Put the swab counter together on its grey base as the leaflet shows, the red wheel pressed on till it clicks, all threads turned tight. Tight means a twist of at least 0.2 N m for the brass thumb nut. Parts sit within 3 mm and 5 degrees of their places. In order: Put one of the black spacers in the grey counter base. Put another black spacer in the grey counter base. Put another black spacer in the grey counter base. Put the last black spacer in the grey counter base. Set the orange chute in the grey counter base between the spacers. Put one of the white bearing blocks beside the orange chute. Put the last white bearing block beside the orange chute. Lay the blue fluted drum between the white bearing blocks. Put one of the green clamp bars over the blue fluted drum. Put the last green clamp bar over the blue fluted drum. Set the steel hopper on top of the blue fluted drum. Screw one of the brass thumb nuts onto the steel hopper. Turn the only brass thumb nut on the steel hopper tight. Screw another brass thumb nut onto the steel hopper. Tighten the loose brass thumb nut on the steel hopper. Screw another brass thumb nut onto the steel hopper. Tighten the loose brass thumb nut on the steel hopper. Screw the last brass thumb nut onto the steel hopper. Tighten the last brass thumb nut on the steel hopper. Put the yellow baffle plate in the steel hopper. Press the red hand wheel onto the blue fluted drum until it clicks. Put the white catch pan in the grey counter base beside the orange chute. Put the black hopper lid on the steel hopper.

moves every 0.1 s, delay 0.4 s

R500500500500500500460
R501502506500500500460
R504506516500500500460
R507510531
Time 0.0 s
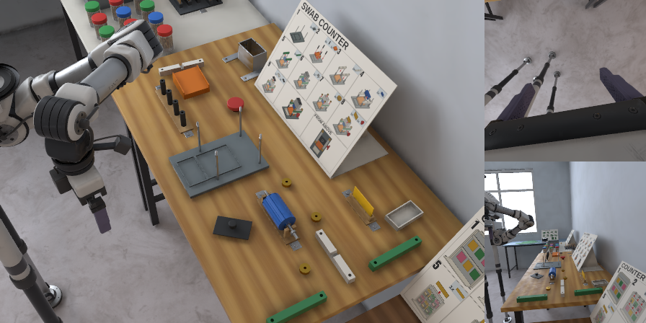C548 R433706406500600499557499418110e447678491

R510514542500499500460
R512517550500498500460
R513518553500498500460e480511557
R512518554501498501473e473506558
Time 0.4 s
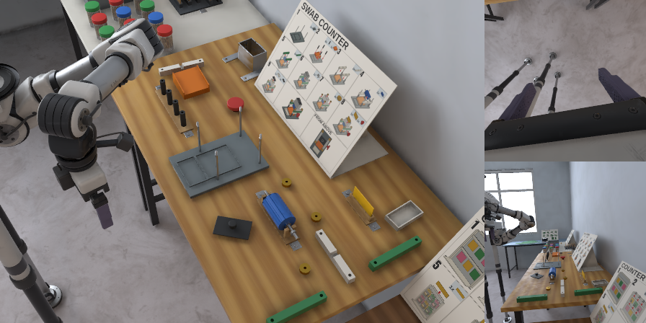C548 R434708410500600499557499418099e447679494

R512518554e466502556
R512518553500499500500e464507553
R513518553500498500500e459504550
R512517553500498500500e458507545
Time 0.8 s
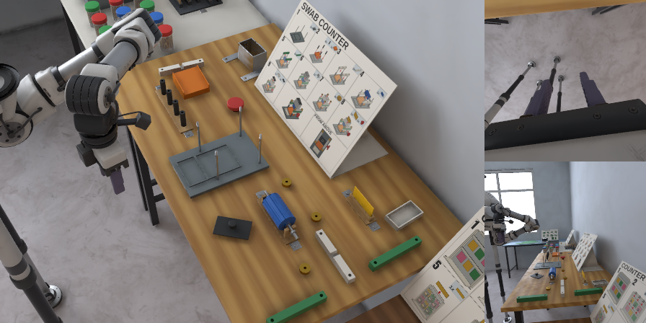C548 R439715431501600499559498419041e443686514

R512518553501498500500e455504540
R513518553500498500500e457511536
R513518553501498500500e456507531
R513518553500498500500e456507527
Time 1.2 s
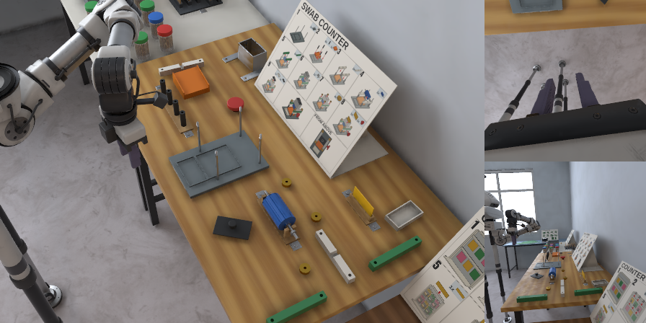C548 R444722453501600499560499420036e428688536

R513518553501498500500e458507523
R513518553500498500500e458502518
R513518553e462505515
R513517554501498499500
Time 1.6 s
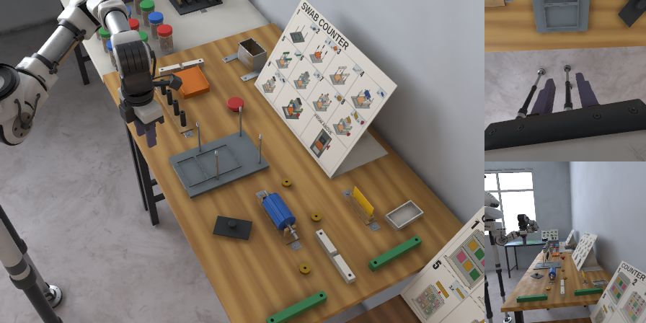C548 R449730475500600500562499422036e410692551

R513518553
R513520553501498500500
R513521552500498500500
R512525548
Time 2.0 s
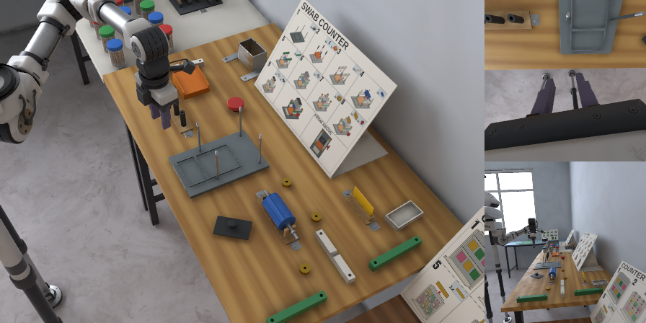C548 R454737497500600499564499423036e393693559

R511529543501499499500
R508529531501499499500
R504526517
R502517505
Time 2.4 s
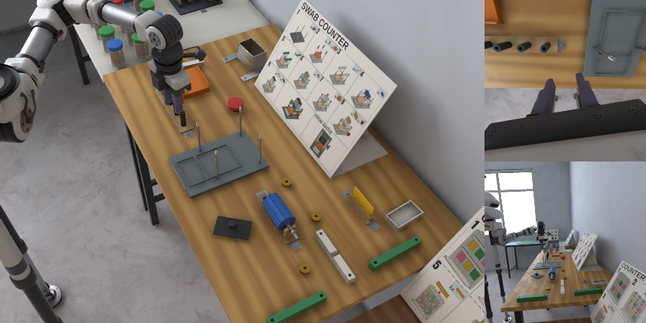C548 R459746518500600499566499425036e383701564

R501508500
hold
hold
R500501500
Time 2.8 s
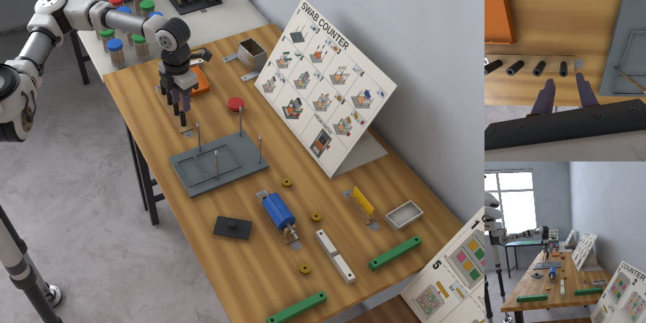C548 R462757530501600500567499426036e379709565

R500506502
R499512503
R499515502500499501500
R499516500
R500514500
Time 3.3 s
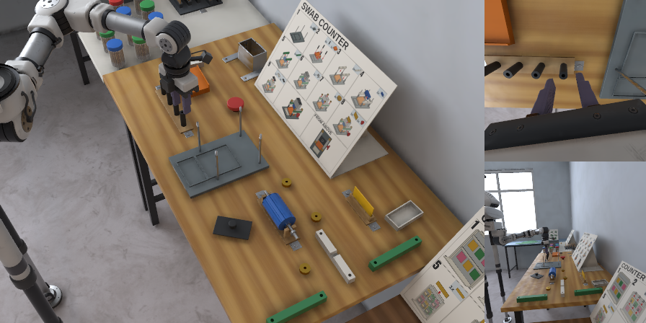C548 R462758529501600500567499426036e379710565

R500510500
R500505500
hold
hold
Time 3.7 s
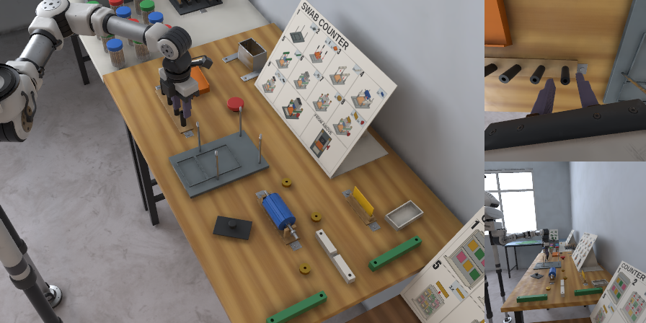C548 R462764530500600500568500426036e379712566

R500500500500500500464
hold
hold
hold
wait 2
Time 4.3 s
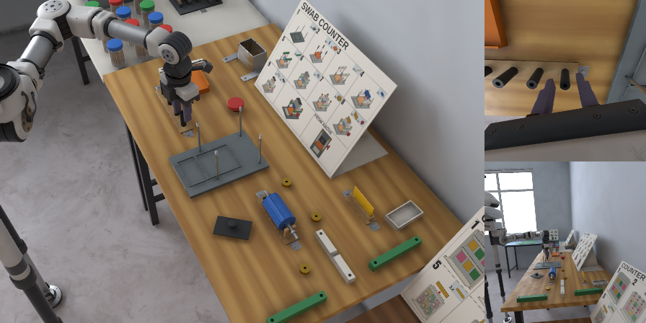C548 R462766530500600500568500426036e379714566

hold
hold
hold
hold
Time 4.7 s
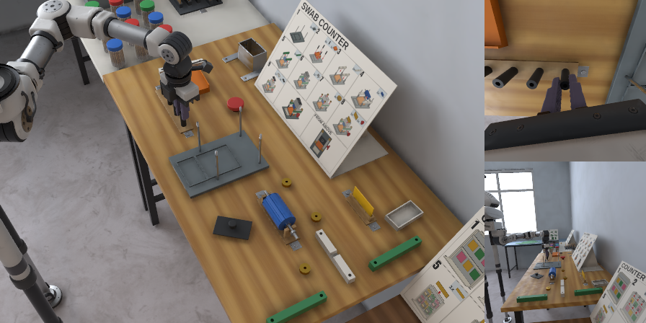C548 R462766530500600500568500426014e379714566

R500492500
R500482500
R500470500
R501461498
R504455493
R507453487
R511456479e517460489
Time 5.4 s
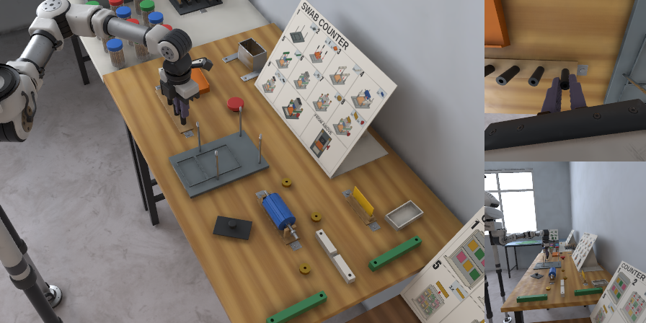C548 R462763530500600500568500426014e379712566

R515461472e522458486
R518468465
R520475461500500500500
R520487460
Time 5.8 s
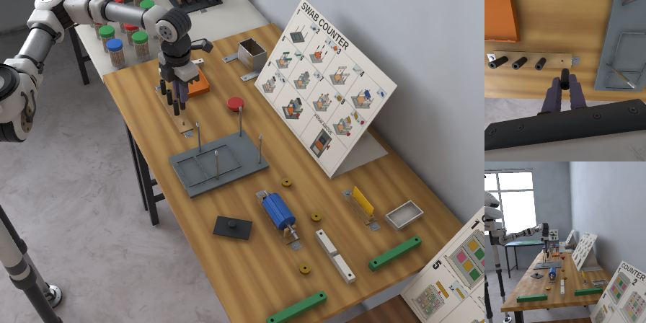C548 R463746527500600500568500426014e382703564

R518497463
R511508476
R505514490
R501511498
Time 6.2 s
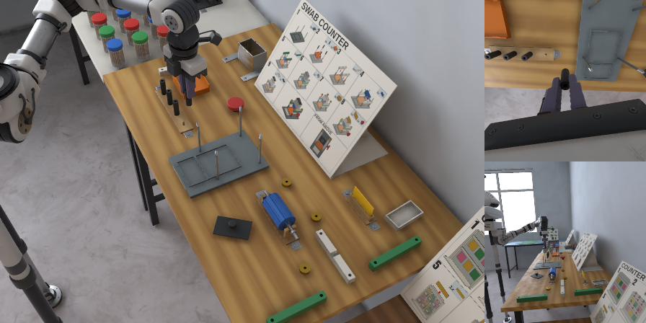C548 R470732514500600500568500426014e393689558

hold
R500500500
hold
R500501500
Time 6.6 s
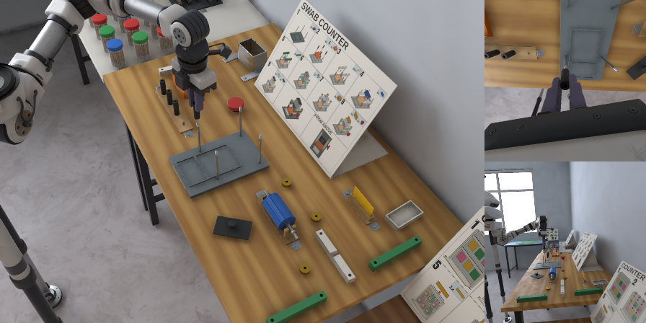C548 R475734503500600500568500426014e402688554

R500503500
R499506500
R499508500
R499510500
R500515500
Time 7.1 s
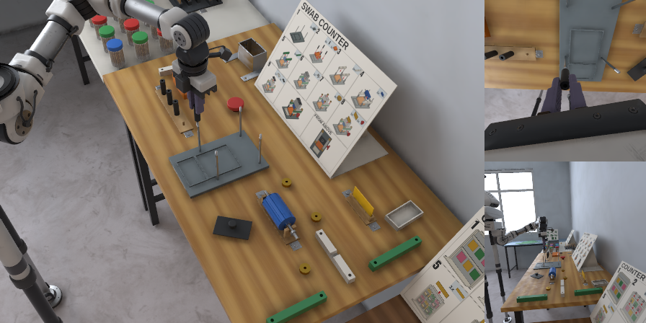C548 R475735503500600500568500426014e402689555

R500520501
R500526500
R500530500
R500532500
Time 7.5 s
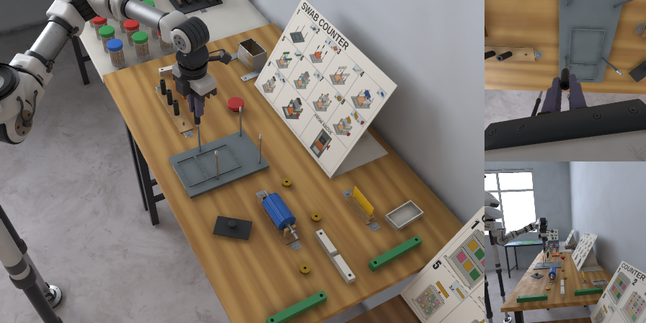C548 R475738503500600500568500426014e402690555

R500533500
R499532500
R499529499
R500522500
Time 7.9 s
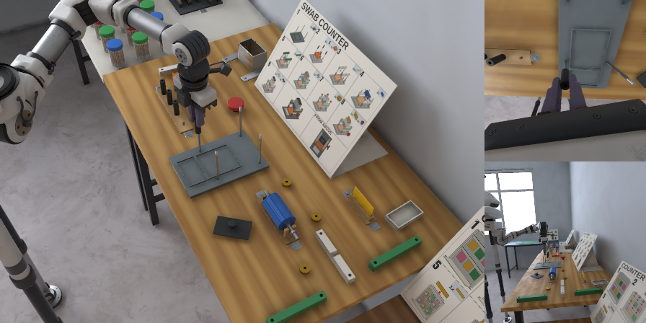C548 R475748503500600500568500426014e402695556

R500515500
R500508500
hold
hold
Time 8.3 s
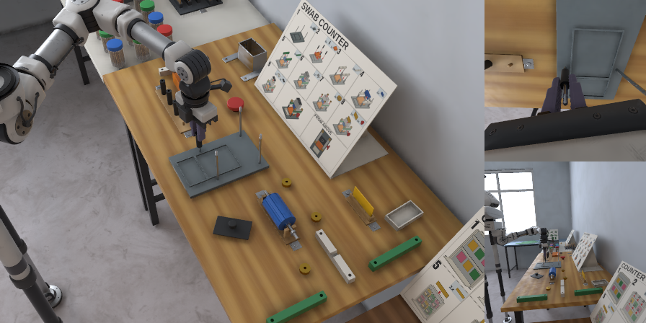C548 R475761503500600500568500426014e403701558

R500500500499500501514
hold
R500500500500500500500
hold
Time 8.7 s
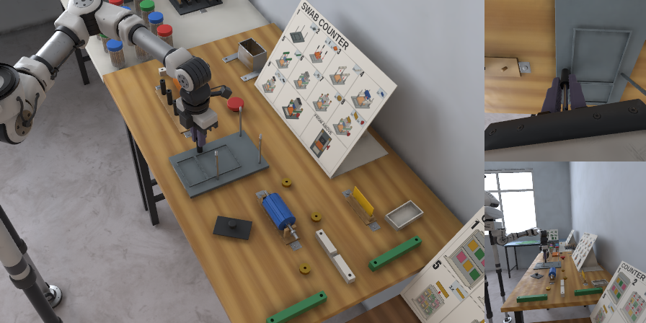C548 R475765503500600501568500426014e403703558

R500500500
hold
hold
R500491500
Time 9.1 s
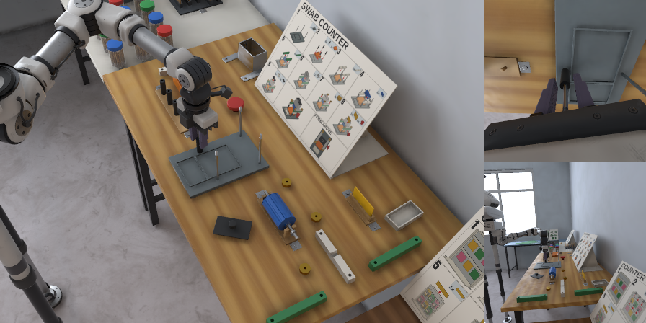C548 R475765503500600500568500426028e403703558

R500481500
R500468500
R500460501
R500452503
R497450507
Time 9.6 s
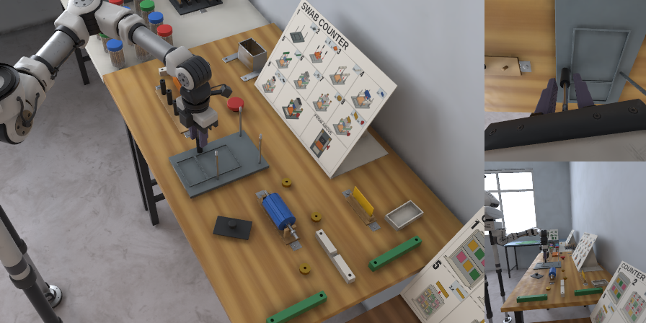C548 R475763503500600500568500426028e403703558

R492453517
R487462527500500500508
R482479537
R479497543
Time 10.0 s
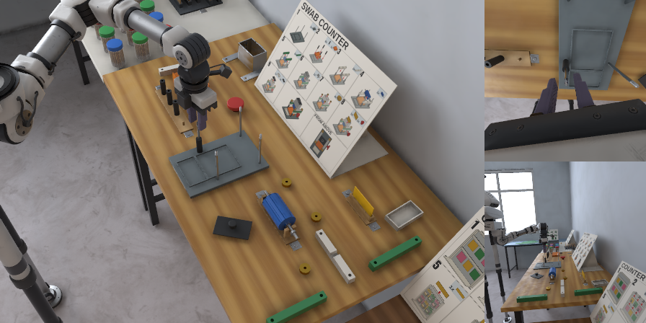C548 R475746504500600500568500426028e402695557

R477512545
R478521544
R479527541
R481531537
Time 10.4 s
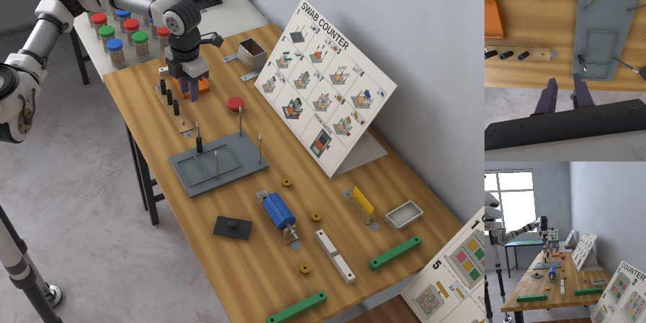C548 R469733516500600500568500426029e393690558

R484536529
R488538521
R494533512
R498524505
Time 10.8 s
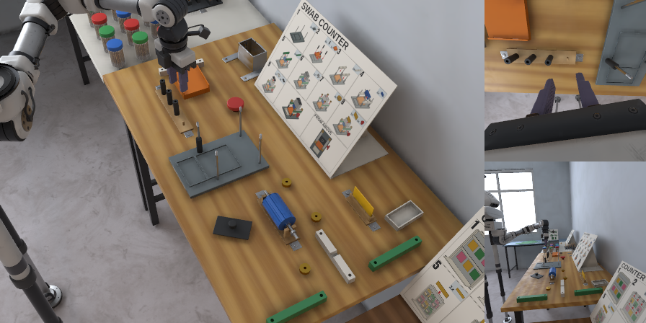C548 R460742534500600500568500426036e377697564

R499513501
R500504500500500499500
R500500500
hold
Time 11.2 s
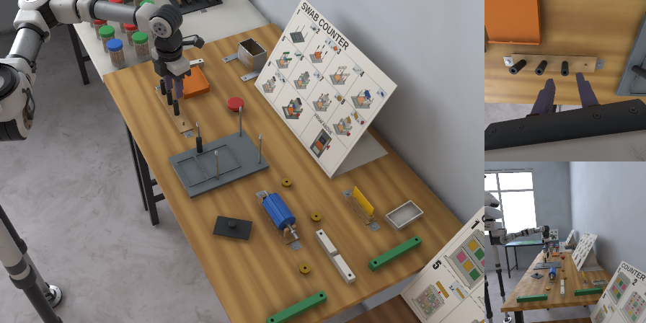C548 R456756541500600500568500426036e369705566

R500501500
R500506500
R500513499501501500500
R500517499
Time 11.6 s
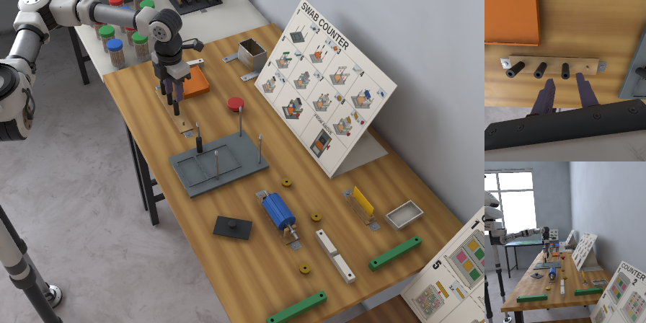C548 R456758541501600500568500426036e369707566

R501516500
R501513500
R500510500
R500506500
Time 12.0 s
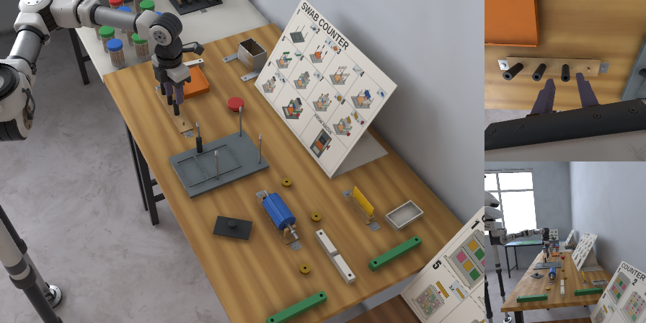C548 R456761541500600501567500426036e369708566

hold
hold
R500500500500500500464
hold
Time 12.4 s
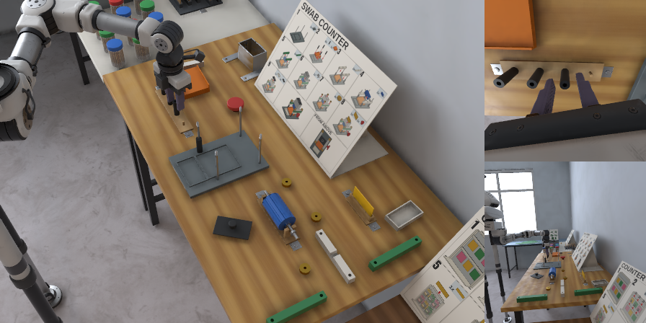C548 R456766541501600501567500426036e369710566

hold
hold
hold
hold
hold
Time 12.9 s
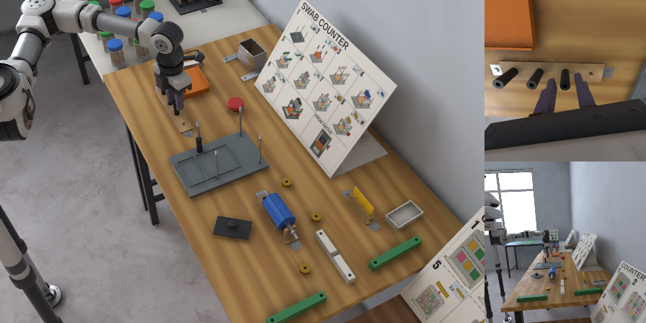C548 R456767541501600501567500426023e369711566

hold
R500490500
R500479500
R502465499
R506457497
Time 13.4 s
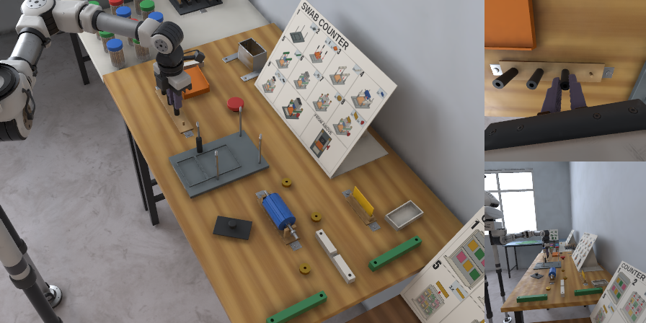C548 R456767541501600501567500426014e369711566

R515453493
R525455488
R534461482
R541467479
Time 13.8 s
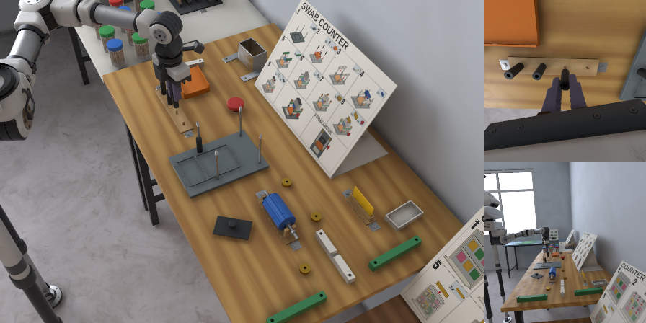C548 R456756541501600501567500426014e369707566

R545475477
R548480476
R549485475
R549488475
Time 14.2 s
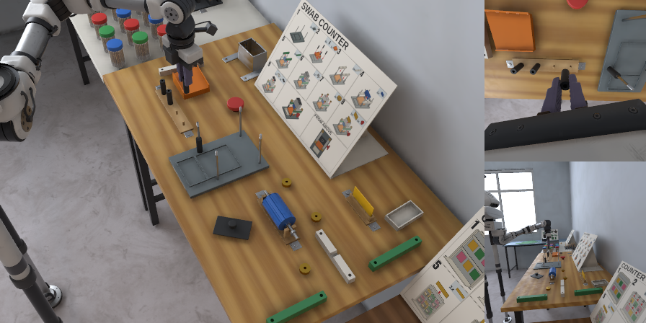C548 R467739535500600501567500426014e380697563

R548495475501500499500
R544502477
R530511485
R515516493
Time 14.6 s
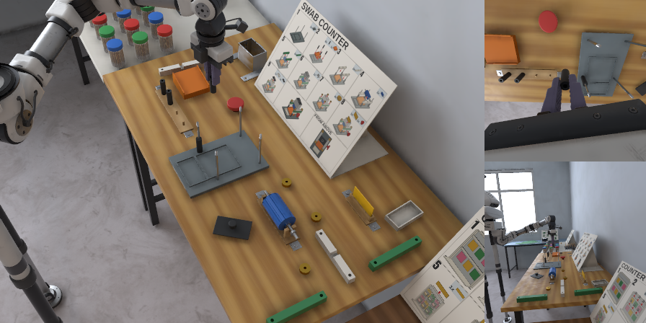C548 R487731525500600500567500426014e401691556

R504513499
hold
hold
hold
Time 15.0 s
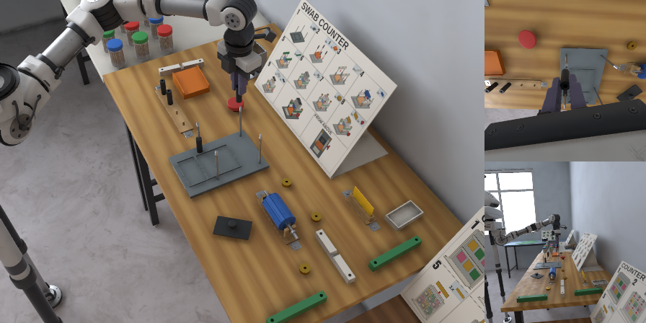C548 R502733517500600501567501426014e417691546

R500503501
R499506502500500501500
R499509501
R500510500
R500515500
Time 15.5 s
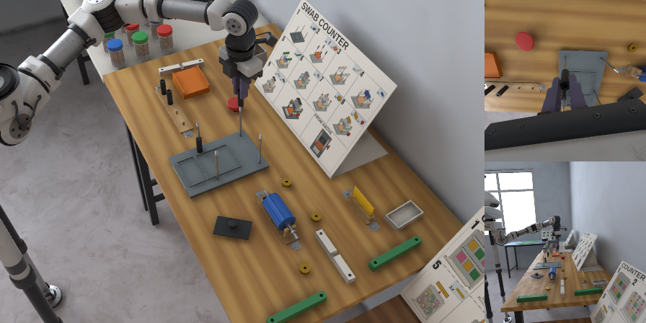C548 R502735517501600501567500426014e418693546

R500520500
R500526500
R500532500
R500534500
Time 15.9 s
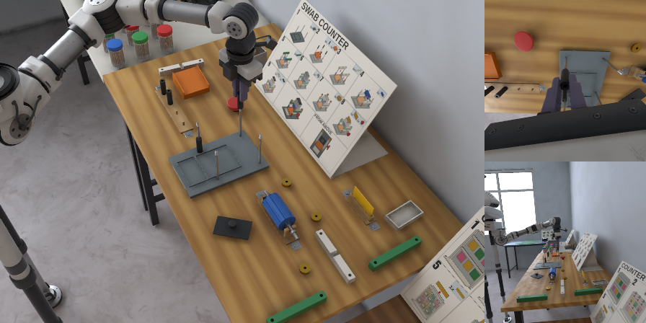C548 R502738517500600501567501426014e418694547

R500532500
R499532500499501500500
R500529500
R500523500
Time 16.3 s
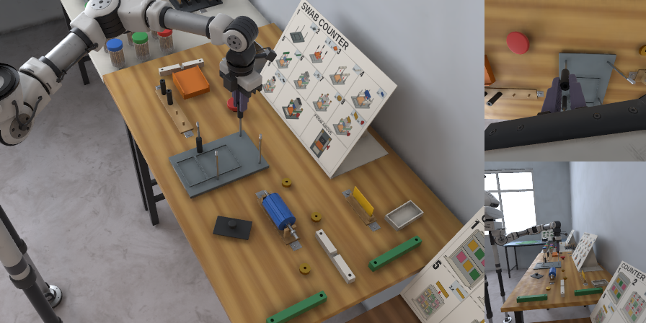C548 R502748517500600501567501426014e418699548

R500515499
R500508500
hold
hold
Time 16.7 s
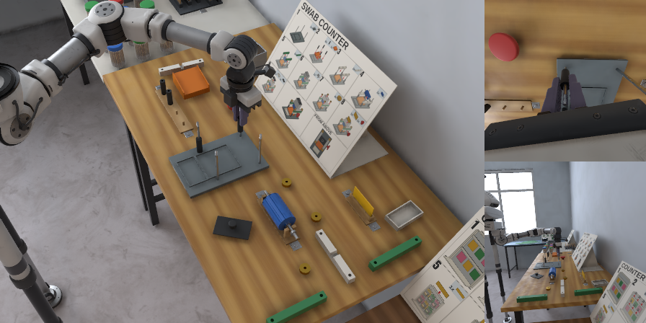C548 R502761518500600500567500425014e418705550

hold
R500499500500500500514
hold
hold
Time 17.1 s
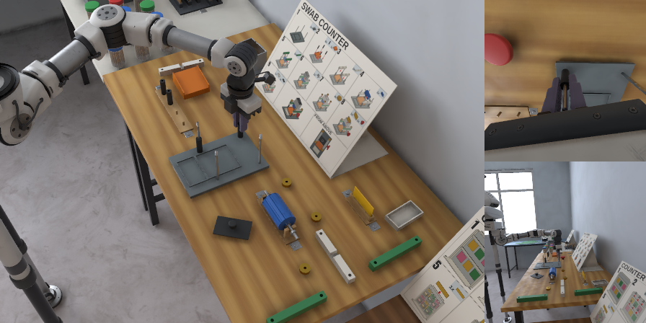C548 R502765518500600500567500425014e418707550

hold
hold
hold
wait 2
R500491500
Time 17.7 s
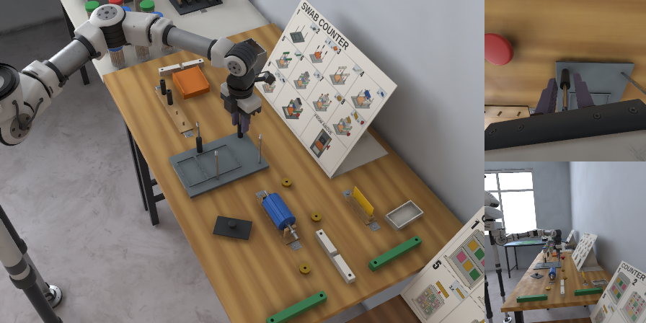C548 R502765518500600500567500425028e418707550

R500480500
R500466500
R499457501
R496450503
R491449506500499500500
R481455513
R470465521
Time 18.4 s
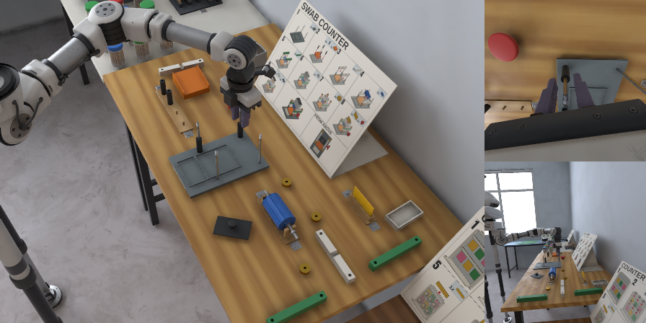C548 R502758518500600500567500425028e418704550

R461482527
R456498530500500500508
R455510530
R456516530
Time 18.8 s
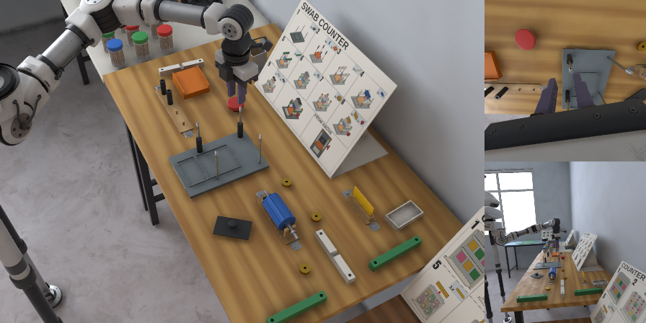C548 R498738520500600500567500426028e414694550

R456519529
R456520529
R457522528
R459524527
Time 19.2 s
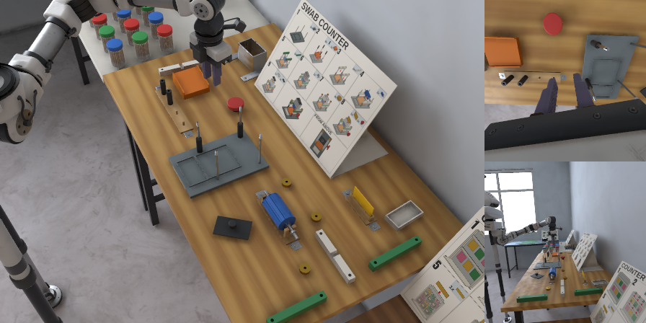C548 R481735532501600501567500426034e396693558

R463527525
R468529521
R480528513
R491523506
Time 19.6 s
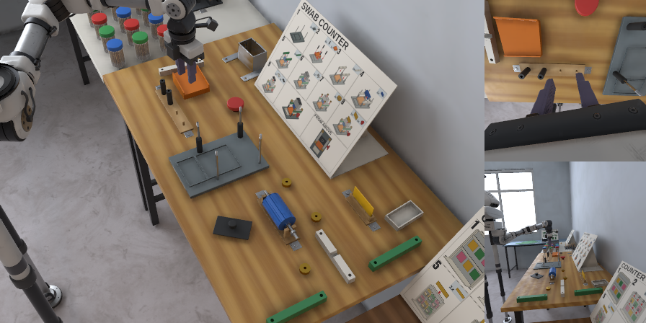C548 R463743544501600501567500426036e376699564

R498513501
hold
R500500500
hold
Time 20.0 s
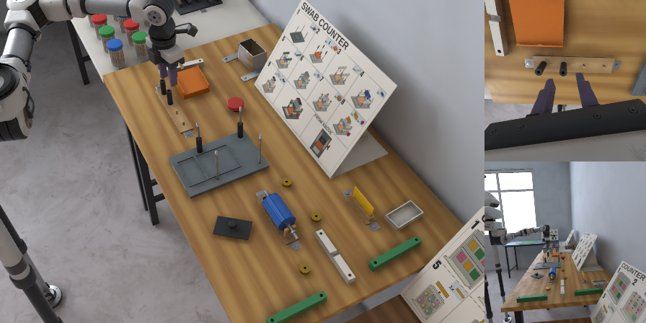C548 R450754552501600501567500426036e361705566

R500501500
R500507500
R499513500
R499517500
R500517500
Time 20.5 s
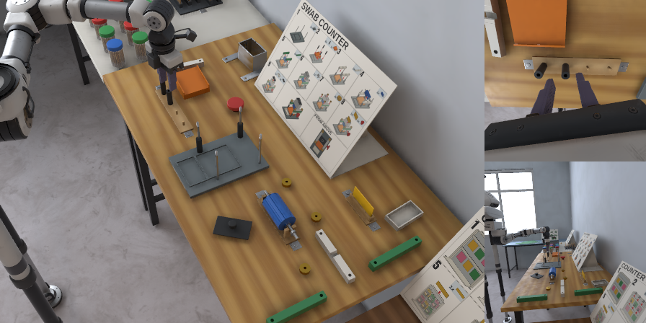C548 R450757553500600501567500426036e361707566

R500514499
R500510500
R500505500
hold
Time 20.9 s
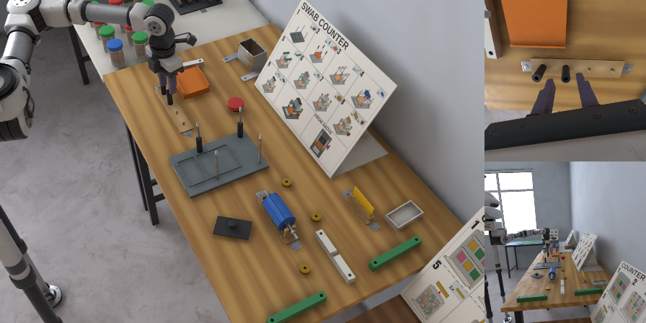C548 R450762553500600501567501426036e360709566

hold
R500500500499500500464
R500501500
hold
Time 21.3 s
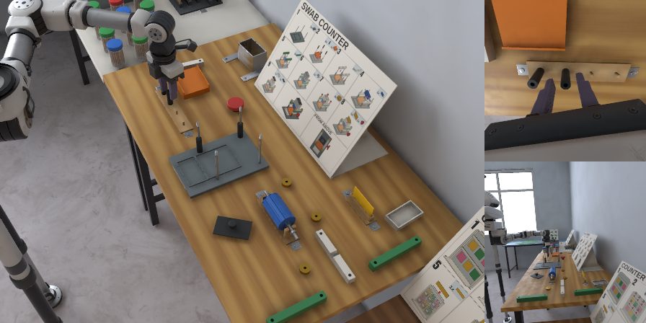C548 R450766553500600501567501426036e360711566

hold
hold
hold
hold
hold
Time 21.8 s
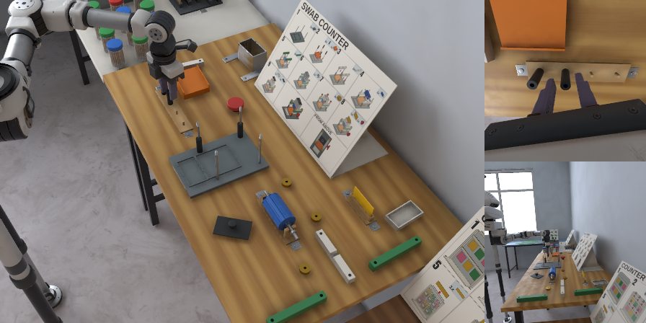C548 R450767553500600500567500426026e360712566

R500491500
R500480500
R501467499
R503459496
R507456487
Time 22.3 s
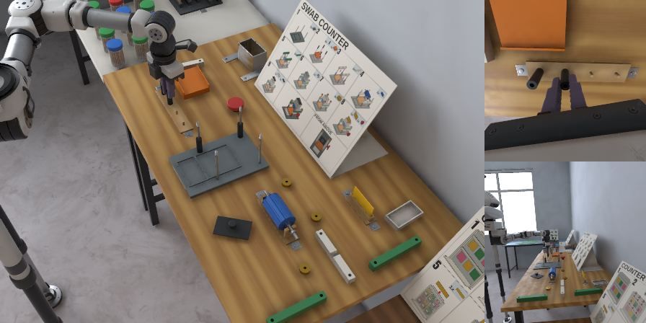C548 R450767553500600500567500426014e360712566

R512457477
R517463467
R520471461
R522479456
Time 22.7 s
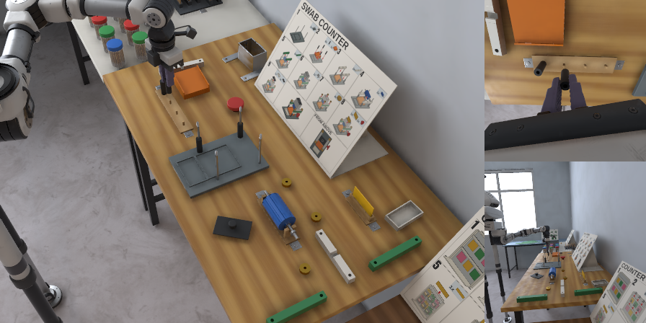C548 R451752551501600500567500426014e361706566

R524485454
R525489452
R525490452
R524491452
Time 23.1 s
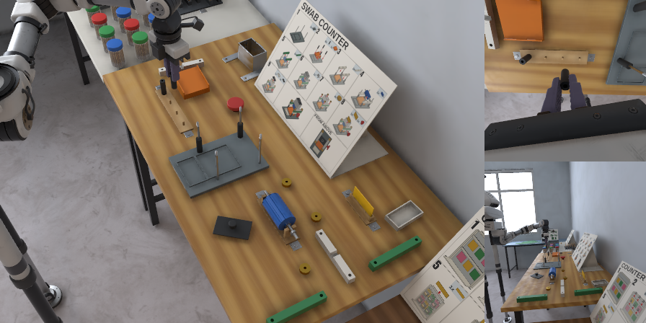C548 R458738537500600500567500426014e371696564

R524491452
R524491452
R525491453
R525493452
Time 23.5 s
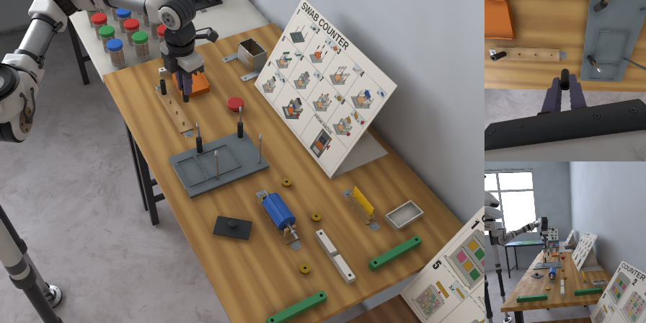C548 R468733518500600500567500426014e387691560

R524496452
R523501454
R521507460e531497476
R514513474
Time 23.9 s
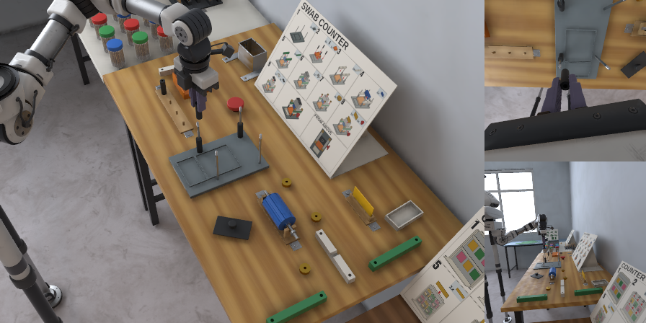C548 R478730498500600500567500426014e404686553

R506516488
R501512497499500500500
R500505499
hold
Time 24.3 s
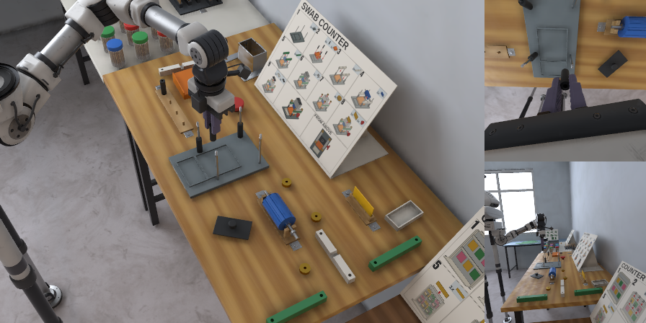C548 R487731480500600500567500426014e419684542

hold
R501502500
R501505499
R501508499
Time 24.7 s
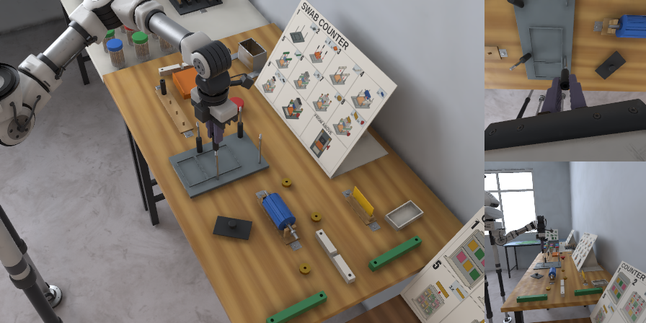C548 R488735478500600499567499426014e422686541

R500510499
R500515500
R500520500
R500526500
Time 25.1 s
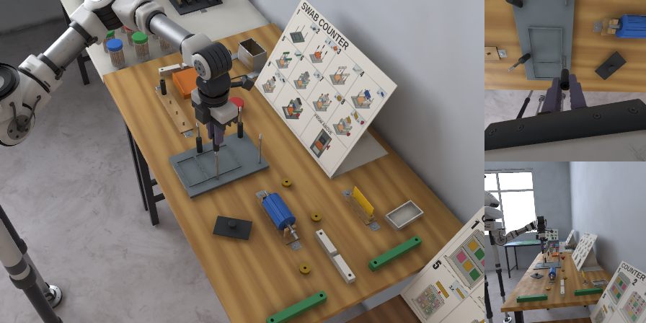C548 R488736478500600499567499426014e422686540

R500530500
R499533500
R499533500
R500531500
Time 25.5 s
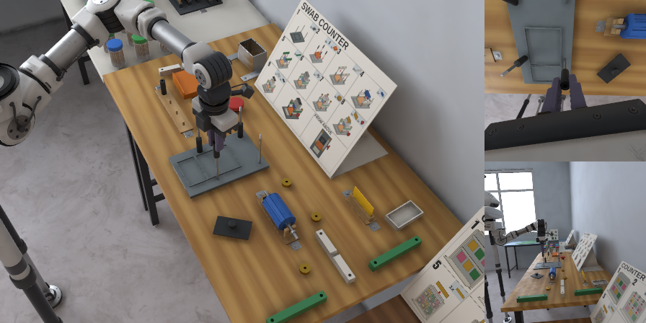C548 R488743478500600499567499426014e423689541

R500529499
R500522500
R500515500
R500507500
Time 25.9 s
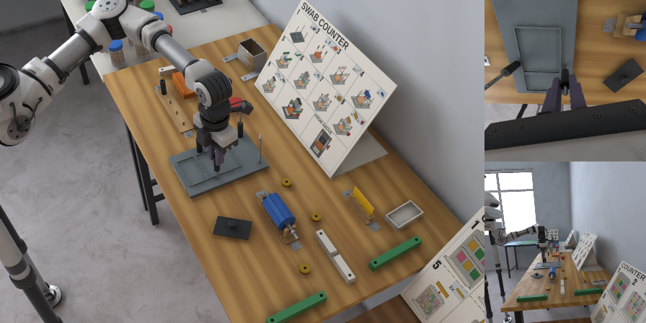C548 R488756478500600499567499426014e424695543

hold
hold
hold
R500500500500500500514
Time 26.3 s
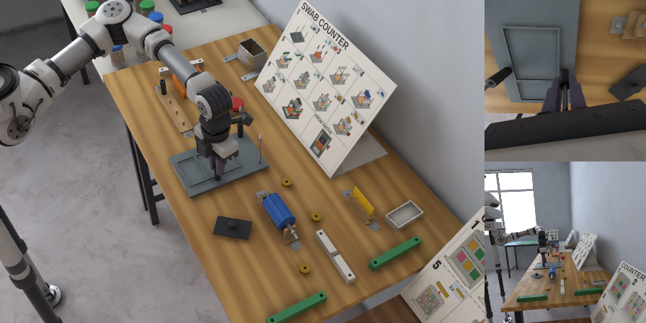C548 R488765478500600499567499426014e425699543

hold
hold
hold
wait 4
R500491500
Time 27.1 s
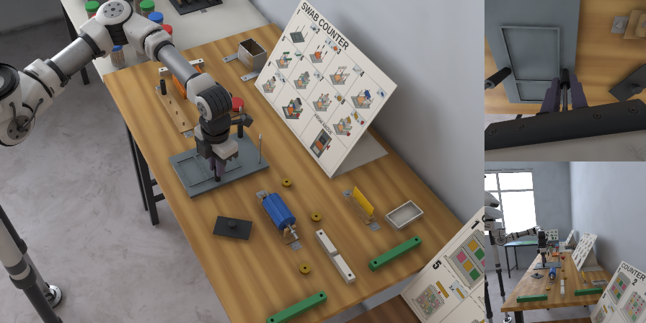C548 R488765478500600499567499426024e425700543

R500480500
R500467501
R500458501
R499451504
R496449509
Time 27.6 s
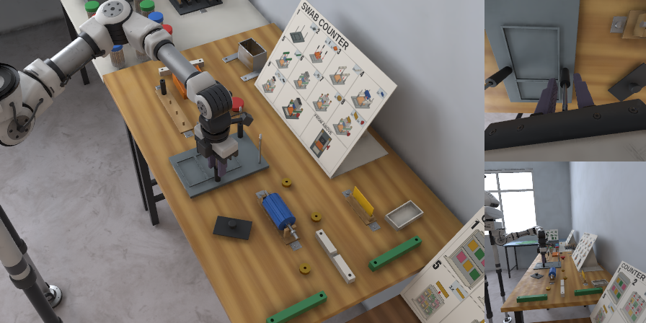C548 R488763478500600499567499426028e425699543

R491453519
R485460529501500500500
R480475539
R477489545
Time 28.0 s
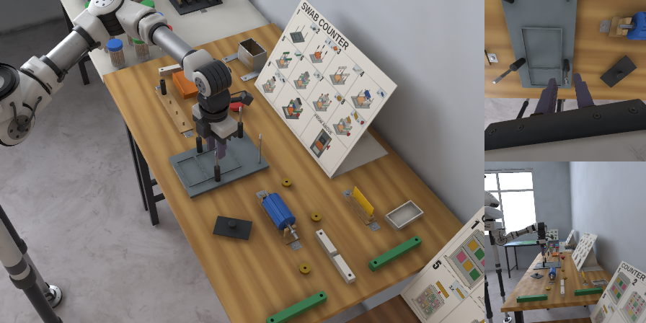C548 R488745479500600499567499426028e423692542

R475501548
R475508549500500500508
R475512548
R476513548
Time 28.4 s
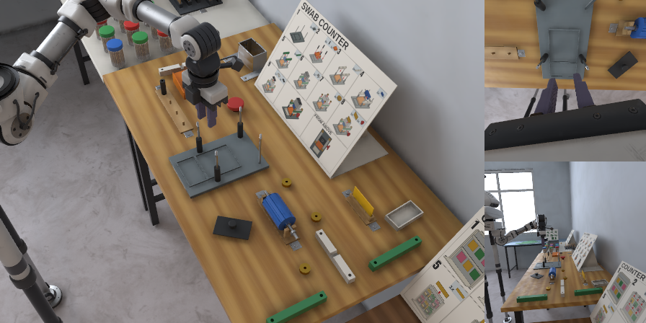C548 R481731492501600500567499426028e413685547

R476513548e458510515
R475513548
R475513547
R476513547
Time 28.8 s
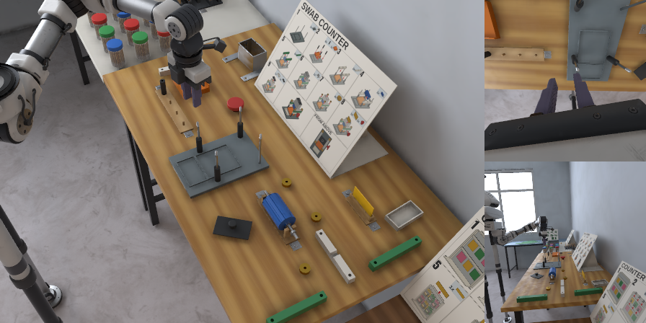C548 R471734512501600500567499426028e396689557

R476513548
R476513548
R476515547
R477518546
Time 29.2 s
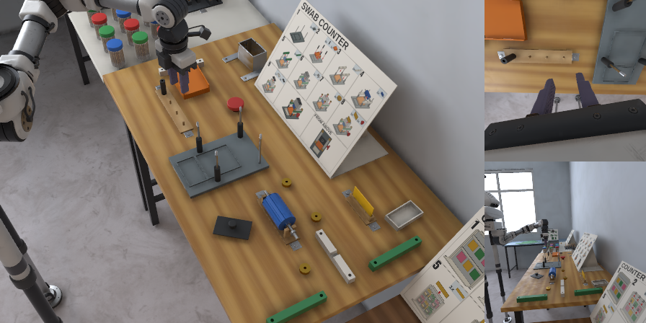C548 R460739531501600500567499426036e378694563

R479523542
R482526535
R489525522
R495521510
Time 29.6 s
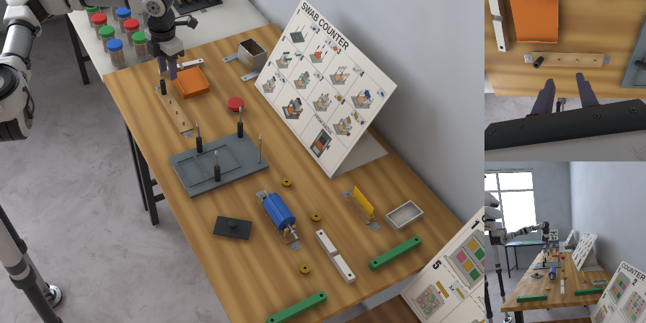C548 R451745551501600500567499426036e363700565

R499512502
hold
hold
R500507500
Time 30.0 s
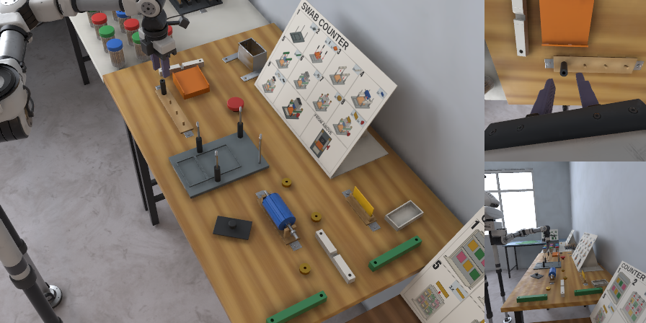C548 R444755563501600500567499426036e354706565

R500514500501499500500
R499518500
R500517500
R500515500
R500511499500500499500
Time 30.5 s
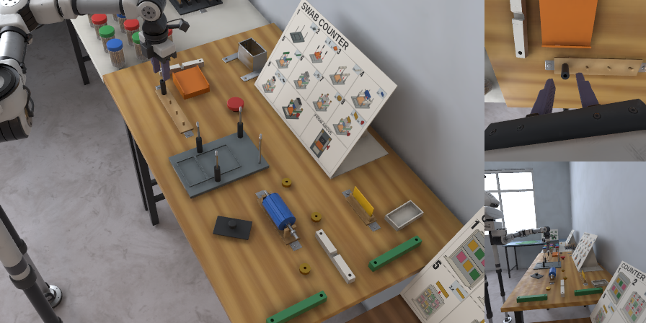C548 R444758564501600500567500426036e354708565

R500506499
hold
hold
R500500501500500500464
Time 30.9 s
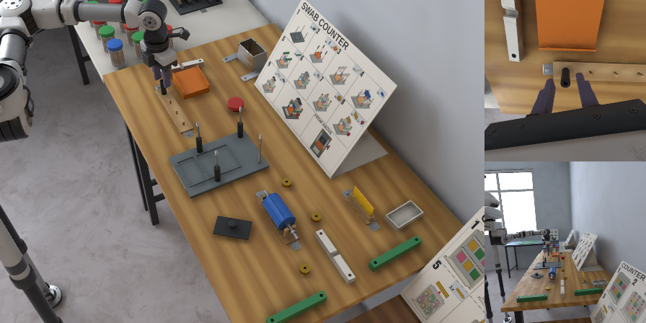C548 R444765564500600501568501426036e354711565

hold
hold
hold
hold
hold
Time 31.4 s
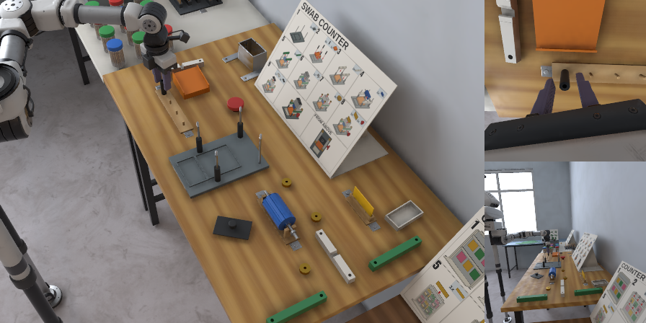C548 R444767564501600501568500426036e353712565

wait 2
R500490500
R500479499
R502465498
R505457495
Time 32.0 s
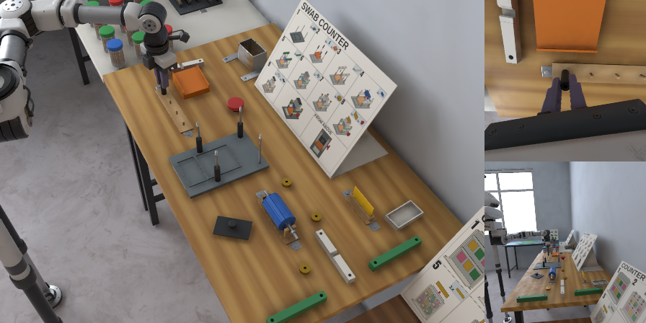C548 R444767564501600501568500426014e353712565

R513454487
R522457479
R530465471500500501500
R534474466
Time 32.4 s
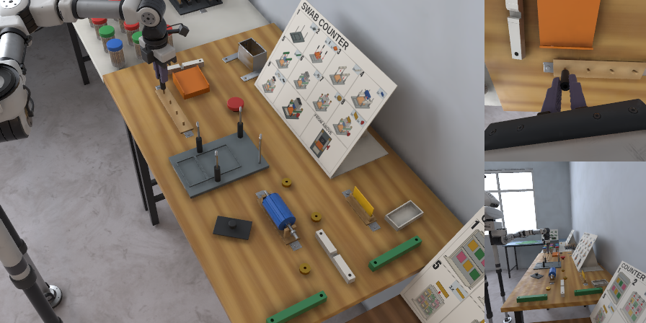C548 R444759563501600501568500426014e353708565

R538483462
R539487461
R540491460
R540492461
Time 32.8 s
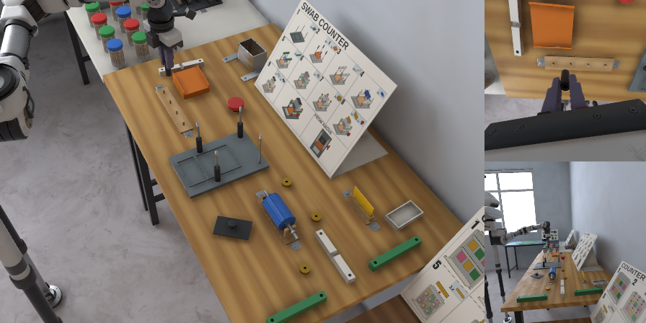C548 R452742556501600501568500427014e363699565

R540493461
R540492460
R540492460
R540492460500500499500
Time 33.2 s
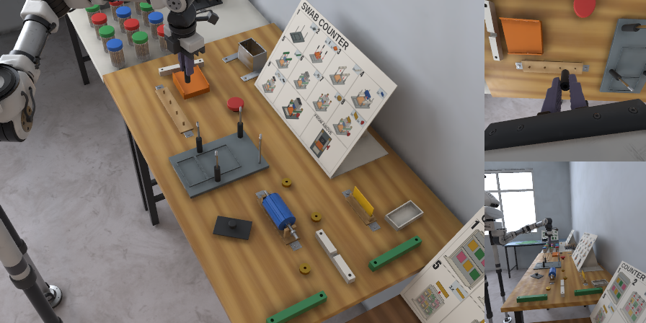C548 R468736540500600501568500426014e382693562

R540492461
R540492461
R540493460
R540496460
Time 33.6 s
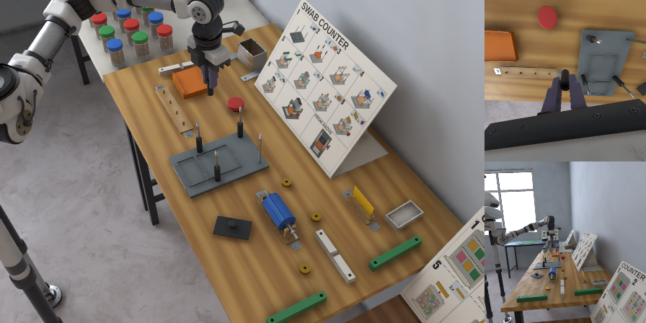C548 R484732523500600501568500426014e401690555

R539502462
R535508466
R523515478
R511518490
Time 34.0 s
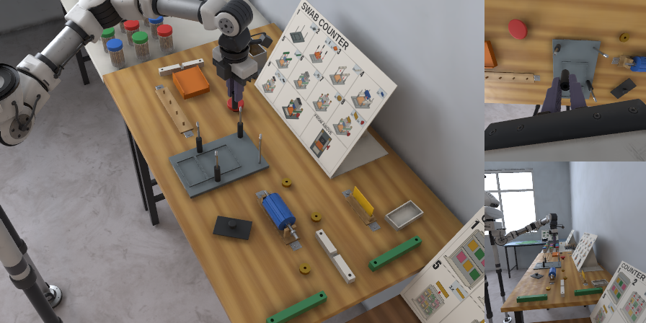C548 R501729507500600501568500427014e420688543

R503513498
R501505499500500499500
hold
hold
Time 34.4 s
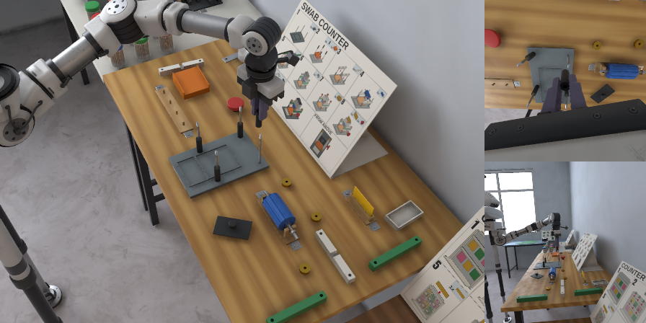C548 R514732493500600501568500426014e434690531

R499502501
R499505501
R499508500
R500511500
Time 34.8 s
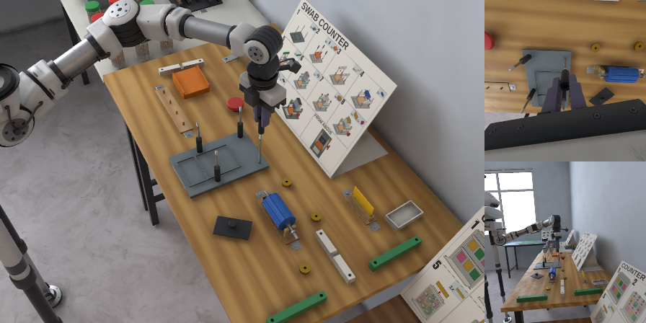C548 R515735492501600501568500427014e434691531

R500515500
R500520500
R500525500
R500531500
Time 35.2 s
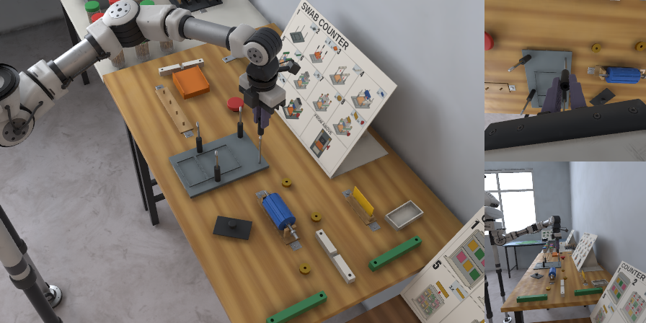C548 R515737493502600501568500427014e434692531

R500533500
R499533500
R500531500
R500529500
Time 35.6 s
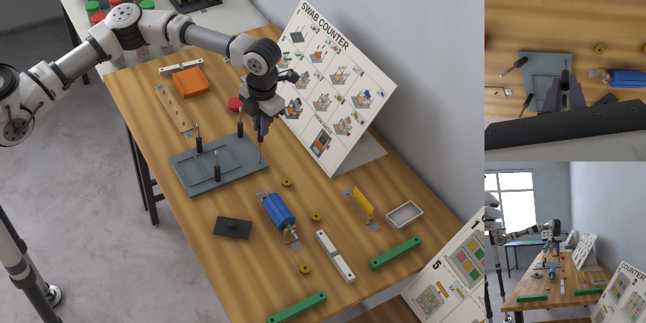C548 R515745493501600501568499427014e434696533

R500523500
R500515500
R500507500
R500502500
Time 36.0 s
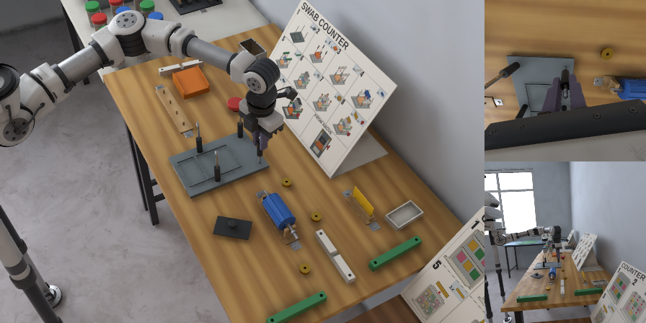C548 R515758493501600501568500427014e434702534

hold
hold
R500500500500500500514
hold
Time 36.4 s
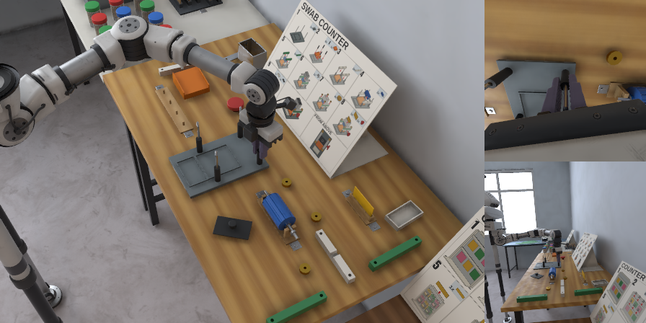C548 R515765493501600501568500427014e435706535

hold
hold
hold
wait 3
R500490500
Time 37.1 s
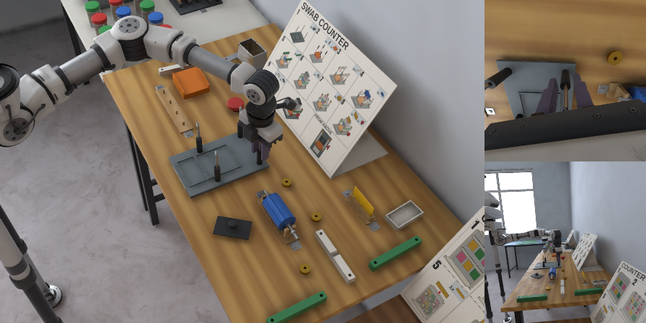C548 R515765493501600501568500427028e435706535

R500478500
R500464500500497500500
R499455501500494500500
R498447505500490500500
R494446511500486501500
R486453522500482501500
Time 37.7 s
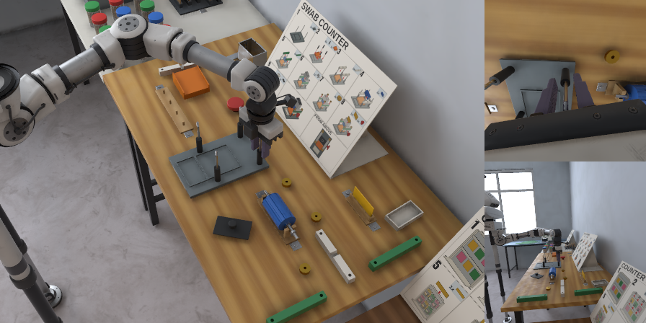C548 R515761493502600501568500427028e434704535

R479463532500481500500
R474479541500481500500
R471492546499482500500
R470504548499482501500
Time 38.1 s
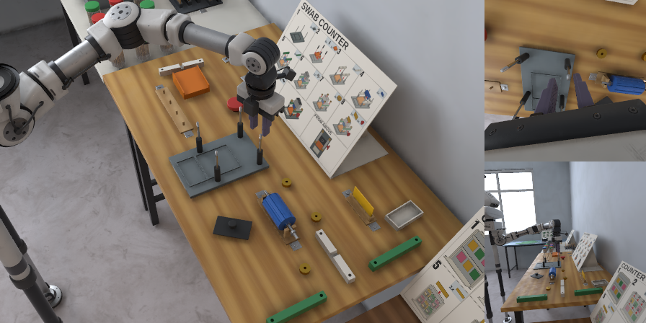C548 R514741495501600501577500436028e433694533

R469509548500481501540
R470512547500481501540
R470513548500481500540
R470513548500482500540e461501519
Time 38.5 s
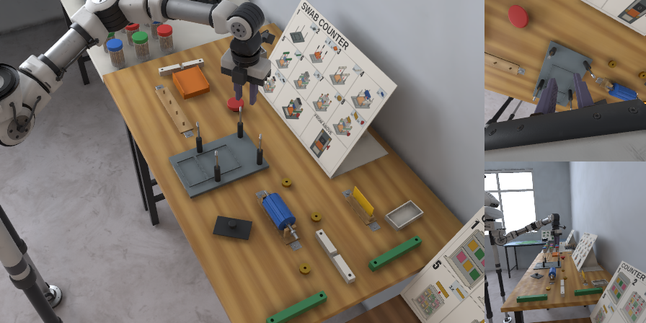C548 R504731510501600501591499459028e421688543

R469513548500482500540
R469512547500482500540
R470513547500481500540
R470514547500481501540
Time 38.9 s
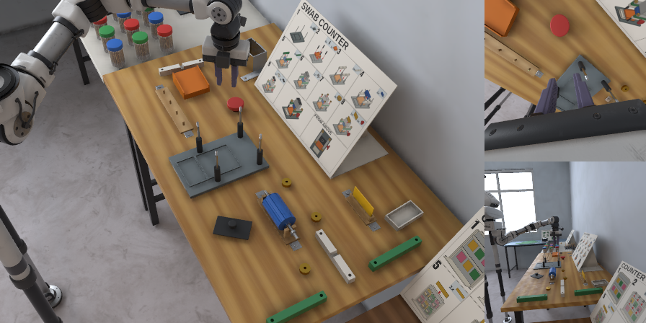C548 R492735530501600501599499484028e405689553

R470515547500481501500
R471518546500482500500
R473523544500482500500
R477530537500486500500
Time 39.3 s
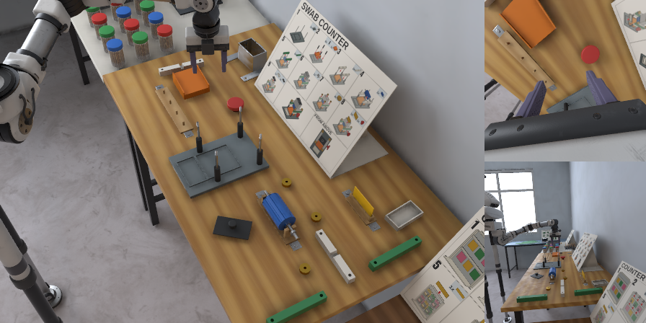C548 R479740549501600501599499511068e389690559

R482536529500490500500
R489533517500495500500
R495525507
R499514501
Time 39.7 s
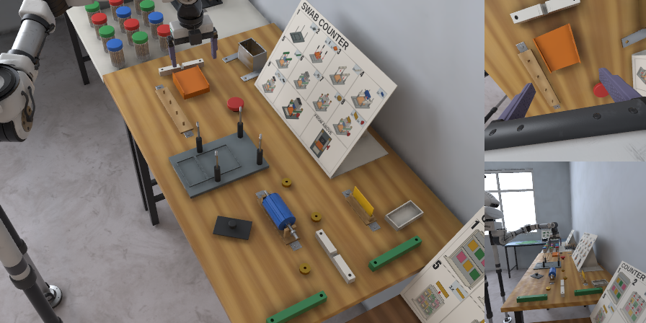C548 R467748568500600501593499536108e377694563

hold
hold
hold
hold
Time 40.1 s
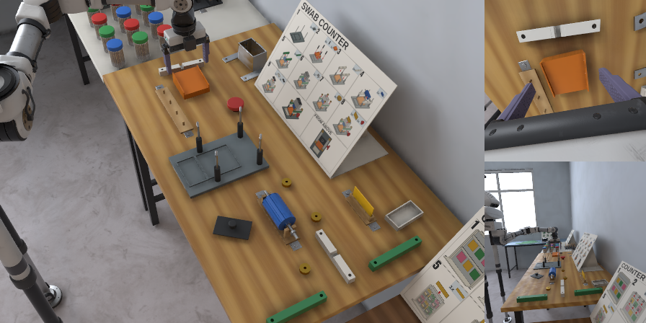C548 R462761576500600500589500545108e372700565

R500508499
R501517499
R501523499
R500523500
R500519500
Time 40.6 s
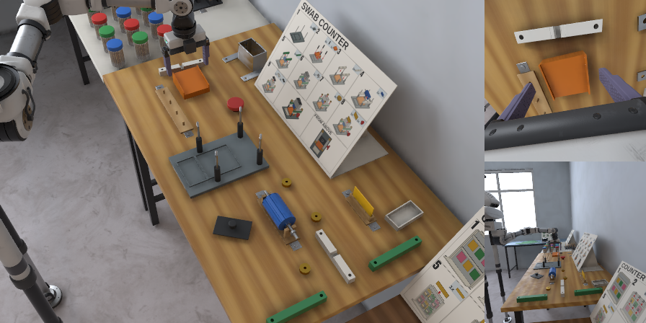C548 R462762576500600500589500545108e372700565

R499514500
R500508500
hold
hold
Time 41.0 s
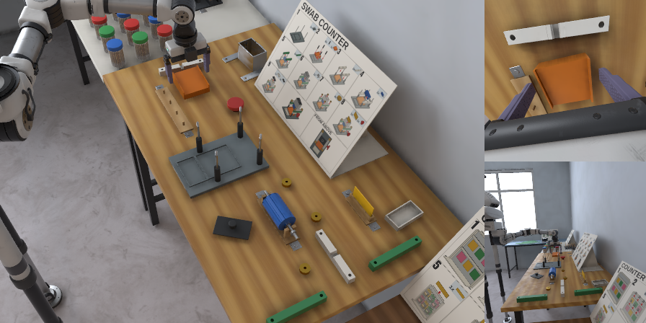C548 R462770576500600500589500545108e373704565

R500499500500500500460
R500500500500500500460
R500500500500500500460
hold
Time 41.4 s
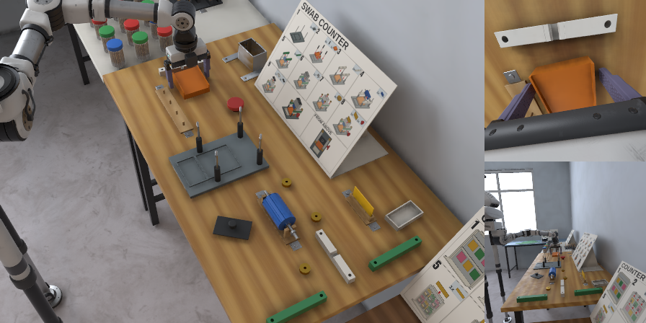C548 R462774576500600500589500545108e373706566

R500500500500500500460
R500500500500500500490
R500500500500500500490
R500500500500500500490
hold
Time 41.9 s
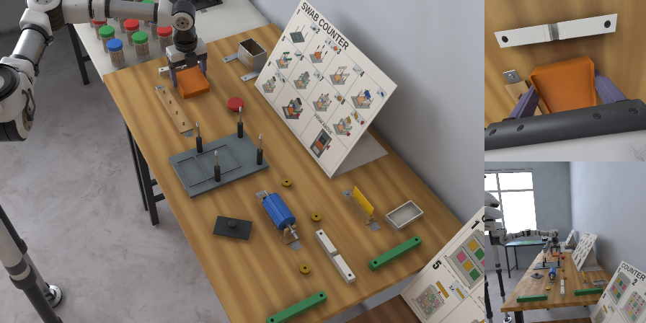C548 R462774576500600500589500545084e373706566

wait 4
R500490498
R501478496500502500500
R503467487500506500500
R504464477500511500500
R506467468500515500500
R506472465500518500500
R507478462500519500500
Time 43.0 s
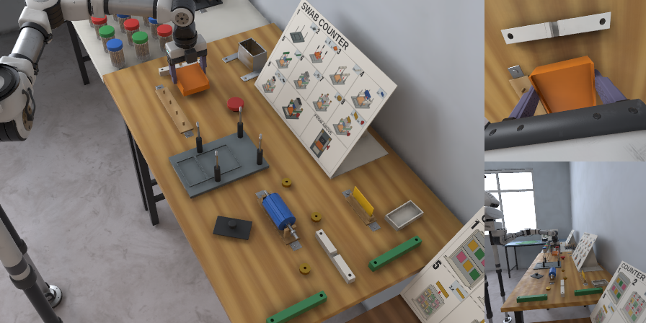C548 R462768575500600501590499543083e373704565

R507481461500519500500
R508483459499519501500
R508484459499519501500
R508484459500519500500
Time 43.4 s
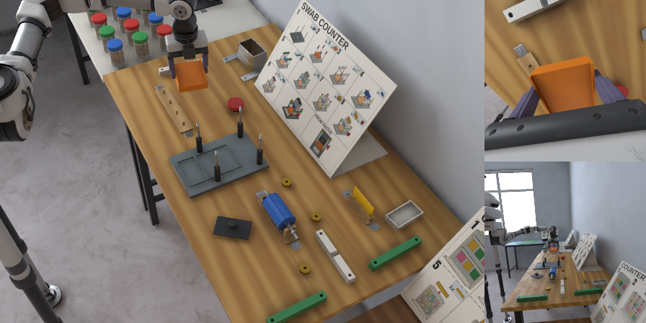C548 R465755562501600501598499522083e374697564

R507484460500519500500
R508484460500519500500
R509485460500519500500
R510485459500519500500
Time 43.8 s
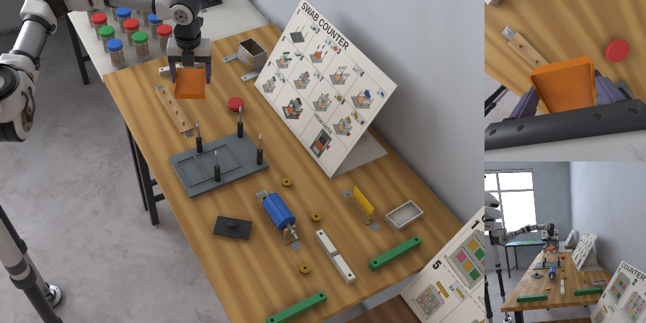C548 R468749545500600501600500495083e379694563

R511485460499519500500
R513484461499519500500
R515484462500519500500
R518484462500519500500
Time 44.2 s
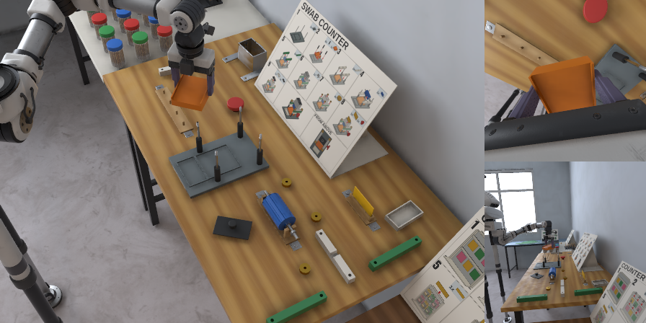C548 R472742529501600501595500468083e386691560

R521486464500519500500
R525491467500519500500
R527499470500519499500
R522516476500518499500
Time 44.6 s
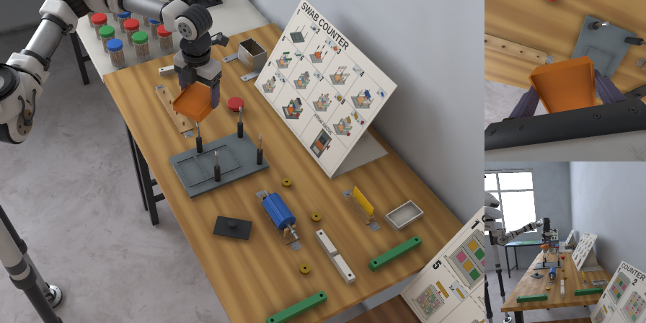C548 R477736513501600501583500444083e397689556

R516532483500518500500
R509543491500516500500
R505545495499513500500
R502537498499507499500
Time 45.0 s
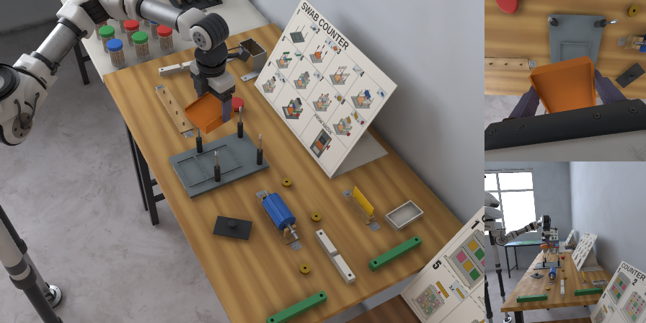C548 R487734499501600501565500424083e411688549

R500526499500503500500
R499513500
R500504499500500500500
R500500500
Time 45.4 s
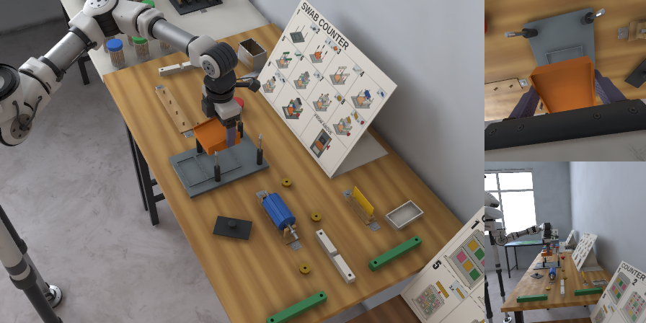C548 R491751496501600500547500412083e417697548

hold
hold
R500502500
R499505500
R499508500
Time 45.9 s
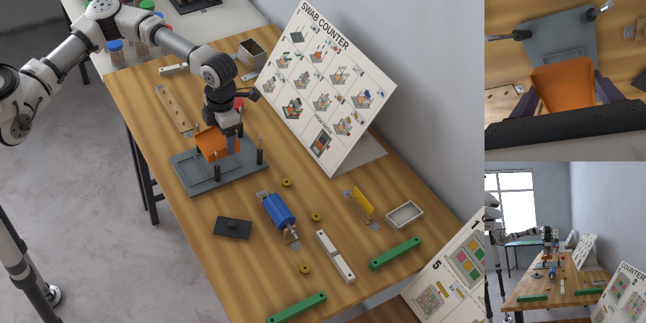C548 R491756496501600500547500412083e418701549

R500509500
R500513500
R500517500
R500522500500501499500
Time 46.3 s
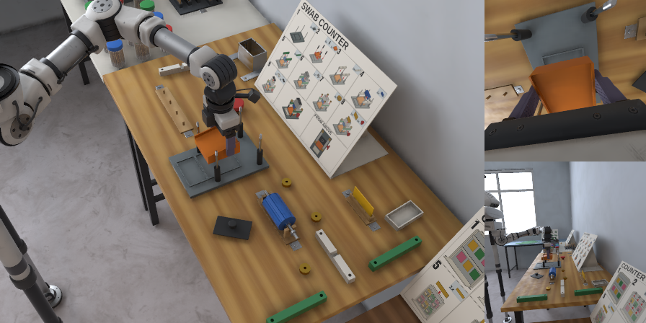C548 R491757496501600500547500412083e418701549

R500524500
R500520500500500500500
R500513500
R500506500
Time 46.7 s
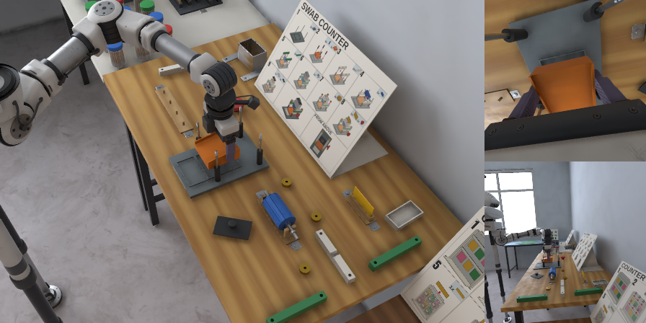C548 R491763496501600500547500412083e418704550

hold
hold
R500500500500500500513
hold
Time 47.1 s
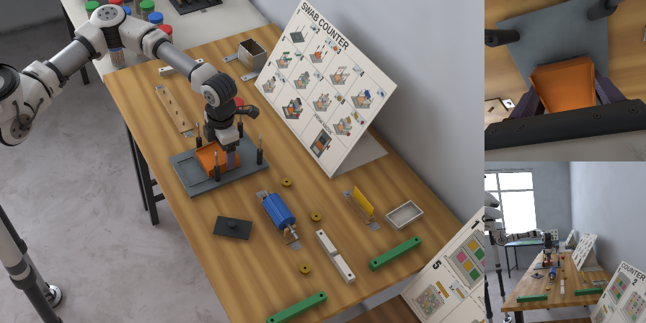C548 R491771496501600500546500411083e418708550

hold
hold
hold
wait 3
R500490500
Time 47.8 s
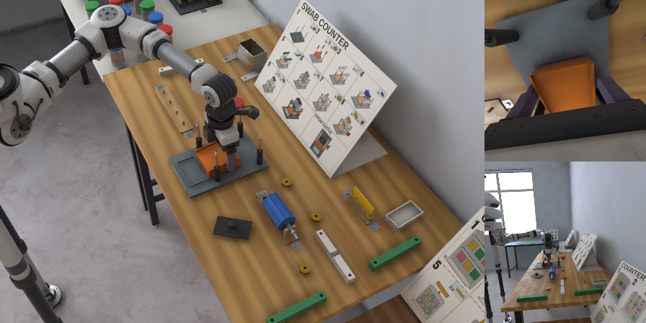C548 R491771496501600500546500411096e418708550

R500479501
R498467505500497500500
R496463510500492500500
R494469517500486500500
R493480521500482500460
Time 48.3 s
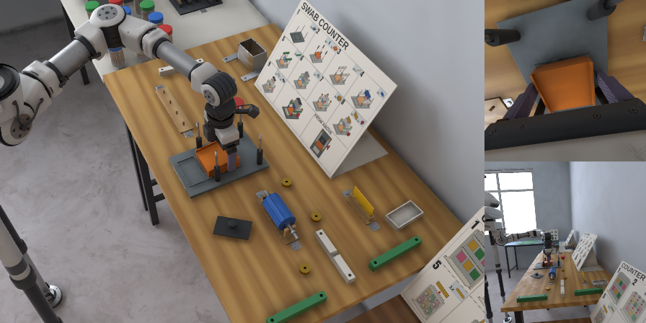C548 R491768496501600501546500411096e418707550

R492490523500481500460
R492494522500481500460
R492496521500480500460
R492497521500480501464
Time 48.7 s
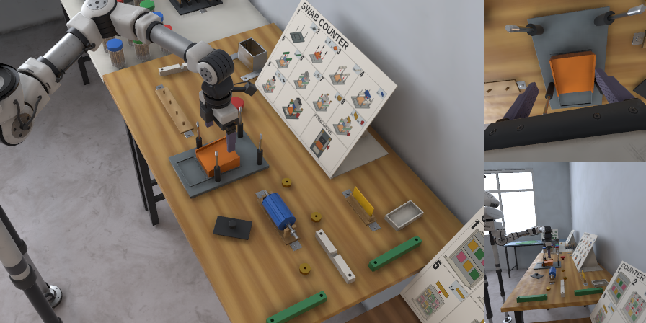C548 R489755501502600501558499418096e414700551

R492498521500480501500
R492499521500480500500
R492500521500480500500
R492501521500481500500
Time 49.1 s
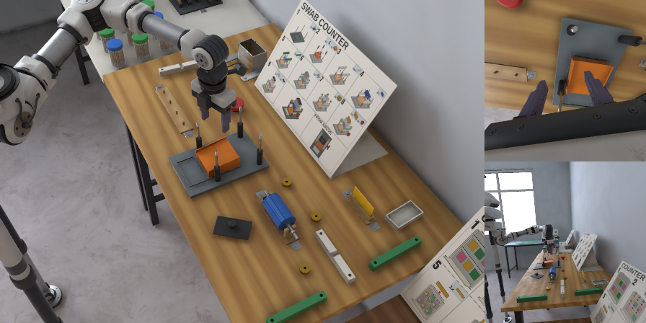C548 R486753510502600501578499438056e407698554

R493501521500480500500
R492501521500480500500
R492501521500480501500
R492502521500481501500
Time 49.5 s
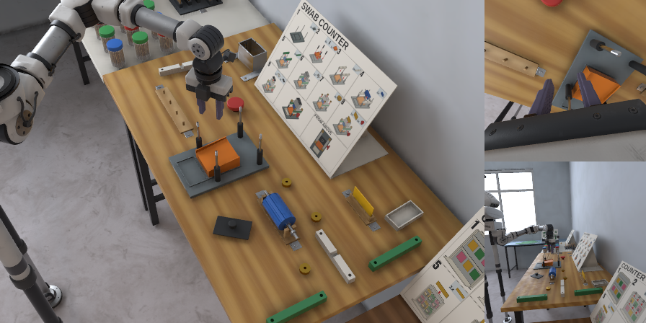C548 R482752518501600501593499462040e401696557

R493502521500481500500
R493502521500480500500
R492501521500480500500
R492501521500480500500
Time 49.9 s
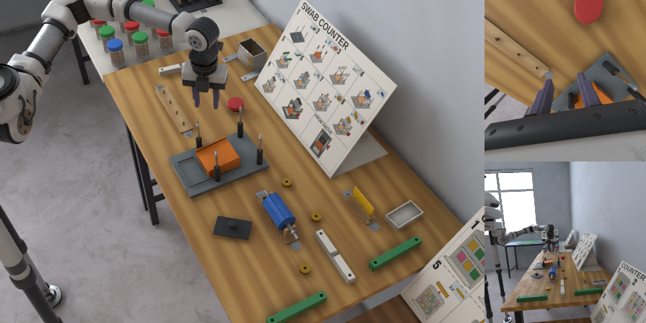C548 R479753527500600501599500490040e395695559

R492501521500480500500
R492502521500480500500
R492502521500480500500
R492501521500480500500
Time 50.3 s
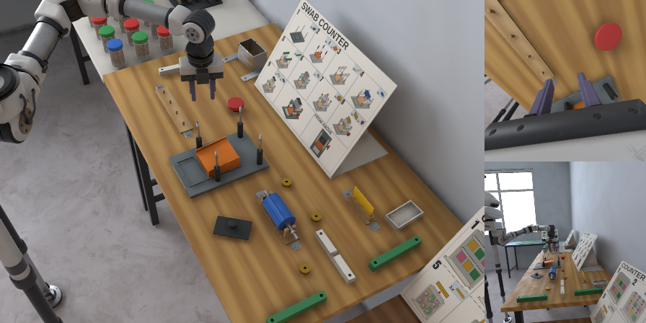C548 R476753536500600500598500518040e390695561

R493501521500481500500
R493501521500481500500
R492501521500480500500
R492501521500480500500
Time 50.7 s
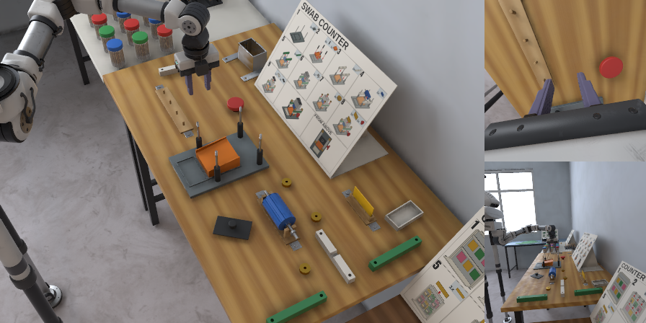C548 R473754544500600500589500545040e384694562

R492502521500480500500
R492502521500481500500
R492501521501481500500
R492501521501480500500
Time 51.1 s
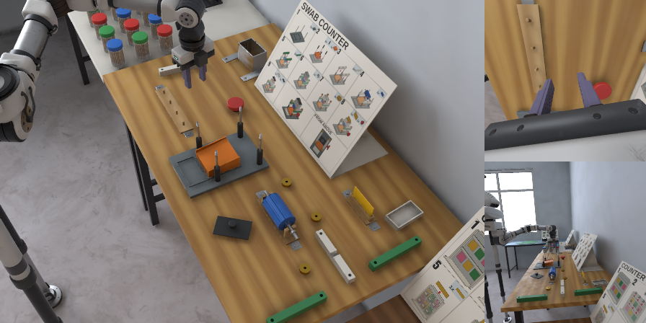C548 R469755553500600500573500568040e380693562

R493502521500480500500
R493502522500480500500
R493501522500480500500
R492501521500480500500
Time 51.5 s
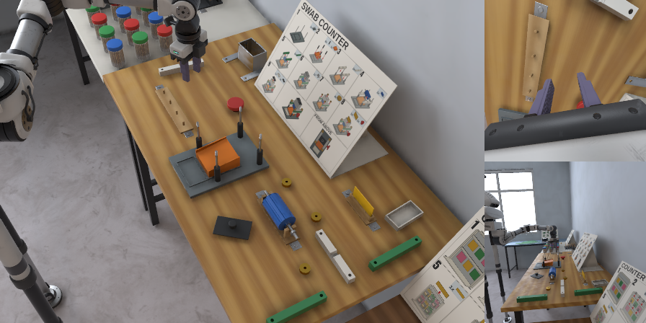C548 R466755561500600500552500585040e376693563

R492502521500480500500
R492503521500481500500
R492503521500481500500
R492503520501480500500
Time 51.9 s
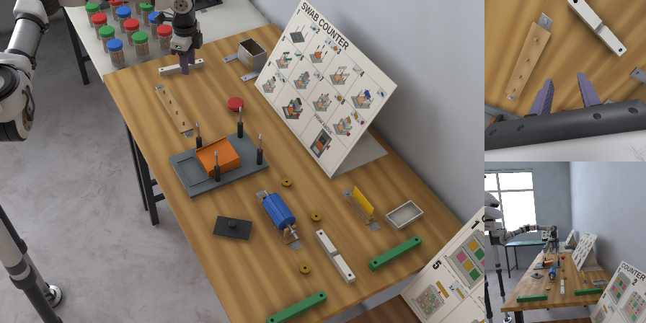C548 R463756570500600500526500597040e373692563

R493504521501480500500
R492506522500481500500
R491511526500482499500
R490516528500483500500
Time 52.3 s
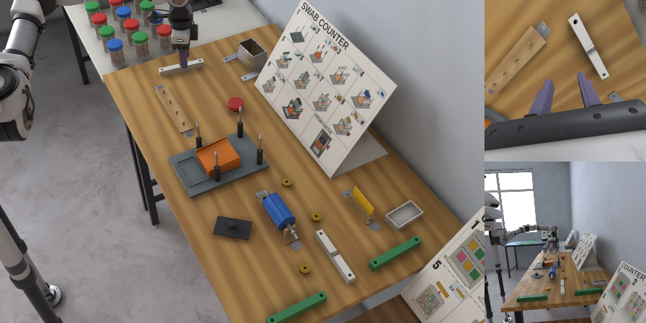C548 R460757579500600499498501600040e371692563

R492520521500489500500
R496520510500495500500
R499513503
R500505501
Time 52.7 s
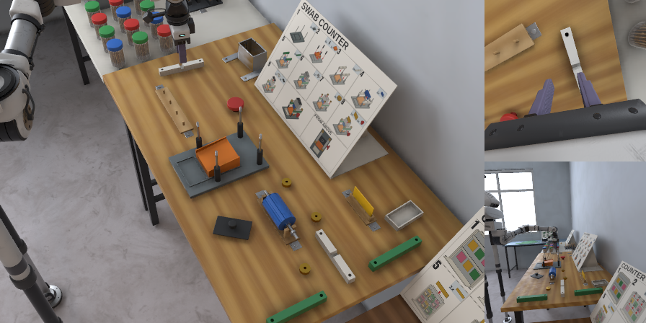C548 R456760589501600500471500596040e369693563

hold
hold
R501506500
R501513499500501500500
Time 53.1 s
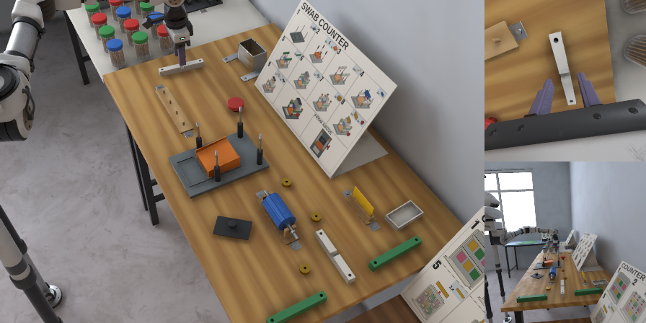C548 R455767593501600500464501593040e369697564

R501517499
R500517500
R500514500
R500511500
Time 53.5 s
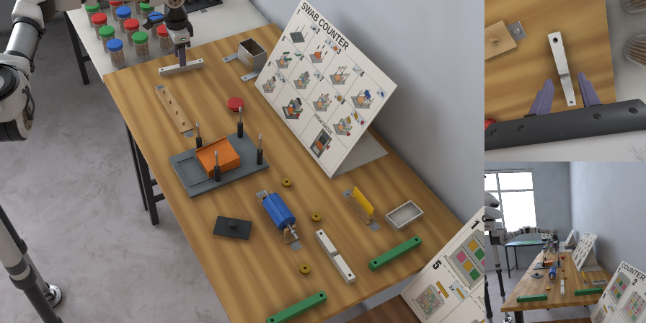C548 R455768593501600500464500593040e369698564

hold
hold
R500500500
R500500500500500500460
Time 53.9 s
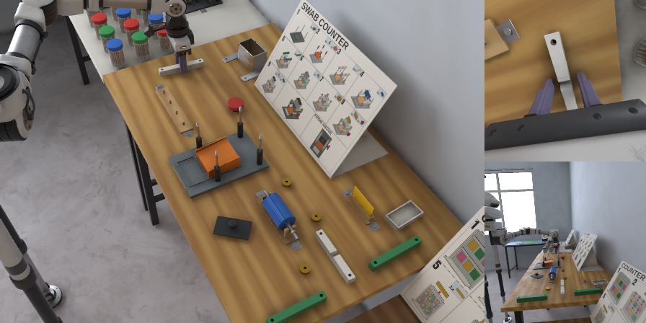C548 R455775593501600500465500594040e370701565

hold
hold
hold
hold
hold
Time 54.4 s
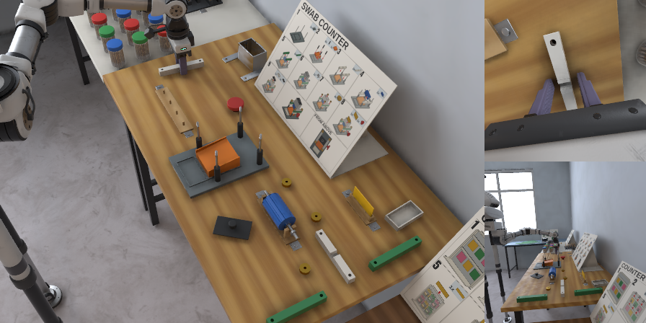C548 R455776593501600500465500594040e370702565

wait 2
R501490497
R503479492
R508471480501499500500
R513469467
R517471457500498500500
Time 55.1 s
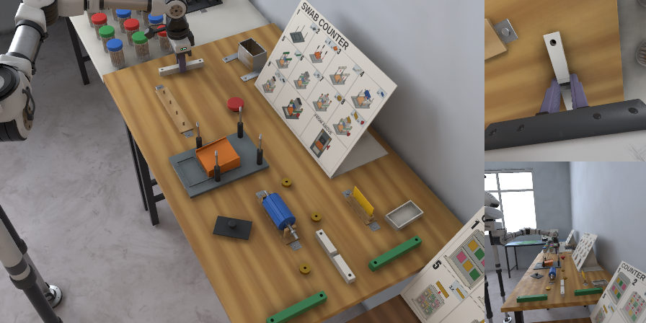C548 R455776593501600500465500594018e370702565

R519474453499498500500
R519477451499498501500
R520478449499498501500e516489495
R520479449500498500500e517497497
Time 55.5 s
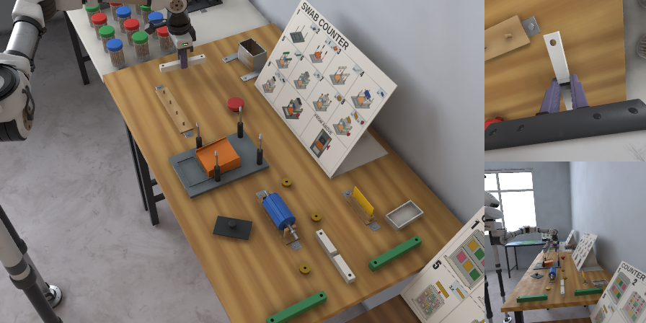C548 R458766585501600501464499593018e370695564

R520480450500498500500
R520480450500498500500e523499496
R520479450499498500500e526502496
R520480450499498500500e527499494
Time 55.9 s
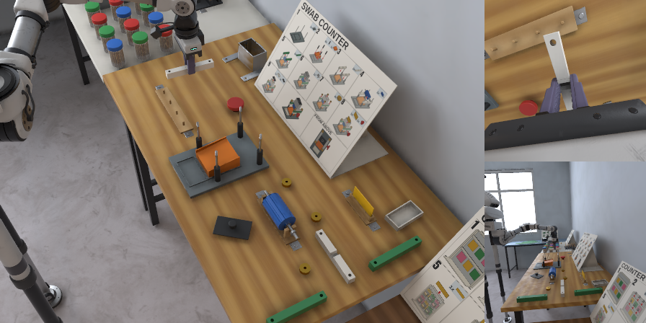C548 R466756565500600500461500592018e376688561

R521481450500498500500e530493490
R521481450500498500500e533500490
R521483449500498500500e534503489
R520489451500498500500
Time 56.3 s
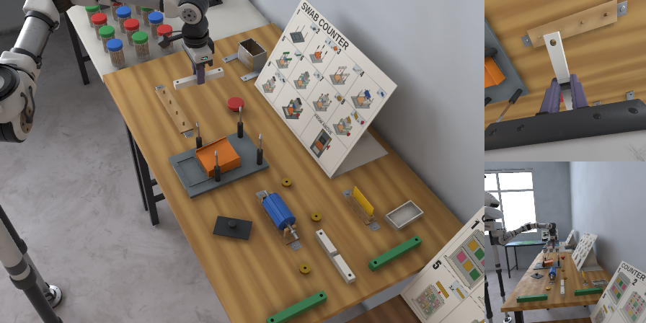C548 R474747545501600500459500591018e385688560

R518496455
R512506468
R506514484
R502512495
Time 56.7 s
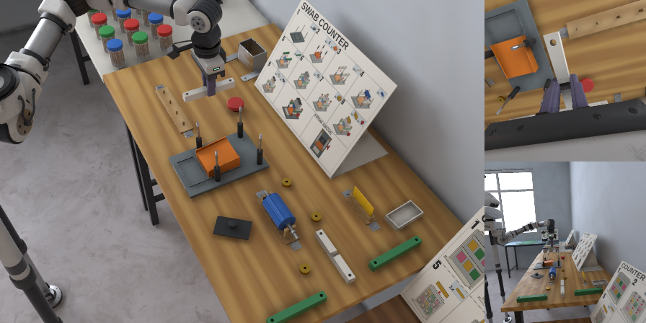C548 R483740524501600500456500590018e398688556

hold
hold
R499500501500499500500
R500500501
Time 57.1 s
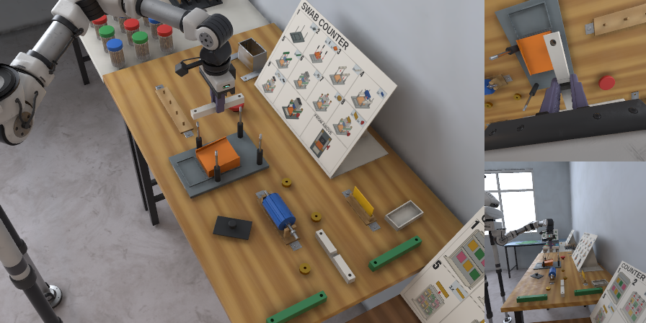C548 R488741510500600500455500589018e407687551

hold
hold
R500501500
R501502501
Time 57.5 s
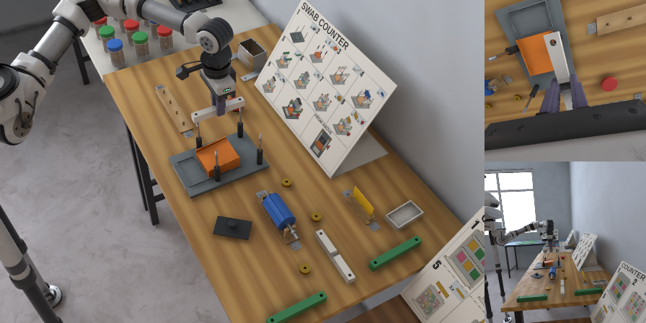C548 R488742510501600500455500589018e407688551

R501503501
R501504501
R500506500
R500508500
R500510500
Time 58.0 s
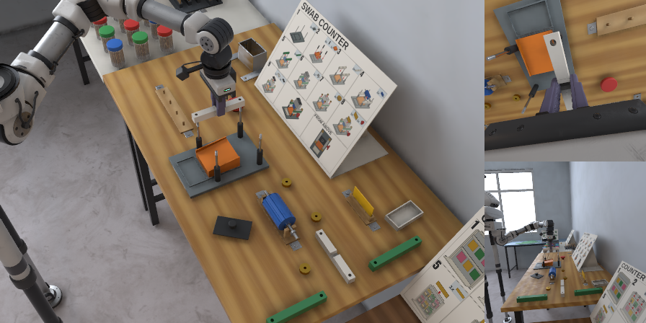C548 R488743510501600500454500589018e408688551

R500513500
R500518500
R500523500
R500524500
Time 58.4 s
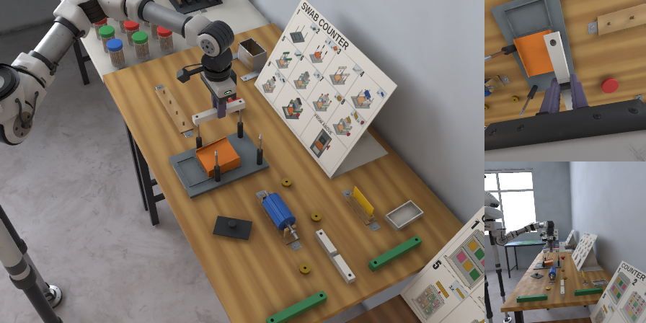C548 R489745510501600500454500589018e408689552

R500522500
R500516500
R500510500
R500505500
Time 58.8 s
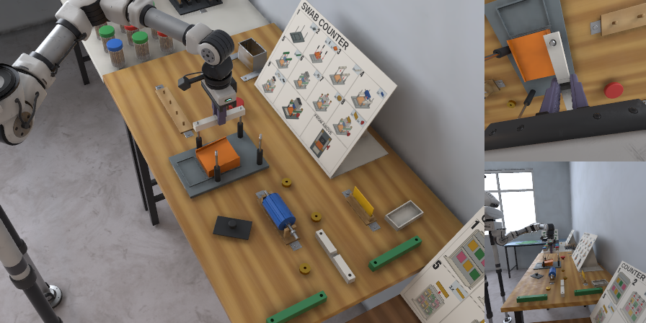C548 R489752510501600500454500589018e408692552

hold
hold
hold
R500500500500500500512
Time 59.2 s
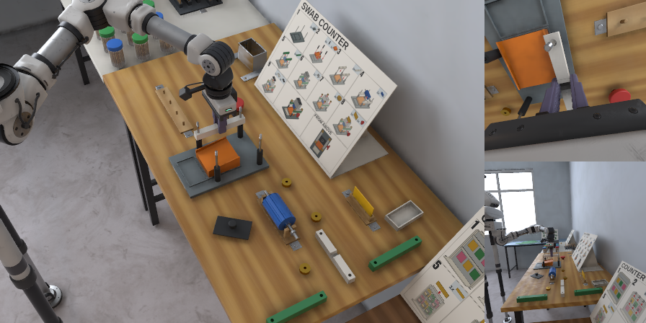C548 R489759510501600500454500589018e409695553

hold
hold
hold
hold
hold
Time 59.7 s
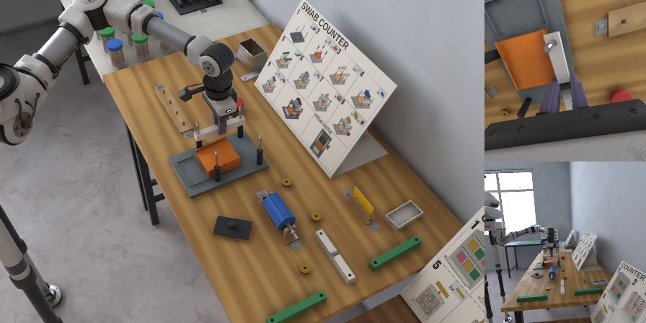C548 R489760510501600500454500589018e409696553

R500493500
R500485500
R500475500
R501469500
R500466500
R500466500
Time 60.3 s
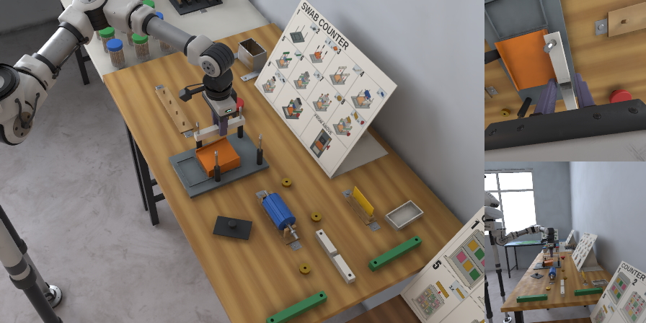C548 R489759510501600500454500589030e409695553

R500472501500500501500
R501480500
R500491500
hold
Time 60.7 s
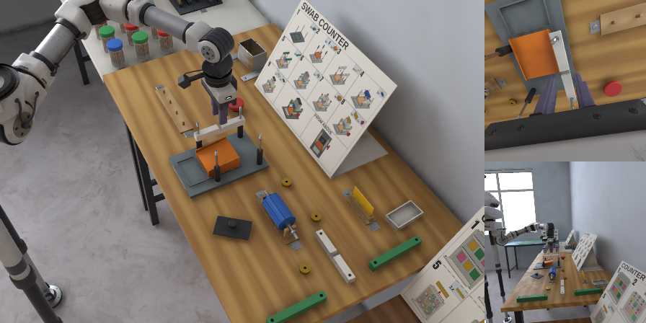C548 R489748510501600500454500589030e408690552

hold
R500500500
hold
B505496498
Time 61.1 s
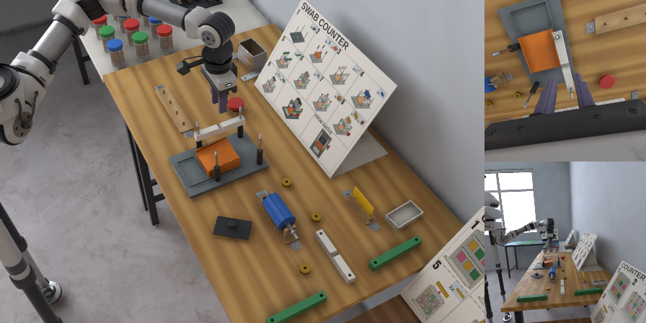C548 R489739510500600500454500589030e408686550

B513488494
B523479489
B532471485
B539466483
B543462481
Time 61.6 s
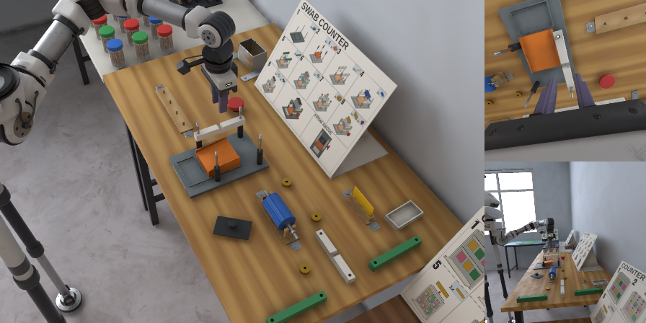C548 R490738510500600500455500589030e408686550

B545459480
B544459479
B542462481
B537466483
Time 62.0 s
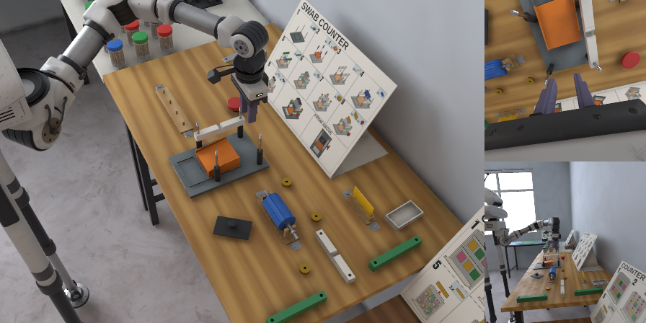C548 R511739500500600500458500591030e428686545

B531472486
B522480489
B513489494
hold
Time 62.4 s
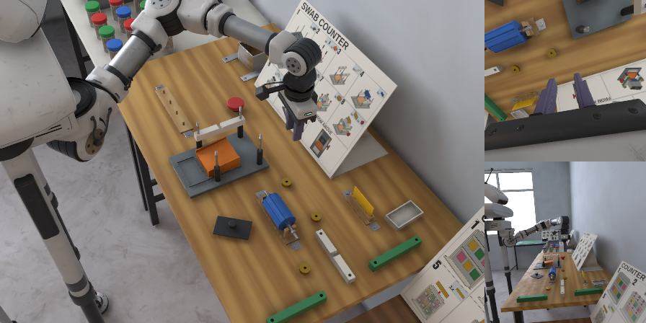C548 R538739485500600500464500593030e458686534

hold
hold
hold
hold
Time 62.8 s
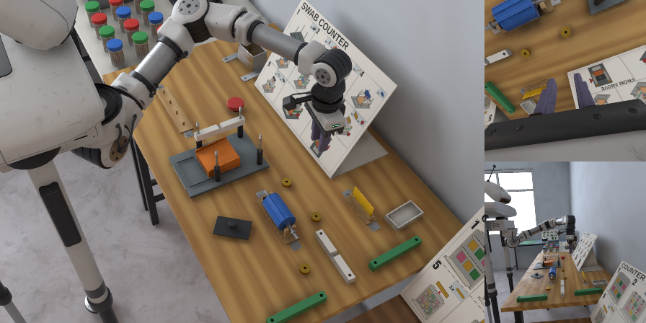C548 R550739478500600500466500594030e474686528

hold
hold
R501503490500503500511
R503507480500507500500
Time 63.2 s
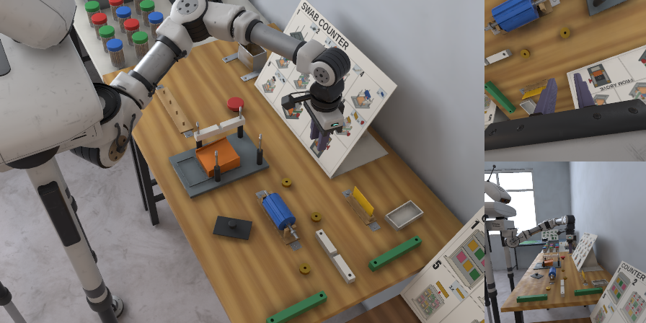C548 R549739478500600500466500594030e474686528

R504509473500512500500
R504509473500517500500
R504508474500519500500
R504508475500520500500
R504508475500520500500
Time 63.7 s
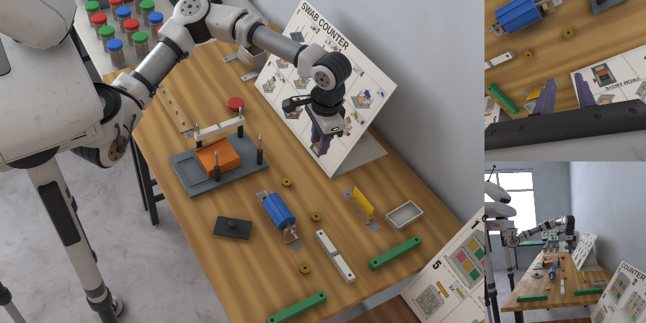C548 R550740475500600500470500595039e476686527

R504508475499520499500
R504508475499519499500
R503508474500519500500
R503508474500520500500
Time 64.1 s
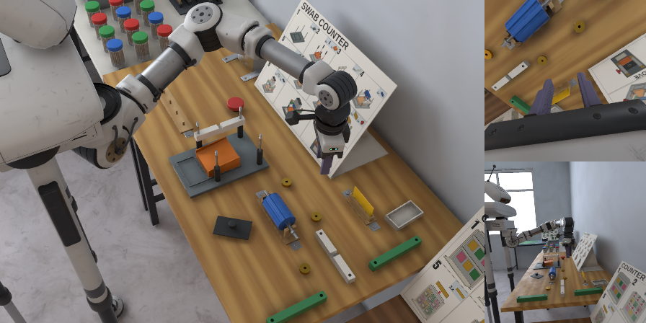C548 R552743464500600500495500600041e483689522

R504508474500520500500
R504508475500520500500
R504508475500519500500
R504508475499519499500
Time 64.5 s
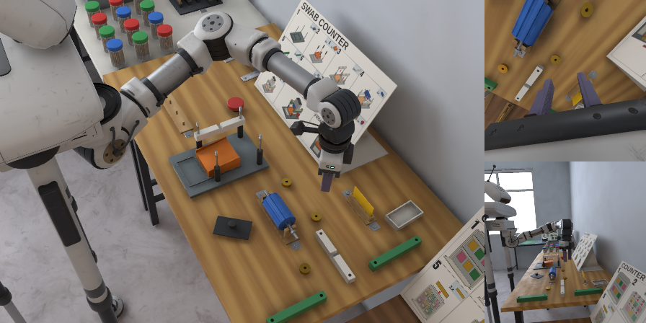C548 R553747453500600500523500597041e489692517

R504509475499520499500
R503510476500520500500
R503511476500519500500
R504512476500519500500
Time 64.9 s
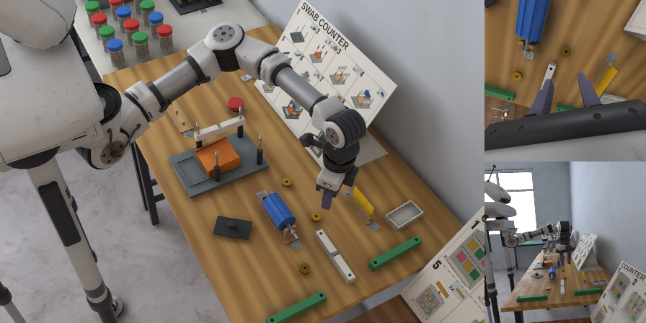C548 R555750443500600500549500587041e495695511

R504513476500520500500
R503516477500519500500
R503520478499517499500
R502522484499512499500
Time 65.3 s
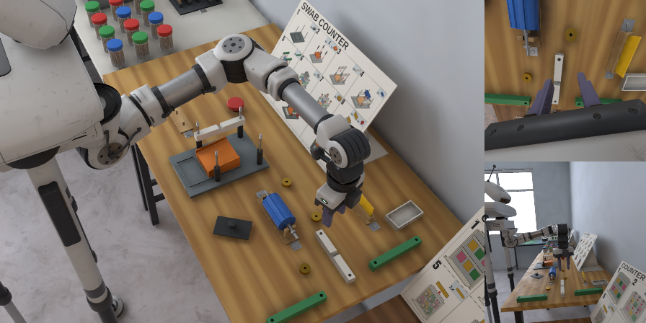C548 R556754433500600500571500570041e500698504

R501521491
R500513497500501500500
hold
hold
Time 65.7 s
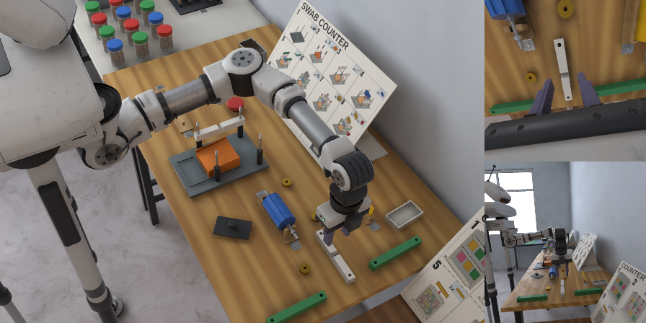C548 R558761423501600500587500549041e505703497

hold
hold
R501507501
R501514502
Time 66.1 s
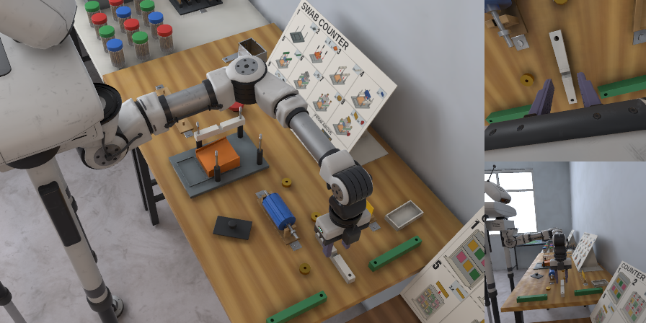C548 R558767421501600499590500544041e506706496

R501518502
R500517501
R500515500
R500511499
R500506500
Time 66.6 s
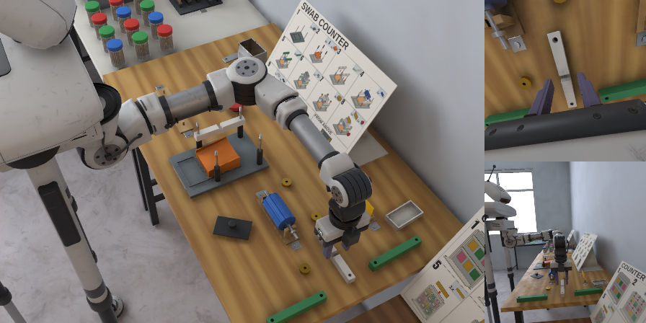C548 R558770421501600499589500545041e506707496

hold
hold
R500500500500500500460
hold
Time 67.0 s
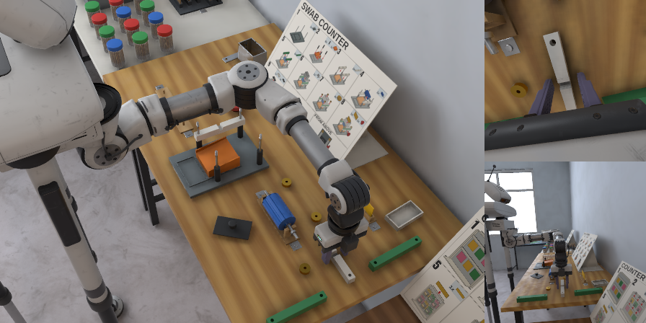C548 R558776421501600499590500545041e507710496

hold
hold
hold
hold
hold
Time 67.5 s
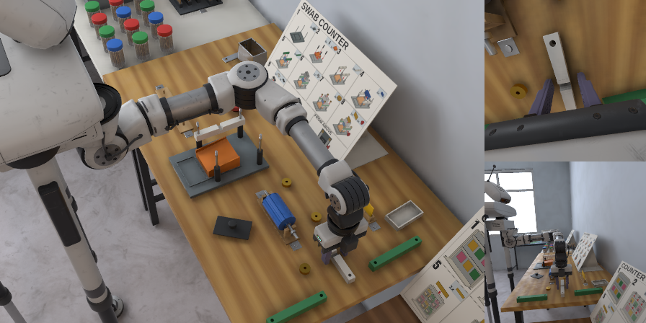C548 R558776422501600499589500545035e507710496

hold
R499490501
R498479503500498500500
R492469509500493500500
R486467515500487501500
R483471520500483501500
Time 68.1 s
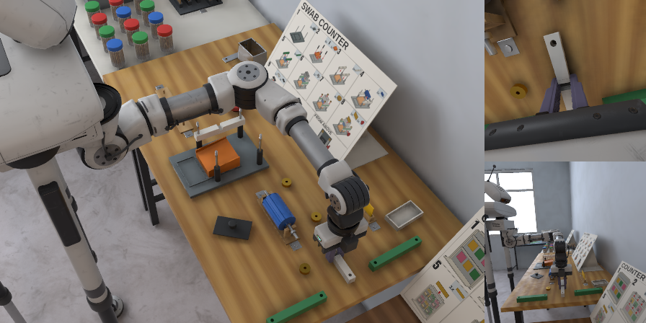C548 R558776422501600499589500545018e507710496

R481477522500481501500
R479481523501481500500
R478483524501481500500
R478485525500481501500
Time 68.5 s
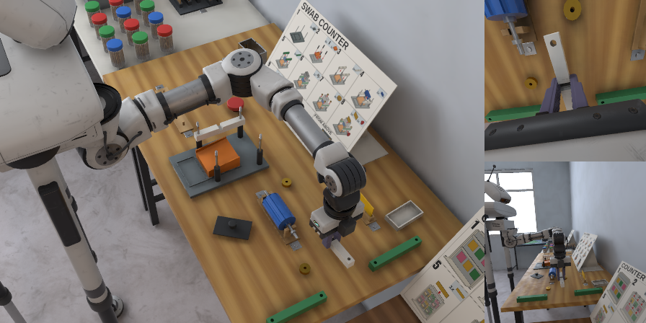C548 R554764426501600499583500555018e504704500

R478487526500481501500e479493525
R478488526500481501500
R477488525500481500500
R477488526500481500500
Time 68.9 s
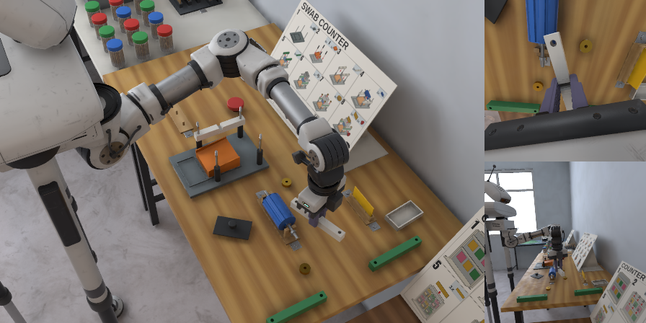C548 R546756435501600500565499576018e497697510

R477488526500481500500
R478489526500481501500
R477489525500481501500
R477489526500481501500
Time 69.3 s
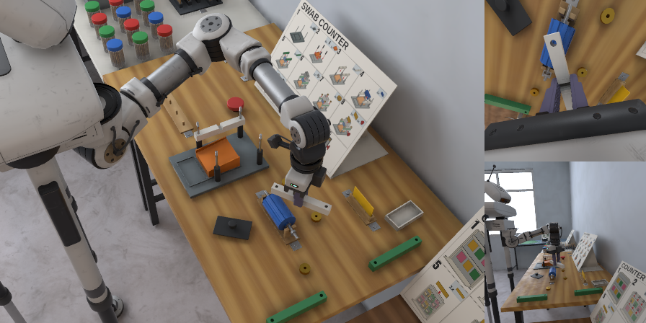C548 R537751446501600499543500591018e487694520

R477488526501481500500
R478488526501481500500
R477488525500482500500
R477489526500482501500e466500516
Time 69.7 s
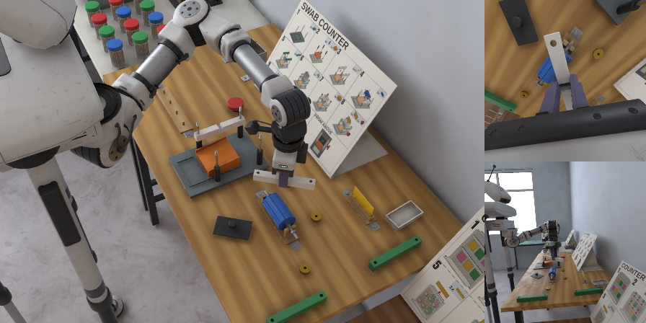C548 R527746457501600499517500599018e475690529

R477490526500481501500e470512517
R478491526500481500500e469512516
R477492526500481500500e464504513
R474496528500483500500
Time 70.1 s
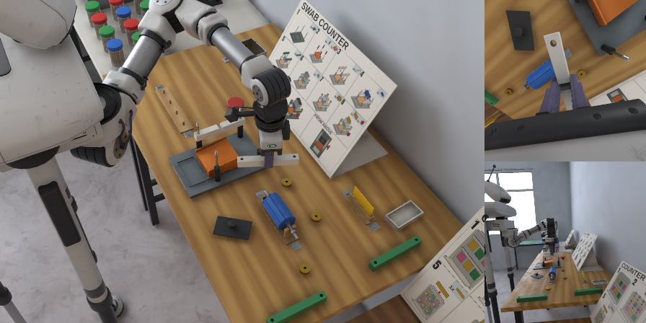C548 R518741467502600500490500600018e461685536

R474501529500486501500
R482509521500491501500
R491514511
R497512503
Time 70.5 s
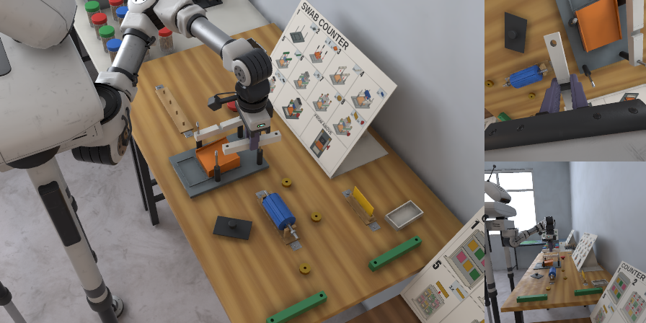C548 R508738478502600500464501593018e447688542

hold
hold
hold
R500503499501500499500
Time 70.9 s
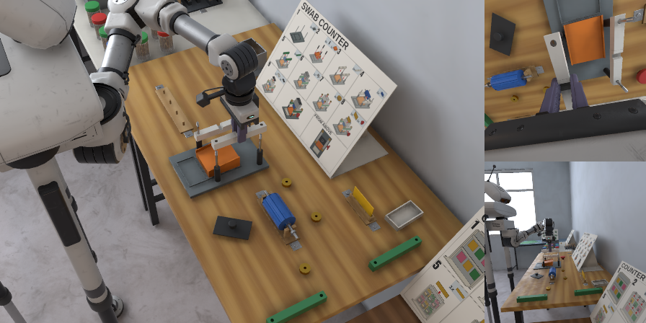C548 R502742486501600500454500589018e434690546

R500506499
R500508499501500499500
R500508500
R500510500
R500513500
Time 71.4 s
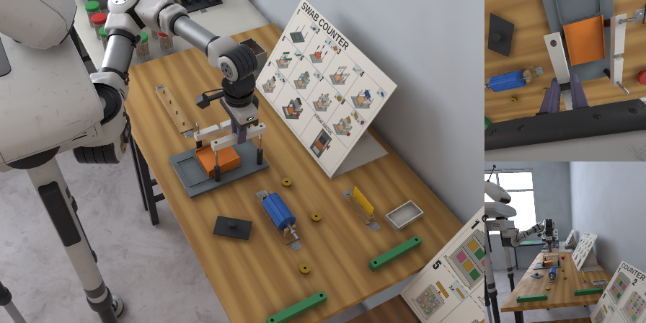C548 R502743486501600500454500589018e434691546

R500519500
R500523500
R500523500
R500521500
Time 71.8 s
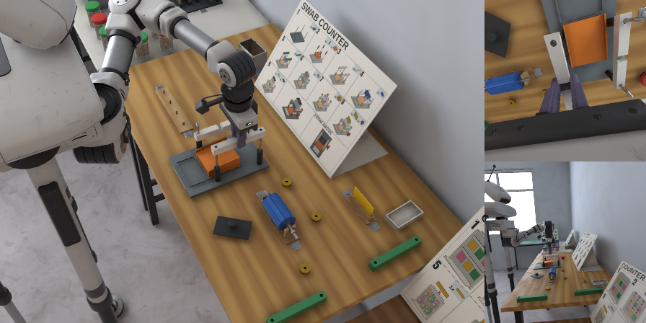C548 R502746485502600501454500589018e434692546

R500516500
R500511500
R500505500
hold
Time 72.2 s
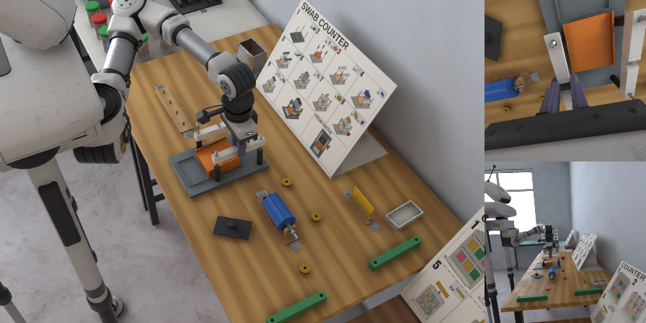C548 R502755486502600501454500589018e435695547

hold
R500500500500500500512
hold
hold
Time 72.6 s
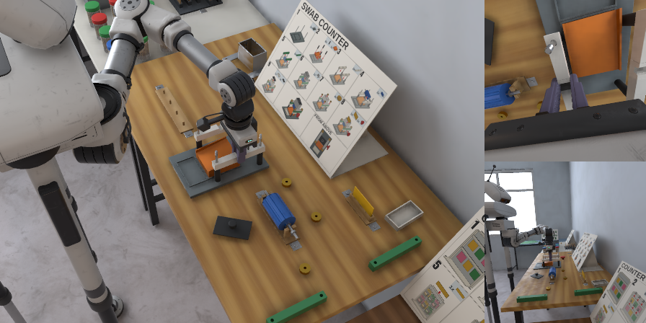C548 R502760486502600501454500589018e436697547

hold
hold
hold
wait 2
R500490500
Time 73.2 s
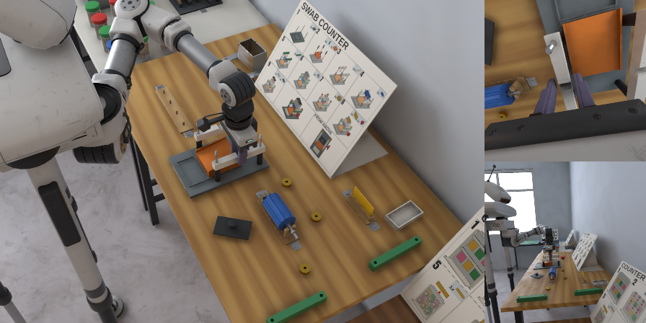C548 R502760485502600501454500589030e436697547

R501480499500501500500
R504475494500507500500
R507478489500513500500
R510485486500517500500e521500496
R511491485500519501500
R511494484500520501500
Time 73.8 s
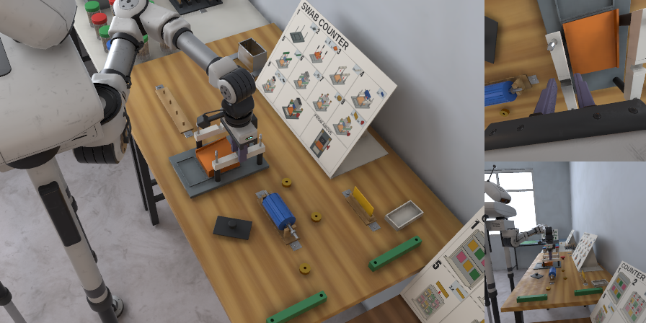C548 R502756485502600501454500589030e435695547

R510496484500520500500
R510497484500520500500
R511498484500521500500
R511498484500520500500
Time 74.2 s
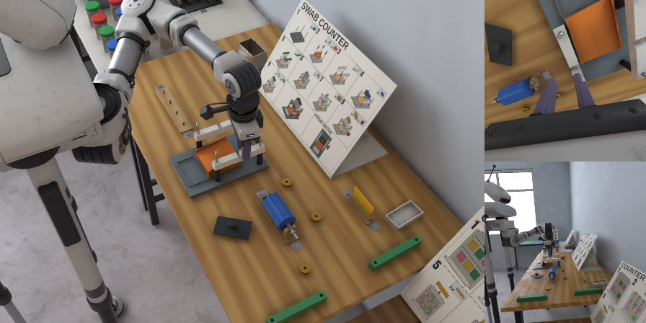C548 R506749480502600501475500597030e443694545

R511499484500520500540
R511500484500520500540
R511500484500520500540
R511500484500520500536
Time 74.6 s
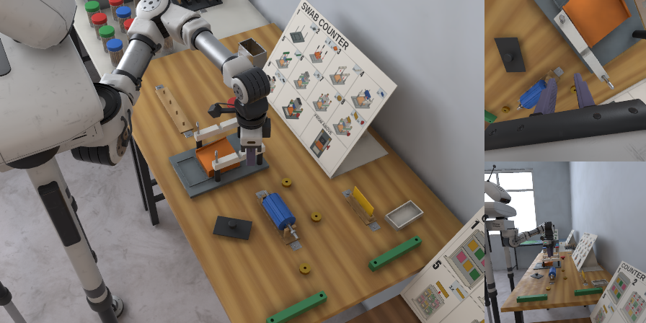C548 R510748473502600501504499600030e452695543

R511500484500520500500
R511501484500520500500
R511502484500520500500
R511502484500520500500
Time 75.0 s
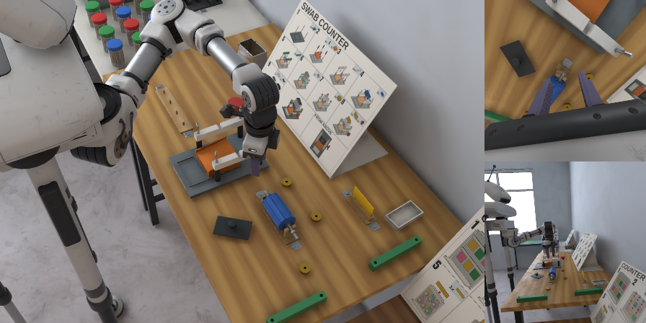C548 R514748467502600501532499595051e461696540

R510503484500520500500
R510504484500520500500
R510505484500520500500
R511508484500520500500
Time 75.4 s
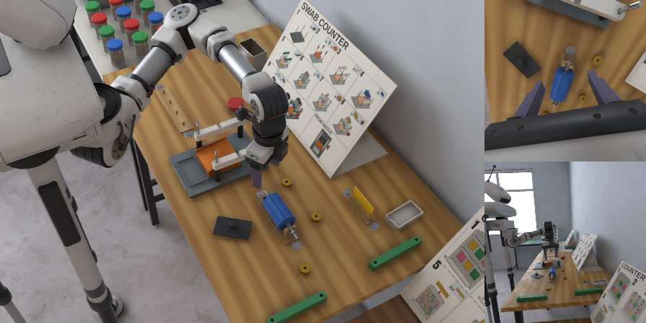C548 R519748460501600500557499582073e469698536

R511512485500518500500
R507517489499513500500
R504519494499507500500
R501513498
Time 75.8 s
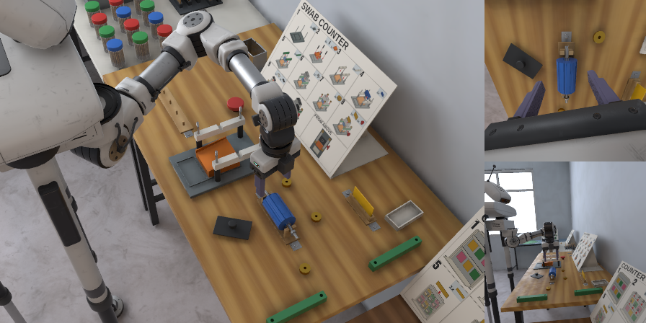C548 R523750454501600500578499562073e477700531

hold
hold
hold
R501510500
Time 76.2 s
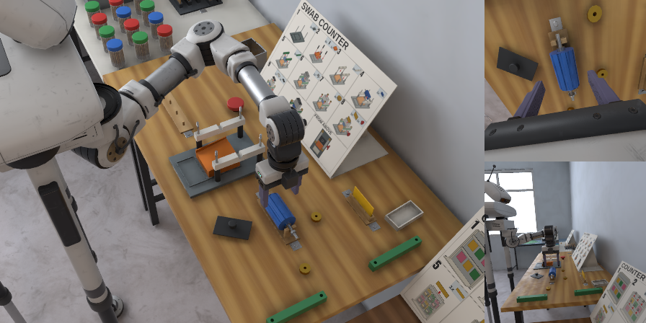C548 R526756449501600500589499546073e482704528

R502520500
R501528500e503516499
R500528500e502517500
R499524500
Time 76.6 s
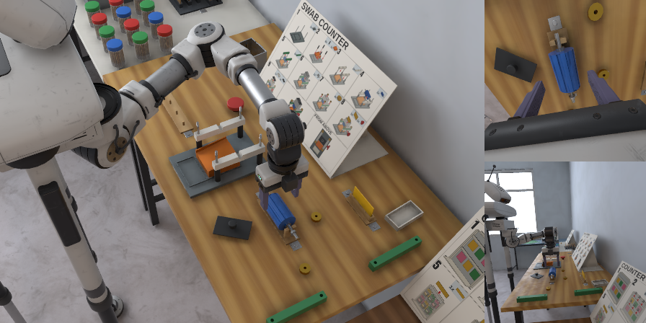C548 R526757449501600500589499546073e482705528

R500517500
R500509500
hold
hold
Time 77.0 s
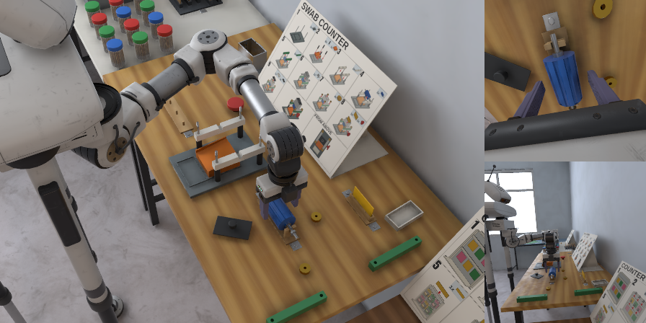C548 R527768449501600500589499546073e483710528

R500499500500500500460
R500500500500500500460
R500500500500500500460
hold
R500500500500500500460
R500500500500500500460
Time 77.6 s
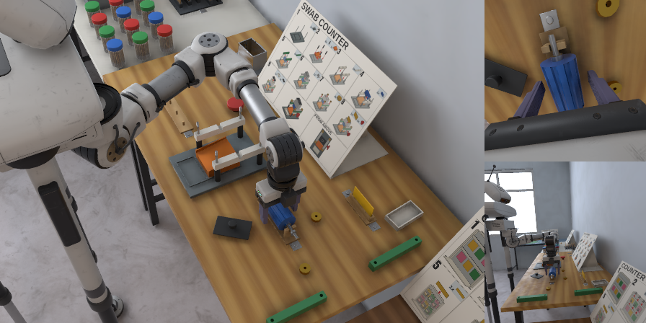C548 R527772449501600500589499546073e483713528

R500500500500500500490
R500500500500500500490
R500500500500500500490
hold
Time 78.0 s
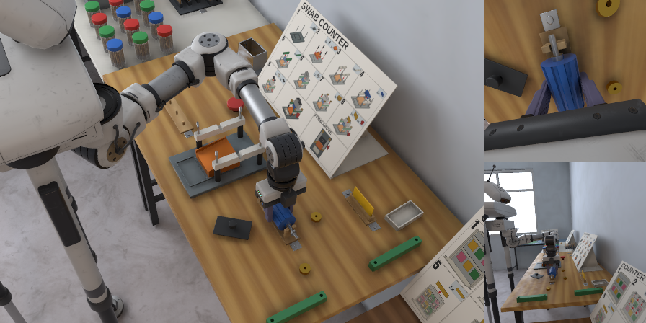C548 R527772449501600500589499546047e483713528

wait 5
R500491500
R500480501
R499466502
R495456503
R485454507501500500500
R475459513
R466472523
R462484532e459501527
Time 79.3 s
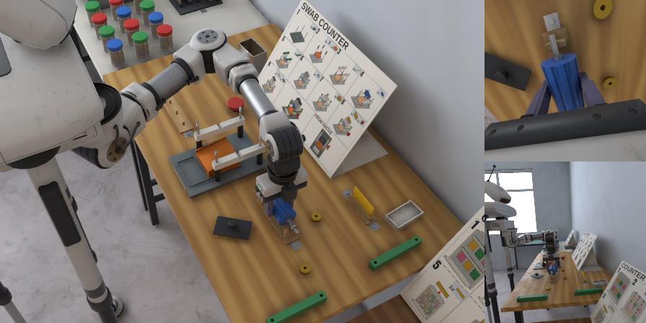C548 R527764449501600500589499546047e482709529

R464491541
R470492546e442500528
R476492549e437490523
R479493551500500500500e437497519
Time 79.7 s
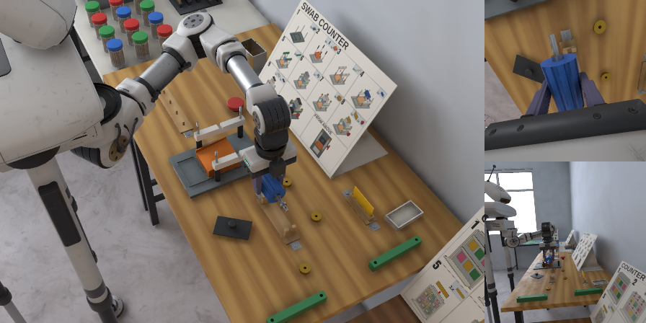C548 R518748454502600500589498546047e474701533

R481497552e436498514
R482502551e436498510
R485513544e448505506
R488523535
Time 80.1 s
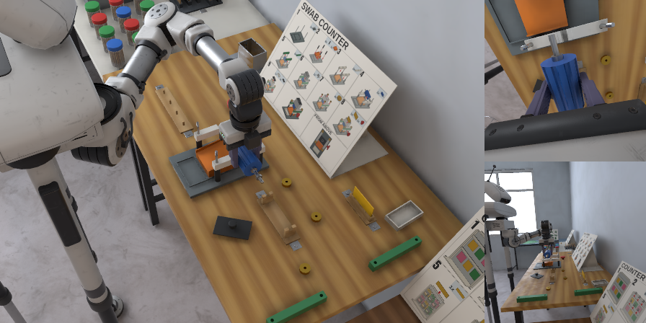C548 R505745472502600500589498546047e452701544

R493527521500500500500
R497522509
R499512501
hold
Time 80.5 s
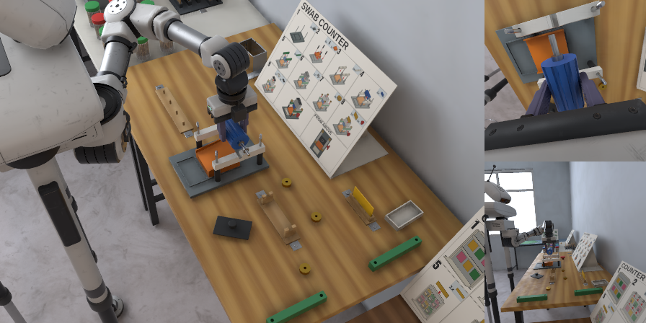C548 R497746493502600500589498546047e427701549

hold
hold
R500502499
R500506499
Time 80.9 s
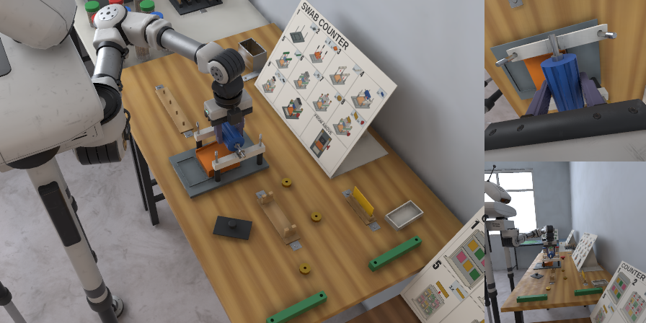C548 R495755498502600500589498546047e421707550

R500508500
R500508500
R500509500
R500509500
hold
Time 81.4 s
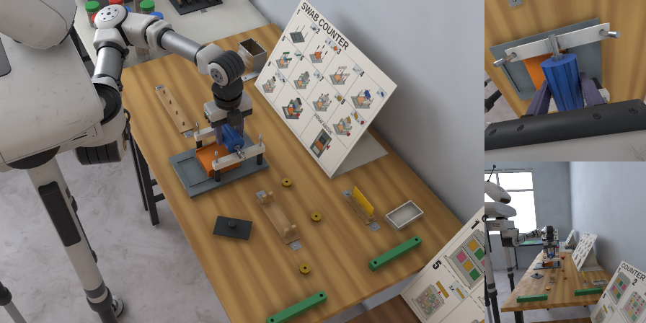C548 R495756498502600500589498546047e421708550

R500501500
hold
hold
R500500500500500500515
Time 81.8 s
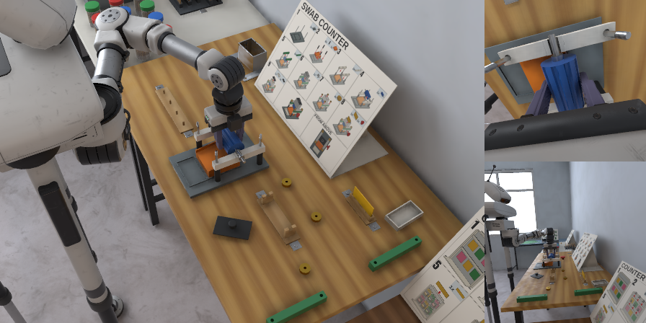C548 R496760498502600500589498546047e421710550

hold
hold
hold
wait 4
R500491500
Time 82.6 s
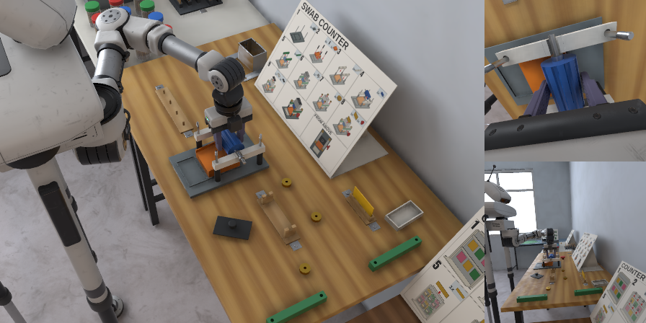C548 R496761498502600501589498546058e421710550

R500480499
R502468496
R506463489500502500500
R512470475500507500500
R517483461500513500478
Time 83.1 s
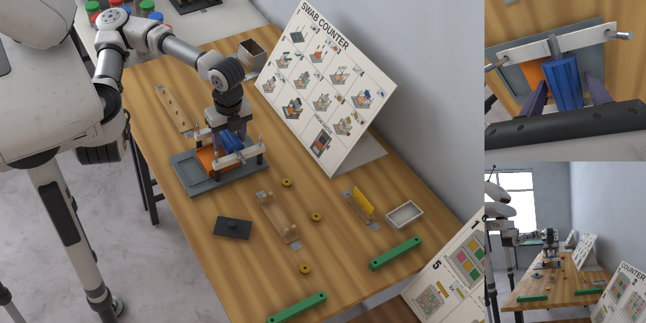C548 R496760498502600500589498546062e421709550

R520494455500517501500
R520499455500518501500
R519502457500519500500
R518503457500519499500
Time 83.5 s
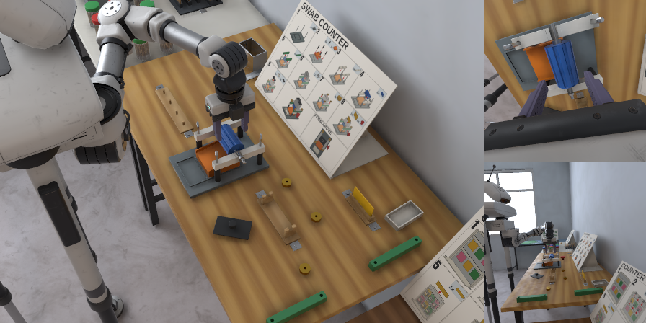C548 R498746493502600500591498542062e427702549

R518503457500519500500
R519503457500519500500
R519504458499520500500
R518504458499520500500
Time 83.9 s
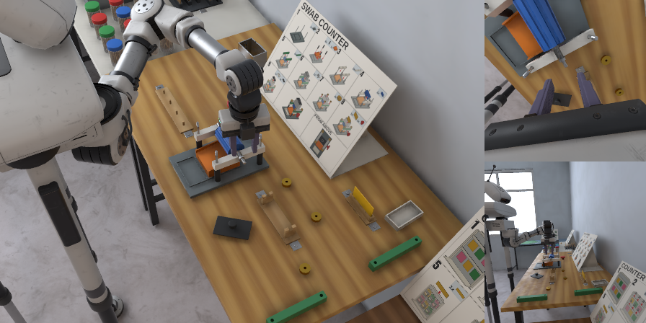C548 R506745475501600500598499519040e449698545

R518503457499519500500
R519503457500519499500
R519504458500519499500
R519504458500519500500
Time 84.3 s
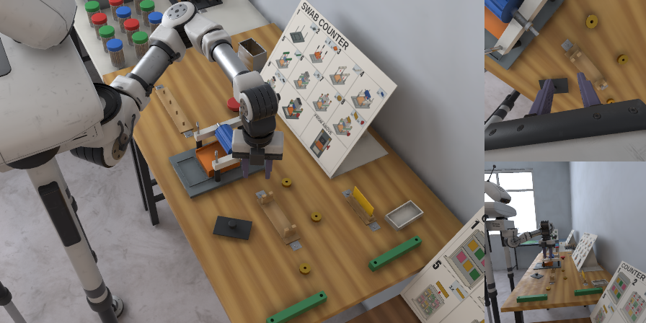C548 R514746457501600500600499491040e469697535

R519504457500519500500
R519503457500519500500
R519504457499519500500
R519504458499519499500
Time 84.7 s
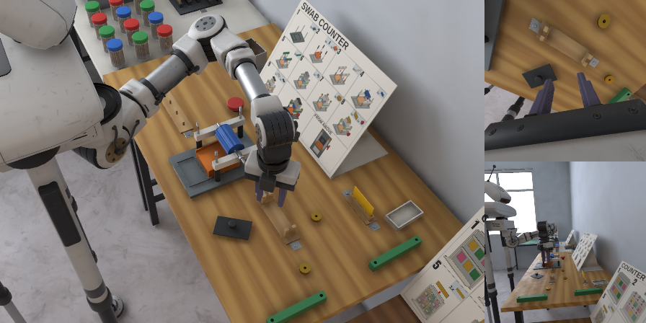C548 R521748439501600500593499464040e486697523

R519505458500519499500
R519506457500519499500
R519510457500519500500
R518515459499519500500
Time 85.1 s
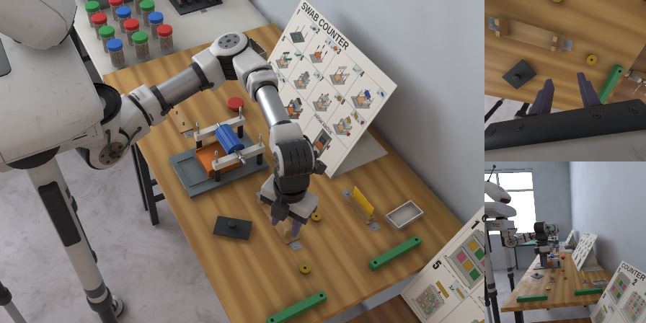C548 R529749422500600500580500441040e499699507

R516523464499516499500
R513530470499512499500
R508530481
R503524492500502500500
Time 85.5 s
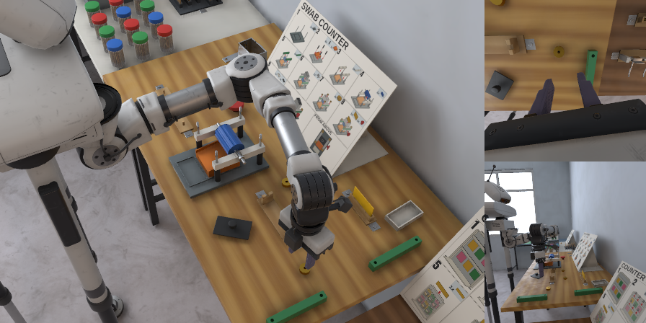C548 R537752404500600500561500421040e508701490

R501514499
R500505500
hold
hold
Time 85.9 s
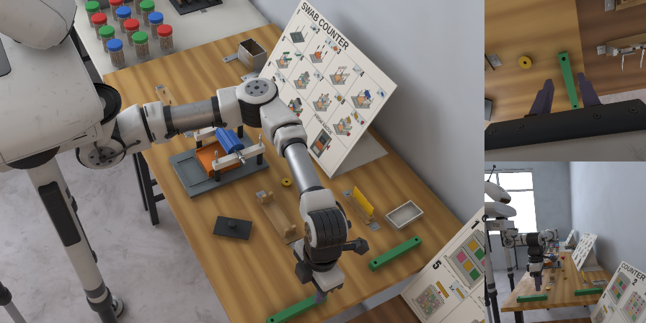C548 R542763392500600499547500412040e512707477

hold
R499506500
R499513500
R499518501
R500518501
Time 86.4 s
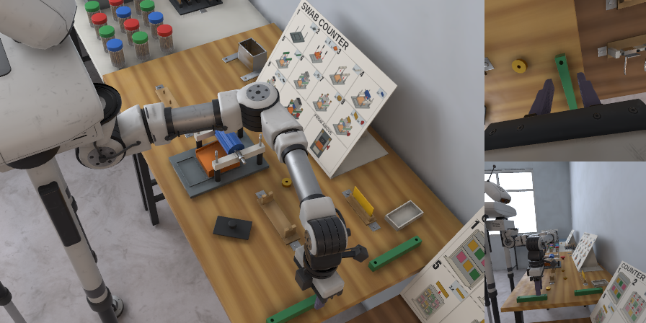C548 R542766391500600500546500411040e513709477

R500514500
R500510500
R500506500500500499500
hold
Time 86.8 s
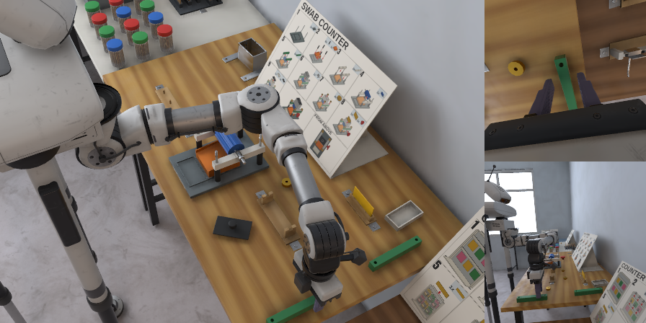C548 R542771391500600500547500411040e513711477

hold
R500500500500500500460
hold
hold
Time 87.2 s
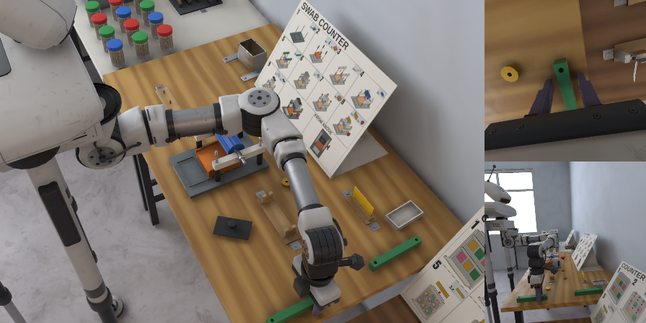C548 R542775392501600500547499411040e513713477

hold
hold
hold
hold
hold
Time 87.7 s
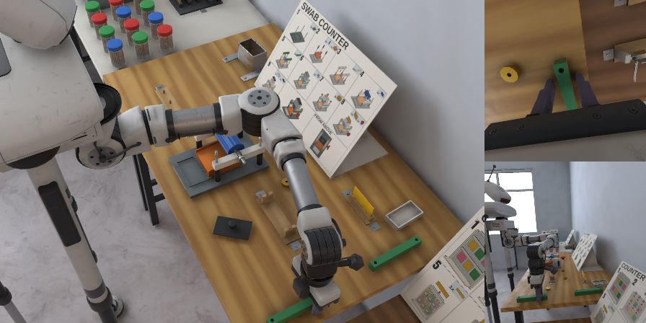C548 R542776392501600500546499411029e513713477

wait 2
R499490503
R497479508
R493471522
R488470536
R485472546e484489546
R484476550
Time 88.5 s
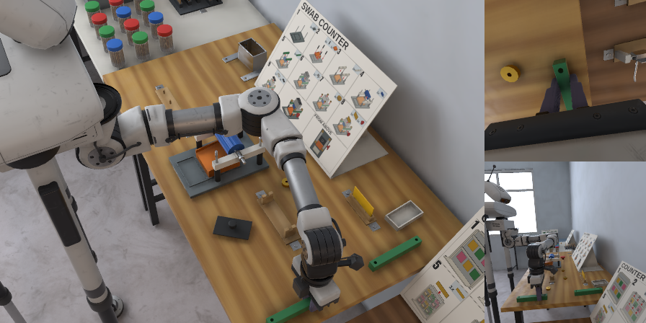C548 R542775392501600500546499411017e513713478

R483480553
R482481553
R482482553
R483482553
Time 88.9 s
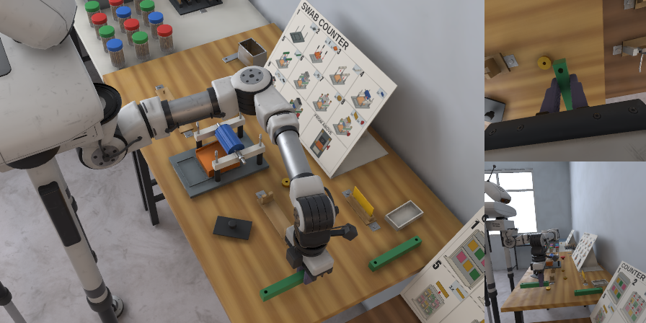C548 R538763405502600499546498411017e508707491

R483482554
R482482554
R482482553
R483482553500501500500
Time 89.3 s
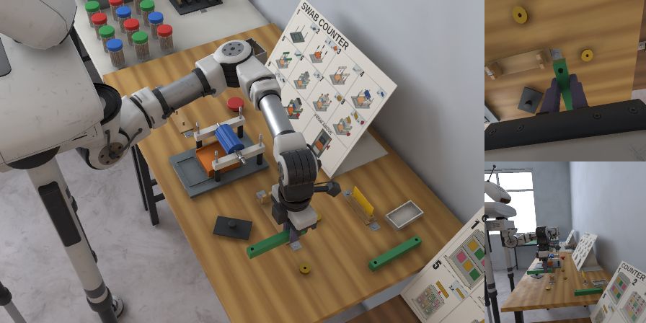C548 R531755426502600499546499411017e498703511

R484482554e452492532
R483482554e447485529
R483483554e447486524
R483485553e444484520
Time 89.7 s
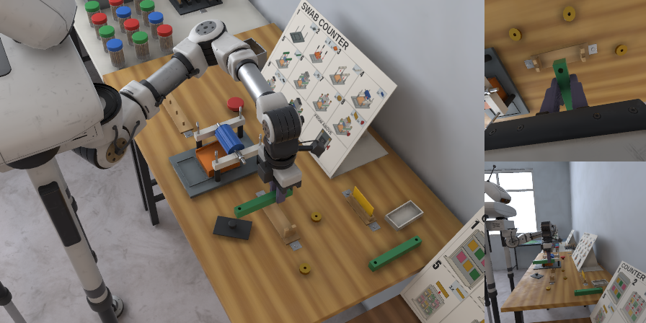C548 R523747448502600500546499411017e482702528

R483491552e446491517
R484498548e453502514
R489508533e469510510
R495515517e485509505
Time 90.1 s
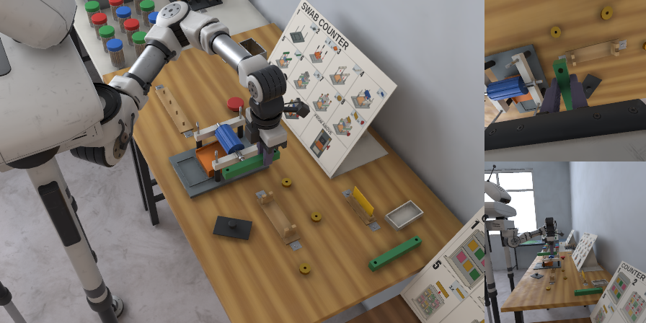C548 R517740470502600499545498411017e461698540

R499512505e496506502
hold
hold
hold
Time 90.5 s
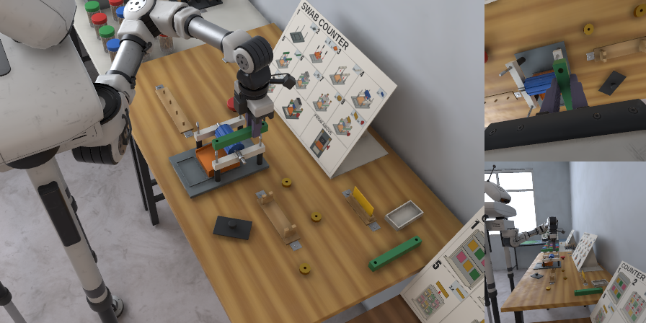C548 R510739488502600499545498411017e442698546

R499503499
R499506499
R499508500
R500509500
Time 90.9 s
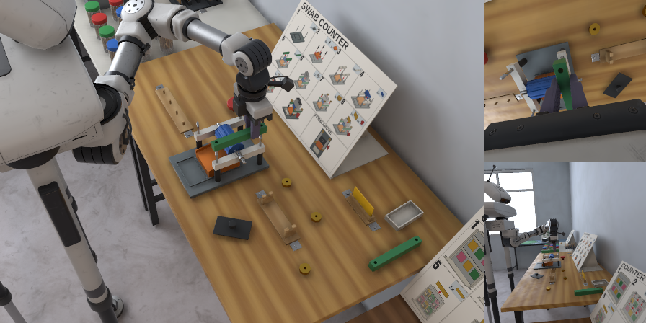C548 R510742490502600500546499411017e440699547

R500511500
R500513499
R500517500
R500519500
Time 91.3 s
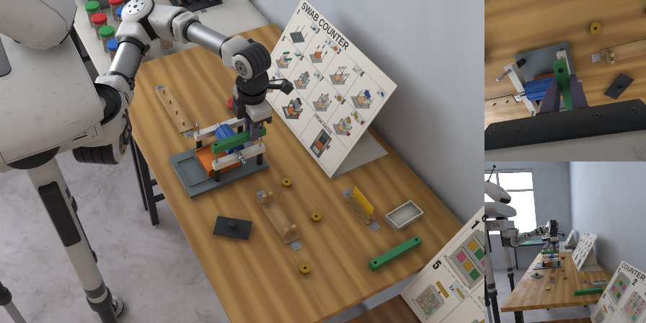C548 R510745490502600500546499411017e440700547

R500520500500500501500
R500522500
R500509500
hold
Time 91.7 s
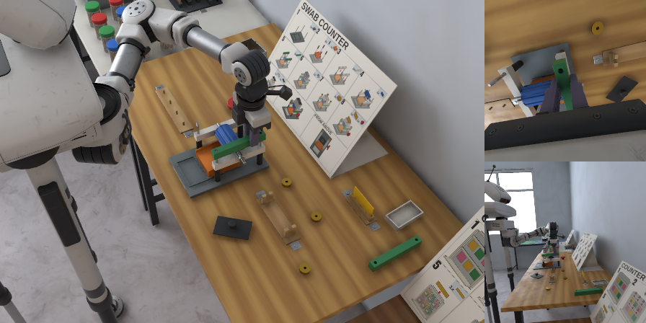C548 R510749490503600501546499411017e440702548

R500501500
hold
R500500500500500500500
hold
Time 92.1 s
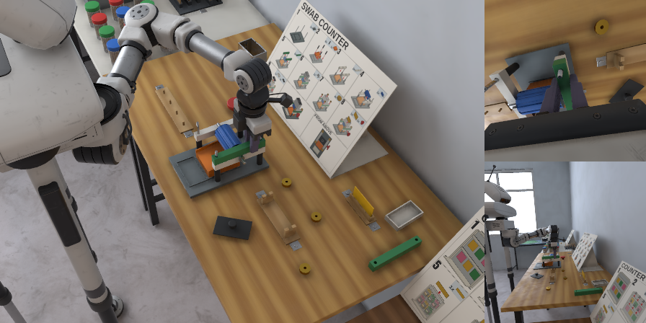C548 R510755490501600500546499411017e441705548

hold
hold
R500500500500500500512
hold
hold
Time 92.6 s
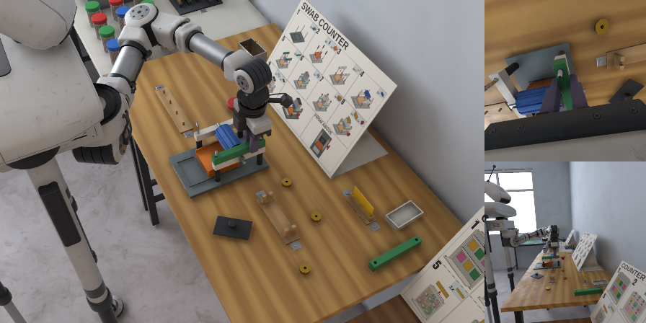C548 R510755490500600499546499411017e441705548

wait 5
R500490500501500499500
R501480500
R505467496501500499500
R511460491
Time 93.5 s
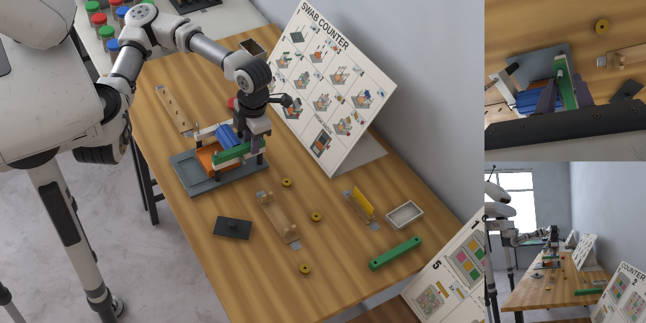C548 R510755490500600499546499411029e441705548

R522464480
R533476470500499500500
R540491464
R541502462
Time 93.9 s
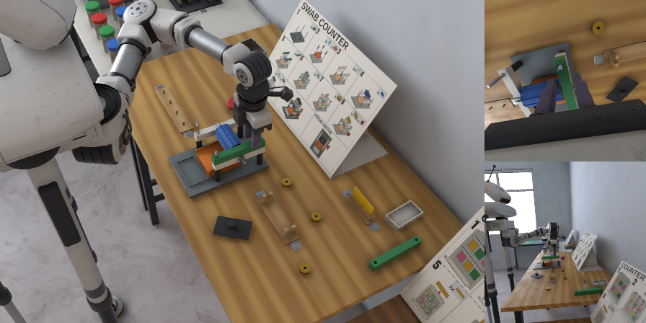C548 R510747489501600500546500411029e442701547

R541510461500499500500
R542514461
R542515462
R542515462500499500511
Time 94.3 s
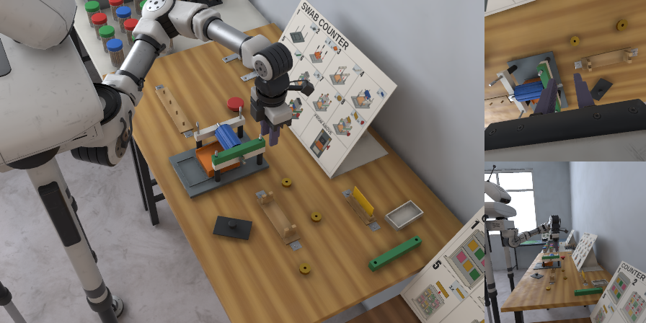C548 R522737478501600501546500411029e458693540

R541515462
R542515462
R542515462
R542516462500499499500
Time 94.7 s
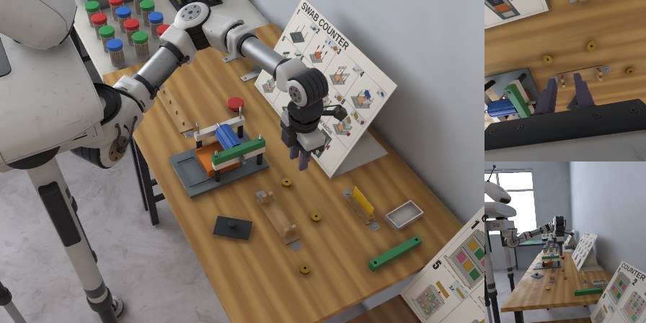C548 R539741462500600500547500412029e478693528

R542516462
R542516462500499499500
R542517462
R541520463
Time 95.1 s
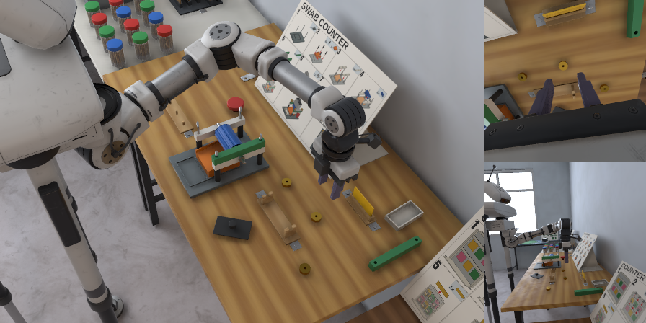C548 R556747447500600500548501412040e495696512

R537524467500499499500
R532528472
R521528482
R511525492
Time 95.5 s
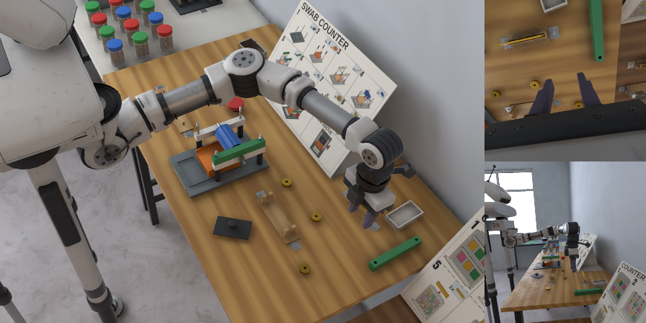C548 R573753431499600500549501413040e507700492

R504515499
R501506500
hold
hold
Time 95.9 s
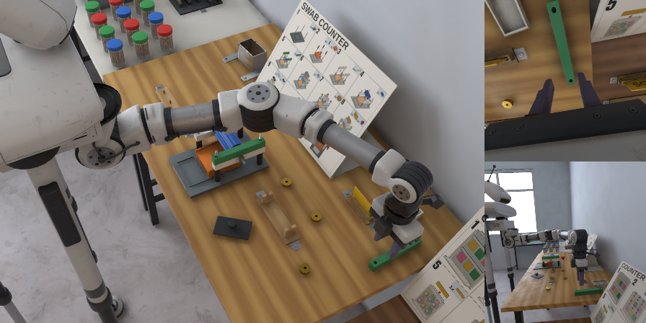C548 R585763419499600500550501413040e513707473

R500507501
R500514501
R500518501499500499500
R501517501
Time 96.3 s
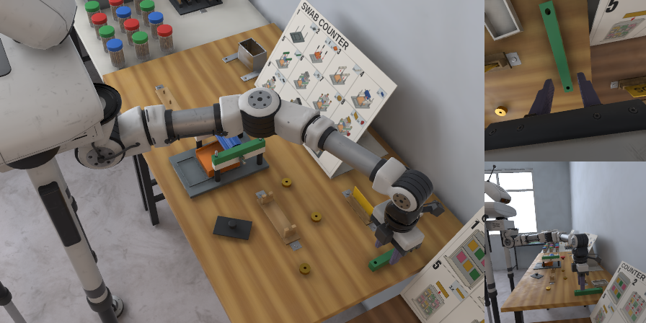C548 R586767419500600500550500413040e513709472

R500514501
R500510500
R500506500
hold
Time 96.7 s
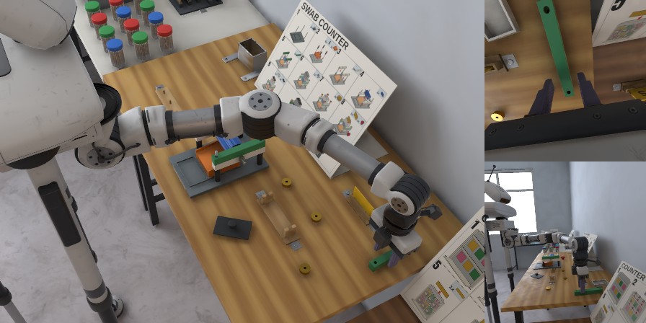C548 R586771419500600500550500413040e513711473

hold
R500500500500500500460
hold
hold
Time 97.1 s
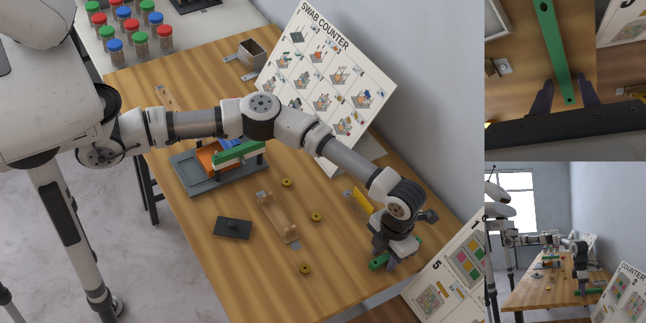C548 R586776419501600499550499413040e513714474

hold
hold
hold
hold
hold
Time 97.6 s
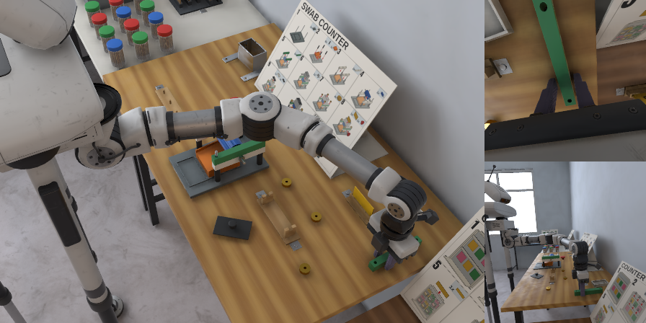C548 R586776419501600499550499413022e513714474

R498489501
R495478503
R487467511
R476465520
R466468529
R460475533500501501500
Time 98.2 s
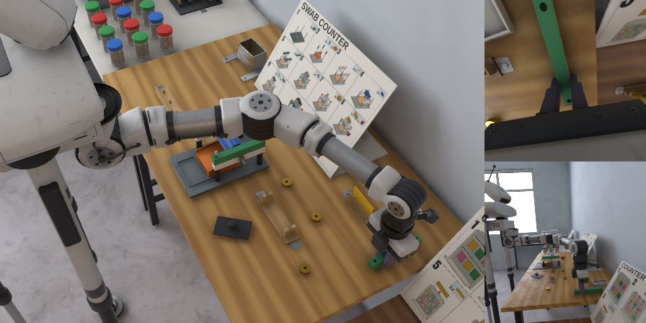C548 R586773419501600500550499413017e513713474

R457481536
R456486537
R456487537
R455488537
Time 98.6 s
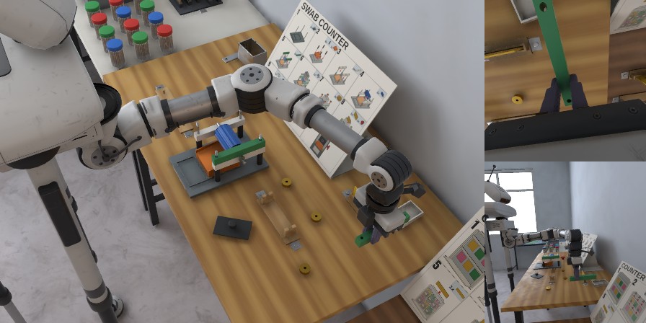C548 R575760428502600499550499413017e509705488

R455488537500501501500
R455488537
R456488537
R456488537
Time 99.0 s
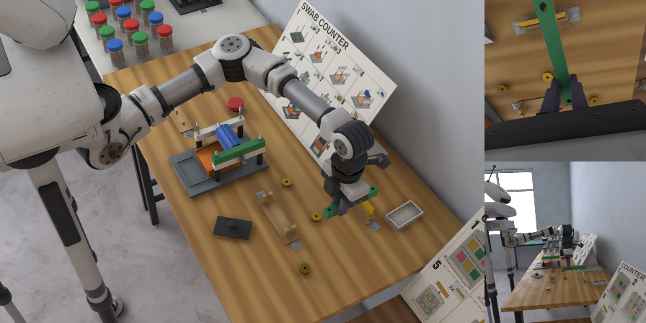C548 R558754443502600499549499413017e498700508

R456488537
R456488537500501501500
R456488537
R456489537
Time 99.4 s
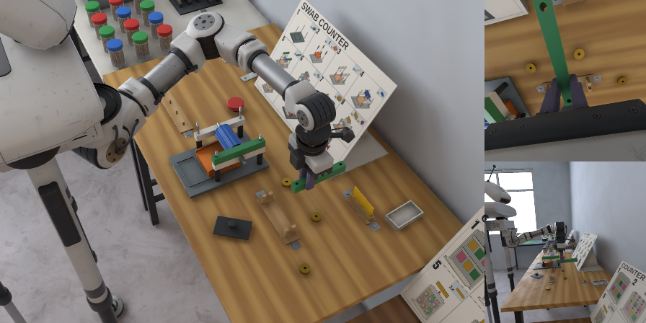C548 R540749458502600499548499413017e483696525

R456488537
R456488537500501500500
R456488536
R456489536
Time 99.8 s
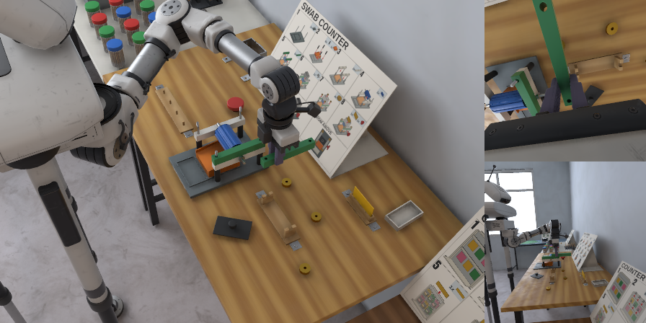C548 R522745473502600499548499412017e463695538

R456490537e433499505
R456492537500501501500e429494499
R458497536e431499495
R462504532e436497489
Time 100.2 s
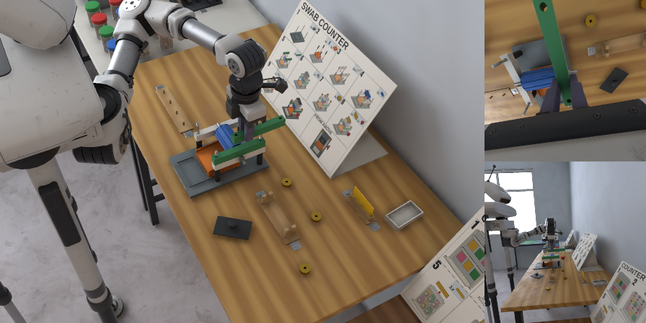C548 R504740488502600500547499412017e439697547

R474512522500500500500e454500490
R487515511e476504495
R496512503
hold
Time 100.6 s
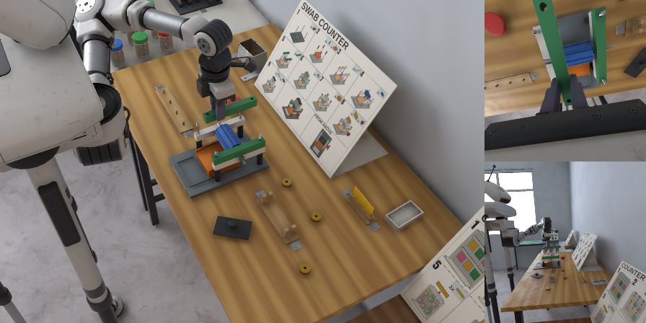C548 R486738503502600500546499411017e412697547

hold
hold
R500502500
R499504500
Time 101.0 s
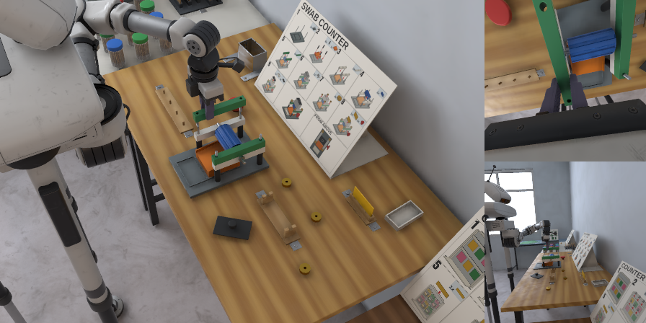C548 R481743507502600500546499411017e399698545

R499506500
R500508500
R500511500
R500513500
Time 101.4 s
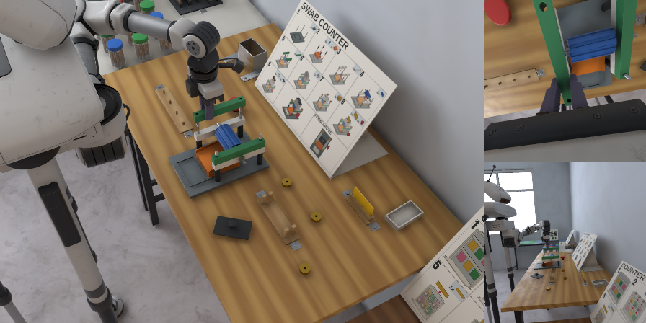C548 R481743507502600500546499411017e399698545

R500516500
R500519500
R500517500
R500514500
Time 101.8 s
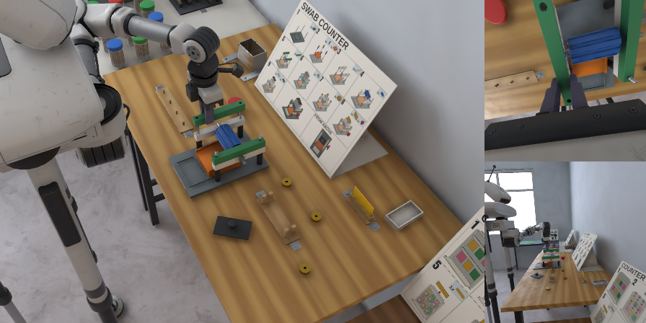C548 R481747507502600500546499411017e399700545

R500507500
hold
hold
R500501500500500500512
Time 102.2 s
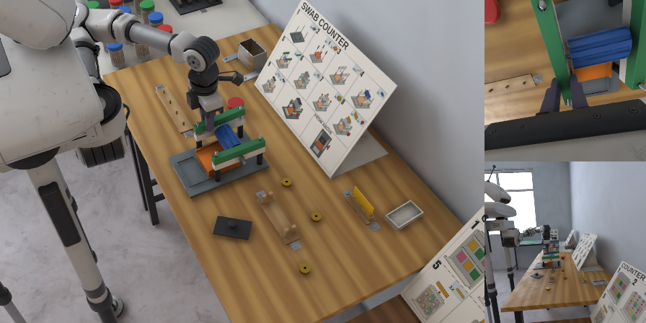C548 R481754507501600500546499411017e399703545

hold
hold
hold
hold
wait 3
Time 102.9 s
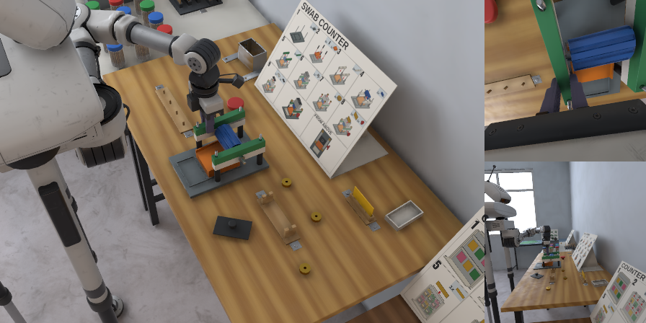C548 R481755507501600500546499411020e399704546

R500490501
R501480502
R503470509500497500500
R506466518500493500500
R509472528500487500500
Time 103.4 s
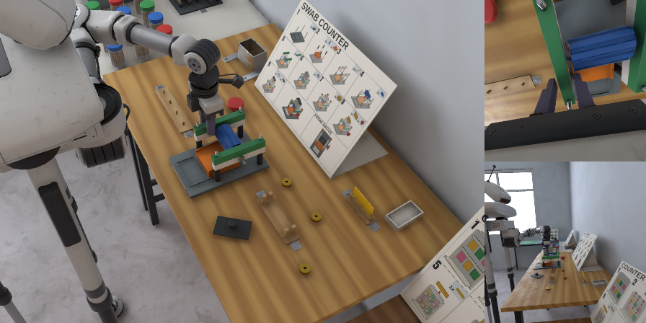C548 R481755507501600500546499411029e399704546

R511483533500483500500
R512493536500481501500
R512498537501481501500e502491499
R512500537501481500500e503492499
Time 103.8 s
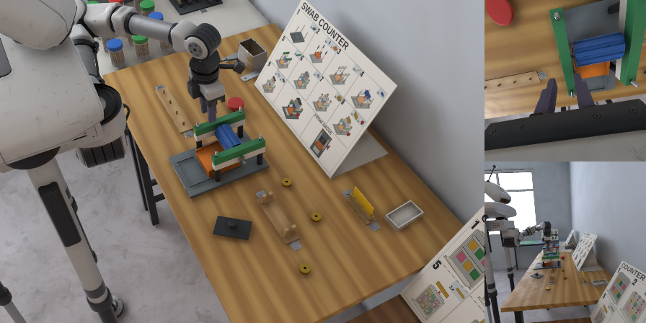C548 R482744510502600500550499413029e399700545

R511502537501480500500
R511503536500480500500
R512504536501481500500
R512504537501481500500
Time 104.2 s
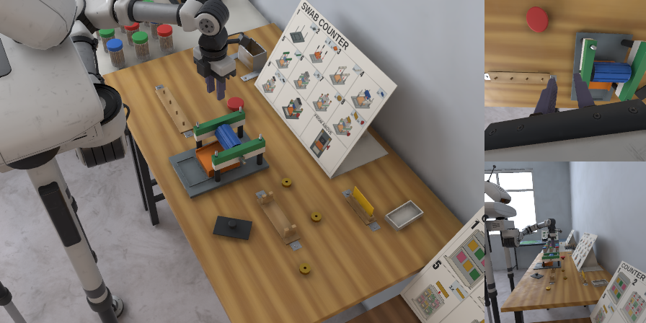C548 R487739525501600500570499429029e399696544

R512504537501481500540
R511503537500481500540
R511503536500481500540
R511504536501481500540
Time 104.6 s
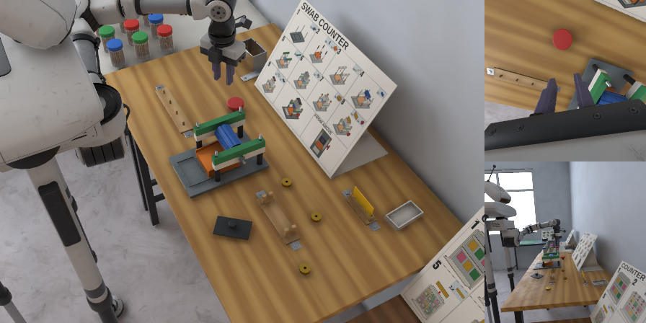C548 R491740540501600500587500451029e401694544

R512504536501481499540
R512504537501481499531
R512503537500481500500
R511504536501481500500
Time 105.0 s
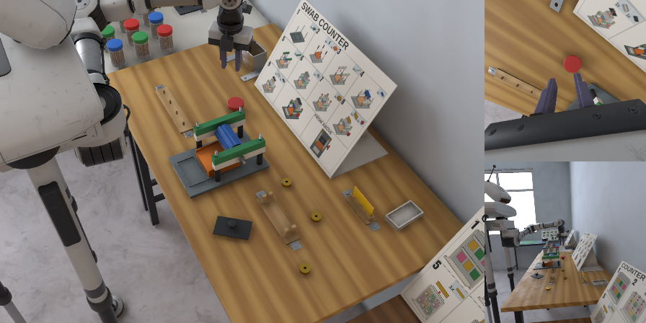C548 R496742555500600500597500476030e406694545

R512504536501480500500
R511504537501480500500
R512505537500481500500
R512507536501481500500
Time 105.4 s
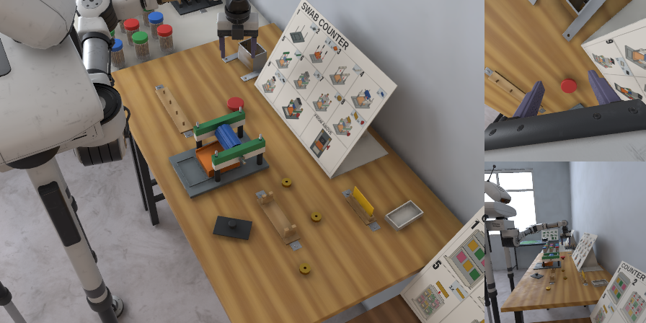C548 R500743570500600500600500503076e413695547

R512508536501481499500
R512513537501483499500
R511519536501487500500
R508522525501492500500
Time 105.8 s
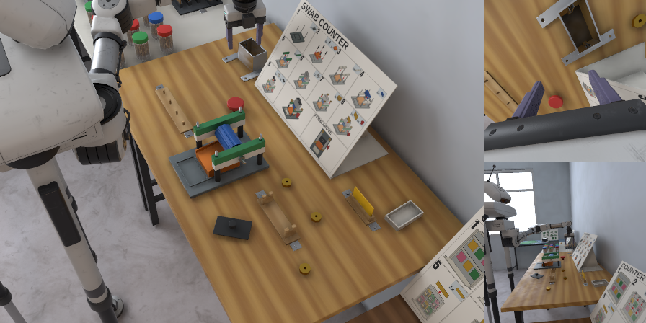C548 R505745585500600500595500531076e423696548

R504520512
R501513503
hold
hold
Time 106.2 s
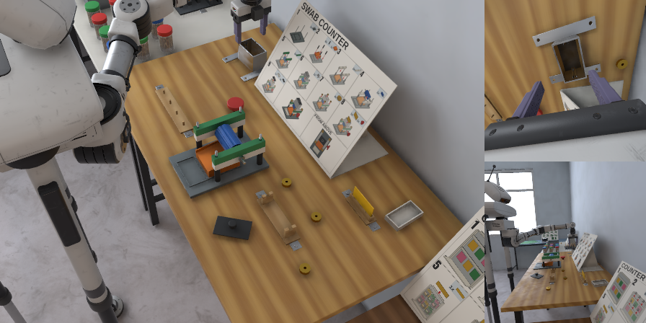C548 R509751599500600500585500552076e435700548

hold
R500508500
R500516499
R500521499499500500500
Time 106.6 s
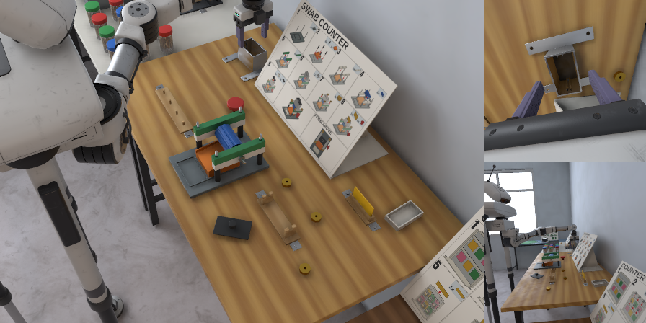C548 R510756602500600501584499555076e438703548

R500521499
R500517499
R500513499
R500506500
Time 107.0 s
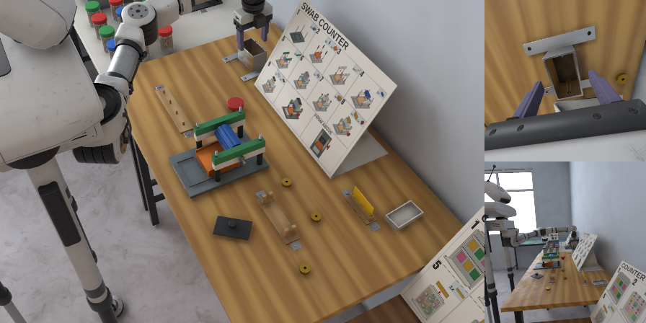C548 R510760602500600501584499555076e437705548

hold
hold
R500500500500499500460
R500500500500499500460
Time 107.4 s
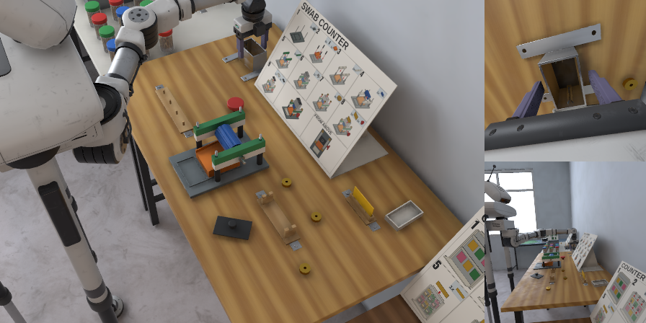C548 R510767602500600500584500555076e437708549

R500500500500500500460
R500500500500501500460
R500500500500500500460
R500500500500500500490
R500500500500500500490
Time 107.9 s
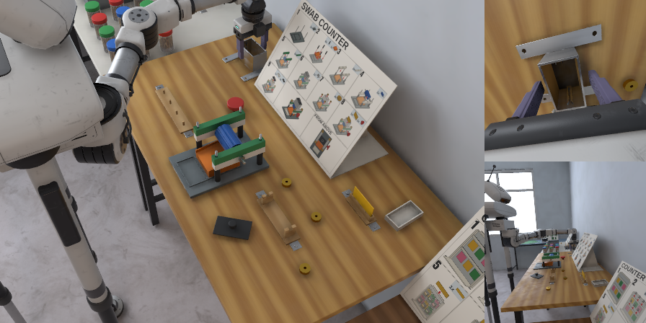C548 R510767602500600500583500555072e437709549

R500500500500500500490
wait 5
R500490500
R498477500
R493462500
R485454499500501500500
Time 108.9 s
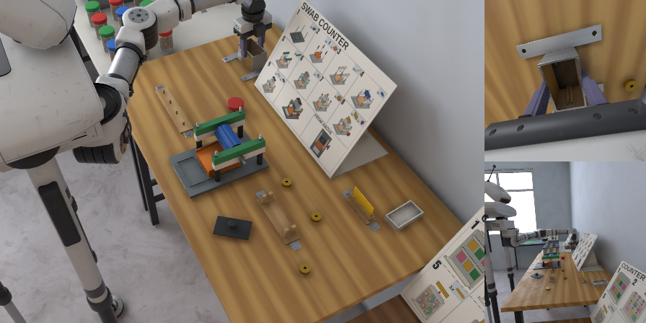C548 R510767602500600500583500555051e437709549

R475453497
R468457491500501500500
R469466477500501500500
R477473461499502500500
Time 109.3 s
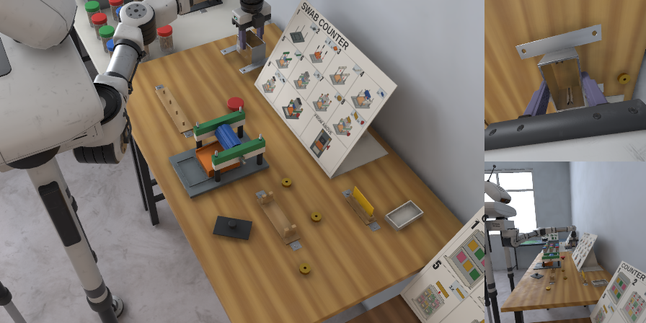C548 R509757602500600500584500555051e436705549

R486481450
R492485445499502500500
R497489443
R499491442499501500500
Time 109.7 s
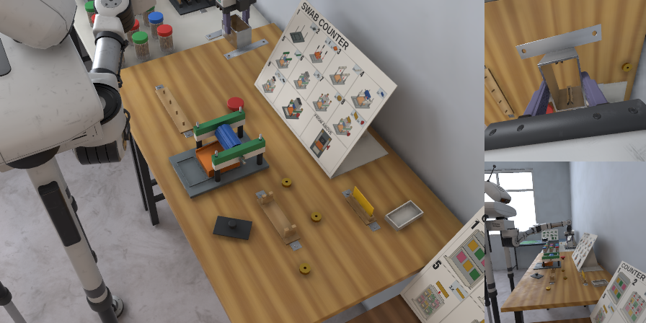C548 R497740596501600501584499554051e423695547

R501492442499501501500
R501492442499502501500
R501492442499502500500
R500492442
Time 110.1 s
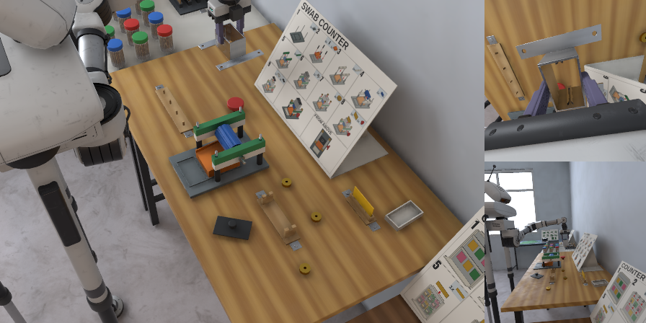C548 R494734574501600501586499551051e410689545

R501492443499501500500e499496498
R501491443499502500500e504503502
R501492442499502500500
R501492443
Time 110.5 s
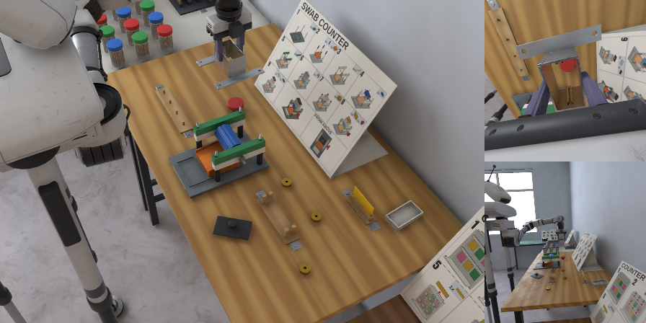C548 R494731550501600501587499550051e405685542

R501494442500501500500
R501496442499502500500e520502504
R501501445e523507507
R501508451499501500500
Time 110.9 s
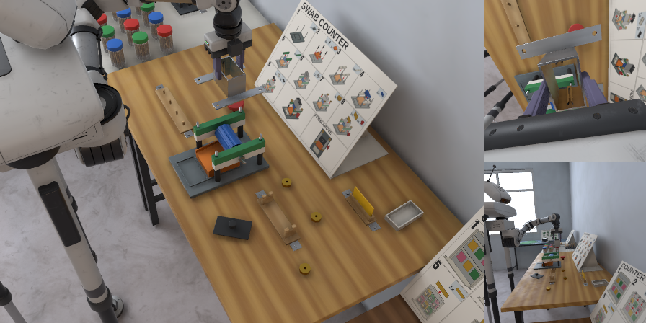C548 R495728527501600500588499548051e405684542

R501514467
R500516482
R500511494
hold
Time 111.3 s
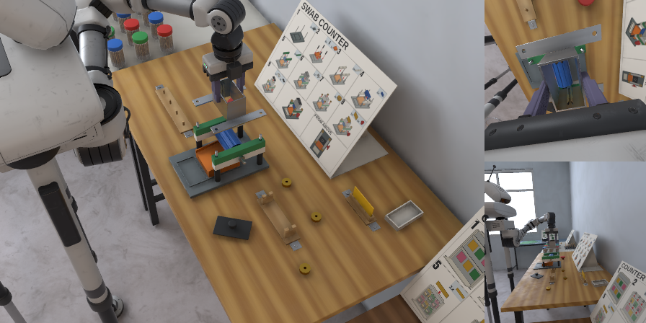C548 R495728505501600500589499546051e412682542

R501500500
hold
R500500500
R500503500
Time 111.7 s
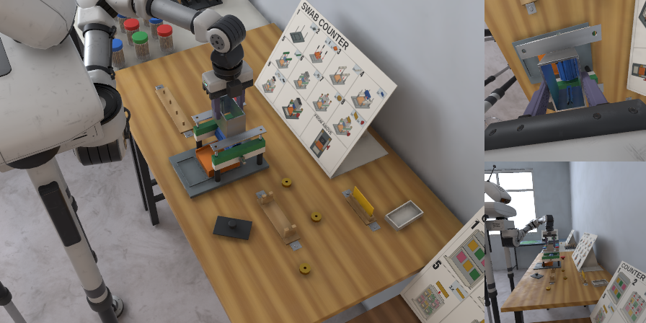C548 R495733498501600500589499546051e416682543

R500506500
R500508500
R500509500
R500510500
R500510500
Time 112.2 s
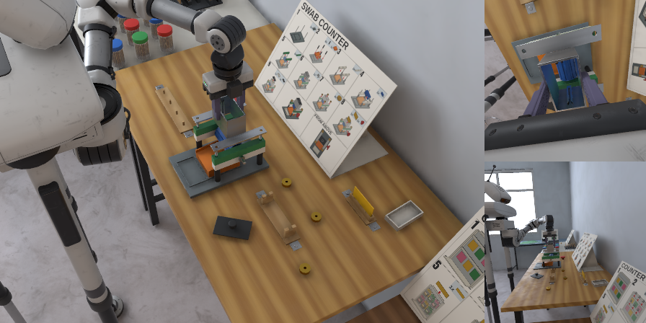C548 R495733498501600500589499546051e417683543

R500509500
R500508500
hold
R500504500500501500500
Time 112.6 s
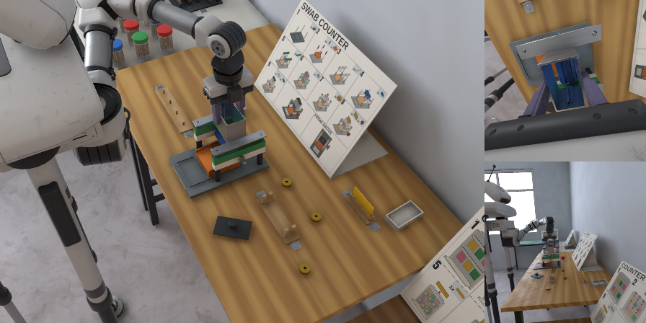C548 R495737498501600500589499546051e417684544

hold
hold
R500497500
R500491500500500500500
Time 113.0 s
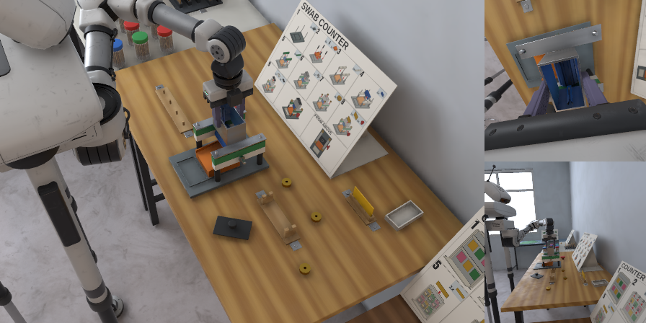C548 R495740498501600500589499546051e417685544

R501491500
R500495500
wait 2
R500494500
R500490500
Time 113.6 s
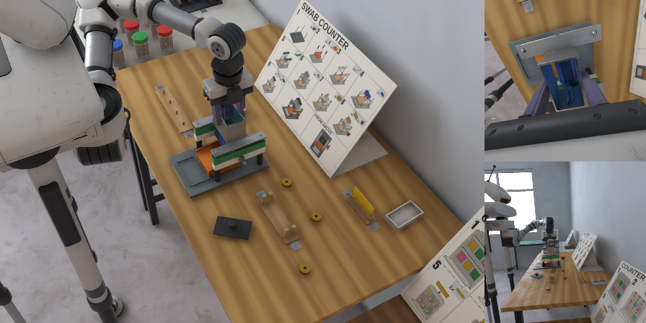C548 R495737498501600500589499546051e417684544

R500489500
R499491501
hold
hold
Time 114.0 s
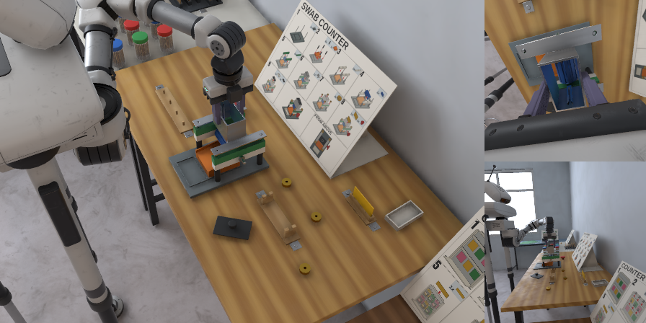C548 R495736498501600500589499546051e417684543

hold
R500503499
R500506498
R500507498
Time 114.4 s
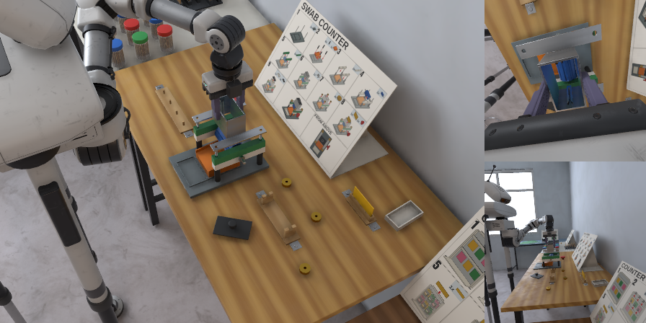C548 R495733498501600500589499546051e416683543

R500508499
R500509500
R500510500
R500509500
R500508500
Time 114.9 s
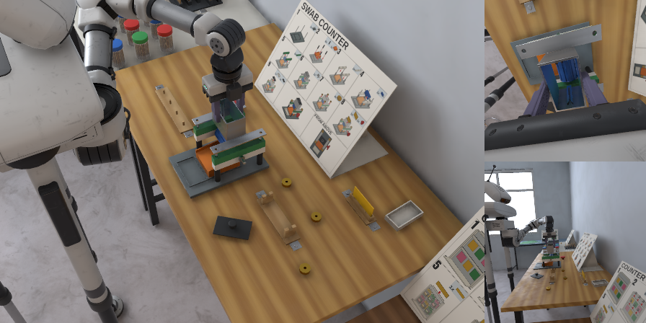C548 R495735498501600500589499546051e417683543

hold
R500501500
hold
hold
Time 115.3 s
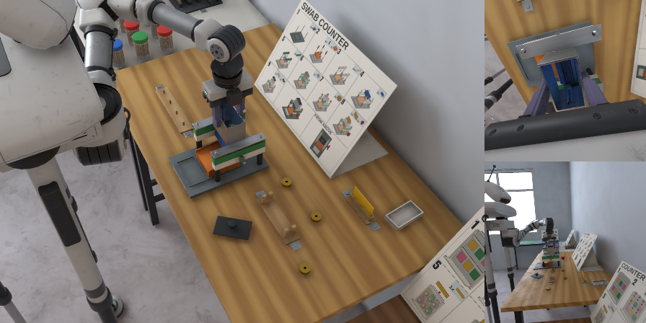C548 R495739498501600500589499546051e417685544

R500500500500501500515
hold
hold
hold
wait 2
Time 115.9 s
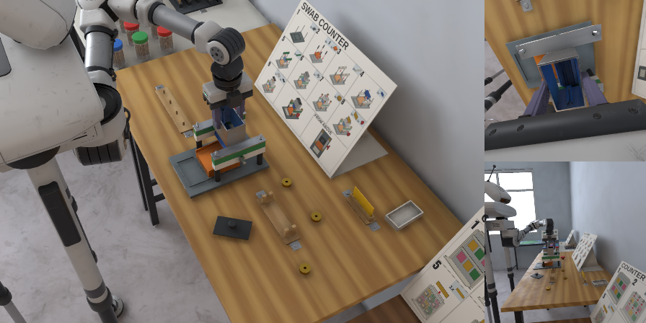C548 R495741498501600500589499546051e417686544

hold
hold
R500491500
R502482500500499500500
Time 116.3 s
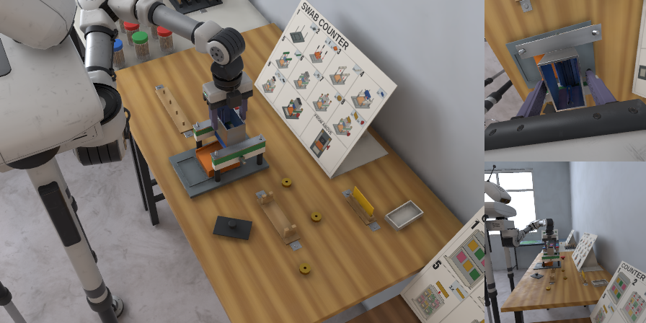C548 R495741498501600500589499545066e417686544

R506472497500497500500e511498500
R513469493500494500500e521498500
R525481487500490500500e533493498
R534499481500485501480e546498498
R538513478500482501500e550502497
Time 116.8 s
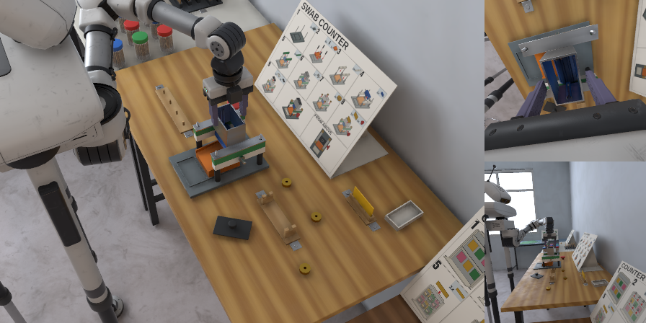C548 R496736498501600500589499546066e417684544

R537520479500482500500e549510497
R536524480501482499500e547514496
R534527480500482499500e543513494
R532530482500482500500
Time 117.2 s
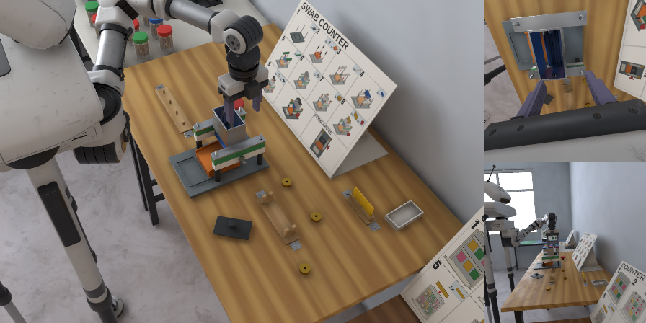C548 R506730492501600500580500560064e430683543

R530532484500481500500
R526537485500481499500
R522540487500482499500
R515542491500484499500
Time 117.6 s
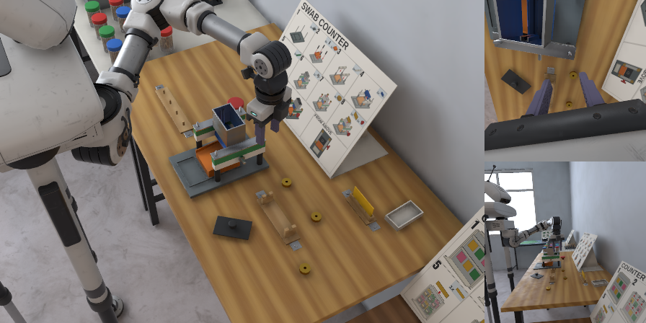C548 R521740483500600500562500578046e449687541

R510541494500487499500
R505534497500492499500
R502524499
R500513500
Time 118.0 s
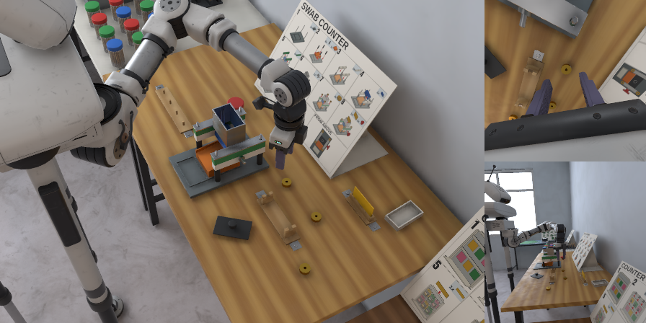C548 R531756478500600500540500592046e462690537

hold
hold
hold
R500508501
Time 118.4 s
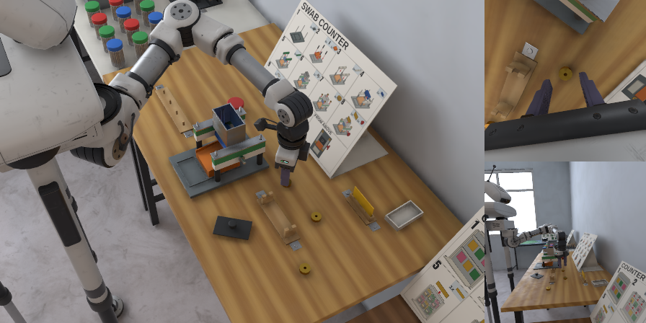C548 R533768476501600500530500595046e467696537

R500516501
R500518501
R500514500
R500508500
hold
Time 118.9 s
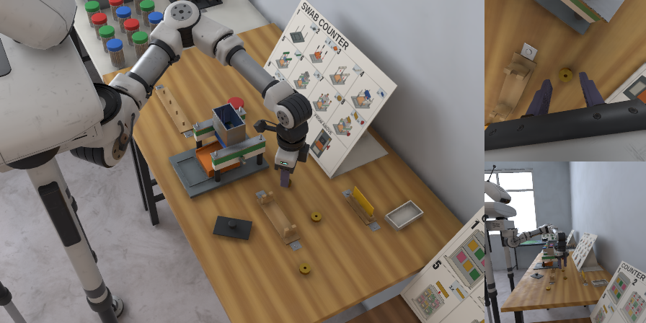C548 R533770476501600500531499595046e467697537

hold
R500500500500500500460
R500500500500500500460
R500500500500500500460
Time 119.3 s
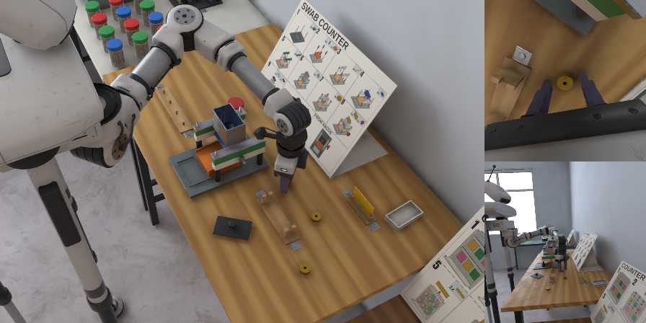C548 R533776477501600500531499595046e468699537

hold
R500500500500500500465
hold
hold
hold
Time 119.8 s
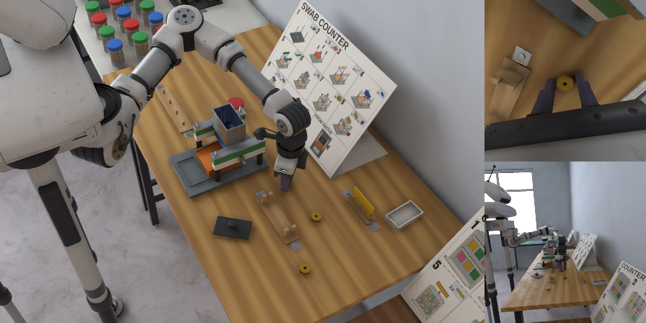C548 R533776477501600500531499595028e468700537

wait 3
R500490500500499500500
R499478501500497500500
R497464503500492500500
R495456506500486500500
R490451510500483500500
R485452514500482501500e475486507
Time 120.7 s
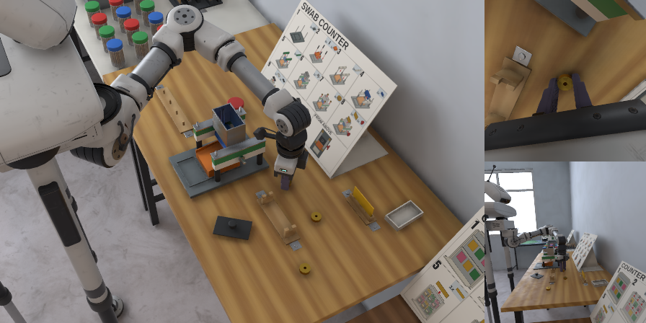C548 R533775477501600500530500595024e467699537

R479455519500481501500e471496511
R475461524500481501500e466495511
R471469527500482500500
R471480526500485500500
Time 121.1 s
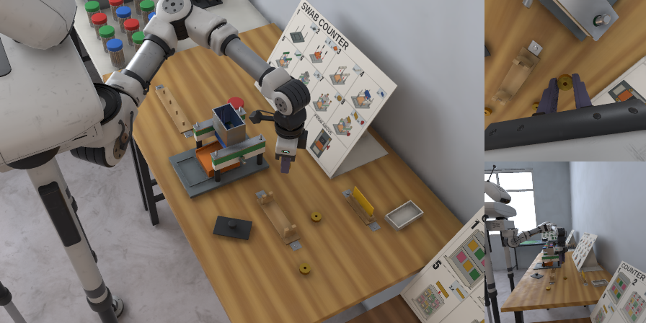C548 R531758479502600500514500599024e462690537

R480497518500490500500
R491511508
R498512502500499501500
hold
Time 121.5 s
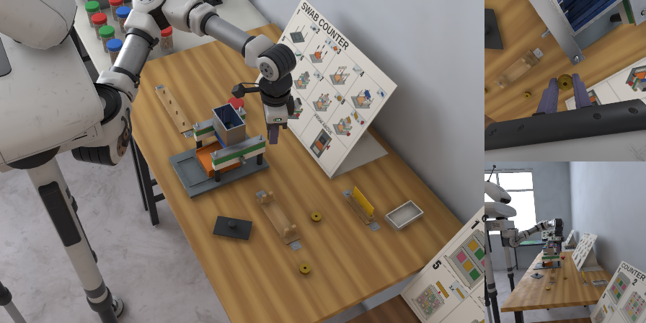C548 R521741488501600500488500599024e447686542

hold
hold
R500501500
R500503499
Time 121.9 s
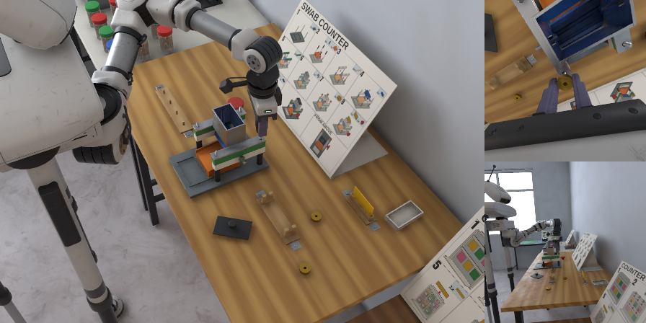C548 R515743493501600500479500598024e440687543

R500505499
R500506499
R500505500
R500505500
R500505500
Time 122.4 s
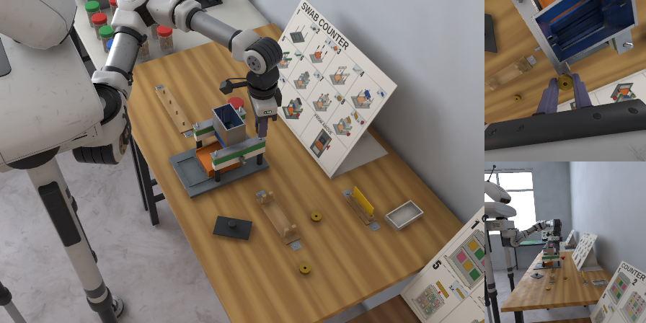C548 R515743493501600500479500598024e440687543

R500505500
R500504500
R500503500
R500502500
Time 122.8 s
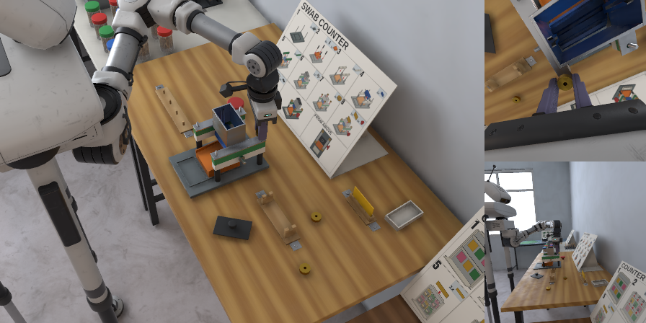C548 R515745493501600500479500598024e440688544

hold
hold
hold
R500499500500521500500
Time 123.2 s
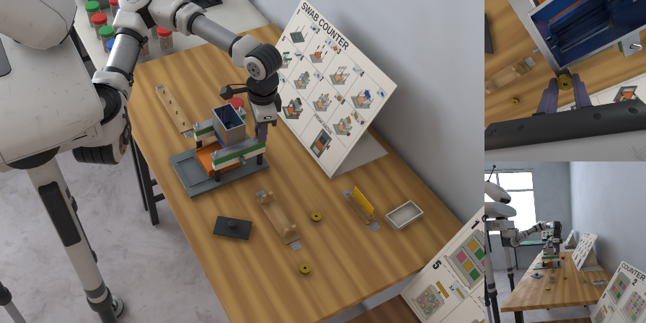C548 R515747493501600500479500598024e440688544

R500499500500543500500
R501499500500554500500
R501499499500554499500
R501499499500554499500
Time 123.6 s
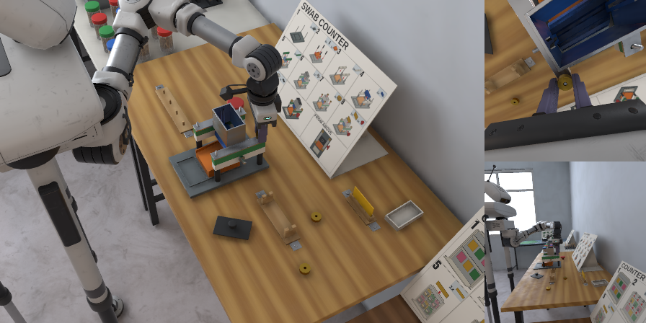C548 R515748493501600500479500598024e440689544

R501499499500555500500
R500499499500555500500
R500499499500554500500
R500499499500554500500
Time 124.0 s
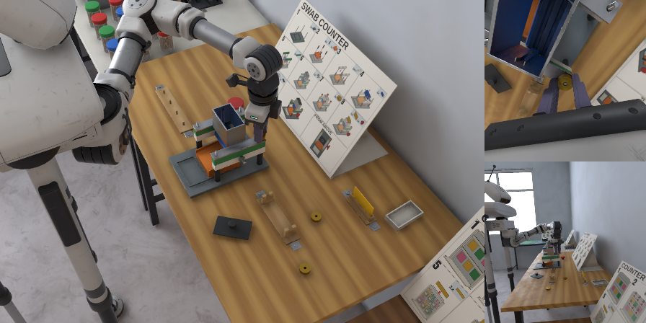C548 R515748493501600500544499590023e442695546

R500499499500555500500e503506500
R500499499500555500500e499498500
R500499499500554500500
R500499499500554500500e502504500
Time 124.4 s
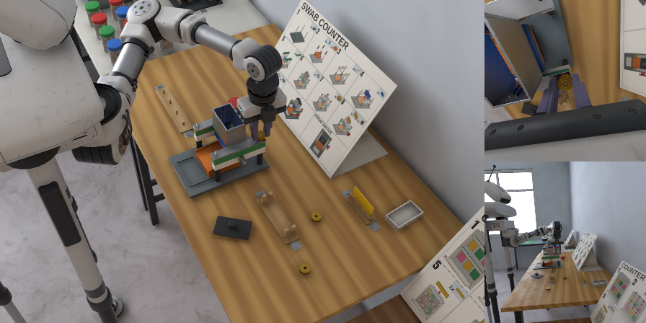C548 R515748493501600501594499534023e444702547

R500499499500555500500e499497500
R500499499500555500500e499497500
R500499499500554500500
R500499499500554500500e499497500
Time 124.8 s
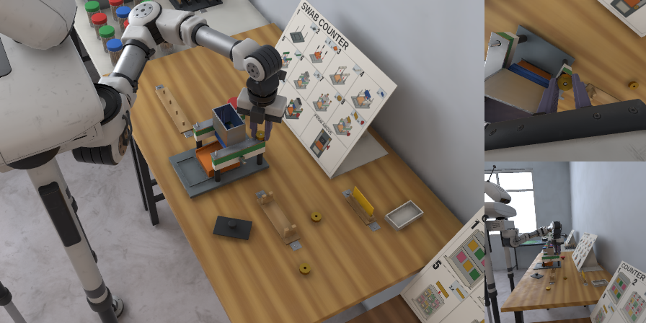C548 R515748493501600501591499460023e444704547

R500499499500555500510e500495499
R500499499500555500500
R500499499500551500500
R500499499500533500500
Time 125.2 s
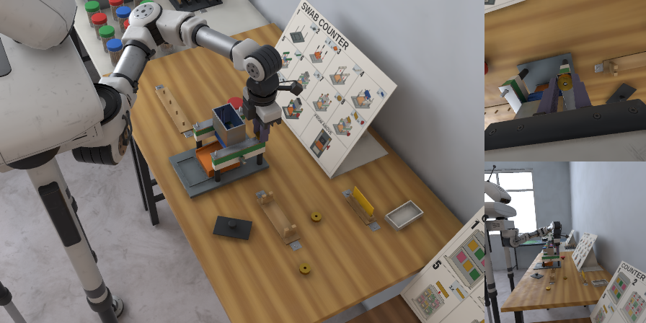C548 R515748493501600501538500407023e444705547

hold
R500500500500502500500
hold
hold
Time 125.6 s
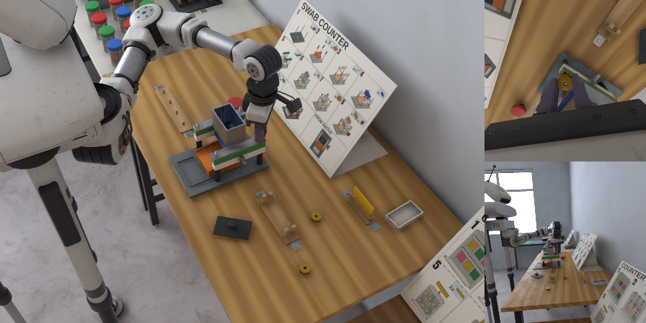C548 R516748493501600500464501407026e445706547

hold
R500500500500477500500
R500500500500454500500
R499500500500442500500
R500500500500442500500
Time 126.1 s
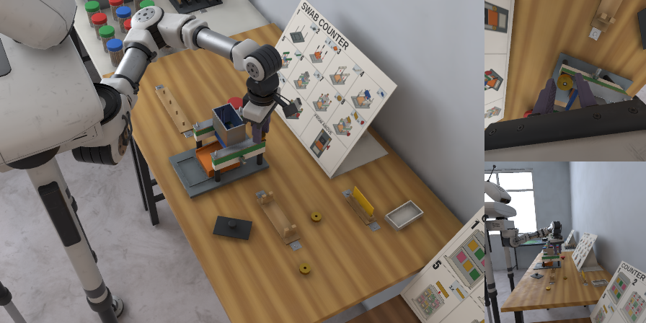C548 R516748492501600500453501412033e445707547

R500500501499441500500
R500500501499441500500
R500500500499441500500e494479496
R500500500500441500500
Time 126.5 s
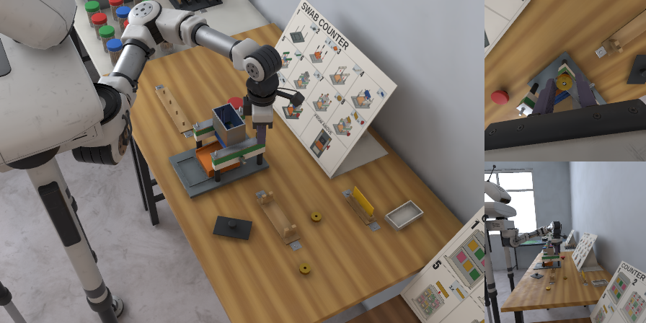C548 R515748492501600501513500401033e444703547

R500500500500441500500
R500500500500442500500
R500500500499442500500e498495499
R500500500499441500500e499499500
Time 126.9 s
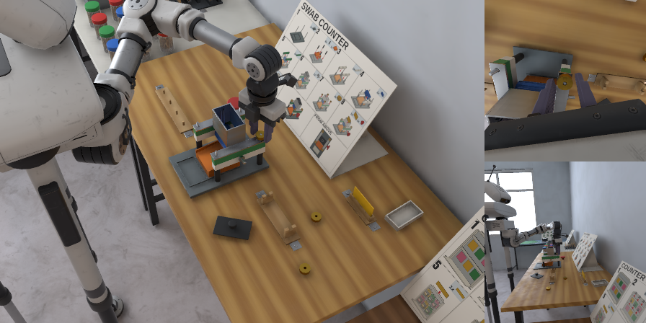C548 R516748492501600500582499442033e442695546

R500500500499441500500e500503501
R500500500500441500500e500500500
R500500500500442500500e500498499
R500500500500442500500e501501500
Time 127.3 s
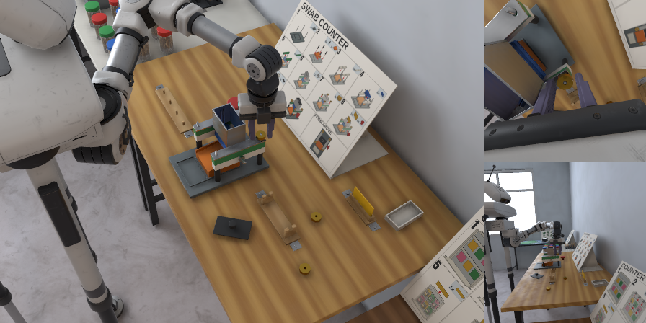C548 R516748492501600500598499521033e441688544

R500500500500441500500
R500501500500441500500e500503501
R500500500500441500500e500501500
R500500500500442500500e501504501
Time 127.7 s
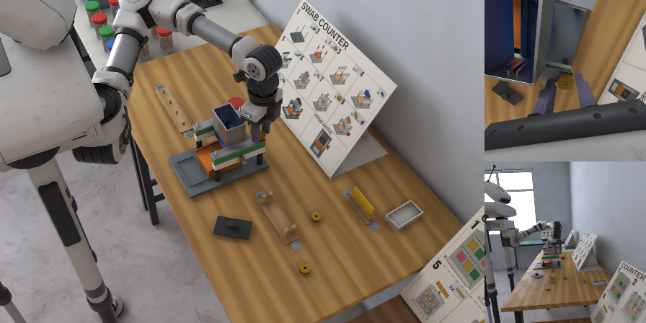C548 R516748492501600500551499586033e441688544

R501500500500441500500e501500500
R500500500500441500500e500498499
R500500500500441500500e500501500
R500500500500442500500
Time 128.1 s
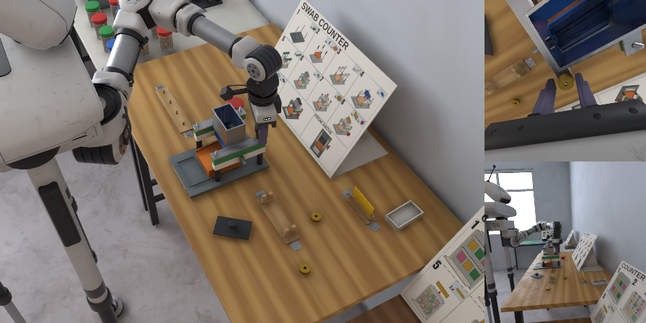C548 R516748492501600500470500596033e441689544

R501500500500442500500e501502501
R500500500500441500467e501500500
R500501500499441500500
R500500501500445500500
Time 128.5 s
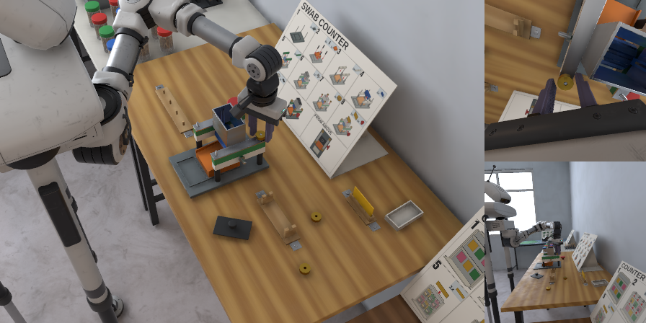C548 R516748492501600500410501543033e441688544

R501500500500464500500
R501500500
hold
hold
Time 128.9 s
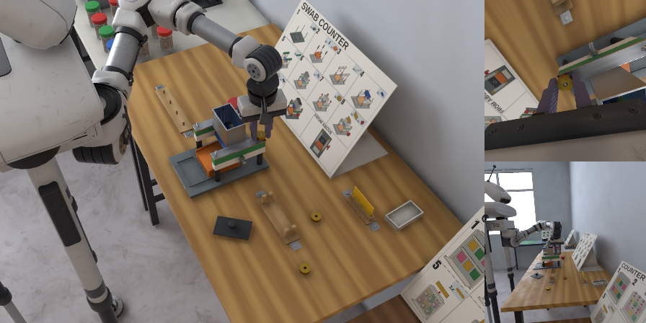C548 R516748493501600500407501463024e440687543

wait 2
R501500500500523500500e503512504
R501500500500546500500
R501500500500558500500
R501500499500559500500
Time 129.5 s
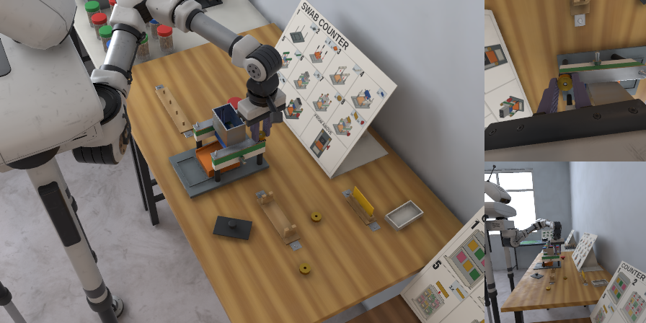C548 R516748493501600500418501443023e440683542

R501499499500560500500
R501499499500560500500
R501499499500560500500e506523505
R501499499500560500500
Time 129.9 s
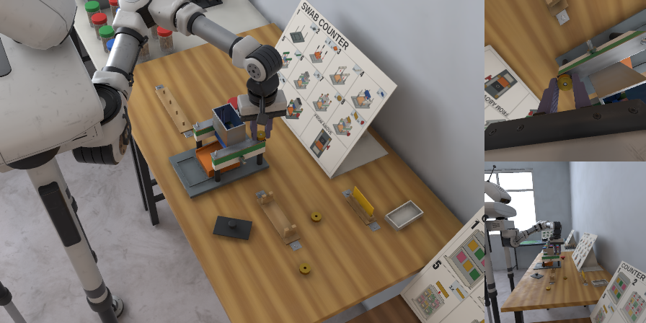C548 R515748493501600500401501490023e441689544

R502499499500560500500
R502499499500560499500
R502499499500560499500
R502499499500560500500e502506501
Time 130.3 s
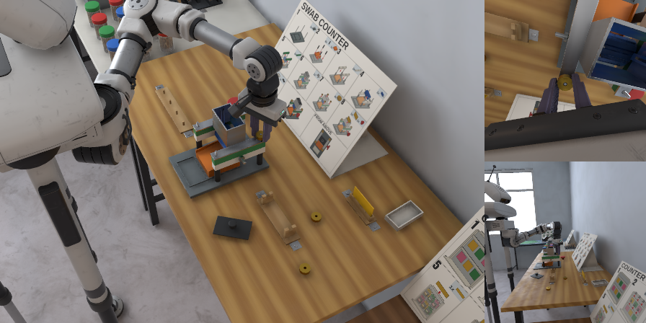C548 R515748493501600501425500566023e443697546

R502499499499559500500e500499500
R502499499500559500500
R502499499500560499500e500500500
R502499499499560499500e500497499
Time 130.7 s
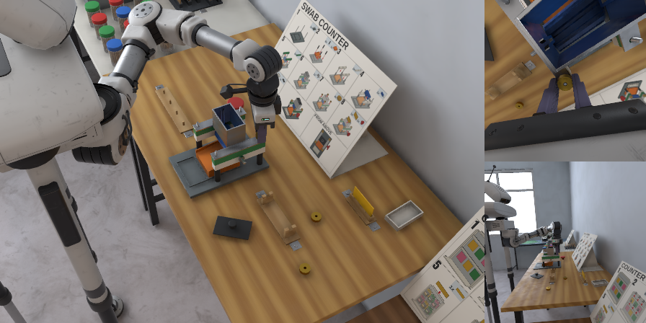C548 R515748493501600501498499600023e444704547

R502499499499560499500
R502499499500560500500e502506501
R502499499500560500500e500497500
R502499499499559500500
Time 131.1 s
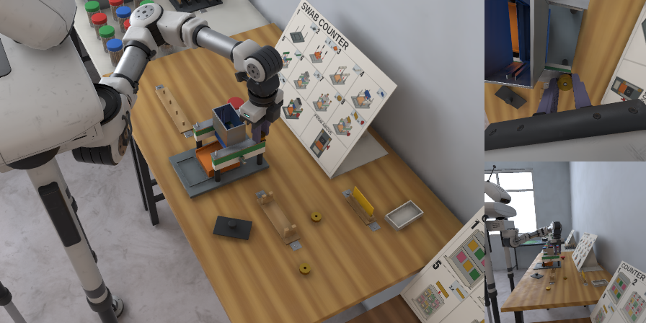C548 R515748493501600501572499570023e445704547

R502499499499559500500e501502500
R501499499500560500500e499497500
R501499499500560499500
R502499499500560499500e501506501
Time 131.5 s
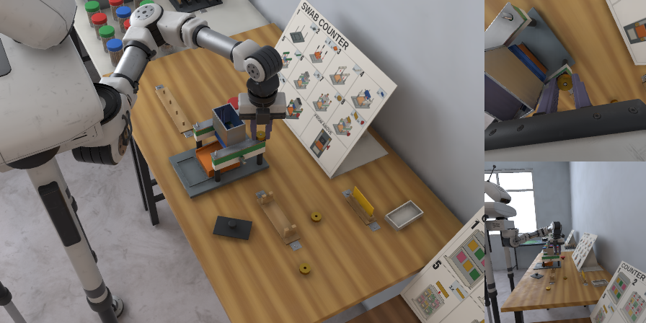C548 R515748493501600501600499494023e445704547

R502499499500559500500e500497500
R502499499500559500510e501495499
R501499499500560499500
R501498499500556499500
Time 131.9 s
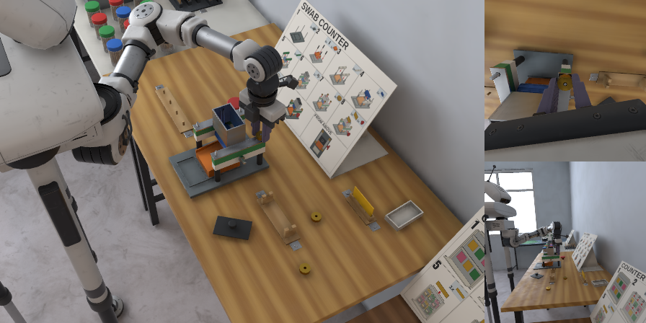C548 R515748493501600500564500423023e444704547

R502498499500537500500
R501499499500516500500
hold
hold
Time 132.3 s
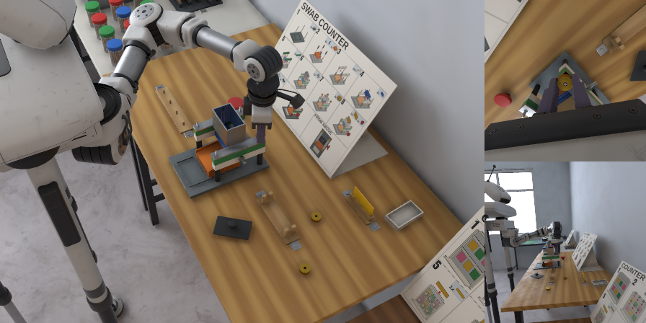C548 R515748493501600501487501401023e445705547

hold
hold
R500500500500477500500
R500500500500454500500
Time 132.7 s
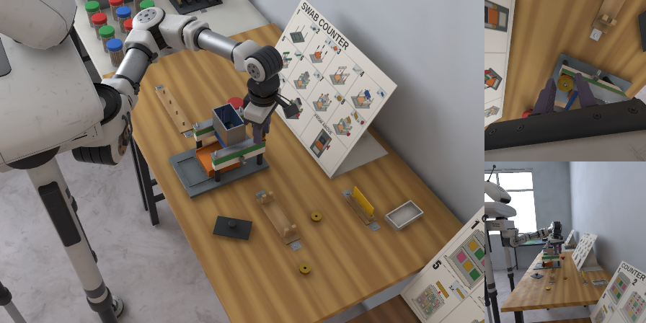C548 R516748492501600500455501411033e446707547

R500500500500442500500
R500499500499442500500
R500500500499442500500
R500500501500442500500
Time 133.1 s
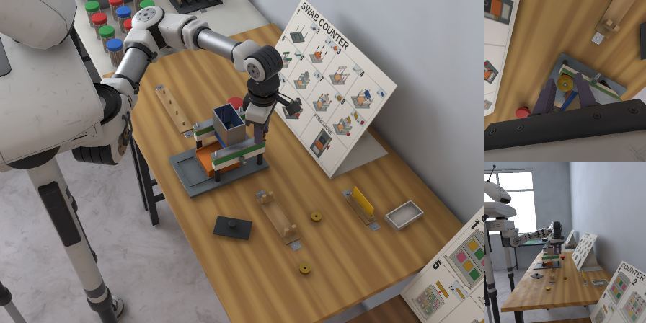C548 R516748492501600500474501403033e445707547

R499500501500441500500
R500500500500441500500
R500500500499442500500
R500500500499442500500e494477494
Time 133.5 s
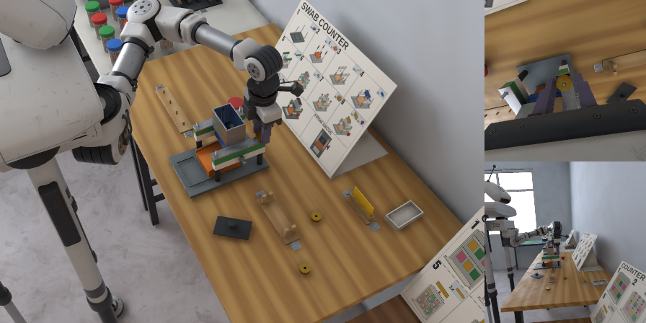C548 R516748492501600500553500415033e444700547

R500500500500442500500e495481495
R500499500500441500500e500495498
R500500500500441500500
R500500500500442500500e501503501
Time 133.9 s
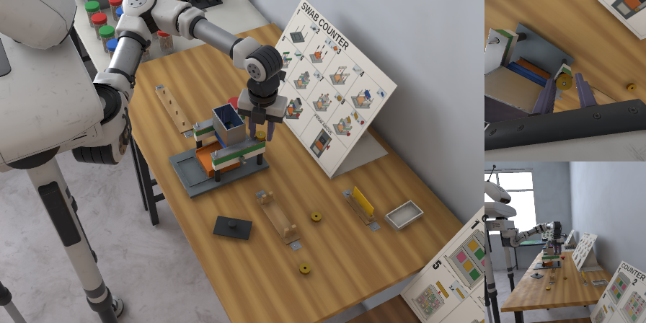C548 R516748492501600500598499481033e442693545

R500500500500442500500e499501501
R500500500499442500500e499498499
R500500501500441500500e499499500
R500500500500442500500e500501500
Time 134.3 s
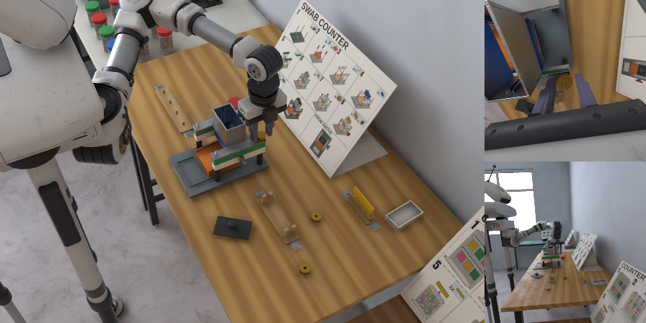C548 R516748493501600501580499560033e441688544

R500500500500442500500e500505502
R500500500500442500500
R500500500500441500500e499498500
R500500500500441500500e500500500
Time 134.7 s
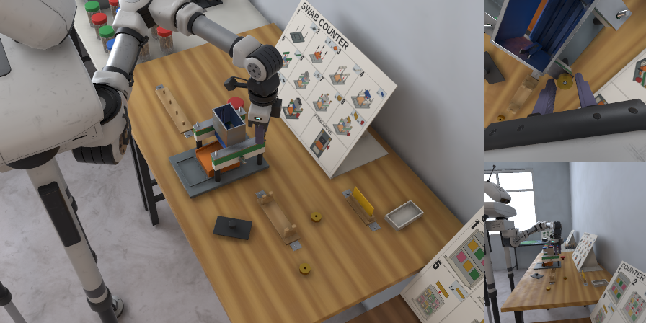C548 R516748493501600500511500599033e441688544

R500500500500442500500e501506502
R500500500500442500500e501503501
R500500499500442500500
R500500500500442500467e500498499
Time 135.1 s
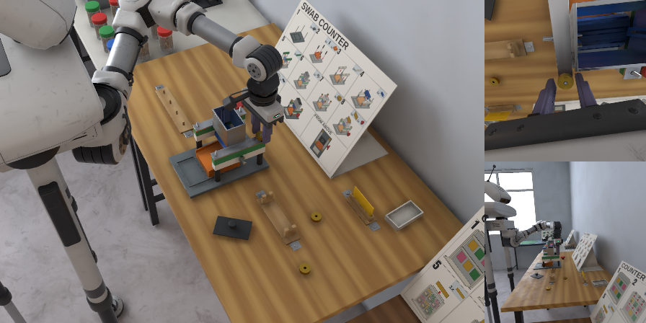C548 R516748493501600500434501575033e441687544

R500500500500442500500e500499499
R500500500499445500500
R500500500500464501500
R500500500500485500500
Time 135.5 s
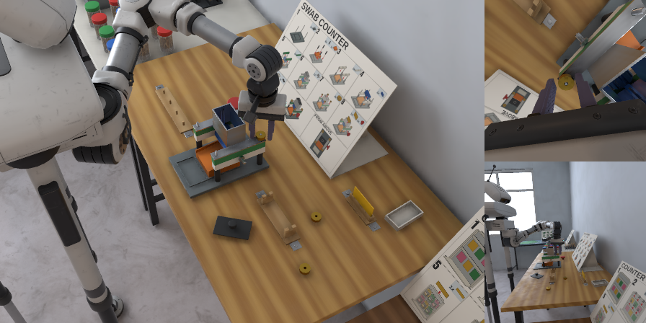C548 R516748492501600500400501503033e441688544

hold
hold
hold
hold
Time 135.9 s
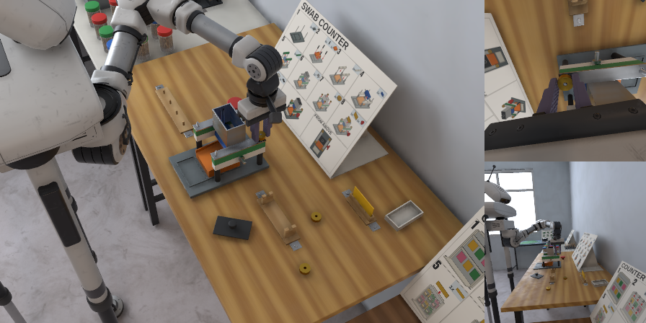C548 R516748492501600500417501444023e440685543

R501500500500524500500
R501500500500547500500e504520507
R501500500500558500500
R501499500500559500500
R501499500500559499500
R501499500500559499500
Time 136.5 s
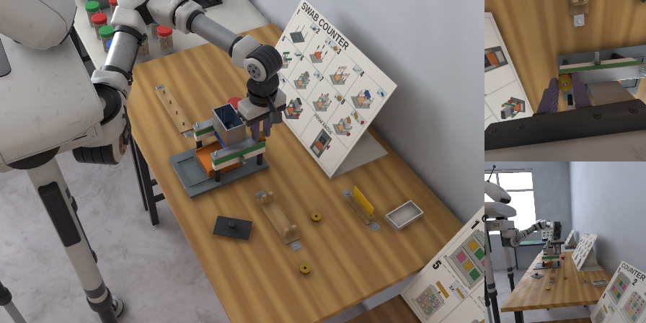C548 R516748492501600500412501453023e440686543

R502499500500560499500
R502499500500560499500e506521503
R502499500500560499500
R502499500500559499500
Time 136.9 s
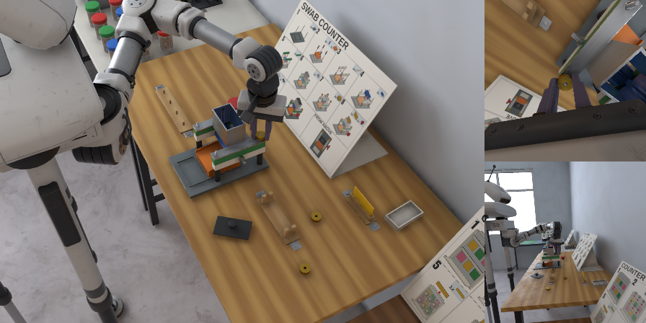C548 R515748492501600500405501531023e442694545

R502499499500559500500e502505501
R502499499500560500500e501499500
R502499499500560499500
R502499499500560499500e502505500
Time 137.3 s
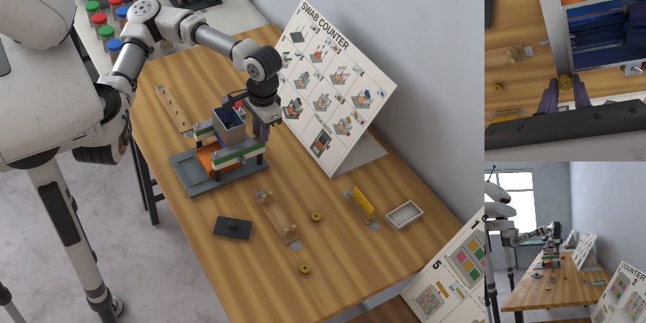C548 R515748493501600500459500591023e444702547

R502499499499559499500e500498499
R502499499499559500500
R502499499500559500500e502502500
R502499499500560500500e500497500
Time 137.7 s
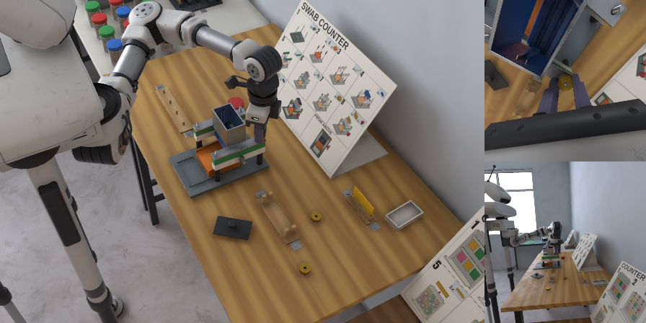C548 R515748493501600501539499592023e444704547

R502499498499560500500
R502499498499560500500e502507501
R501499498499560500500e499497500
R501499498500559500500e499495500
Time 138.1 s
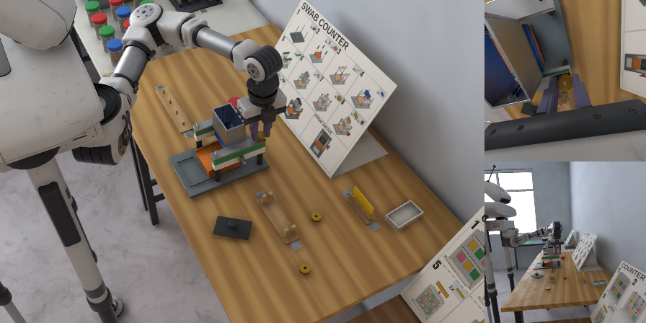C548 R515748493501600501594499534023e445705547

R501499498500559500500
R501499499500560500500e501497499
R501499499500560500500e500495499
R501499499500559500510
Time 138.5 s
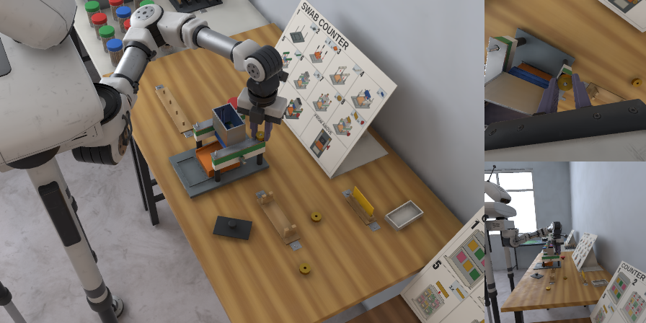C548 R515748493501600501589500454023e445704547

R501498499500559500500
R501498499500556500500
R500499499500537500500
R500501500500515500500
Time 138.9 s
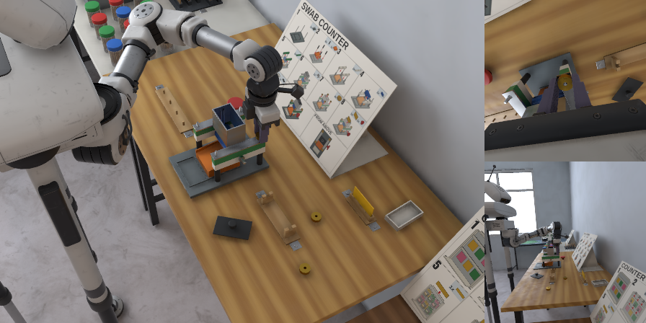C548 R516748493501600501526500403023e444704547

hold
R500500500
hold
hold
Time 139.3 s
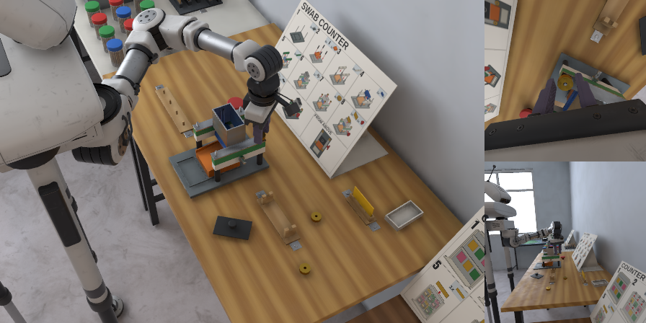C548 R516748492501600500456501410033e446709547

R500500500500477500500
R500500500500454500500
R500500500500442500500
R500500500499442500500
R500500500499442500500
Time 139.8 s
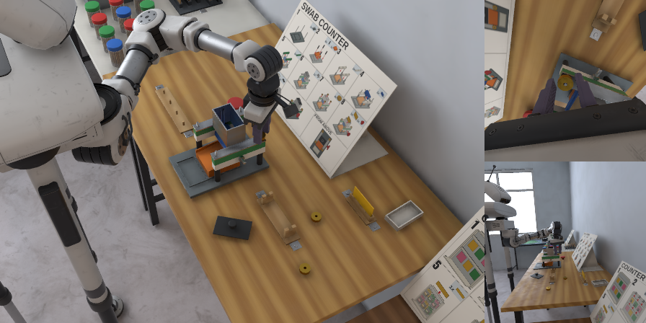C548 R516748492501600500456501410033e446709547

R499500500500442500500
R499500500500441500500
R500500500500441500500
R500500501499441500500
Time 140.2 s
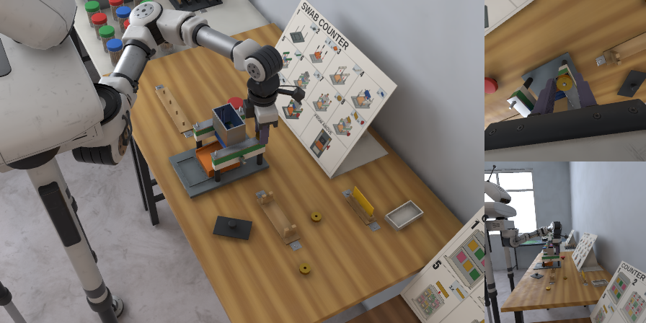C548 R516748492501600500534500406033e445703547

R500500500499442500500
R500500500500442500500
R500500500500442500500
R500500500500441500500e498494499
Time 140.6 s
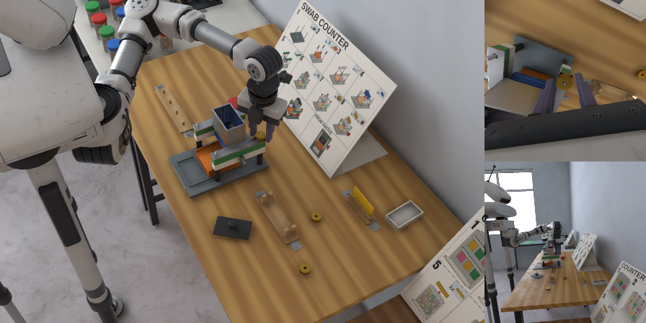C548 R516748492501600501592499461033e443696546

R500500500500441500500
R500501500500442500500e501504501
R500500500500442500500e500501500
R500500500500442500500e499504502
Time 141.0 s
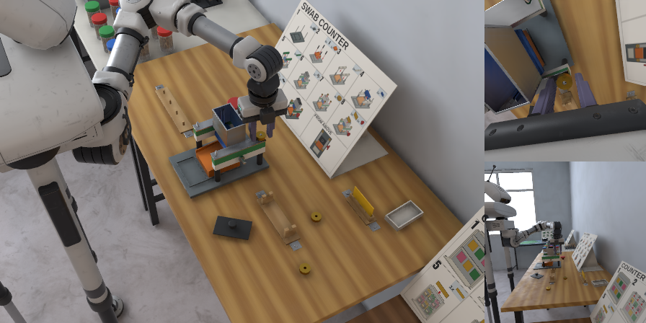C548 R516748492501600500591499541033e441688544

R500500501500441500500e499500500
R500500500500441500500e499499500
R500500500500441500500e500501501
R500500500500442500500e500497499
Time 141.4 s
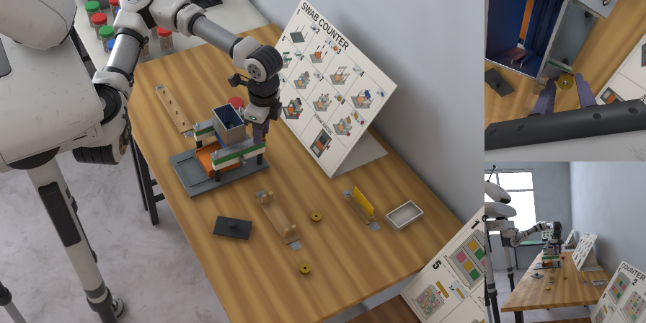C548 R516748492501600500532500595033e441688544

R500501500500442500500e500503501
R500500500500442500500e500499499
R500500500500441500500e500502501
R500500500500441500500e500500500
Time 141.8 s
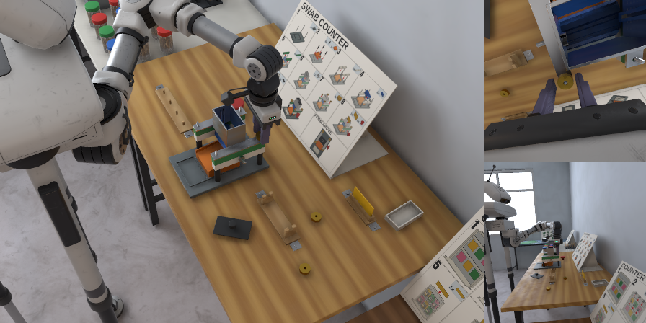C548 R516748493501600500452500587033e441688544

R500500500500442500467
R500500500500442500500
R500500500500445500500e497481493
R500500500500464500500
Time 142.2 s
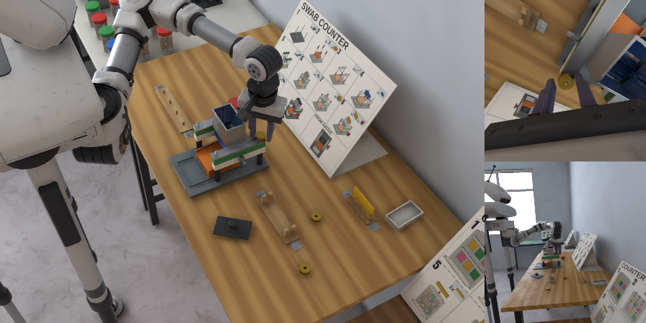C548 R516748493501600500403501524033e441688544

hold
R501500500500498500500
hold
hold
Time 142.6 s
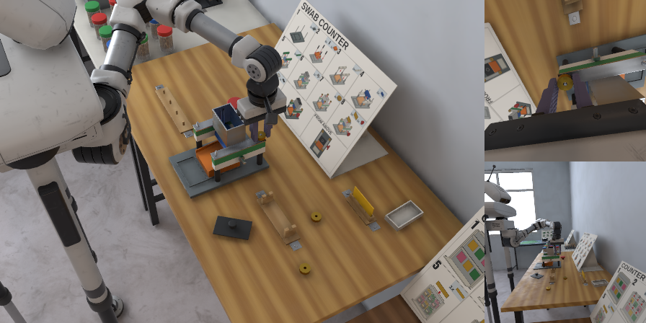C548 R516748492501600500414501449025e440683542

hold
R501500500500523500500
R501500500500546500500
R501500500500558500500
R501500500500560500500
R501500500500560500500
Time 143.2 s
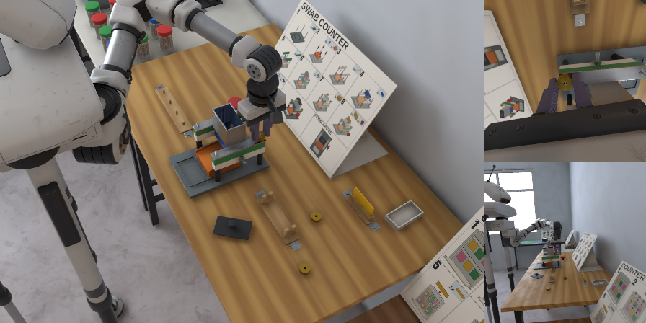C548 R516748492501600500417501444025e439682541

R501500500500560500500e506524506
R501500500500560500500
R501500499500560500500
R502500499500560500500
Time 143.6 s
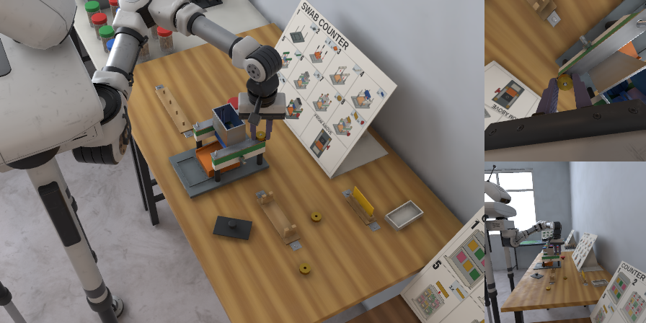C548 R515748493501600500401501511025e441689544

R502500499500560500500
R502500499500560499500
R502499499500560499500
R502499499500560499500e502508501
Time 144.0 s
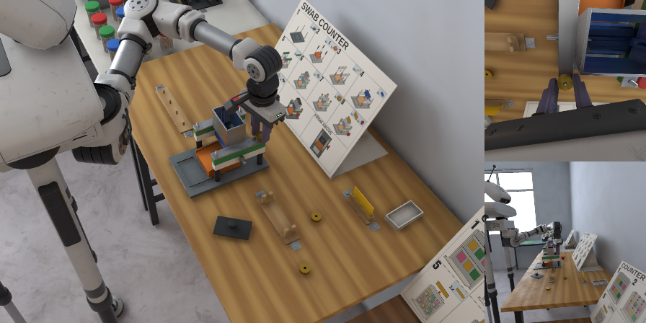C548 R515748493501600500440500580025e443697546

R502499499500560499500e500500500
R502499499500559500500
R502499499500559500500e501500500
R502499499499560499500e498497500
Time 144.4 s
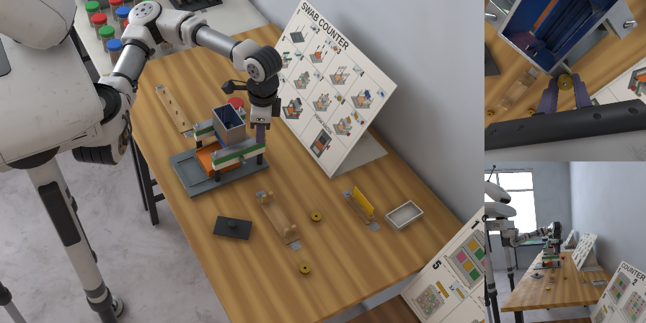C548 R515748493501600501518499598025e444704547

R502499499499560499500
R502499499500560500500e502506501
R502499499500560500500e502498499
R502499499500560500500
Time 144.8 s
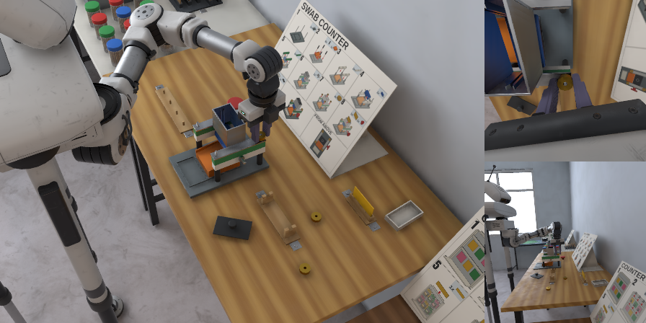C548 R515748493500600501584499554025e445704547

R501499499500560500500e501501500
R501499499500560500500e500495499
R501499499500560500500
R501499499500560500500
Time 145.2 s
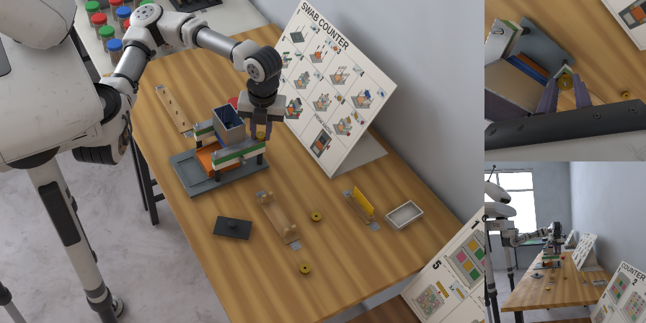C548 R515748493501600501597499474025e444704547

R501499499500560500510e503506500
R501499499500559500508
R501499499500556500500
R501499499500537500500
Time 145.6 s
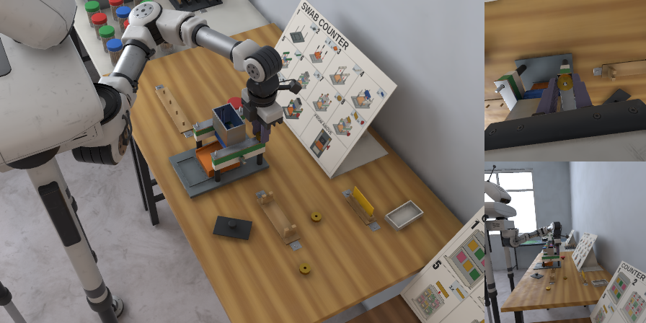C548 R515748493501600501547500412025e444704547

hold
R501500500500503500500
hold
R500500500
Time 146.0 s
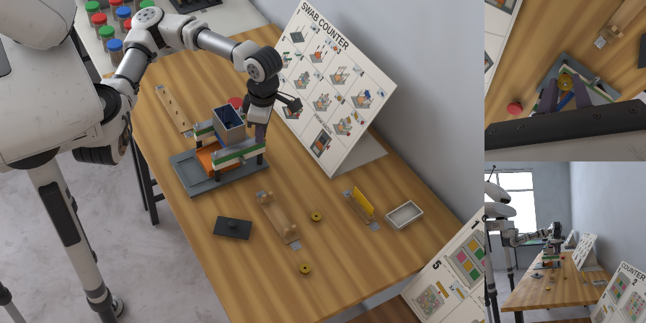C548 R515749493501600500469501405025e445708547

hold
hold
hold
R500500500500477500500
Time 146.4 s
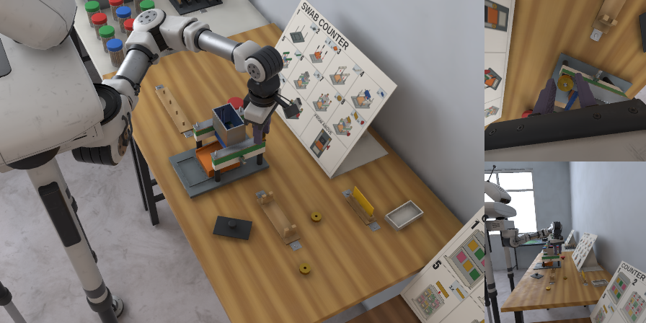C548 R516748492501600500456501410033e446709547

R500500500500455500500
R500500500500443500500e494481499
R500500500500442500500
R500500500500441500500
R500500500499441500500
R500500500499442500500
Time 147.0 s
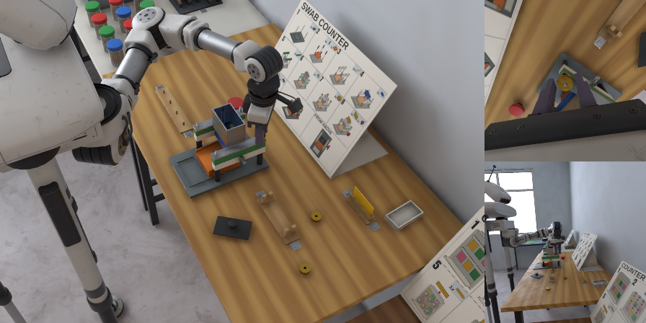C548 R516748493501600500484501401033e445706547

R500500501500442500500
R500500500500442500500
R499500500500441500500
R499500500500441500500
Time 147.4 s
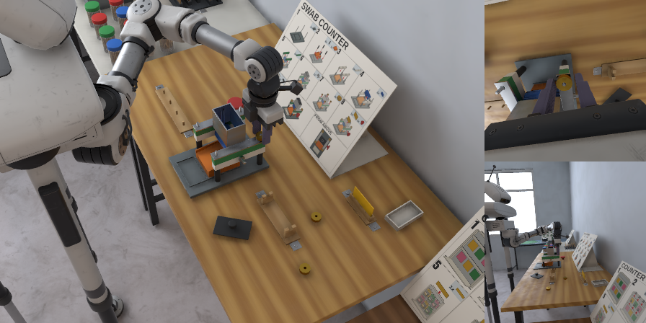C548 R516748492501600500562500421033e443699546

R500500500500442500500e497491498
R500500500500442500500e499498500
R500501500500442500500e499500501
R500500500500442500500e500502501
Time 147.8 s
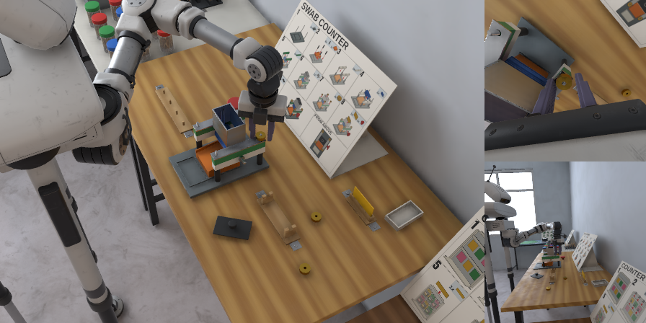C548 R516748492501600500600499492033e442691545

R500500500500442500500
R501500500500441500500e499499500
R500500501500441500500e500501500
R500500500500442500500e500500500
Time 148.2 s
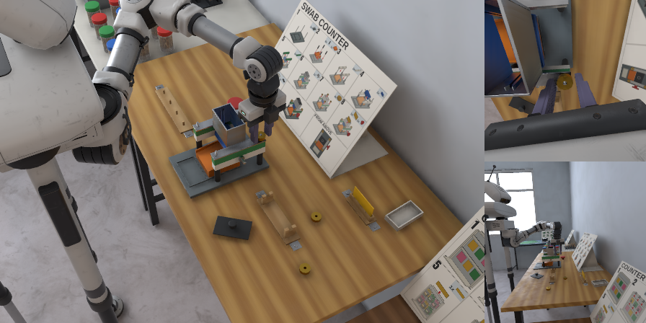C548 R516748492501600500574499567033e441688544

R500500500500442500500e500502501
R500500500500442500500
R500500500500442500500e500503501
R500500500500442500500e500500500
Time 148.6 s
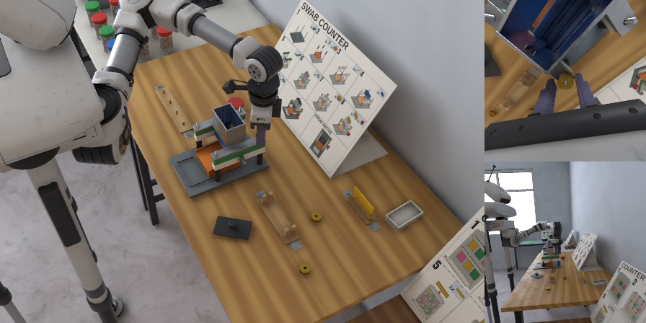C548 R516748492501600500500500600033e441688544

R500501499500442500500e501504501
R500500500500441500500e500500500
R500500500500441500467
R500500501500442500500
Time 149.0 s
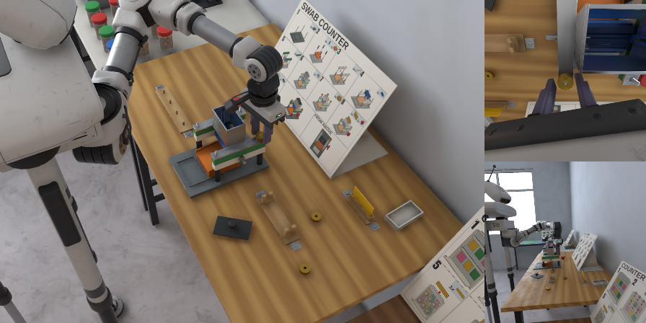C548 R516748493501600500427501569033e441687544

R499500500500446501500e497481493
R500500500500464500500
R500500500500485500500
hold
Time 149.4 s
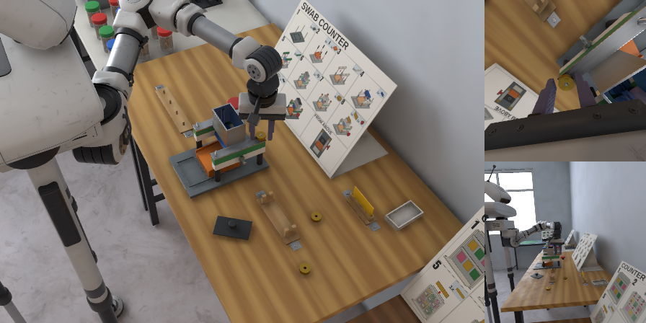C548 R516749492502600500400502493033e440687543

hold
hold
hold
R501500500500523500500
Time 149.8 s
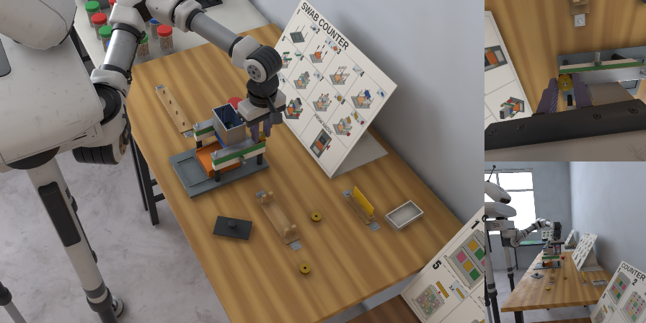C548 R516749492501600500417501444025e440682541

R501500500500546500500
R501500500500558500500
R501500500500559500500
R501500500500559500500
R501500500500559500500e505522506
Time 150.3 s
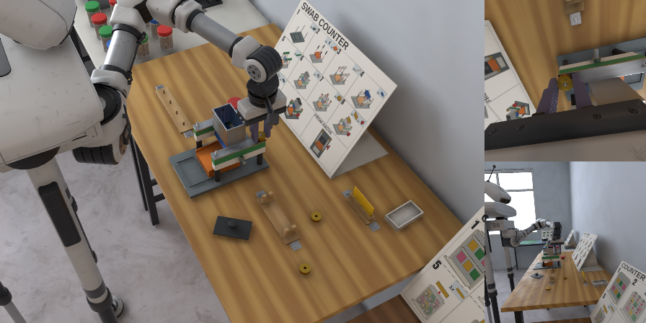C548 R516749492501600500408501462025e440683542

R501500500500559500500
R502500500500559500500
R502500500500559499500
R502500500500559499500
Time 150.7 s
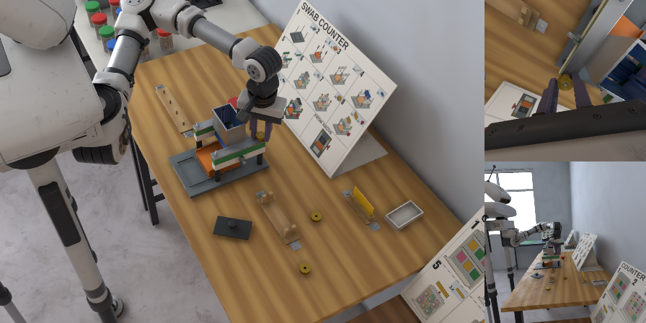C548 R515749492501600500409501541025e441691545

R502500499500559499500e505521503
R502500499500559499500
R502500499500559499500e504513501
R502500499500559500500e500498500
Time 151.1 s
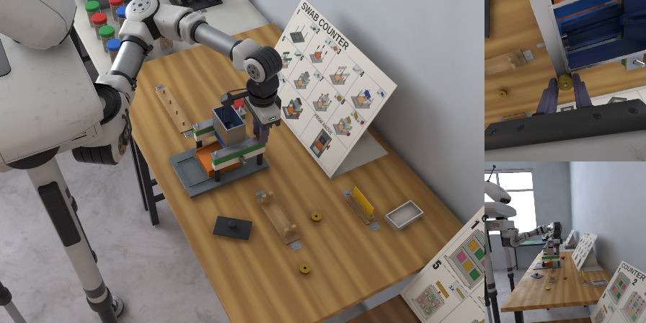C548 R515749493501600500468500595025e443699546

R502499499500559500500
R502499499500559500500e500502501
R502499499499559499500e499495499
R502499499499559500500
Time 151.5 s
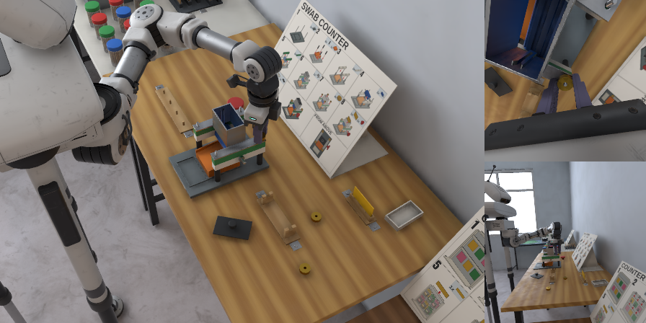C548 R515749493501600501548499588025e445705547

R502499498499559500500
R502499498500559500500e501499500
R501499498500559500500e499495500
R501499499500559500500
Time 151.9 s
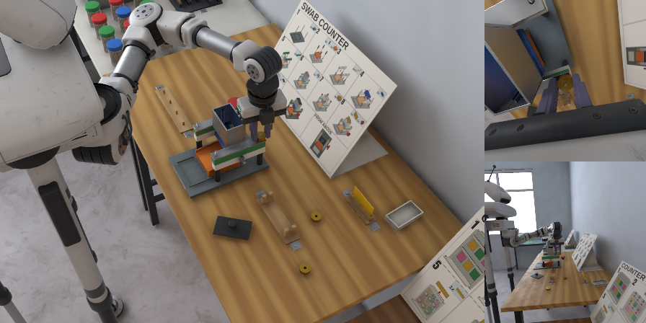C548 R515749493501600501597499525025e444704547

R501499499499559500500e500501500
R501499499499559500500e500495499
R501499499500559499500
R501499499500559499510
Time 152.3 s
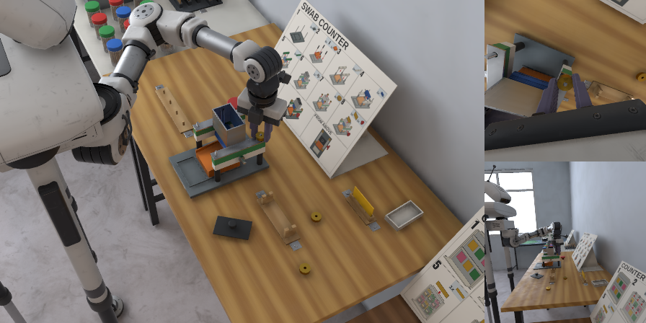C548 R515749493501600501584500446025e444704547

R501499499500559500508
R501499499500556500500
R501499499500537499500
hold
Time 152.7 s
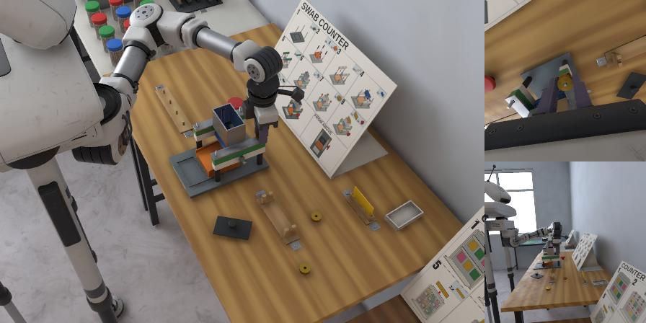C548 R516749493501600500517500401025e445705547

R500500500500502500500
hold
hold
hold
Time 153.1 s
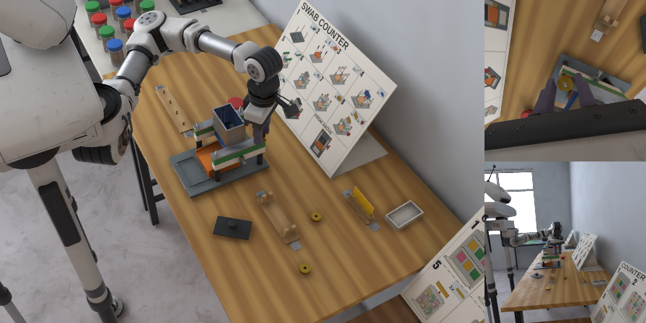C548 R516749492501600500456501410033e446710547

R500500500500479500500
R500500500500457500500
R500500500500445500500
R500500500499445500500
R500500500499445500500
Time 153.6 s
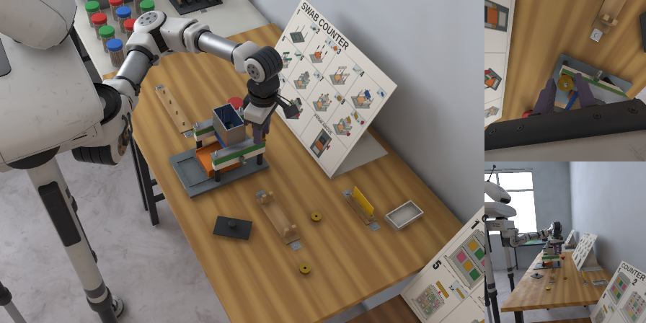C548 R516749493501600500456501410033e446710547

R500500500500445500500
R499500500500445500500
R500500500500445500500
R500500501499444500500
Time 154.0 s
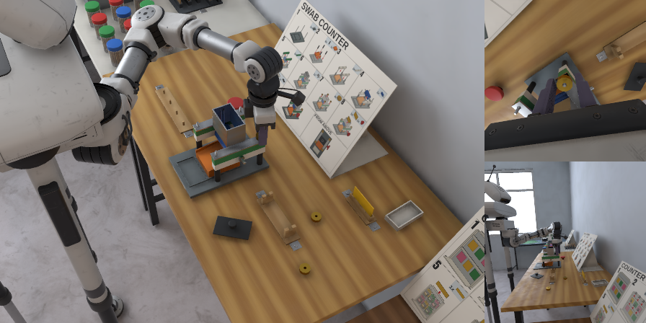C548 R516749492501600500521500402033e445705547

R500500500499444500467
R500500500500445500500
R499500500500449500500
R500500500500466500500
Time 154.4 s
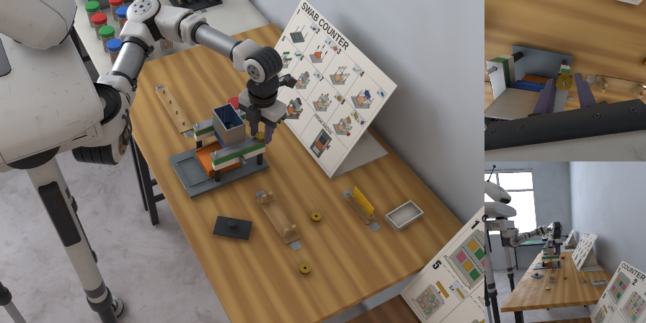C548 R516749492501600501584499445033e443699546

R500500500
R501500500
hold
hold
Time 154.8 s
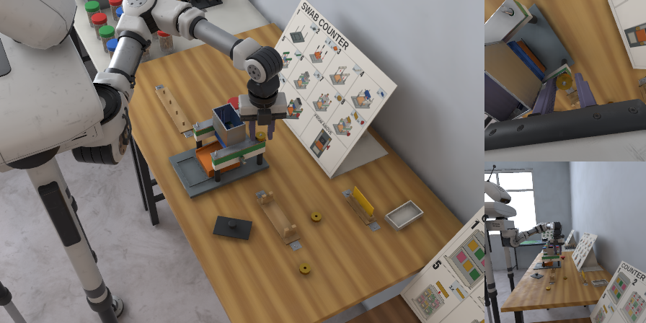C548 R516749492501600500598499518033e442692545

hold
R501500500500522500500
R501500500500544500500
R501500500500556500500
R501500500500557499500
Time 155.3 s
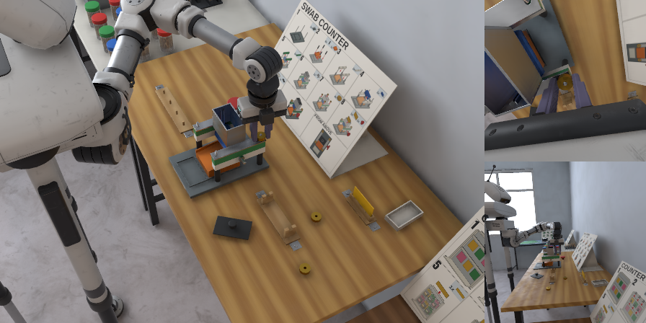C548 R516749493501600500595499530024e441691545

R502500500500558499500
R502500500500556499500
R500500500500493500500
hold
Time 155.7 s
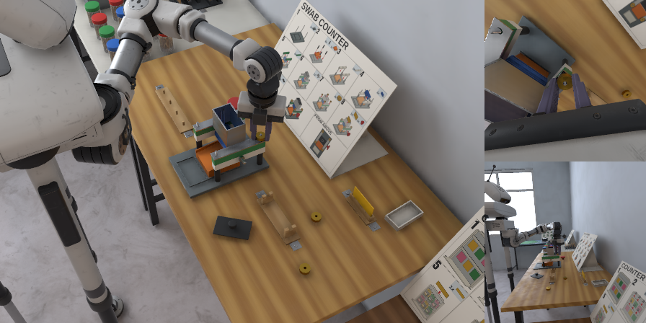C548 R515749492501600500596500474023e442696546

hold
hold
hold
R500500499500507500500
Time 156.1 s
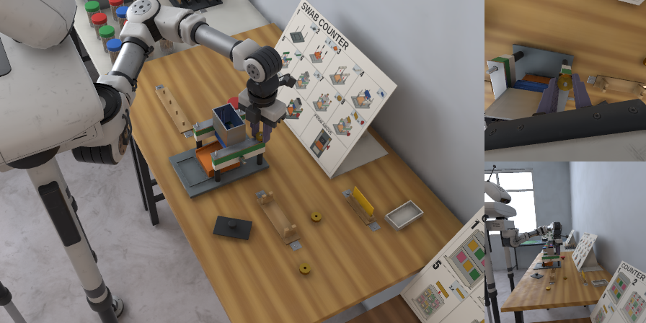C548 R515749493501600500585499448024e443700547

R500500499500513500500
R500500500500512500500
R500500500
hold
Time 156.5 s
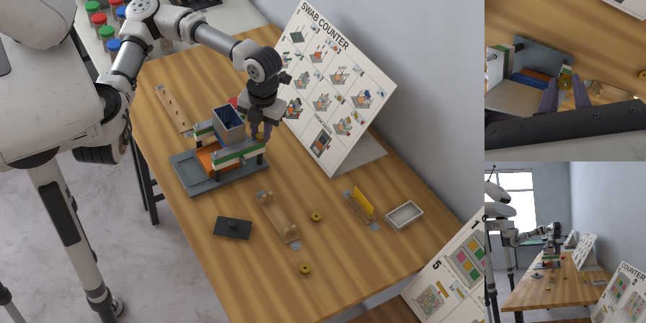C548 R515749493501600500587500451023e443699546

hold
R500500500500502500511
hold
hold
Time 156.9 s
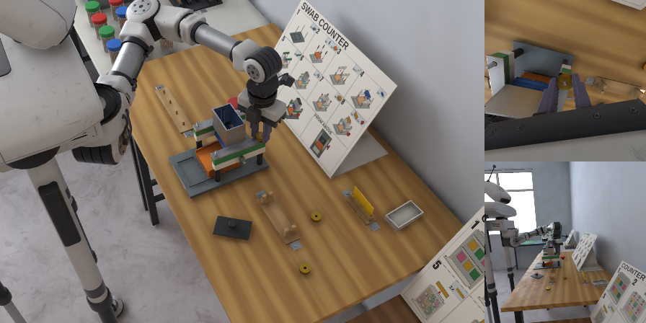C548 R515749493501600500582500442023e443700546

hold
hold
hold
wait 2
R500491500
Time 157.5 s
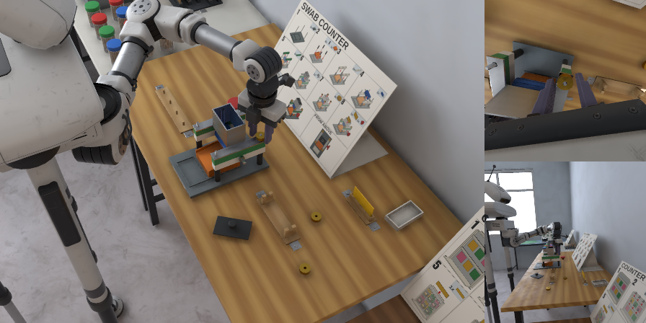C548 R515749493501600501581500441034e443700547

R502482498500499500500
R509480489500496500500
R518486479500491500500
R524497471500486500500
R526506468500483500500
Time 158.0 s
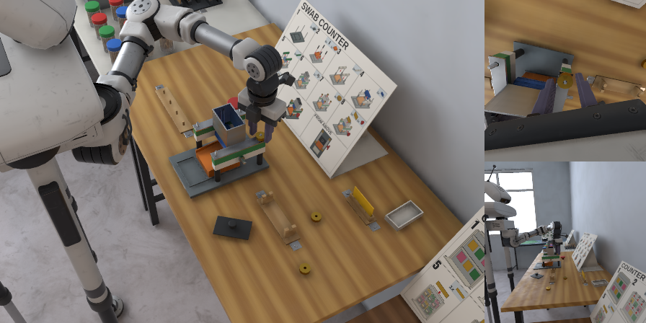C548 R515747493501600500581500441034e443699546

R526512468500482500500
R526514468500481500512
R525515468500481500500
R525516469500481499500
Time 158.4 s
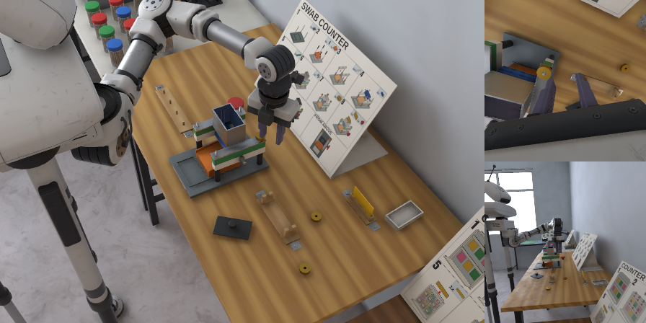C548 R523743483501600500588500453034e452694543

R525517469499482499500
R524518469499482500500
R524519470500481500500
R524521471500481499500
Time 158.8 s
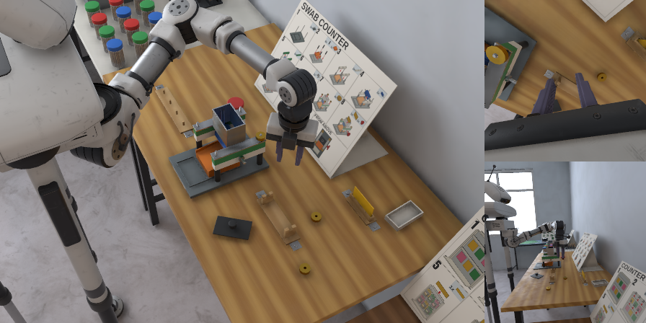C548 R533748470500600501598500478034e468692535

R522525473500483499500
R519528476500486499500
R512526485500491499500
R505521493
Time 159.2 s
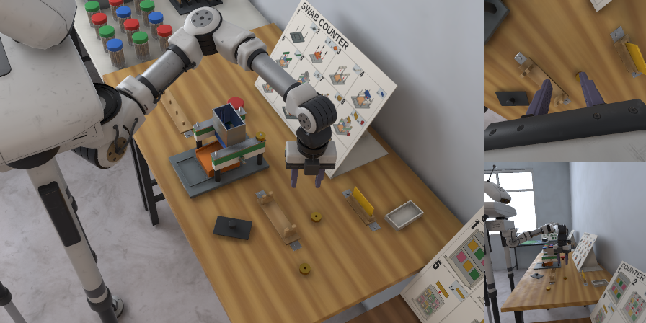C548 R543756458500600500600500505046e481693526

R501512499
hold
hold
hold
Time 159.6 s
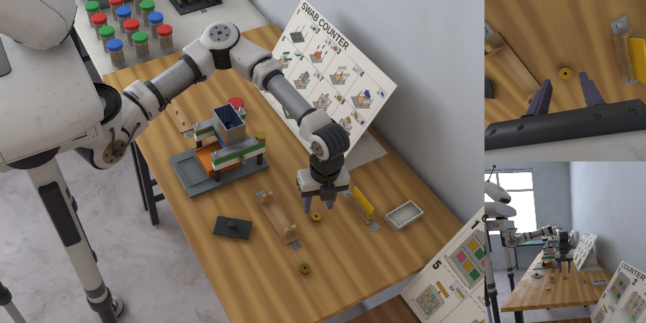C548 R550767449500600500598500522046e491698518

R500509500
R500517500
R499519500
R499514500
R499508499
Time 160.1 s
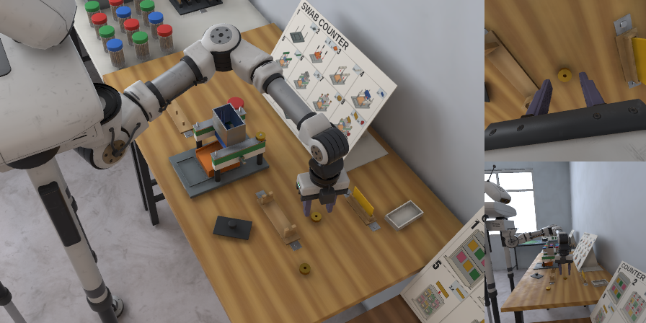C548 R550769449501600500598499522046e491699518

R500503499
hold
R500500500499500501460
R500500500499500501460
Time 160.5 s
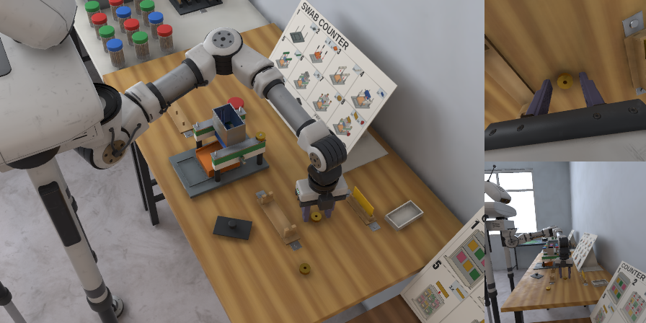C548 R550775449501600500598499522046e492702518

R500500501500500500460
R500500500500500500460
R500500500500500500472
hold
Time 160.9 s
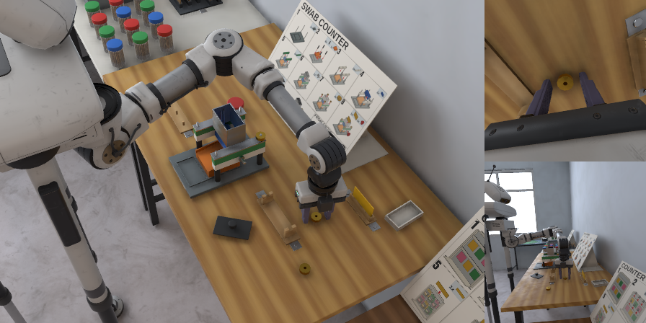C548 R550776449501600500598500522046e492703518

hold
hold
hold
hold
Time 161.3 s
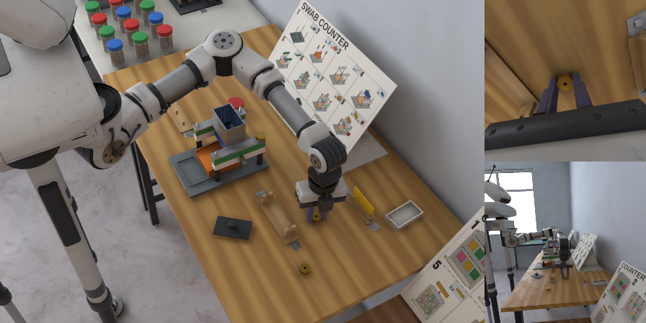C548 R550776449500600499598500522025e492703518

R499489501
R497478502500498500500
R489468506500492500500
R480465510500487500500
R473467513500483500500
R468471515500482501500
R465476516500481501500
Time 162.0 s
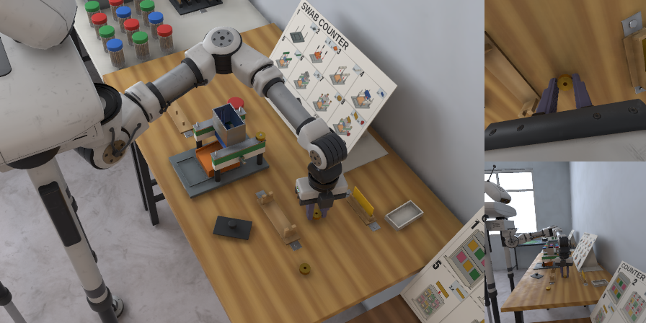C548 R549772449500600499597500522025e491701518

R463478517500481501500e468491522
R462480518500481501500e469502523
R461482519500481501500
R461483519500481501500
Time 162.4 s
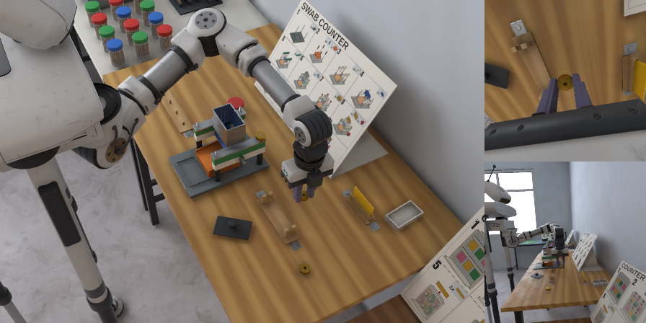C548 R539759454501600499590499543025e482692525

R461483518500481501500e460489516
R461483518500481501500e463504518
R461483518500481500500e461508518
R461484518500481500500
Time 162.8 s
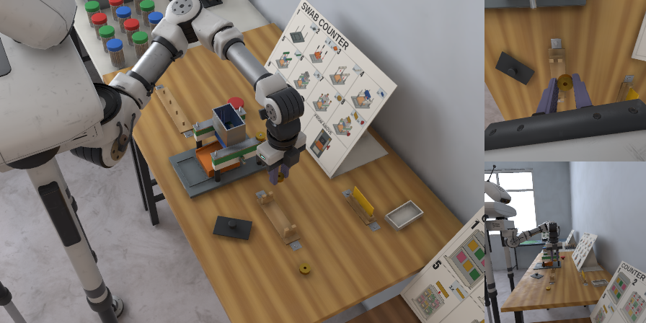C548 R524750462501600499576500565025e468689534

R461486519500481501500
R460491519500483501500
R462498518500485501500
R473507513500491501500
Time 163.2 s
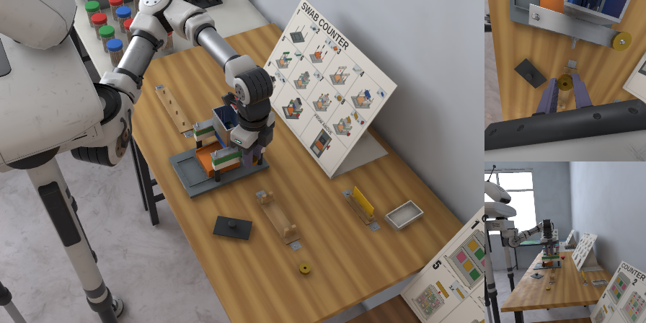C548 R508743469502600499555500583025e452688541

R486513507
R495511502500499500500
hold
hold
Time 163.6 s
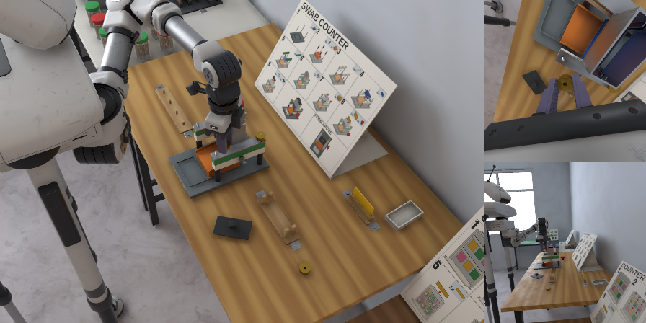C548 R492739477502600499534500594025e432687545

hold
hold
R500503500
R500505500
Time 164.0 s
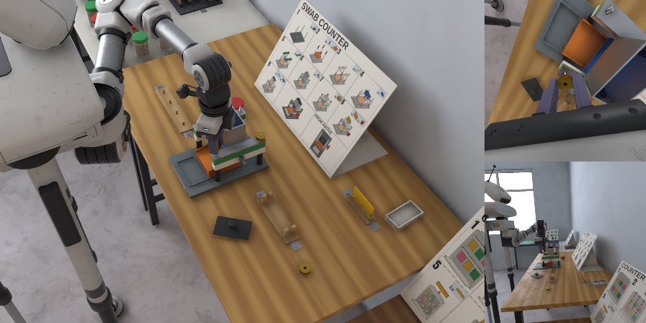C548 R488743478502600500530500595025e427689546

R500506500
R500505500
R500505500
R500505500
R500506500
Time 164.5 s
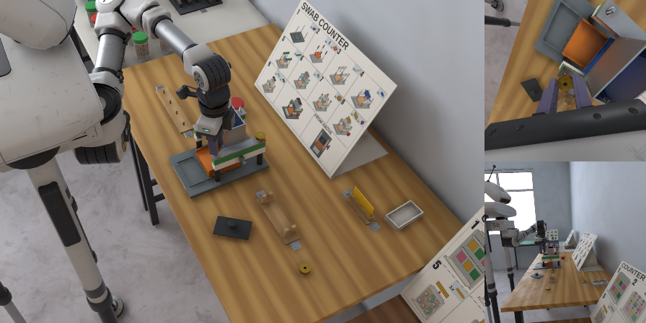C548 R488744478502600500530500595025e427690546

R500505500
R500504500
hold
R500501500
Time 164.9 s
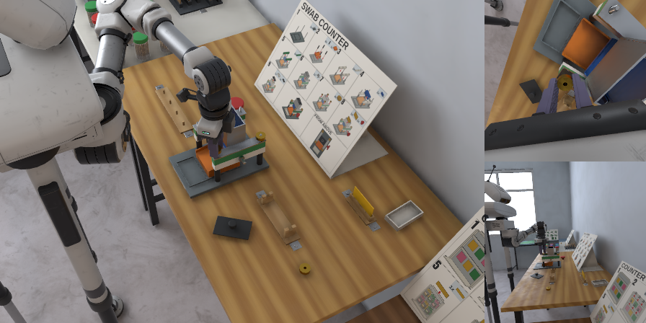C548 R488746478502600499530500595025e427690546

hold
hold
R501500500500522500500
R501500500500544500500
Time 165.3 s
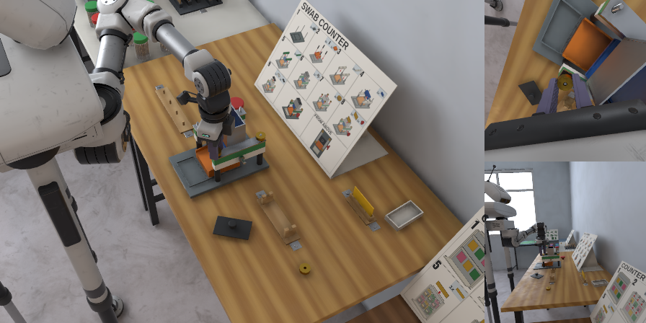C548 R488748478502600500530500595025e427691546

R501500500500556499500
R501500500500556499500
R501500500500556499500
R501500500500557499500e507517502
R501500500500557499500e503508501
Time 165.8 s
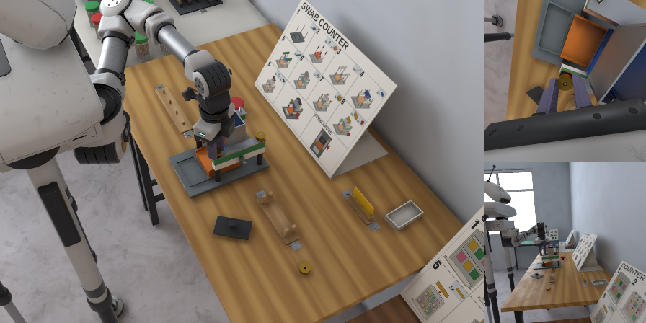C548 R488748478501600499556500583025e429695547

R501500500501556499500e501499500
R501500500501556499500e502501500
R501500500500556499500e500500500
R501500500500556499500e500501500
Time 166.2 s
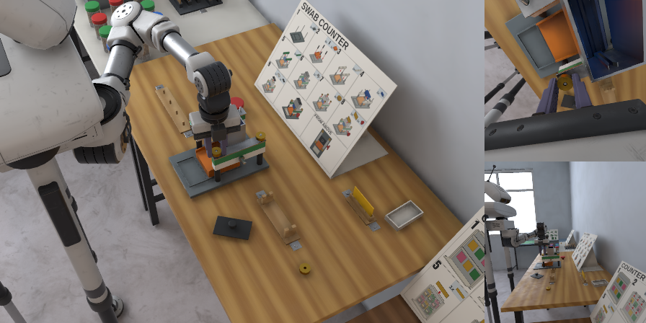C548 R488748478501600499598499519024e433705549

R501500500500556499500e498497500
R501500500500556499500e500501500
R501500500500556499500e499499500
R501500500500556499500e499502501
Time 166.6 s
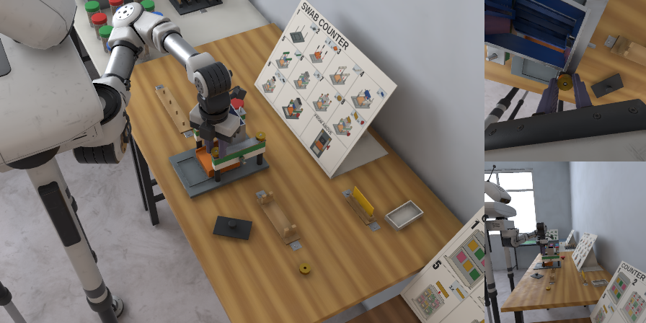C548 R488748478501600500582499443024e433705549

R501500500500556499510
R501500500500556499509
R501499500500553499500e510522500
R500500500500534500500
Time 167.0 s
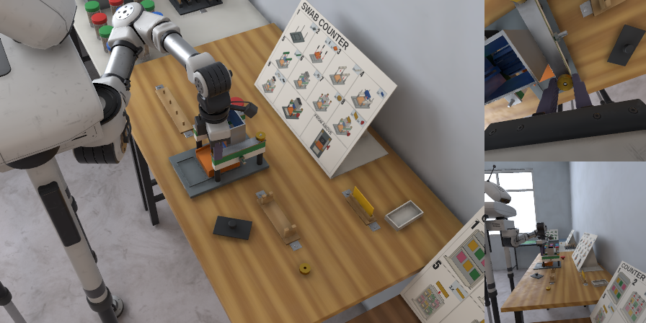C548 R488748478501600500517500402024e433705549

R500500500500514500500
hold
hold
hold
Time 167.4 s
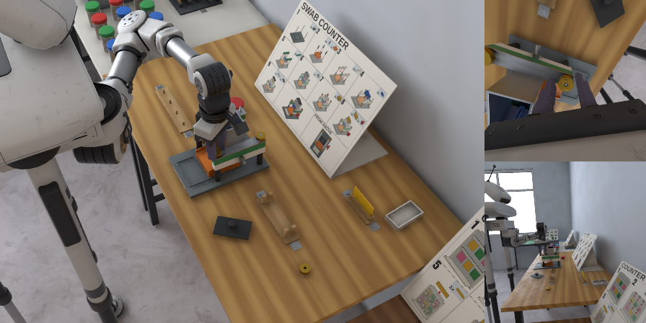C548 R488748478502600500443501418034e436712549

hold
R499500500500477500500
R499500500500454501500
R499500500500442501500
R500500500500442501500
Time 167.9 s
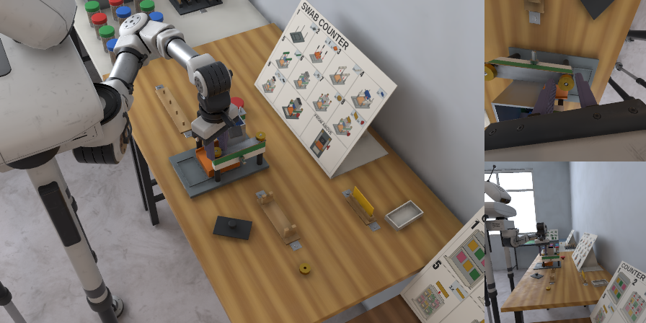C548 R488748478502600499434501425033e437713549

R500500500500442500500
R500500500499442500500e487470494
R500500500499442500500
R500500500500441500500
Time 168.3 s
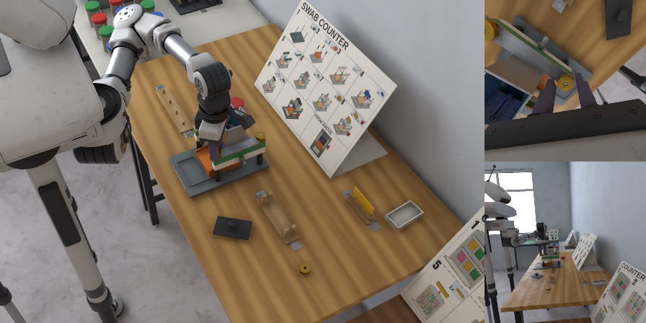C548 R488748478501600500489500401033e434707549

R500500500500441500500
R500500499499442501500e493482495
R500500500499442500500e495491497
R500500500499442500500e499501500
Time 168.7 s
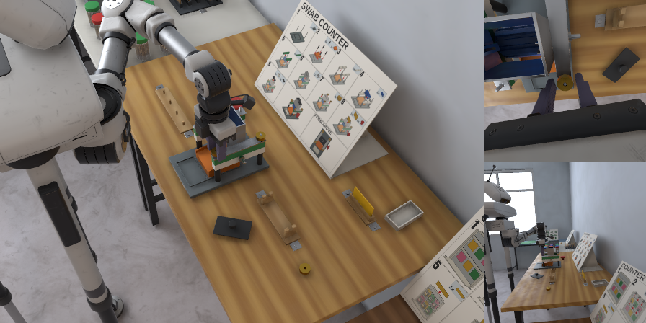C548 R488748478502600500565499424033e429695547

R500500500500442501500e500499500
R500500500500442501500e502501500
R500500500500442500500e500503501
R500500500500442500500e499500500
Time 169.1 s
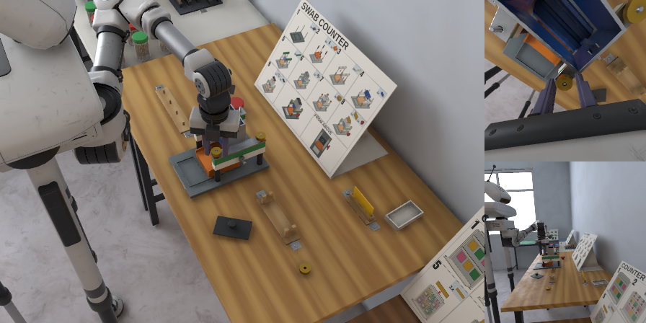C548 R488748478502600500600498496033e426686545

R500500500500442500500e500502501
R500500500500441501500e500499500
R500500499500442501500e501501501
R500500500500442500500e500501500
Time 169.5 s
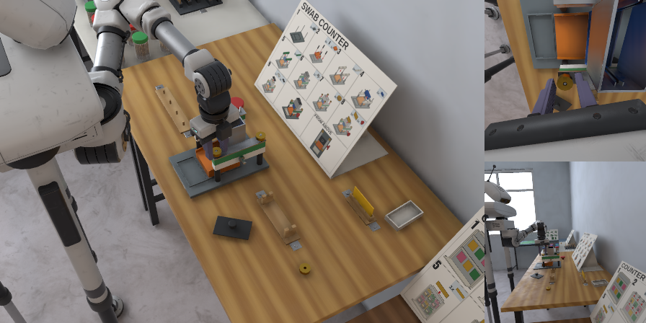C548 R488748478502600500571499570033e426687545

R500500499500442500500e499499500
R500500500500441500500e500501501
R500500500500441501500e501499500
R500500500500442501500e501501501
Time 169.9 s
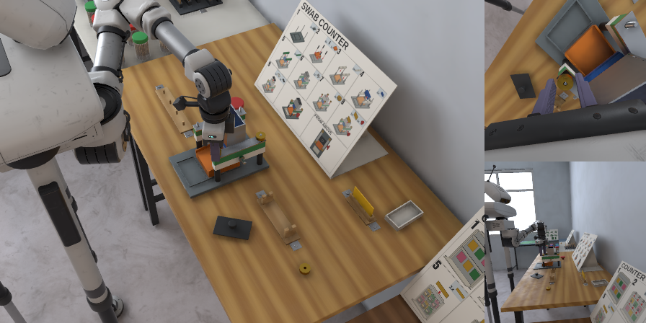C548 R488748478501600500497500600033e426687545

R500500500500442500500e500502501
R500500500500442500467e499498499
R500500500500442500500
R500500500500445501500e493475490
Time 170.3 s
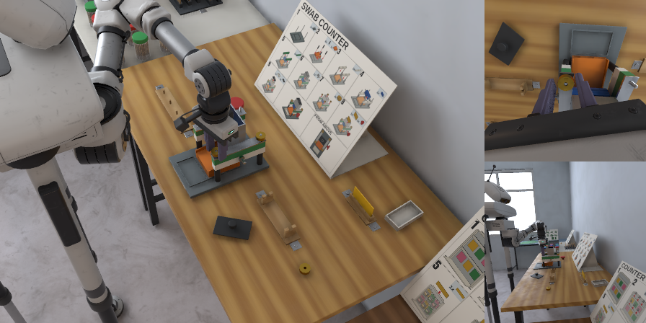C548 R488748478501600500424501565033e427687545

R499500500500464501500
R500500500
R500500500500498500500
hold
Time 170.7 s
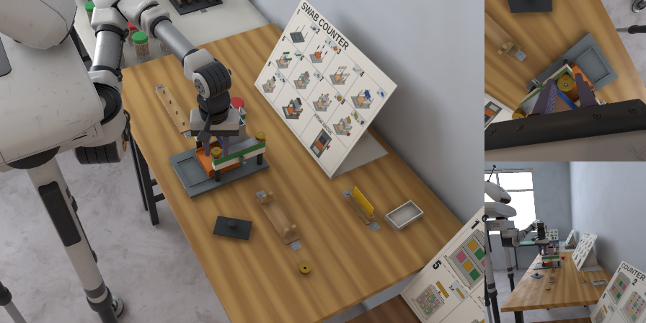C548 R488748478502600500401502490029e426684544

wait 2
R500500500500523500500
R500500500500545500500
R500500500500557500500
R500500500500558499500e511534511
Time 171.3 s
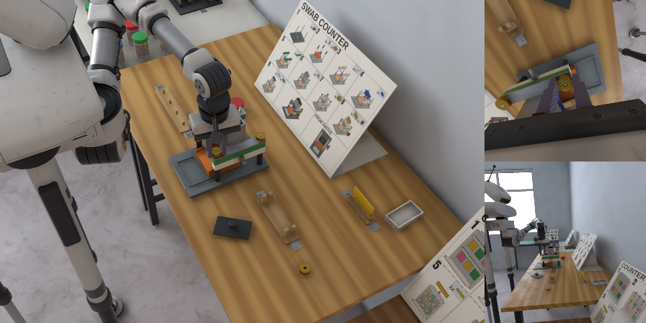C548 R488748478501600500405501468024e424680542

R500499500500558499500
R501499500500558499500
R501499499500558499500
R501499499500557499500
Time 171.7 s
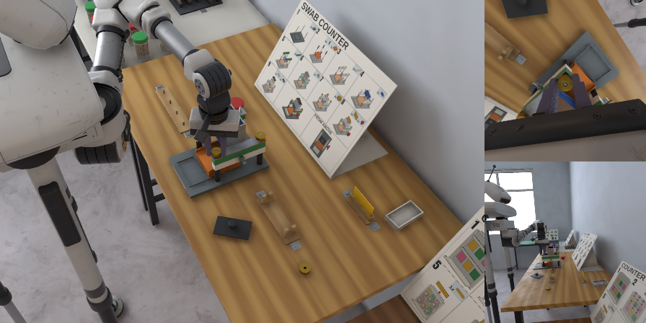C548 R488748478501600500402501518024e427687545

R501499499500557499500
R501499499499558499500e505512500
R501499499499558499500e499499499
R501499499500558499500e499498500
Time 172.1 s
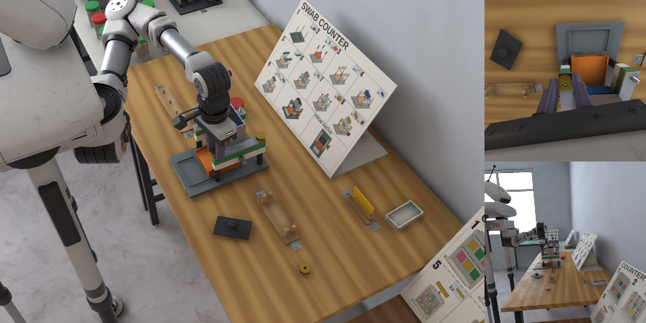C548 R488748478501600500446501584024e431699548

R501499499500558499500e499498500
R501499498500558500500e502501501
R501499498500557500500e500498501
R501499498499558499500e500502500
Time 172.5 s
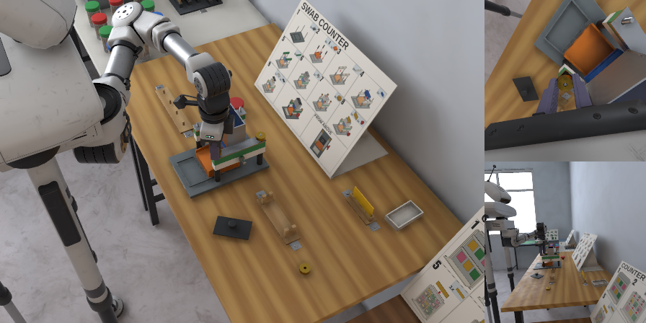C548 R488748478501600500523500597024e433705549

R500499499499558499500e499500499
R500499499500558499500e500501500
R500499499500557499500e499499500
R501499499500558499500e501501500
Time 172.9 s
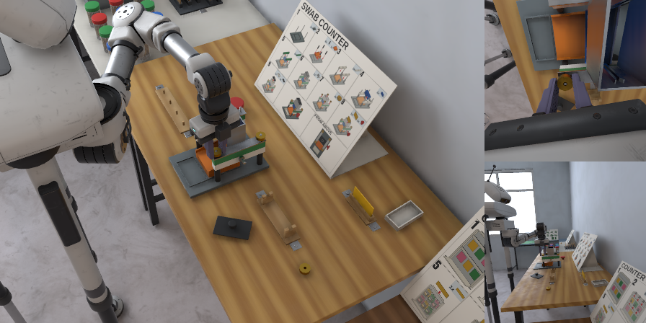C548 R488748478501600500587499550024e434705549

R501499499500558499500e500499500
R501499499500558499500e501502500
R501499499500557499500e500498499
R501499499500558499500e500501500
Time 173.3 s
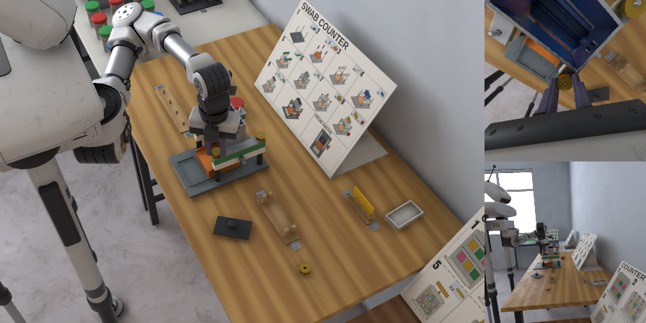C548 R488748478501600500596499471023e433705549

R501499499500558499500e500500500
R501499499500558499510e501502500
R501499499500557499500
R501498498500554499500
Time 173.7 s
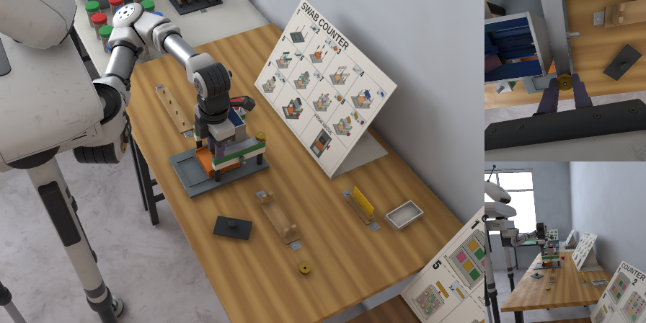C548 R488748478501600500544500410023e434706549

R501498498499535499500e507513499
R501498498499515499500
hold
R500501500500500500500
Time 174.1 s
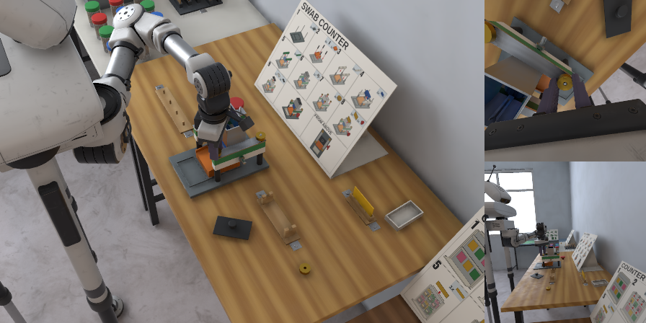C548 R488748478501600500465500406023e434708549

hold
R500500500
hold
hold
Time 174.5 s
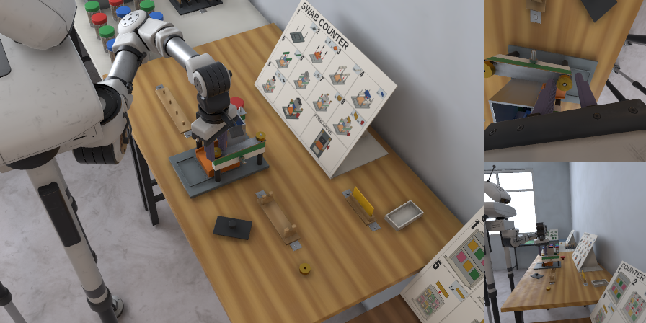C548 R488748478502600499437501422033e436711549

hold
R500500500500477500500
R500500500500454500500
R500500501500443501500
R500500501500443501500
R500500500499442501500
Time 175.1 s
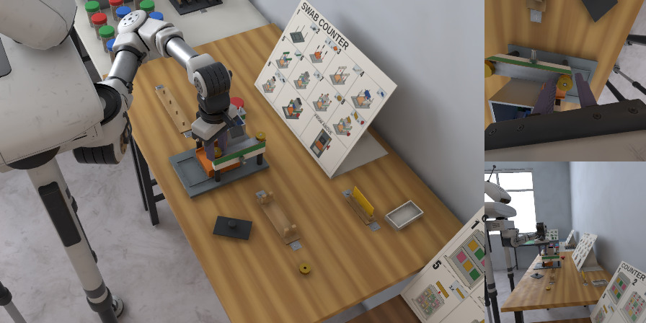C548 R488748478501600499438500422033e436711549

R499500500499442500500
R500500500500442500500e487469494
R500500500500442500500
R500500500500442501500
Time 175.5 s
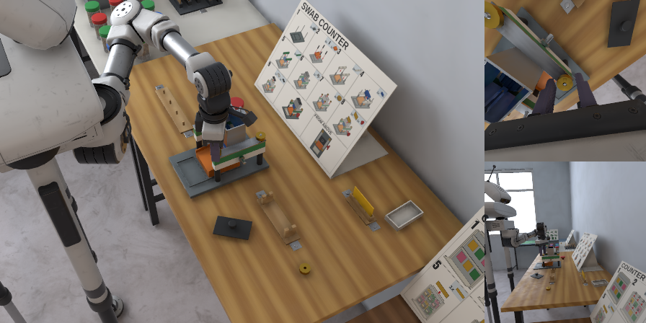C548 R488748478501600500504500400033e432702549

R500500500499442501500e495488496
R500500500499443500500e499501500
R500500500500443500500e499502501
R500500500500442500500e501503501
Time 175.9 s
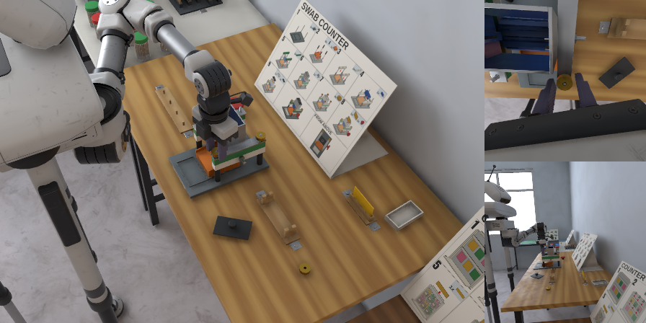C548 R488748478502600500575499434033e428690546

R500500500500442501500e500501501
R500500500500442501500e500500501
R500500500500442500500e500502500
R500499500500443500500e499500500
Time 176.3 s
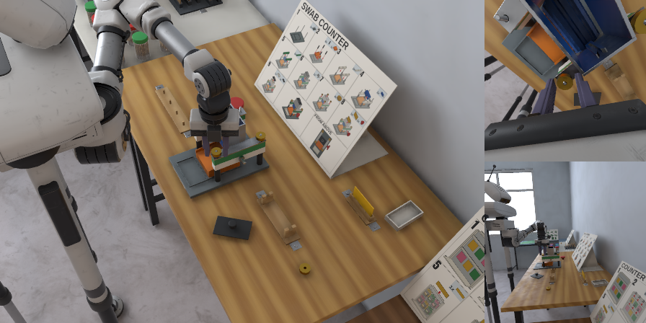C548 R488748478501600500600499510033e426686545

R500500500500443500500e501503501
R501500500500442501500e499495499
R500500500500442500500e500499499
R500500501500442500500e498496498
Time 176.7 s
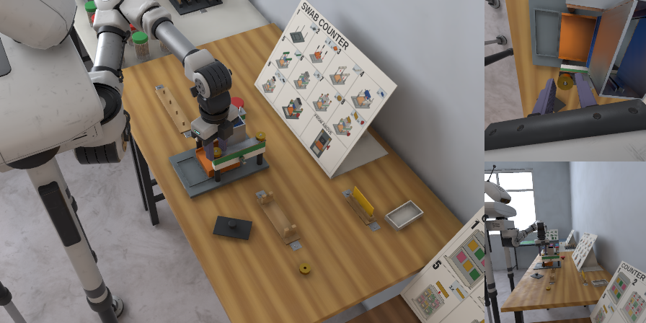C548 R488748478501600500561499579033e427687545

R500500500500442500500e499500501
R500500500500442501500e501501501
R500500500500443501500e500500501
R500500500500443500500e500502501
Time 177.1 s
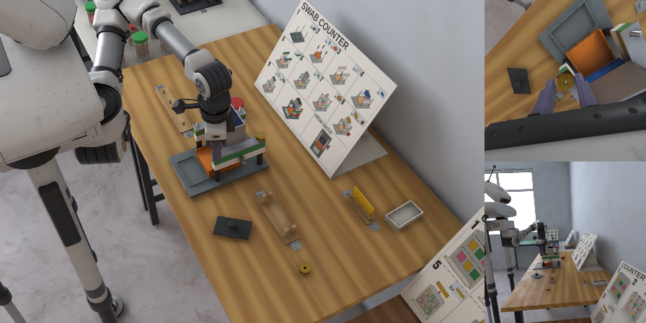C548 R488748478501600500484500599033e426686545

R500500500500442500467e497494498
R500500500500442500500e495487495
R500500500500446501500e498491497
R500500500499465501500
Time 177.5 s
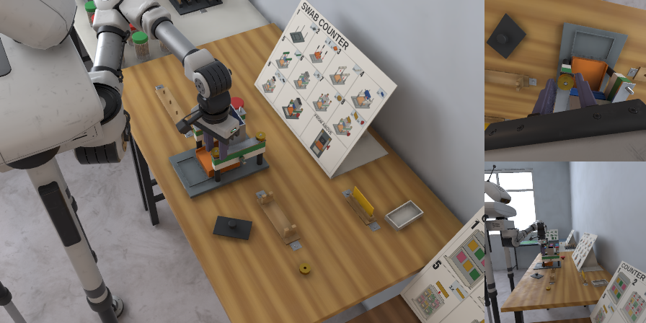C548 R488748478501600500417501556033e426686545

R501500500499486500500
hold
hold
R500500501500500500500
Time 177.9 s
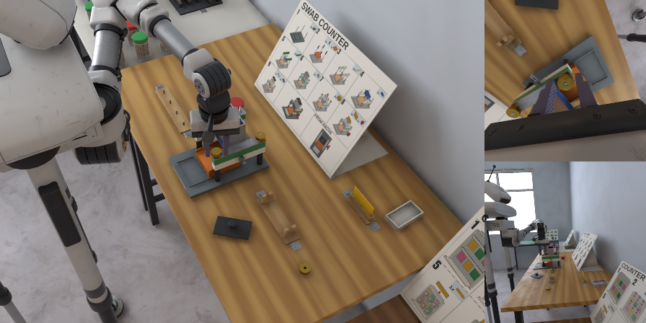C548 R488748478501600500402501480031e425683544

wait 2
R501500501501523500500e506514506
R501500501501546499500
R501500501500558499500
R501500500500558499500
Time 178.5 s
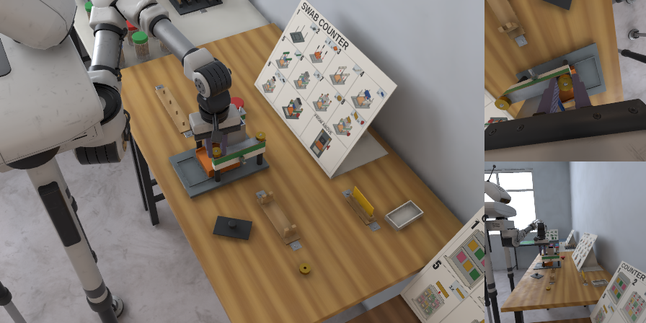C548 R488748478501600499405501468023e425683543

R501500501500559499500e511532508
R502500500500559499500
R502500500500559498500
R502500500500559498500e506519503
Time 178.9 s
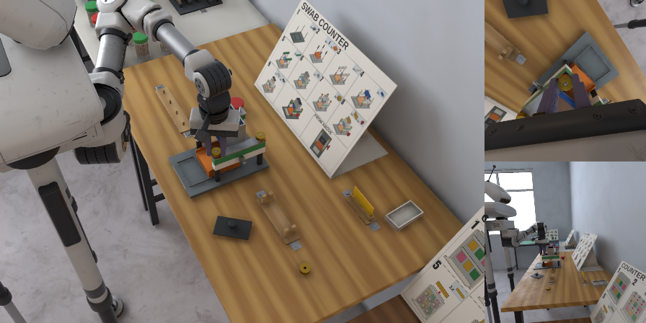C548 R488748478501600499401501517023e428691546

R502500500500559498500e502509501
R502500500499558499500e499501500
R502500500499558499500e500503500
R502500500499559499500e499501500
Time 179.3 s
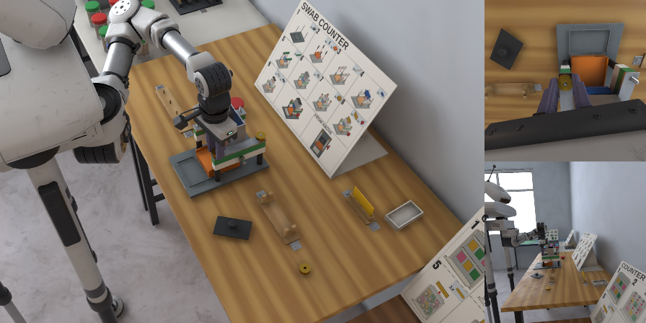C548 R488748478500600500445500583023e433703549

R502500499499559499500e500503501
R502499499499559499500e499501501
R502499499499559499500e499504502
R502499499499559499500e499502501
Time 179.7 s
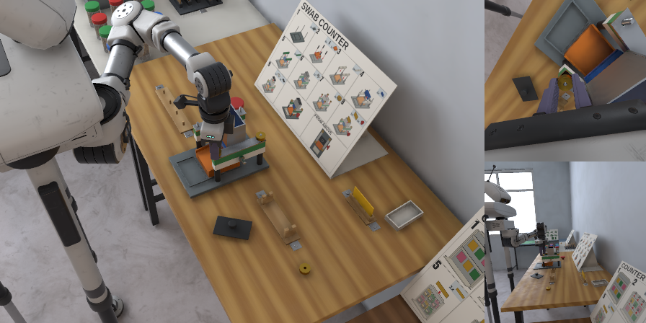C548 R488748478500600500522500597023e433705549

R502499499499559499500e501503500
R502499499499559499500e500501500
R501499499499559499500e500502500
R501499499499558499500e496495500
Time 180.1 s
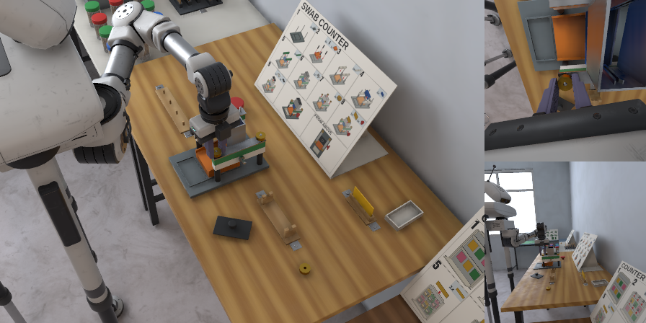C548 R488748479501600500587499550023e433705549

R501499499499559499500e500500499
R501499499499558499500e499498499
R501499499500558499500e501506502
R501499499500558499500e500499500
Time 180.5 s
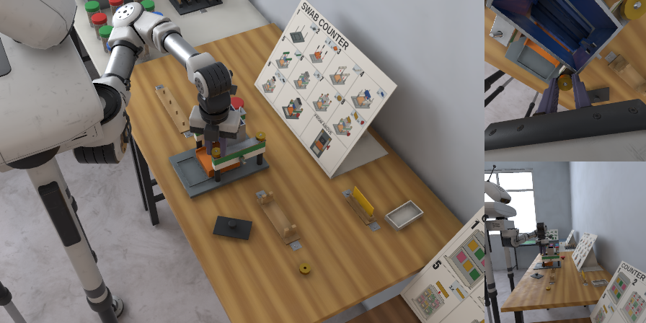C548 R488748479501600500596499471023e434705549

R500499499500558499500e501505501
R500499499499558499510e497498500
R500499499499558499500e500504500
R500499500500554499500
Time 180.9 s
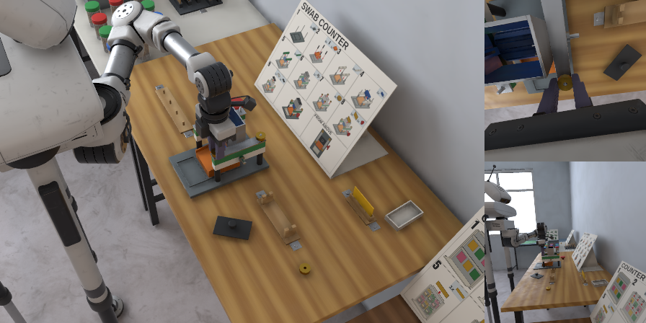C548 R488748478501600500544500410023e434705549

R501499500500536499500
hold
hold
hold
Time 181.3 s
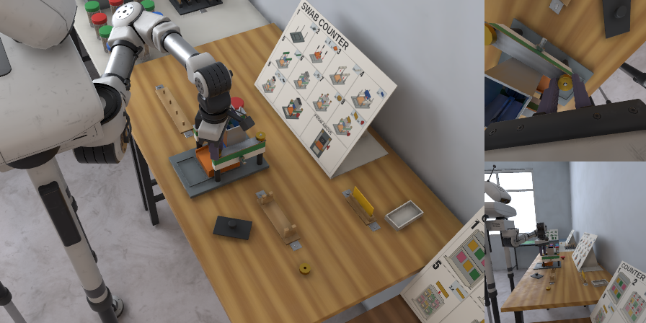C548 R488748478501600500464500407023e434706549

hold
hold
R499500500500477501500
R499500500500455501500
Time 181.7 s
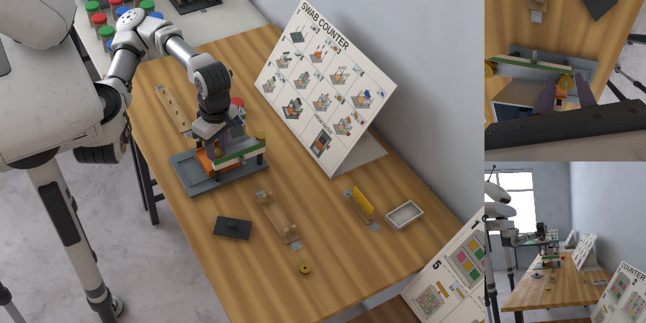C548 R489748478502600499437501422033e435710549

R500500500500443501500e488469497
R500500500500442500500
R500500500500442500500
R500500500499442500500
R500500500499442500500
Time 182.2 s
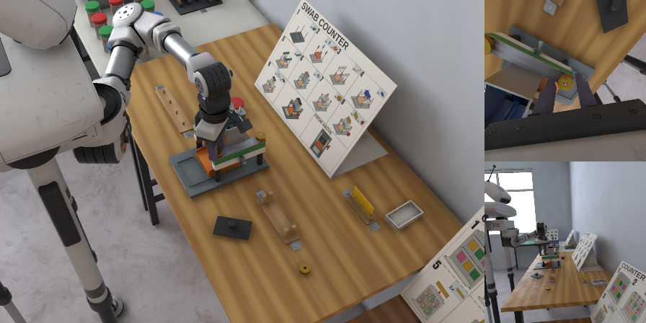C548 R488748478501600500472500404033e434706549

R500500500500442501500
R500500500500442501500e496486496
R500500501500442500500e496494498
R500500500499442500500e497500500
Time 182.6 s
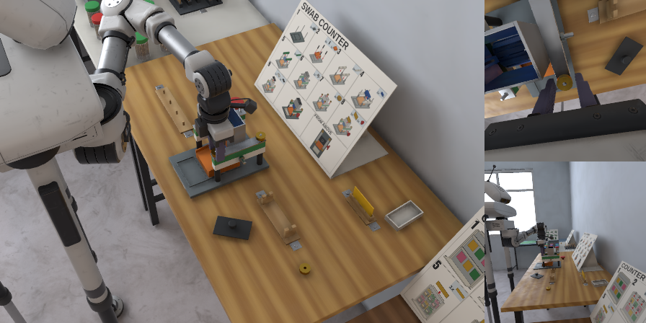C548 R488748478502600500551499414033e429693547

R500500500500442500500e500500500
R500500500500442500500e500500500
R500500500500442501500e500502502
R500500500499442501500e499500500
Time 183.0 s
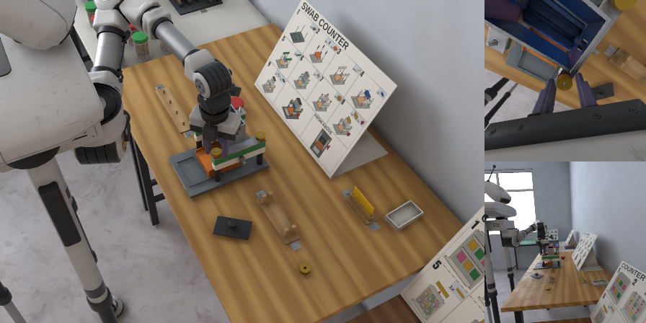C548 R488748478501600500598499479033e426687545

R500500500500442500500e500501500
R500500500500442500500e499502501
R500500500500443500500e500500500
R500500500500442501500e501502501
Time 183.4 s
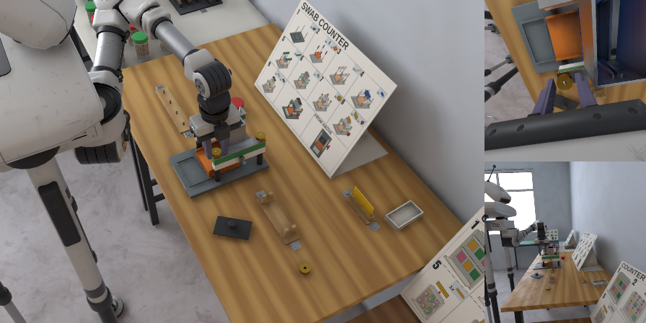C548 R488748478501600500582499557033e426686545

R500500500500442501500e501500500
R500500500500442500500e500502501
R500500500500442500500e500502501
R500501500500442500500e499499500
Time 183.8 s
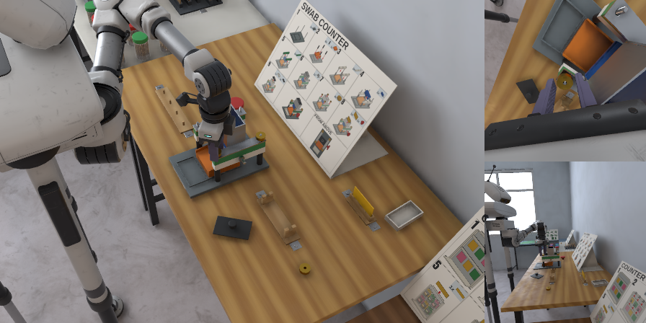C548 R488748478502600500515500599033e426687545

R500501500500442501500e501502501
R500500500500442501500e500495498
R500500499500442500467e500499500
R500500500500442500500e497491497
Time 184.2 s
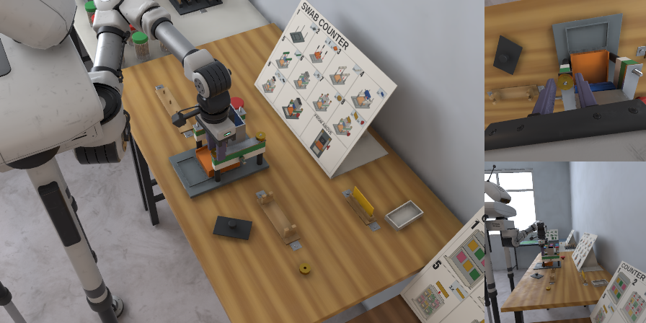C548 R488748478502600500438501578033e426687545

R500500500500446501500
R500500501500465501500
R501500500500486500500
hold
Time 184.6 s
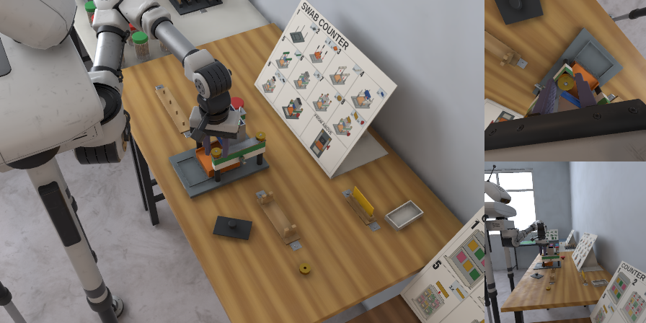C548 R488748478502600500400502508033e426686545

hold
hold
hold
R501500500500523499500
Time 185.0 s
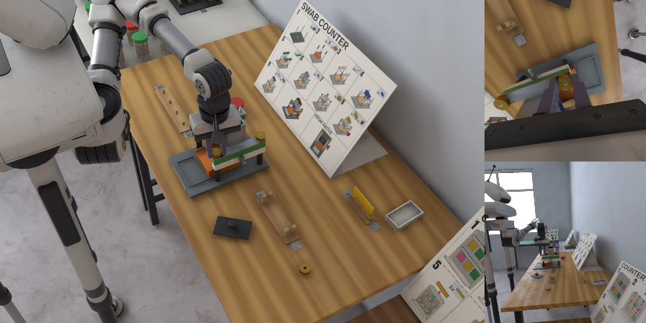C548 R488748478501600500406501467023e425681543

R501500500500546499500e508528511
R501500500500557499500
R501499499500558499500
R501499499500559499500
R501499499499559499500e511533507
R501499499499558499500
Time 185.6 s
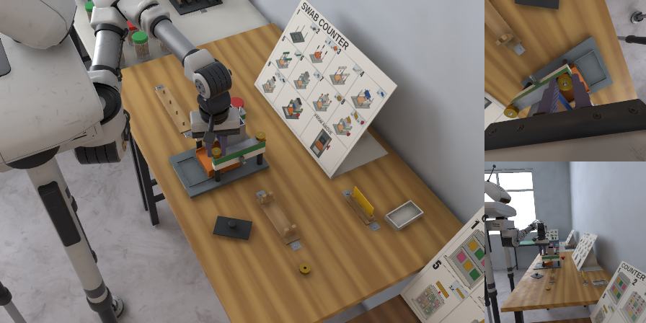C548 R488749478501600500400501496023e426686544

R501499499499558499500
R501499499499558499500e506517502
R501499499499559499500e503510501
R501499500499559499500e499502500
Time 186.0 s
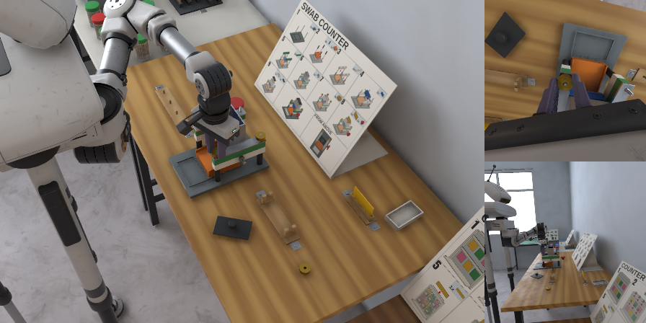C548 R488749478501600500429500570023e431698548

R501499500499558499500e498503501
R501499499499558499500e499500500
R501499499499558499500e500502500
R501499499499558499500e499500500
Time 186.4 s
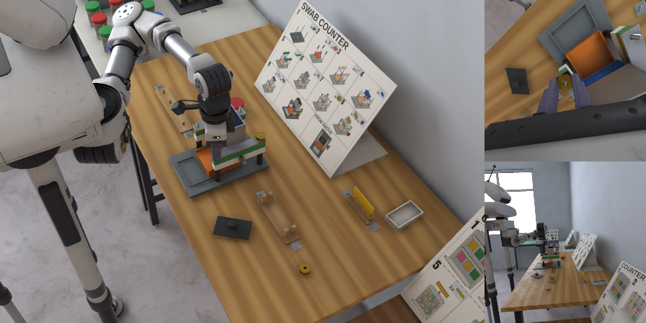C548 R488749478501600500502500600023e434705549

R501499500500558499500e500502500
R501499500500559499500e497495500
R501499500500559499500e499499500
R501499500500558499500e498496500
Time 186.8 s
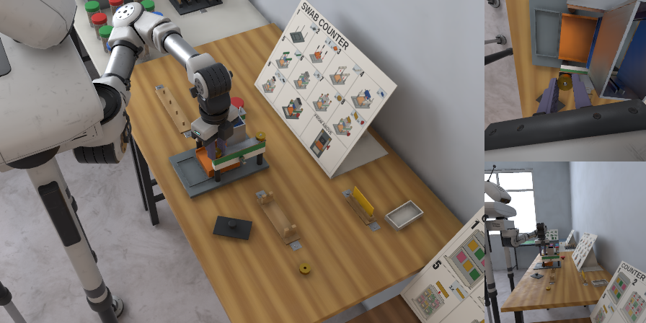C548 R488749478501600500574499567023e434705549

R501499500500558499500e501503500
R501499500500558499500e497498501
R501499500499558499500e500504500
R501499500499558499500e497498500
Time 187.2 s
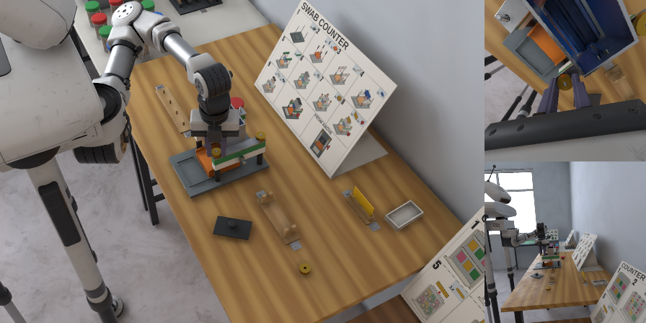C548 R488749478501600500600499491023e433705549

R501499500500558499500e501503500
R501499500500558499500e499498500
R501499500500558499510e502505500
R501499499500558499500
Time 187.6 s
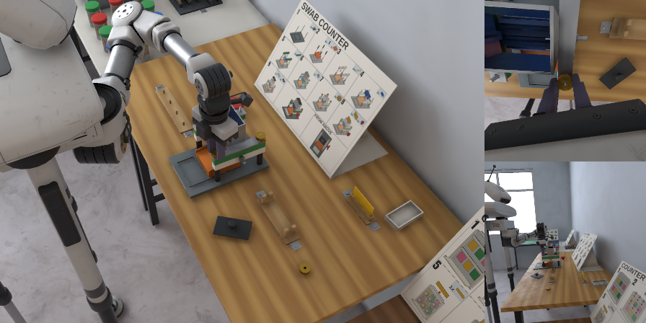C548 R488749478501600500562500421023e433705549

R502499499500554499500
R502499499499535499500
R500499500500514500500
hold
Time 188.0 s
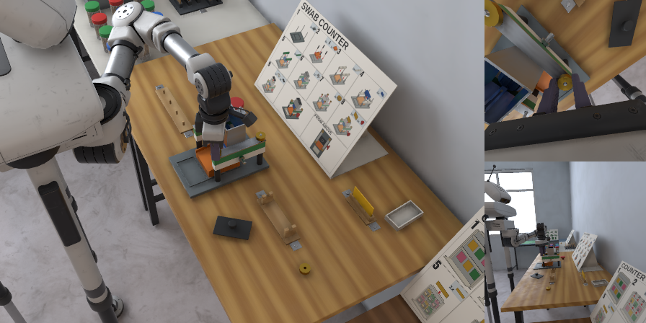C548 R488749478501600500485500401023e434706549

R499500500500500500500
hold
hold
hold
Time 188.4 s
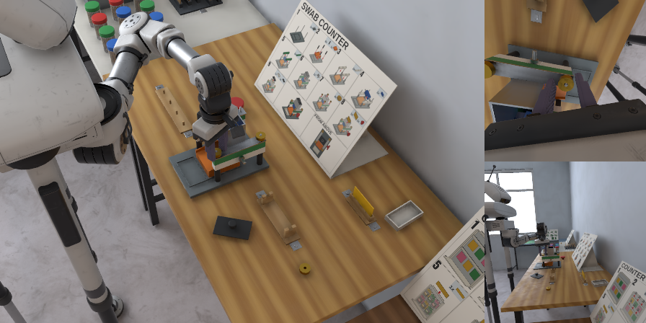C548 R489748478501600499438500422033e437713549

R500500500500477500500e494487500
R500500500500455500500
R500500500500443500500
R500500500500442501500
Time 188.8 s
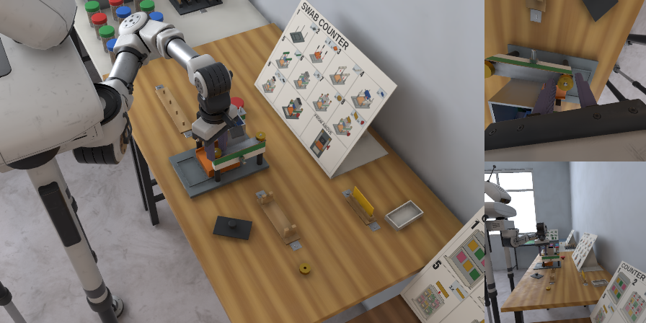C548 R488748478501600499438500422033e436713549

R500500500499442501500
R500500501499442500500e486472495
R500500500500442500500
R500500500500442501500
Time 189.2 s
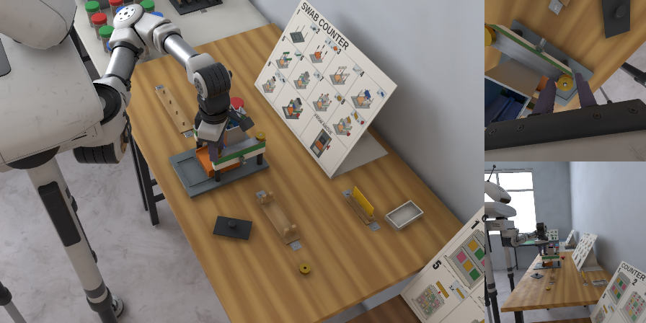C548 R488748478502600500483500401033e433705549

R500500500499443501500
R500500501499443500500e493487495
R500500500500442500500e496493498
R500500500500442500500e499500500
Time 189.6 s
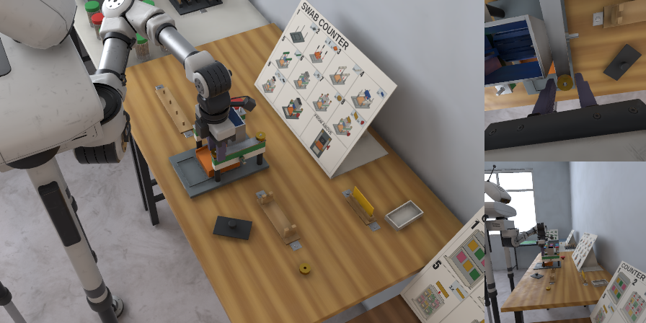C548 R488748478501600500560499420033e429694547

R500500500500442501500e501502501
R500500500500442501500e501500500
R500500500500443500500e501503501
R500500500500443500500e499501500
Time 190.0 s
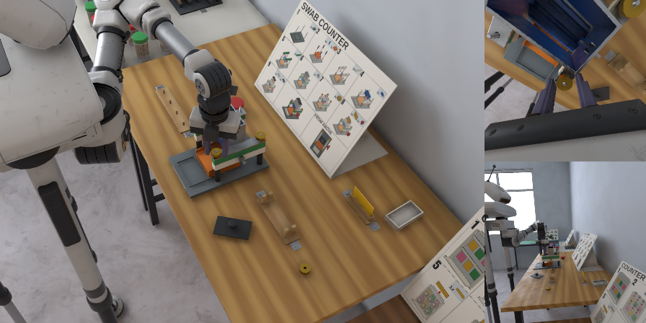C548 R488749478501600499599499489033e426687545

R500500500500442500500e500502501
R500500500500442501500e499496499
R500500500500442500500e499498499
R500501500500442500500e500500500
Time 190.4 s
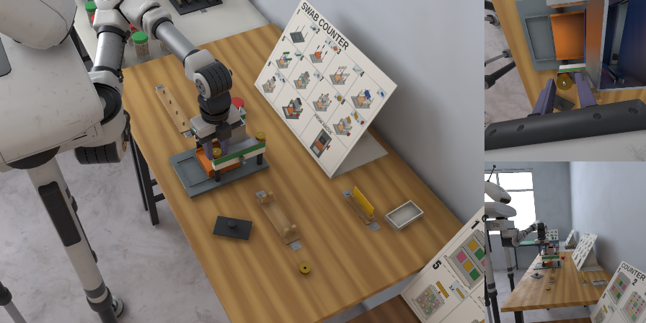C548 R488749478501600500576499565033e427687545

R500500500500442500500e500499500
R500500500500443501500e502502501
R500500500500443501500e500500500
R500500500500442500500e501502500
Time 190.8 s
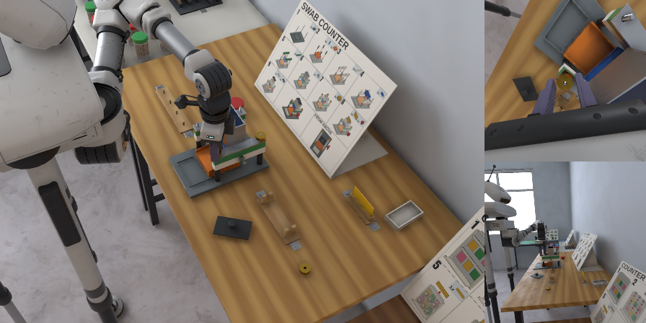C548 R488749478501600500505500600033e426686545

R500500500500442500500e500502501
R500500500500442500467e499499500
R500501500499442501500
R500500500500446501500
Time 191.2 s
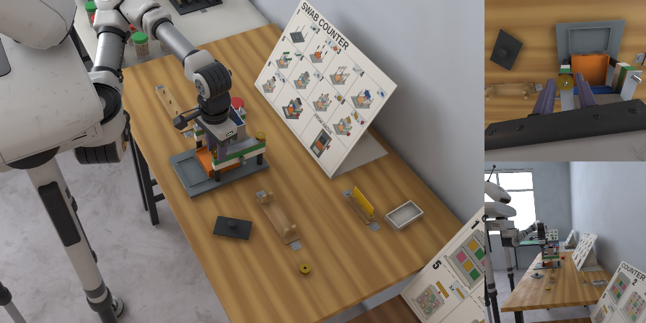C548 R488749478501600500431501572033e427687545

R500500500500465500500e495482493
R501500500500486500500
hold
R501500500500500500500
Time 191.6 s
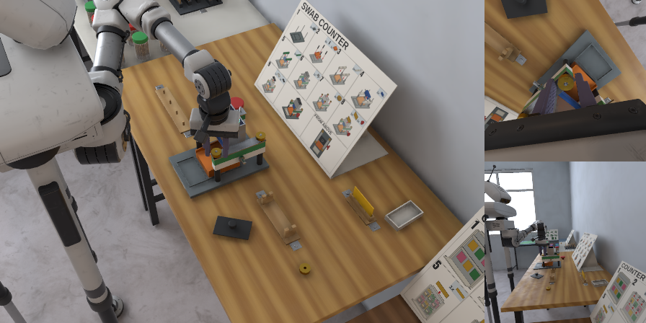C548 R488749478501600499400501499033e426685544

hold
hold
R501500500500523499500
R501499500500546499500
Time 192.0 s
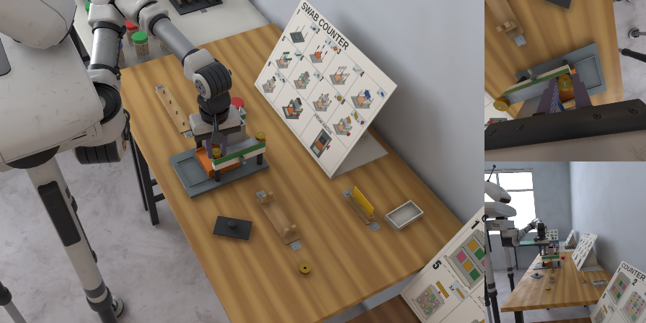C548 R488749478501600500405501468024e425680542

R501499500500558499500
R501499500500559499500e510533511
R501499500500559499500
R501499499500558499500
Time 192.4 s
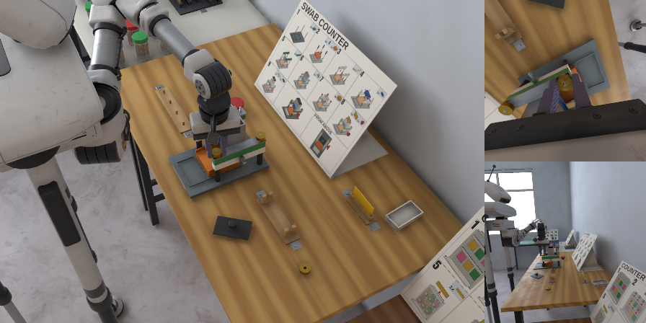C548 R488749478501600500401501487023e425682543

R501499499499558499500
R501499499499559499500
R501499500499559499500
R501499500499558499500e502512502
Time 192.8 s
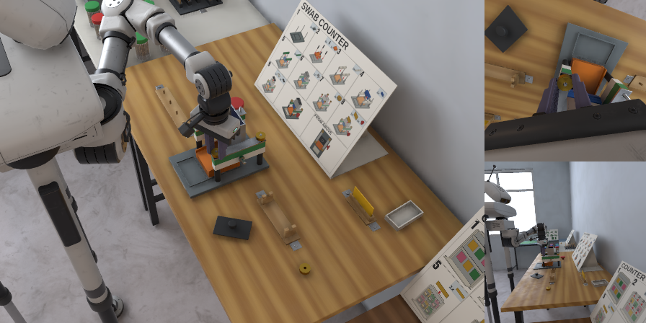C548 R488749478501600500423500563023e429694547

R501499499499558499500e501506501
R501499499500558499500e499499501
R501499500500558499500e500501500
R501499500500558499500e498498500
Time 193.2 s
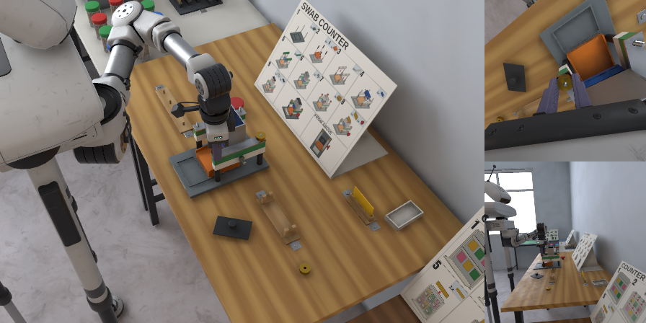C548 R488749478501600500493500600023e433704549

R501499500500558499500e500501500
R501499500499558499500e499499499
R501499500499558499500e499502500
R501499500500558499500e499499500
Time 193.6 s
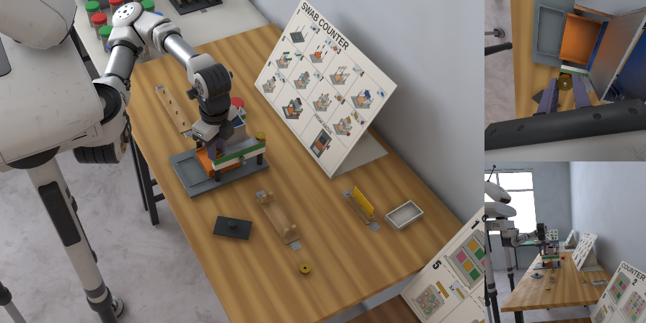C548 R488749478501600500568500574023e433705549

R501499500500558499500e502501499
R501499500500558499500e499498500
R501499500500558499500e500500500
R501499500500558499500e499498500
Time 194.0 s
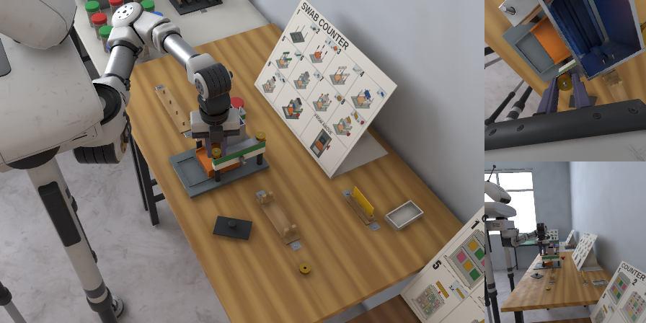C548 R488749478501600500600499501023e433705549

R501499500499558499500e500501499
R501499500499558499500e498500500
R501499500499558499500e501503499
R501499500500558499510e499498500
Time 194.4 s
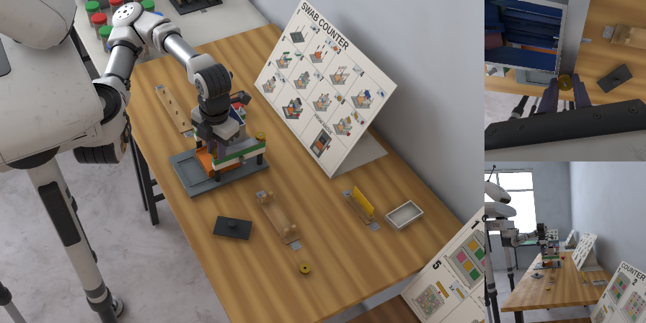C548 R488749478500600500569500428023e433705549

R501499499500558499500
R501498499499555499500e505517502
R501498499499536499500
R501498499500515499500
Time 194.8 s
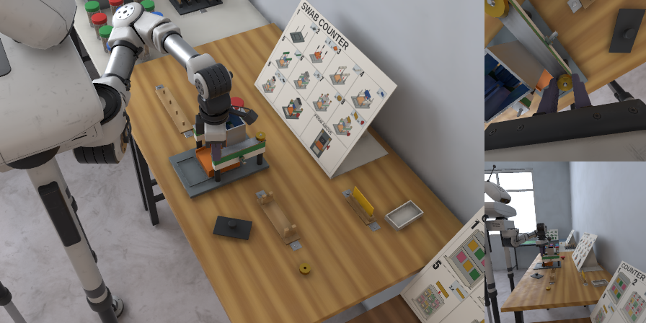C548 R488749478500600500495500400023e433706549

R500500500
hold
hold
hold
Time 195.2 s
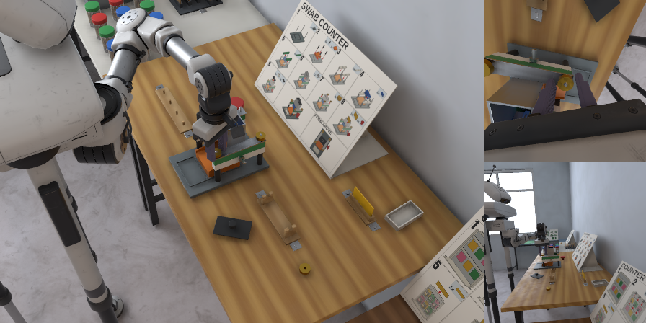C548 R488749478501600499438500421033e435710549

R500500500500478500500
R500500500500456500500
R500500500499445500500
R500500500499445500500e487473497
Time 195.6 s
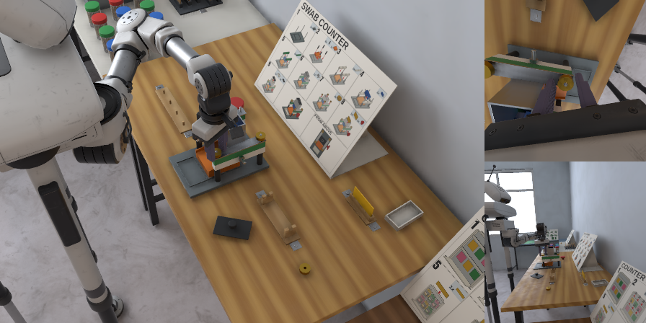C548 R488749478501600500437501422033e435710549

R500500500499445501500
R500500500500445501500
R500499500500445501500
R500500500500445500500
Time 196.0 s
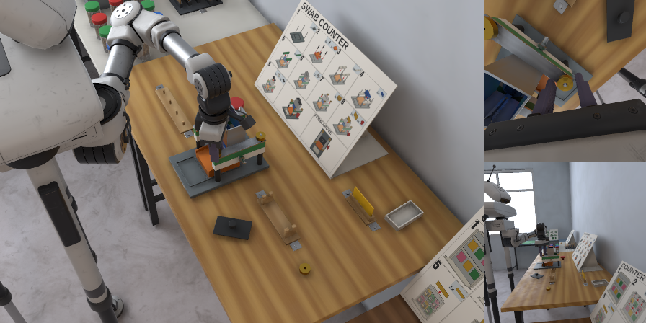C548 R488749478502600499491500400033e433704549

R500500500499445500500
R500500500499445500500e494489496
R500499500500445500500e499502501
R500500500500445500500e501502500
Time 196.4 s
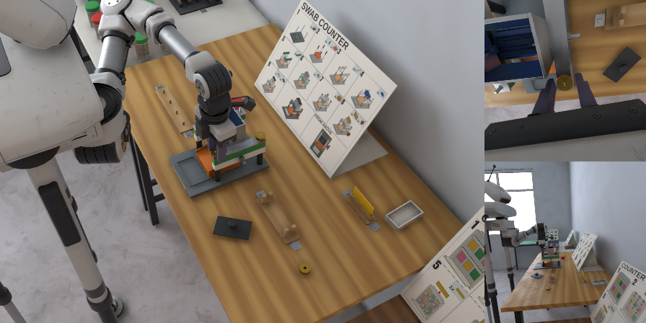C548 R488749478501600500563499422033e429693547

R500500500500445501500e500500501
R500500500500445501467e500496499
R500500500500446500500e501504501
R500500500500449500500e498499500
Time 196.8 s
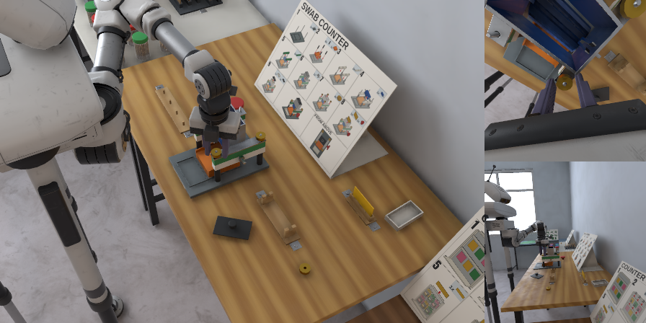C548 R488749478502600500599498489033e427687545

R500500500499466500500
hold
hold
hold
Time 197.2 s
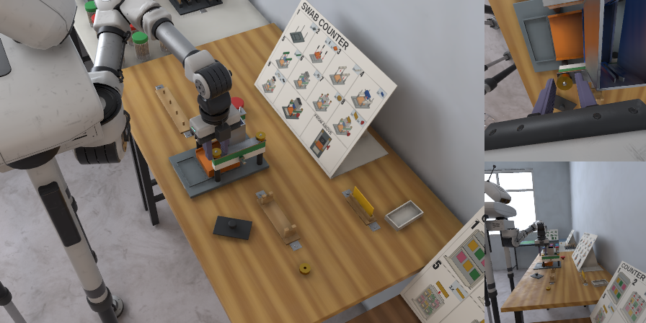C548 R488749478501600500579499561033e427687545

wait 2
R500500500501522500500
R500500500501544499500
R501500500500555499500
R501500500500556499500
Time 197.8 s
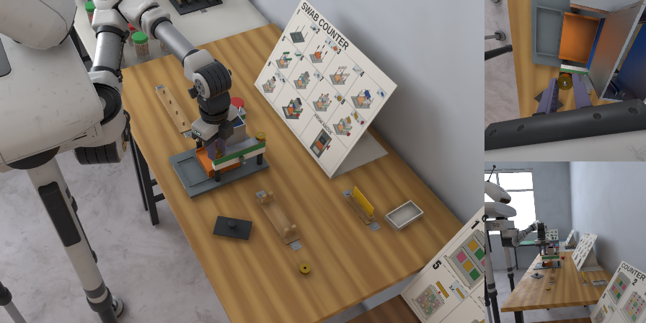C548 R488749478501600499565500576024e426686545

R501500500500557499500
R501500500500555499500
R501500500500542500500
R501500500501528500500
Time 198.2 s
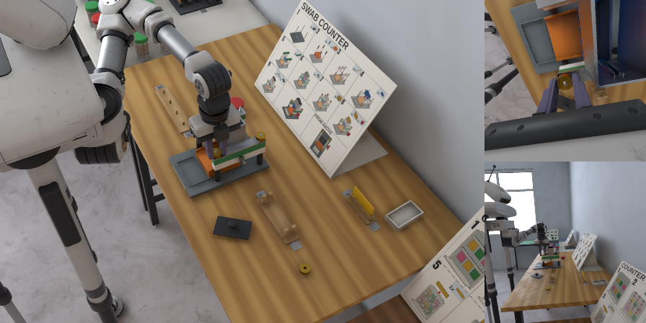C548 R488749478501600500592499538024e429693547

R501500500501520499500
R501500500500519499500
R500500500500494500500
hold
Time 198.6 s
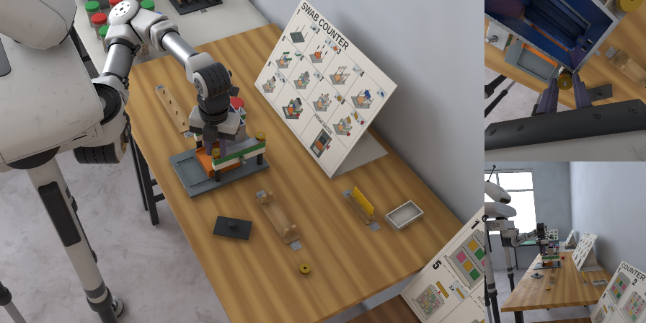C548 R488749478501600499595499468024e432704549

hold
hold
hold
R500500500500507500500
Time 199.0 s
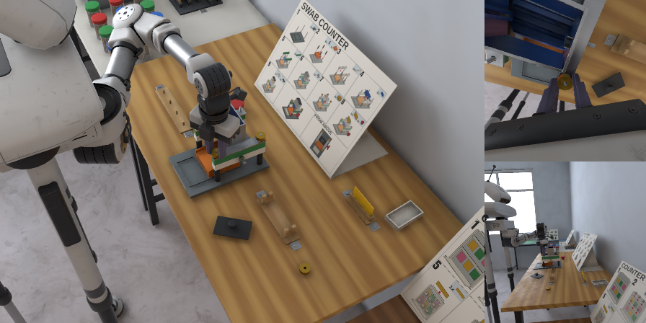C548 R488749478501600500589499454024e433706549

R500500500500513500500
R500500500500512500500
hold
hold
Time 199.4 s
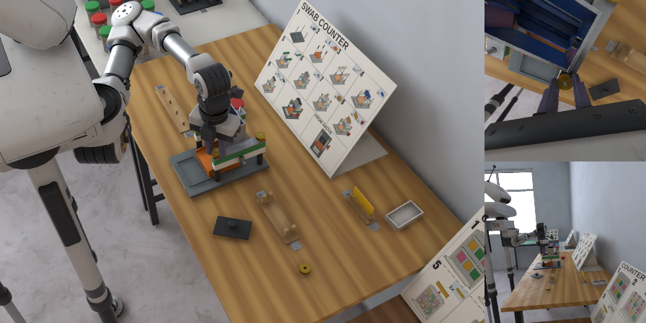C548 R488749478501600500591499459023e433705549

R500500499500502500510
hold
hold
R500500500
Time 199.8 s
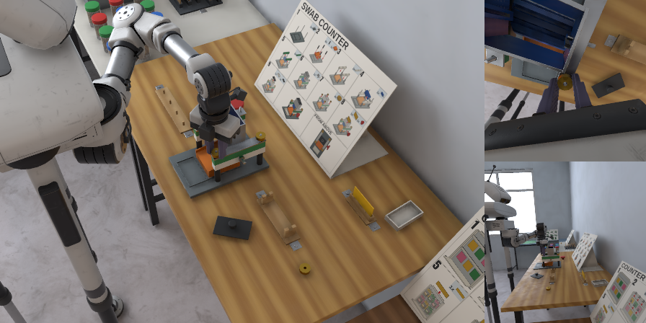C548 R488749478501600500586499450024e434706549

hold
hold
R500490500
R502481498500499500500e499477496
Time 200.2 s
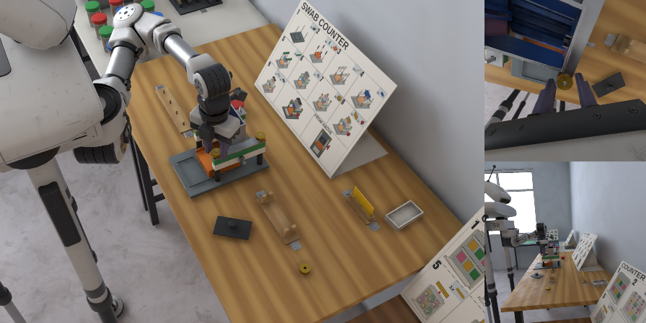C548 R488749478501600500586499448034e434706549

R512479487500496500500e512460491
R522484473500491501500e533457485
R530494463500486501500e554474482
R533504460500482500500e558484479
R534511459500480500500
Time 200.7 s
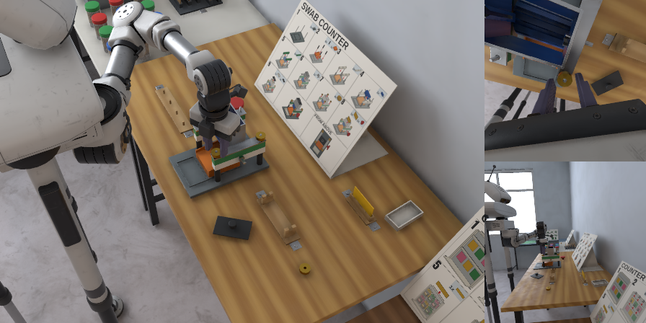C548 R488745478501600500586499448034e434703549

R533513459500480500500e553487472
R533514459500480499500e552496471
R534514459500480499512e549499469
R534514459500480499500e549508468
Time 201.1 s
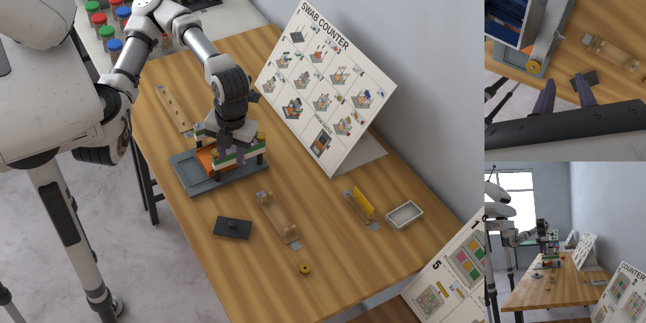C548 R499742465500600500593500464034e452690541

R534514459500480499500e547515467
R534515459499480499500e542513465
R534516459499480500500e537507462
R533517459500480500500e534506460
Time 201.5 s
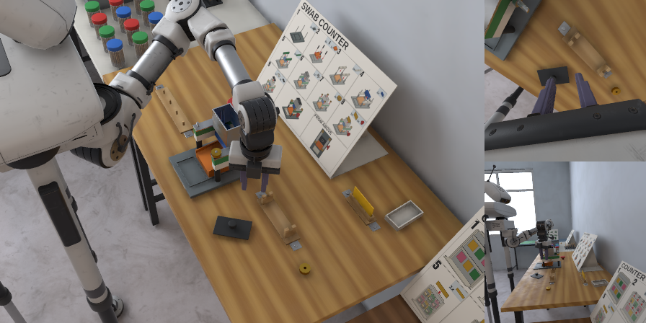C548 R513747448500600500600500492034e474687529

R532519460500480499500
R531524463500482499500
R527527468500485499500
R518528479499491499500
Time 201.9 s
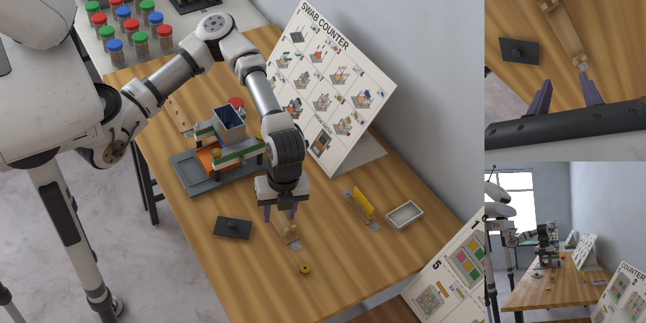C548 R527753431500600499598501520046e491691514

R508524490
R502515498
R500506500500500500500
hold
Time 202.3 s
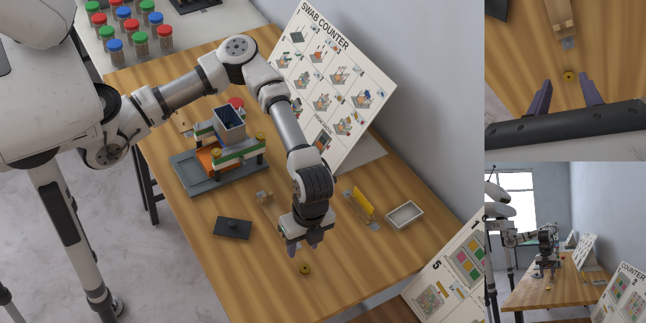C548 R539762415500600500590500544046e503695498

hold
R500508500
R499516500501501499500
R498519500
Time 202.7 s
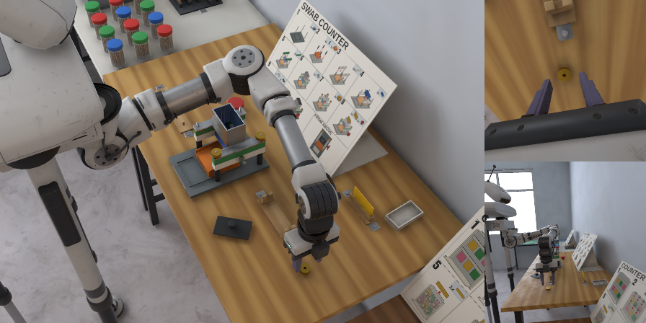C548 R541769413500600499589500547046e505698495

R499515500
R500509501
hold
R500500500
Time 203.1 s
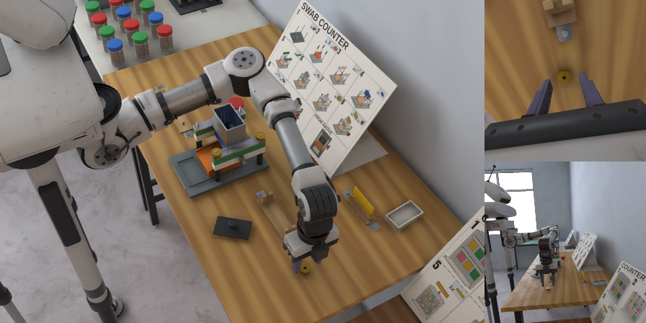C548 R541772413500600500589500546046e505699495

R500499500500500500460
R500500500500500500460
R500500500500500500460
hold
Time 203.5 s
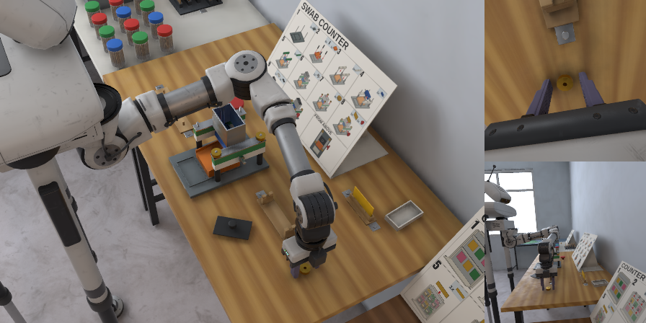C548 R540776413501600500589499546046e506701495

R500500500
R500500500500500500469
hold
hold
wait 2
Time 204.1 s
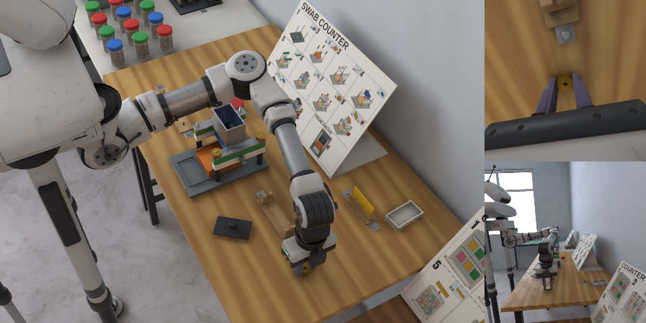C548 R540776413501600500589499546025e506701495

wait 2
R498490502
R493479506500498500500
R483471517500494500500
R472470527500489500500
R465472534500485500500
R460476536500482501500
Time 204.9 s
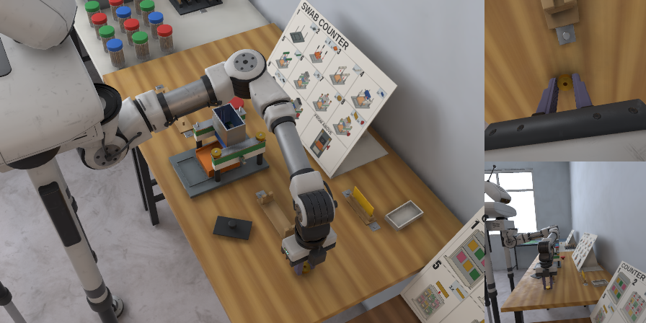C548 R540773413501600500589499546025e506701495

R458480537500480501500e466491541
R459482539500480501500e464500542
R460482540500480501500e460499540
R461482541500480501500e454492536
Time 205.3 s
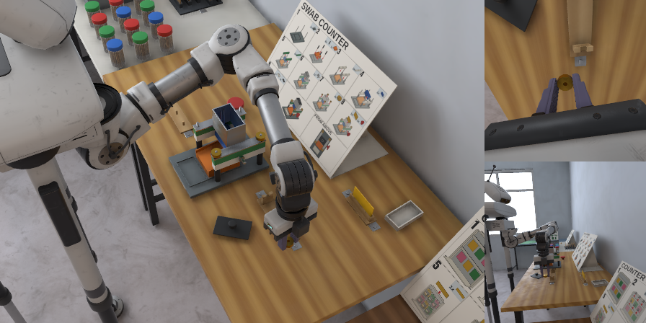C548 R528762424502600500580499560025e497692506

R462481542501480501500e448489535
R464481543500480501500e442491533
R466481544500480501500e437494531
R468481546500479501500e433499528
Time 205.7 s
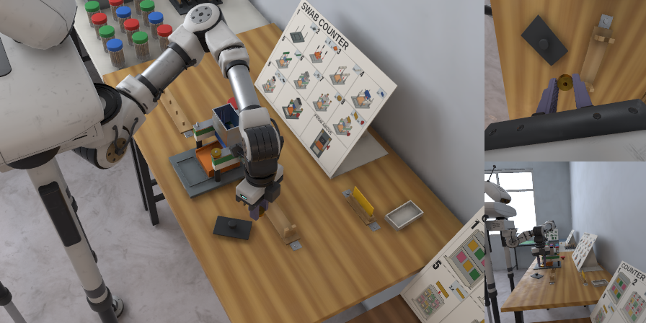C548 R512754440502600500560499580025e482689523

R470481548501479501500
R473481549501480501500
R475481549500480500500
R476482550500480500500
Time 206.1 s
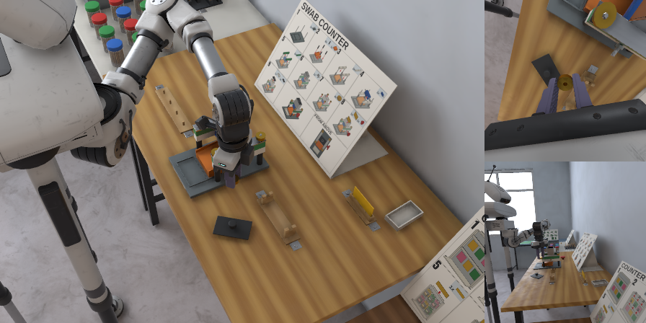C548 R498746458502600500536499593025e459685537

R477484552500480500500e427506499
R477489552500481501500e432506493
R479500549500484501500
R481512543500488500500
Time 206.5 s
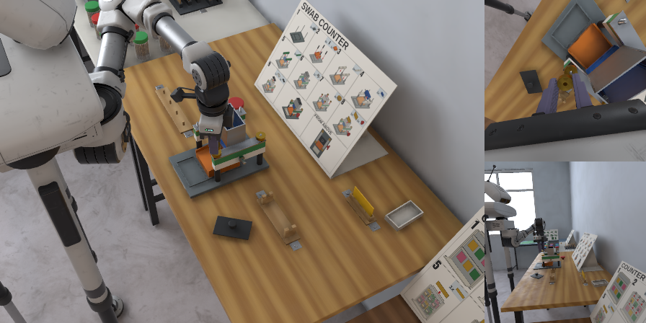C548 R486739478502600500508499600025e430687545

R488520528501493500500
R495521512501497500500
R500514502
hold
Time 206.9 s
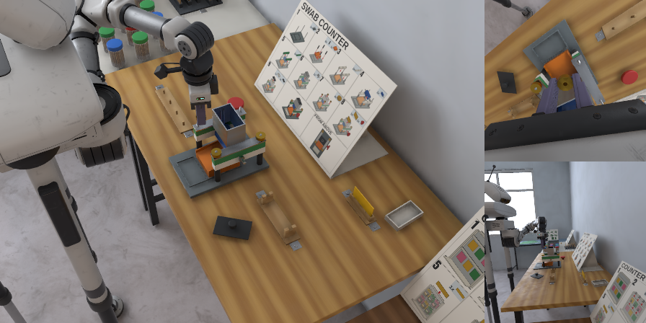C548 R477736498501600500483500599025e402691543

hold
hold
R500501500
R499503500
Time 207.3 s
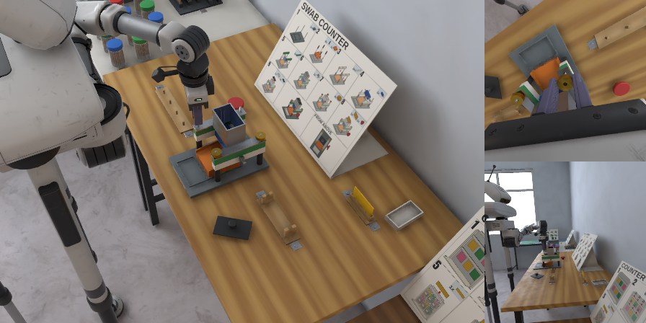C548 R475743504501600501479499598025e394697543

R499504500
R500505500
R500505500
R500505500
R500505500
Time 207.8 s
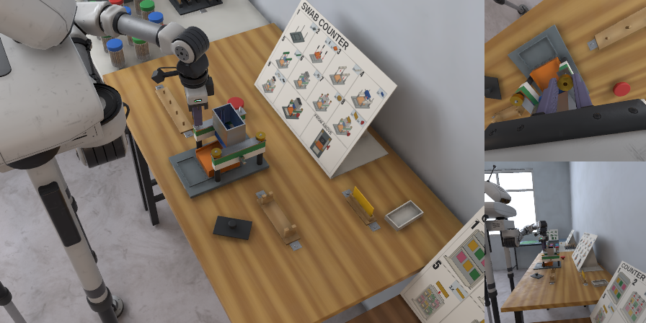C548 R475744504501600501479499598025e394697543

R500505500
R500504500
R500503500
hold
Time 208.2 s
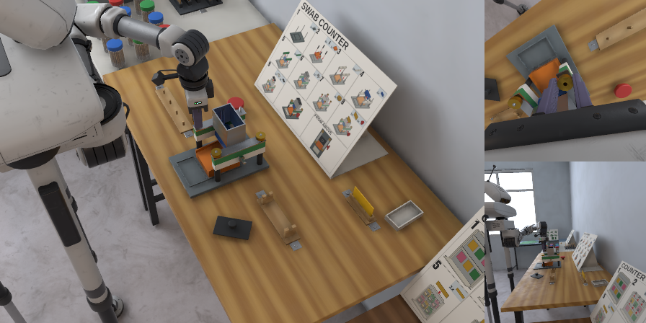C548 R475746504501600501479499598025e394698543

hold
hold
R500500500499523500500
R500500500500545500500
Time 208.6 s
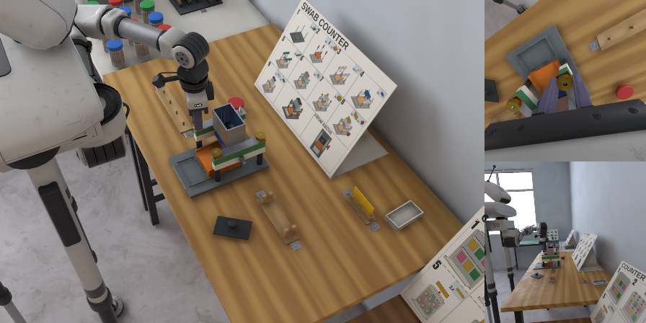C548 R475748504501600501479499598025e394699543

R500500500500557500500e503513504
R500500500500558500500e502507502
R500500500500558501500e500499501
R500500500500558500500e500500500
R500500500500558500500e499496499
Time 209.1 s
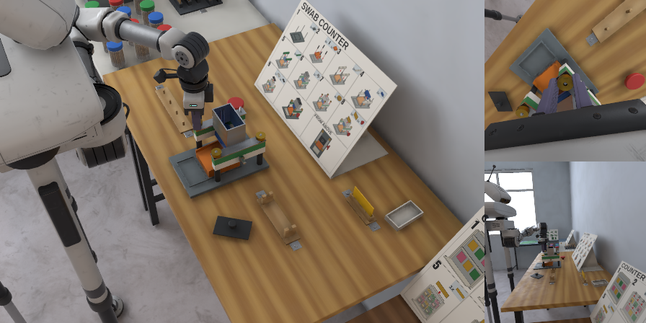C548 R475748504501600501509499600025e395704544

R500499500500558500500e501500500
R500499500500558500500e500499500
R500499500500558500500e501503501
R500499500500558500500e499498500
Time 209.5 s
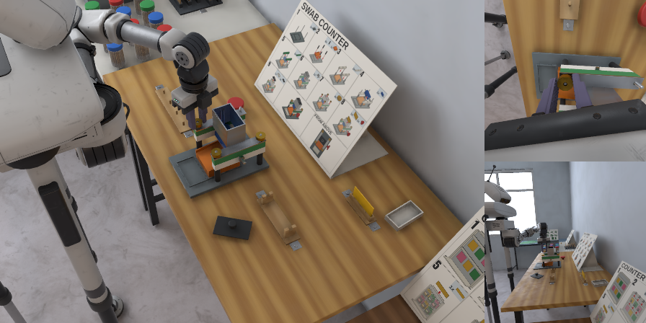C548 R475748504501600501579499562025e395704545

R500499500500558500500e502500500
R500499500500558500500e499498500
R500499500500559500500e499496499
R499499500500558500500e499498499
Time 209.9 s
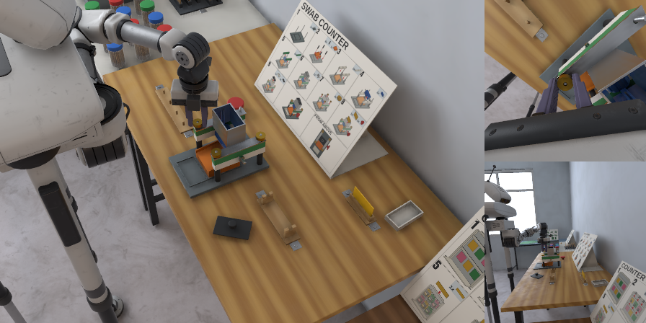C548 R475748504501600501599499485025e395705545

R500499500500558500510
R500499500500559500508e507522506
R500499500500555500500
R500499500500536500500
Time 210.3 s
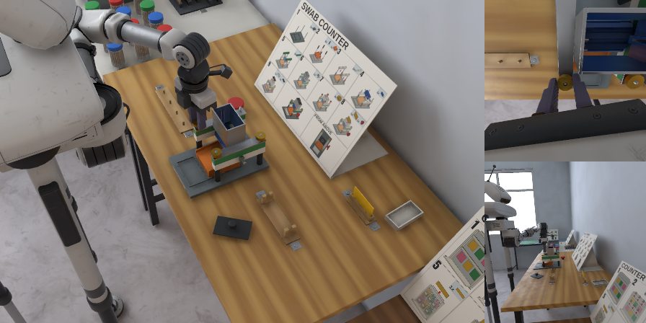C548 R475748504501600501556500417025e395704545

R500500500
hold
hold
hold
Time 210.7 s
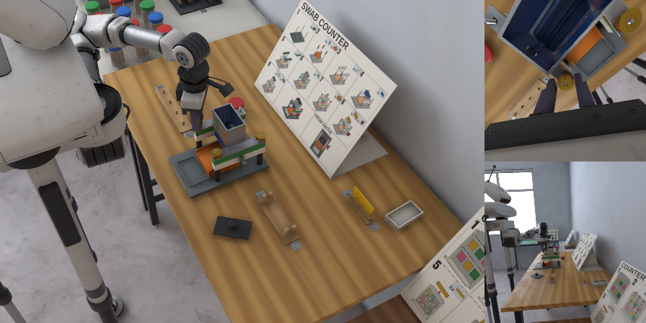C548 R475748504501600501479501402035e398711546

hold
R500500500500477500500
R500500500500454500500
R499500500500442500500
R500500500500442500500e489470492
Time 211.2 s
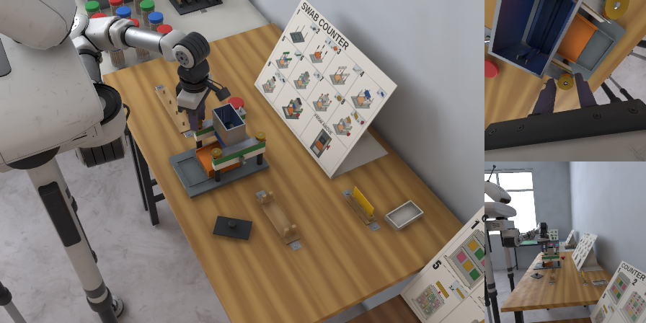C548 R475748504501600500467501406033e399713546

R500500500500441500500
R500500500500441500500
R500500500500441500500
R500500500500441500500
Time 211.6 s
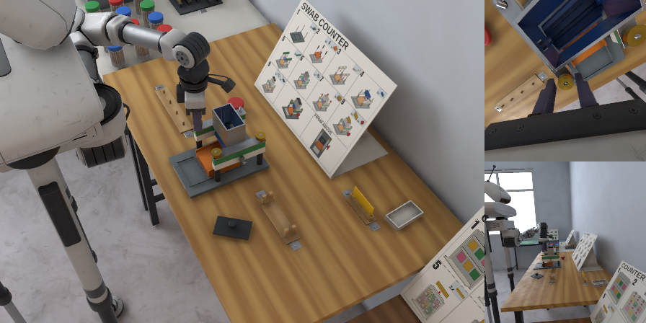C548 R475748504501600501517500401033e396706545

R500500500500441500500
R500500500500442499500e494485493
R500500500500442499500e497493496
R500500500500441500500e499499500
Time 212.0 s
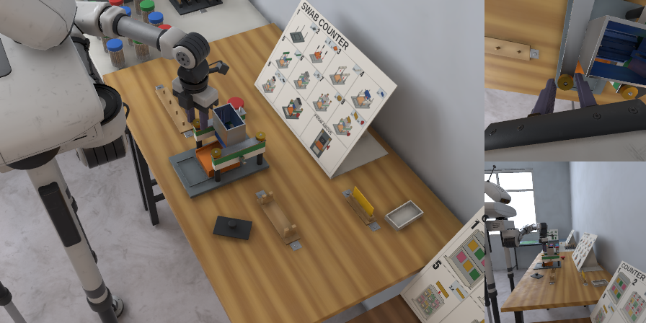C548 R475748504500600501584500446033e393694541

R500500500500441500500e500501501
R500500500500441500500e500499500
R500500500500442500500e500502501
R500500500500441500500e500500500
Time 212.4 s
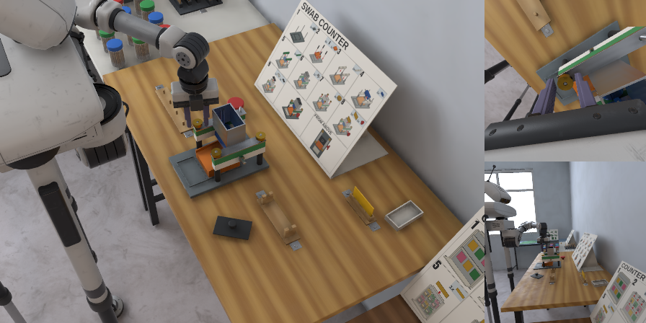C548 R475748504501600501597499525033e391686538

R501500500500441500500e499501501
R500500500500441500500e500501500
R500501500500442500500e499499499
R500500500500442500500e500502501
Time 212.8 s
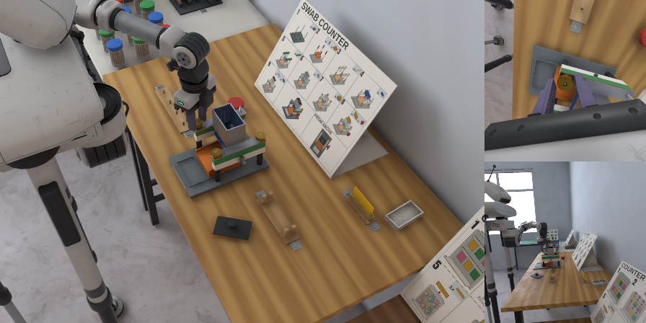C548 R475748504500600501546499589033e391686538

R500500500500441500500e500499500
R500500500500441500500e500500500
R500501500500441500500e500501500
R500500500500442500500e500499499
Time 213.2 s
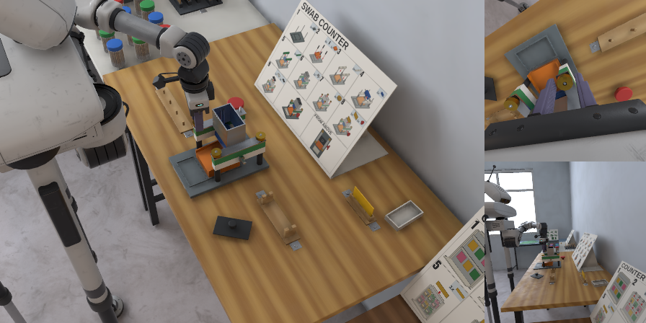C548 R475748504501600501466500594033e391686538

R501500500500442500500e501501501
R500500500500441500467e500494497
R500500500500441500500e500495497
R500500500500445501500e500493497
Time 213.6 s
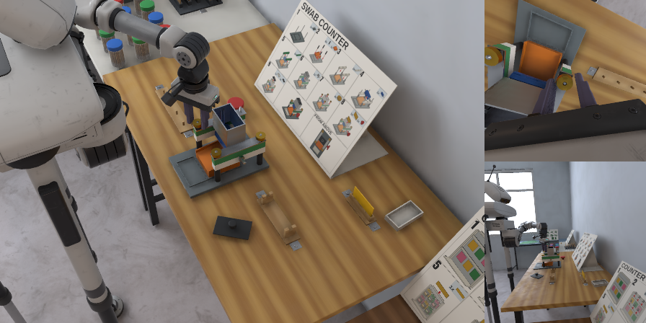C548 R475748504501600500408501538033e391687538

R500500500500464500500
hold
hold
hold
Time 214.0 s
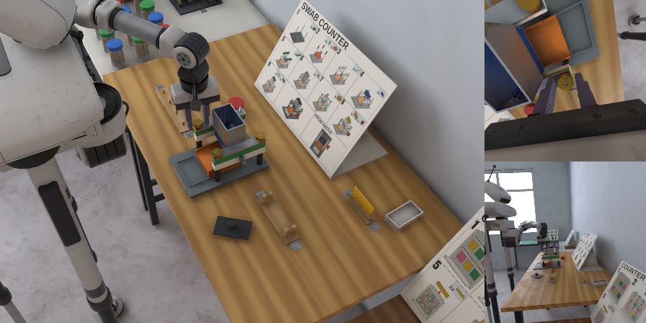C548 R475748504501600501409501458033e391685537

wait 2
R501500500500523500500
R501500500500545500500e506525512
R501500500500557500500
R501500501500558500500
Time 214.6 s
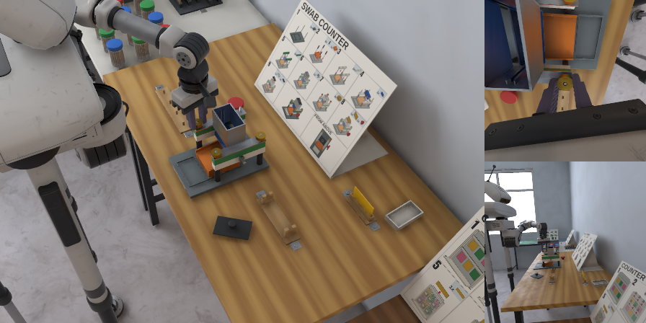C548 R475748504501600500427501432024e390684537

R501500501500559499500
R501500501500559499500e508531510
R501500501500559499500
R501500501500558499500e504513503
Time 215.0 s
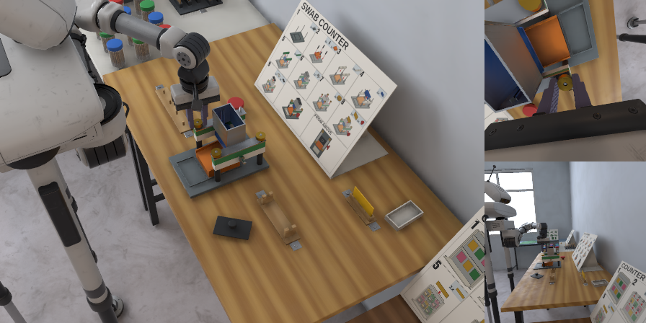C548 R475748503500600500403501475023e392691540

R501500501500558499500
R501500501500558499500e500500499
R501499501500559500500e502502501
R501499501500558499500e499496498
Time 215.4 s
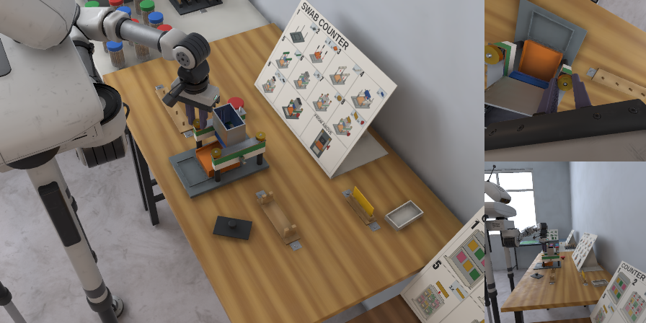C548 R475748504500600500416500554023e395703544

R501499501500558499500e500503500
R501499501500558499500e499496498
R501499501500559500500e502503501
R501499500500559500500e500498500
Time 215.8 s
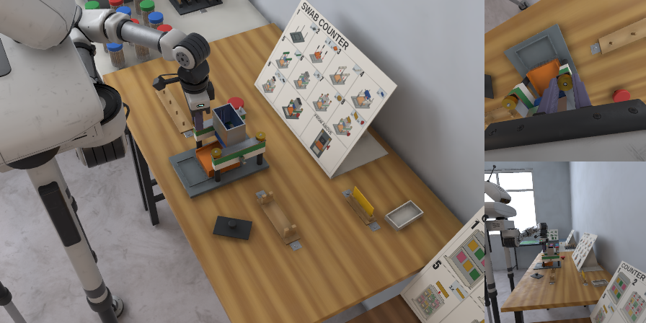C548 R475748504500600501481499598023e396704545

R501499500500559500500e501505502
R501499500500558500500e498497500
R501499500500558500500e502503501
R501499500500558500500e498497500
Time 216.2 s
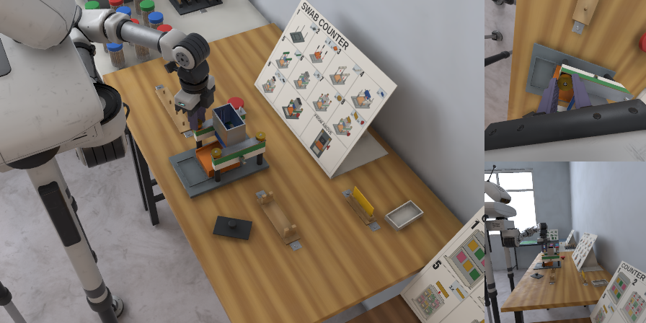C548 R475748504501600501558499581023e396704545

R501499500500558500500e501503501
R501499500500558500500e499495499
R501499500500558500500e500499500
R501499500500558500500e499495499
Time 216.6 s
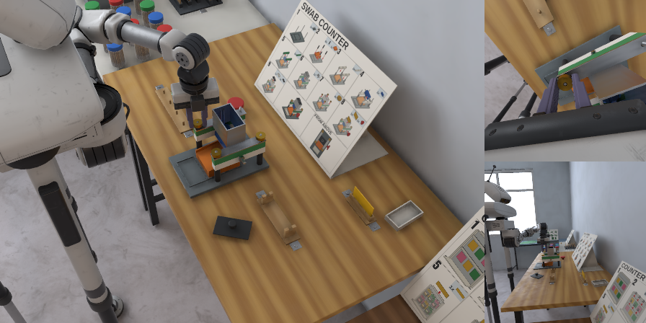C548 R475748504501600501599499513023e396705545

R501499500500558500500e501500500
R501499500500558500510e500498500
R501499500500558500500e503506502
R501499500500554500500
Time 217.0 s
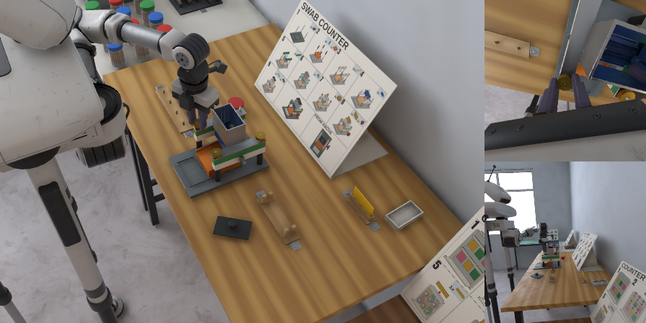C548 R475748504501600501577500436023e396705545

R501499501500535500500
R500499500500514500500
hold
hold
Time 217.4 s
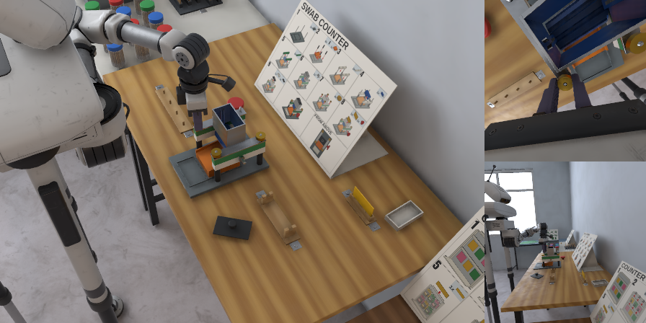C548 R475748504501600501506501400023e396705545

hold
hold
R500500500500478500500
R500500500500455500500
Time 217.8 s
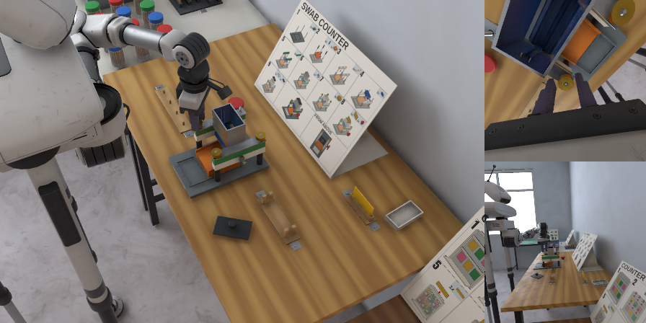C548 R475748504501600501475501403033e397709546

R500500500500443500500e491470492
R500500500500442500500
R500500501500442500500
R500501500499442500500
R500500500499442500500
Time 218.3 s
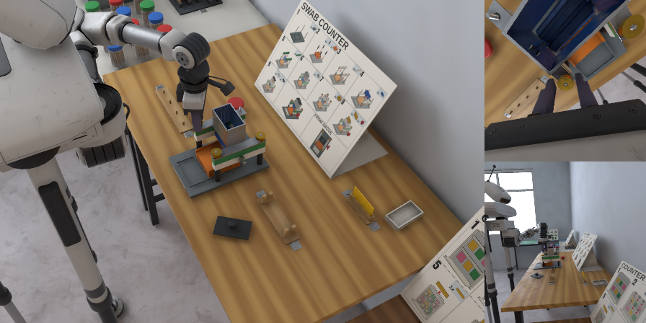C548 R475748504501600501504501400033e396706545

R500500500500442500500
R499500500500442500500e496485493
R500500500500442500500e497492496
R500500500500442499500e497500499
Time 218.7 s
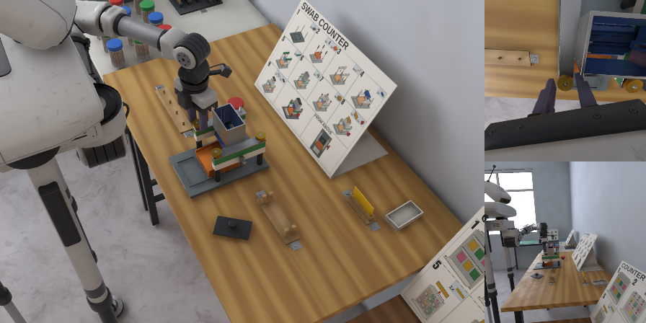C548 R475748504501600501576500435033e393694541

R500500500500442500500e500501500
R500500500500442500500e500500500
R500500500500442500500e501502501
R500500500500442500500e500500500
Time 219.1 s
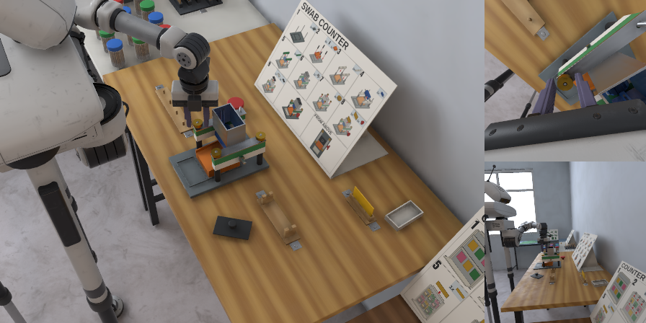C548 R475748504501600501599499511033e391687538

R500500500500442500500e500502501
R500500500500442500500e500503501
R500500500500442500500e500500500
R500500500500442500500e500502501
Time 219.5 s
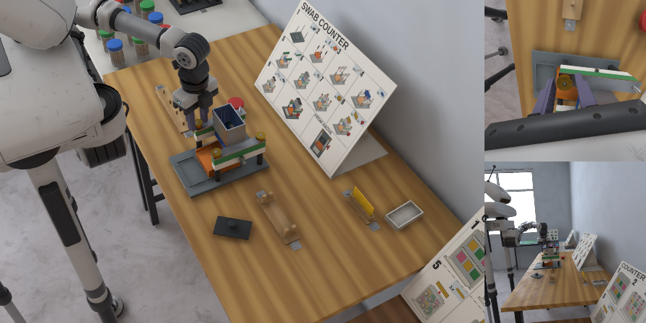C548 R475748504501600501560499580033e391687538

R500500500500442500500e500500500
R500501500500442500500e500501500
R500500500500442500500e500495497
R500500500500442500500e500499499
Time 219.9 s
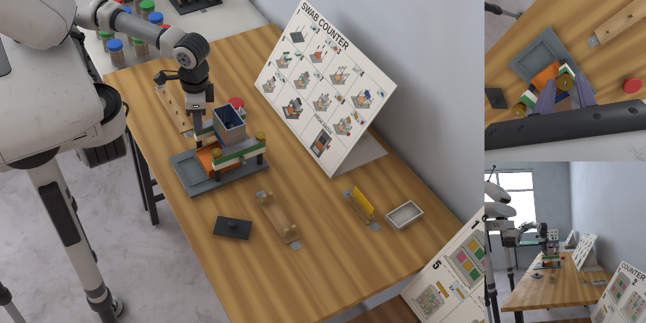C548 R475748504501600501482500598033e391687538

R500500500500442500500e501501500
R500500500500442500500e502499499
R500500500500442500467e501501500
R500500500500442500500e500494497
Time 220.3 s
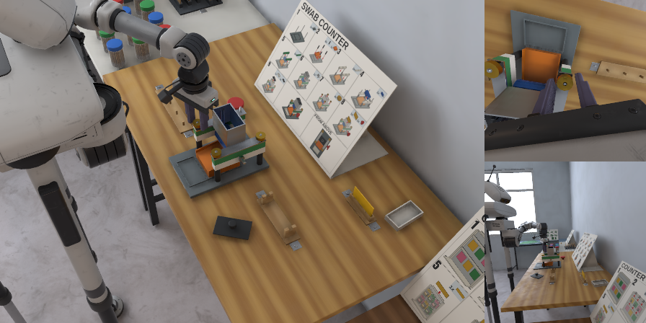C548 R475748504501600500416501554033e391687538

R500500500500446500500
R500500500500465501500
R500500500500486500500
hold
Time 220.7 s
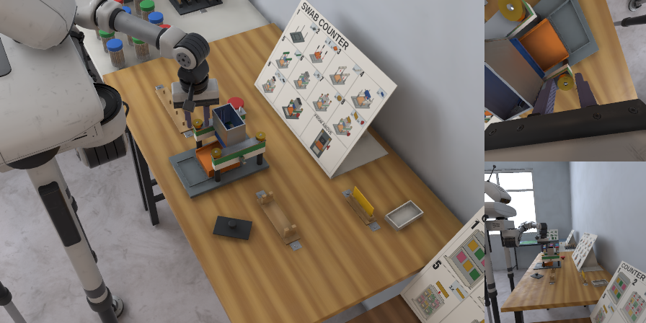C548 R475748504501600501403501476033e391687538

hold
hold
hold
R501500500500523500500e502515508
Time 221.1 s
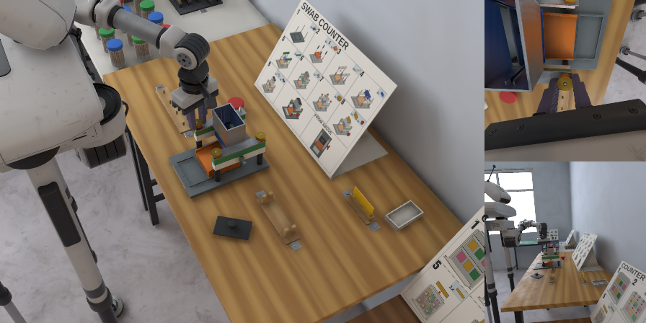C548 R475748504501600501428501431023e391681536

R501500500500546500500
R501500500500558500500
R501500500500558500500
R501500500500559500500
R501500500500559500500e508532512
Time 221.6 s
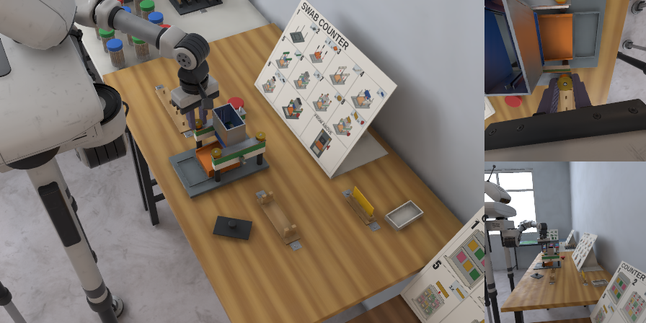C548 R475748504501600501416501446023e391683536

R501500500500559500500
R501499500500559500500
R501499500500559500500e503512504
R501499500500559500500e502506502
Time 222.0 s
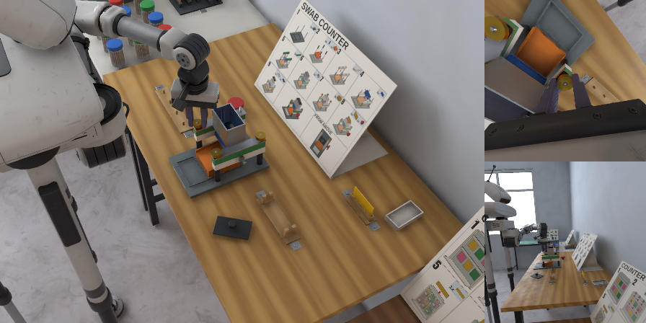C548 R475748504501600501403500524023e393695542

R501499500500558500500e499498500
R501499500500558500500e500499500
R501499500500558500500e498495499
R501499501500559500500e501501500
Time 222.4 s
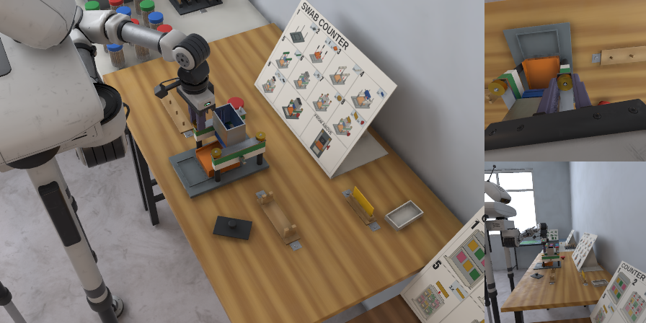C548 R475749504501600501452499587023e396705545

R501499501500559500500e500497499
R501499501500558500500e501500500
R501499501500558500500e499499500
R501499501500558500500e501503501
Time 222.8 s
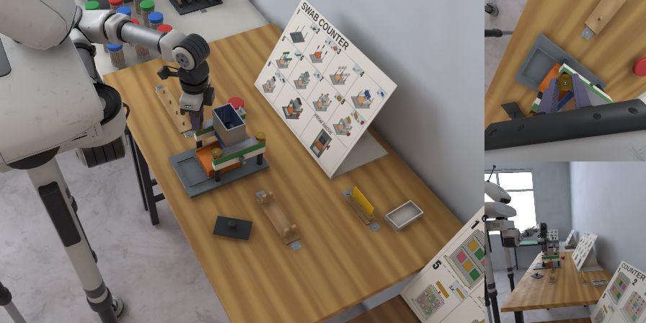C548 R475749504501600501530499595023e396704545

R501499501500558500500e500499500
R501499501500559500500e502500500
R501499501500559500500e502497499
R501499501500558500500e502500500
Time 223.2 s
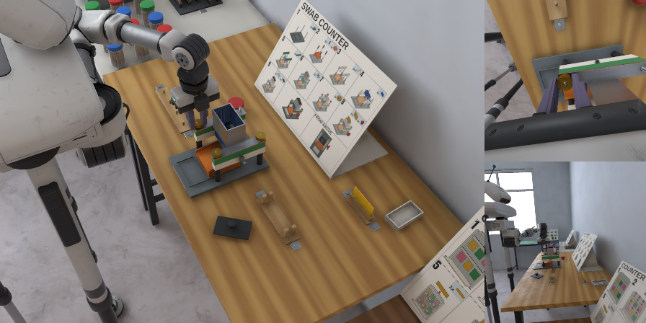C548 R475749503501600501590499543023e395705545

R501499501500558500500e501499500
R501499501501558500500e502501501
R501499501501558500500e501497500
R501499501500559500510e503506502
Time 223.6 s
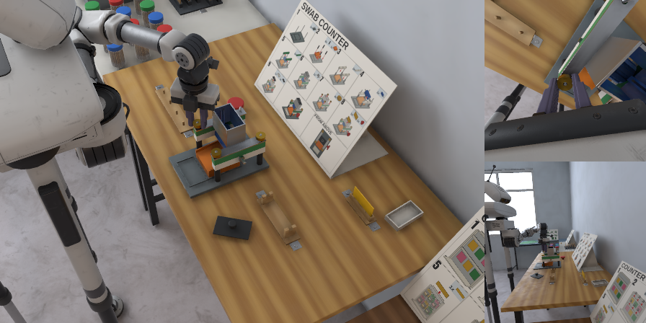C548 R475749503501600500593499463023e395705545

R502499501500559500500
R502499501500555499500
R502499501500535499500
R500499500500515500500
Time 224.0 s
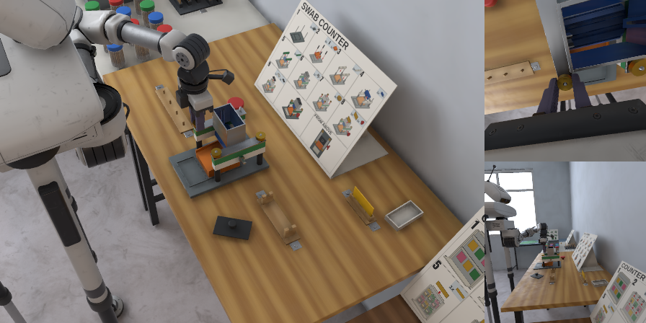C548 R475749504501600500537500407023e396705545

hold
hold
hold
hold
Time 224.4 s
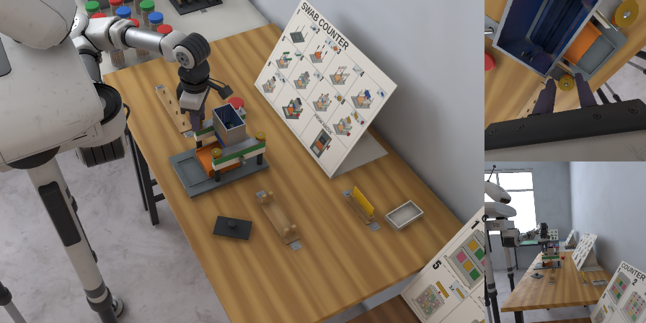C548 R475748504501600500476500403033e398713546

R500500500500477500500
R500500500500454500500e492477495
R500500500500443500500
R500500500500443500500
R500500500500442500500
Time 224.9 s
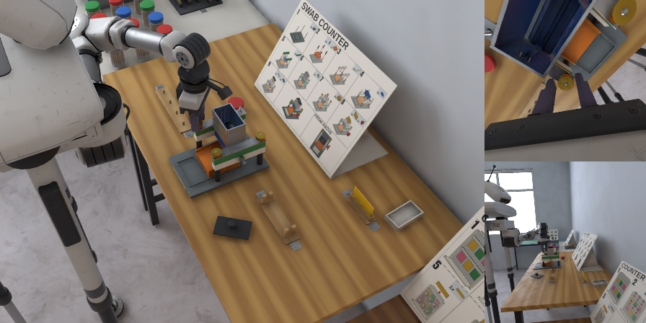C548 R475748504501600500477500403033e399713546

R500500500500442500500e492472491
R500500500500442500500
R500500500500442500500
R500500500500442499500
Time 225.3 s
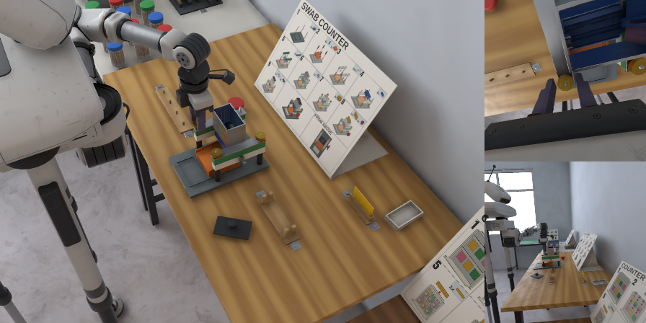C548 R475748504501600501553500415033e395703544

R500500500500442499500e495485493
R500500500500442500500e498492497
R500500500499443500500e499501500
R500500500500443500500e499503501
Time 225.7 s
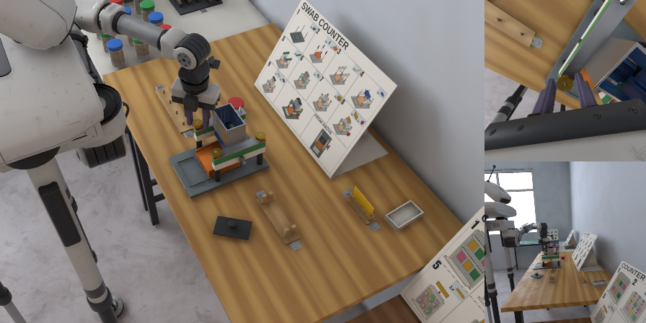C548 R475748504500600501598500481033e393691540

R500500500500442500500e499500500
R500500500500442500500e500498499
R500500500500442500500e499496498
R500500500500442500500e500502501
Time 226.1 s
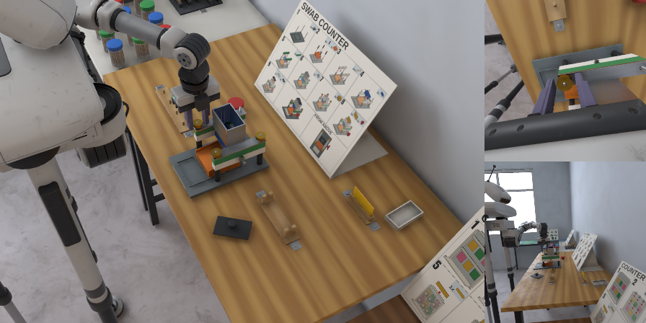C548 R475748504501600501581499558033e391687538

R500500500500442500500e500500500
R500500500500442500500e500501500
R500500500500442500500e500502500
R500500500500443500500e499501500
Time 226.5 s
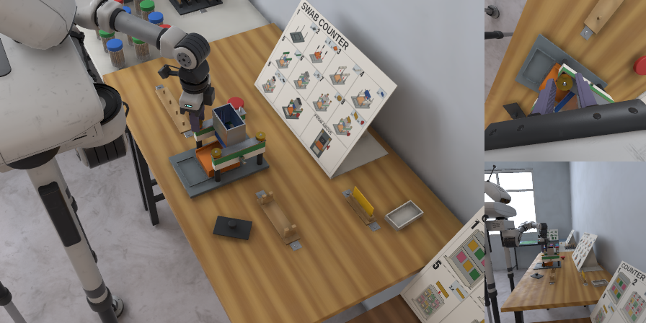C548 R475748504501600501513499599033e391686538

R500500500500443500500e501502501
R500500500500442500500e501500500
R500500500500442500500e500501500
R500500500500442500500e499497498
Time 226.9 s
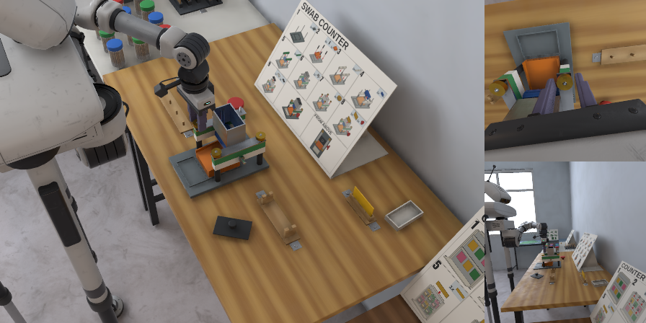C548 R475748504501600500436500577033e391687538

R500500500500442501467e501497499
R500500500500442501500e500488495
R500500500500446500500
R500500500500465500500
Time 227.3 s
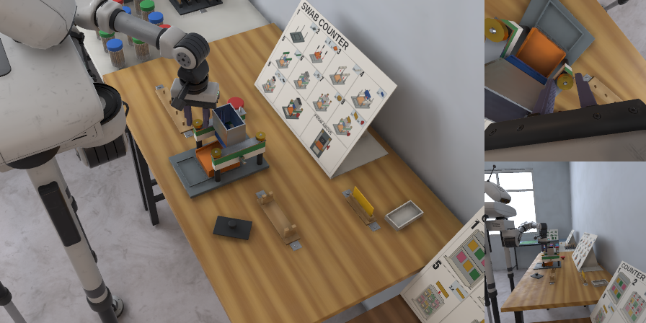C548 R475748504501600500400501507033e391687538

R501499500500486500500
hold
R501499500500500500500
hold
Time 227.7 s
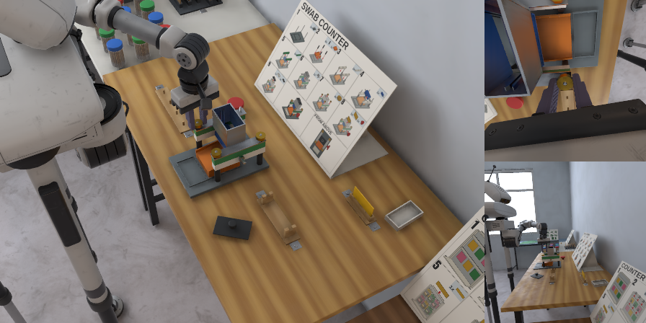C548 R475749504501600501424501435024e391682536

hold
R501499500500523500500
R501499500500546500500e504527514
R501499500500558500500
R501499500500559500500
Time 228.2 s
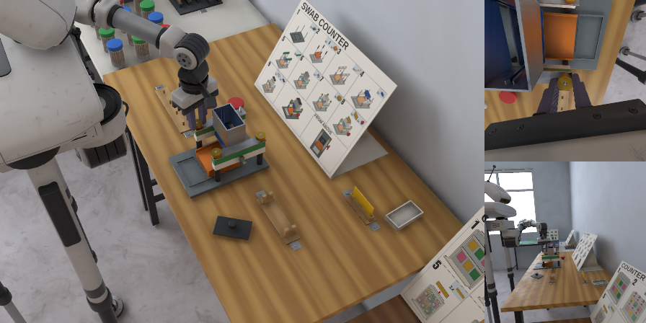C548 R475749504501600501427501431023e390680535

R501499500500559500500
R501499500500559500500
R501499500500559500500
R501499500500559500500
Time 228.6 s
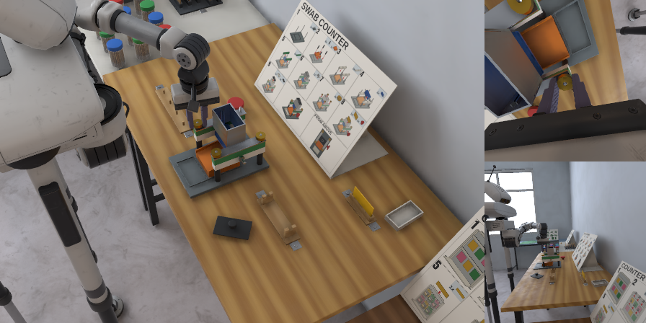C548 R475749504500600501401501484023e392688539

R501499500500559500500e505518506
R501499500500559500500e502511504
R500499500500559500500e500503501
R500499500500558500500e499503501
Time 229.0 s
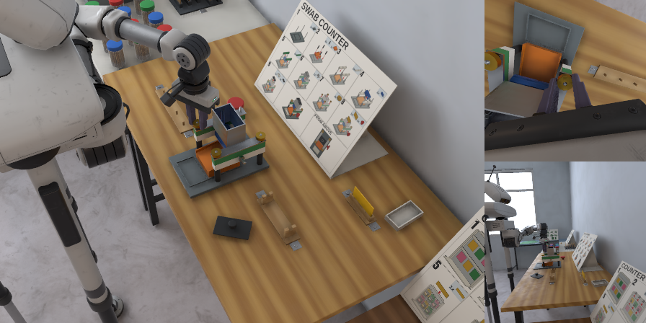C548 R475749504501600501421500561023e394699543

R500499500500558500500e498500500
R500499500500558500500e501501500
R500499501500558500500e499498499
R500499501500558500500e502500499
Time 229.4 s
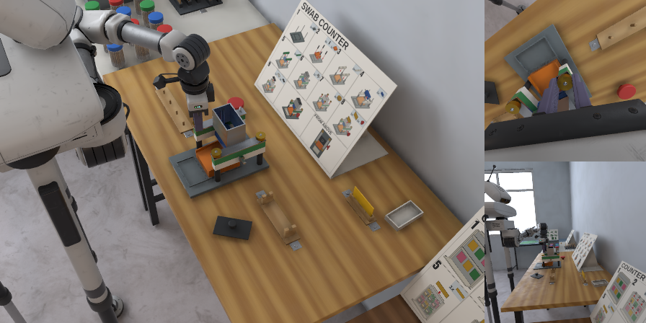C548 R475749504501600501491499600023e396705545

R500499501500558500500e499498499
R501499501500558500500e503501500
R501499501500557500500e500499500
R501498501500557500500e501502501
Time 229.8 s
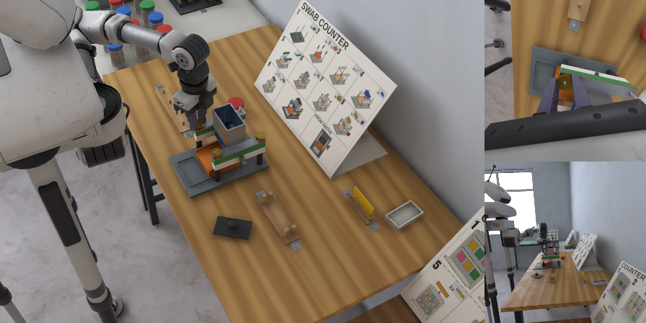C548 R475749503501600501566499575023e396705545

R501498501500558500500e500498500
R501498501500558500500e502499500
R501498501501558500500e501497500
R501498501501558500500e502500501
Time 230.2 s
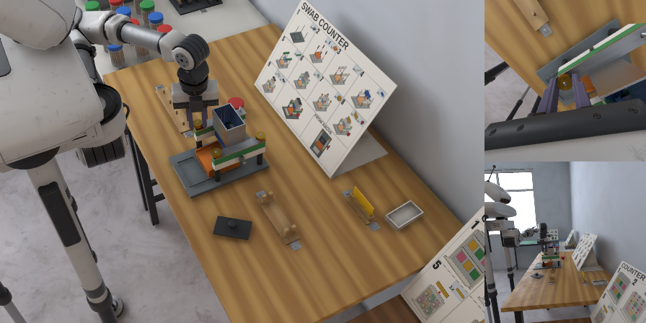C548 R475749503501600500600499503023e395705545

R501498501501558500500e501497500
R502498501500557500510e501499501
R502498501500557500500
R502498501501554499500
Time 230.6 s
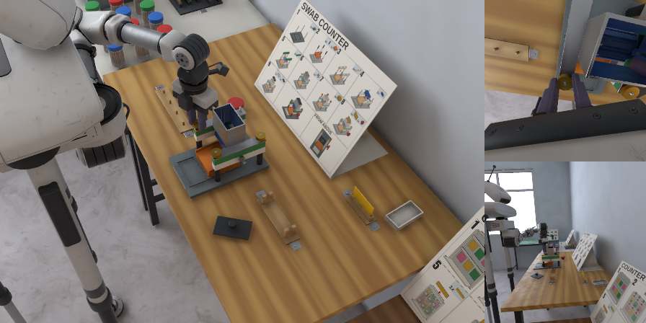C548 R475749503501600500571500429023e395705545

R502498501500536499500e506514503
R500500499500515500500
hold
hold
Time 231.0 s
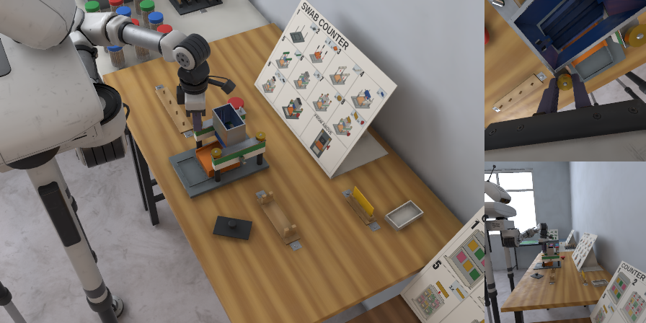C548 R475749504500600500498500400029e396707545

hold
hold
R500500500500477500500
R500500500500454500500
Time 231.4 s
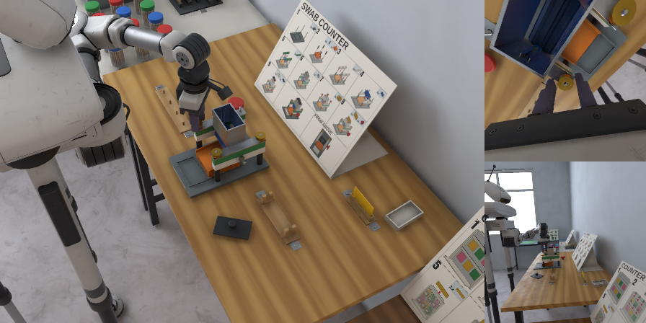C548 R475748504501600501476501403033e398711546

R500500501500443500500
R500500500500442500500
R500500500500442500500e491470491
R499500500500442500500
R499500500500442500500
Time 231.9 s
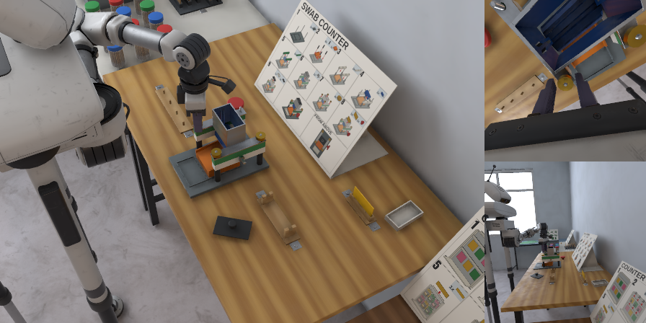C548 R475748504501600501516501401033e397707545

R500500500500442500500
R500500500500442500500e494482493
R500500500500442499500e497489494
R500500500500443499500e497497498
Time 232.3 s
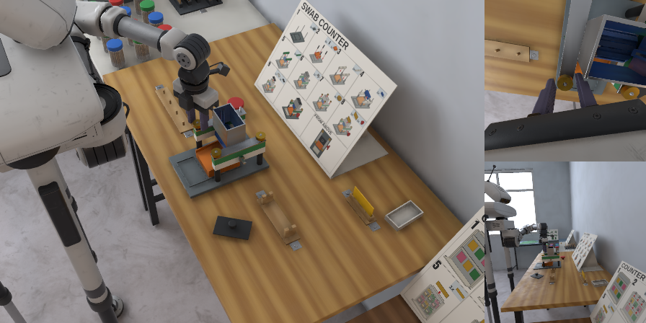C548 R475748504501600501583500444033e393695542

R500500500500443500500e498497499
R500500500499442500500e500503501
R500500500500442500500e499500500
R500500500500442500500e501501500
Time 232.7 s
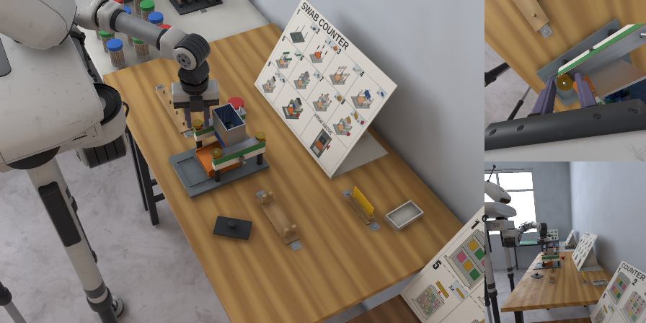C548 R475749504501600501597499522033e392687539

R500500500500442500500e500503501
R501500500500442500500e500501501
R500500500500443500500e500503501
R500500500500443500500e499496498
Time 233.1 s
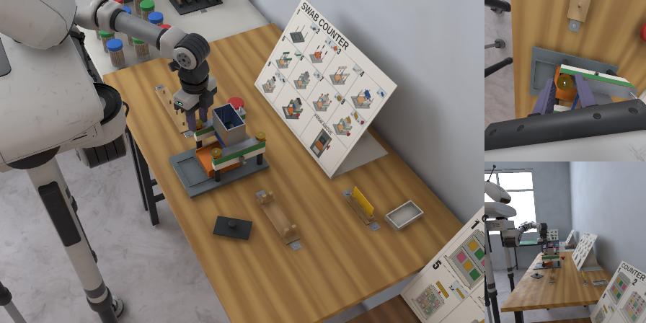C548 R475749504501600501551499586033e391687538

R500500500500442500500e499499499
R500500500500442500500e499498499
R500500500500442500500e500501500
R500500500500442500500e501502501
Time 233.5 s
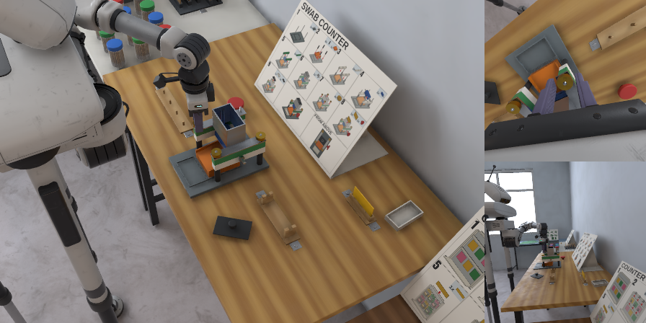C548 R475749504501600500472500596033e392687539

R500501500500442500500e501500500
R500500500500442500500e501502501
R500500500500442501467e500495498
R500500500500442501500
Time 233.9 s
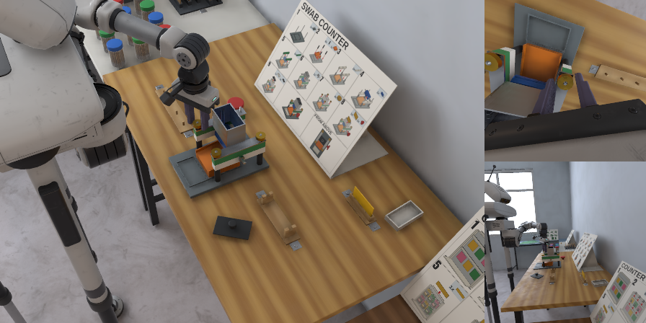C548 R475749504501600500411501545033e391687538

R500500501500446500500e499490495
R500500500500465500500e499503502
R500501500500486500500
hold
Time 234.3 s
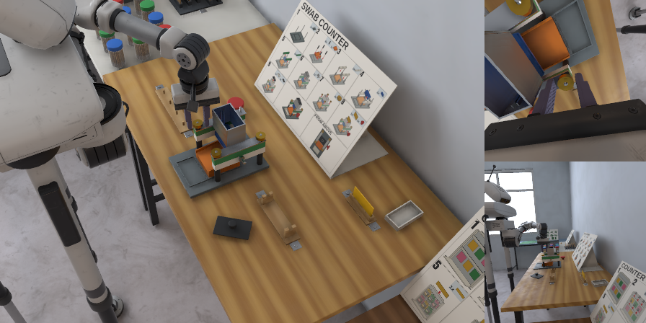C548 R475749504501600500406501466033e391687538

hold
hold
hold
R501500500500523500500
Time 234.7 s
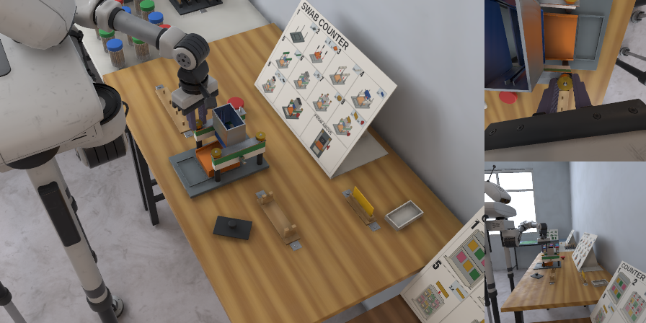C548 R475749504501600501428501431023e391685537

R501500500500546500500
R501500500500558500500
R501500500500559500500e506533514
R501500500500560500500
R501500500500560500500
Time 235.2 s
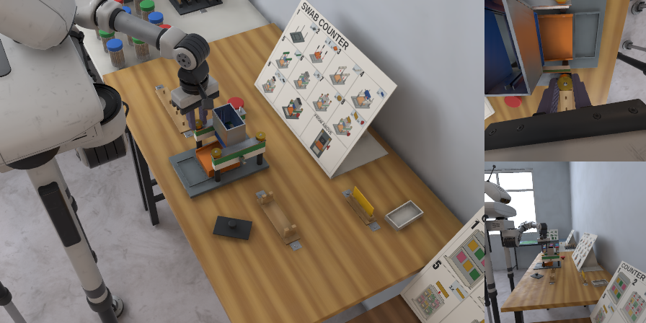C548 R475749504501600501416501446023e391686538

R501500500500559500500
R501500500500559500500e504513504
R501500500500559500500e503507502
R501500500500559500500e498498500
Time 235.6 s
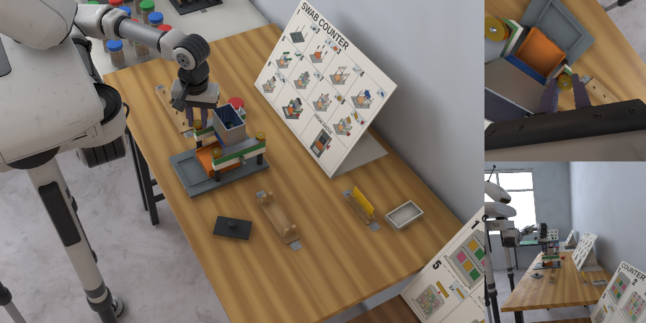C548 R475749504501600501403500525023e394698543

R501500500500559500500e500503501
R501500500500559500500e498498500
R501500500500559500500e501503501
R501500500500559500500e500496499
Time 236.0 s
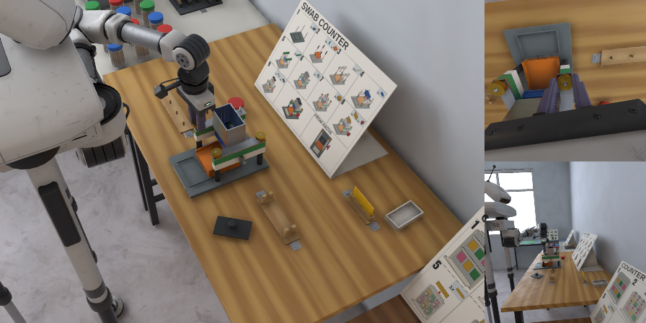C548 R475749504501600501452499588023e396705545

R501500501500559500500e501504501
R501500501500558500500e500497499
R501500501500558500500e503502500
R501500500500558500500e500496499
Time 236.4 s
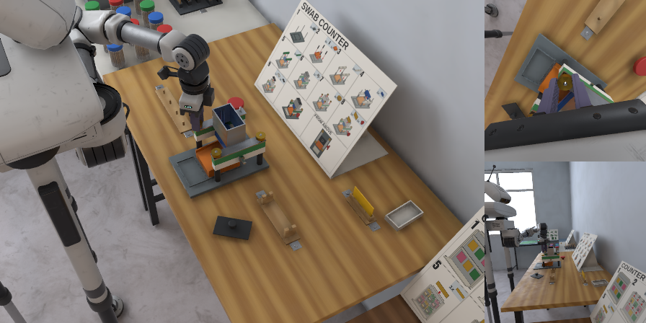C548 R475749504501600501532499595023e396705545

R501500501500559500500e503502500
R501500501500559500500e500497499
R501499501500559500500e501503501
R501500501500558500500e500496499
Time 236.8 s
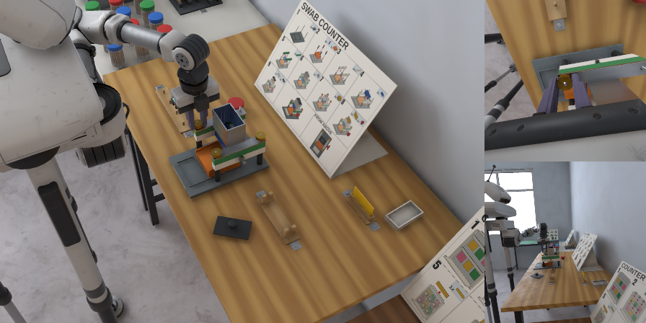C548 R475749504501600501591499542023e395705545

R501499501500558500500e503503501
R501499501500558500500e502496499
R501499501501559500500e502501501
R501499501501559500510e503504502
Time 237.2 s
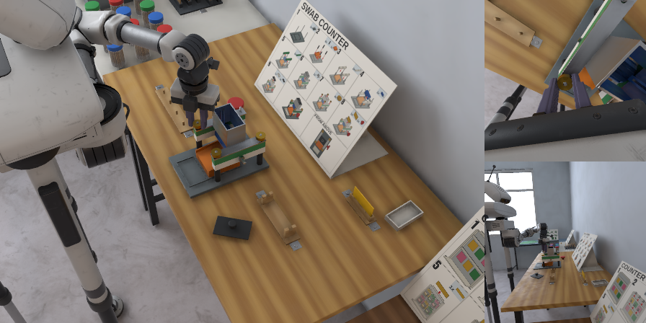C548 R475749504501600500592499461023e395705545

R501499501500559500500e505514504
R501499501500554500500
R501499501500535499500
R501499500500515499500
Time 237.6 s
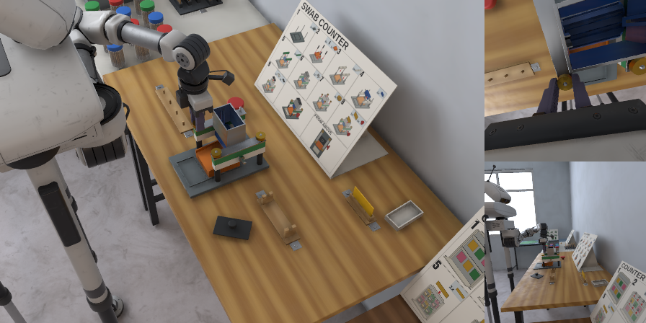C548 R475749504501600501535500406023e396705545

hold
hold
hold
hold
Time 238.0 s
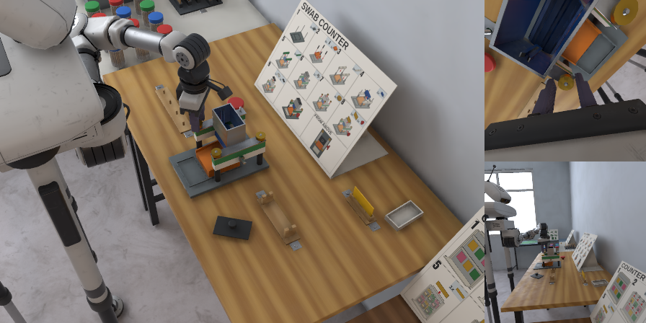C548 R475749504501600500474501403033e398712546

R500500500500477500500
R500500501500454500500e493476494
R500500501500443500500
R500500500500442500500
R500500500500442500500
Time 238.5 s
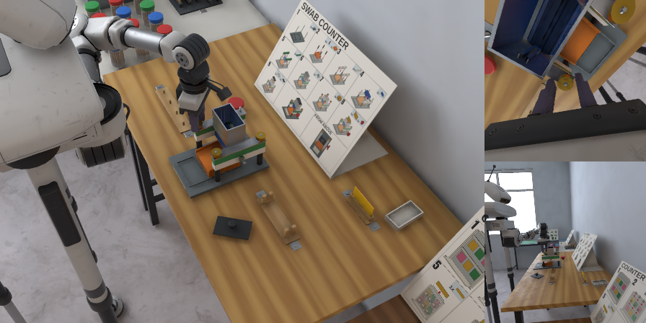C548 R475749504501600500475501403033e398712546

R500500500500442500500
R500500500500442500500e493471490
R500500500499442500500
R500500500499442500500
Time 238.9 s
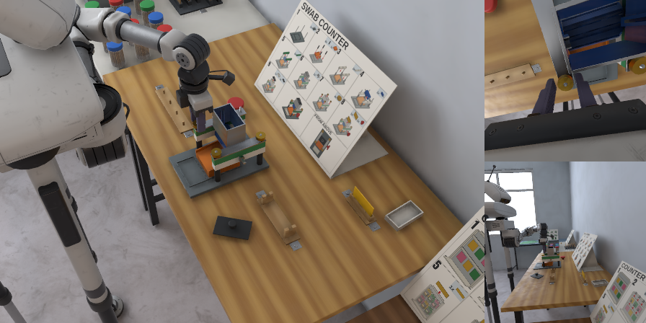C548 R475749504501600501552500414033e395702544

R500500500500442500500e498488495
R500500500500443500500e499494497
R500501500500443500467e499500500
R500500500500442500500e499502501
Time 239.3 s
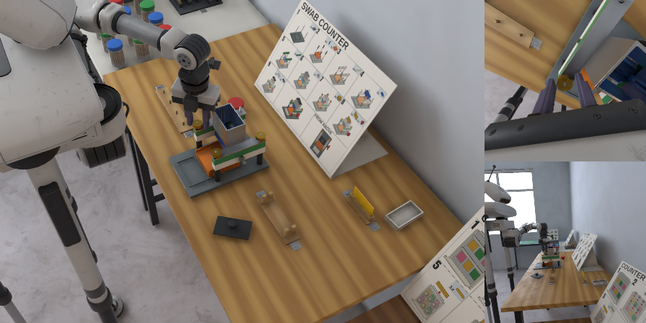C548 R475749504501600501598500479033e392690540

R500500500500446500500e500502501
R500500500500465500500
R500500500500486500500
hold
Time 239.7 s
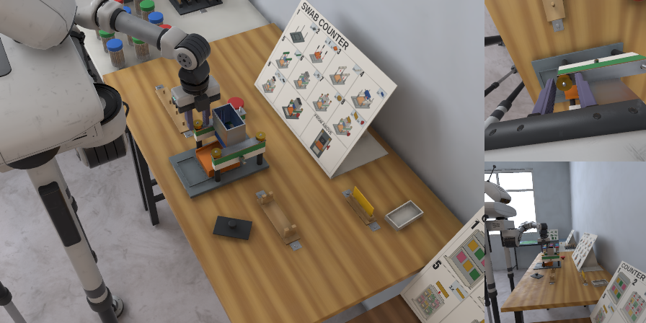C548 R475749504501600501582499557033e392686538

hold
hold
hold
R501500501501523499500
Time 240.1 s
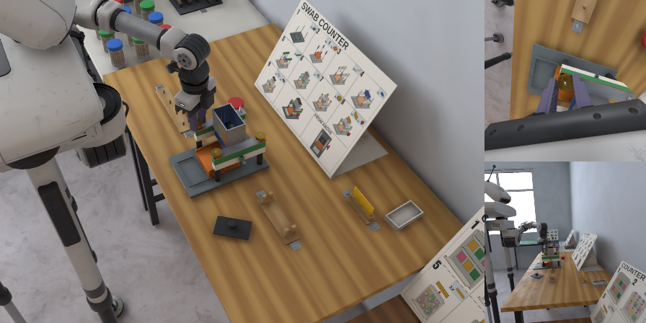C548 R475749503500600500552500585025e391686538

R501500501501545499500
R501500501500558499500
R501500501500559500500
R501500501500559500500
R502500501500559500500
R502500501500559499500e506522506
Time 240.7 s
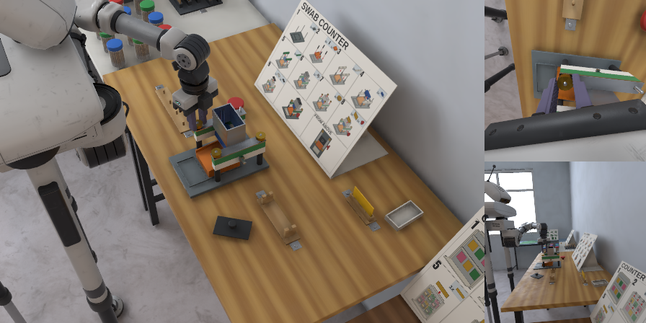C548 R475749503501600501575499567025e392691540

R502500501500559499500e502508502
R502500501500560499500e500504501
R501500500500560500500e501498500
R501499500500560500500e503505502
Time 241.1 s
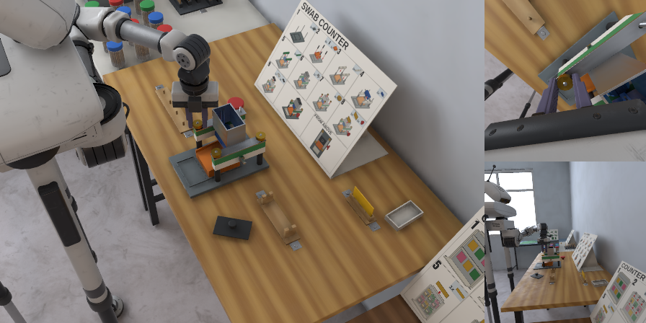C548 R475749503500600500600500492025e395703544

R501500500500558500510e501498500
R500500500500481500500e499497499
hold
hold
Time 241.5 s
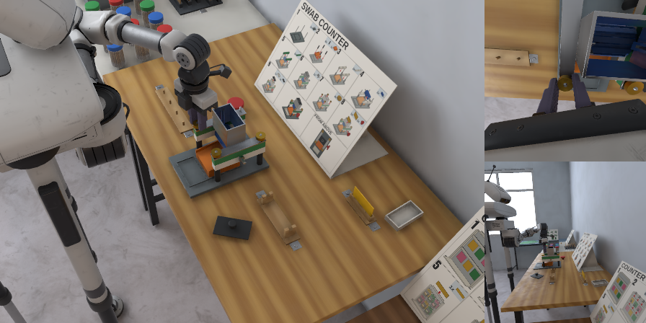C548 R475749504501600500562500422023e396705545

hold
hold
R500500500500505500467
R500500500500509500500
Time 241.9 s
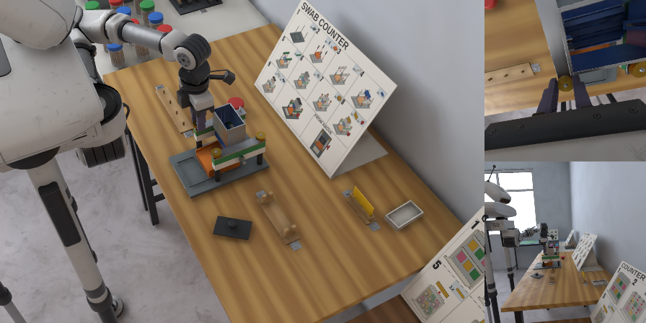C548 R475749504501600500554500416029e396704545

R500500500500508500500
hold
hold
hold
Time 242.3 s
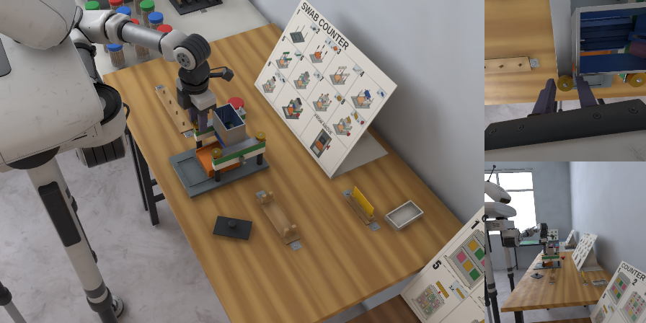C548 R475749504501600500558500419033e396705545

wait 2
R500500500500505500500
R500500500500509500500
R500500500500508500500
hold
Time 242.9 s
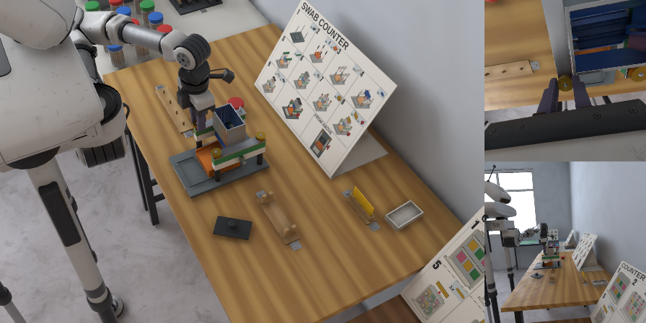C548 R475749504501600500552500415023e396706545

hold
R500500500500502500511
hold
R500500500500501500500
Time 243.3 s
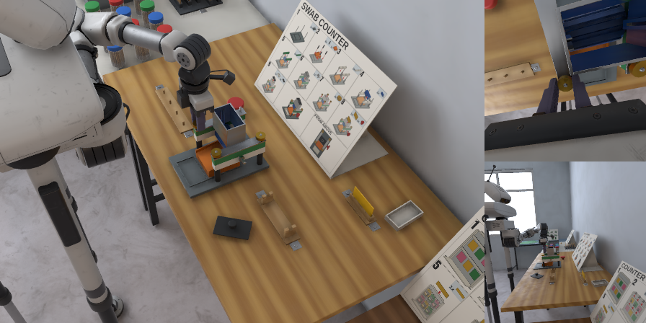C548 R475749504501600500545500411023e396707545

hold
hold
hold
R500490500e497485497
R499481502e493472493
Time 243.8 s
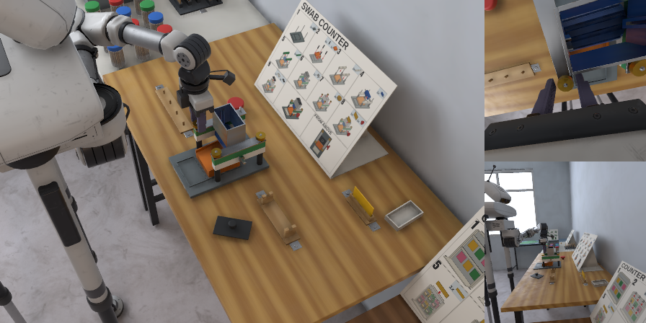C548 R475749504501600500544500410034e397707545

R496476514499496501500e487475490
R494480526498491503500e484484490
R494491533497487505500e483481488
R495502532497484506500e487480489
R499507530496482506500e495487494
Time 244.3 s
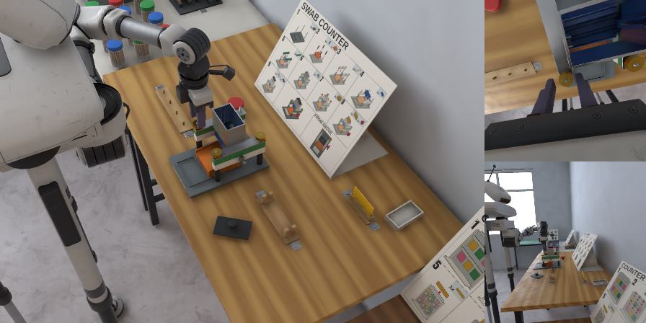C548 R475744504500600500544500410034e395701544

R503507528495481506500e503496500
R507507527495482506500
R510506525495482505500
R511505525495482505500
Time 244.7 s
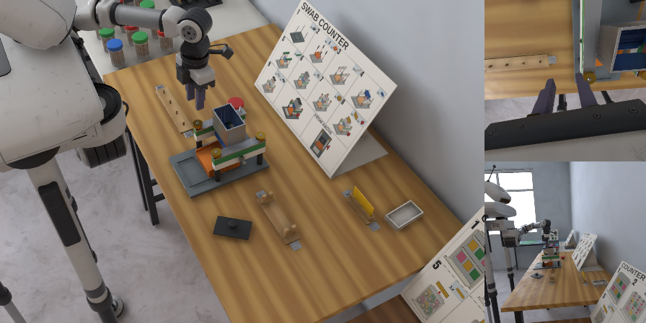C548 R473741517494600495561500421034e389694540

R513505524495482504500
R514506524494482504500
R515505523494482503500
R515505524494482503500
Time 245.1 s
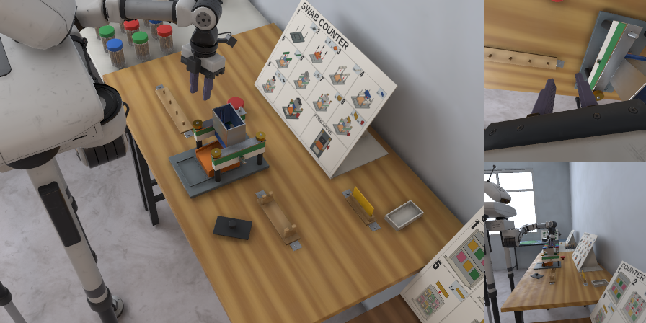C548 R476744528489598485579500439034e391693541

R516504523494482503500
R517504523493481502500
R518504523493481501500
R518504523493482501500
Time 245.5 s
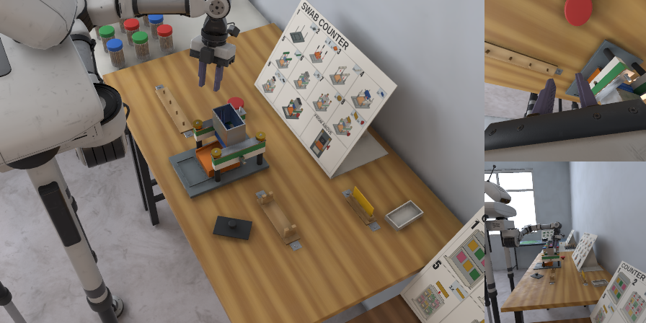C548 R481746538489596473592500461034e397695543

R518504522493482501500
R518504522493482500500
R518504523493482499512e512507504
R519504524493482499500
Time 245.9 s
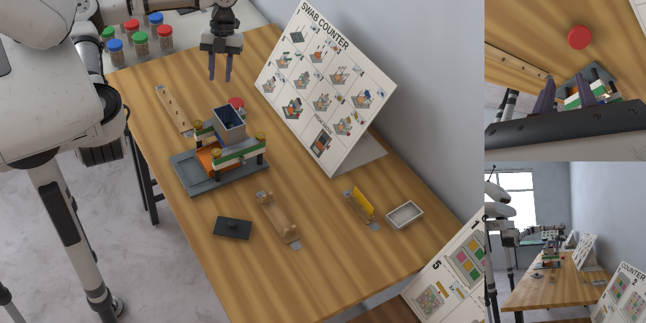C548 R488748547495592461599500487034e403698546

R519504524493482499500
R519504524493482498500
R519504524493481498500
R520504524494481497500
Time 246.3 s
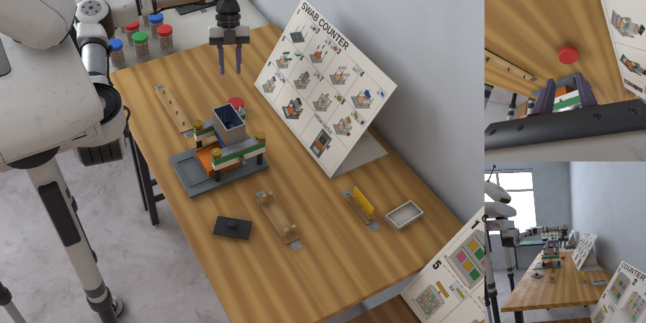C548 R495749556506587451599500512034e409702548

R520504524494482497500
R520503525494482496500
R519503525494481496500
R519504525494481495500
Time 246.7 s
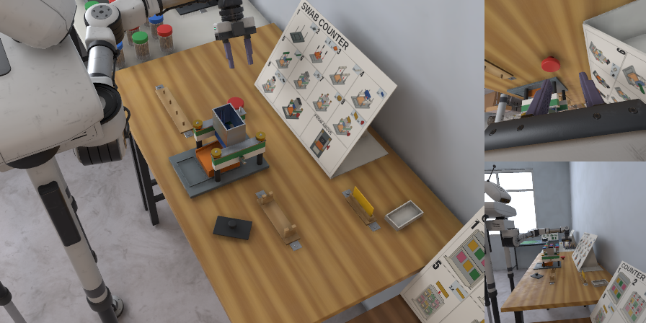C548 R503751566521581446593501538046e414706549

R520504526495482495500
R520504526495482495500
R521503526495482494500
R521503526495481494500
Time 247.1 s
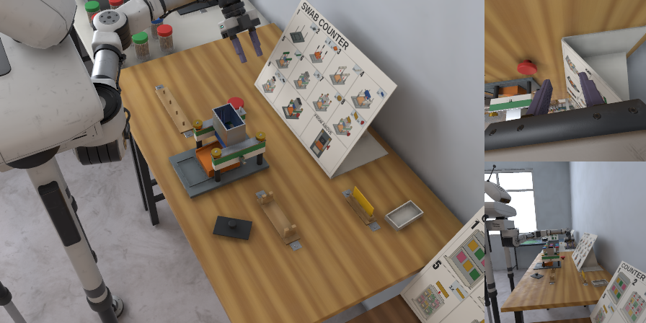C548 R511752576540575447580501560046e418711550

R521504526496481494500
R521505525497481493500
R521505525497482493500
R522505524497482493500e501509499
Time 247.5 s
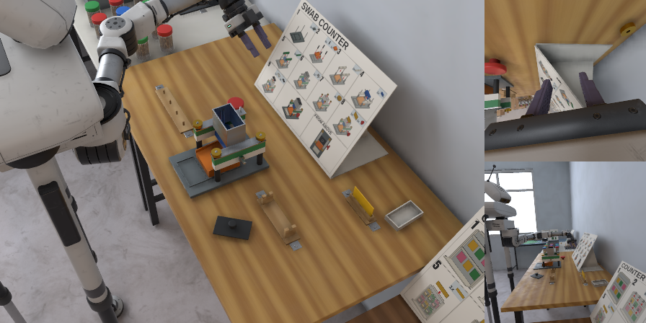C548 R519754587558567453562501578046e421716550

R524506523498481493500e501509500
R526508520498481492500e500510500
R529510517499482492500e502513499
R533517510499484493500
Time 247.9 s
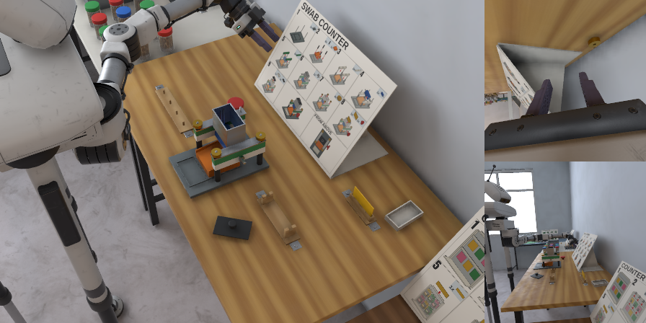C548 R528756598574559467540501592046e423721550

R535522504500486494500
R525525500500491497500
R513522499
R504513500
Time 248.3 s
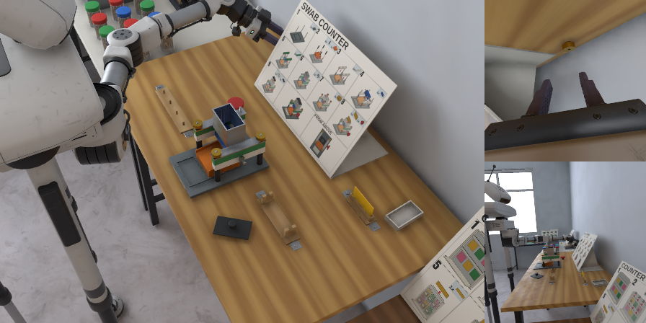C548 R539759606586550486516501599046e424725550

R501506500
hold
hold
R498505502501499500500
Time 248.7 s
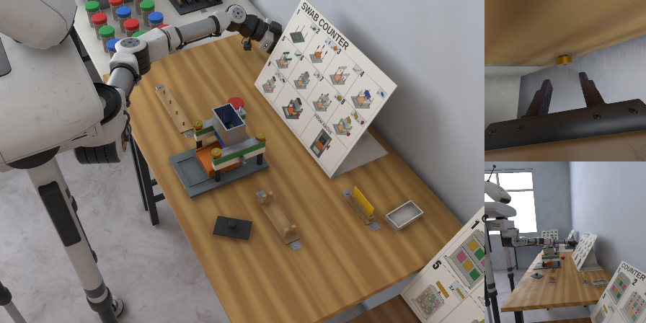C548 R547769606588547495505501600046e428732549

R496510504
R496513503
R498510502501500500500
R499506500
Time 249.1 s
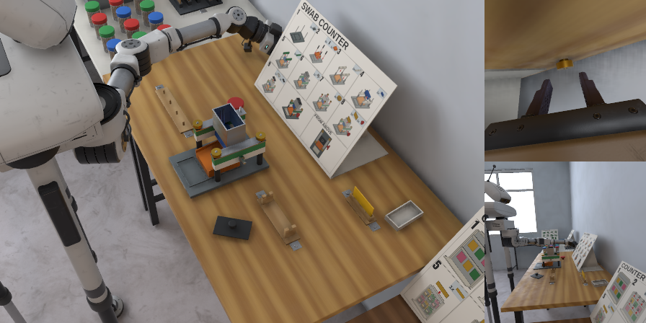C548 R548769606588547495505501600046e429733549

hold
R500500500
R500500500500500500460
R500500500500500500460
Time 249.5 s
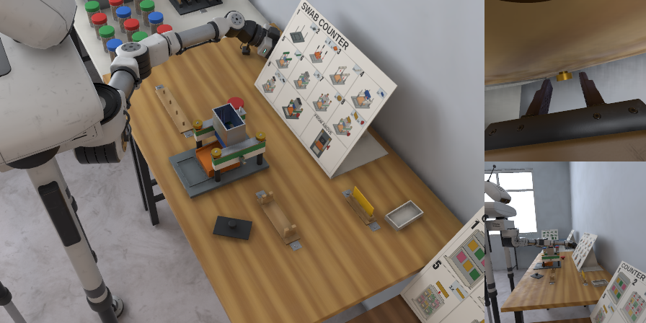C548 R546774607588547496504499600046e428735549

R500500500500500500460
hold
hold
R500500500500500500468
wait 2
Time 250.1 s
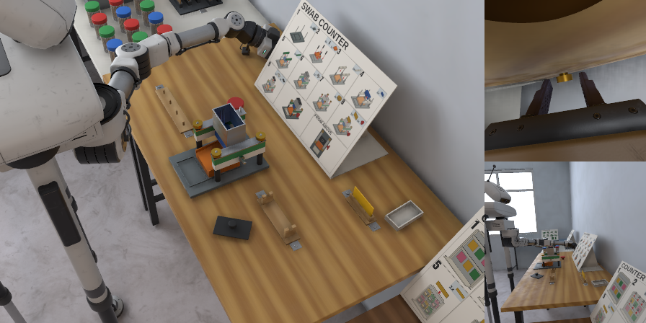C548 R546774607588547497504499600039e428735549

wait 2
R496491500
R490481500500501500500
R476473501500504500500
R464472499500509500500
R455471497500513500500
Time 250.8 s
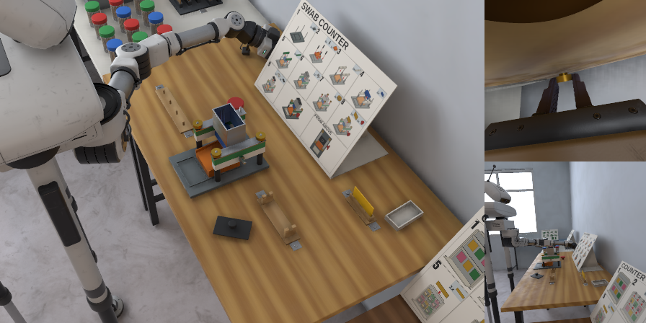C548 R546774607588547496504499600024e428735548

R453472490500515500500
R456473478500516500500
R463475465500517500500
R471478454499517500500
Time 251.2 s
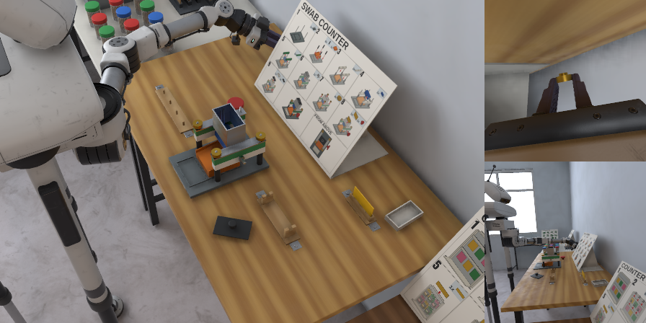C548 R535763607588547490512499599024e421731549

R478481448499517500500e474491496
R484483444500517500500
R488485442500518501500
R490486441500518500500
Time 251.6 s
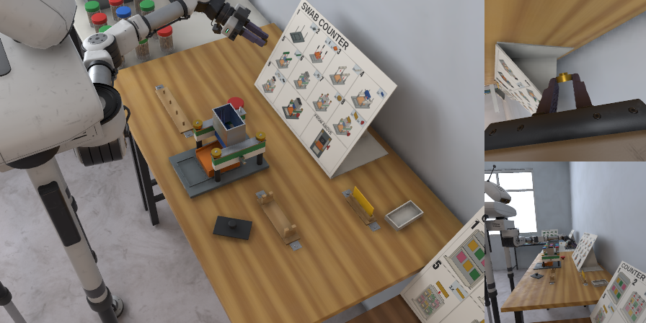C548 R519753597584547471533498594024e409728548

R491486442499517500500
R491486442499517500500
R490486442500517500500e493495498
R490486442500517500500e493493498
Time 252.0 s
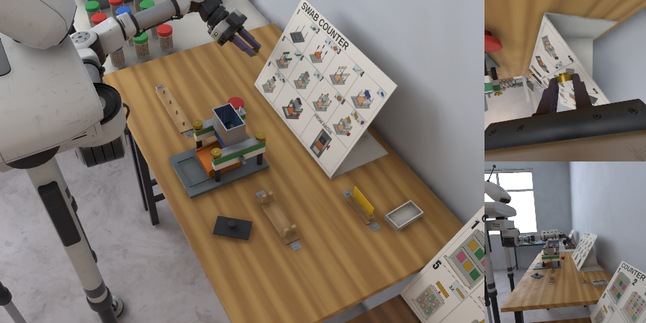C548 R512746574574548453554499584024e399725546

R490486442500517500500e496494499
R490488442500517500500e499496500
R490490442500516500500
R490496445500513500500
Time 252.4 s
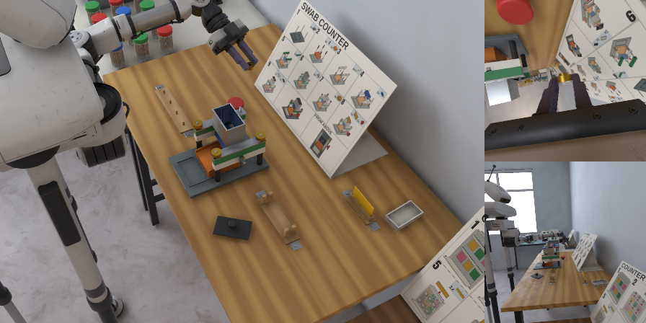C548 R509741551562548437572498570024e394723545

R492502450499510500500
R495510467499506500500
R498515483
R499512495
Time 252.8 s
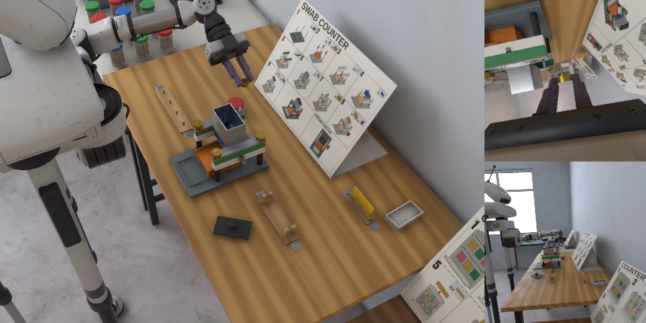C548 R505736528546549426585498552024e392721545

hold
hold
hold
R500501501
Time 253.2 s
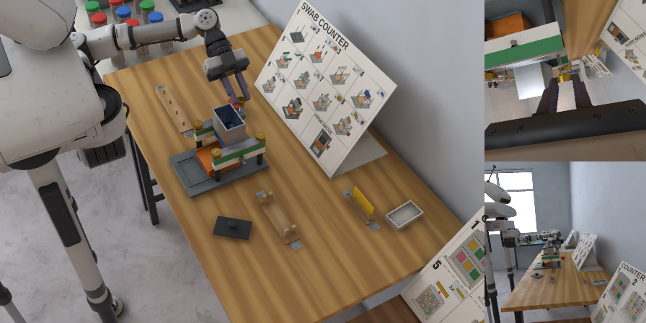C548 R503741516541548422589499546024e391724544

R499503501
R499504502499500499500
R499505501
R500505500
R500506500
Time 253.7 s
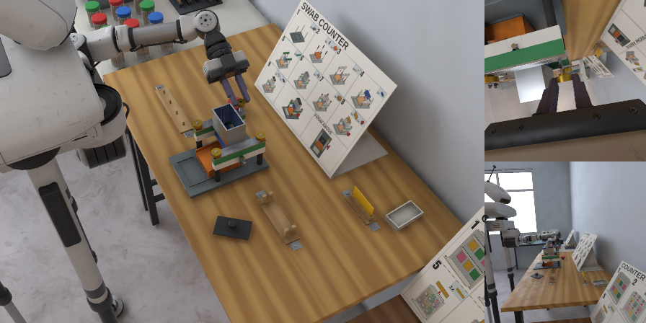C548 R503741516541548422589498546024e391725544

R500505500e500497500
R500505500e500497500
R500504500e501500500
R500504500
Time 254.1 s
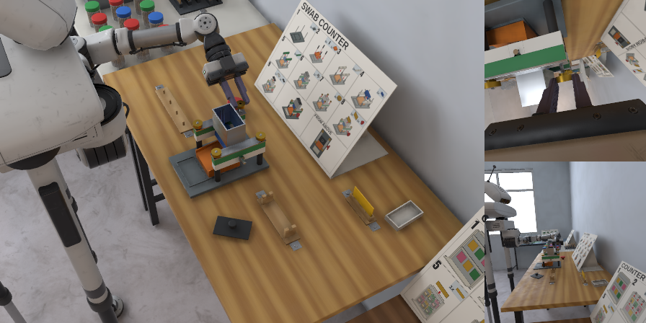C548 R503743516541547422589498546024e391727543

hold
hold
hold
R500500500500500500513
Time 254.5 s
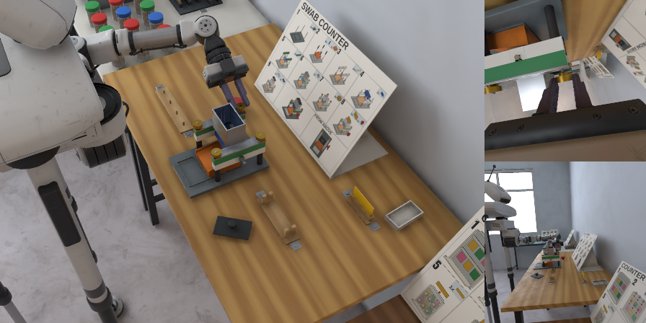C548 R503746516541547422589498546024e391727543

hold
hold
hold
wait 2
R500500500503500502500
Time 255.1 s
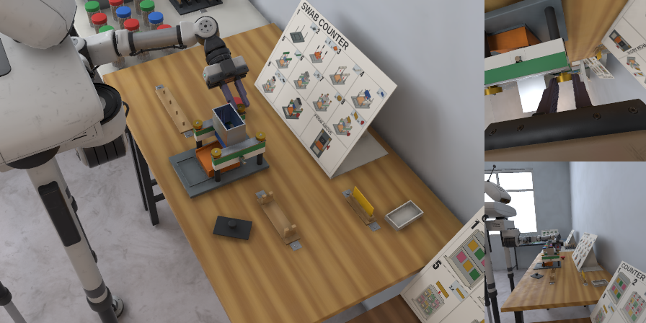C548 R503746516541547422589498546024e391727543

R501501499509500505500
R501501499515500507500
R500502500517500508500
R499502500517500509500
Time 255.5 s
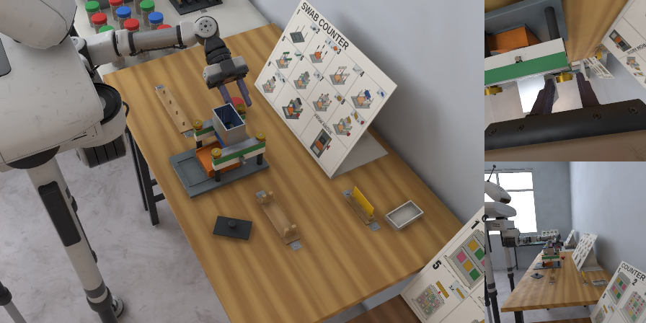C548 R503746516541547422589498546037e391727543

R500502501517500509500
R500502501517500509500
R499502501517500509500
R499502501517500509500e514457495
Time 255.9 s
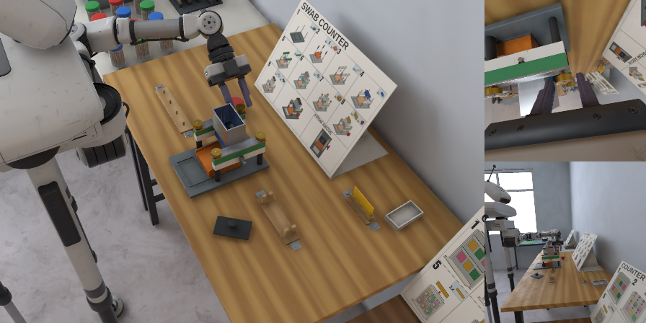C548 R503747516535566434589498546037e392716545

R499501502518500509500
R499501502518500509500e517464494
R499500501517500509500e519476497
R499500502517500509500e520484499
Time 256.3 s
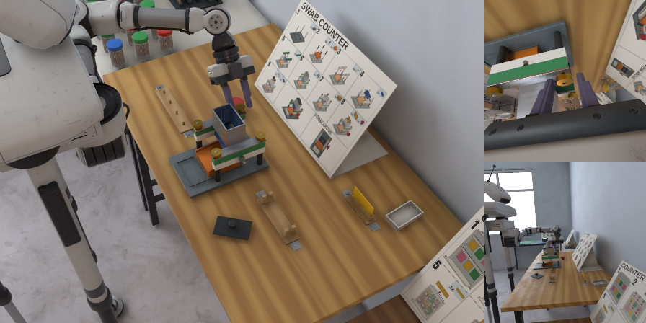C548 R503747516526584452589499545037e397701544

R499500502517500509500e522488500
R499499502517500509500e523490500
R500498501517500508500e524492500
R500498501513500507500e521494500
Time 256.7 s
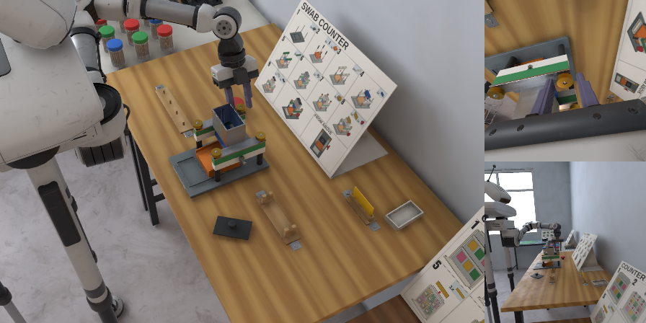C548 R503747517514596474589499545037e404686542

R500499500507500504500
hold
R500500500
hold
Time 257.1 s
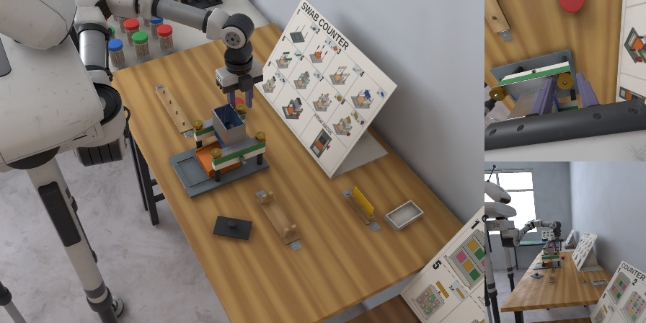C548 R503747517503600497589499545037e413682542

R500501500500500500497e499504502
R500503500500500499500e499510504
R500504500500490499500e499520508
R500502500500469500500e500520508
R500501500500451500500e501516506
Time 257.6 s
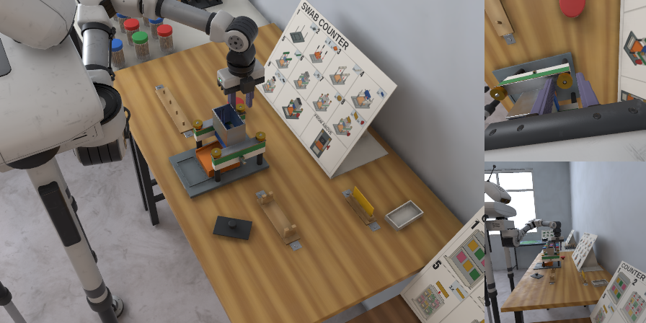C548 R503747518500600501589499545037e416681542

R500500500500444500500
R500500500500443500500e498500501
R500500500500442500500e498500501
R500501500500442500500e500499500
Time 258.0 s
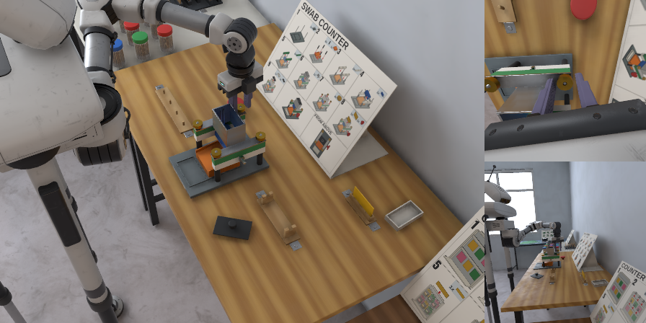C548 R503748518501600501573499568034e416687545

R500500500500442500500e500501500
R500500500500443500500
R500500500500443500500e500503501
R500500500500442500500e498500501
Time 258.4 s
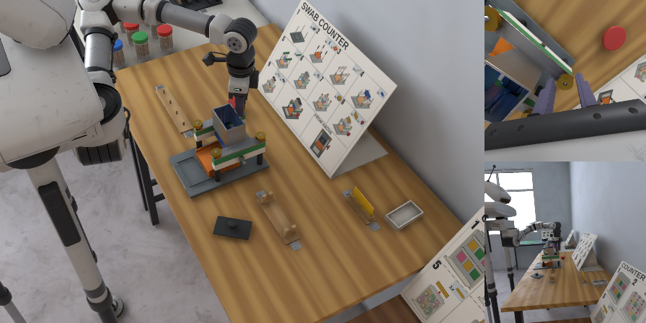C548 R503748518501600501501499600034e416688545

R500500500500442499500e499505502
R500500500500443500500e499499500
R500500500500443500500e500499500
R500500500500442500500e500502501
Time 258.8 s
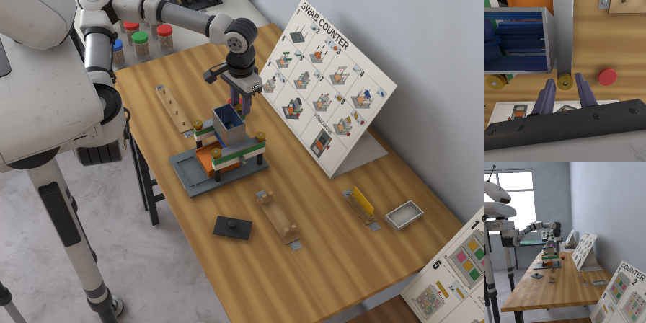C548 R502748518501600501428500570034e416687545

R500500500500442500500
R500500500499443500500
R500500500500443500500e498480492
R500500500500452500500
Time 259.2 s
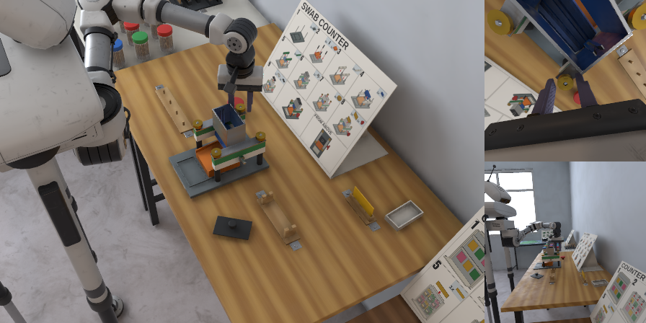C548 R503748518501600501400501496034e416688545

R500500500500473500500
hold
hold
R500500500500501500466
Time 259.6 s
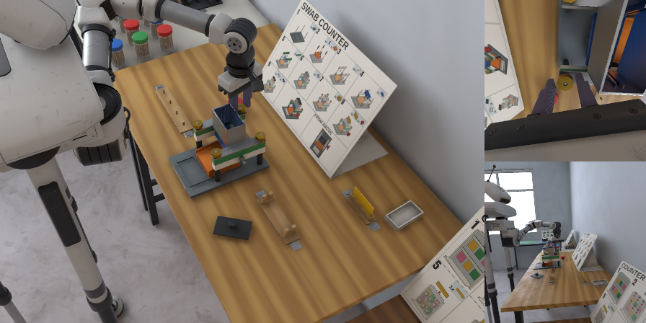C548 R502748518501600501433501425034e415683543

hold
hold
hold
hold
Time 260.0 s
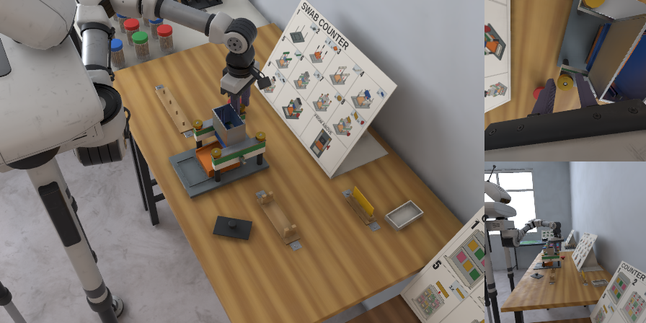C548 R502748518501600501445501417034e415681542

hold
hold
hold
R500500500500522500500
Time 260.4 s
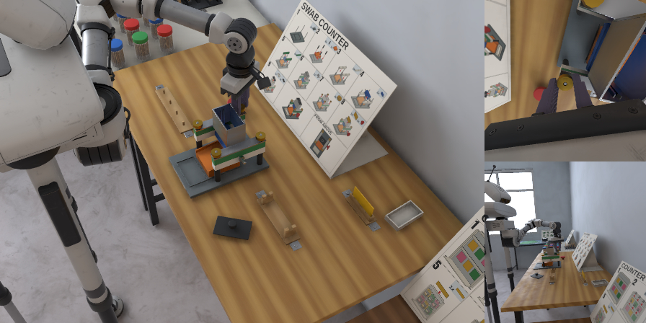C548 R502748518501600501444501417025e415681542

R500500500500543500500
R500500500500554500500
R500500500500555500500
R500500500500556500500e503523508
R500500500500556500500
R501500500500555500500
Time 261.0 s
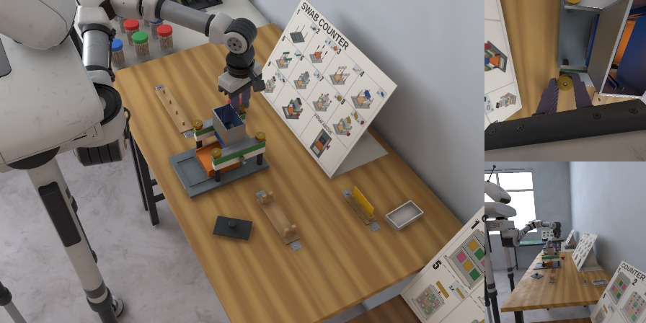C548 R502748518501600501423501436025e415684543

R501499500500555500500
R501499500500555500500
R501499500500555500500
R501499500500555500500
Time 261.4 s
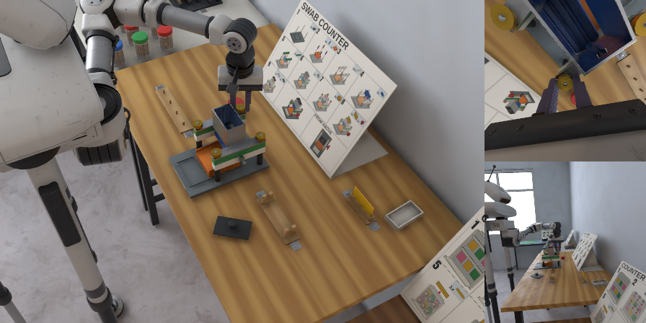C548 R502748518501600501400501509025e416693546

R501499500500556500500
R501499500500556499500
R501499500500555499500e501502500
R501499500500555500500
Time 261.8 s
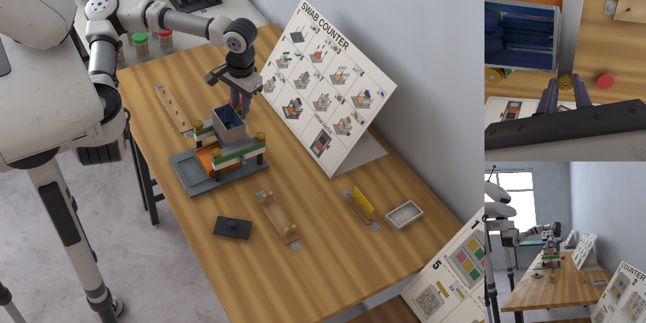C548 R502748518501600500435500576025e417699548

R501499500500555500500e501503501
R501499500500555500500e500499500
R501499500500555499500e497494499
R501499500500556499500
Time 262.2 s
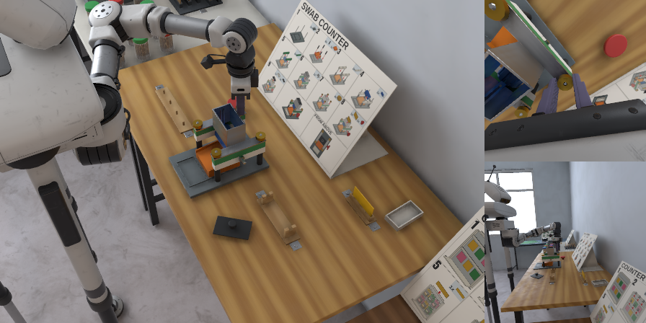C548 R502748518501600500507500600025e418704549

R501499500500556500500e501503501
R501499500500555500500e500494499
R501499500500555499500
R501499500500555499500
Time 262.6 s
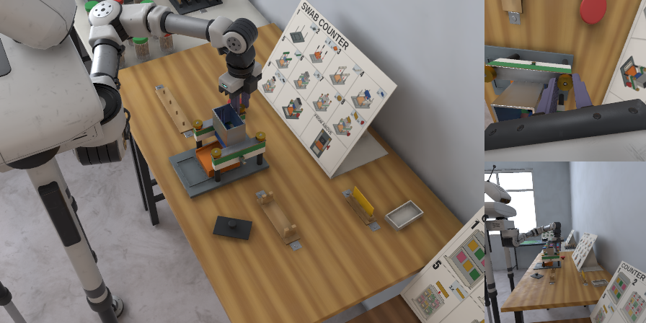C548 R502748518501600500575499566025e418704549

R501499500501555500500e499496500
R501499500501555500500e499492499
R501499500500555500500
R501499500500556500500e500500500
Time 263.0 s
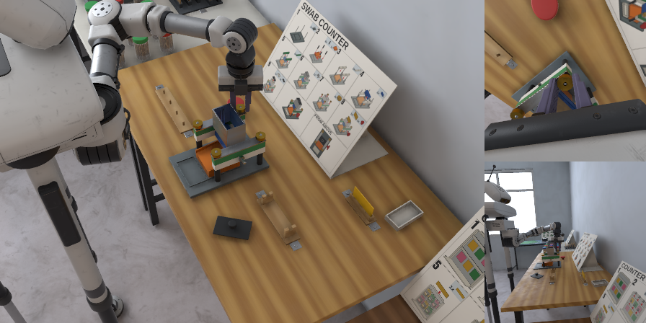C548 R502748518501600500600499494025e418704549

R501499500500556500510e499493499
R501499500500555499508
R501499500500551499500
R501499500500534500500
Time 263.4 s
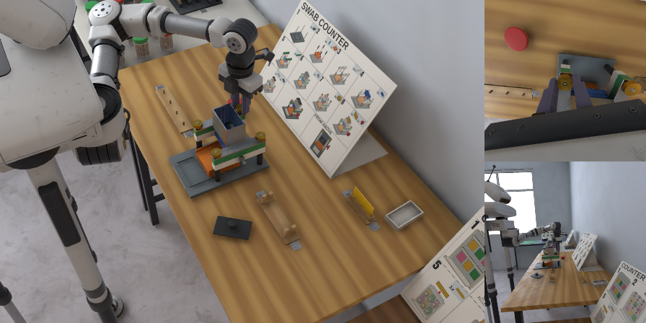C548 R502748518501600501567500425025e419705549

R500499500500514500500
hold
hold
hold
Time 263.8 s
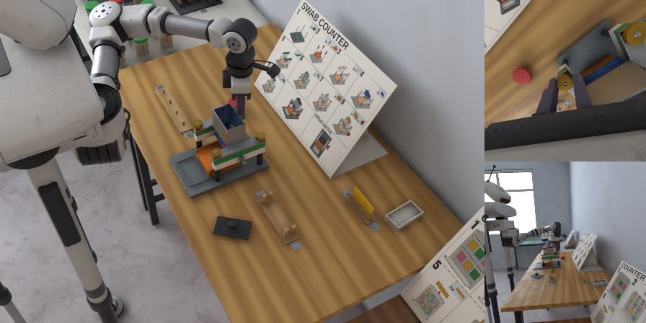C548 R502748518501600501496501400029e419706549

hold
R500500500500477500500
R500500500500454500500
R500500500500442500500
R500500499500442500500
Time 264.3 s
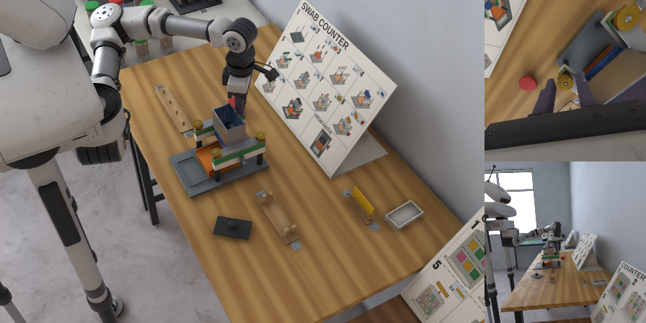C548 R502748518501600500484501401033e419706550

R500500500500442500500
R500500500499442500500
R500500500499441499500
R500500500500441500500
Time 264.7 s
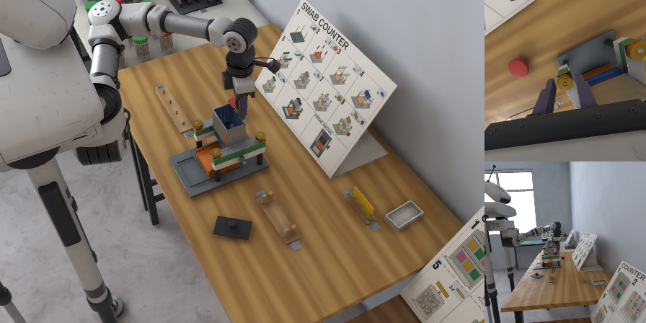C548 R502748518501600501534500406033e418702549

R500500500500442500500e497477493
R500500500500442500500
R499500500500442500500e498493498
R500500500500441499500e499499500
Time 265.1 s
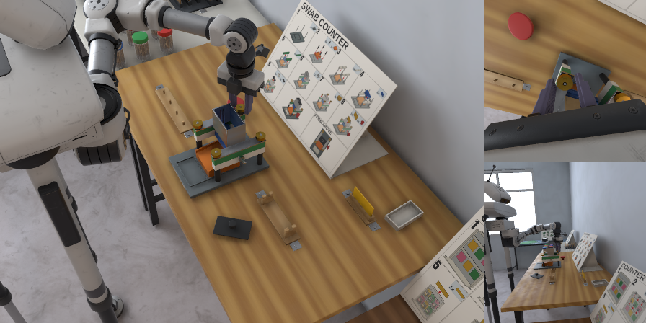C548 R503748518501600501592499461033e417696547

R501501500499441499500e499497499
R500500500499442500500e501499499
R500500500500442500500e500498499
R500500500500442500500e501504501
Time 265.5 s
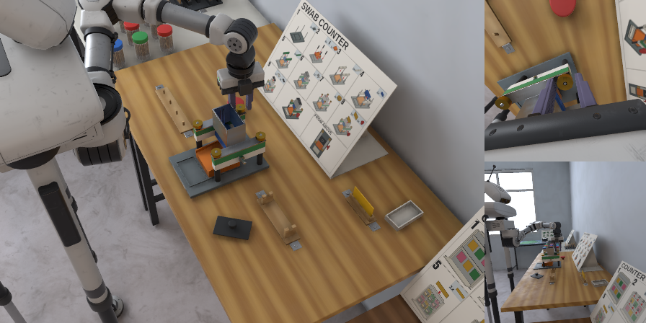C548 R502748518501600501591499541033e416688545

R500500500500442500500e500499500
R500500500500442500500e500502501
R500500500500441500500e500500500
R500500499500441500500e500498499
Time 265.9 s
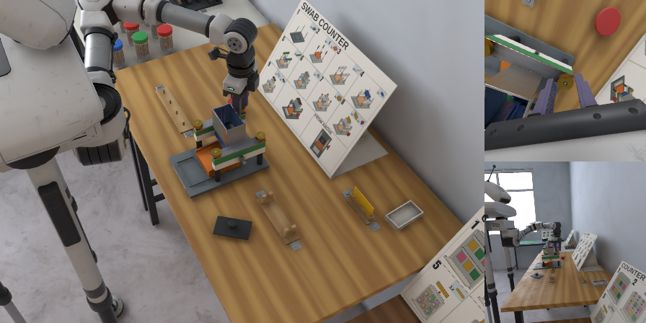C548 R503748518501600501532499595033e416688545

R500500500500442500500e500500500
R500500500500442500500e500497499
R500500500500442500500e500503501
R500500500500441500500e500499500
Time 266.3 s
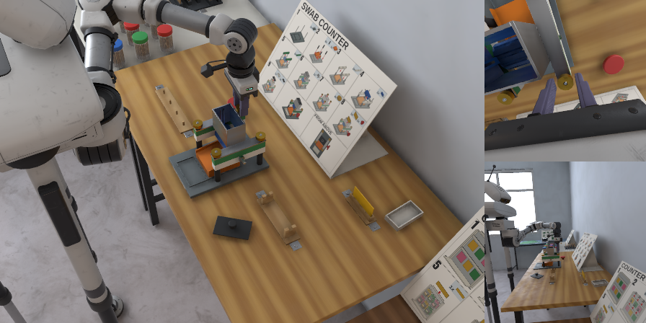C548 R503748518501600501452500588033e416688545

R500501500500442500500e500502501
R500500500500442500467e500500500
R500500499500442500500
R500500500500445500500e499485494
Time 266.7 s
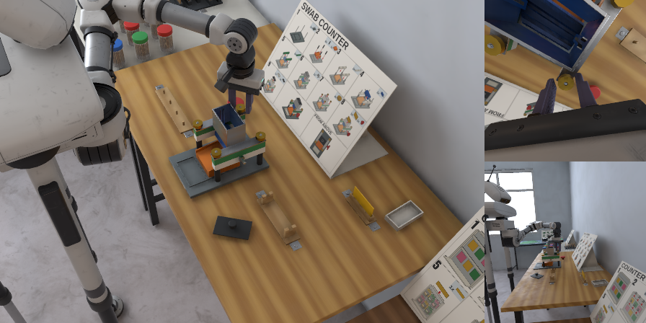C548 R503748518501600501403501524033e416688545

R500500500500464500500
hold
hold
R500500500500500500500
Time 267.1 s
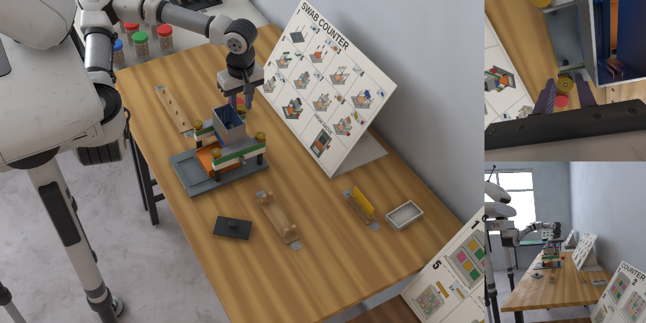C548 R503748517501600501416501445033e416687544

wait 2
R500500500500523500500
R500500500500546500500
R500500500500558500500
R500500500500558500500
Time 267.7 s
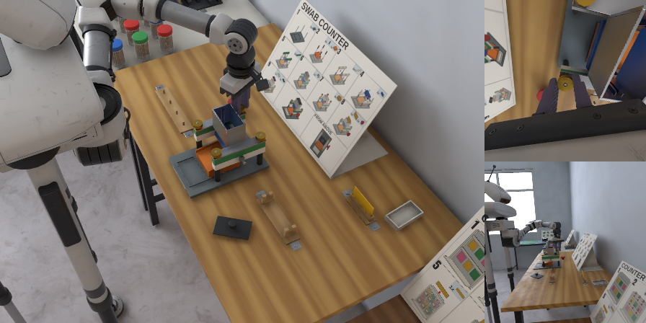C548 R503748517501600501438501422025e416684543

R501500500500558500500
R501500500500559500500e504523507
R501500500500559500500
R502500500500559500500
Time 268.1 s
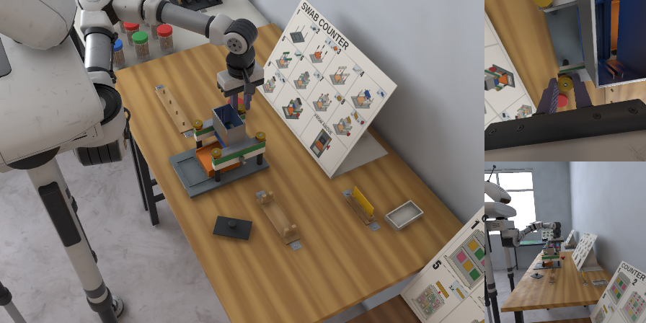C548 R503748517501600501407501462025e416689545

R502500500500558500500
R502500500500558500500
R502500500500559499500
R502500499500559499500e502507501
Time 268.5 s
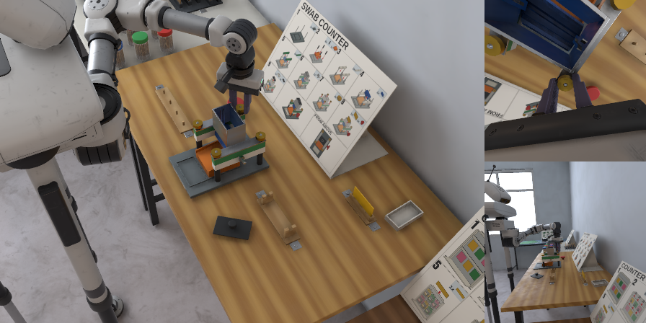C548 R502748517501600501409500542025e417697548

R503500499500559499500e500499500
R503499499500559500500
R503499499500559500500e502499500
R502499499500558499500e500497499
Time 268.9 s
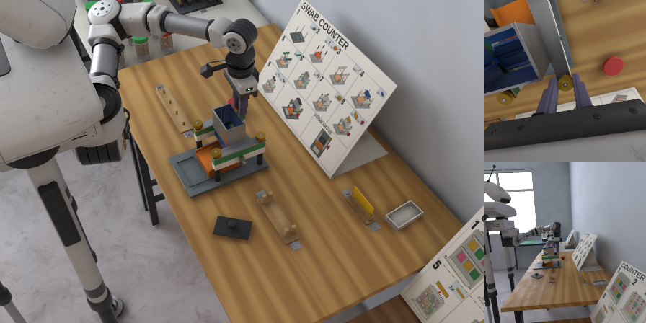C548 R502748518500600501470499595025e418704549

R502499499499558499500
R500499500500559500500e501505501
R501499500500559500500e500494499
R501499500500559500500
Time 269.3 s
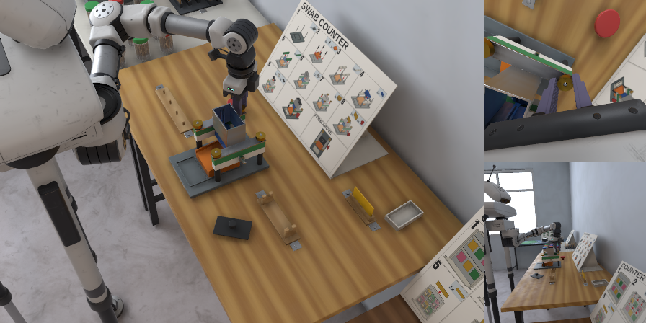C548 R502748518500600501550499587025e419704549

R501499500500558499500
R501499500500558499500e500497499
R502499500500558500500
R502499500501559499500e501501500
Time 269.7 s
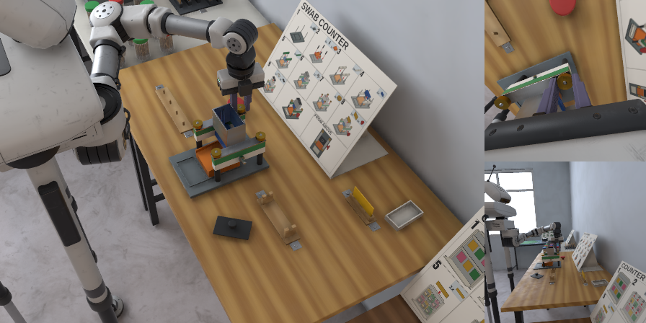C548 R502748517501600501598499522023e419704549

R502499500500559499500e500496499
R503499500500559499510e499494499
R503499500500559499500
R503499499500555499500
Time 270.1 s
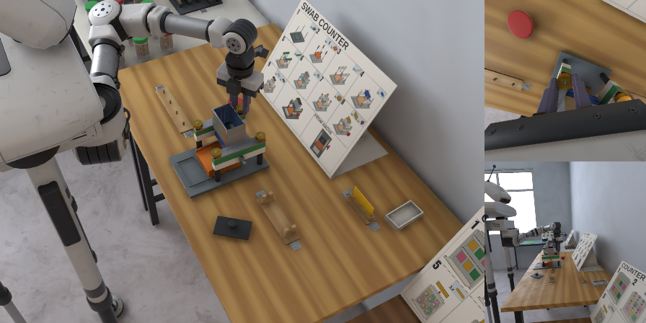C548 R502748517500600500583500444023e419704549

R503499499500536499500
hold
hold
hold
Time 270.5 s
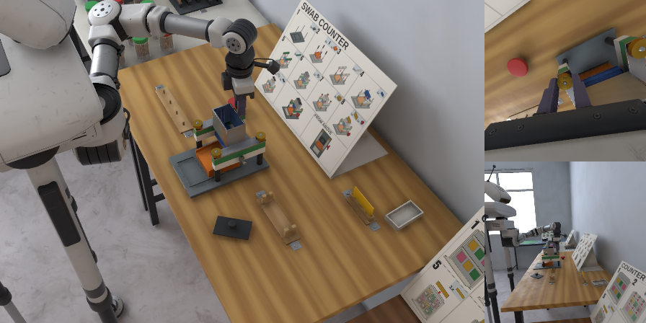C548 R502748518500600501514501401023e419705549

hold
hold
R500500500500477500500
R500500500500454500500
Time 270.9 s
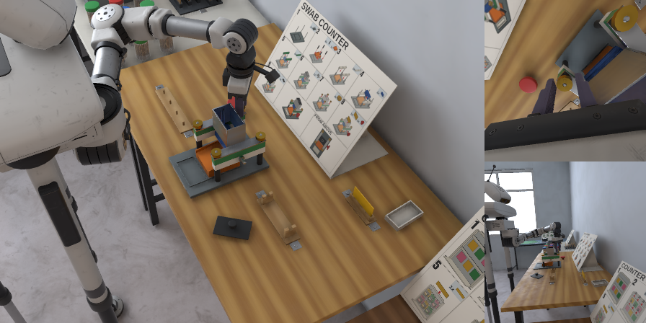C548 R503748517501600501482501402033e420707550

R500500500500443500500
R500500500500442500500
R499500501499441500500
R500500501499441500500
R500500500500442500500
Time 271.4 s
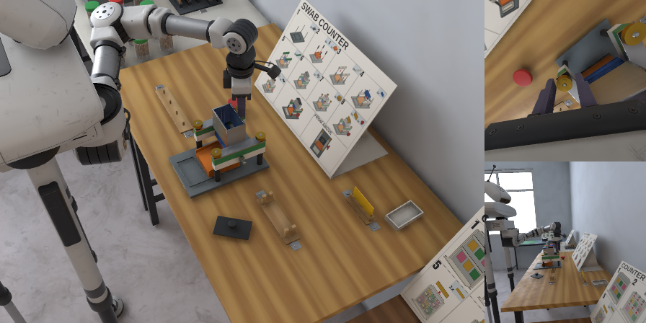C548 R503748517501600501513501401033e419705549

R500500500500442500500
R500500500500441500500
R499500500500441500500
R500500500500442500500
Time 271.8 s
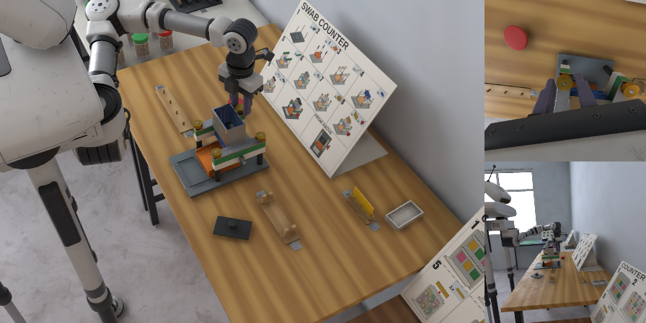C548 R503748518501600500582499442033e417698548

R500500500500442499500e498495498
R500500500500441499500
R500500500499441499500e498506502
R500499500500442500500e499501501
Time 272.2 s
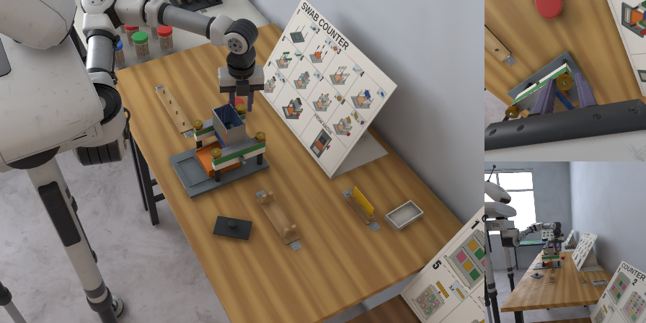C548 R503748518500600501598499521033e417690546

R500500500500442500500e500497499
R500500500500442500500e500498499
R500500500500441500500
R500500501500442500500e500502501
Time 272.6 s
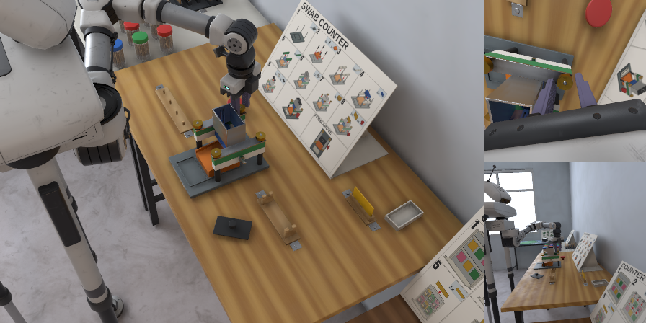C548 R503748518501600501551499586033e416688545

R500500501500442500500e500501501
R500500500499442500500e500505502
R500500500500441500500e500500500
R500500499500441500500e499498499
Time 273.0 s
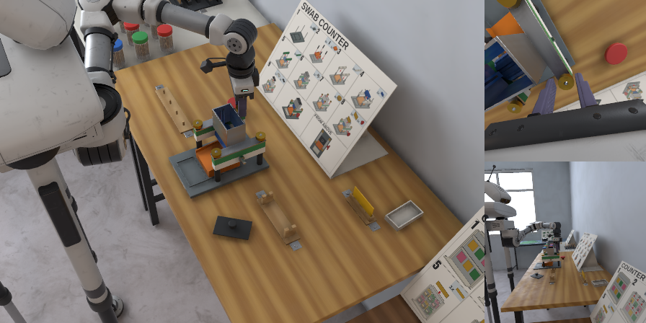C548 R503748517501600501472500596033e416687545

R500500500500442500500e500501500
R500500500500442500500e499497499
R500500500500441500467e500502501
R500500500500441500500e500499500
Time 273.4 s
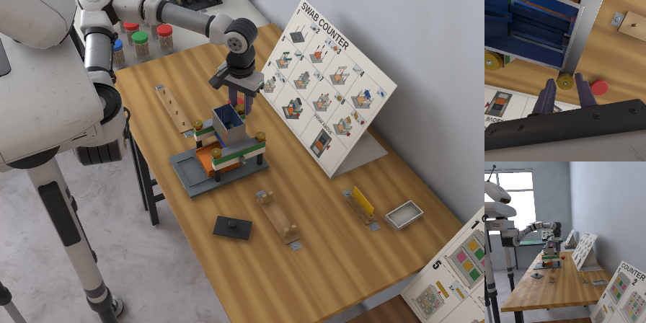C548 R503748518501600500410501545033e416688545

R500500500500445500500
R500500500500465500500
R500500500500486500500
hold
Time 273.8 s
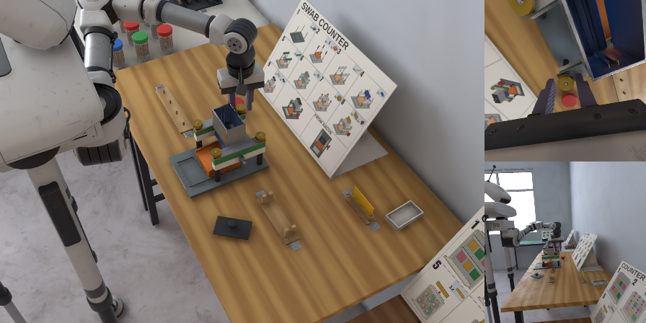C548 R503748518501600501407501464033e416687545

hold
hold
hold
R500500500500523500500
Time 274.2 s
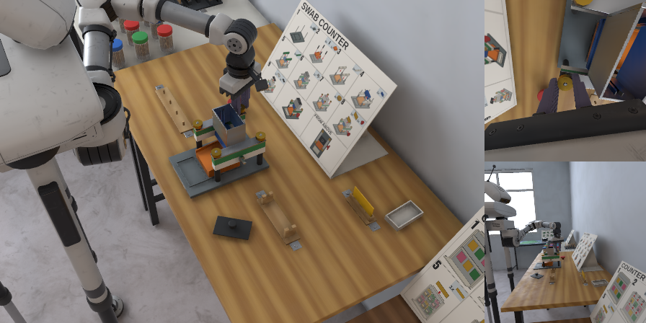C548 R503748518501600501437502423023e416685544

R500500500500546500500
R500500500500558500500e502524508
R500500500500558500500
R501500500500558500500
R501500500500559500500
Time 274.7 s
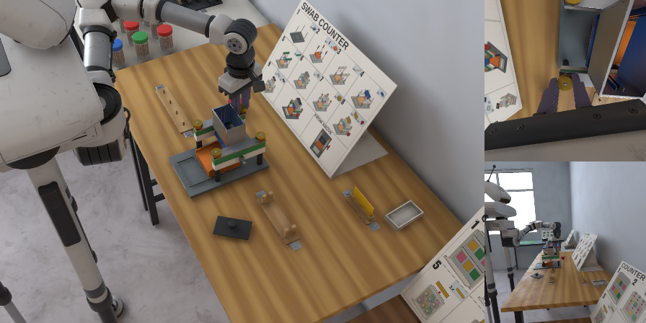C548 R503748518501600501423502437023e416686544

R501500501500559500500
R501500501500559500500
R501499500501558500500
R502499500501558500500e506518504
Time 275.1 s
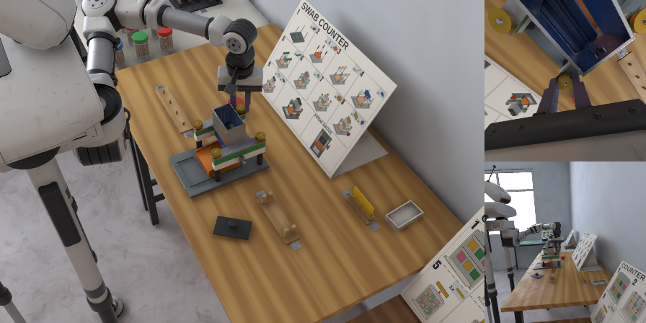C548 R502748518501600501401501513023e416694547

R502499500500559500500e505514503
R502499500500559500500e501498500
R502499500500558499500
R502499500500558499500
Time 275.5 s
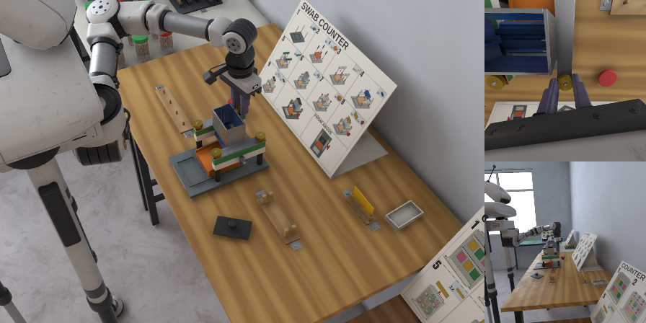C548 R502748518501600501443500582023e418701549

R502499500500559499500e501498499
R502499499500559499500
R502499499500558500500e501503501
R502499499500558500500e501494499
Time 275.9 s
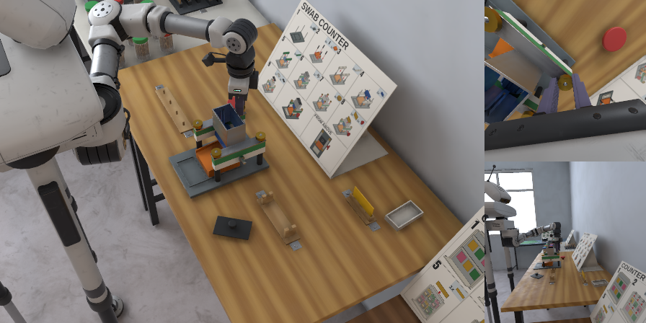C548 R502748518500600501521499598023e418704549

R502499499500559500500e500492499
R502499499500559500500
R501499499500559500500e502501500
R501499499500559500500e500495499
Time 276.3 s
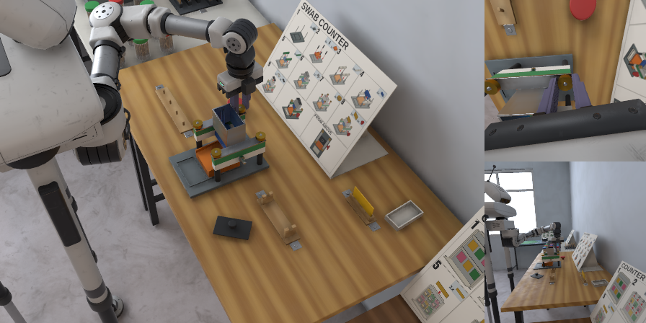C548 R502748518501600501586499551023e419705549

R501499499500559500500
R501499499500558500500e502506501
R501499499500558500500e501496499
R501499499500559500510
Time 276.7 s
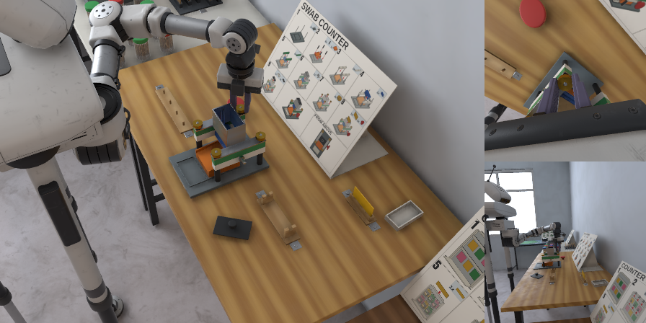C548 R502748518501600501596499471023e419705549

R501499499500559500500
R501499499500555500500
R500499499500535500500
R500500500500514500500
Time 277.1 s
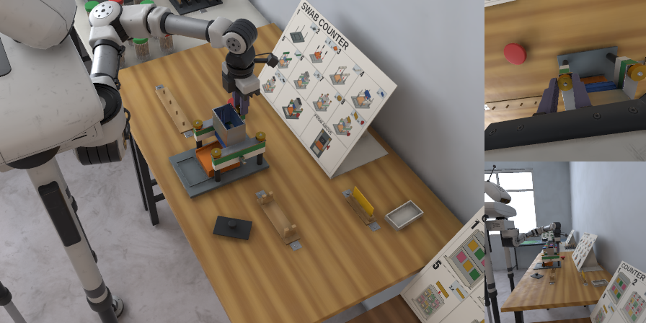C548 R502748518501600501544500410023e419705549

hold
hold
hold
hold
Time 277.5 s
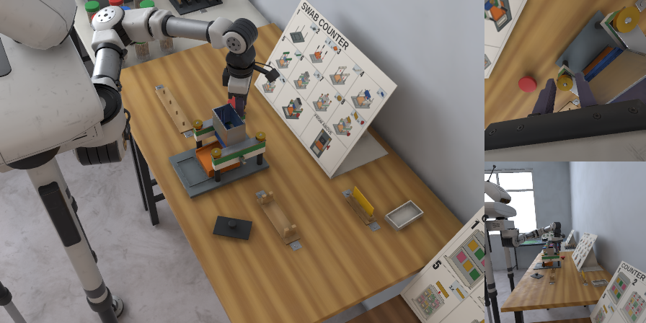C548 R503748518501600500483500401033e420709550

R500500500500477500500
R500500500500454500500e496484498
R499500500500443500500
R499500500500442500500
R500501500499441500500
R500500500499441500500
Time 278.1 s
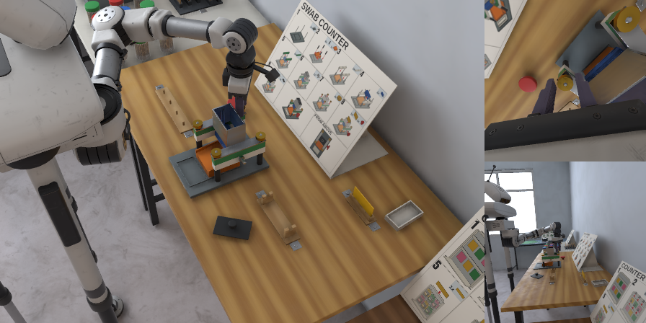C548 R503748518501600500493500400033e420708550

R500500500500442500500
R500500500500442500500
R500500500500441500500
R499500500499441500500
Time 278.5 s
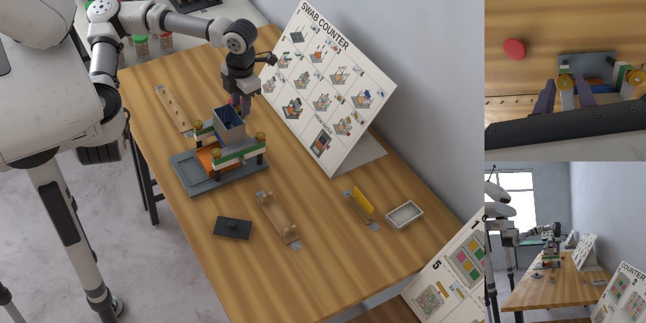C548 R503748518501600501568500426033e418700549

R499500500499442500500
R500500500500442499500e498490496
R500500500500441500500e499497499
R500500500500441500500e500498499
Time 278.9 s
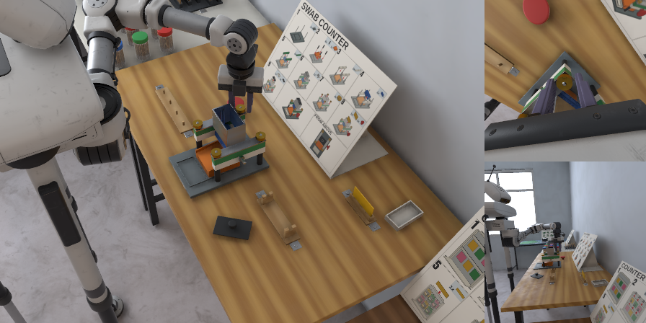C548 R503748518501600501600499500033e417693547

R500500500500442500500e500502501
R500500500500442500500
R501500500500442500500e500504502
R500500501500441500500
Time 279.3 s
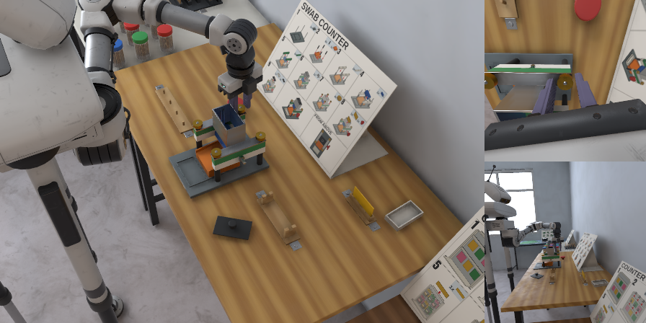C548 R502748518501600501568499573033e416689545

R500501500500441500500e500503501
R500500500500441500500e500500500
R500500499500442500500
R500500500500442500500e500500500
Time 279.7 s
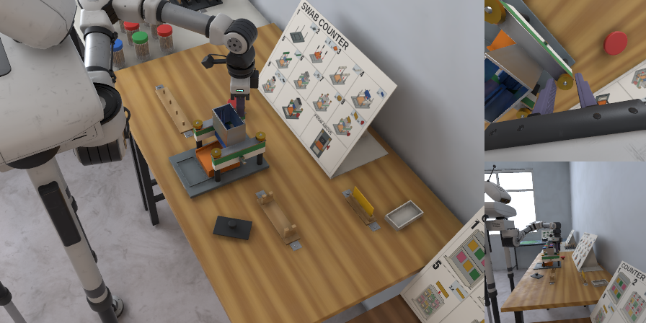C548 R503748518501600501492499600033e416688545

R500500500500442500500e499502501
R500500500500442500500e500505502
R500500501500441500500e500500500
R500500500500441500467
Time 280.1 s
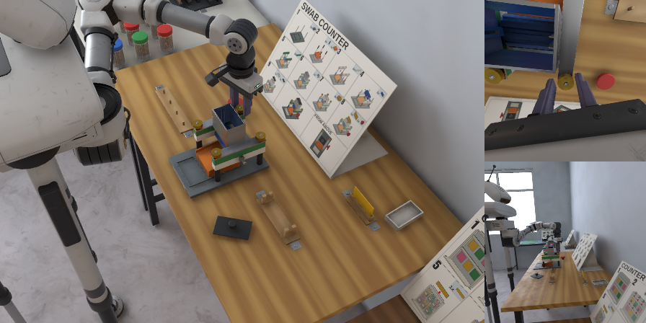C548 R503748518501600500421500562033e416687545

R500501500500441500500
R500500500500445500500
R500500500500465500500e499489495
R500500500500486500500
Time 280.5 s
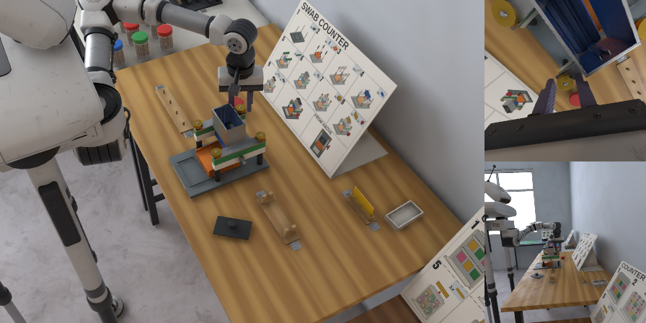C548 R503748518501600501401501484033e416688545

hold
hold
hold
hold
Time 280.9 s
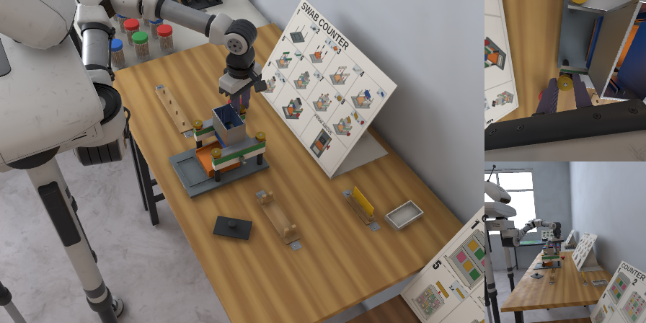C548 R503749518501600501435501424025e416681542

R500500500500523500500
R500500500500546500500
R500500500500558500500
R501499500500558500500
R501499500500558500500
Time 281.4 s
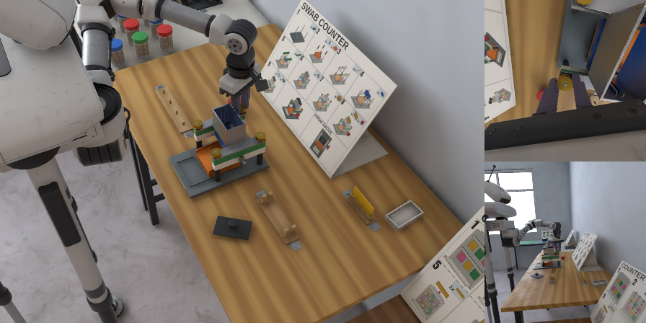C548 R503749518501600501435501424024e416681542

R501499500500558500500
R501499500500559500500e503522507
R501499500500559500500
R501499500500558499500
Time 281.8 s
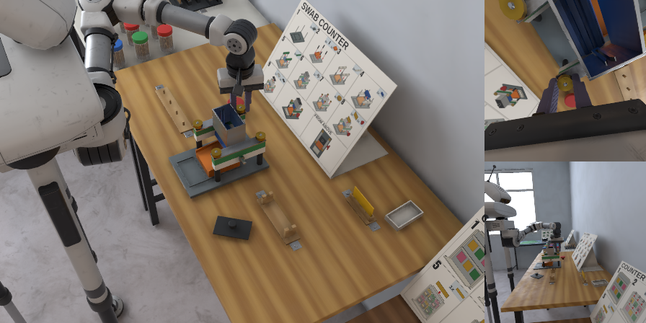C548 R502749518501600501400501493024e416689545

R501499500500558499500
R501499500500559499500
R501499500500559500500
R502499500500558500500
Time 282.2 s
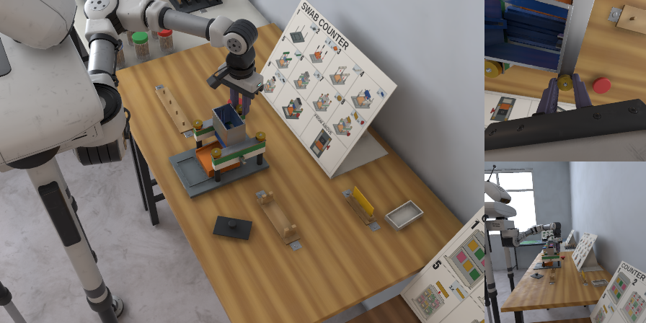C548 R502749518500600501427500568024e417697548

R501499500500558500500e501499500
R501499500500558499500
R500499500500559499500
R501499500501559500500e499497500
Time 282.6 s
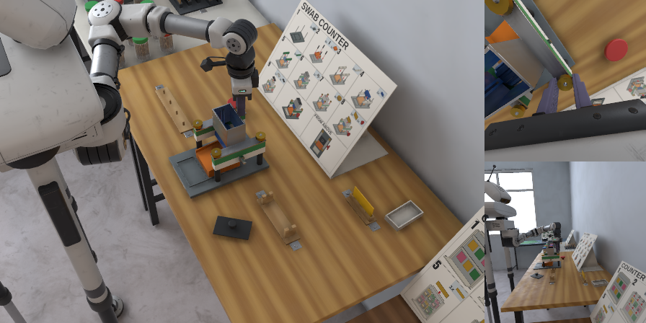C548 R502749518501600501501499600024e418704549

R501499500501558500500e499492499
R501499500500558500500
R501499500500558500500e500500500
R501499500500558500500e500494499
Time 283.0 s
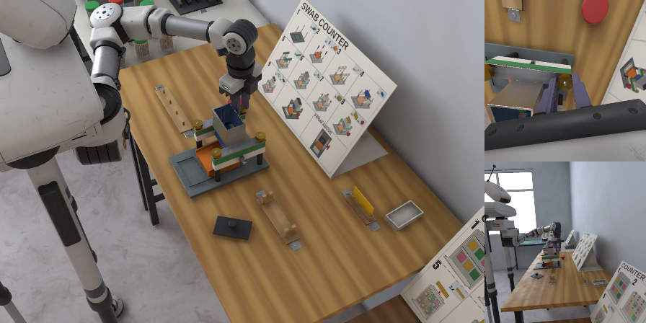C548 R502749518501600500574499567023e419706549

R501499500500558500500
R501499500500559500500e501504501
R501499500500559500500e498496500
R502499500500559499500
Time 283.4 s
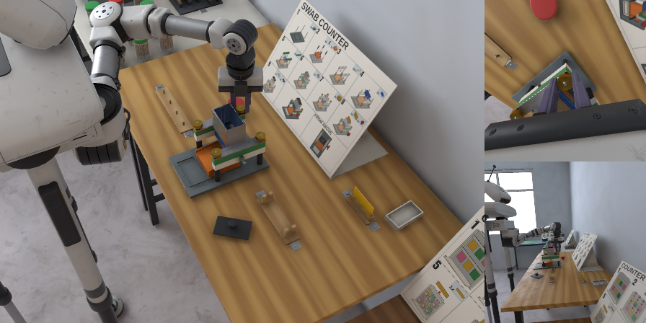C548 R502749518501600501600499492023e419705549

R502498500500558499510
R502498500500558499500
R502498500500555499500
R502498500500536499500
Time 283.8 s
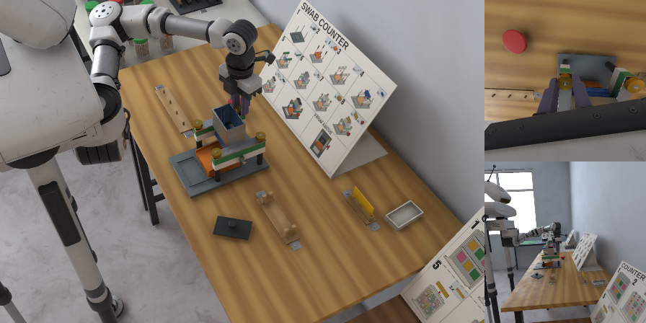C548 R502749518500600501562500421023e419705549

hold
R501500499500502500500
hold
hold
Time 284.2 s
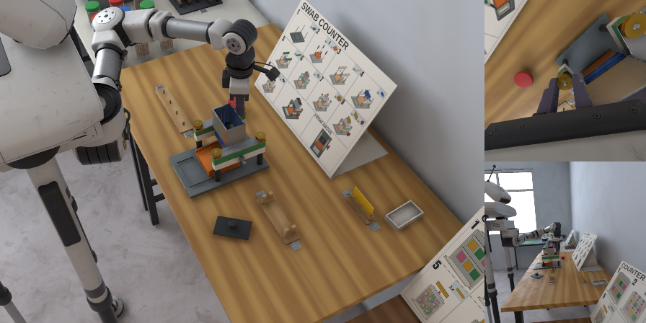C548 R502749518501600500489500401027e420709550

hold
R499500500500477500500
R499500500500454500500
R499500500500443500500
R500500500500442500500
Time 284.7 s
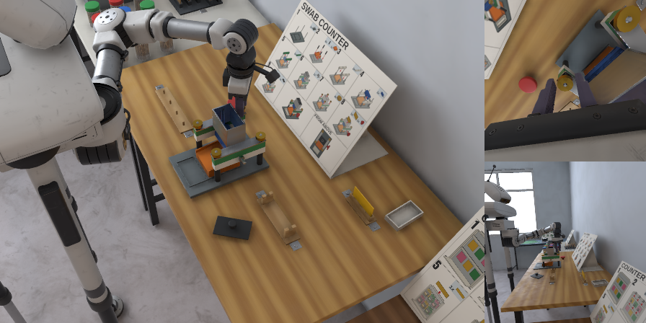C548 R503748518501600500484501401033e420710550

R500500501500442500500e495481497
R500500501500441500500
R500500500500441500500
R500500500499442499500
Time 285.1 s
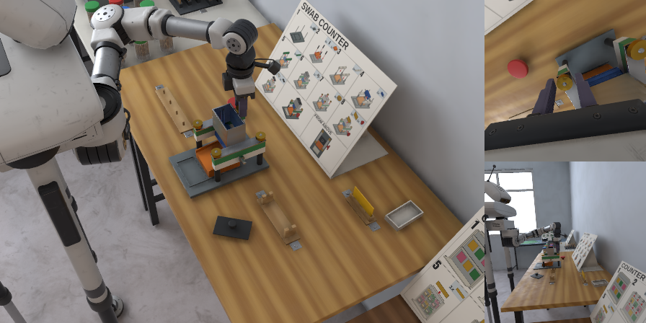C548 R502749518501600501533500406033e419707550

R500500500499442499500
R499500500500442500500
R499500500500442500500
R500500500500442500500
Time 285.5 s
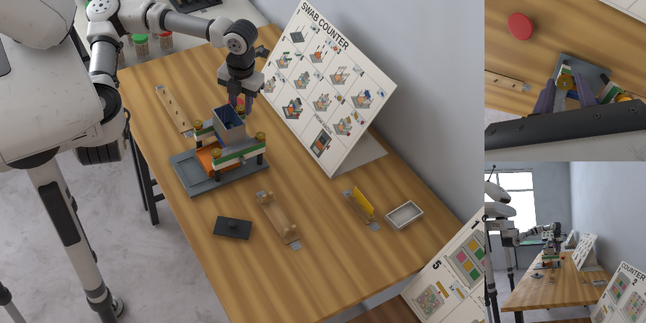C548 R503749518501600501592500461033e418699548

R500499500500441500500e498484495
R500499500499441500500e499497499
R500500500499442499500
R500501501500442500500e499503501
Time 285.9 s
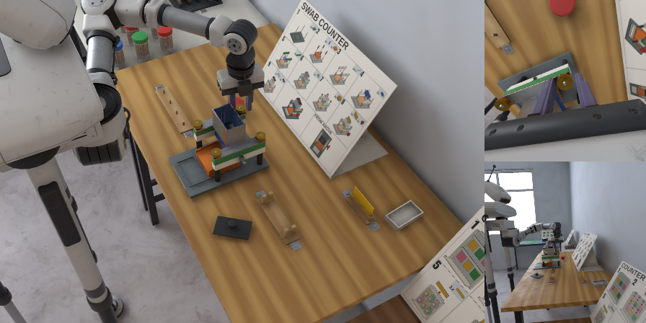C548 R502749518501600501592499540033e416692546

R500500500500442500500e500500500
R500500500500442500500e501504501
R500500500500442500500e500500500
R500500500500441500500e500499500
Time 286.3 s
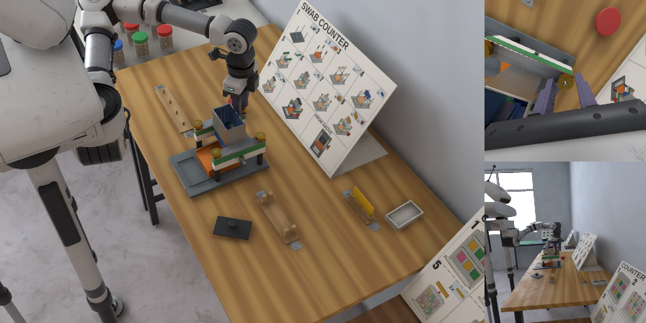C548 R503748518501600500532499595033e416688545

R500500500500441500500e500502501
R499500500500442500500
R500500500500442500500e500503501
R500500500500442500500e500500500
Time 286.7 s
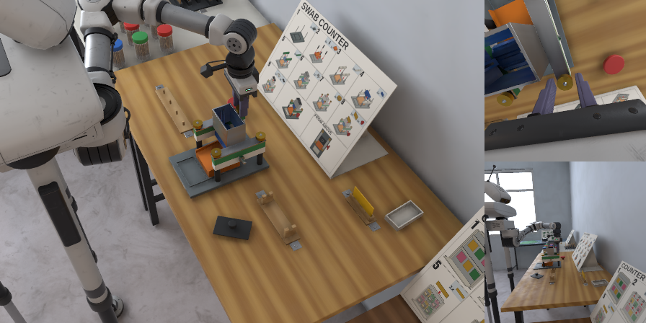C548 R502748518501600501453500588033e416688545

R500500500500442500500e501504501
R500500500500442500467e500500500
R500500500500441500500
R500500500500445500500
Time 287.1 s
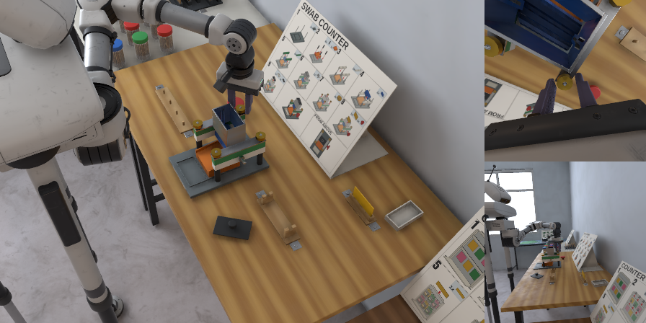C548 R502748518501600501403501525033e416688545

R499500500500464500500e499489496
hold
hold
hold
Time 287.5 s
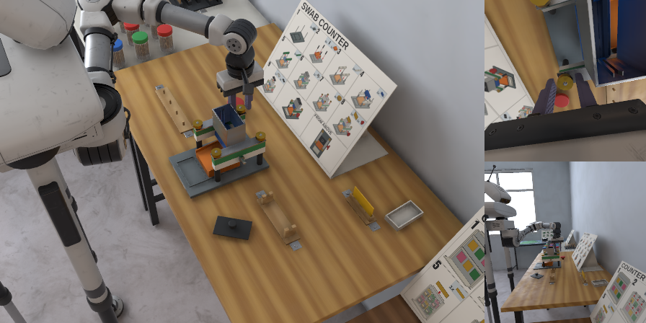C548 R502749518501600501416501446033e416687545

hold
hold
R500500499500523500500
R500500499500546500500
R500500499500558500500
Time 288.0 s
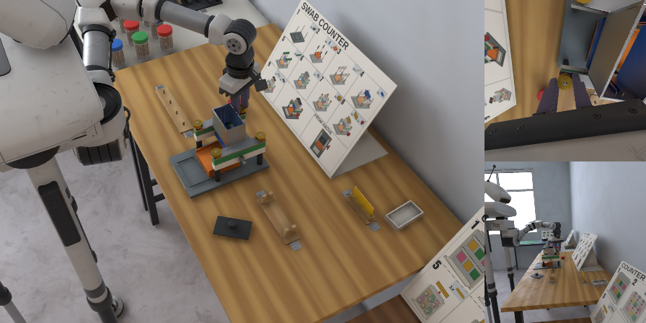C548 R502748518501600501437502423024e415684544

R500500499500559500500
R500500499500559501500
R500500499500559501500e505521506
R500500499500559500500
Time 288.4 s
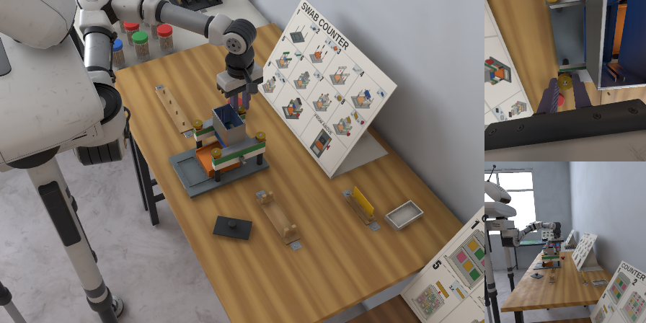C548 R502748518501600501412502453023e415687545

R500500499500559500500
R500500499500559500500
R500500499500560500500
R499500499500560500500
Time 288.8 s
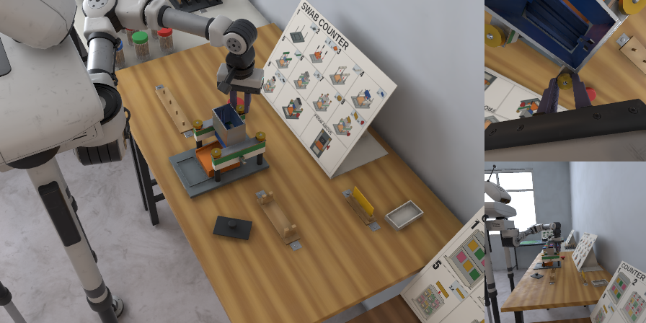C548 R502748518501600501406501533023e417695547

R499500499500559501500e503506501
R499500499500559501500e501499500
R499500499500559501500
R499499500500559500500e500506501
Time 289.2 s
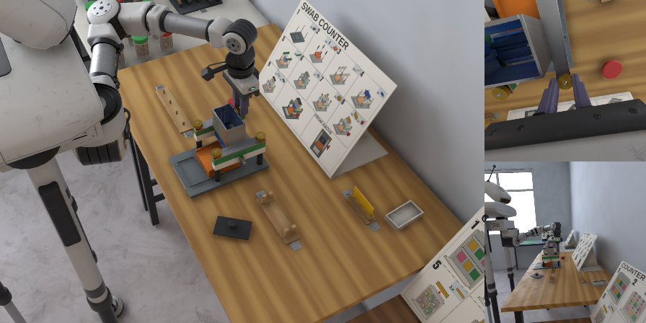C548 R502749518501600501461500592023e418702549

R499499500500559500500e500497499
R499499500501559500500
R499499500501559500500e501501500
R500499500501559500500e500495499
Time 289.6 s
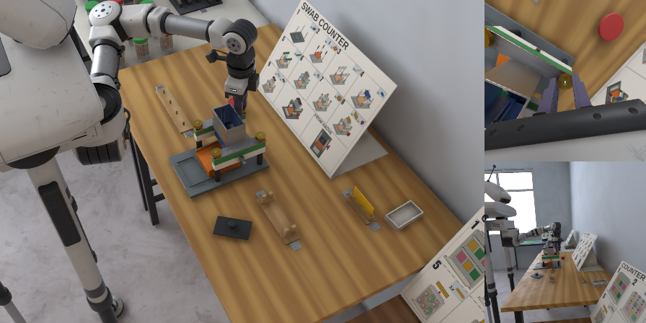C548 R502749518501600500540499591023e418704549

R500499500500559500500
R500499500500559500500e501506501
R500499500500557500500e500495499
R500500500500482500500e500495499
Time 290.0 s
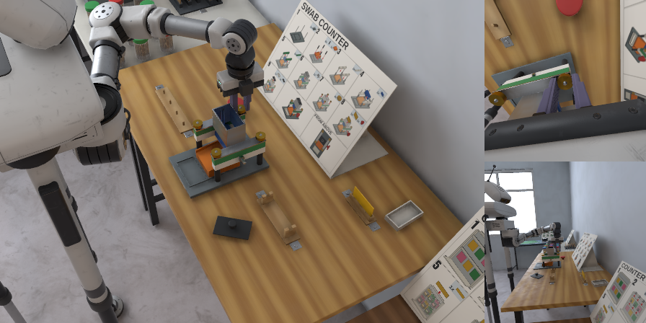C548 R502749518501600501595499532023e418705549

hold
R500500500500467500500
hold
hold
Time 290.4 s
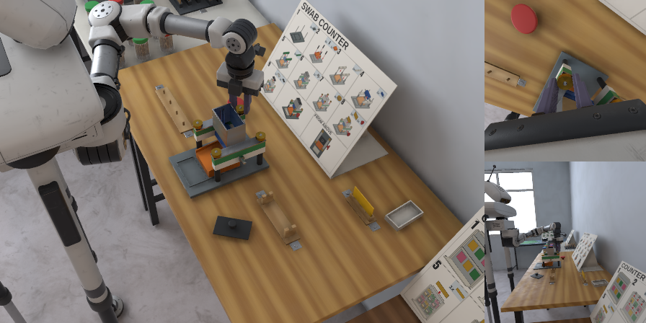C548 R502749518501600500591499459025e418704549

R500500500500508500500
R500500500500515500500
R500500500500513500500
R500500500500507500500
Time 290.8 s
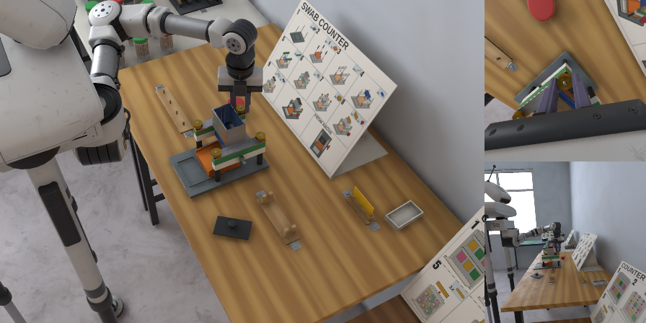C548 R502749518501600500600499498023e418704549

hold
hold
R500500500500502500510
hold
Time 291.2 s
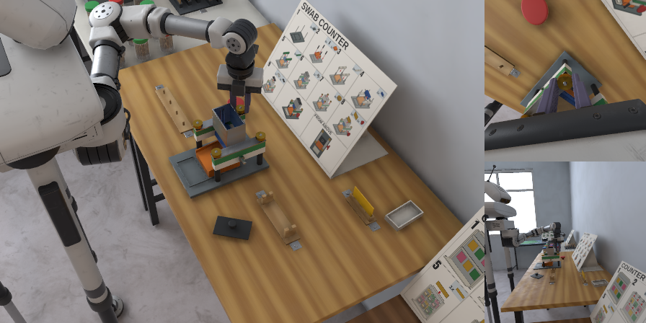C548 R502749518501600500599499486024e418705549

hold
hold
hold
hold
R500491500
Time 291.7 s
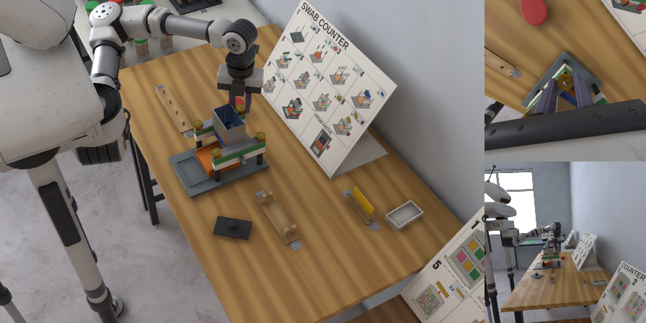C548 R502749518501600500599499484033e419705549

R502482498e501481497
R513477490500498500500e511468495
R525479481500496500492e528469494
R535487472500493500500
R541496467500490500500
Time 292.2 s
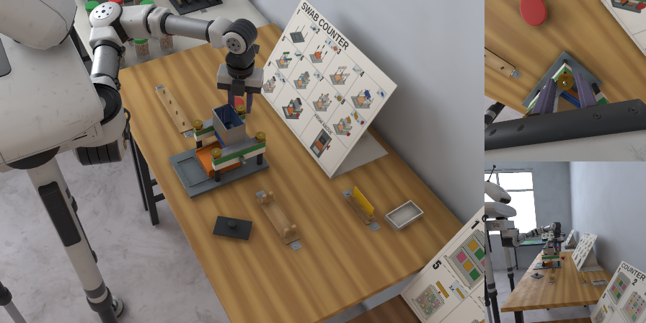C548 R502748518501600500599499483034e419705549

R543502466500488500500
R544505466500488500500
R544507466500488499500
R544507465500489499500
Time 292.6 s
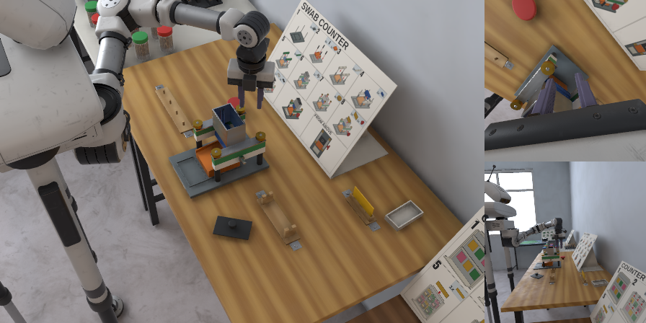C548 R511739511501600500599499488034e429694547

R544507465500489499500
R544507465500488500500
R543508466500488500500
R543508466500489499500
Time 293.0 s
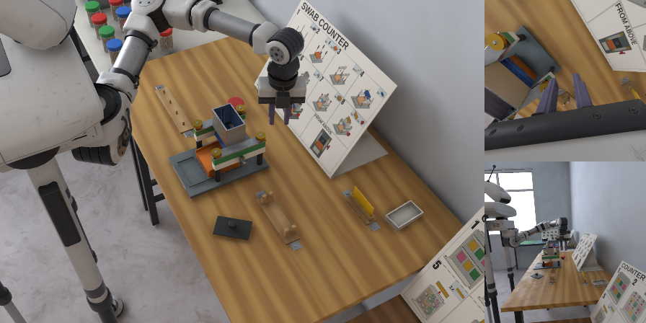C548 R529741496500600500600500505026e451690542

R544508466500489499500
R544508466500488499500
R544510466500488499500
R543512467500489499500
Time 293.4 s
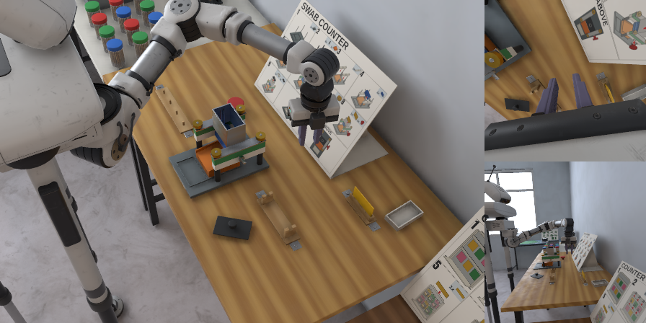C548 R547744482500600500598500521026e471689532

R540517469500491499500
R534522474500493499500
R522524484500496499500
R510522493
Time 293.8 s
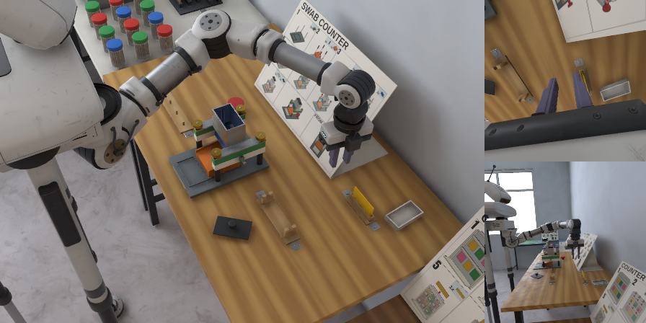C548 R564747468500600500593500537026e489692517

R503514499
hold
R500501500500500500500
hold
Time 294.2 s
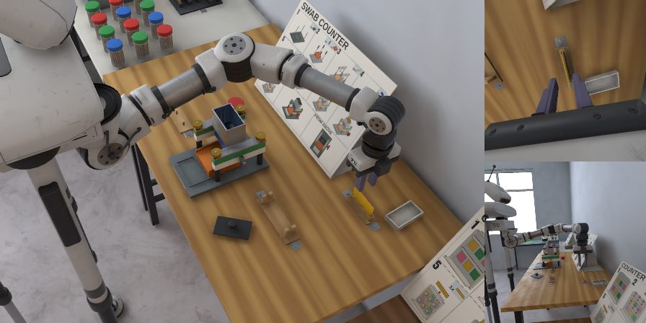C548 R578755457500600500589500547026e500697504

hold
R499506500
R498512499500501500500
R498517499
R499516500500501500500
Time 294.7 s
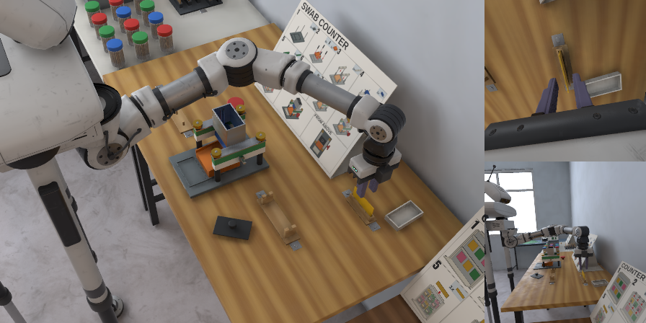C548 R579759457500600500588500547026e501699504

R500514501
R500510501
R500506500
hold
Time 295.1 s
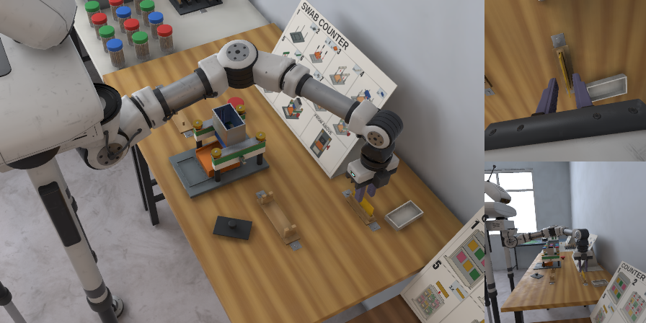C548 R578764456500600500589500546026e501701504

hold
R500500500500500500474
hold
hold
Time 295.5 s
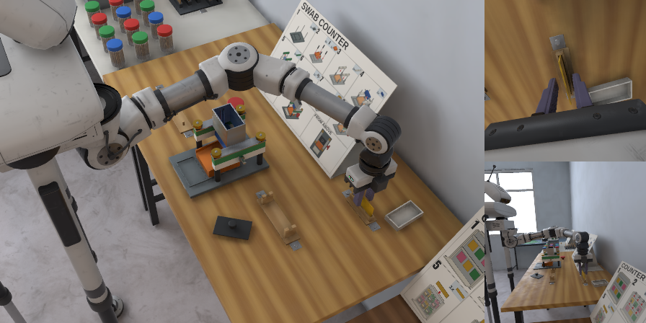C548 R578767457500600500589500546026e501703505

hold
hold
hold
hold
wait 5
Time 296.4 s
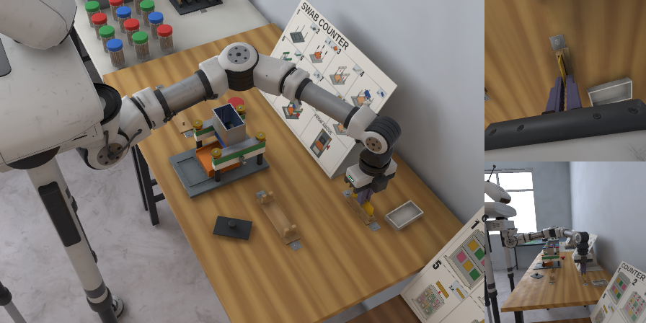C548 R578767457500600500589500546002e501703505

R500491500
R499481500
R495468502
R489461506
R479459511
R469462516
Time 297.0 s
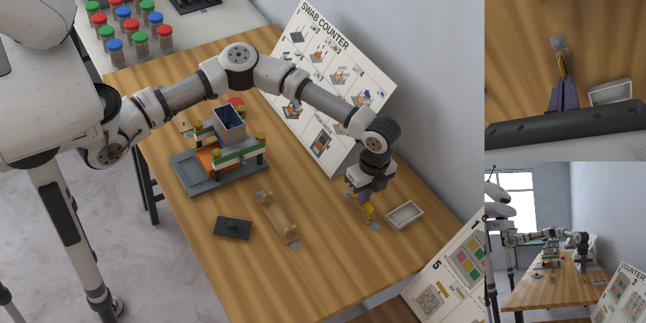C548 R578766457500600500589500546001e501703505

R461467519
R458471521
R455476522
R454478523e464492531
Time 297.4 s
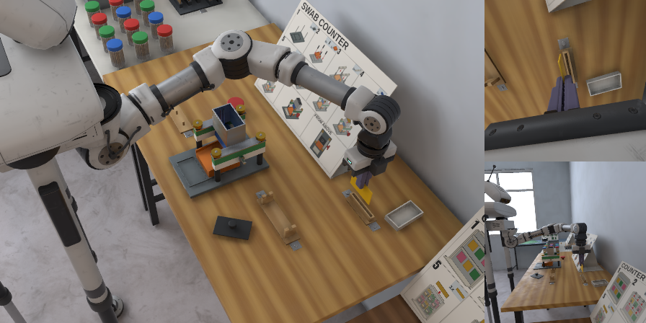C548 R574752459501600500589499546001e497695508

R454479523e465502531
R454479523
R454479523
R454479523
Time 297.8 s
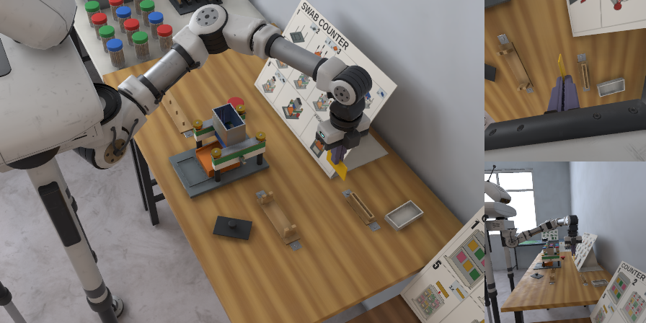C548 R557739467501600500589499546001e484686520

R454479523
R454479523
R454479523
R454480523
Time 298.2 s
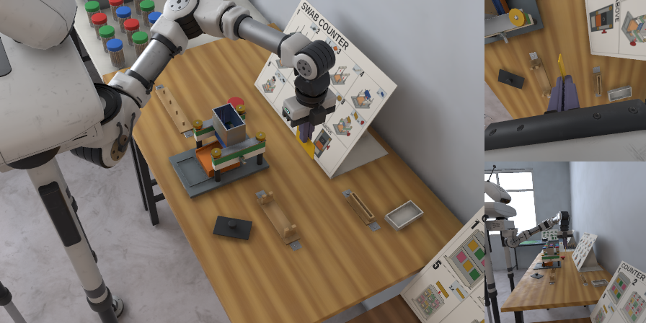C548 R539731476502600500589498546001e468685532

R453483524e449497510
R453488524500499501500e447499508
R456499522e451507508
R463511518e459516508
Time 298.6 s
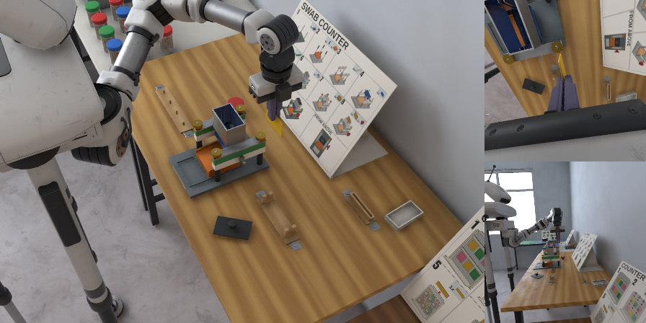C548 R520722486502600500589498546001e449682539

R477519511e475516506
R489520505
R497513501
hold
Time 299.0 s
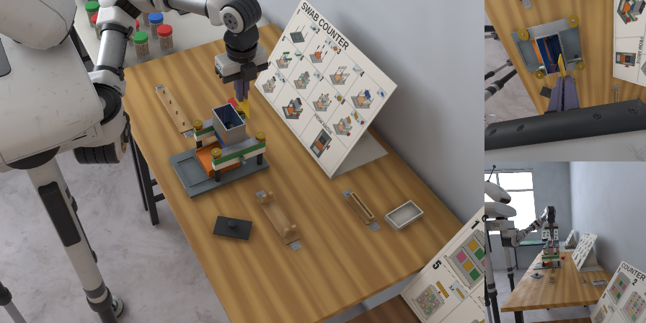C548 R501717495501600501589498546001e428683543

hold
hold
R501504500499501501500
R501508500
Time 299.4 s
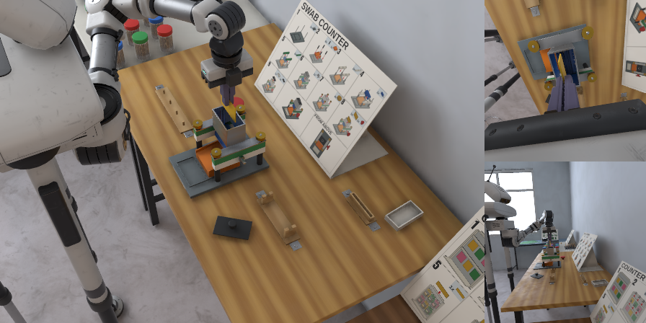C548 R495724498501600501589499546001e421688545

R501510500
R500511500
R500514500
R500518500
R500522500
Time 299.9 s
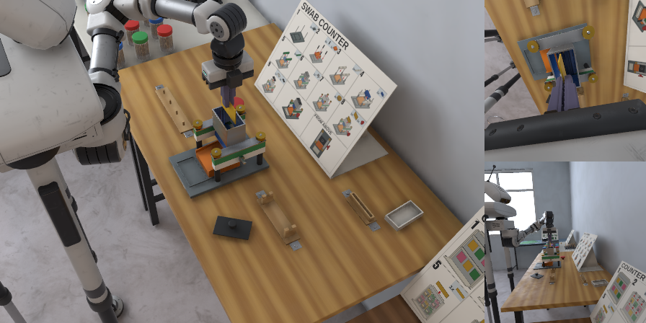C548 R495726498500600500589500546001e421689546

R499524500
R499521500
R500515499
R500507499
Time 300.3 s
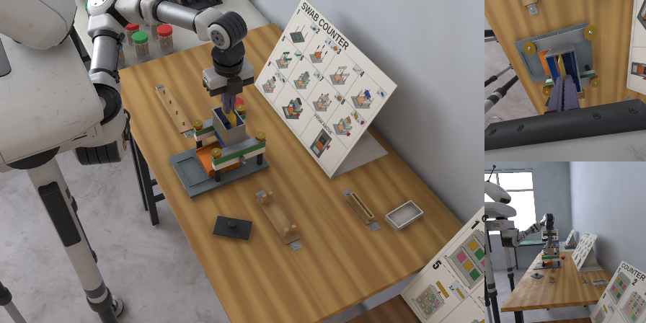C548 R495732498500600500589500546001e421692547

R500502500
hold
hold
R500500500500500500513
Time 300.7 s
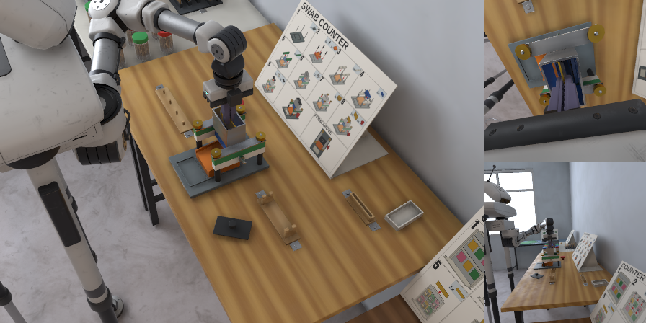C548 R495740498500600500589500546001e421696548

hold
hold
hold
hold
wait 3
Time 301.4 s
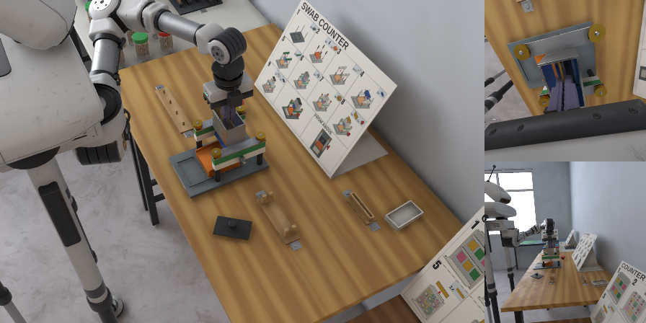C548 R495741498500600500589500546007e421696548

R500492500
R500483500
R500474500
R501470501
R501473501
R500479500500500501500
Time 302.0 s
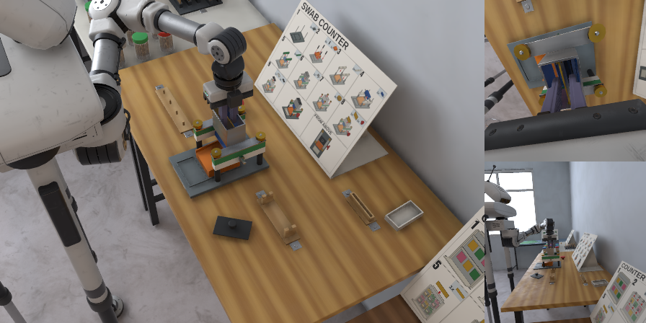C548 R495740498500600500589500546014e421696548

R500489500
R500496500
R500500500
hold
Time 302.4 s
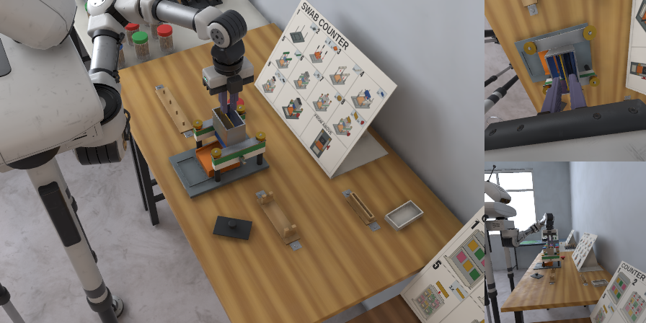C548 R495729498500600500589500546014e421691546

hold
B499497500
B497492500
B495485500
B493478500
B491473500
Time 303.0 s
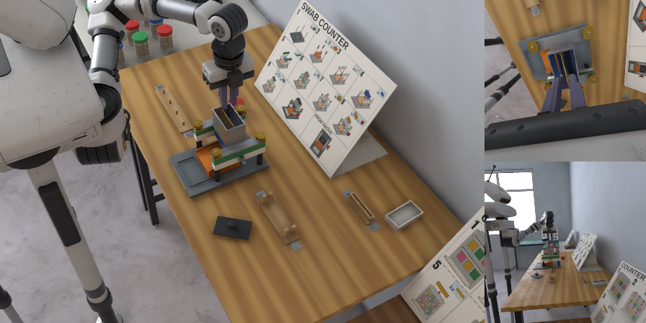C548 R495726498499600500589501546014e422689546

B490468501
B488464501
B487460500
B486458500
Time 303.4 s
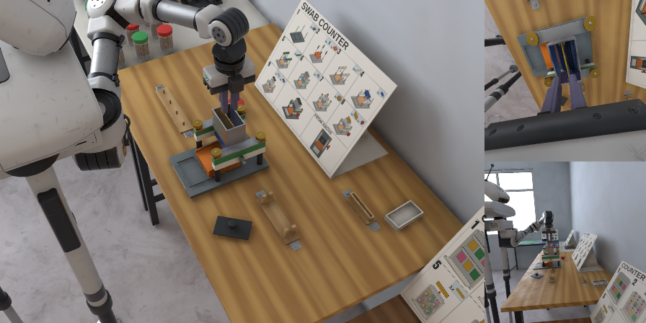C548 R496726493499600500589501546014e423689540

B486457500
B486456501
B486456500
B486457500
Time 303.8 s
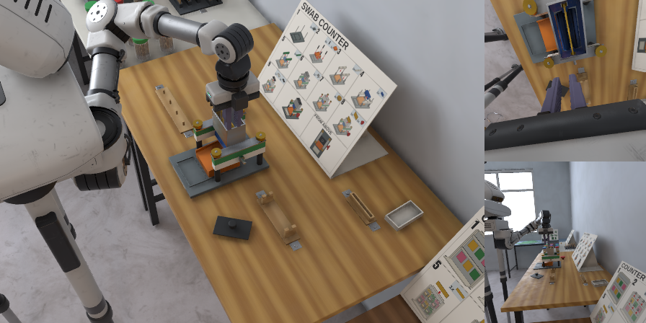C548 R498726478499600500589501546014e425689525

B486459500
B488462501
B489467501
B491472500
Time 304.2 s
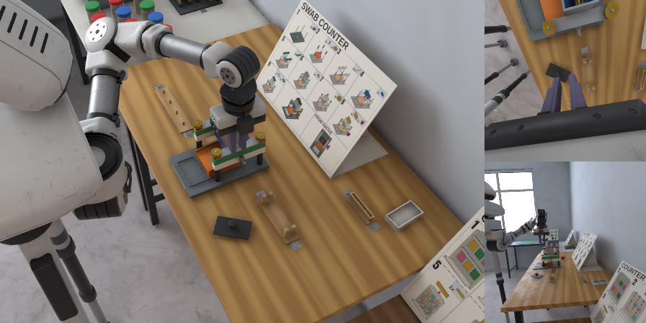C548 R501726460499600500589501546014e428689507

B492477500
B494482500
B496488500
hold
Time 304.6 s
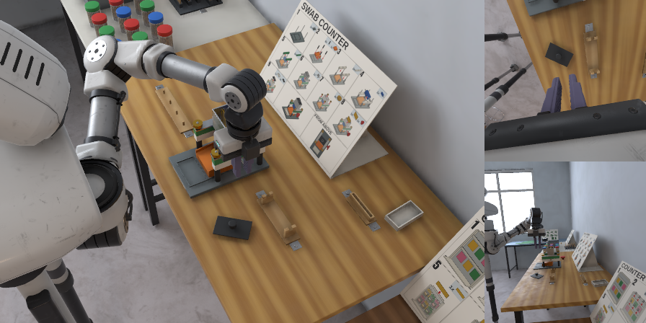C548 R504726443499600500589501546014e430689491

hold
hold
R499501511499500500540
R498501523499499499540e480500499
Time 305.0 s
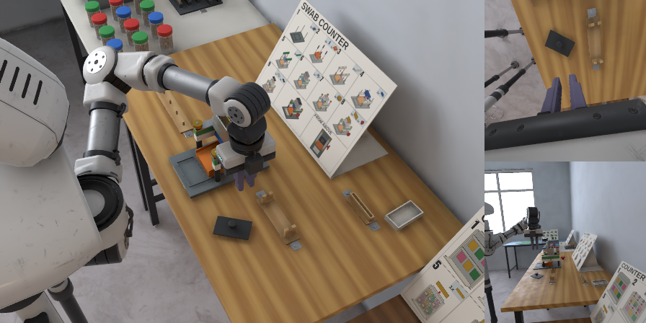C548 R505726435499600500589501546014e432689482

R497502538496496498540e466502498
R496502548493494496540e463512499
R496504553490491494540e460517498
R497504555489490492531e461515496
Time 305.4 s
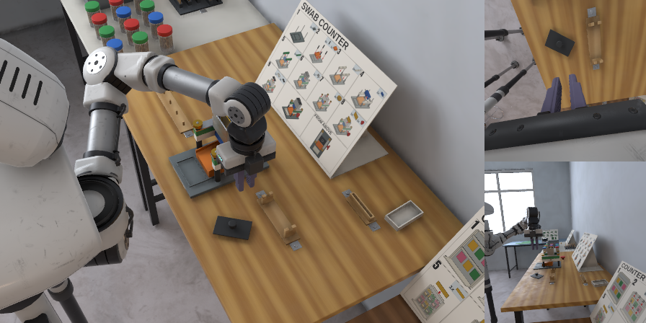C548 R505726436499600500589501546014e431690483

R497503555489489492500e468516496
R497502555489489491500
R498503556489489491500
R498502557489489490500
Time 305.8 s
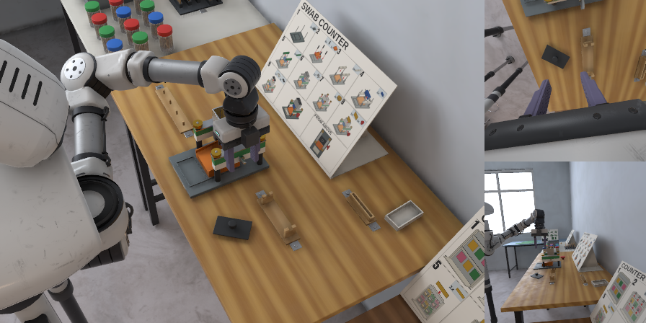C548 R503727454505599491585501553057e417694482

R498502557490489490500
R498502556491489490500
R498502556491489489500
R498501557491488489500
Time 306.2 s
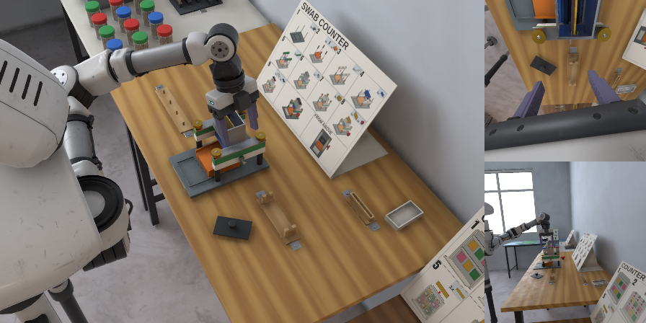C548 R502728477519595476576501565074e406702481

R499501558492488489500
R500502558493489488500
R499506557493489487500
R499511556493489487500
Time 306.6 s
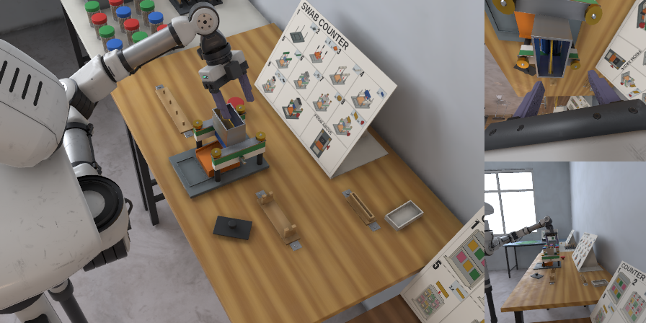C548 R501729500537587467565501576074e404712482

R499521551494489488500
R501531545494489487500
R501542535495488487500
R502548525495489487500
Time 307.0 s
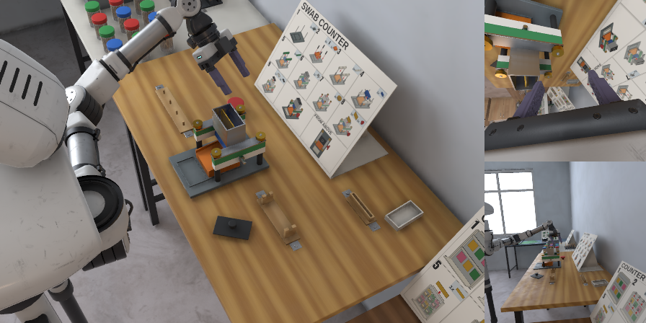C548 R499730524556575465553501585074e408718483

R502551514496491490500
R503550506498494492500
R502541501
R500528500500498498500
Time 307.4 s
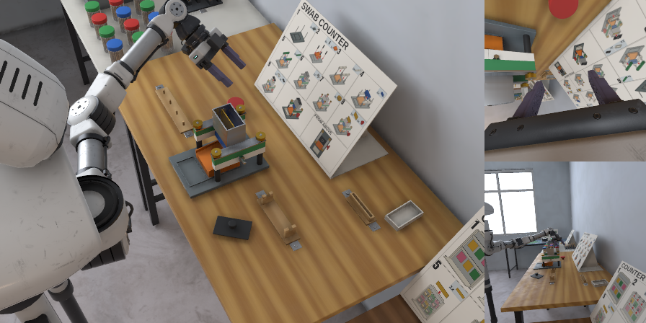C548 R499743542574560468539501592074e414728484

R500514500
hold
hold
hold
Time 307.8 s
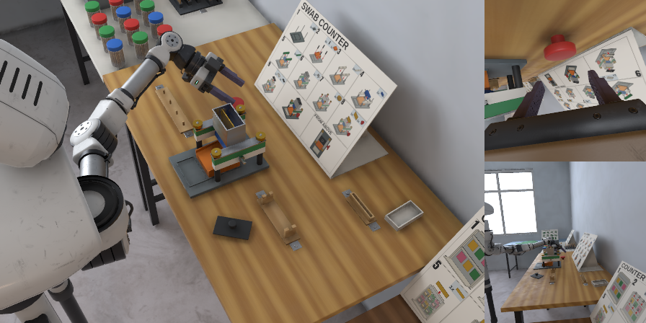C548 R499762546583550473531500595074e413743481

hold
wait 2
R500499500
hold
hold
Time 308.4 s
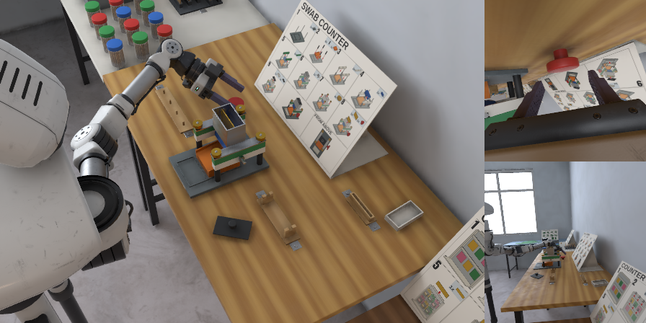C548 R499766546583549474530500595074e412745480

hold
R500509501500500501500
R500518502
R500520501
R500515500
R500508500501500500500
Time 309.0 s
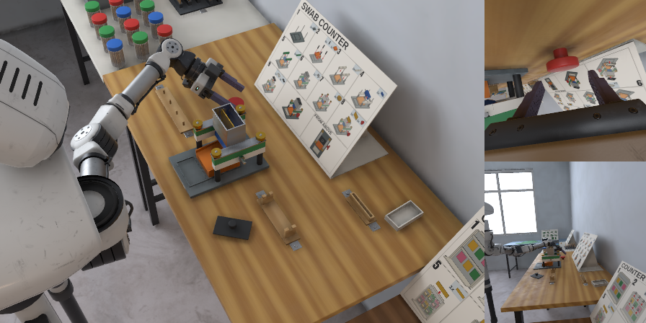C548 R499766546583549474530500595074e412745480

hold
hold
R500500500500500500460
R500500500500500500460
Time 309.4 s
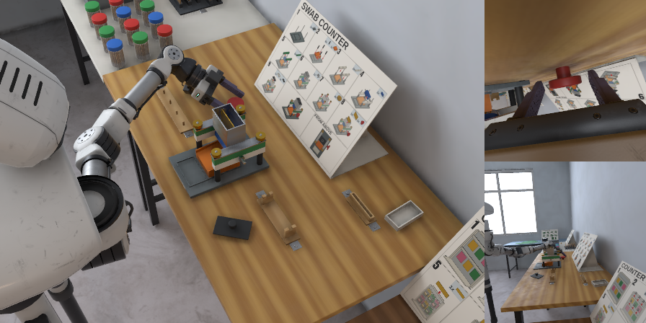C548 R499773547583550474530500595074e414747480

R500500500500500500460
hold
R500500500500500500460
R500500500500500500460
R500500500500500500490
R500500500500500500490
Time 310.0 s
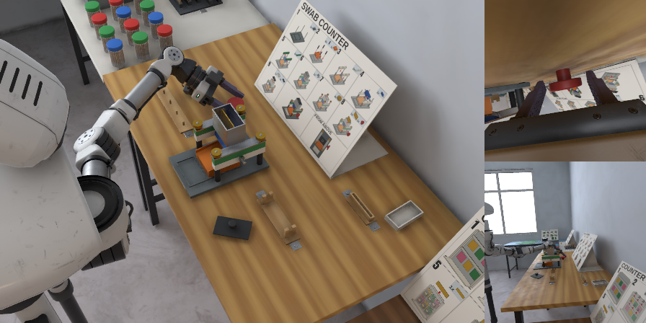C548 R499773547583550474530500595061e414747479

R500500500500500500490
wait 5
R500489500500500501500
R500477500500501502500
R499462499502503505500
R500454497503505509500
R502451494505507513500
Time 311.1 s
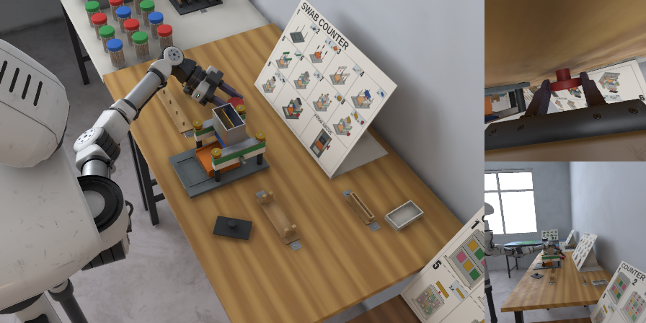C548 R499773547583550474530500595048e414747479

R504455491506509516500
R507460486507509517500
R510464481508509516500
R515470475508509515500
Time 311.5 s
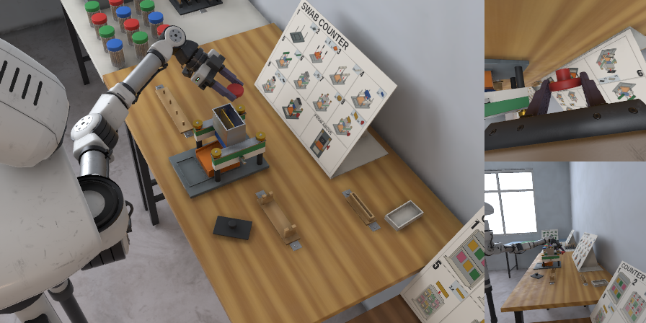C548 R499757546576558472534500594048e413738482

R519476470508510516500e512466501
R521484466509510516500e511468500
R521489463510509515500e509474499
R518493461510509514500
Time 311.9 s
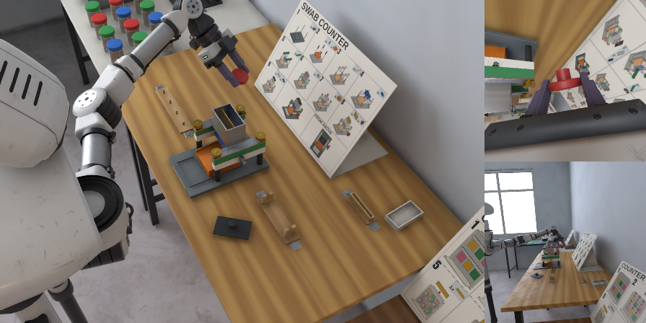C548 R503741540557577471546499589048e418721485

R515491459510509514500
R509492457510509514500
R506492456511509514500
R501492456511509513500
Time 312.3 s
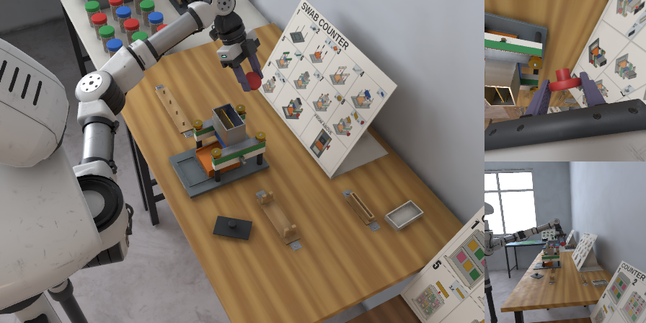C548 R511735525535590476557499582048e422709486

R498492456512509513500
R493492456512509512500
R492493456512509512500
R490497457513509512500
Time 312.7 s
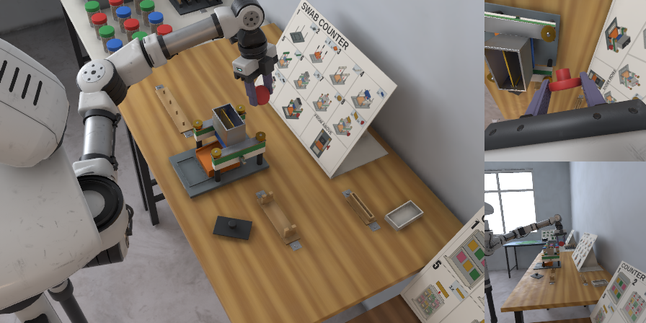C548 R515731508514598488567499574048e425700485

R490504458513509512500
R490515462513509511500
R491525468514509510500
R493535476514509510500
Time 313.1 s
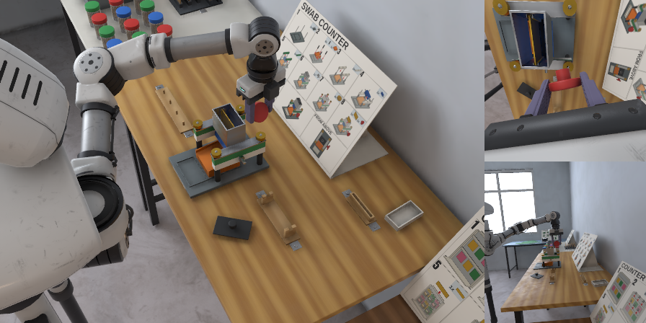C548 R513728490496600505576499565048e426689482

R495541485514509509500
R497547493512508507500
R498548498509506505500
R498540499505503503500
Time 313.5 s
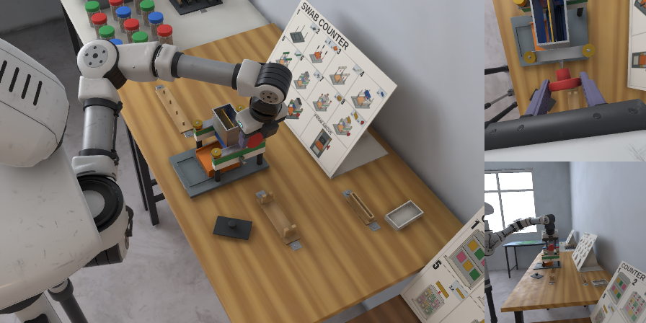C548 R509736475484595527584499554048e430682480

R499528499
R500514499
R500505500500500500500
hold
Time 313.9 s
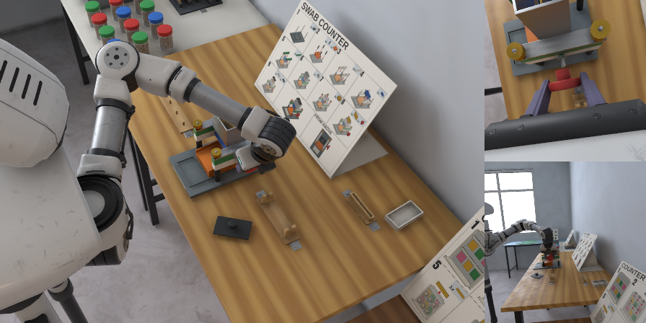C548 R508755473478587543589500546048e438684480

hold
hold
R500499502501500500500
R500499505
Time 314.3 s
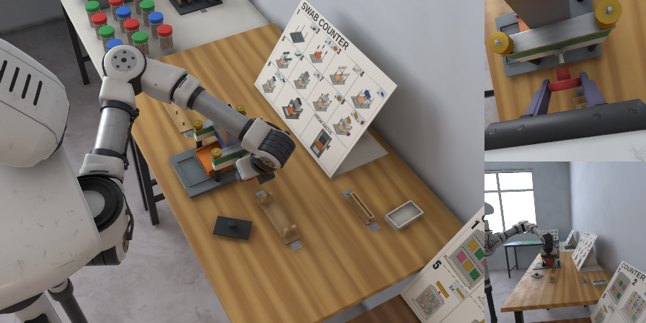C548 R508760472477587544589500545048e441687481

R499500506
R498500506
R497500505
R497499505
R497500505
R497500505
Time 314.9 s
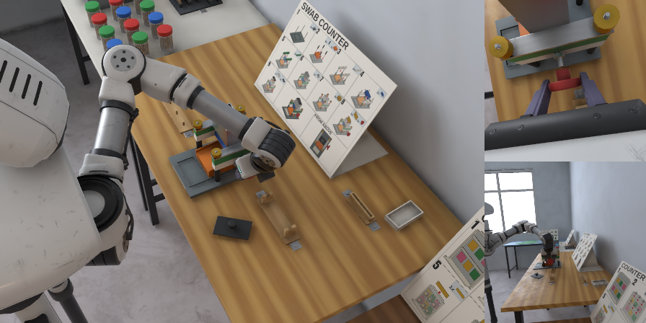C548 R508760474477586545589500545048e440687481

R498500505
R498500505
R498500504
R498500503
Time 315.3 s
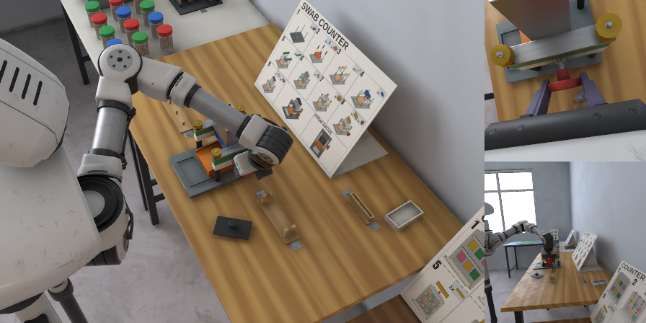C548 R507760476477586545589500545048e438687481

R499500502
R499500502
hold
hold
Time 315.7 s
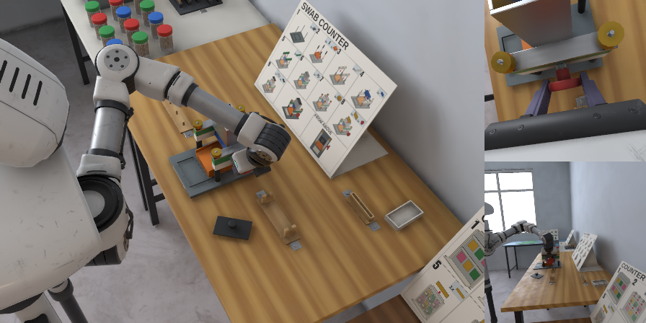C548 R506760478477586545589500545048e437687481

R501500499
R502500497
R503500496
R502500497
R502500497
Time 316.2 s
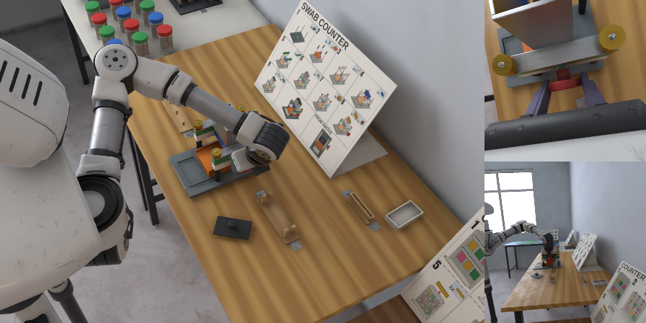C548 R505760479477586545589500546048e436687481

hold
hold
R501500500
R500500502
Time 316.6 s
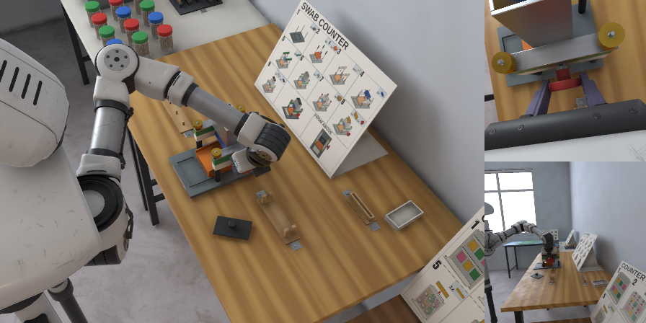C548 R506760478477586545589500546048e437687481

hold
hold
R500500501
hold
R500500501500500500516
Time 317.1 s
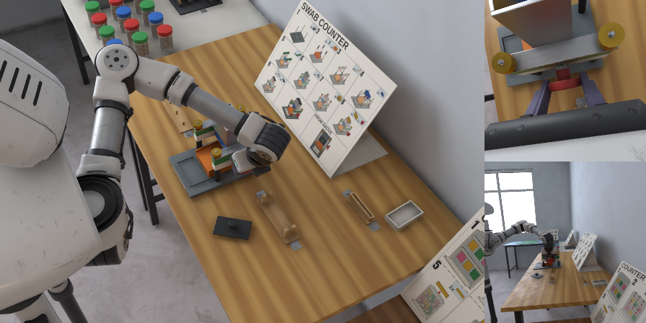C548 R506760478477586545589500546048e437687481

hold
hold
hold
hold
hold
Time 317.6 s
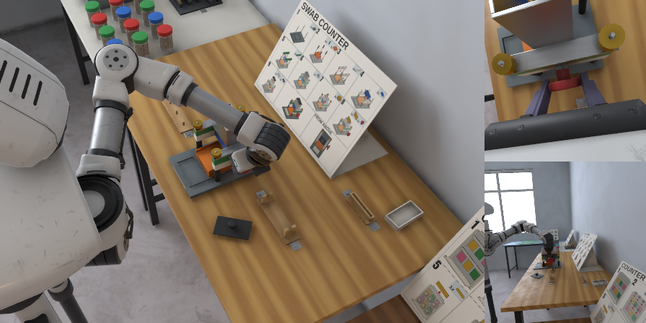C548 R505760478477586545589500546048e436687481

hold
hold
R500491500
R501480500
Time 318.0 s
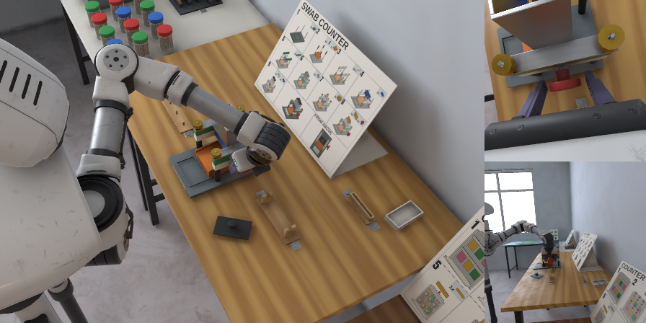C548 R506760479477586545589500546064e436687481

R503468499
R509464498
R526472493498499499500
R543486489495499498500
R553498486493499497500
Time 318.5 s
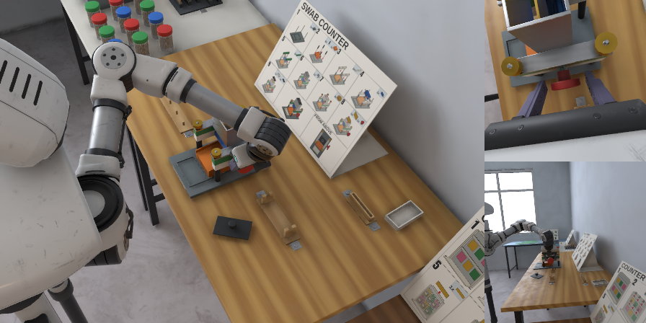C548 R506754478477586545589500546064e436685481

R554504485493498496500
R554508484493498495500
R554509484492498495500
R554510485492499495500
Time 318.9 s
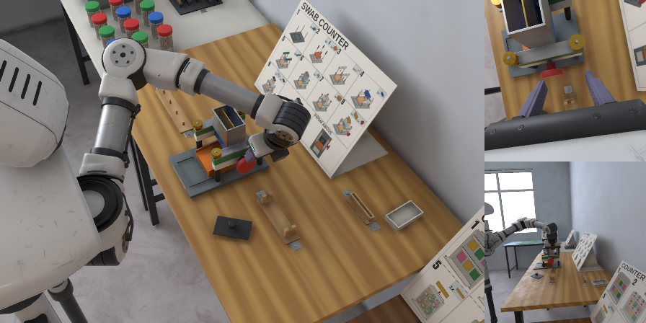C548 R518745475478589541589500546064e443681479

R554510485493499495540
R554510485493498495540
R555510485492498495540
R554510485492498495540
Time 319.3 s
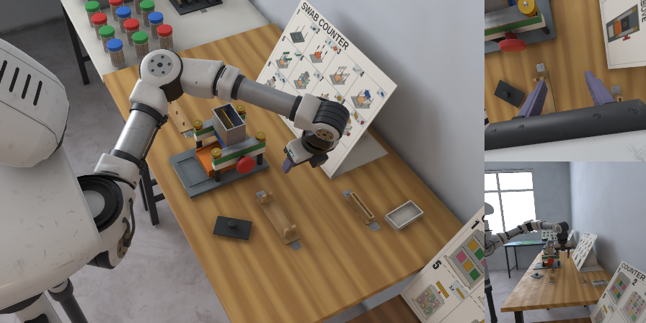C548 R540748469483594530587501549064e461687477

R554510485493499494540
R555510485493498494529
R555510486493498494500
R554512486493498494500
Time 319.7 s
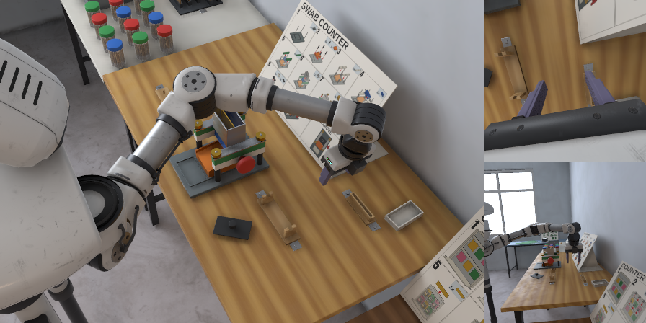C548 R562752462488598518586501551071e479694472

R553514486493499494500
R549519487495499495500
R542523489497499496500
R527524494
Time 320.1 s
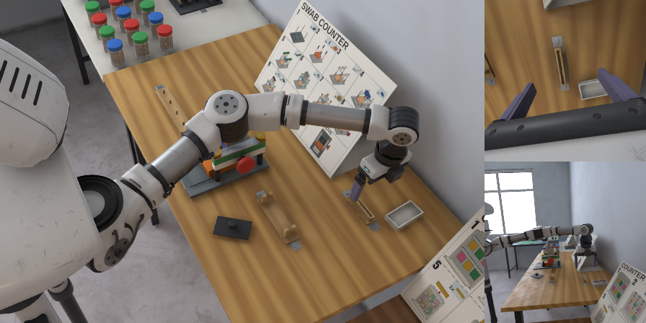C548 R584756456494600507584501554104e495701461

R512521498
R503513501500500499500
R501505501
hold
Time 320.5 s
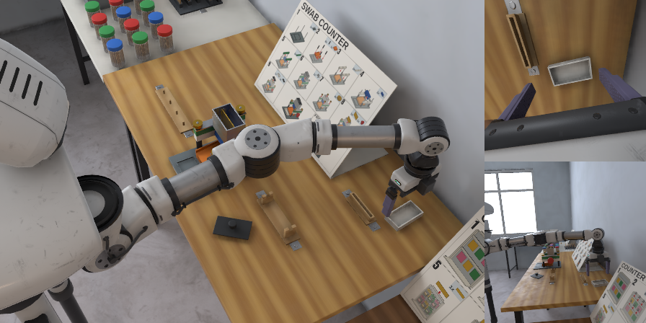C548 R602764451499600500583501555108e511709443

hold
R500509500
R500518500
R500521500
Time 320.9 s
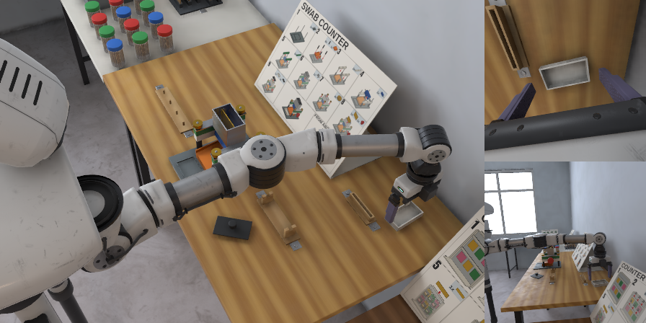C548 R603768451500600500583501555108e514712439

R499516500
R499508501
R500503501
hold
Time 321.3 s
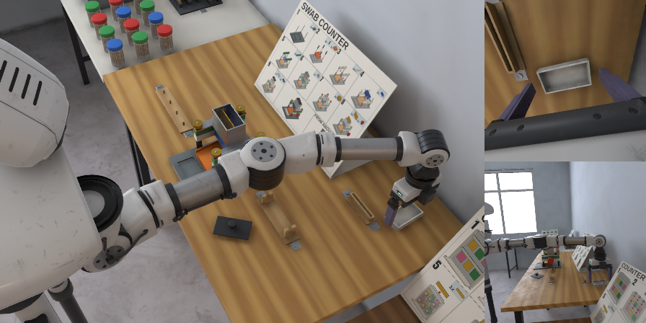C548 R603773451500600500584500555108e514714439

R500500500500500500460
R500500500500500500460
R500500500500499500460
hold
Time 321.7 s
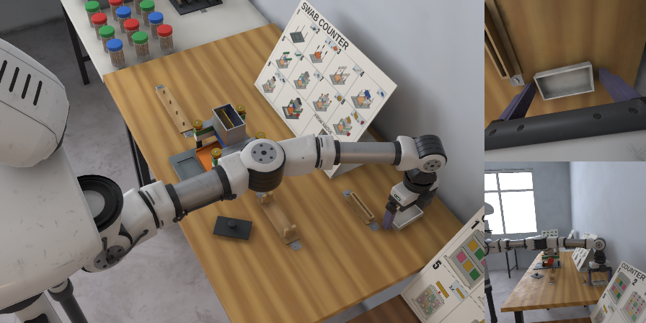C548 R603776451500600500583500555108e514716440

R500500500500500500460
R500500500500501500460
R500500500500500500490
R500500500500500500490
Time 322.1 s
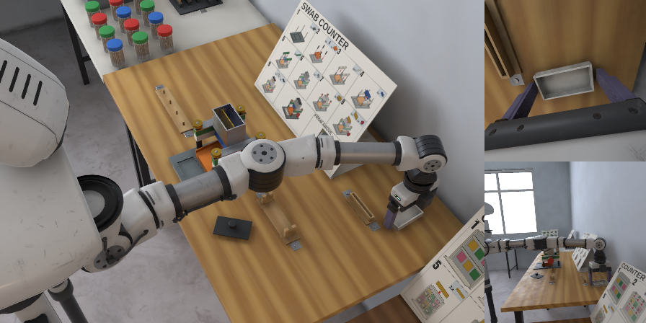C548 R603776451500600500583500556092e514716440

R500500500500500500490
hold
hold
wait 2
R499489500
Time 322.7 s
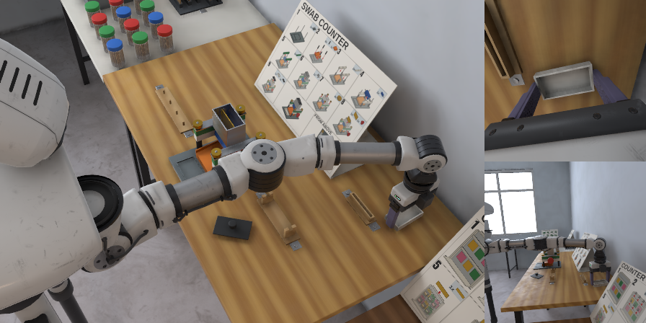C548 R603776451500600500583500555085e514716440

R497477501500501500500
R489464502500503500500
R479458503499506500500
R467460504499511500500
R456467506499514501500
R448476507500516501500
R445482507499517501500
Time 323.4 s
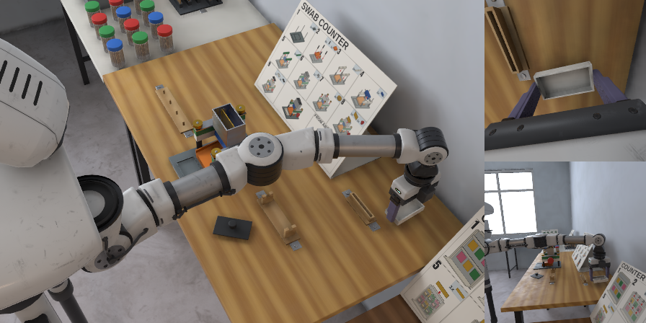C548 R602768451500600500584500554085e512712443

R443487507499518501500
R443490508499518502500
R443491508500517502500
R443491508500517501500e449499525
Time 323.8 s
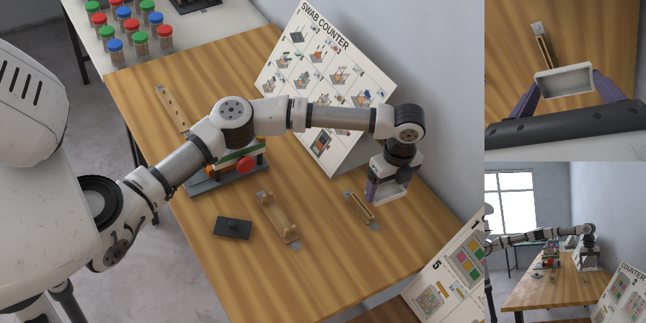C548 R586754454501600500592499538085e496703461

R443490507499517501500
R443490507499518501500
R443490507499518501500
R443491508499518501500
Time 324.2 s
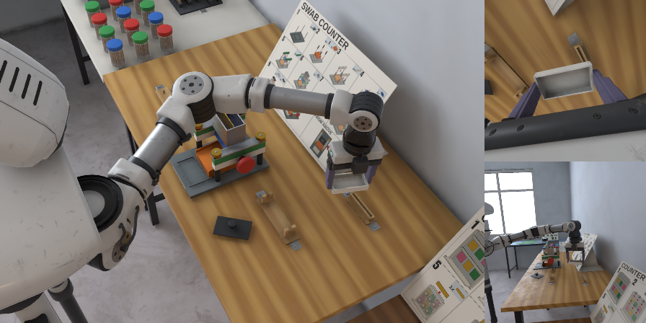C548 R563749457500600500599500514085e475699475

R443491508499517501500
R444491508500517501500
R444490508500518500500e442490498
R444490508499518500500e440489494
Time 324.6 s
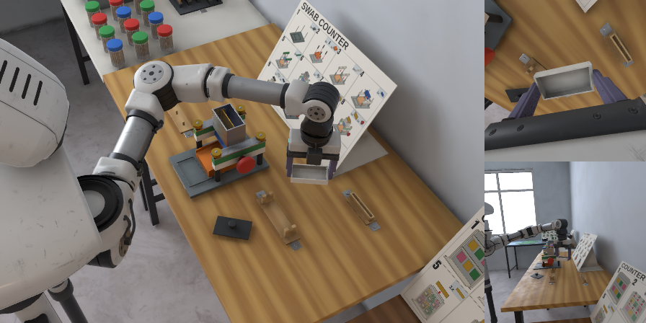C548 R540745460500600501599500490085e454699483

R444490510499518501500e441493491
R445490512499517501500e441491486
R446489516500517501500e443494483
R447487519500517500500e443493478
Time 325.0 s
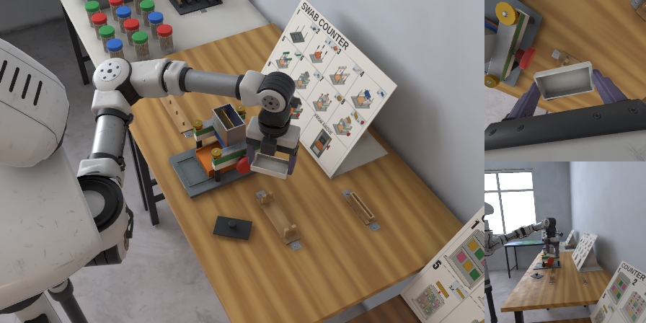C548 R517741463500600501594500466085e431698485

R451487525500518500500e449494476
R455490530500518500500e456498477
R462505532500517500500e464502480
R469523530500517500500e471511485
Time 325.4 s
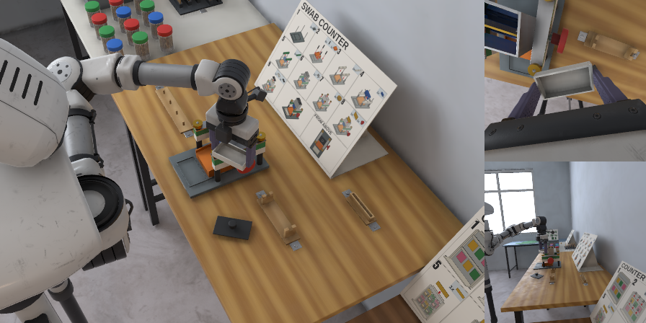C548 R495737468500600501583501444085e407694479

R479540521500516500500e480524493
R488550512500515500500e487532499
R495553505500512500500
R498550501500508500500
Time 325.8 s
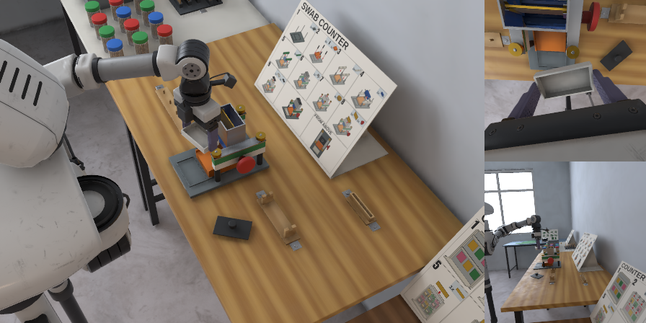C548 R476734479501600501566500425085e388694470

R500540500501504500500
R500528499
R500514500
hold
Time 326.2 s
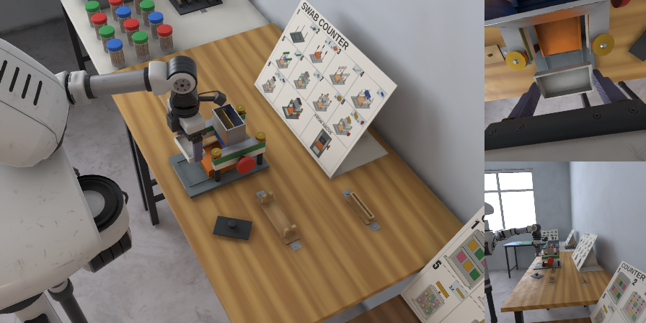C548 R470753486500600500549500413085e381705469

hold
hold
R500502499499500499500
R499505499
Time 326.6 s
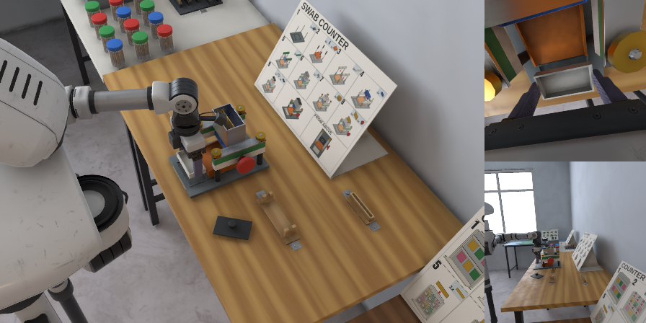C548 R470766486500600501546501411085e381711469

R499508499
R499508500
R500509500
R500509500
R500509500
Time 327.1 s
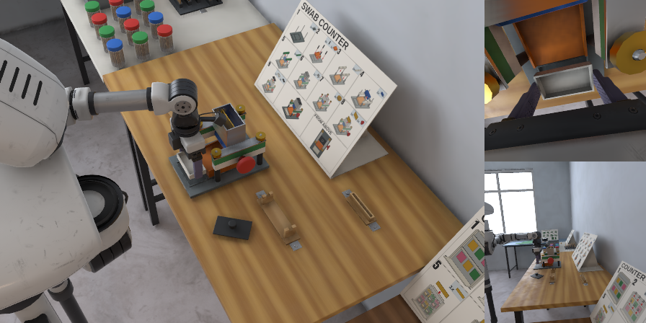C548 R470767486501600500546500411085e380712469

R500508500
hold
hold
hold
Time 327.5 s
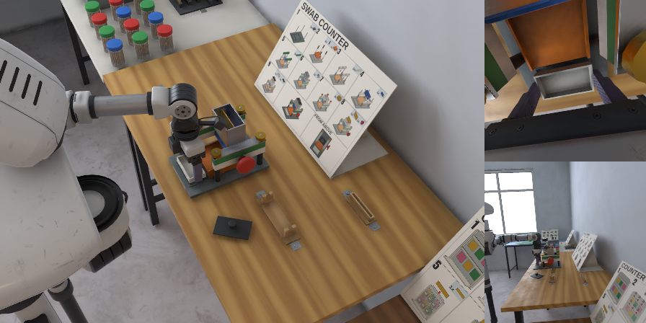C548 R469770486501600500546500411085e380714469

R500500500500500500513
hold
hold
hold
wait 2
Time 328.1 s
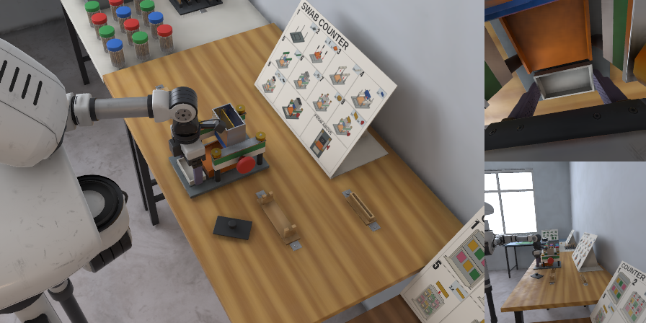C548 R469772486501600501546500411085e380715469

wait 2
R500490500
R501480499500498500500
R505475492500493500500
R509477485500487500460
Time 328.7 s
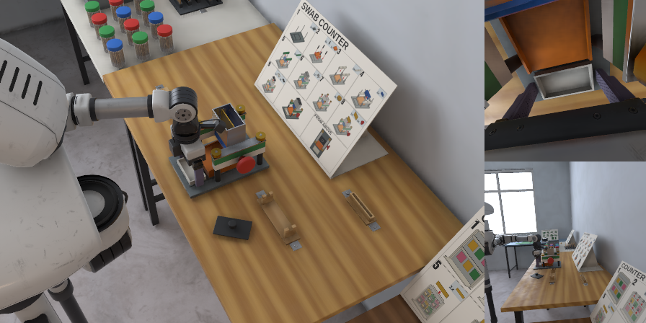C548 R469772486501600500546500411098e380715469

R512483481500483501460
R513489481500481501460
R513493480499480500460
R513494480499480500468
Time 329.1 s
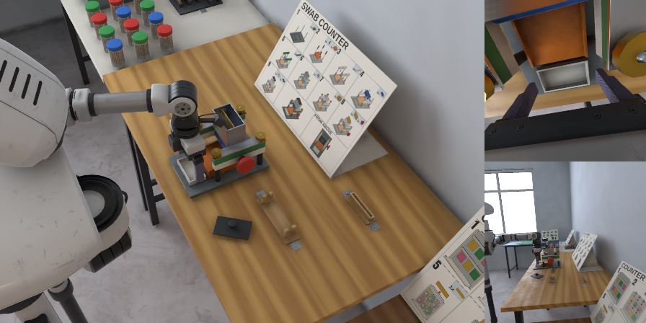C548 R470766484501600501550500413098e380712469

R513495479499480500500
R514496479500480500500
R514496480500480500500
R513497480499480500500
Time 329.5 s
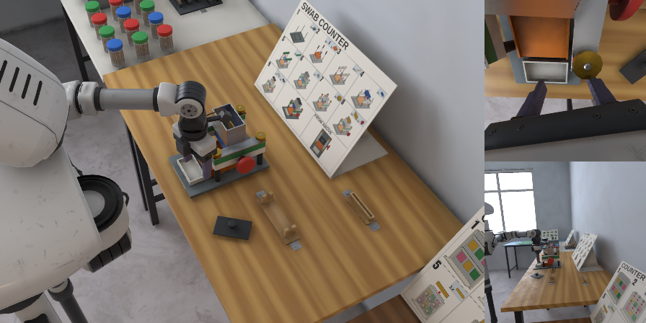C548 R475761477501600501570500429059e385707471

R513497479499480500500
R513498479500480500500
R514498479500480500500
R514499480499480500500
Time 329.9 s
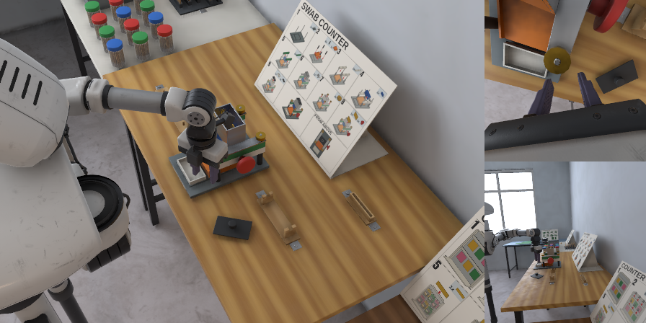C548 R481759468501600501588500452042e391702474

R514499479499480500500
R513500479500480500500
R513501479500480500500
R514503479500480500500
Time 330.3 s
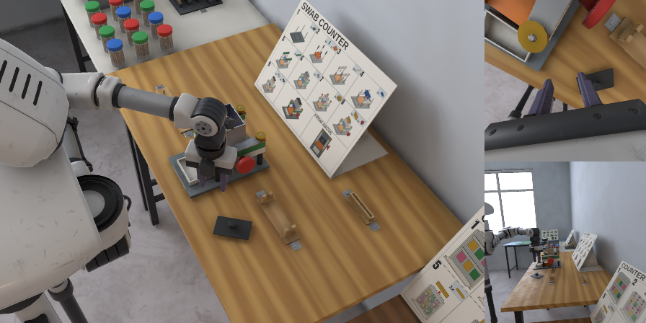C548 R487758459501600501598499478042e398698477

R514507479500480500500
R514510479500482499500
R510515485500488499500
R505518492500494500500
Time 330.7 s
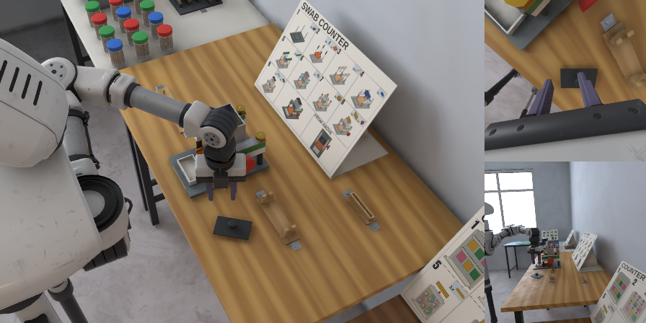C548 R492758451501600500600499507042e406693479

R502513497
R500505499
hold
hold
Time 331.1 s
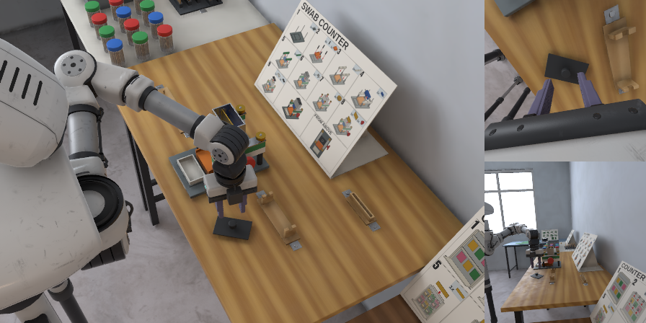C548 R498762443501600501595498530042e416690481

R500510500
R500519500
R500521499
R500516500
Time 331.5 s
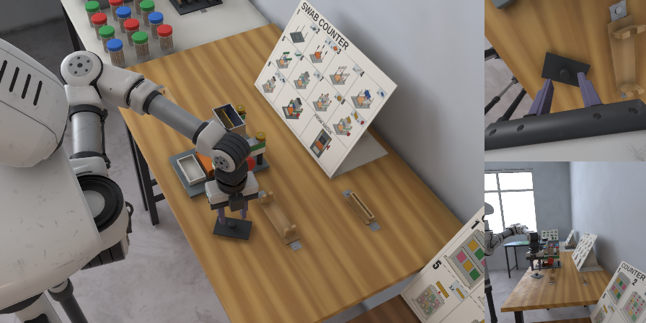C548 R498765442501600501595499532042e418692481

R500509500
hold
hold
R500499500500500500460
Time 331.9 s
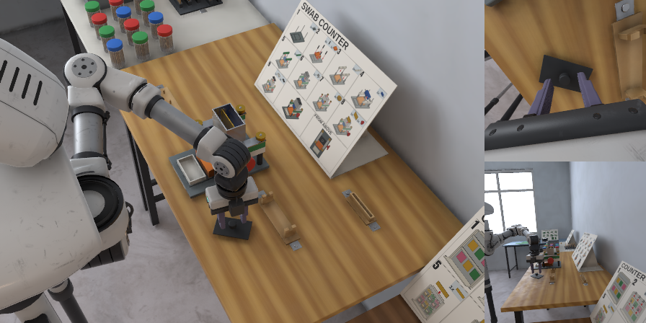C548 R498771442501600500595499532042e419694482

R500500500500500500460
R500500500500500500460
hold
R500500500500500500461
hold
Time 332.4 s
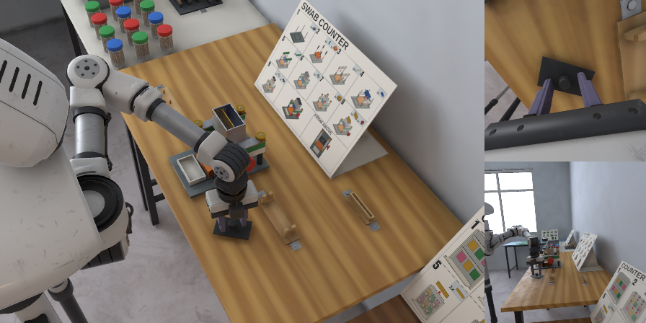C548 R498773442501600501595499532042e419695483

hold
hold
hold
hold
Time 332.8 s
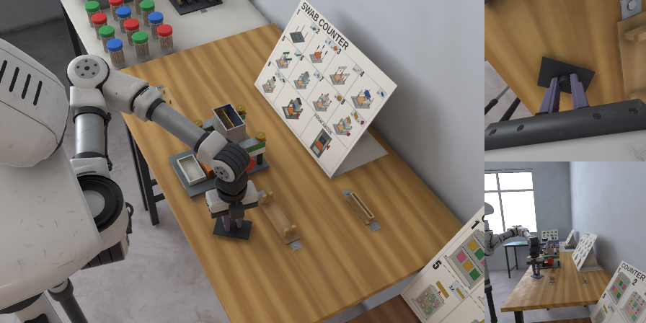C548 R498773442501600501595499532019e419695483

R500489500
R500477501500502500500
R500462502500507500500
R500453504500512500500
R500447509500516500500
R500447516500518500500
R499450525500519501500
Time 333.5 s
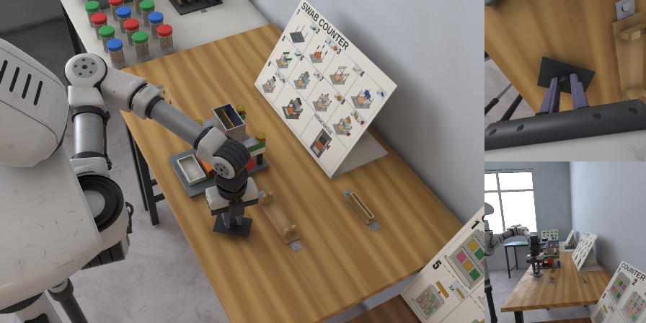C548 R498769442501600501595499531018e418693482

R499455533500519501500
R498462541500520501500
R498469547500520500500
R497476552500519500500
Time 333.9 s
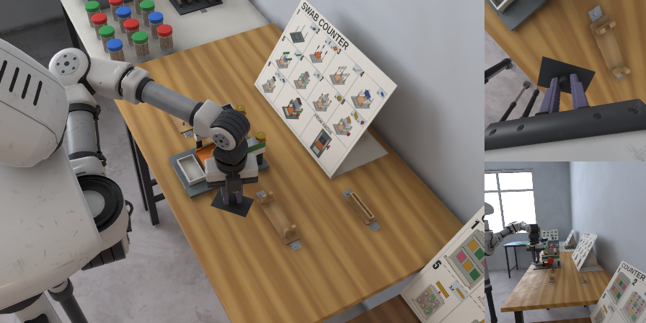C548 R498748446502600500599498511018e413688479

R497481554500519500500
R497485556500519501500e498499499
R497488556501519501500e499490496
R496494555501517500500e501494498
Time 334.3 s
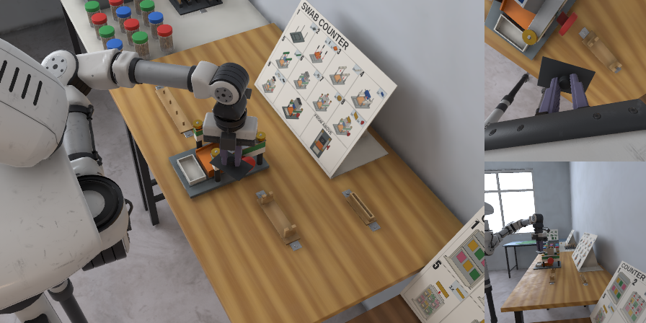C548 R497732461501600500599499483018e409689478

R496501551501514500500
R498510535501508500500
R500515518
R500512506
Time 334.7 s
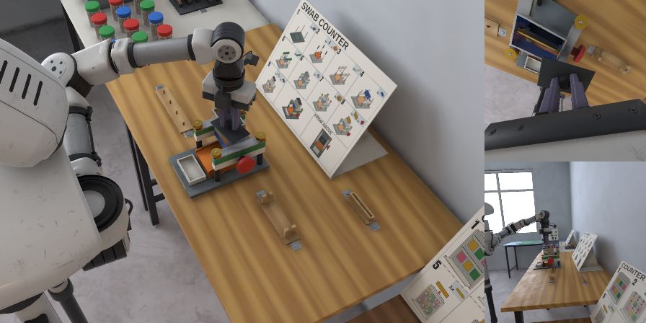C548 R496725483500600499591499458018e408690478

R500506502
hold
hold
hold
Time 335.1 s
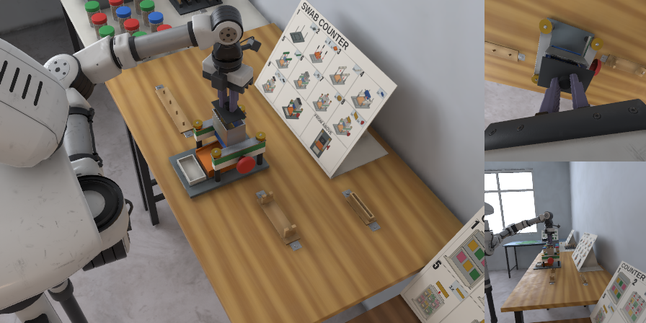C548 R494728498500600499584499446018e409692479

hold
R500501500500501504500
R500503500500502508500
R500504500500501507500
R500504500
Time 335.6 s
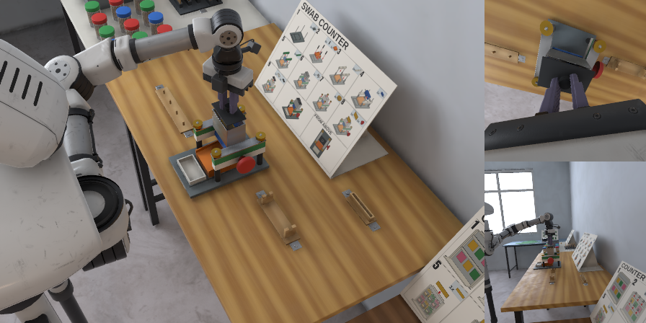C548 R494729498500600500584500446018e409693480

R500503499
R502502499
hold
R501501500500500499500
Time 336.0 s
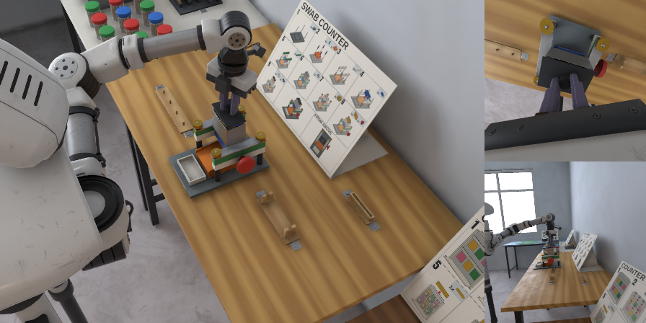C548 R494731498492600500583506445018e412691480

R500502500500500497500
R499503500500500495500
R499504500500501495500
R499503500500500496500
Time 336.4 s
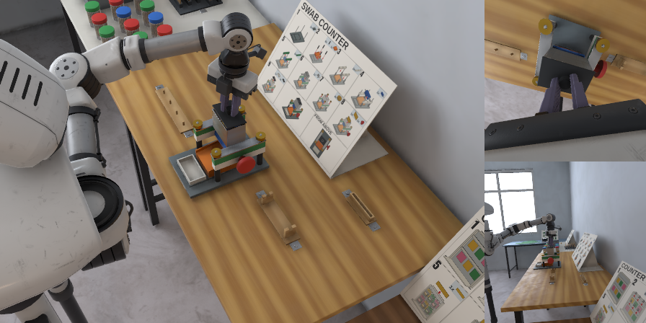C548 R495731498492600500584506445018e413692480

R499502500
hold
hold
hold
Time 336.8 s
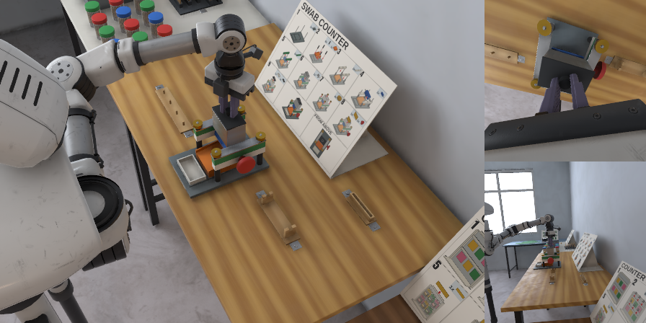C548 R494733498498600500583501445018e410694480

R500500500500500500514
hold
hold
hold
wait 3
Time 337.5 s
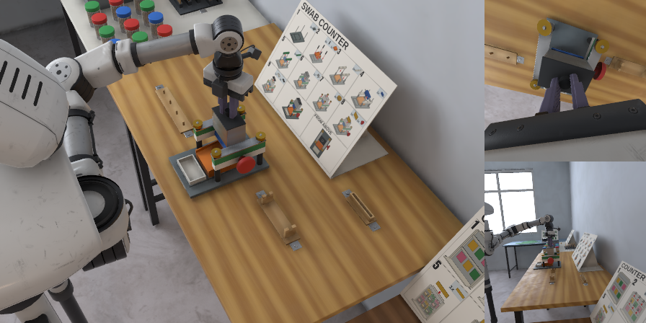C548 R494733498499600500584500445018e408695480

hold
R500490500
R498479499500500500540
R489470494500500500540
R477469488500500500540
R464477482500500500540e466483481
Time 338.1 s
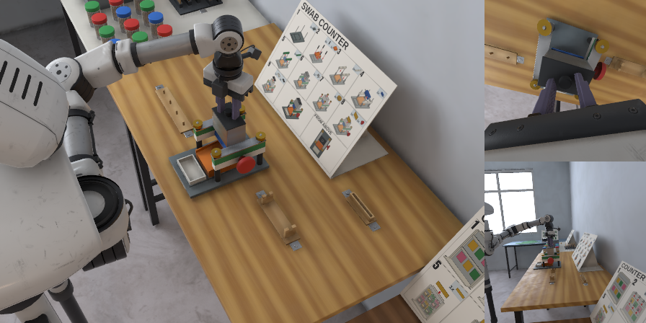C548 R494733498499600500584500445032e408695480

R458488479499500500540e458482475
R463496481499500500533e463489477
R474499486
R487500493
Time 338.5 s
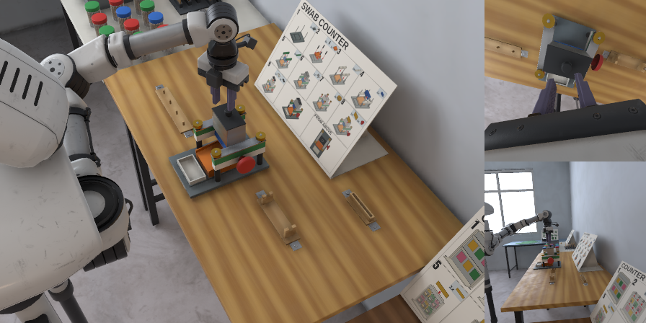C548 R490722496500600500584500445032e405690478

R495500498
hold
hold
hold
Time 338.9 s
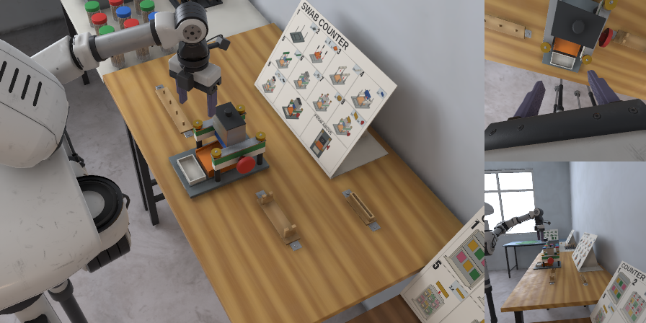C548 R476719488500600500584500445072e391686469

hold
hold
hold
hold
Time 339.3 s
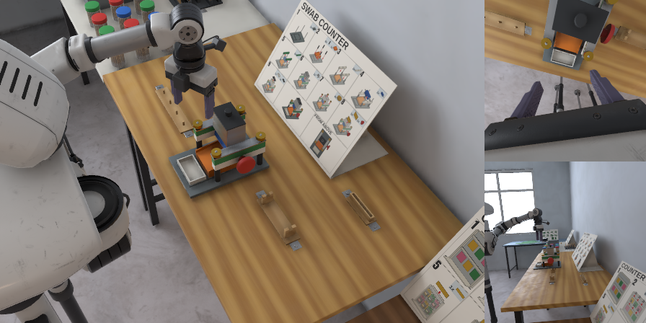C548 R474719488500600500584500445080e390686468

hold
hold
hold
hold
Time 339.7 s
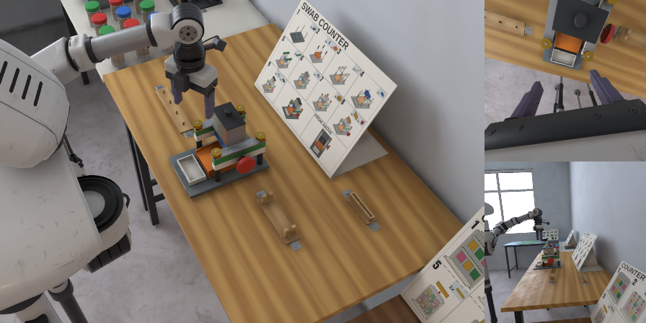C548 R474719488500600500584500445080e390686468

hold
hold
hold
hold
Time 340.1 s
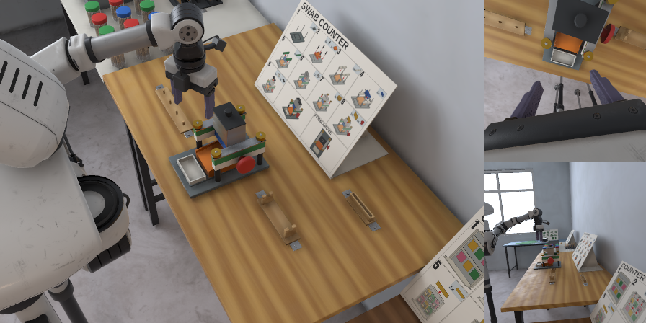C548 R474719488500600500584500445080e390686468

done
